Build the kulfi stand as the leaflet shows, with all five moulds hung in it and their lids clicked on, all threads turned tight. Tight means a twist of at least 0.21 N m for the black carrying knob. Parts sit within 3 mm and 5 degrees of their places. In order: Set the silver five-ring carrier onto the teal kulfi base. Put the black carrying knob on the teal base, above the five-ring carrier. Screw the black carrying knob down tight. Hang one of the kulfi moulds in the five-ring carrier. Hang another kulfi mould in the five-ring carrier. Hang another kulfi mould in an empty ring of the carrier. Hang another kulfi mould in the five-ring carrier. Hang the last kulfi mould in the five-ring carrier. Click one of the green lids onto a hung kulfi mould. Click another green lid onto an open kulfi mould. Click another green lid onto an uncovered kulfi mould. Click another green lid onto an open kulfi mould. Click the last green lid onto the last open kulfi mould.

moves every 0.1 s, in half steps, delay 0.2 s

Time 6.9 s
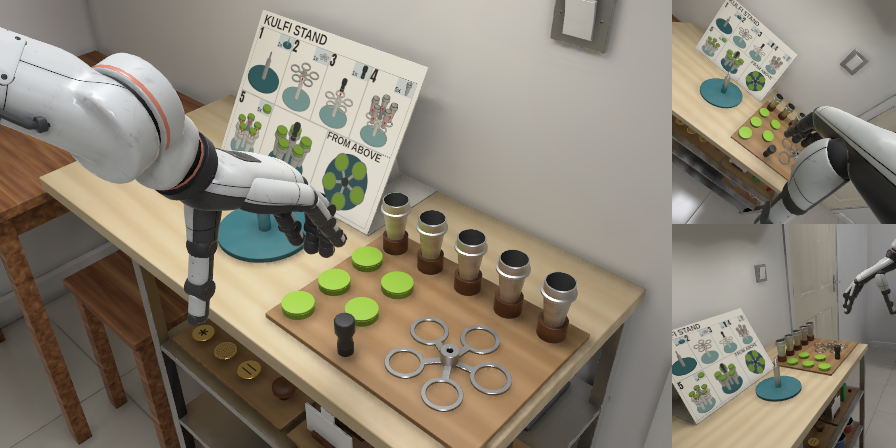C536 R471631413501600500565500576136t521485675i530648677m506649678r482650673l460647646e363521364

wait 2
Ri501500500m501500500r500485502l500497502
Ri503500500m502500500r501441491l502469509
Rm503500500r502416458l509424494
Ri503501500r503428424l511413455
Rr501466433l506444432
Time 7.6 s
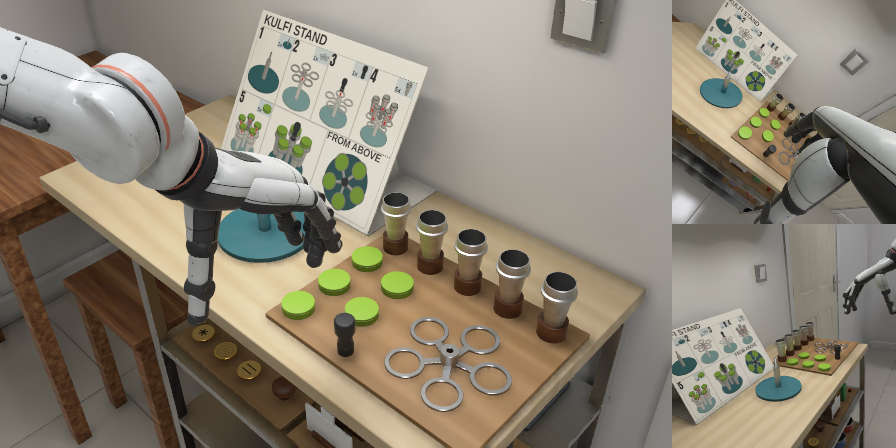C536 R471631413501600500565500576136t521485675i532648677m507649678r483610671l461628653e363521364

Rr501493463l502483450
R500500500r501500491l501500480
Rr501500497l501501495
Rl501501496 B505498500
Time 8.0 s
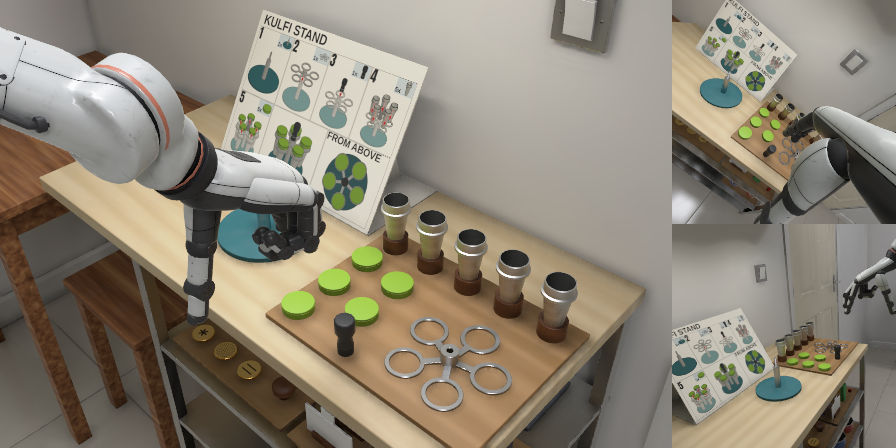C536 R471631412501600500565500576136t521484675i534648677m509649678r485557596l469554590e363521364

R498498499l500501496 B516494500
B530488500
B542483500
B549480499
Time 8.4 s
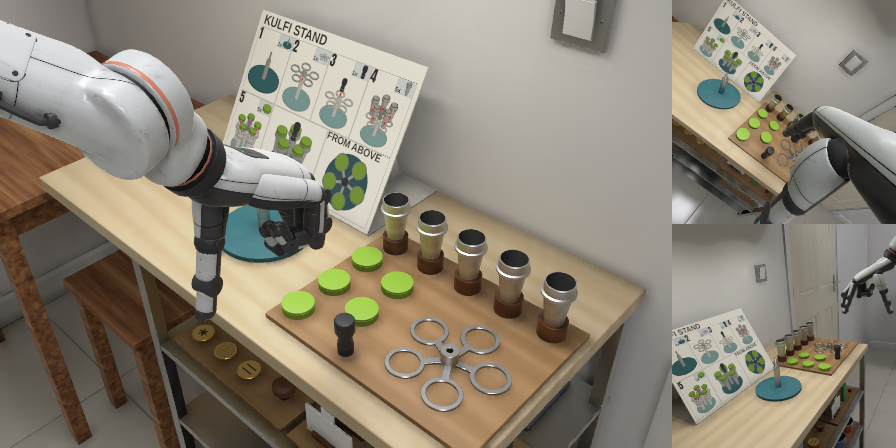C536 R475631414501600500565499576136t521484675i534648677m509649678r486557594l470555586e366521365

B549481499
B544483500
B533487500
B520492500
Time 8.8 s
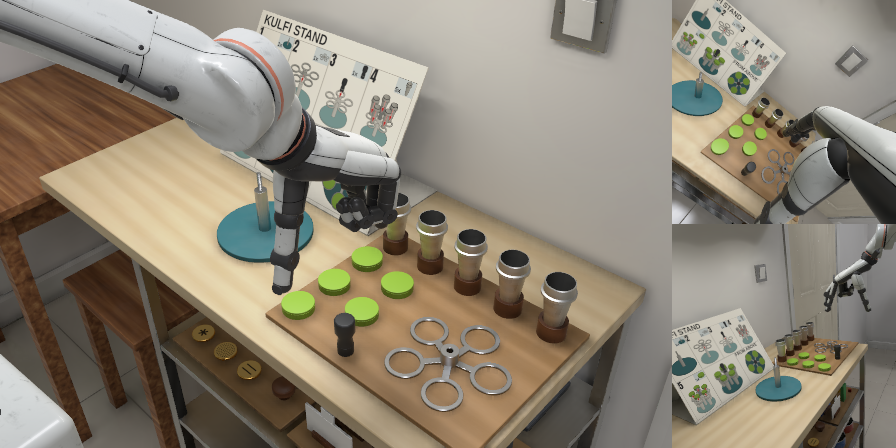C536 R495631425500600500565500576136t521484675i534648677m509649678r486557594l469555585e385521375

hold
hold
hold
hold
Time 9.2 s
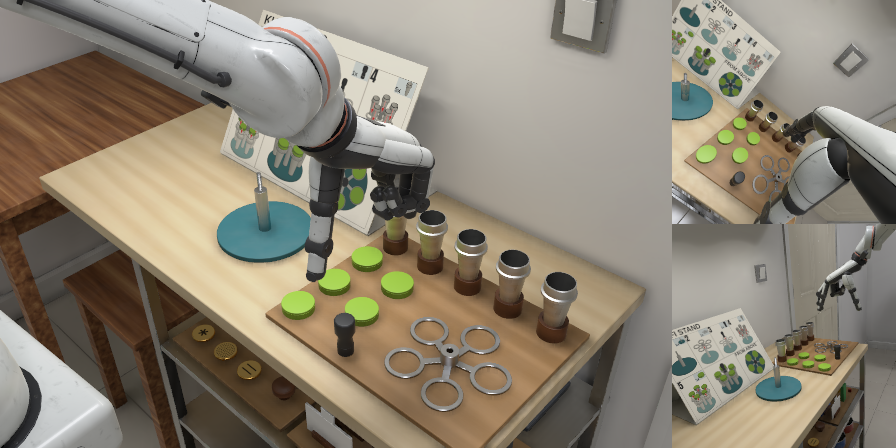C536 R502631429500600500565500576136t521484675i534648677m509649678r486557594l469555585e394521380

hold
hold
hold
R520488499500506500500t500505501i500495501m500495500
R545476501500514500500t500510502i500489501m500489500
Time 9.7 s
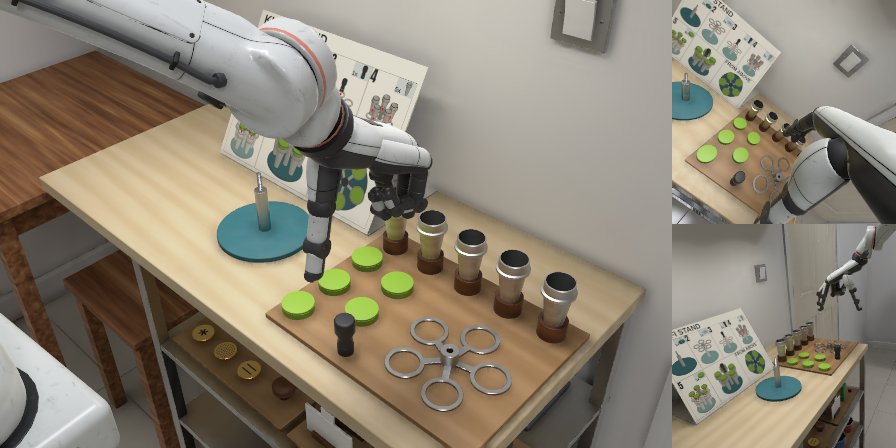C536 R502631429500600500565500576136t521484675i534648677m509649678r486557594l469555585e394521380

R571474501500524500500t500511501i500489500m500488500
R587478499500532500500t500513500m500488500
R594484499500536500500t500510500i500494499m500488500
R593488501499534497500t500511500i500489500m500488500
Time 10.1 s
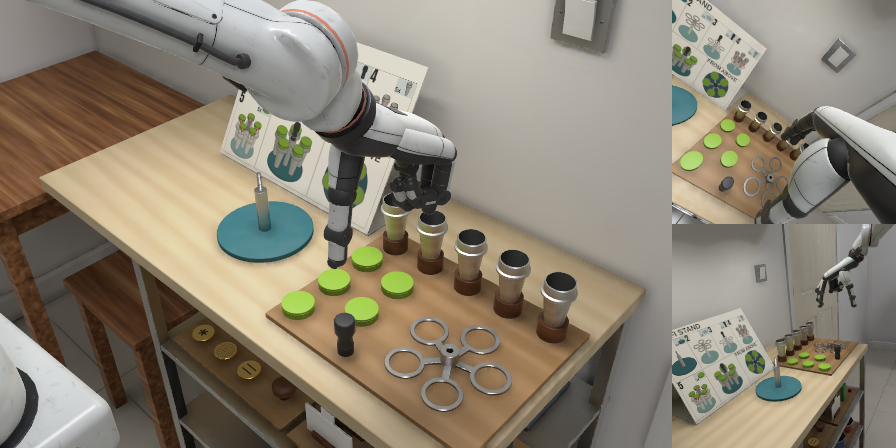C536 R511627429500600500572500569123t522493677i534636679m509639678r486557594l469555585e399522381

R574500501498522496500t500512500i500488500m500488500
R548510500499510497500t500511500i500489500m500488500
R524510499t500510500i500489500m500488500
R507502500501502496500t500510500i500488500m500488500
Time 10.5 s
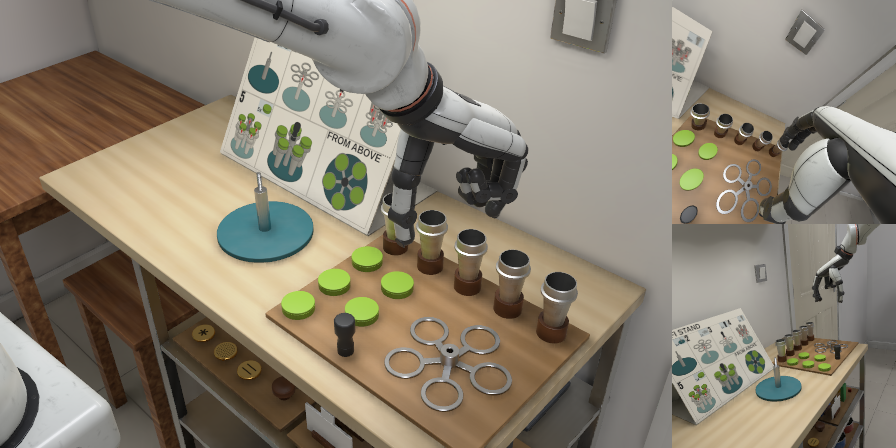C536 R530626429498600500586501551096t522507677i534625678m509625678r486557594l469555585e411524385

Rt500509500i500488500m500488500
Rt500509500i500488500m500488500
Rt500509500i500488500m500488500
Rt500510500i500488500m500490500
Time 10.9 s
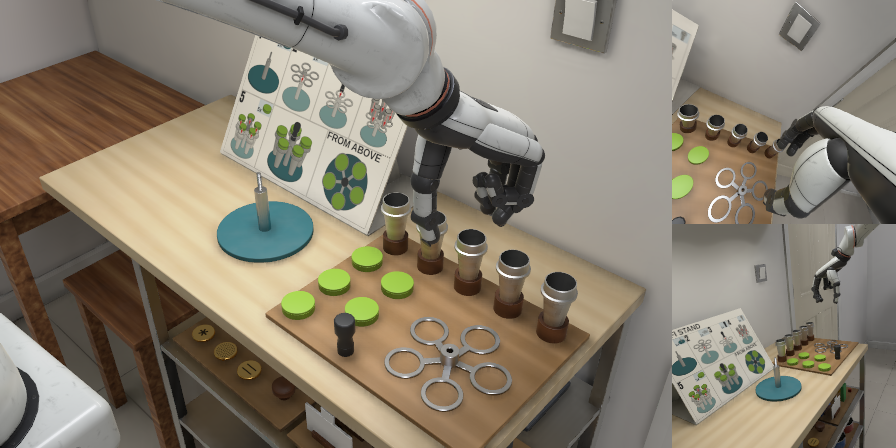C536 R533627430500600500587500549069t522520677i534611678m509610678r486557594l469555585e414525385

R497498498t500510500i500494500m500495500
Rt500505500i500499500m500499500
Rt500507499i500495499m500495499r500500499l501501498
Rt500501500i500498500m500499500r500501500l501500500
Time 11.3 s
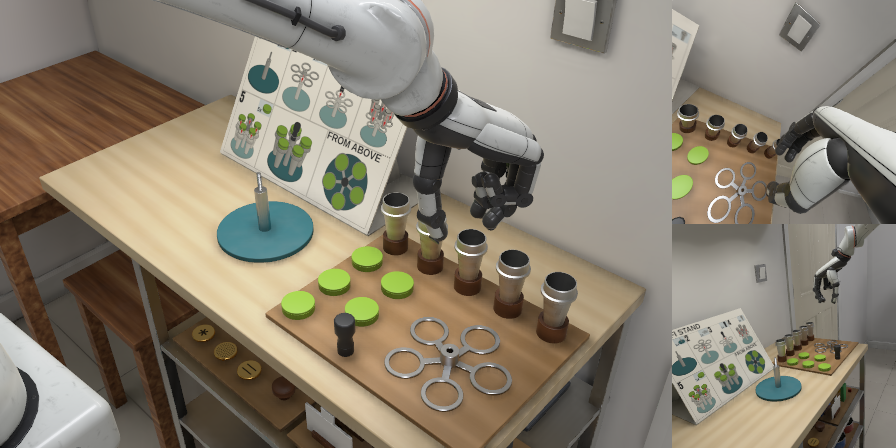C536 R533627430500600500587500549044t522531677i534597678m509597678r486557594l469555585e414525385

Rt500503500m500499500
Rt501512498i499495499m500495499r500501498l500500498
R498500499t500501500i500499500m501500500r500500501l500501500
R498508499t499500500i500501500m500501500r500500501l500500501e500510500
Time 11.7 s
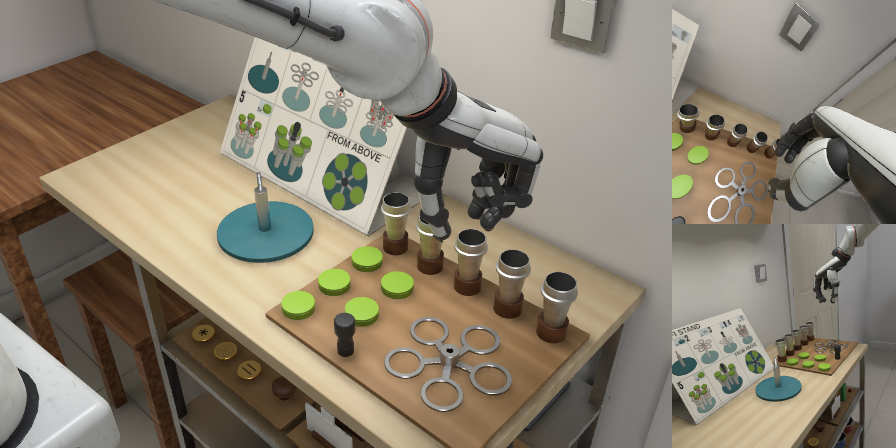C536 R533627429500600500587500549038t522535677i534595678m509595678r486557594l470555585e414525385

R498520499t499495501l500500501e500524500
R497532501e500536500
R497540501e500540500
R498550499e504542501
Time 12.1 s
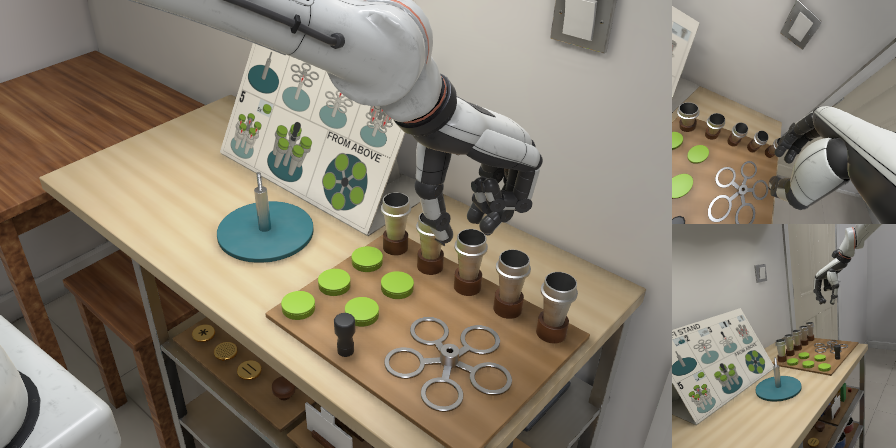C536 R533629429500600500587500549035t521538676i534595678m509595678r486557594l470556585e414527385

R498550499e504542501
R498542499e502542501
R498538499e500542500
R498538499e500542500
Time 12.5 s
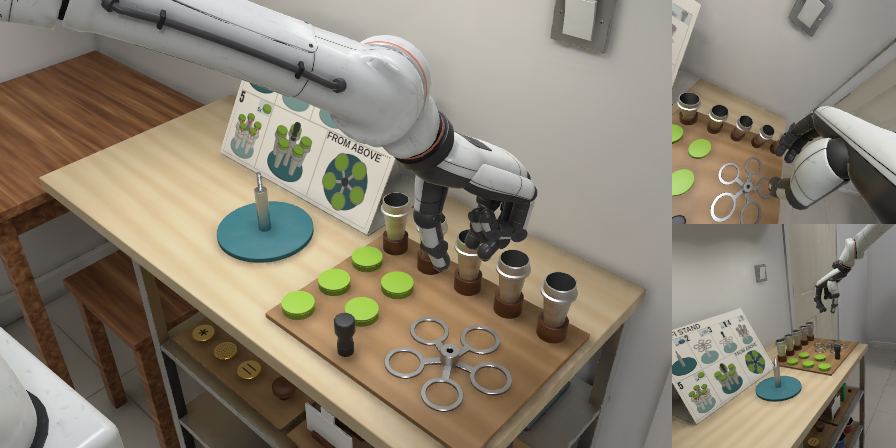C536 R533640429500600500587500549036t521538677i534595678m509595678r486557594l469556584e414536385

R498540499e500542500
R497540501e500542500
R499540502e500542500
R500538500e500542500
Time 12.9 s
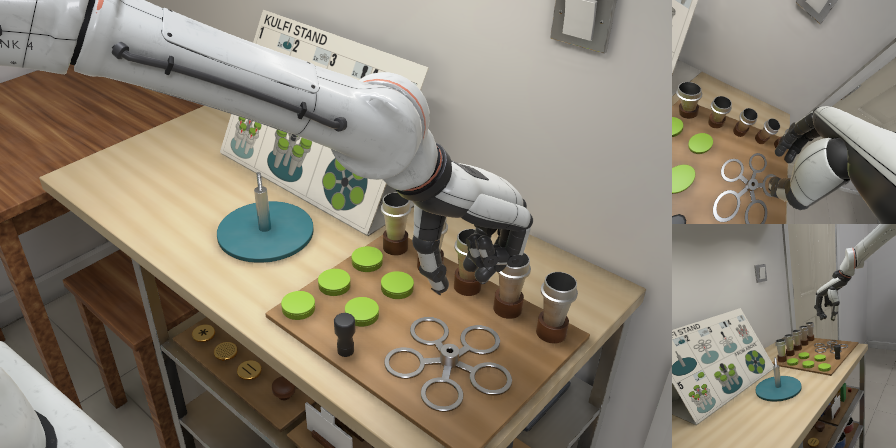C536 R533649429500600500587500549036t521538677i534595678m509595678r486557594l469556584e414545385

R498540499e500542500
R498538499e500540500
R498540499e500540500
R498538499e500540500
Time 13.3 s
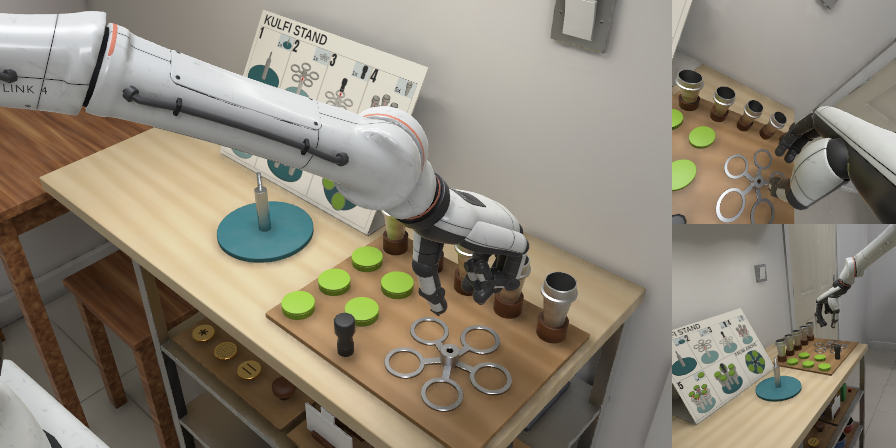C536 R533658429500600500587500549036t521538677i534595678m509595678r486557594l469556584e414554385

R498538499e500540500
R498536499e500540500
R498532499e498540499
R500524500e496540499
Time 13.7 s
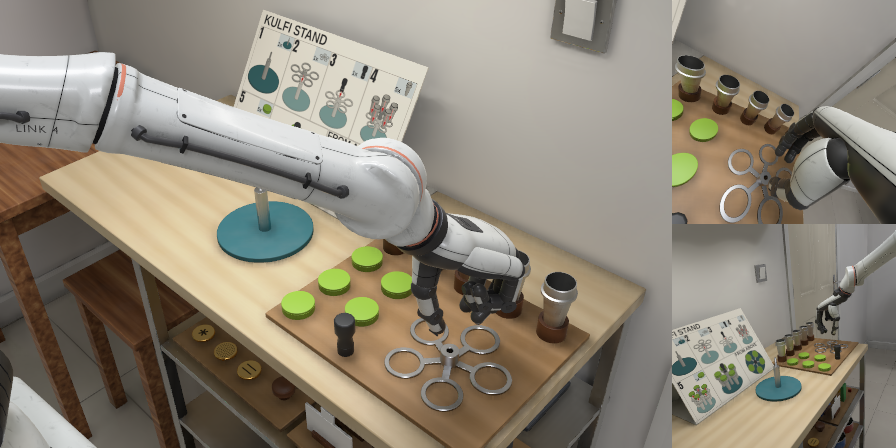C536 R533667429500600500587500549036t521538677i534595678m509595678r486557594l469556584e414563385

R500514500e497526501
hold
hold
hold
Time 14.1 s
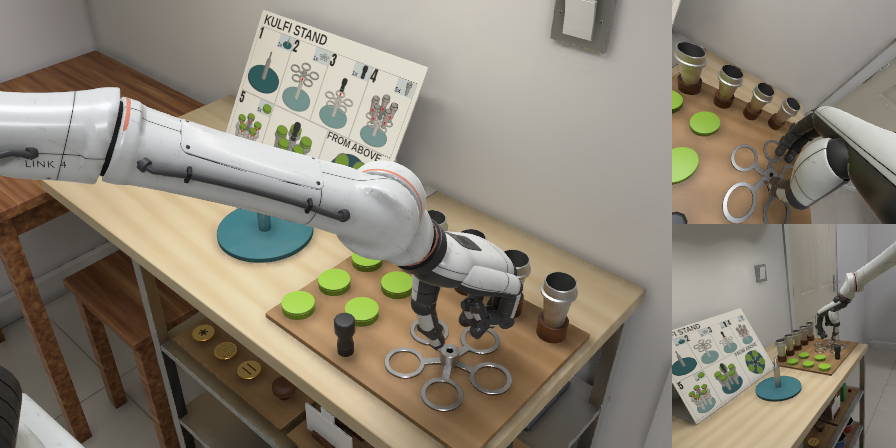C536 R533673429500600500587500549036t521538677i534595678m509595678r486557594l469556584e414571385

hold
hold
R492520497500506500500
R487538494499512502500
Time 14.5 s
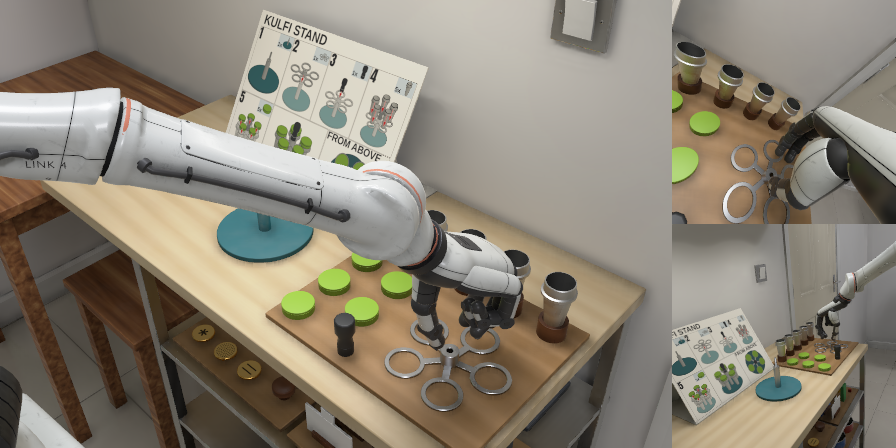C536 R533673429500600500587500549036t521538677i534595678m509595678r486557594l469556584e414571385

R489544495499512502500
R496536499498510499500
R497520501
R497506501
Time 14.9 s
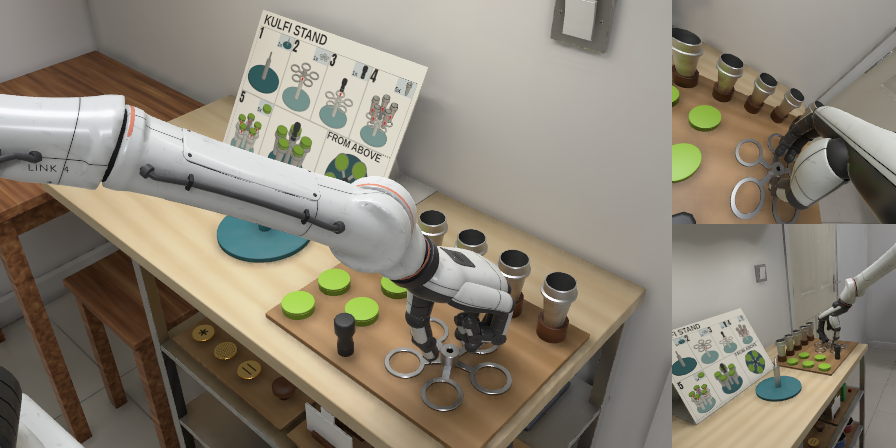C536 R531679429499600500590501543036t521538677i534595678m509595678r486557594l469556584e414571386

R498502499500500500500
hold
Rt500503500i500498500m500498500
Rt500506500i500496500m500495500
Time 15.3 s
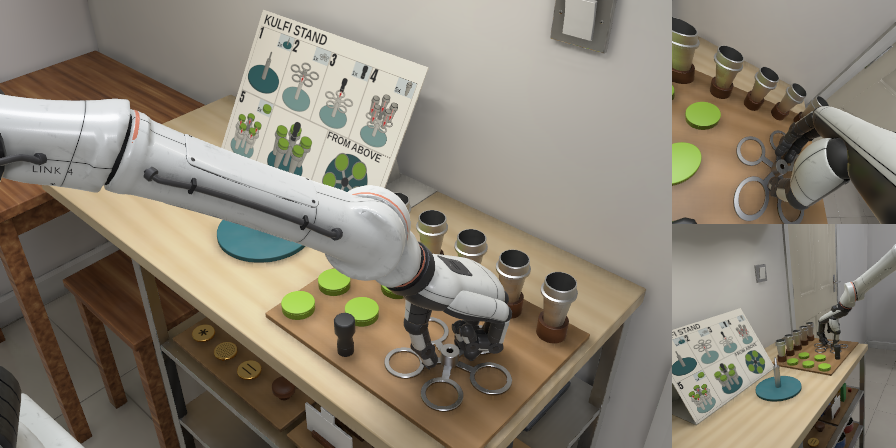C536 R531682429500600500591500541036t521538677i533595678m509595678r486557594l469556584e415571386

hold
Rt500505500i500496500m500495500
Rt500504500i500496500m500495500
Rt500504500i500496500
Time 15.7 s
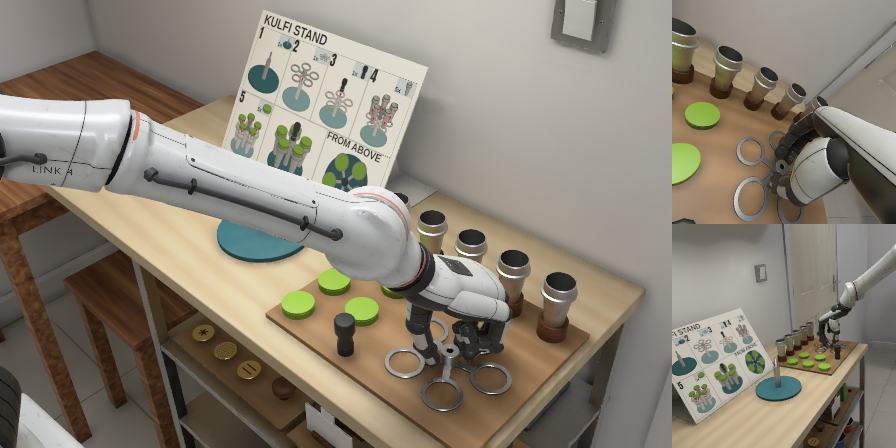C536 R532682429500600500591500541028t521543677i534592678m509591678r486557594l469556584e415571386

Rt500499500i500495500m500495500
Rt500499500i500495500m500495500
Ri500495500m501500500
Ri500495500
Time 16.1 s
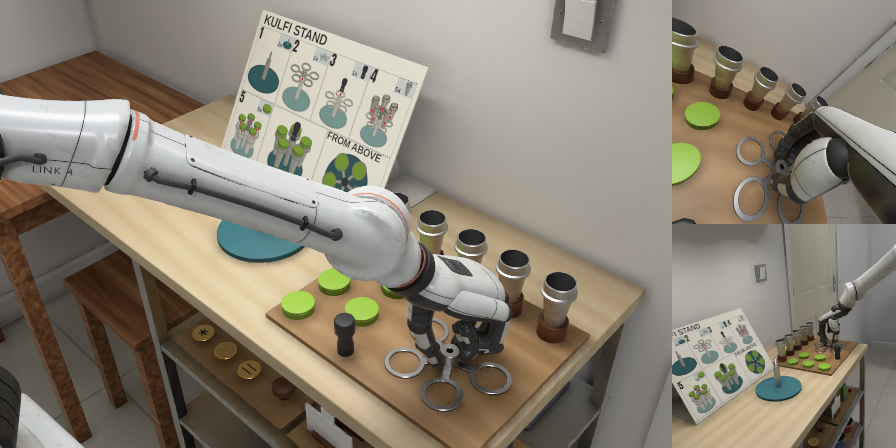C536 R532682429500600500591500541021t521545677i534589678m509586678r486557594l469556584e415571386

Ri500495500
Rt501507499i499497499m499496499r500500499
Rt502519495i498492497m499490497r500500496l501500497
Rt503531490i497487495m499485494l501501496
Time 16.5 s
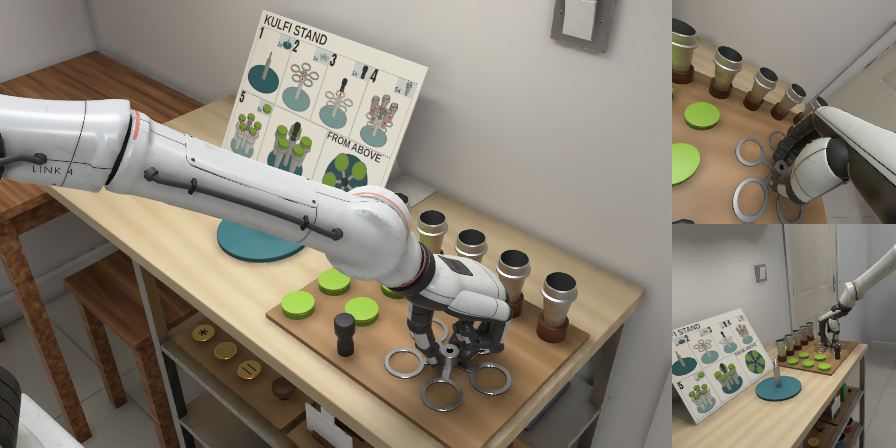C536 R532682429500600500591500541020t521543677i534584679m510586678r486557594l469556584e415571386

R497498498t504534487i497484494m499485493r500500496
R498478499i497483494m499483493r500500496l501501496
R497450501r500500496
R492418509500492500500m499483492r500501496l501501497
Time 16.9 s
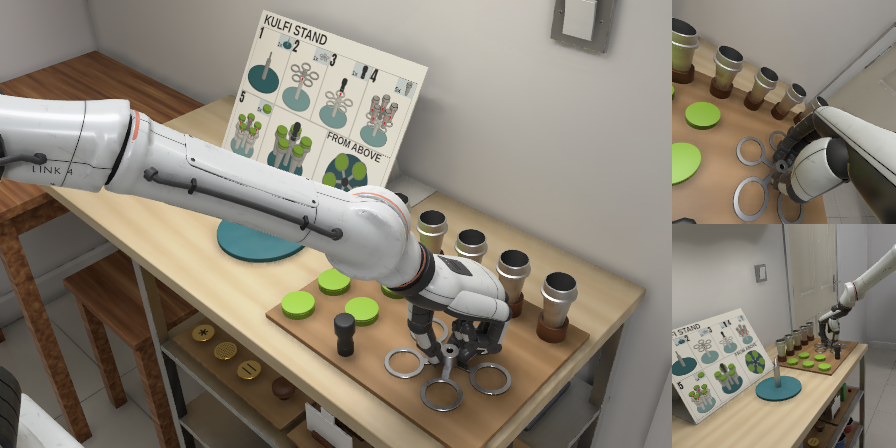C536 R531682429500600500591500541015t521547676i533583678m509584678r486557590l470557581e415571386

R481404521500484500500i497482493r500501496l500501497
R466410540500480500500
R451424556500478500500t501531488r500501496l500501497
R442440567499478502500
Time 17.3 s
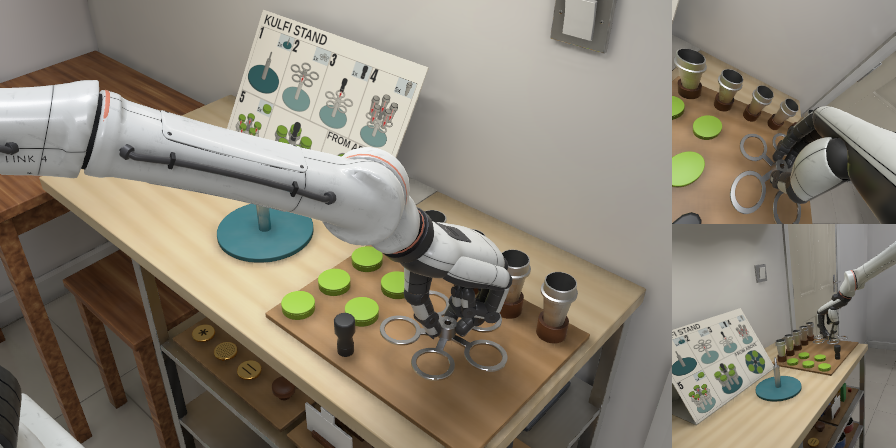C536 R529667431500600500589500546014t523548676i534583678m508584678r486558585l470558577e408569384

R437456574501478503500r499501497l500501497
R434468579502478501500
R430476581502478501500t500531488r499502498
R430480578501478503500
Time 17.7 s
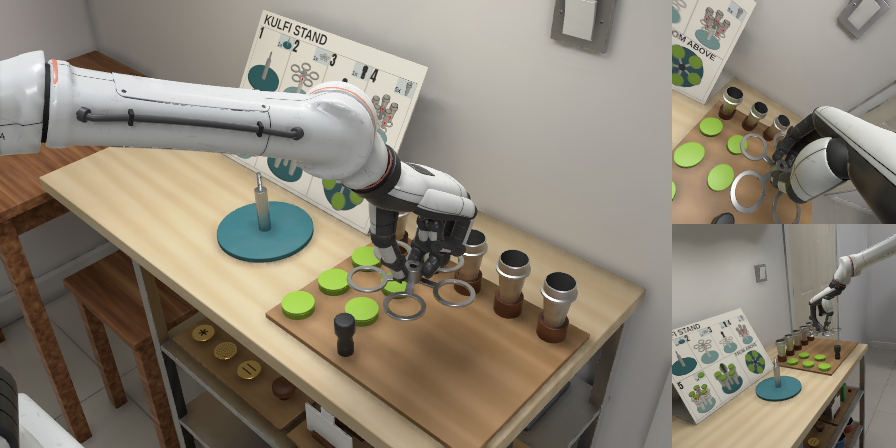C536 R518654444501600499580500560013t523548676i535583678m508584678r486559582l469559574e400568383

R430482578502478504500
R431482579503480502500
R430482581503478502500
R429482583502478501500
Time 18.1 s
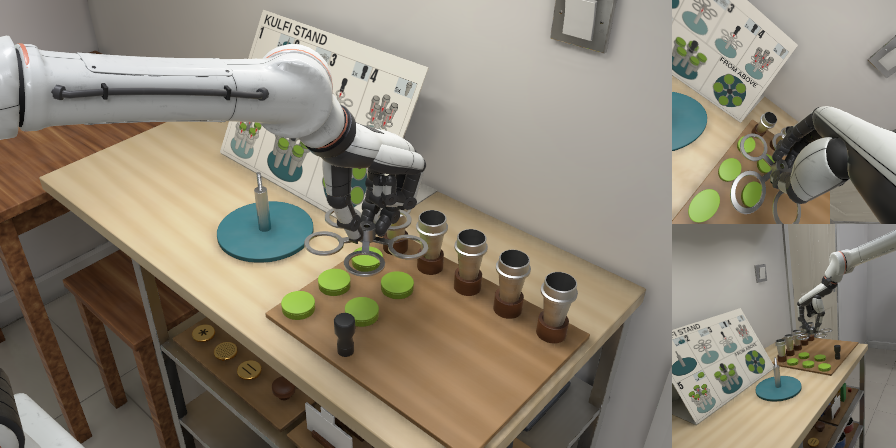C536 R502650462500600499569501572013t523548676i535583678m508584678r485560580l469559572e396568382

R431482579502478501500
R430482581503478502500t499530489r500501499
R431484579503478502500
R431486579502478501500
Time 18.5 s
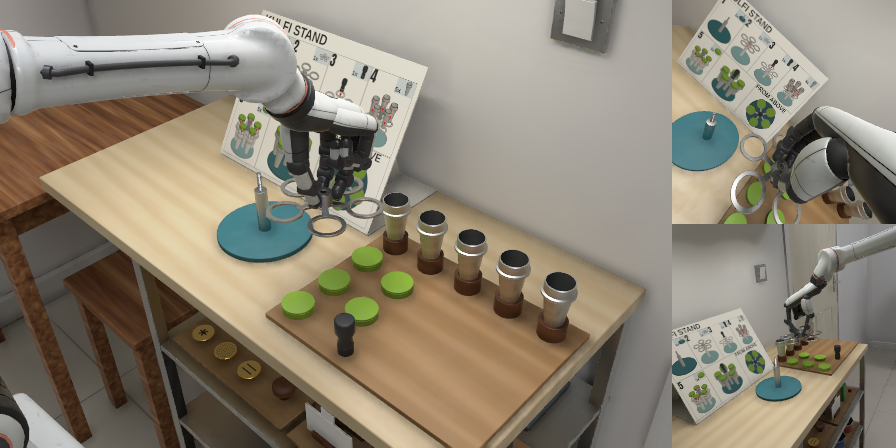C536 R487647479501600499557501582013t523548676i535583678m508584678r485560580l469559572e395568383

R430490581502478501500
R432498578503480502500
R438510569503482502500
R453522550503486502500
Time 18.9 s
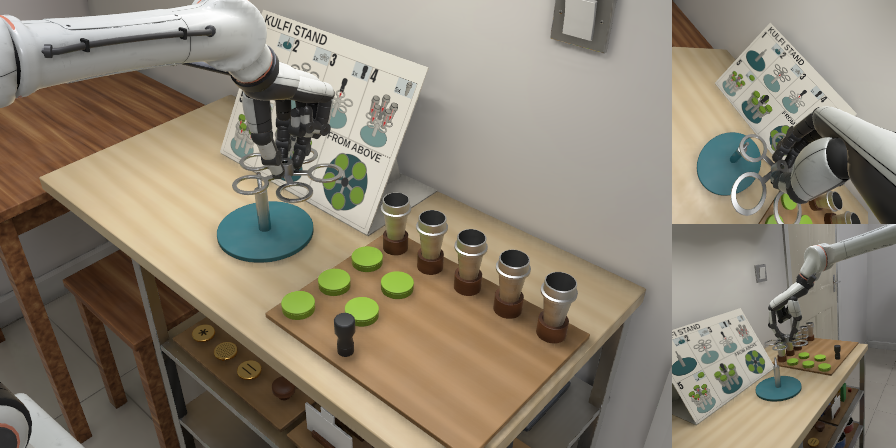C536 R471644497501600498542501591013t522548676i534582678m508584678r486561579l469559572e397568386

R472530527
R491520511503498502500
hold
hold
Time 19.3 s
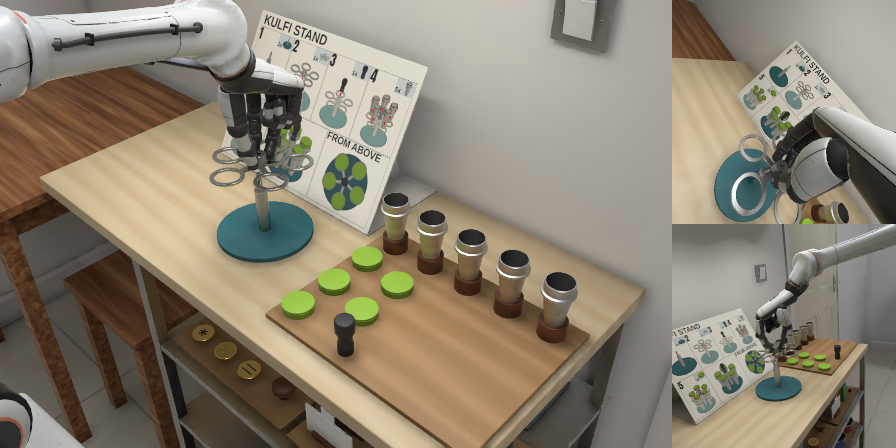C536 R461649508500600499533501594013t521548676i534582678m508584678r486561579l469559572e398569391

R499496497
R498498499500498500500
R497506501501492498500
R498516503504486498500
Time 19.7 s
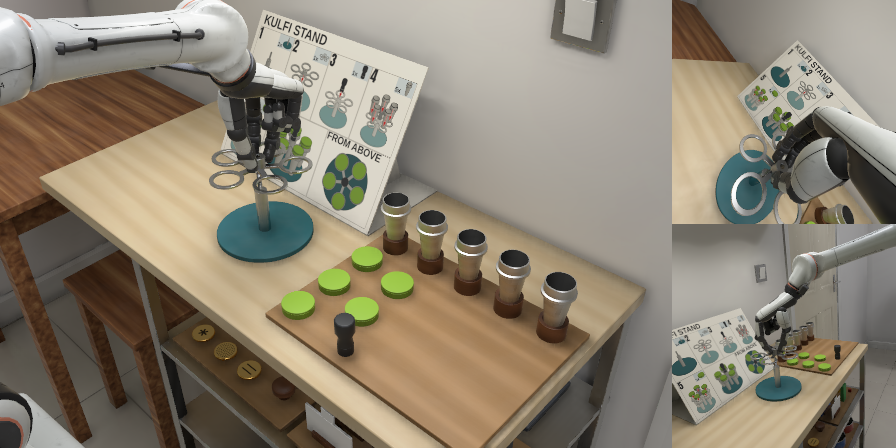C536 R461650509500600500533500594013t521548676i534582678m508584678r486561579l469559572e399569391

R500522500504484498500
R501520498503486499500
R499510497503492499500
hold
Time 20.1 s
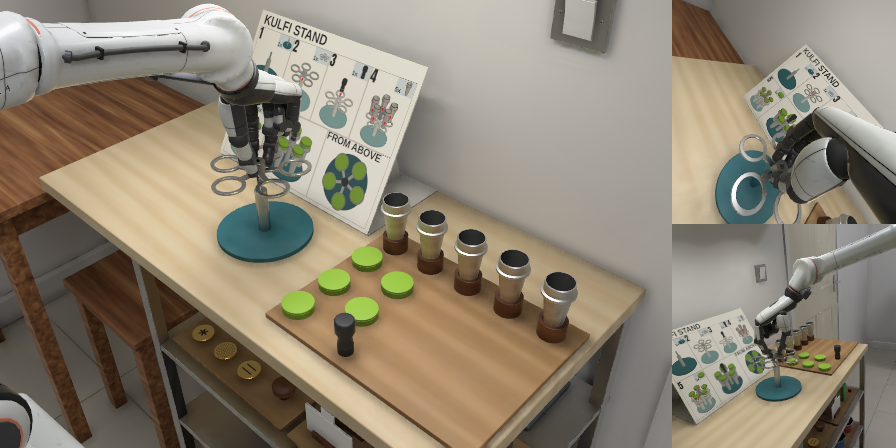C536 R461653509501600501524499597013t521548676i534582678m508584678r486561579l469559572e400569392

hold
R501510498502500501500
R501524498
R499530497
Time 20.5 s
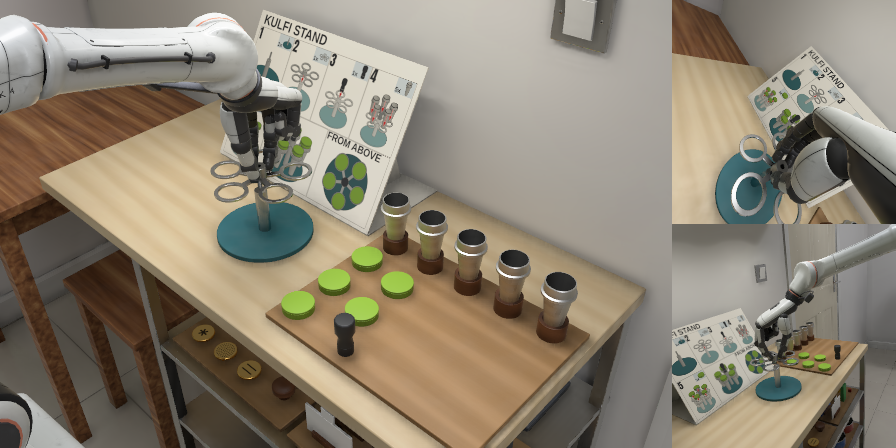C536 R461655509502600502521498598013t521548676i534582678m508584678r486561579l469559572e400569392

R499524497
R498514499
Rt499531489m500483492
hold
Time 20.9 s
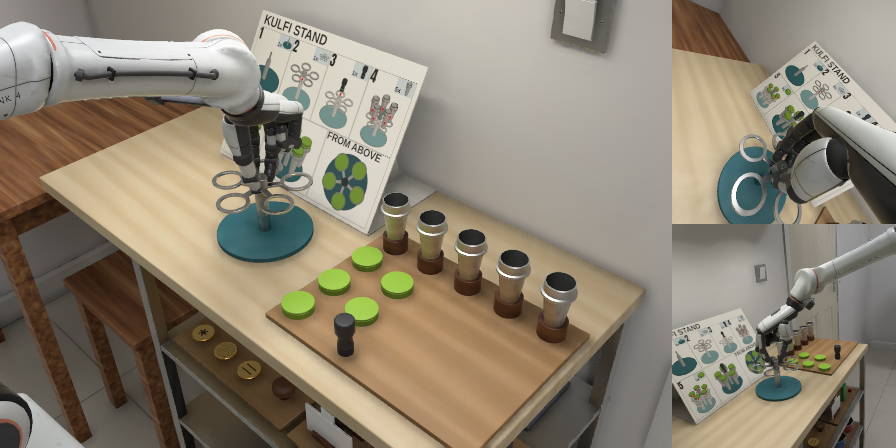C536 R461661509501600503521497598013t521548676i534582678m508584678r486561579l469559572e401569393

R501502498
Rt499524492i497488496m500487494
Rt500508498i499496499m500496498
Rt500499500i500501500m500501500
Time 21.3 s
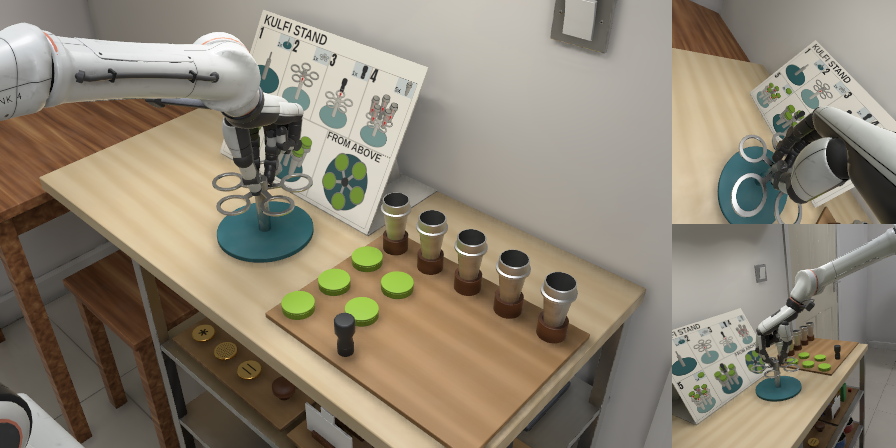C536 R461661509501600503521497598014t521547676i534581678m508583678r486561579l469559572e401569393

R499500497t500499500i500501500m500501500
R499496497t500499500i500502500m500502500
R499474497t500498500i500502500m500502500
R503452492t500495500i500507500m500506500r500499502l500499502
R515448462500504500500t501489500i499513500m500511500
R532460430497508501500t501491500i499512500m500511500r500497508l501497507
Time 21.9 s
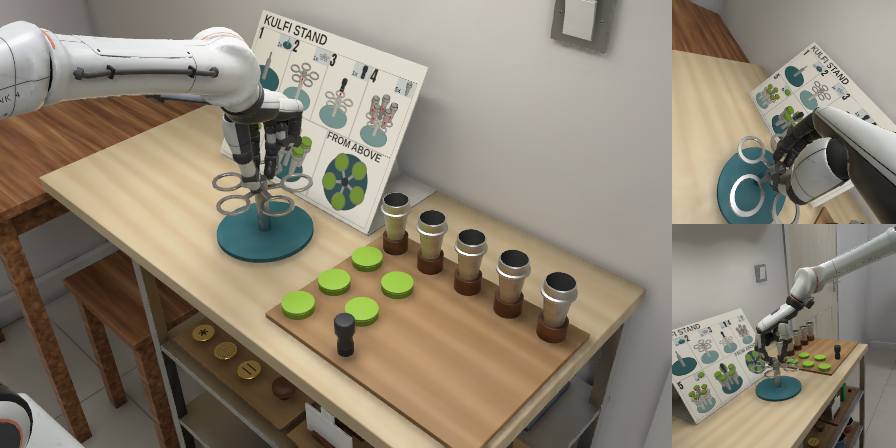C536 R461658509501600503521497598020t521544677i535585678m508587678r486561579l469559572e401569393

R540480409499508502500r500498506l501499504
R543498401499510502500t500499500m501502500r500499504l501498508
R542508403497510501500i500501500r500498505
R542512403497510501500l501499506
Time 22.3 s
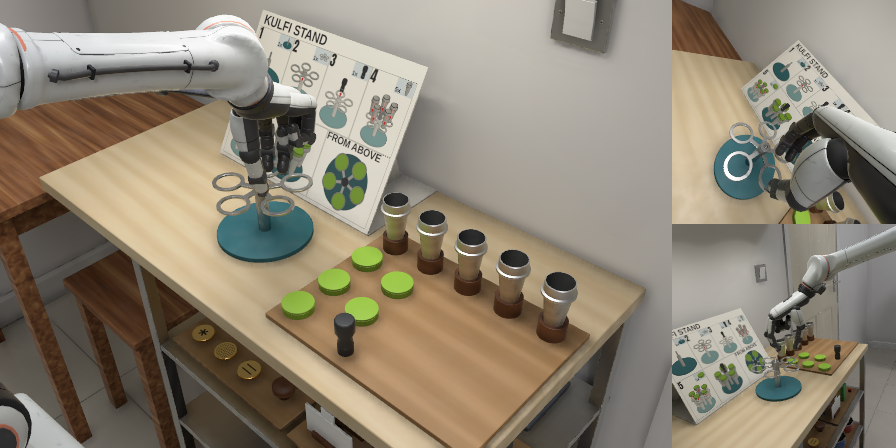C536 R468651494501600503526497597042t521535677i534597678m508598678r486558587l469557578e396568385

R543514401497510501500r500498504l501500503
R543516401494510501500r500500503
R543516401494510501500r500501502
R542518403496510502500r500501502
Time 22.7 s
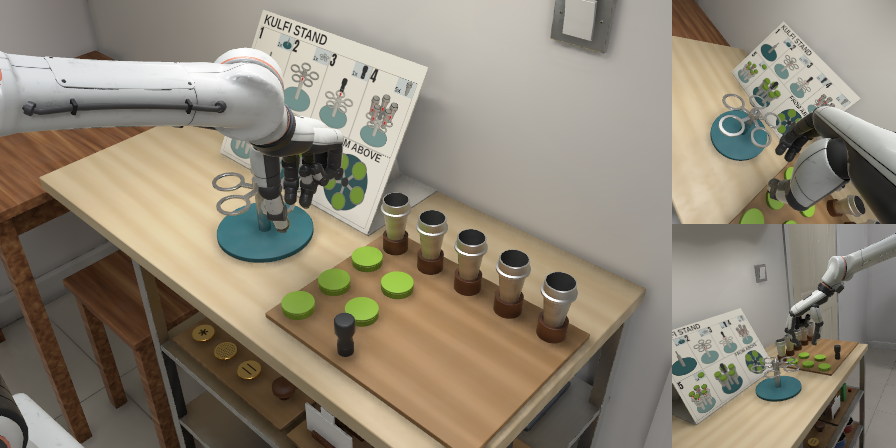C536 R478654473501600503533497594042t521535677i534598678m509598678r486556592l470556584e391568379

R544516404497510501500
R544520404496510499500
R542522406496510499500
R538524413496510502500
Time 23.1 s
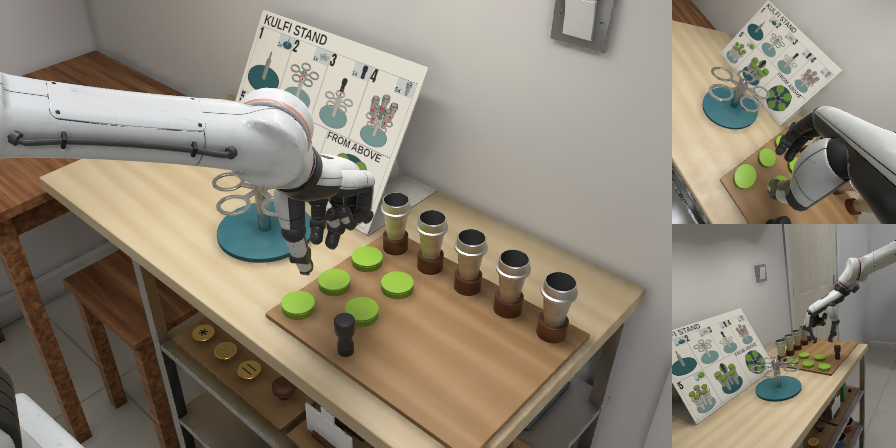C536 R487658453500600502540498591042t521535677i534598678m509598678r486557594l470556585e388568378

R531526432
R521526454496504499500
R508518477
hold
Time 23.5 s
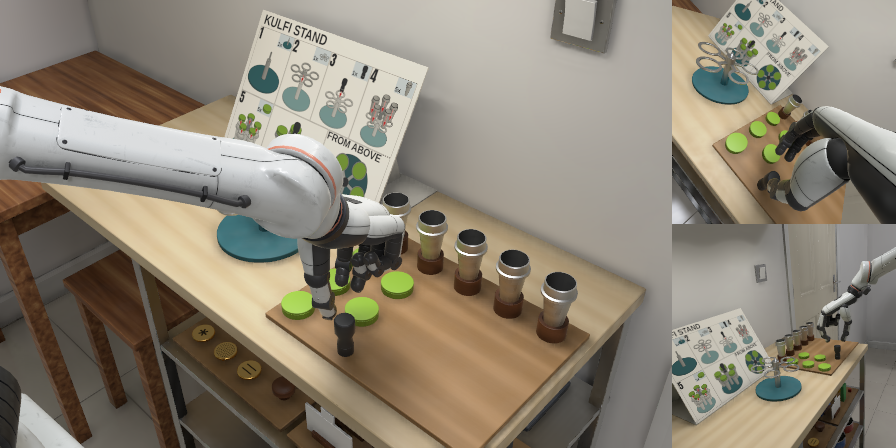C536 R495663436499600501545499589042t521535677i534598678m509598678r486557594l470556585e390568379

hold
R500500500
R500498500500500500500
hold
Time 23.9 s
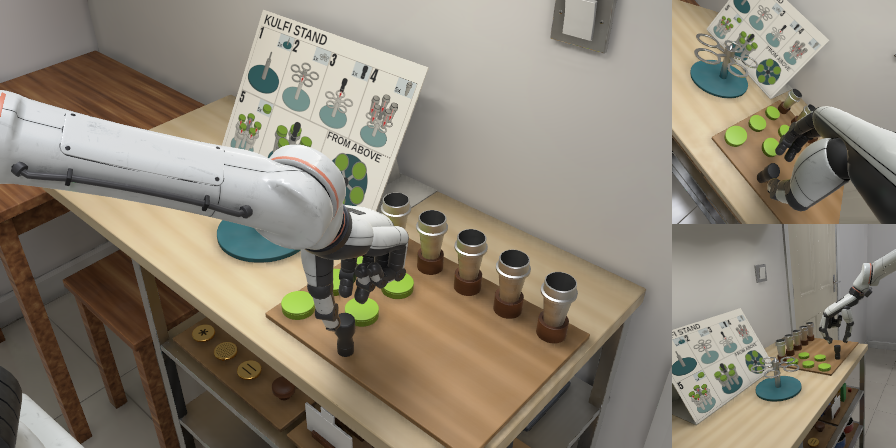C536 R496664434500600500546500589042t521535677i534598678m509598678r486557594l470556585e390568379

R500510500
R500532500
R498544499
R498542499
R498528499
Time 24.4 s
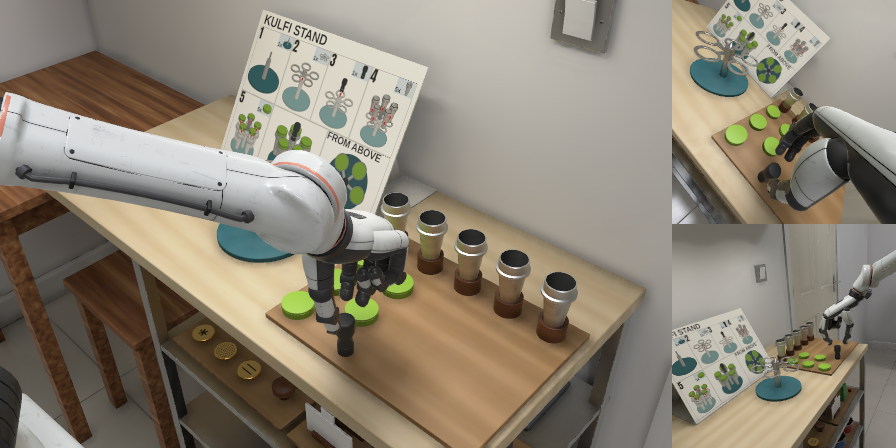C536 R496667435500600500546500589042t521535677i534598678m509598678r486557594l470556585e392568380

R498512499
hold
hold
Rt500504500i500498500m500497500
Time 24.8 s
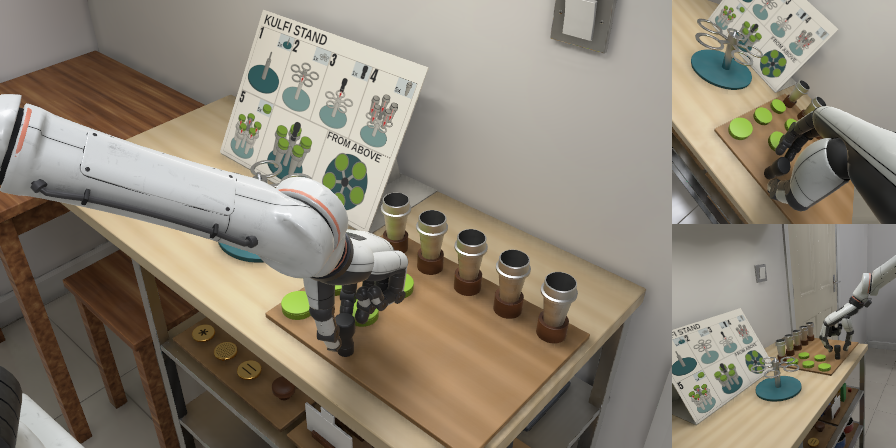C536 R496674434500600500546501589042t521535677i534598678m509598678r486557594l470556585e394568380

Rt500509500i500492500m500491500
Rt500513500i500488500m500488500
Rt500512500i500488500m500488500
Rt500503499i500498500m500498499
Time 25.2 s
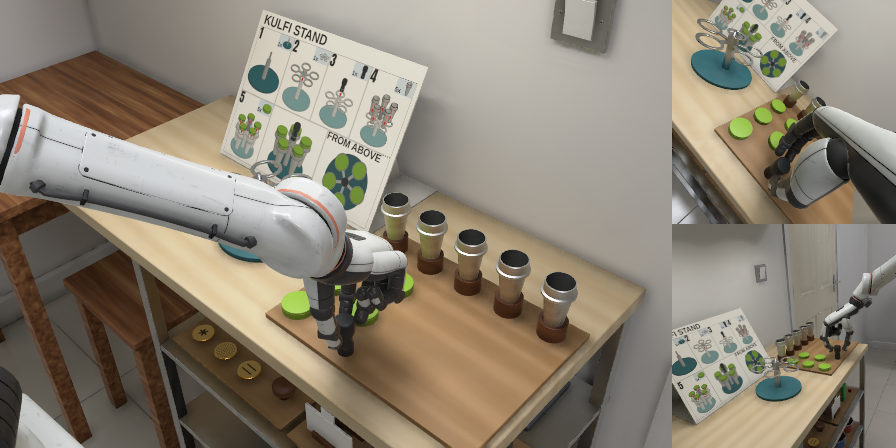C536 R496674434500600500546500589031t521540677i534593678m509592678r486557594l470556585e394568380

Rt501514495i499496498m499494496r500501497l500500497
Rt503527490i498491496m499489494r500500496l501500496
Rt503531488i498487495m499485493r500500496
R499494502t503530489i497485495m499483493r500500496l501501496
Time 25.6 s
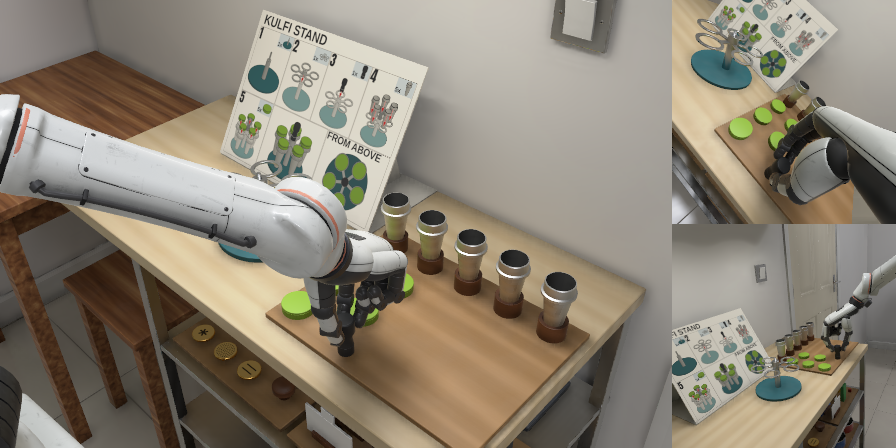C536 R496674434500600500546500589021t522546676i534588678m509588678r486557592l470556583e394568380

R498474503i497484495r500500496
R496452509500496500500r500500496l501501497
R489452528500484500500r500501496l500501497
R479460546500472500500
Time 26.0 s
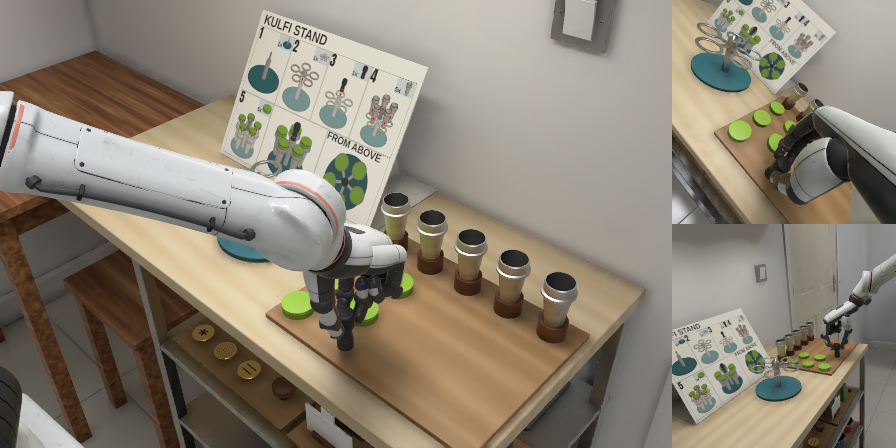C536 R495670435500600500546500589019t522547676i533588678m508588677r486557587l470557579e393568380

R475470556500464500500t502530489r500501496l500501497
R475474556502462501500
R474476557501462503500r499501497l500501497
R474476557501462503500
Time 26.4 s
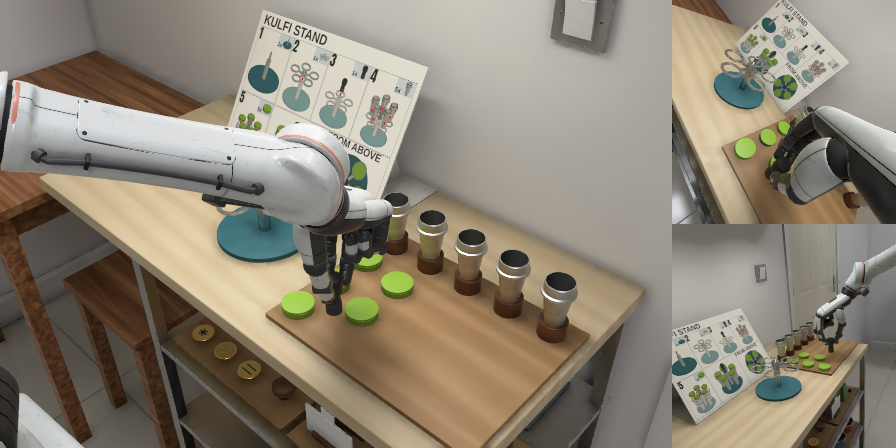C536 R491662445501600499526500597019t522547676i533588678m508588678r486558583l470558575e393568380

R475476560502462501500r499502498l500501498
R475476560502462501500
R474478557502462504500
R474478557503462502500r500502499
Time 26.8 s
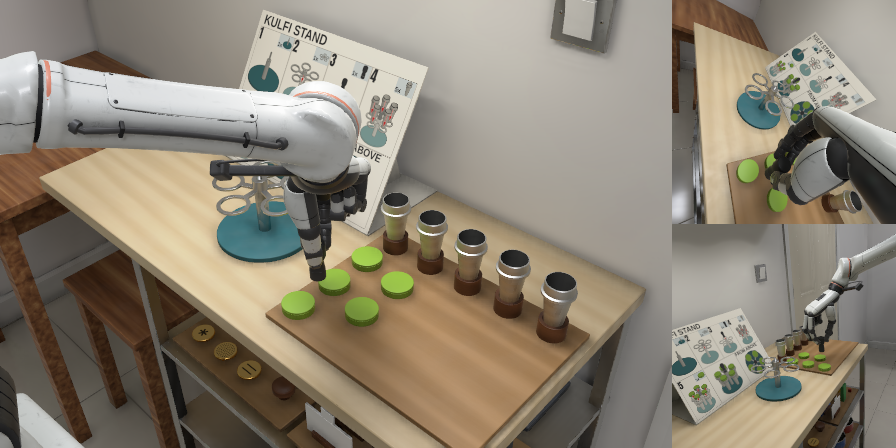C536 R485657458501600499497501600019t521547676i533588678m508588678r486559580l469559573e399568383

R473478559502462501500
R473476559502462501500
R474478557501462503500
R474478557501462503500
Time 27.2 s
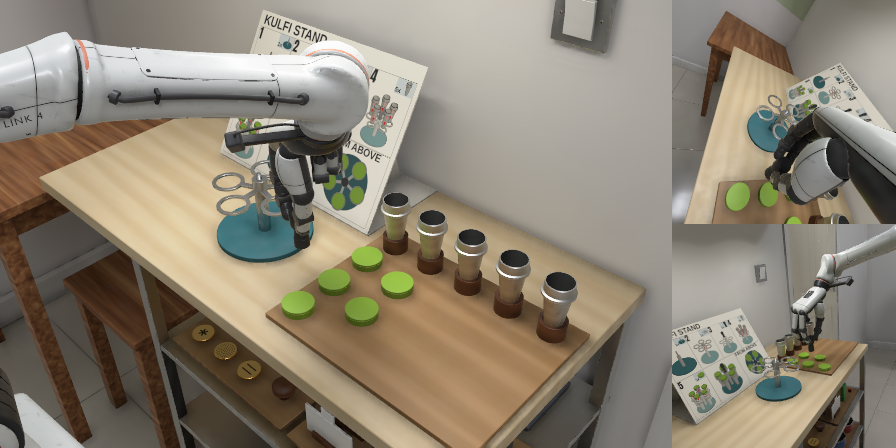C536 R479652471501600499468501595019t521547676i533588678m508588678r486561579l469559572e406569388

R476478558501464503500
R475476560502464501500
R474478557502464501500
R473478556501462503500
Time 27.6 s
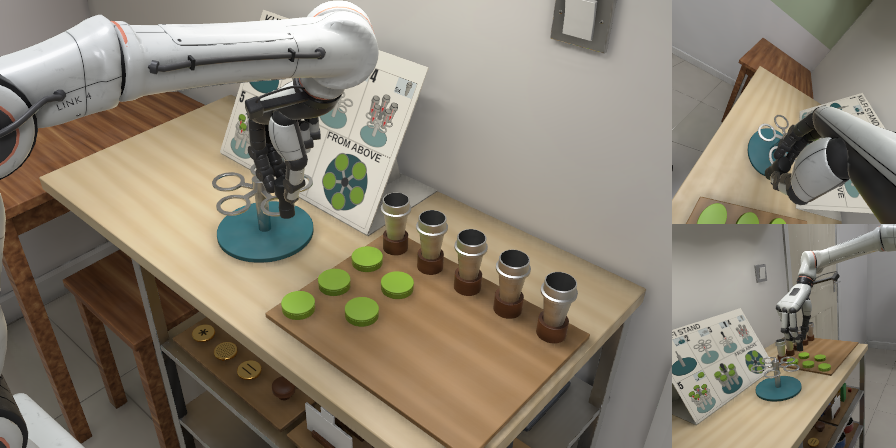C536 R474647484500600499442501582019t521547676i533588678m508588678r486561579l469559572e414572397

R474480557501462503500
R473480559502462501500
R474482557502464501500
R474486555500468500500
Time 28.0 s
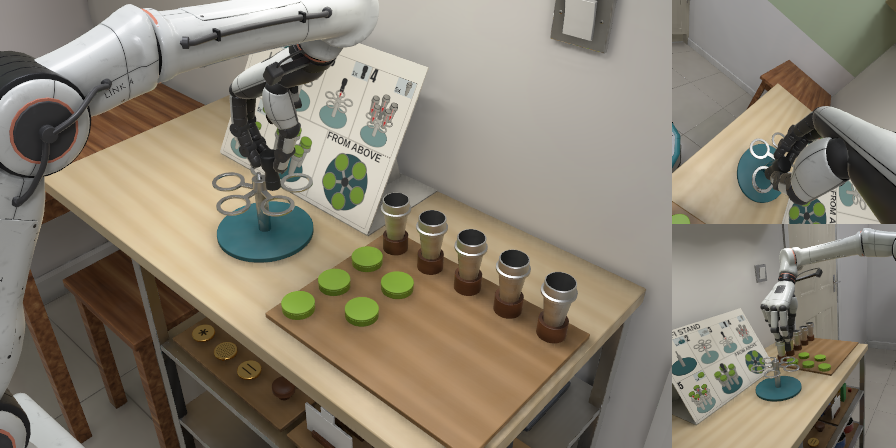C536 R468643497500600500421500561019t521547676i533588678m508588678r486561579l469559572e422578408

R478494548499478502500
R483502537499488502500
R490504520502496501500
hold
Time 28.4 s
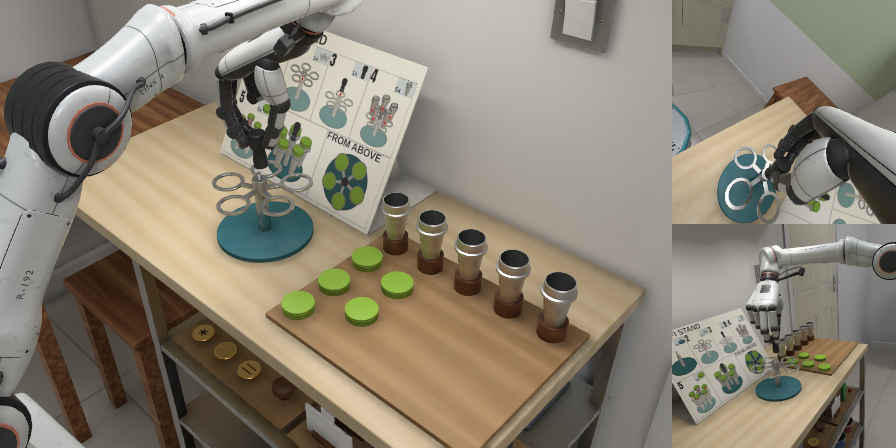C536 R462641508500600499410500544019t521547676i533588678m508588678r486561579l469559572e427586420

hold
hold
Rt501529489
hold
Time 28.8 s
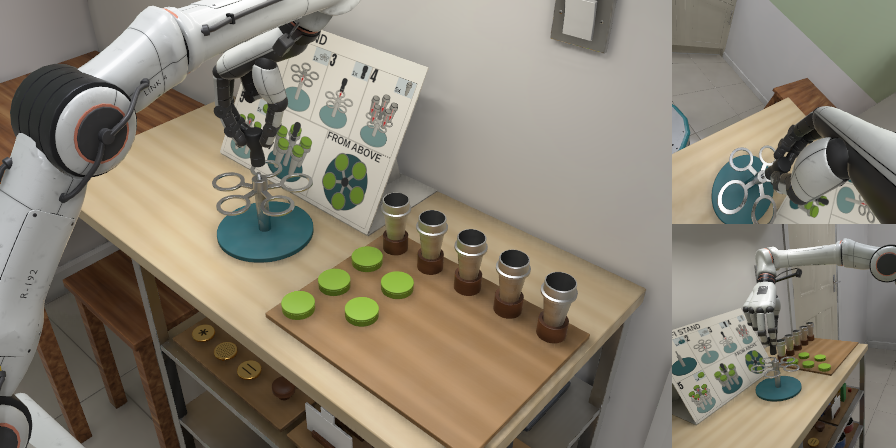C536 R461641510500600500410500543019t521547676i533588678m508588678r486561579l469559572e427588422

R502496497
hold
hold
hold
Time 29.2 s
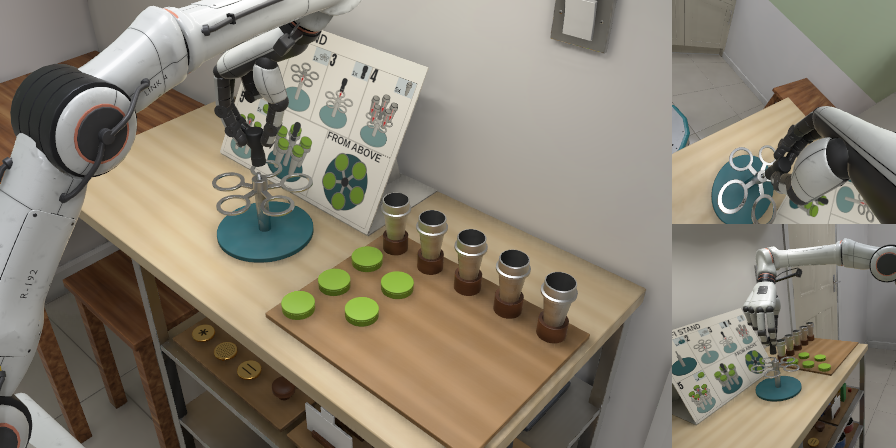C536 R462641510500600500410500543019t520547676i533587678m508588678r486561579l469559572e428588422

R499506497
R499514494499500502500
R499518494
R501518496499500502500
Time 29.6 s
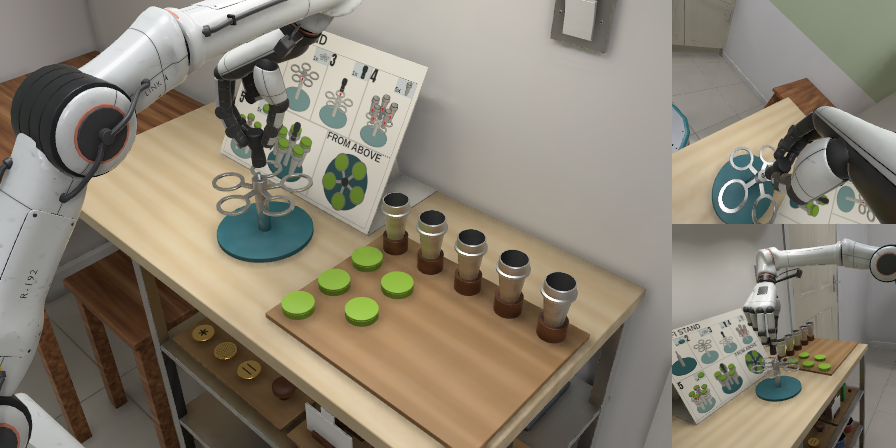C536 R462642510500600500410500543019t520547676i533587678m508588678r486561579l469559572e428588422

R499516497496500502500
R501514498
R501514498
Rt504530490
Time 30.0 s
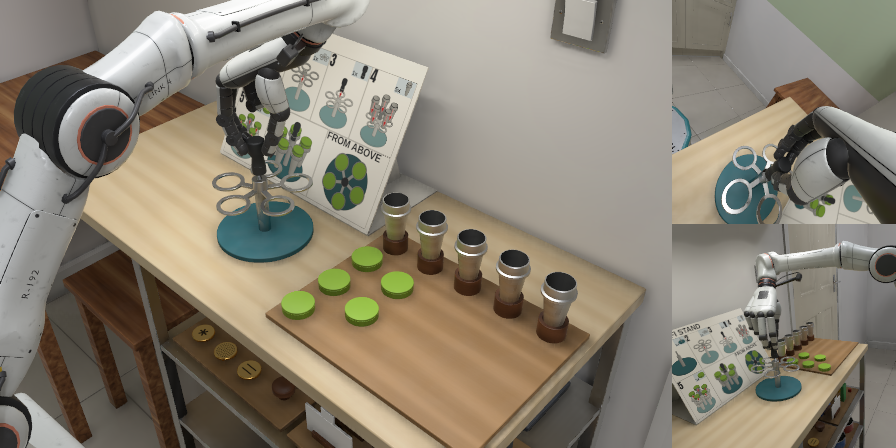C536 R462645509498600498410499543019t520547676i533587678m508588677r486561579l469559572e428588423

hold
R499514497
R499512497
R499504497
R499496497
R499488497
R499480497
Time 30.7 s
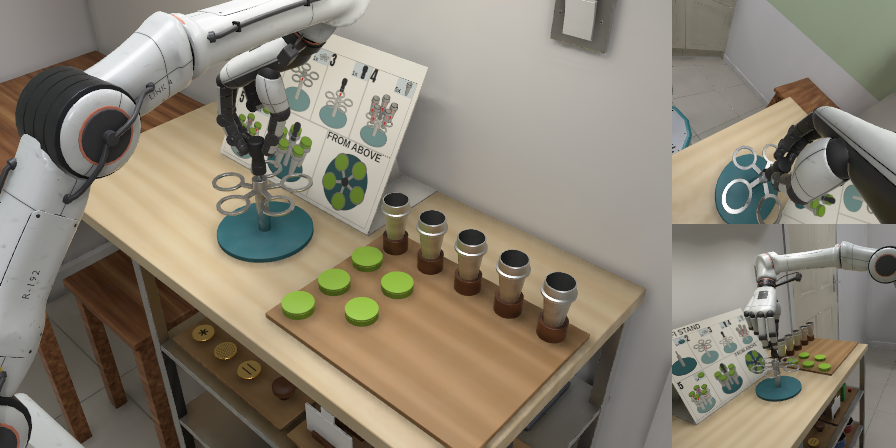C536 R462645509498600498410499543019t520547676i533587678m508588677r486561579l469559572e428589423

R499482497
hold
hold
R497508498
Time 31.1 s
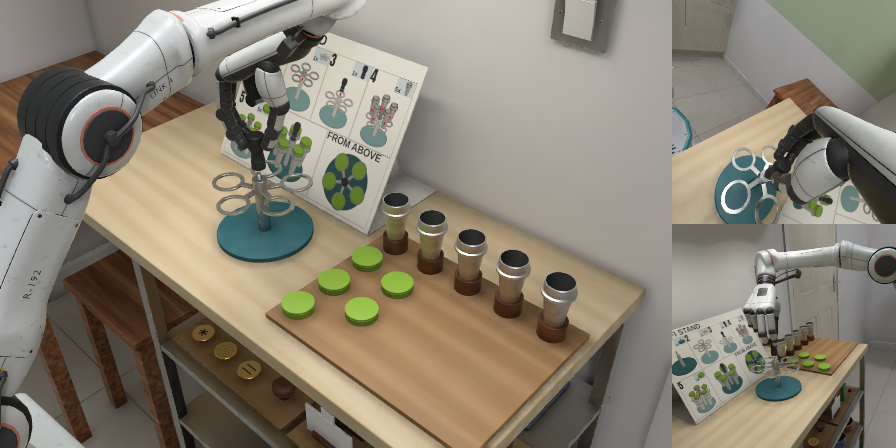C536 R462642509498600498410499543019t520547676i533587678m508588678r486561579l469559572e429589423

R496516499
R497520501
R498518499498500499500
R499510497
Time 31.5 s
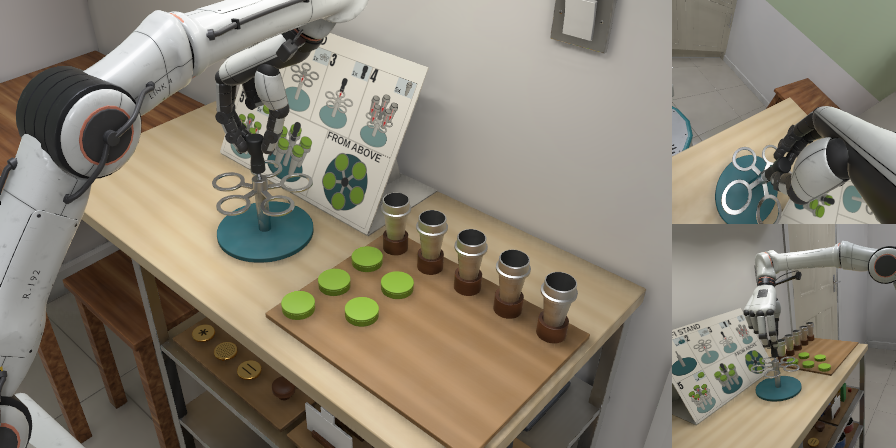C536 R461645509498600497410499543019t520547676i533587678m508588678r486561579l469559572e428589423

hold
hold
R498502499500530500500t503525491i498487495m500488495
R498502499499562497500t502522493i498489496m500490496
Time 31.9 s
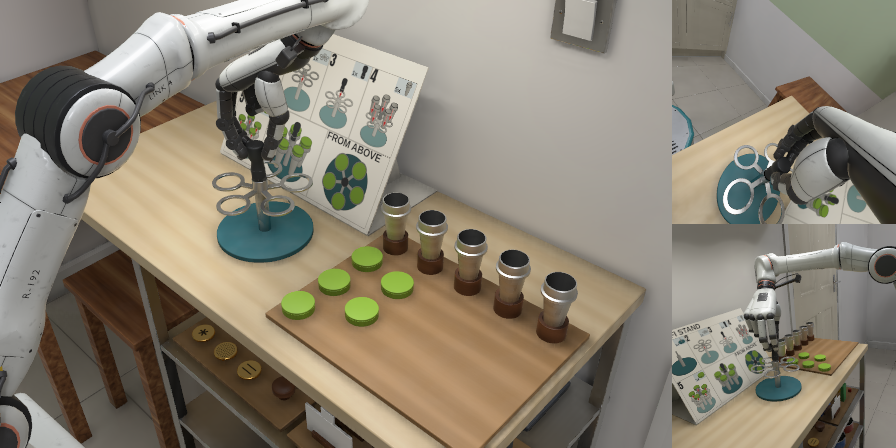C536 R461647509499600497410500543019t521547676i533587678m508587677r486561579l469559572e428589423

R498502496499576497500t502519494i498490497m500491497
R498500496501582496500t502518494i498492497m500492497
R498502496501584496500t502516496i498493498m500493498
R498502496502580494500t502515496
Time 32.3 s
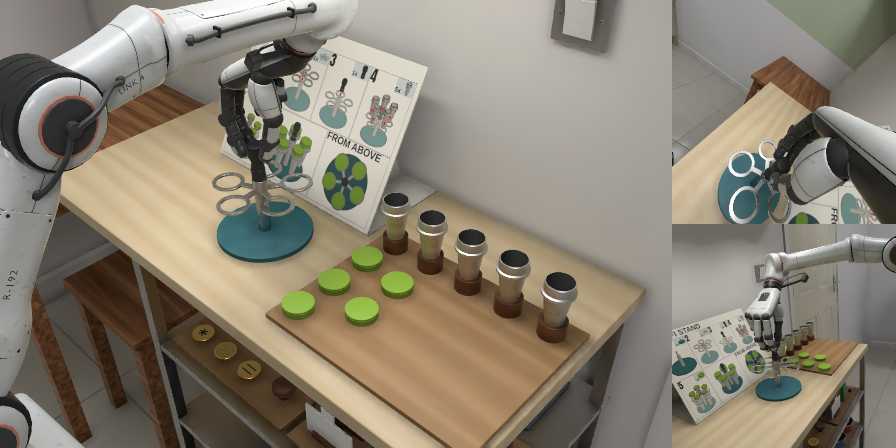C536 R461647509498600496431502573019t520546676i534586677m508587677r486561579l469559572e421580414

R498502496502574494500t502515496i499494498m501494498
R498502496501566496500t502515496
R498502496501560496500
R497502498501556496500t502514496m500494498
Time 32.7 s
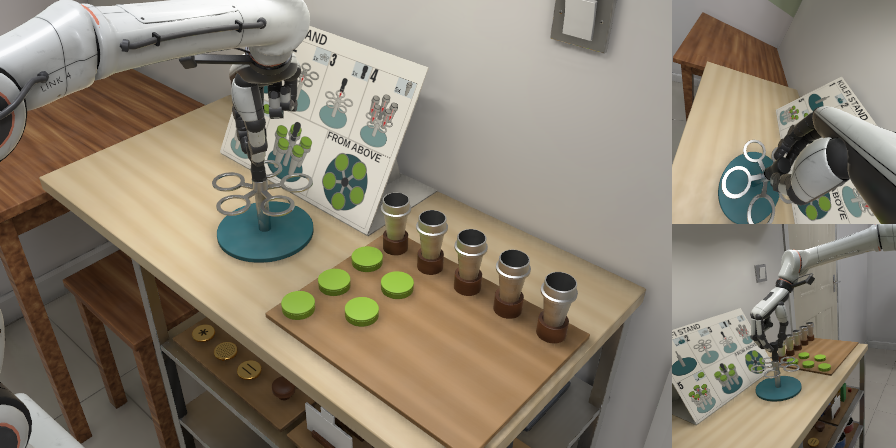C536 R461647509497600496484504599020t520545676i533587677m508587677r486561579l469559572e408572400

R495502497499556494500
R497502498498554496500t503514496
R497502498498552496500
R497502498498552496500
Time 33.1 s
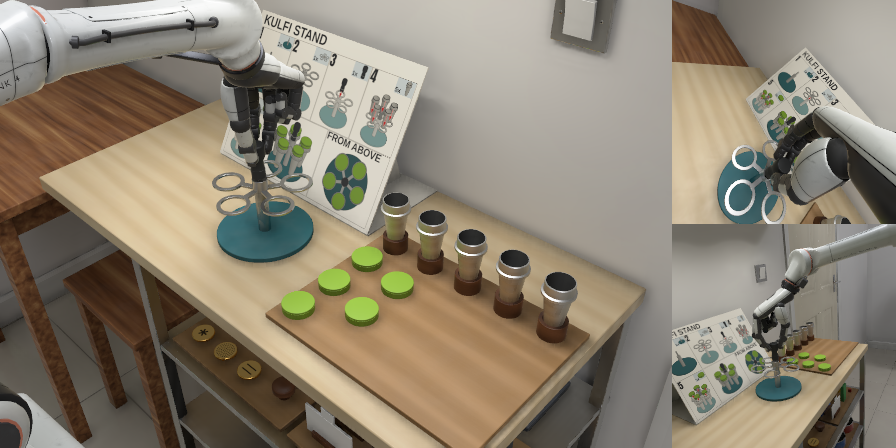C536 R461647509498600497528504596020t520545676i534587677m509588677r486561579l469559572e400569393

R495502497498552496500
R497502498498554496500
R497502498497556498500
R496502499497562498500
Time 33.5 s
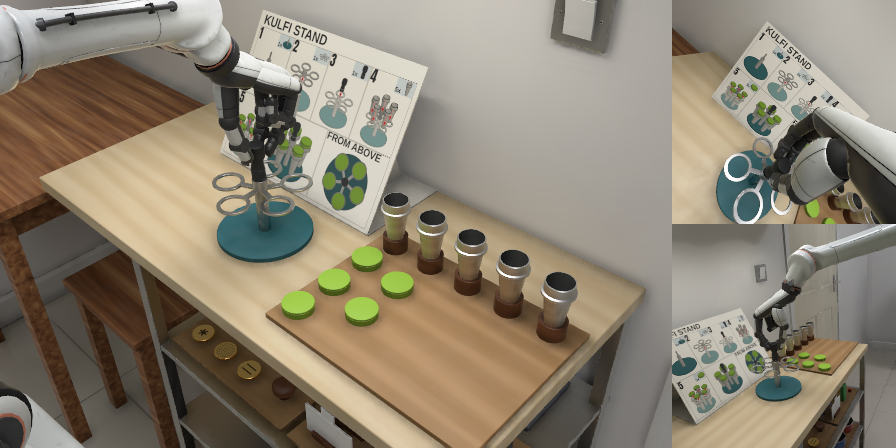C536 R460647509498600498563503578020t520546676i534587677m509588677r486561579l469559572e397569391

R497502501495574497500
R497502501495582497500
R497502501495588497500
R497502501495590497500
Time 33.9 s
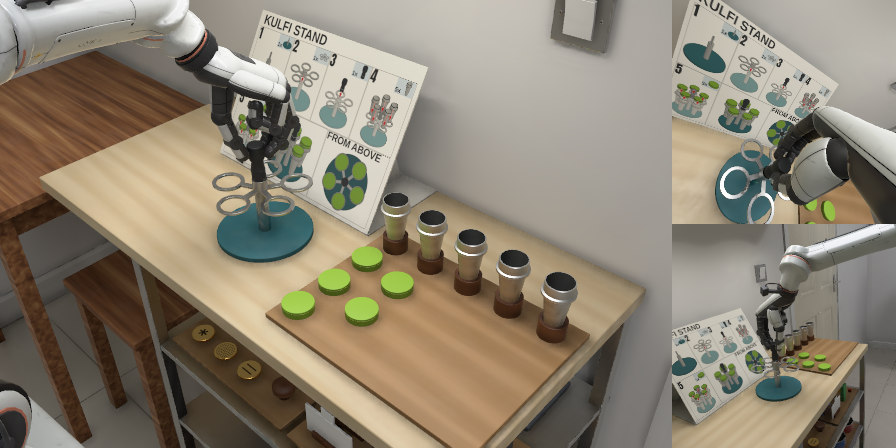C536 R460647509498600498592503539020t521546676i534587677m509588678r486561579l469559572e398570397

R499502502495586497500
R499502502496584499500
R499502502496578499500
R499502502496572499500
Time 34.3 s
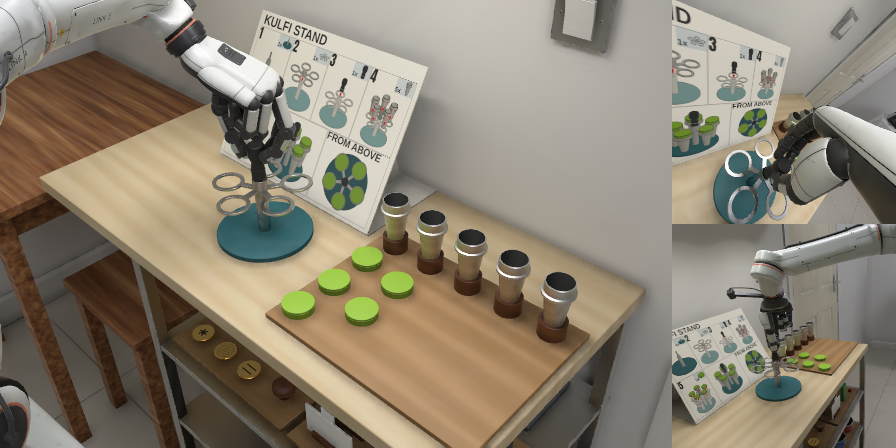C536 R460647510499600498597501475020t521546676i534587677m509588678r486561579l469559572e401575415

R499502502496562499500
R499502502497536501500
R498502499499512502500t504512497m500492497
hold
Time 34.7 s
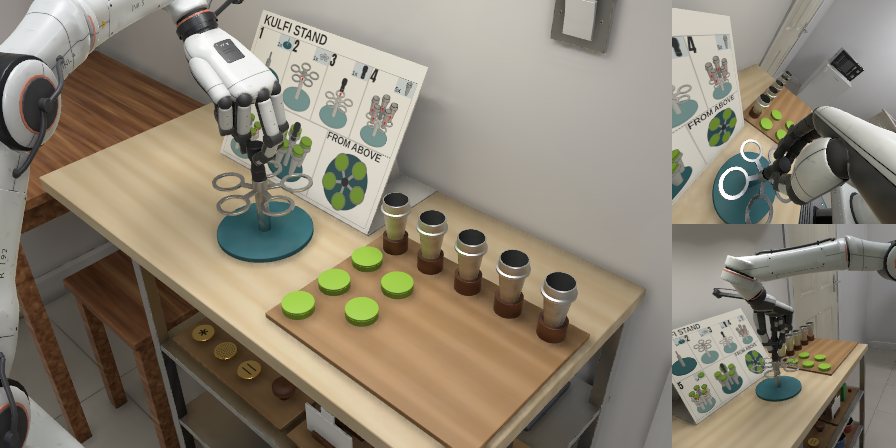C536 R460647510499600497570499428020t520547676i534588677m509589678r486561579l469559572e406587432

hold
R498500499t502508498i499494499m500494498
R498498499499494502500t500502500i500498500m500498500
R498498499501472503500t500499500i500501500m500501500
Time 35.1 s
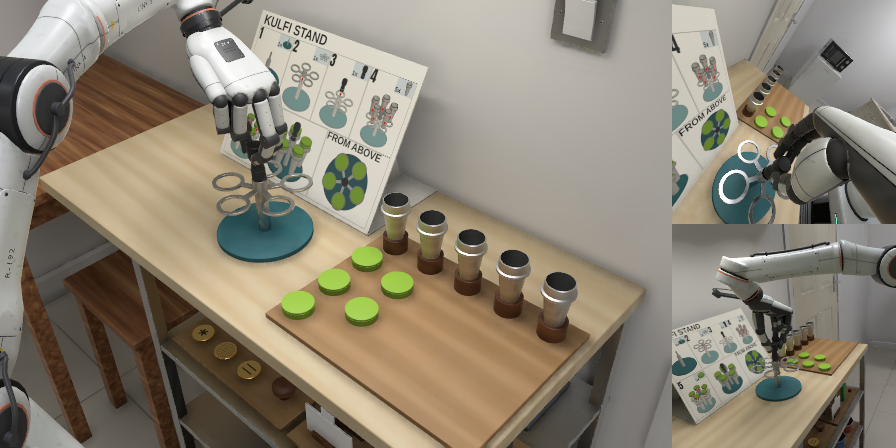C536 R460647510499600497566498425020t521547676i534588677m509589678r486561579l469559572e407588434

R498500499501448503500t500499500m500501500
R498500496503432502500t500498500i500502500m500502500
R498498496503424502500t500497500i500502500m500502500
R498494496505422503500t500493500i500506500m500506500r500499502l500499502
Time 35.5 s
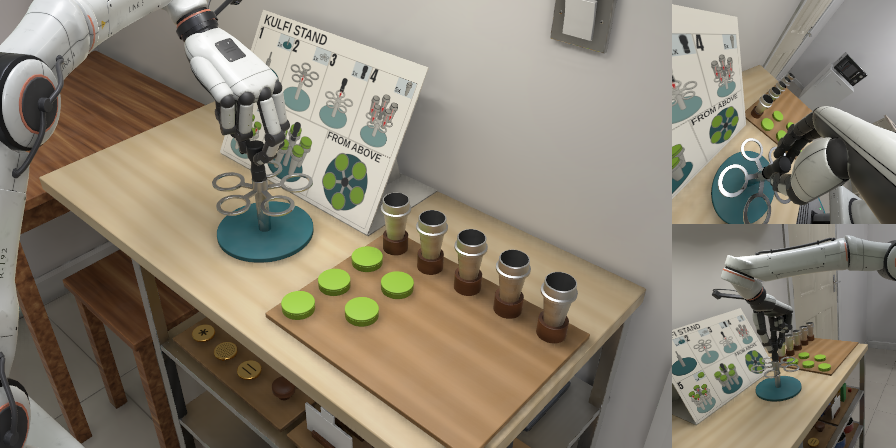C536 R460647510498600496580499440023t521545676i534590678m509591679r486561579l469559572e405584429

R498494496505416503500m500505499r500498506l500498505
R499496494506414502500i499503500m500503499r500498505l500498504
R500496493506412502500t500498500r500498509l501498507
R500496493505414503500r500500506l501500505
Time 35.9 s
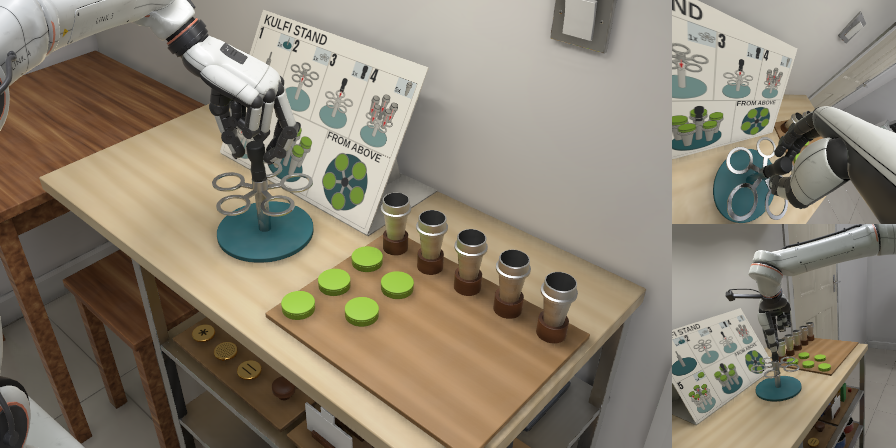C536 R460648510497600495600502495034t521539676i534595678m509596678r486560582l469558574e400574411

R500494493505422503500r500500505
R502494494508434503500r500500503l500500502
R503496495508442503500r500498504l500500502
R502496497505446503500r500499502
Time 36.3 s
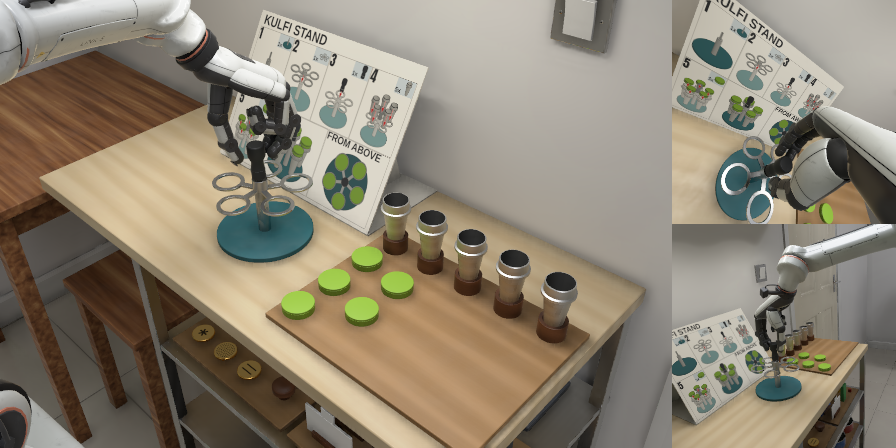C536 R460648509498600494583505556037t521538676i533595678m509596678r486559590l469557581e398569395

R502496497503448502500r500499502l501500502
R504496498505448503500l501499501
R505496496505448503500
R502496497503448502500l500499501
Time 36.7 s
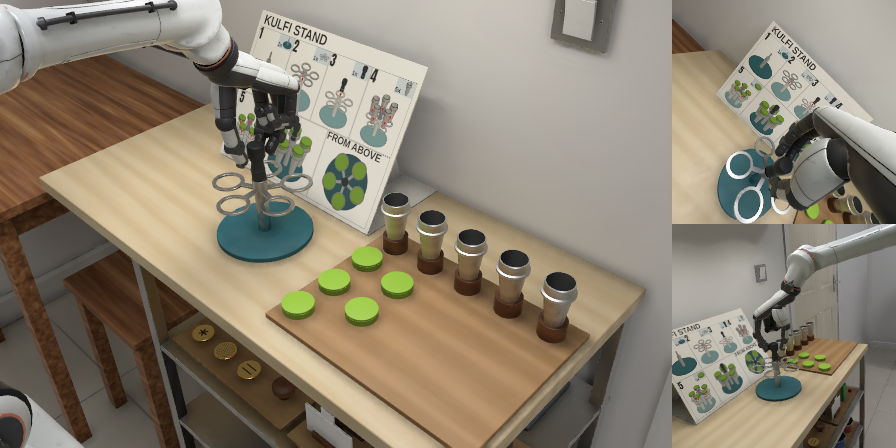C536 R460647509499600495552505585037t521538676i533595678m509596678r486557593l469557583e398569392

R502498497502446504500
R504498498502444504500
R504498498504440505500
R501498498503436507500
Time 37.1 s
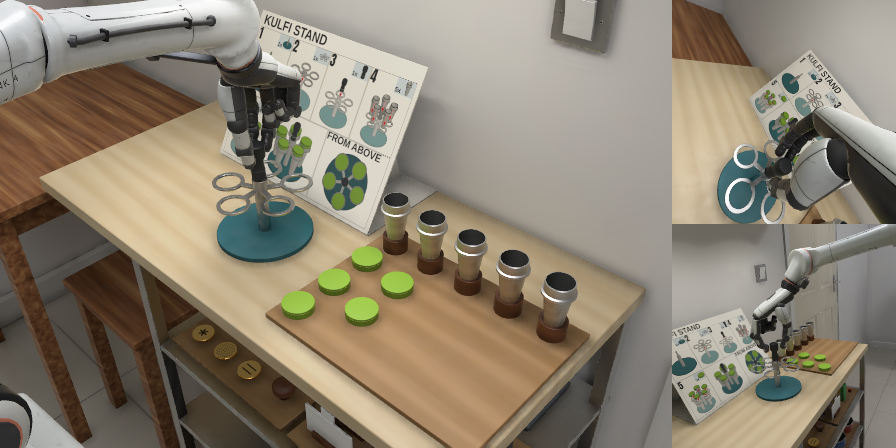C536 R460647509499600496514504599037t521538676i533595678m509596678r486557594l469556584e402570394

R504498498501430506500
R503498499501424506500
R503498499501418506500
R503500499501418506500
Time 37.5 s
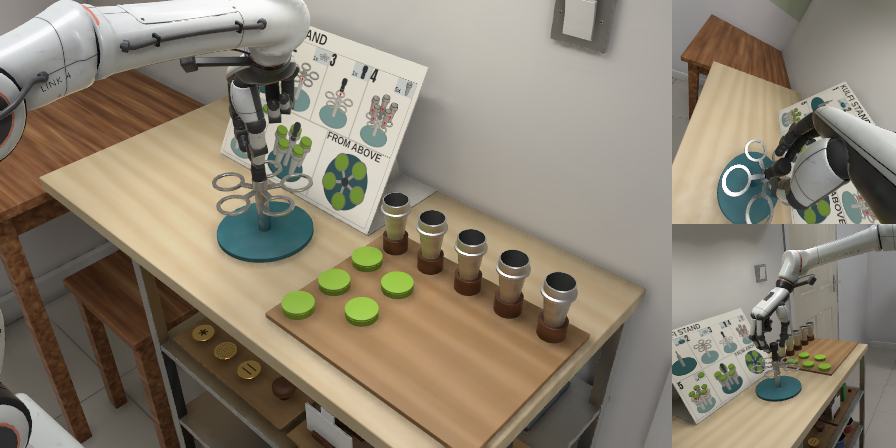C536 R461647509500600497466503594037t521538676i533595678m509596678r486557594l469555584e411573403

R503500499498422506500
R501500498498432506500
R500500500497462505500
hold
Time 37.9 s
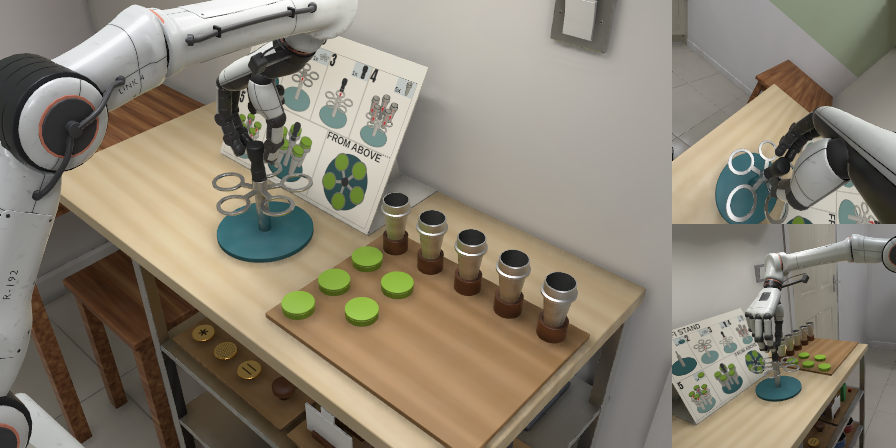C536 R461647509500600498418501557037t521538676i533595678m509596678r486557594l469555584e424584418

hold
R499498497
R499498497500500500500t500502500i500497500m500497500
Rt500508500i500492500m500492500
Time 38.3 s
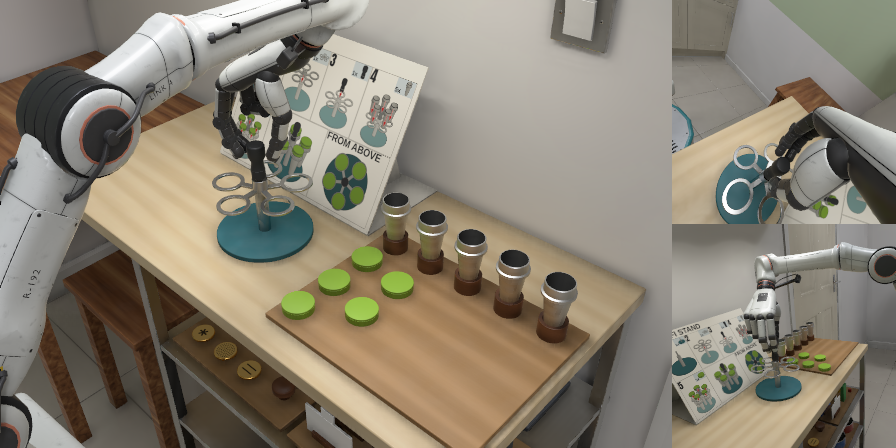C536 R461647509498600497409500542037t521538676i533595678m509596678r486557594l469555584e428589423

R499500494t500511500i500489500m500489500
Rt500510500i500489500m500488500
R499500497500508500500t501499500i500499500m499500500
R499502497498534499500t501504498i500499499m500498498r500500498l501500499
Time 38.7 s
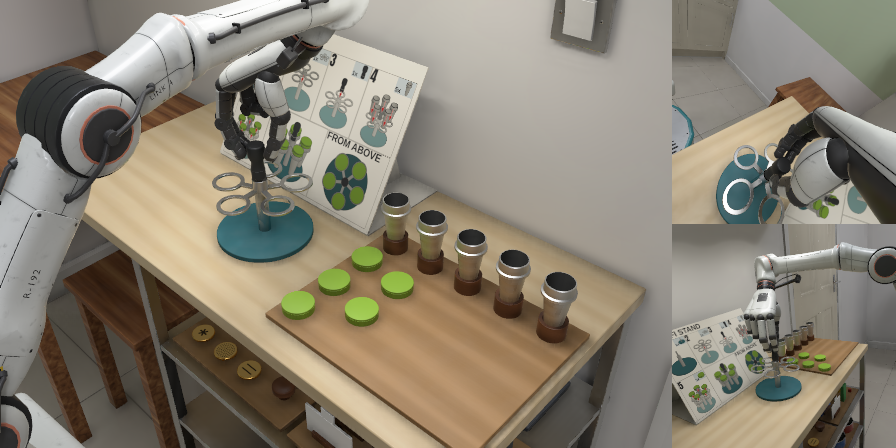C536 R461647509498600497409500542024t521544676i533589678m509590678r486557594l469555584e428589423

R501502496499560497500t502511496i499497498m499496497r500500496l501501496
R499498494501576496500t502515496i499494498m500494497r500500496
R499498494501582496500r500500496l501501496
R498496496501584496500i499493498m500493498r500500496l501501497
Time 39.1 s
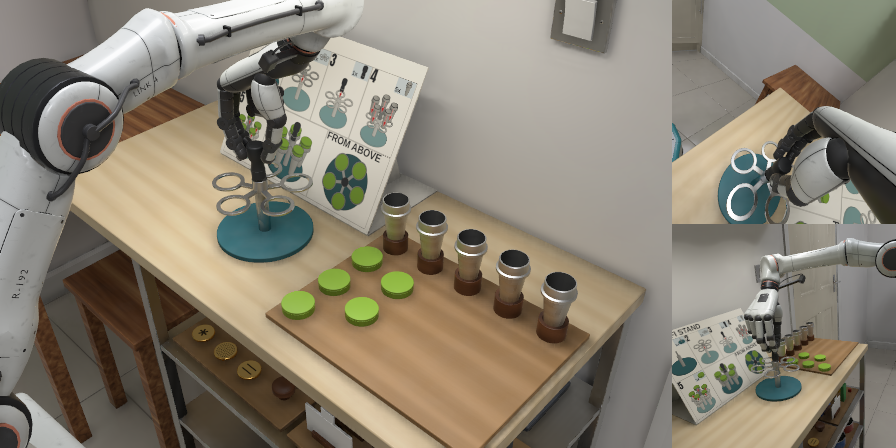C536 R461648509498600496422501563022t521544676i534587678m509588678r486557592l470556583e424583417

R496498495502580494500r500500496l501501497
R496498495502574494500r500501496l500501497
R496498495502566494500r500501496l500501497
R496498495502558494500
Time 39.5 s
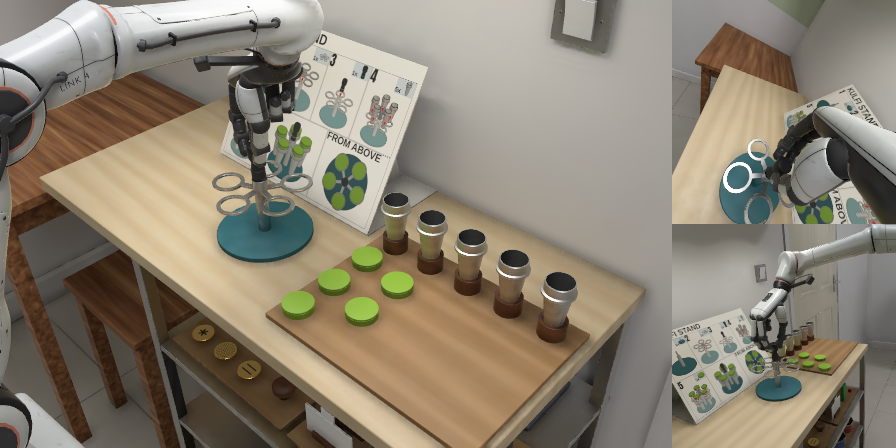C536 R461648509497600495472504596021t520545676i534587678m509588678r486557587l470557578e411573403

R496498495499556494500r499501496l500501497
R496498495498554496500
R498498496499554494500
R496498495499552494500t503512497m500492497r500502498l500501498
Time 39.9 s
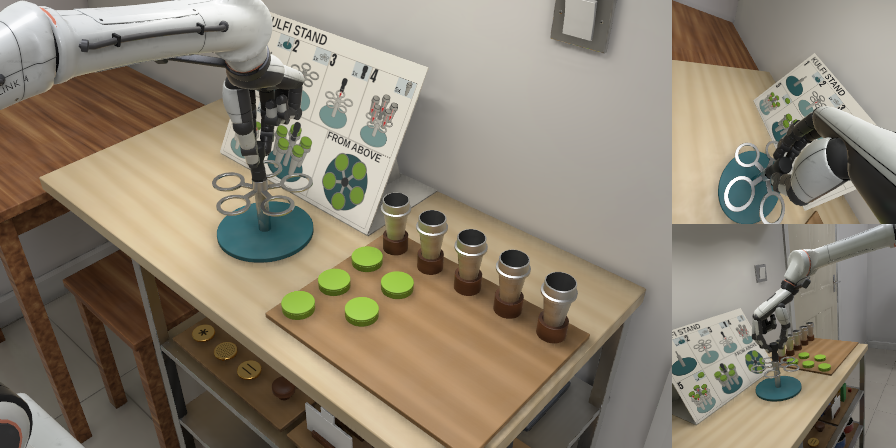C536 R461648509497600497519504598021t520546676i534587678m509589678r486558583l470558575e402569394

R496498495498552496500
R495500497497552498500
R495500497497554498500r499502499
R497498498498556496500
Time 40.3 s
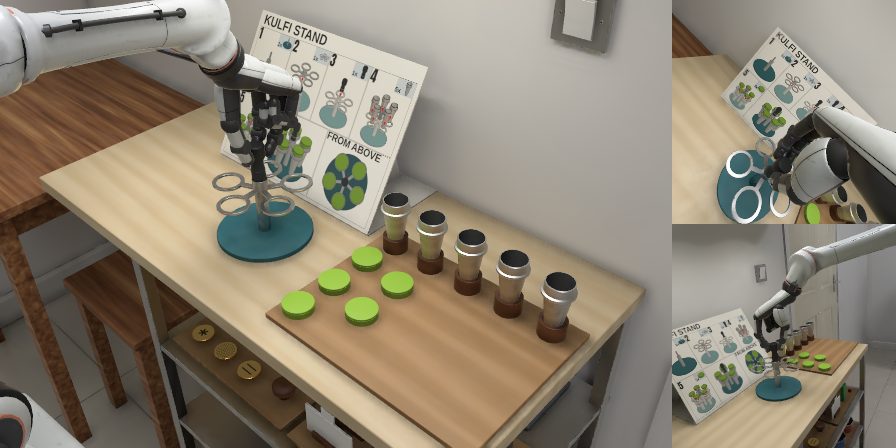C536 R460648509498600497555503583021t521546676i534587678m509589678r486559580l469560572e398569391

R497498498496564495500
R497498498495576497500
R496498499495584497500
R496498499495588497500
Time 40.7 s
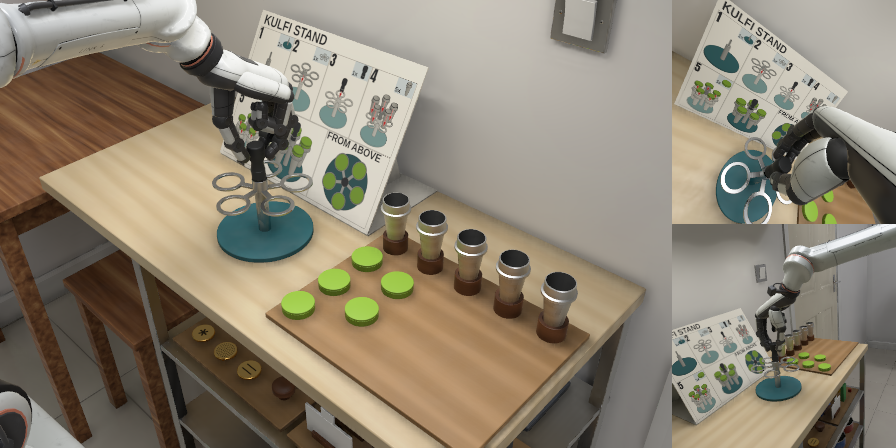C536 R460648509498600498586503551021t522546676i534587678m509589678r485561579l469560572e397569394

R497498501495588497500
R497498501495586497500
R497498501495584497500
R497498501496578499500
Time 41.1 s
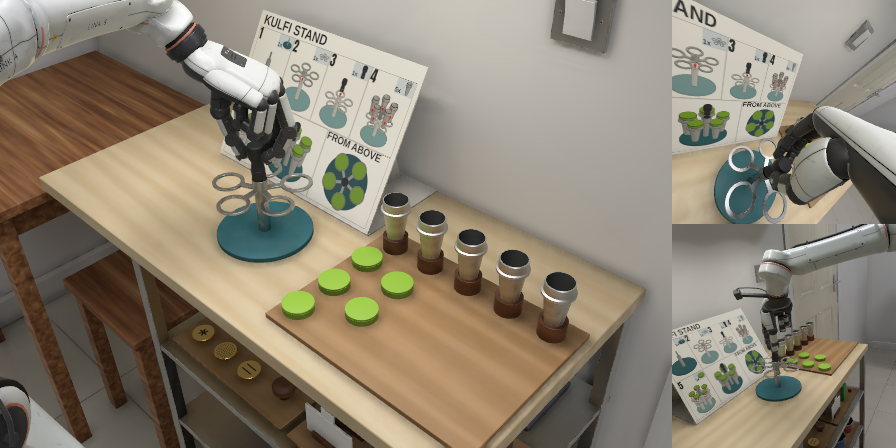C536 R460648510498600498599502489021t522546676i534588678m509589678r485561579l469560572e400573410

R498498499496568499500
R498498499497558501500
R498498499497534501500
hold
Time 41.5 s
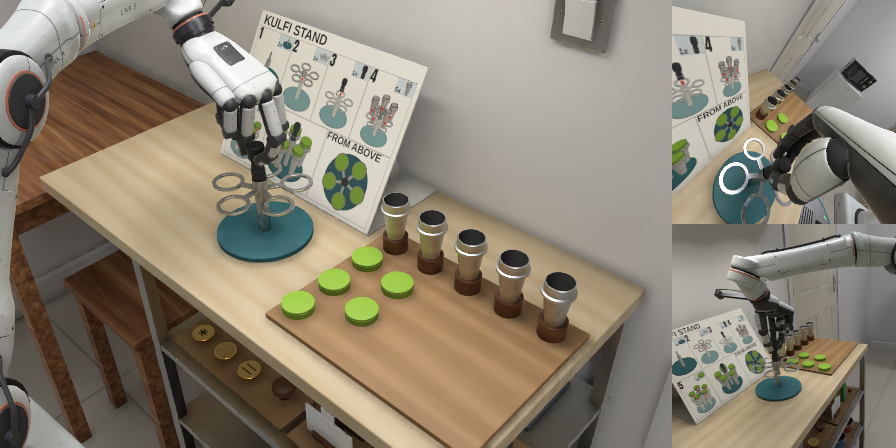C536 R460648510499600498577499436020t522546676i534588678m509589678r485561579l469560572e405584429

hold
Rt500510497
Rt500505499i499496499m500496499
R497496498501496503500t500499500i500501500m500501500
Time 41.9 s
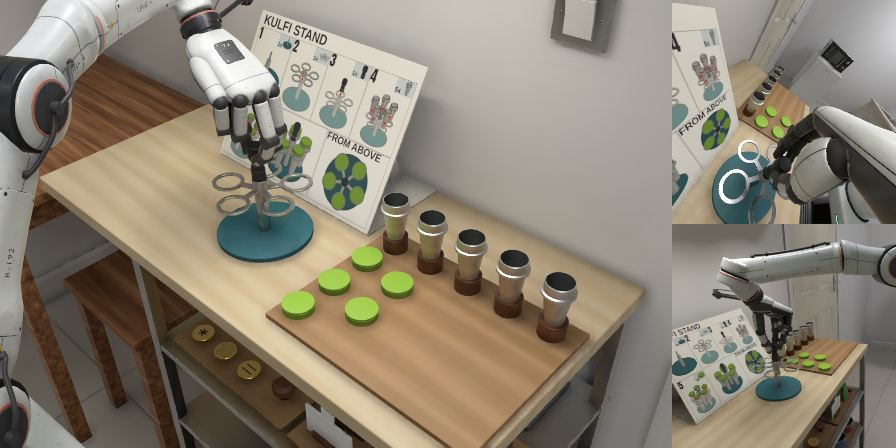C536 R460648510499600497566498425020t522546676i534588678m509589678r485561579l469560572e407588434

R497496498501472503500
R498496496501446503500t500498500i500501500m500501500
R498496496502434501500t500498500i500501500m500502500
R498496496503424502500t500496500i500503500m500503500
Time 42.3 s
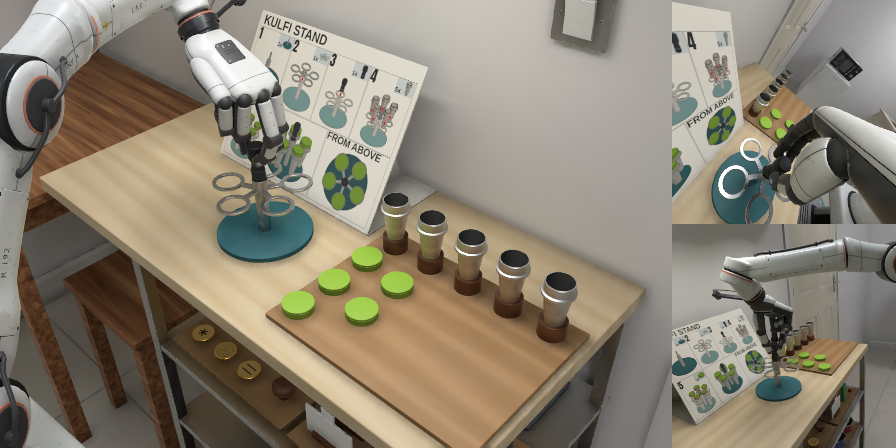C536 R460648510498600496577499436024t522545676i535590679m509590678r485561579l469560572e406586432

R498496496503416502500t500494500i499507499m500506499r500499502l500499502
R499496494505414503500t499494500i499506499r500497509l501496505
R497496493505412503500i499503500m500503500r500498506l501497508
R497496493505414503500r501499504l500499504
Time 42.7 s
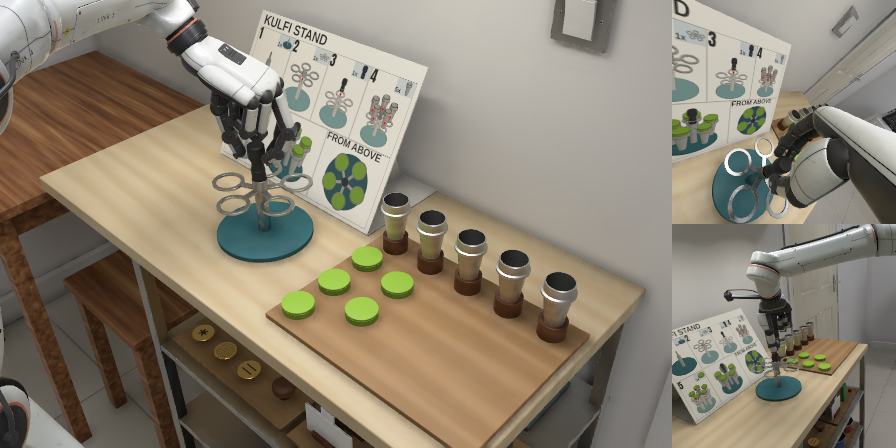C536 R460648510498600495599502489033t522540676i534595678m509595678r485560580l468559573e401575415

R499496494506414502500i500499500m500499500r501498505l501498504
R502496494508424503500l501498504
R502494494507436504500
R503496495505442503500r499500503
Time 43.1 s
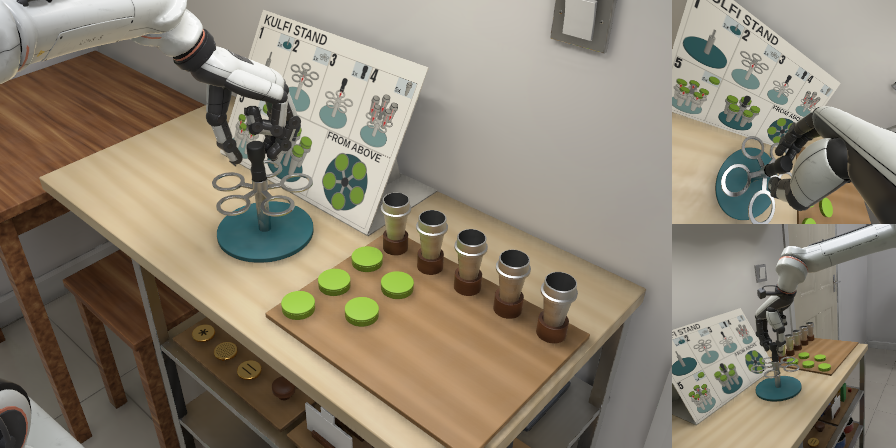C536 R460648509498600495586504551037t521537676i534596678m509596678r487557589l469556580e398570397

R502496497506444502500l500501502
R502496497505448503500r499501502
R502496497503448502500r500501502
R502498497503448502500
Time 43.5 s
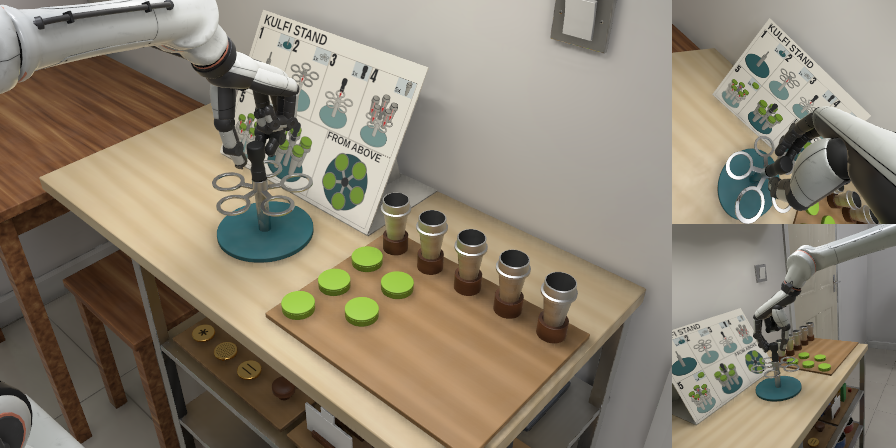C536 R460647509499600496555504583037t521537676i534596678m509596678r486556592l470555584e397569392

R502498497505448503500
R502498497504448505500
R504498498502444504500
R503498499502442504500
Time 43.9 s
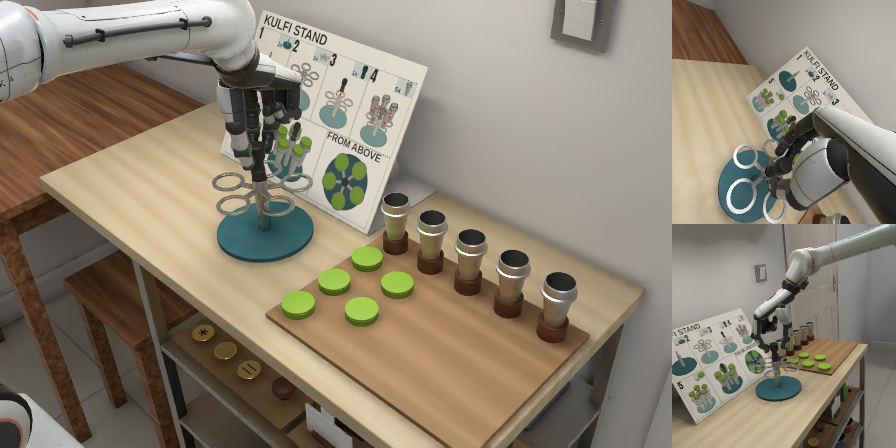C536 R460647509499600496519504598037t521537676i534596678m509596678r486557594l469556584e400569393

R501498498501436506500
R502500497501430506500
R504500498501424506500
R503498499501418506500
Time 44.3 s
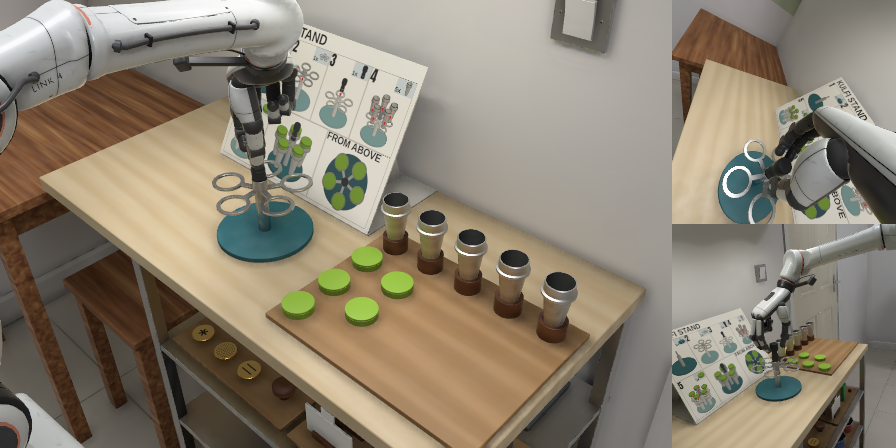C536 R460647509500600497472503596037t521537676i534596678m509596678r486557594l469556584e408572400

R503500499501418506500
R503500499498422506500
R502500501498432506500
R499500502497462505500
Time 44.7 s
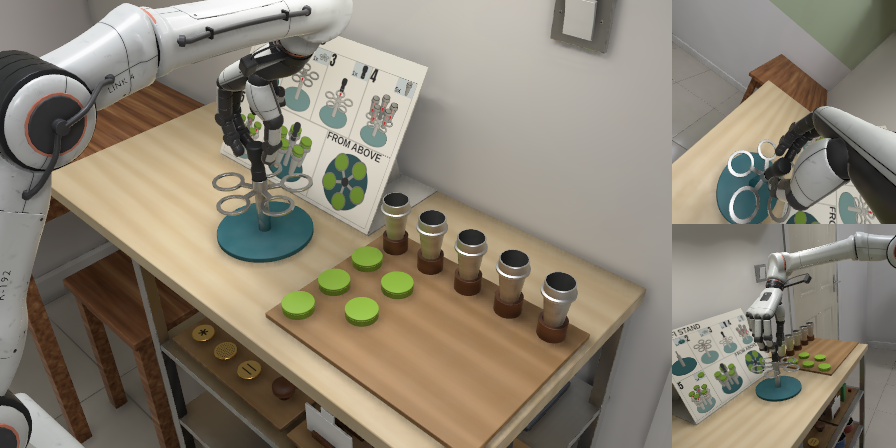C536 R461647509500600498422501563037t521537676i534596678m509596678r486557594l469556584e421580413

hold
hold
R499500497499500502500
hold
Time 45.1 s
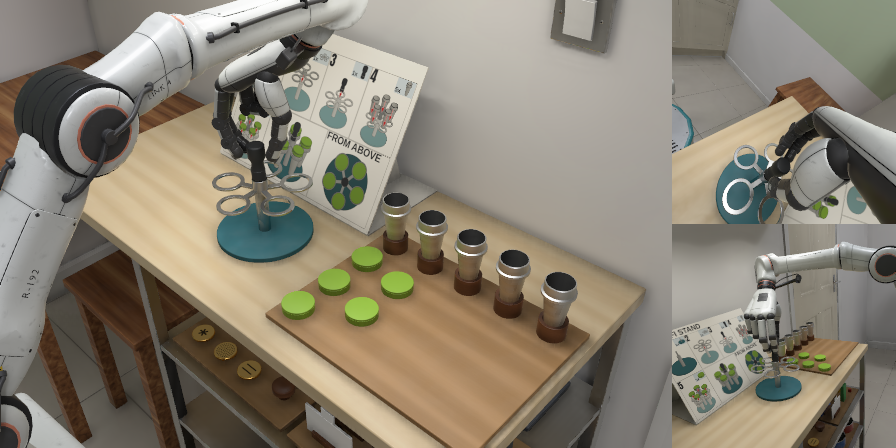C536 R461647509499600497409500542037t521537676i534596678m509596678r486557594l469556584e428588423

hold
Rt500503500i500497500m500496500
R501500498t500508500i500491500m500491500
Rt500511500i500489500m500488500
R499500497500506500500t500510500i500488500m500489500
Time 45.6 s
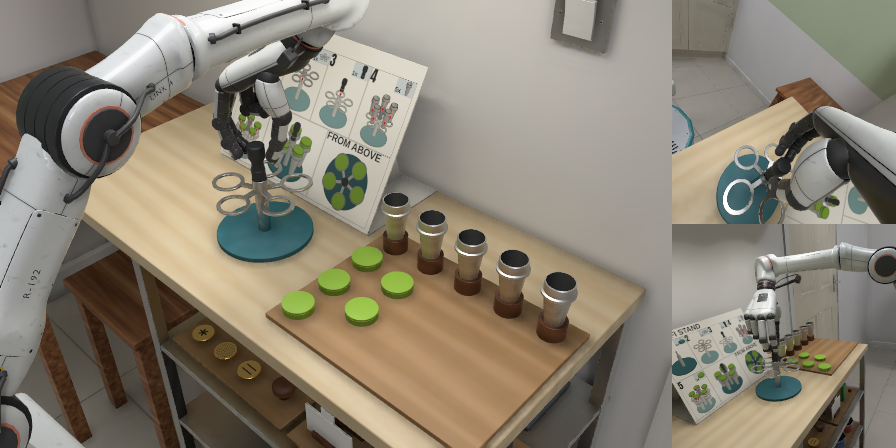C536 R461647509498600497409500542036t521538676i534596678m509595678r486557594l469556584e428589423

R499500497499532497500t500499500i500501500m500499499
R501500496499558497500t501504498i499501499m499499498r500500498l501500498
R499500494499574497500t501509497i498499498m499497497r500500496l501501496
R499500494501582496500t502513496i499495498m499494497r500500496
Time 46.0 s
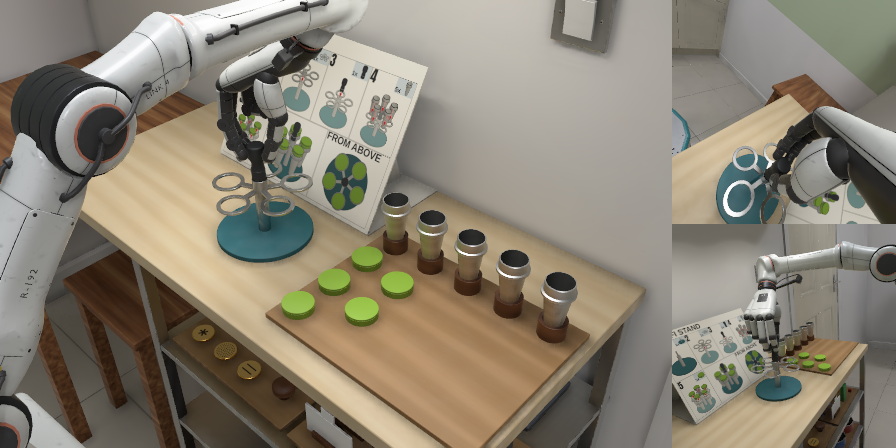C536 R461647509498600496414500551022t521543677i534586679m509587679r486557594l469556584e427586421

R496498495502584494500r500500496l501501496
R496498495502578494500t502513497i499493499m500492498r500500496l501501497
R496498495502574494500r500500496l501501497
R496498495502568494500t502512497r500501496l500501497
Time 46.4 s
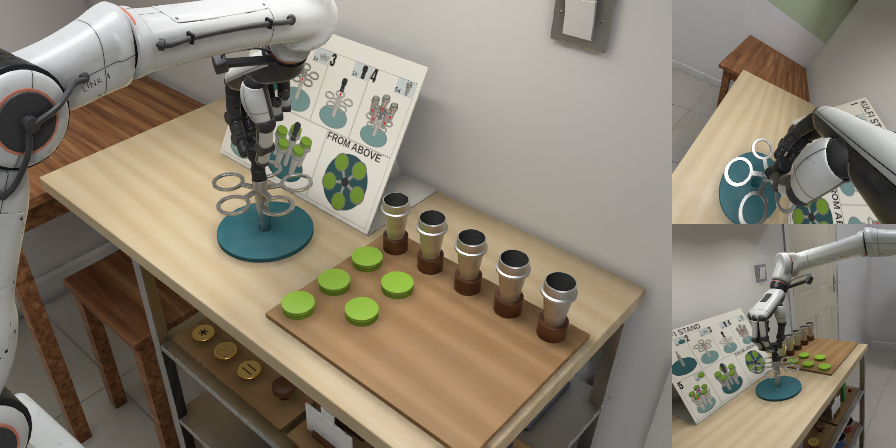C536 R461648509498600495457503590021t521545676i534588677m508588677r486557590l470557580e415575407

R496498495501562496500i499494498r500501496l500501497
R495498497501556496500
R495498497501554496500m500492497r499501496l500501497
R495498497499552494500
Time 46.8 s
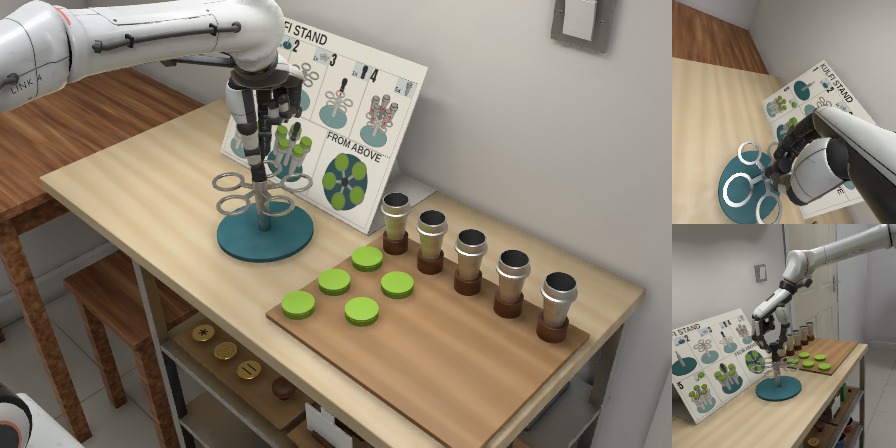C536 R461648509497600496507504600021t521545676i533587678m509588678r486558585l470558576e404570396

R495500497498552496500
R495500497498552496500r500502498l500501499
R495500497498552496500
R495500497497554498500
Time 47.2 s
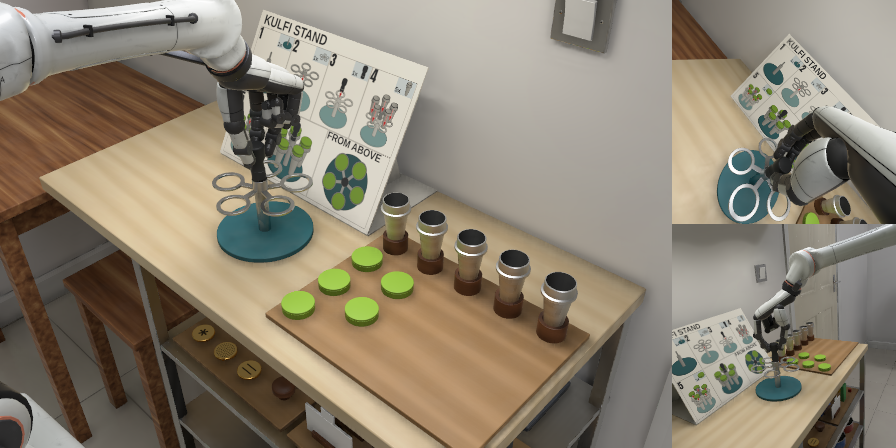C536 R461648509498600497546504589021t521545676i534587678m509588678r486558581l469559573e398569392

R497498498497558498500
R496498499496564495500
R496498499496574495500
R496498499495580497500
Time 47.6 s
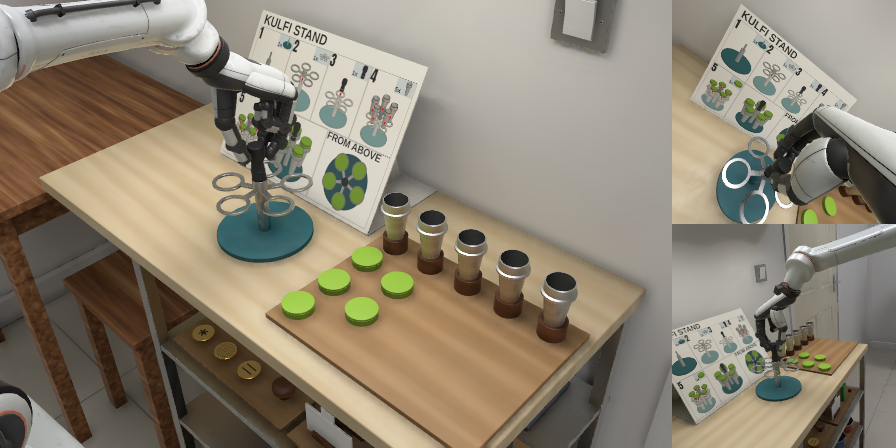C536 R460648509497600498578504563021t521546676i534588678m509588678r486560580l469560573e397569393

R497498501495586497500
R497498501495590497500
R497498501495588497500
R497498501497584498500
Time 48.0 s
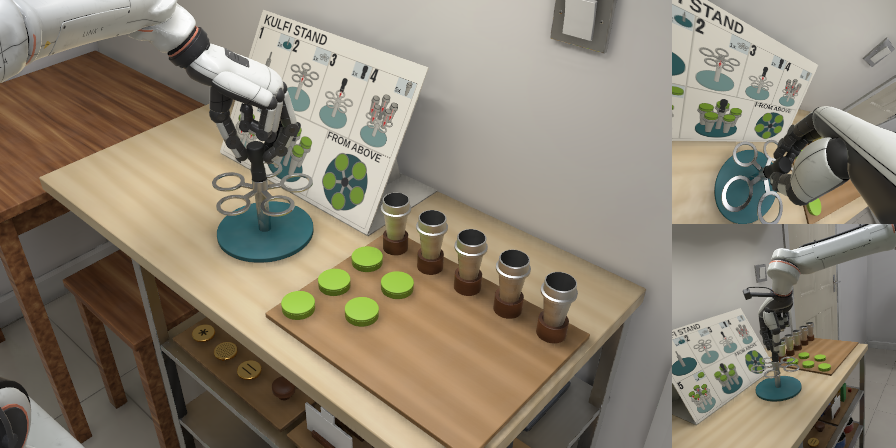C536 R460648509498600498600502508021t522546676i534588678m509588678r486560580l469560573e399572405

R497498501496578499500
R497498501496572499500
R499498502496560499500
R497498501497534501500
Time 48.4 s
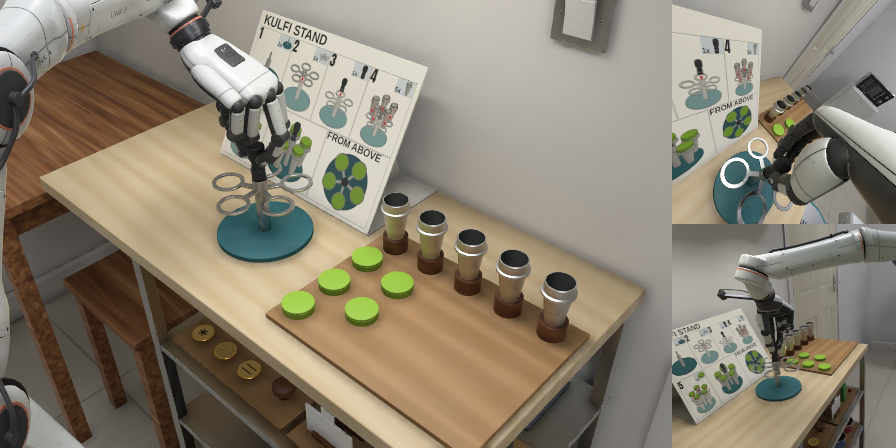C536 R460648510499600498585500447021t522546676i534588678m509588679r486560580l469560573e403581424

hold
hold
R498498499499500502500t501509497r500501499
Rt500505499i499496499m500496498
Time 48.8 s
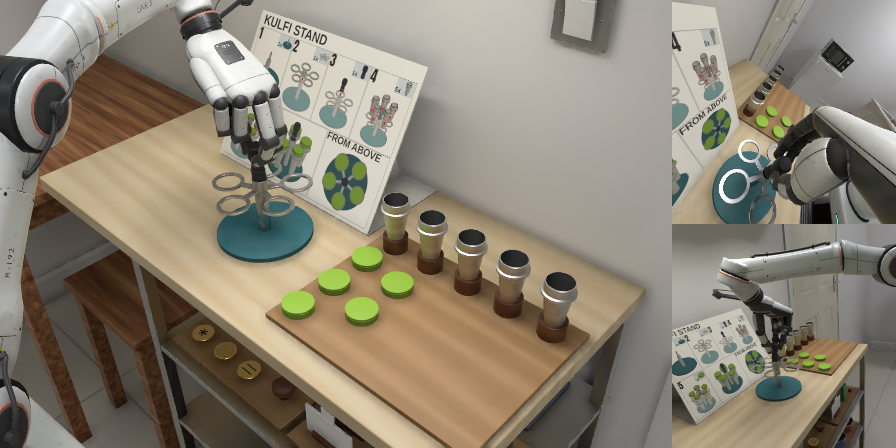C536 R460648510499600497566499425021t522547676i534589678m509589679r486560580l469560573e407588434

R497496498500496500500t500499500i500501500m500501500r500499500
R497496498501472503500r500499500
R497496498501446503500t500498500i500502500m500501500
R498496496503432502500t500498500i500501500m500502500
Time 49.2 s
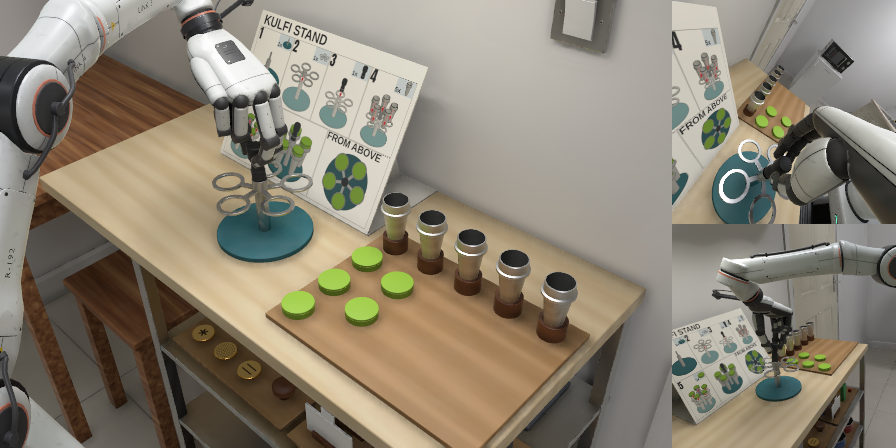C536 R460648510499600497567498426022t522546676i534589678m509590679r486561579l469560572e407588434

R498496496503422502500t500496500i500503500m500503500
R498496496503418502500t500494500i500505499m500507499r500499502l500500503
R499496494505412503500i500504500m500505499r500498509l501497507
R499496494505410503500t500496501m500502499r500500507l502495506
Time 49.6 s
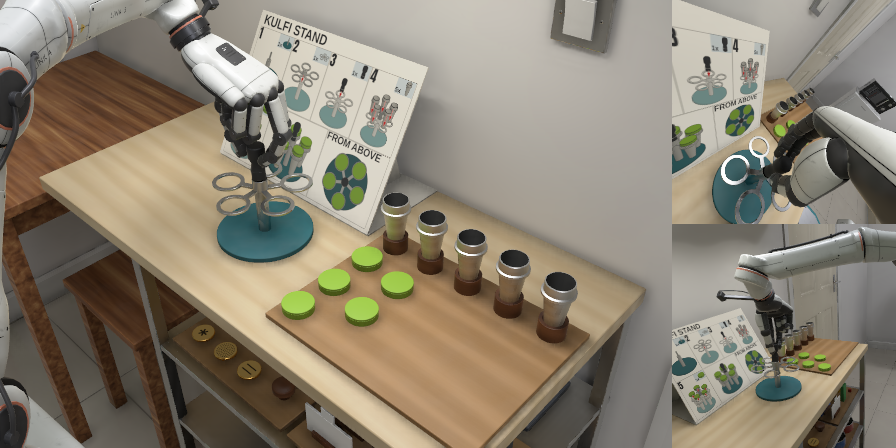C536 R460648510498600496594500465027t522543676i534592678m509592679r486560580l469560573e402578420

R498494492505412503500r500499505l501497507
R499496494505414503500r500500503l500500502
R501496496508426503500l500500503
R502496494506436502500r500500503l500500503
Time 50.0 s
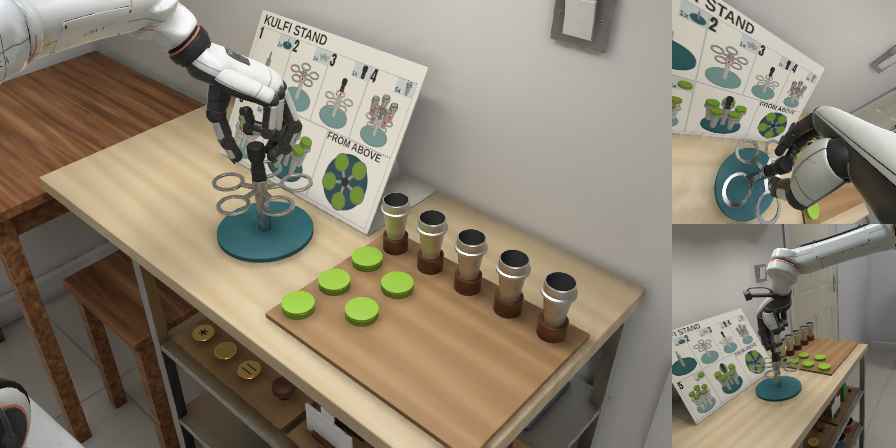C536 R460648509498600494595504531037t521538677i534596678m509596678r486558587l470556580e398570401

R502496494506442502500r499500503
R501498496505446503500r499500503l501500502
R502496497505448503500r500500503
R504496498505448503500r500499502
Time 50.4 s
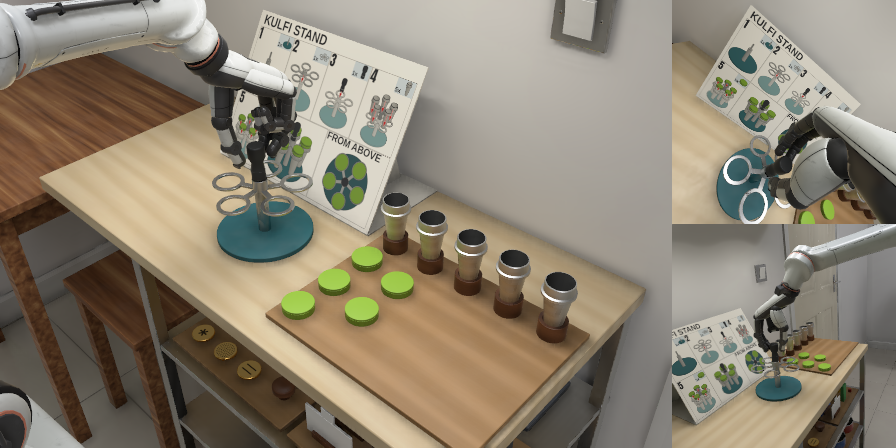C536 R460648509499600495567504574037t521537677i534596678m509596678r486558591l469556584e397569392

R502498497503448502500
R502498497502448504500
R502498497504448505500
R504498498504446505500
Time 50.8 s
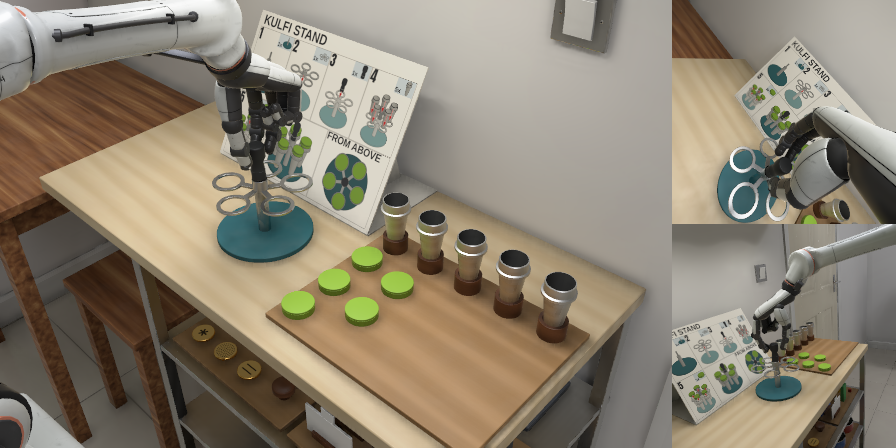C536 R460648509499600496533504594037t521537677i534596678m509596678r486557594l470556584e399569392

R502498497502442504500
R501500498502434504500
R501500498501430506500
R503500499501424506500
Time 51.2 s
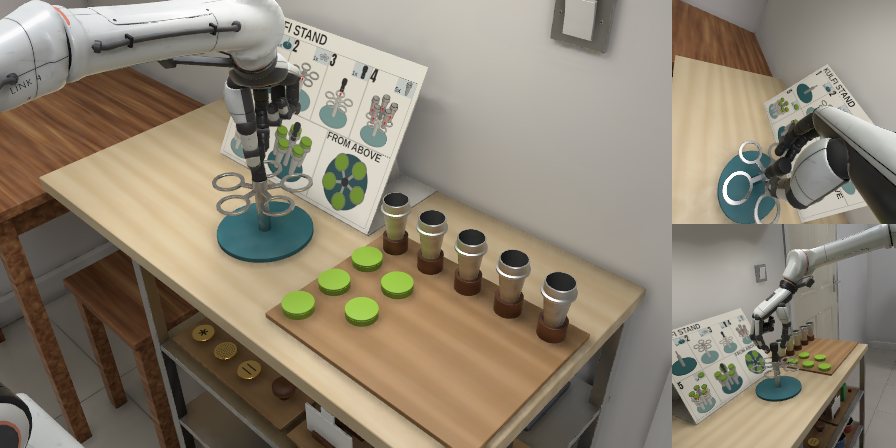C536 R461647509499600497492503600037t521537677i534596678m509596678r486557594l470556584e406571398

R503498499501418506500
R503500499500416507500
R503500499498420506500
R503500499498432506500
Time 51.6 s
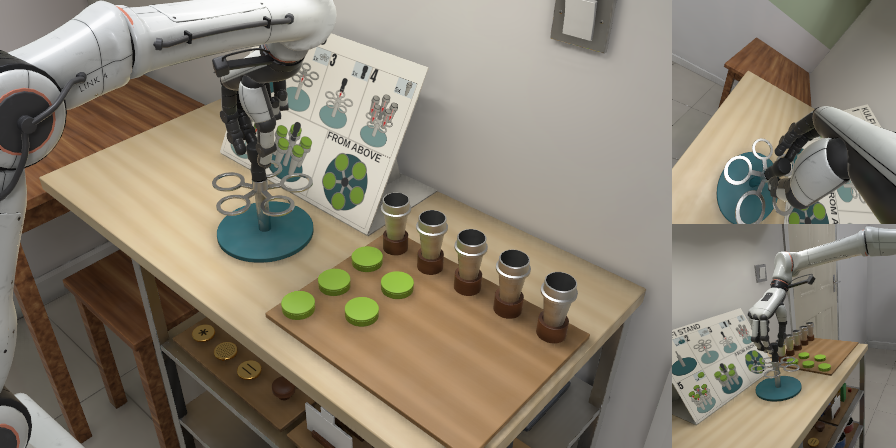C536 R461647509500600498438502579037t521537677i534596678m509596678r486557594l470556584e418577410

R500500500498462503500
R498500499
hold
hold
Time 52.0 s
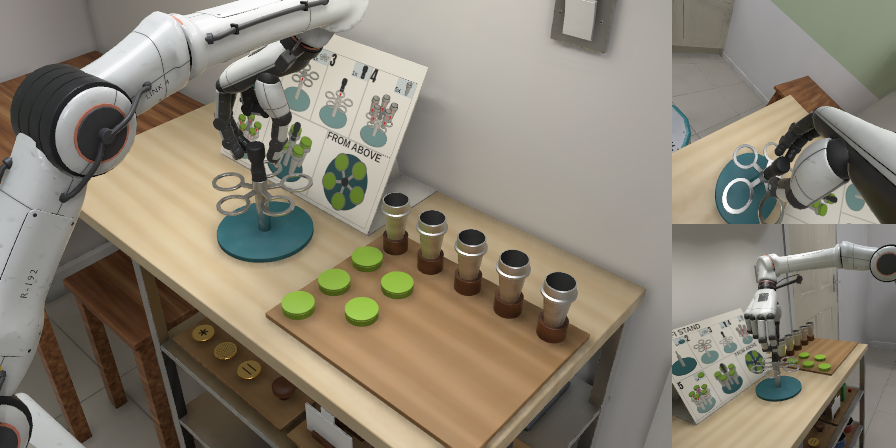C536 R462647509499600498410500543037t521537677i534596678m509596678r486557594l470556584e428588422

R499500497499500502500
Rt500502500i500497500m500499500
Rt500508500i500492500m500493500
Rt500513500i500487500m500488500
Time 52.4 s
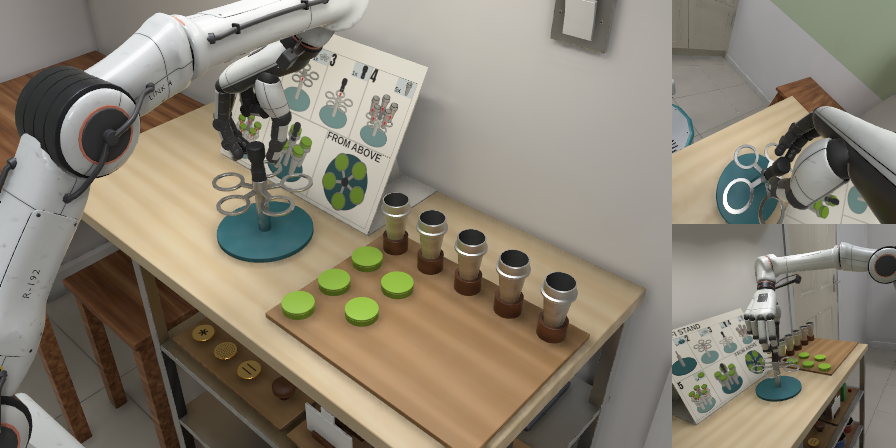C536 R461648509498600497409500542037t521537677i534596678m509596678r486557594l470556584e428589423

R499500497t500512500i500488500m500488500
Rt500500499m500495500
R499502497498522499500t500506497i499497498m500499498r500500499
R499504497499554497500t501512496i498496497m500496497r500501496l500500497
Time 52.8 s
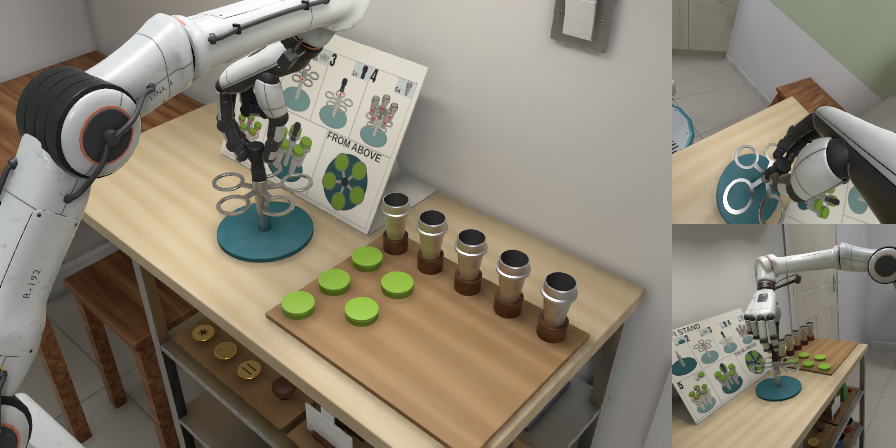C536 R461647509498600497409500542021t521544678i535586679m509588679r486557594l470556584e428589423

R501502496499572497500t502519495i498494497m500494497r500500496l501500496
R499500494501580496500t502517496r500500496
R498500496501584496500t503516496r500500496l501501496
R496500495502580494500r500500496
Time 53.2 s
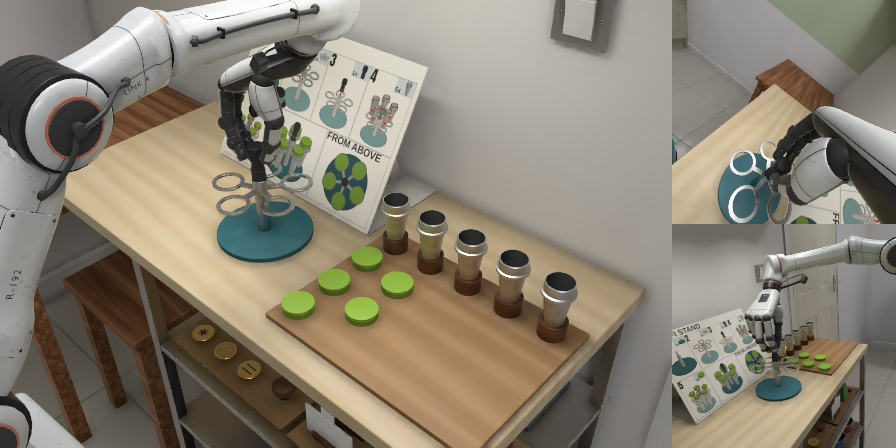C536 R461648509498600495428502569020t520545676i534586678m509588678r486557591l470556582e422581415

R496500495502576494500r500501496l501501497
R496500495502570494500m499493497r500501496l500501497
R496500495501562496500
R496500495501556496500r500501496l500501497
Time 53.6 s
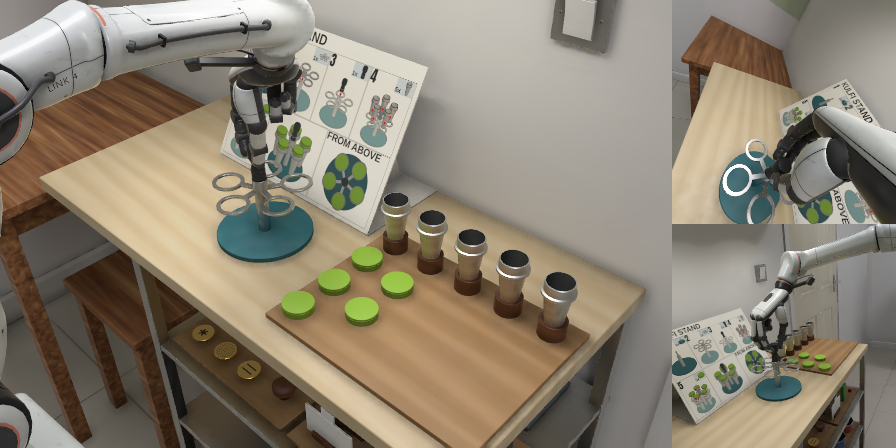C536 R461648509497600496480504598020t520545677i534586678m509588678r486557586l470557578e409572401

R498500496499554494500
R497500498499552494500t504515496r499501497l500501497
R497500498498552496500
R496500495498554496500r499502498l500501498
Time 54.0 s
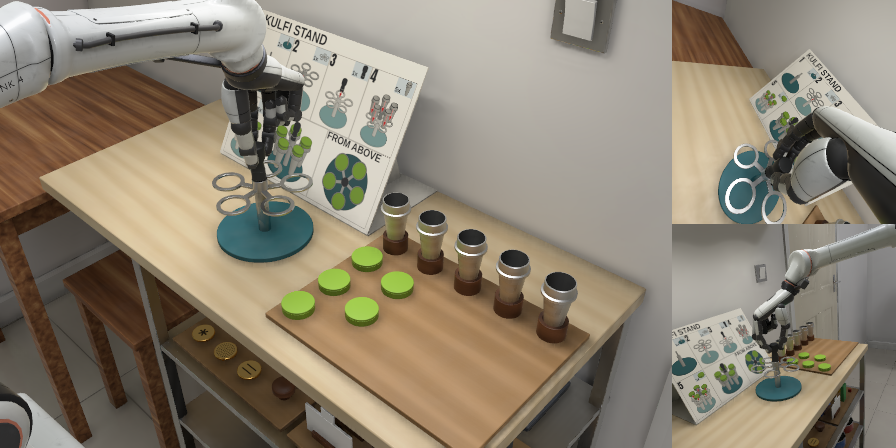C536 R461648509497600497524504597020t521546677i534586678m508589678r486558582l470558574e401569394

R495502497498554496500
R497502498498554496500
R497500498498556496500
R497500498496560495500
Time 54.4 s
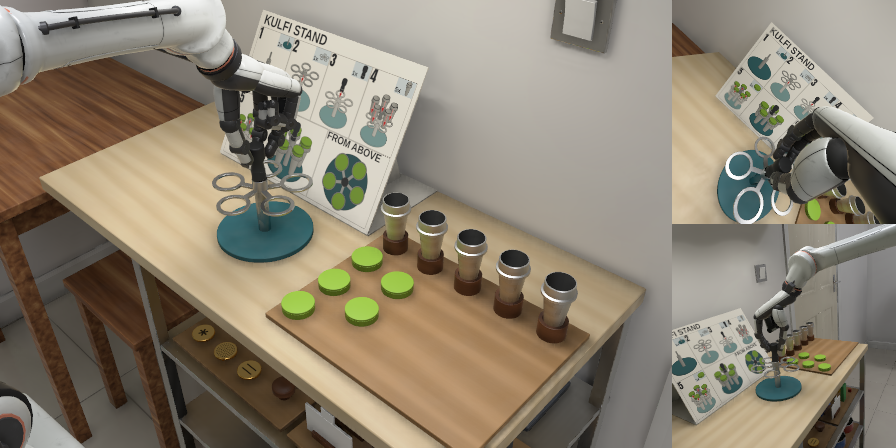C536 R460648509497600498560503580020t521546677i534587678m508589678r485560580l469559572e397569391

R497500498495570497500t503514496i498491497r500501500
R497500501495580497500
R497500501495586497500
R497500501495588497500
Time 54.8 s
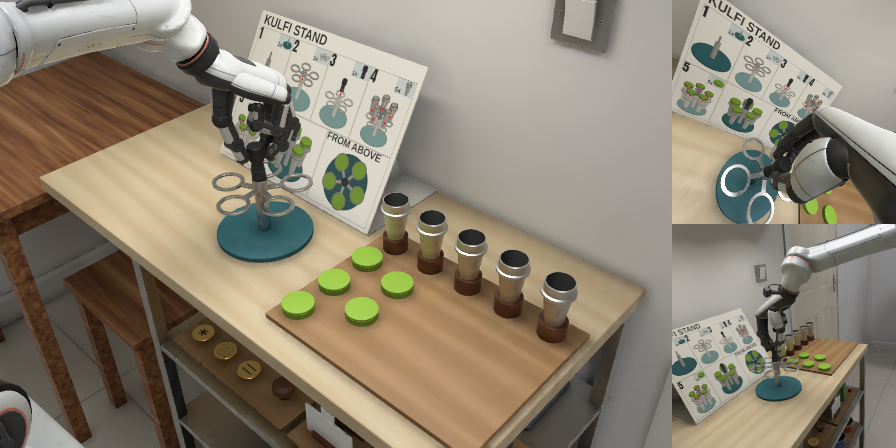C536 R460648509498600498590503544020t522547677i535587678m508589678r485560579l469559572e397569396

R497500501495588497500
R497500501494586498500
R497500501494580498500
R498500499496572499500
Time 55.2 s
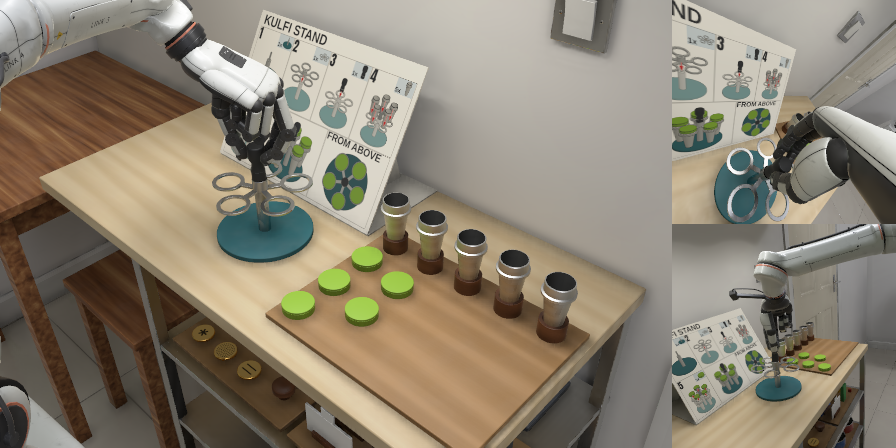C536 R460648510499600499598501479020t522547677i535587678m508589678r486561580l469559572e400575413

R498500499496566499500
R498500499497544501500
hold
hold
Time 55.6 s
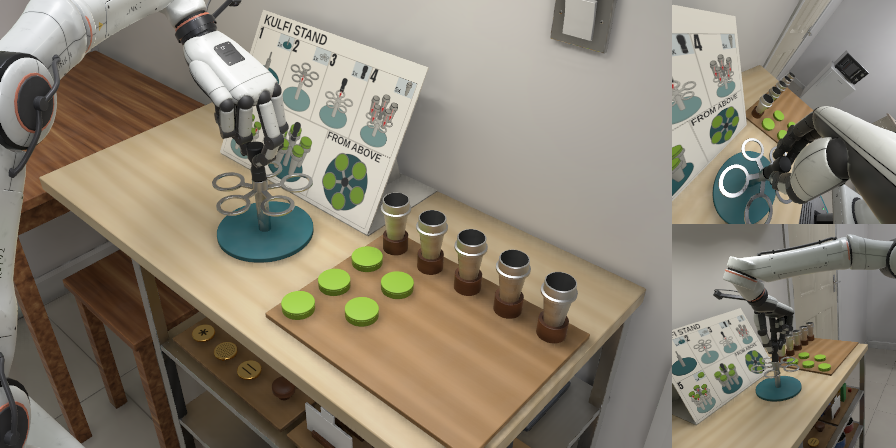C536 R460648510499600498572499430020t523547676i535588678m508589678r486561580l469559572e406586431

R498500499499500502500t501511497i498491498m500493498
R498498499499496502500t500505499i499496499m500497499
R498498496499472502500t500499500i500501500m500501500
R498498496501446503500t500499500
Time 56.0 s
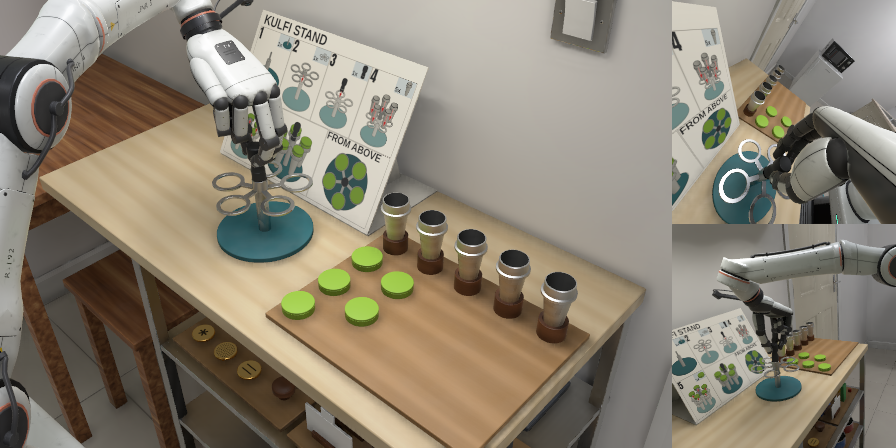C536 R460648510499600497567499425020t522547676i535588678m508589678r486561580l469559572e407588434

R496498495502434504500t500498500i500502500m500502500
R498498496503424502500t500498500i500502500m500502500
R498496496503416502500t500495500i500504500m500505500r500500501l500500501
R496496495505412503500t499493500i499506499m500507500r500497504l500499502
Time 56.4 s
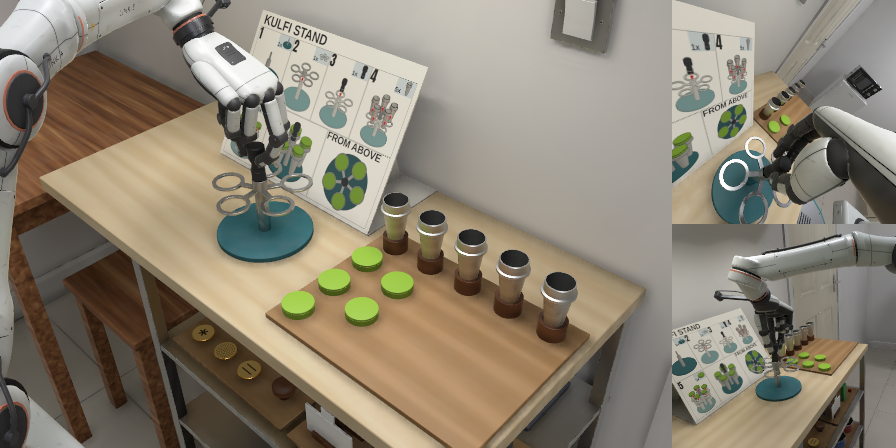C536 R460648510498600496587500451024t523545677i535590679m508590678r486561580l469559572e403581424

R499496494505412503500i499504499r500497509l501497508
R500496493506414502500m501501500r500499507l501498505
R499496494508416503500r500499504l501498507
R499494494507422504500r500500503l501499506
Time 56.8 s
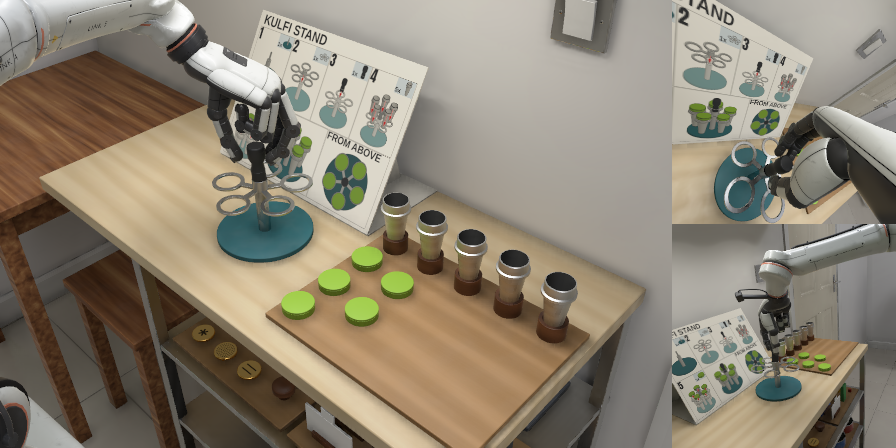C536 R460648510498600494599503515036t522538677i534596678m508597678r486558584l469558575e399572405

R502494494506436502500r500500503
R503496495506442502500r500500503
R502498497505446503500r500500503
R502498497505448503500
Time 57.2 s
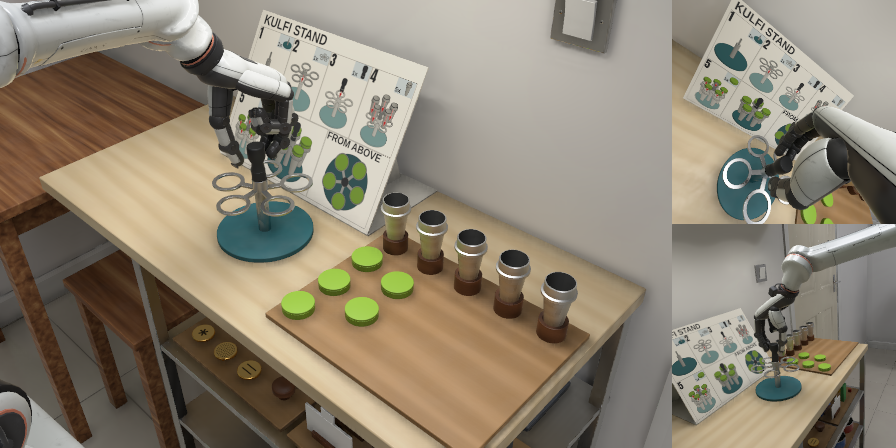C536 R460648509498600495575504566037t522538677i534596678m509596678r486558590l470556583e397569393

R502498497505448503500r500500502
R502496497503448502500
R504496498503448502500
R504498498504446505500
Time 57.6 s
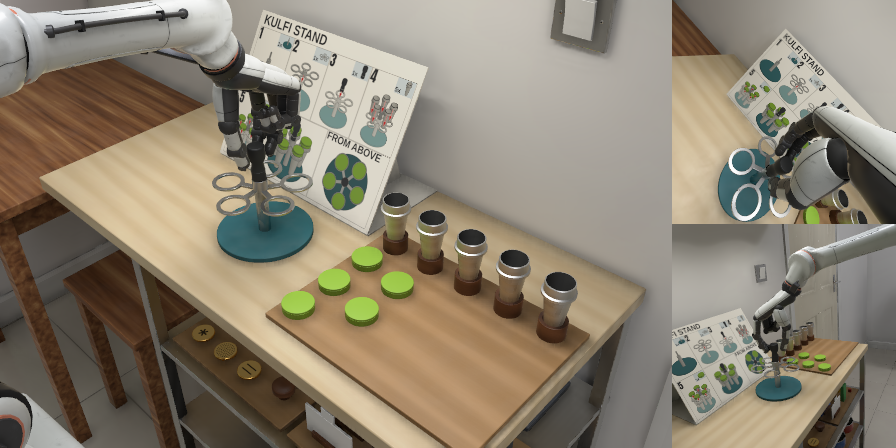C536 R460648509499600496542504591037t522538677i534596678m509596678r486558593l470556584e399569392

R502498497504446505500
R502498497502444504500
R501498498501436506500
R503500499501428506500
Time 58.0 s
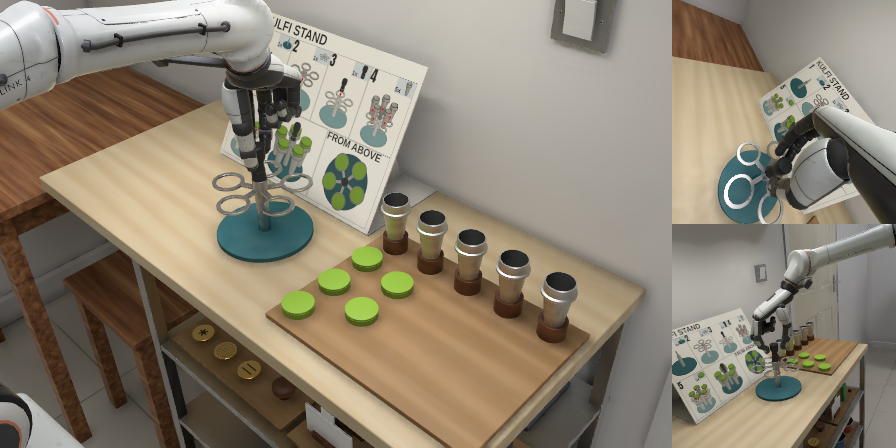C536 R460648509499600497503503600037t522538677i534596678m509596678r486557593l470556584e404570396

R503500499501422506500
R503500499501418506500
R503500499501418506500
R503500499498422506500
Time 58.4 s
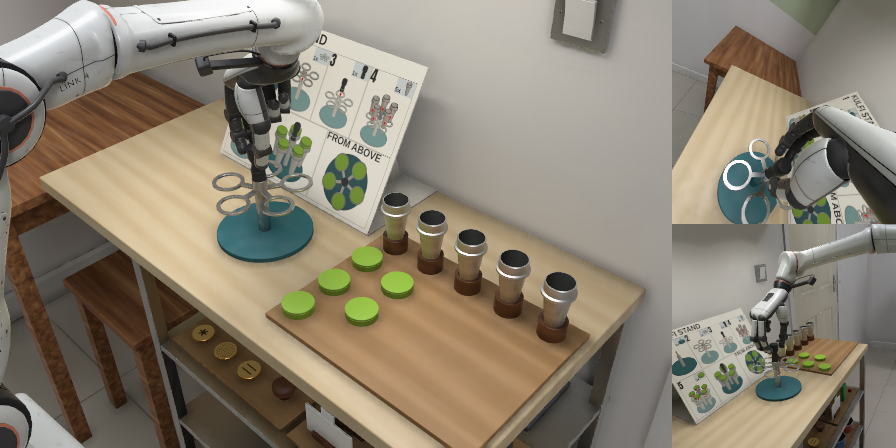C536 R461648509500600497452502588037t522538677i534596678m509596678r486557593l470556584e414575406

R501498498498432506500
R500500500497462505500
R498500499498488503500
hold
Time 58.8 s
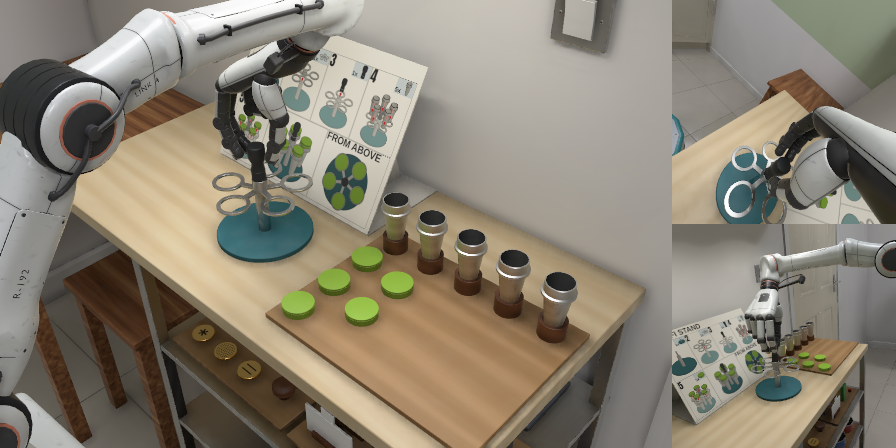C536 R461648509499600498412500547037t522538677i534596678m509596678r486557593l470556584e427586421

hold
hold
R501500498t500501500m500499500
Rt500507500i500494500m500493500
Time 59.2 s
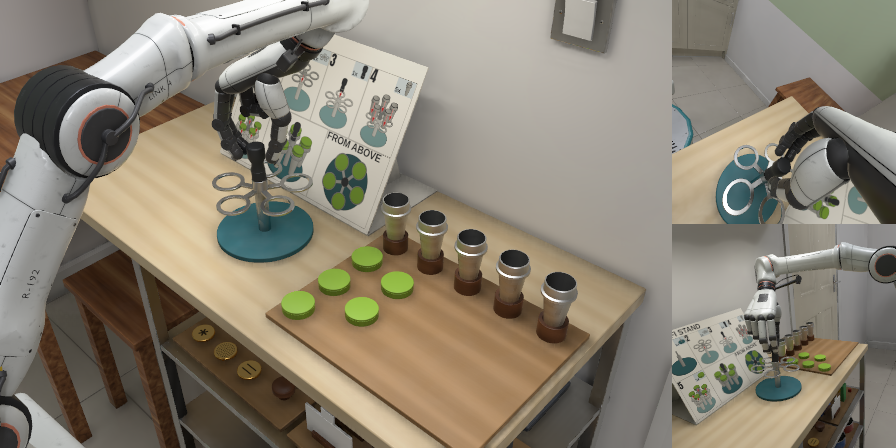C536 R461648509498600497409499542037t522538677i534596678m509596678r486557593l470556584e428588423

R501500498t500512500i500489500m500488500
R499500497500504500500t500512500i500489500m500488500
R499500497499530497500t500502500m500494500
R499500494498560496500t500504498i499500499m500498498
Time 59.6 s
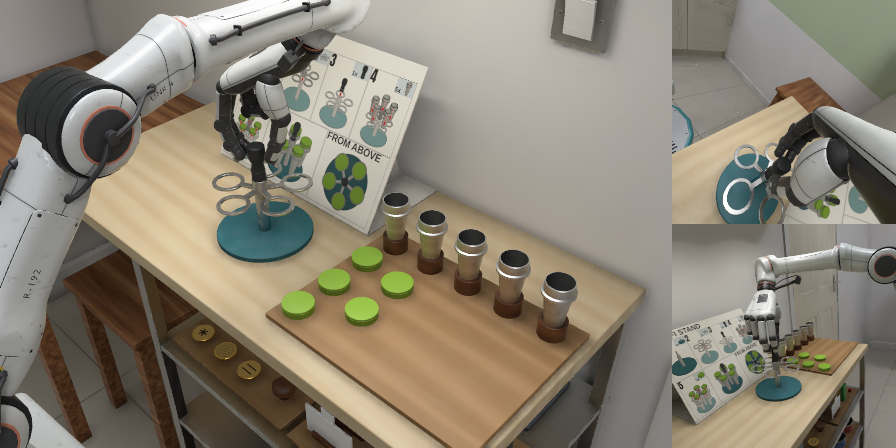C536 R461648509498600497409499542025t522543677i534591678m509590678r486557593l470556584e428589423

R499500494499574497500t501510497i499498499m499496497r500500497l500500498
R499500494501582496500t503516495i498496498m499493496r500500496l501500496
R499498494502584494500t503516495i499494498r500500496l501501496
R496498495502578494500i499493498m500491497r500500496l501501496
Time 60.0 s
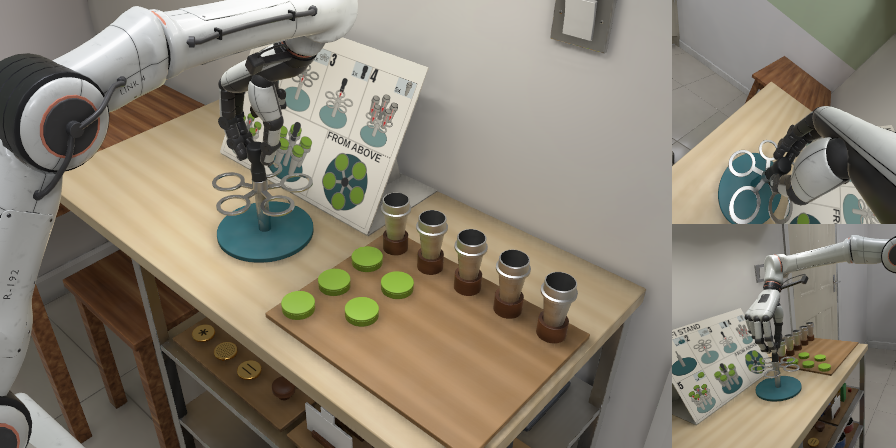C536 R461648509498600495431502572022t520544677i534588678m509588678r486557593l470556584e422581414

R496498495502574494500r500500496l501501496
R496498495502568494500t503515496r500501496
R496498495501560496500r500501496l500501497
R496498495501556496500r500501496l500501497
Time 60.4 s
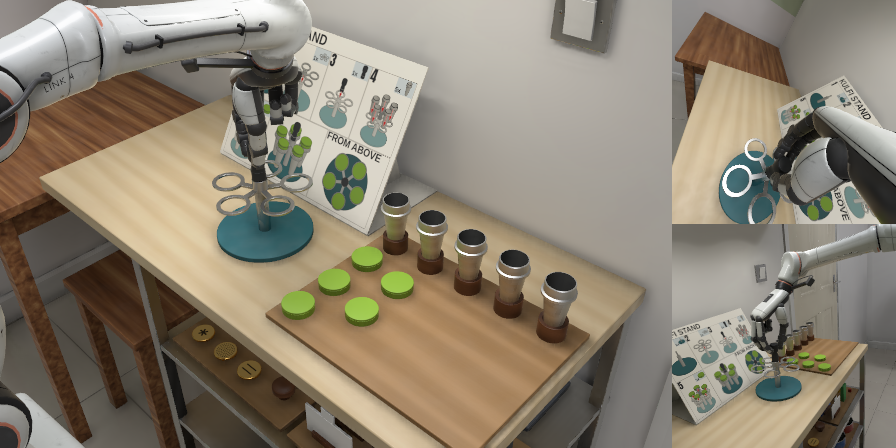C536 R461648509497600496484504599021t521545676i534587678m509588678r486557587l470557579e408572401

R495498497501554496500
R495498497499552494500r499501497l500501497
R495498497498552496500
R495500497498552496500r499502498l500501498
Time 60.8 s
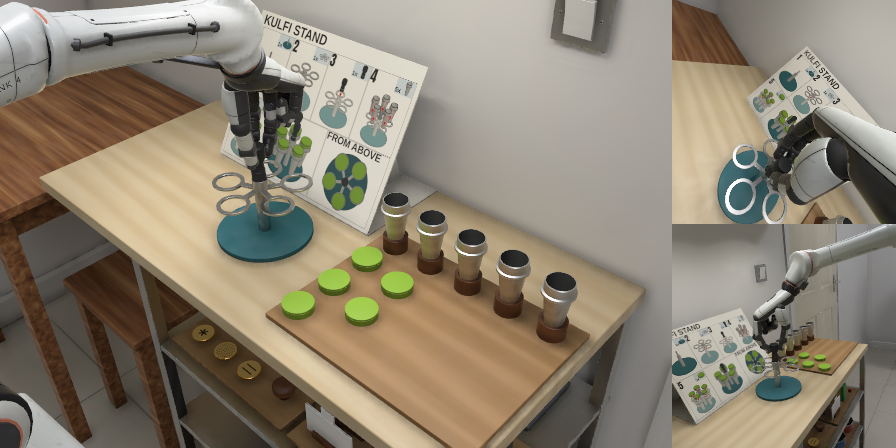C536 R461648509497600497528503596020t521546676i534588678m509588678r486558583l470558575e400569393

R495500497498552496500
R495500497497554498500
R496498499497554498500t502514496r500502499
R496498499495560497500
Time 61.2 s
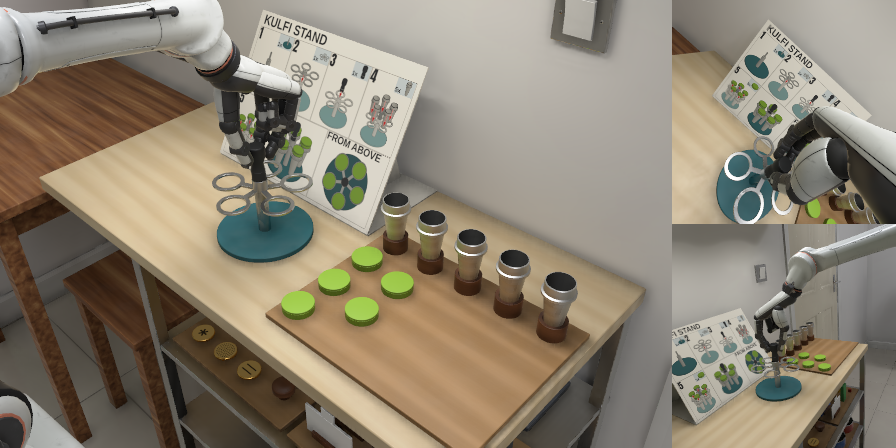C536 R461648509498600498563503578020t521546676i534588678m509588678r486560580l469559573e397569391

R496500499495572497500
R496498499496582495500
R497498501496584495500
R497498501495588497500
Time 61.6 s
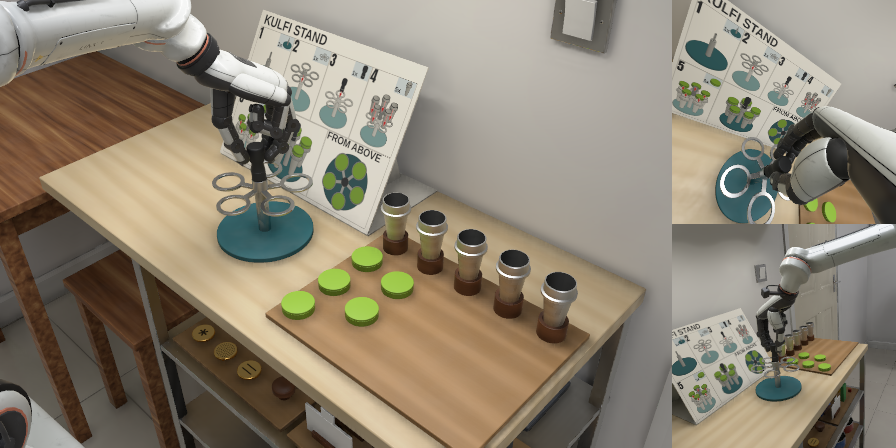C536 R460648509498600498591503541020t522546676i534588678m509588678r486561580l469559572e398570397

R499498502496588499500
R499498502496586499500
R499498502496580499500
R499498502496570499500
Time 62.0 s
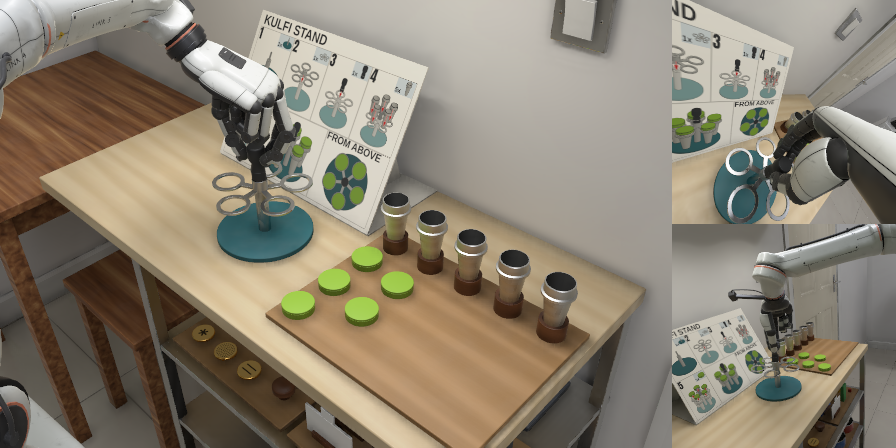C536 R460648509498600498597501477020t522546676i534588678m509588679r486561580l469559572e400575414

R499498502496562499500
R499500502497538501500
R498498499499512502500
R498498499499502502500
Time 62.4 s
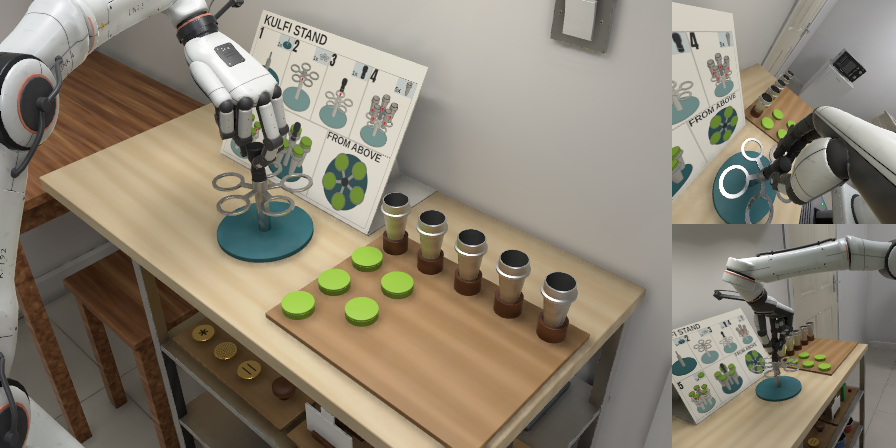C536 R460648510499600498571499429020t522546676i534588678m509588679r486561580l469559572e406586432

hold
hold
Rt501510497i499494498m499492496
R498496499500496500500t500503499i499498499m500497499
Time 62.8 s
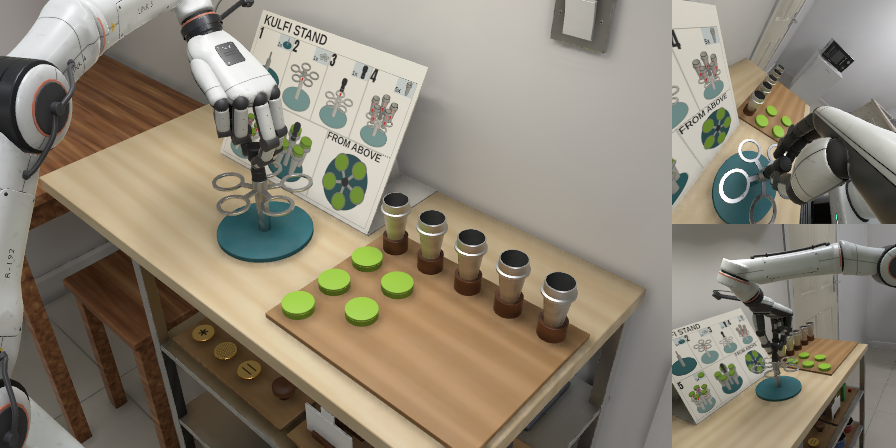C536 R460648510499600497566499425020t522547676i534588678m509588679r486561580l469559572e407588434

R498496499499472502500t500499500i500501500m500501500
R498496496501446503500t500499500i500501500m500501500
R498496496503432502500t500498500i500502500m500502500
R498496496503424502500t500498500i500502500m500502500
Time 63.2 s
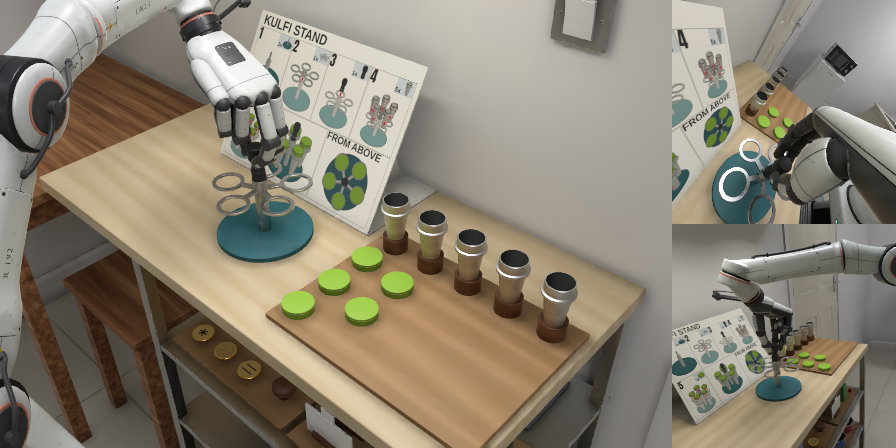C536 R460649510498600496573498431022t522546676i534590678m509589679r486561580l469559572e406586432

R498496496503416502500t500494500i500505500m500507500r500499502l500499502
R498494496505412503500t500494500i500505500m500506499r500500505
R499494494505412503500t500495500r500499506l501497507
R500496493505412503500i499501500m500500499r500495507l501498505
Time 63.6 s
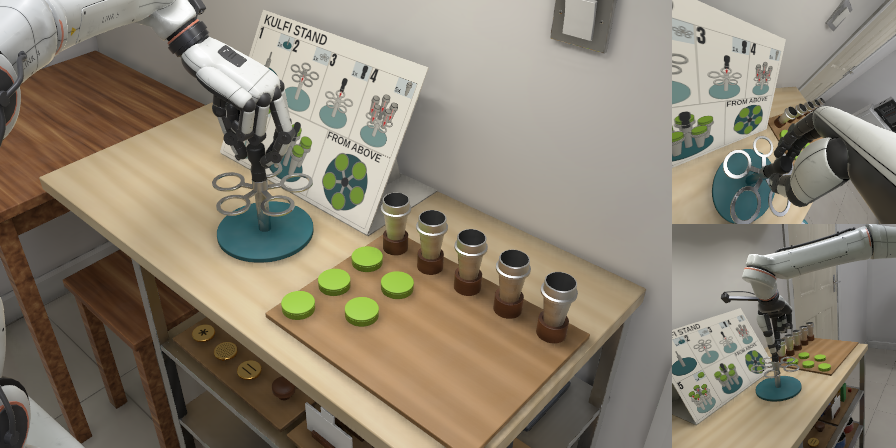C536 R460649510498600495598501481028t522543676i534592678m509593679r486561580l469559572e401575415

R499496494507414504500r500496506l502497505
R501496496508424503500r500498506l501499506
R502494494506436502500r500501505
R502496494505442503500t500499500r500500503
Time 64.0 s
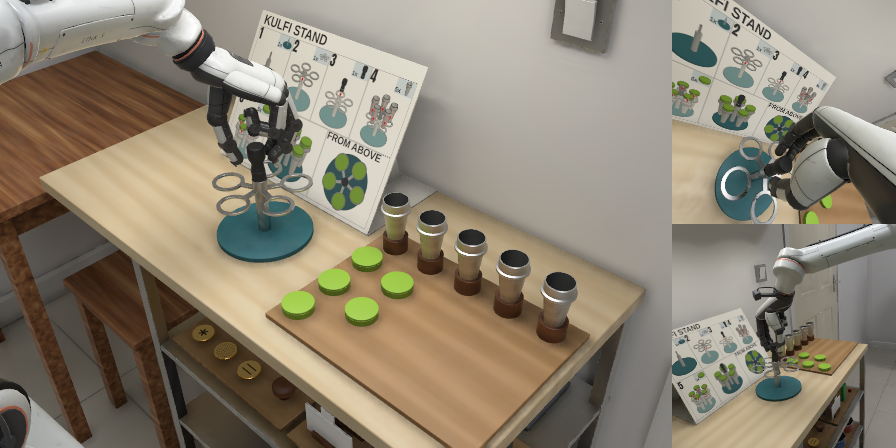C536 R460649509498600494589505545037t522538676i534596678m509596678r486557588l469556579e398570398

R501498496505446503500r500500502
R502496497505448503500l500500501
R502496497505448503500
R504496498505448503500
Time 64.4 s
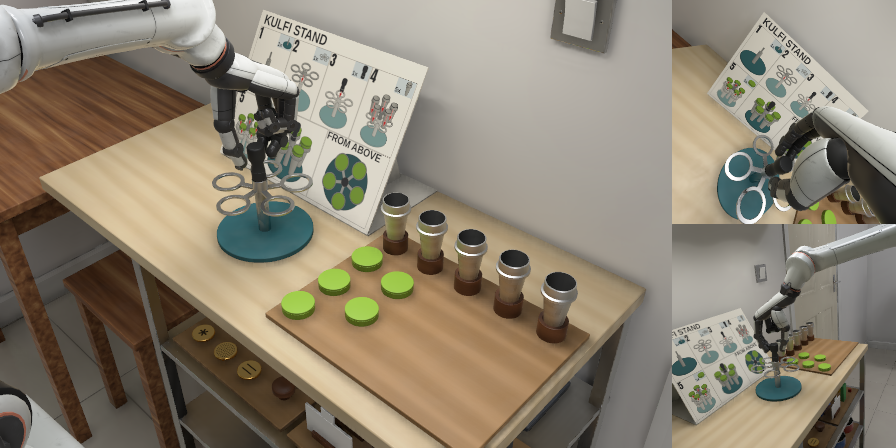C536 R460648509498600495560505580037t522537676i533596678m509596678r486557593l470555584e398569392

R504498498505448503500
R502498497502446504500
R502498497502446504500
R501498498502442504500
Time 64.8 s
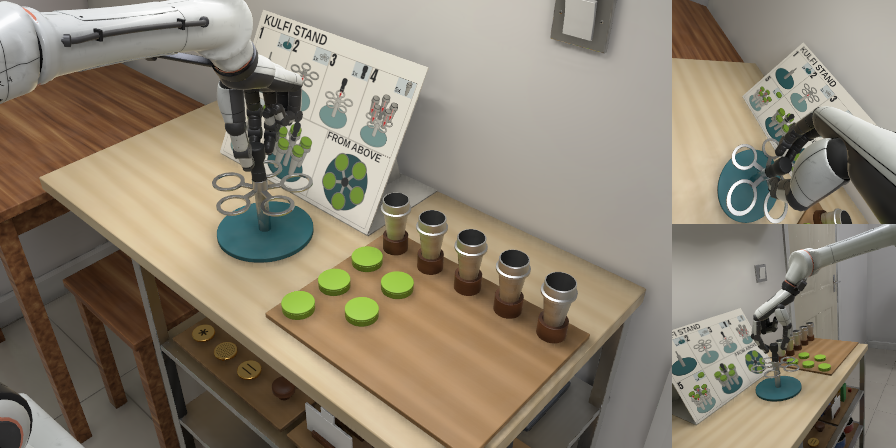C536 R460648509499600496523504597037t521537676i533596678m509596678r486557594l470555585e401569393

R501498498502436504500
R503498499501430506500
R503498499501422506500
R503500499501418506500
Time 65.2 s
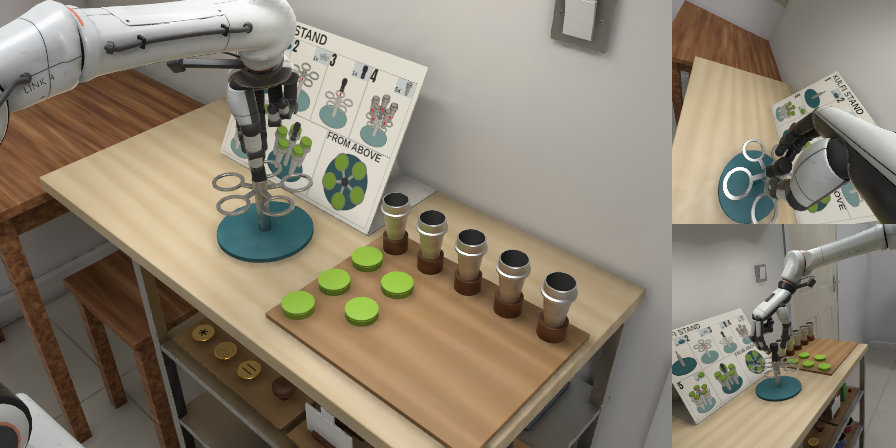C536 R461648509500600497479503598037t521537676i533596678m509596678r486557594l470555585e408572400

R503500499500418507500
R503500499500420507500
R502500501498432506500
R500500500498462503500
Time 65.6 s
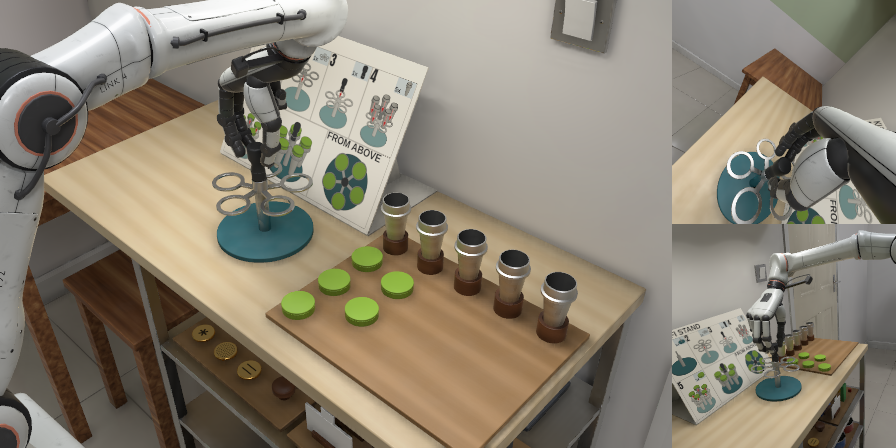C536 R461648509500600498427502568037t521537676i533596678m509596678r486557594l470555585e421580414

hold
hold
hold
R499498497499500502500
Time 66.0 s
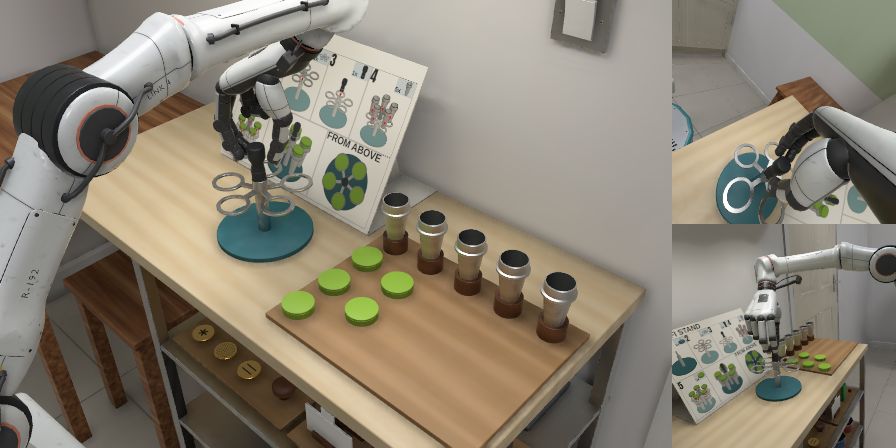C536 R461648509499600498409500542037t521537676i533596678m509596678r486557594l470555585e428588423

R499498497i500499500m500499500
Rt500506500i500493500m500493500
R500500500t500511500i500488500m500488500
Ri500488500m500488500
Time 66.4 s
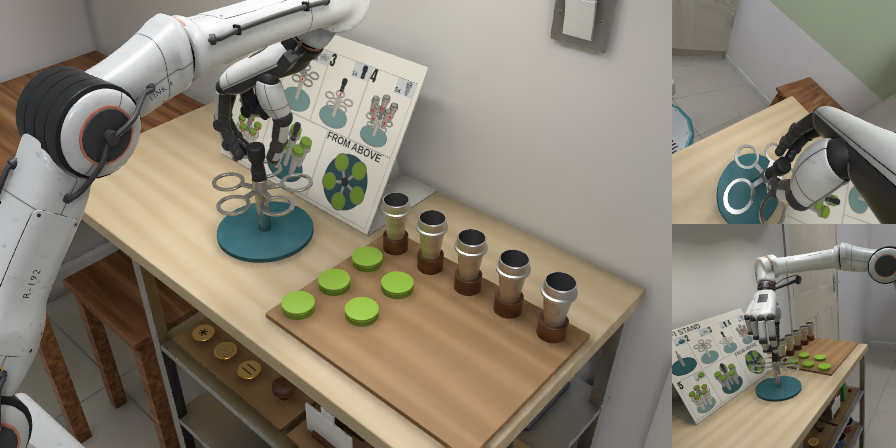C536 R461648509498600497409500542037t521537676i533596678m509596678r486557594l470555585e428589423

R498500499t500510500i500498500m500495500
R501502496499522497500t500502499i499498499m500499499r500500499l500500499
R501502496499552497500t501508497i499496498m500497497r500500496l501501497
R499500494499572497500t502512495i499492497m500494496l501501496
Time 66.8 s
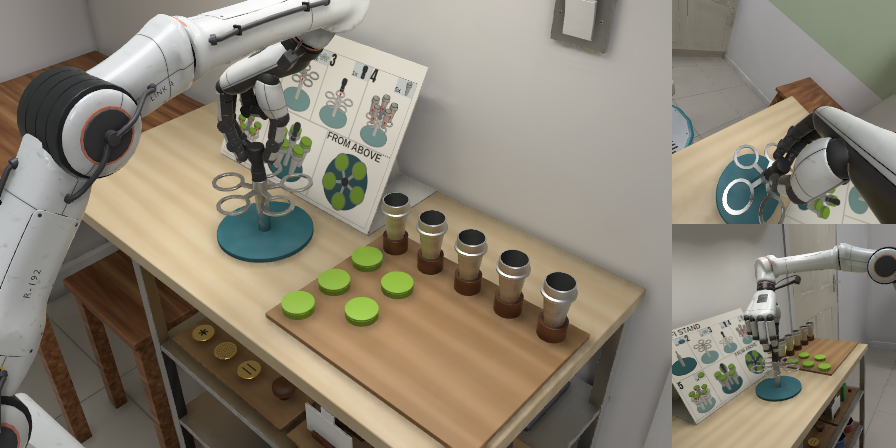C536 R461648510498600497409500542022t521543677i534587679m509587679r486557594l470555585e428589423

R499500494501580496500r500500496l501501496
R497498493501584496500t503514497i499492498m500492498r500500496l501501496
R497498493501580496500t503514497r500500496
R496498495502576494500r500501496l501501497
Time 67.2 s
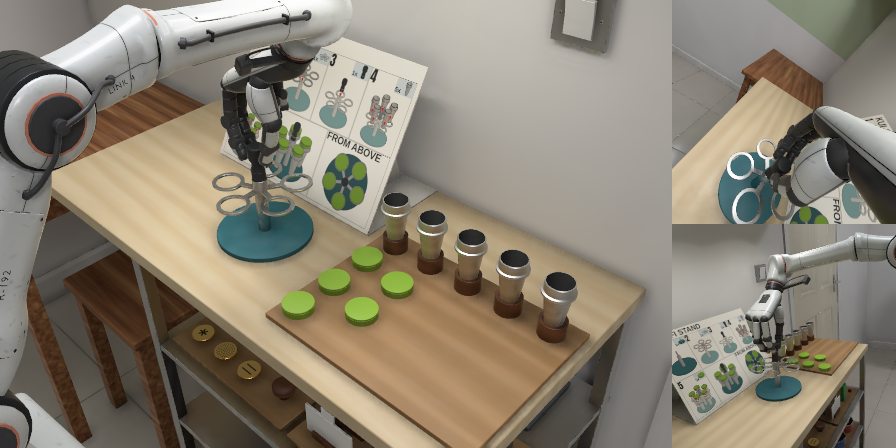C536 R461649509498600495439502579021t521544676i534587678m509587677r486557590l470556581e419579412

R496500495502570494500r500501496l500501497
R496500495502562494500
R496500495501556496500m499492497r499501496l500501497
R496500495501554496500
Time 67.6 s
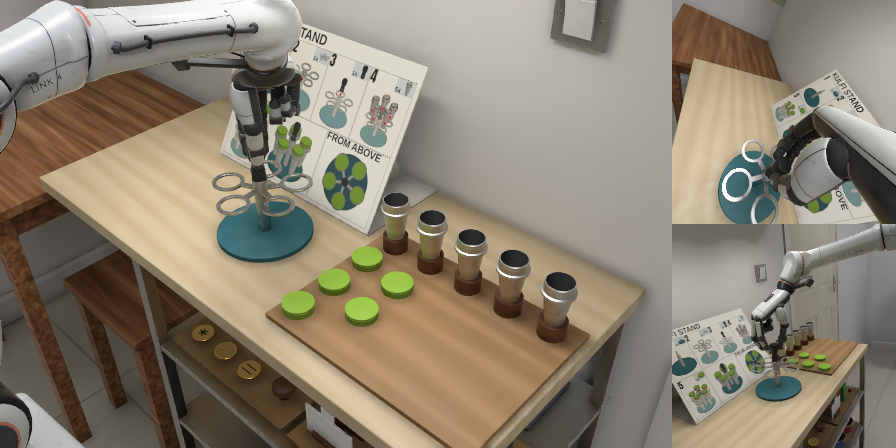C536 R461648509497600496493504600021t520544676i534586678m509587678r486558585l470557577e407571399

R495500497498554496500t504514496r499501497l500501497
R495500497498552496500
R495500497498552496500r500502498l500501499
R493500496498552496500
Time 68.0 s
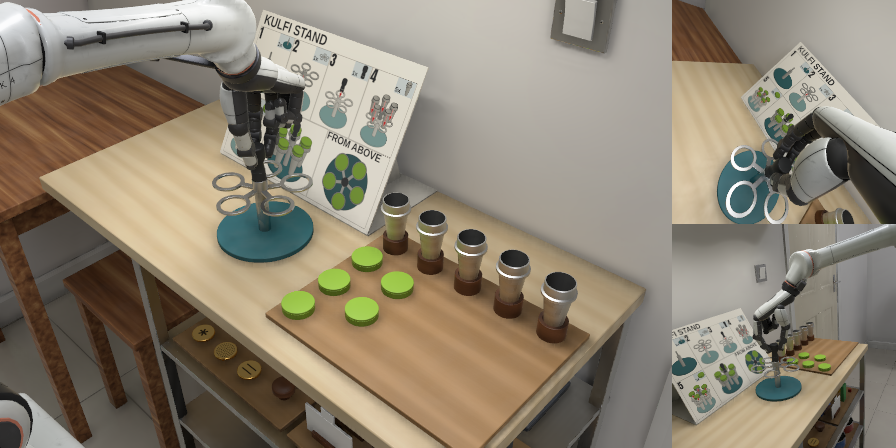C536 R461648509497600497534504594021t521545676i534587678m509587678r486559581l469559573e400569393

R495500497497552498500
R494500498497554498500
R494500498498558496500
R494500498496568495500
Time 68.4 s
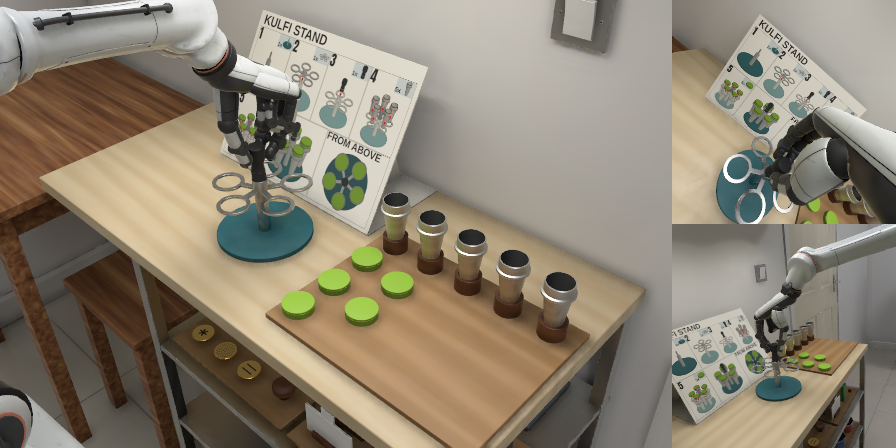C536 R461648509497600498568503573020t522545676i534587678m508587678r486560580l469560572e397569392

R496500499495578497500
R496500502495584497500
R496500502495588497500
R496500502495588497500
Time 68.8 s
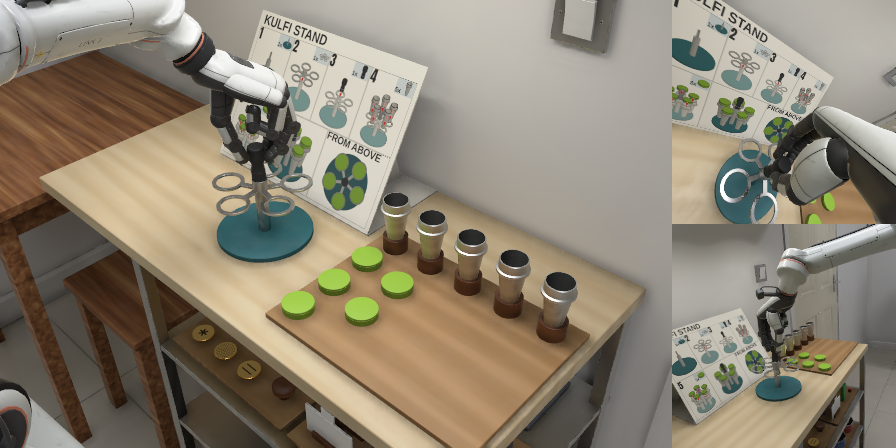C536 R460648509498600498595502531020t522545676i534587678m508587678r486560580l469560572e398570399

R496500502496586499500
R498500503496582499500t502513496i498491497r500501499
R498500503496574499500
R499500502496568499500
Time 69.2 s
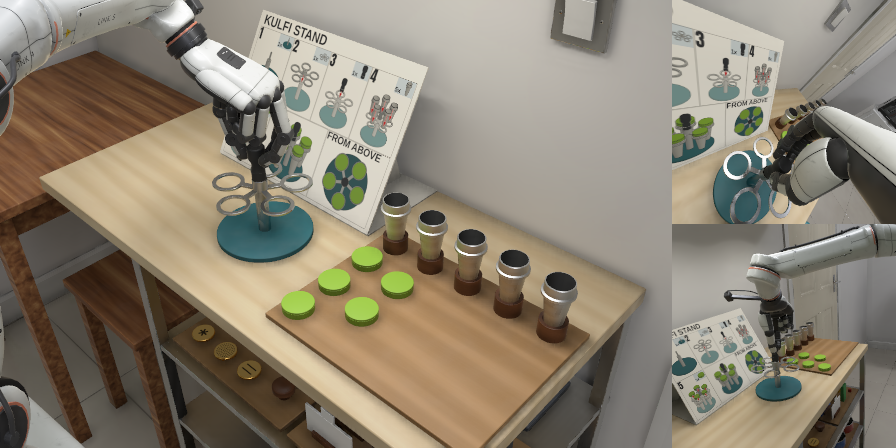C536 R460649510499600498594500466020t522546676i534587678m508587678r486560580l469560572e401577418

R499500502497546501500
R497500501499518502500
hold
hold
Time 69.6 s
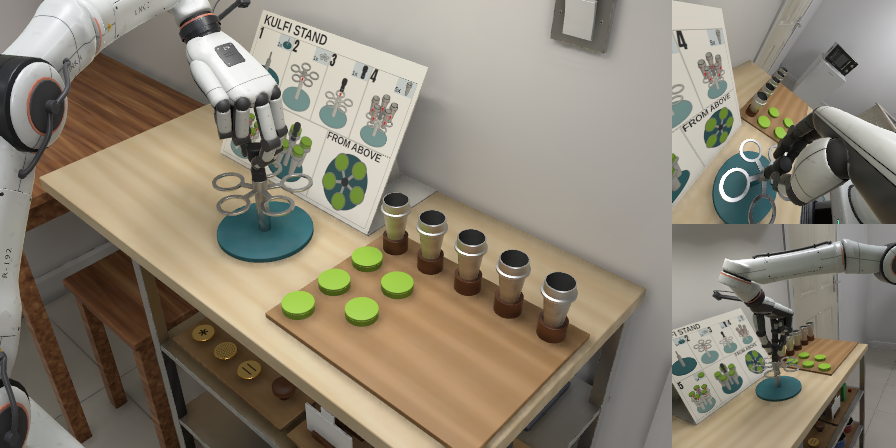C536 R460649510499600497568499426020t521546676i534588678m508588679r486561579l469560572e406587433

R497498501t501510497
R498496499499496502500t501505499i499496499m500496499
R498496499501472503500t500499500i500501500m500501500
R497496498502446501500t500499500
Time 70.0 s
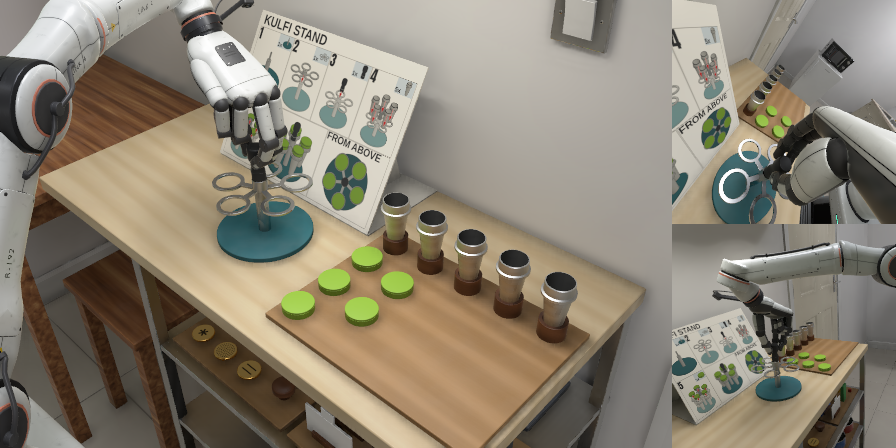C536 R460649510499600497566499425020t522546676i534588678m508588679r486561579l469560572e407588434

R497496498503434502500t500498500i500502500m500502500
R497496498503424502500t500498500i500502500m500502500
R498496496503416502500t500496500i500503500m500504500
R499496494505412503500t500494500i500506499m500507499r500498506l501497504
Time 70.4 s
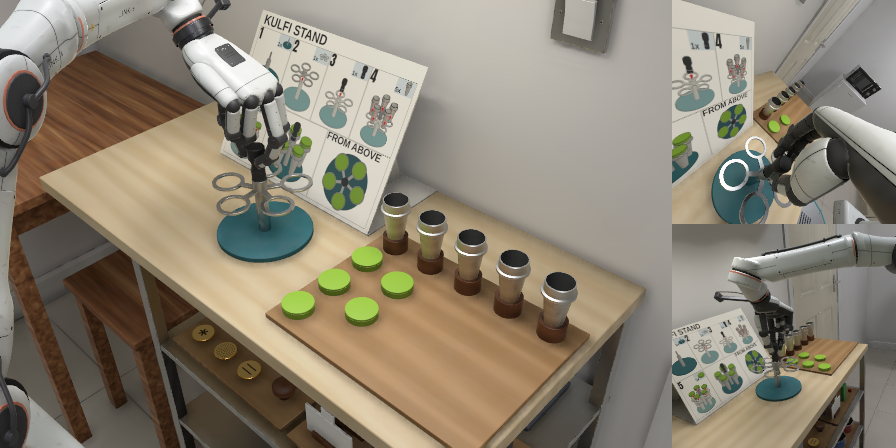C536 R460649510498600496587500451024t522545676i534591679m508590679r486561579l469560572e403581425

R499496494505412503500i499504500m501506499r500498505l500498504
R499496494505412503500m501503499r500497510l501497508
R499496494507414504500t499498501l500499504
R500496493508422503500m500499500r500500505
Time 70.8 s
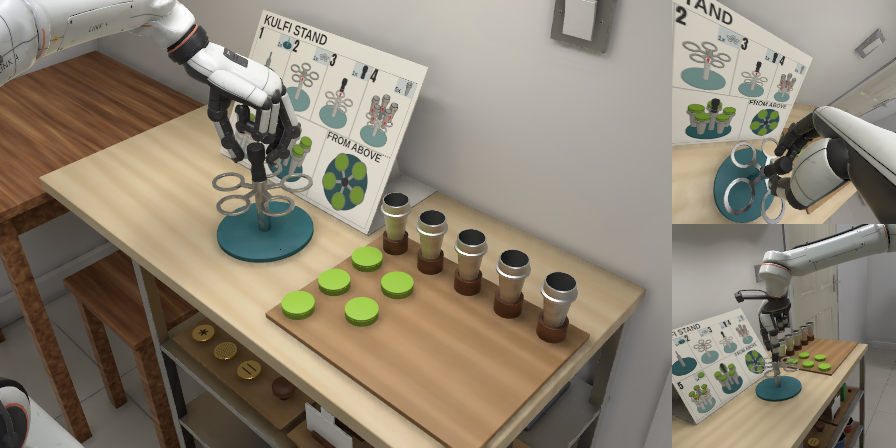C536 R460649510498600495599503514036t522539676i534596678m508596678r486559583l469557575e399572405

R502496494506434502500i500500499r500500503l500500502
R501496496505442503500r500500503
R502496497505444503500l501500502
R502496497505448503500r500500502l501500502
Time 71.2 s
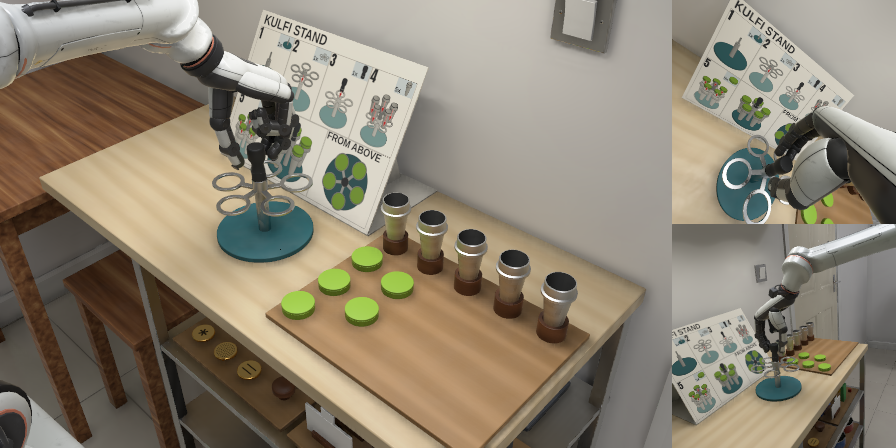C536 R460649509499600495575504566038t521537677i533596678m509596678r486558590l469556580e397569393

R502496497505450503500l501500502
R502498497505448503500l500500502
R502498497505448503500l500499502
R504498498502446504500
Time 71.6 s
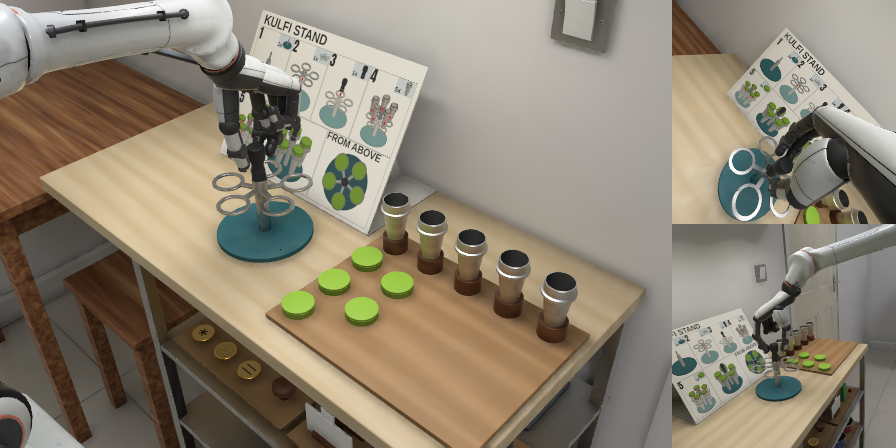C536 R460648509499600495542505591038t521537677i533596678m509596678r486557593l470556583e399569392

R504498498502446504500
R502498497502444504500
R501498498501436506500
R503498499501430506500
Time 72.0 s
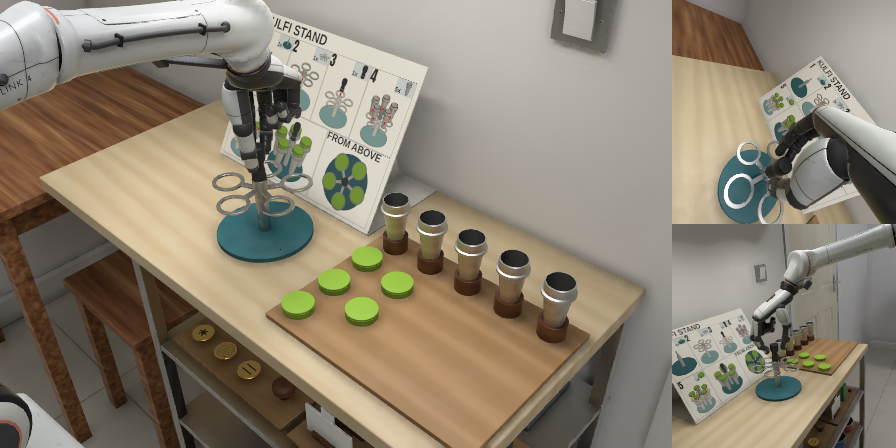C536 R461648509500600496502504600038t521537677i533596678m509596678r486557593l470555585e404570396

R503500499503424507500
R503498499503420507500
R503500499501418506500
R503500499498420506500
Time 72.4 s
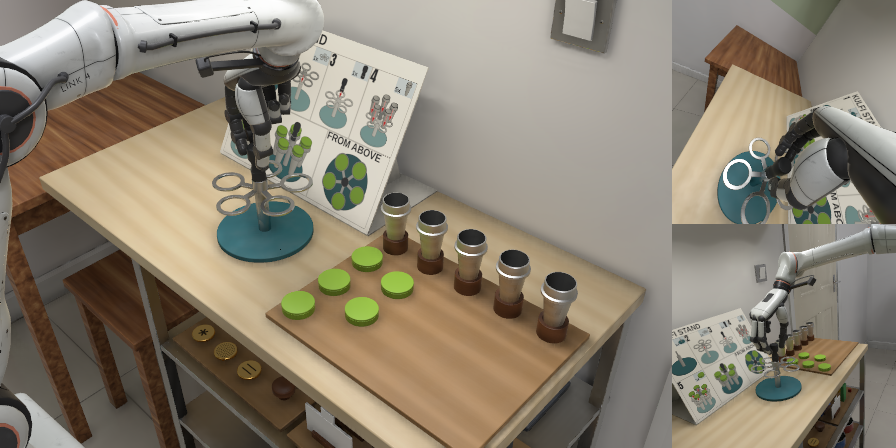C536 R461648509500600497452502588038t521537677i533596678m509596678r486557593l470555585e414575406

R500500500498432506500
R500500500498462503500
R498498499496488502500
hold
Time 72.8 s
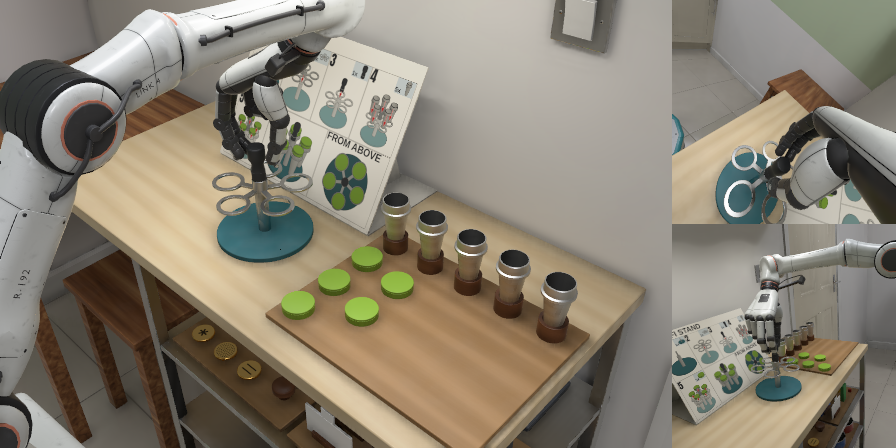C536 R461648509499600498412500547038t521537677i533596678m509596678r486557593l470555585e427586421

R499500497
hold
Rt500502500m500499500
Rt500508500i500495501m500493500
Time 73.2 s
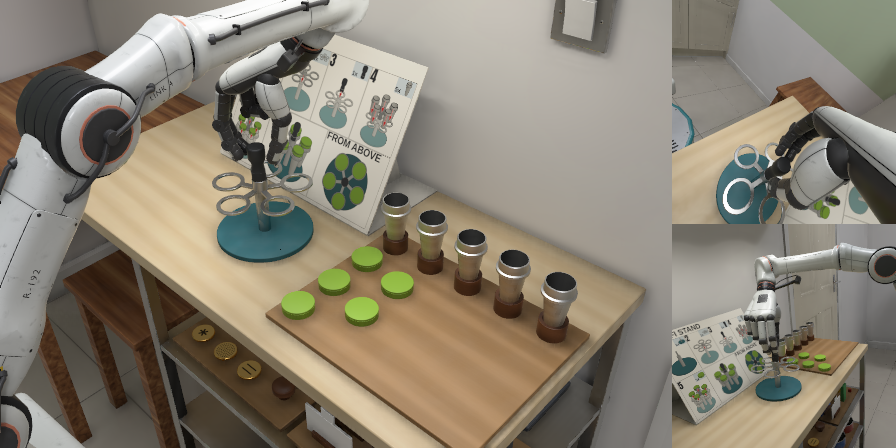C536 R461648509498600497409500542038t521537677i533596678m509596678r486557593l470555585e428589423

R499500497t500513500i500489501m500488500
Rt500513500i500488500m500488500
R499500497t500501499i500499499m500500499
R499502497500522500500t501506497i499501498m500499497r500500498l501501498
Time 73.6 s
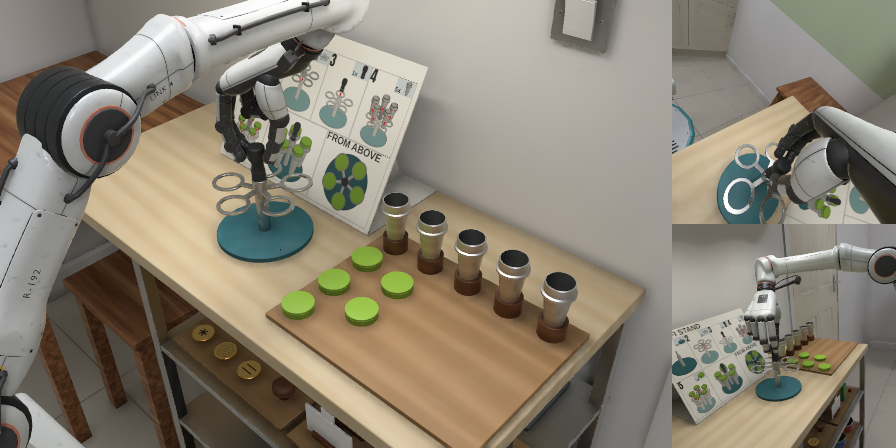C536 R461648509498600496409500542023t521544677i534589679m509589679r486557593l470555585e428589423

R499502497499552497500t501512495i499498498m500497496r500500496l501501496
R498498496499572497500t502514496i499495499m499494498
R496498495501580496500r500500496l501501496
R496498495502584494500r500500496l501501496
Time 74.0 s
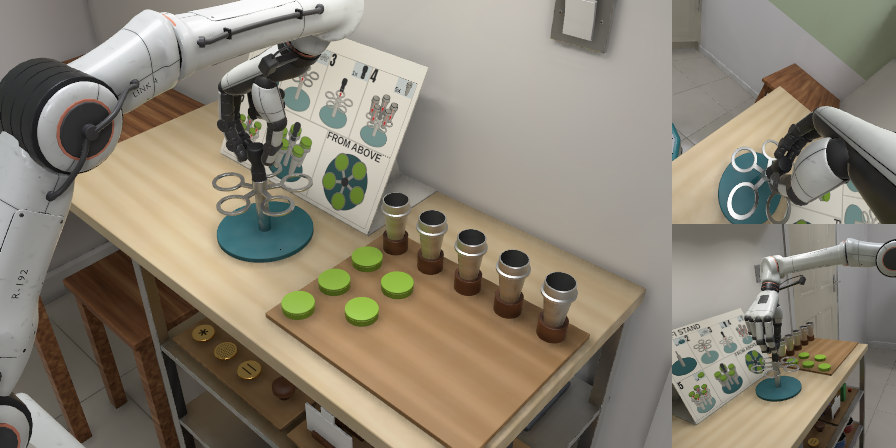C536 R461649509498600495423502564022t521546676i533589677m509589677r486557591l470556582e425584419

R496498495502580494500t503514496i499495498m500493498r499500496
R496498495503574495500i499494498r499501496l500501497
R495498497502570494500r500501496l500501497
R495498497501562496500
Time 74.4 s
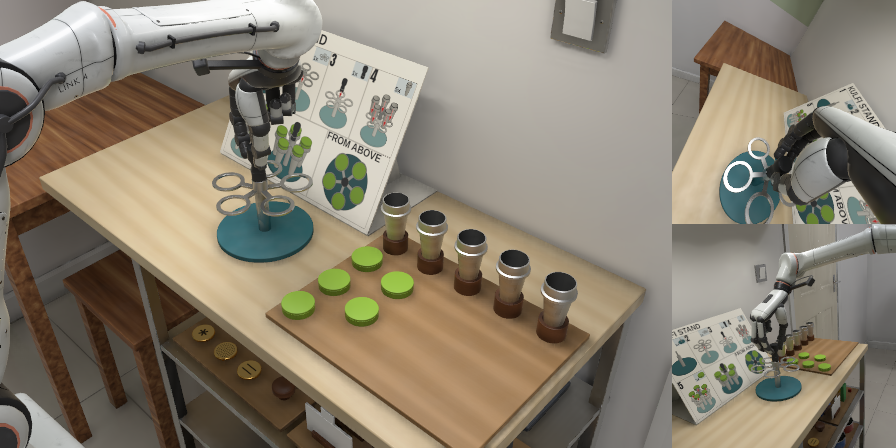C536 R461649509497600495473504596021t520546676i533588677m508589677r486557586l470557578e412574404

R497498498501556496500r500501496l500501497
R497498498501556496500
R495498497499554494500
R495498497498552496500r499502498l500501499
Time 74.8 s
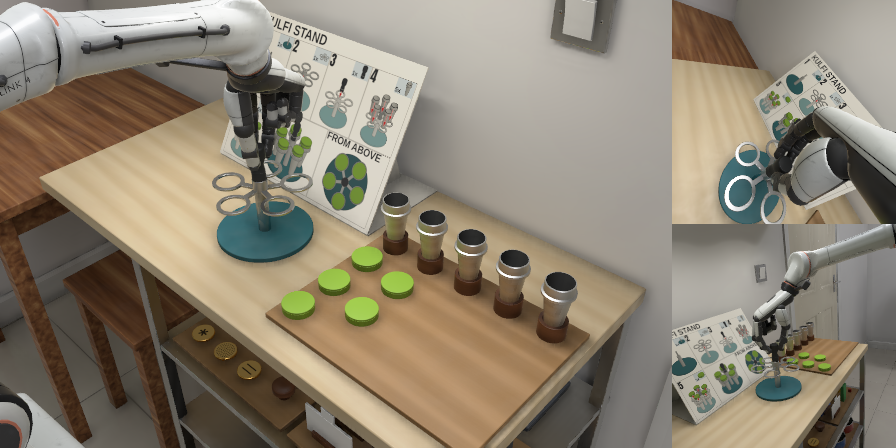C536 R461649509497600497519504598021t521546676i533588677m509589677r486559582l469558574e403570395

R497498498498552496500
R497498498498552496500
R497498498498554496500
R497498498498554496500
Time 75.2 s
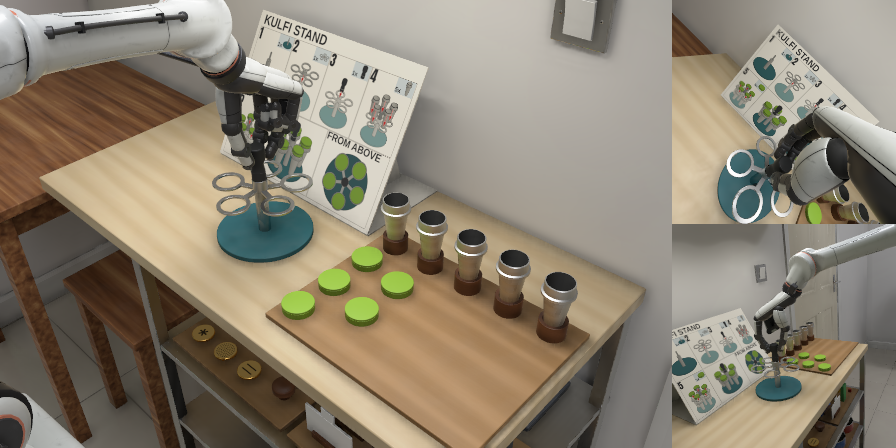C536 R461649509497600497556504583021t521546676i533589677m509589677r486560580l469560573e398569391

R496498499496556495500
R496498499495568497500
R497498501495580497500
R497498501495586497500
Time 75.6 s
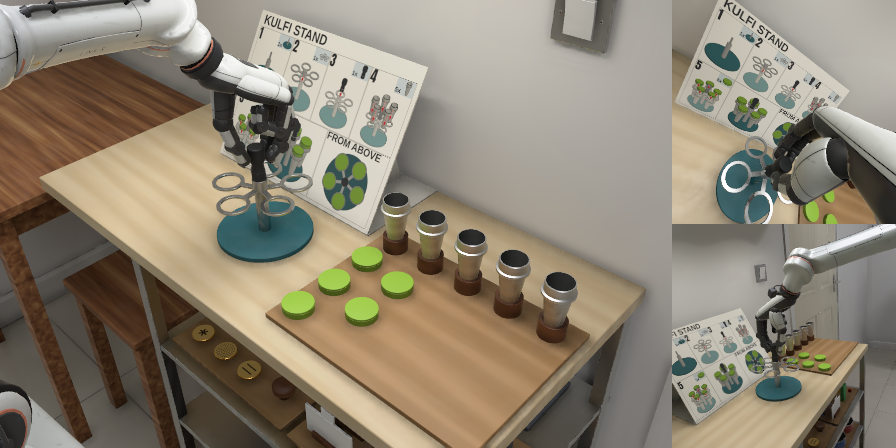C536 R460649509498600498585503552021t521547676i533589678m509589678r486560580l469560573e397569393

R497498501495588497500
R499498502495586497500
R499498502495586497500
R500498500497582498500
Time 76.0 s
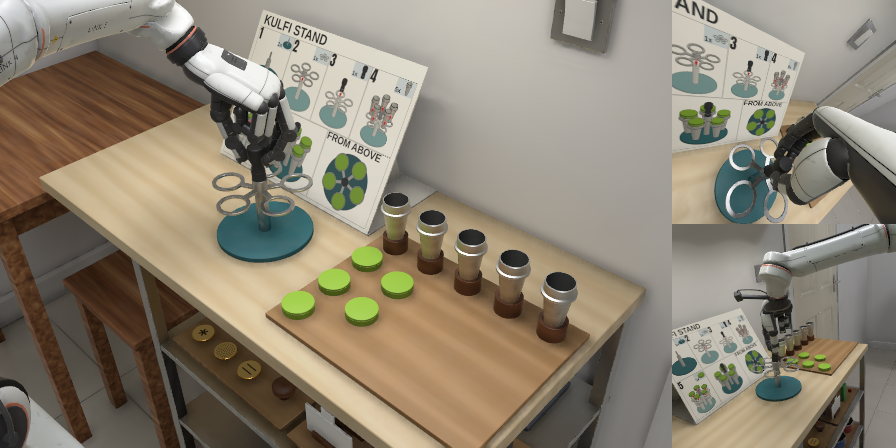C536 R460649510498600498599502490021t521547676i533589678m509589678r485560580l469560573e399573408

R500498500496574499500
R500498500496566499500
R500498500497546501500
R498498499497520501500
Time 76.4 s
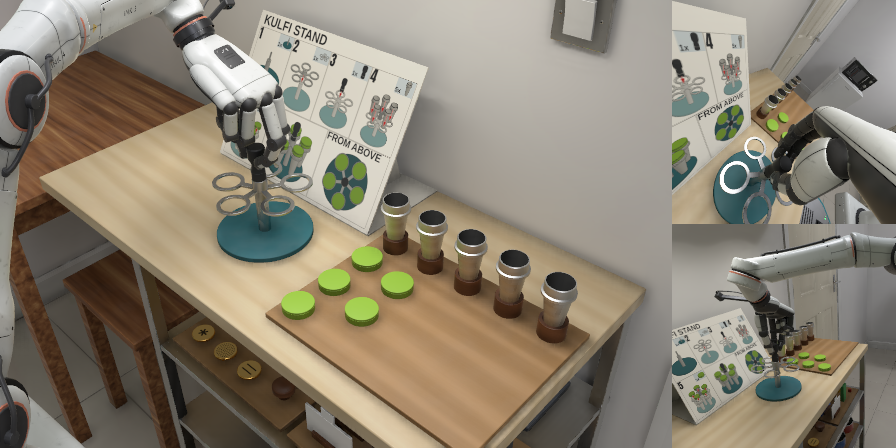C536 R460649510499600498577499436021t521547676i533589678m509589678r485560580l469560573e404582427

Rt502512497m500492496r500501499
hold
R499498497t501510497i499493498m500492497
Rt500505499i500497499m500497499
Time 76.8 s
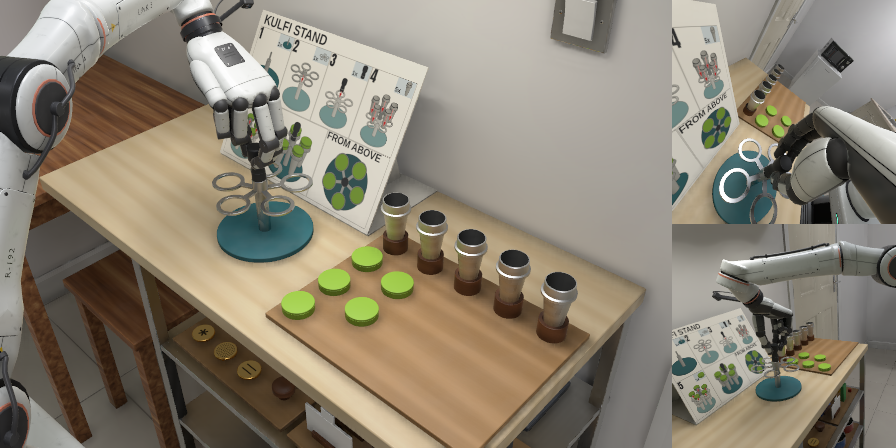C536 R460649510499600497566498425021t522547676i534590678m509589678r486561579l469560573e407588434

R499496497t500499500i500501500m500500501r500499500
R499496497502478501500m500501500
R501496496501450503500t500498500i499502500m500502500
R498496496501434503500t500498500i500502500
R498496496503426502500t500496500i500504500m500504500
R498496496505420503500t500494500i500504500m500504500r500499506l501497504
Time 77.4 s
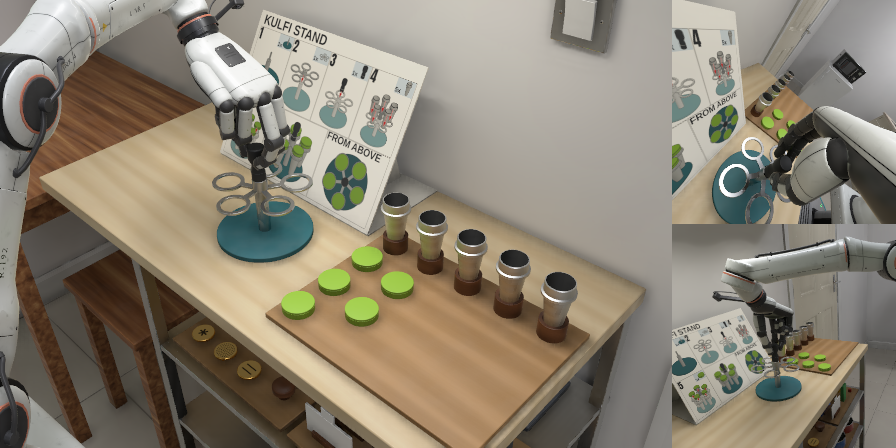C536 R460649510498600496579499438025t522545676i534591678m509591678r486560579l469560573e405584429

R499494494505416503500t500494500i500502500r500499505l500498504
R499496494505410503500r500498510l501497507
R500496493506410502500l500499504
R500496493506412502500r500500505
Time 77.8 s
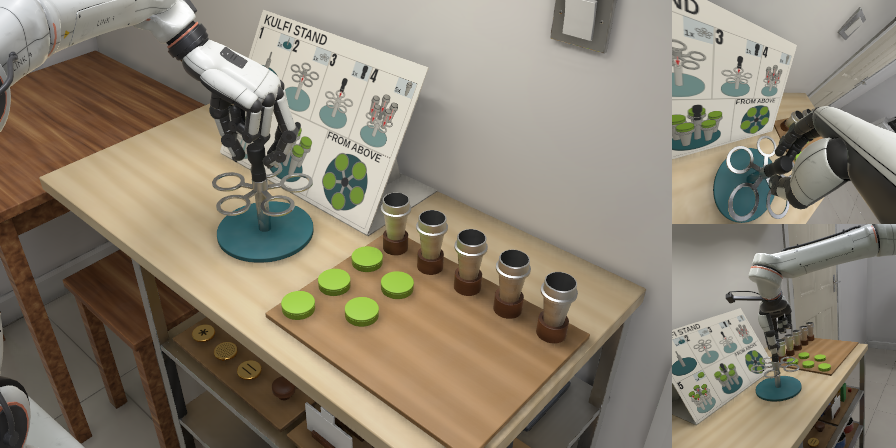C536 R460649510497600495600502493034t522539676i534596678m509595678r486559584l469557576e400574411

R500496493505422503500r500500503l501500502
R502496494507434504500r500500503l501500502
R502496497508442503500l501500502
R502496497506446502500r500500502l500500503
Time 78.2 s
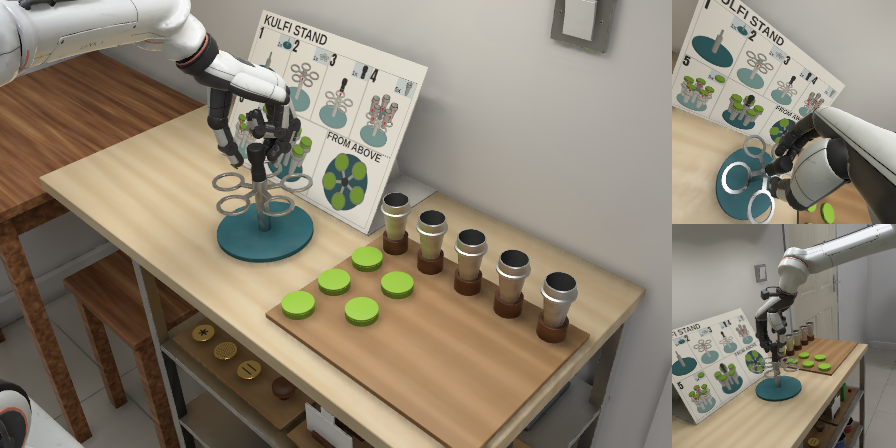C536 R460649509498600494583505556036t521538676i534595678m509596678r486558591l469556580e398569395

R503496495503448502500
R503498495502448504500
R502498497505448503500l501499501
R502498497505448503500
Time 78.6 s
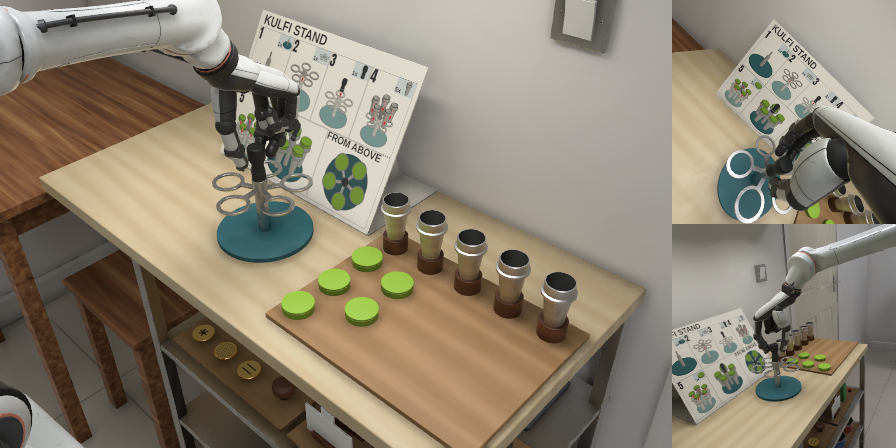C536 R460649509499600495553505585036t521538676i534595678m509596678r486557594l469556583e398569392

R502496497502446504500
R503498499502446504500
R503498499504442505500
R504498498501436506500
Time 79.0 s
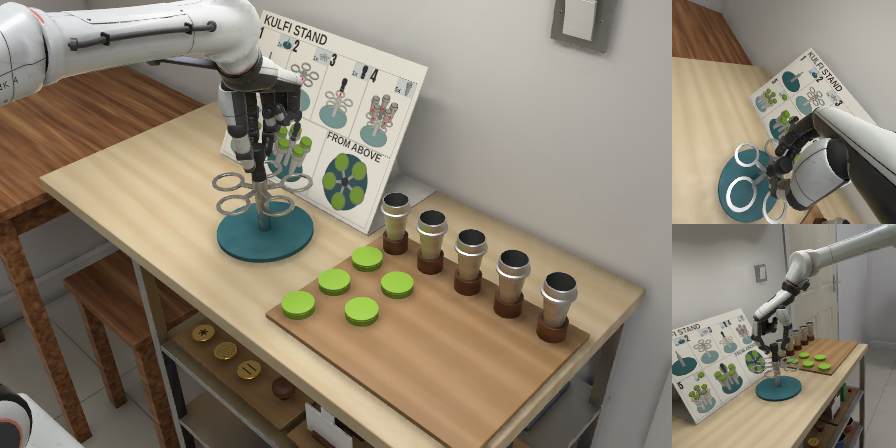C536 R460648509499600496515504599036t521538676i534595678m509596678r486557594l470555584e402569394

R504498498501430506500
R503500499501424506500
R503500499501420506500
R503500499500418507500
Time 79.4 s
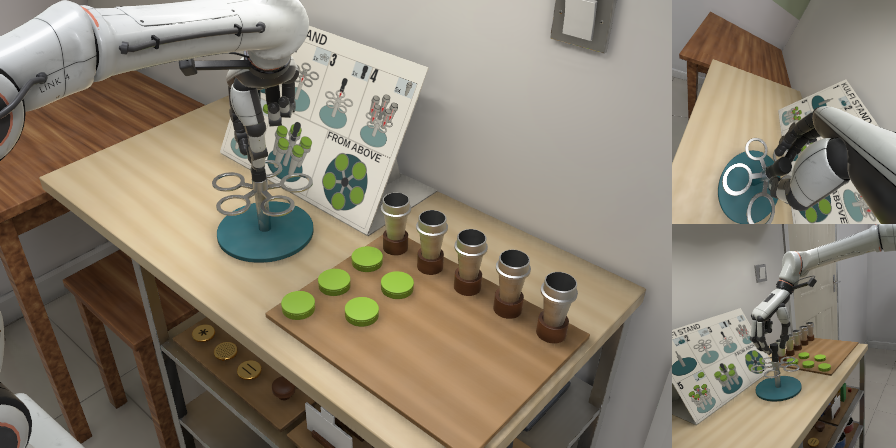C536 R461648509500600497467503594036t521538676i534595678m509596678r486557594l470555584e411573403

R503500499498418506500
R501500498498438506500
R498500499497472505500
R499498497498492503500
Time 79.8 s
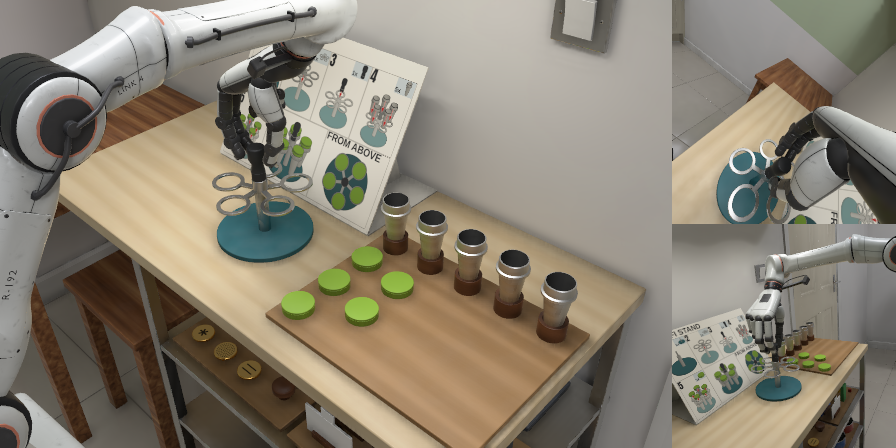C536 R461648509500600498419501558036t521538676i534595678m509596678r486557594l470555584e424583417

hold
hold
R498500499t500504501i500495500m500494500
R498500499t500509501i500489500m500488500
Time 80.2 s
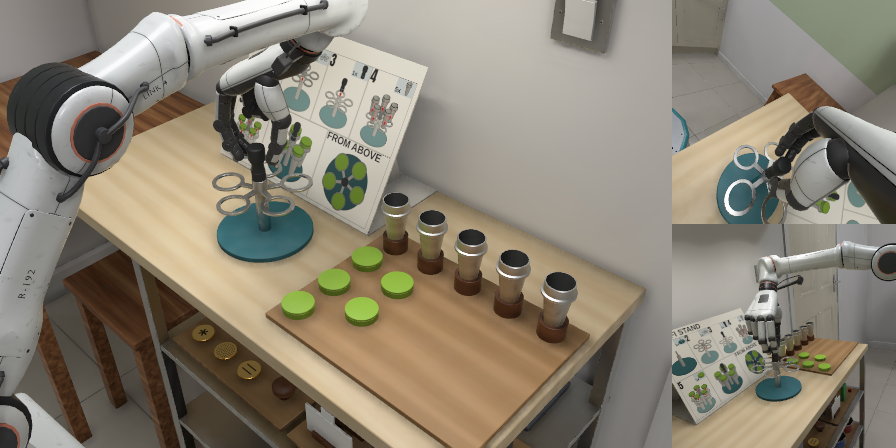C536 R461648509498600497412500547036t521538676i534595678m509596678r486557594l470555584e427587421

R498500499t500511500i500488500m500487499
R499500497500506500500t500511500i500495500m500494500
R499502497499532497500t500503498m500497498
R501502496498562496500t501509497i499498498m500495497r500500497l500501498
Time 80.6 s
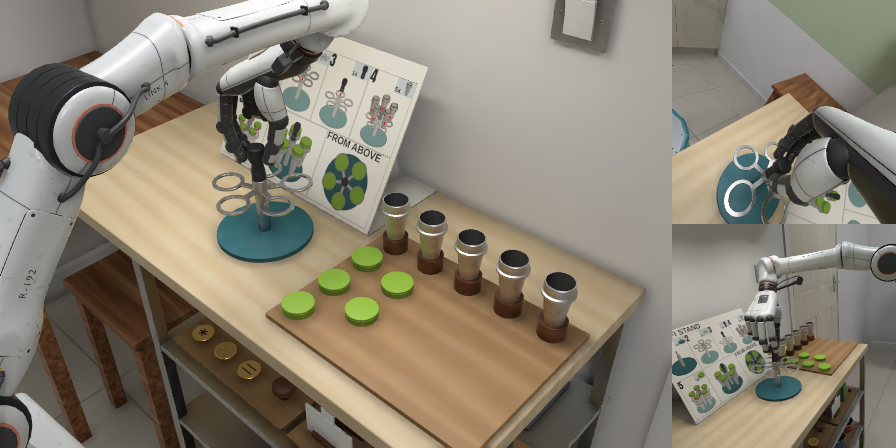C536 R461649509498600497412500547022t521543677i534587678m509588679r486557594l470555584e427587422

R498502496499580497500t502514495i498494498m500492496r500500496l501500496
R499500494501584496500t502516496m500491497r500500496l501501496
R497498493502584494500r500500496l501501496
R496498495502578494500t503515496i499494498r500500496l501501496
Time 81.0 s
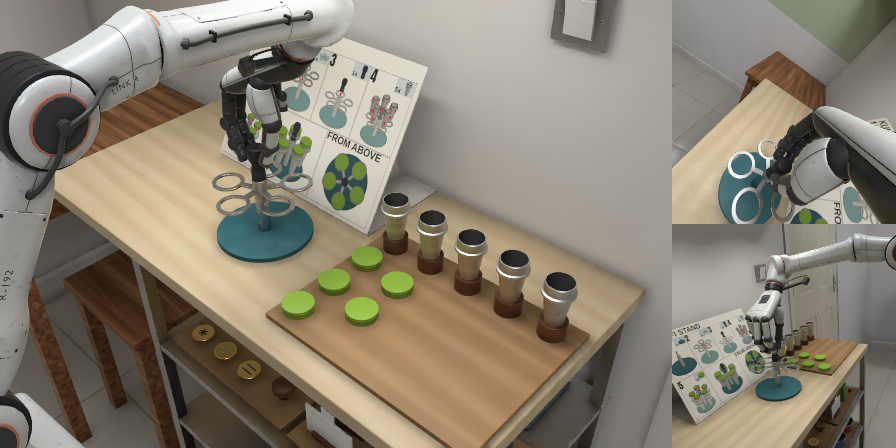C536 R461649509498600495437502577021t521544677i534586678m509587678r486557591l470556582e420579412

R496500495501570496500r500500496
R496500495501562496500r500501496l500501497
R496500495501558496500r499501496l500501497
R494500494499554494500
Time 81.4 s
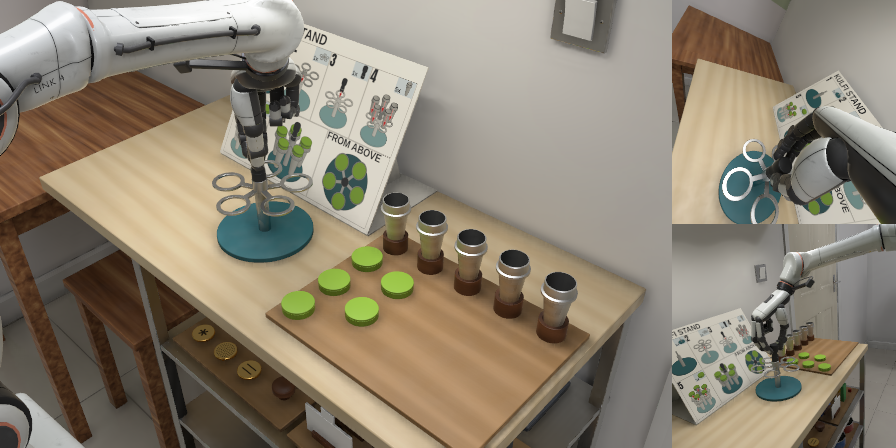C536 R461649509497600496490504599021t520545677i533586678m509588678r486557587l471557578e407571399

R493500496498554496500r499501496l500501497
R495500497498552496500
R495500497498552496500
R495500497498552496500m499490496r500502498l500501499
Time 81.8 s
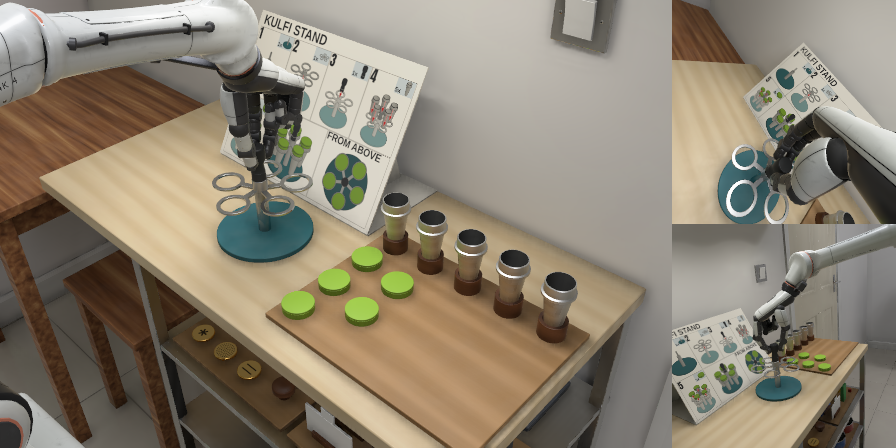C536 R461649509497600497532504595021t520545676i534587678m509588679r486558582l470558574e400569393

R495500497498552496500
R495500497497552498500
R495500497495558497500
R495500497495568497500
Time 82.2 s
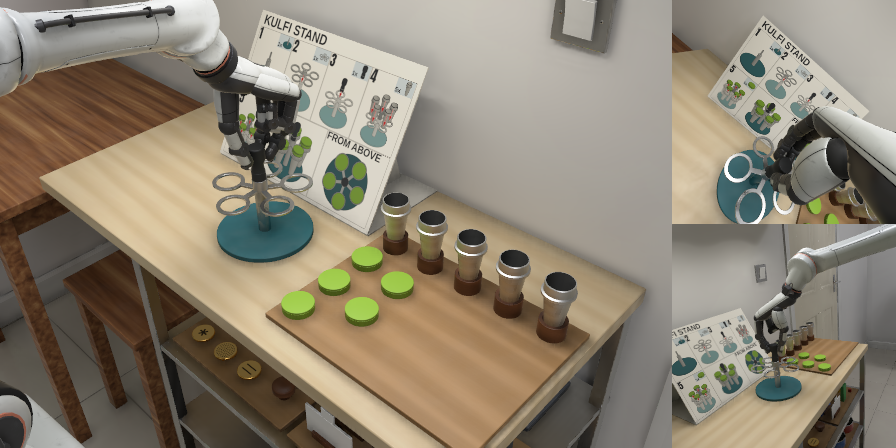C536 R460649509498600498566503575020t520545676i534587678m509588679r486560580l469559572e397569391

R496500499495574497500
R497500498495582497500t506513497r500501500
R497500498495584497500
R497500498495588497500
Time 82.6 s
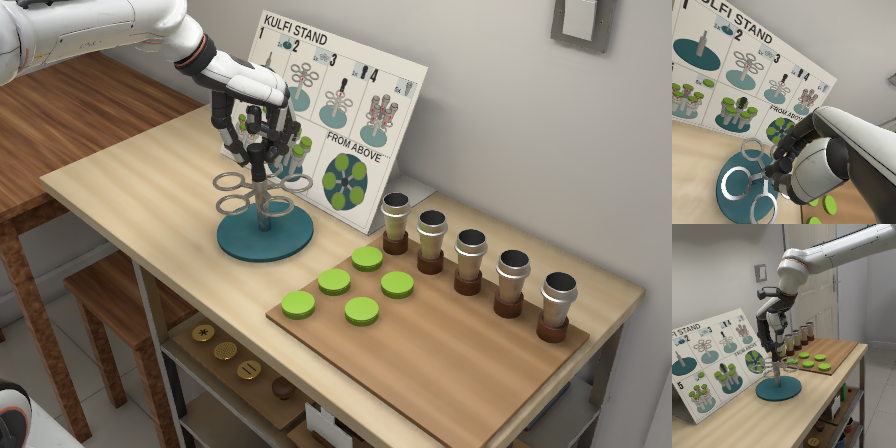C536 R460649510498600498594503535020t518546676i534586678m509589679r486560579l469560572e398570398

R497502498497574498500
R495502497496540499500m499486494
hold
hold
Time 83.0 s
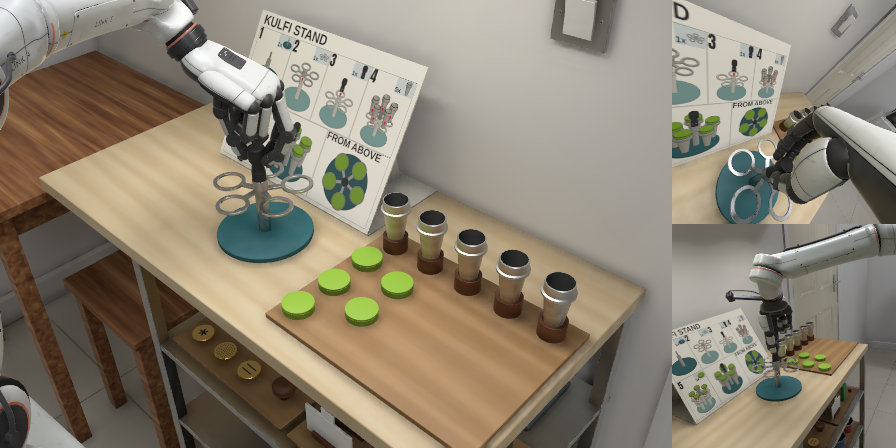C536 R460649510499600499597500475020t521547676i534585677m509591679r486561580l469560572e401575415

hold
R494504494t504515495i498493498m499483493
Rt505525491i498488496m499478491l501499501
R494506494t506529489i497486495m499477489
R496508495499508502500
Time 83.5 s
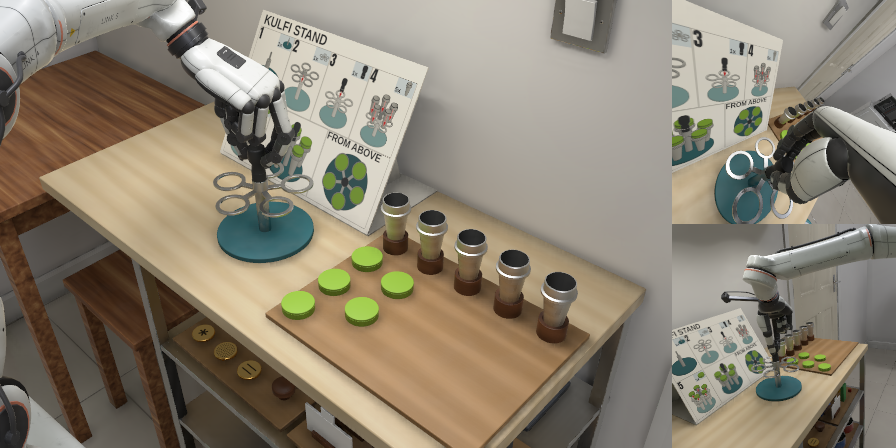C536 R460649510499600497596500471019t522548676i534585677m509591679r486561580l469560572e401577417

R496508495499530502500m499477489l500501500
R496508495499554502500l500501499
R495508497497564501500
R495510497497564501500
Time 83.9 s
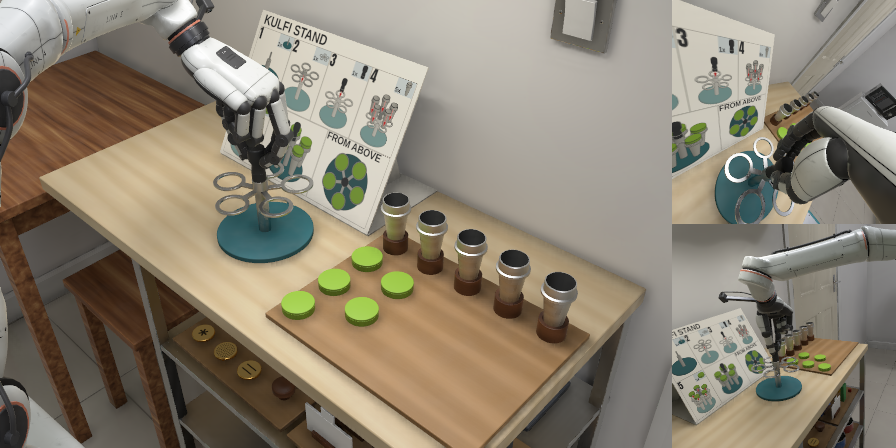C536 R461649510499600498591500458018t521548676i534584677m509591679r486561580l469559573e402578420

R493510496499540502500
R492510495498516503500t511528489i497489496m498475489
hold
Rt513529490m498474489
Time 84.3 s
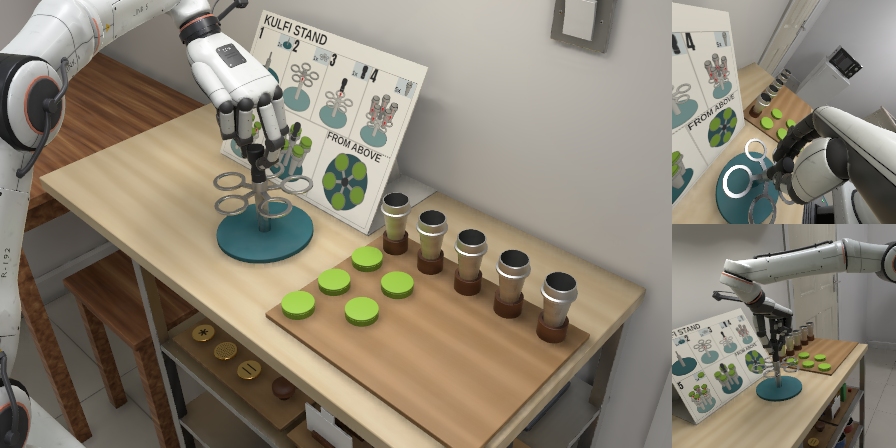C536 R461649511500600498571499430017t517548675i534583677m510592679r486561580l469560572e406586432

Rt510522493i498492497m499480492
R492504495t503508498i499497499m500493498
R492502495t500499500i500501500m500501500
R492500495i500502500
Rt500498500i500502500m499501500
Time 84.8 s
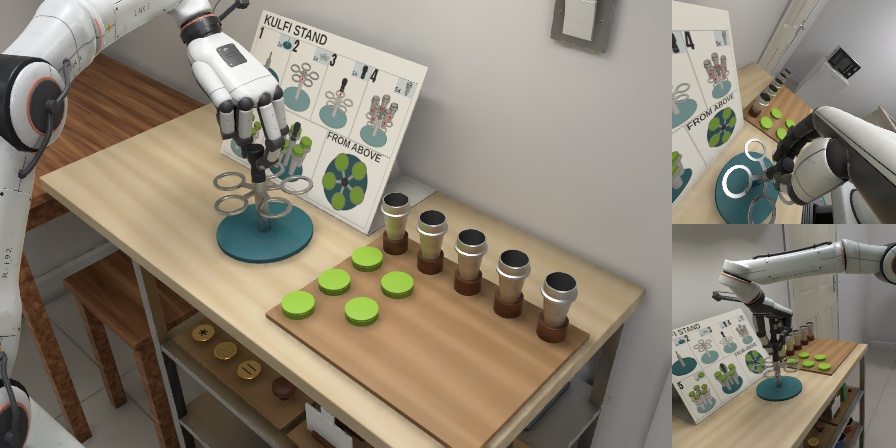C536 R461649510499600497571498430018t517548675i534583677m510592679r486561580l469560572e406587433

R493498496t500498500i499502500m500501500
R495494497t500493500i499505500m500504499r500499502l500499502
R498474496t502488501i500512500m500509498r500498506
R503452495500498500500t503488501i499515500m499509498r500498505l501497507
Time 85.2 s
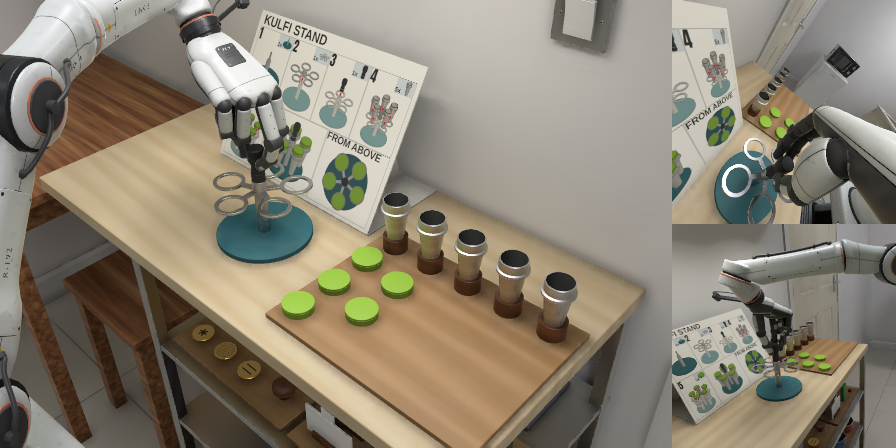C536 R460649510499600497570499429024t517546675i535588677m509595680r486561580l469560572e406587433

R524450489500488500500t503492501m499504499r500498509l502496506
R547462483502476501500t502496500i499503500m500499500l501498507
R562480478502468501500t502499500r500499507l501499506
R565490478503464499500t501499500i500497500r500500503l500501504
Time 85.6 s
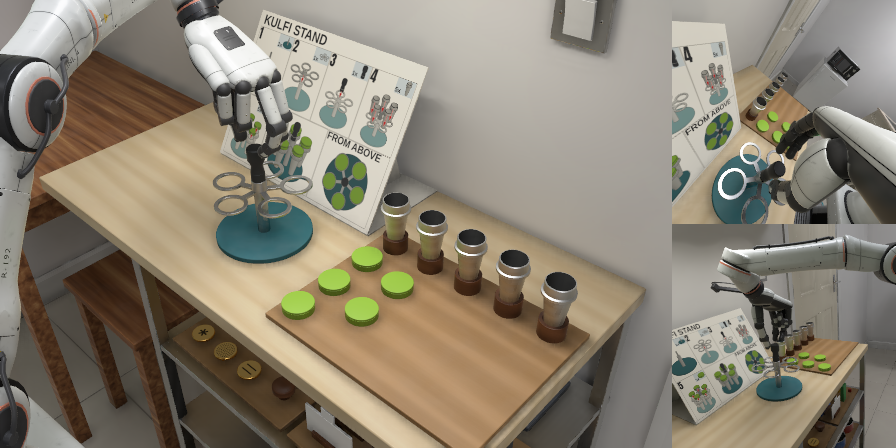C536 R462641510499600497573499432049t519533676i534603678m509604678r486558586l469556578e406586432

R565498478503464499500r500500503l500500503
R566502476504464498500l500500501
R566506476504464498500
R566506476504464498500
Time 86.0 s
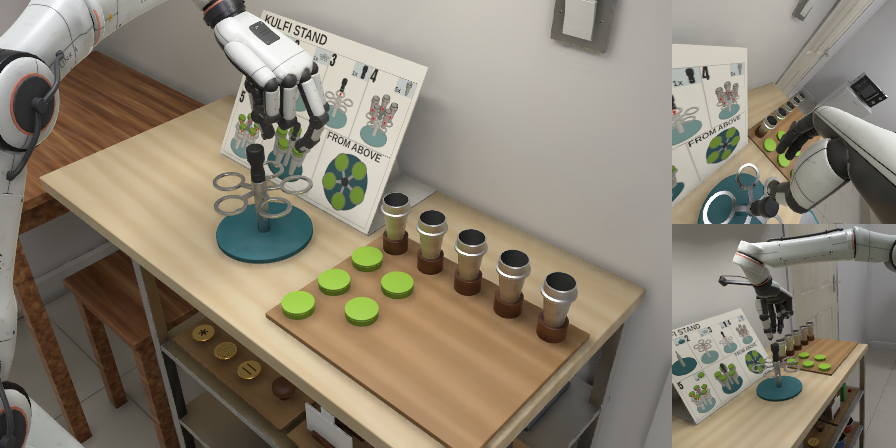C536 R476639506498600497588500453048t521532676i533601678m509602678r486558593l470556584e408581423

R567506477504464498500
R567508477504464498500
R566512476504464498500
R563512477504464498500
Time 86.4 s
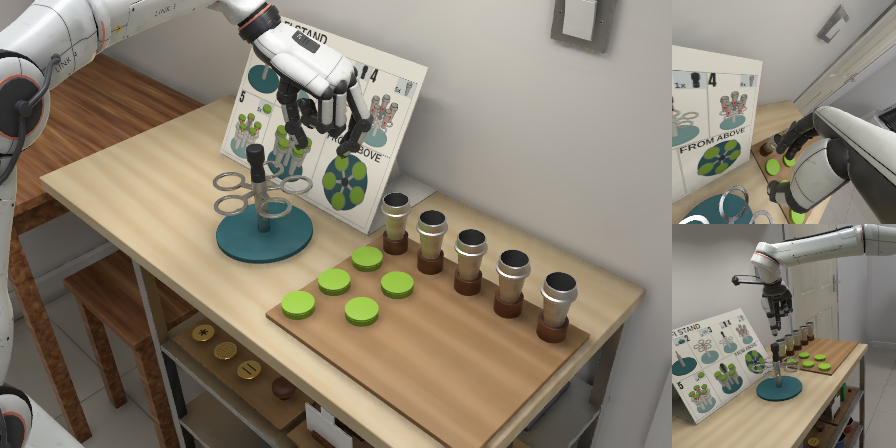C536 R491641502499600497598500478048t521532676i533601678m509602678r486557594l469556585e409577414

R563516477504464498500
R562518478506464499500
R558524481506466499500
R554530480504470498500
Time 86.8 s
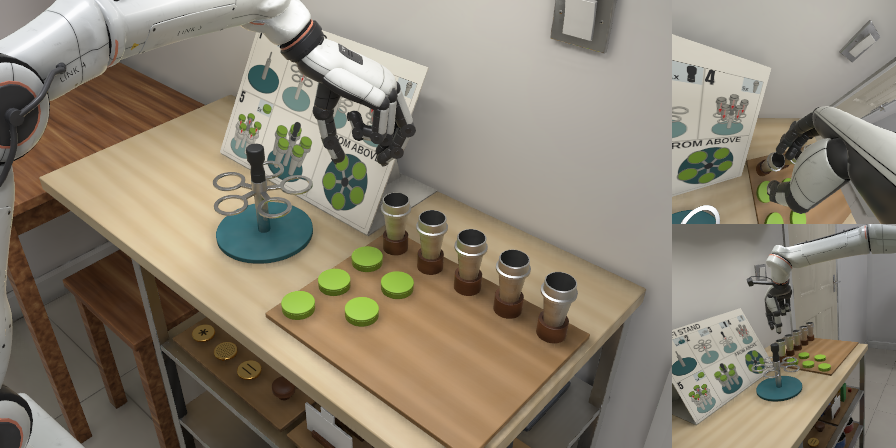C536 R505644498499600498600501506048t521532676i533601678m509602678r486558594l469556585e412575408

R538536486503480499500
R523534491503490499500
R509522494
hold
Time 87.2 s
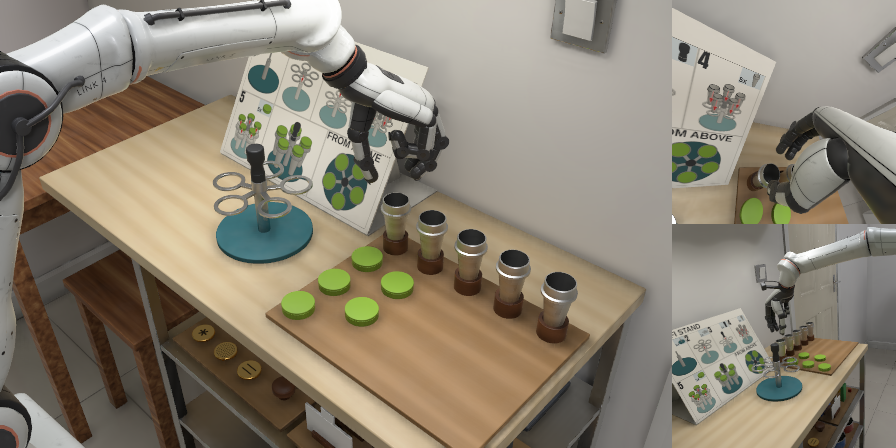C536 R516650495499600499596501528048t521532676i533601678m509602678r486558594l469556585e416576406

hold
R498498499501500498500
hold
hold
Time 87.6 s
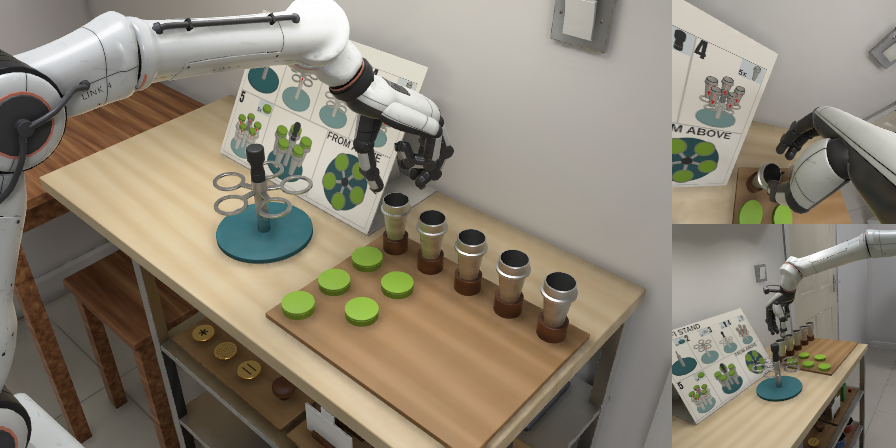C536 R518653494499600500596501529048t521532676i533601678m509602678r486558594l469556585e417576406

hold
hold
hold
R498498499
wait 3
R498520496
R495540492
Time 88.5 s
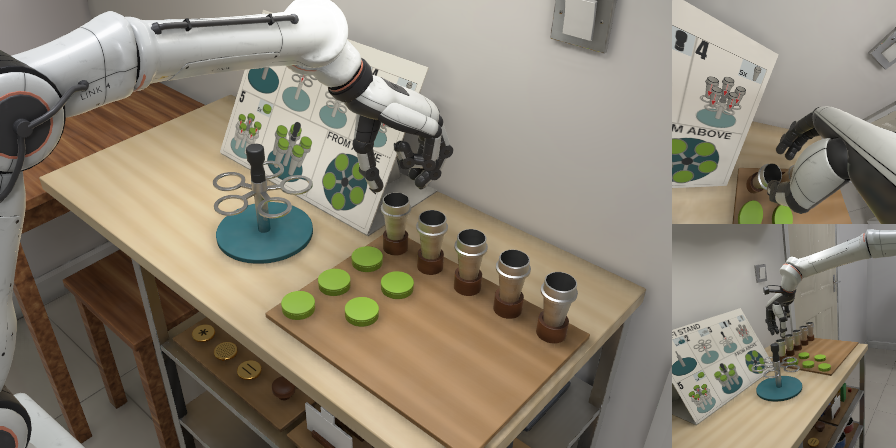C536 R518653494500600500596500529048t521532676i533601678m509602678r486558594l469556585e416575406

R497544493
R498536496
R498520499
hold
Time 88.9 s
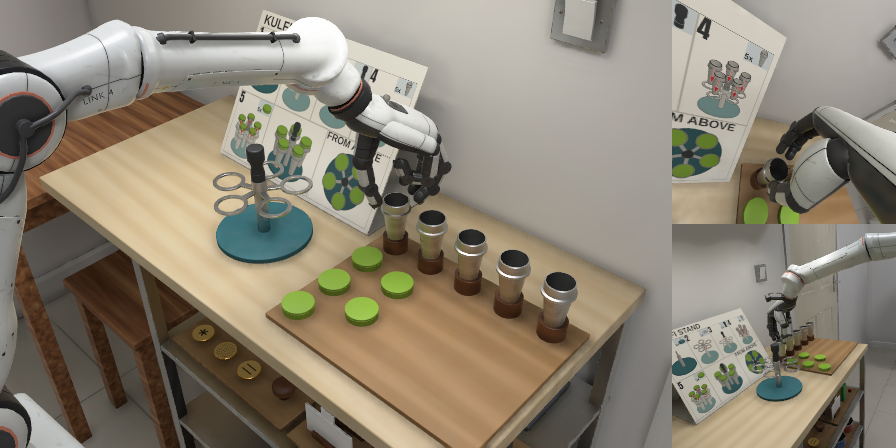C536 R517661494500600500596500529048t521532676i533601678m509602678r486558594l469556585e417576406

hold
Rt500502500i500499500m500497500
Rt500508500i500493500m500492500
Rt500511500i500490500m500488500
Rt500510500i500490500m500494500
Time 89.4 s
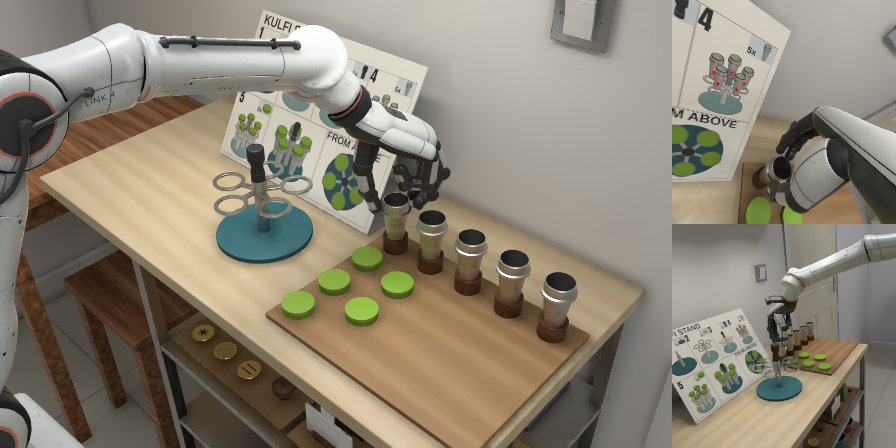C536 R517663494500600500596500529046t521533676i533600678m509600678r486558594l469556585e417576406

Rt500502499i500501500m500499499
Rt501511497i499500499m499497498r500500497l501500497
Rt502517495i499496498m499493497r500500496l501501496
Rt501513497i499495499m500493498r500500496
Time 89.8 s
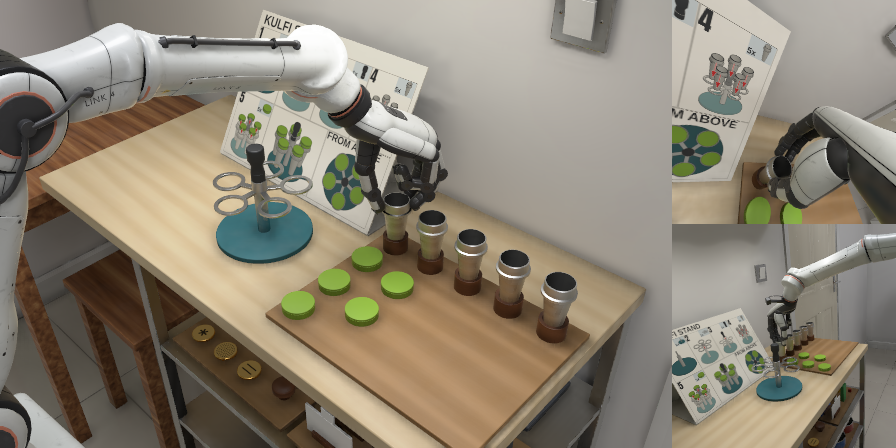C536 R517663494500600500596500529037t521537677i534595678m509595678r486557594l469556584e417576406

R499494497t501512497i500493498m500491497r500500496l501501496
R499472497r500500496
R498444499500498500500r499500496l501501497
R498418499500490500500t501514497i499494499r499501496l500501497
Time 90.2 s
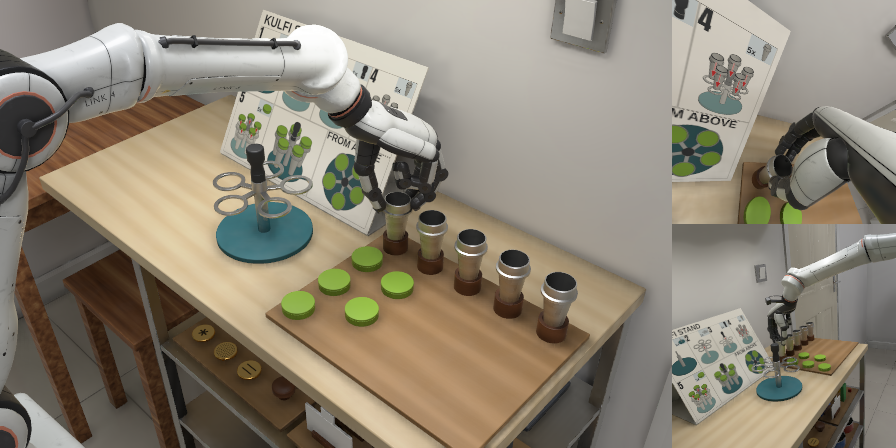C536 R517662493500600500596500529035t522539676i534595677m509595678r486557588l470557579e417576406

R498404499500480500500t500513497i499495499r500501496l500501497
R496398499500470500500t501515497i499494499r500501496l500501497
R492400502502464501500t501517496i499493499m500490497r500501496l500501497
R486402503502464501500t501519495i498492498m500489496l500501497
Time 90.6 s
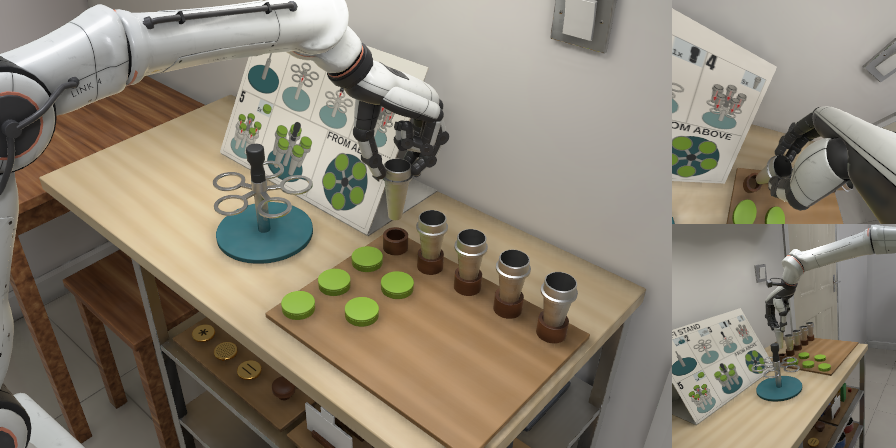C536 R517644494500600500592500539035t521538676i534594677m509595678r486558584l470558576e415574404

R478406505502462501500r499502498
R462414511502462501500
R444430516501464503500i499492498r499502499
R425458523501462503500
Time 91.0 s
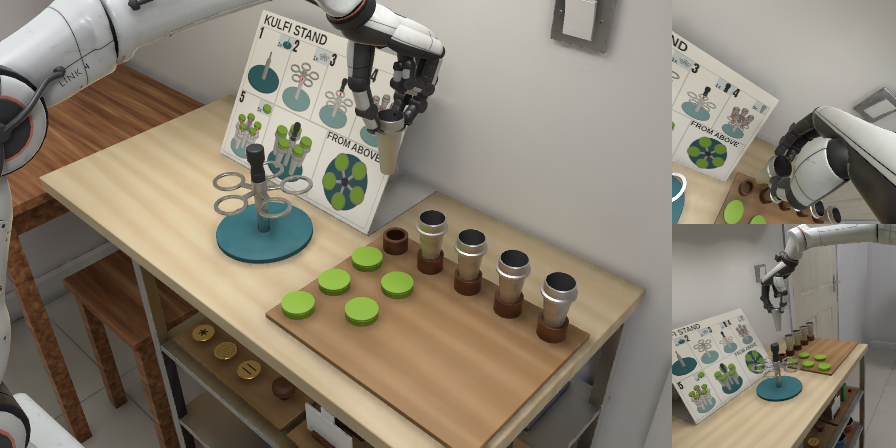C536 R513624495501600500577500564034t521539676i533594678m509595678r486559580l469559572e415574401

R411484526502462501500
R406498527502462501500
R406498527501464503500
R405500529501464503500
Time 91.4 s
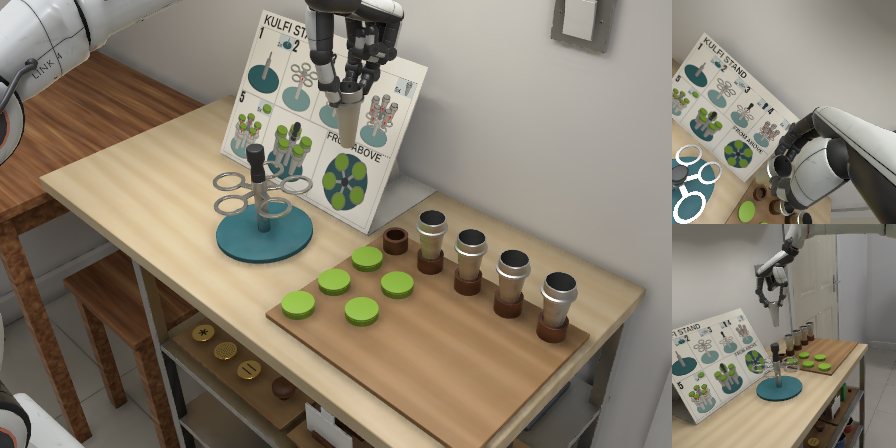C536 R496616500501600500556500583034t521539676i534594678m509595678r485561580l469559572e410572398

R405500529501462503500
R403500527501462503500
R406500527501464503500
R408500528501462503500
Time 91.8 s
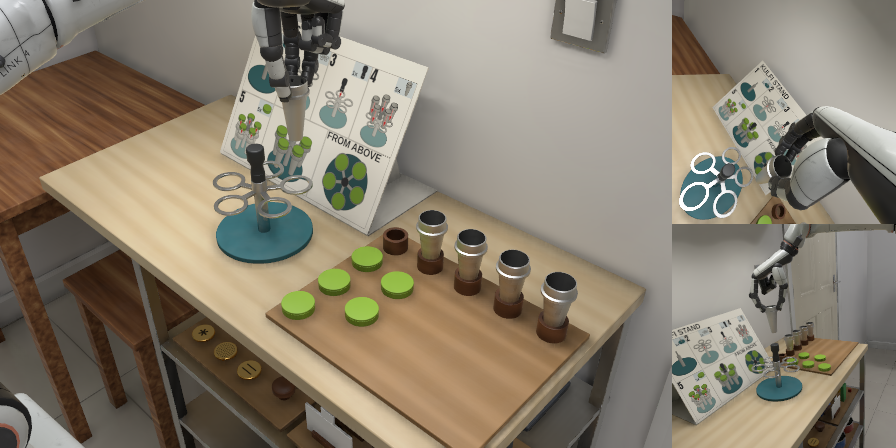C536 R476616506501600500530500595034t521539676i534594678m509595678r485561580l469559572e405570395

R408506528501462503500
R417528525499462504500
R430552519499462504500
R454576513501464503500
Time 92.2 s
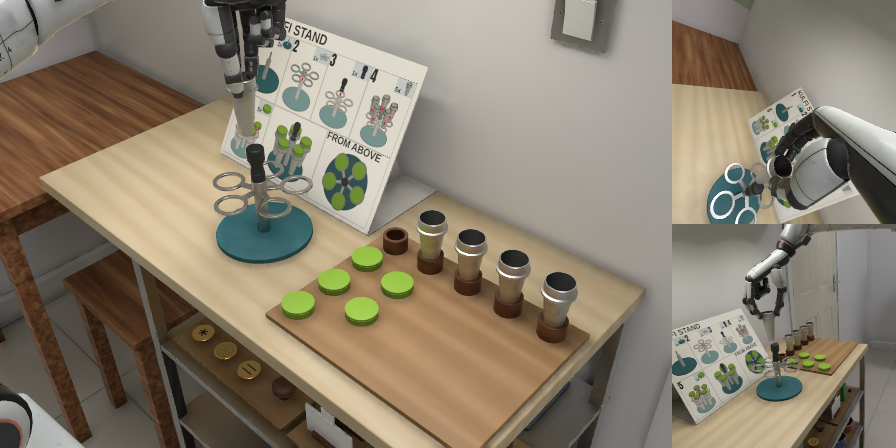C536 R455617512501600500502500600034t521539676i534594678m509595678r485561580l469559572e402570395

R472584506501468503500
R487576501501478503500
R497556498501488503500
R499530497
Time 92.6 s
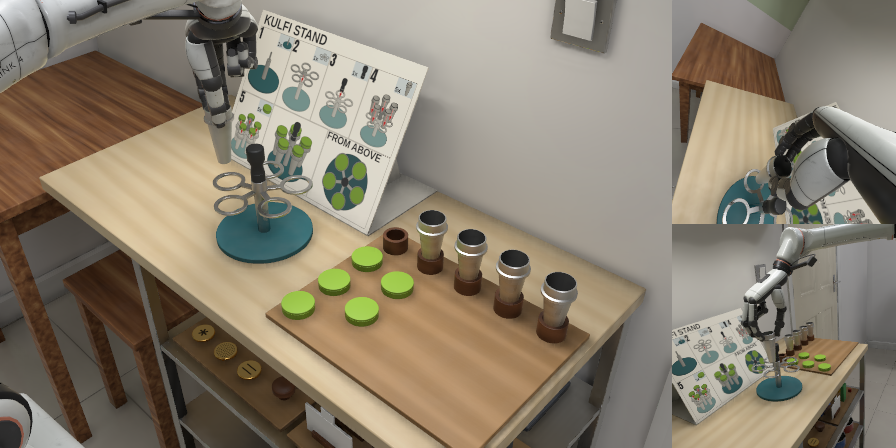C536 R446633515501600500476501597034t521539676i534594678m509595678r485561580l469559572e402570397

hold
Rt500516496i499493498
Rt500512498i499495499m500491497r500501499
R499502497
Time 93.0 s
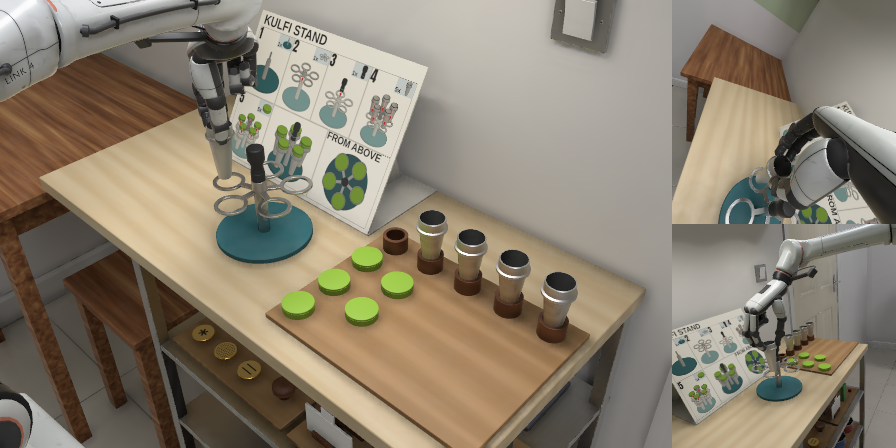C536 R446639515500600500473500596034t521539676i534594678m509595678r485561580l469559572e403571398

R499518497t500512497
R501538498503500499500t500513497m500492497
R501556498
R501562498503500499500t500514497m500491497
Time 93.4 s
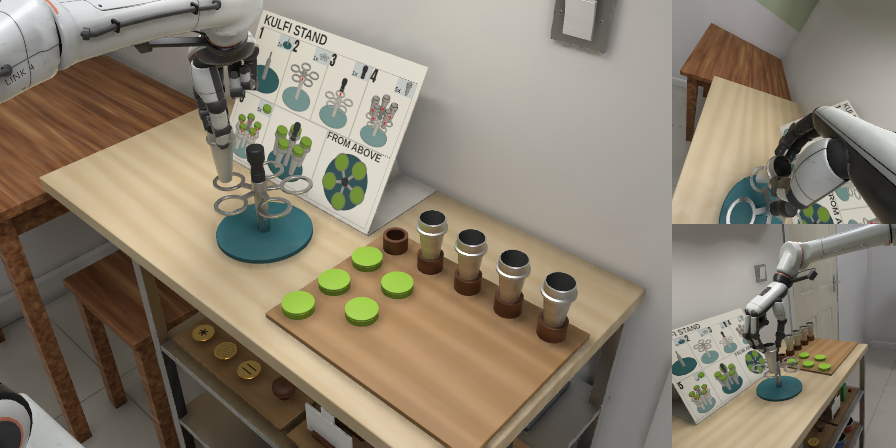C536 R446642515500600500473500596035t521538677i534594678m509595678r486561579l469559572e403571398

R499558497t501515497i499494499
R499546497t501517496i499493498m499490496
R499534497t501519495i499492498m499489496
R499524497
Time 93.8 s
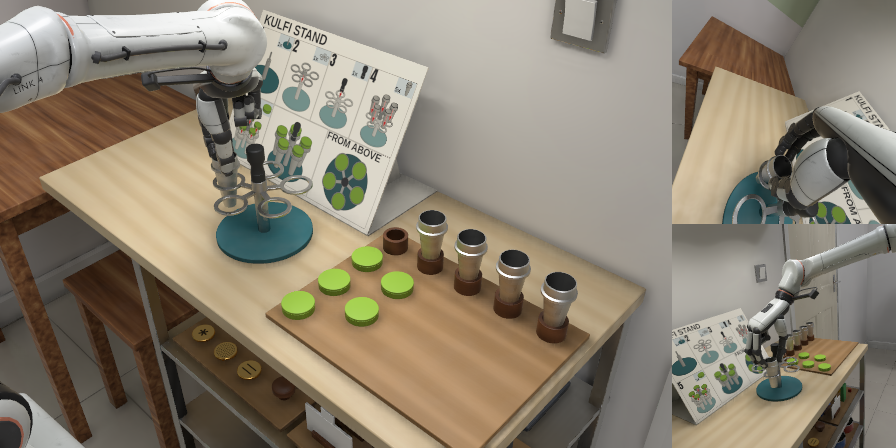C536 R446655515500600501473499596035t521538677i534594678m509595678r486561579l469559572e404571399

R499516497t501516496i499494498m500490496
R499514497t501512497i499496499m500491497
hold
hold
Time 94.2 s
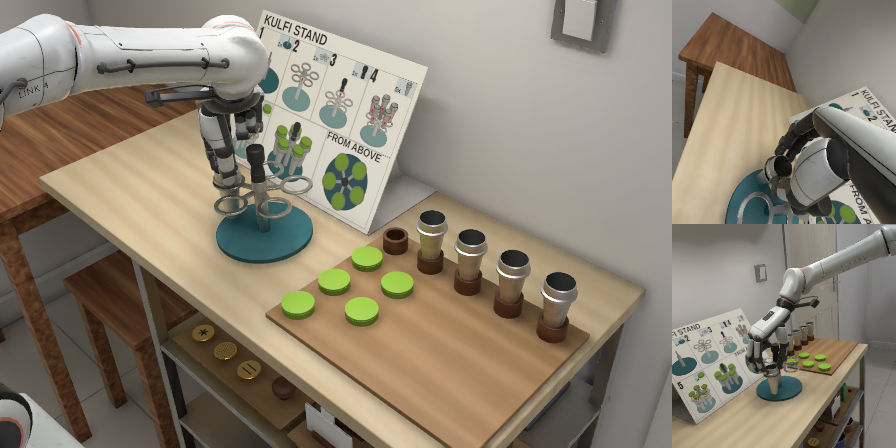C536 R446660515500600501473499596034t521539676i534594677m509595678r486561579l469559572e405571400

Rt501515497i499495499
hold
Rt501511497i499496499m500493497
R499498497t500504499i500499500m500497499
Rt500499500i500501500m500501500
R499496497t500499500
R499492497t500498500i500502500m500502500
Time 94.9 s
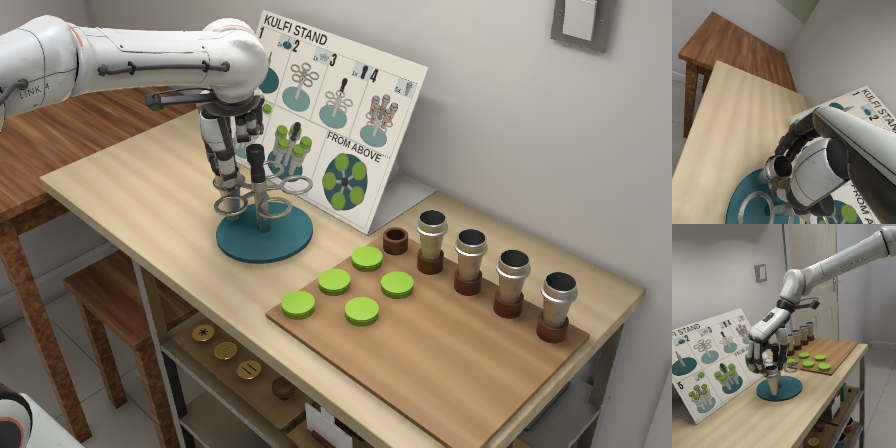C536 R446661515500600502473499596035t521538676i534594678m509595678r486561579l469559572e405571400

R499470497t500498500i500503500m500502500
R502446497500502500500t500495500i500505500m500505500r500499502l500499502
R512428493500514500500t501496500
R524422489500526500500r500497508l501497508
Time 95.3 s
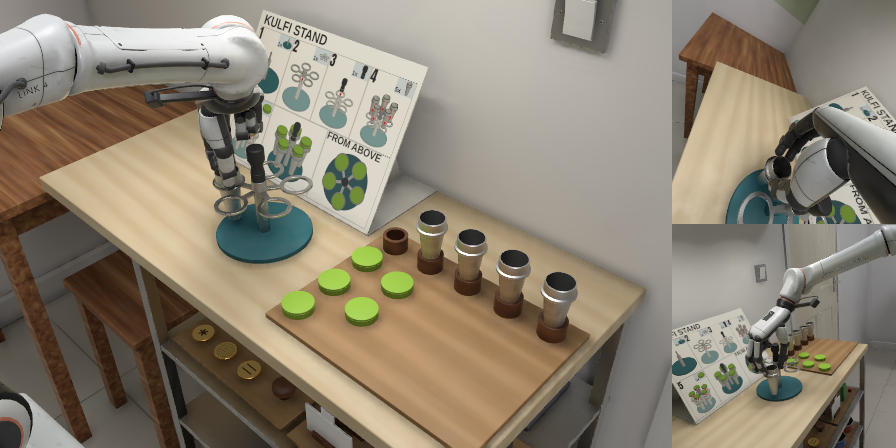C536 R446659515500600502473499596040t520536677i534597678m509598678r486561579l469559572e405571400

R542432480500532500500r500498505l501498505
R559448472500536500500r500496506l501498508
R571468468500536500500r500499507l501499506
R578484465498536499500
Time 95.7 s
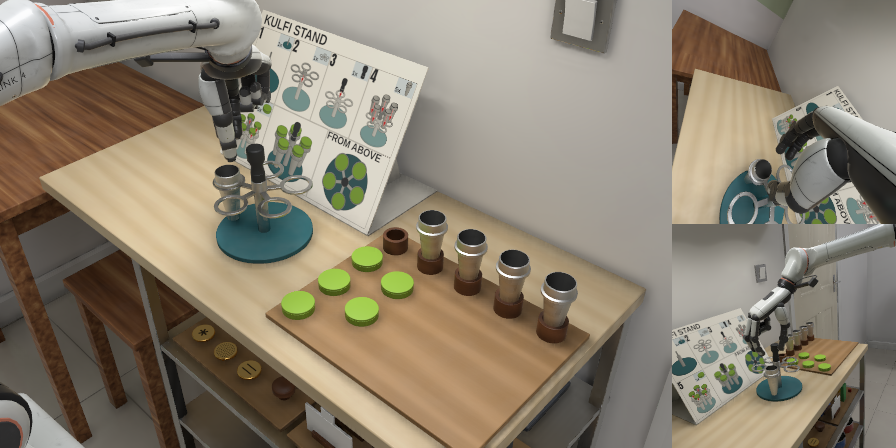C536 R452643513500600502490498599048t521532677i534601678m509602678r486558586l469556578e402570395

R583498464498536499500r500501505
R581506464498536499500
R579512463498536499500
R579512463499536497500
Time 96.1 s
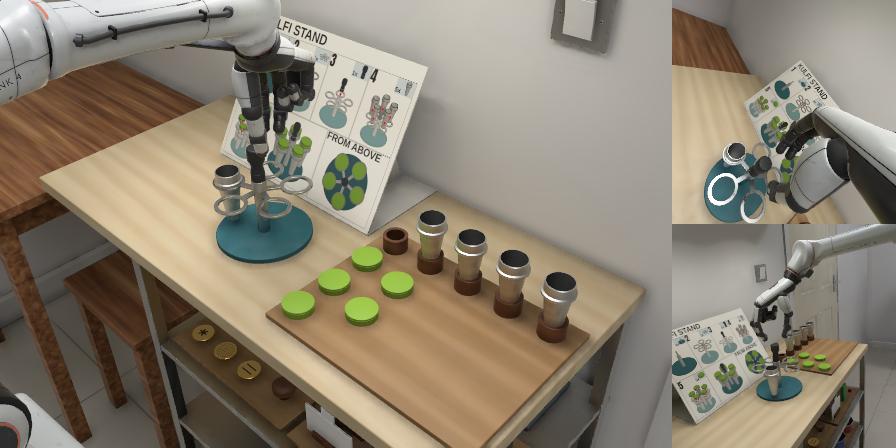C536 R468639506500600501518499598048t521532677i534601678m509602678r486557593l470555584e402569393

R581514464499536497500
R581514464499536497500
R581514464497536498500
R579514463497536498500
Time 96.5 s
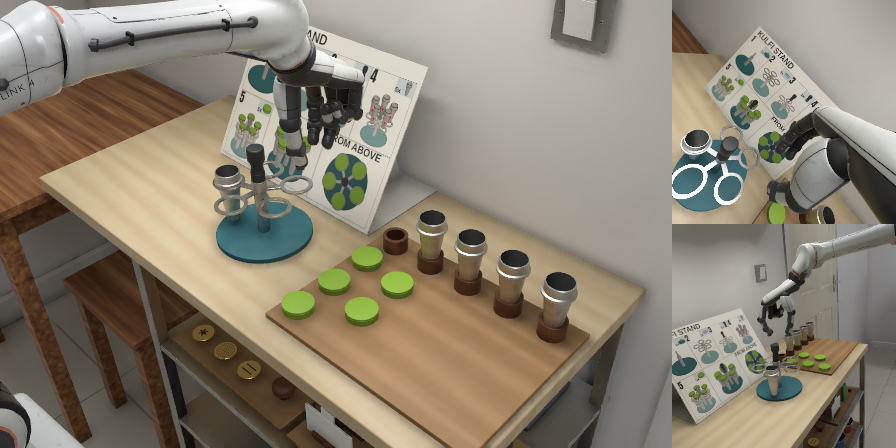C536 R486642499499600501544499590048t521532677i534601678m509602678r486557594l470555584e405570393

R579514463499536497500
R579516463499536497500
R581516464499538497500
R579518468498536496500
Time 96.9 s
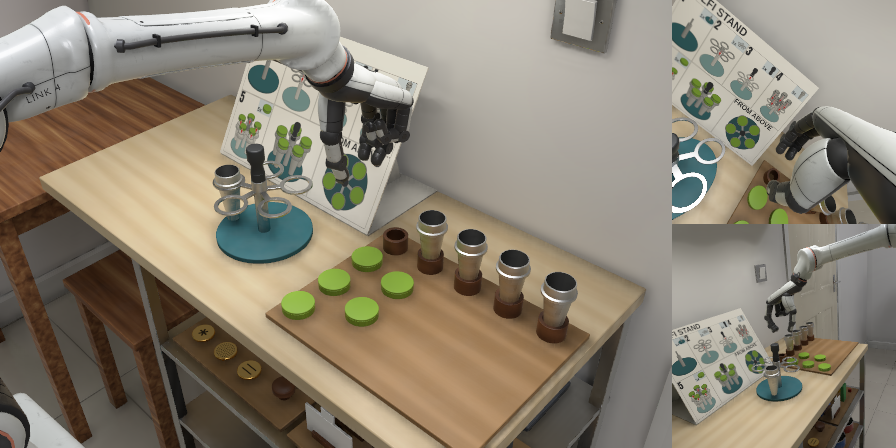C536 R504645492499600501567500574048t521532677i534601678m509602678r486557594l470555584e409571395

R575520466497534498500
R571522468498532499500
R558524473499522497500
R538524482498510496500
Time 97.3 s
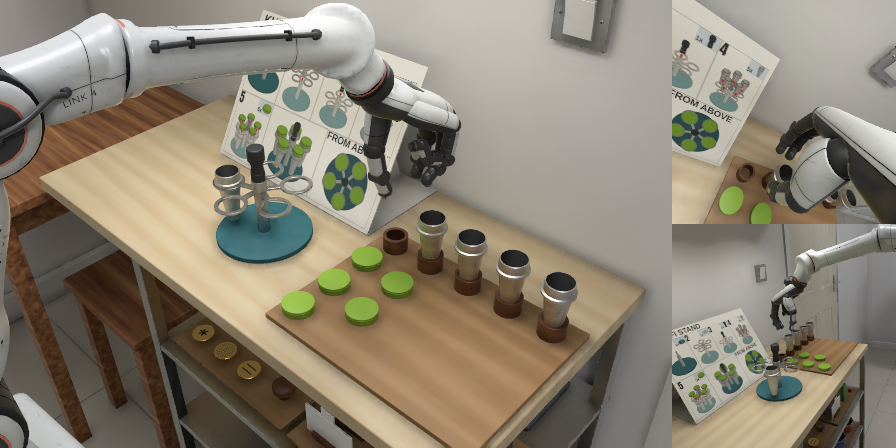C536 R521649485499600500585501553048t521532677i534601678m509602678r486557594l470555584e416573399

R518516490
hold
hold
hold
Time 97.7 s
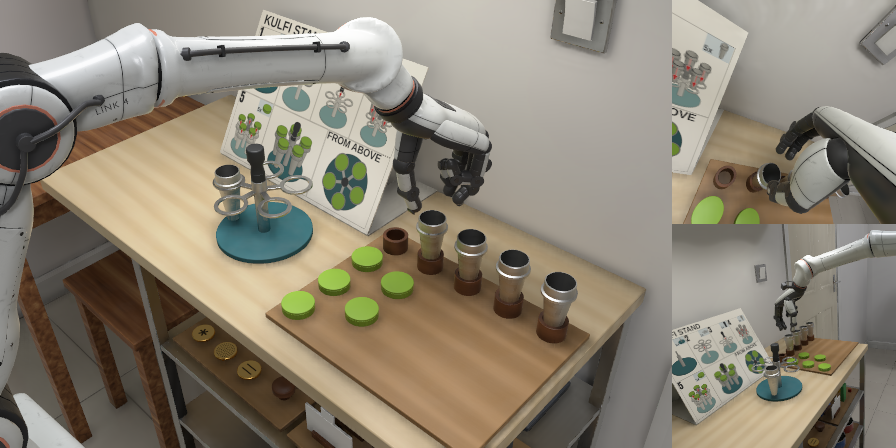C536 R531653481499600500590501544048t521532677i534601678m509602678r486557594l470555584e421576401

R495518497
R493538496
R495544497
R497536498
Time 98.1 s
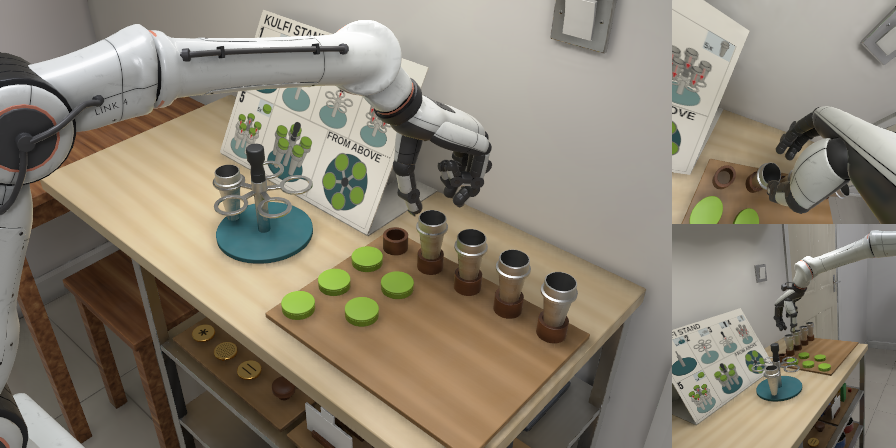C536 R531655480500600500590500544048t521532677i534601678m509602678r486557594l470555584e421576401

R498520499
hold
hold
hold
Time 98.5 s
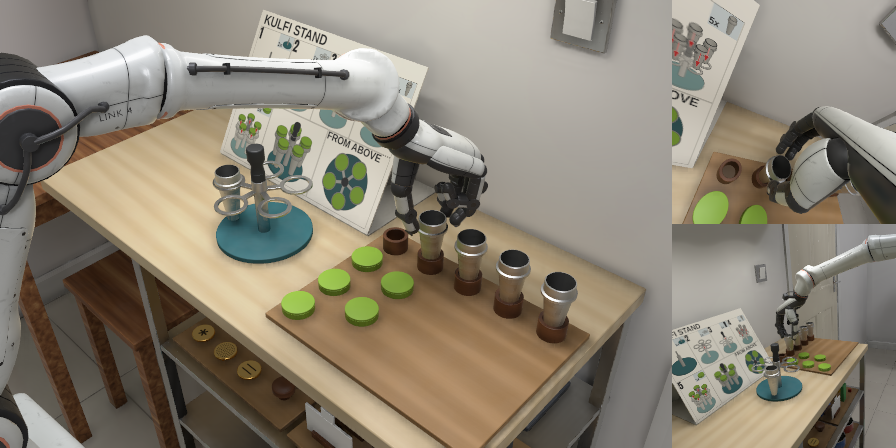C536 R530663480500600500590500544048t521532677i534601678m509602678r486557594l470555584e422576402

Rt500503500i500498500m500496499
Rt500508500i500493500m500491499
Rt500512500i500489500m500488500
Rt500501500i499500500m500499500
Rt501506498i499499499m500499499r500500498l500500499
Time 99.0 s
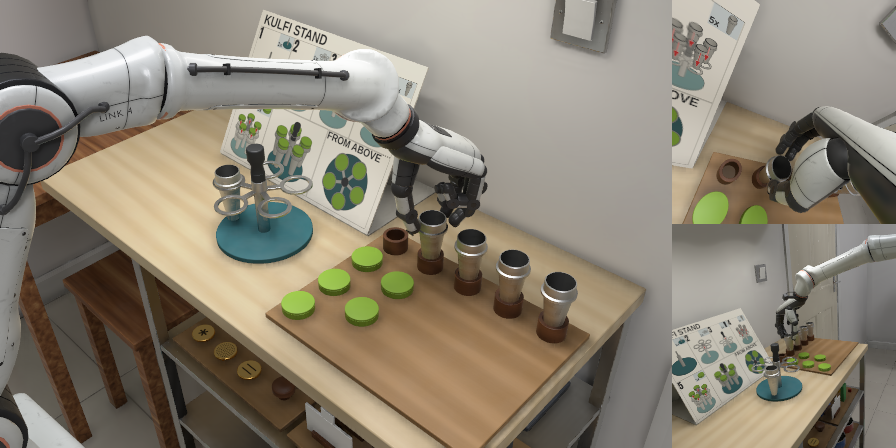C536 R530663480500600500590500544042t521534677i534598678m509598678r486557594l470555584e422576402

Rt501515496i499497498m500496497r500500496l501500496
R498494499t502519495i499492498m500492497r500500496
R498472499t501516496i499492498m500491497r500500496l501501496
R494446498500502500500t501517496i499490498m500490497r500500496l501501496
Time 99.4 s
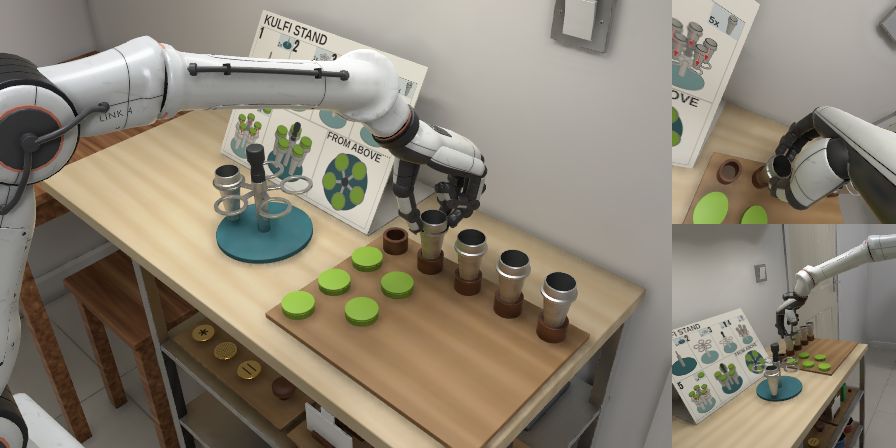C536 R530663480500600500590500544035t522539676i533596677m509596678r486557592l470555583e422576402

R468436505500506500500r500501496
R435440515500510500500i499491498r500501496l501501497
R409452522500514500500r500501496l500501497
R396462523500518500500
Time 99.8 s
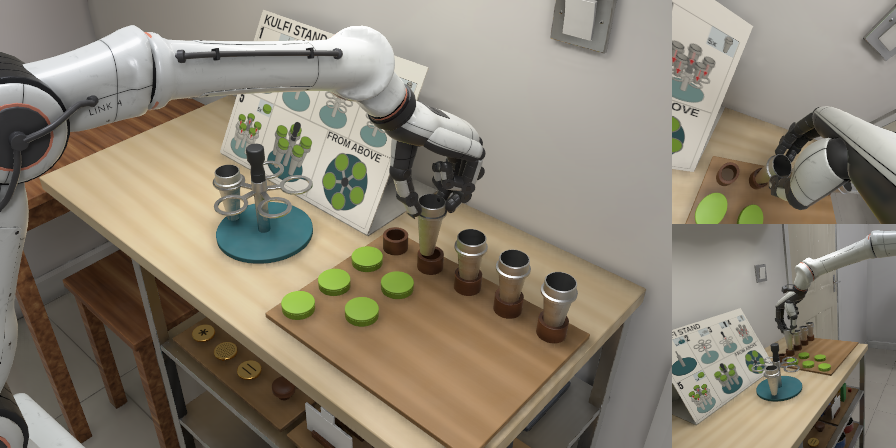C536 R528654481500600500591500542034t522540676i534595677m509595678r486557587l470556578e418574400

R393468525499518502500r499501496l500501497
R394470524497518501500
R391472524497518501500
R391470524499518502500m499490496r500502498l500501499
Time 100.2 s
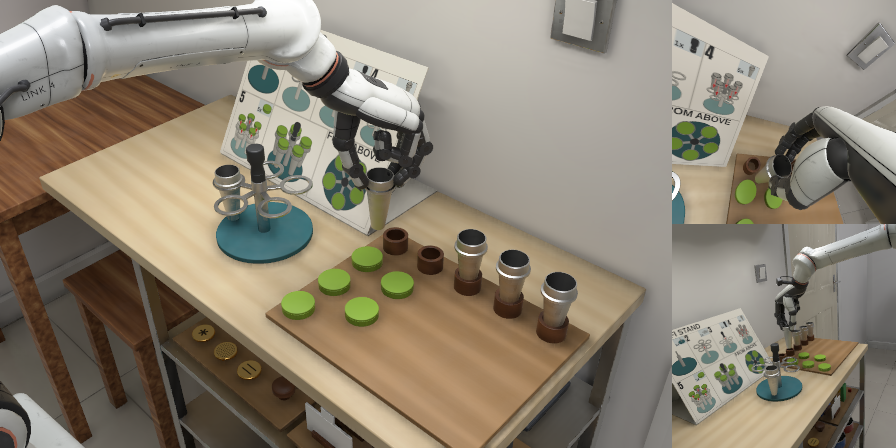C536 R507645485501600501595499531034t522540676i534595678m509595678r486558583l470558575e406570395

R393472525498518503500
R393472525498518503500
R394476524498516503500
R394478524498516503500
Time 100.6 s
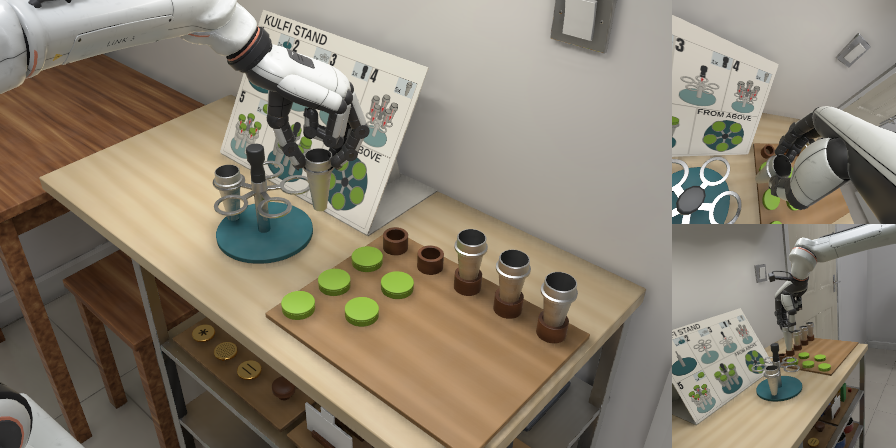C536 R484639490502600501599498516034t522540676i533595678m508595678r486560580l469559573e398569391

R395488525499518504500
R401500524499516504500
R425518516498510503500
R454530508498504503500
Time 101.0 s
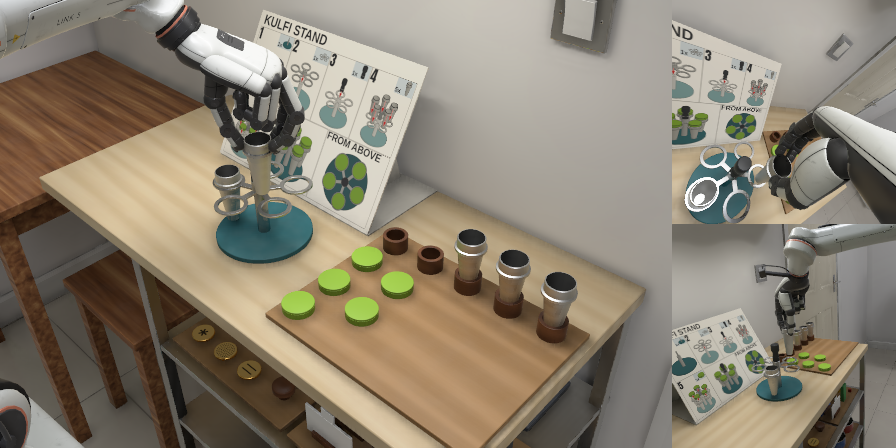C536 R461634496502600501600498503034t522540676i533595678m508595678r486560580l469559573e395568391

R481522504
hold
R499500497
Rt500516496r499502499
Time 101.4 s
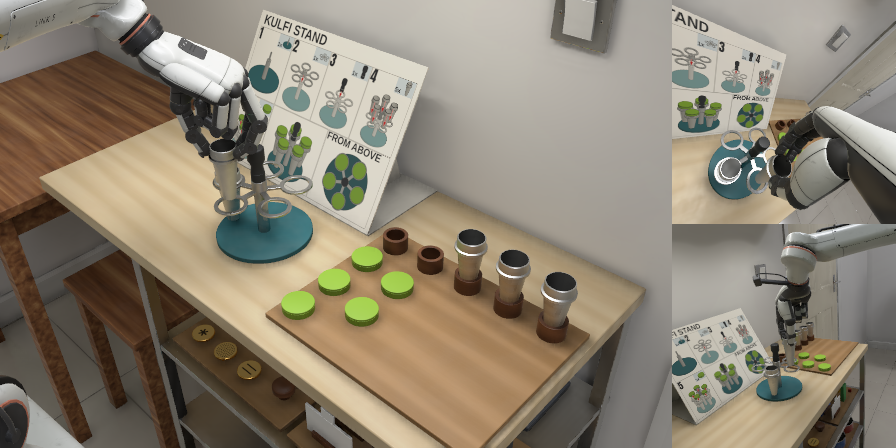C536 R449639498501600500600499498034t522540676i533595678m508595678r486560580l469559573e394569393

R501502498
R500518500
R498538499498500499500
R498558496498502496500
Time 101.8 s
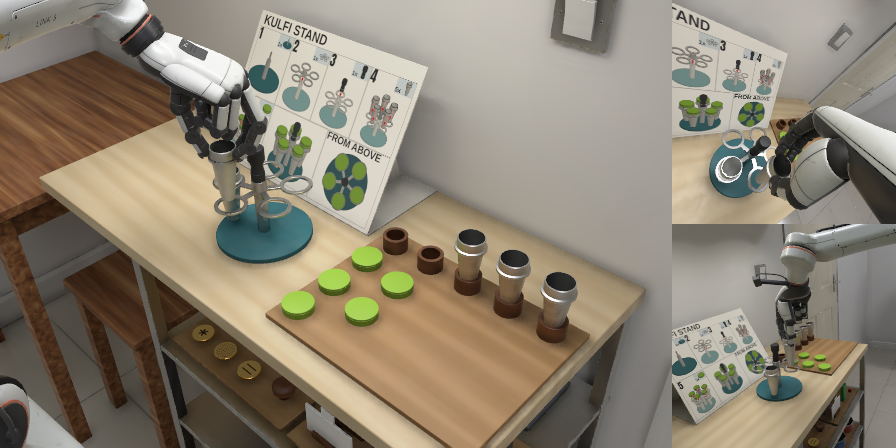C536 R449639498500600500600500498034t521540676i533595677m508595678r485561579l469559572e394569393

R499566497
R499560497501500498500
R499548497
R499534497
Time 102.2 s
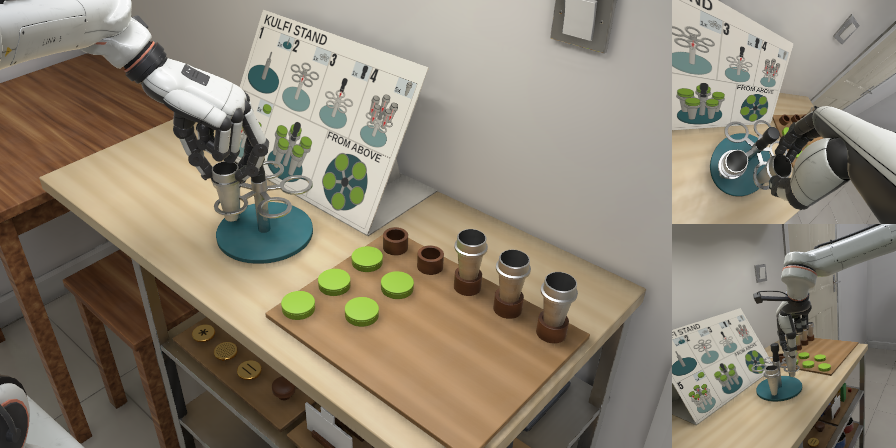C536 R449651498502600499600498497034t521540676i533595677m508595678r485561579l469559572e394569395

R499526497
R499518497
R499512497
R499506497
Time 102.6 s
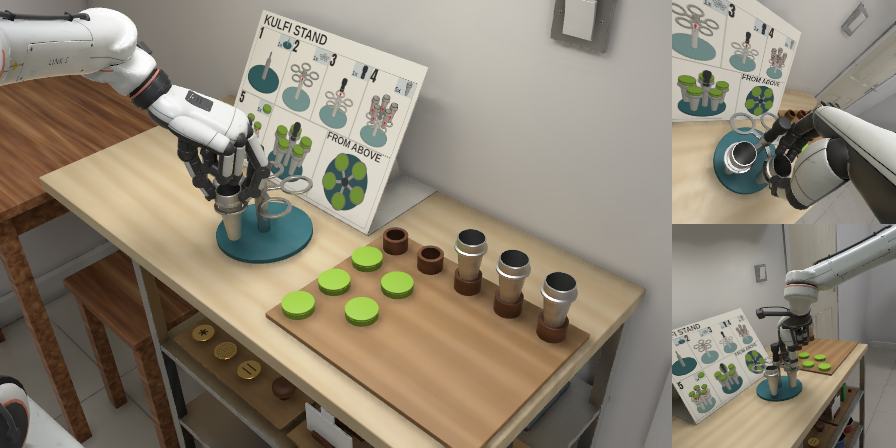C536 R449660498502600499600498498034t521540676i533595677m508595678r485561579l469559572e394569396

hold
hold
Rt500508498i500496499m500495498
R501500498t500499500i500499500m500499500
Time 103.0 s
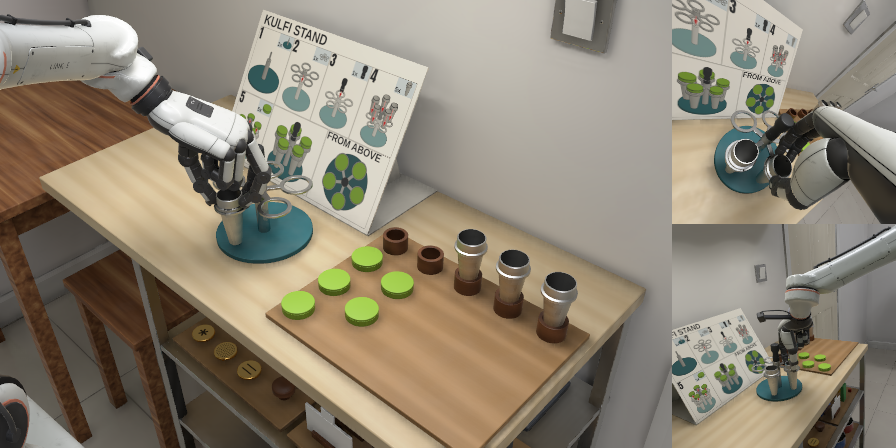C536 R449661498502600500600498498034t521540676i534595677m508595678r485561579l469559572e395569397

R501498498i500501500m500501500
R499494497t500499500i500502500m500502500
R502474497t500499500i500503500m500503500
R513454494t500498500i500503500m500503500
R547456483500498500500t500496500i500503500m500503500
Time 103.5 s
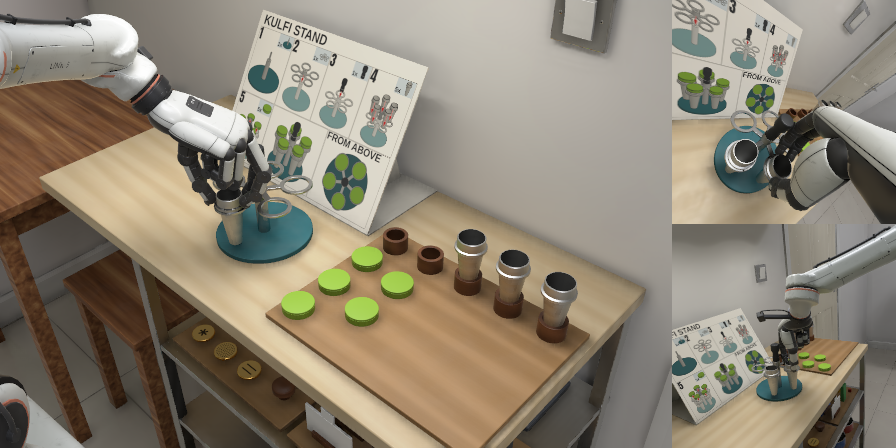C536 R449661498502600499600498498038t521538676i534597678m508597678r485561579l469559572e395569397

R582474470500494500500t500496500r500498505l501498503
R601486463500494500500t500496500m501502500l501496505
R603490463502494501500r500497510l500499506
R603494463502494501500i500501500r500499506l500499504
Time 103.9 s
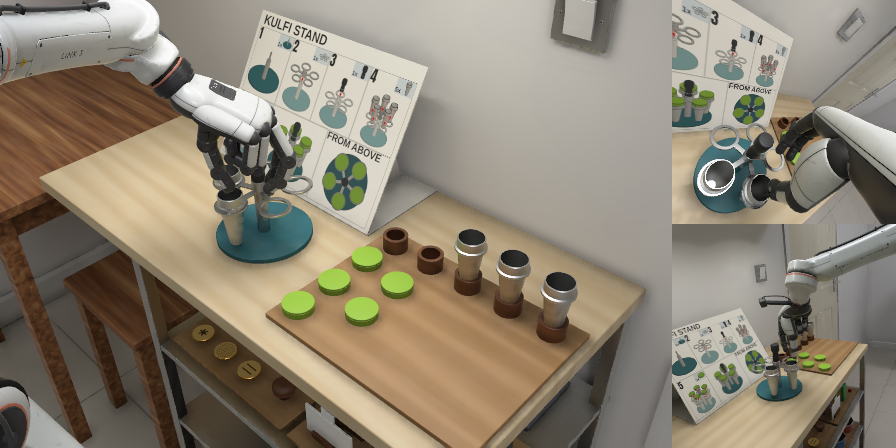C536 R461653494502600499600498500045t521534676i534600678m508600678r486560582l469558574e395569394

R605494461501494498500r500500505
R603494460501494498500r500500503l501500502
R601494463501496498500r500500503l501500502
R603496463501496498500r500500503l501500502
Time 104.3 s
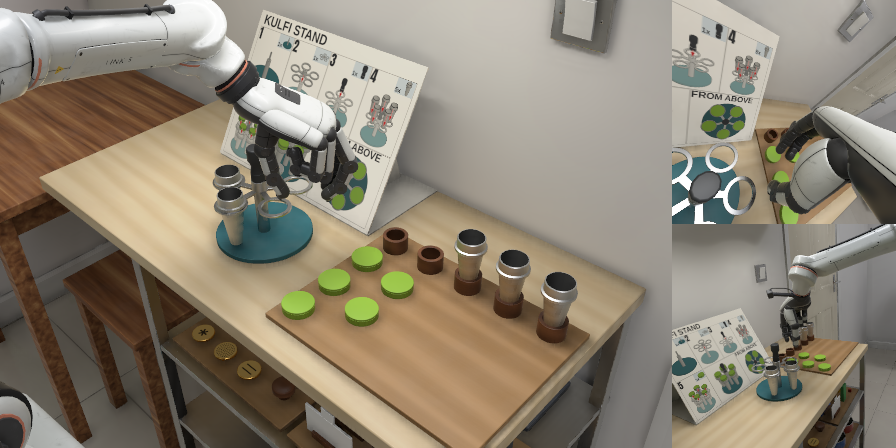C536 R484652487500600499600500506047t521532676i534601678m509601678r486558589l469556579e399569393

R603496463501494498500r500499502l500500502
R605494461502494497500r500499502l500500502
R603494463502494497500l501500502
R601498463501494498500
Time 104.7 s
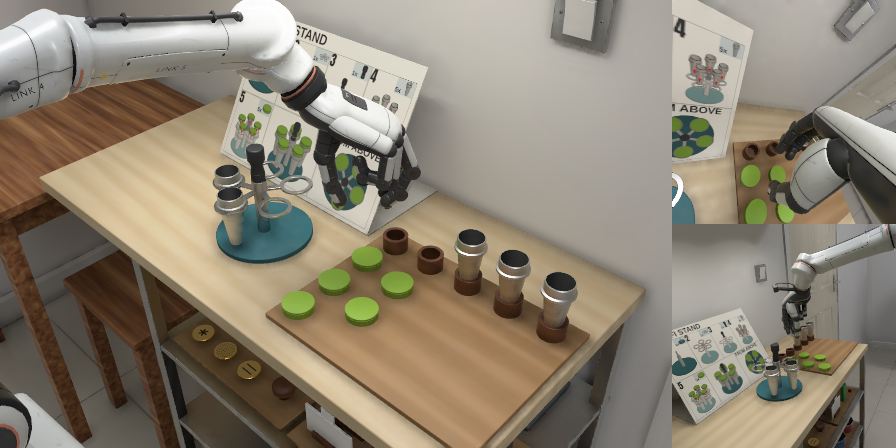C536 R507651479499600500599501510047t521532676i534601678m509601678r486558593l469556582e405570395

R603498463499494497500l501499502
R601502463501496498500
R595504464501496498500
R574512472
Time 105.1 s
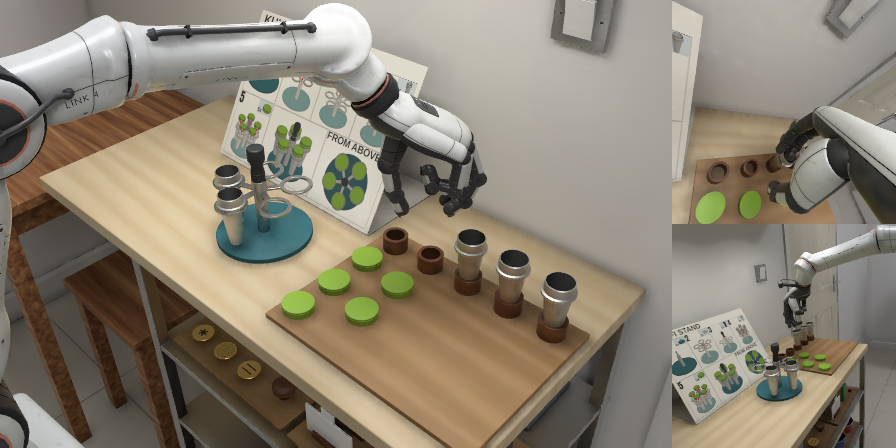C536 R529651472499600499599501515047t521532676i534601678m509601678r486557594l470556584e415573399

R551516481502498497500
R523510491
hold
hold
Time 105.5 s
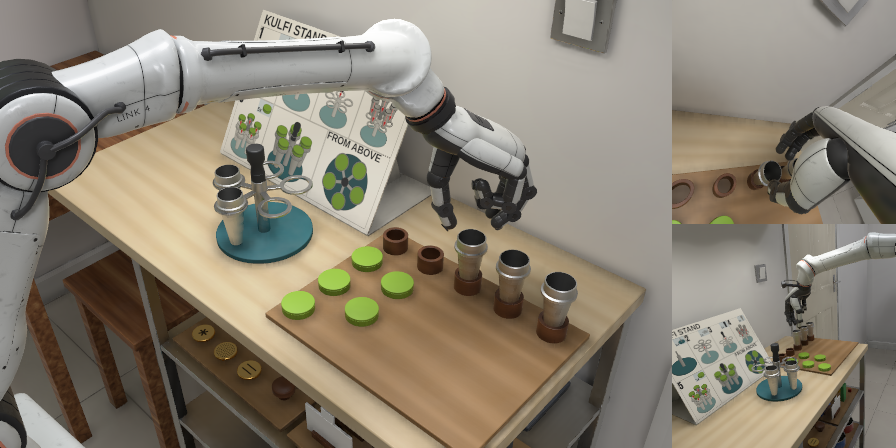C536 R544654467498600500598502517047t521532676i534601678m509601678r486557594l470555585e426578401

hold
R500500500
hold
R498510499
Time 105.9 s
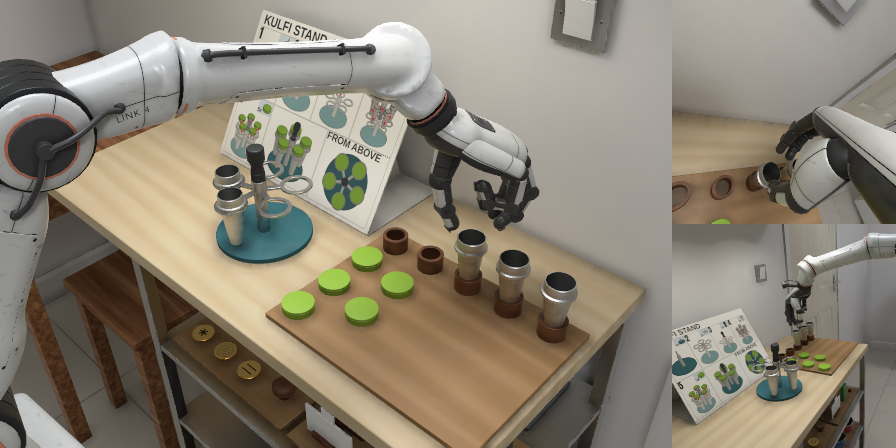C536 R544654467500600500599500517047t521532676i534601678m509601678r486557594l470555585e426578401

R496528499
R496542499
R497540501
R498526499
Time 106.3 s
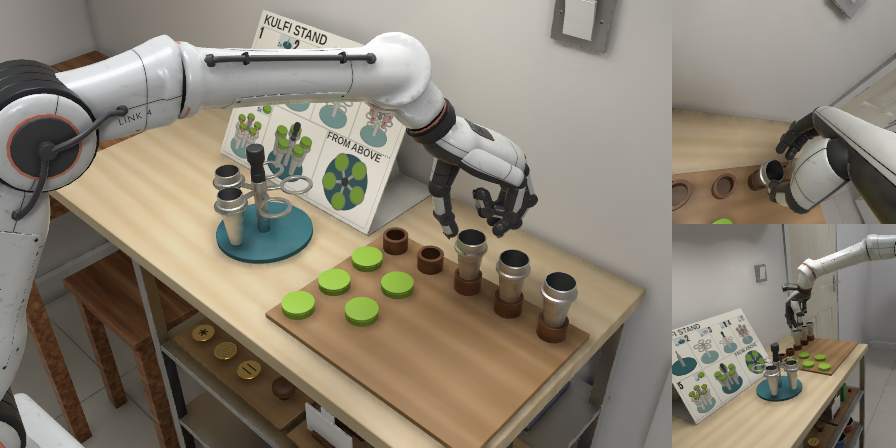C536 R544658467499600500599501517047t521532676i534601678m509601678r486557594l470555585e426578402

R498510499
hold
hold
hold
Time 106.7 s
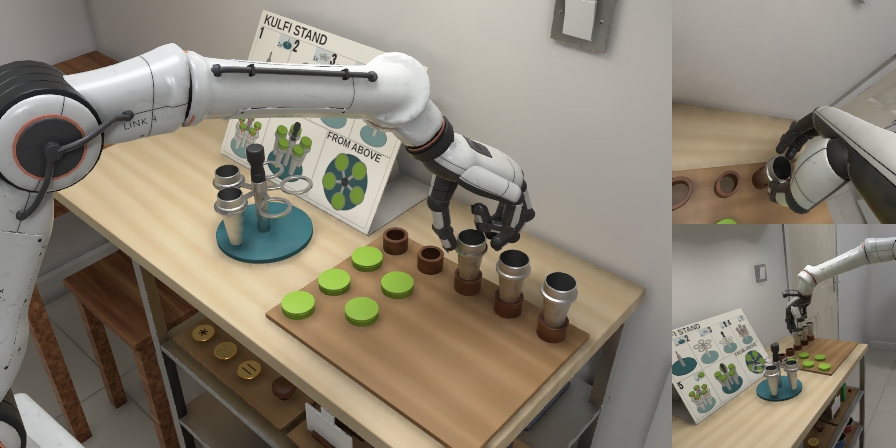C536 R544663467500600500599500517047t521532676i534601678m509601678r486557594l470555585e427578402

Rt501504500i500496500m500495500
Rt501510500i500490500m500489500
Rt501511500i500489500m500488500
Rt500504500i500496500m500499500
Rt500503499i499500500m500498499
Rt501511497i499498499m500495497r500500497l500501497
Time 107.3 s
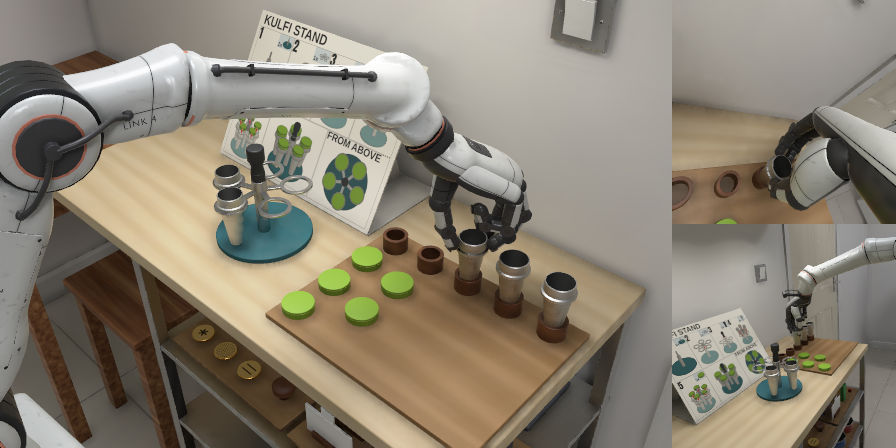C536 R544663467500600500599500517036t521537677i534594678m509595679r486557594l470555585e427578402

Rt502517496i499493498m499490497r500500496l501501496
Rt502519495i499491497m499489496r500500496
R498484499t501519495m499488496r500500496l501501496
R498460499i499491498r500500496
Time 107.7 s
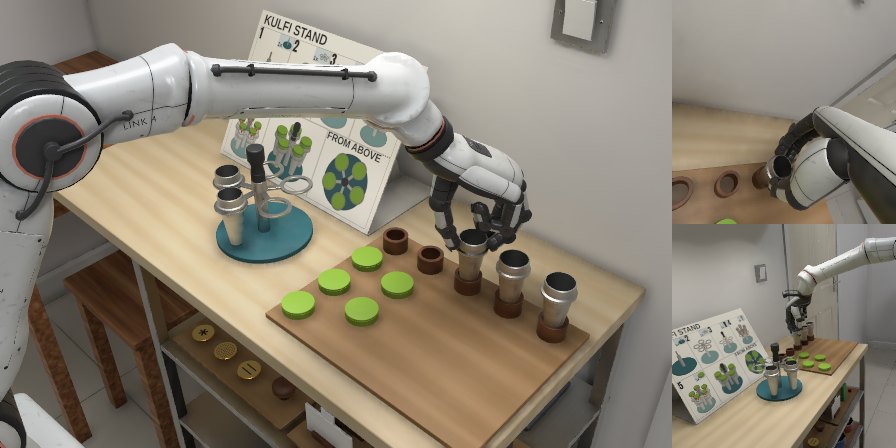C536 R544663467500600500599500517035t522538676i534594678m509595678r486557592l470556582e427578402

R488436504498496499500r500501496l501501497
R466424511500488500500r500501496l500501497
R440430523500480500500
R418450530500474500500r500501496l500501497
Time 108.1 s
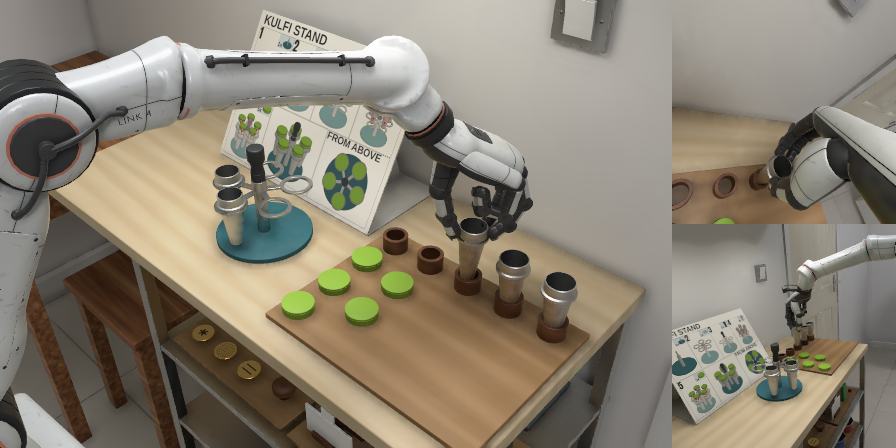C536 R543656468500600500598500518034t522538676i534593678m508594678r486557587l470557578e425577401

R404468537500470500500
R399476537499468502500r500501496l500501497
R397480537501466503500
R399482537501466503500r499502498l500501498
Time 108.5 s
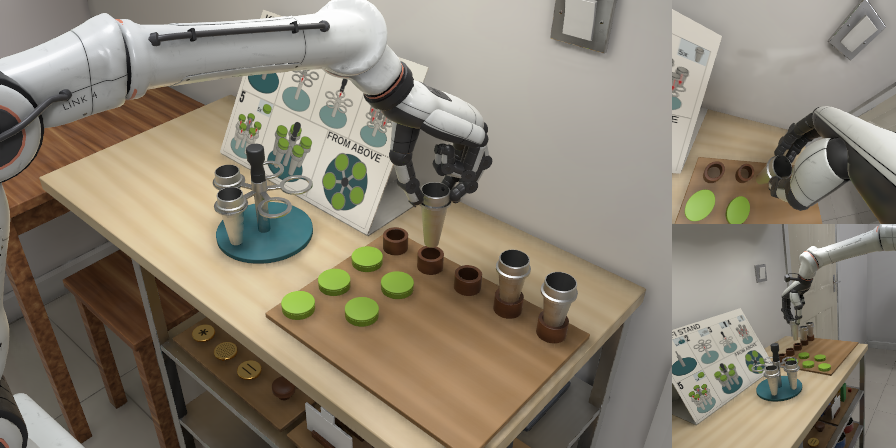C536 R527645474501600500593499536034t521538676i534593678m508594678r486558583l469558575e414572396

R401482538501468503500
R398484539502468504500
R398486539502468504500
R399486537501468503500
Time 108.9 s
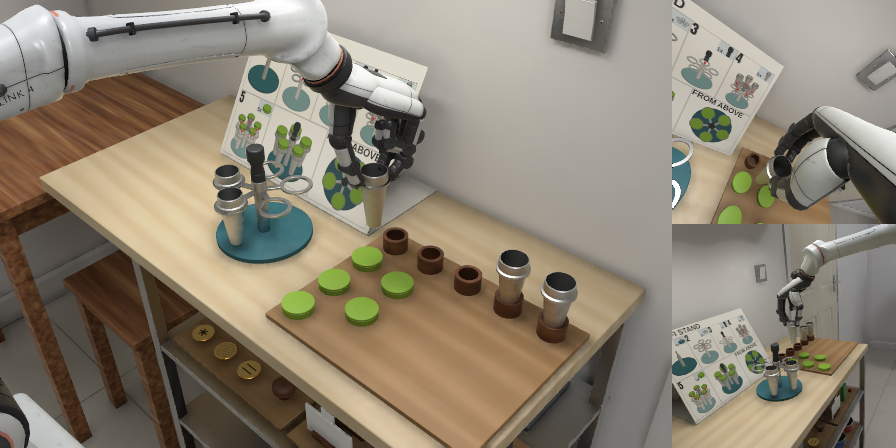C536 R505641482501600499582499558034t521538676i534593678m508594678r486560580l469560572e403569390

R398488539501468503500
R402492536501470503500
R417498532501476503500
R437508523501484503500
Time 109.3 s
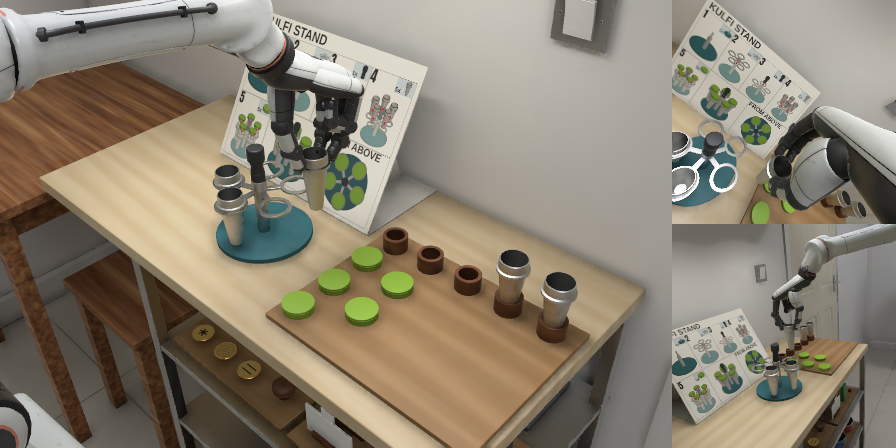C536 R483638490502600500566499575034t521538676i534593678m508594678r486560580l469560572e396568385

R462510514
R485506505
R497500501502500504500
hold
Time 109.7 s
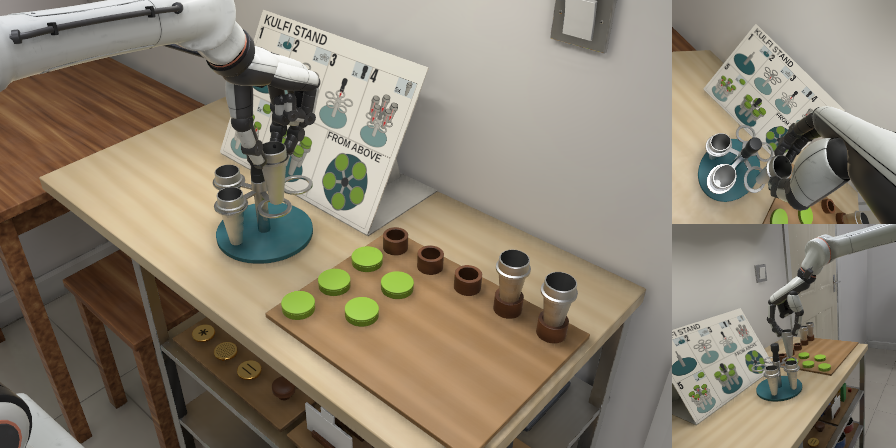C536 R469639495502600499556500583034t521538676i534593678m508594678r486560580l469560572e393568382

hold
R497518501
R494540501
R493560500
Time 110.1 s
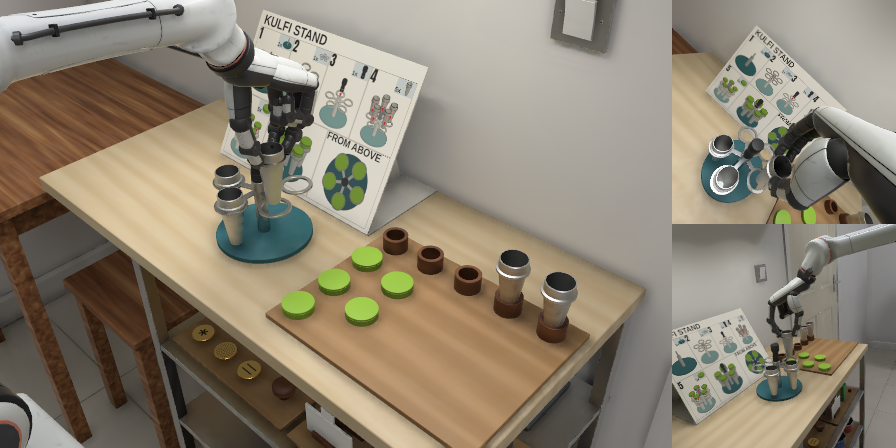C536 R468639495500600500556500583034t521538676i534593678m508594678r486560580l469560572e393568382

R496564499503500499500
R498558499
R499548497
R499534497
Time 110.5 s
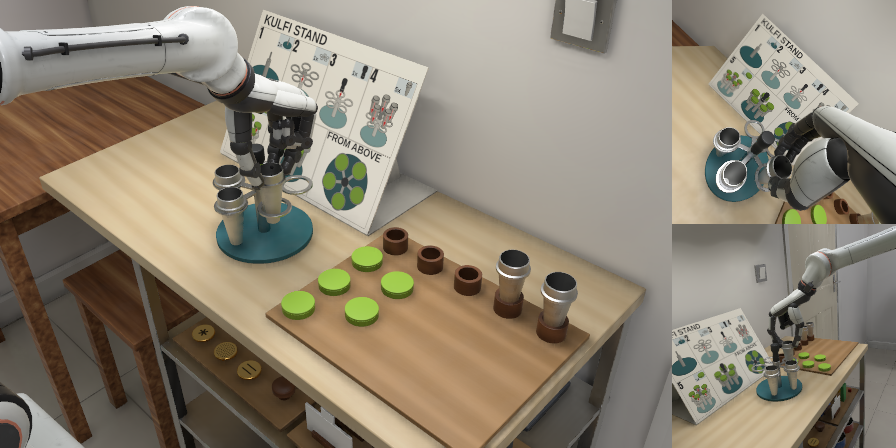C536 R467651496500600500555500583034t521538676i534593678m508594678r486560580l469560572e394568383

R499526497
R498518499
R498516499
hold
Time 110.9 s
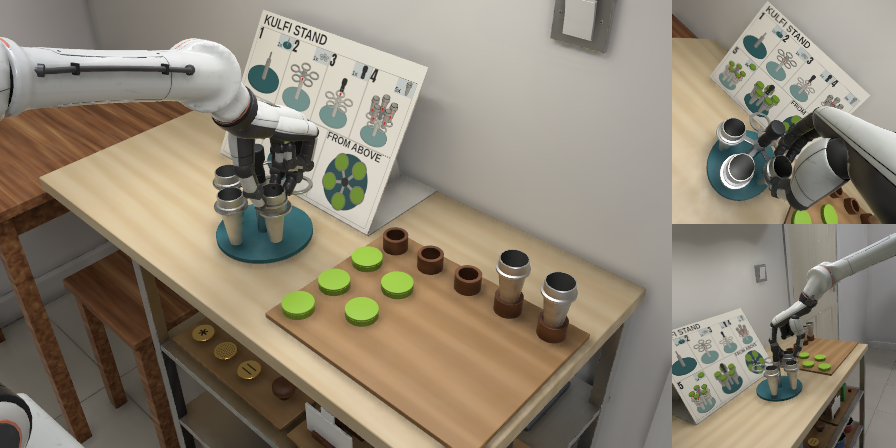C536 R467659496500600501556499583034t521538676i534592678m508594678r486560580l469560572e395568384

hold
hold
Rt502515497i499494499m500492498r500501499
Rt501505499i500498499m500497499
R498498499t500499500i500501500m500501500r500499500
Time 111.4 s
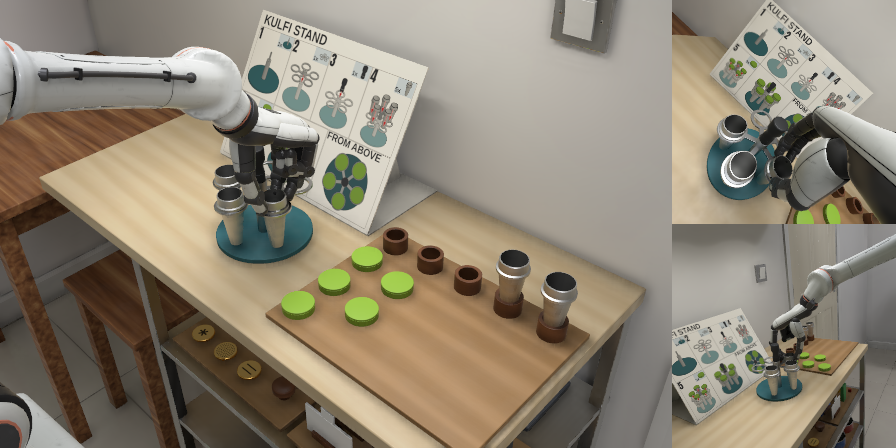C536 R467661496500600501556499583034t520538676i534592678m508594678r486560580l469560572e395568385

R498494499t500499500i500501500m500501500r500499500
R501472498t500498500i500502500m500502500
R510452495t500498500i500502500m500502500
R544456476500508500500t501495500i500506500m500505500r500500502l500499502
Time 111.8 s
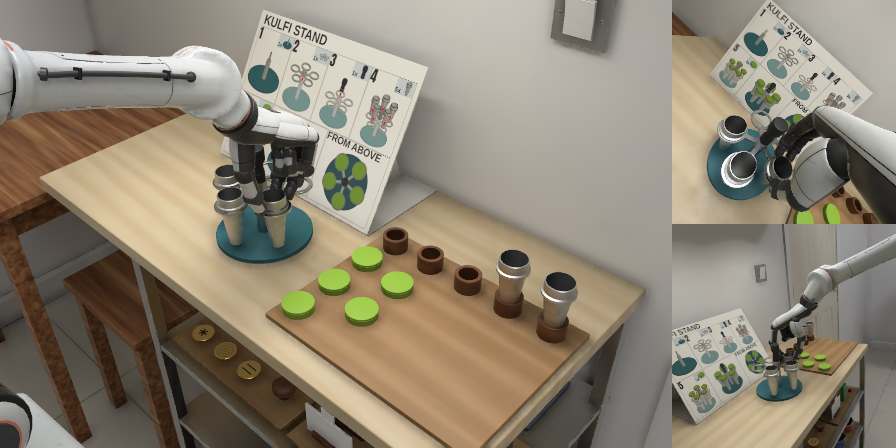C536 R467661496500600501556499583037t520536676i534594678m508596678r486560580l469560572e395568385

R578476461498516499500t501496500i500506500r500499505
R596488453500520500500t501498500l501497507
R597492451500522500500t501500500r500498509l501498504
R597494451498522499500l501498507
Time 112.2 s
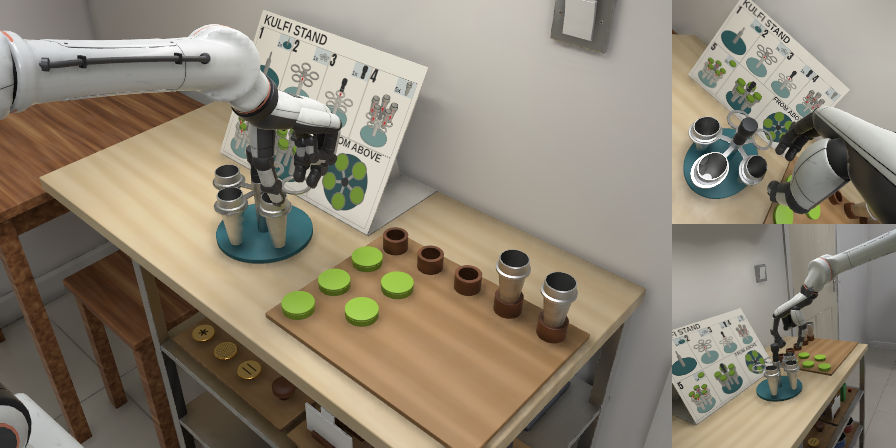C536 R479653490500600501562499579047t520531676i534600678m508601678r486559583l468559574e395568384

R597496451498520499500r500499506l501499506
R598496452498522499500r500500503l501499506
R598496452498522499500r500500503l500500503
R596496453499522497500l500500501
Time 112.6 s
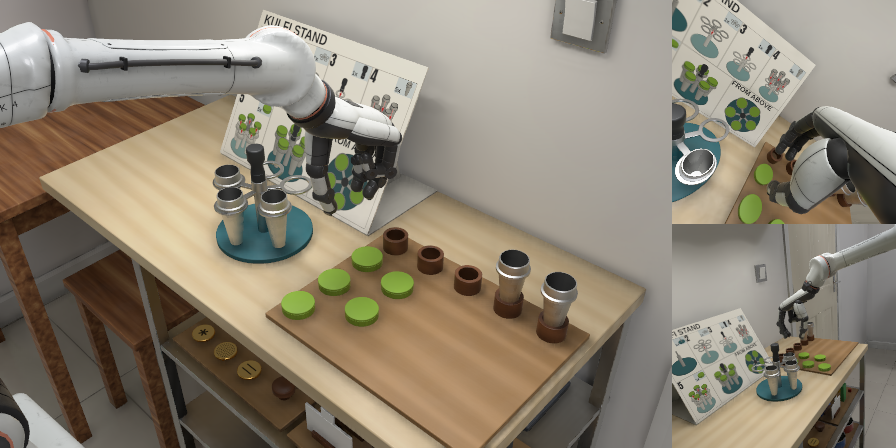C536 R501652480499600501574500568047t521532676i534600678m508601678r486557591l470556582e401569388

R597496451499522497500
R598496449499522497500
R597496451498522496500
R598496452498522496500
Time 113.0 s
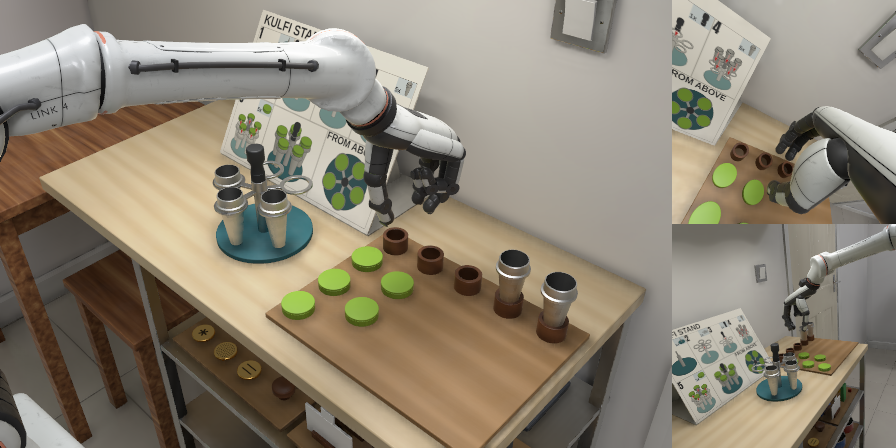C536 R522651471499600501584501555047t521532676i534600678m508601678r486557593l469556584e411571392

R596498453499520497500
R596502453499520497500
R590506454499520497500
R568512466499514497500
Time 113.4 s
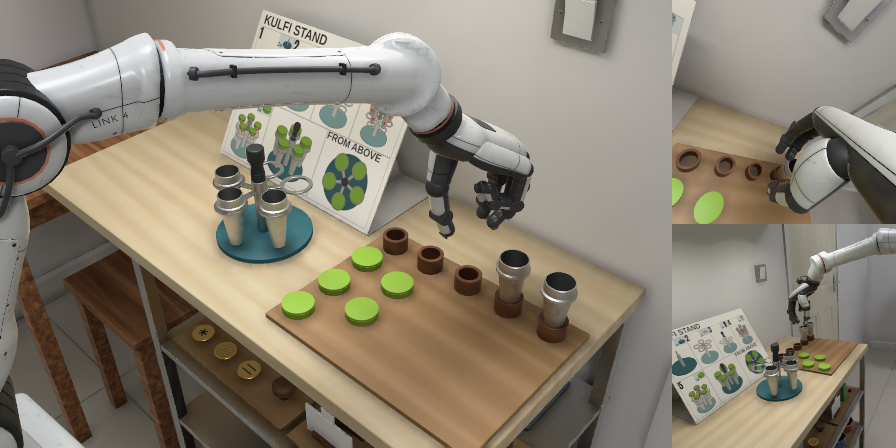C536 R543651461499600501591501541047t521532676i534600678m508601678r486557593l469556584e422575396

R546514477499508497500
R524508489
R505502496
hold
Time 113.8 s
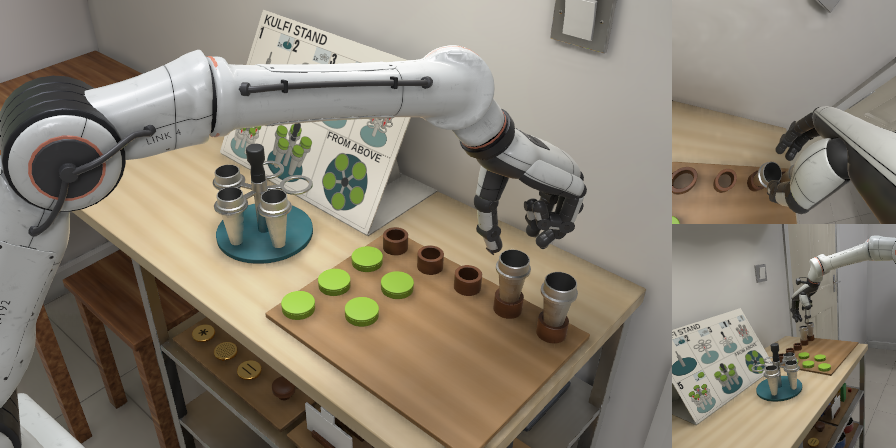C536 R557654454498600500595501533047t521532676i534600678m508601678r486557594l469556584e433580398

hold
hold
hold
R496518499
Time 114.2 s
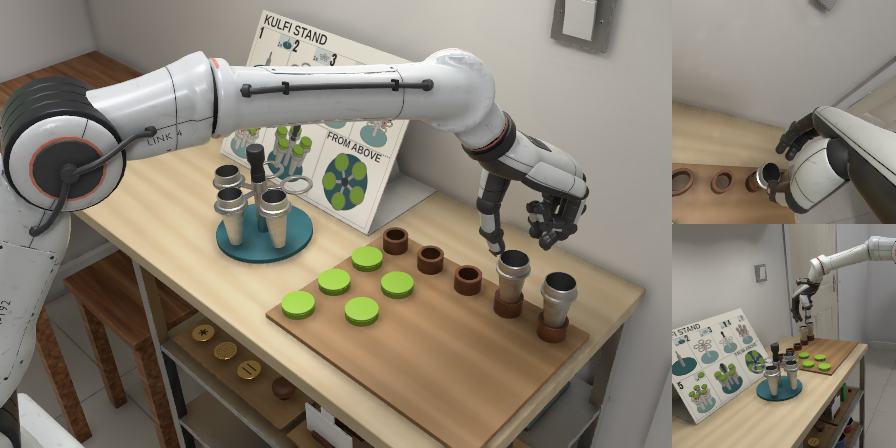C536 R558654454500600500595500533047t521532676i534600678m508601678r486557594l469556584e434581398

R493538500
R494544501
R497534501
R497518498498500499500
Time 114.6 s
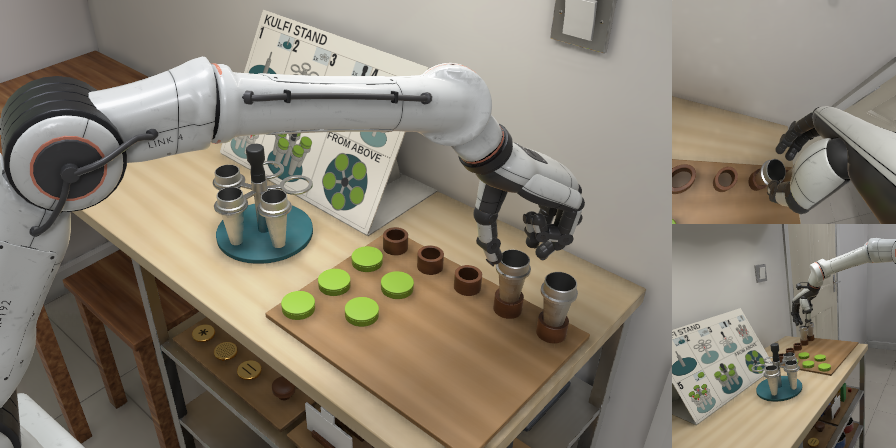C536 R557659454499600500595500533047t521532676i534600678m508601678r486557594l469556584e434581398

hold
R498498499
hold
hold
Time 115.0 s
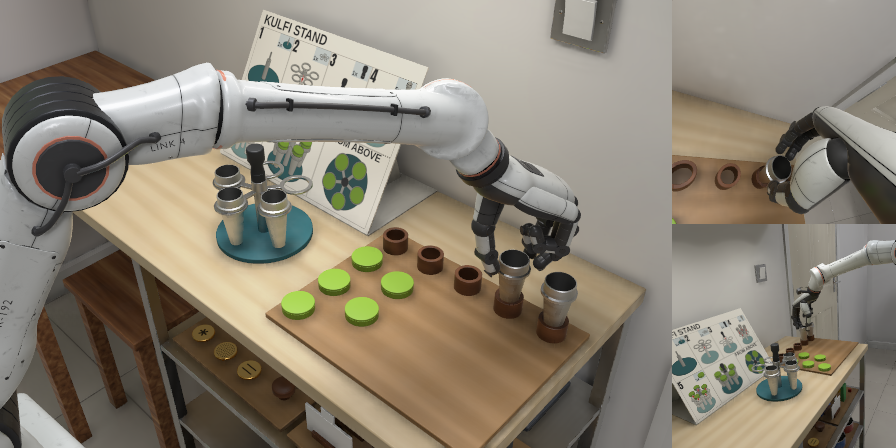C536 R557663454500600500595500533047t521532676i534600678m508601678r486557594l469556584e434581398

hold
Rt500505500i500495500m501494499
Rt500511500i500490500m501488499
Rt500511500i500489500m500489500
Rt500501500i499500500m499500500
R498498499t501509497i499500499m499499498r500500497l501500498
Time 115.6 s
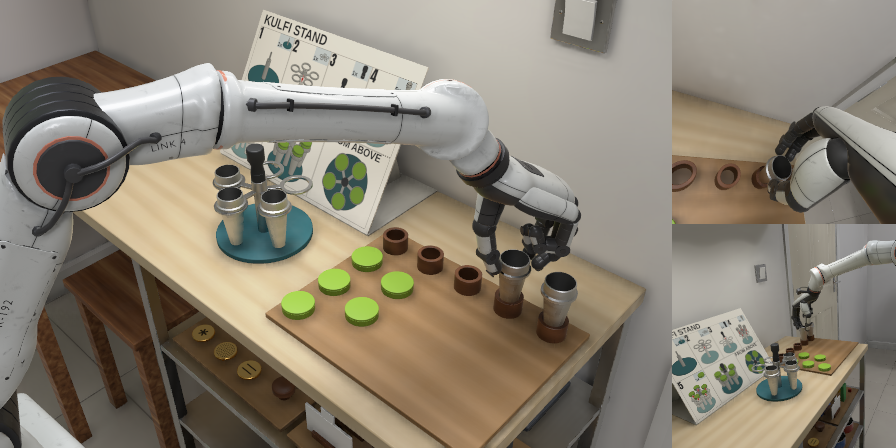C536 R557663454500600499595500533038t521536676i534596678m509596678r486557594l469556584e434581398

Rt502517495i498496498m500496497r500500496l501501496
Rt502518495i499492498m500493497r500500496
Rt501517496i499489498m500490497r500500496l501501496
R498484499r500500496l501501497
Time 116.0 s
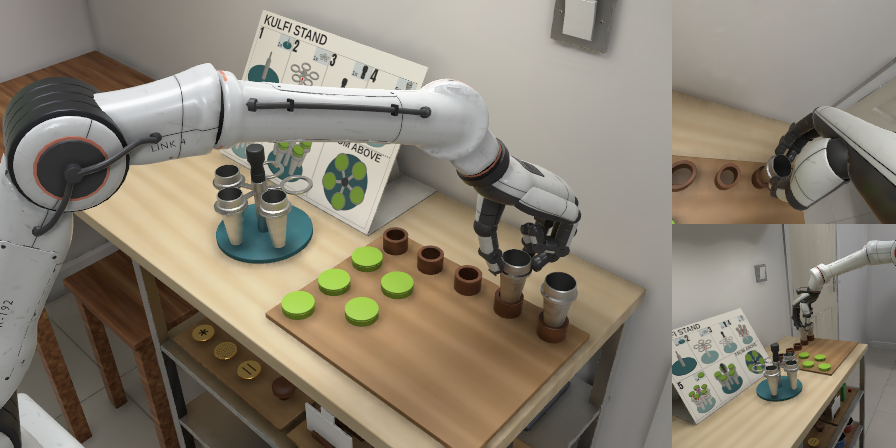C536 R557663454500600499595500533035t522539676i534596678m508595678r486557591l470556582e434581398

R498462499r500501496l501501497
R486446507500498500500r500501496l500501497
R466442523500494500500
R444450542500490500500r499501496l500501497
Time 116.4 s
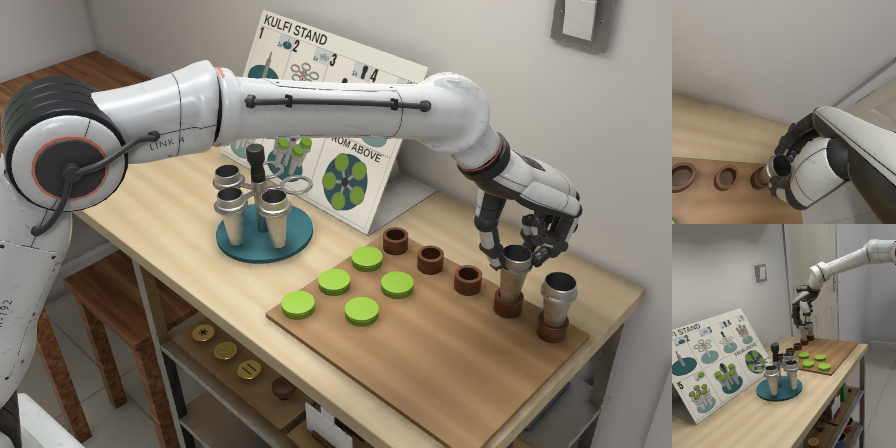C536 R557660454500600500595500532034t522539676i534595678m509594678r486557586l470557578e434581398

R427466553500488500500
R419476557500486500500r499501497l500501497
R417478558499484502500
R419480557501484503500t500517496r500502498
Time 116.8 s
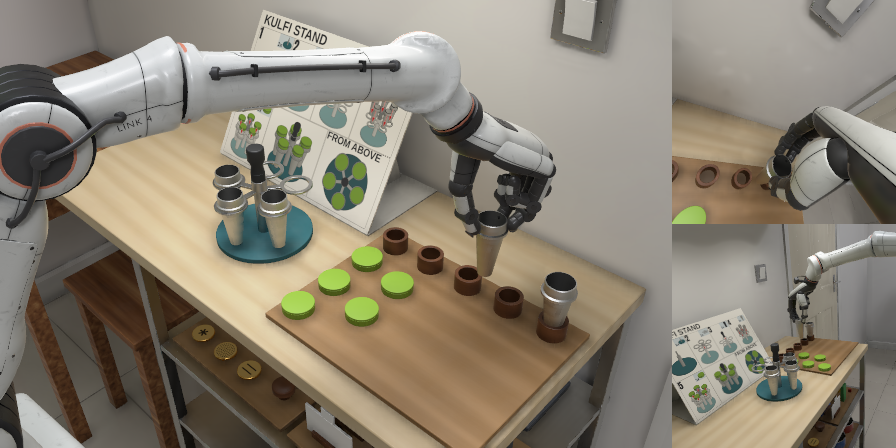C536 R546650462500600500592500538034t522539676i534594678m509594678r486558582l469559575e426577397

R418482559501486503500
R416482560501486503500
R417482561502484501500
R418482559502484501500
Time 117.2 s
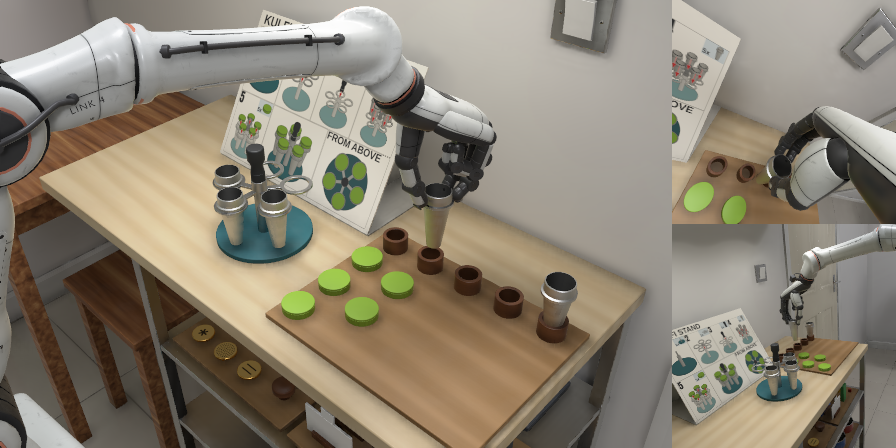C536 R528646475501600499587500549034t521539676i534594678m509594678r486560580l469559573e416573397

R419482557501484503500
R416482560501484503500
R416482559501484503500
R419482557502486501500
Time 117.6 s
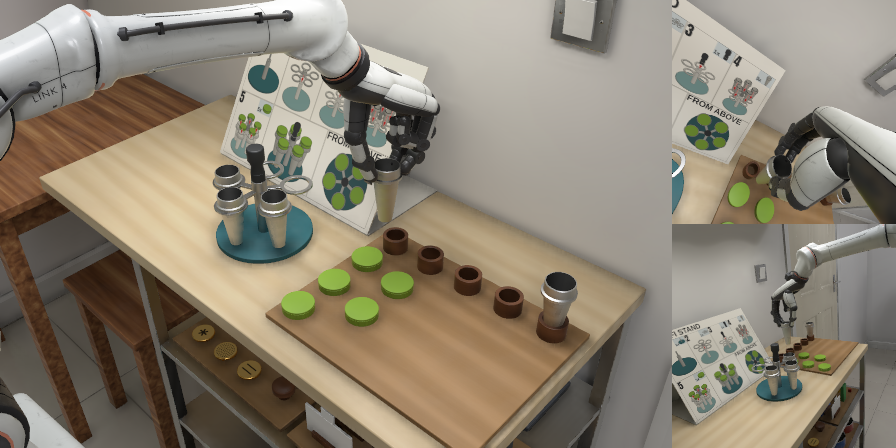C536 R510642488501600500581500558034t521539676i534594678m509594678r486560580l469559573e409571396

R419484557502486501500
R421488556501484503500
R423490555501484503500
R432496549502488501500
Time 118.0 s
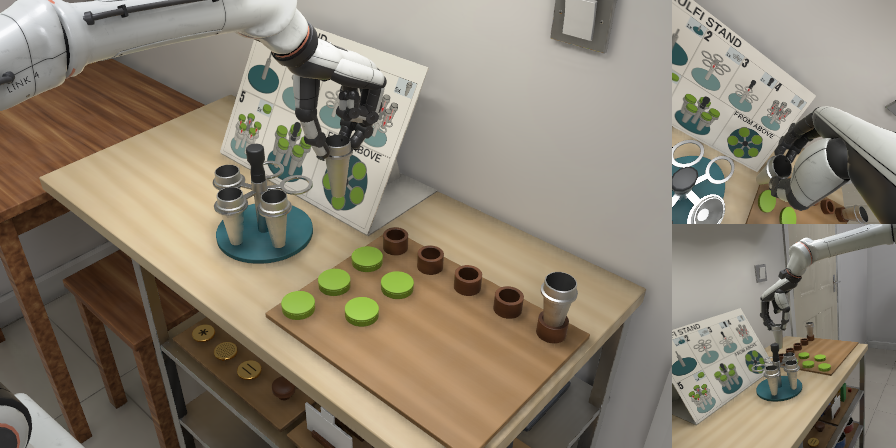C536 R492639501501600500574500567034t521539676i534594678m509594678r486560580l469559573e404570395

R451506535502494501500
R472508517
R488504507
R498498499
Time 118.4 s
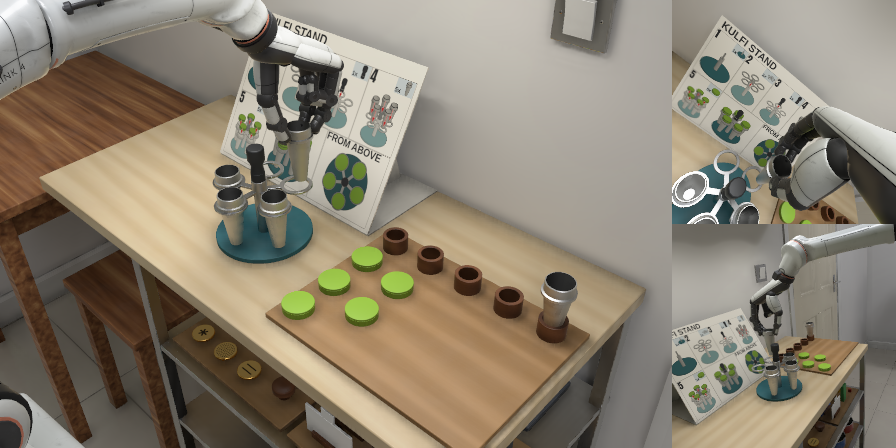C536 R477638511501600499568500573034t521539676i534594678m509594678r486560580l469559573e402570397

hold
hold
hold
hold
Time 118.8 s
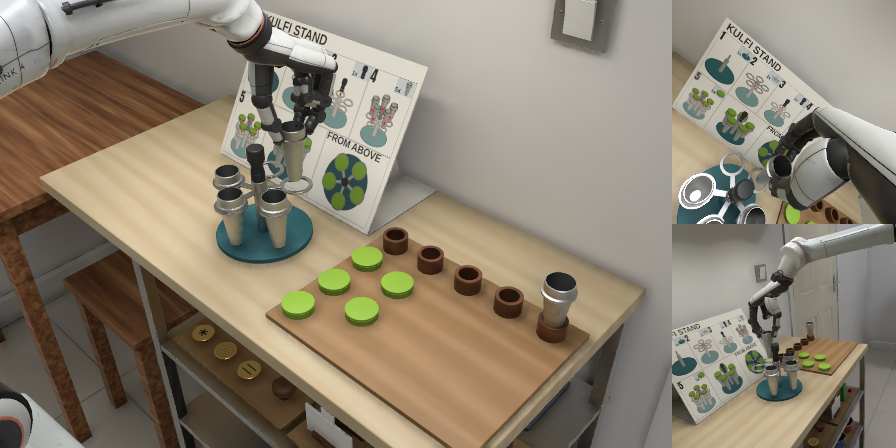C536 R476639512500600500568500573034t521539676i534594678m509594678r486560580l469559573e402570397

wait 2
R501518496
R501540496503500499500
R498558496
R498564496503500499500
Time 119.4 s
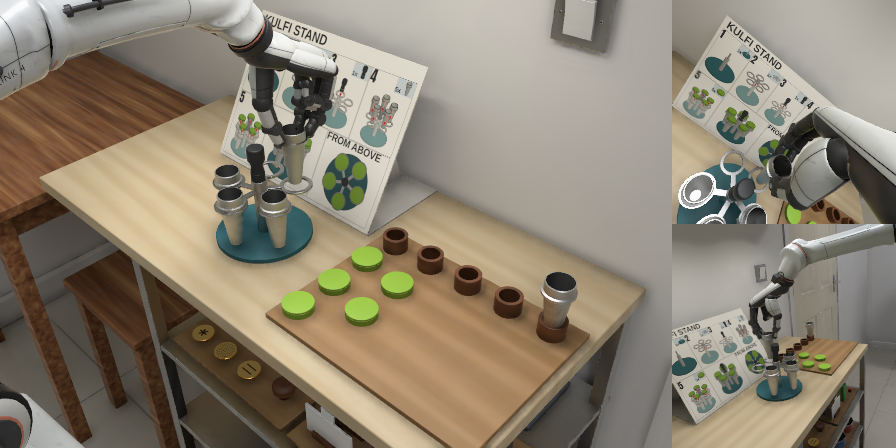C536 R476642512500600500568500573034t521539676i534594678m509594678r486560580l469559573e402570397

R498558496
R499548497501500498500
R499534497
R499528497
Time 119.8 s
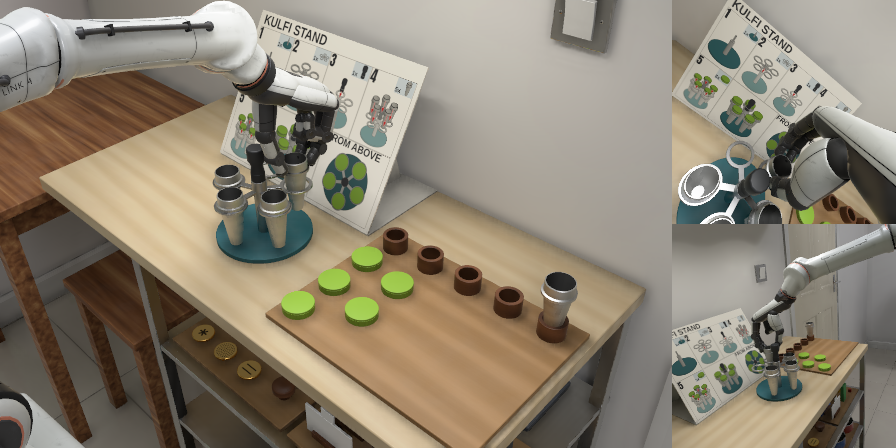C536 R476655512500600501568499573034t521539676i534594678m509594678r486560580l469559573e403570397

R499520497
R499514497
hold
R499500497
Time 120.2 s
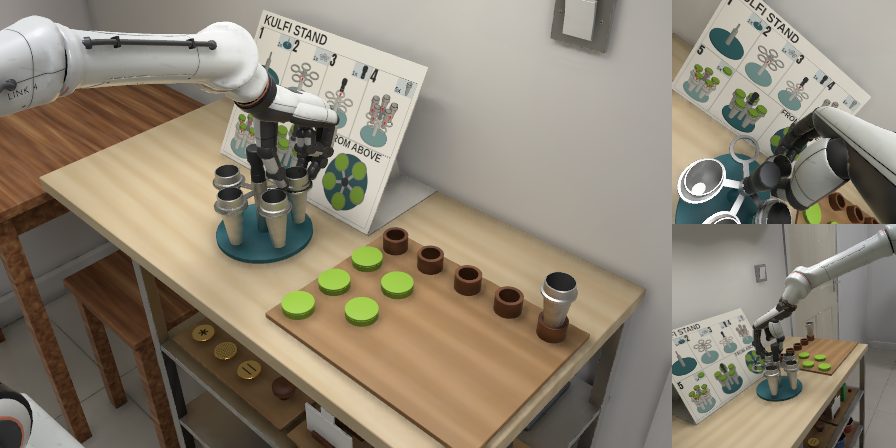C536 R476661512501600501568498573034t521539676i534594678m509594678r486560580l469559573e403571398

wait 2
Rt501509498i499495498m500495498
Rt500499500i500499500m500499500
R499498497i500501500m500501500
R499492497t500499500i500502500m500502500
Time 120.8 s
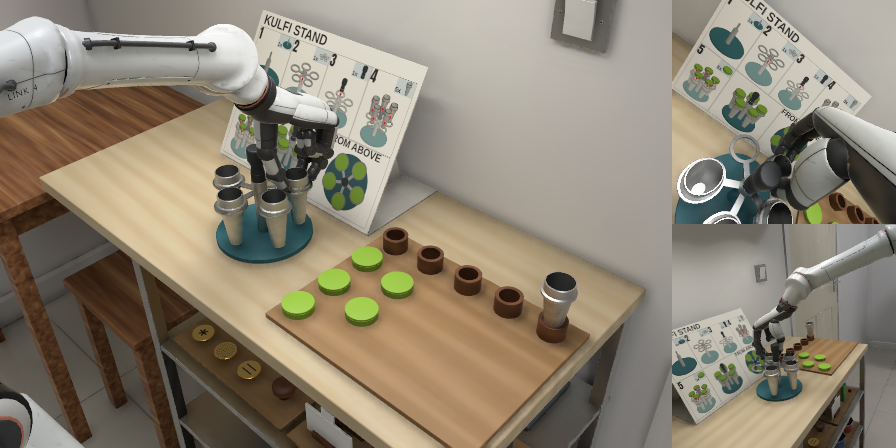C536 R476661512501600502568498573035t521538676i534594678m509594678r486560580l469559573e403571399

R501474498t500499500i500503500m500503500
R509454494t500498500i500503500m500503500
R536456471500506500500t500495500i500505500m500505500r500500504l501498503
R566474447500512500500t501496500r500498505l501496505
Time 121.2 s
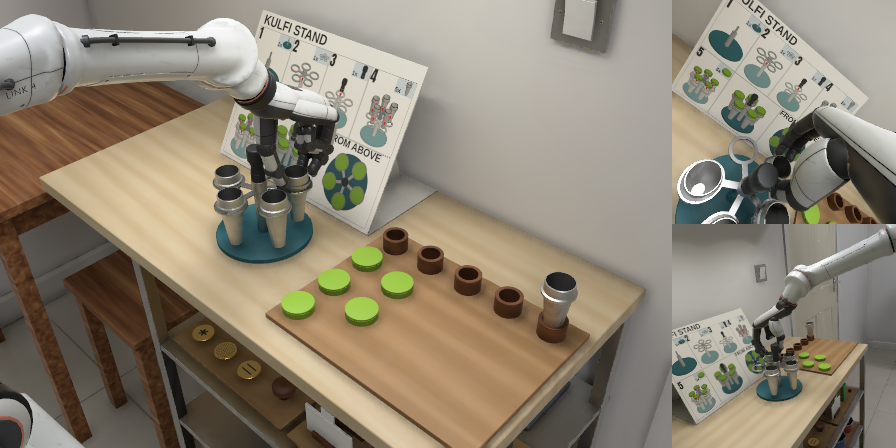C536 R476658511501600502568498573039t521536676i534597678m509597678r486560580l469559573e403570398

R579486437500516500500r500496506l501497508
R583490435500518500500r500498508l500499505
R582494434500518500500l500500503
R583496432498518499500r500501505l500500502
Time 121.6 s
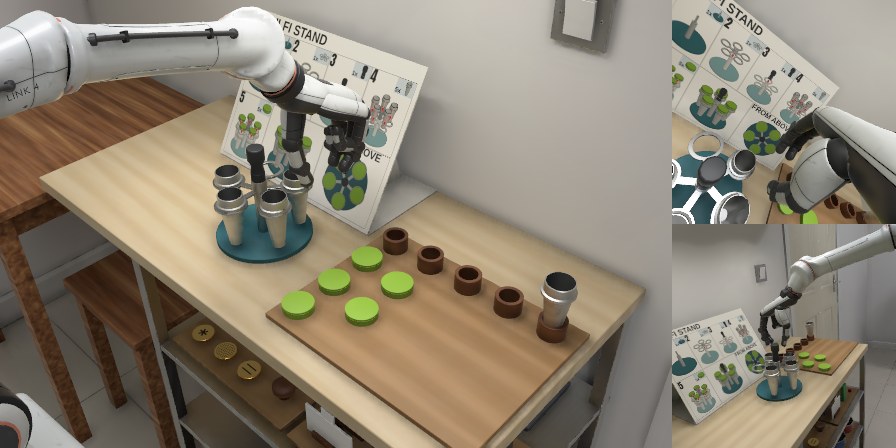C536 R490653501501600502574498567048t521532676i534601678m509601678r486557586l470555579e404570396

R580494436498518499500r500500503l501500502
R582494437498518499500r500500503l501500502
R583496435498518499500l501500503
R583496435498518499500
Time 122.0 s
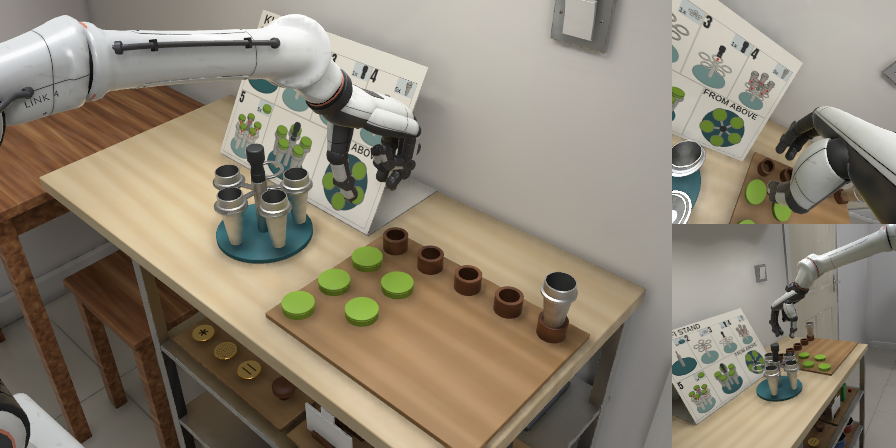C536 R509652487500600502583499556048t521532676i534601678m509601678r486557592l470556582e408571395

R583496435498518499500
R580496436498518499500
R580496436498518499500
R583496435499518497500
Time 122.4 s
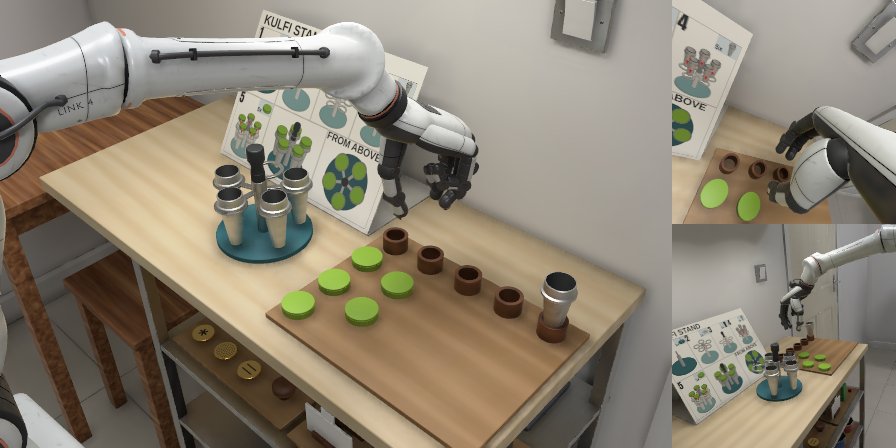C536 R527651474499600501590500544048t521532676i534601678m509601678r486557594l470556585e415572396

R583494435498518496500
R582496434497518498500
R580496436498518499500
R580498436499518497500
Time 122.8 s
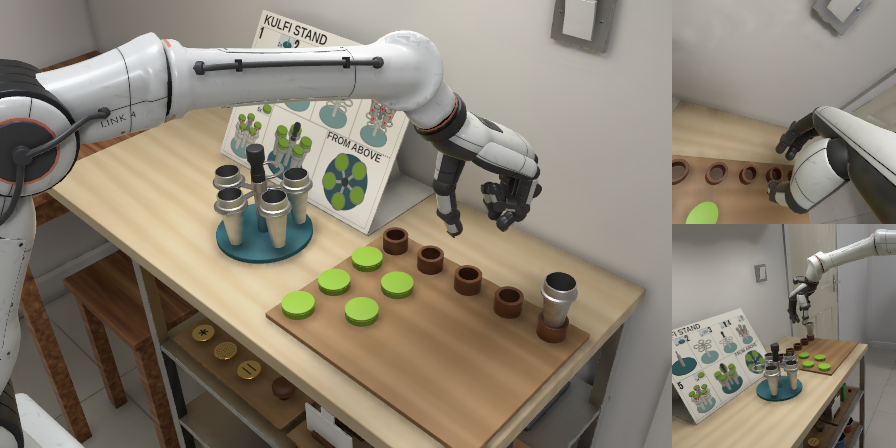C536 R546651460499600500595500532048t521532676i534601678m509601678r486557594l470556585e424576397

R579500437499518497500
R573506443499516497500
R557512456498510499500
R537514469499506497500
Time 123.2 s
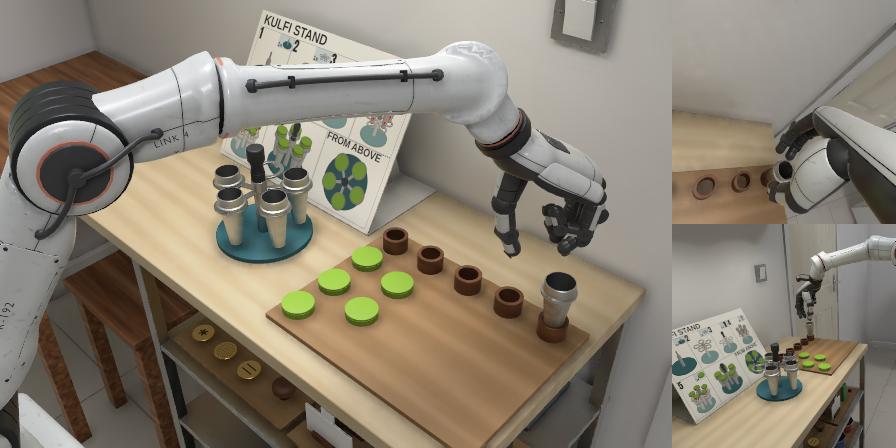C536 R564651446499600500598501519048t521532676i534601678m509601678r486557594l470556585e435581397

R517508485499502497500
hold
hold
hold
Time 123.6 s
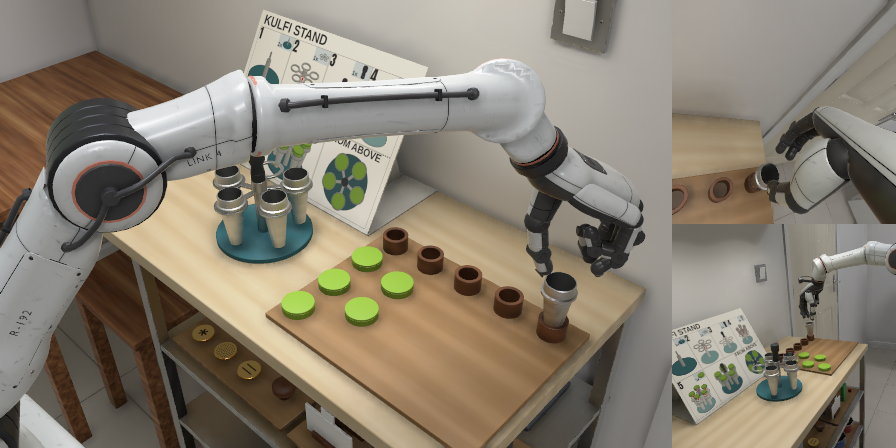C536 R572654441499600500599501515048t521532676i534601678m509601678r486557594l470556585e442586397

hold
hold
R496498502
hold
hold
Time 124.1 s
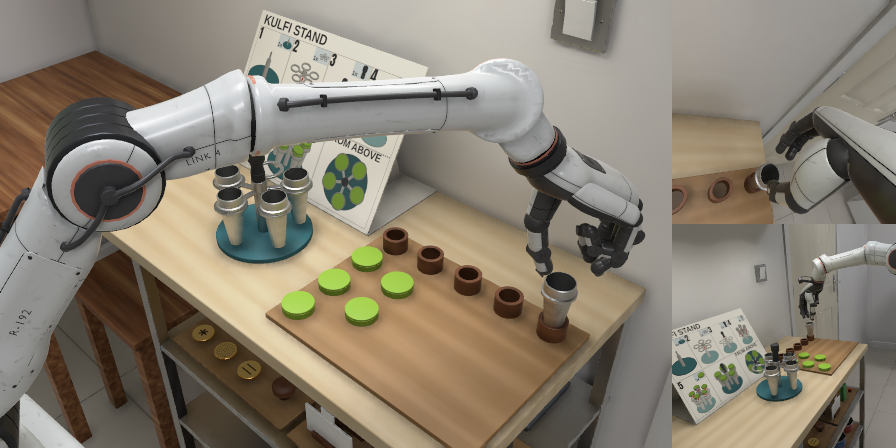C536 R572654441500600500599500515048t521532676i534601678m509601678r486557594l470556585e442586397

R497496501
hold
R496500499
R492518497
R489536498
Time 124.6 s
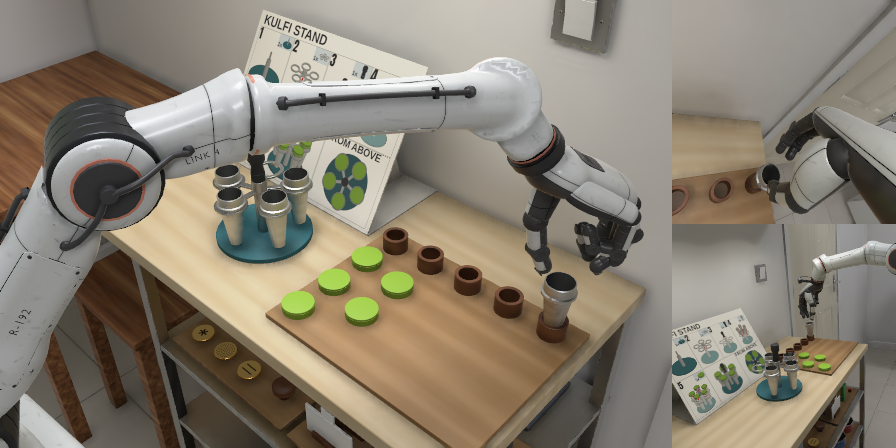C536 R571653441500600500599500515048t521532676i534601678m509601678r486557594l470556585e442586397

R491542499
R494534501
R497518501
R498504499
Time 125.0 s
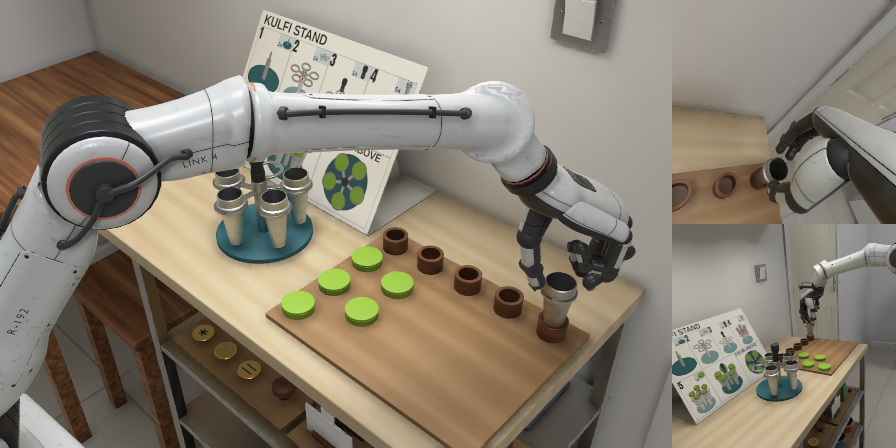C536 R570661441499600500599501515048t521532676i534601678m509601678r486557594l470556585e441585397

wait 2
Rt500502500i499497500m500498500
Rt500507500i499492500m500492500
Rt500511500i500488500m500488500
Rt500510500i500494500
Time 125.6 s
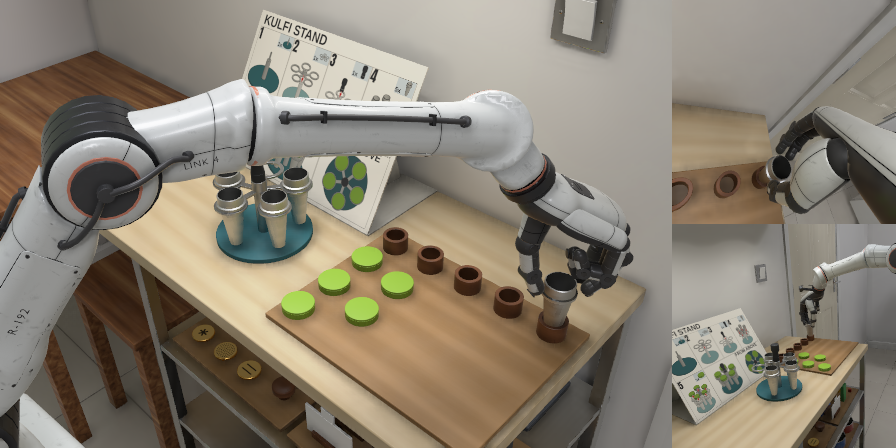C536 R570663441500600500599500515046t521533676i534600678m509600678r486557594l470556585e441585397

Rt500503499i500499499m500500499r500500499l500500499
Rt501512496i499498498m500498497r500500496l500500497
Rt502519494i499493497m500494496l501500496
Rt502517496m500492497r500500496l501501496
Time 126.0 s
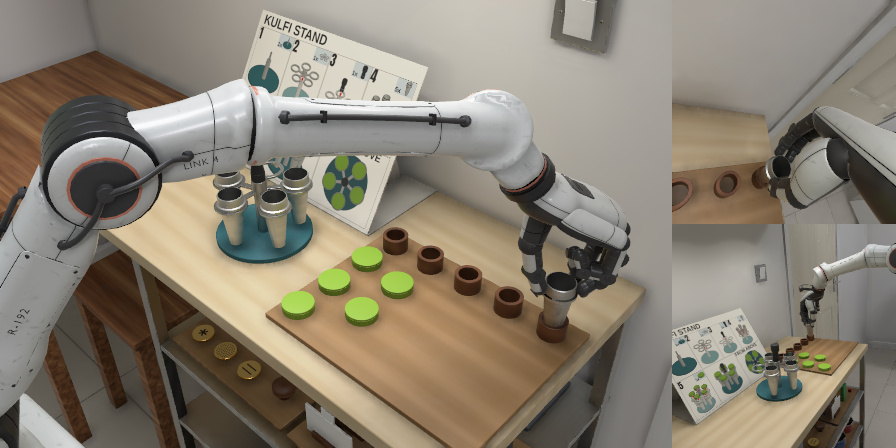C536 R570663441500600500599500515036t521537677i534594678m509595678r486557594l470556584e441585397

R498492499t501516496i499490498m500490497r500500496l501501496
R498472499r500500496
R493448503i498491498r500501496l501501497
R472438520500496500500r500501496l500501497
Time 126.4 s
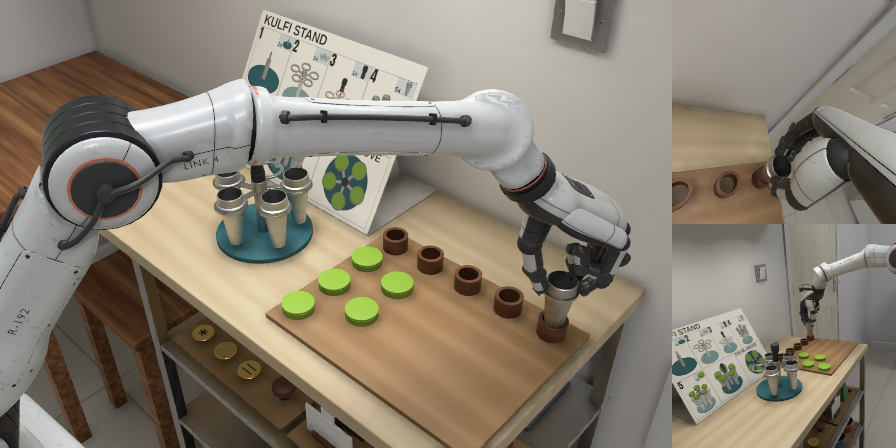C536 R570662441499600500599501515034t522539676i534594677m509595677r486557588l470557579e441585397

R449442541500492500500
R431456555500488500500r499501496l500501497
R422468561500486500500
R417474565500484500500
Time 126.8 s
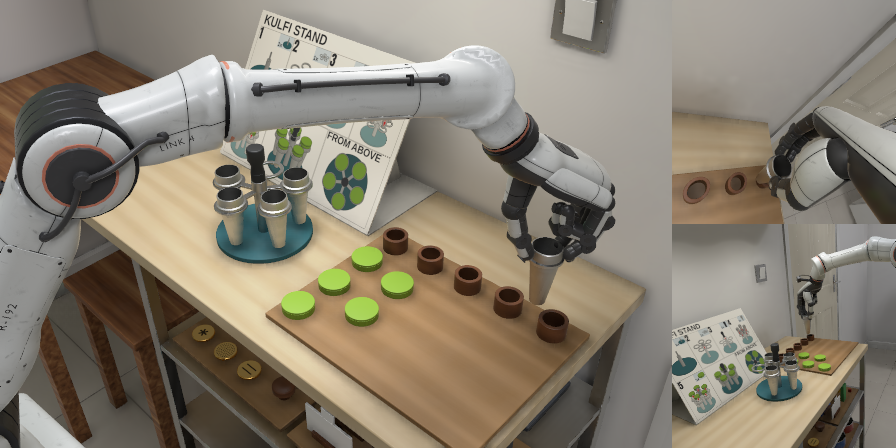C536 R563650447500600500598500519034t521539676i534594678m509595678r486558584l470558576e436582397

R416474567499484502500t502516496r500502498l500501498
R417476565499484502500
R416476567501484503500
R414476566501484503500r499502499
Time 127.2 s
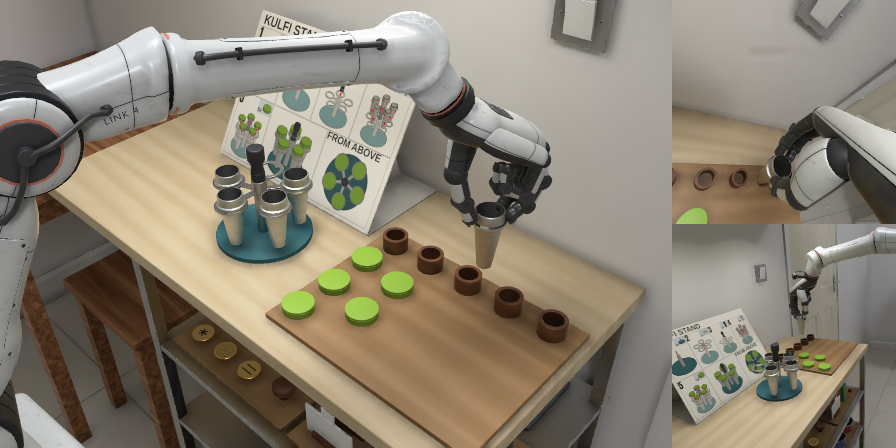C536 R545645461501600499595499530034t521539676i534594678m509595678r486559581l469559573e425576397

R417476565502484501500
R417478565502484501500
R417476565501484503500
R417476565501484503500
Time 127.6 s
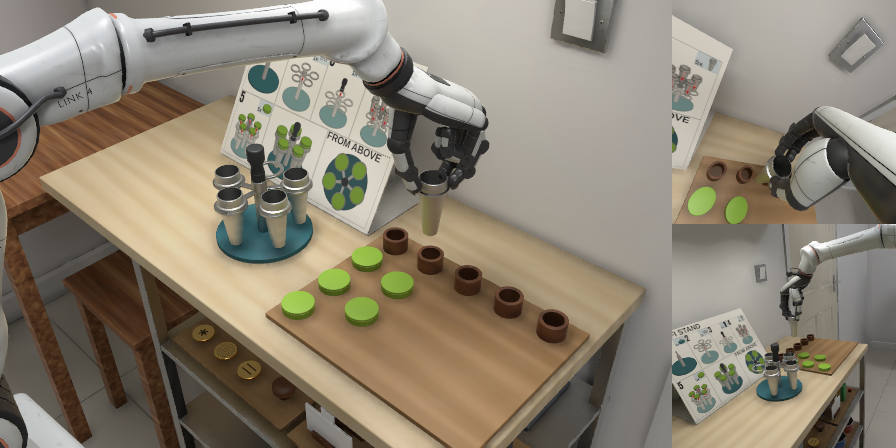C536 R526640475501600500591499542034t521539676i534594678m509595678r485561580l469559572e415573396

R416476567501484503500
R417478565501484503500
R418478563501484503500
R417476565502484501500
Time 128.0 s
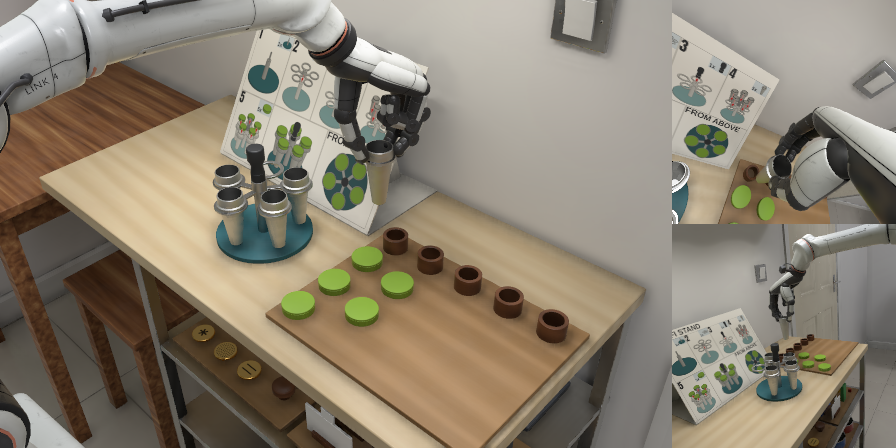C536 R507635490501600499585500552034t521539676i534594678m509595678r485561580l469559572e408571396

R417476565502484501500
R417478565501484503500
R420480564501484503500
R417486568502484504500
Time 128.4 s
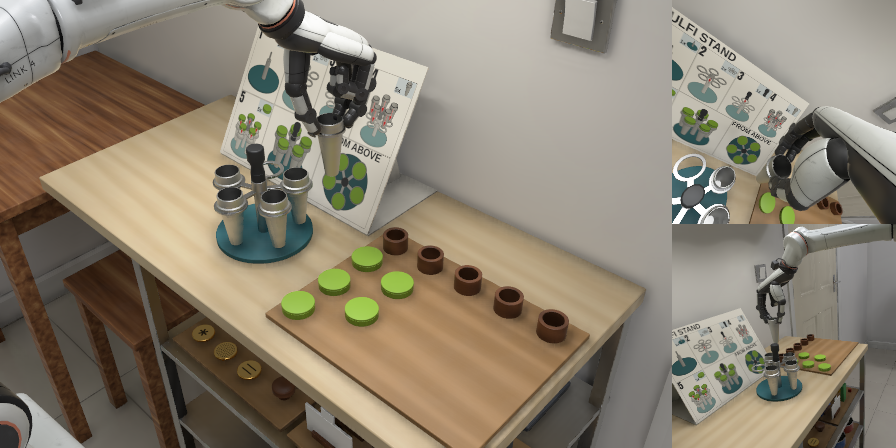C536 R489631504501600499578500562034t521539676i534594678m509595678r485561580l469559572e404570397

R417496565503486502500
R422516561502486501500
R433536552502486501500
R458548532502490501500
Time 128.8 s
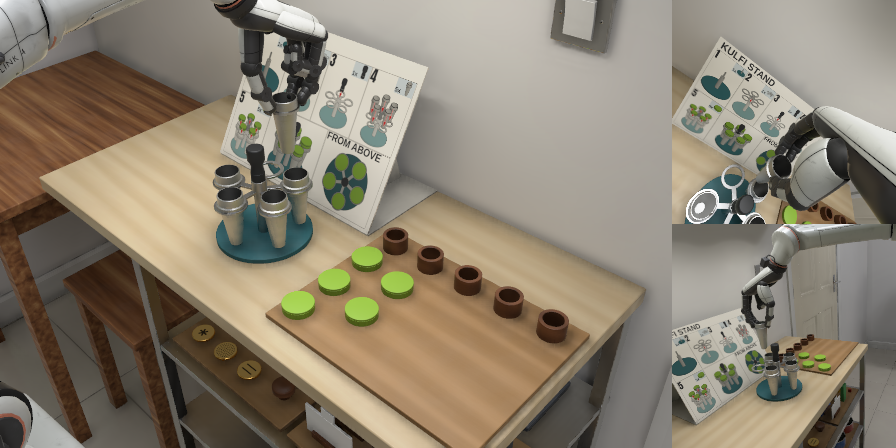C536 R471629518501600500571500571034t521539676i534594678m509595678r485561580l469559572e402571400

R480544513502494501500
R496526499
hold
R502498497
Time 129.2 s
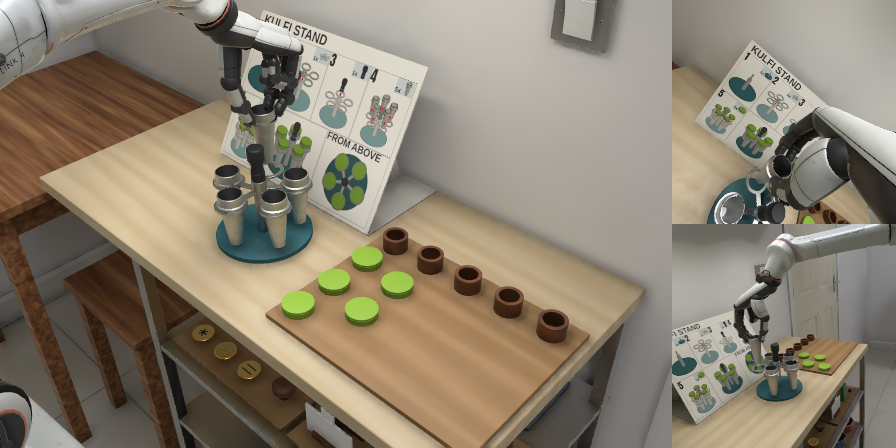C536 R463638525501600499566500575034t521539676i534594678m509595678r485561580l469559572e402571403

hold
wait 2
R501498496
R502498494
Rt503516496
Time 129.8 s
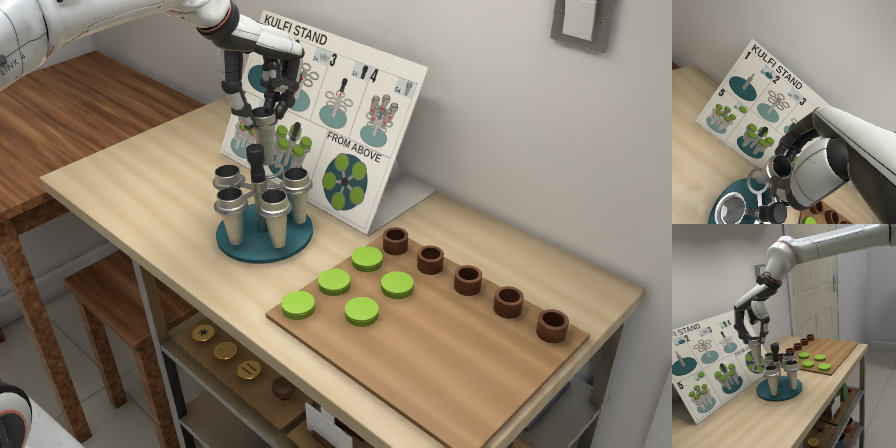C536 R463639525500600500566500575034t521539676i534594678m509595678r485561580l469559572e402571403

hold
hold
R499518497
R498540496
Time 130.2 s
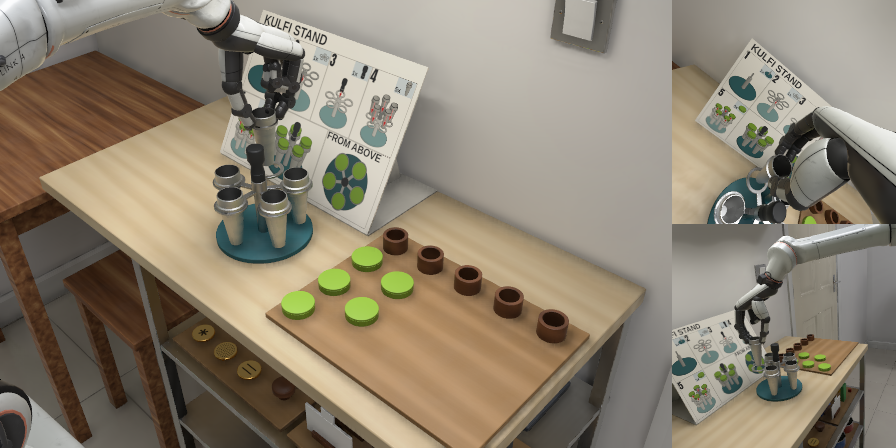C536 R463639524500600500566500575034t522539676i534594678m509595678r485561580l469559572e402571402

R498558496503500499500
R498562496
R498560496
R499548497
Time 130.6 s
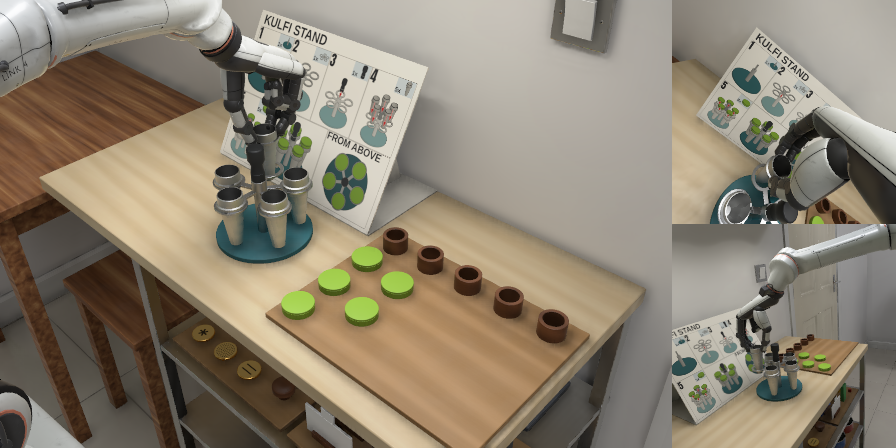C536 R463648524500600501566499575034t522539676i534594678m509595678r485561580l469559572e402571402

R499534497
R499524497
R499518497
R499514497
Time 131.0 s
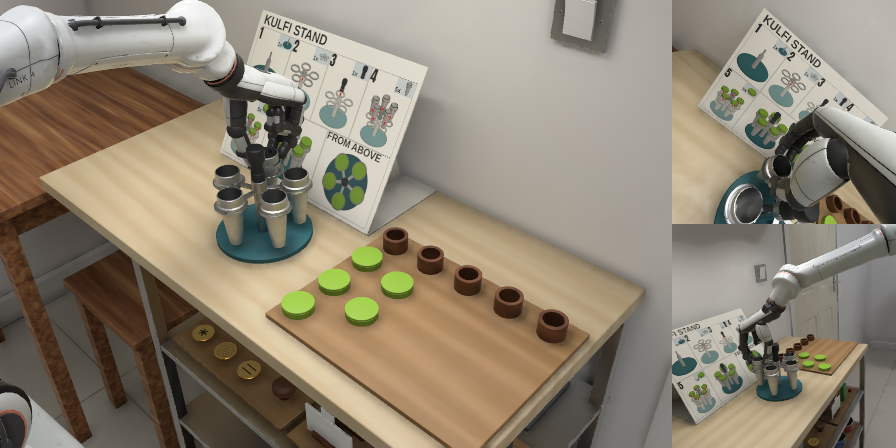C536 R463659524500600501566499575034t522539676i534594678m509595678r485561580l469559572e402572404

R499506497
hold
R499500497
hold
Rt501512497i499493498m500493497
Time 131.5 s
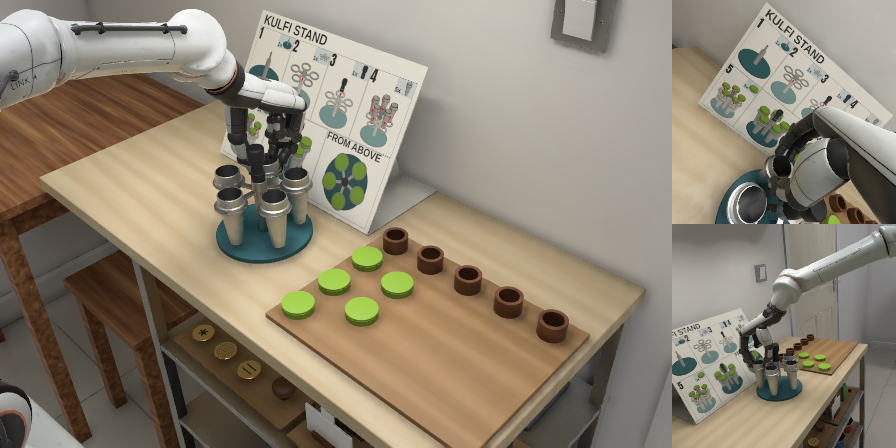C536 R463661524501600501566499575034t522539676i533594678m509595677r485561580l469559572e402572404

Rt500504499i500498499m500498499
R499498497t500499500i500501500m500501500
Rt500499500i500501500
R501492498t500498500i500502500m500502500
R501470498t500498500i500502500m500503500
R499442497500502500500t500494500i500507500m500507500r500499502l500499502
R500414488500512500500t500493500i500507500r500500505
R505404474500522500500m500505500r500497508l501497507
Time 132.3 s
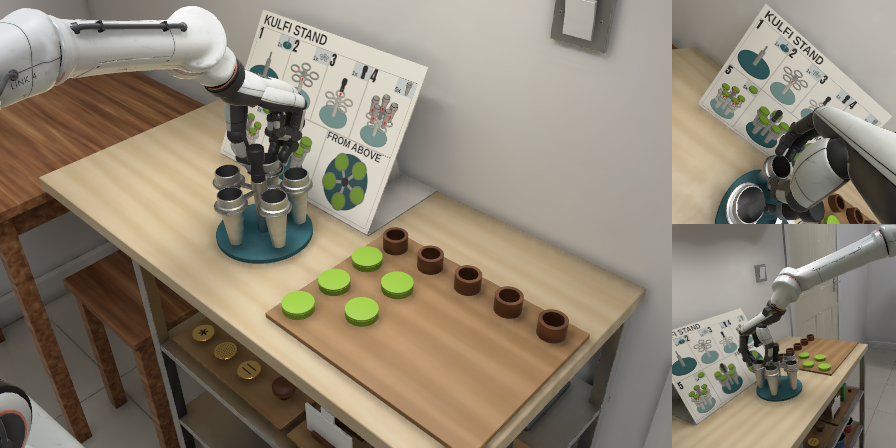C536 R463659524500600501566499575039t522536676i534597678m509598677r485561580l469559572e402572404

R512418446500528500500r500499504l501499504
R518452418497530501500t499499501r501496506l501498508
R520492403497530501500t499499501r500497505
R521526399497530501500r500499506l501499506
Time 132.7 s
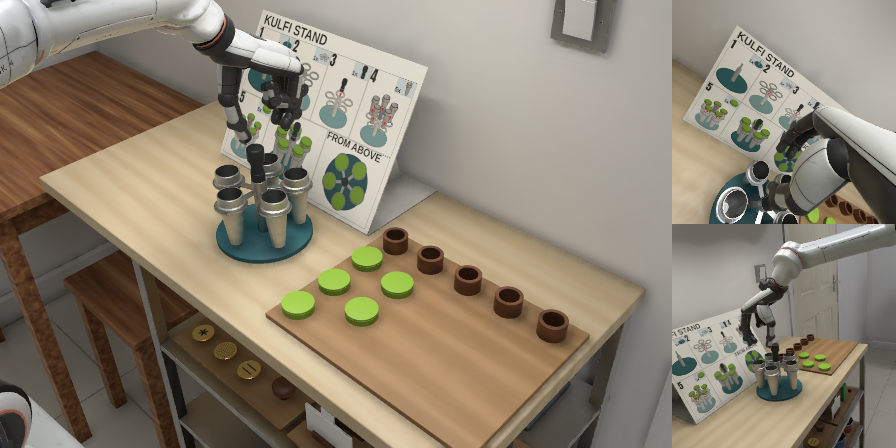C536 R464641518501600502576499565053t522530676i534604678m509604678r486559587l469557578e399570398

R521548399497532501500r500500503
R520554401497532501500r500501502
R520558403496530499500
R520558403496530499500r500500501
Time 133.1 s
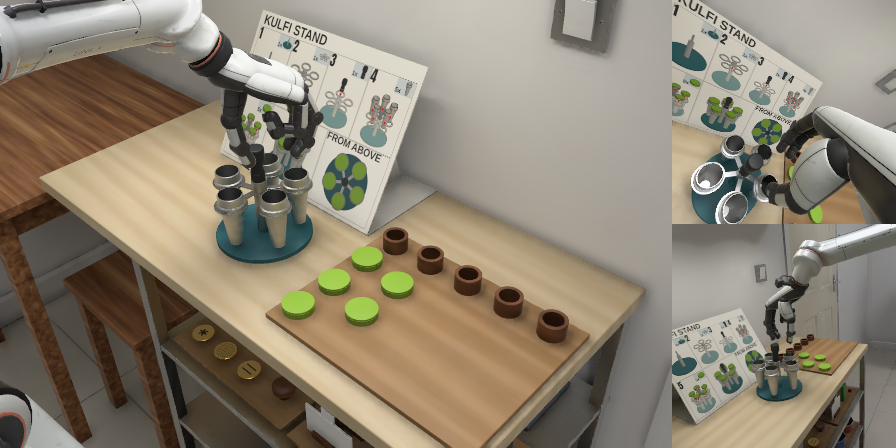C536 R469644498500600502589499545054t521529677i534604678m509604678r486557592l470556584e394568386

R520560403496530499500
R519560405497530501500
R517562408497530501500
R518562414496530499500
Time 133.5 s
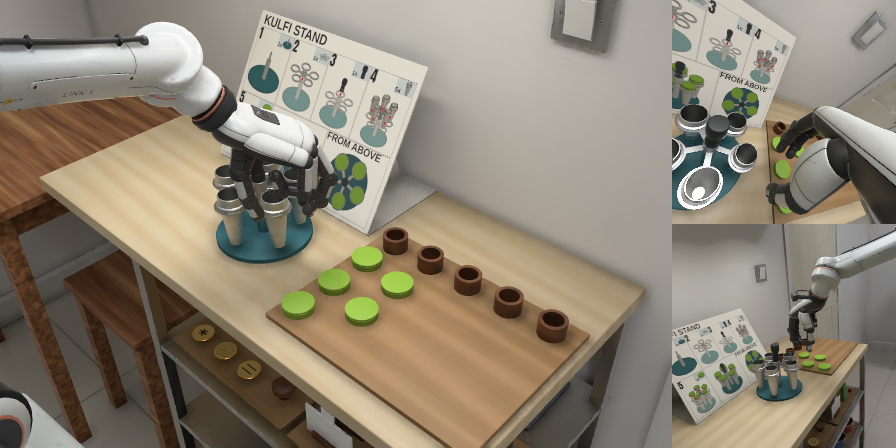C536 R474657477500600501597500524054t521529677i534604678m509604678r486557594l470556585e390568378

R512554434496520499500
R509542458498510499500
R504526476
hold
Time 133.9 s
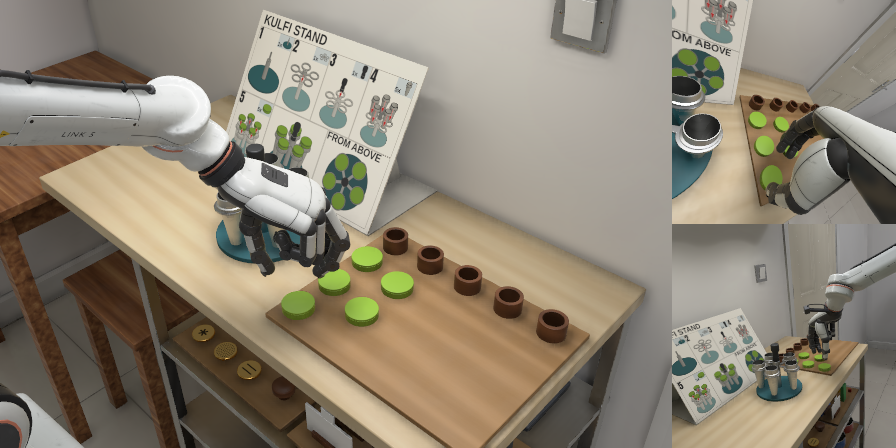C536 R477669460499600501600501505054t521529677i534604678m509604678r486557594l470556585e388568375

hold
hold
hold
R500500500
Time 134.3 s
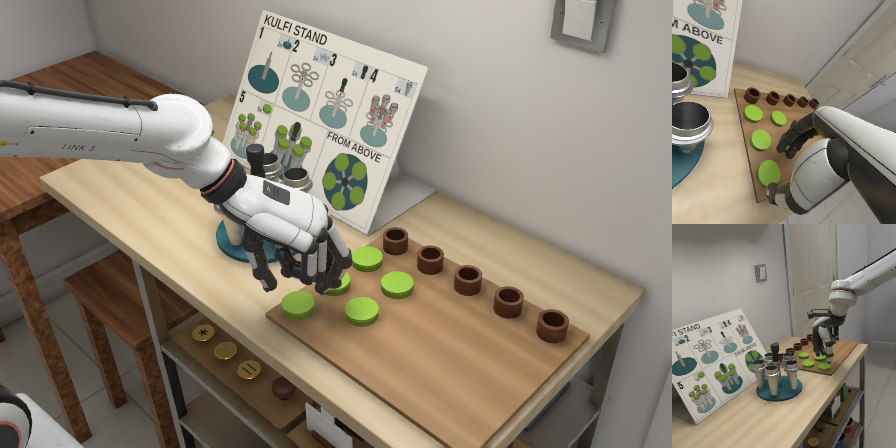C536 R478673457500600501600500503054t521529677i534604678m509604678r486557594l470556585e388568375

R500502500
hold
R500500500
hold
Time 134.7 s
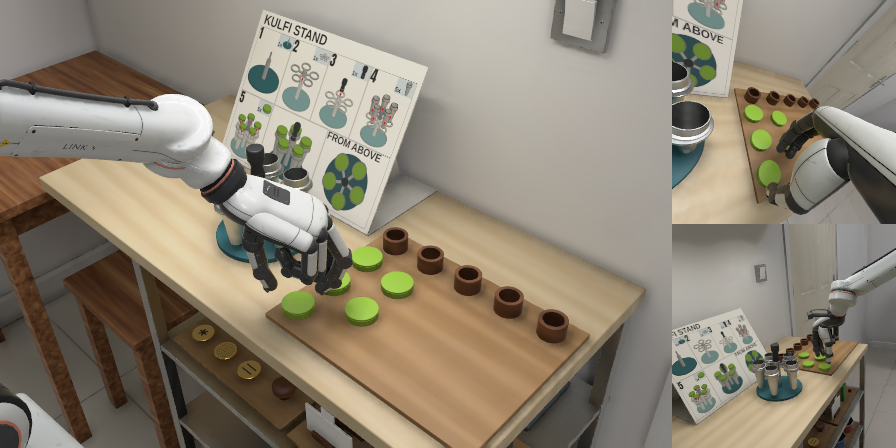C536 R478673457500600500600500503054t521529677i534604678m509604678r486557594l470556585e388568376

hold
R500522500
R500542500
R500550500499500497500
R500540500
R498522499
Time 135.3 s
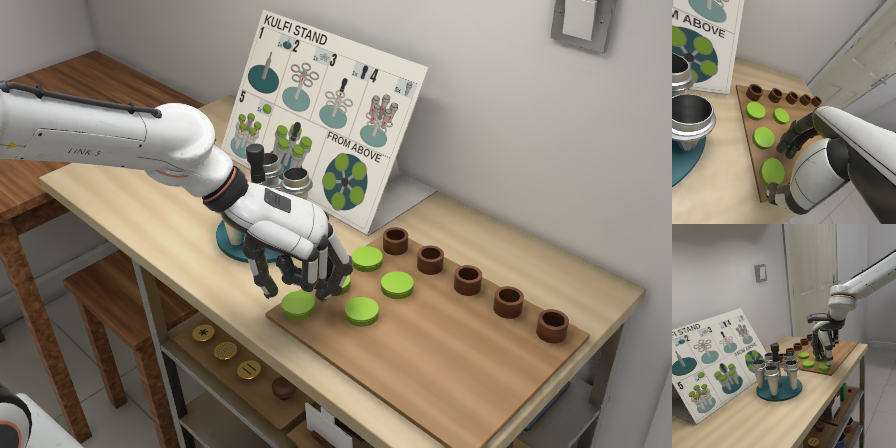C536 R478678458500600500600500503054t521529677i534604678m509604678r486557594l470556585e390568378

hold
hold
hold
Rt500506500i500496500m500495500
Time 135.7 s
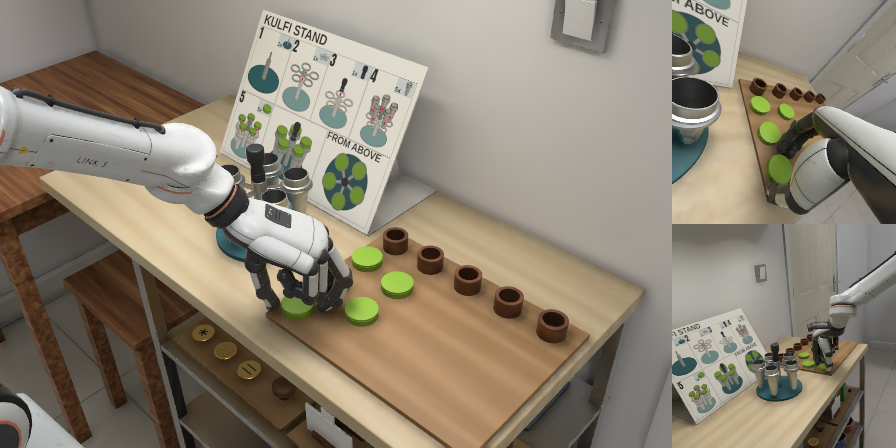C536 R478683458501600500600499503053t521529677i534604678m509604678r486557594l470556585e391568380

Rt500510500i500490500m500489500
Rt501505499i500499500m500499500l500500499
Rt502516497i499495499m500495498r500501497l500500497
Rt503528493i498491498m500491496r500500496l501500496
Rt503533491i498485497m499484495r500500496l501501496
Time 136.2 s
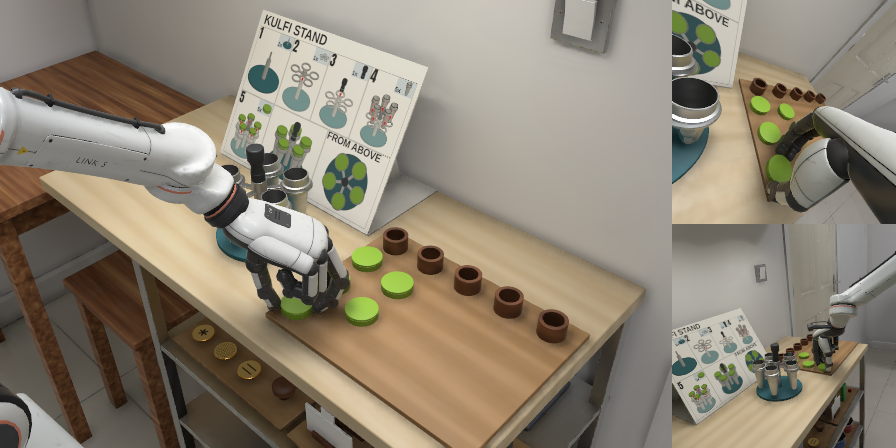C536 R478683458501600500600499503045t521532677i534598678m509599678r486557594l470556585e391568380

R501488498i498485496r500500496l501501496
R501464498t502532491i498483496m499483495r500500496l501501496
R501432503500494500500r500501496
R498408511499484502500m500484495r500501496l500501497
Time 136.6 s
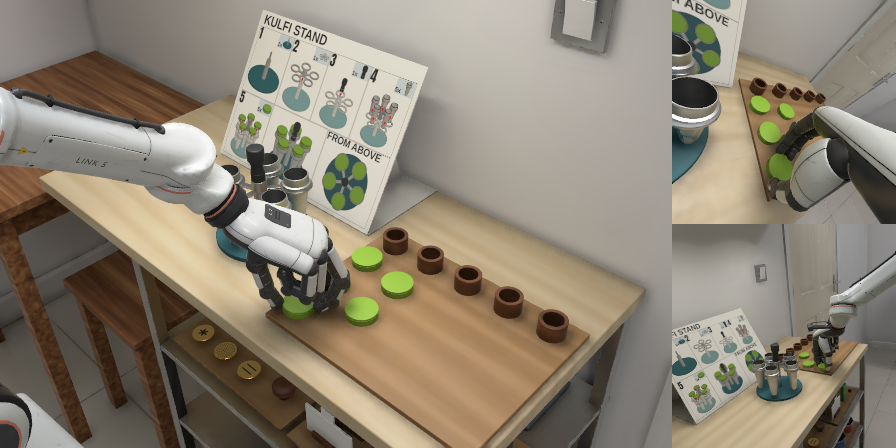C536 R478682458501600500600499503042t522536676i533599678m508599677r486557589l470557580e391568379

R496398524498478503500i498485496r500501496l500501497
R494400539497474505500
R490408556497472505500r499501496l500501497
R487420571497472505500
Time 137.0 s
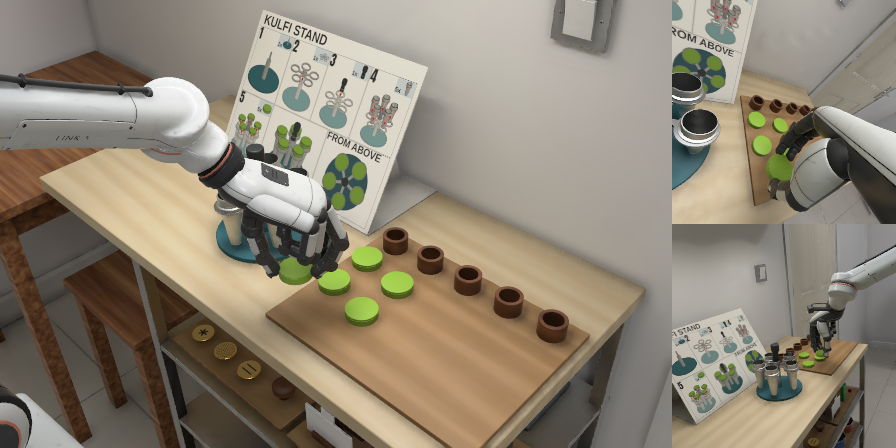C536 R478665460500600499599500512041t521535676i533598678m508599677r486558584l470558576e386568373

R486434584498474503500
R482448593498474503500r500502499l500501499
R480458599498472503500
R482464601498472503500
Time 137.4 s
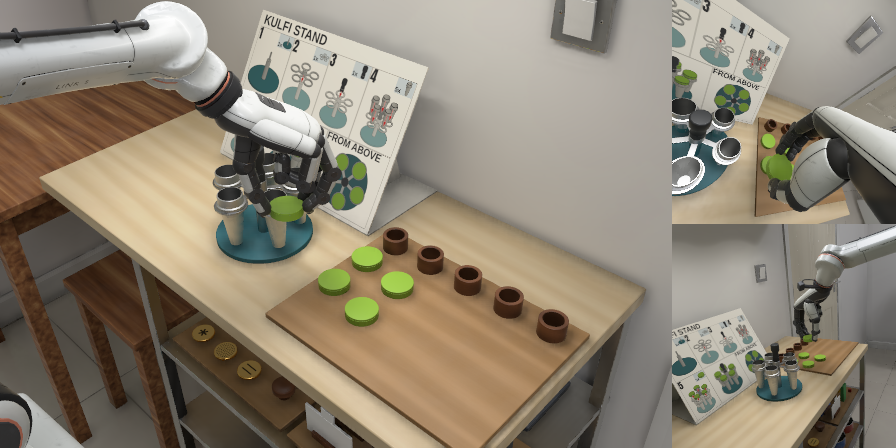C536 R474647475498600496595503532041t521535676i533598678m508599677r486559580l469559573e389568377

R481470602499474504500
R480474604499474504500
R479484606498472503500t502532490r499501499
R478500607499472502500
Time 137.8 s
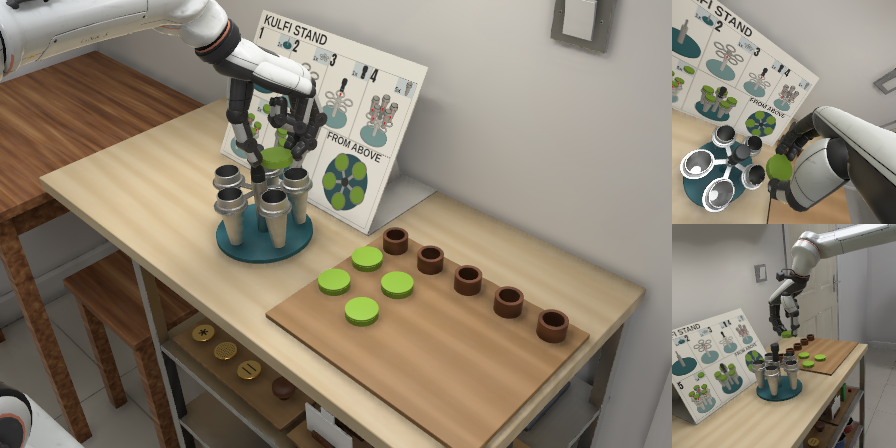C536 R470639497497600492586506551041t521535676i533598678m508599677r486560580l469560572e397568390

R481528595501474503500
R485558574501474503500
R490570548502480501500
R496562521502488501500
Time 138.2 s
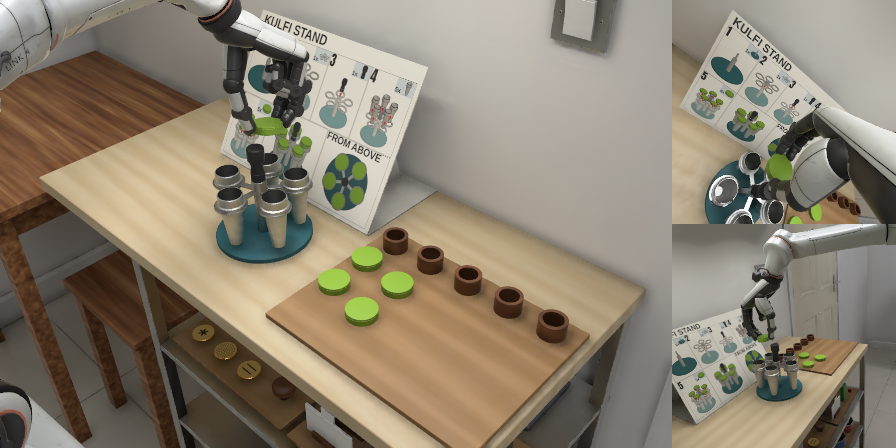C536 R465639519497599488574510567041t521536676i533598678m508599677r485561579l469560572e403573406

R499542504
R501518498
R499504497503500499500
hold
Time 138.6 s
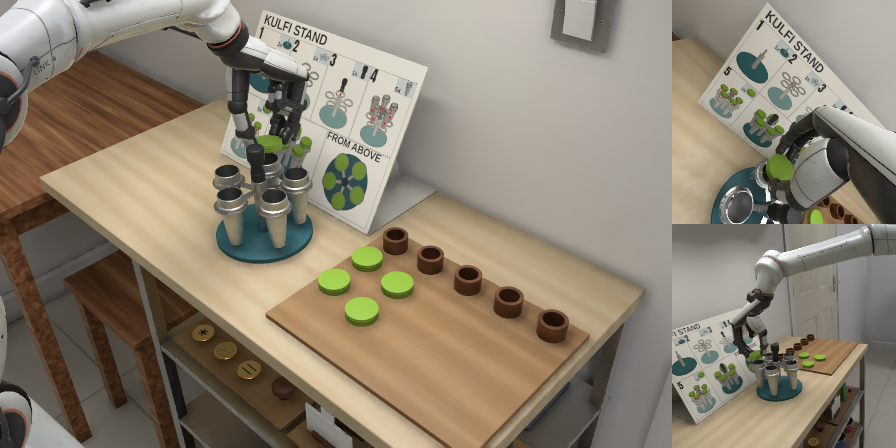C536 R463652526498599487566511574041t521536676i533598678m508599677r485561579l469560572e405575412

hold
R499506497503500499500
R498514496506500499500
R496518495
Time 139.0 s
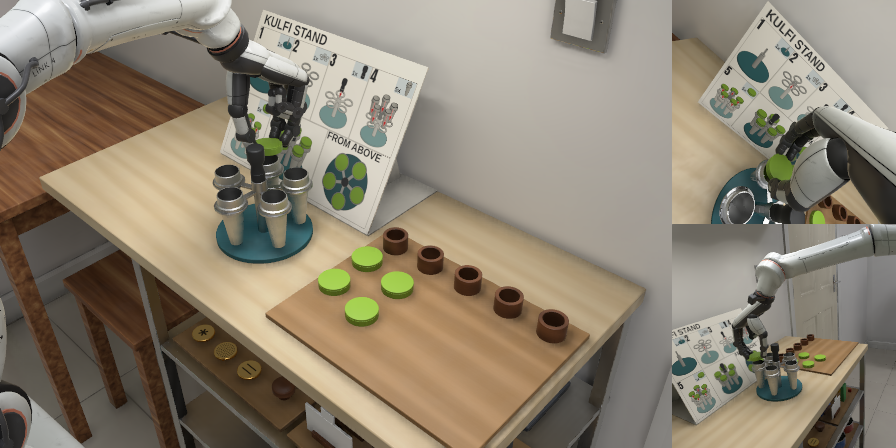C536 R463652526498599488566510574041t521536676i533598678m508599677r485561579l469560572e405575411

R498514496
R501510496
R501506496
R498504492t501531491
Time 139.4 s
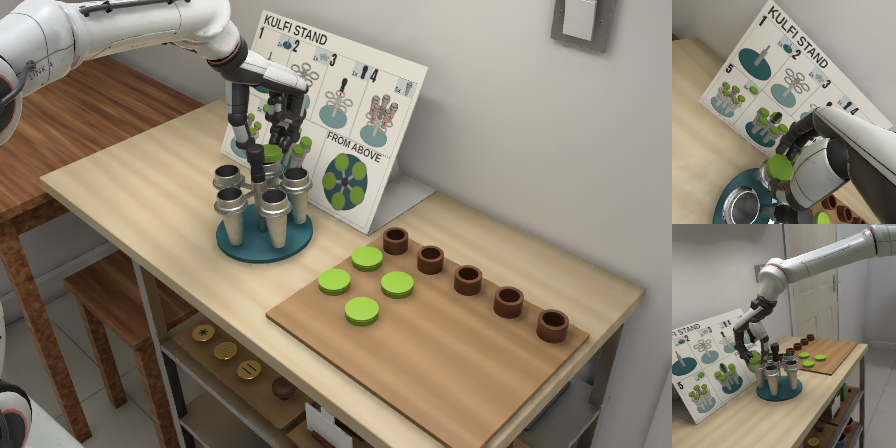C536 R463656526499599490566508574041t521536676i533598678m508599677r485561579l469560572e405574410

R498504489
R498506489
R498506489502500501500
R499504490503500499500
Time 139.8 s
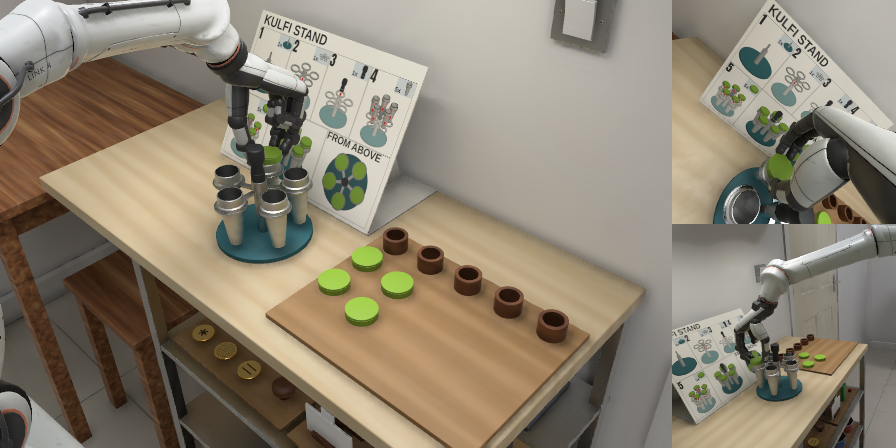C536 R463657525499600490566508574041t521536676i533598678m508599678r485561579l469560572e404574410

R503506492504500498500
R502506494507500497500
R499502494510500499500
R499502494513500499500
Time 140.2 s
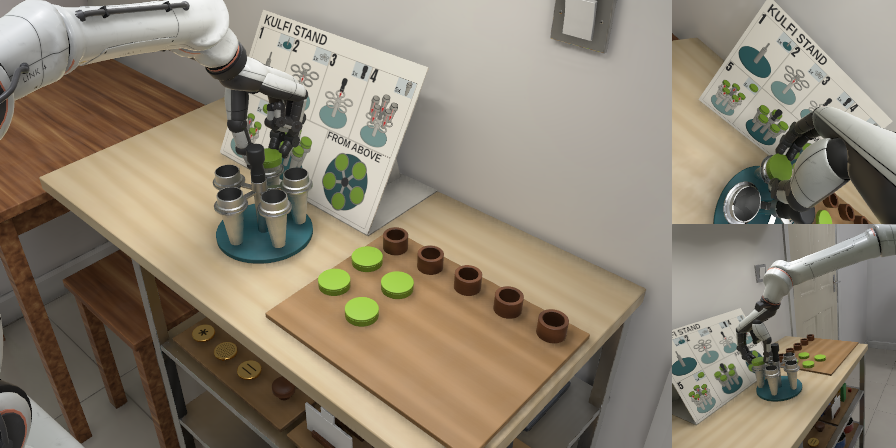C536 R463658524499600492566506575041t520536676i533598678m508599678r485561579l469560572e404573408

R499504497513502499500
R499500497508500498500
R499500497503500499500
hold
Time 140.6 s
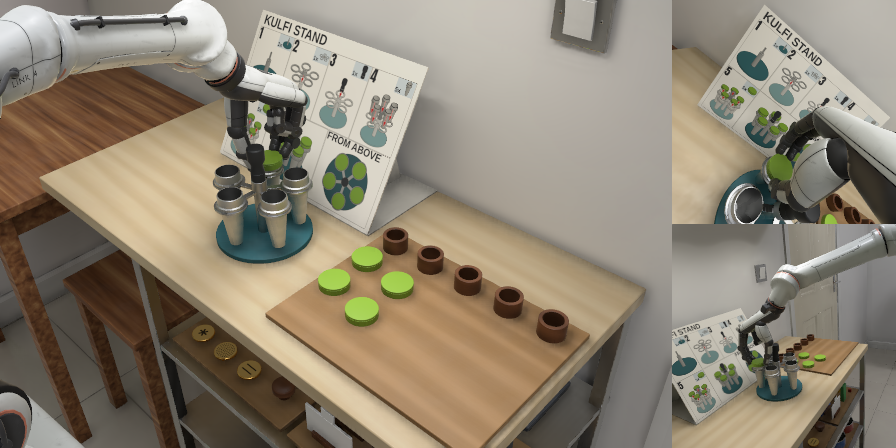C536 R463659524500600501567499574041t520536676i533598678m508599678r485561579l469560572e402572404

hold
R501508498
R501516498
R501522498
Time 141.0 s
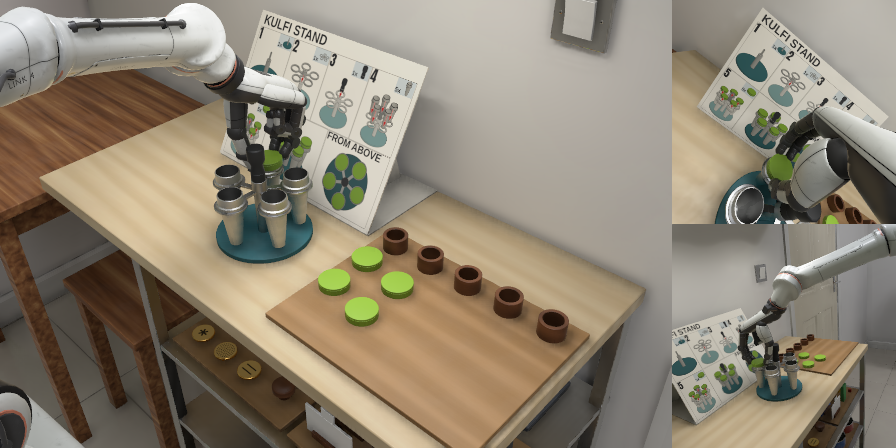C536 R463659524500600502567498574041t520536676i533598678m508599678r485561579l469560572e402572403

R501528498
R499530497t505533490m500485495
R499526497
hold
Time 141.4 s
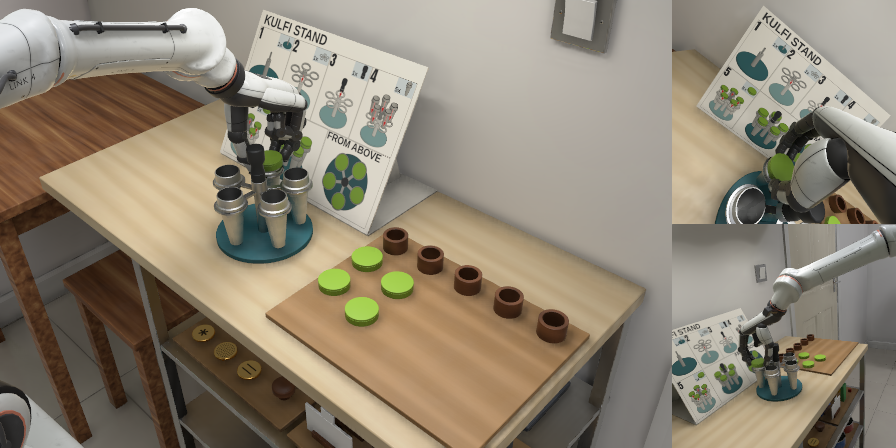C536 R463660524501600503567498574040t519535676i533596677m508598676r485561579l469560572e402572404

hold
R499516497
R499506497
R498498499
R498490499
R501488498
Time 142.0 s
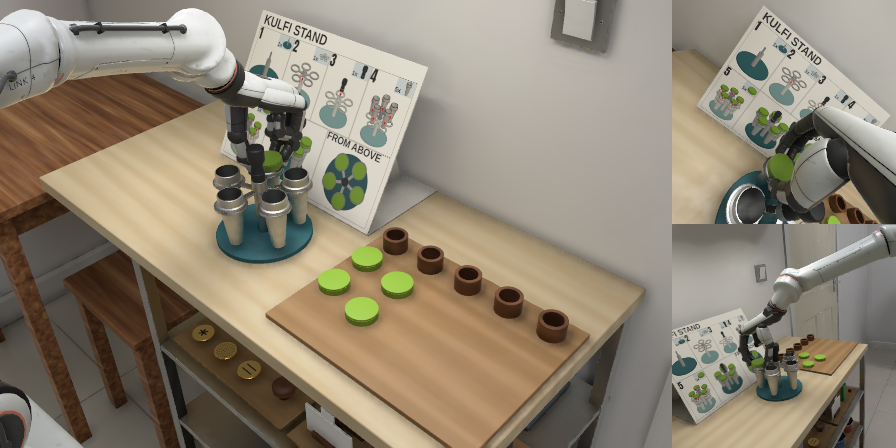C536 R463660524501600502567498575040t520535676i533597677m508598676r485561579l469560572e402572404

R501488498
hold
hold
hold
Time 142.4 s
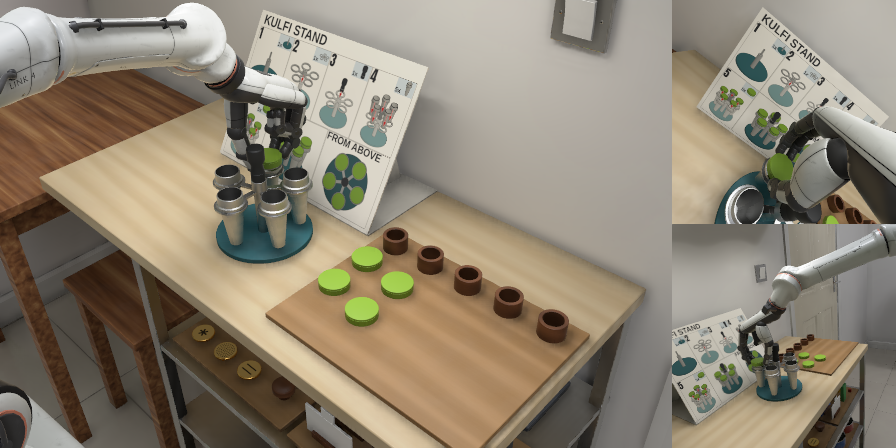C536 R463659524500600502567499574041t521536676i533597677m508598677r485561579l469560572e402572404

hold
Rt502533491
R501496496
hold
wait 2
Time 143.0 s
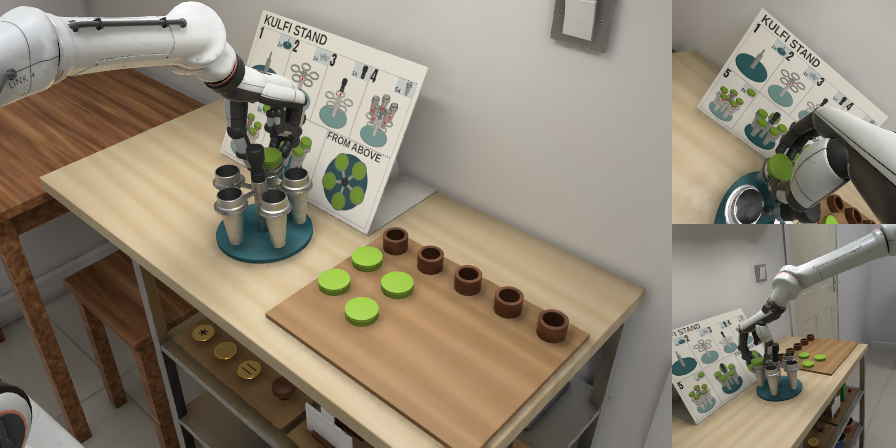C536 R463658524500600502567499574041t520536676i533597677m508598677r485561579l469560572e402572404

R499504497t501517496i499493499m500492498
R499508497t500500499i500499500m500499500
Rt500499500i500501500m500501500
Rt500499500i500501500m500501500
R499496497t500499500i500502500m500502500
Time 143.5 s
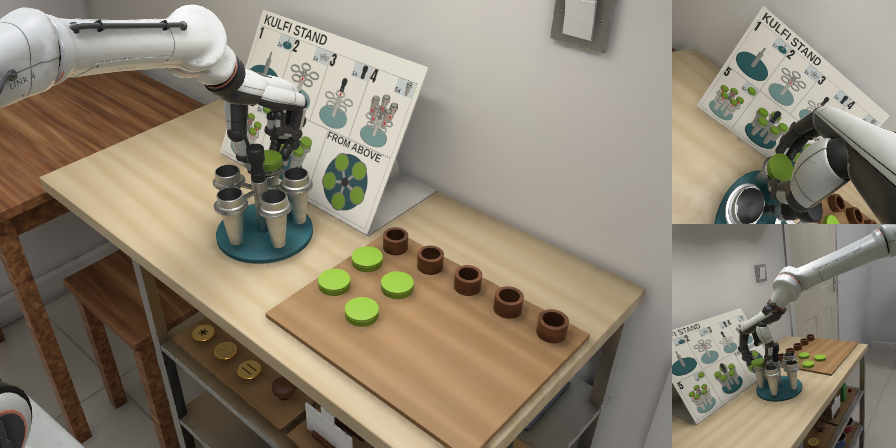C536 R463660524500600502567499575043t520534676i534598678m508599678r485561579l469560572e402572404

R499490497t500499500i500503500m500503500
R499470497t501495500i500506500m500505500r500498505l501498504
R499446497500498500500l500498504
R503422492500490500500t501497500i500502500m500501500r500498510l501497508
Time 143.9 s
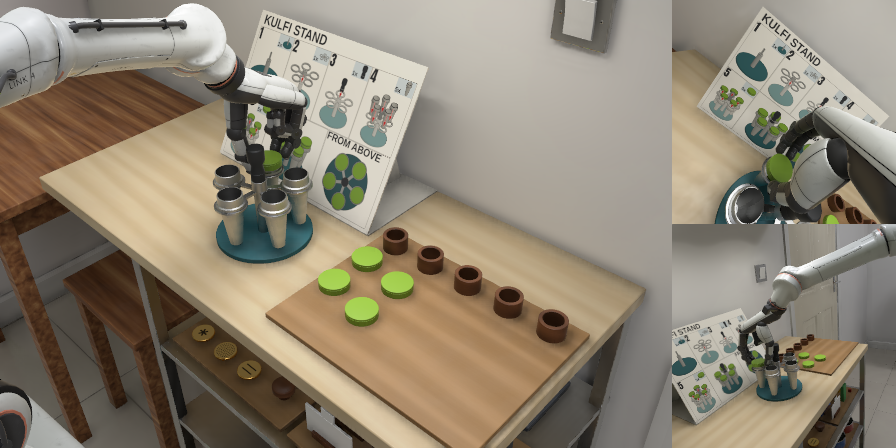C536 R463658524500600502567499574048t520532676i534601678m508602678r485561579l469560572e402572403

R509410482499482502500r500499507l500499504
R524420456499476502500r500500505
R535448432499474502500r500500503l501500502
R542490418500474500500r500500503l501500502
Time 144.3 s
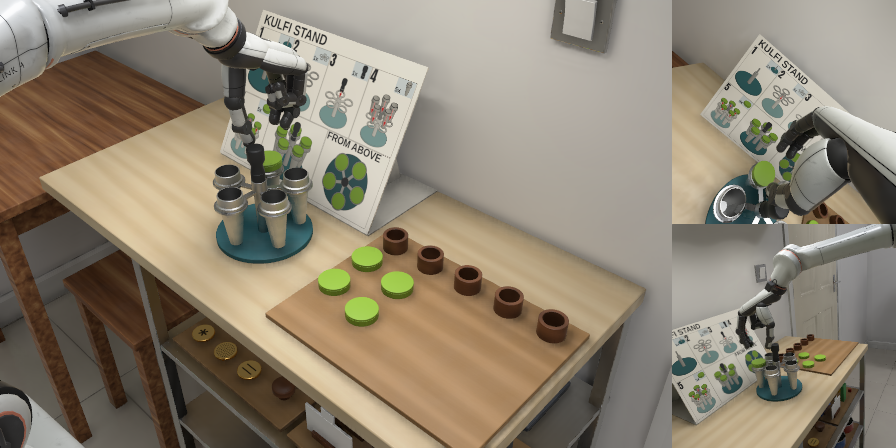C536 R464642522500600502559499580055t521528676i534604678m508604678r486558589l469557580e401571400

R543526413500474500500l501500502
R541550415499476502500r500499502l500500502
R541556419499476502500r500499502l500500502
R540560421499476502500
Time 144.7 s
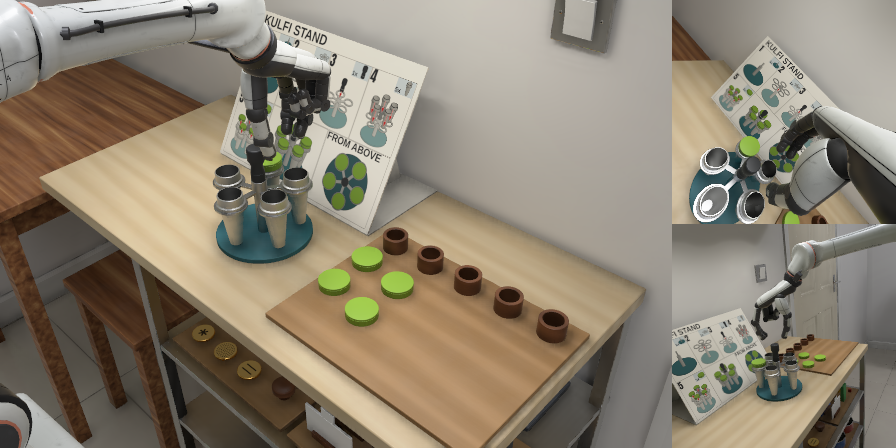C536 R473642505500600501542499591054t521528676i534604678m508604678r486558592l469557582e400569392

R540560421499476502500l501499501
R540560421497474501500l501499501
R539562423498474499500l501499501
R537564426498476499500
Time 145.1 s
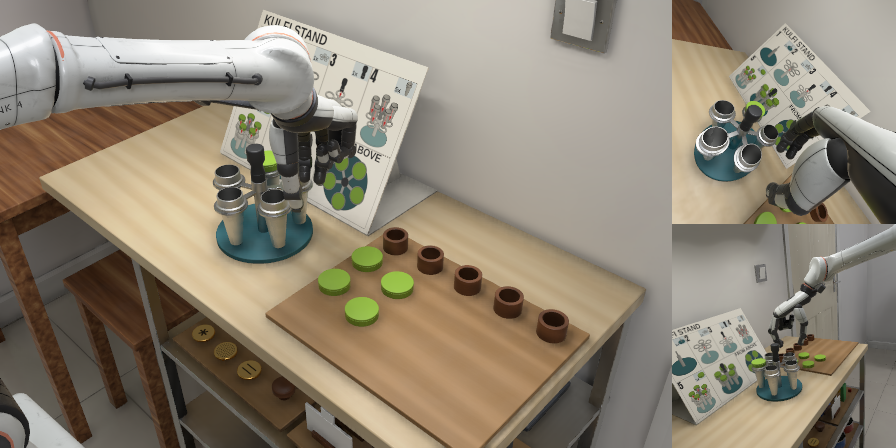C536 R482655488500600501525499597054t521528676i534604678m508604678r486557594l469556584e402569389

R531560434497478501500
R523552450497484501500
R516542468
R508522484
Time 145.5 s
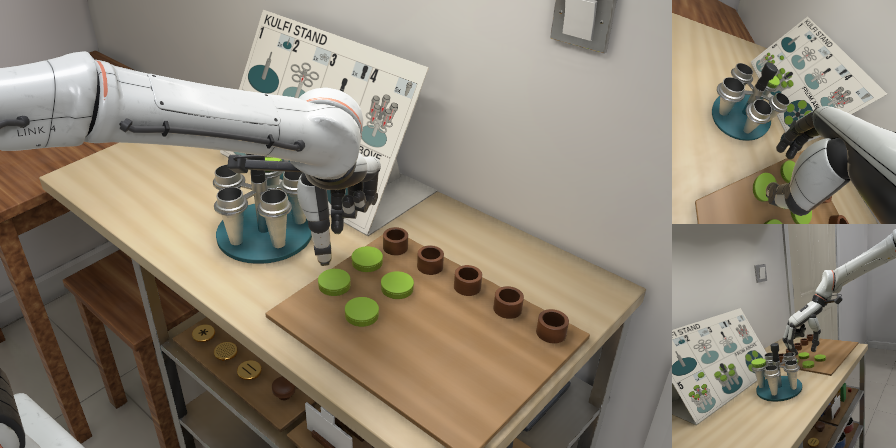C536 R490669473500600501507499600054t521528676i534604678m508604678r486557594l470555584e408570390

R502506494
R498498499500500500500
hold
hold
hold
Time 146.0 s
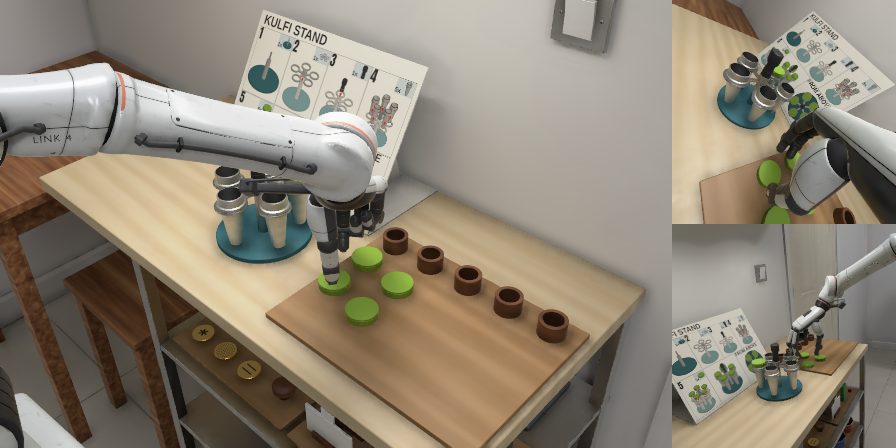C536 R492673470500600500506500600054t521528676i534604678m508604678r486557594l470555584e412571391

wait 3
R498498499
hold
hold
R498522499
R497542501
R497550501
R500542500503498499500
R499524497
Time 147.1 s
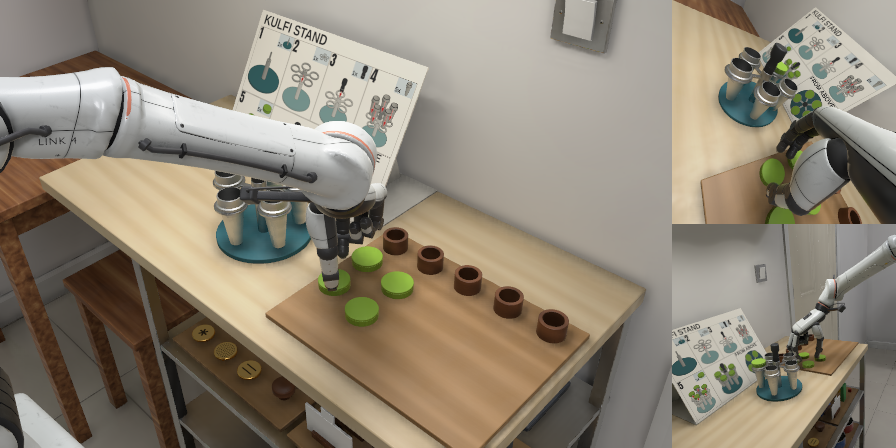C536 R492678470499600500506500600054t521528676i534604678m508604678r486557594l470555584e413571391

R499506497501500498500
hold
hold
Rt500505500i500495500m501495500
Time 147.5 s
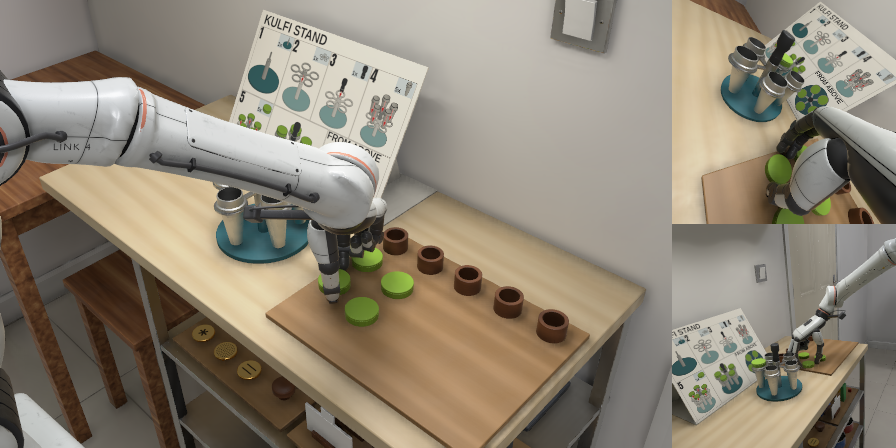C536 R492683470500600501505499600054t522529676i534604678m508604678r486557594l470555584e415572393

Rt500510500i500490500m501490500
Rt500504500i500499500m500499500r500500499
Rt501516497i499495499m499495498r500501496l500501498
Rt502527493i498491497m499491496r500500496l501500496
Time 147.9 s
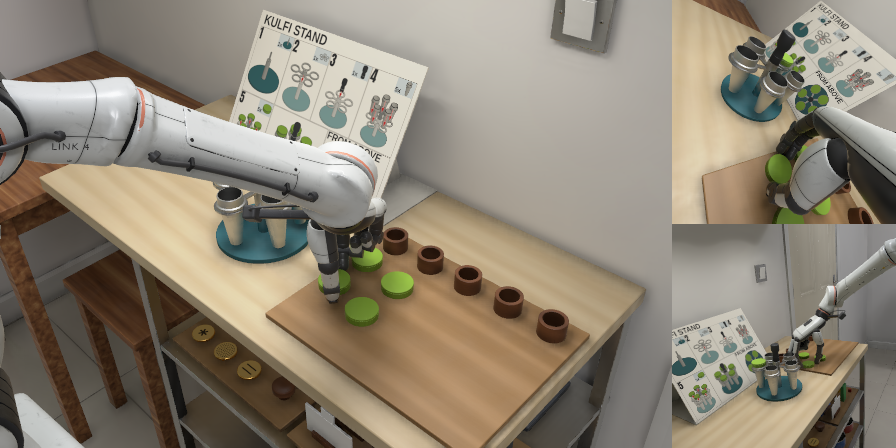C536 R492683470500600500505500600048t522530677i534600678m509600678r486557594l470555584e415572393

Rt502533490i498485496m500486495r500500496l501501496
R498488499t502530492m500486496r500500496l501501496
R500462500t502530492i499485497m500485496r500500496l501501496
R499428502m499485495r500501496
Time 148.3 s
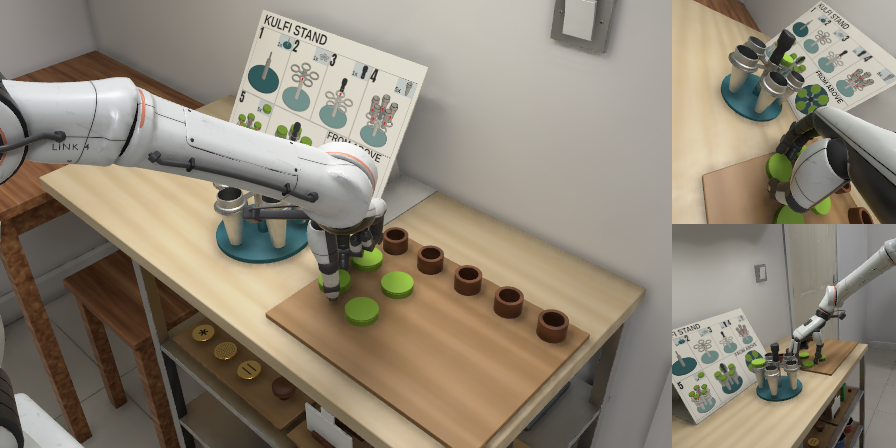C536 R492683470500600501505499600042t522535676i533599677m509599677r486557590l470556581e415572393

R495404504499498497500r500501496l500501497
R488394511r500501496l500501497
R481392518497498498500
R471394529497496498500i498485496m500485495r500501496l500501497
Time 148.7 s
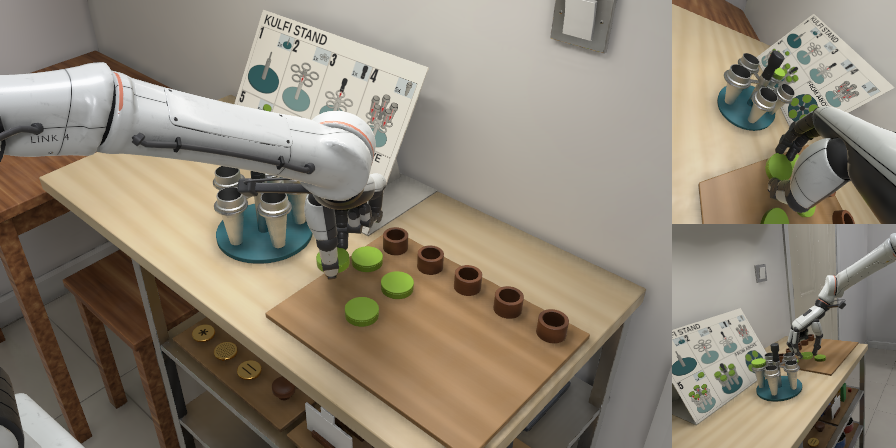C536 R491670471501600501504499600041t522536676i534599678m508599677r486558585l470557577e410570390

R460404539497496498500
R450418551497496498500
R441430562497496498500r499502499l500501499
R432448568497496498500
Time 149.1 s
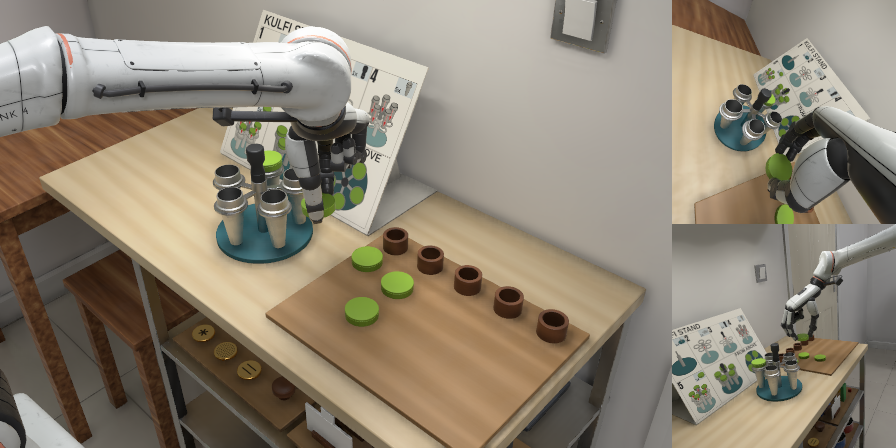C536 R486648477503600499502501600041t522536676i534598678m508599677r486558581l469559573e403569387

R427462574499498497500
R424476577499498497500
R422484578499496497500
R422498578499496497500
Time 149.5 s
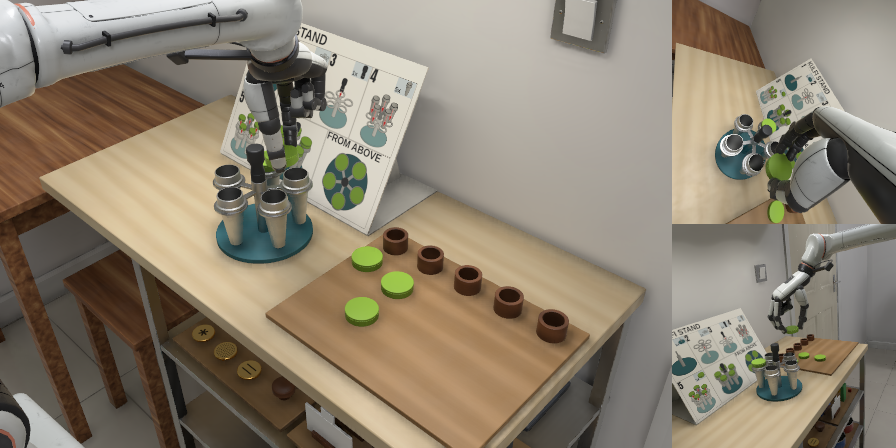C536 R471636491506600497500503600041t522536676i534598678m508599677r486560580l469560572e399568388

R424514577499496497500
R433538566499496497500
R446564553502496497500
R466574533
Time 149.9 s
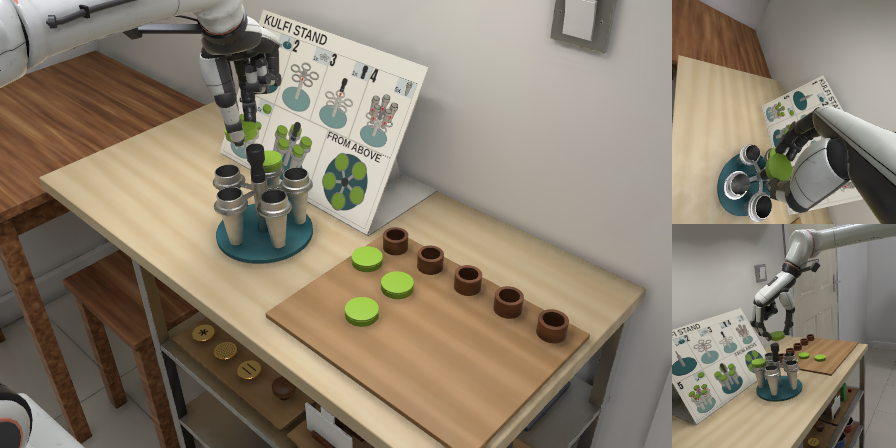C536 R454635508509599494498506600041t522536676i534598678m508599677r486560580l469560572e399569392

R485566512503498499500
R496544502
R502520497
hold
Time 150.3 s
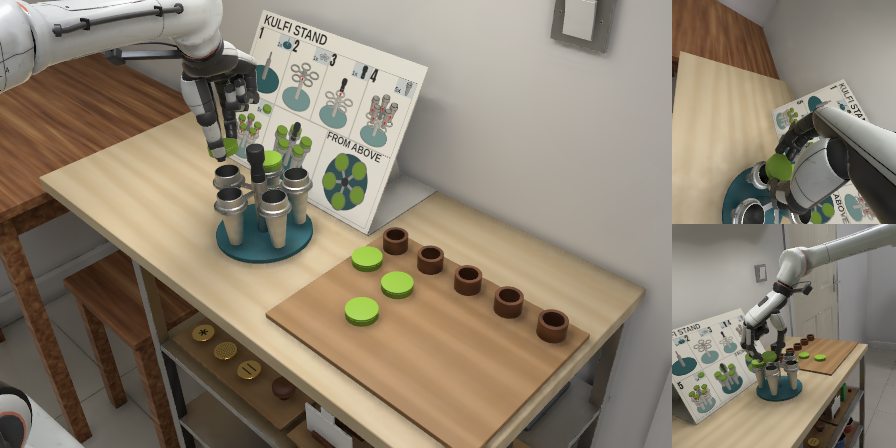C536 R446649517511599494496506600041t522536676i534598678m508599677r486560580l469560572e400570396

R501498496
hold
R501504496
R502514494502500501500
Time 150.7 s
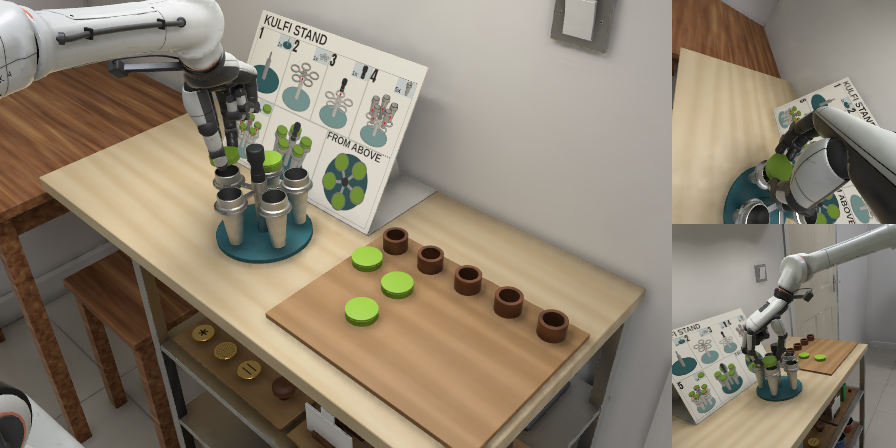C536 R446652517511599495496506600041t522536676i534598678m508599677r486560580l469560572e400570396

R502518494
R501518496502502501500
R501512496
R502508497
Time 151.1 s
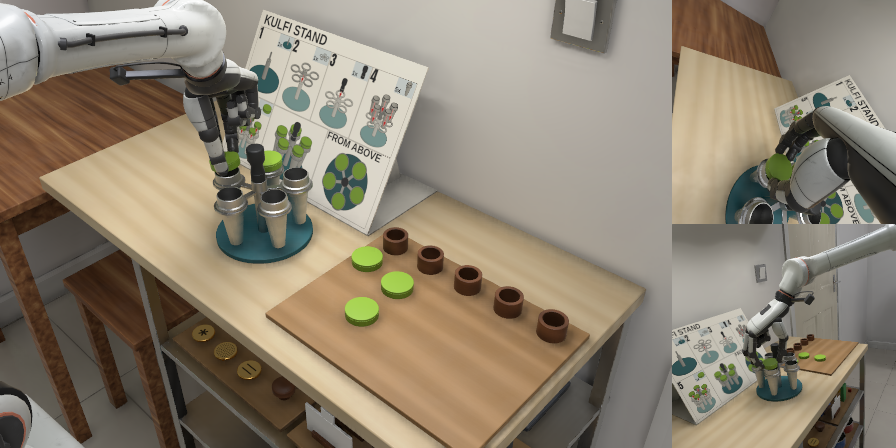C536 R446655516510599495496505600041t522536676i534598678m508599677r486560580l469560572e400570396

R503504495
R506502494
R506502494
R504500493
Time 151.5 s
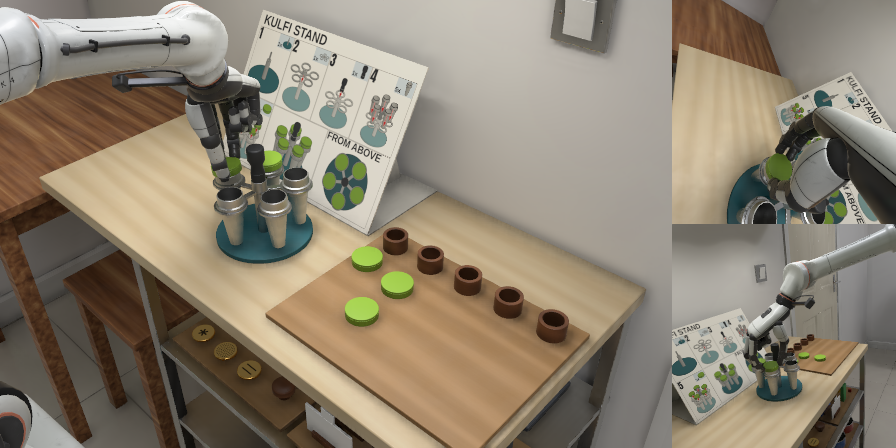C536 R446657516510599496497504600041t522536676i534598678m508599677r486560580l469560572e400570396

R504500493501500503500t501530492i497484496m500485495r500501499
R507502497502500504500
R507502500502500504500
R505502496503500507500
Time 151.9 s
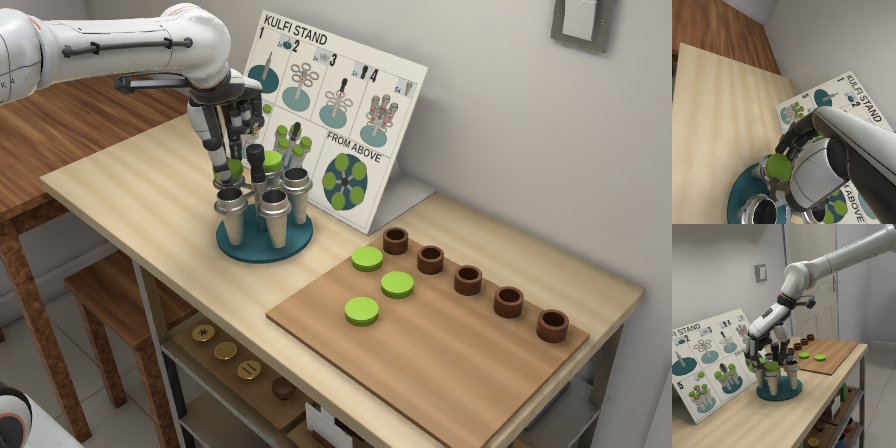C536 R447657515509600496496504600041t522536676i534599678m508599677r486560580l469560572e400570396

R503502495505500510500
R502504497507500512500
R502502497506500509500
hold
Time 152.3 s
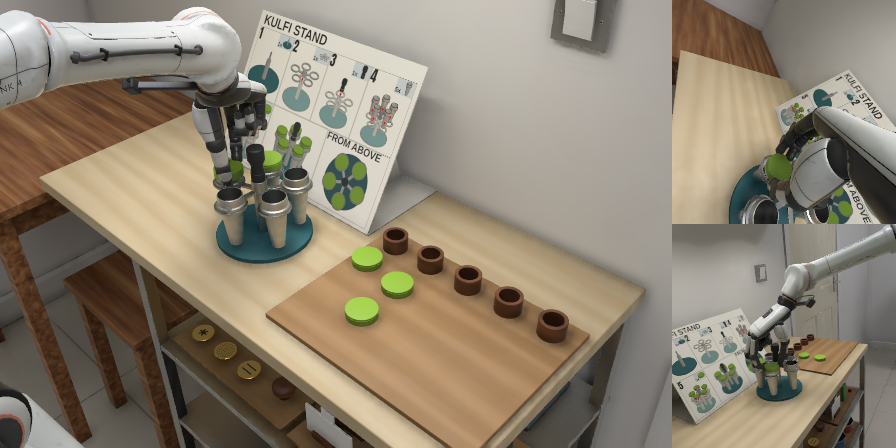C536 R447658515503600499496502600041t522536676i533599678m509599677r486561579l469560572e401570397

hold
hold
hold
hold
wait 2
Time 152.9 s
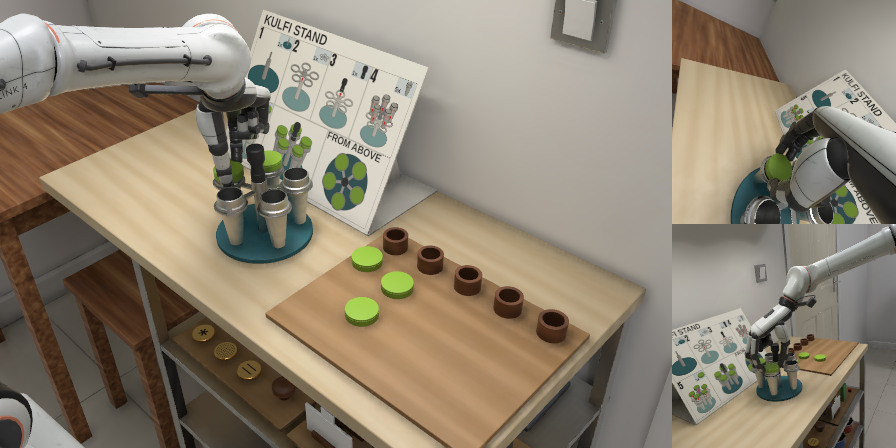C536 R447658515499600501496499600042t522535676i533598678m509599677r486561579l469560572e402570397

R499508497
R499516497
R499520497
R499526497
R499528497
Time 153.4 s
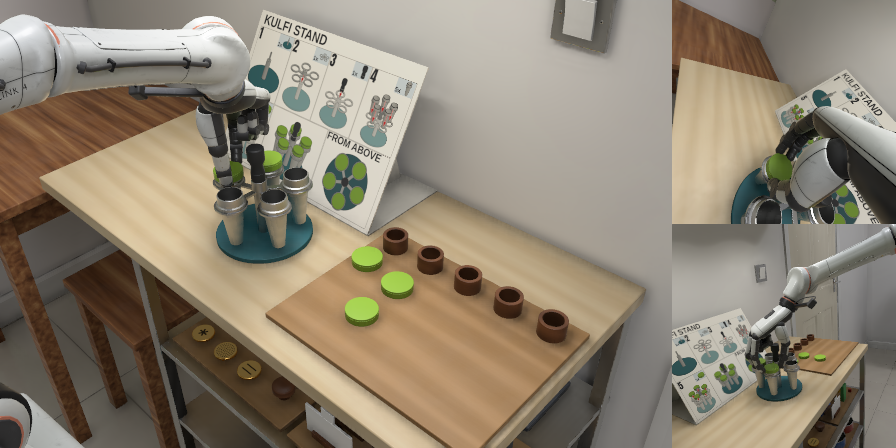C536 R447659515499600502496498600041t522535676i533598677m509598677r486561579l469560572e402570397

R501526496t503531491i499486497m500487496
hold
hold
R501514496
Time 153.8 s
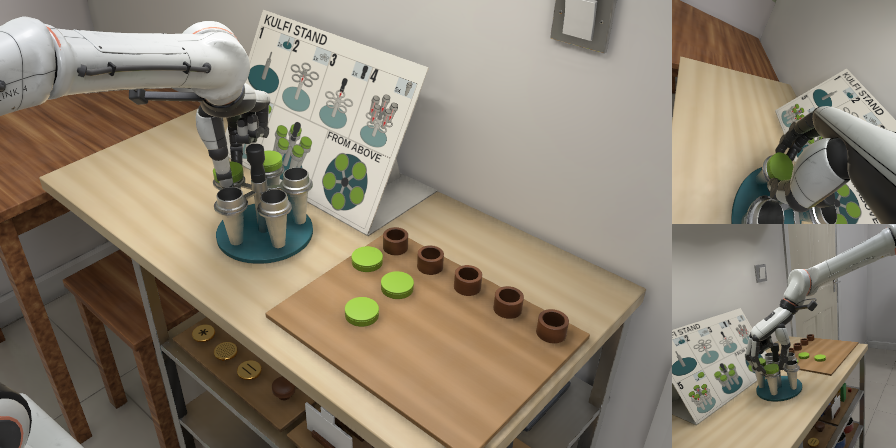C536 R447660515499600502496498600040t521536676i534598677m508598676r486561579l469560572e402570397

R499504497
R499496497
R499488497
R499486497
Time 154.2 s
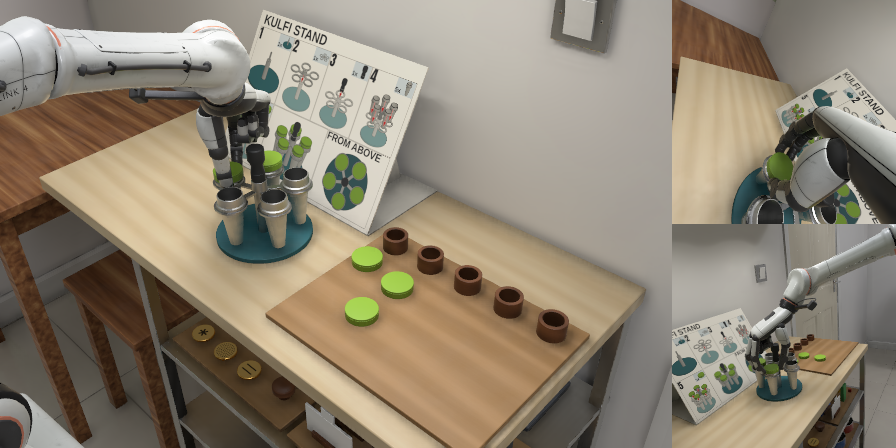C536 R447660515499600502496498600041t522536676i534598677m509598677r486561579l469560572e402570397

R501488498
hold
hold
R499498497
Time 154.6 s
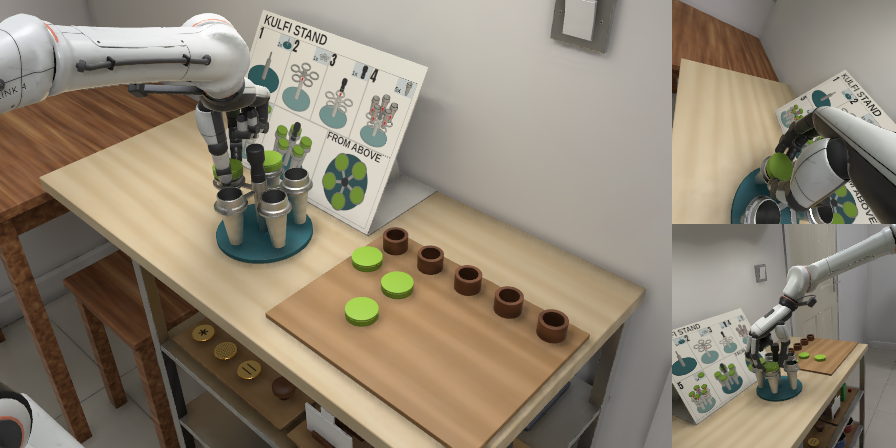C536 R447658515499600501496499600041t522536676i534598678m509598677r486561579l469560572e402570396

hold
Rt502523494i498489498m500489497
R499504497t501508498i499496499m500496499
R499510497t500499500i500501500m500501500
Rt500499500i500501500m500501500
Rt500498500i500502500m500502500
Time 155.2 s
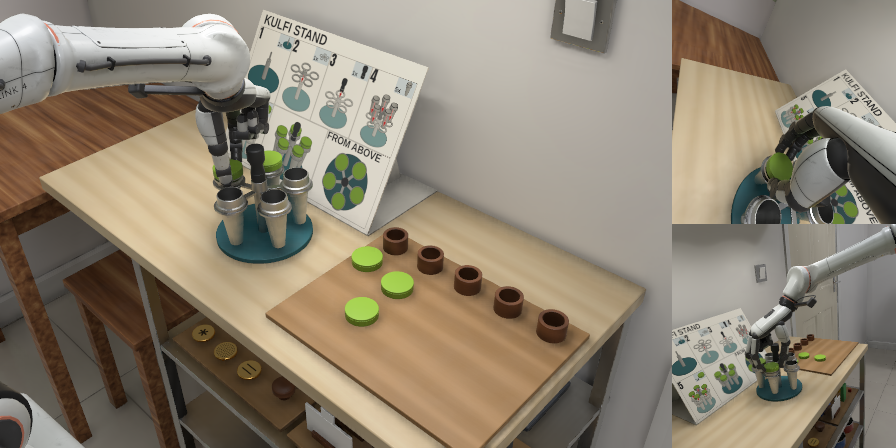C536 R447659515499600501496499600042t522535676i534599678m509599677r486561579l469560572e402570396

R501496498t500498500i500502500m500502500
R501490498t500497500i500503500m500503500
R499468497
R501444496500502500500t500497500m500501500r500499502l500499502
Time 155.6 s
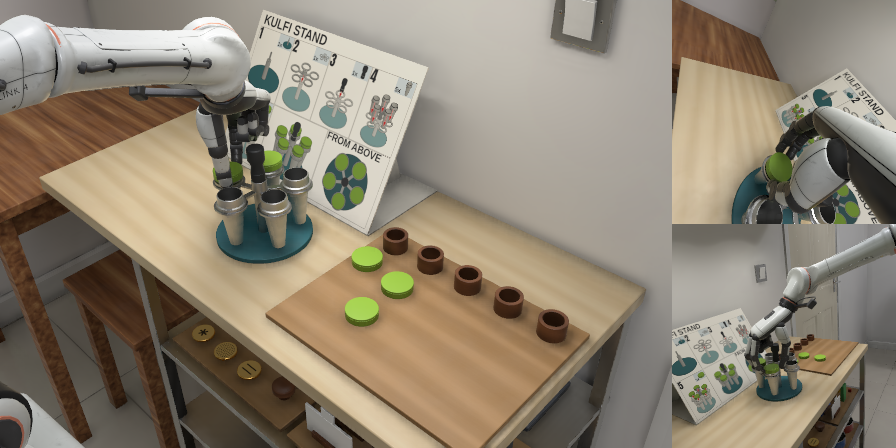C536 R447659515499600501496499600048t522533676i534602678m509602677r486561579l469560572e402570397

R509426487498514499500r500495505l501497507
R520422477498528499500r500497509l500498505
R534434460500536500500i499501500m500501500r500499505l501498507
R547452442500538500500r500500503l500500504
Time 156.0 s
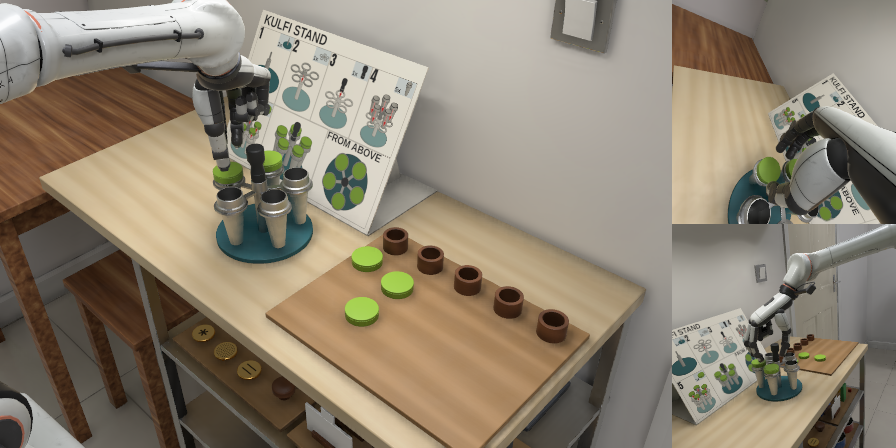C536 R449647514500600501504499600052t522530676i534603678m509603677r486557583l469558576e400569394

R555474431498538499500r500500503l501500502
R557492427498538499500l501500502
R560506427498538499500r500500503l501500502
R562512428497538498500r500500503
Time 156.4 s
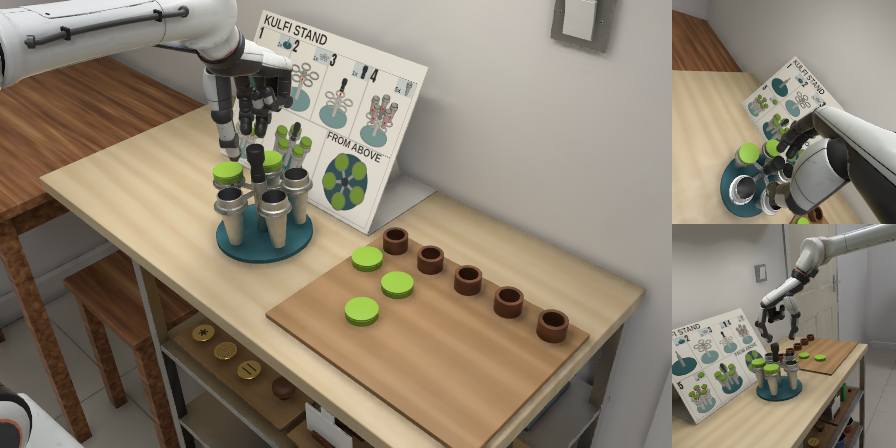C536 R459638501499600501532499595053t522529676i534604678m509604677r486557589l469557581e395568385

R559518429497538498500r500500503l500499502
R559518429497538498500r500500503
R560520427497538498500
R560520427497538498500l501499501
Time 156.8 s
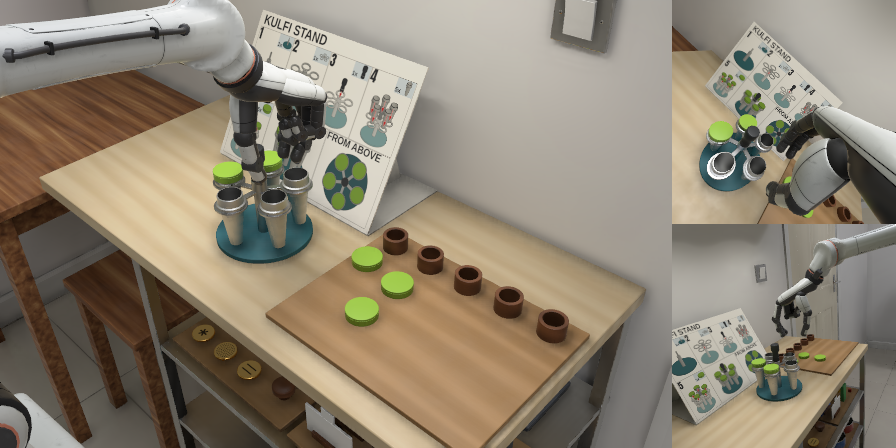C536 R472641486499600502558499582053t522529676i534604678m509604677r486557592l469556583e390568379

R558522430497538498500
R558524430497538498500
R557532432497538498500
R553540437497538498500
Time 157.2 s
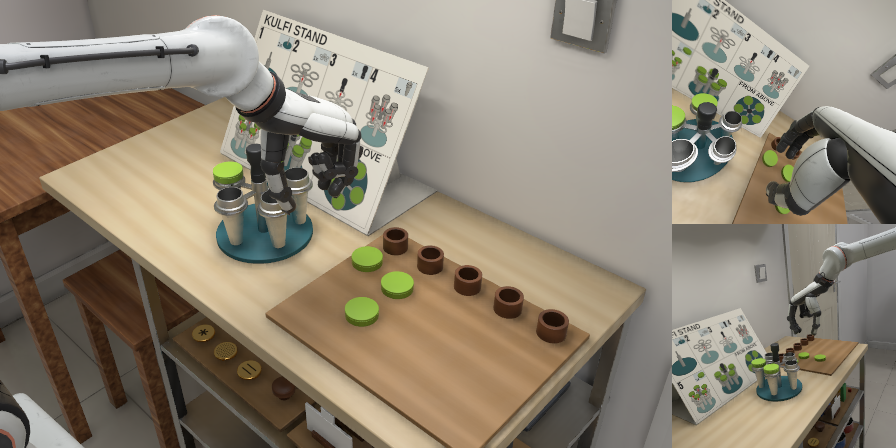C536 R486646471499600501579500562053t522529676i534604678m509604677r486557594l470555585e388568377

R549552439497538498500
R542562446497538498500
R532572459497536498500
R524578470497534498500
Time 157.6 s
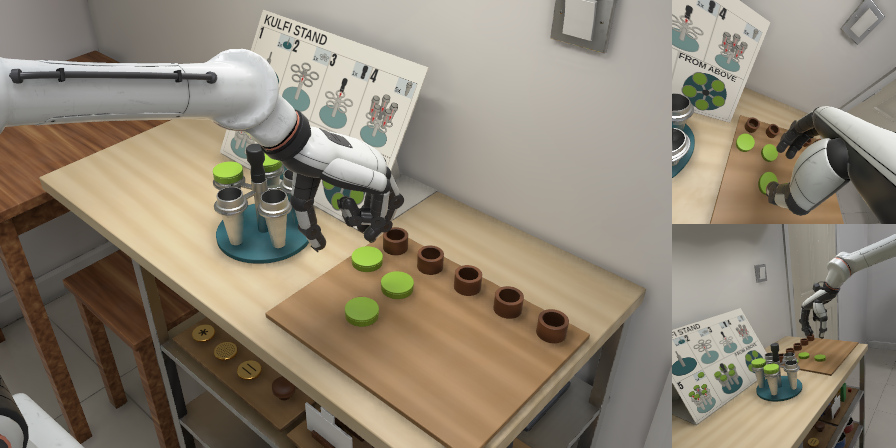C536 R497655458499600501593500536053t522529676i534604678m509604677r486557594l470555585e389568378

R513570484498524499500
R504556493498512499500
R499532497
hold
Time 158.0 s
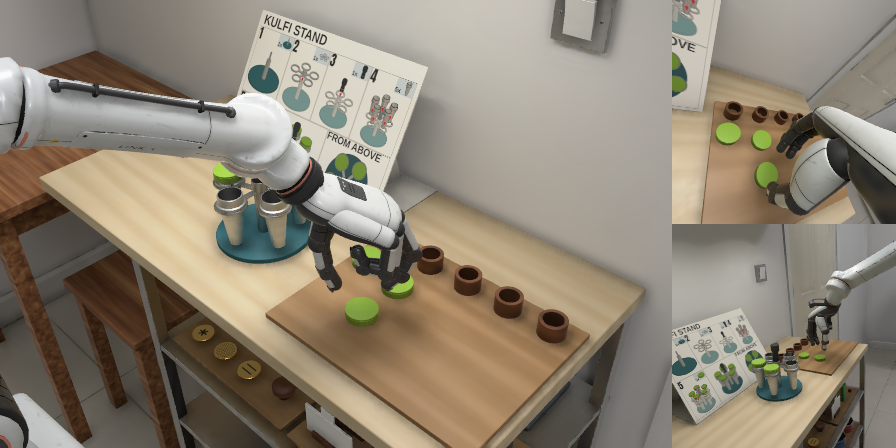C536 R502670453499600501599501516053t522529676i534604678m509604677r486557594l470555585e395568382

hold
hold
hold
hold
hold
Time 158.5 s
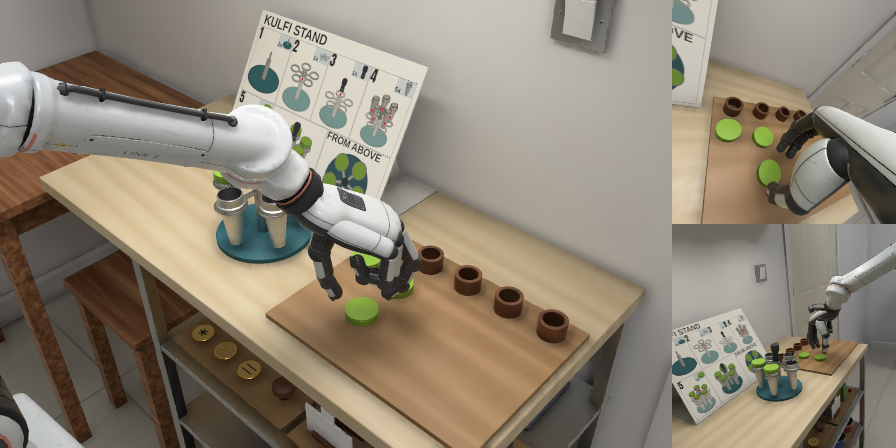C536 R502673453500600500599500515053t522529676i534604678m509604677r486557594l470555585e396568384

hold
R500500500
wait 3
R500520500
R502542501499502497500
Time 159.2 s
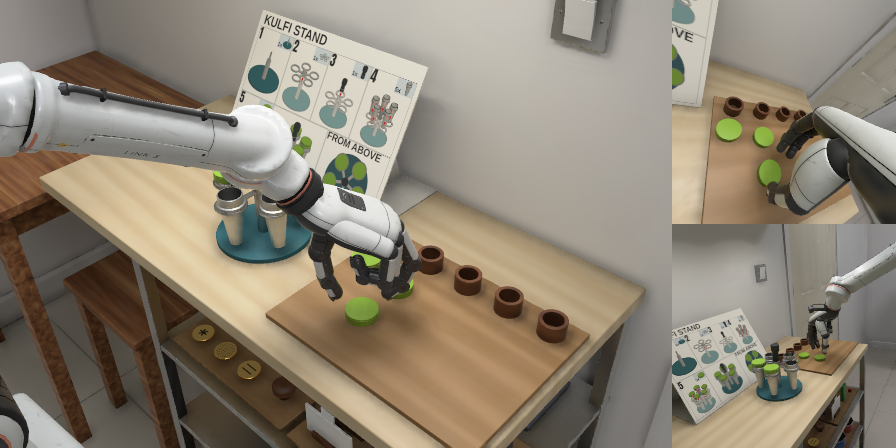C536 R502673453500600500599500515053t522529676i534604678m509604677r486557594l470555585e396568384

R500550500
R499540502501500498500
R498522499
hold
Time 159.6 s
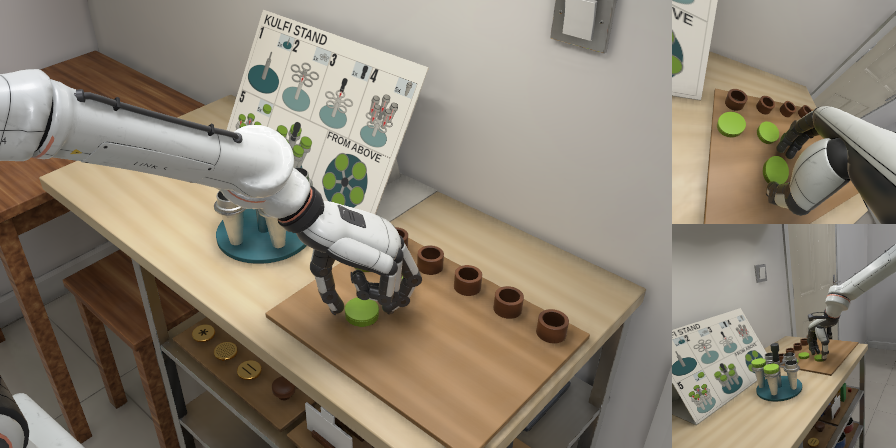C536 R502681453500600500599500514053t522529676i534604678m509604677r486557594l470555585e399568386

hold
Rt499501500i500498500m500498500
Rt499507500i500492500m500492500
Rt499500500i500499500m500501500
Rt500513498i499495499m500496499r500501498l500501498
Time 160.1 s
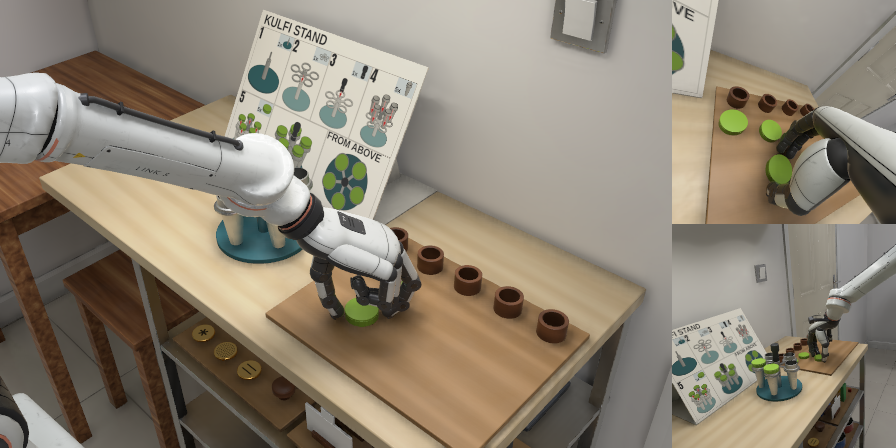C536 R502683454501600500599499514053t522529676i534604678m509603677r486557594l470555585e400568387

R501504498t502525495i499490498m500490497r500500496l501500496
Rt503534491i498484496m499484495r500500496l501501496
R499498497r500500496l501501496
R499476497t503531491i498484496m500484495r500500496l501501496
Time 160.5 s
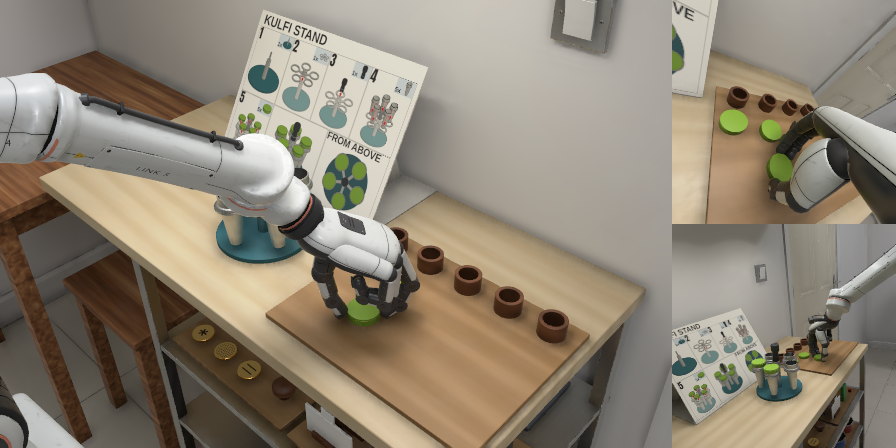C536 R502683454501600500599499514043t521535676i533599678m509600677r486557591l470556582e400568387

R497448501r500500496
R482422517502506497500r500501496l500501497
R463416531502510497500r500501496l500501497
R443424547504512498500
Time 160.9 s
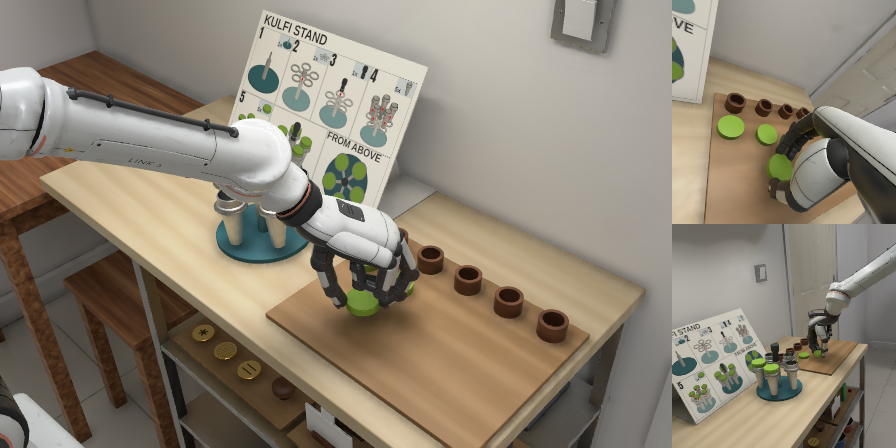C536 R502676454501600501599499514041t522536676i534598677m509600677r486557586l471557578e398568385

R429442557503512499500r499501496l500501497
R421456566503512499500
R419464569504512501500
R417474568504512501500r500502498l500501499
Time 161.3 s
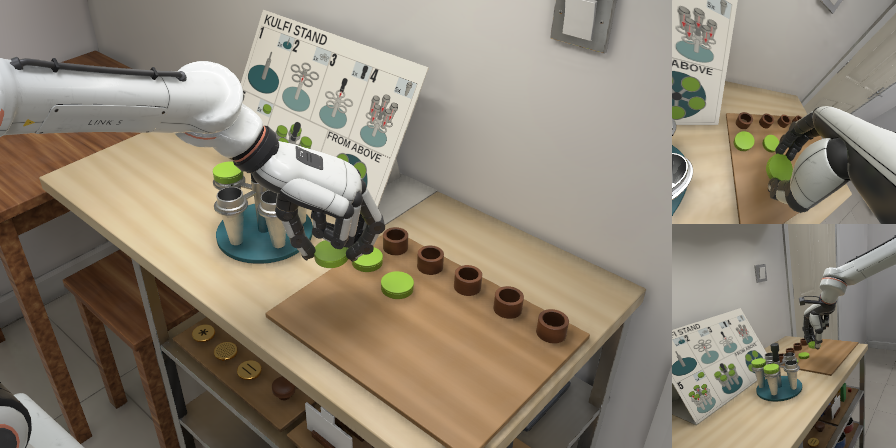C536 R489661464504600503600495504041t522536676i534598677m509599677r486558582l470558574e391568380

R415476571504514501500
R415478571504514501500
R415478571504512501500r499502499
R419482569502510501500
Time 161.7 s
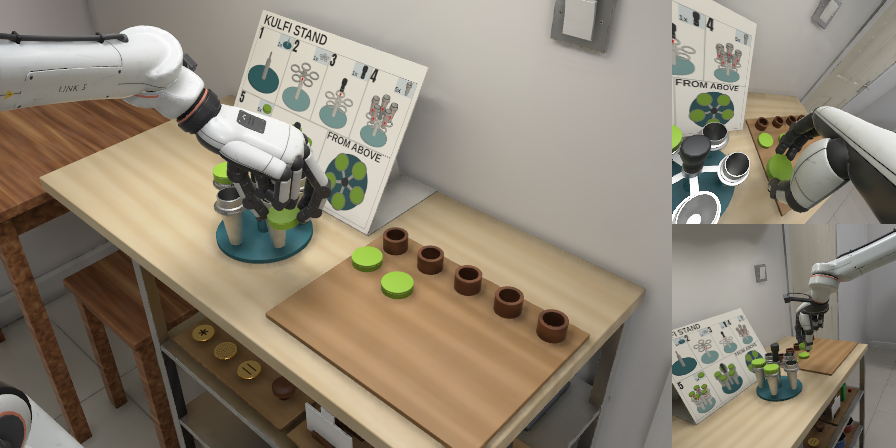C536 R470655479507600506600493493041t522536676i534598677m509599677r486560580l469559573e391568380

R421488566502510501500
R436498554503508502500
R458508535
R479508517501500503500
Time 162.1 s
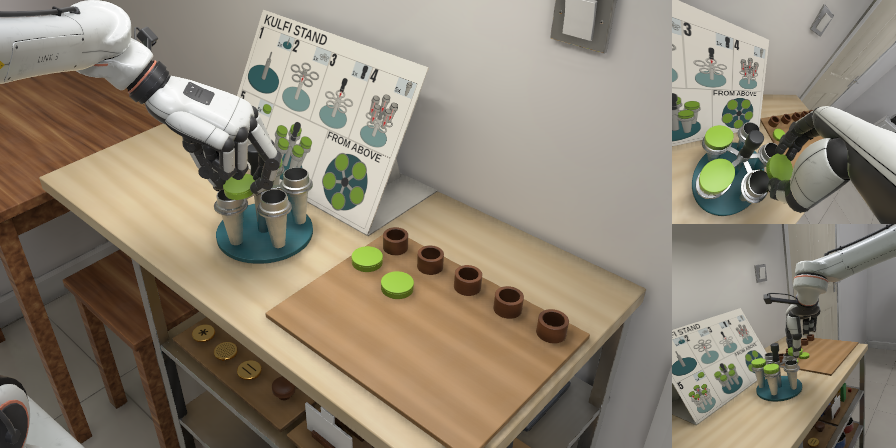C536 R453651494509599508598492485041t522536676i534598677m509599677r485561579l469560573e393568389

R492502505
hold
hold
hold
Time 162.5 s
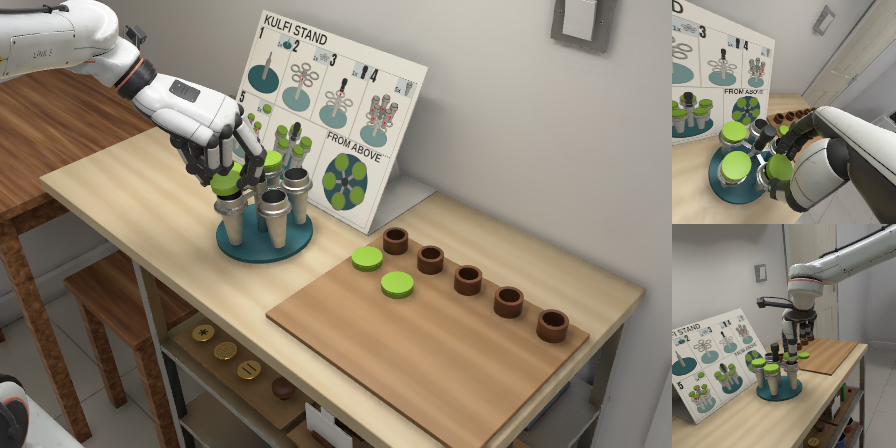C536 R449652497509599508598492484041t522536676i534598677m509599677r485561579l469560573e393569393

hold
R501506498
R501514498502500501500
R501518498
R499516497
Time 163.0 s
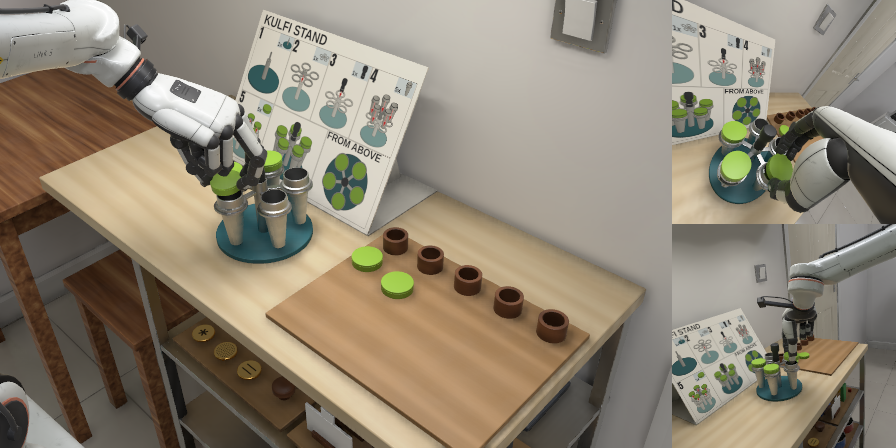C536 R449653497508599508598493484041t522536676i534598677m509599677r485561579l469560573e393569393

R501510498
R502506501
R503504502
R505502503
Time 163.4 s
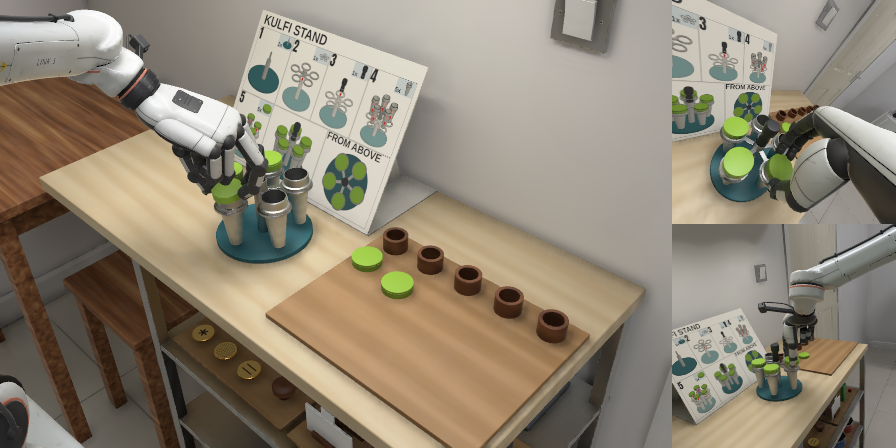C536 R449656497508599509599494484041t522536676i534598677m509599677r485561579l469560573e393569394

R508500503500502500500
R507500500
R504500501499500502500
R502502504496500502500
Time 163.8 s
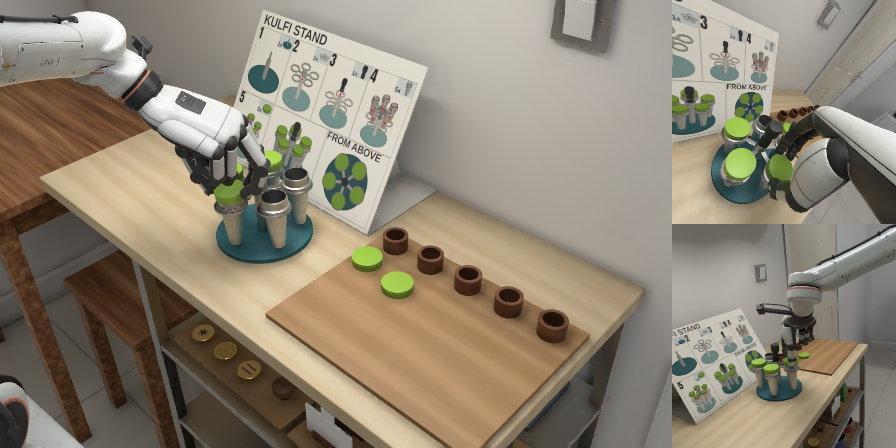C536 R450657498508599509598494483041t521535676i534597677m509599677r485561579l469560573e394569395

R503502502495500504500
R504502501494498506500
R504502498492500509500
R502504497492500509500
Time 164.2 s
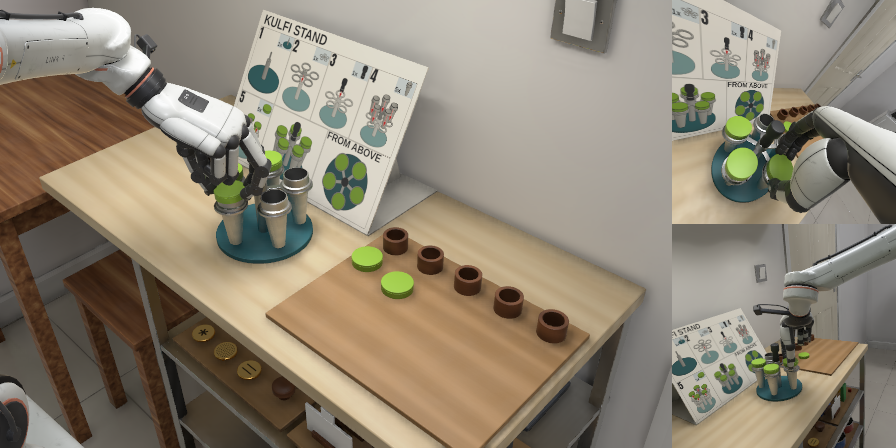C536 R450658499506600506599495483041t521535676i534597677m509599677r485561579l469560573e394569397

R501502498496500507500
hold
hold
hold
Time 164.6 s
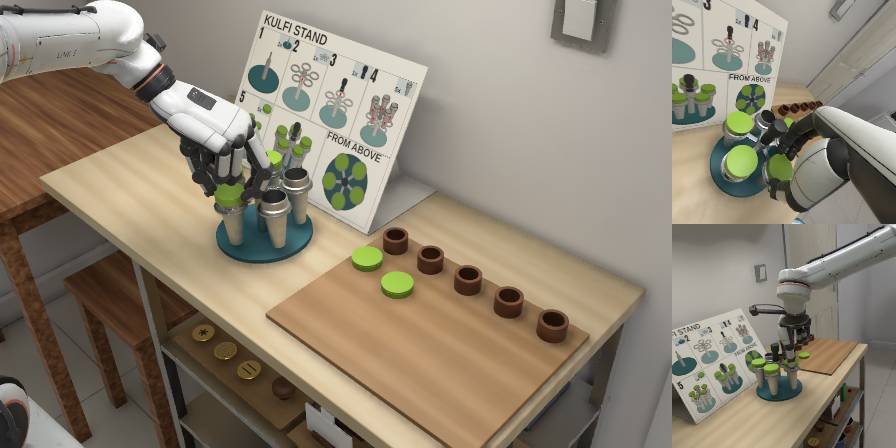C536 R450659499500600501599500484041t521535676i534598677m509599677r485561579l469560573e395570400

hold
hold
R502498497
R503498495
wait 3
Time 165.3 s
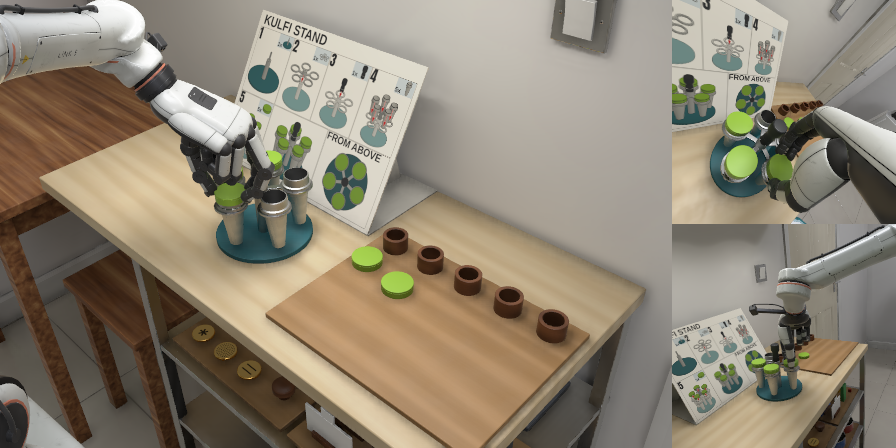C536 R450658498500600501599501484041t521535676i534597677m509599677r485561579l469560573e395570400

R499506497498500499500
R499514497
R499518497
R499524497500500500500
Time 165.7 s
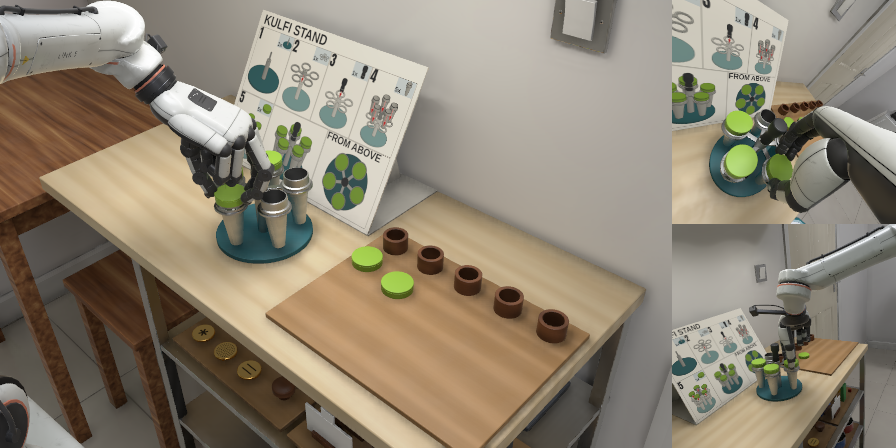C536 R450659498500600500599500484041t522535676i534597677m509599677r485561579l469560573e395570400

R499526497
R499526497
hold
hold
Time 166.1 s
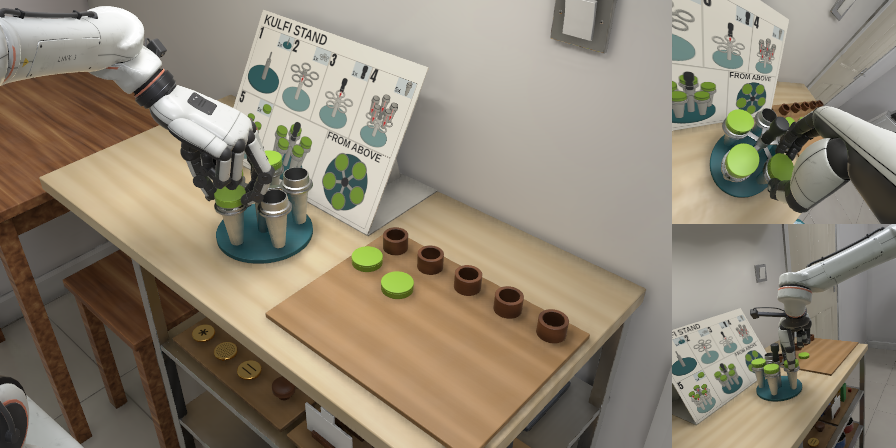C536 R450660498501600501599499484040t522535676i533596677m509598676r485561579l469560573e395570401

R499512497
R499502497
R499494497
R499488497
R501486498
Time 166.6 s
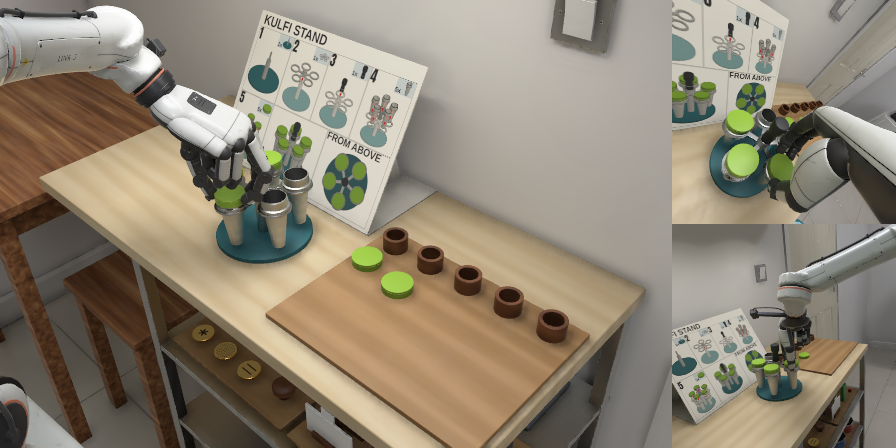C536 R450660498501600500599499484041t522535676i534597677m509598676r485561579l469560573e395570401

R501490498
R499494497
hold
hold
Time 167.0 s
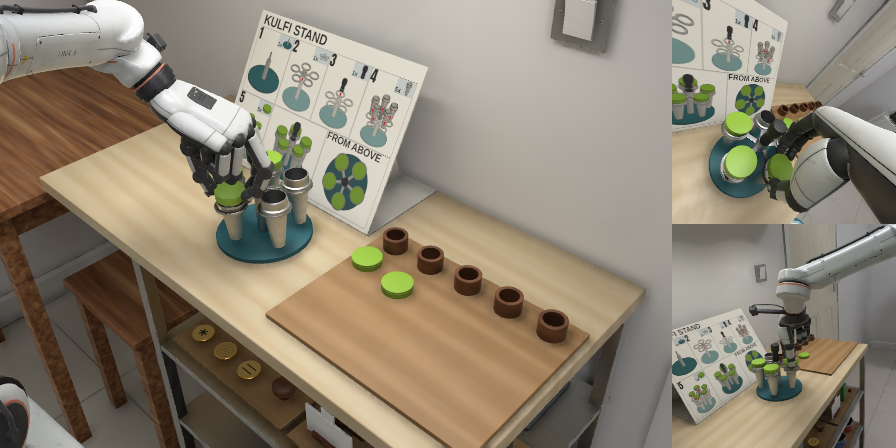C536 R450658498500600500599500484041t522535676i534597677m509599677r485561579l469560573e395570400

hold
R501504498t501516497i499493499m500492498
R501508498t499500500i500499500m500499500
Rt500499500i500501500m500501500
Rt500499500i500502500m500502500
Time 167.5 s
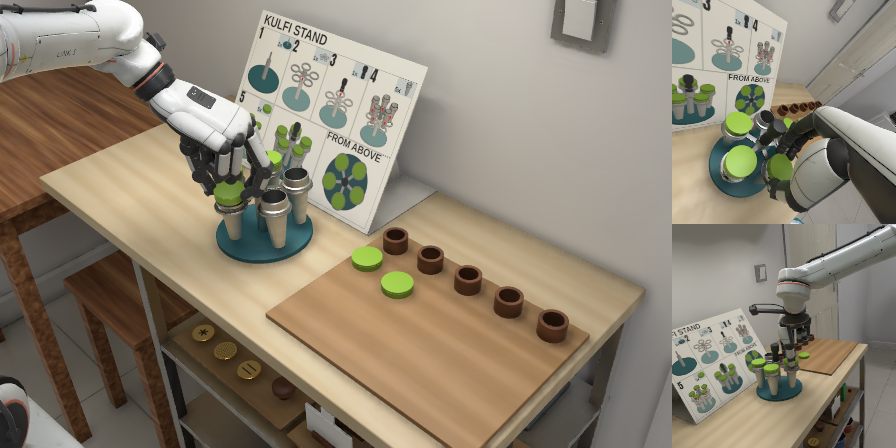C536 R450658498500600500599500484041t522535676i534597677m509599677r485561579l469560573e395570400

R499496497t501499500i500502500m500502500
R501492498t500498500i500503500m500502500
R502474497t500497500i500503500m500503500
R509458494m500502500
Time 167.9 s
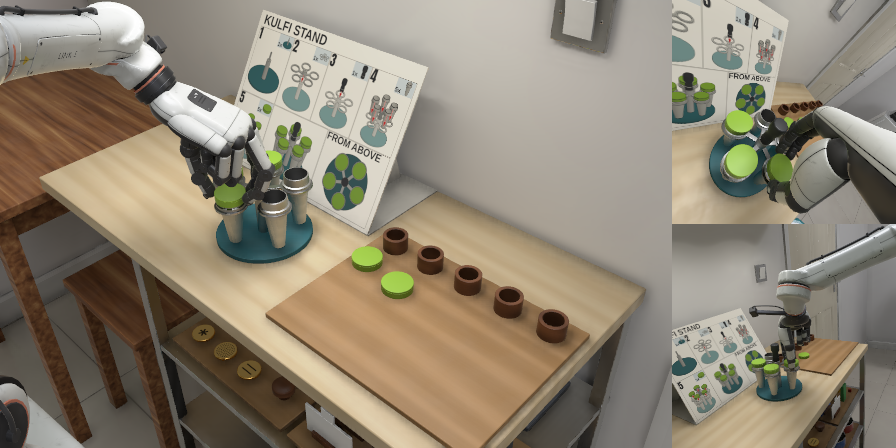C536 R450659498500600500599500484047t522532676i534600678m509601677r485561579l469560573e395570400

R538464479500498500500t500498500m500501500r500498505l501498503
R572484463500496500500i500501500l500498504
R587500454500494500500r501497510l500497508
R593504453500494500500i500501500l500499504
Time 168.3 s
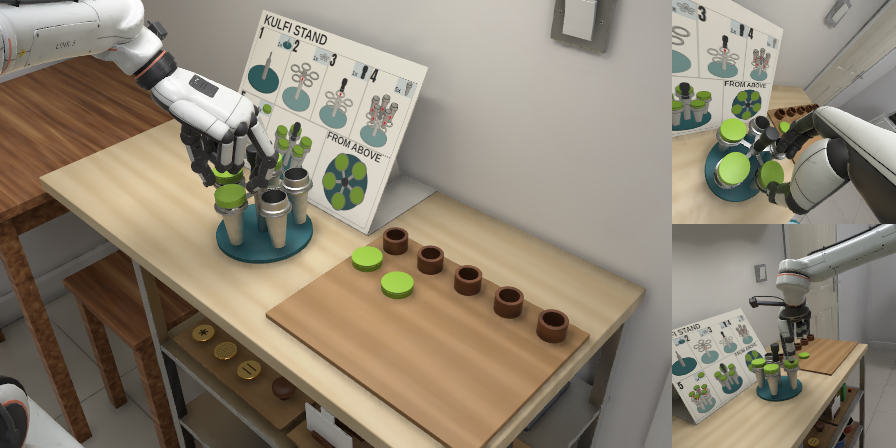C536 R453653497501600500599499485052t522530676i534602678m509604677r485560580l469559573e396570398

R591506452500494500500r500500505
R591508452501494498500r500500503l501500502
R592508450501494498500r499500503
R590510454501496498500i500501500
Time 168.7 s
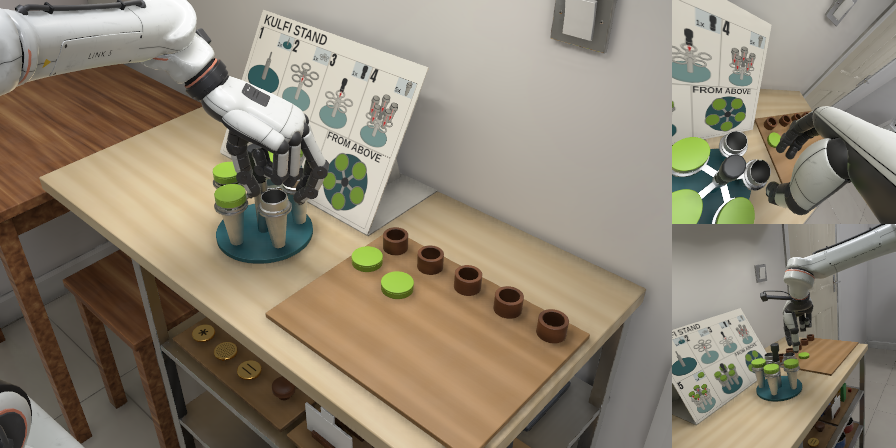C536 R473653488499600500599501489053t522529676i534603678m509604677r486558590l469557580e398569394

R590512454501496496500r500499502l500500502
R590516454501494496500l500500502
R590524454499494497500r500500501
R583532457501494498500l501499502
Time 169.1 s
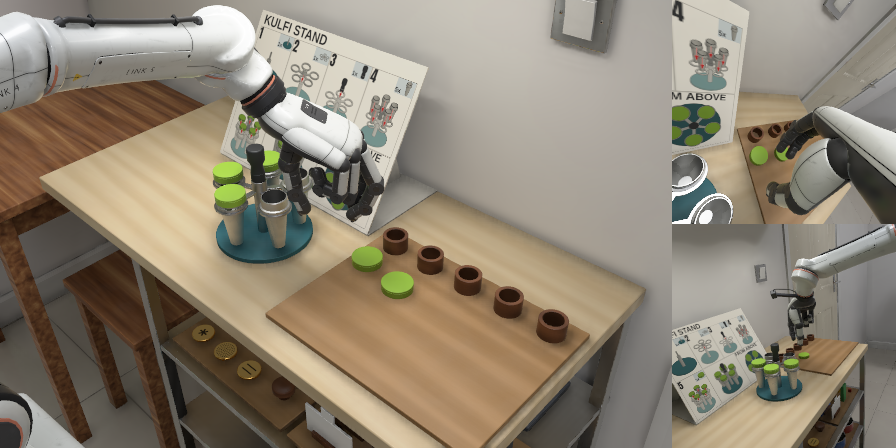C536 R493656478499600500600501493053t522529676i534604678m509604677r486557593l469556582e401569394

R573548462
R559556469501496496500
R535556480
R517548489
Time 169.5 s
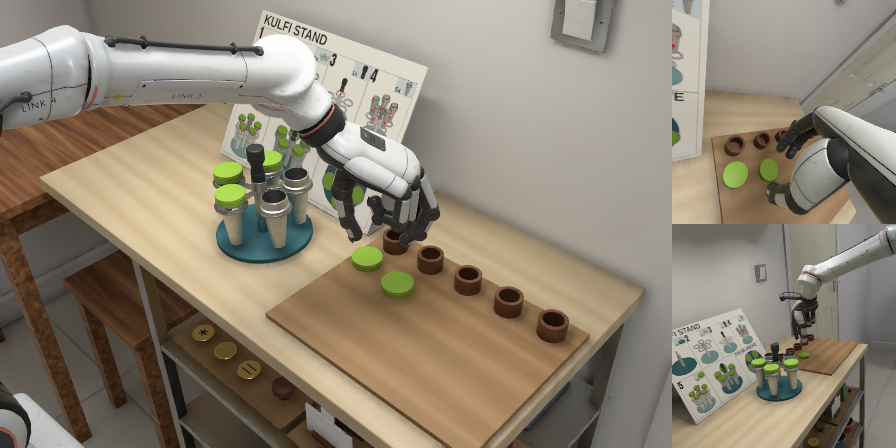C536 R512663470498600500600502498053t522529676i534604678m509604677r486557594l470555584e408571396

R502526497501500498500
R498508499
hold
hold
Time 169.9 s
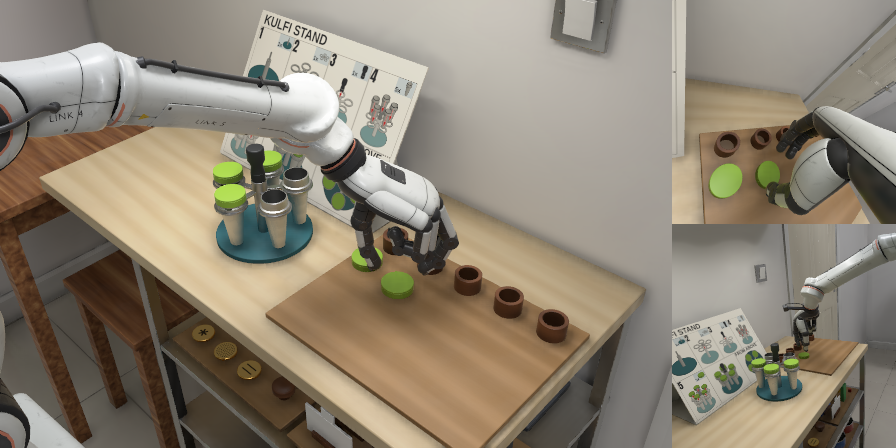C536 R517673467499600500600501500053t522529676i534604678m509604677r486557594l470555585e412572398

hold
hold
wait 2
R497514501
R497528501499500497500
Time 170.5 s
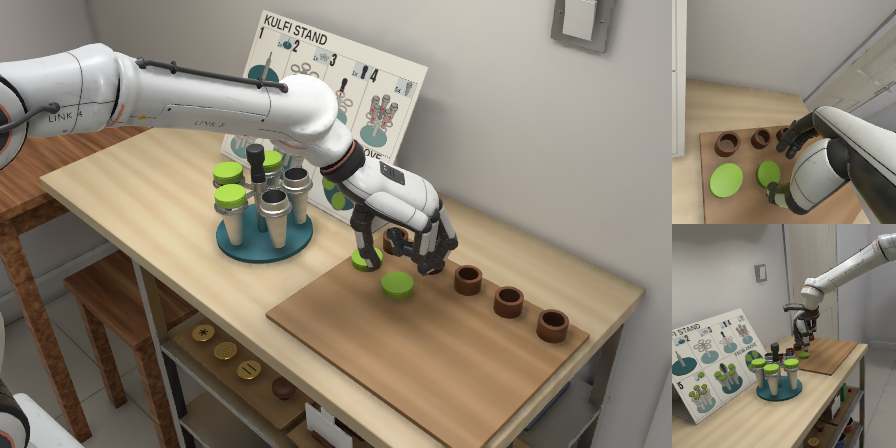C536 R517673467500600500600500500053t522529676i534604678m509604677r486557594l470555585e412572398

R497538501
R497534501
R498530499
R498524499
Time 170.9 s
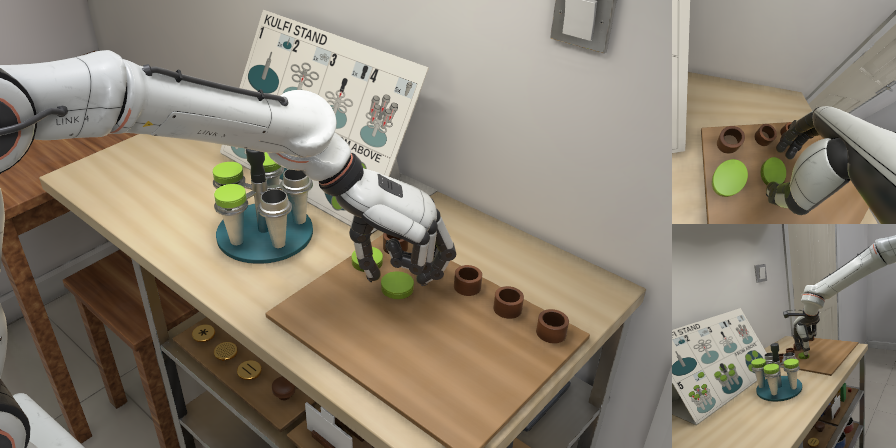C536 R516679468501600500600499500053t522529676i534604678m509604677r486557594l470555585e413573399

R498510499501500498500
hold
hold
Rt500501500i500498500m500498500
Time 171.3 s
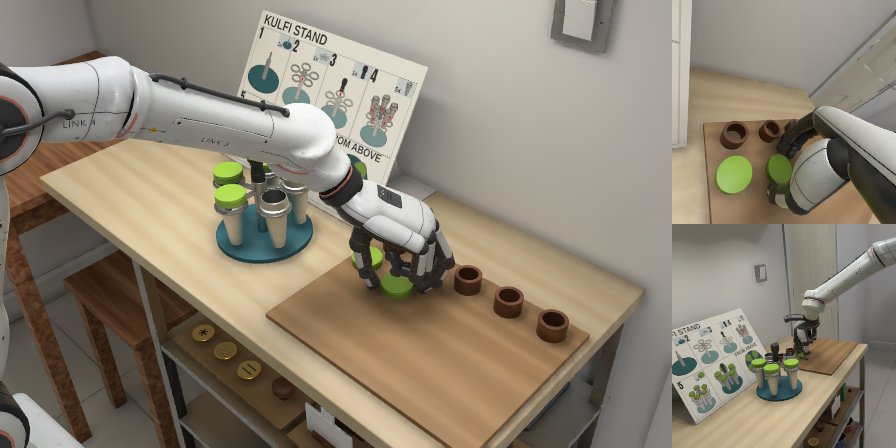C536 R516683468501600500600499500053t521529676i534604678m509604677r486557594l470555585e414573400

Rt500507500i500492500m500492500
Rt501500500i499500500m500501500
Rt501509499i499497500m500497499r500500498l500500498
Rt502522495i499492498m500492497r500500496l501500496
Rt503534492i499484497m499484496r500500496l501501496
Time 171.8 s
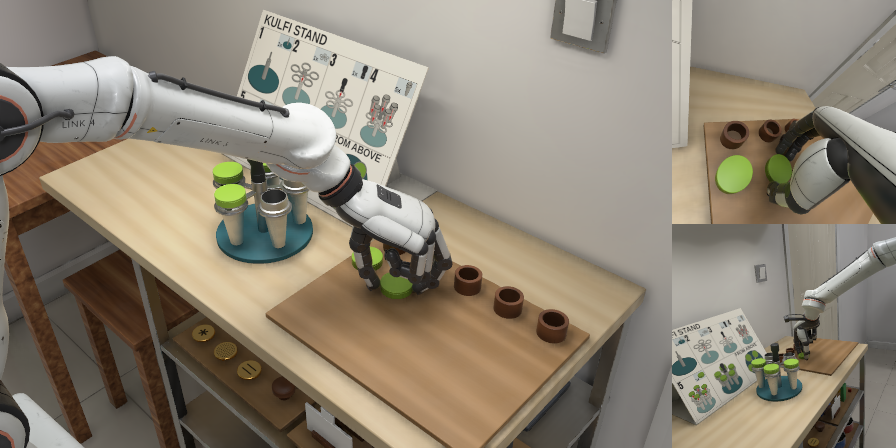C536 R516683468501600500600499500049t521530676i534601678m509601678r486557594l470555585e414573400

R501500498t503532491i499485496m499485495r500500496l501501496
R499480497r500500496l501501496
R494454501501498498500i498485496m500485495r500500496
R474430514503490499500t502531491r500501496l500501497
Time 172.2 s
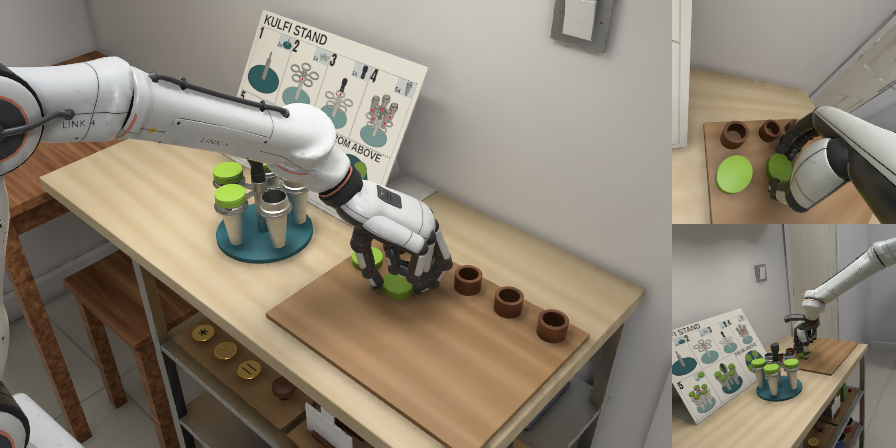C536 R516683468501600500600499500041t522536676i534599677m508599677r486557589l470556580e414573400

R452426526504482501500r500501496l500501497
R434432535504476501500
R423444541506474502500r500501496l500501497
R418454544505474503500
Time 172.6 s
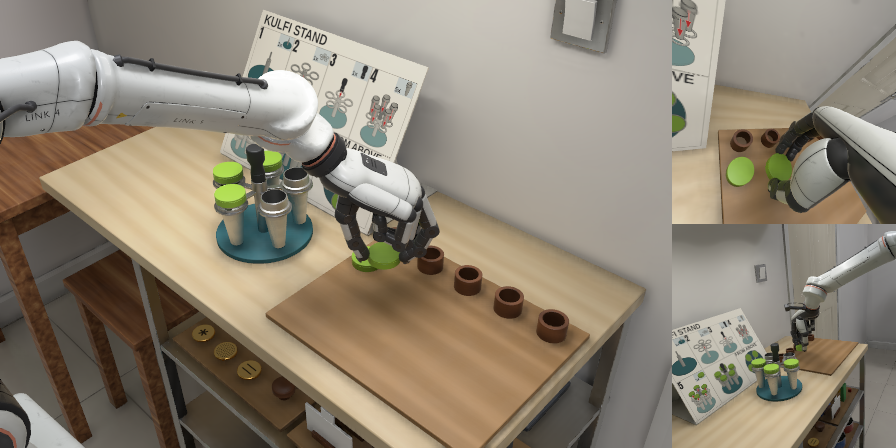C536 R509669472501600503600498509041t521535676i534598677m508599677r486558584l470558576e408571395

R414456547507472504500
R413458546507472504500r499502498l500501499
R415460545507474504500
R416464548507474507500
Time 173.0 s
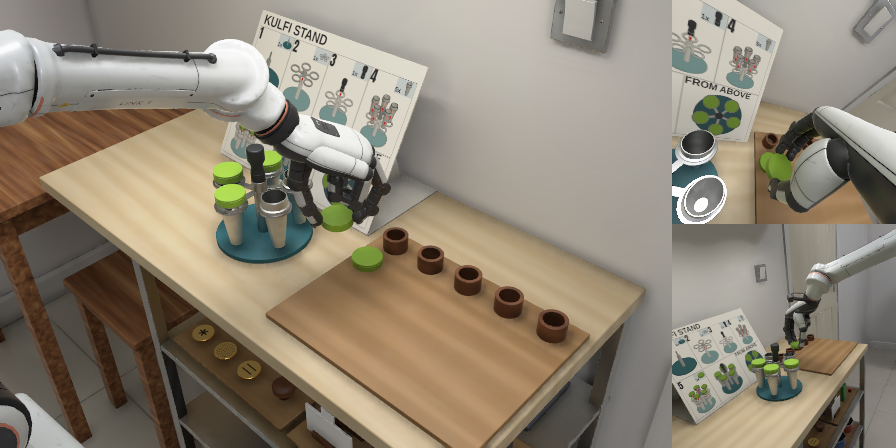C536 R491659482500600507596498529041t521536676i534598677m509599677r486558581l469559573e398568388

R421470544506476506500
R436484535504482505500
R453498524
R476504511
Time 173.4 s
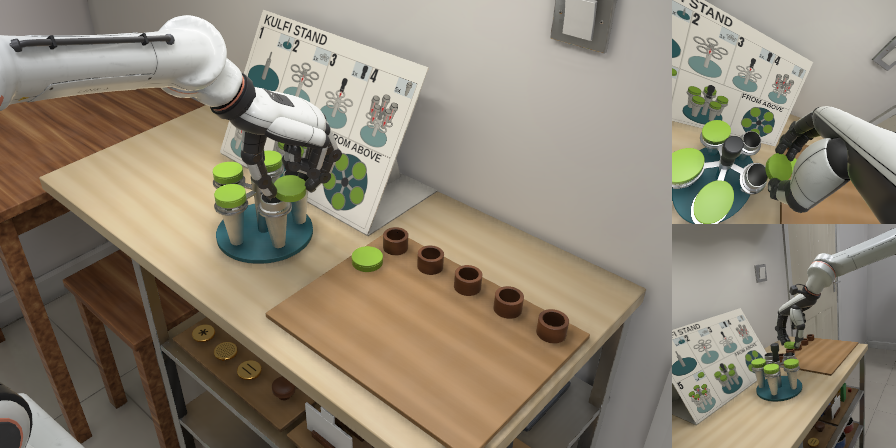C536 R473651492497599510589498546041t521536676i534598677m509599677r486560580l469559573e393568382

R493500503
hold
R501500498502498501500
hold
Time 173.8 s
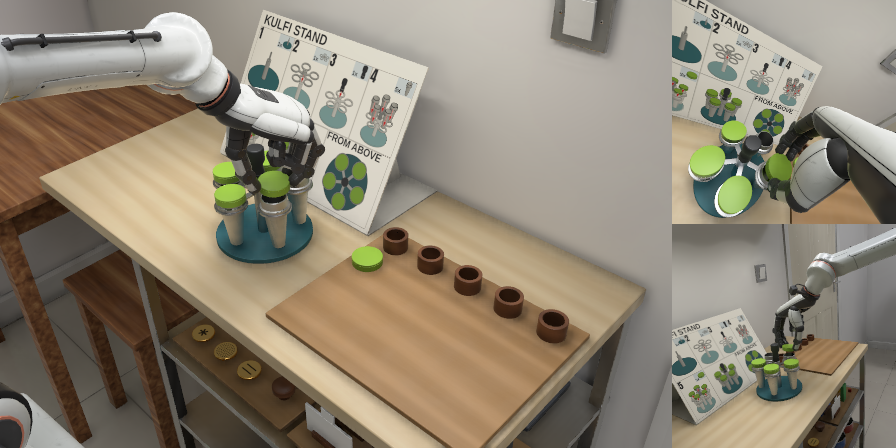C536 R469652494495599510588499547041t521536676i534598677m509599677r486560580l469559573e392568381

hold
R499508497
R498516496502500501500
R498520496
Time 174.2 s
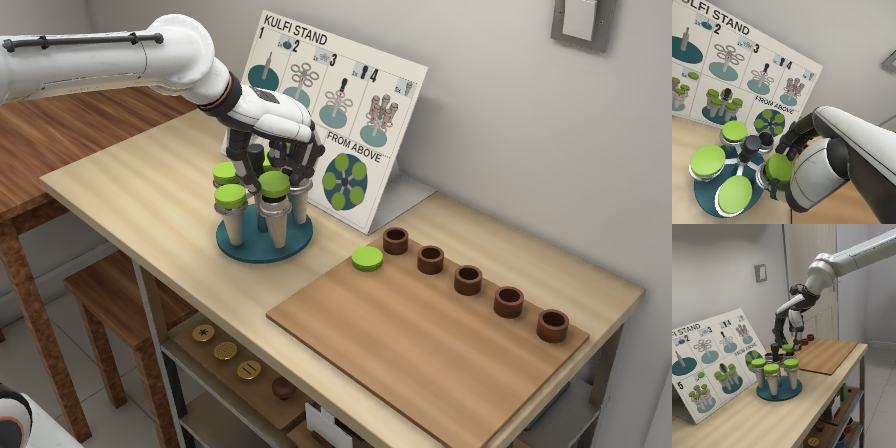C536 R469652494495599511588499548041t521536676i534598677m509599677r486560580l469559573e392568381

R499516497
R500512500
R499506502
R498502503
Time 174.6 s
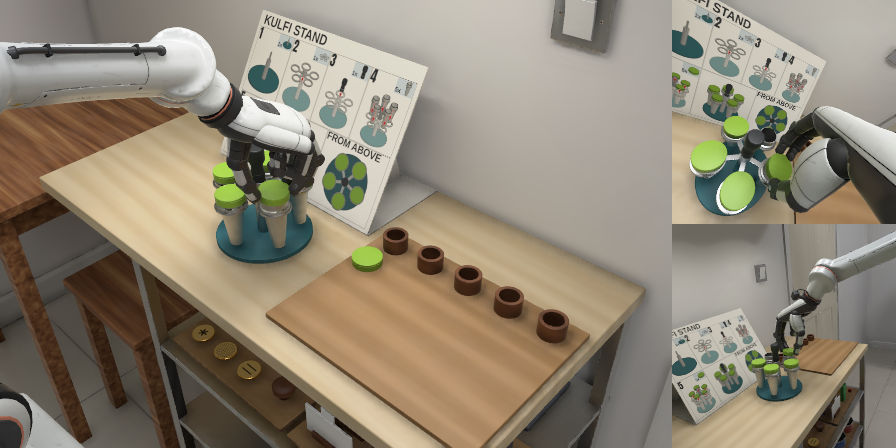C536 R468656494494599511588500548041t521536676i534598677m509599677r486560580l469559573e392568381

R498502503
R498502506
R498500506498500499500
R496500502497500498500
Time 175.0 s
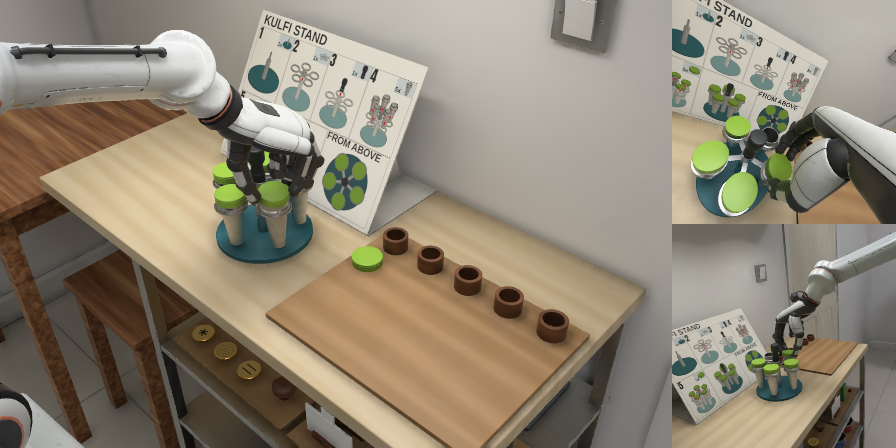C536 R468657495494599511588500548041t521536676i534598677m509599677r486560580l469559573e393568382

R496500499497500498500
R497500501495500497500
R499500502492500495500
R500504500489500495500
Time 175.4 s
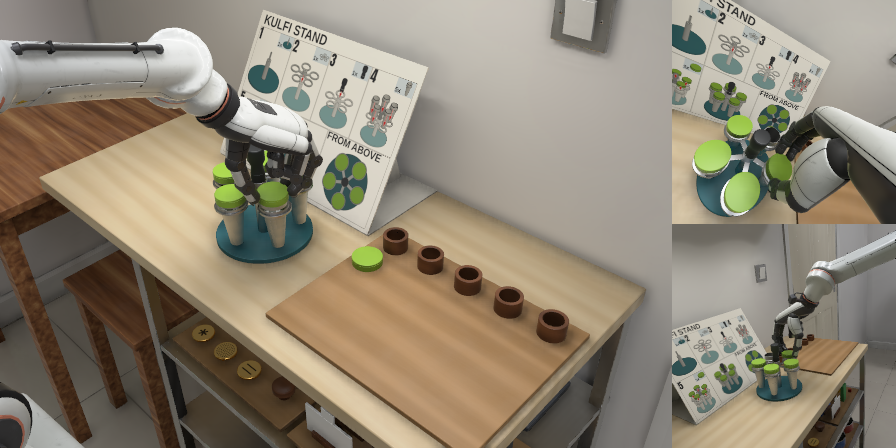C536 R467657495496600509588500548041t521536676i534598677m509599677r486560580l469559573e393568383

R501504498489500495500
R501502498493500496500
hold
hold
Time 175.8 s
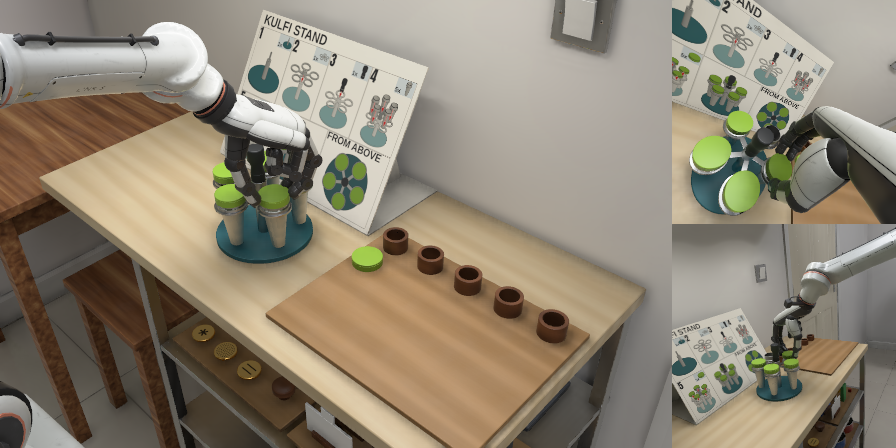C536 R468658495500600501588500548041t521536676i534598677m509599677r486560580l469559573e394568386

R499506497
R499514497498500499500
R501518498
R499524497
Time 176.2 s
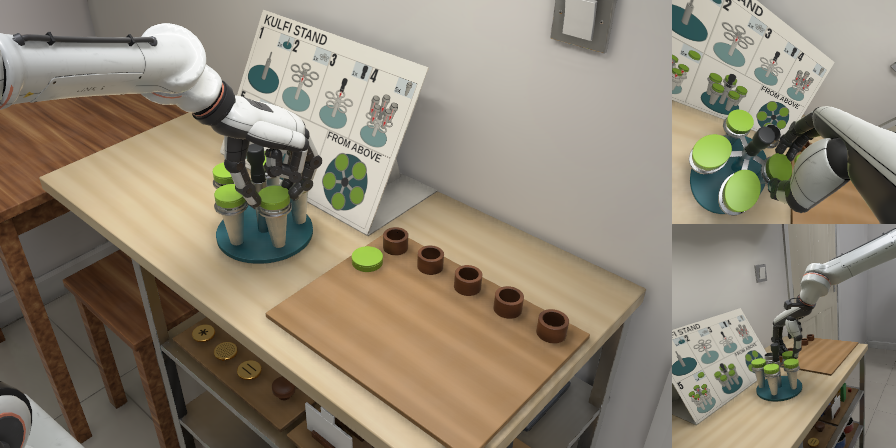C536 R468659495500600501588499548041t521535676i534598677m509599677r486560580l469559573e394568386

R499526497
R501528498
hold
hold
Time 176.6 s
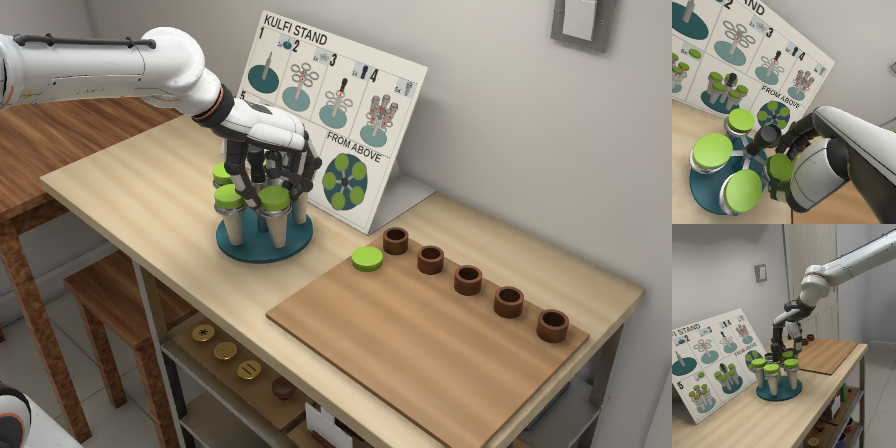C536 R468660495501600501588498548041t521535676i534598677m508598676r486560580l469559573e395568387

R501514496
R501504496
R501496496
R501490496
R499488497
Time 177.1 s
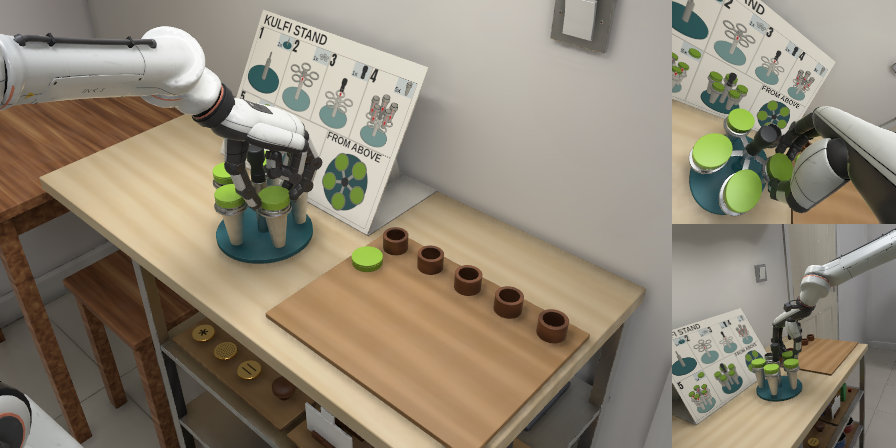C536 R468660495501600500588499548041t521535676i534598677m508598676r486560580l469559573e395568387

R500488500
hold
hold
hold
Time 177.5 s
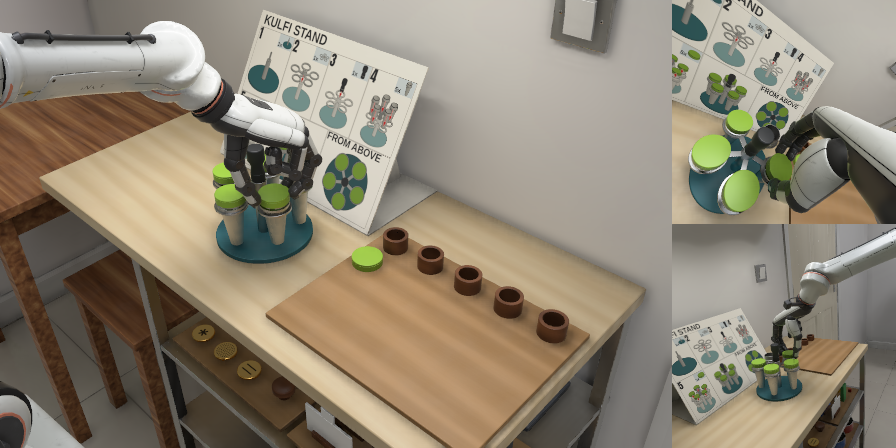C536 R468658495501600500588499548041t521535676i534598677m508599677r486560580l469559573e394568386

R499482497
R499464497
R500456500
R500462500498500499500
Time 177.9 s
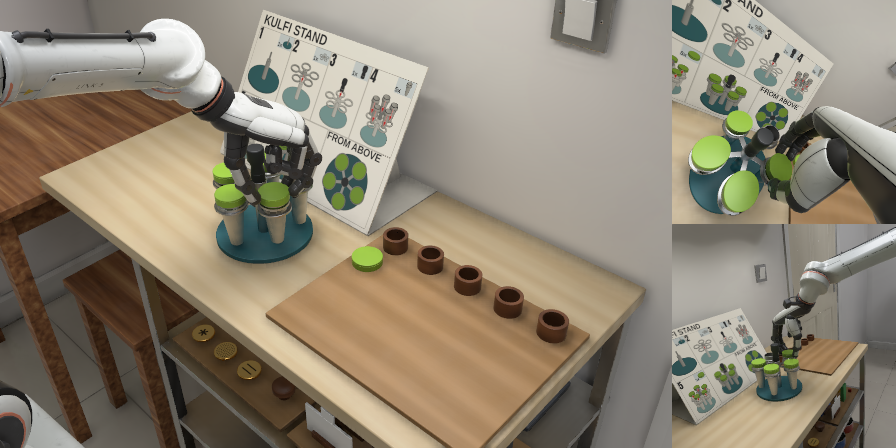C536 R468657495501600500588499548041t521535676i534598677m508599677r486560580l469559573e394568386

R500478500
hold
hold
hold
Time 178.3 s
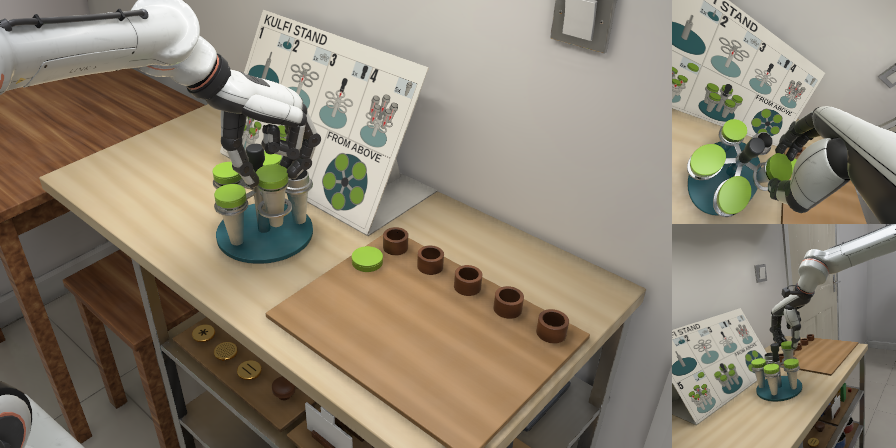C536 R468649495502600500588499548041t521535676i534598677m508599677r486560580l469559573e394568385

R499512497
R499528497
R499536497
R499534497
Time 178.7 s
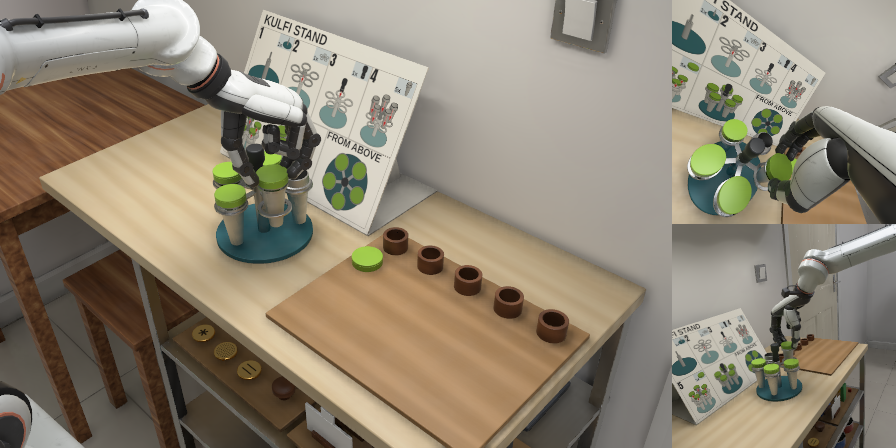C536 R468650495501600499588499548041t521535676i534598677m508599677r486560580l469559573e394568385

R499530497
R499526497
R499514497
R499506497
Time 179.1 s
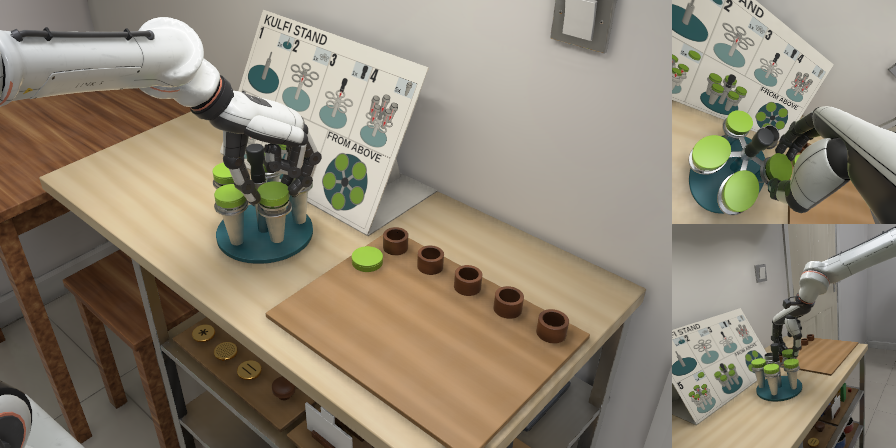C536 R468658495501600499588499548041t521535676i534598677m508599677r486560580l469559573e395568386

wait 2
R499502497t502516497i499493499m500492498
Rt500499500i500499500m500499500
R499500497i500501500m500501500
R499498497t500499500i500501500m500502500
R505486496500494500500t500499500i500502500m500502500
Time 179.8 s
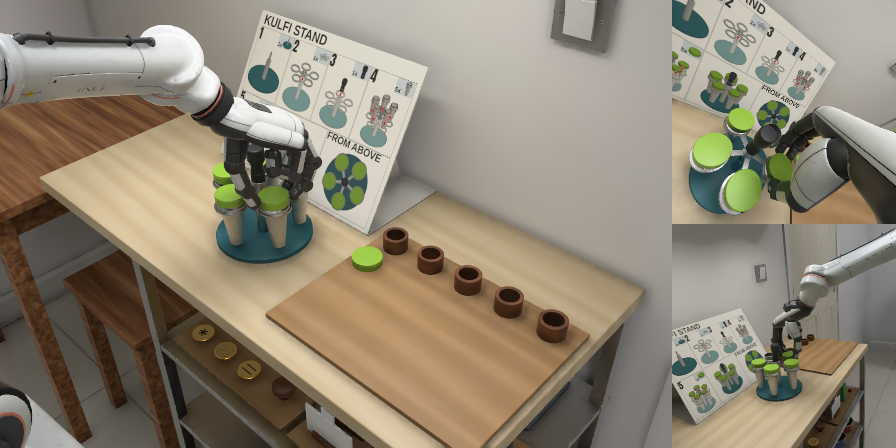C536 R468660495502600499588499548043t521534676i534598677m509599677r486560580l469559573e395568387

R514476493500488500500t500498500i500503500m500503500
R527476489501478503500t500498500
R538488486501470503500i500501500m500501500
R543496485502466501500t500498500r500499502l501498503
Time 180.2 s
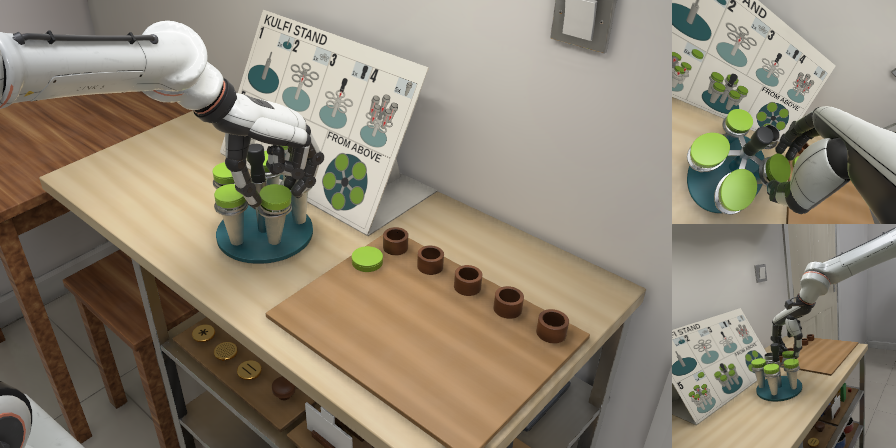C536 R469657495502600499585499552048t521532676i534601677m509602677r486560580l469559573e394568386

R543502485502466501500i500501500m500501500r500499505l501497504
R544506484502466501500r501499505l500497508
R544508484502468501500m500501501r501498509l500498507
R543510485503468499500i499501501r500499507l501500505
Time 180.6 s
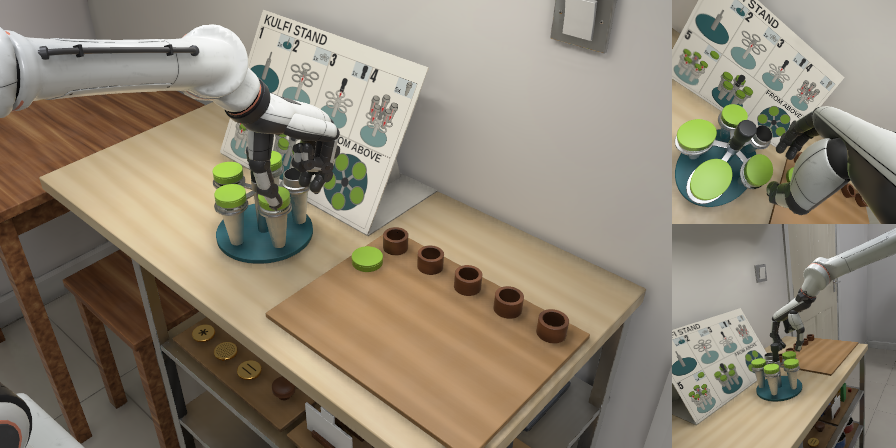C536 R478656492501600499570500571051t521530676i534602677m509603677r486559582l469558575e396568386

R543512485503466499500r499499506
R543512485502466501500r499500503l501500502
R541514484502466501500r500500503l500500502
R541516484502466501500r500500502
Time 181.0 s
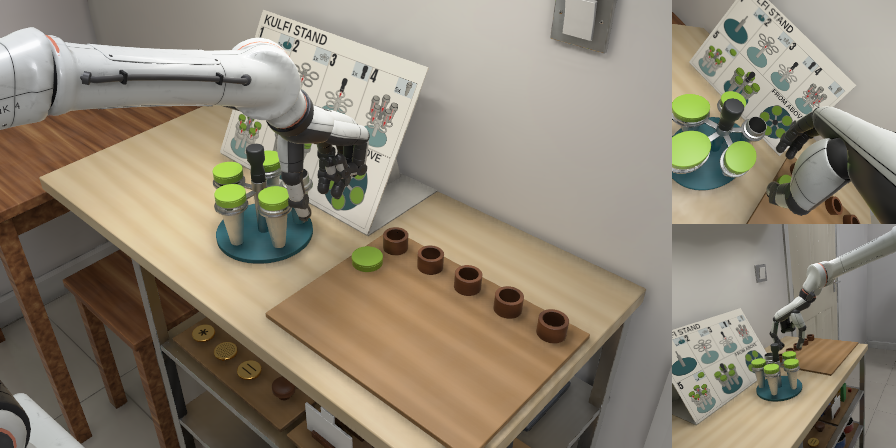C536 R487659489501600499549500587053t521529676i534604678m509604678r486557591l470556582e402569390

R540518486502466501500l500499501
R538520486502466501500l501499501
R536524485502466501500
R532528488500468500500
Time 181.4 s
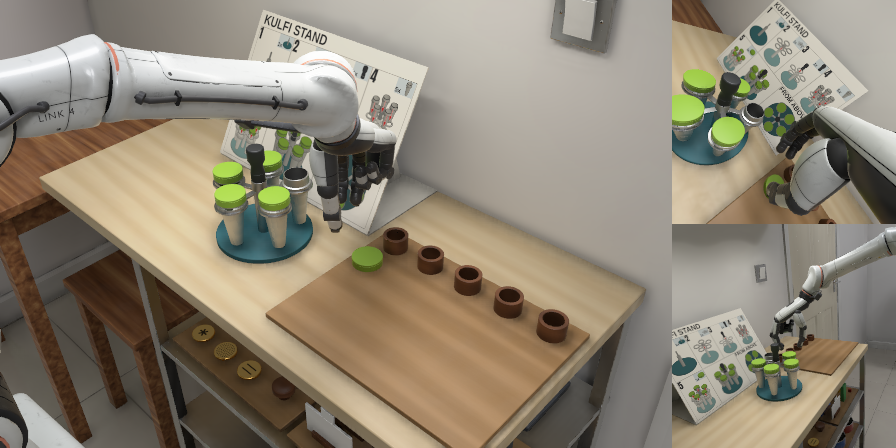C536 R496662487500600500525500597053t521529676i533604678m509604678r486557594l469556584e412572395

R528530490500470500500
R520534492500480500500
R512534493500492500500
R504520498500498500500
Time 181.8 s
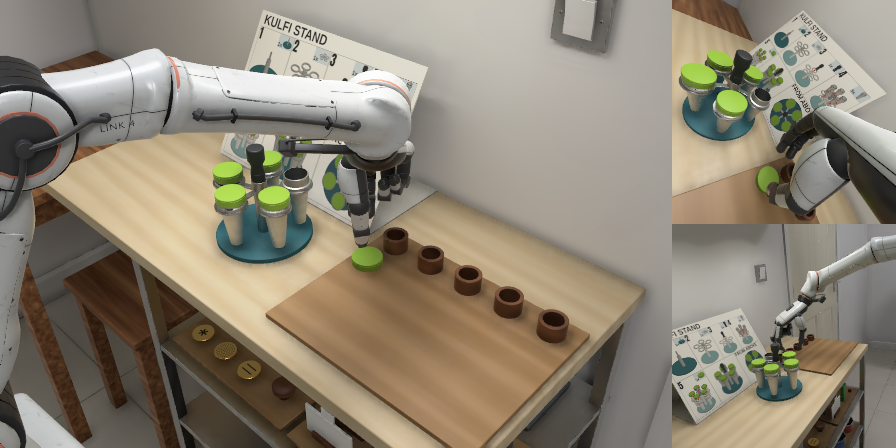C536 R504668485500600500500500600053t521529676i533604678m509604678r486557594l470555585e424576400

R501504498
hold
hold
R497522498
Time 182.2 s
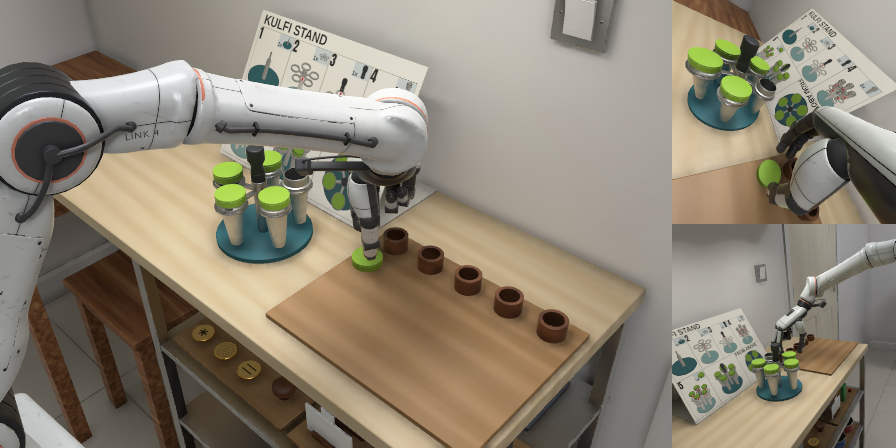C536 R506673484500600500496500600053t521529676i533604678m509604678r486557594l470555585e427578401

R496542499502500501500
R497548501
R498540499503500499500
R498522499
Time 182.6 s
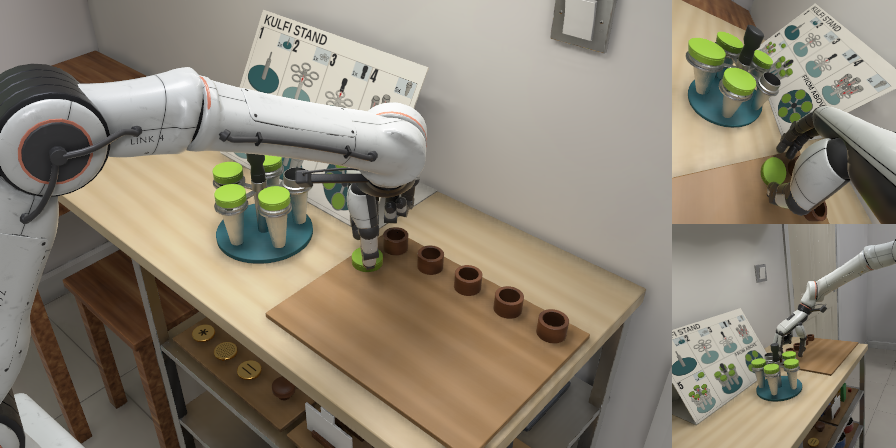C536 R505679484499600500496500600053t521529676i533604678m509604678r486557594l470555585e429579401

hold
Rt500499501
hold
Rt500501501i500496500m500497500
Rt500507500i500494500m500492500
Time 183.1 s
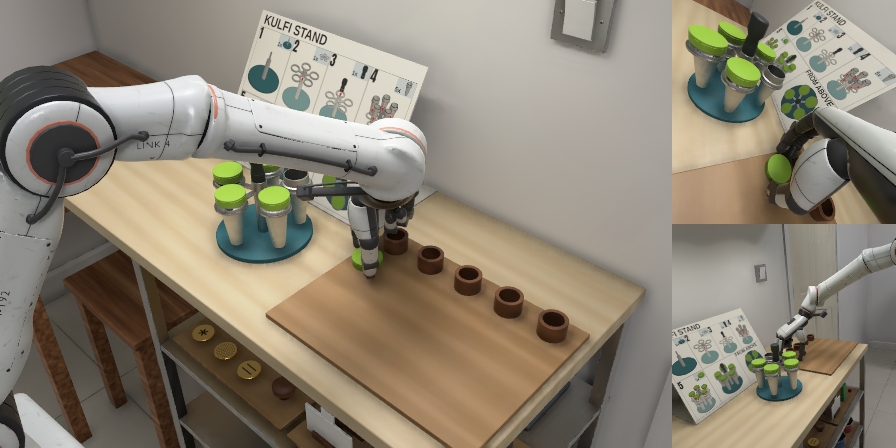C536 R505683484500600501496499600053t521529676i533604678m509604678r486557594l470555585e430580402

Rt500505500i500494500m500495500
Rt500506500i500493500m500495500
Rt501506499i500496499m500498499
Rt502519496i499491498m500492497r500501496l500501497
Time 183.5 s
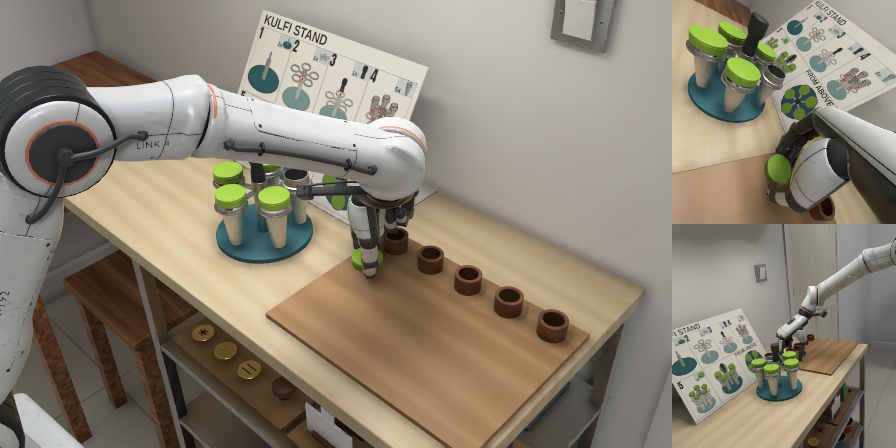C536 R505683484500600501496499600046t521531677i533598679m509598678r486557594l470555585e430580402

Rt503532491i498486496m500487495r500500496l501500496
Rt503536490i498485496m500486495r500500496l501501496
R498500499t503535490i498483495m500485495r500500496l501501496
R498480499m499484495r500500496
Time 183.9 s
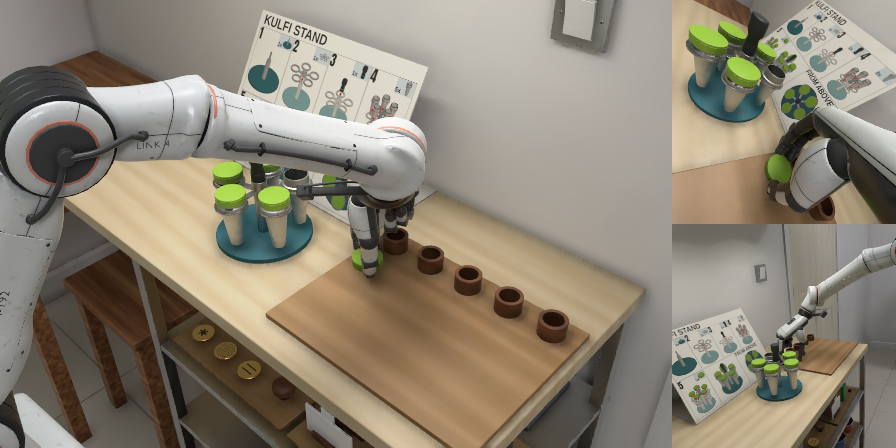C536 R505683484500600501496499600042t521533676i534597678m509596677r486557591l470556581e430580402

R496452502r500501496l501501497
R488422511501502503500r500501496l500501497
R477408523498502506500
R462414540497502508500t503533491i498484496m500486495r500501496l500501497
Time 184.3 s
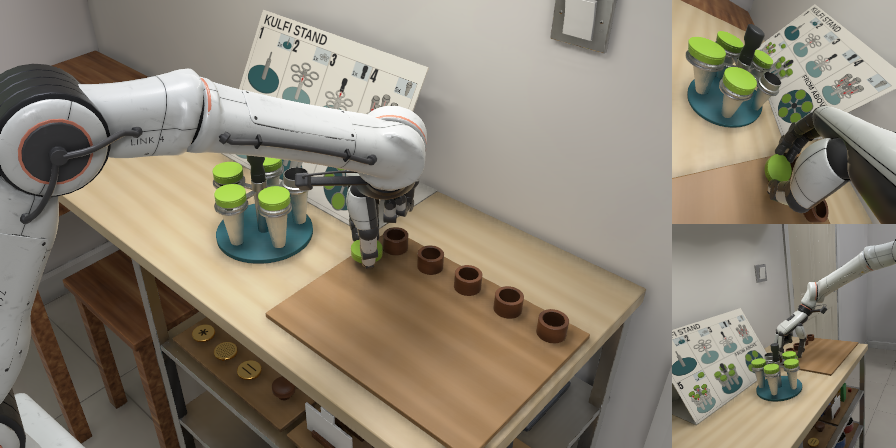C536 R505676485500600501496499600041t521533677i534596678m508596678r486558586l470557577e429579401

R451428554497502508500
R439442563497504508500t503531491i498485496r499501497l500501497
R433452569497504508500t503531492r499501498
R433460569497502508500t503530492m500487496r499502498
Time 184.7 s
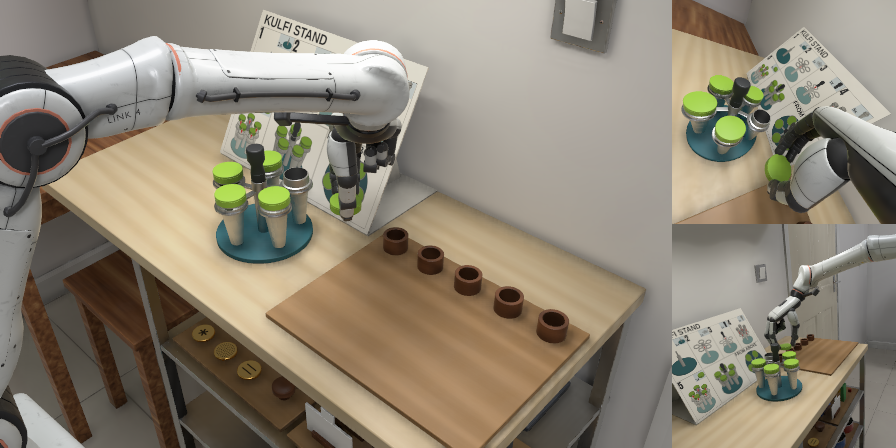C536 R496659494494600500498500600041t521533677i534596678m508596678r486558582l470558574e423577402

R437468567500502507500
R449484553501502506500r500502499
R463498535
R483502515
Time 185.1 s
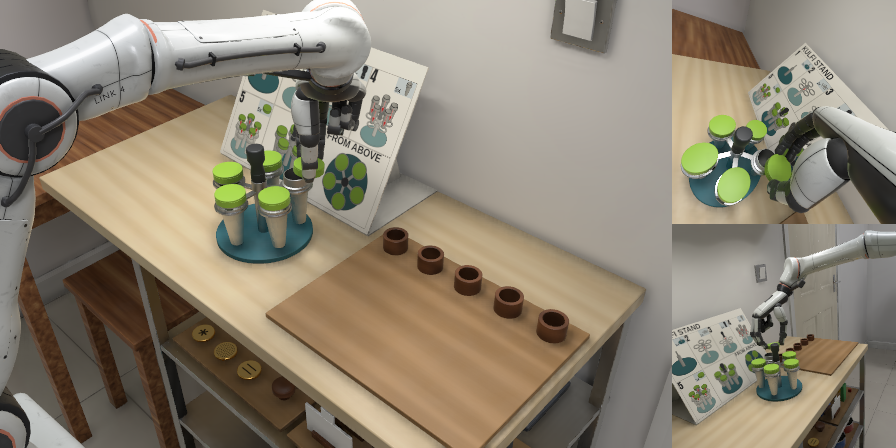C536 R481652509489599498500502600042t521533677i534596678m508596678r486560580l469559572e420577406

R496500502t503529492i498486496
hold
hold
R501506498502500501500
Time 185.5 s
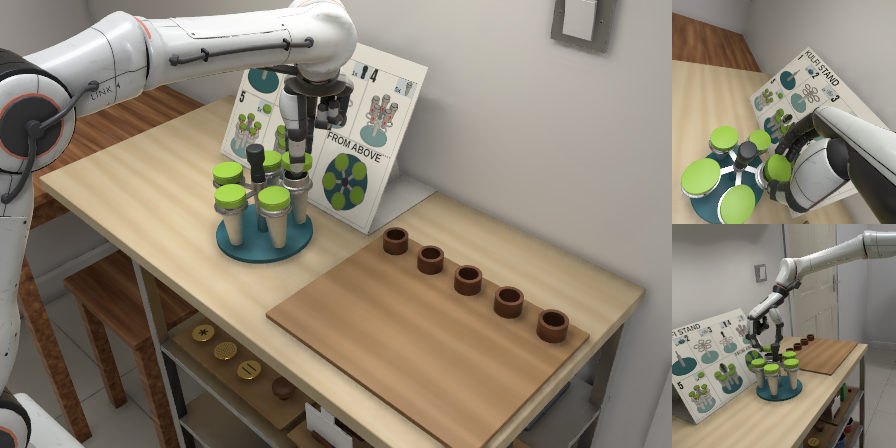C536 R478652512488599498501502600042t521533677i534596678m508596678r486561580l469559572e418577407

R501514498
R501518498502500501500
R499516497
R498512496
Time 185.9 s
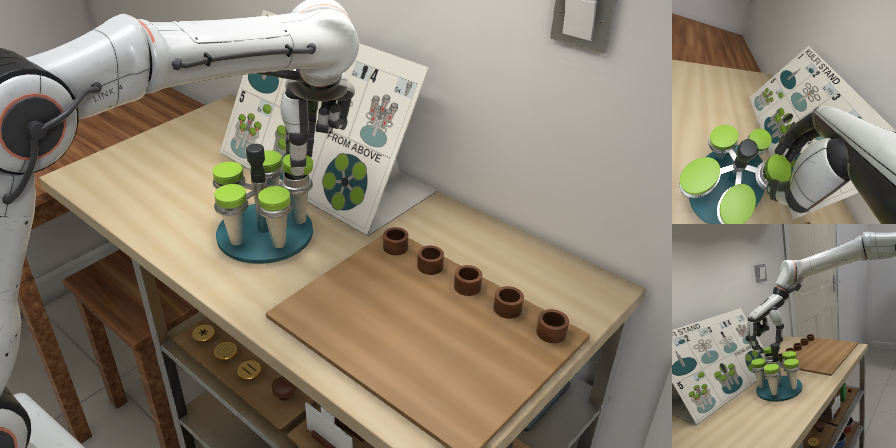C536 R478654512488599499501501600042t521533677i534596678m508596678r486561580l469559572e419577407

R497506498
R495502497
R492502497
R491502499t503530492i498485496m500486495
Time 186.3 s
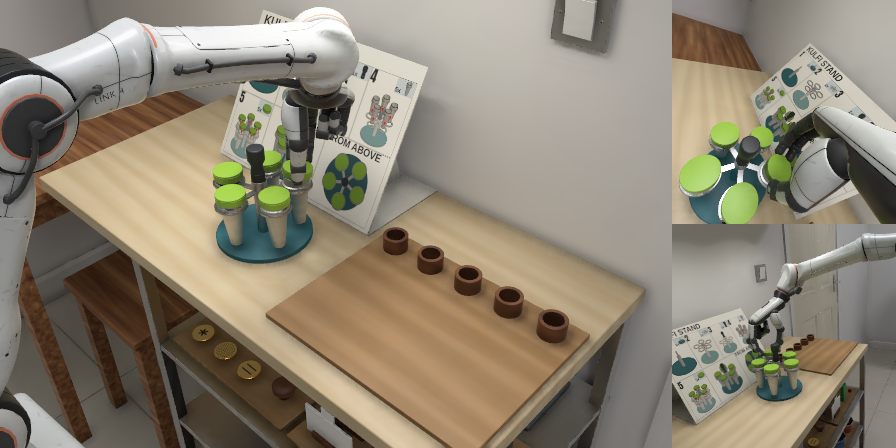C536 R478657512487599499501501600042t521533676i534597678m508596678r486561580l469559572e419577407

R493500500501500498500
R495498497501500496500
R495500492501500496500
R496502495502500494500
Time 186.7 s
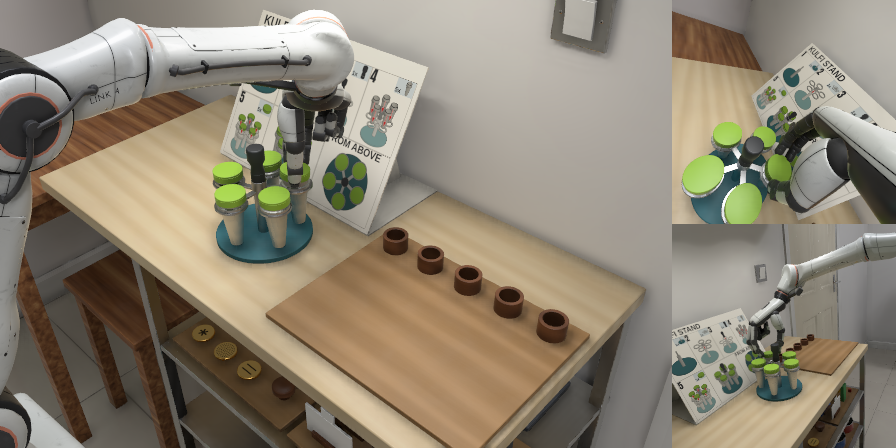C536 R476657512488599499501501600041t521533676i534596678m509596678r486561580l469559572e418576407

R496502499501500491500
R497500501502500487500
R498500499502500487500
hold
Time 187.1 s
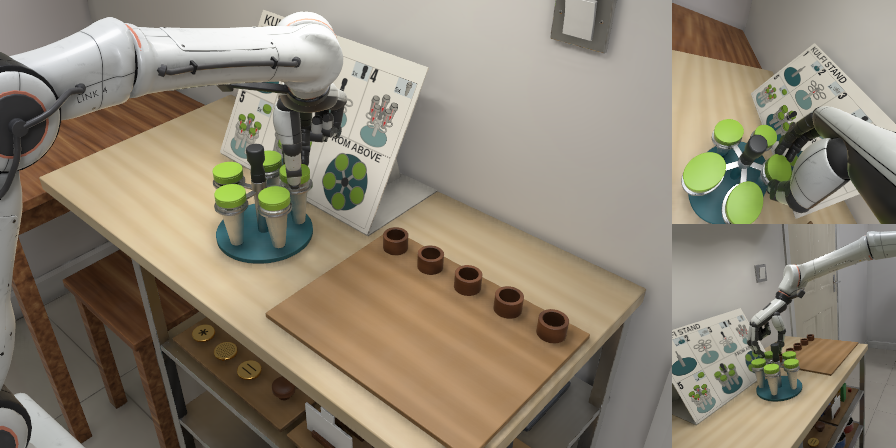C536 R476658512494600500501500600041t521533676i534596678m509596678r486561580l469559572e416575405

hold
R501498498501500498500
hold
hold
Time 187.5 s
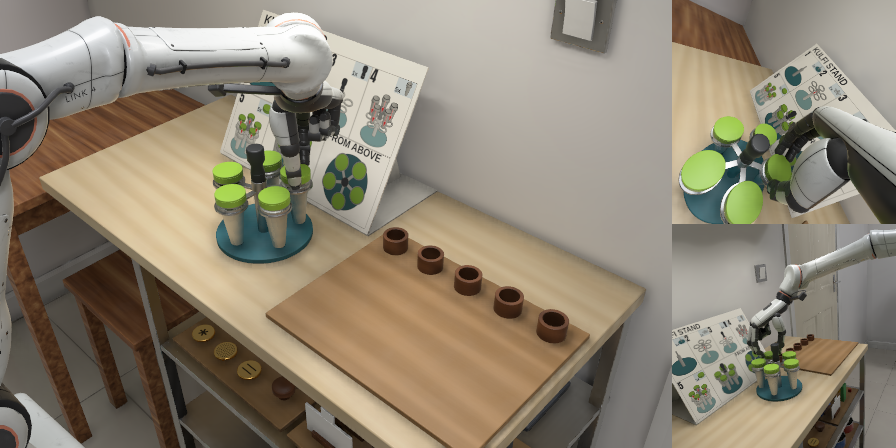C536 R476658512499600501501499600041t521533677i534596678m509596678r486561580l469559572e414574404

R499508497
R499516497
R501520498
R501526498
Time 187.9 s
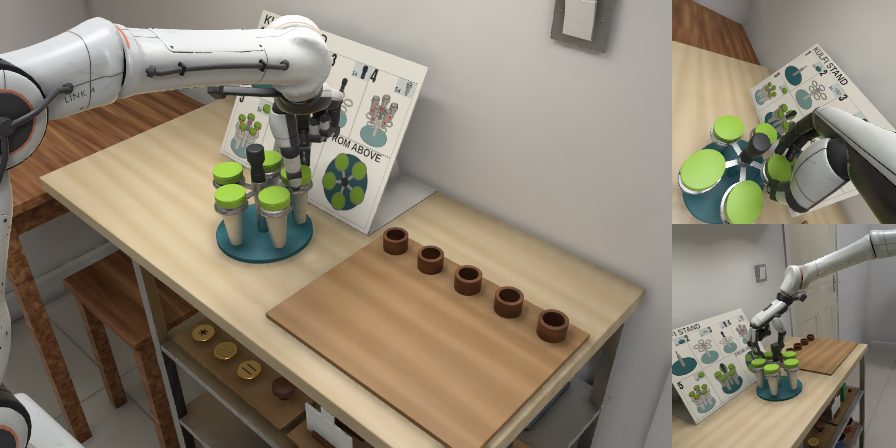C536 R477659512500600501501499600041t521533677i534596678m509596678r486561580l469559572e414574404

R499528497t504531491i497485496
R499524497t503532491
R499524497t503534490i497485496m499486495
R499522497i498484496
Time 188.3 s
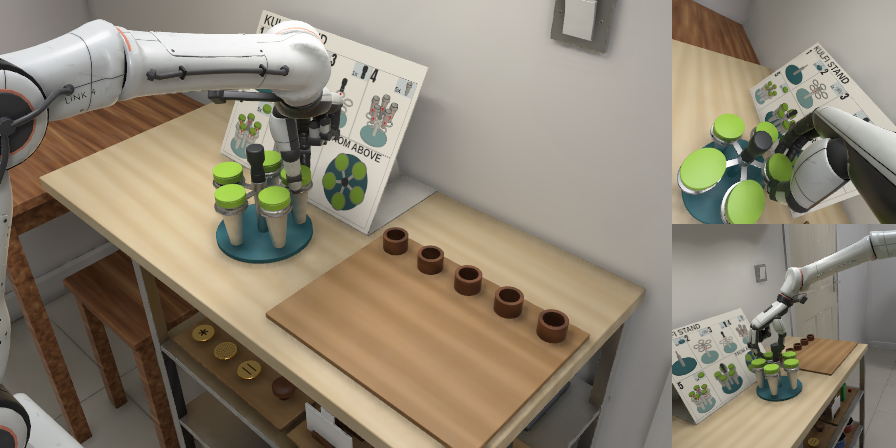C536 R477660512500600502501498600040t522533676i534595677m509595677r486561580l469559572e414574404

R501514498
R501504498t503534490
R501496498
R501488498
R501486498
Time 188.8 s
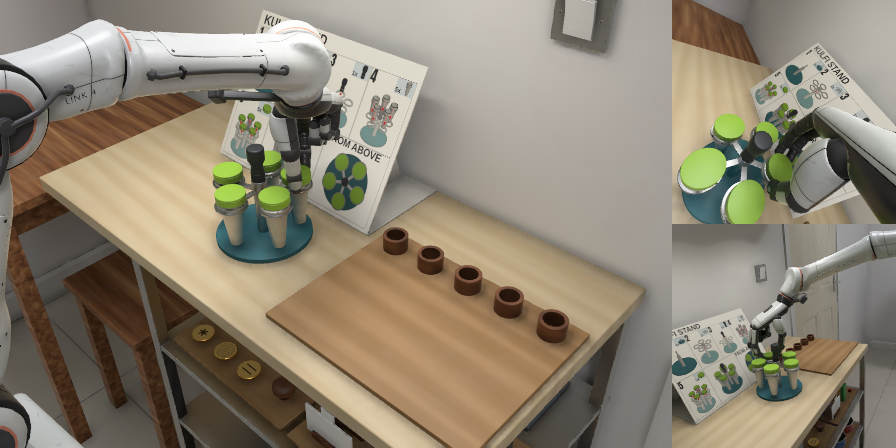C536 R477660512499600501501499600040t521533676i534595678m508595677r486561580l469559572e414574404

R499488497
R499492497t503532491i497484496m500486495
hold
hold
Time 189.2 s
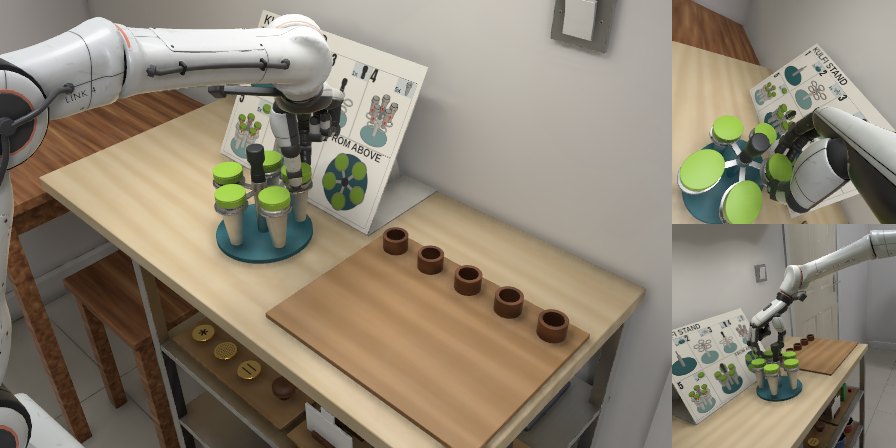C536 R477658512499600501501499600040t521534676i534596678m508595677r486561580l469559572e414574404

hold
R499482497t503531492i498485496
R499466497
R501458498499500502500
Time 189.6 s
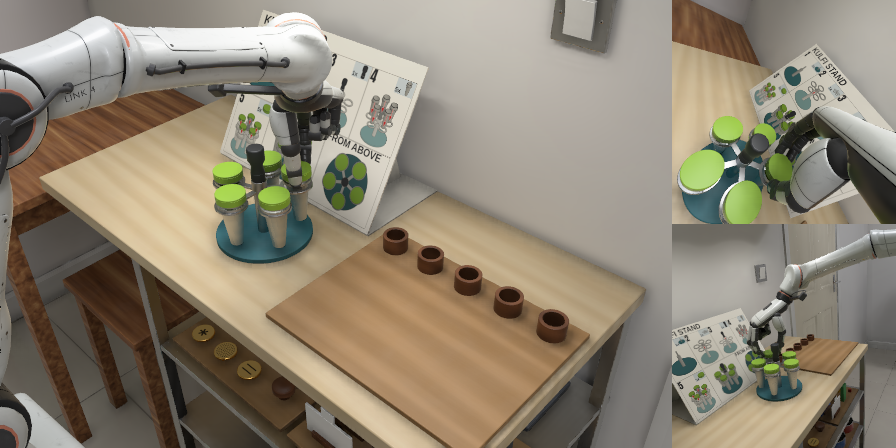C536 R477658512499600501501499600041t521534676i534596678m508595677r486561580l469559572e414574404

R501466498t502530492m500487496
R501478498
hold
hold
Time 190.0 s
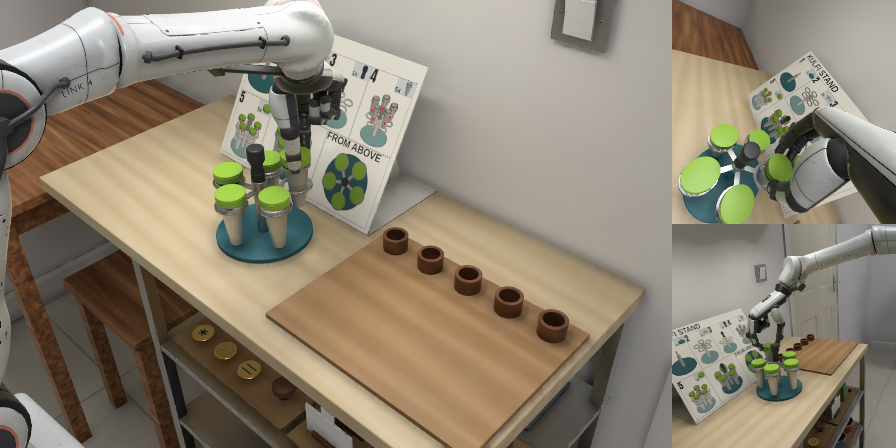C536 R477650512499600500501500600041t521534676i534596678m508596677r486561580l469559572e413574403

hold
R497512498502500501500
R497526498
R498534496502500501500
R498532496t503529492
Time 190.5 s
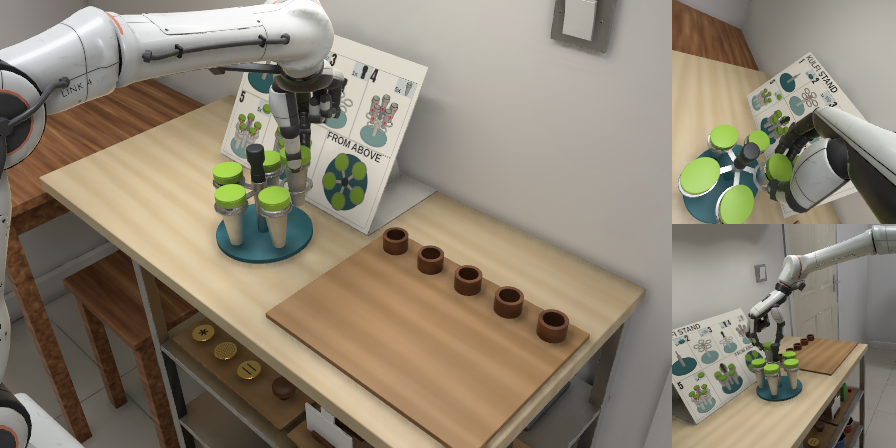C536 R477651512498600501501499600041t521534676i534596678m508596678r486561580l469559572e413574403

R499528494502500501500
R498524496
R499514497
hold
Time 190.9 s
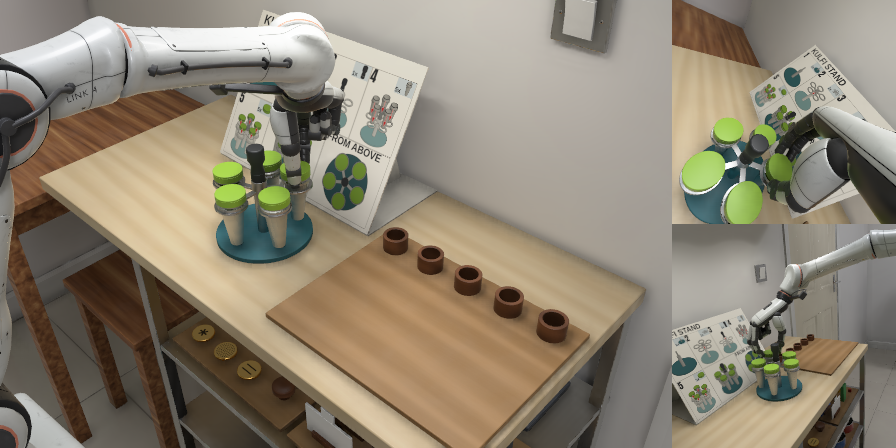C536 R476658512497600501501499600041t521534676i534596678m508596678r486561580l469559572e414574404

hold
Rt501515497i499493498m500493498
R498500499t499500500i500499500m500499500
Rt500499500i500501500m500501500
R499494497t500499500i500502500m500502500
R499474497t500499500i500503500m500502500
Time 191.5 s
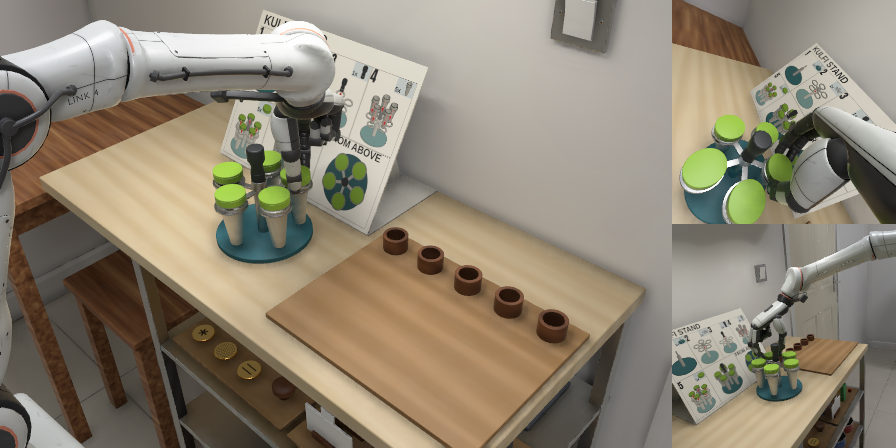C536 R476660512497600502501498600042t521532677i534596678m508596677r486561580l469559572e414574404

R499448497t500498500i500503500m500503500
R499422497t500493500i500509500m500510500r500499502l500500503
R498406496t500493500i499509500m500510500r500497509l500498504
R489404483t500496500r500499507l501497509
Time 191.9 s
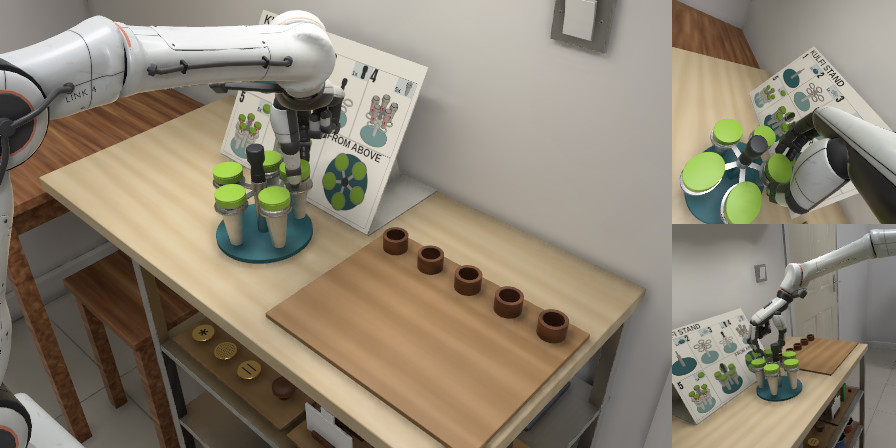C536 R476655512497600502501498600047t521530677i534599678m508598678r486561580l469559572e413574403

R479412467m501502500r500499504
R464432445r500500503l500500504
R456458433l500500503
R458476437r500500503
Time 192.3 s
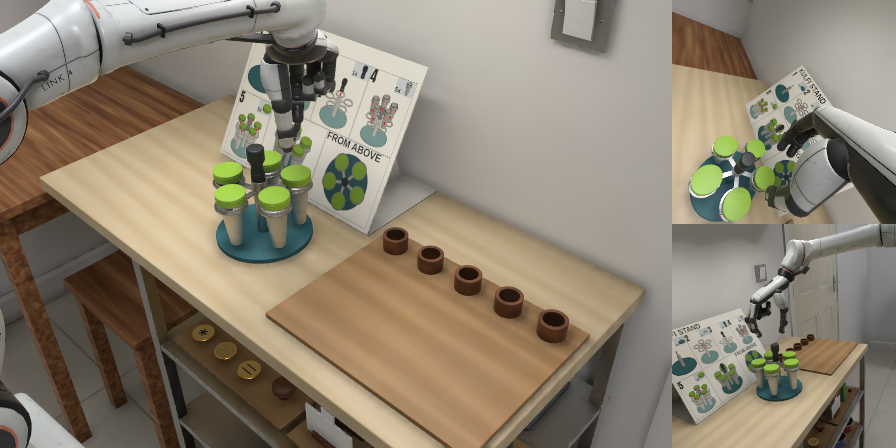C536 R474635508497600502501498600062t521524677i534608678m508608678r486559587l469556580e410572399

R469486453r500500503
R483496475r500500503l501500502
hold
Rr500499502
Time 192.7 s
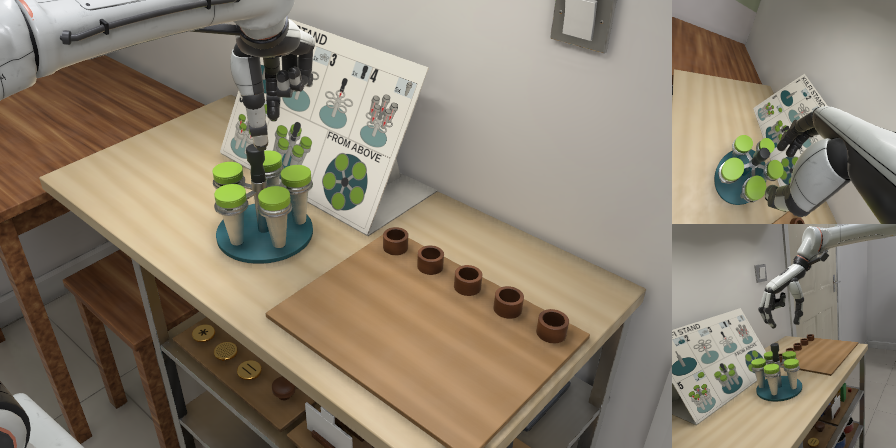C536 R466628496498600503501497600062t521524677i533608678m509608678r486558590l469556583e400568388

hold
hold
hold
hold
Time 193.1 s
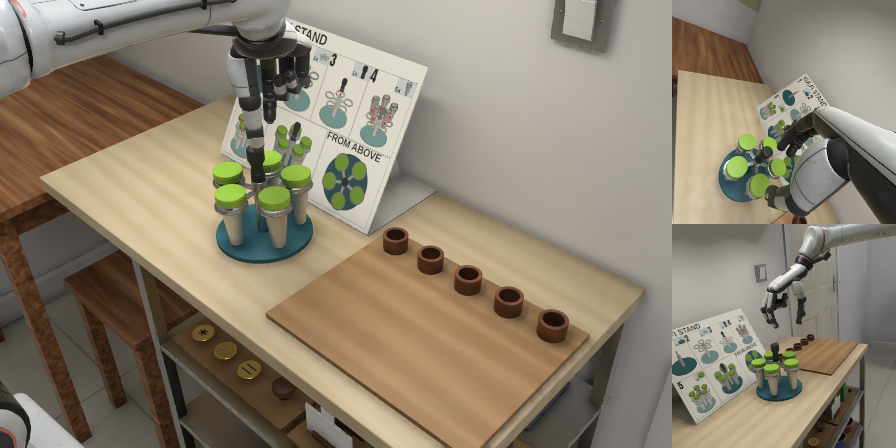C536 R465629495497600502501498600062t521524677i533608678m509608678r486558593l470556585e399568388

hold
hold
hold
hold
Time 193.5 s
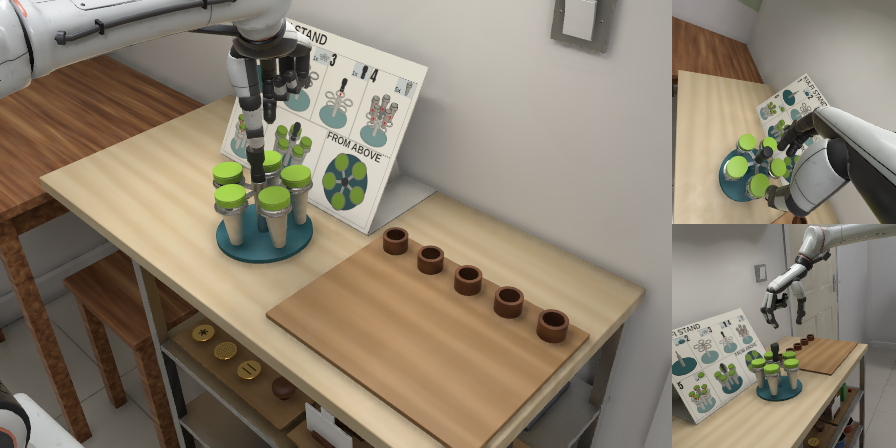C536 R465629495497600502501498600062t521524677i533608678m509608678r486557593l470556585e399568388

hold
hold
hold
hold
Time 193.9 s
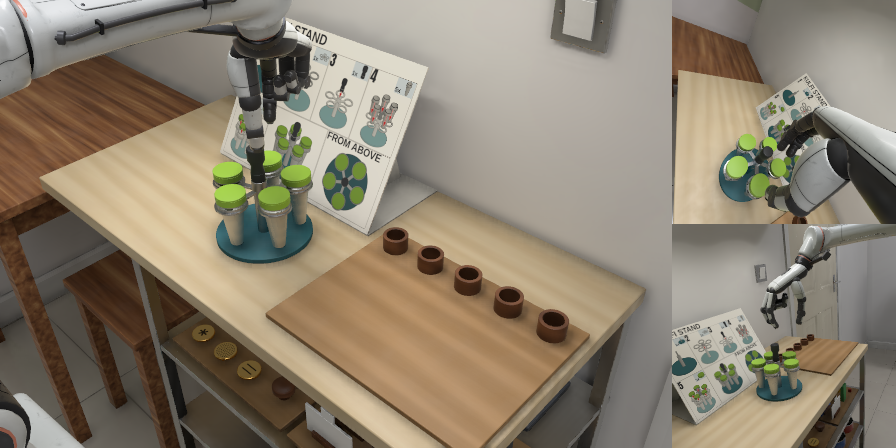C536 R465629495497600502501498600062t521524677i533608678m509608678r486557593l470556585e399568388

done
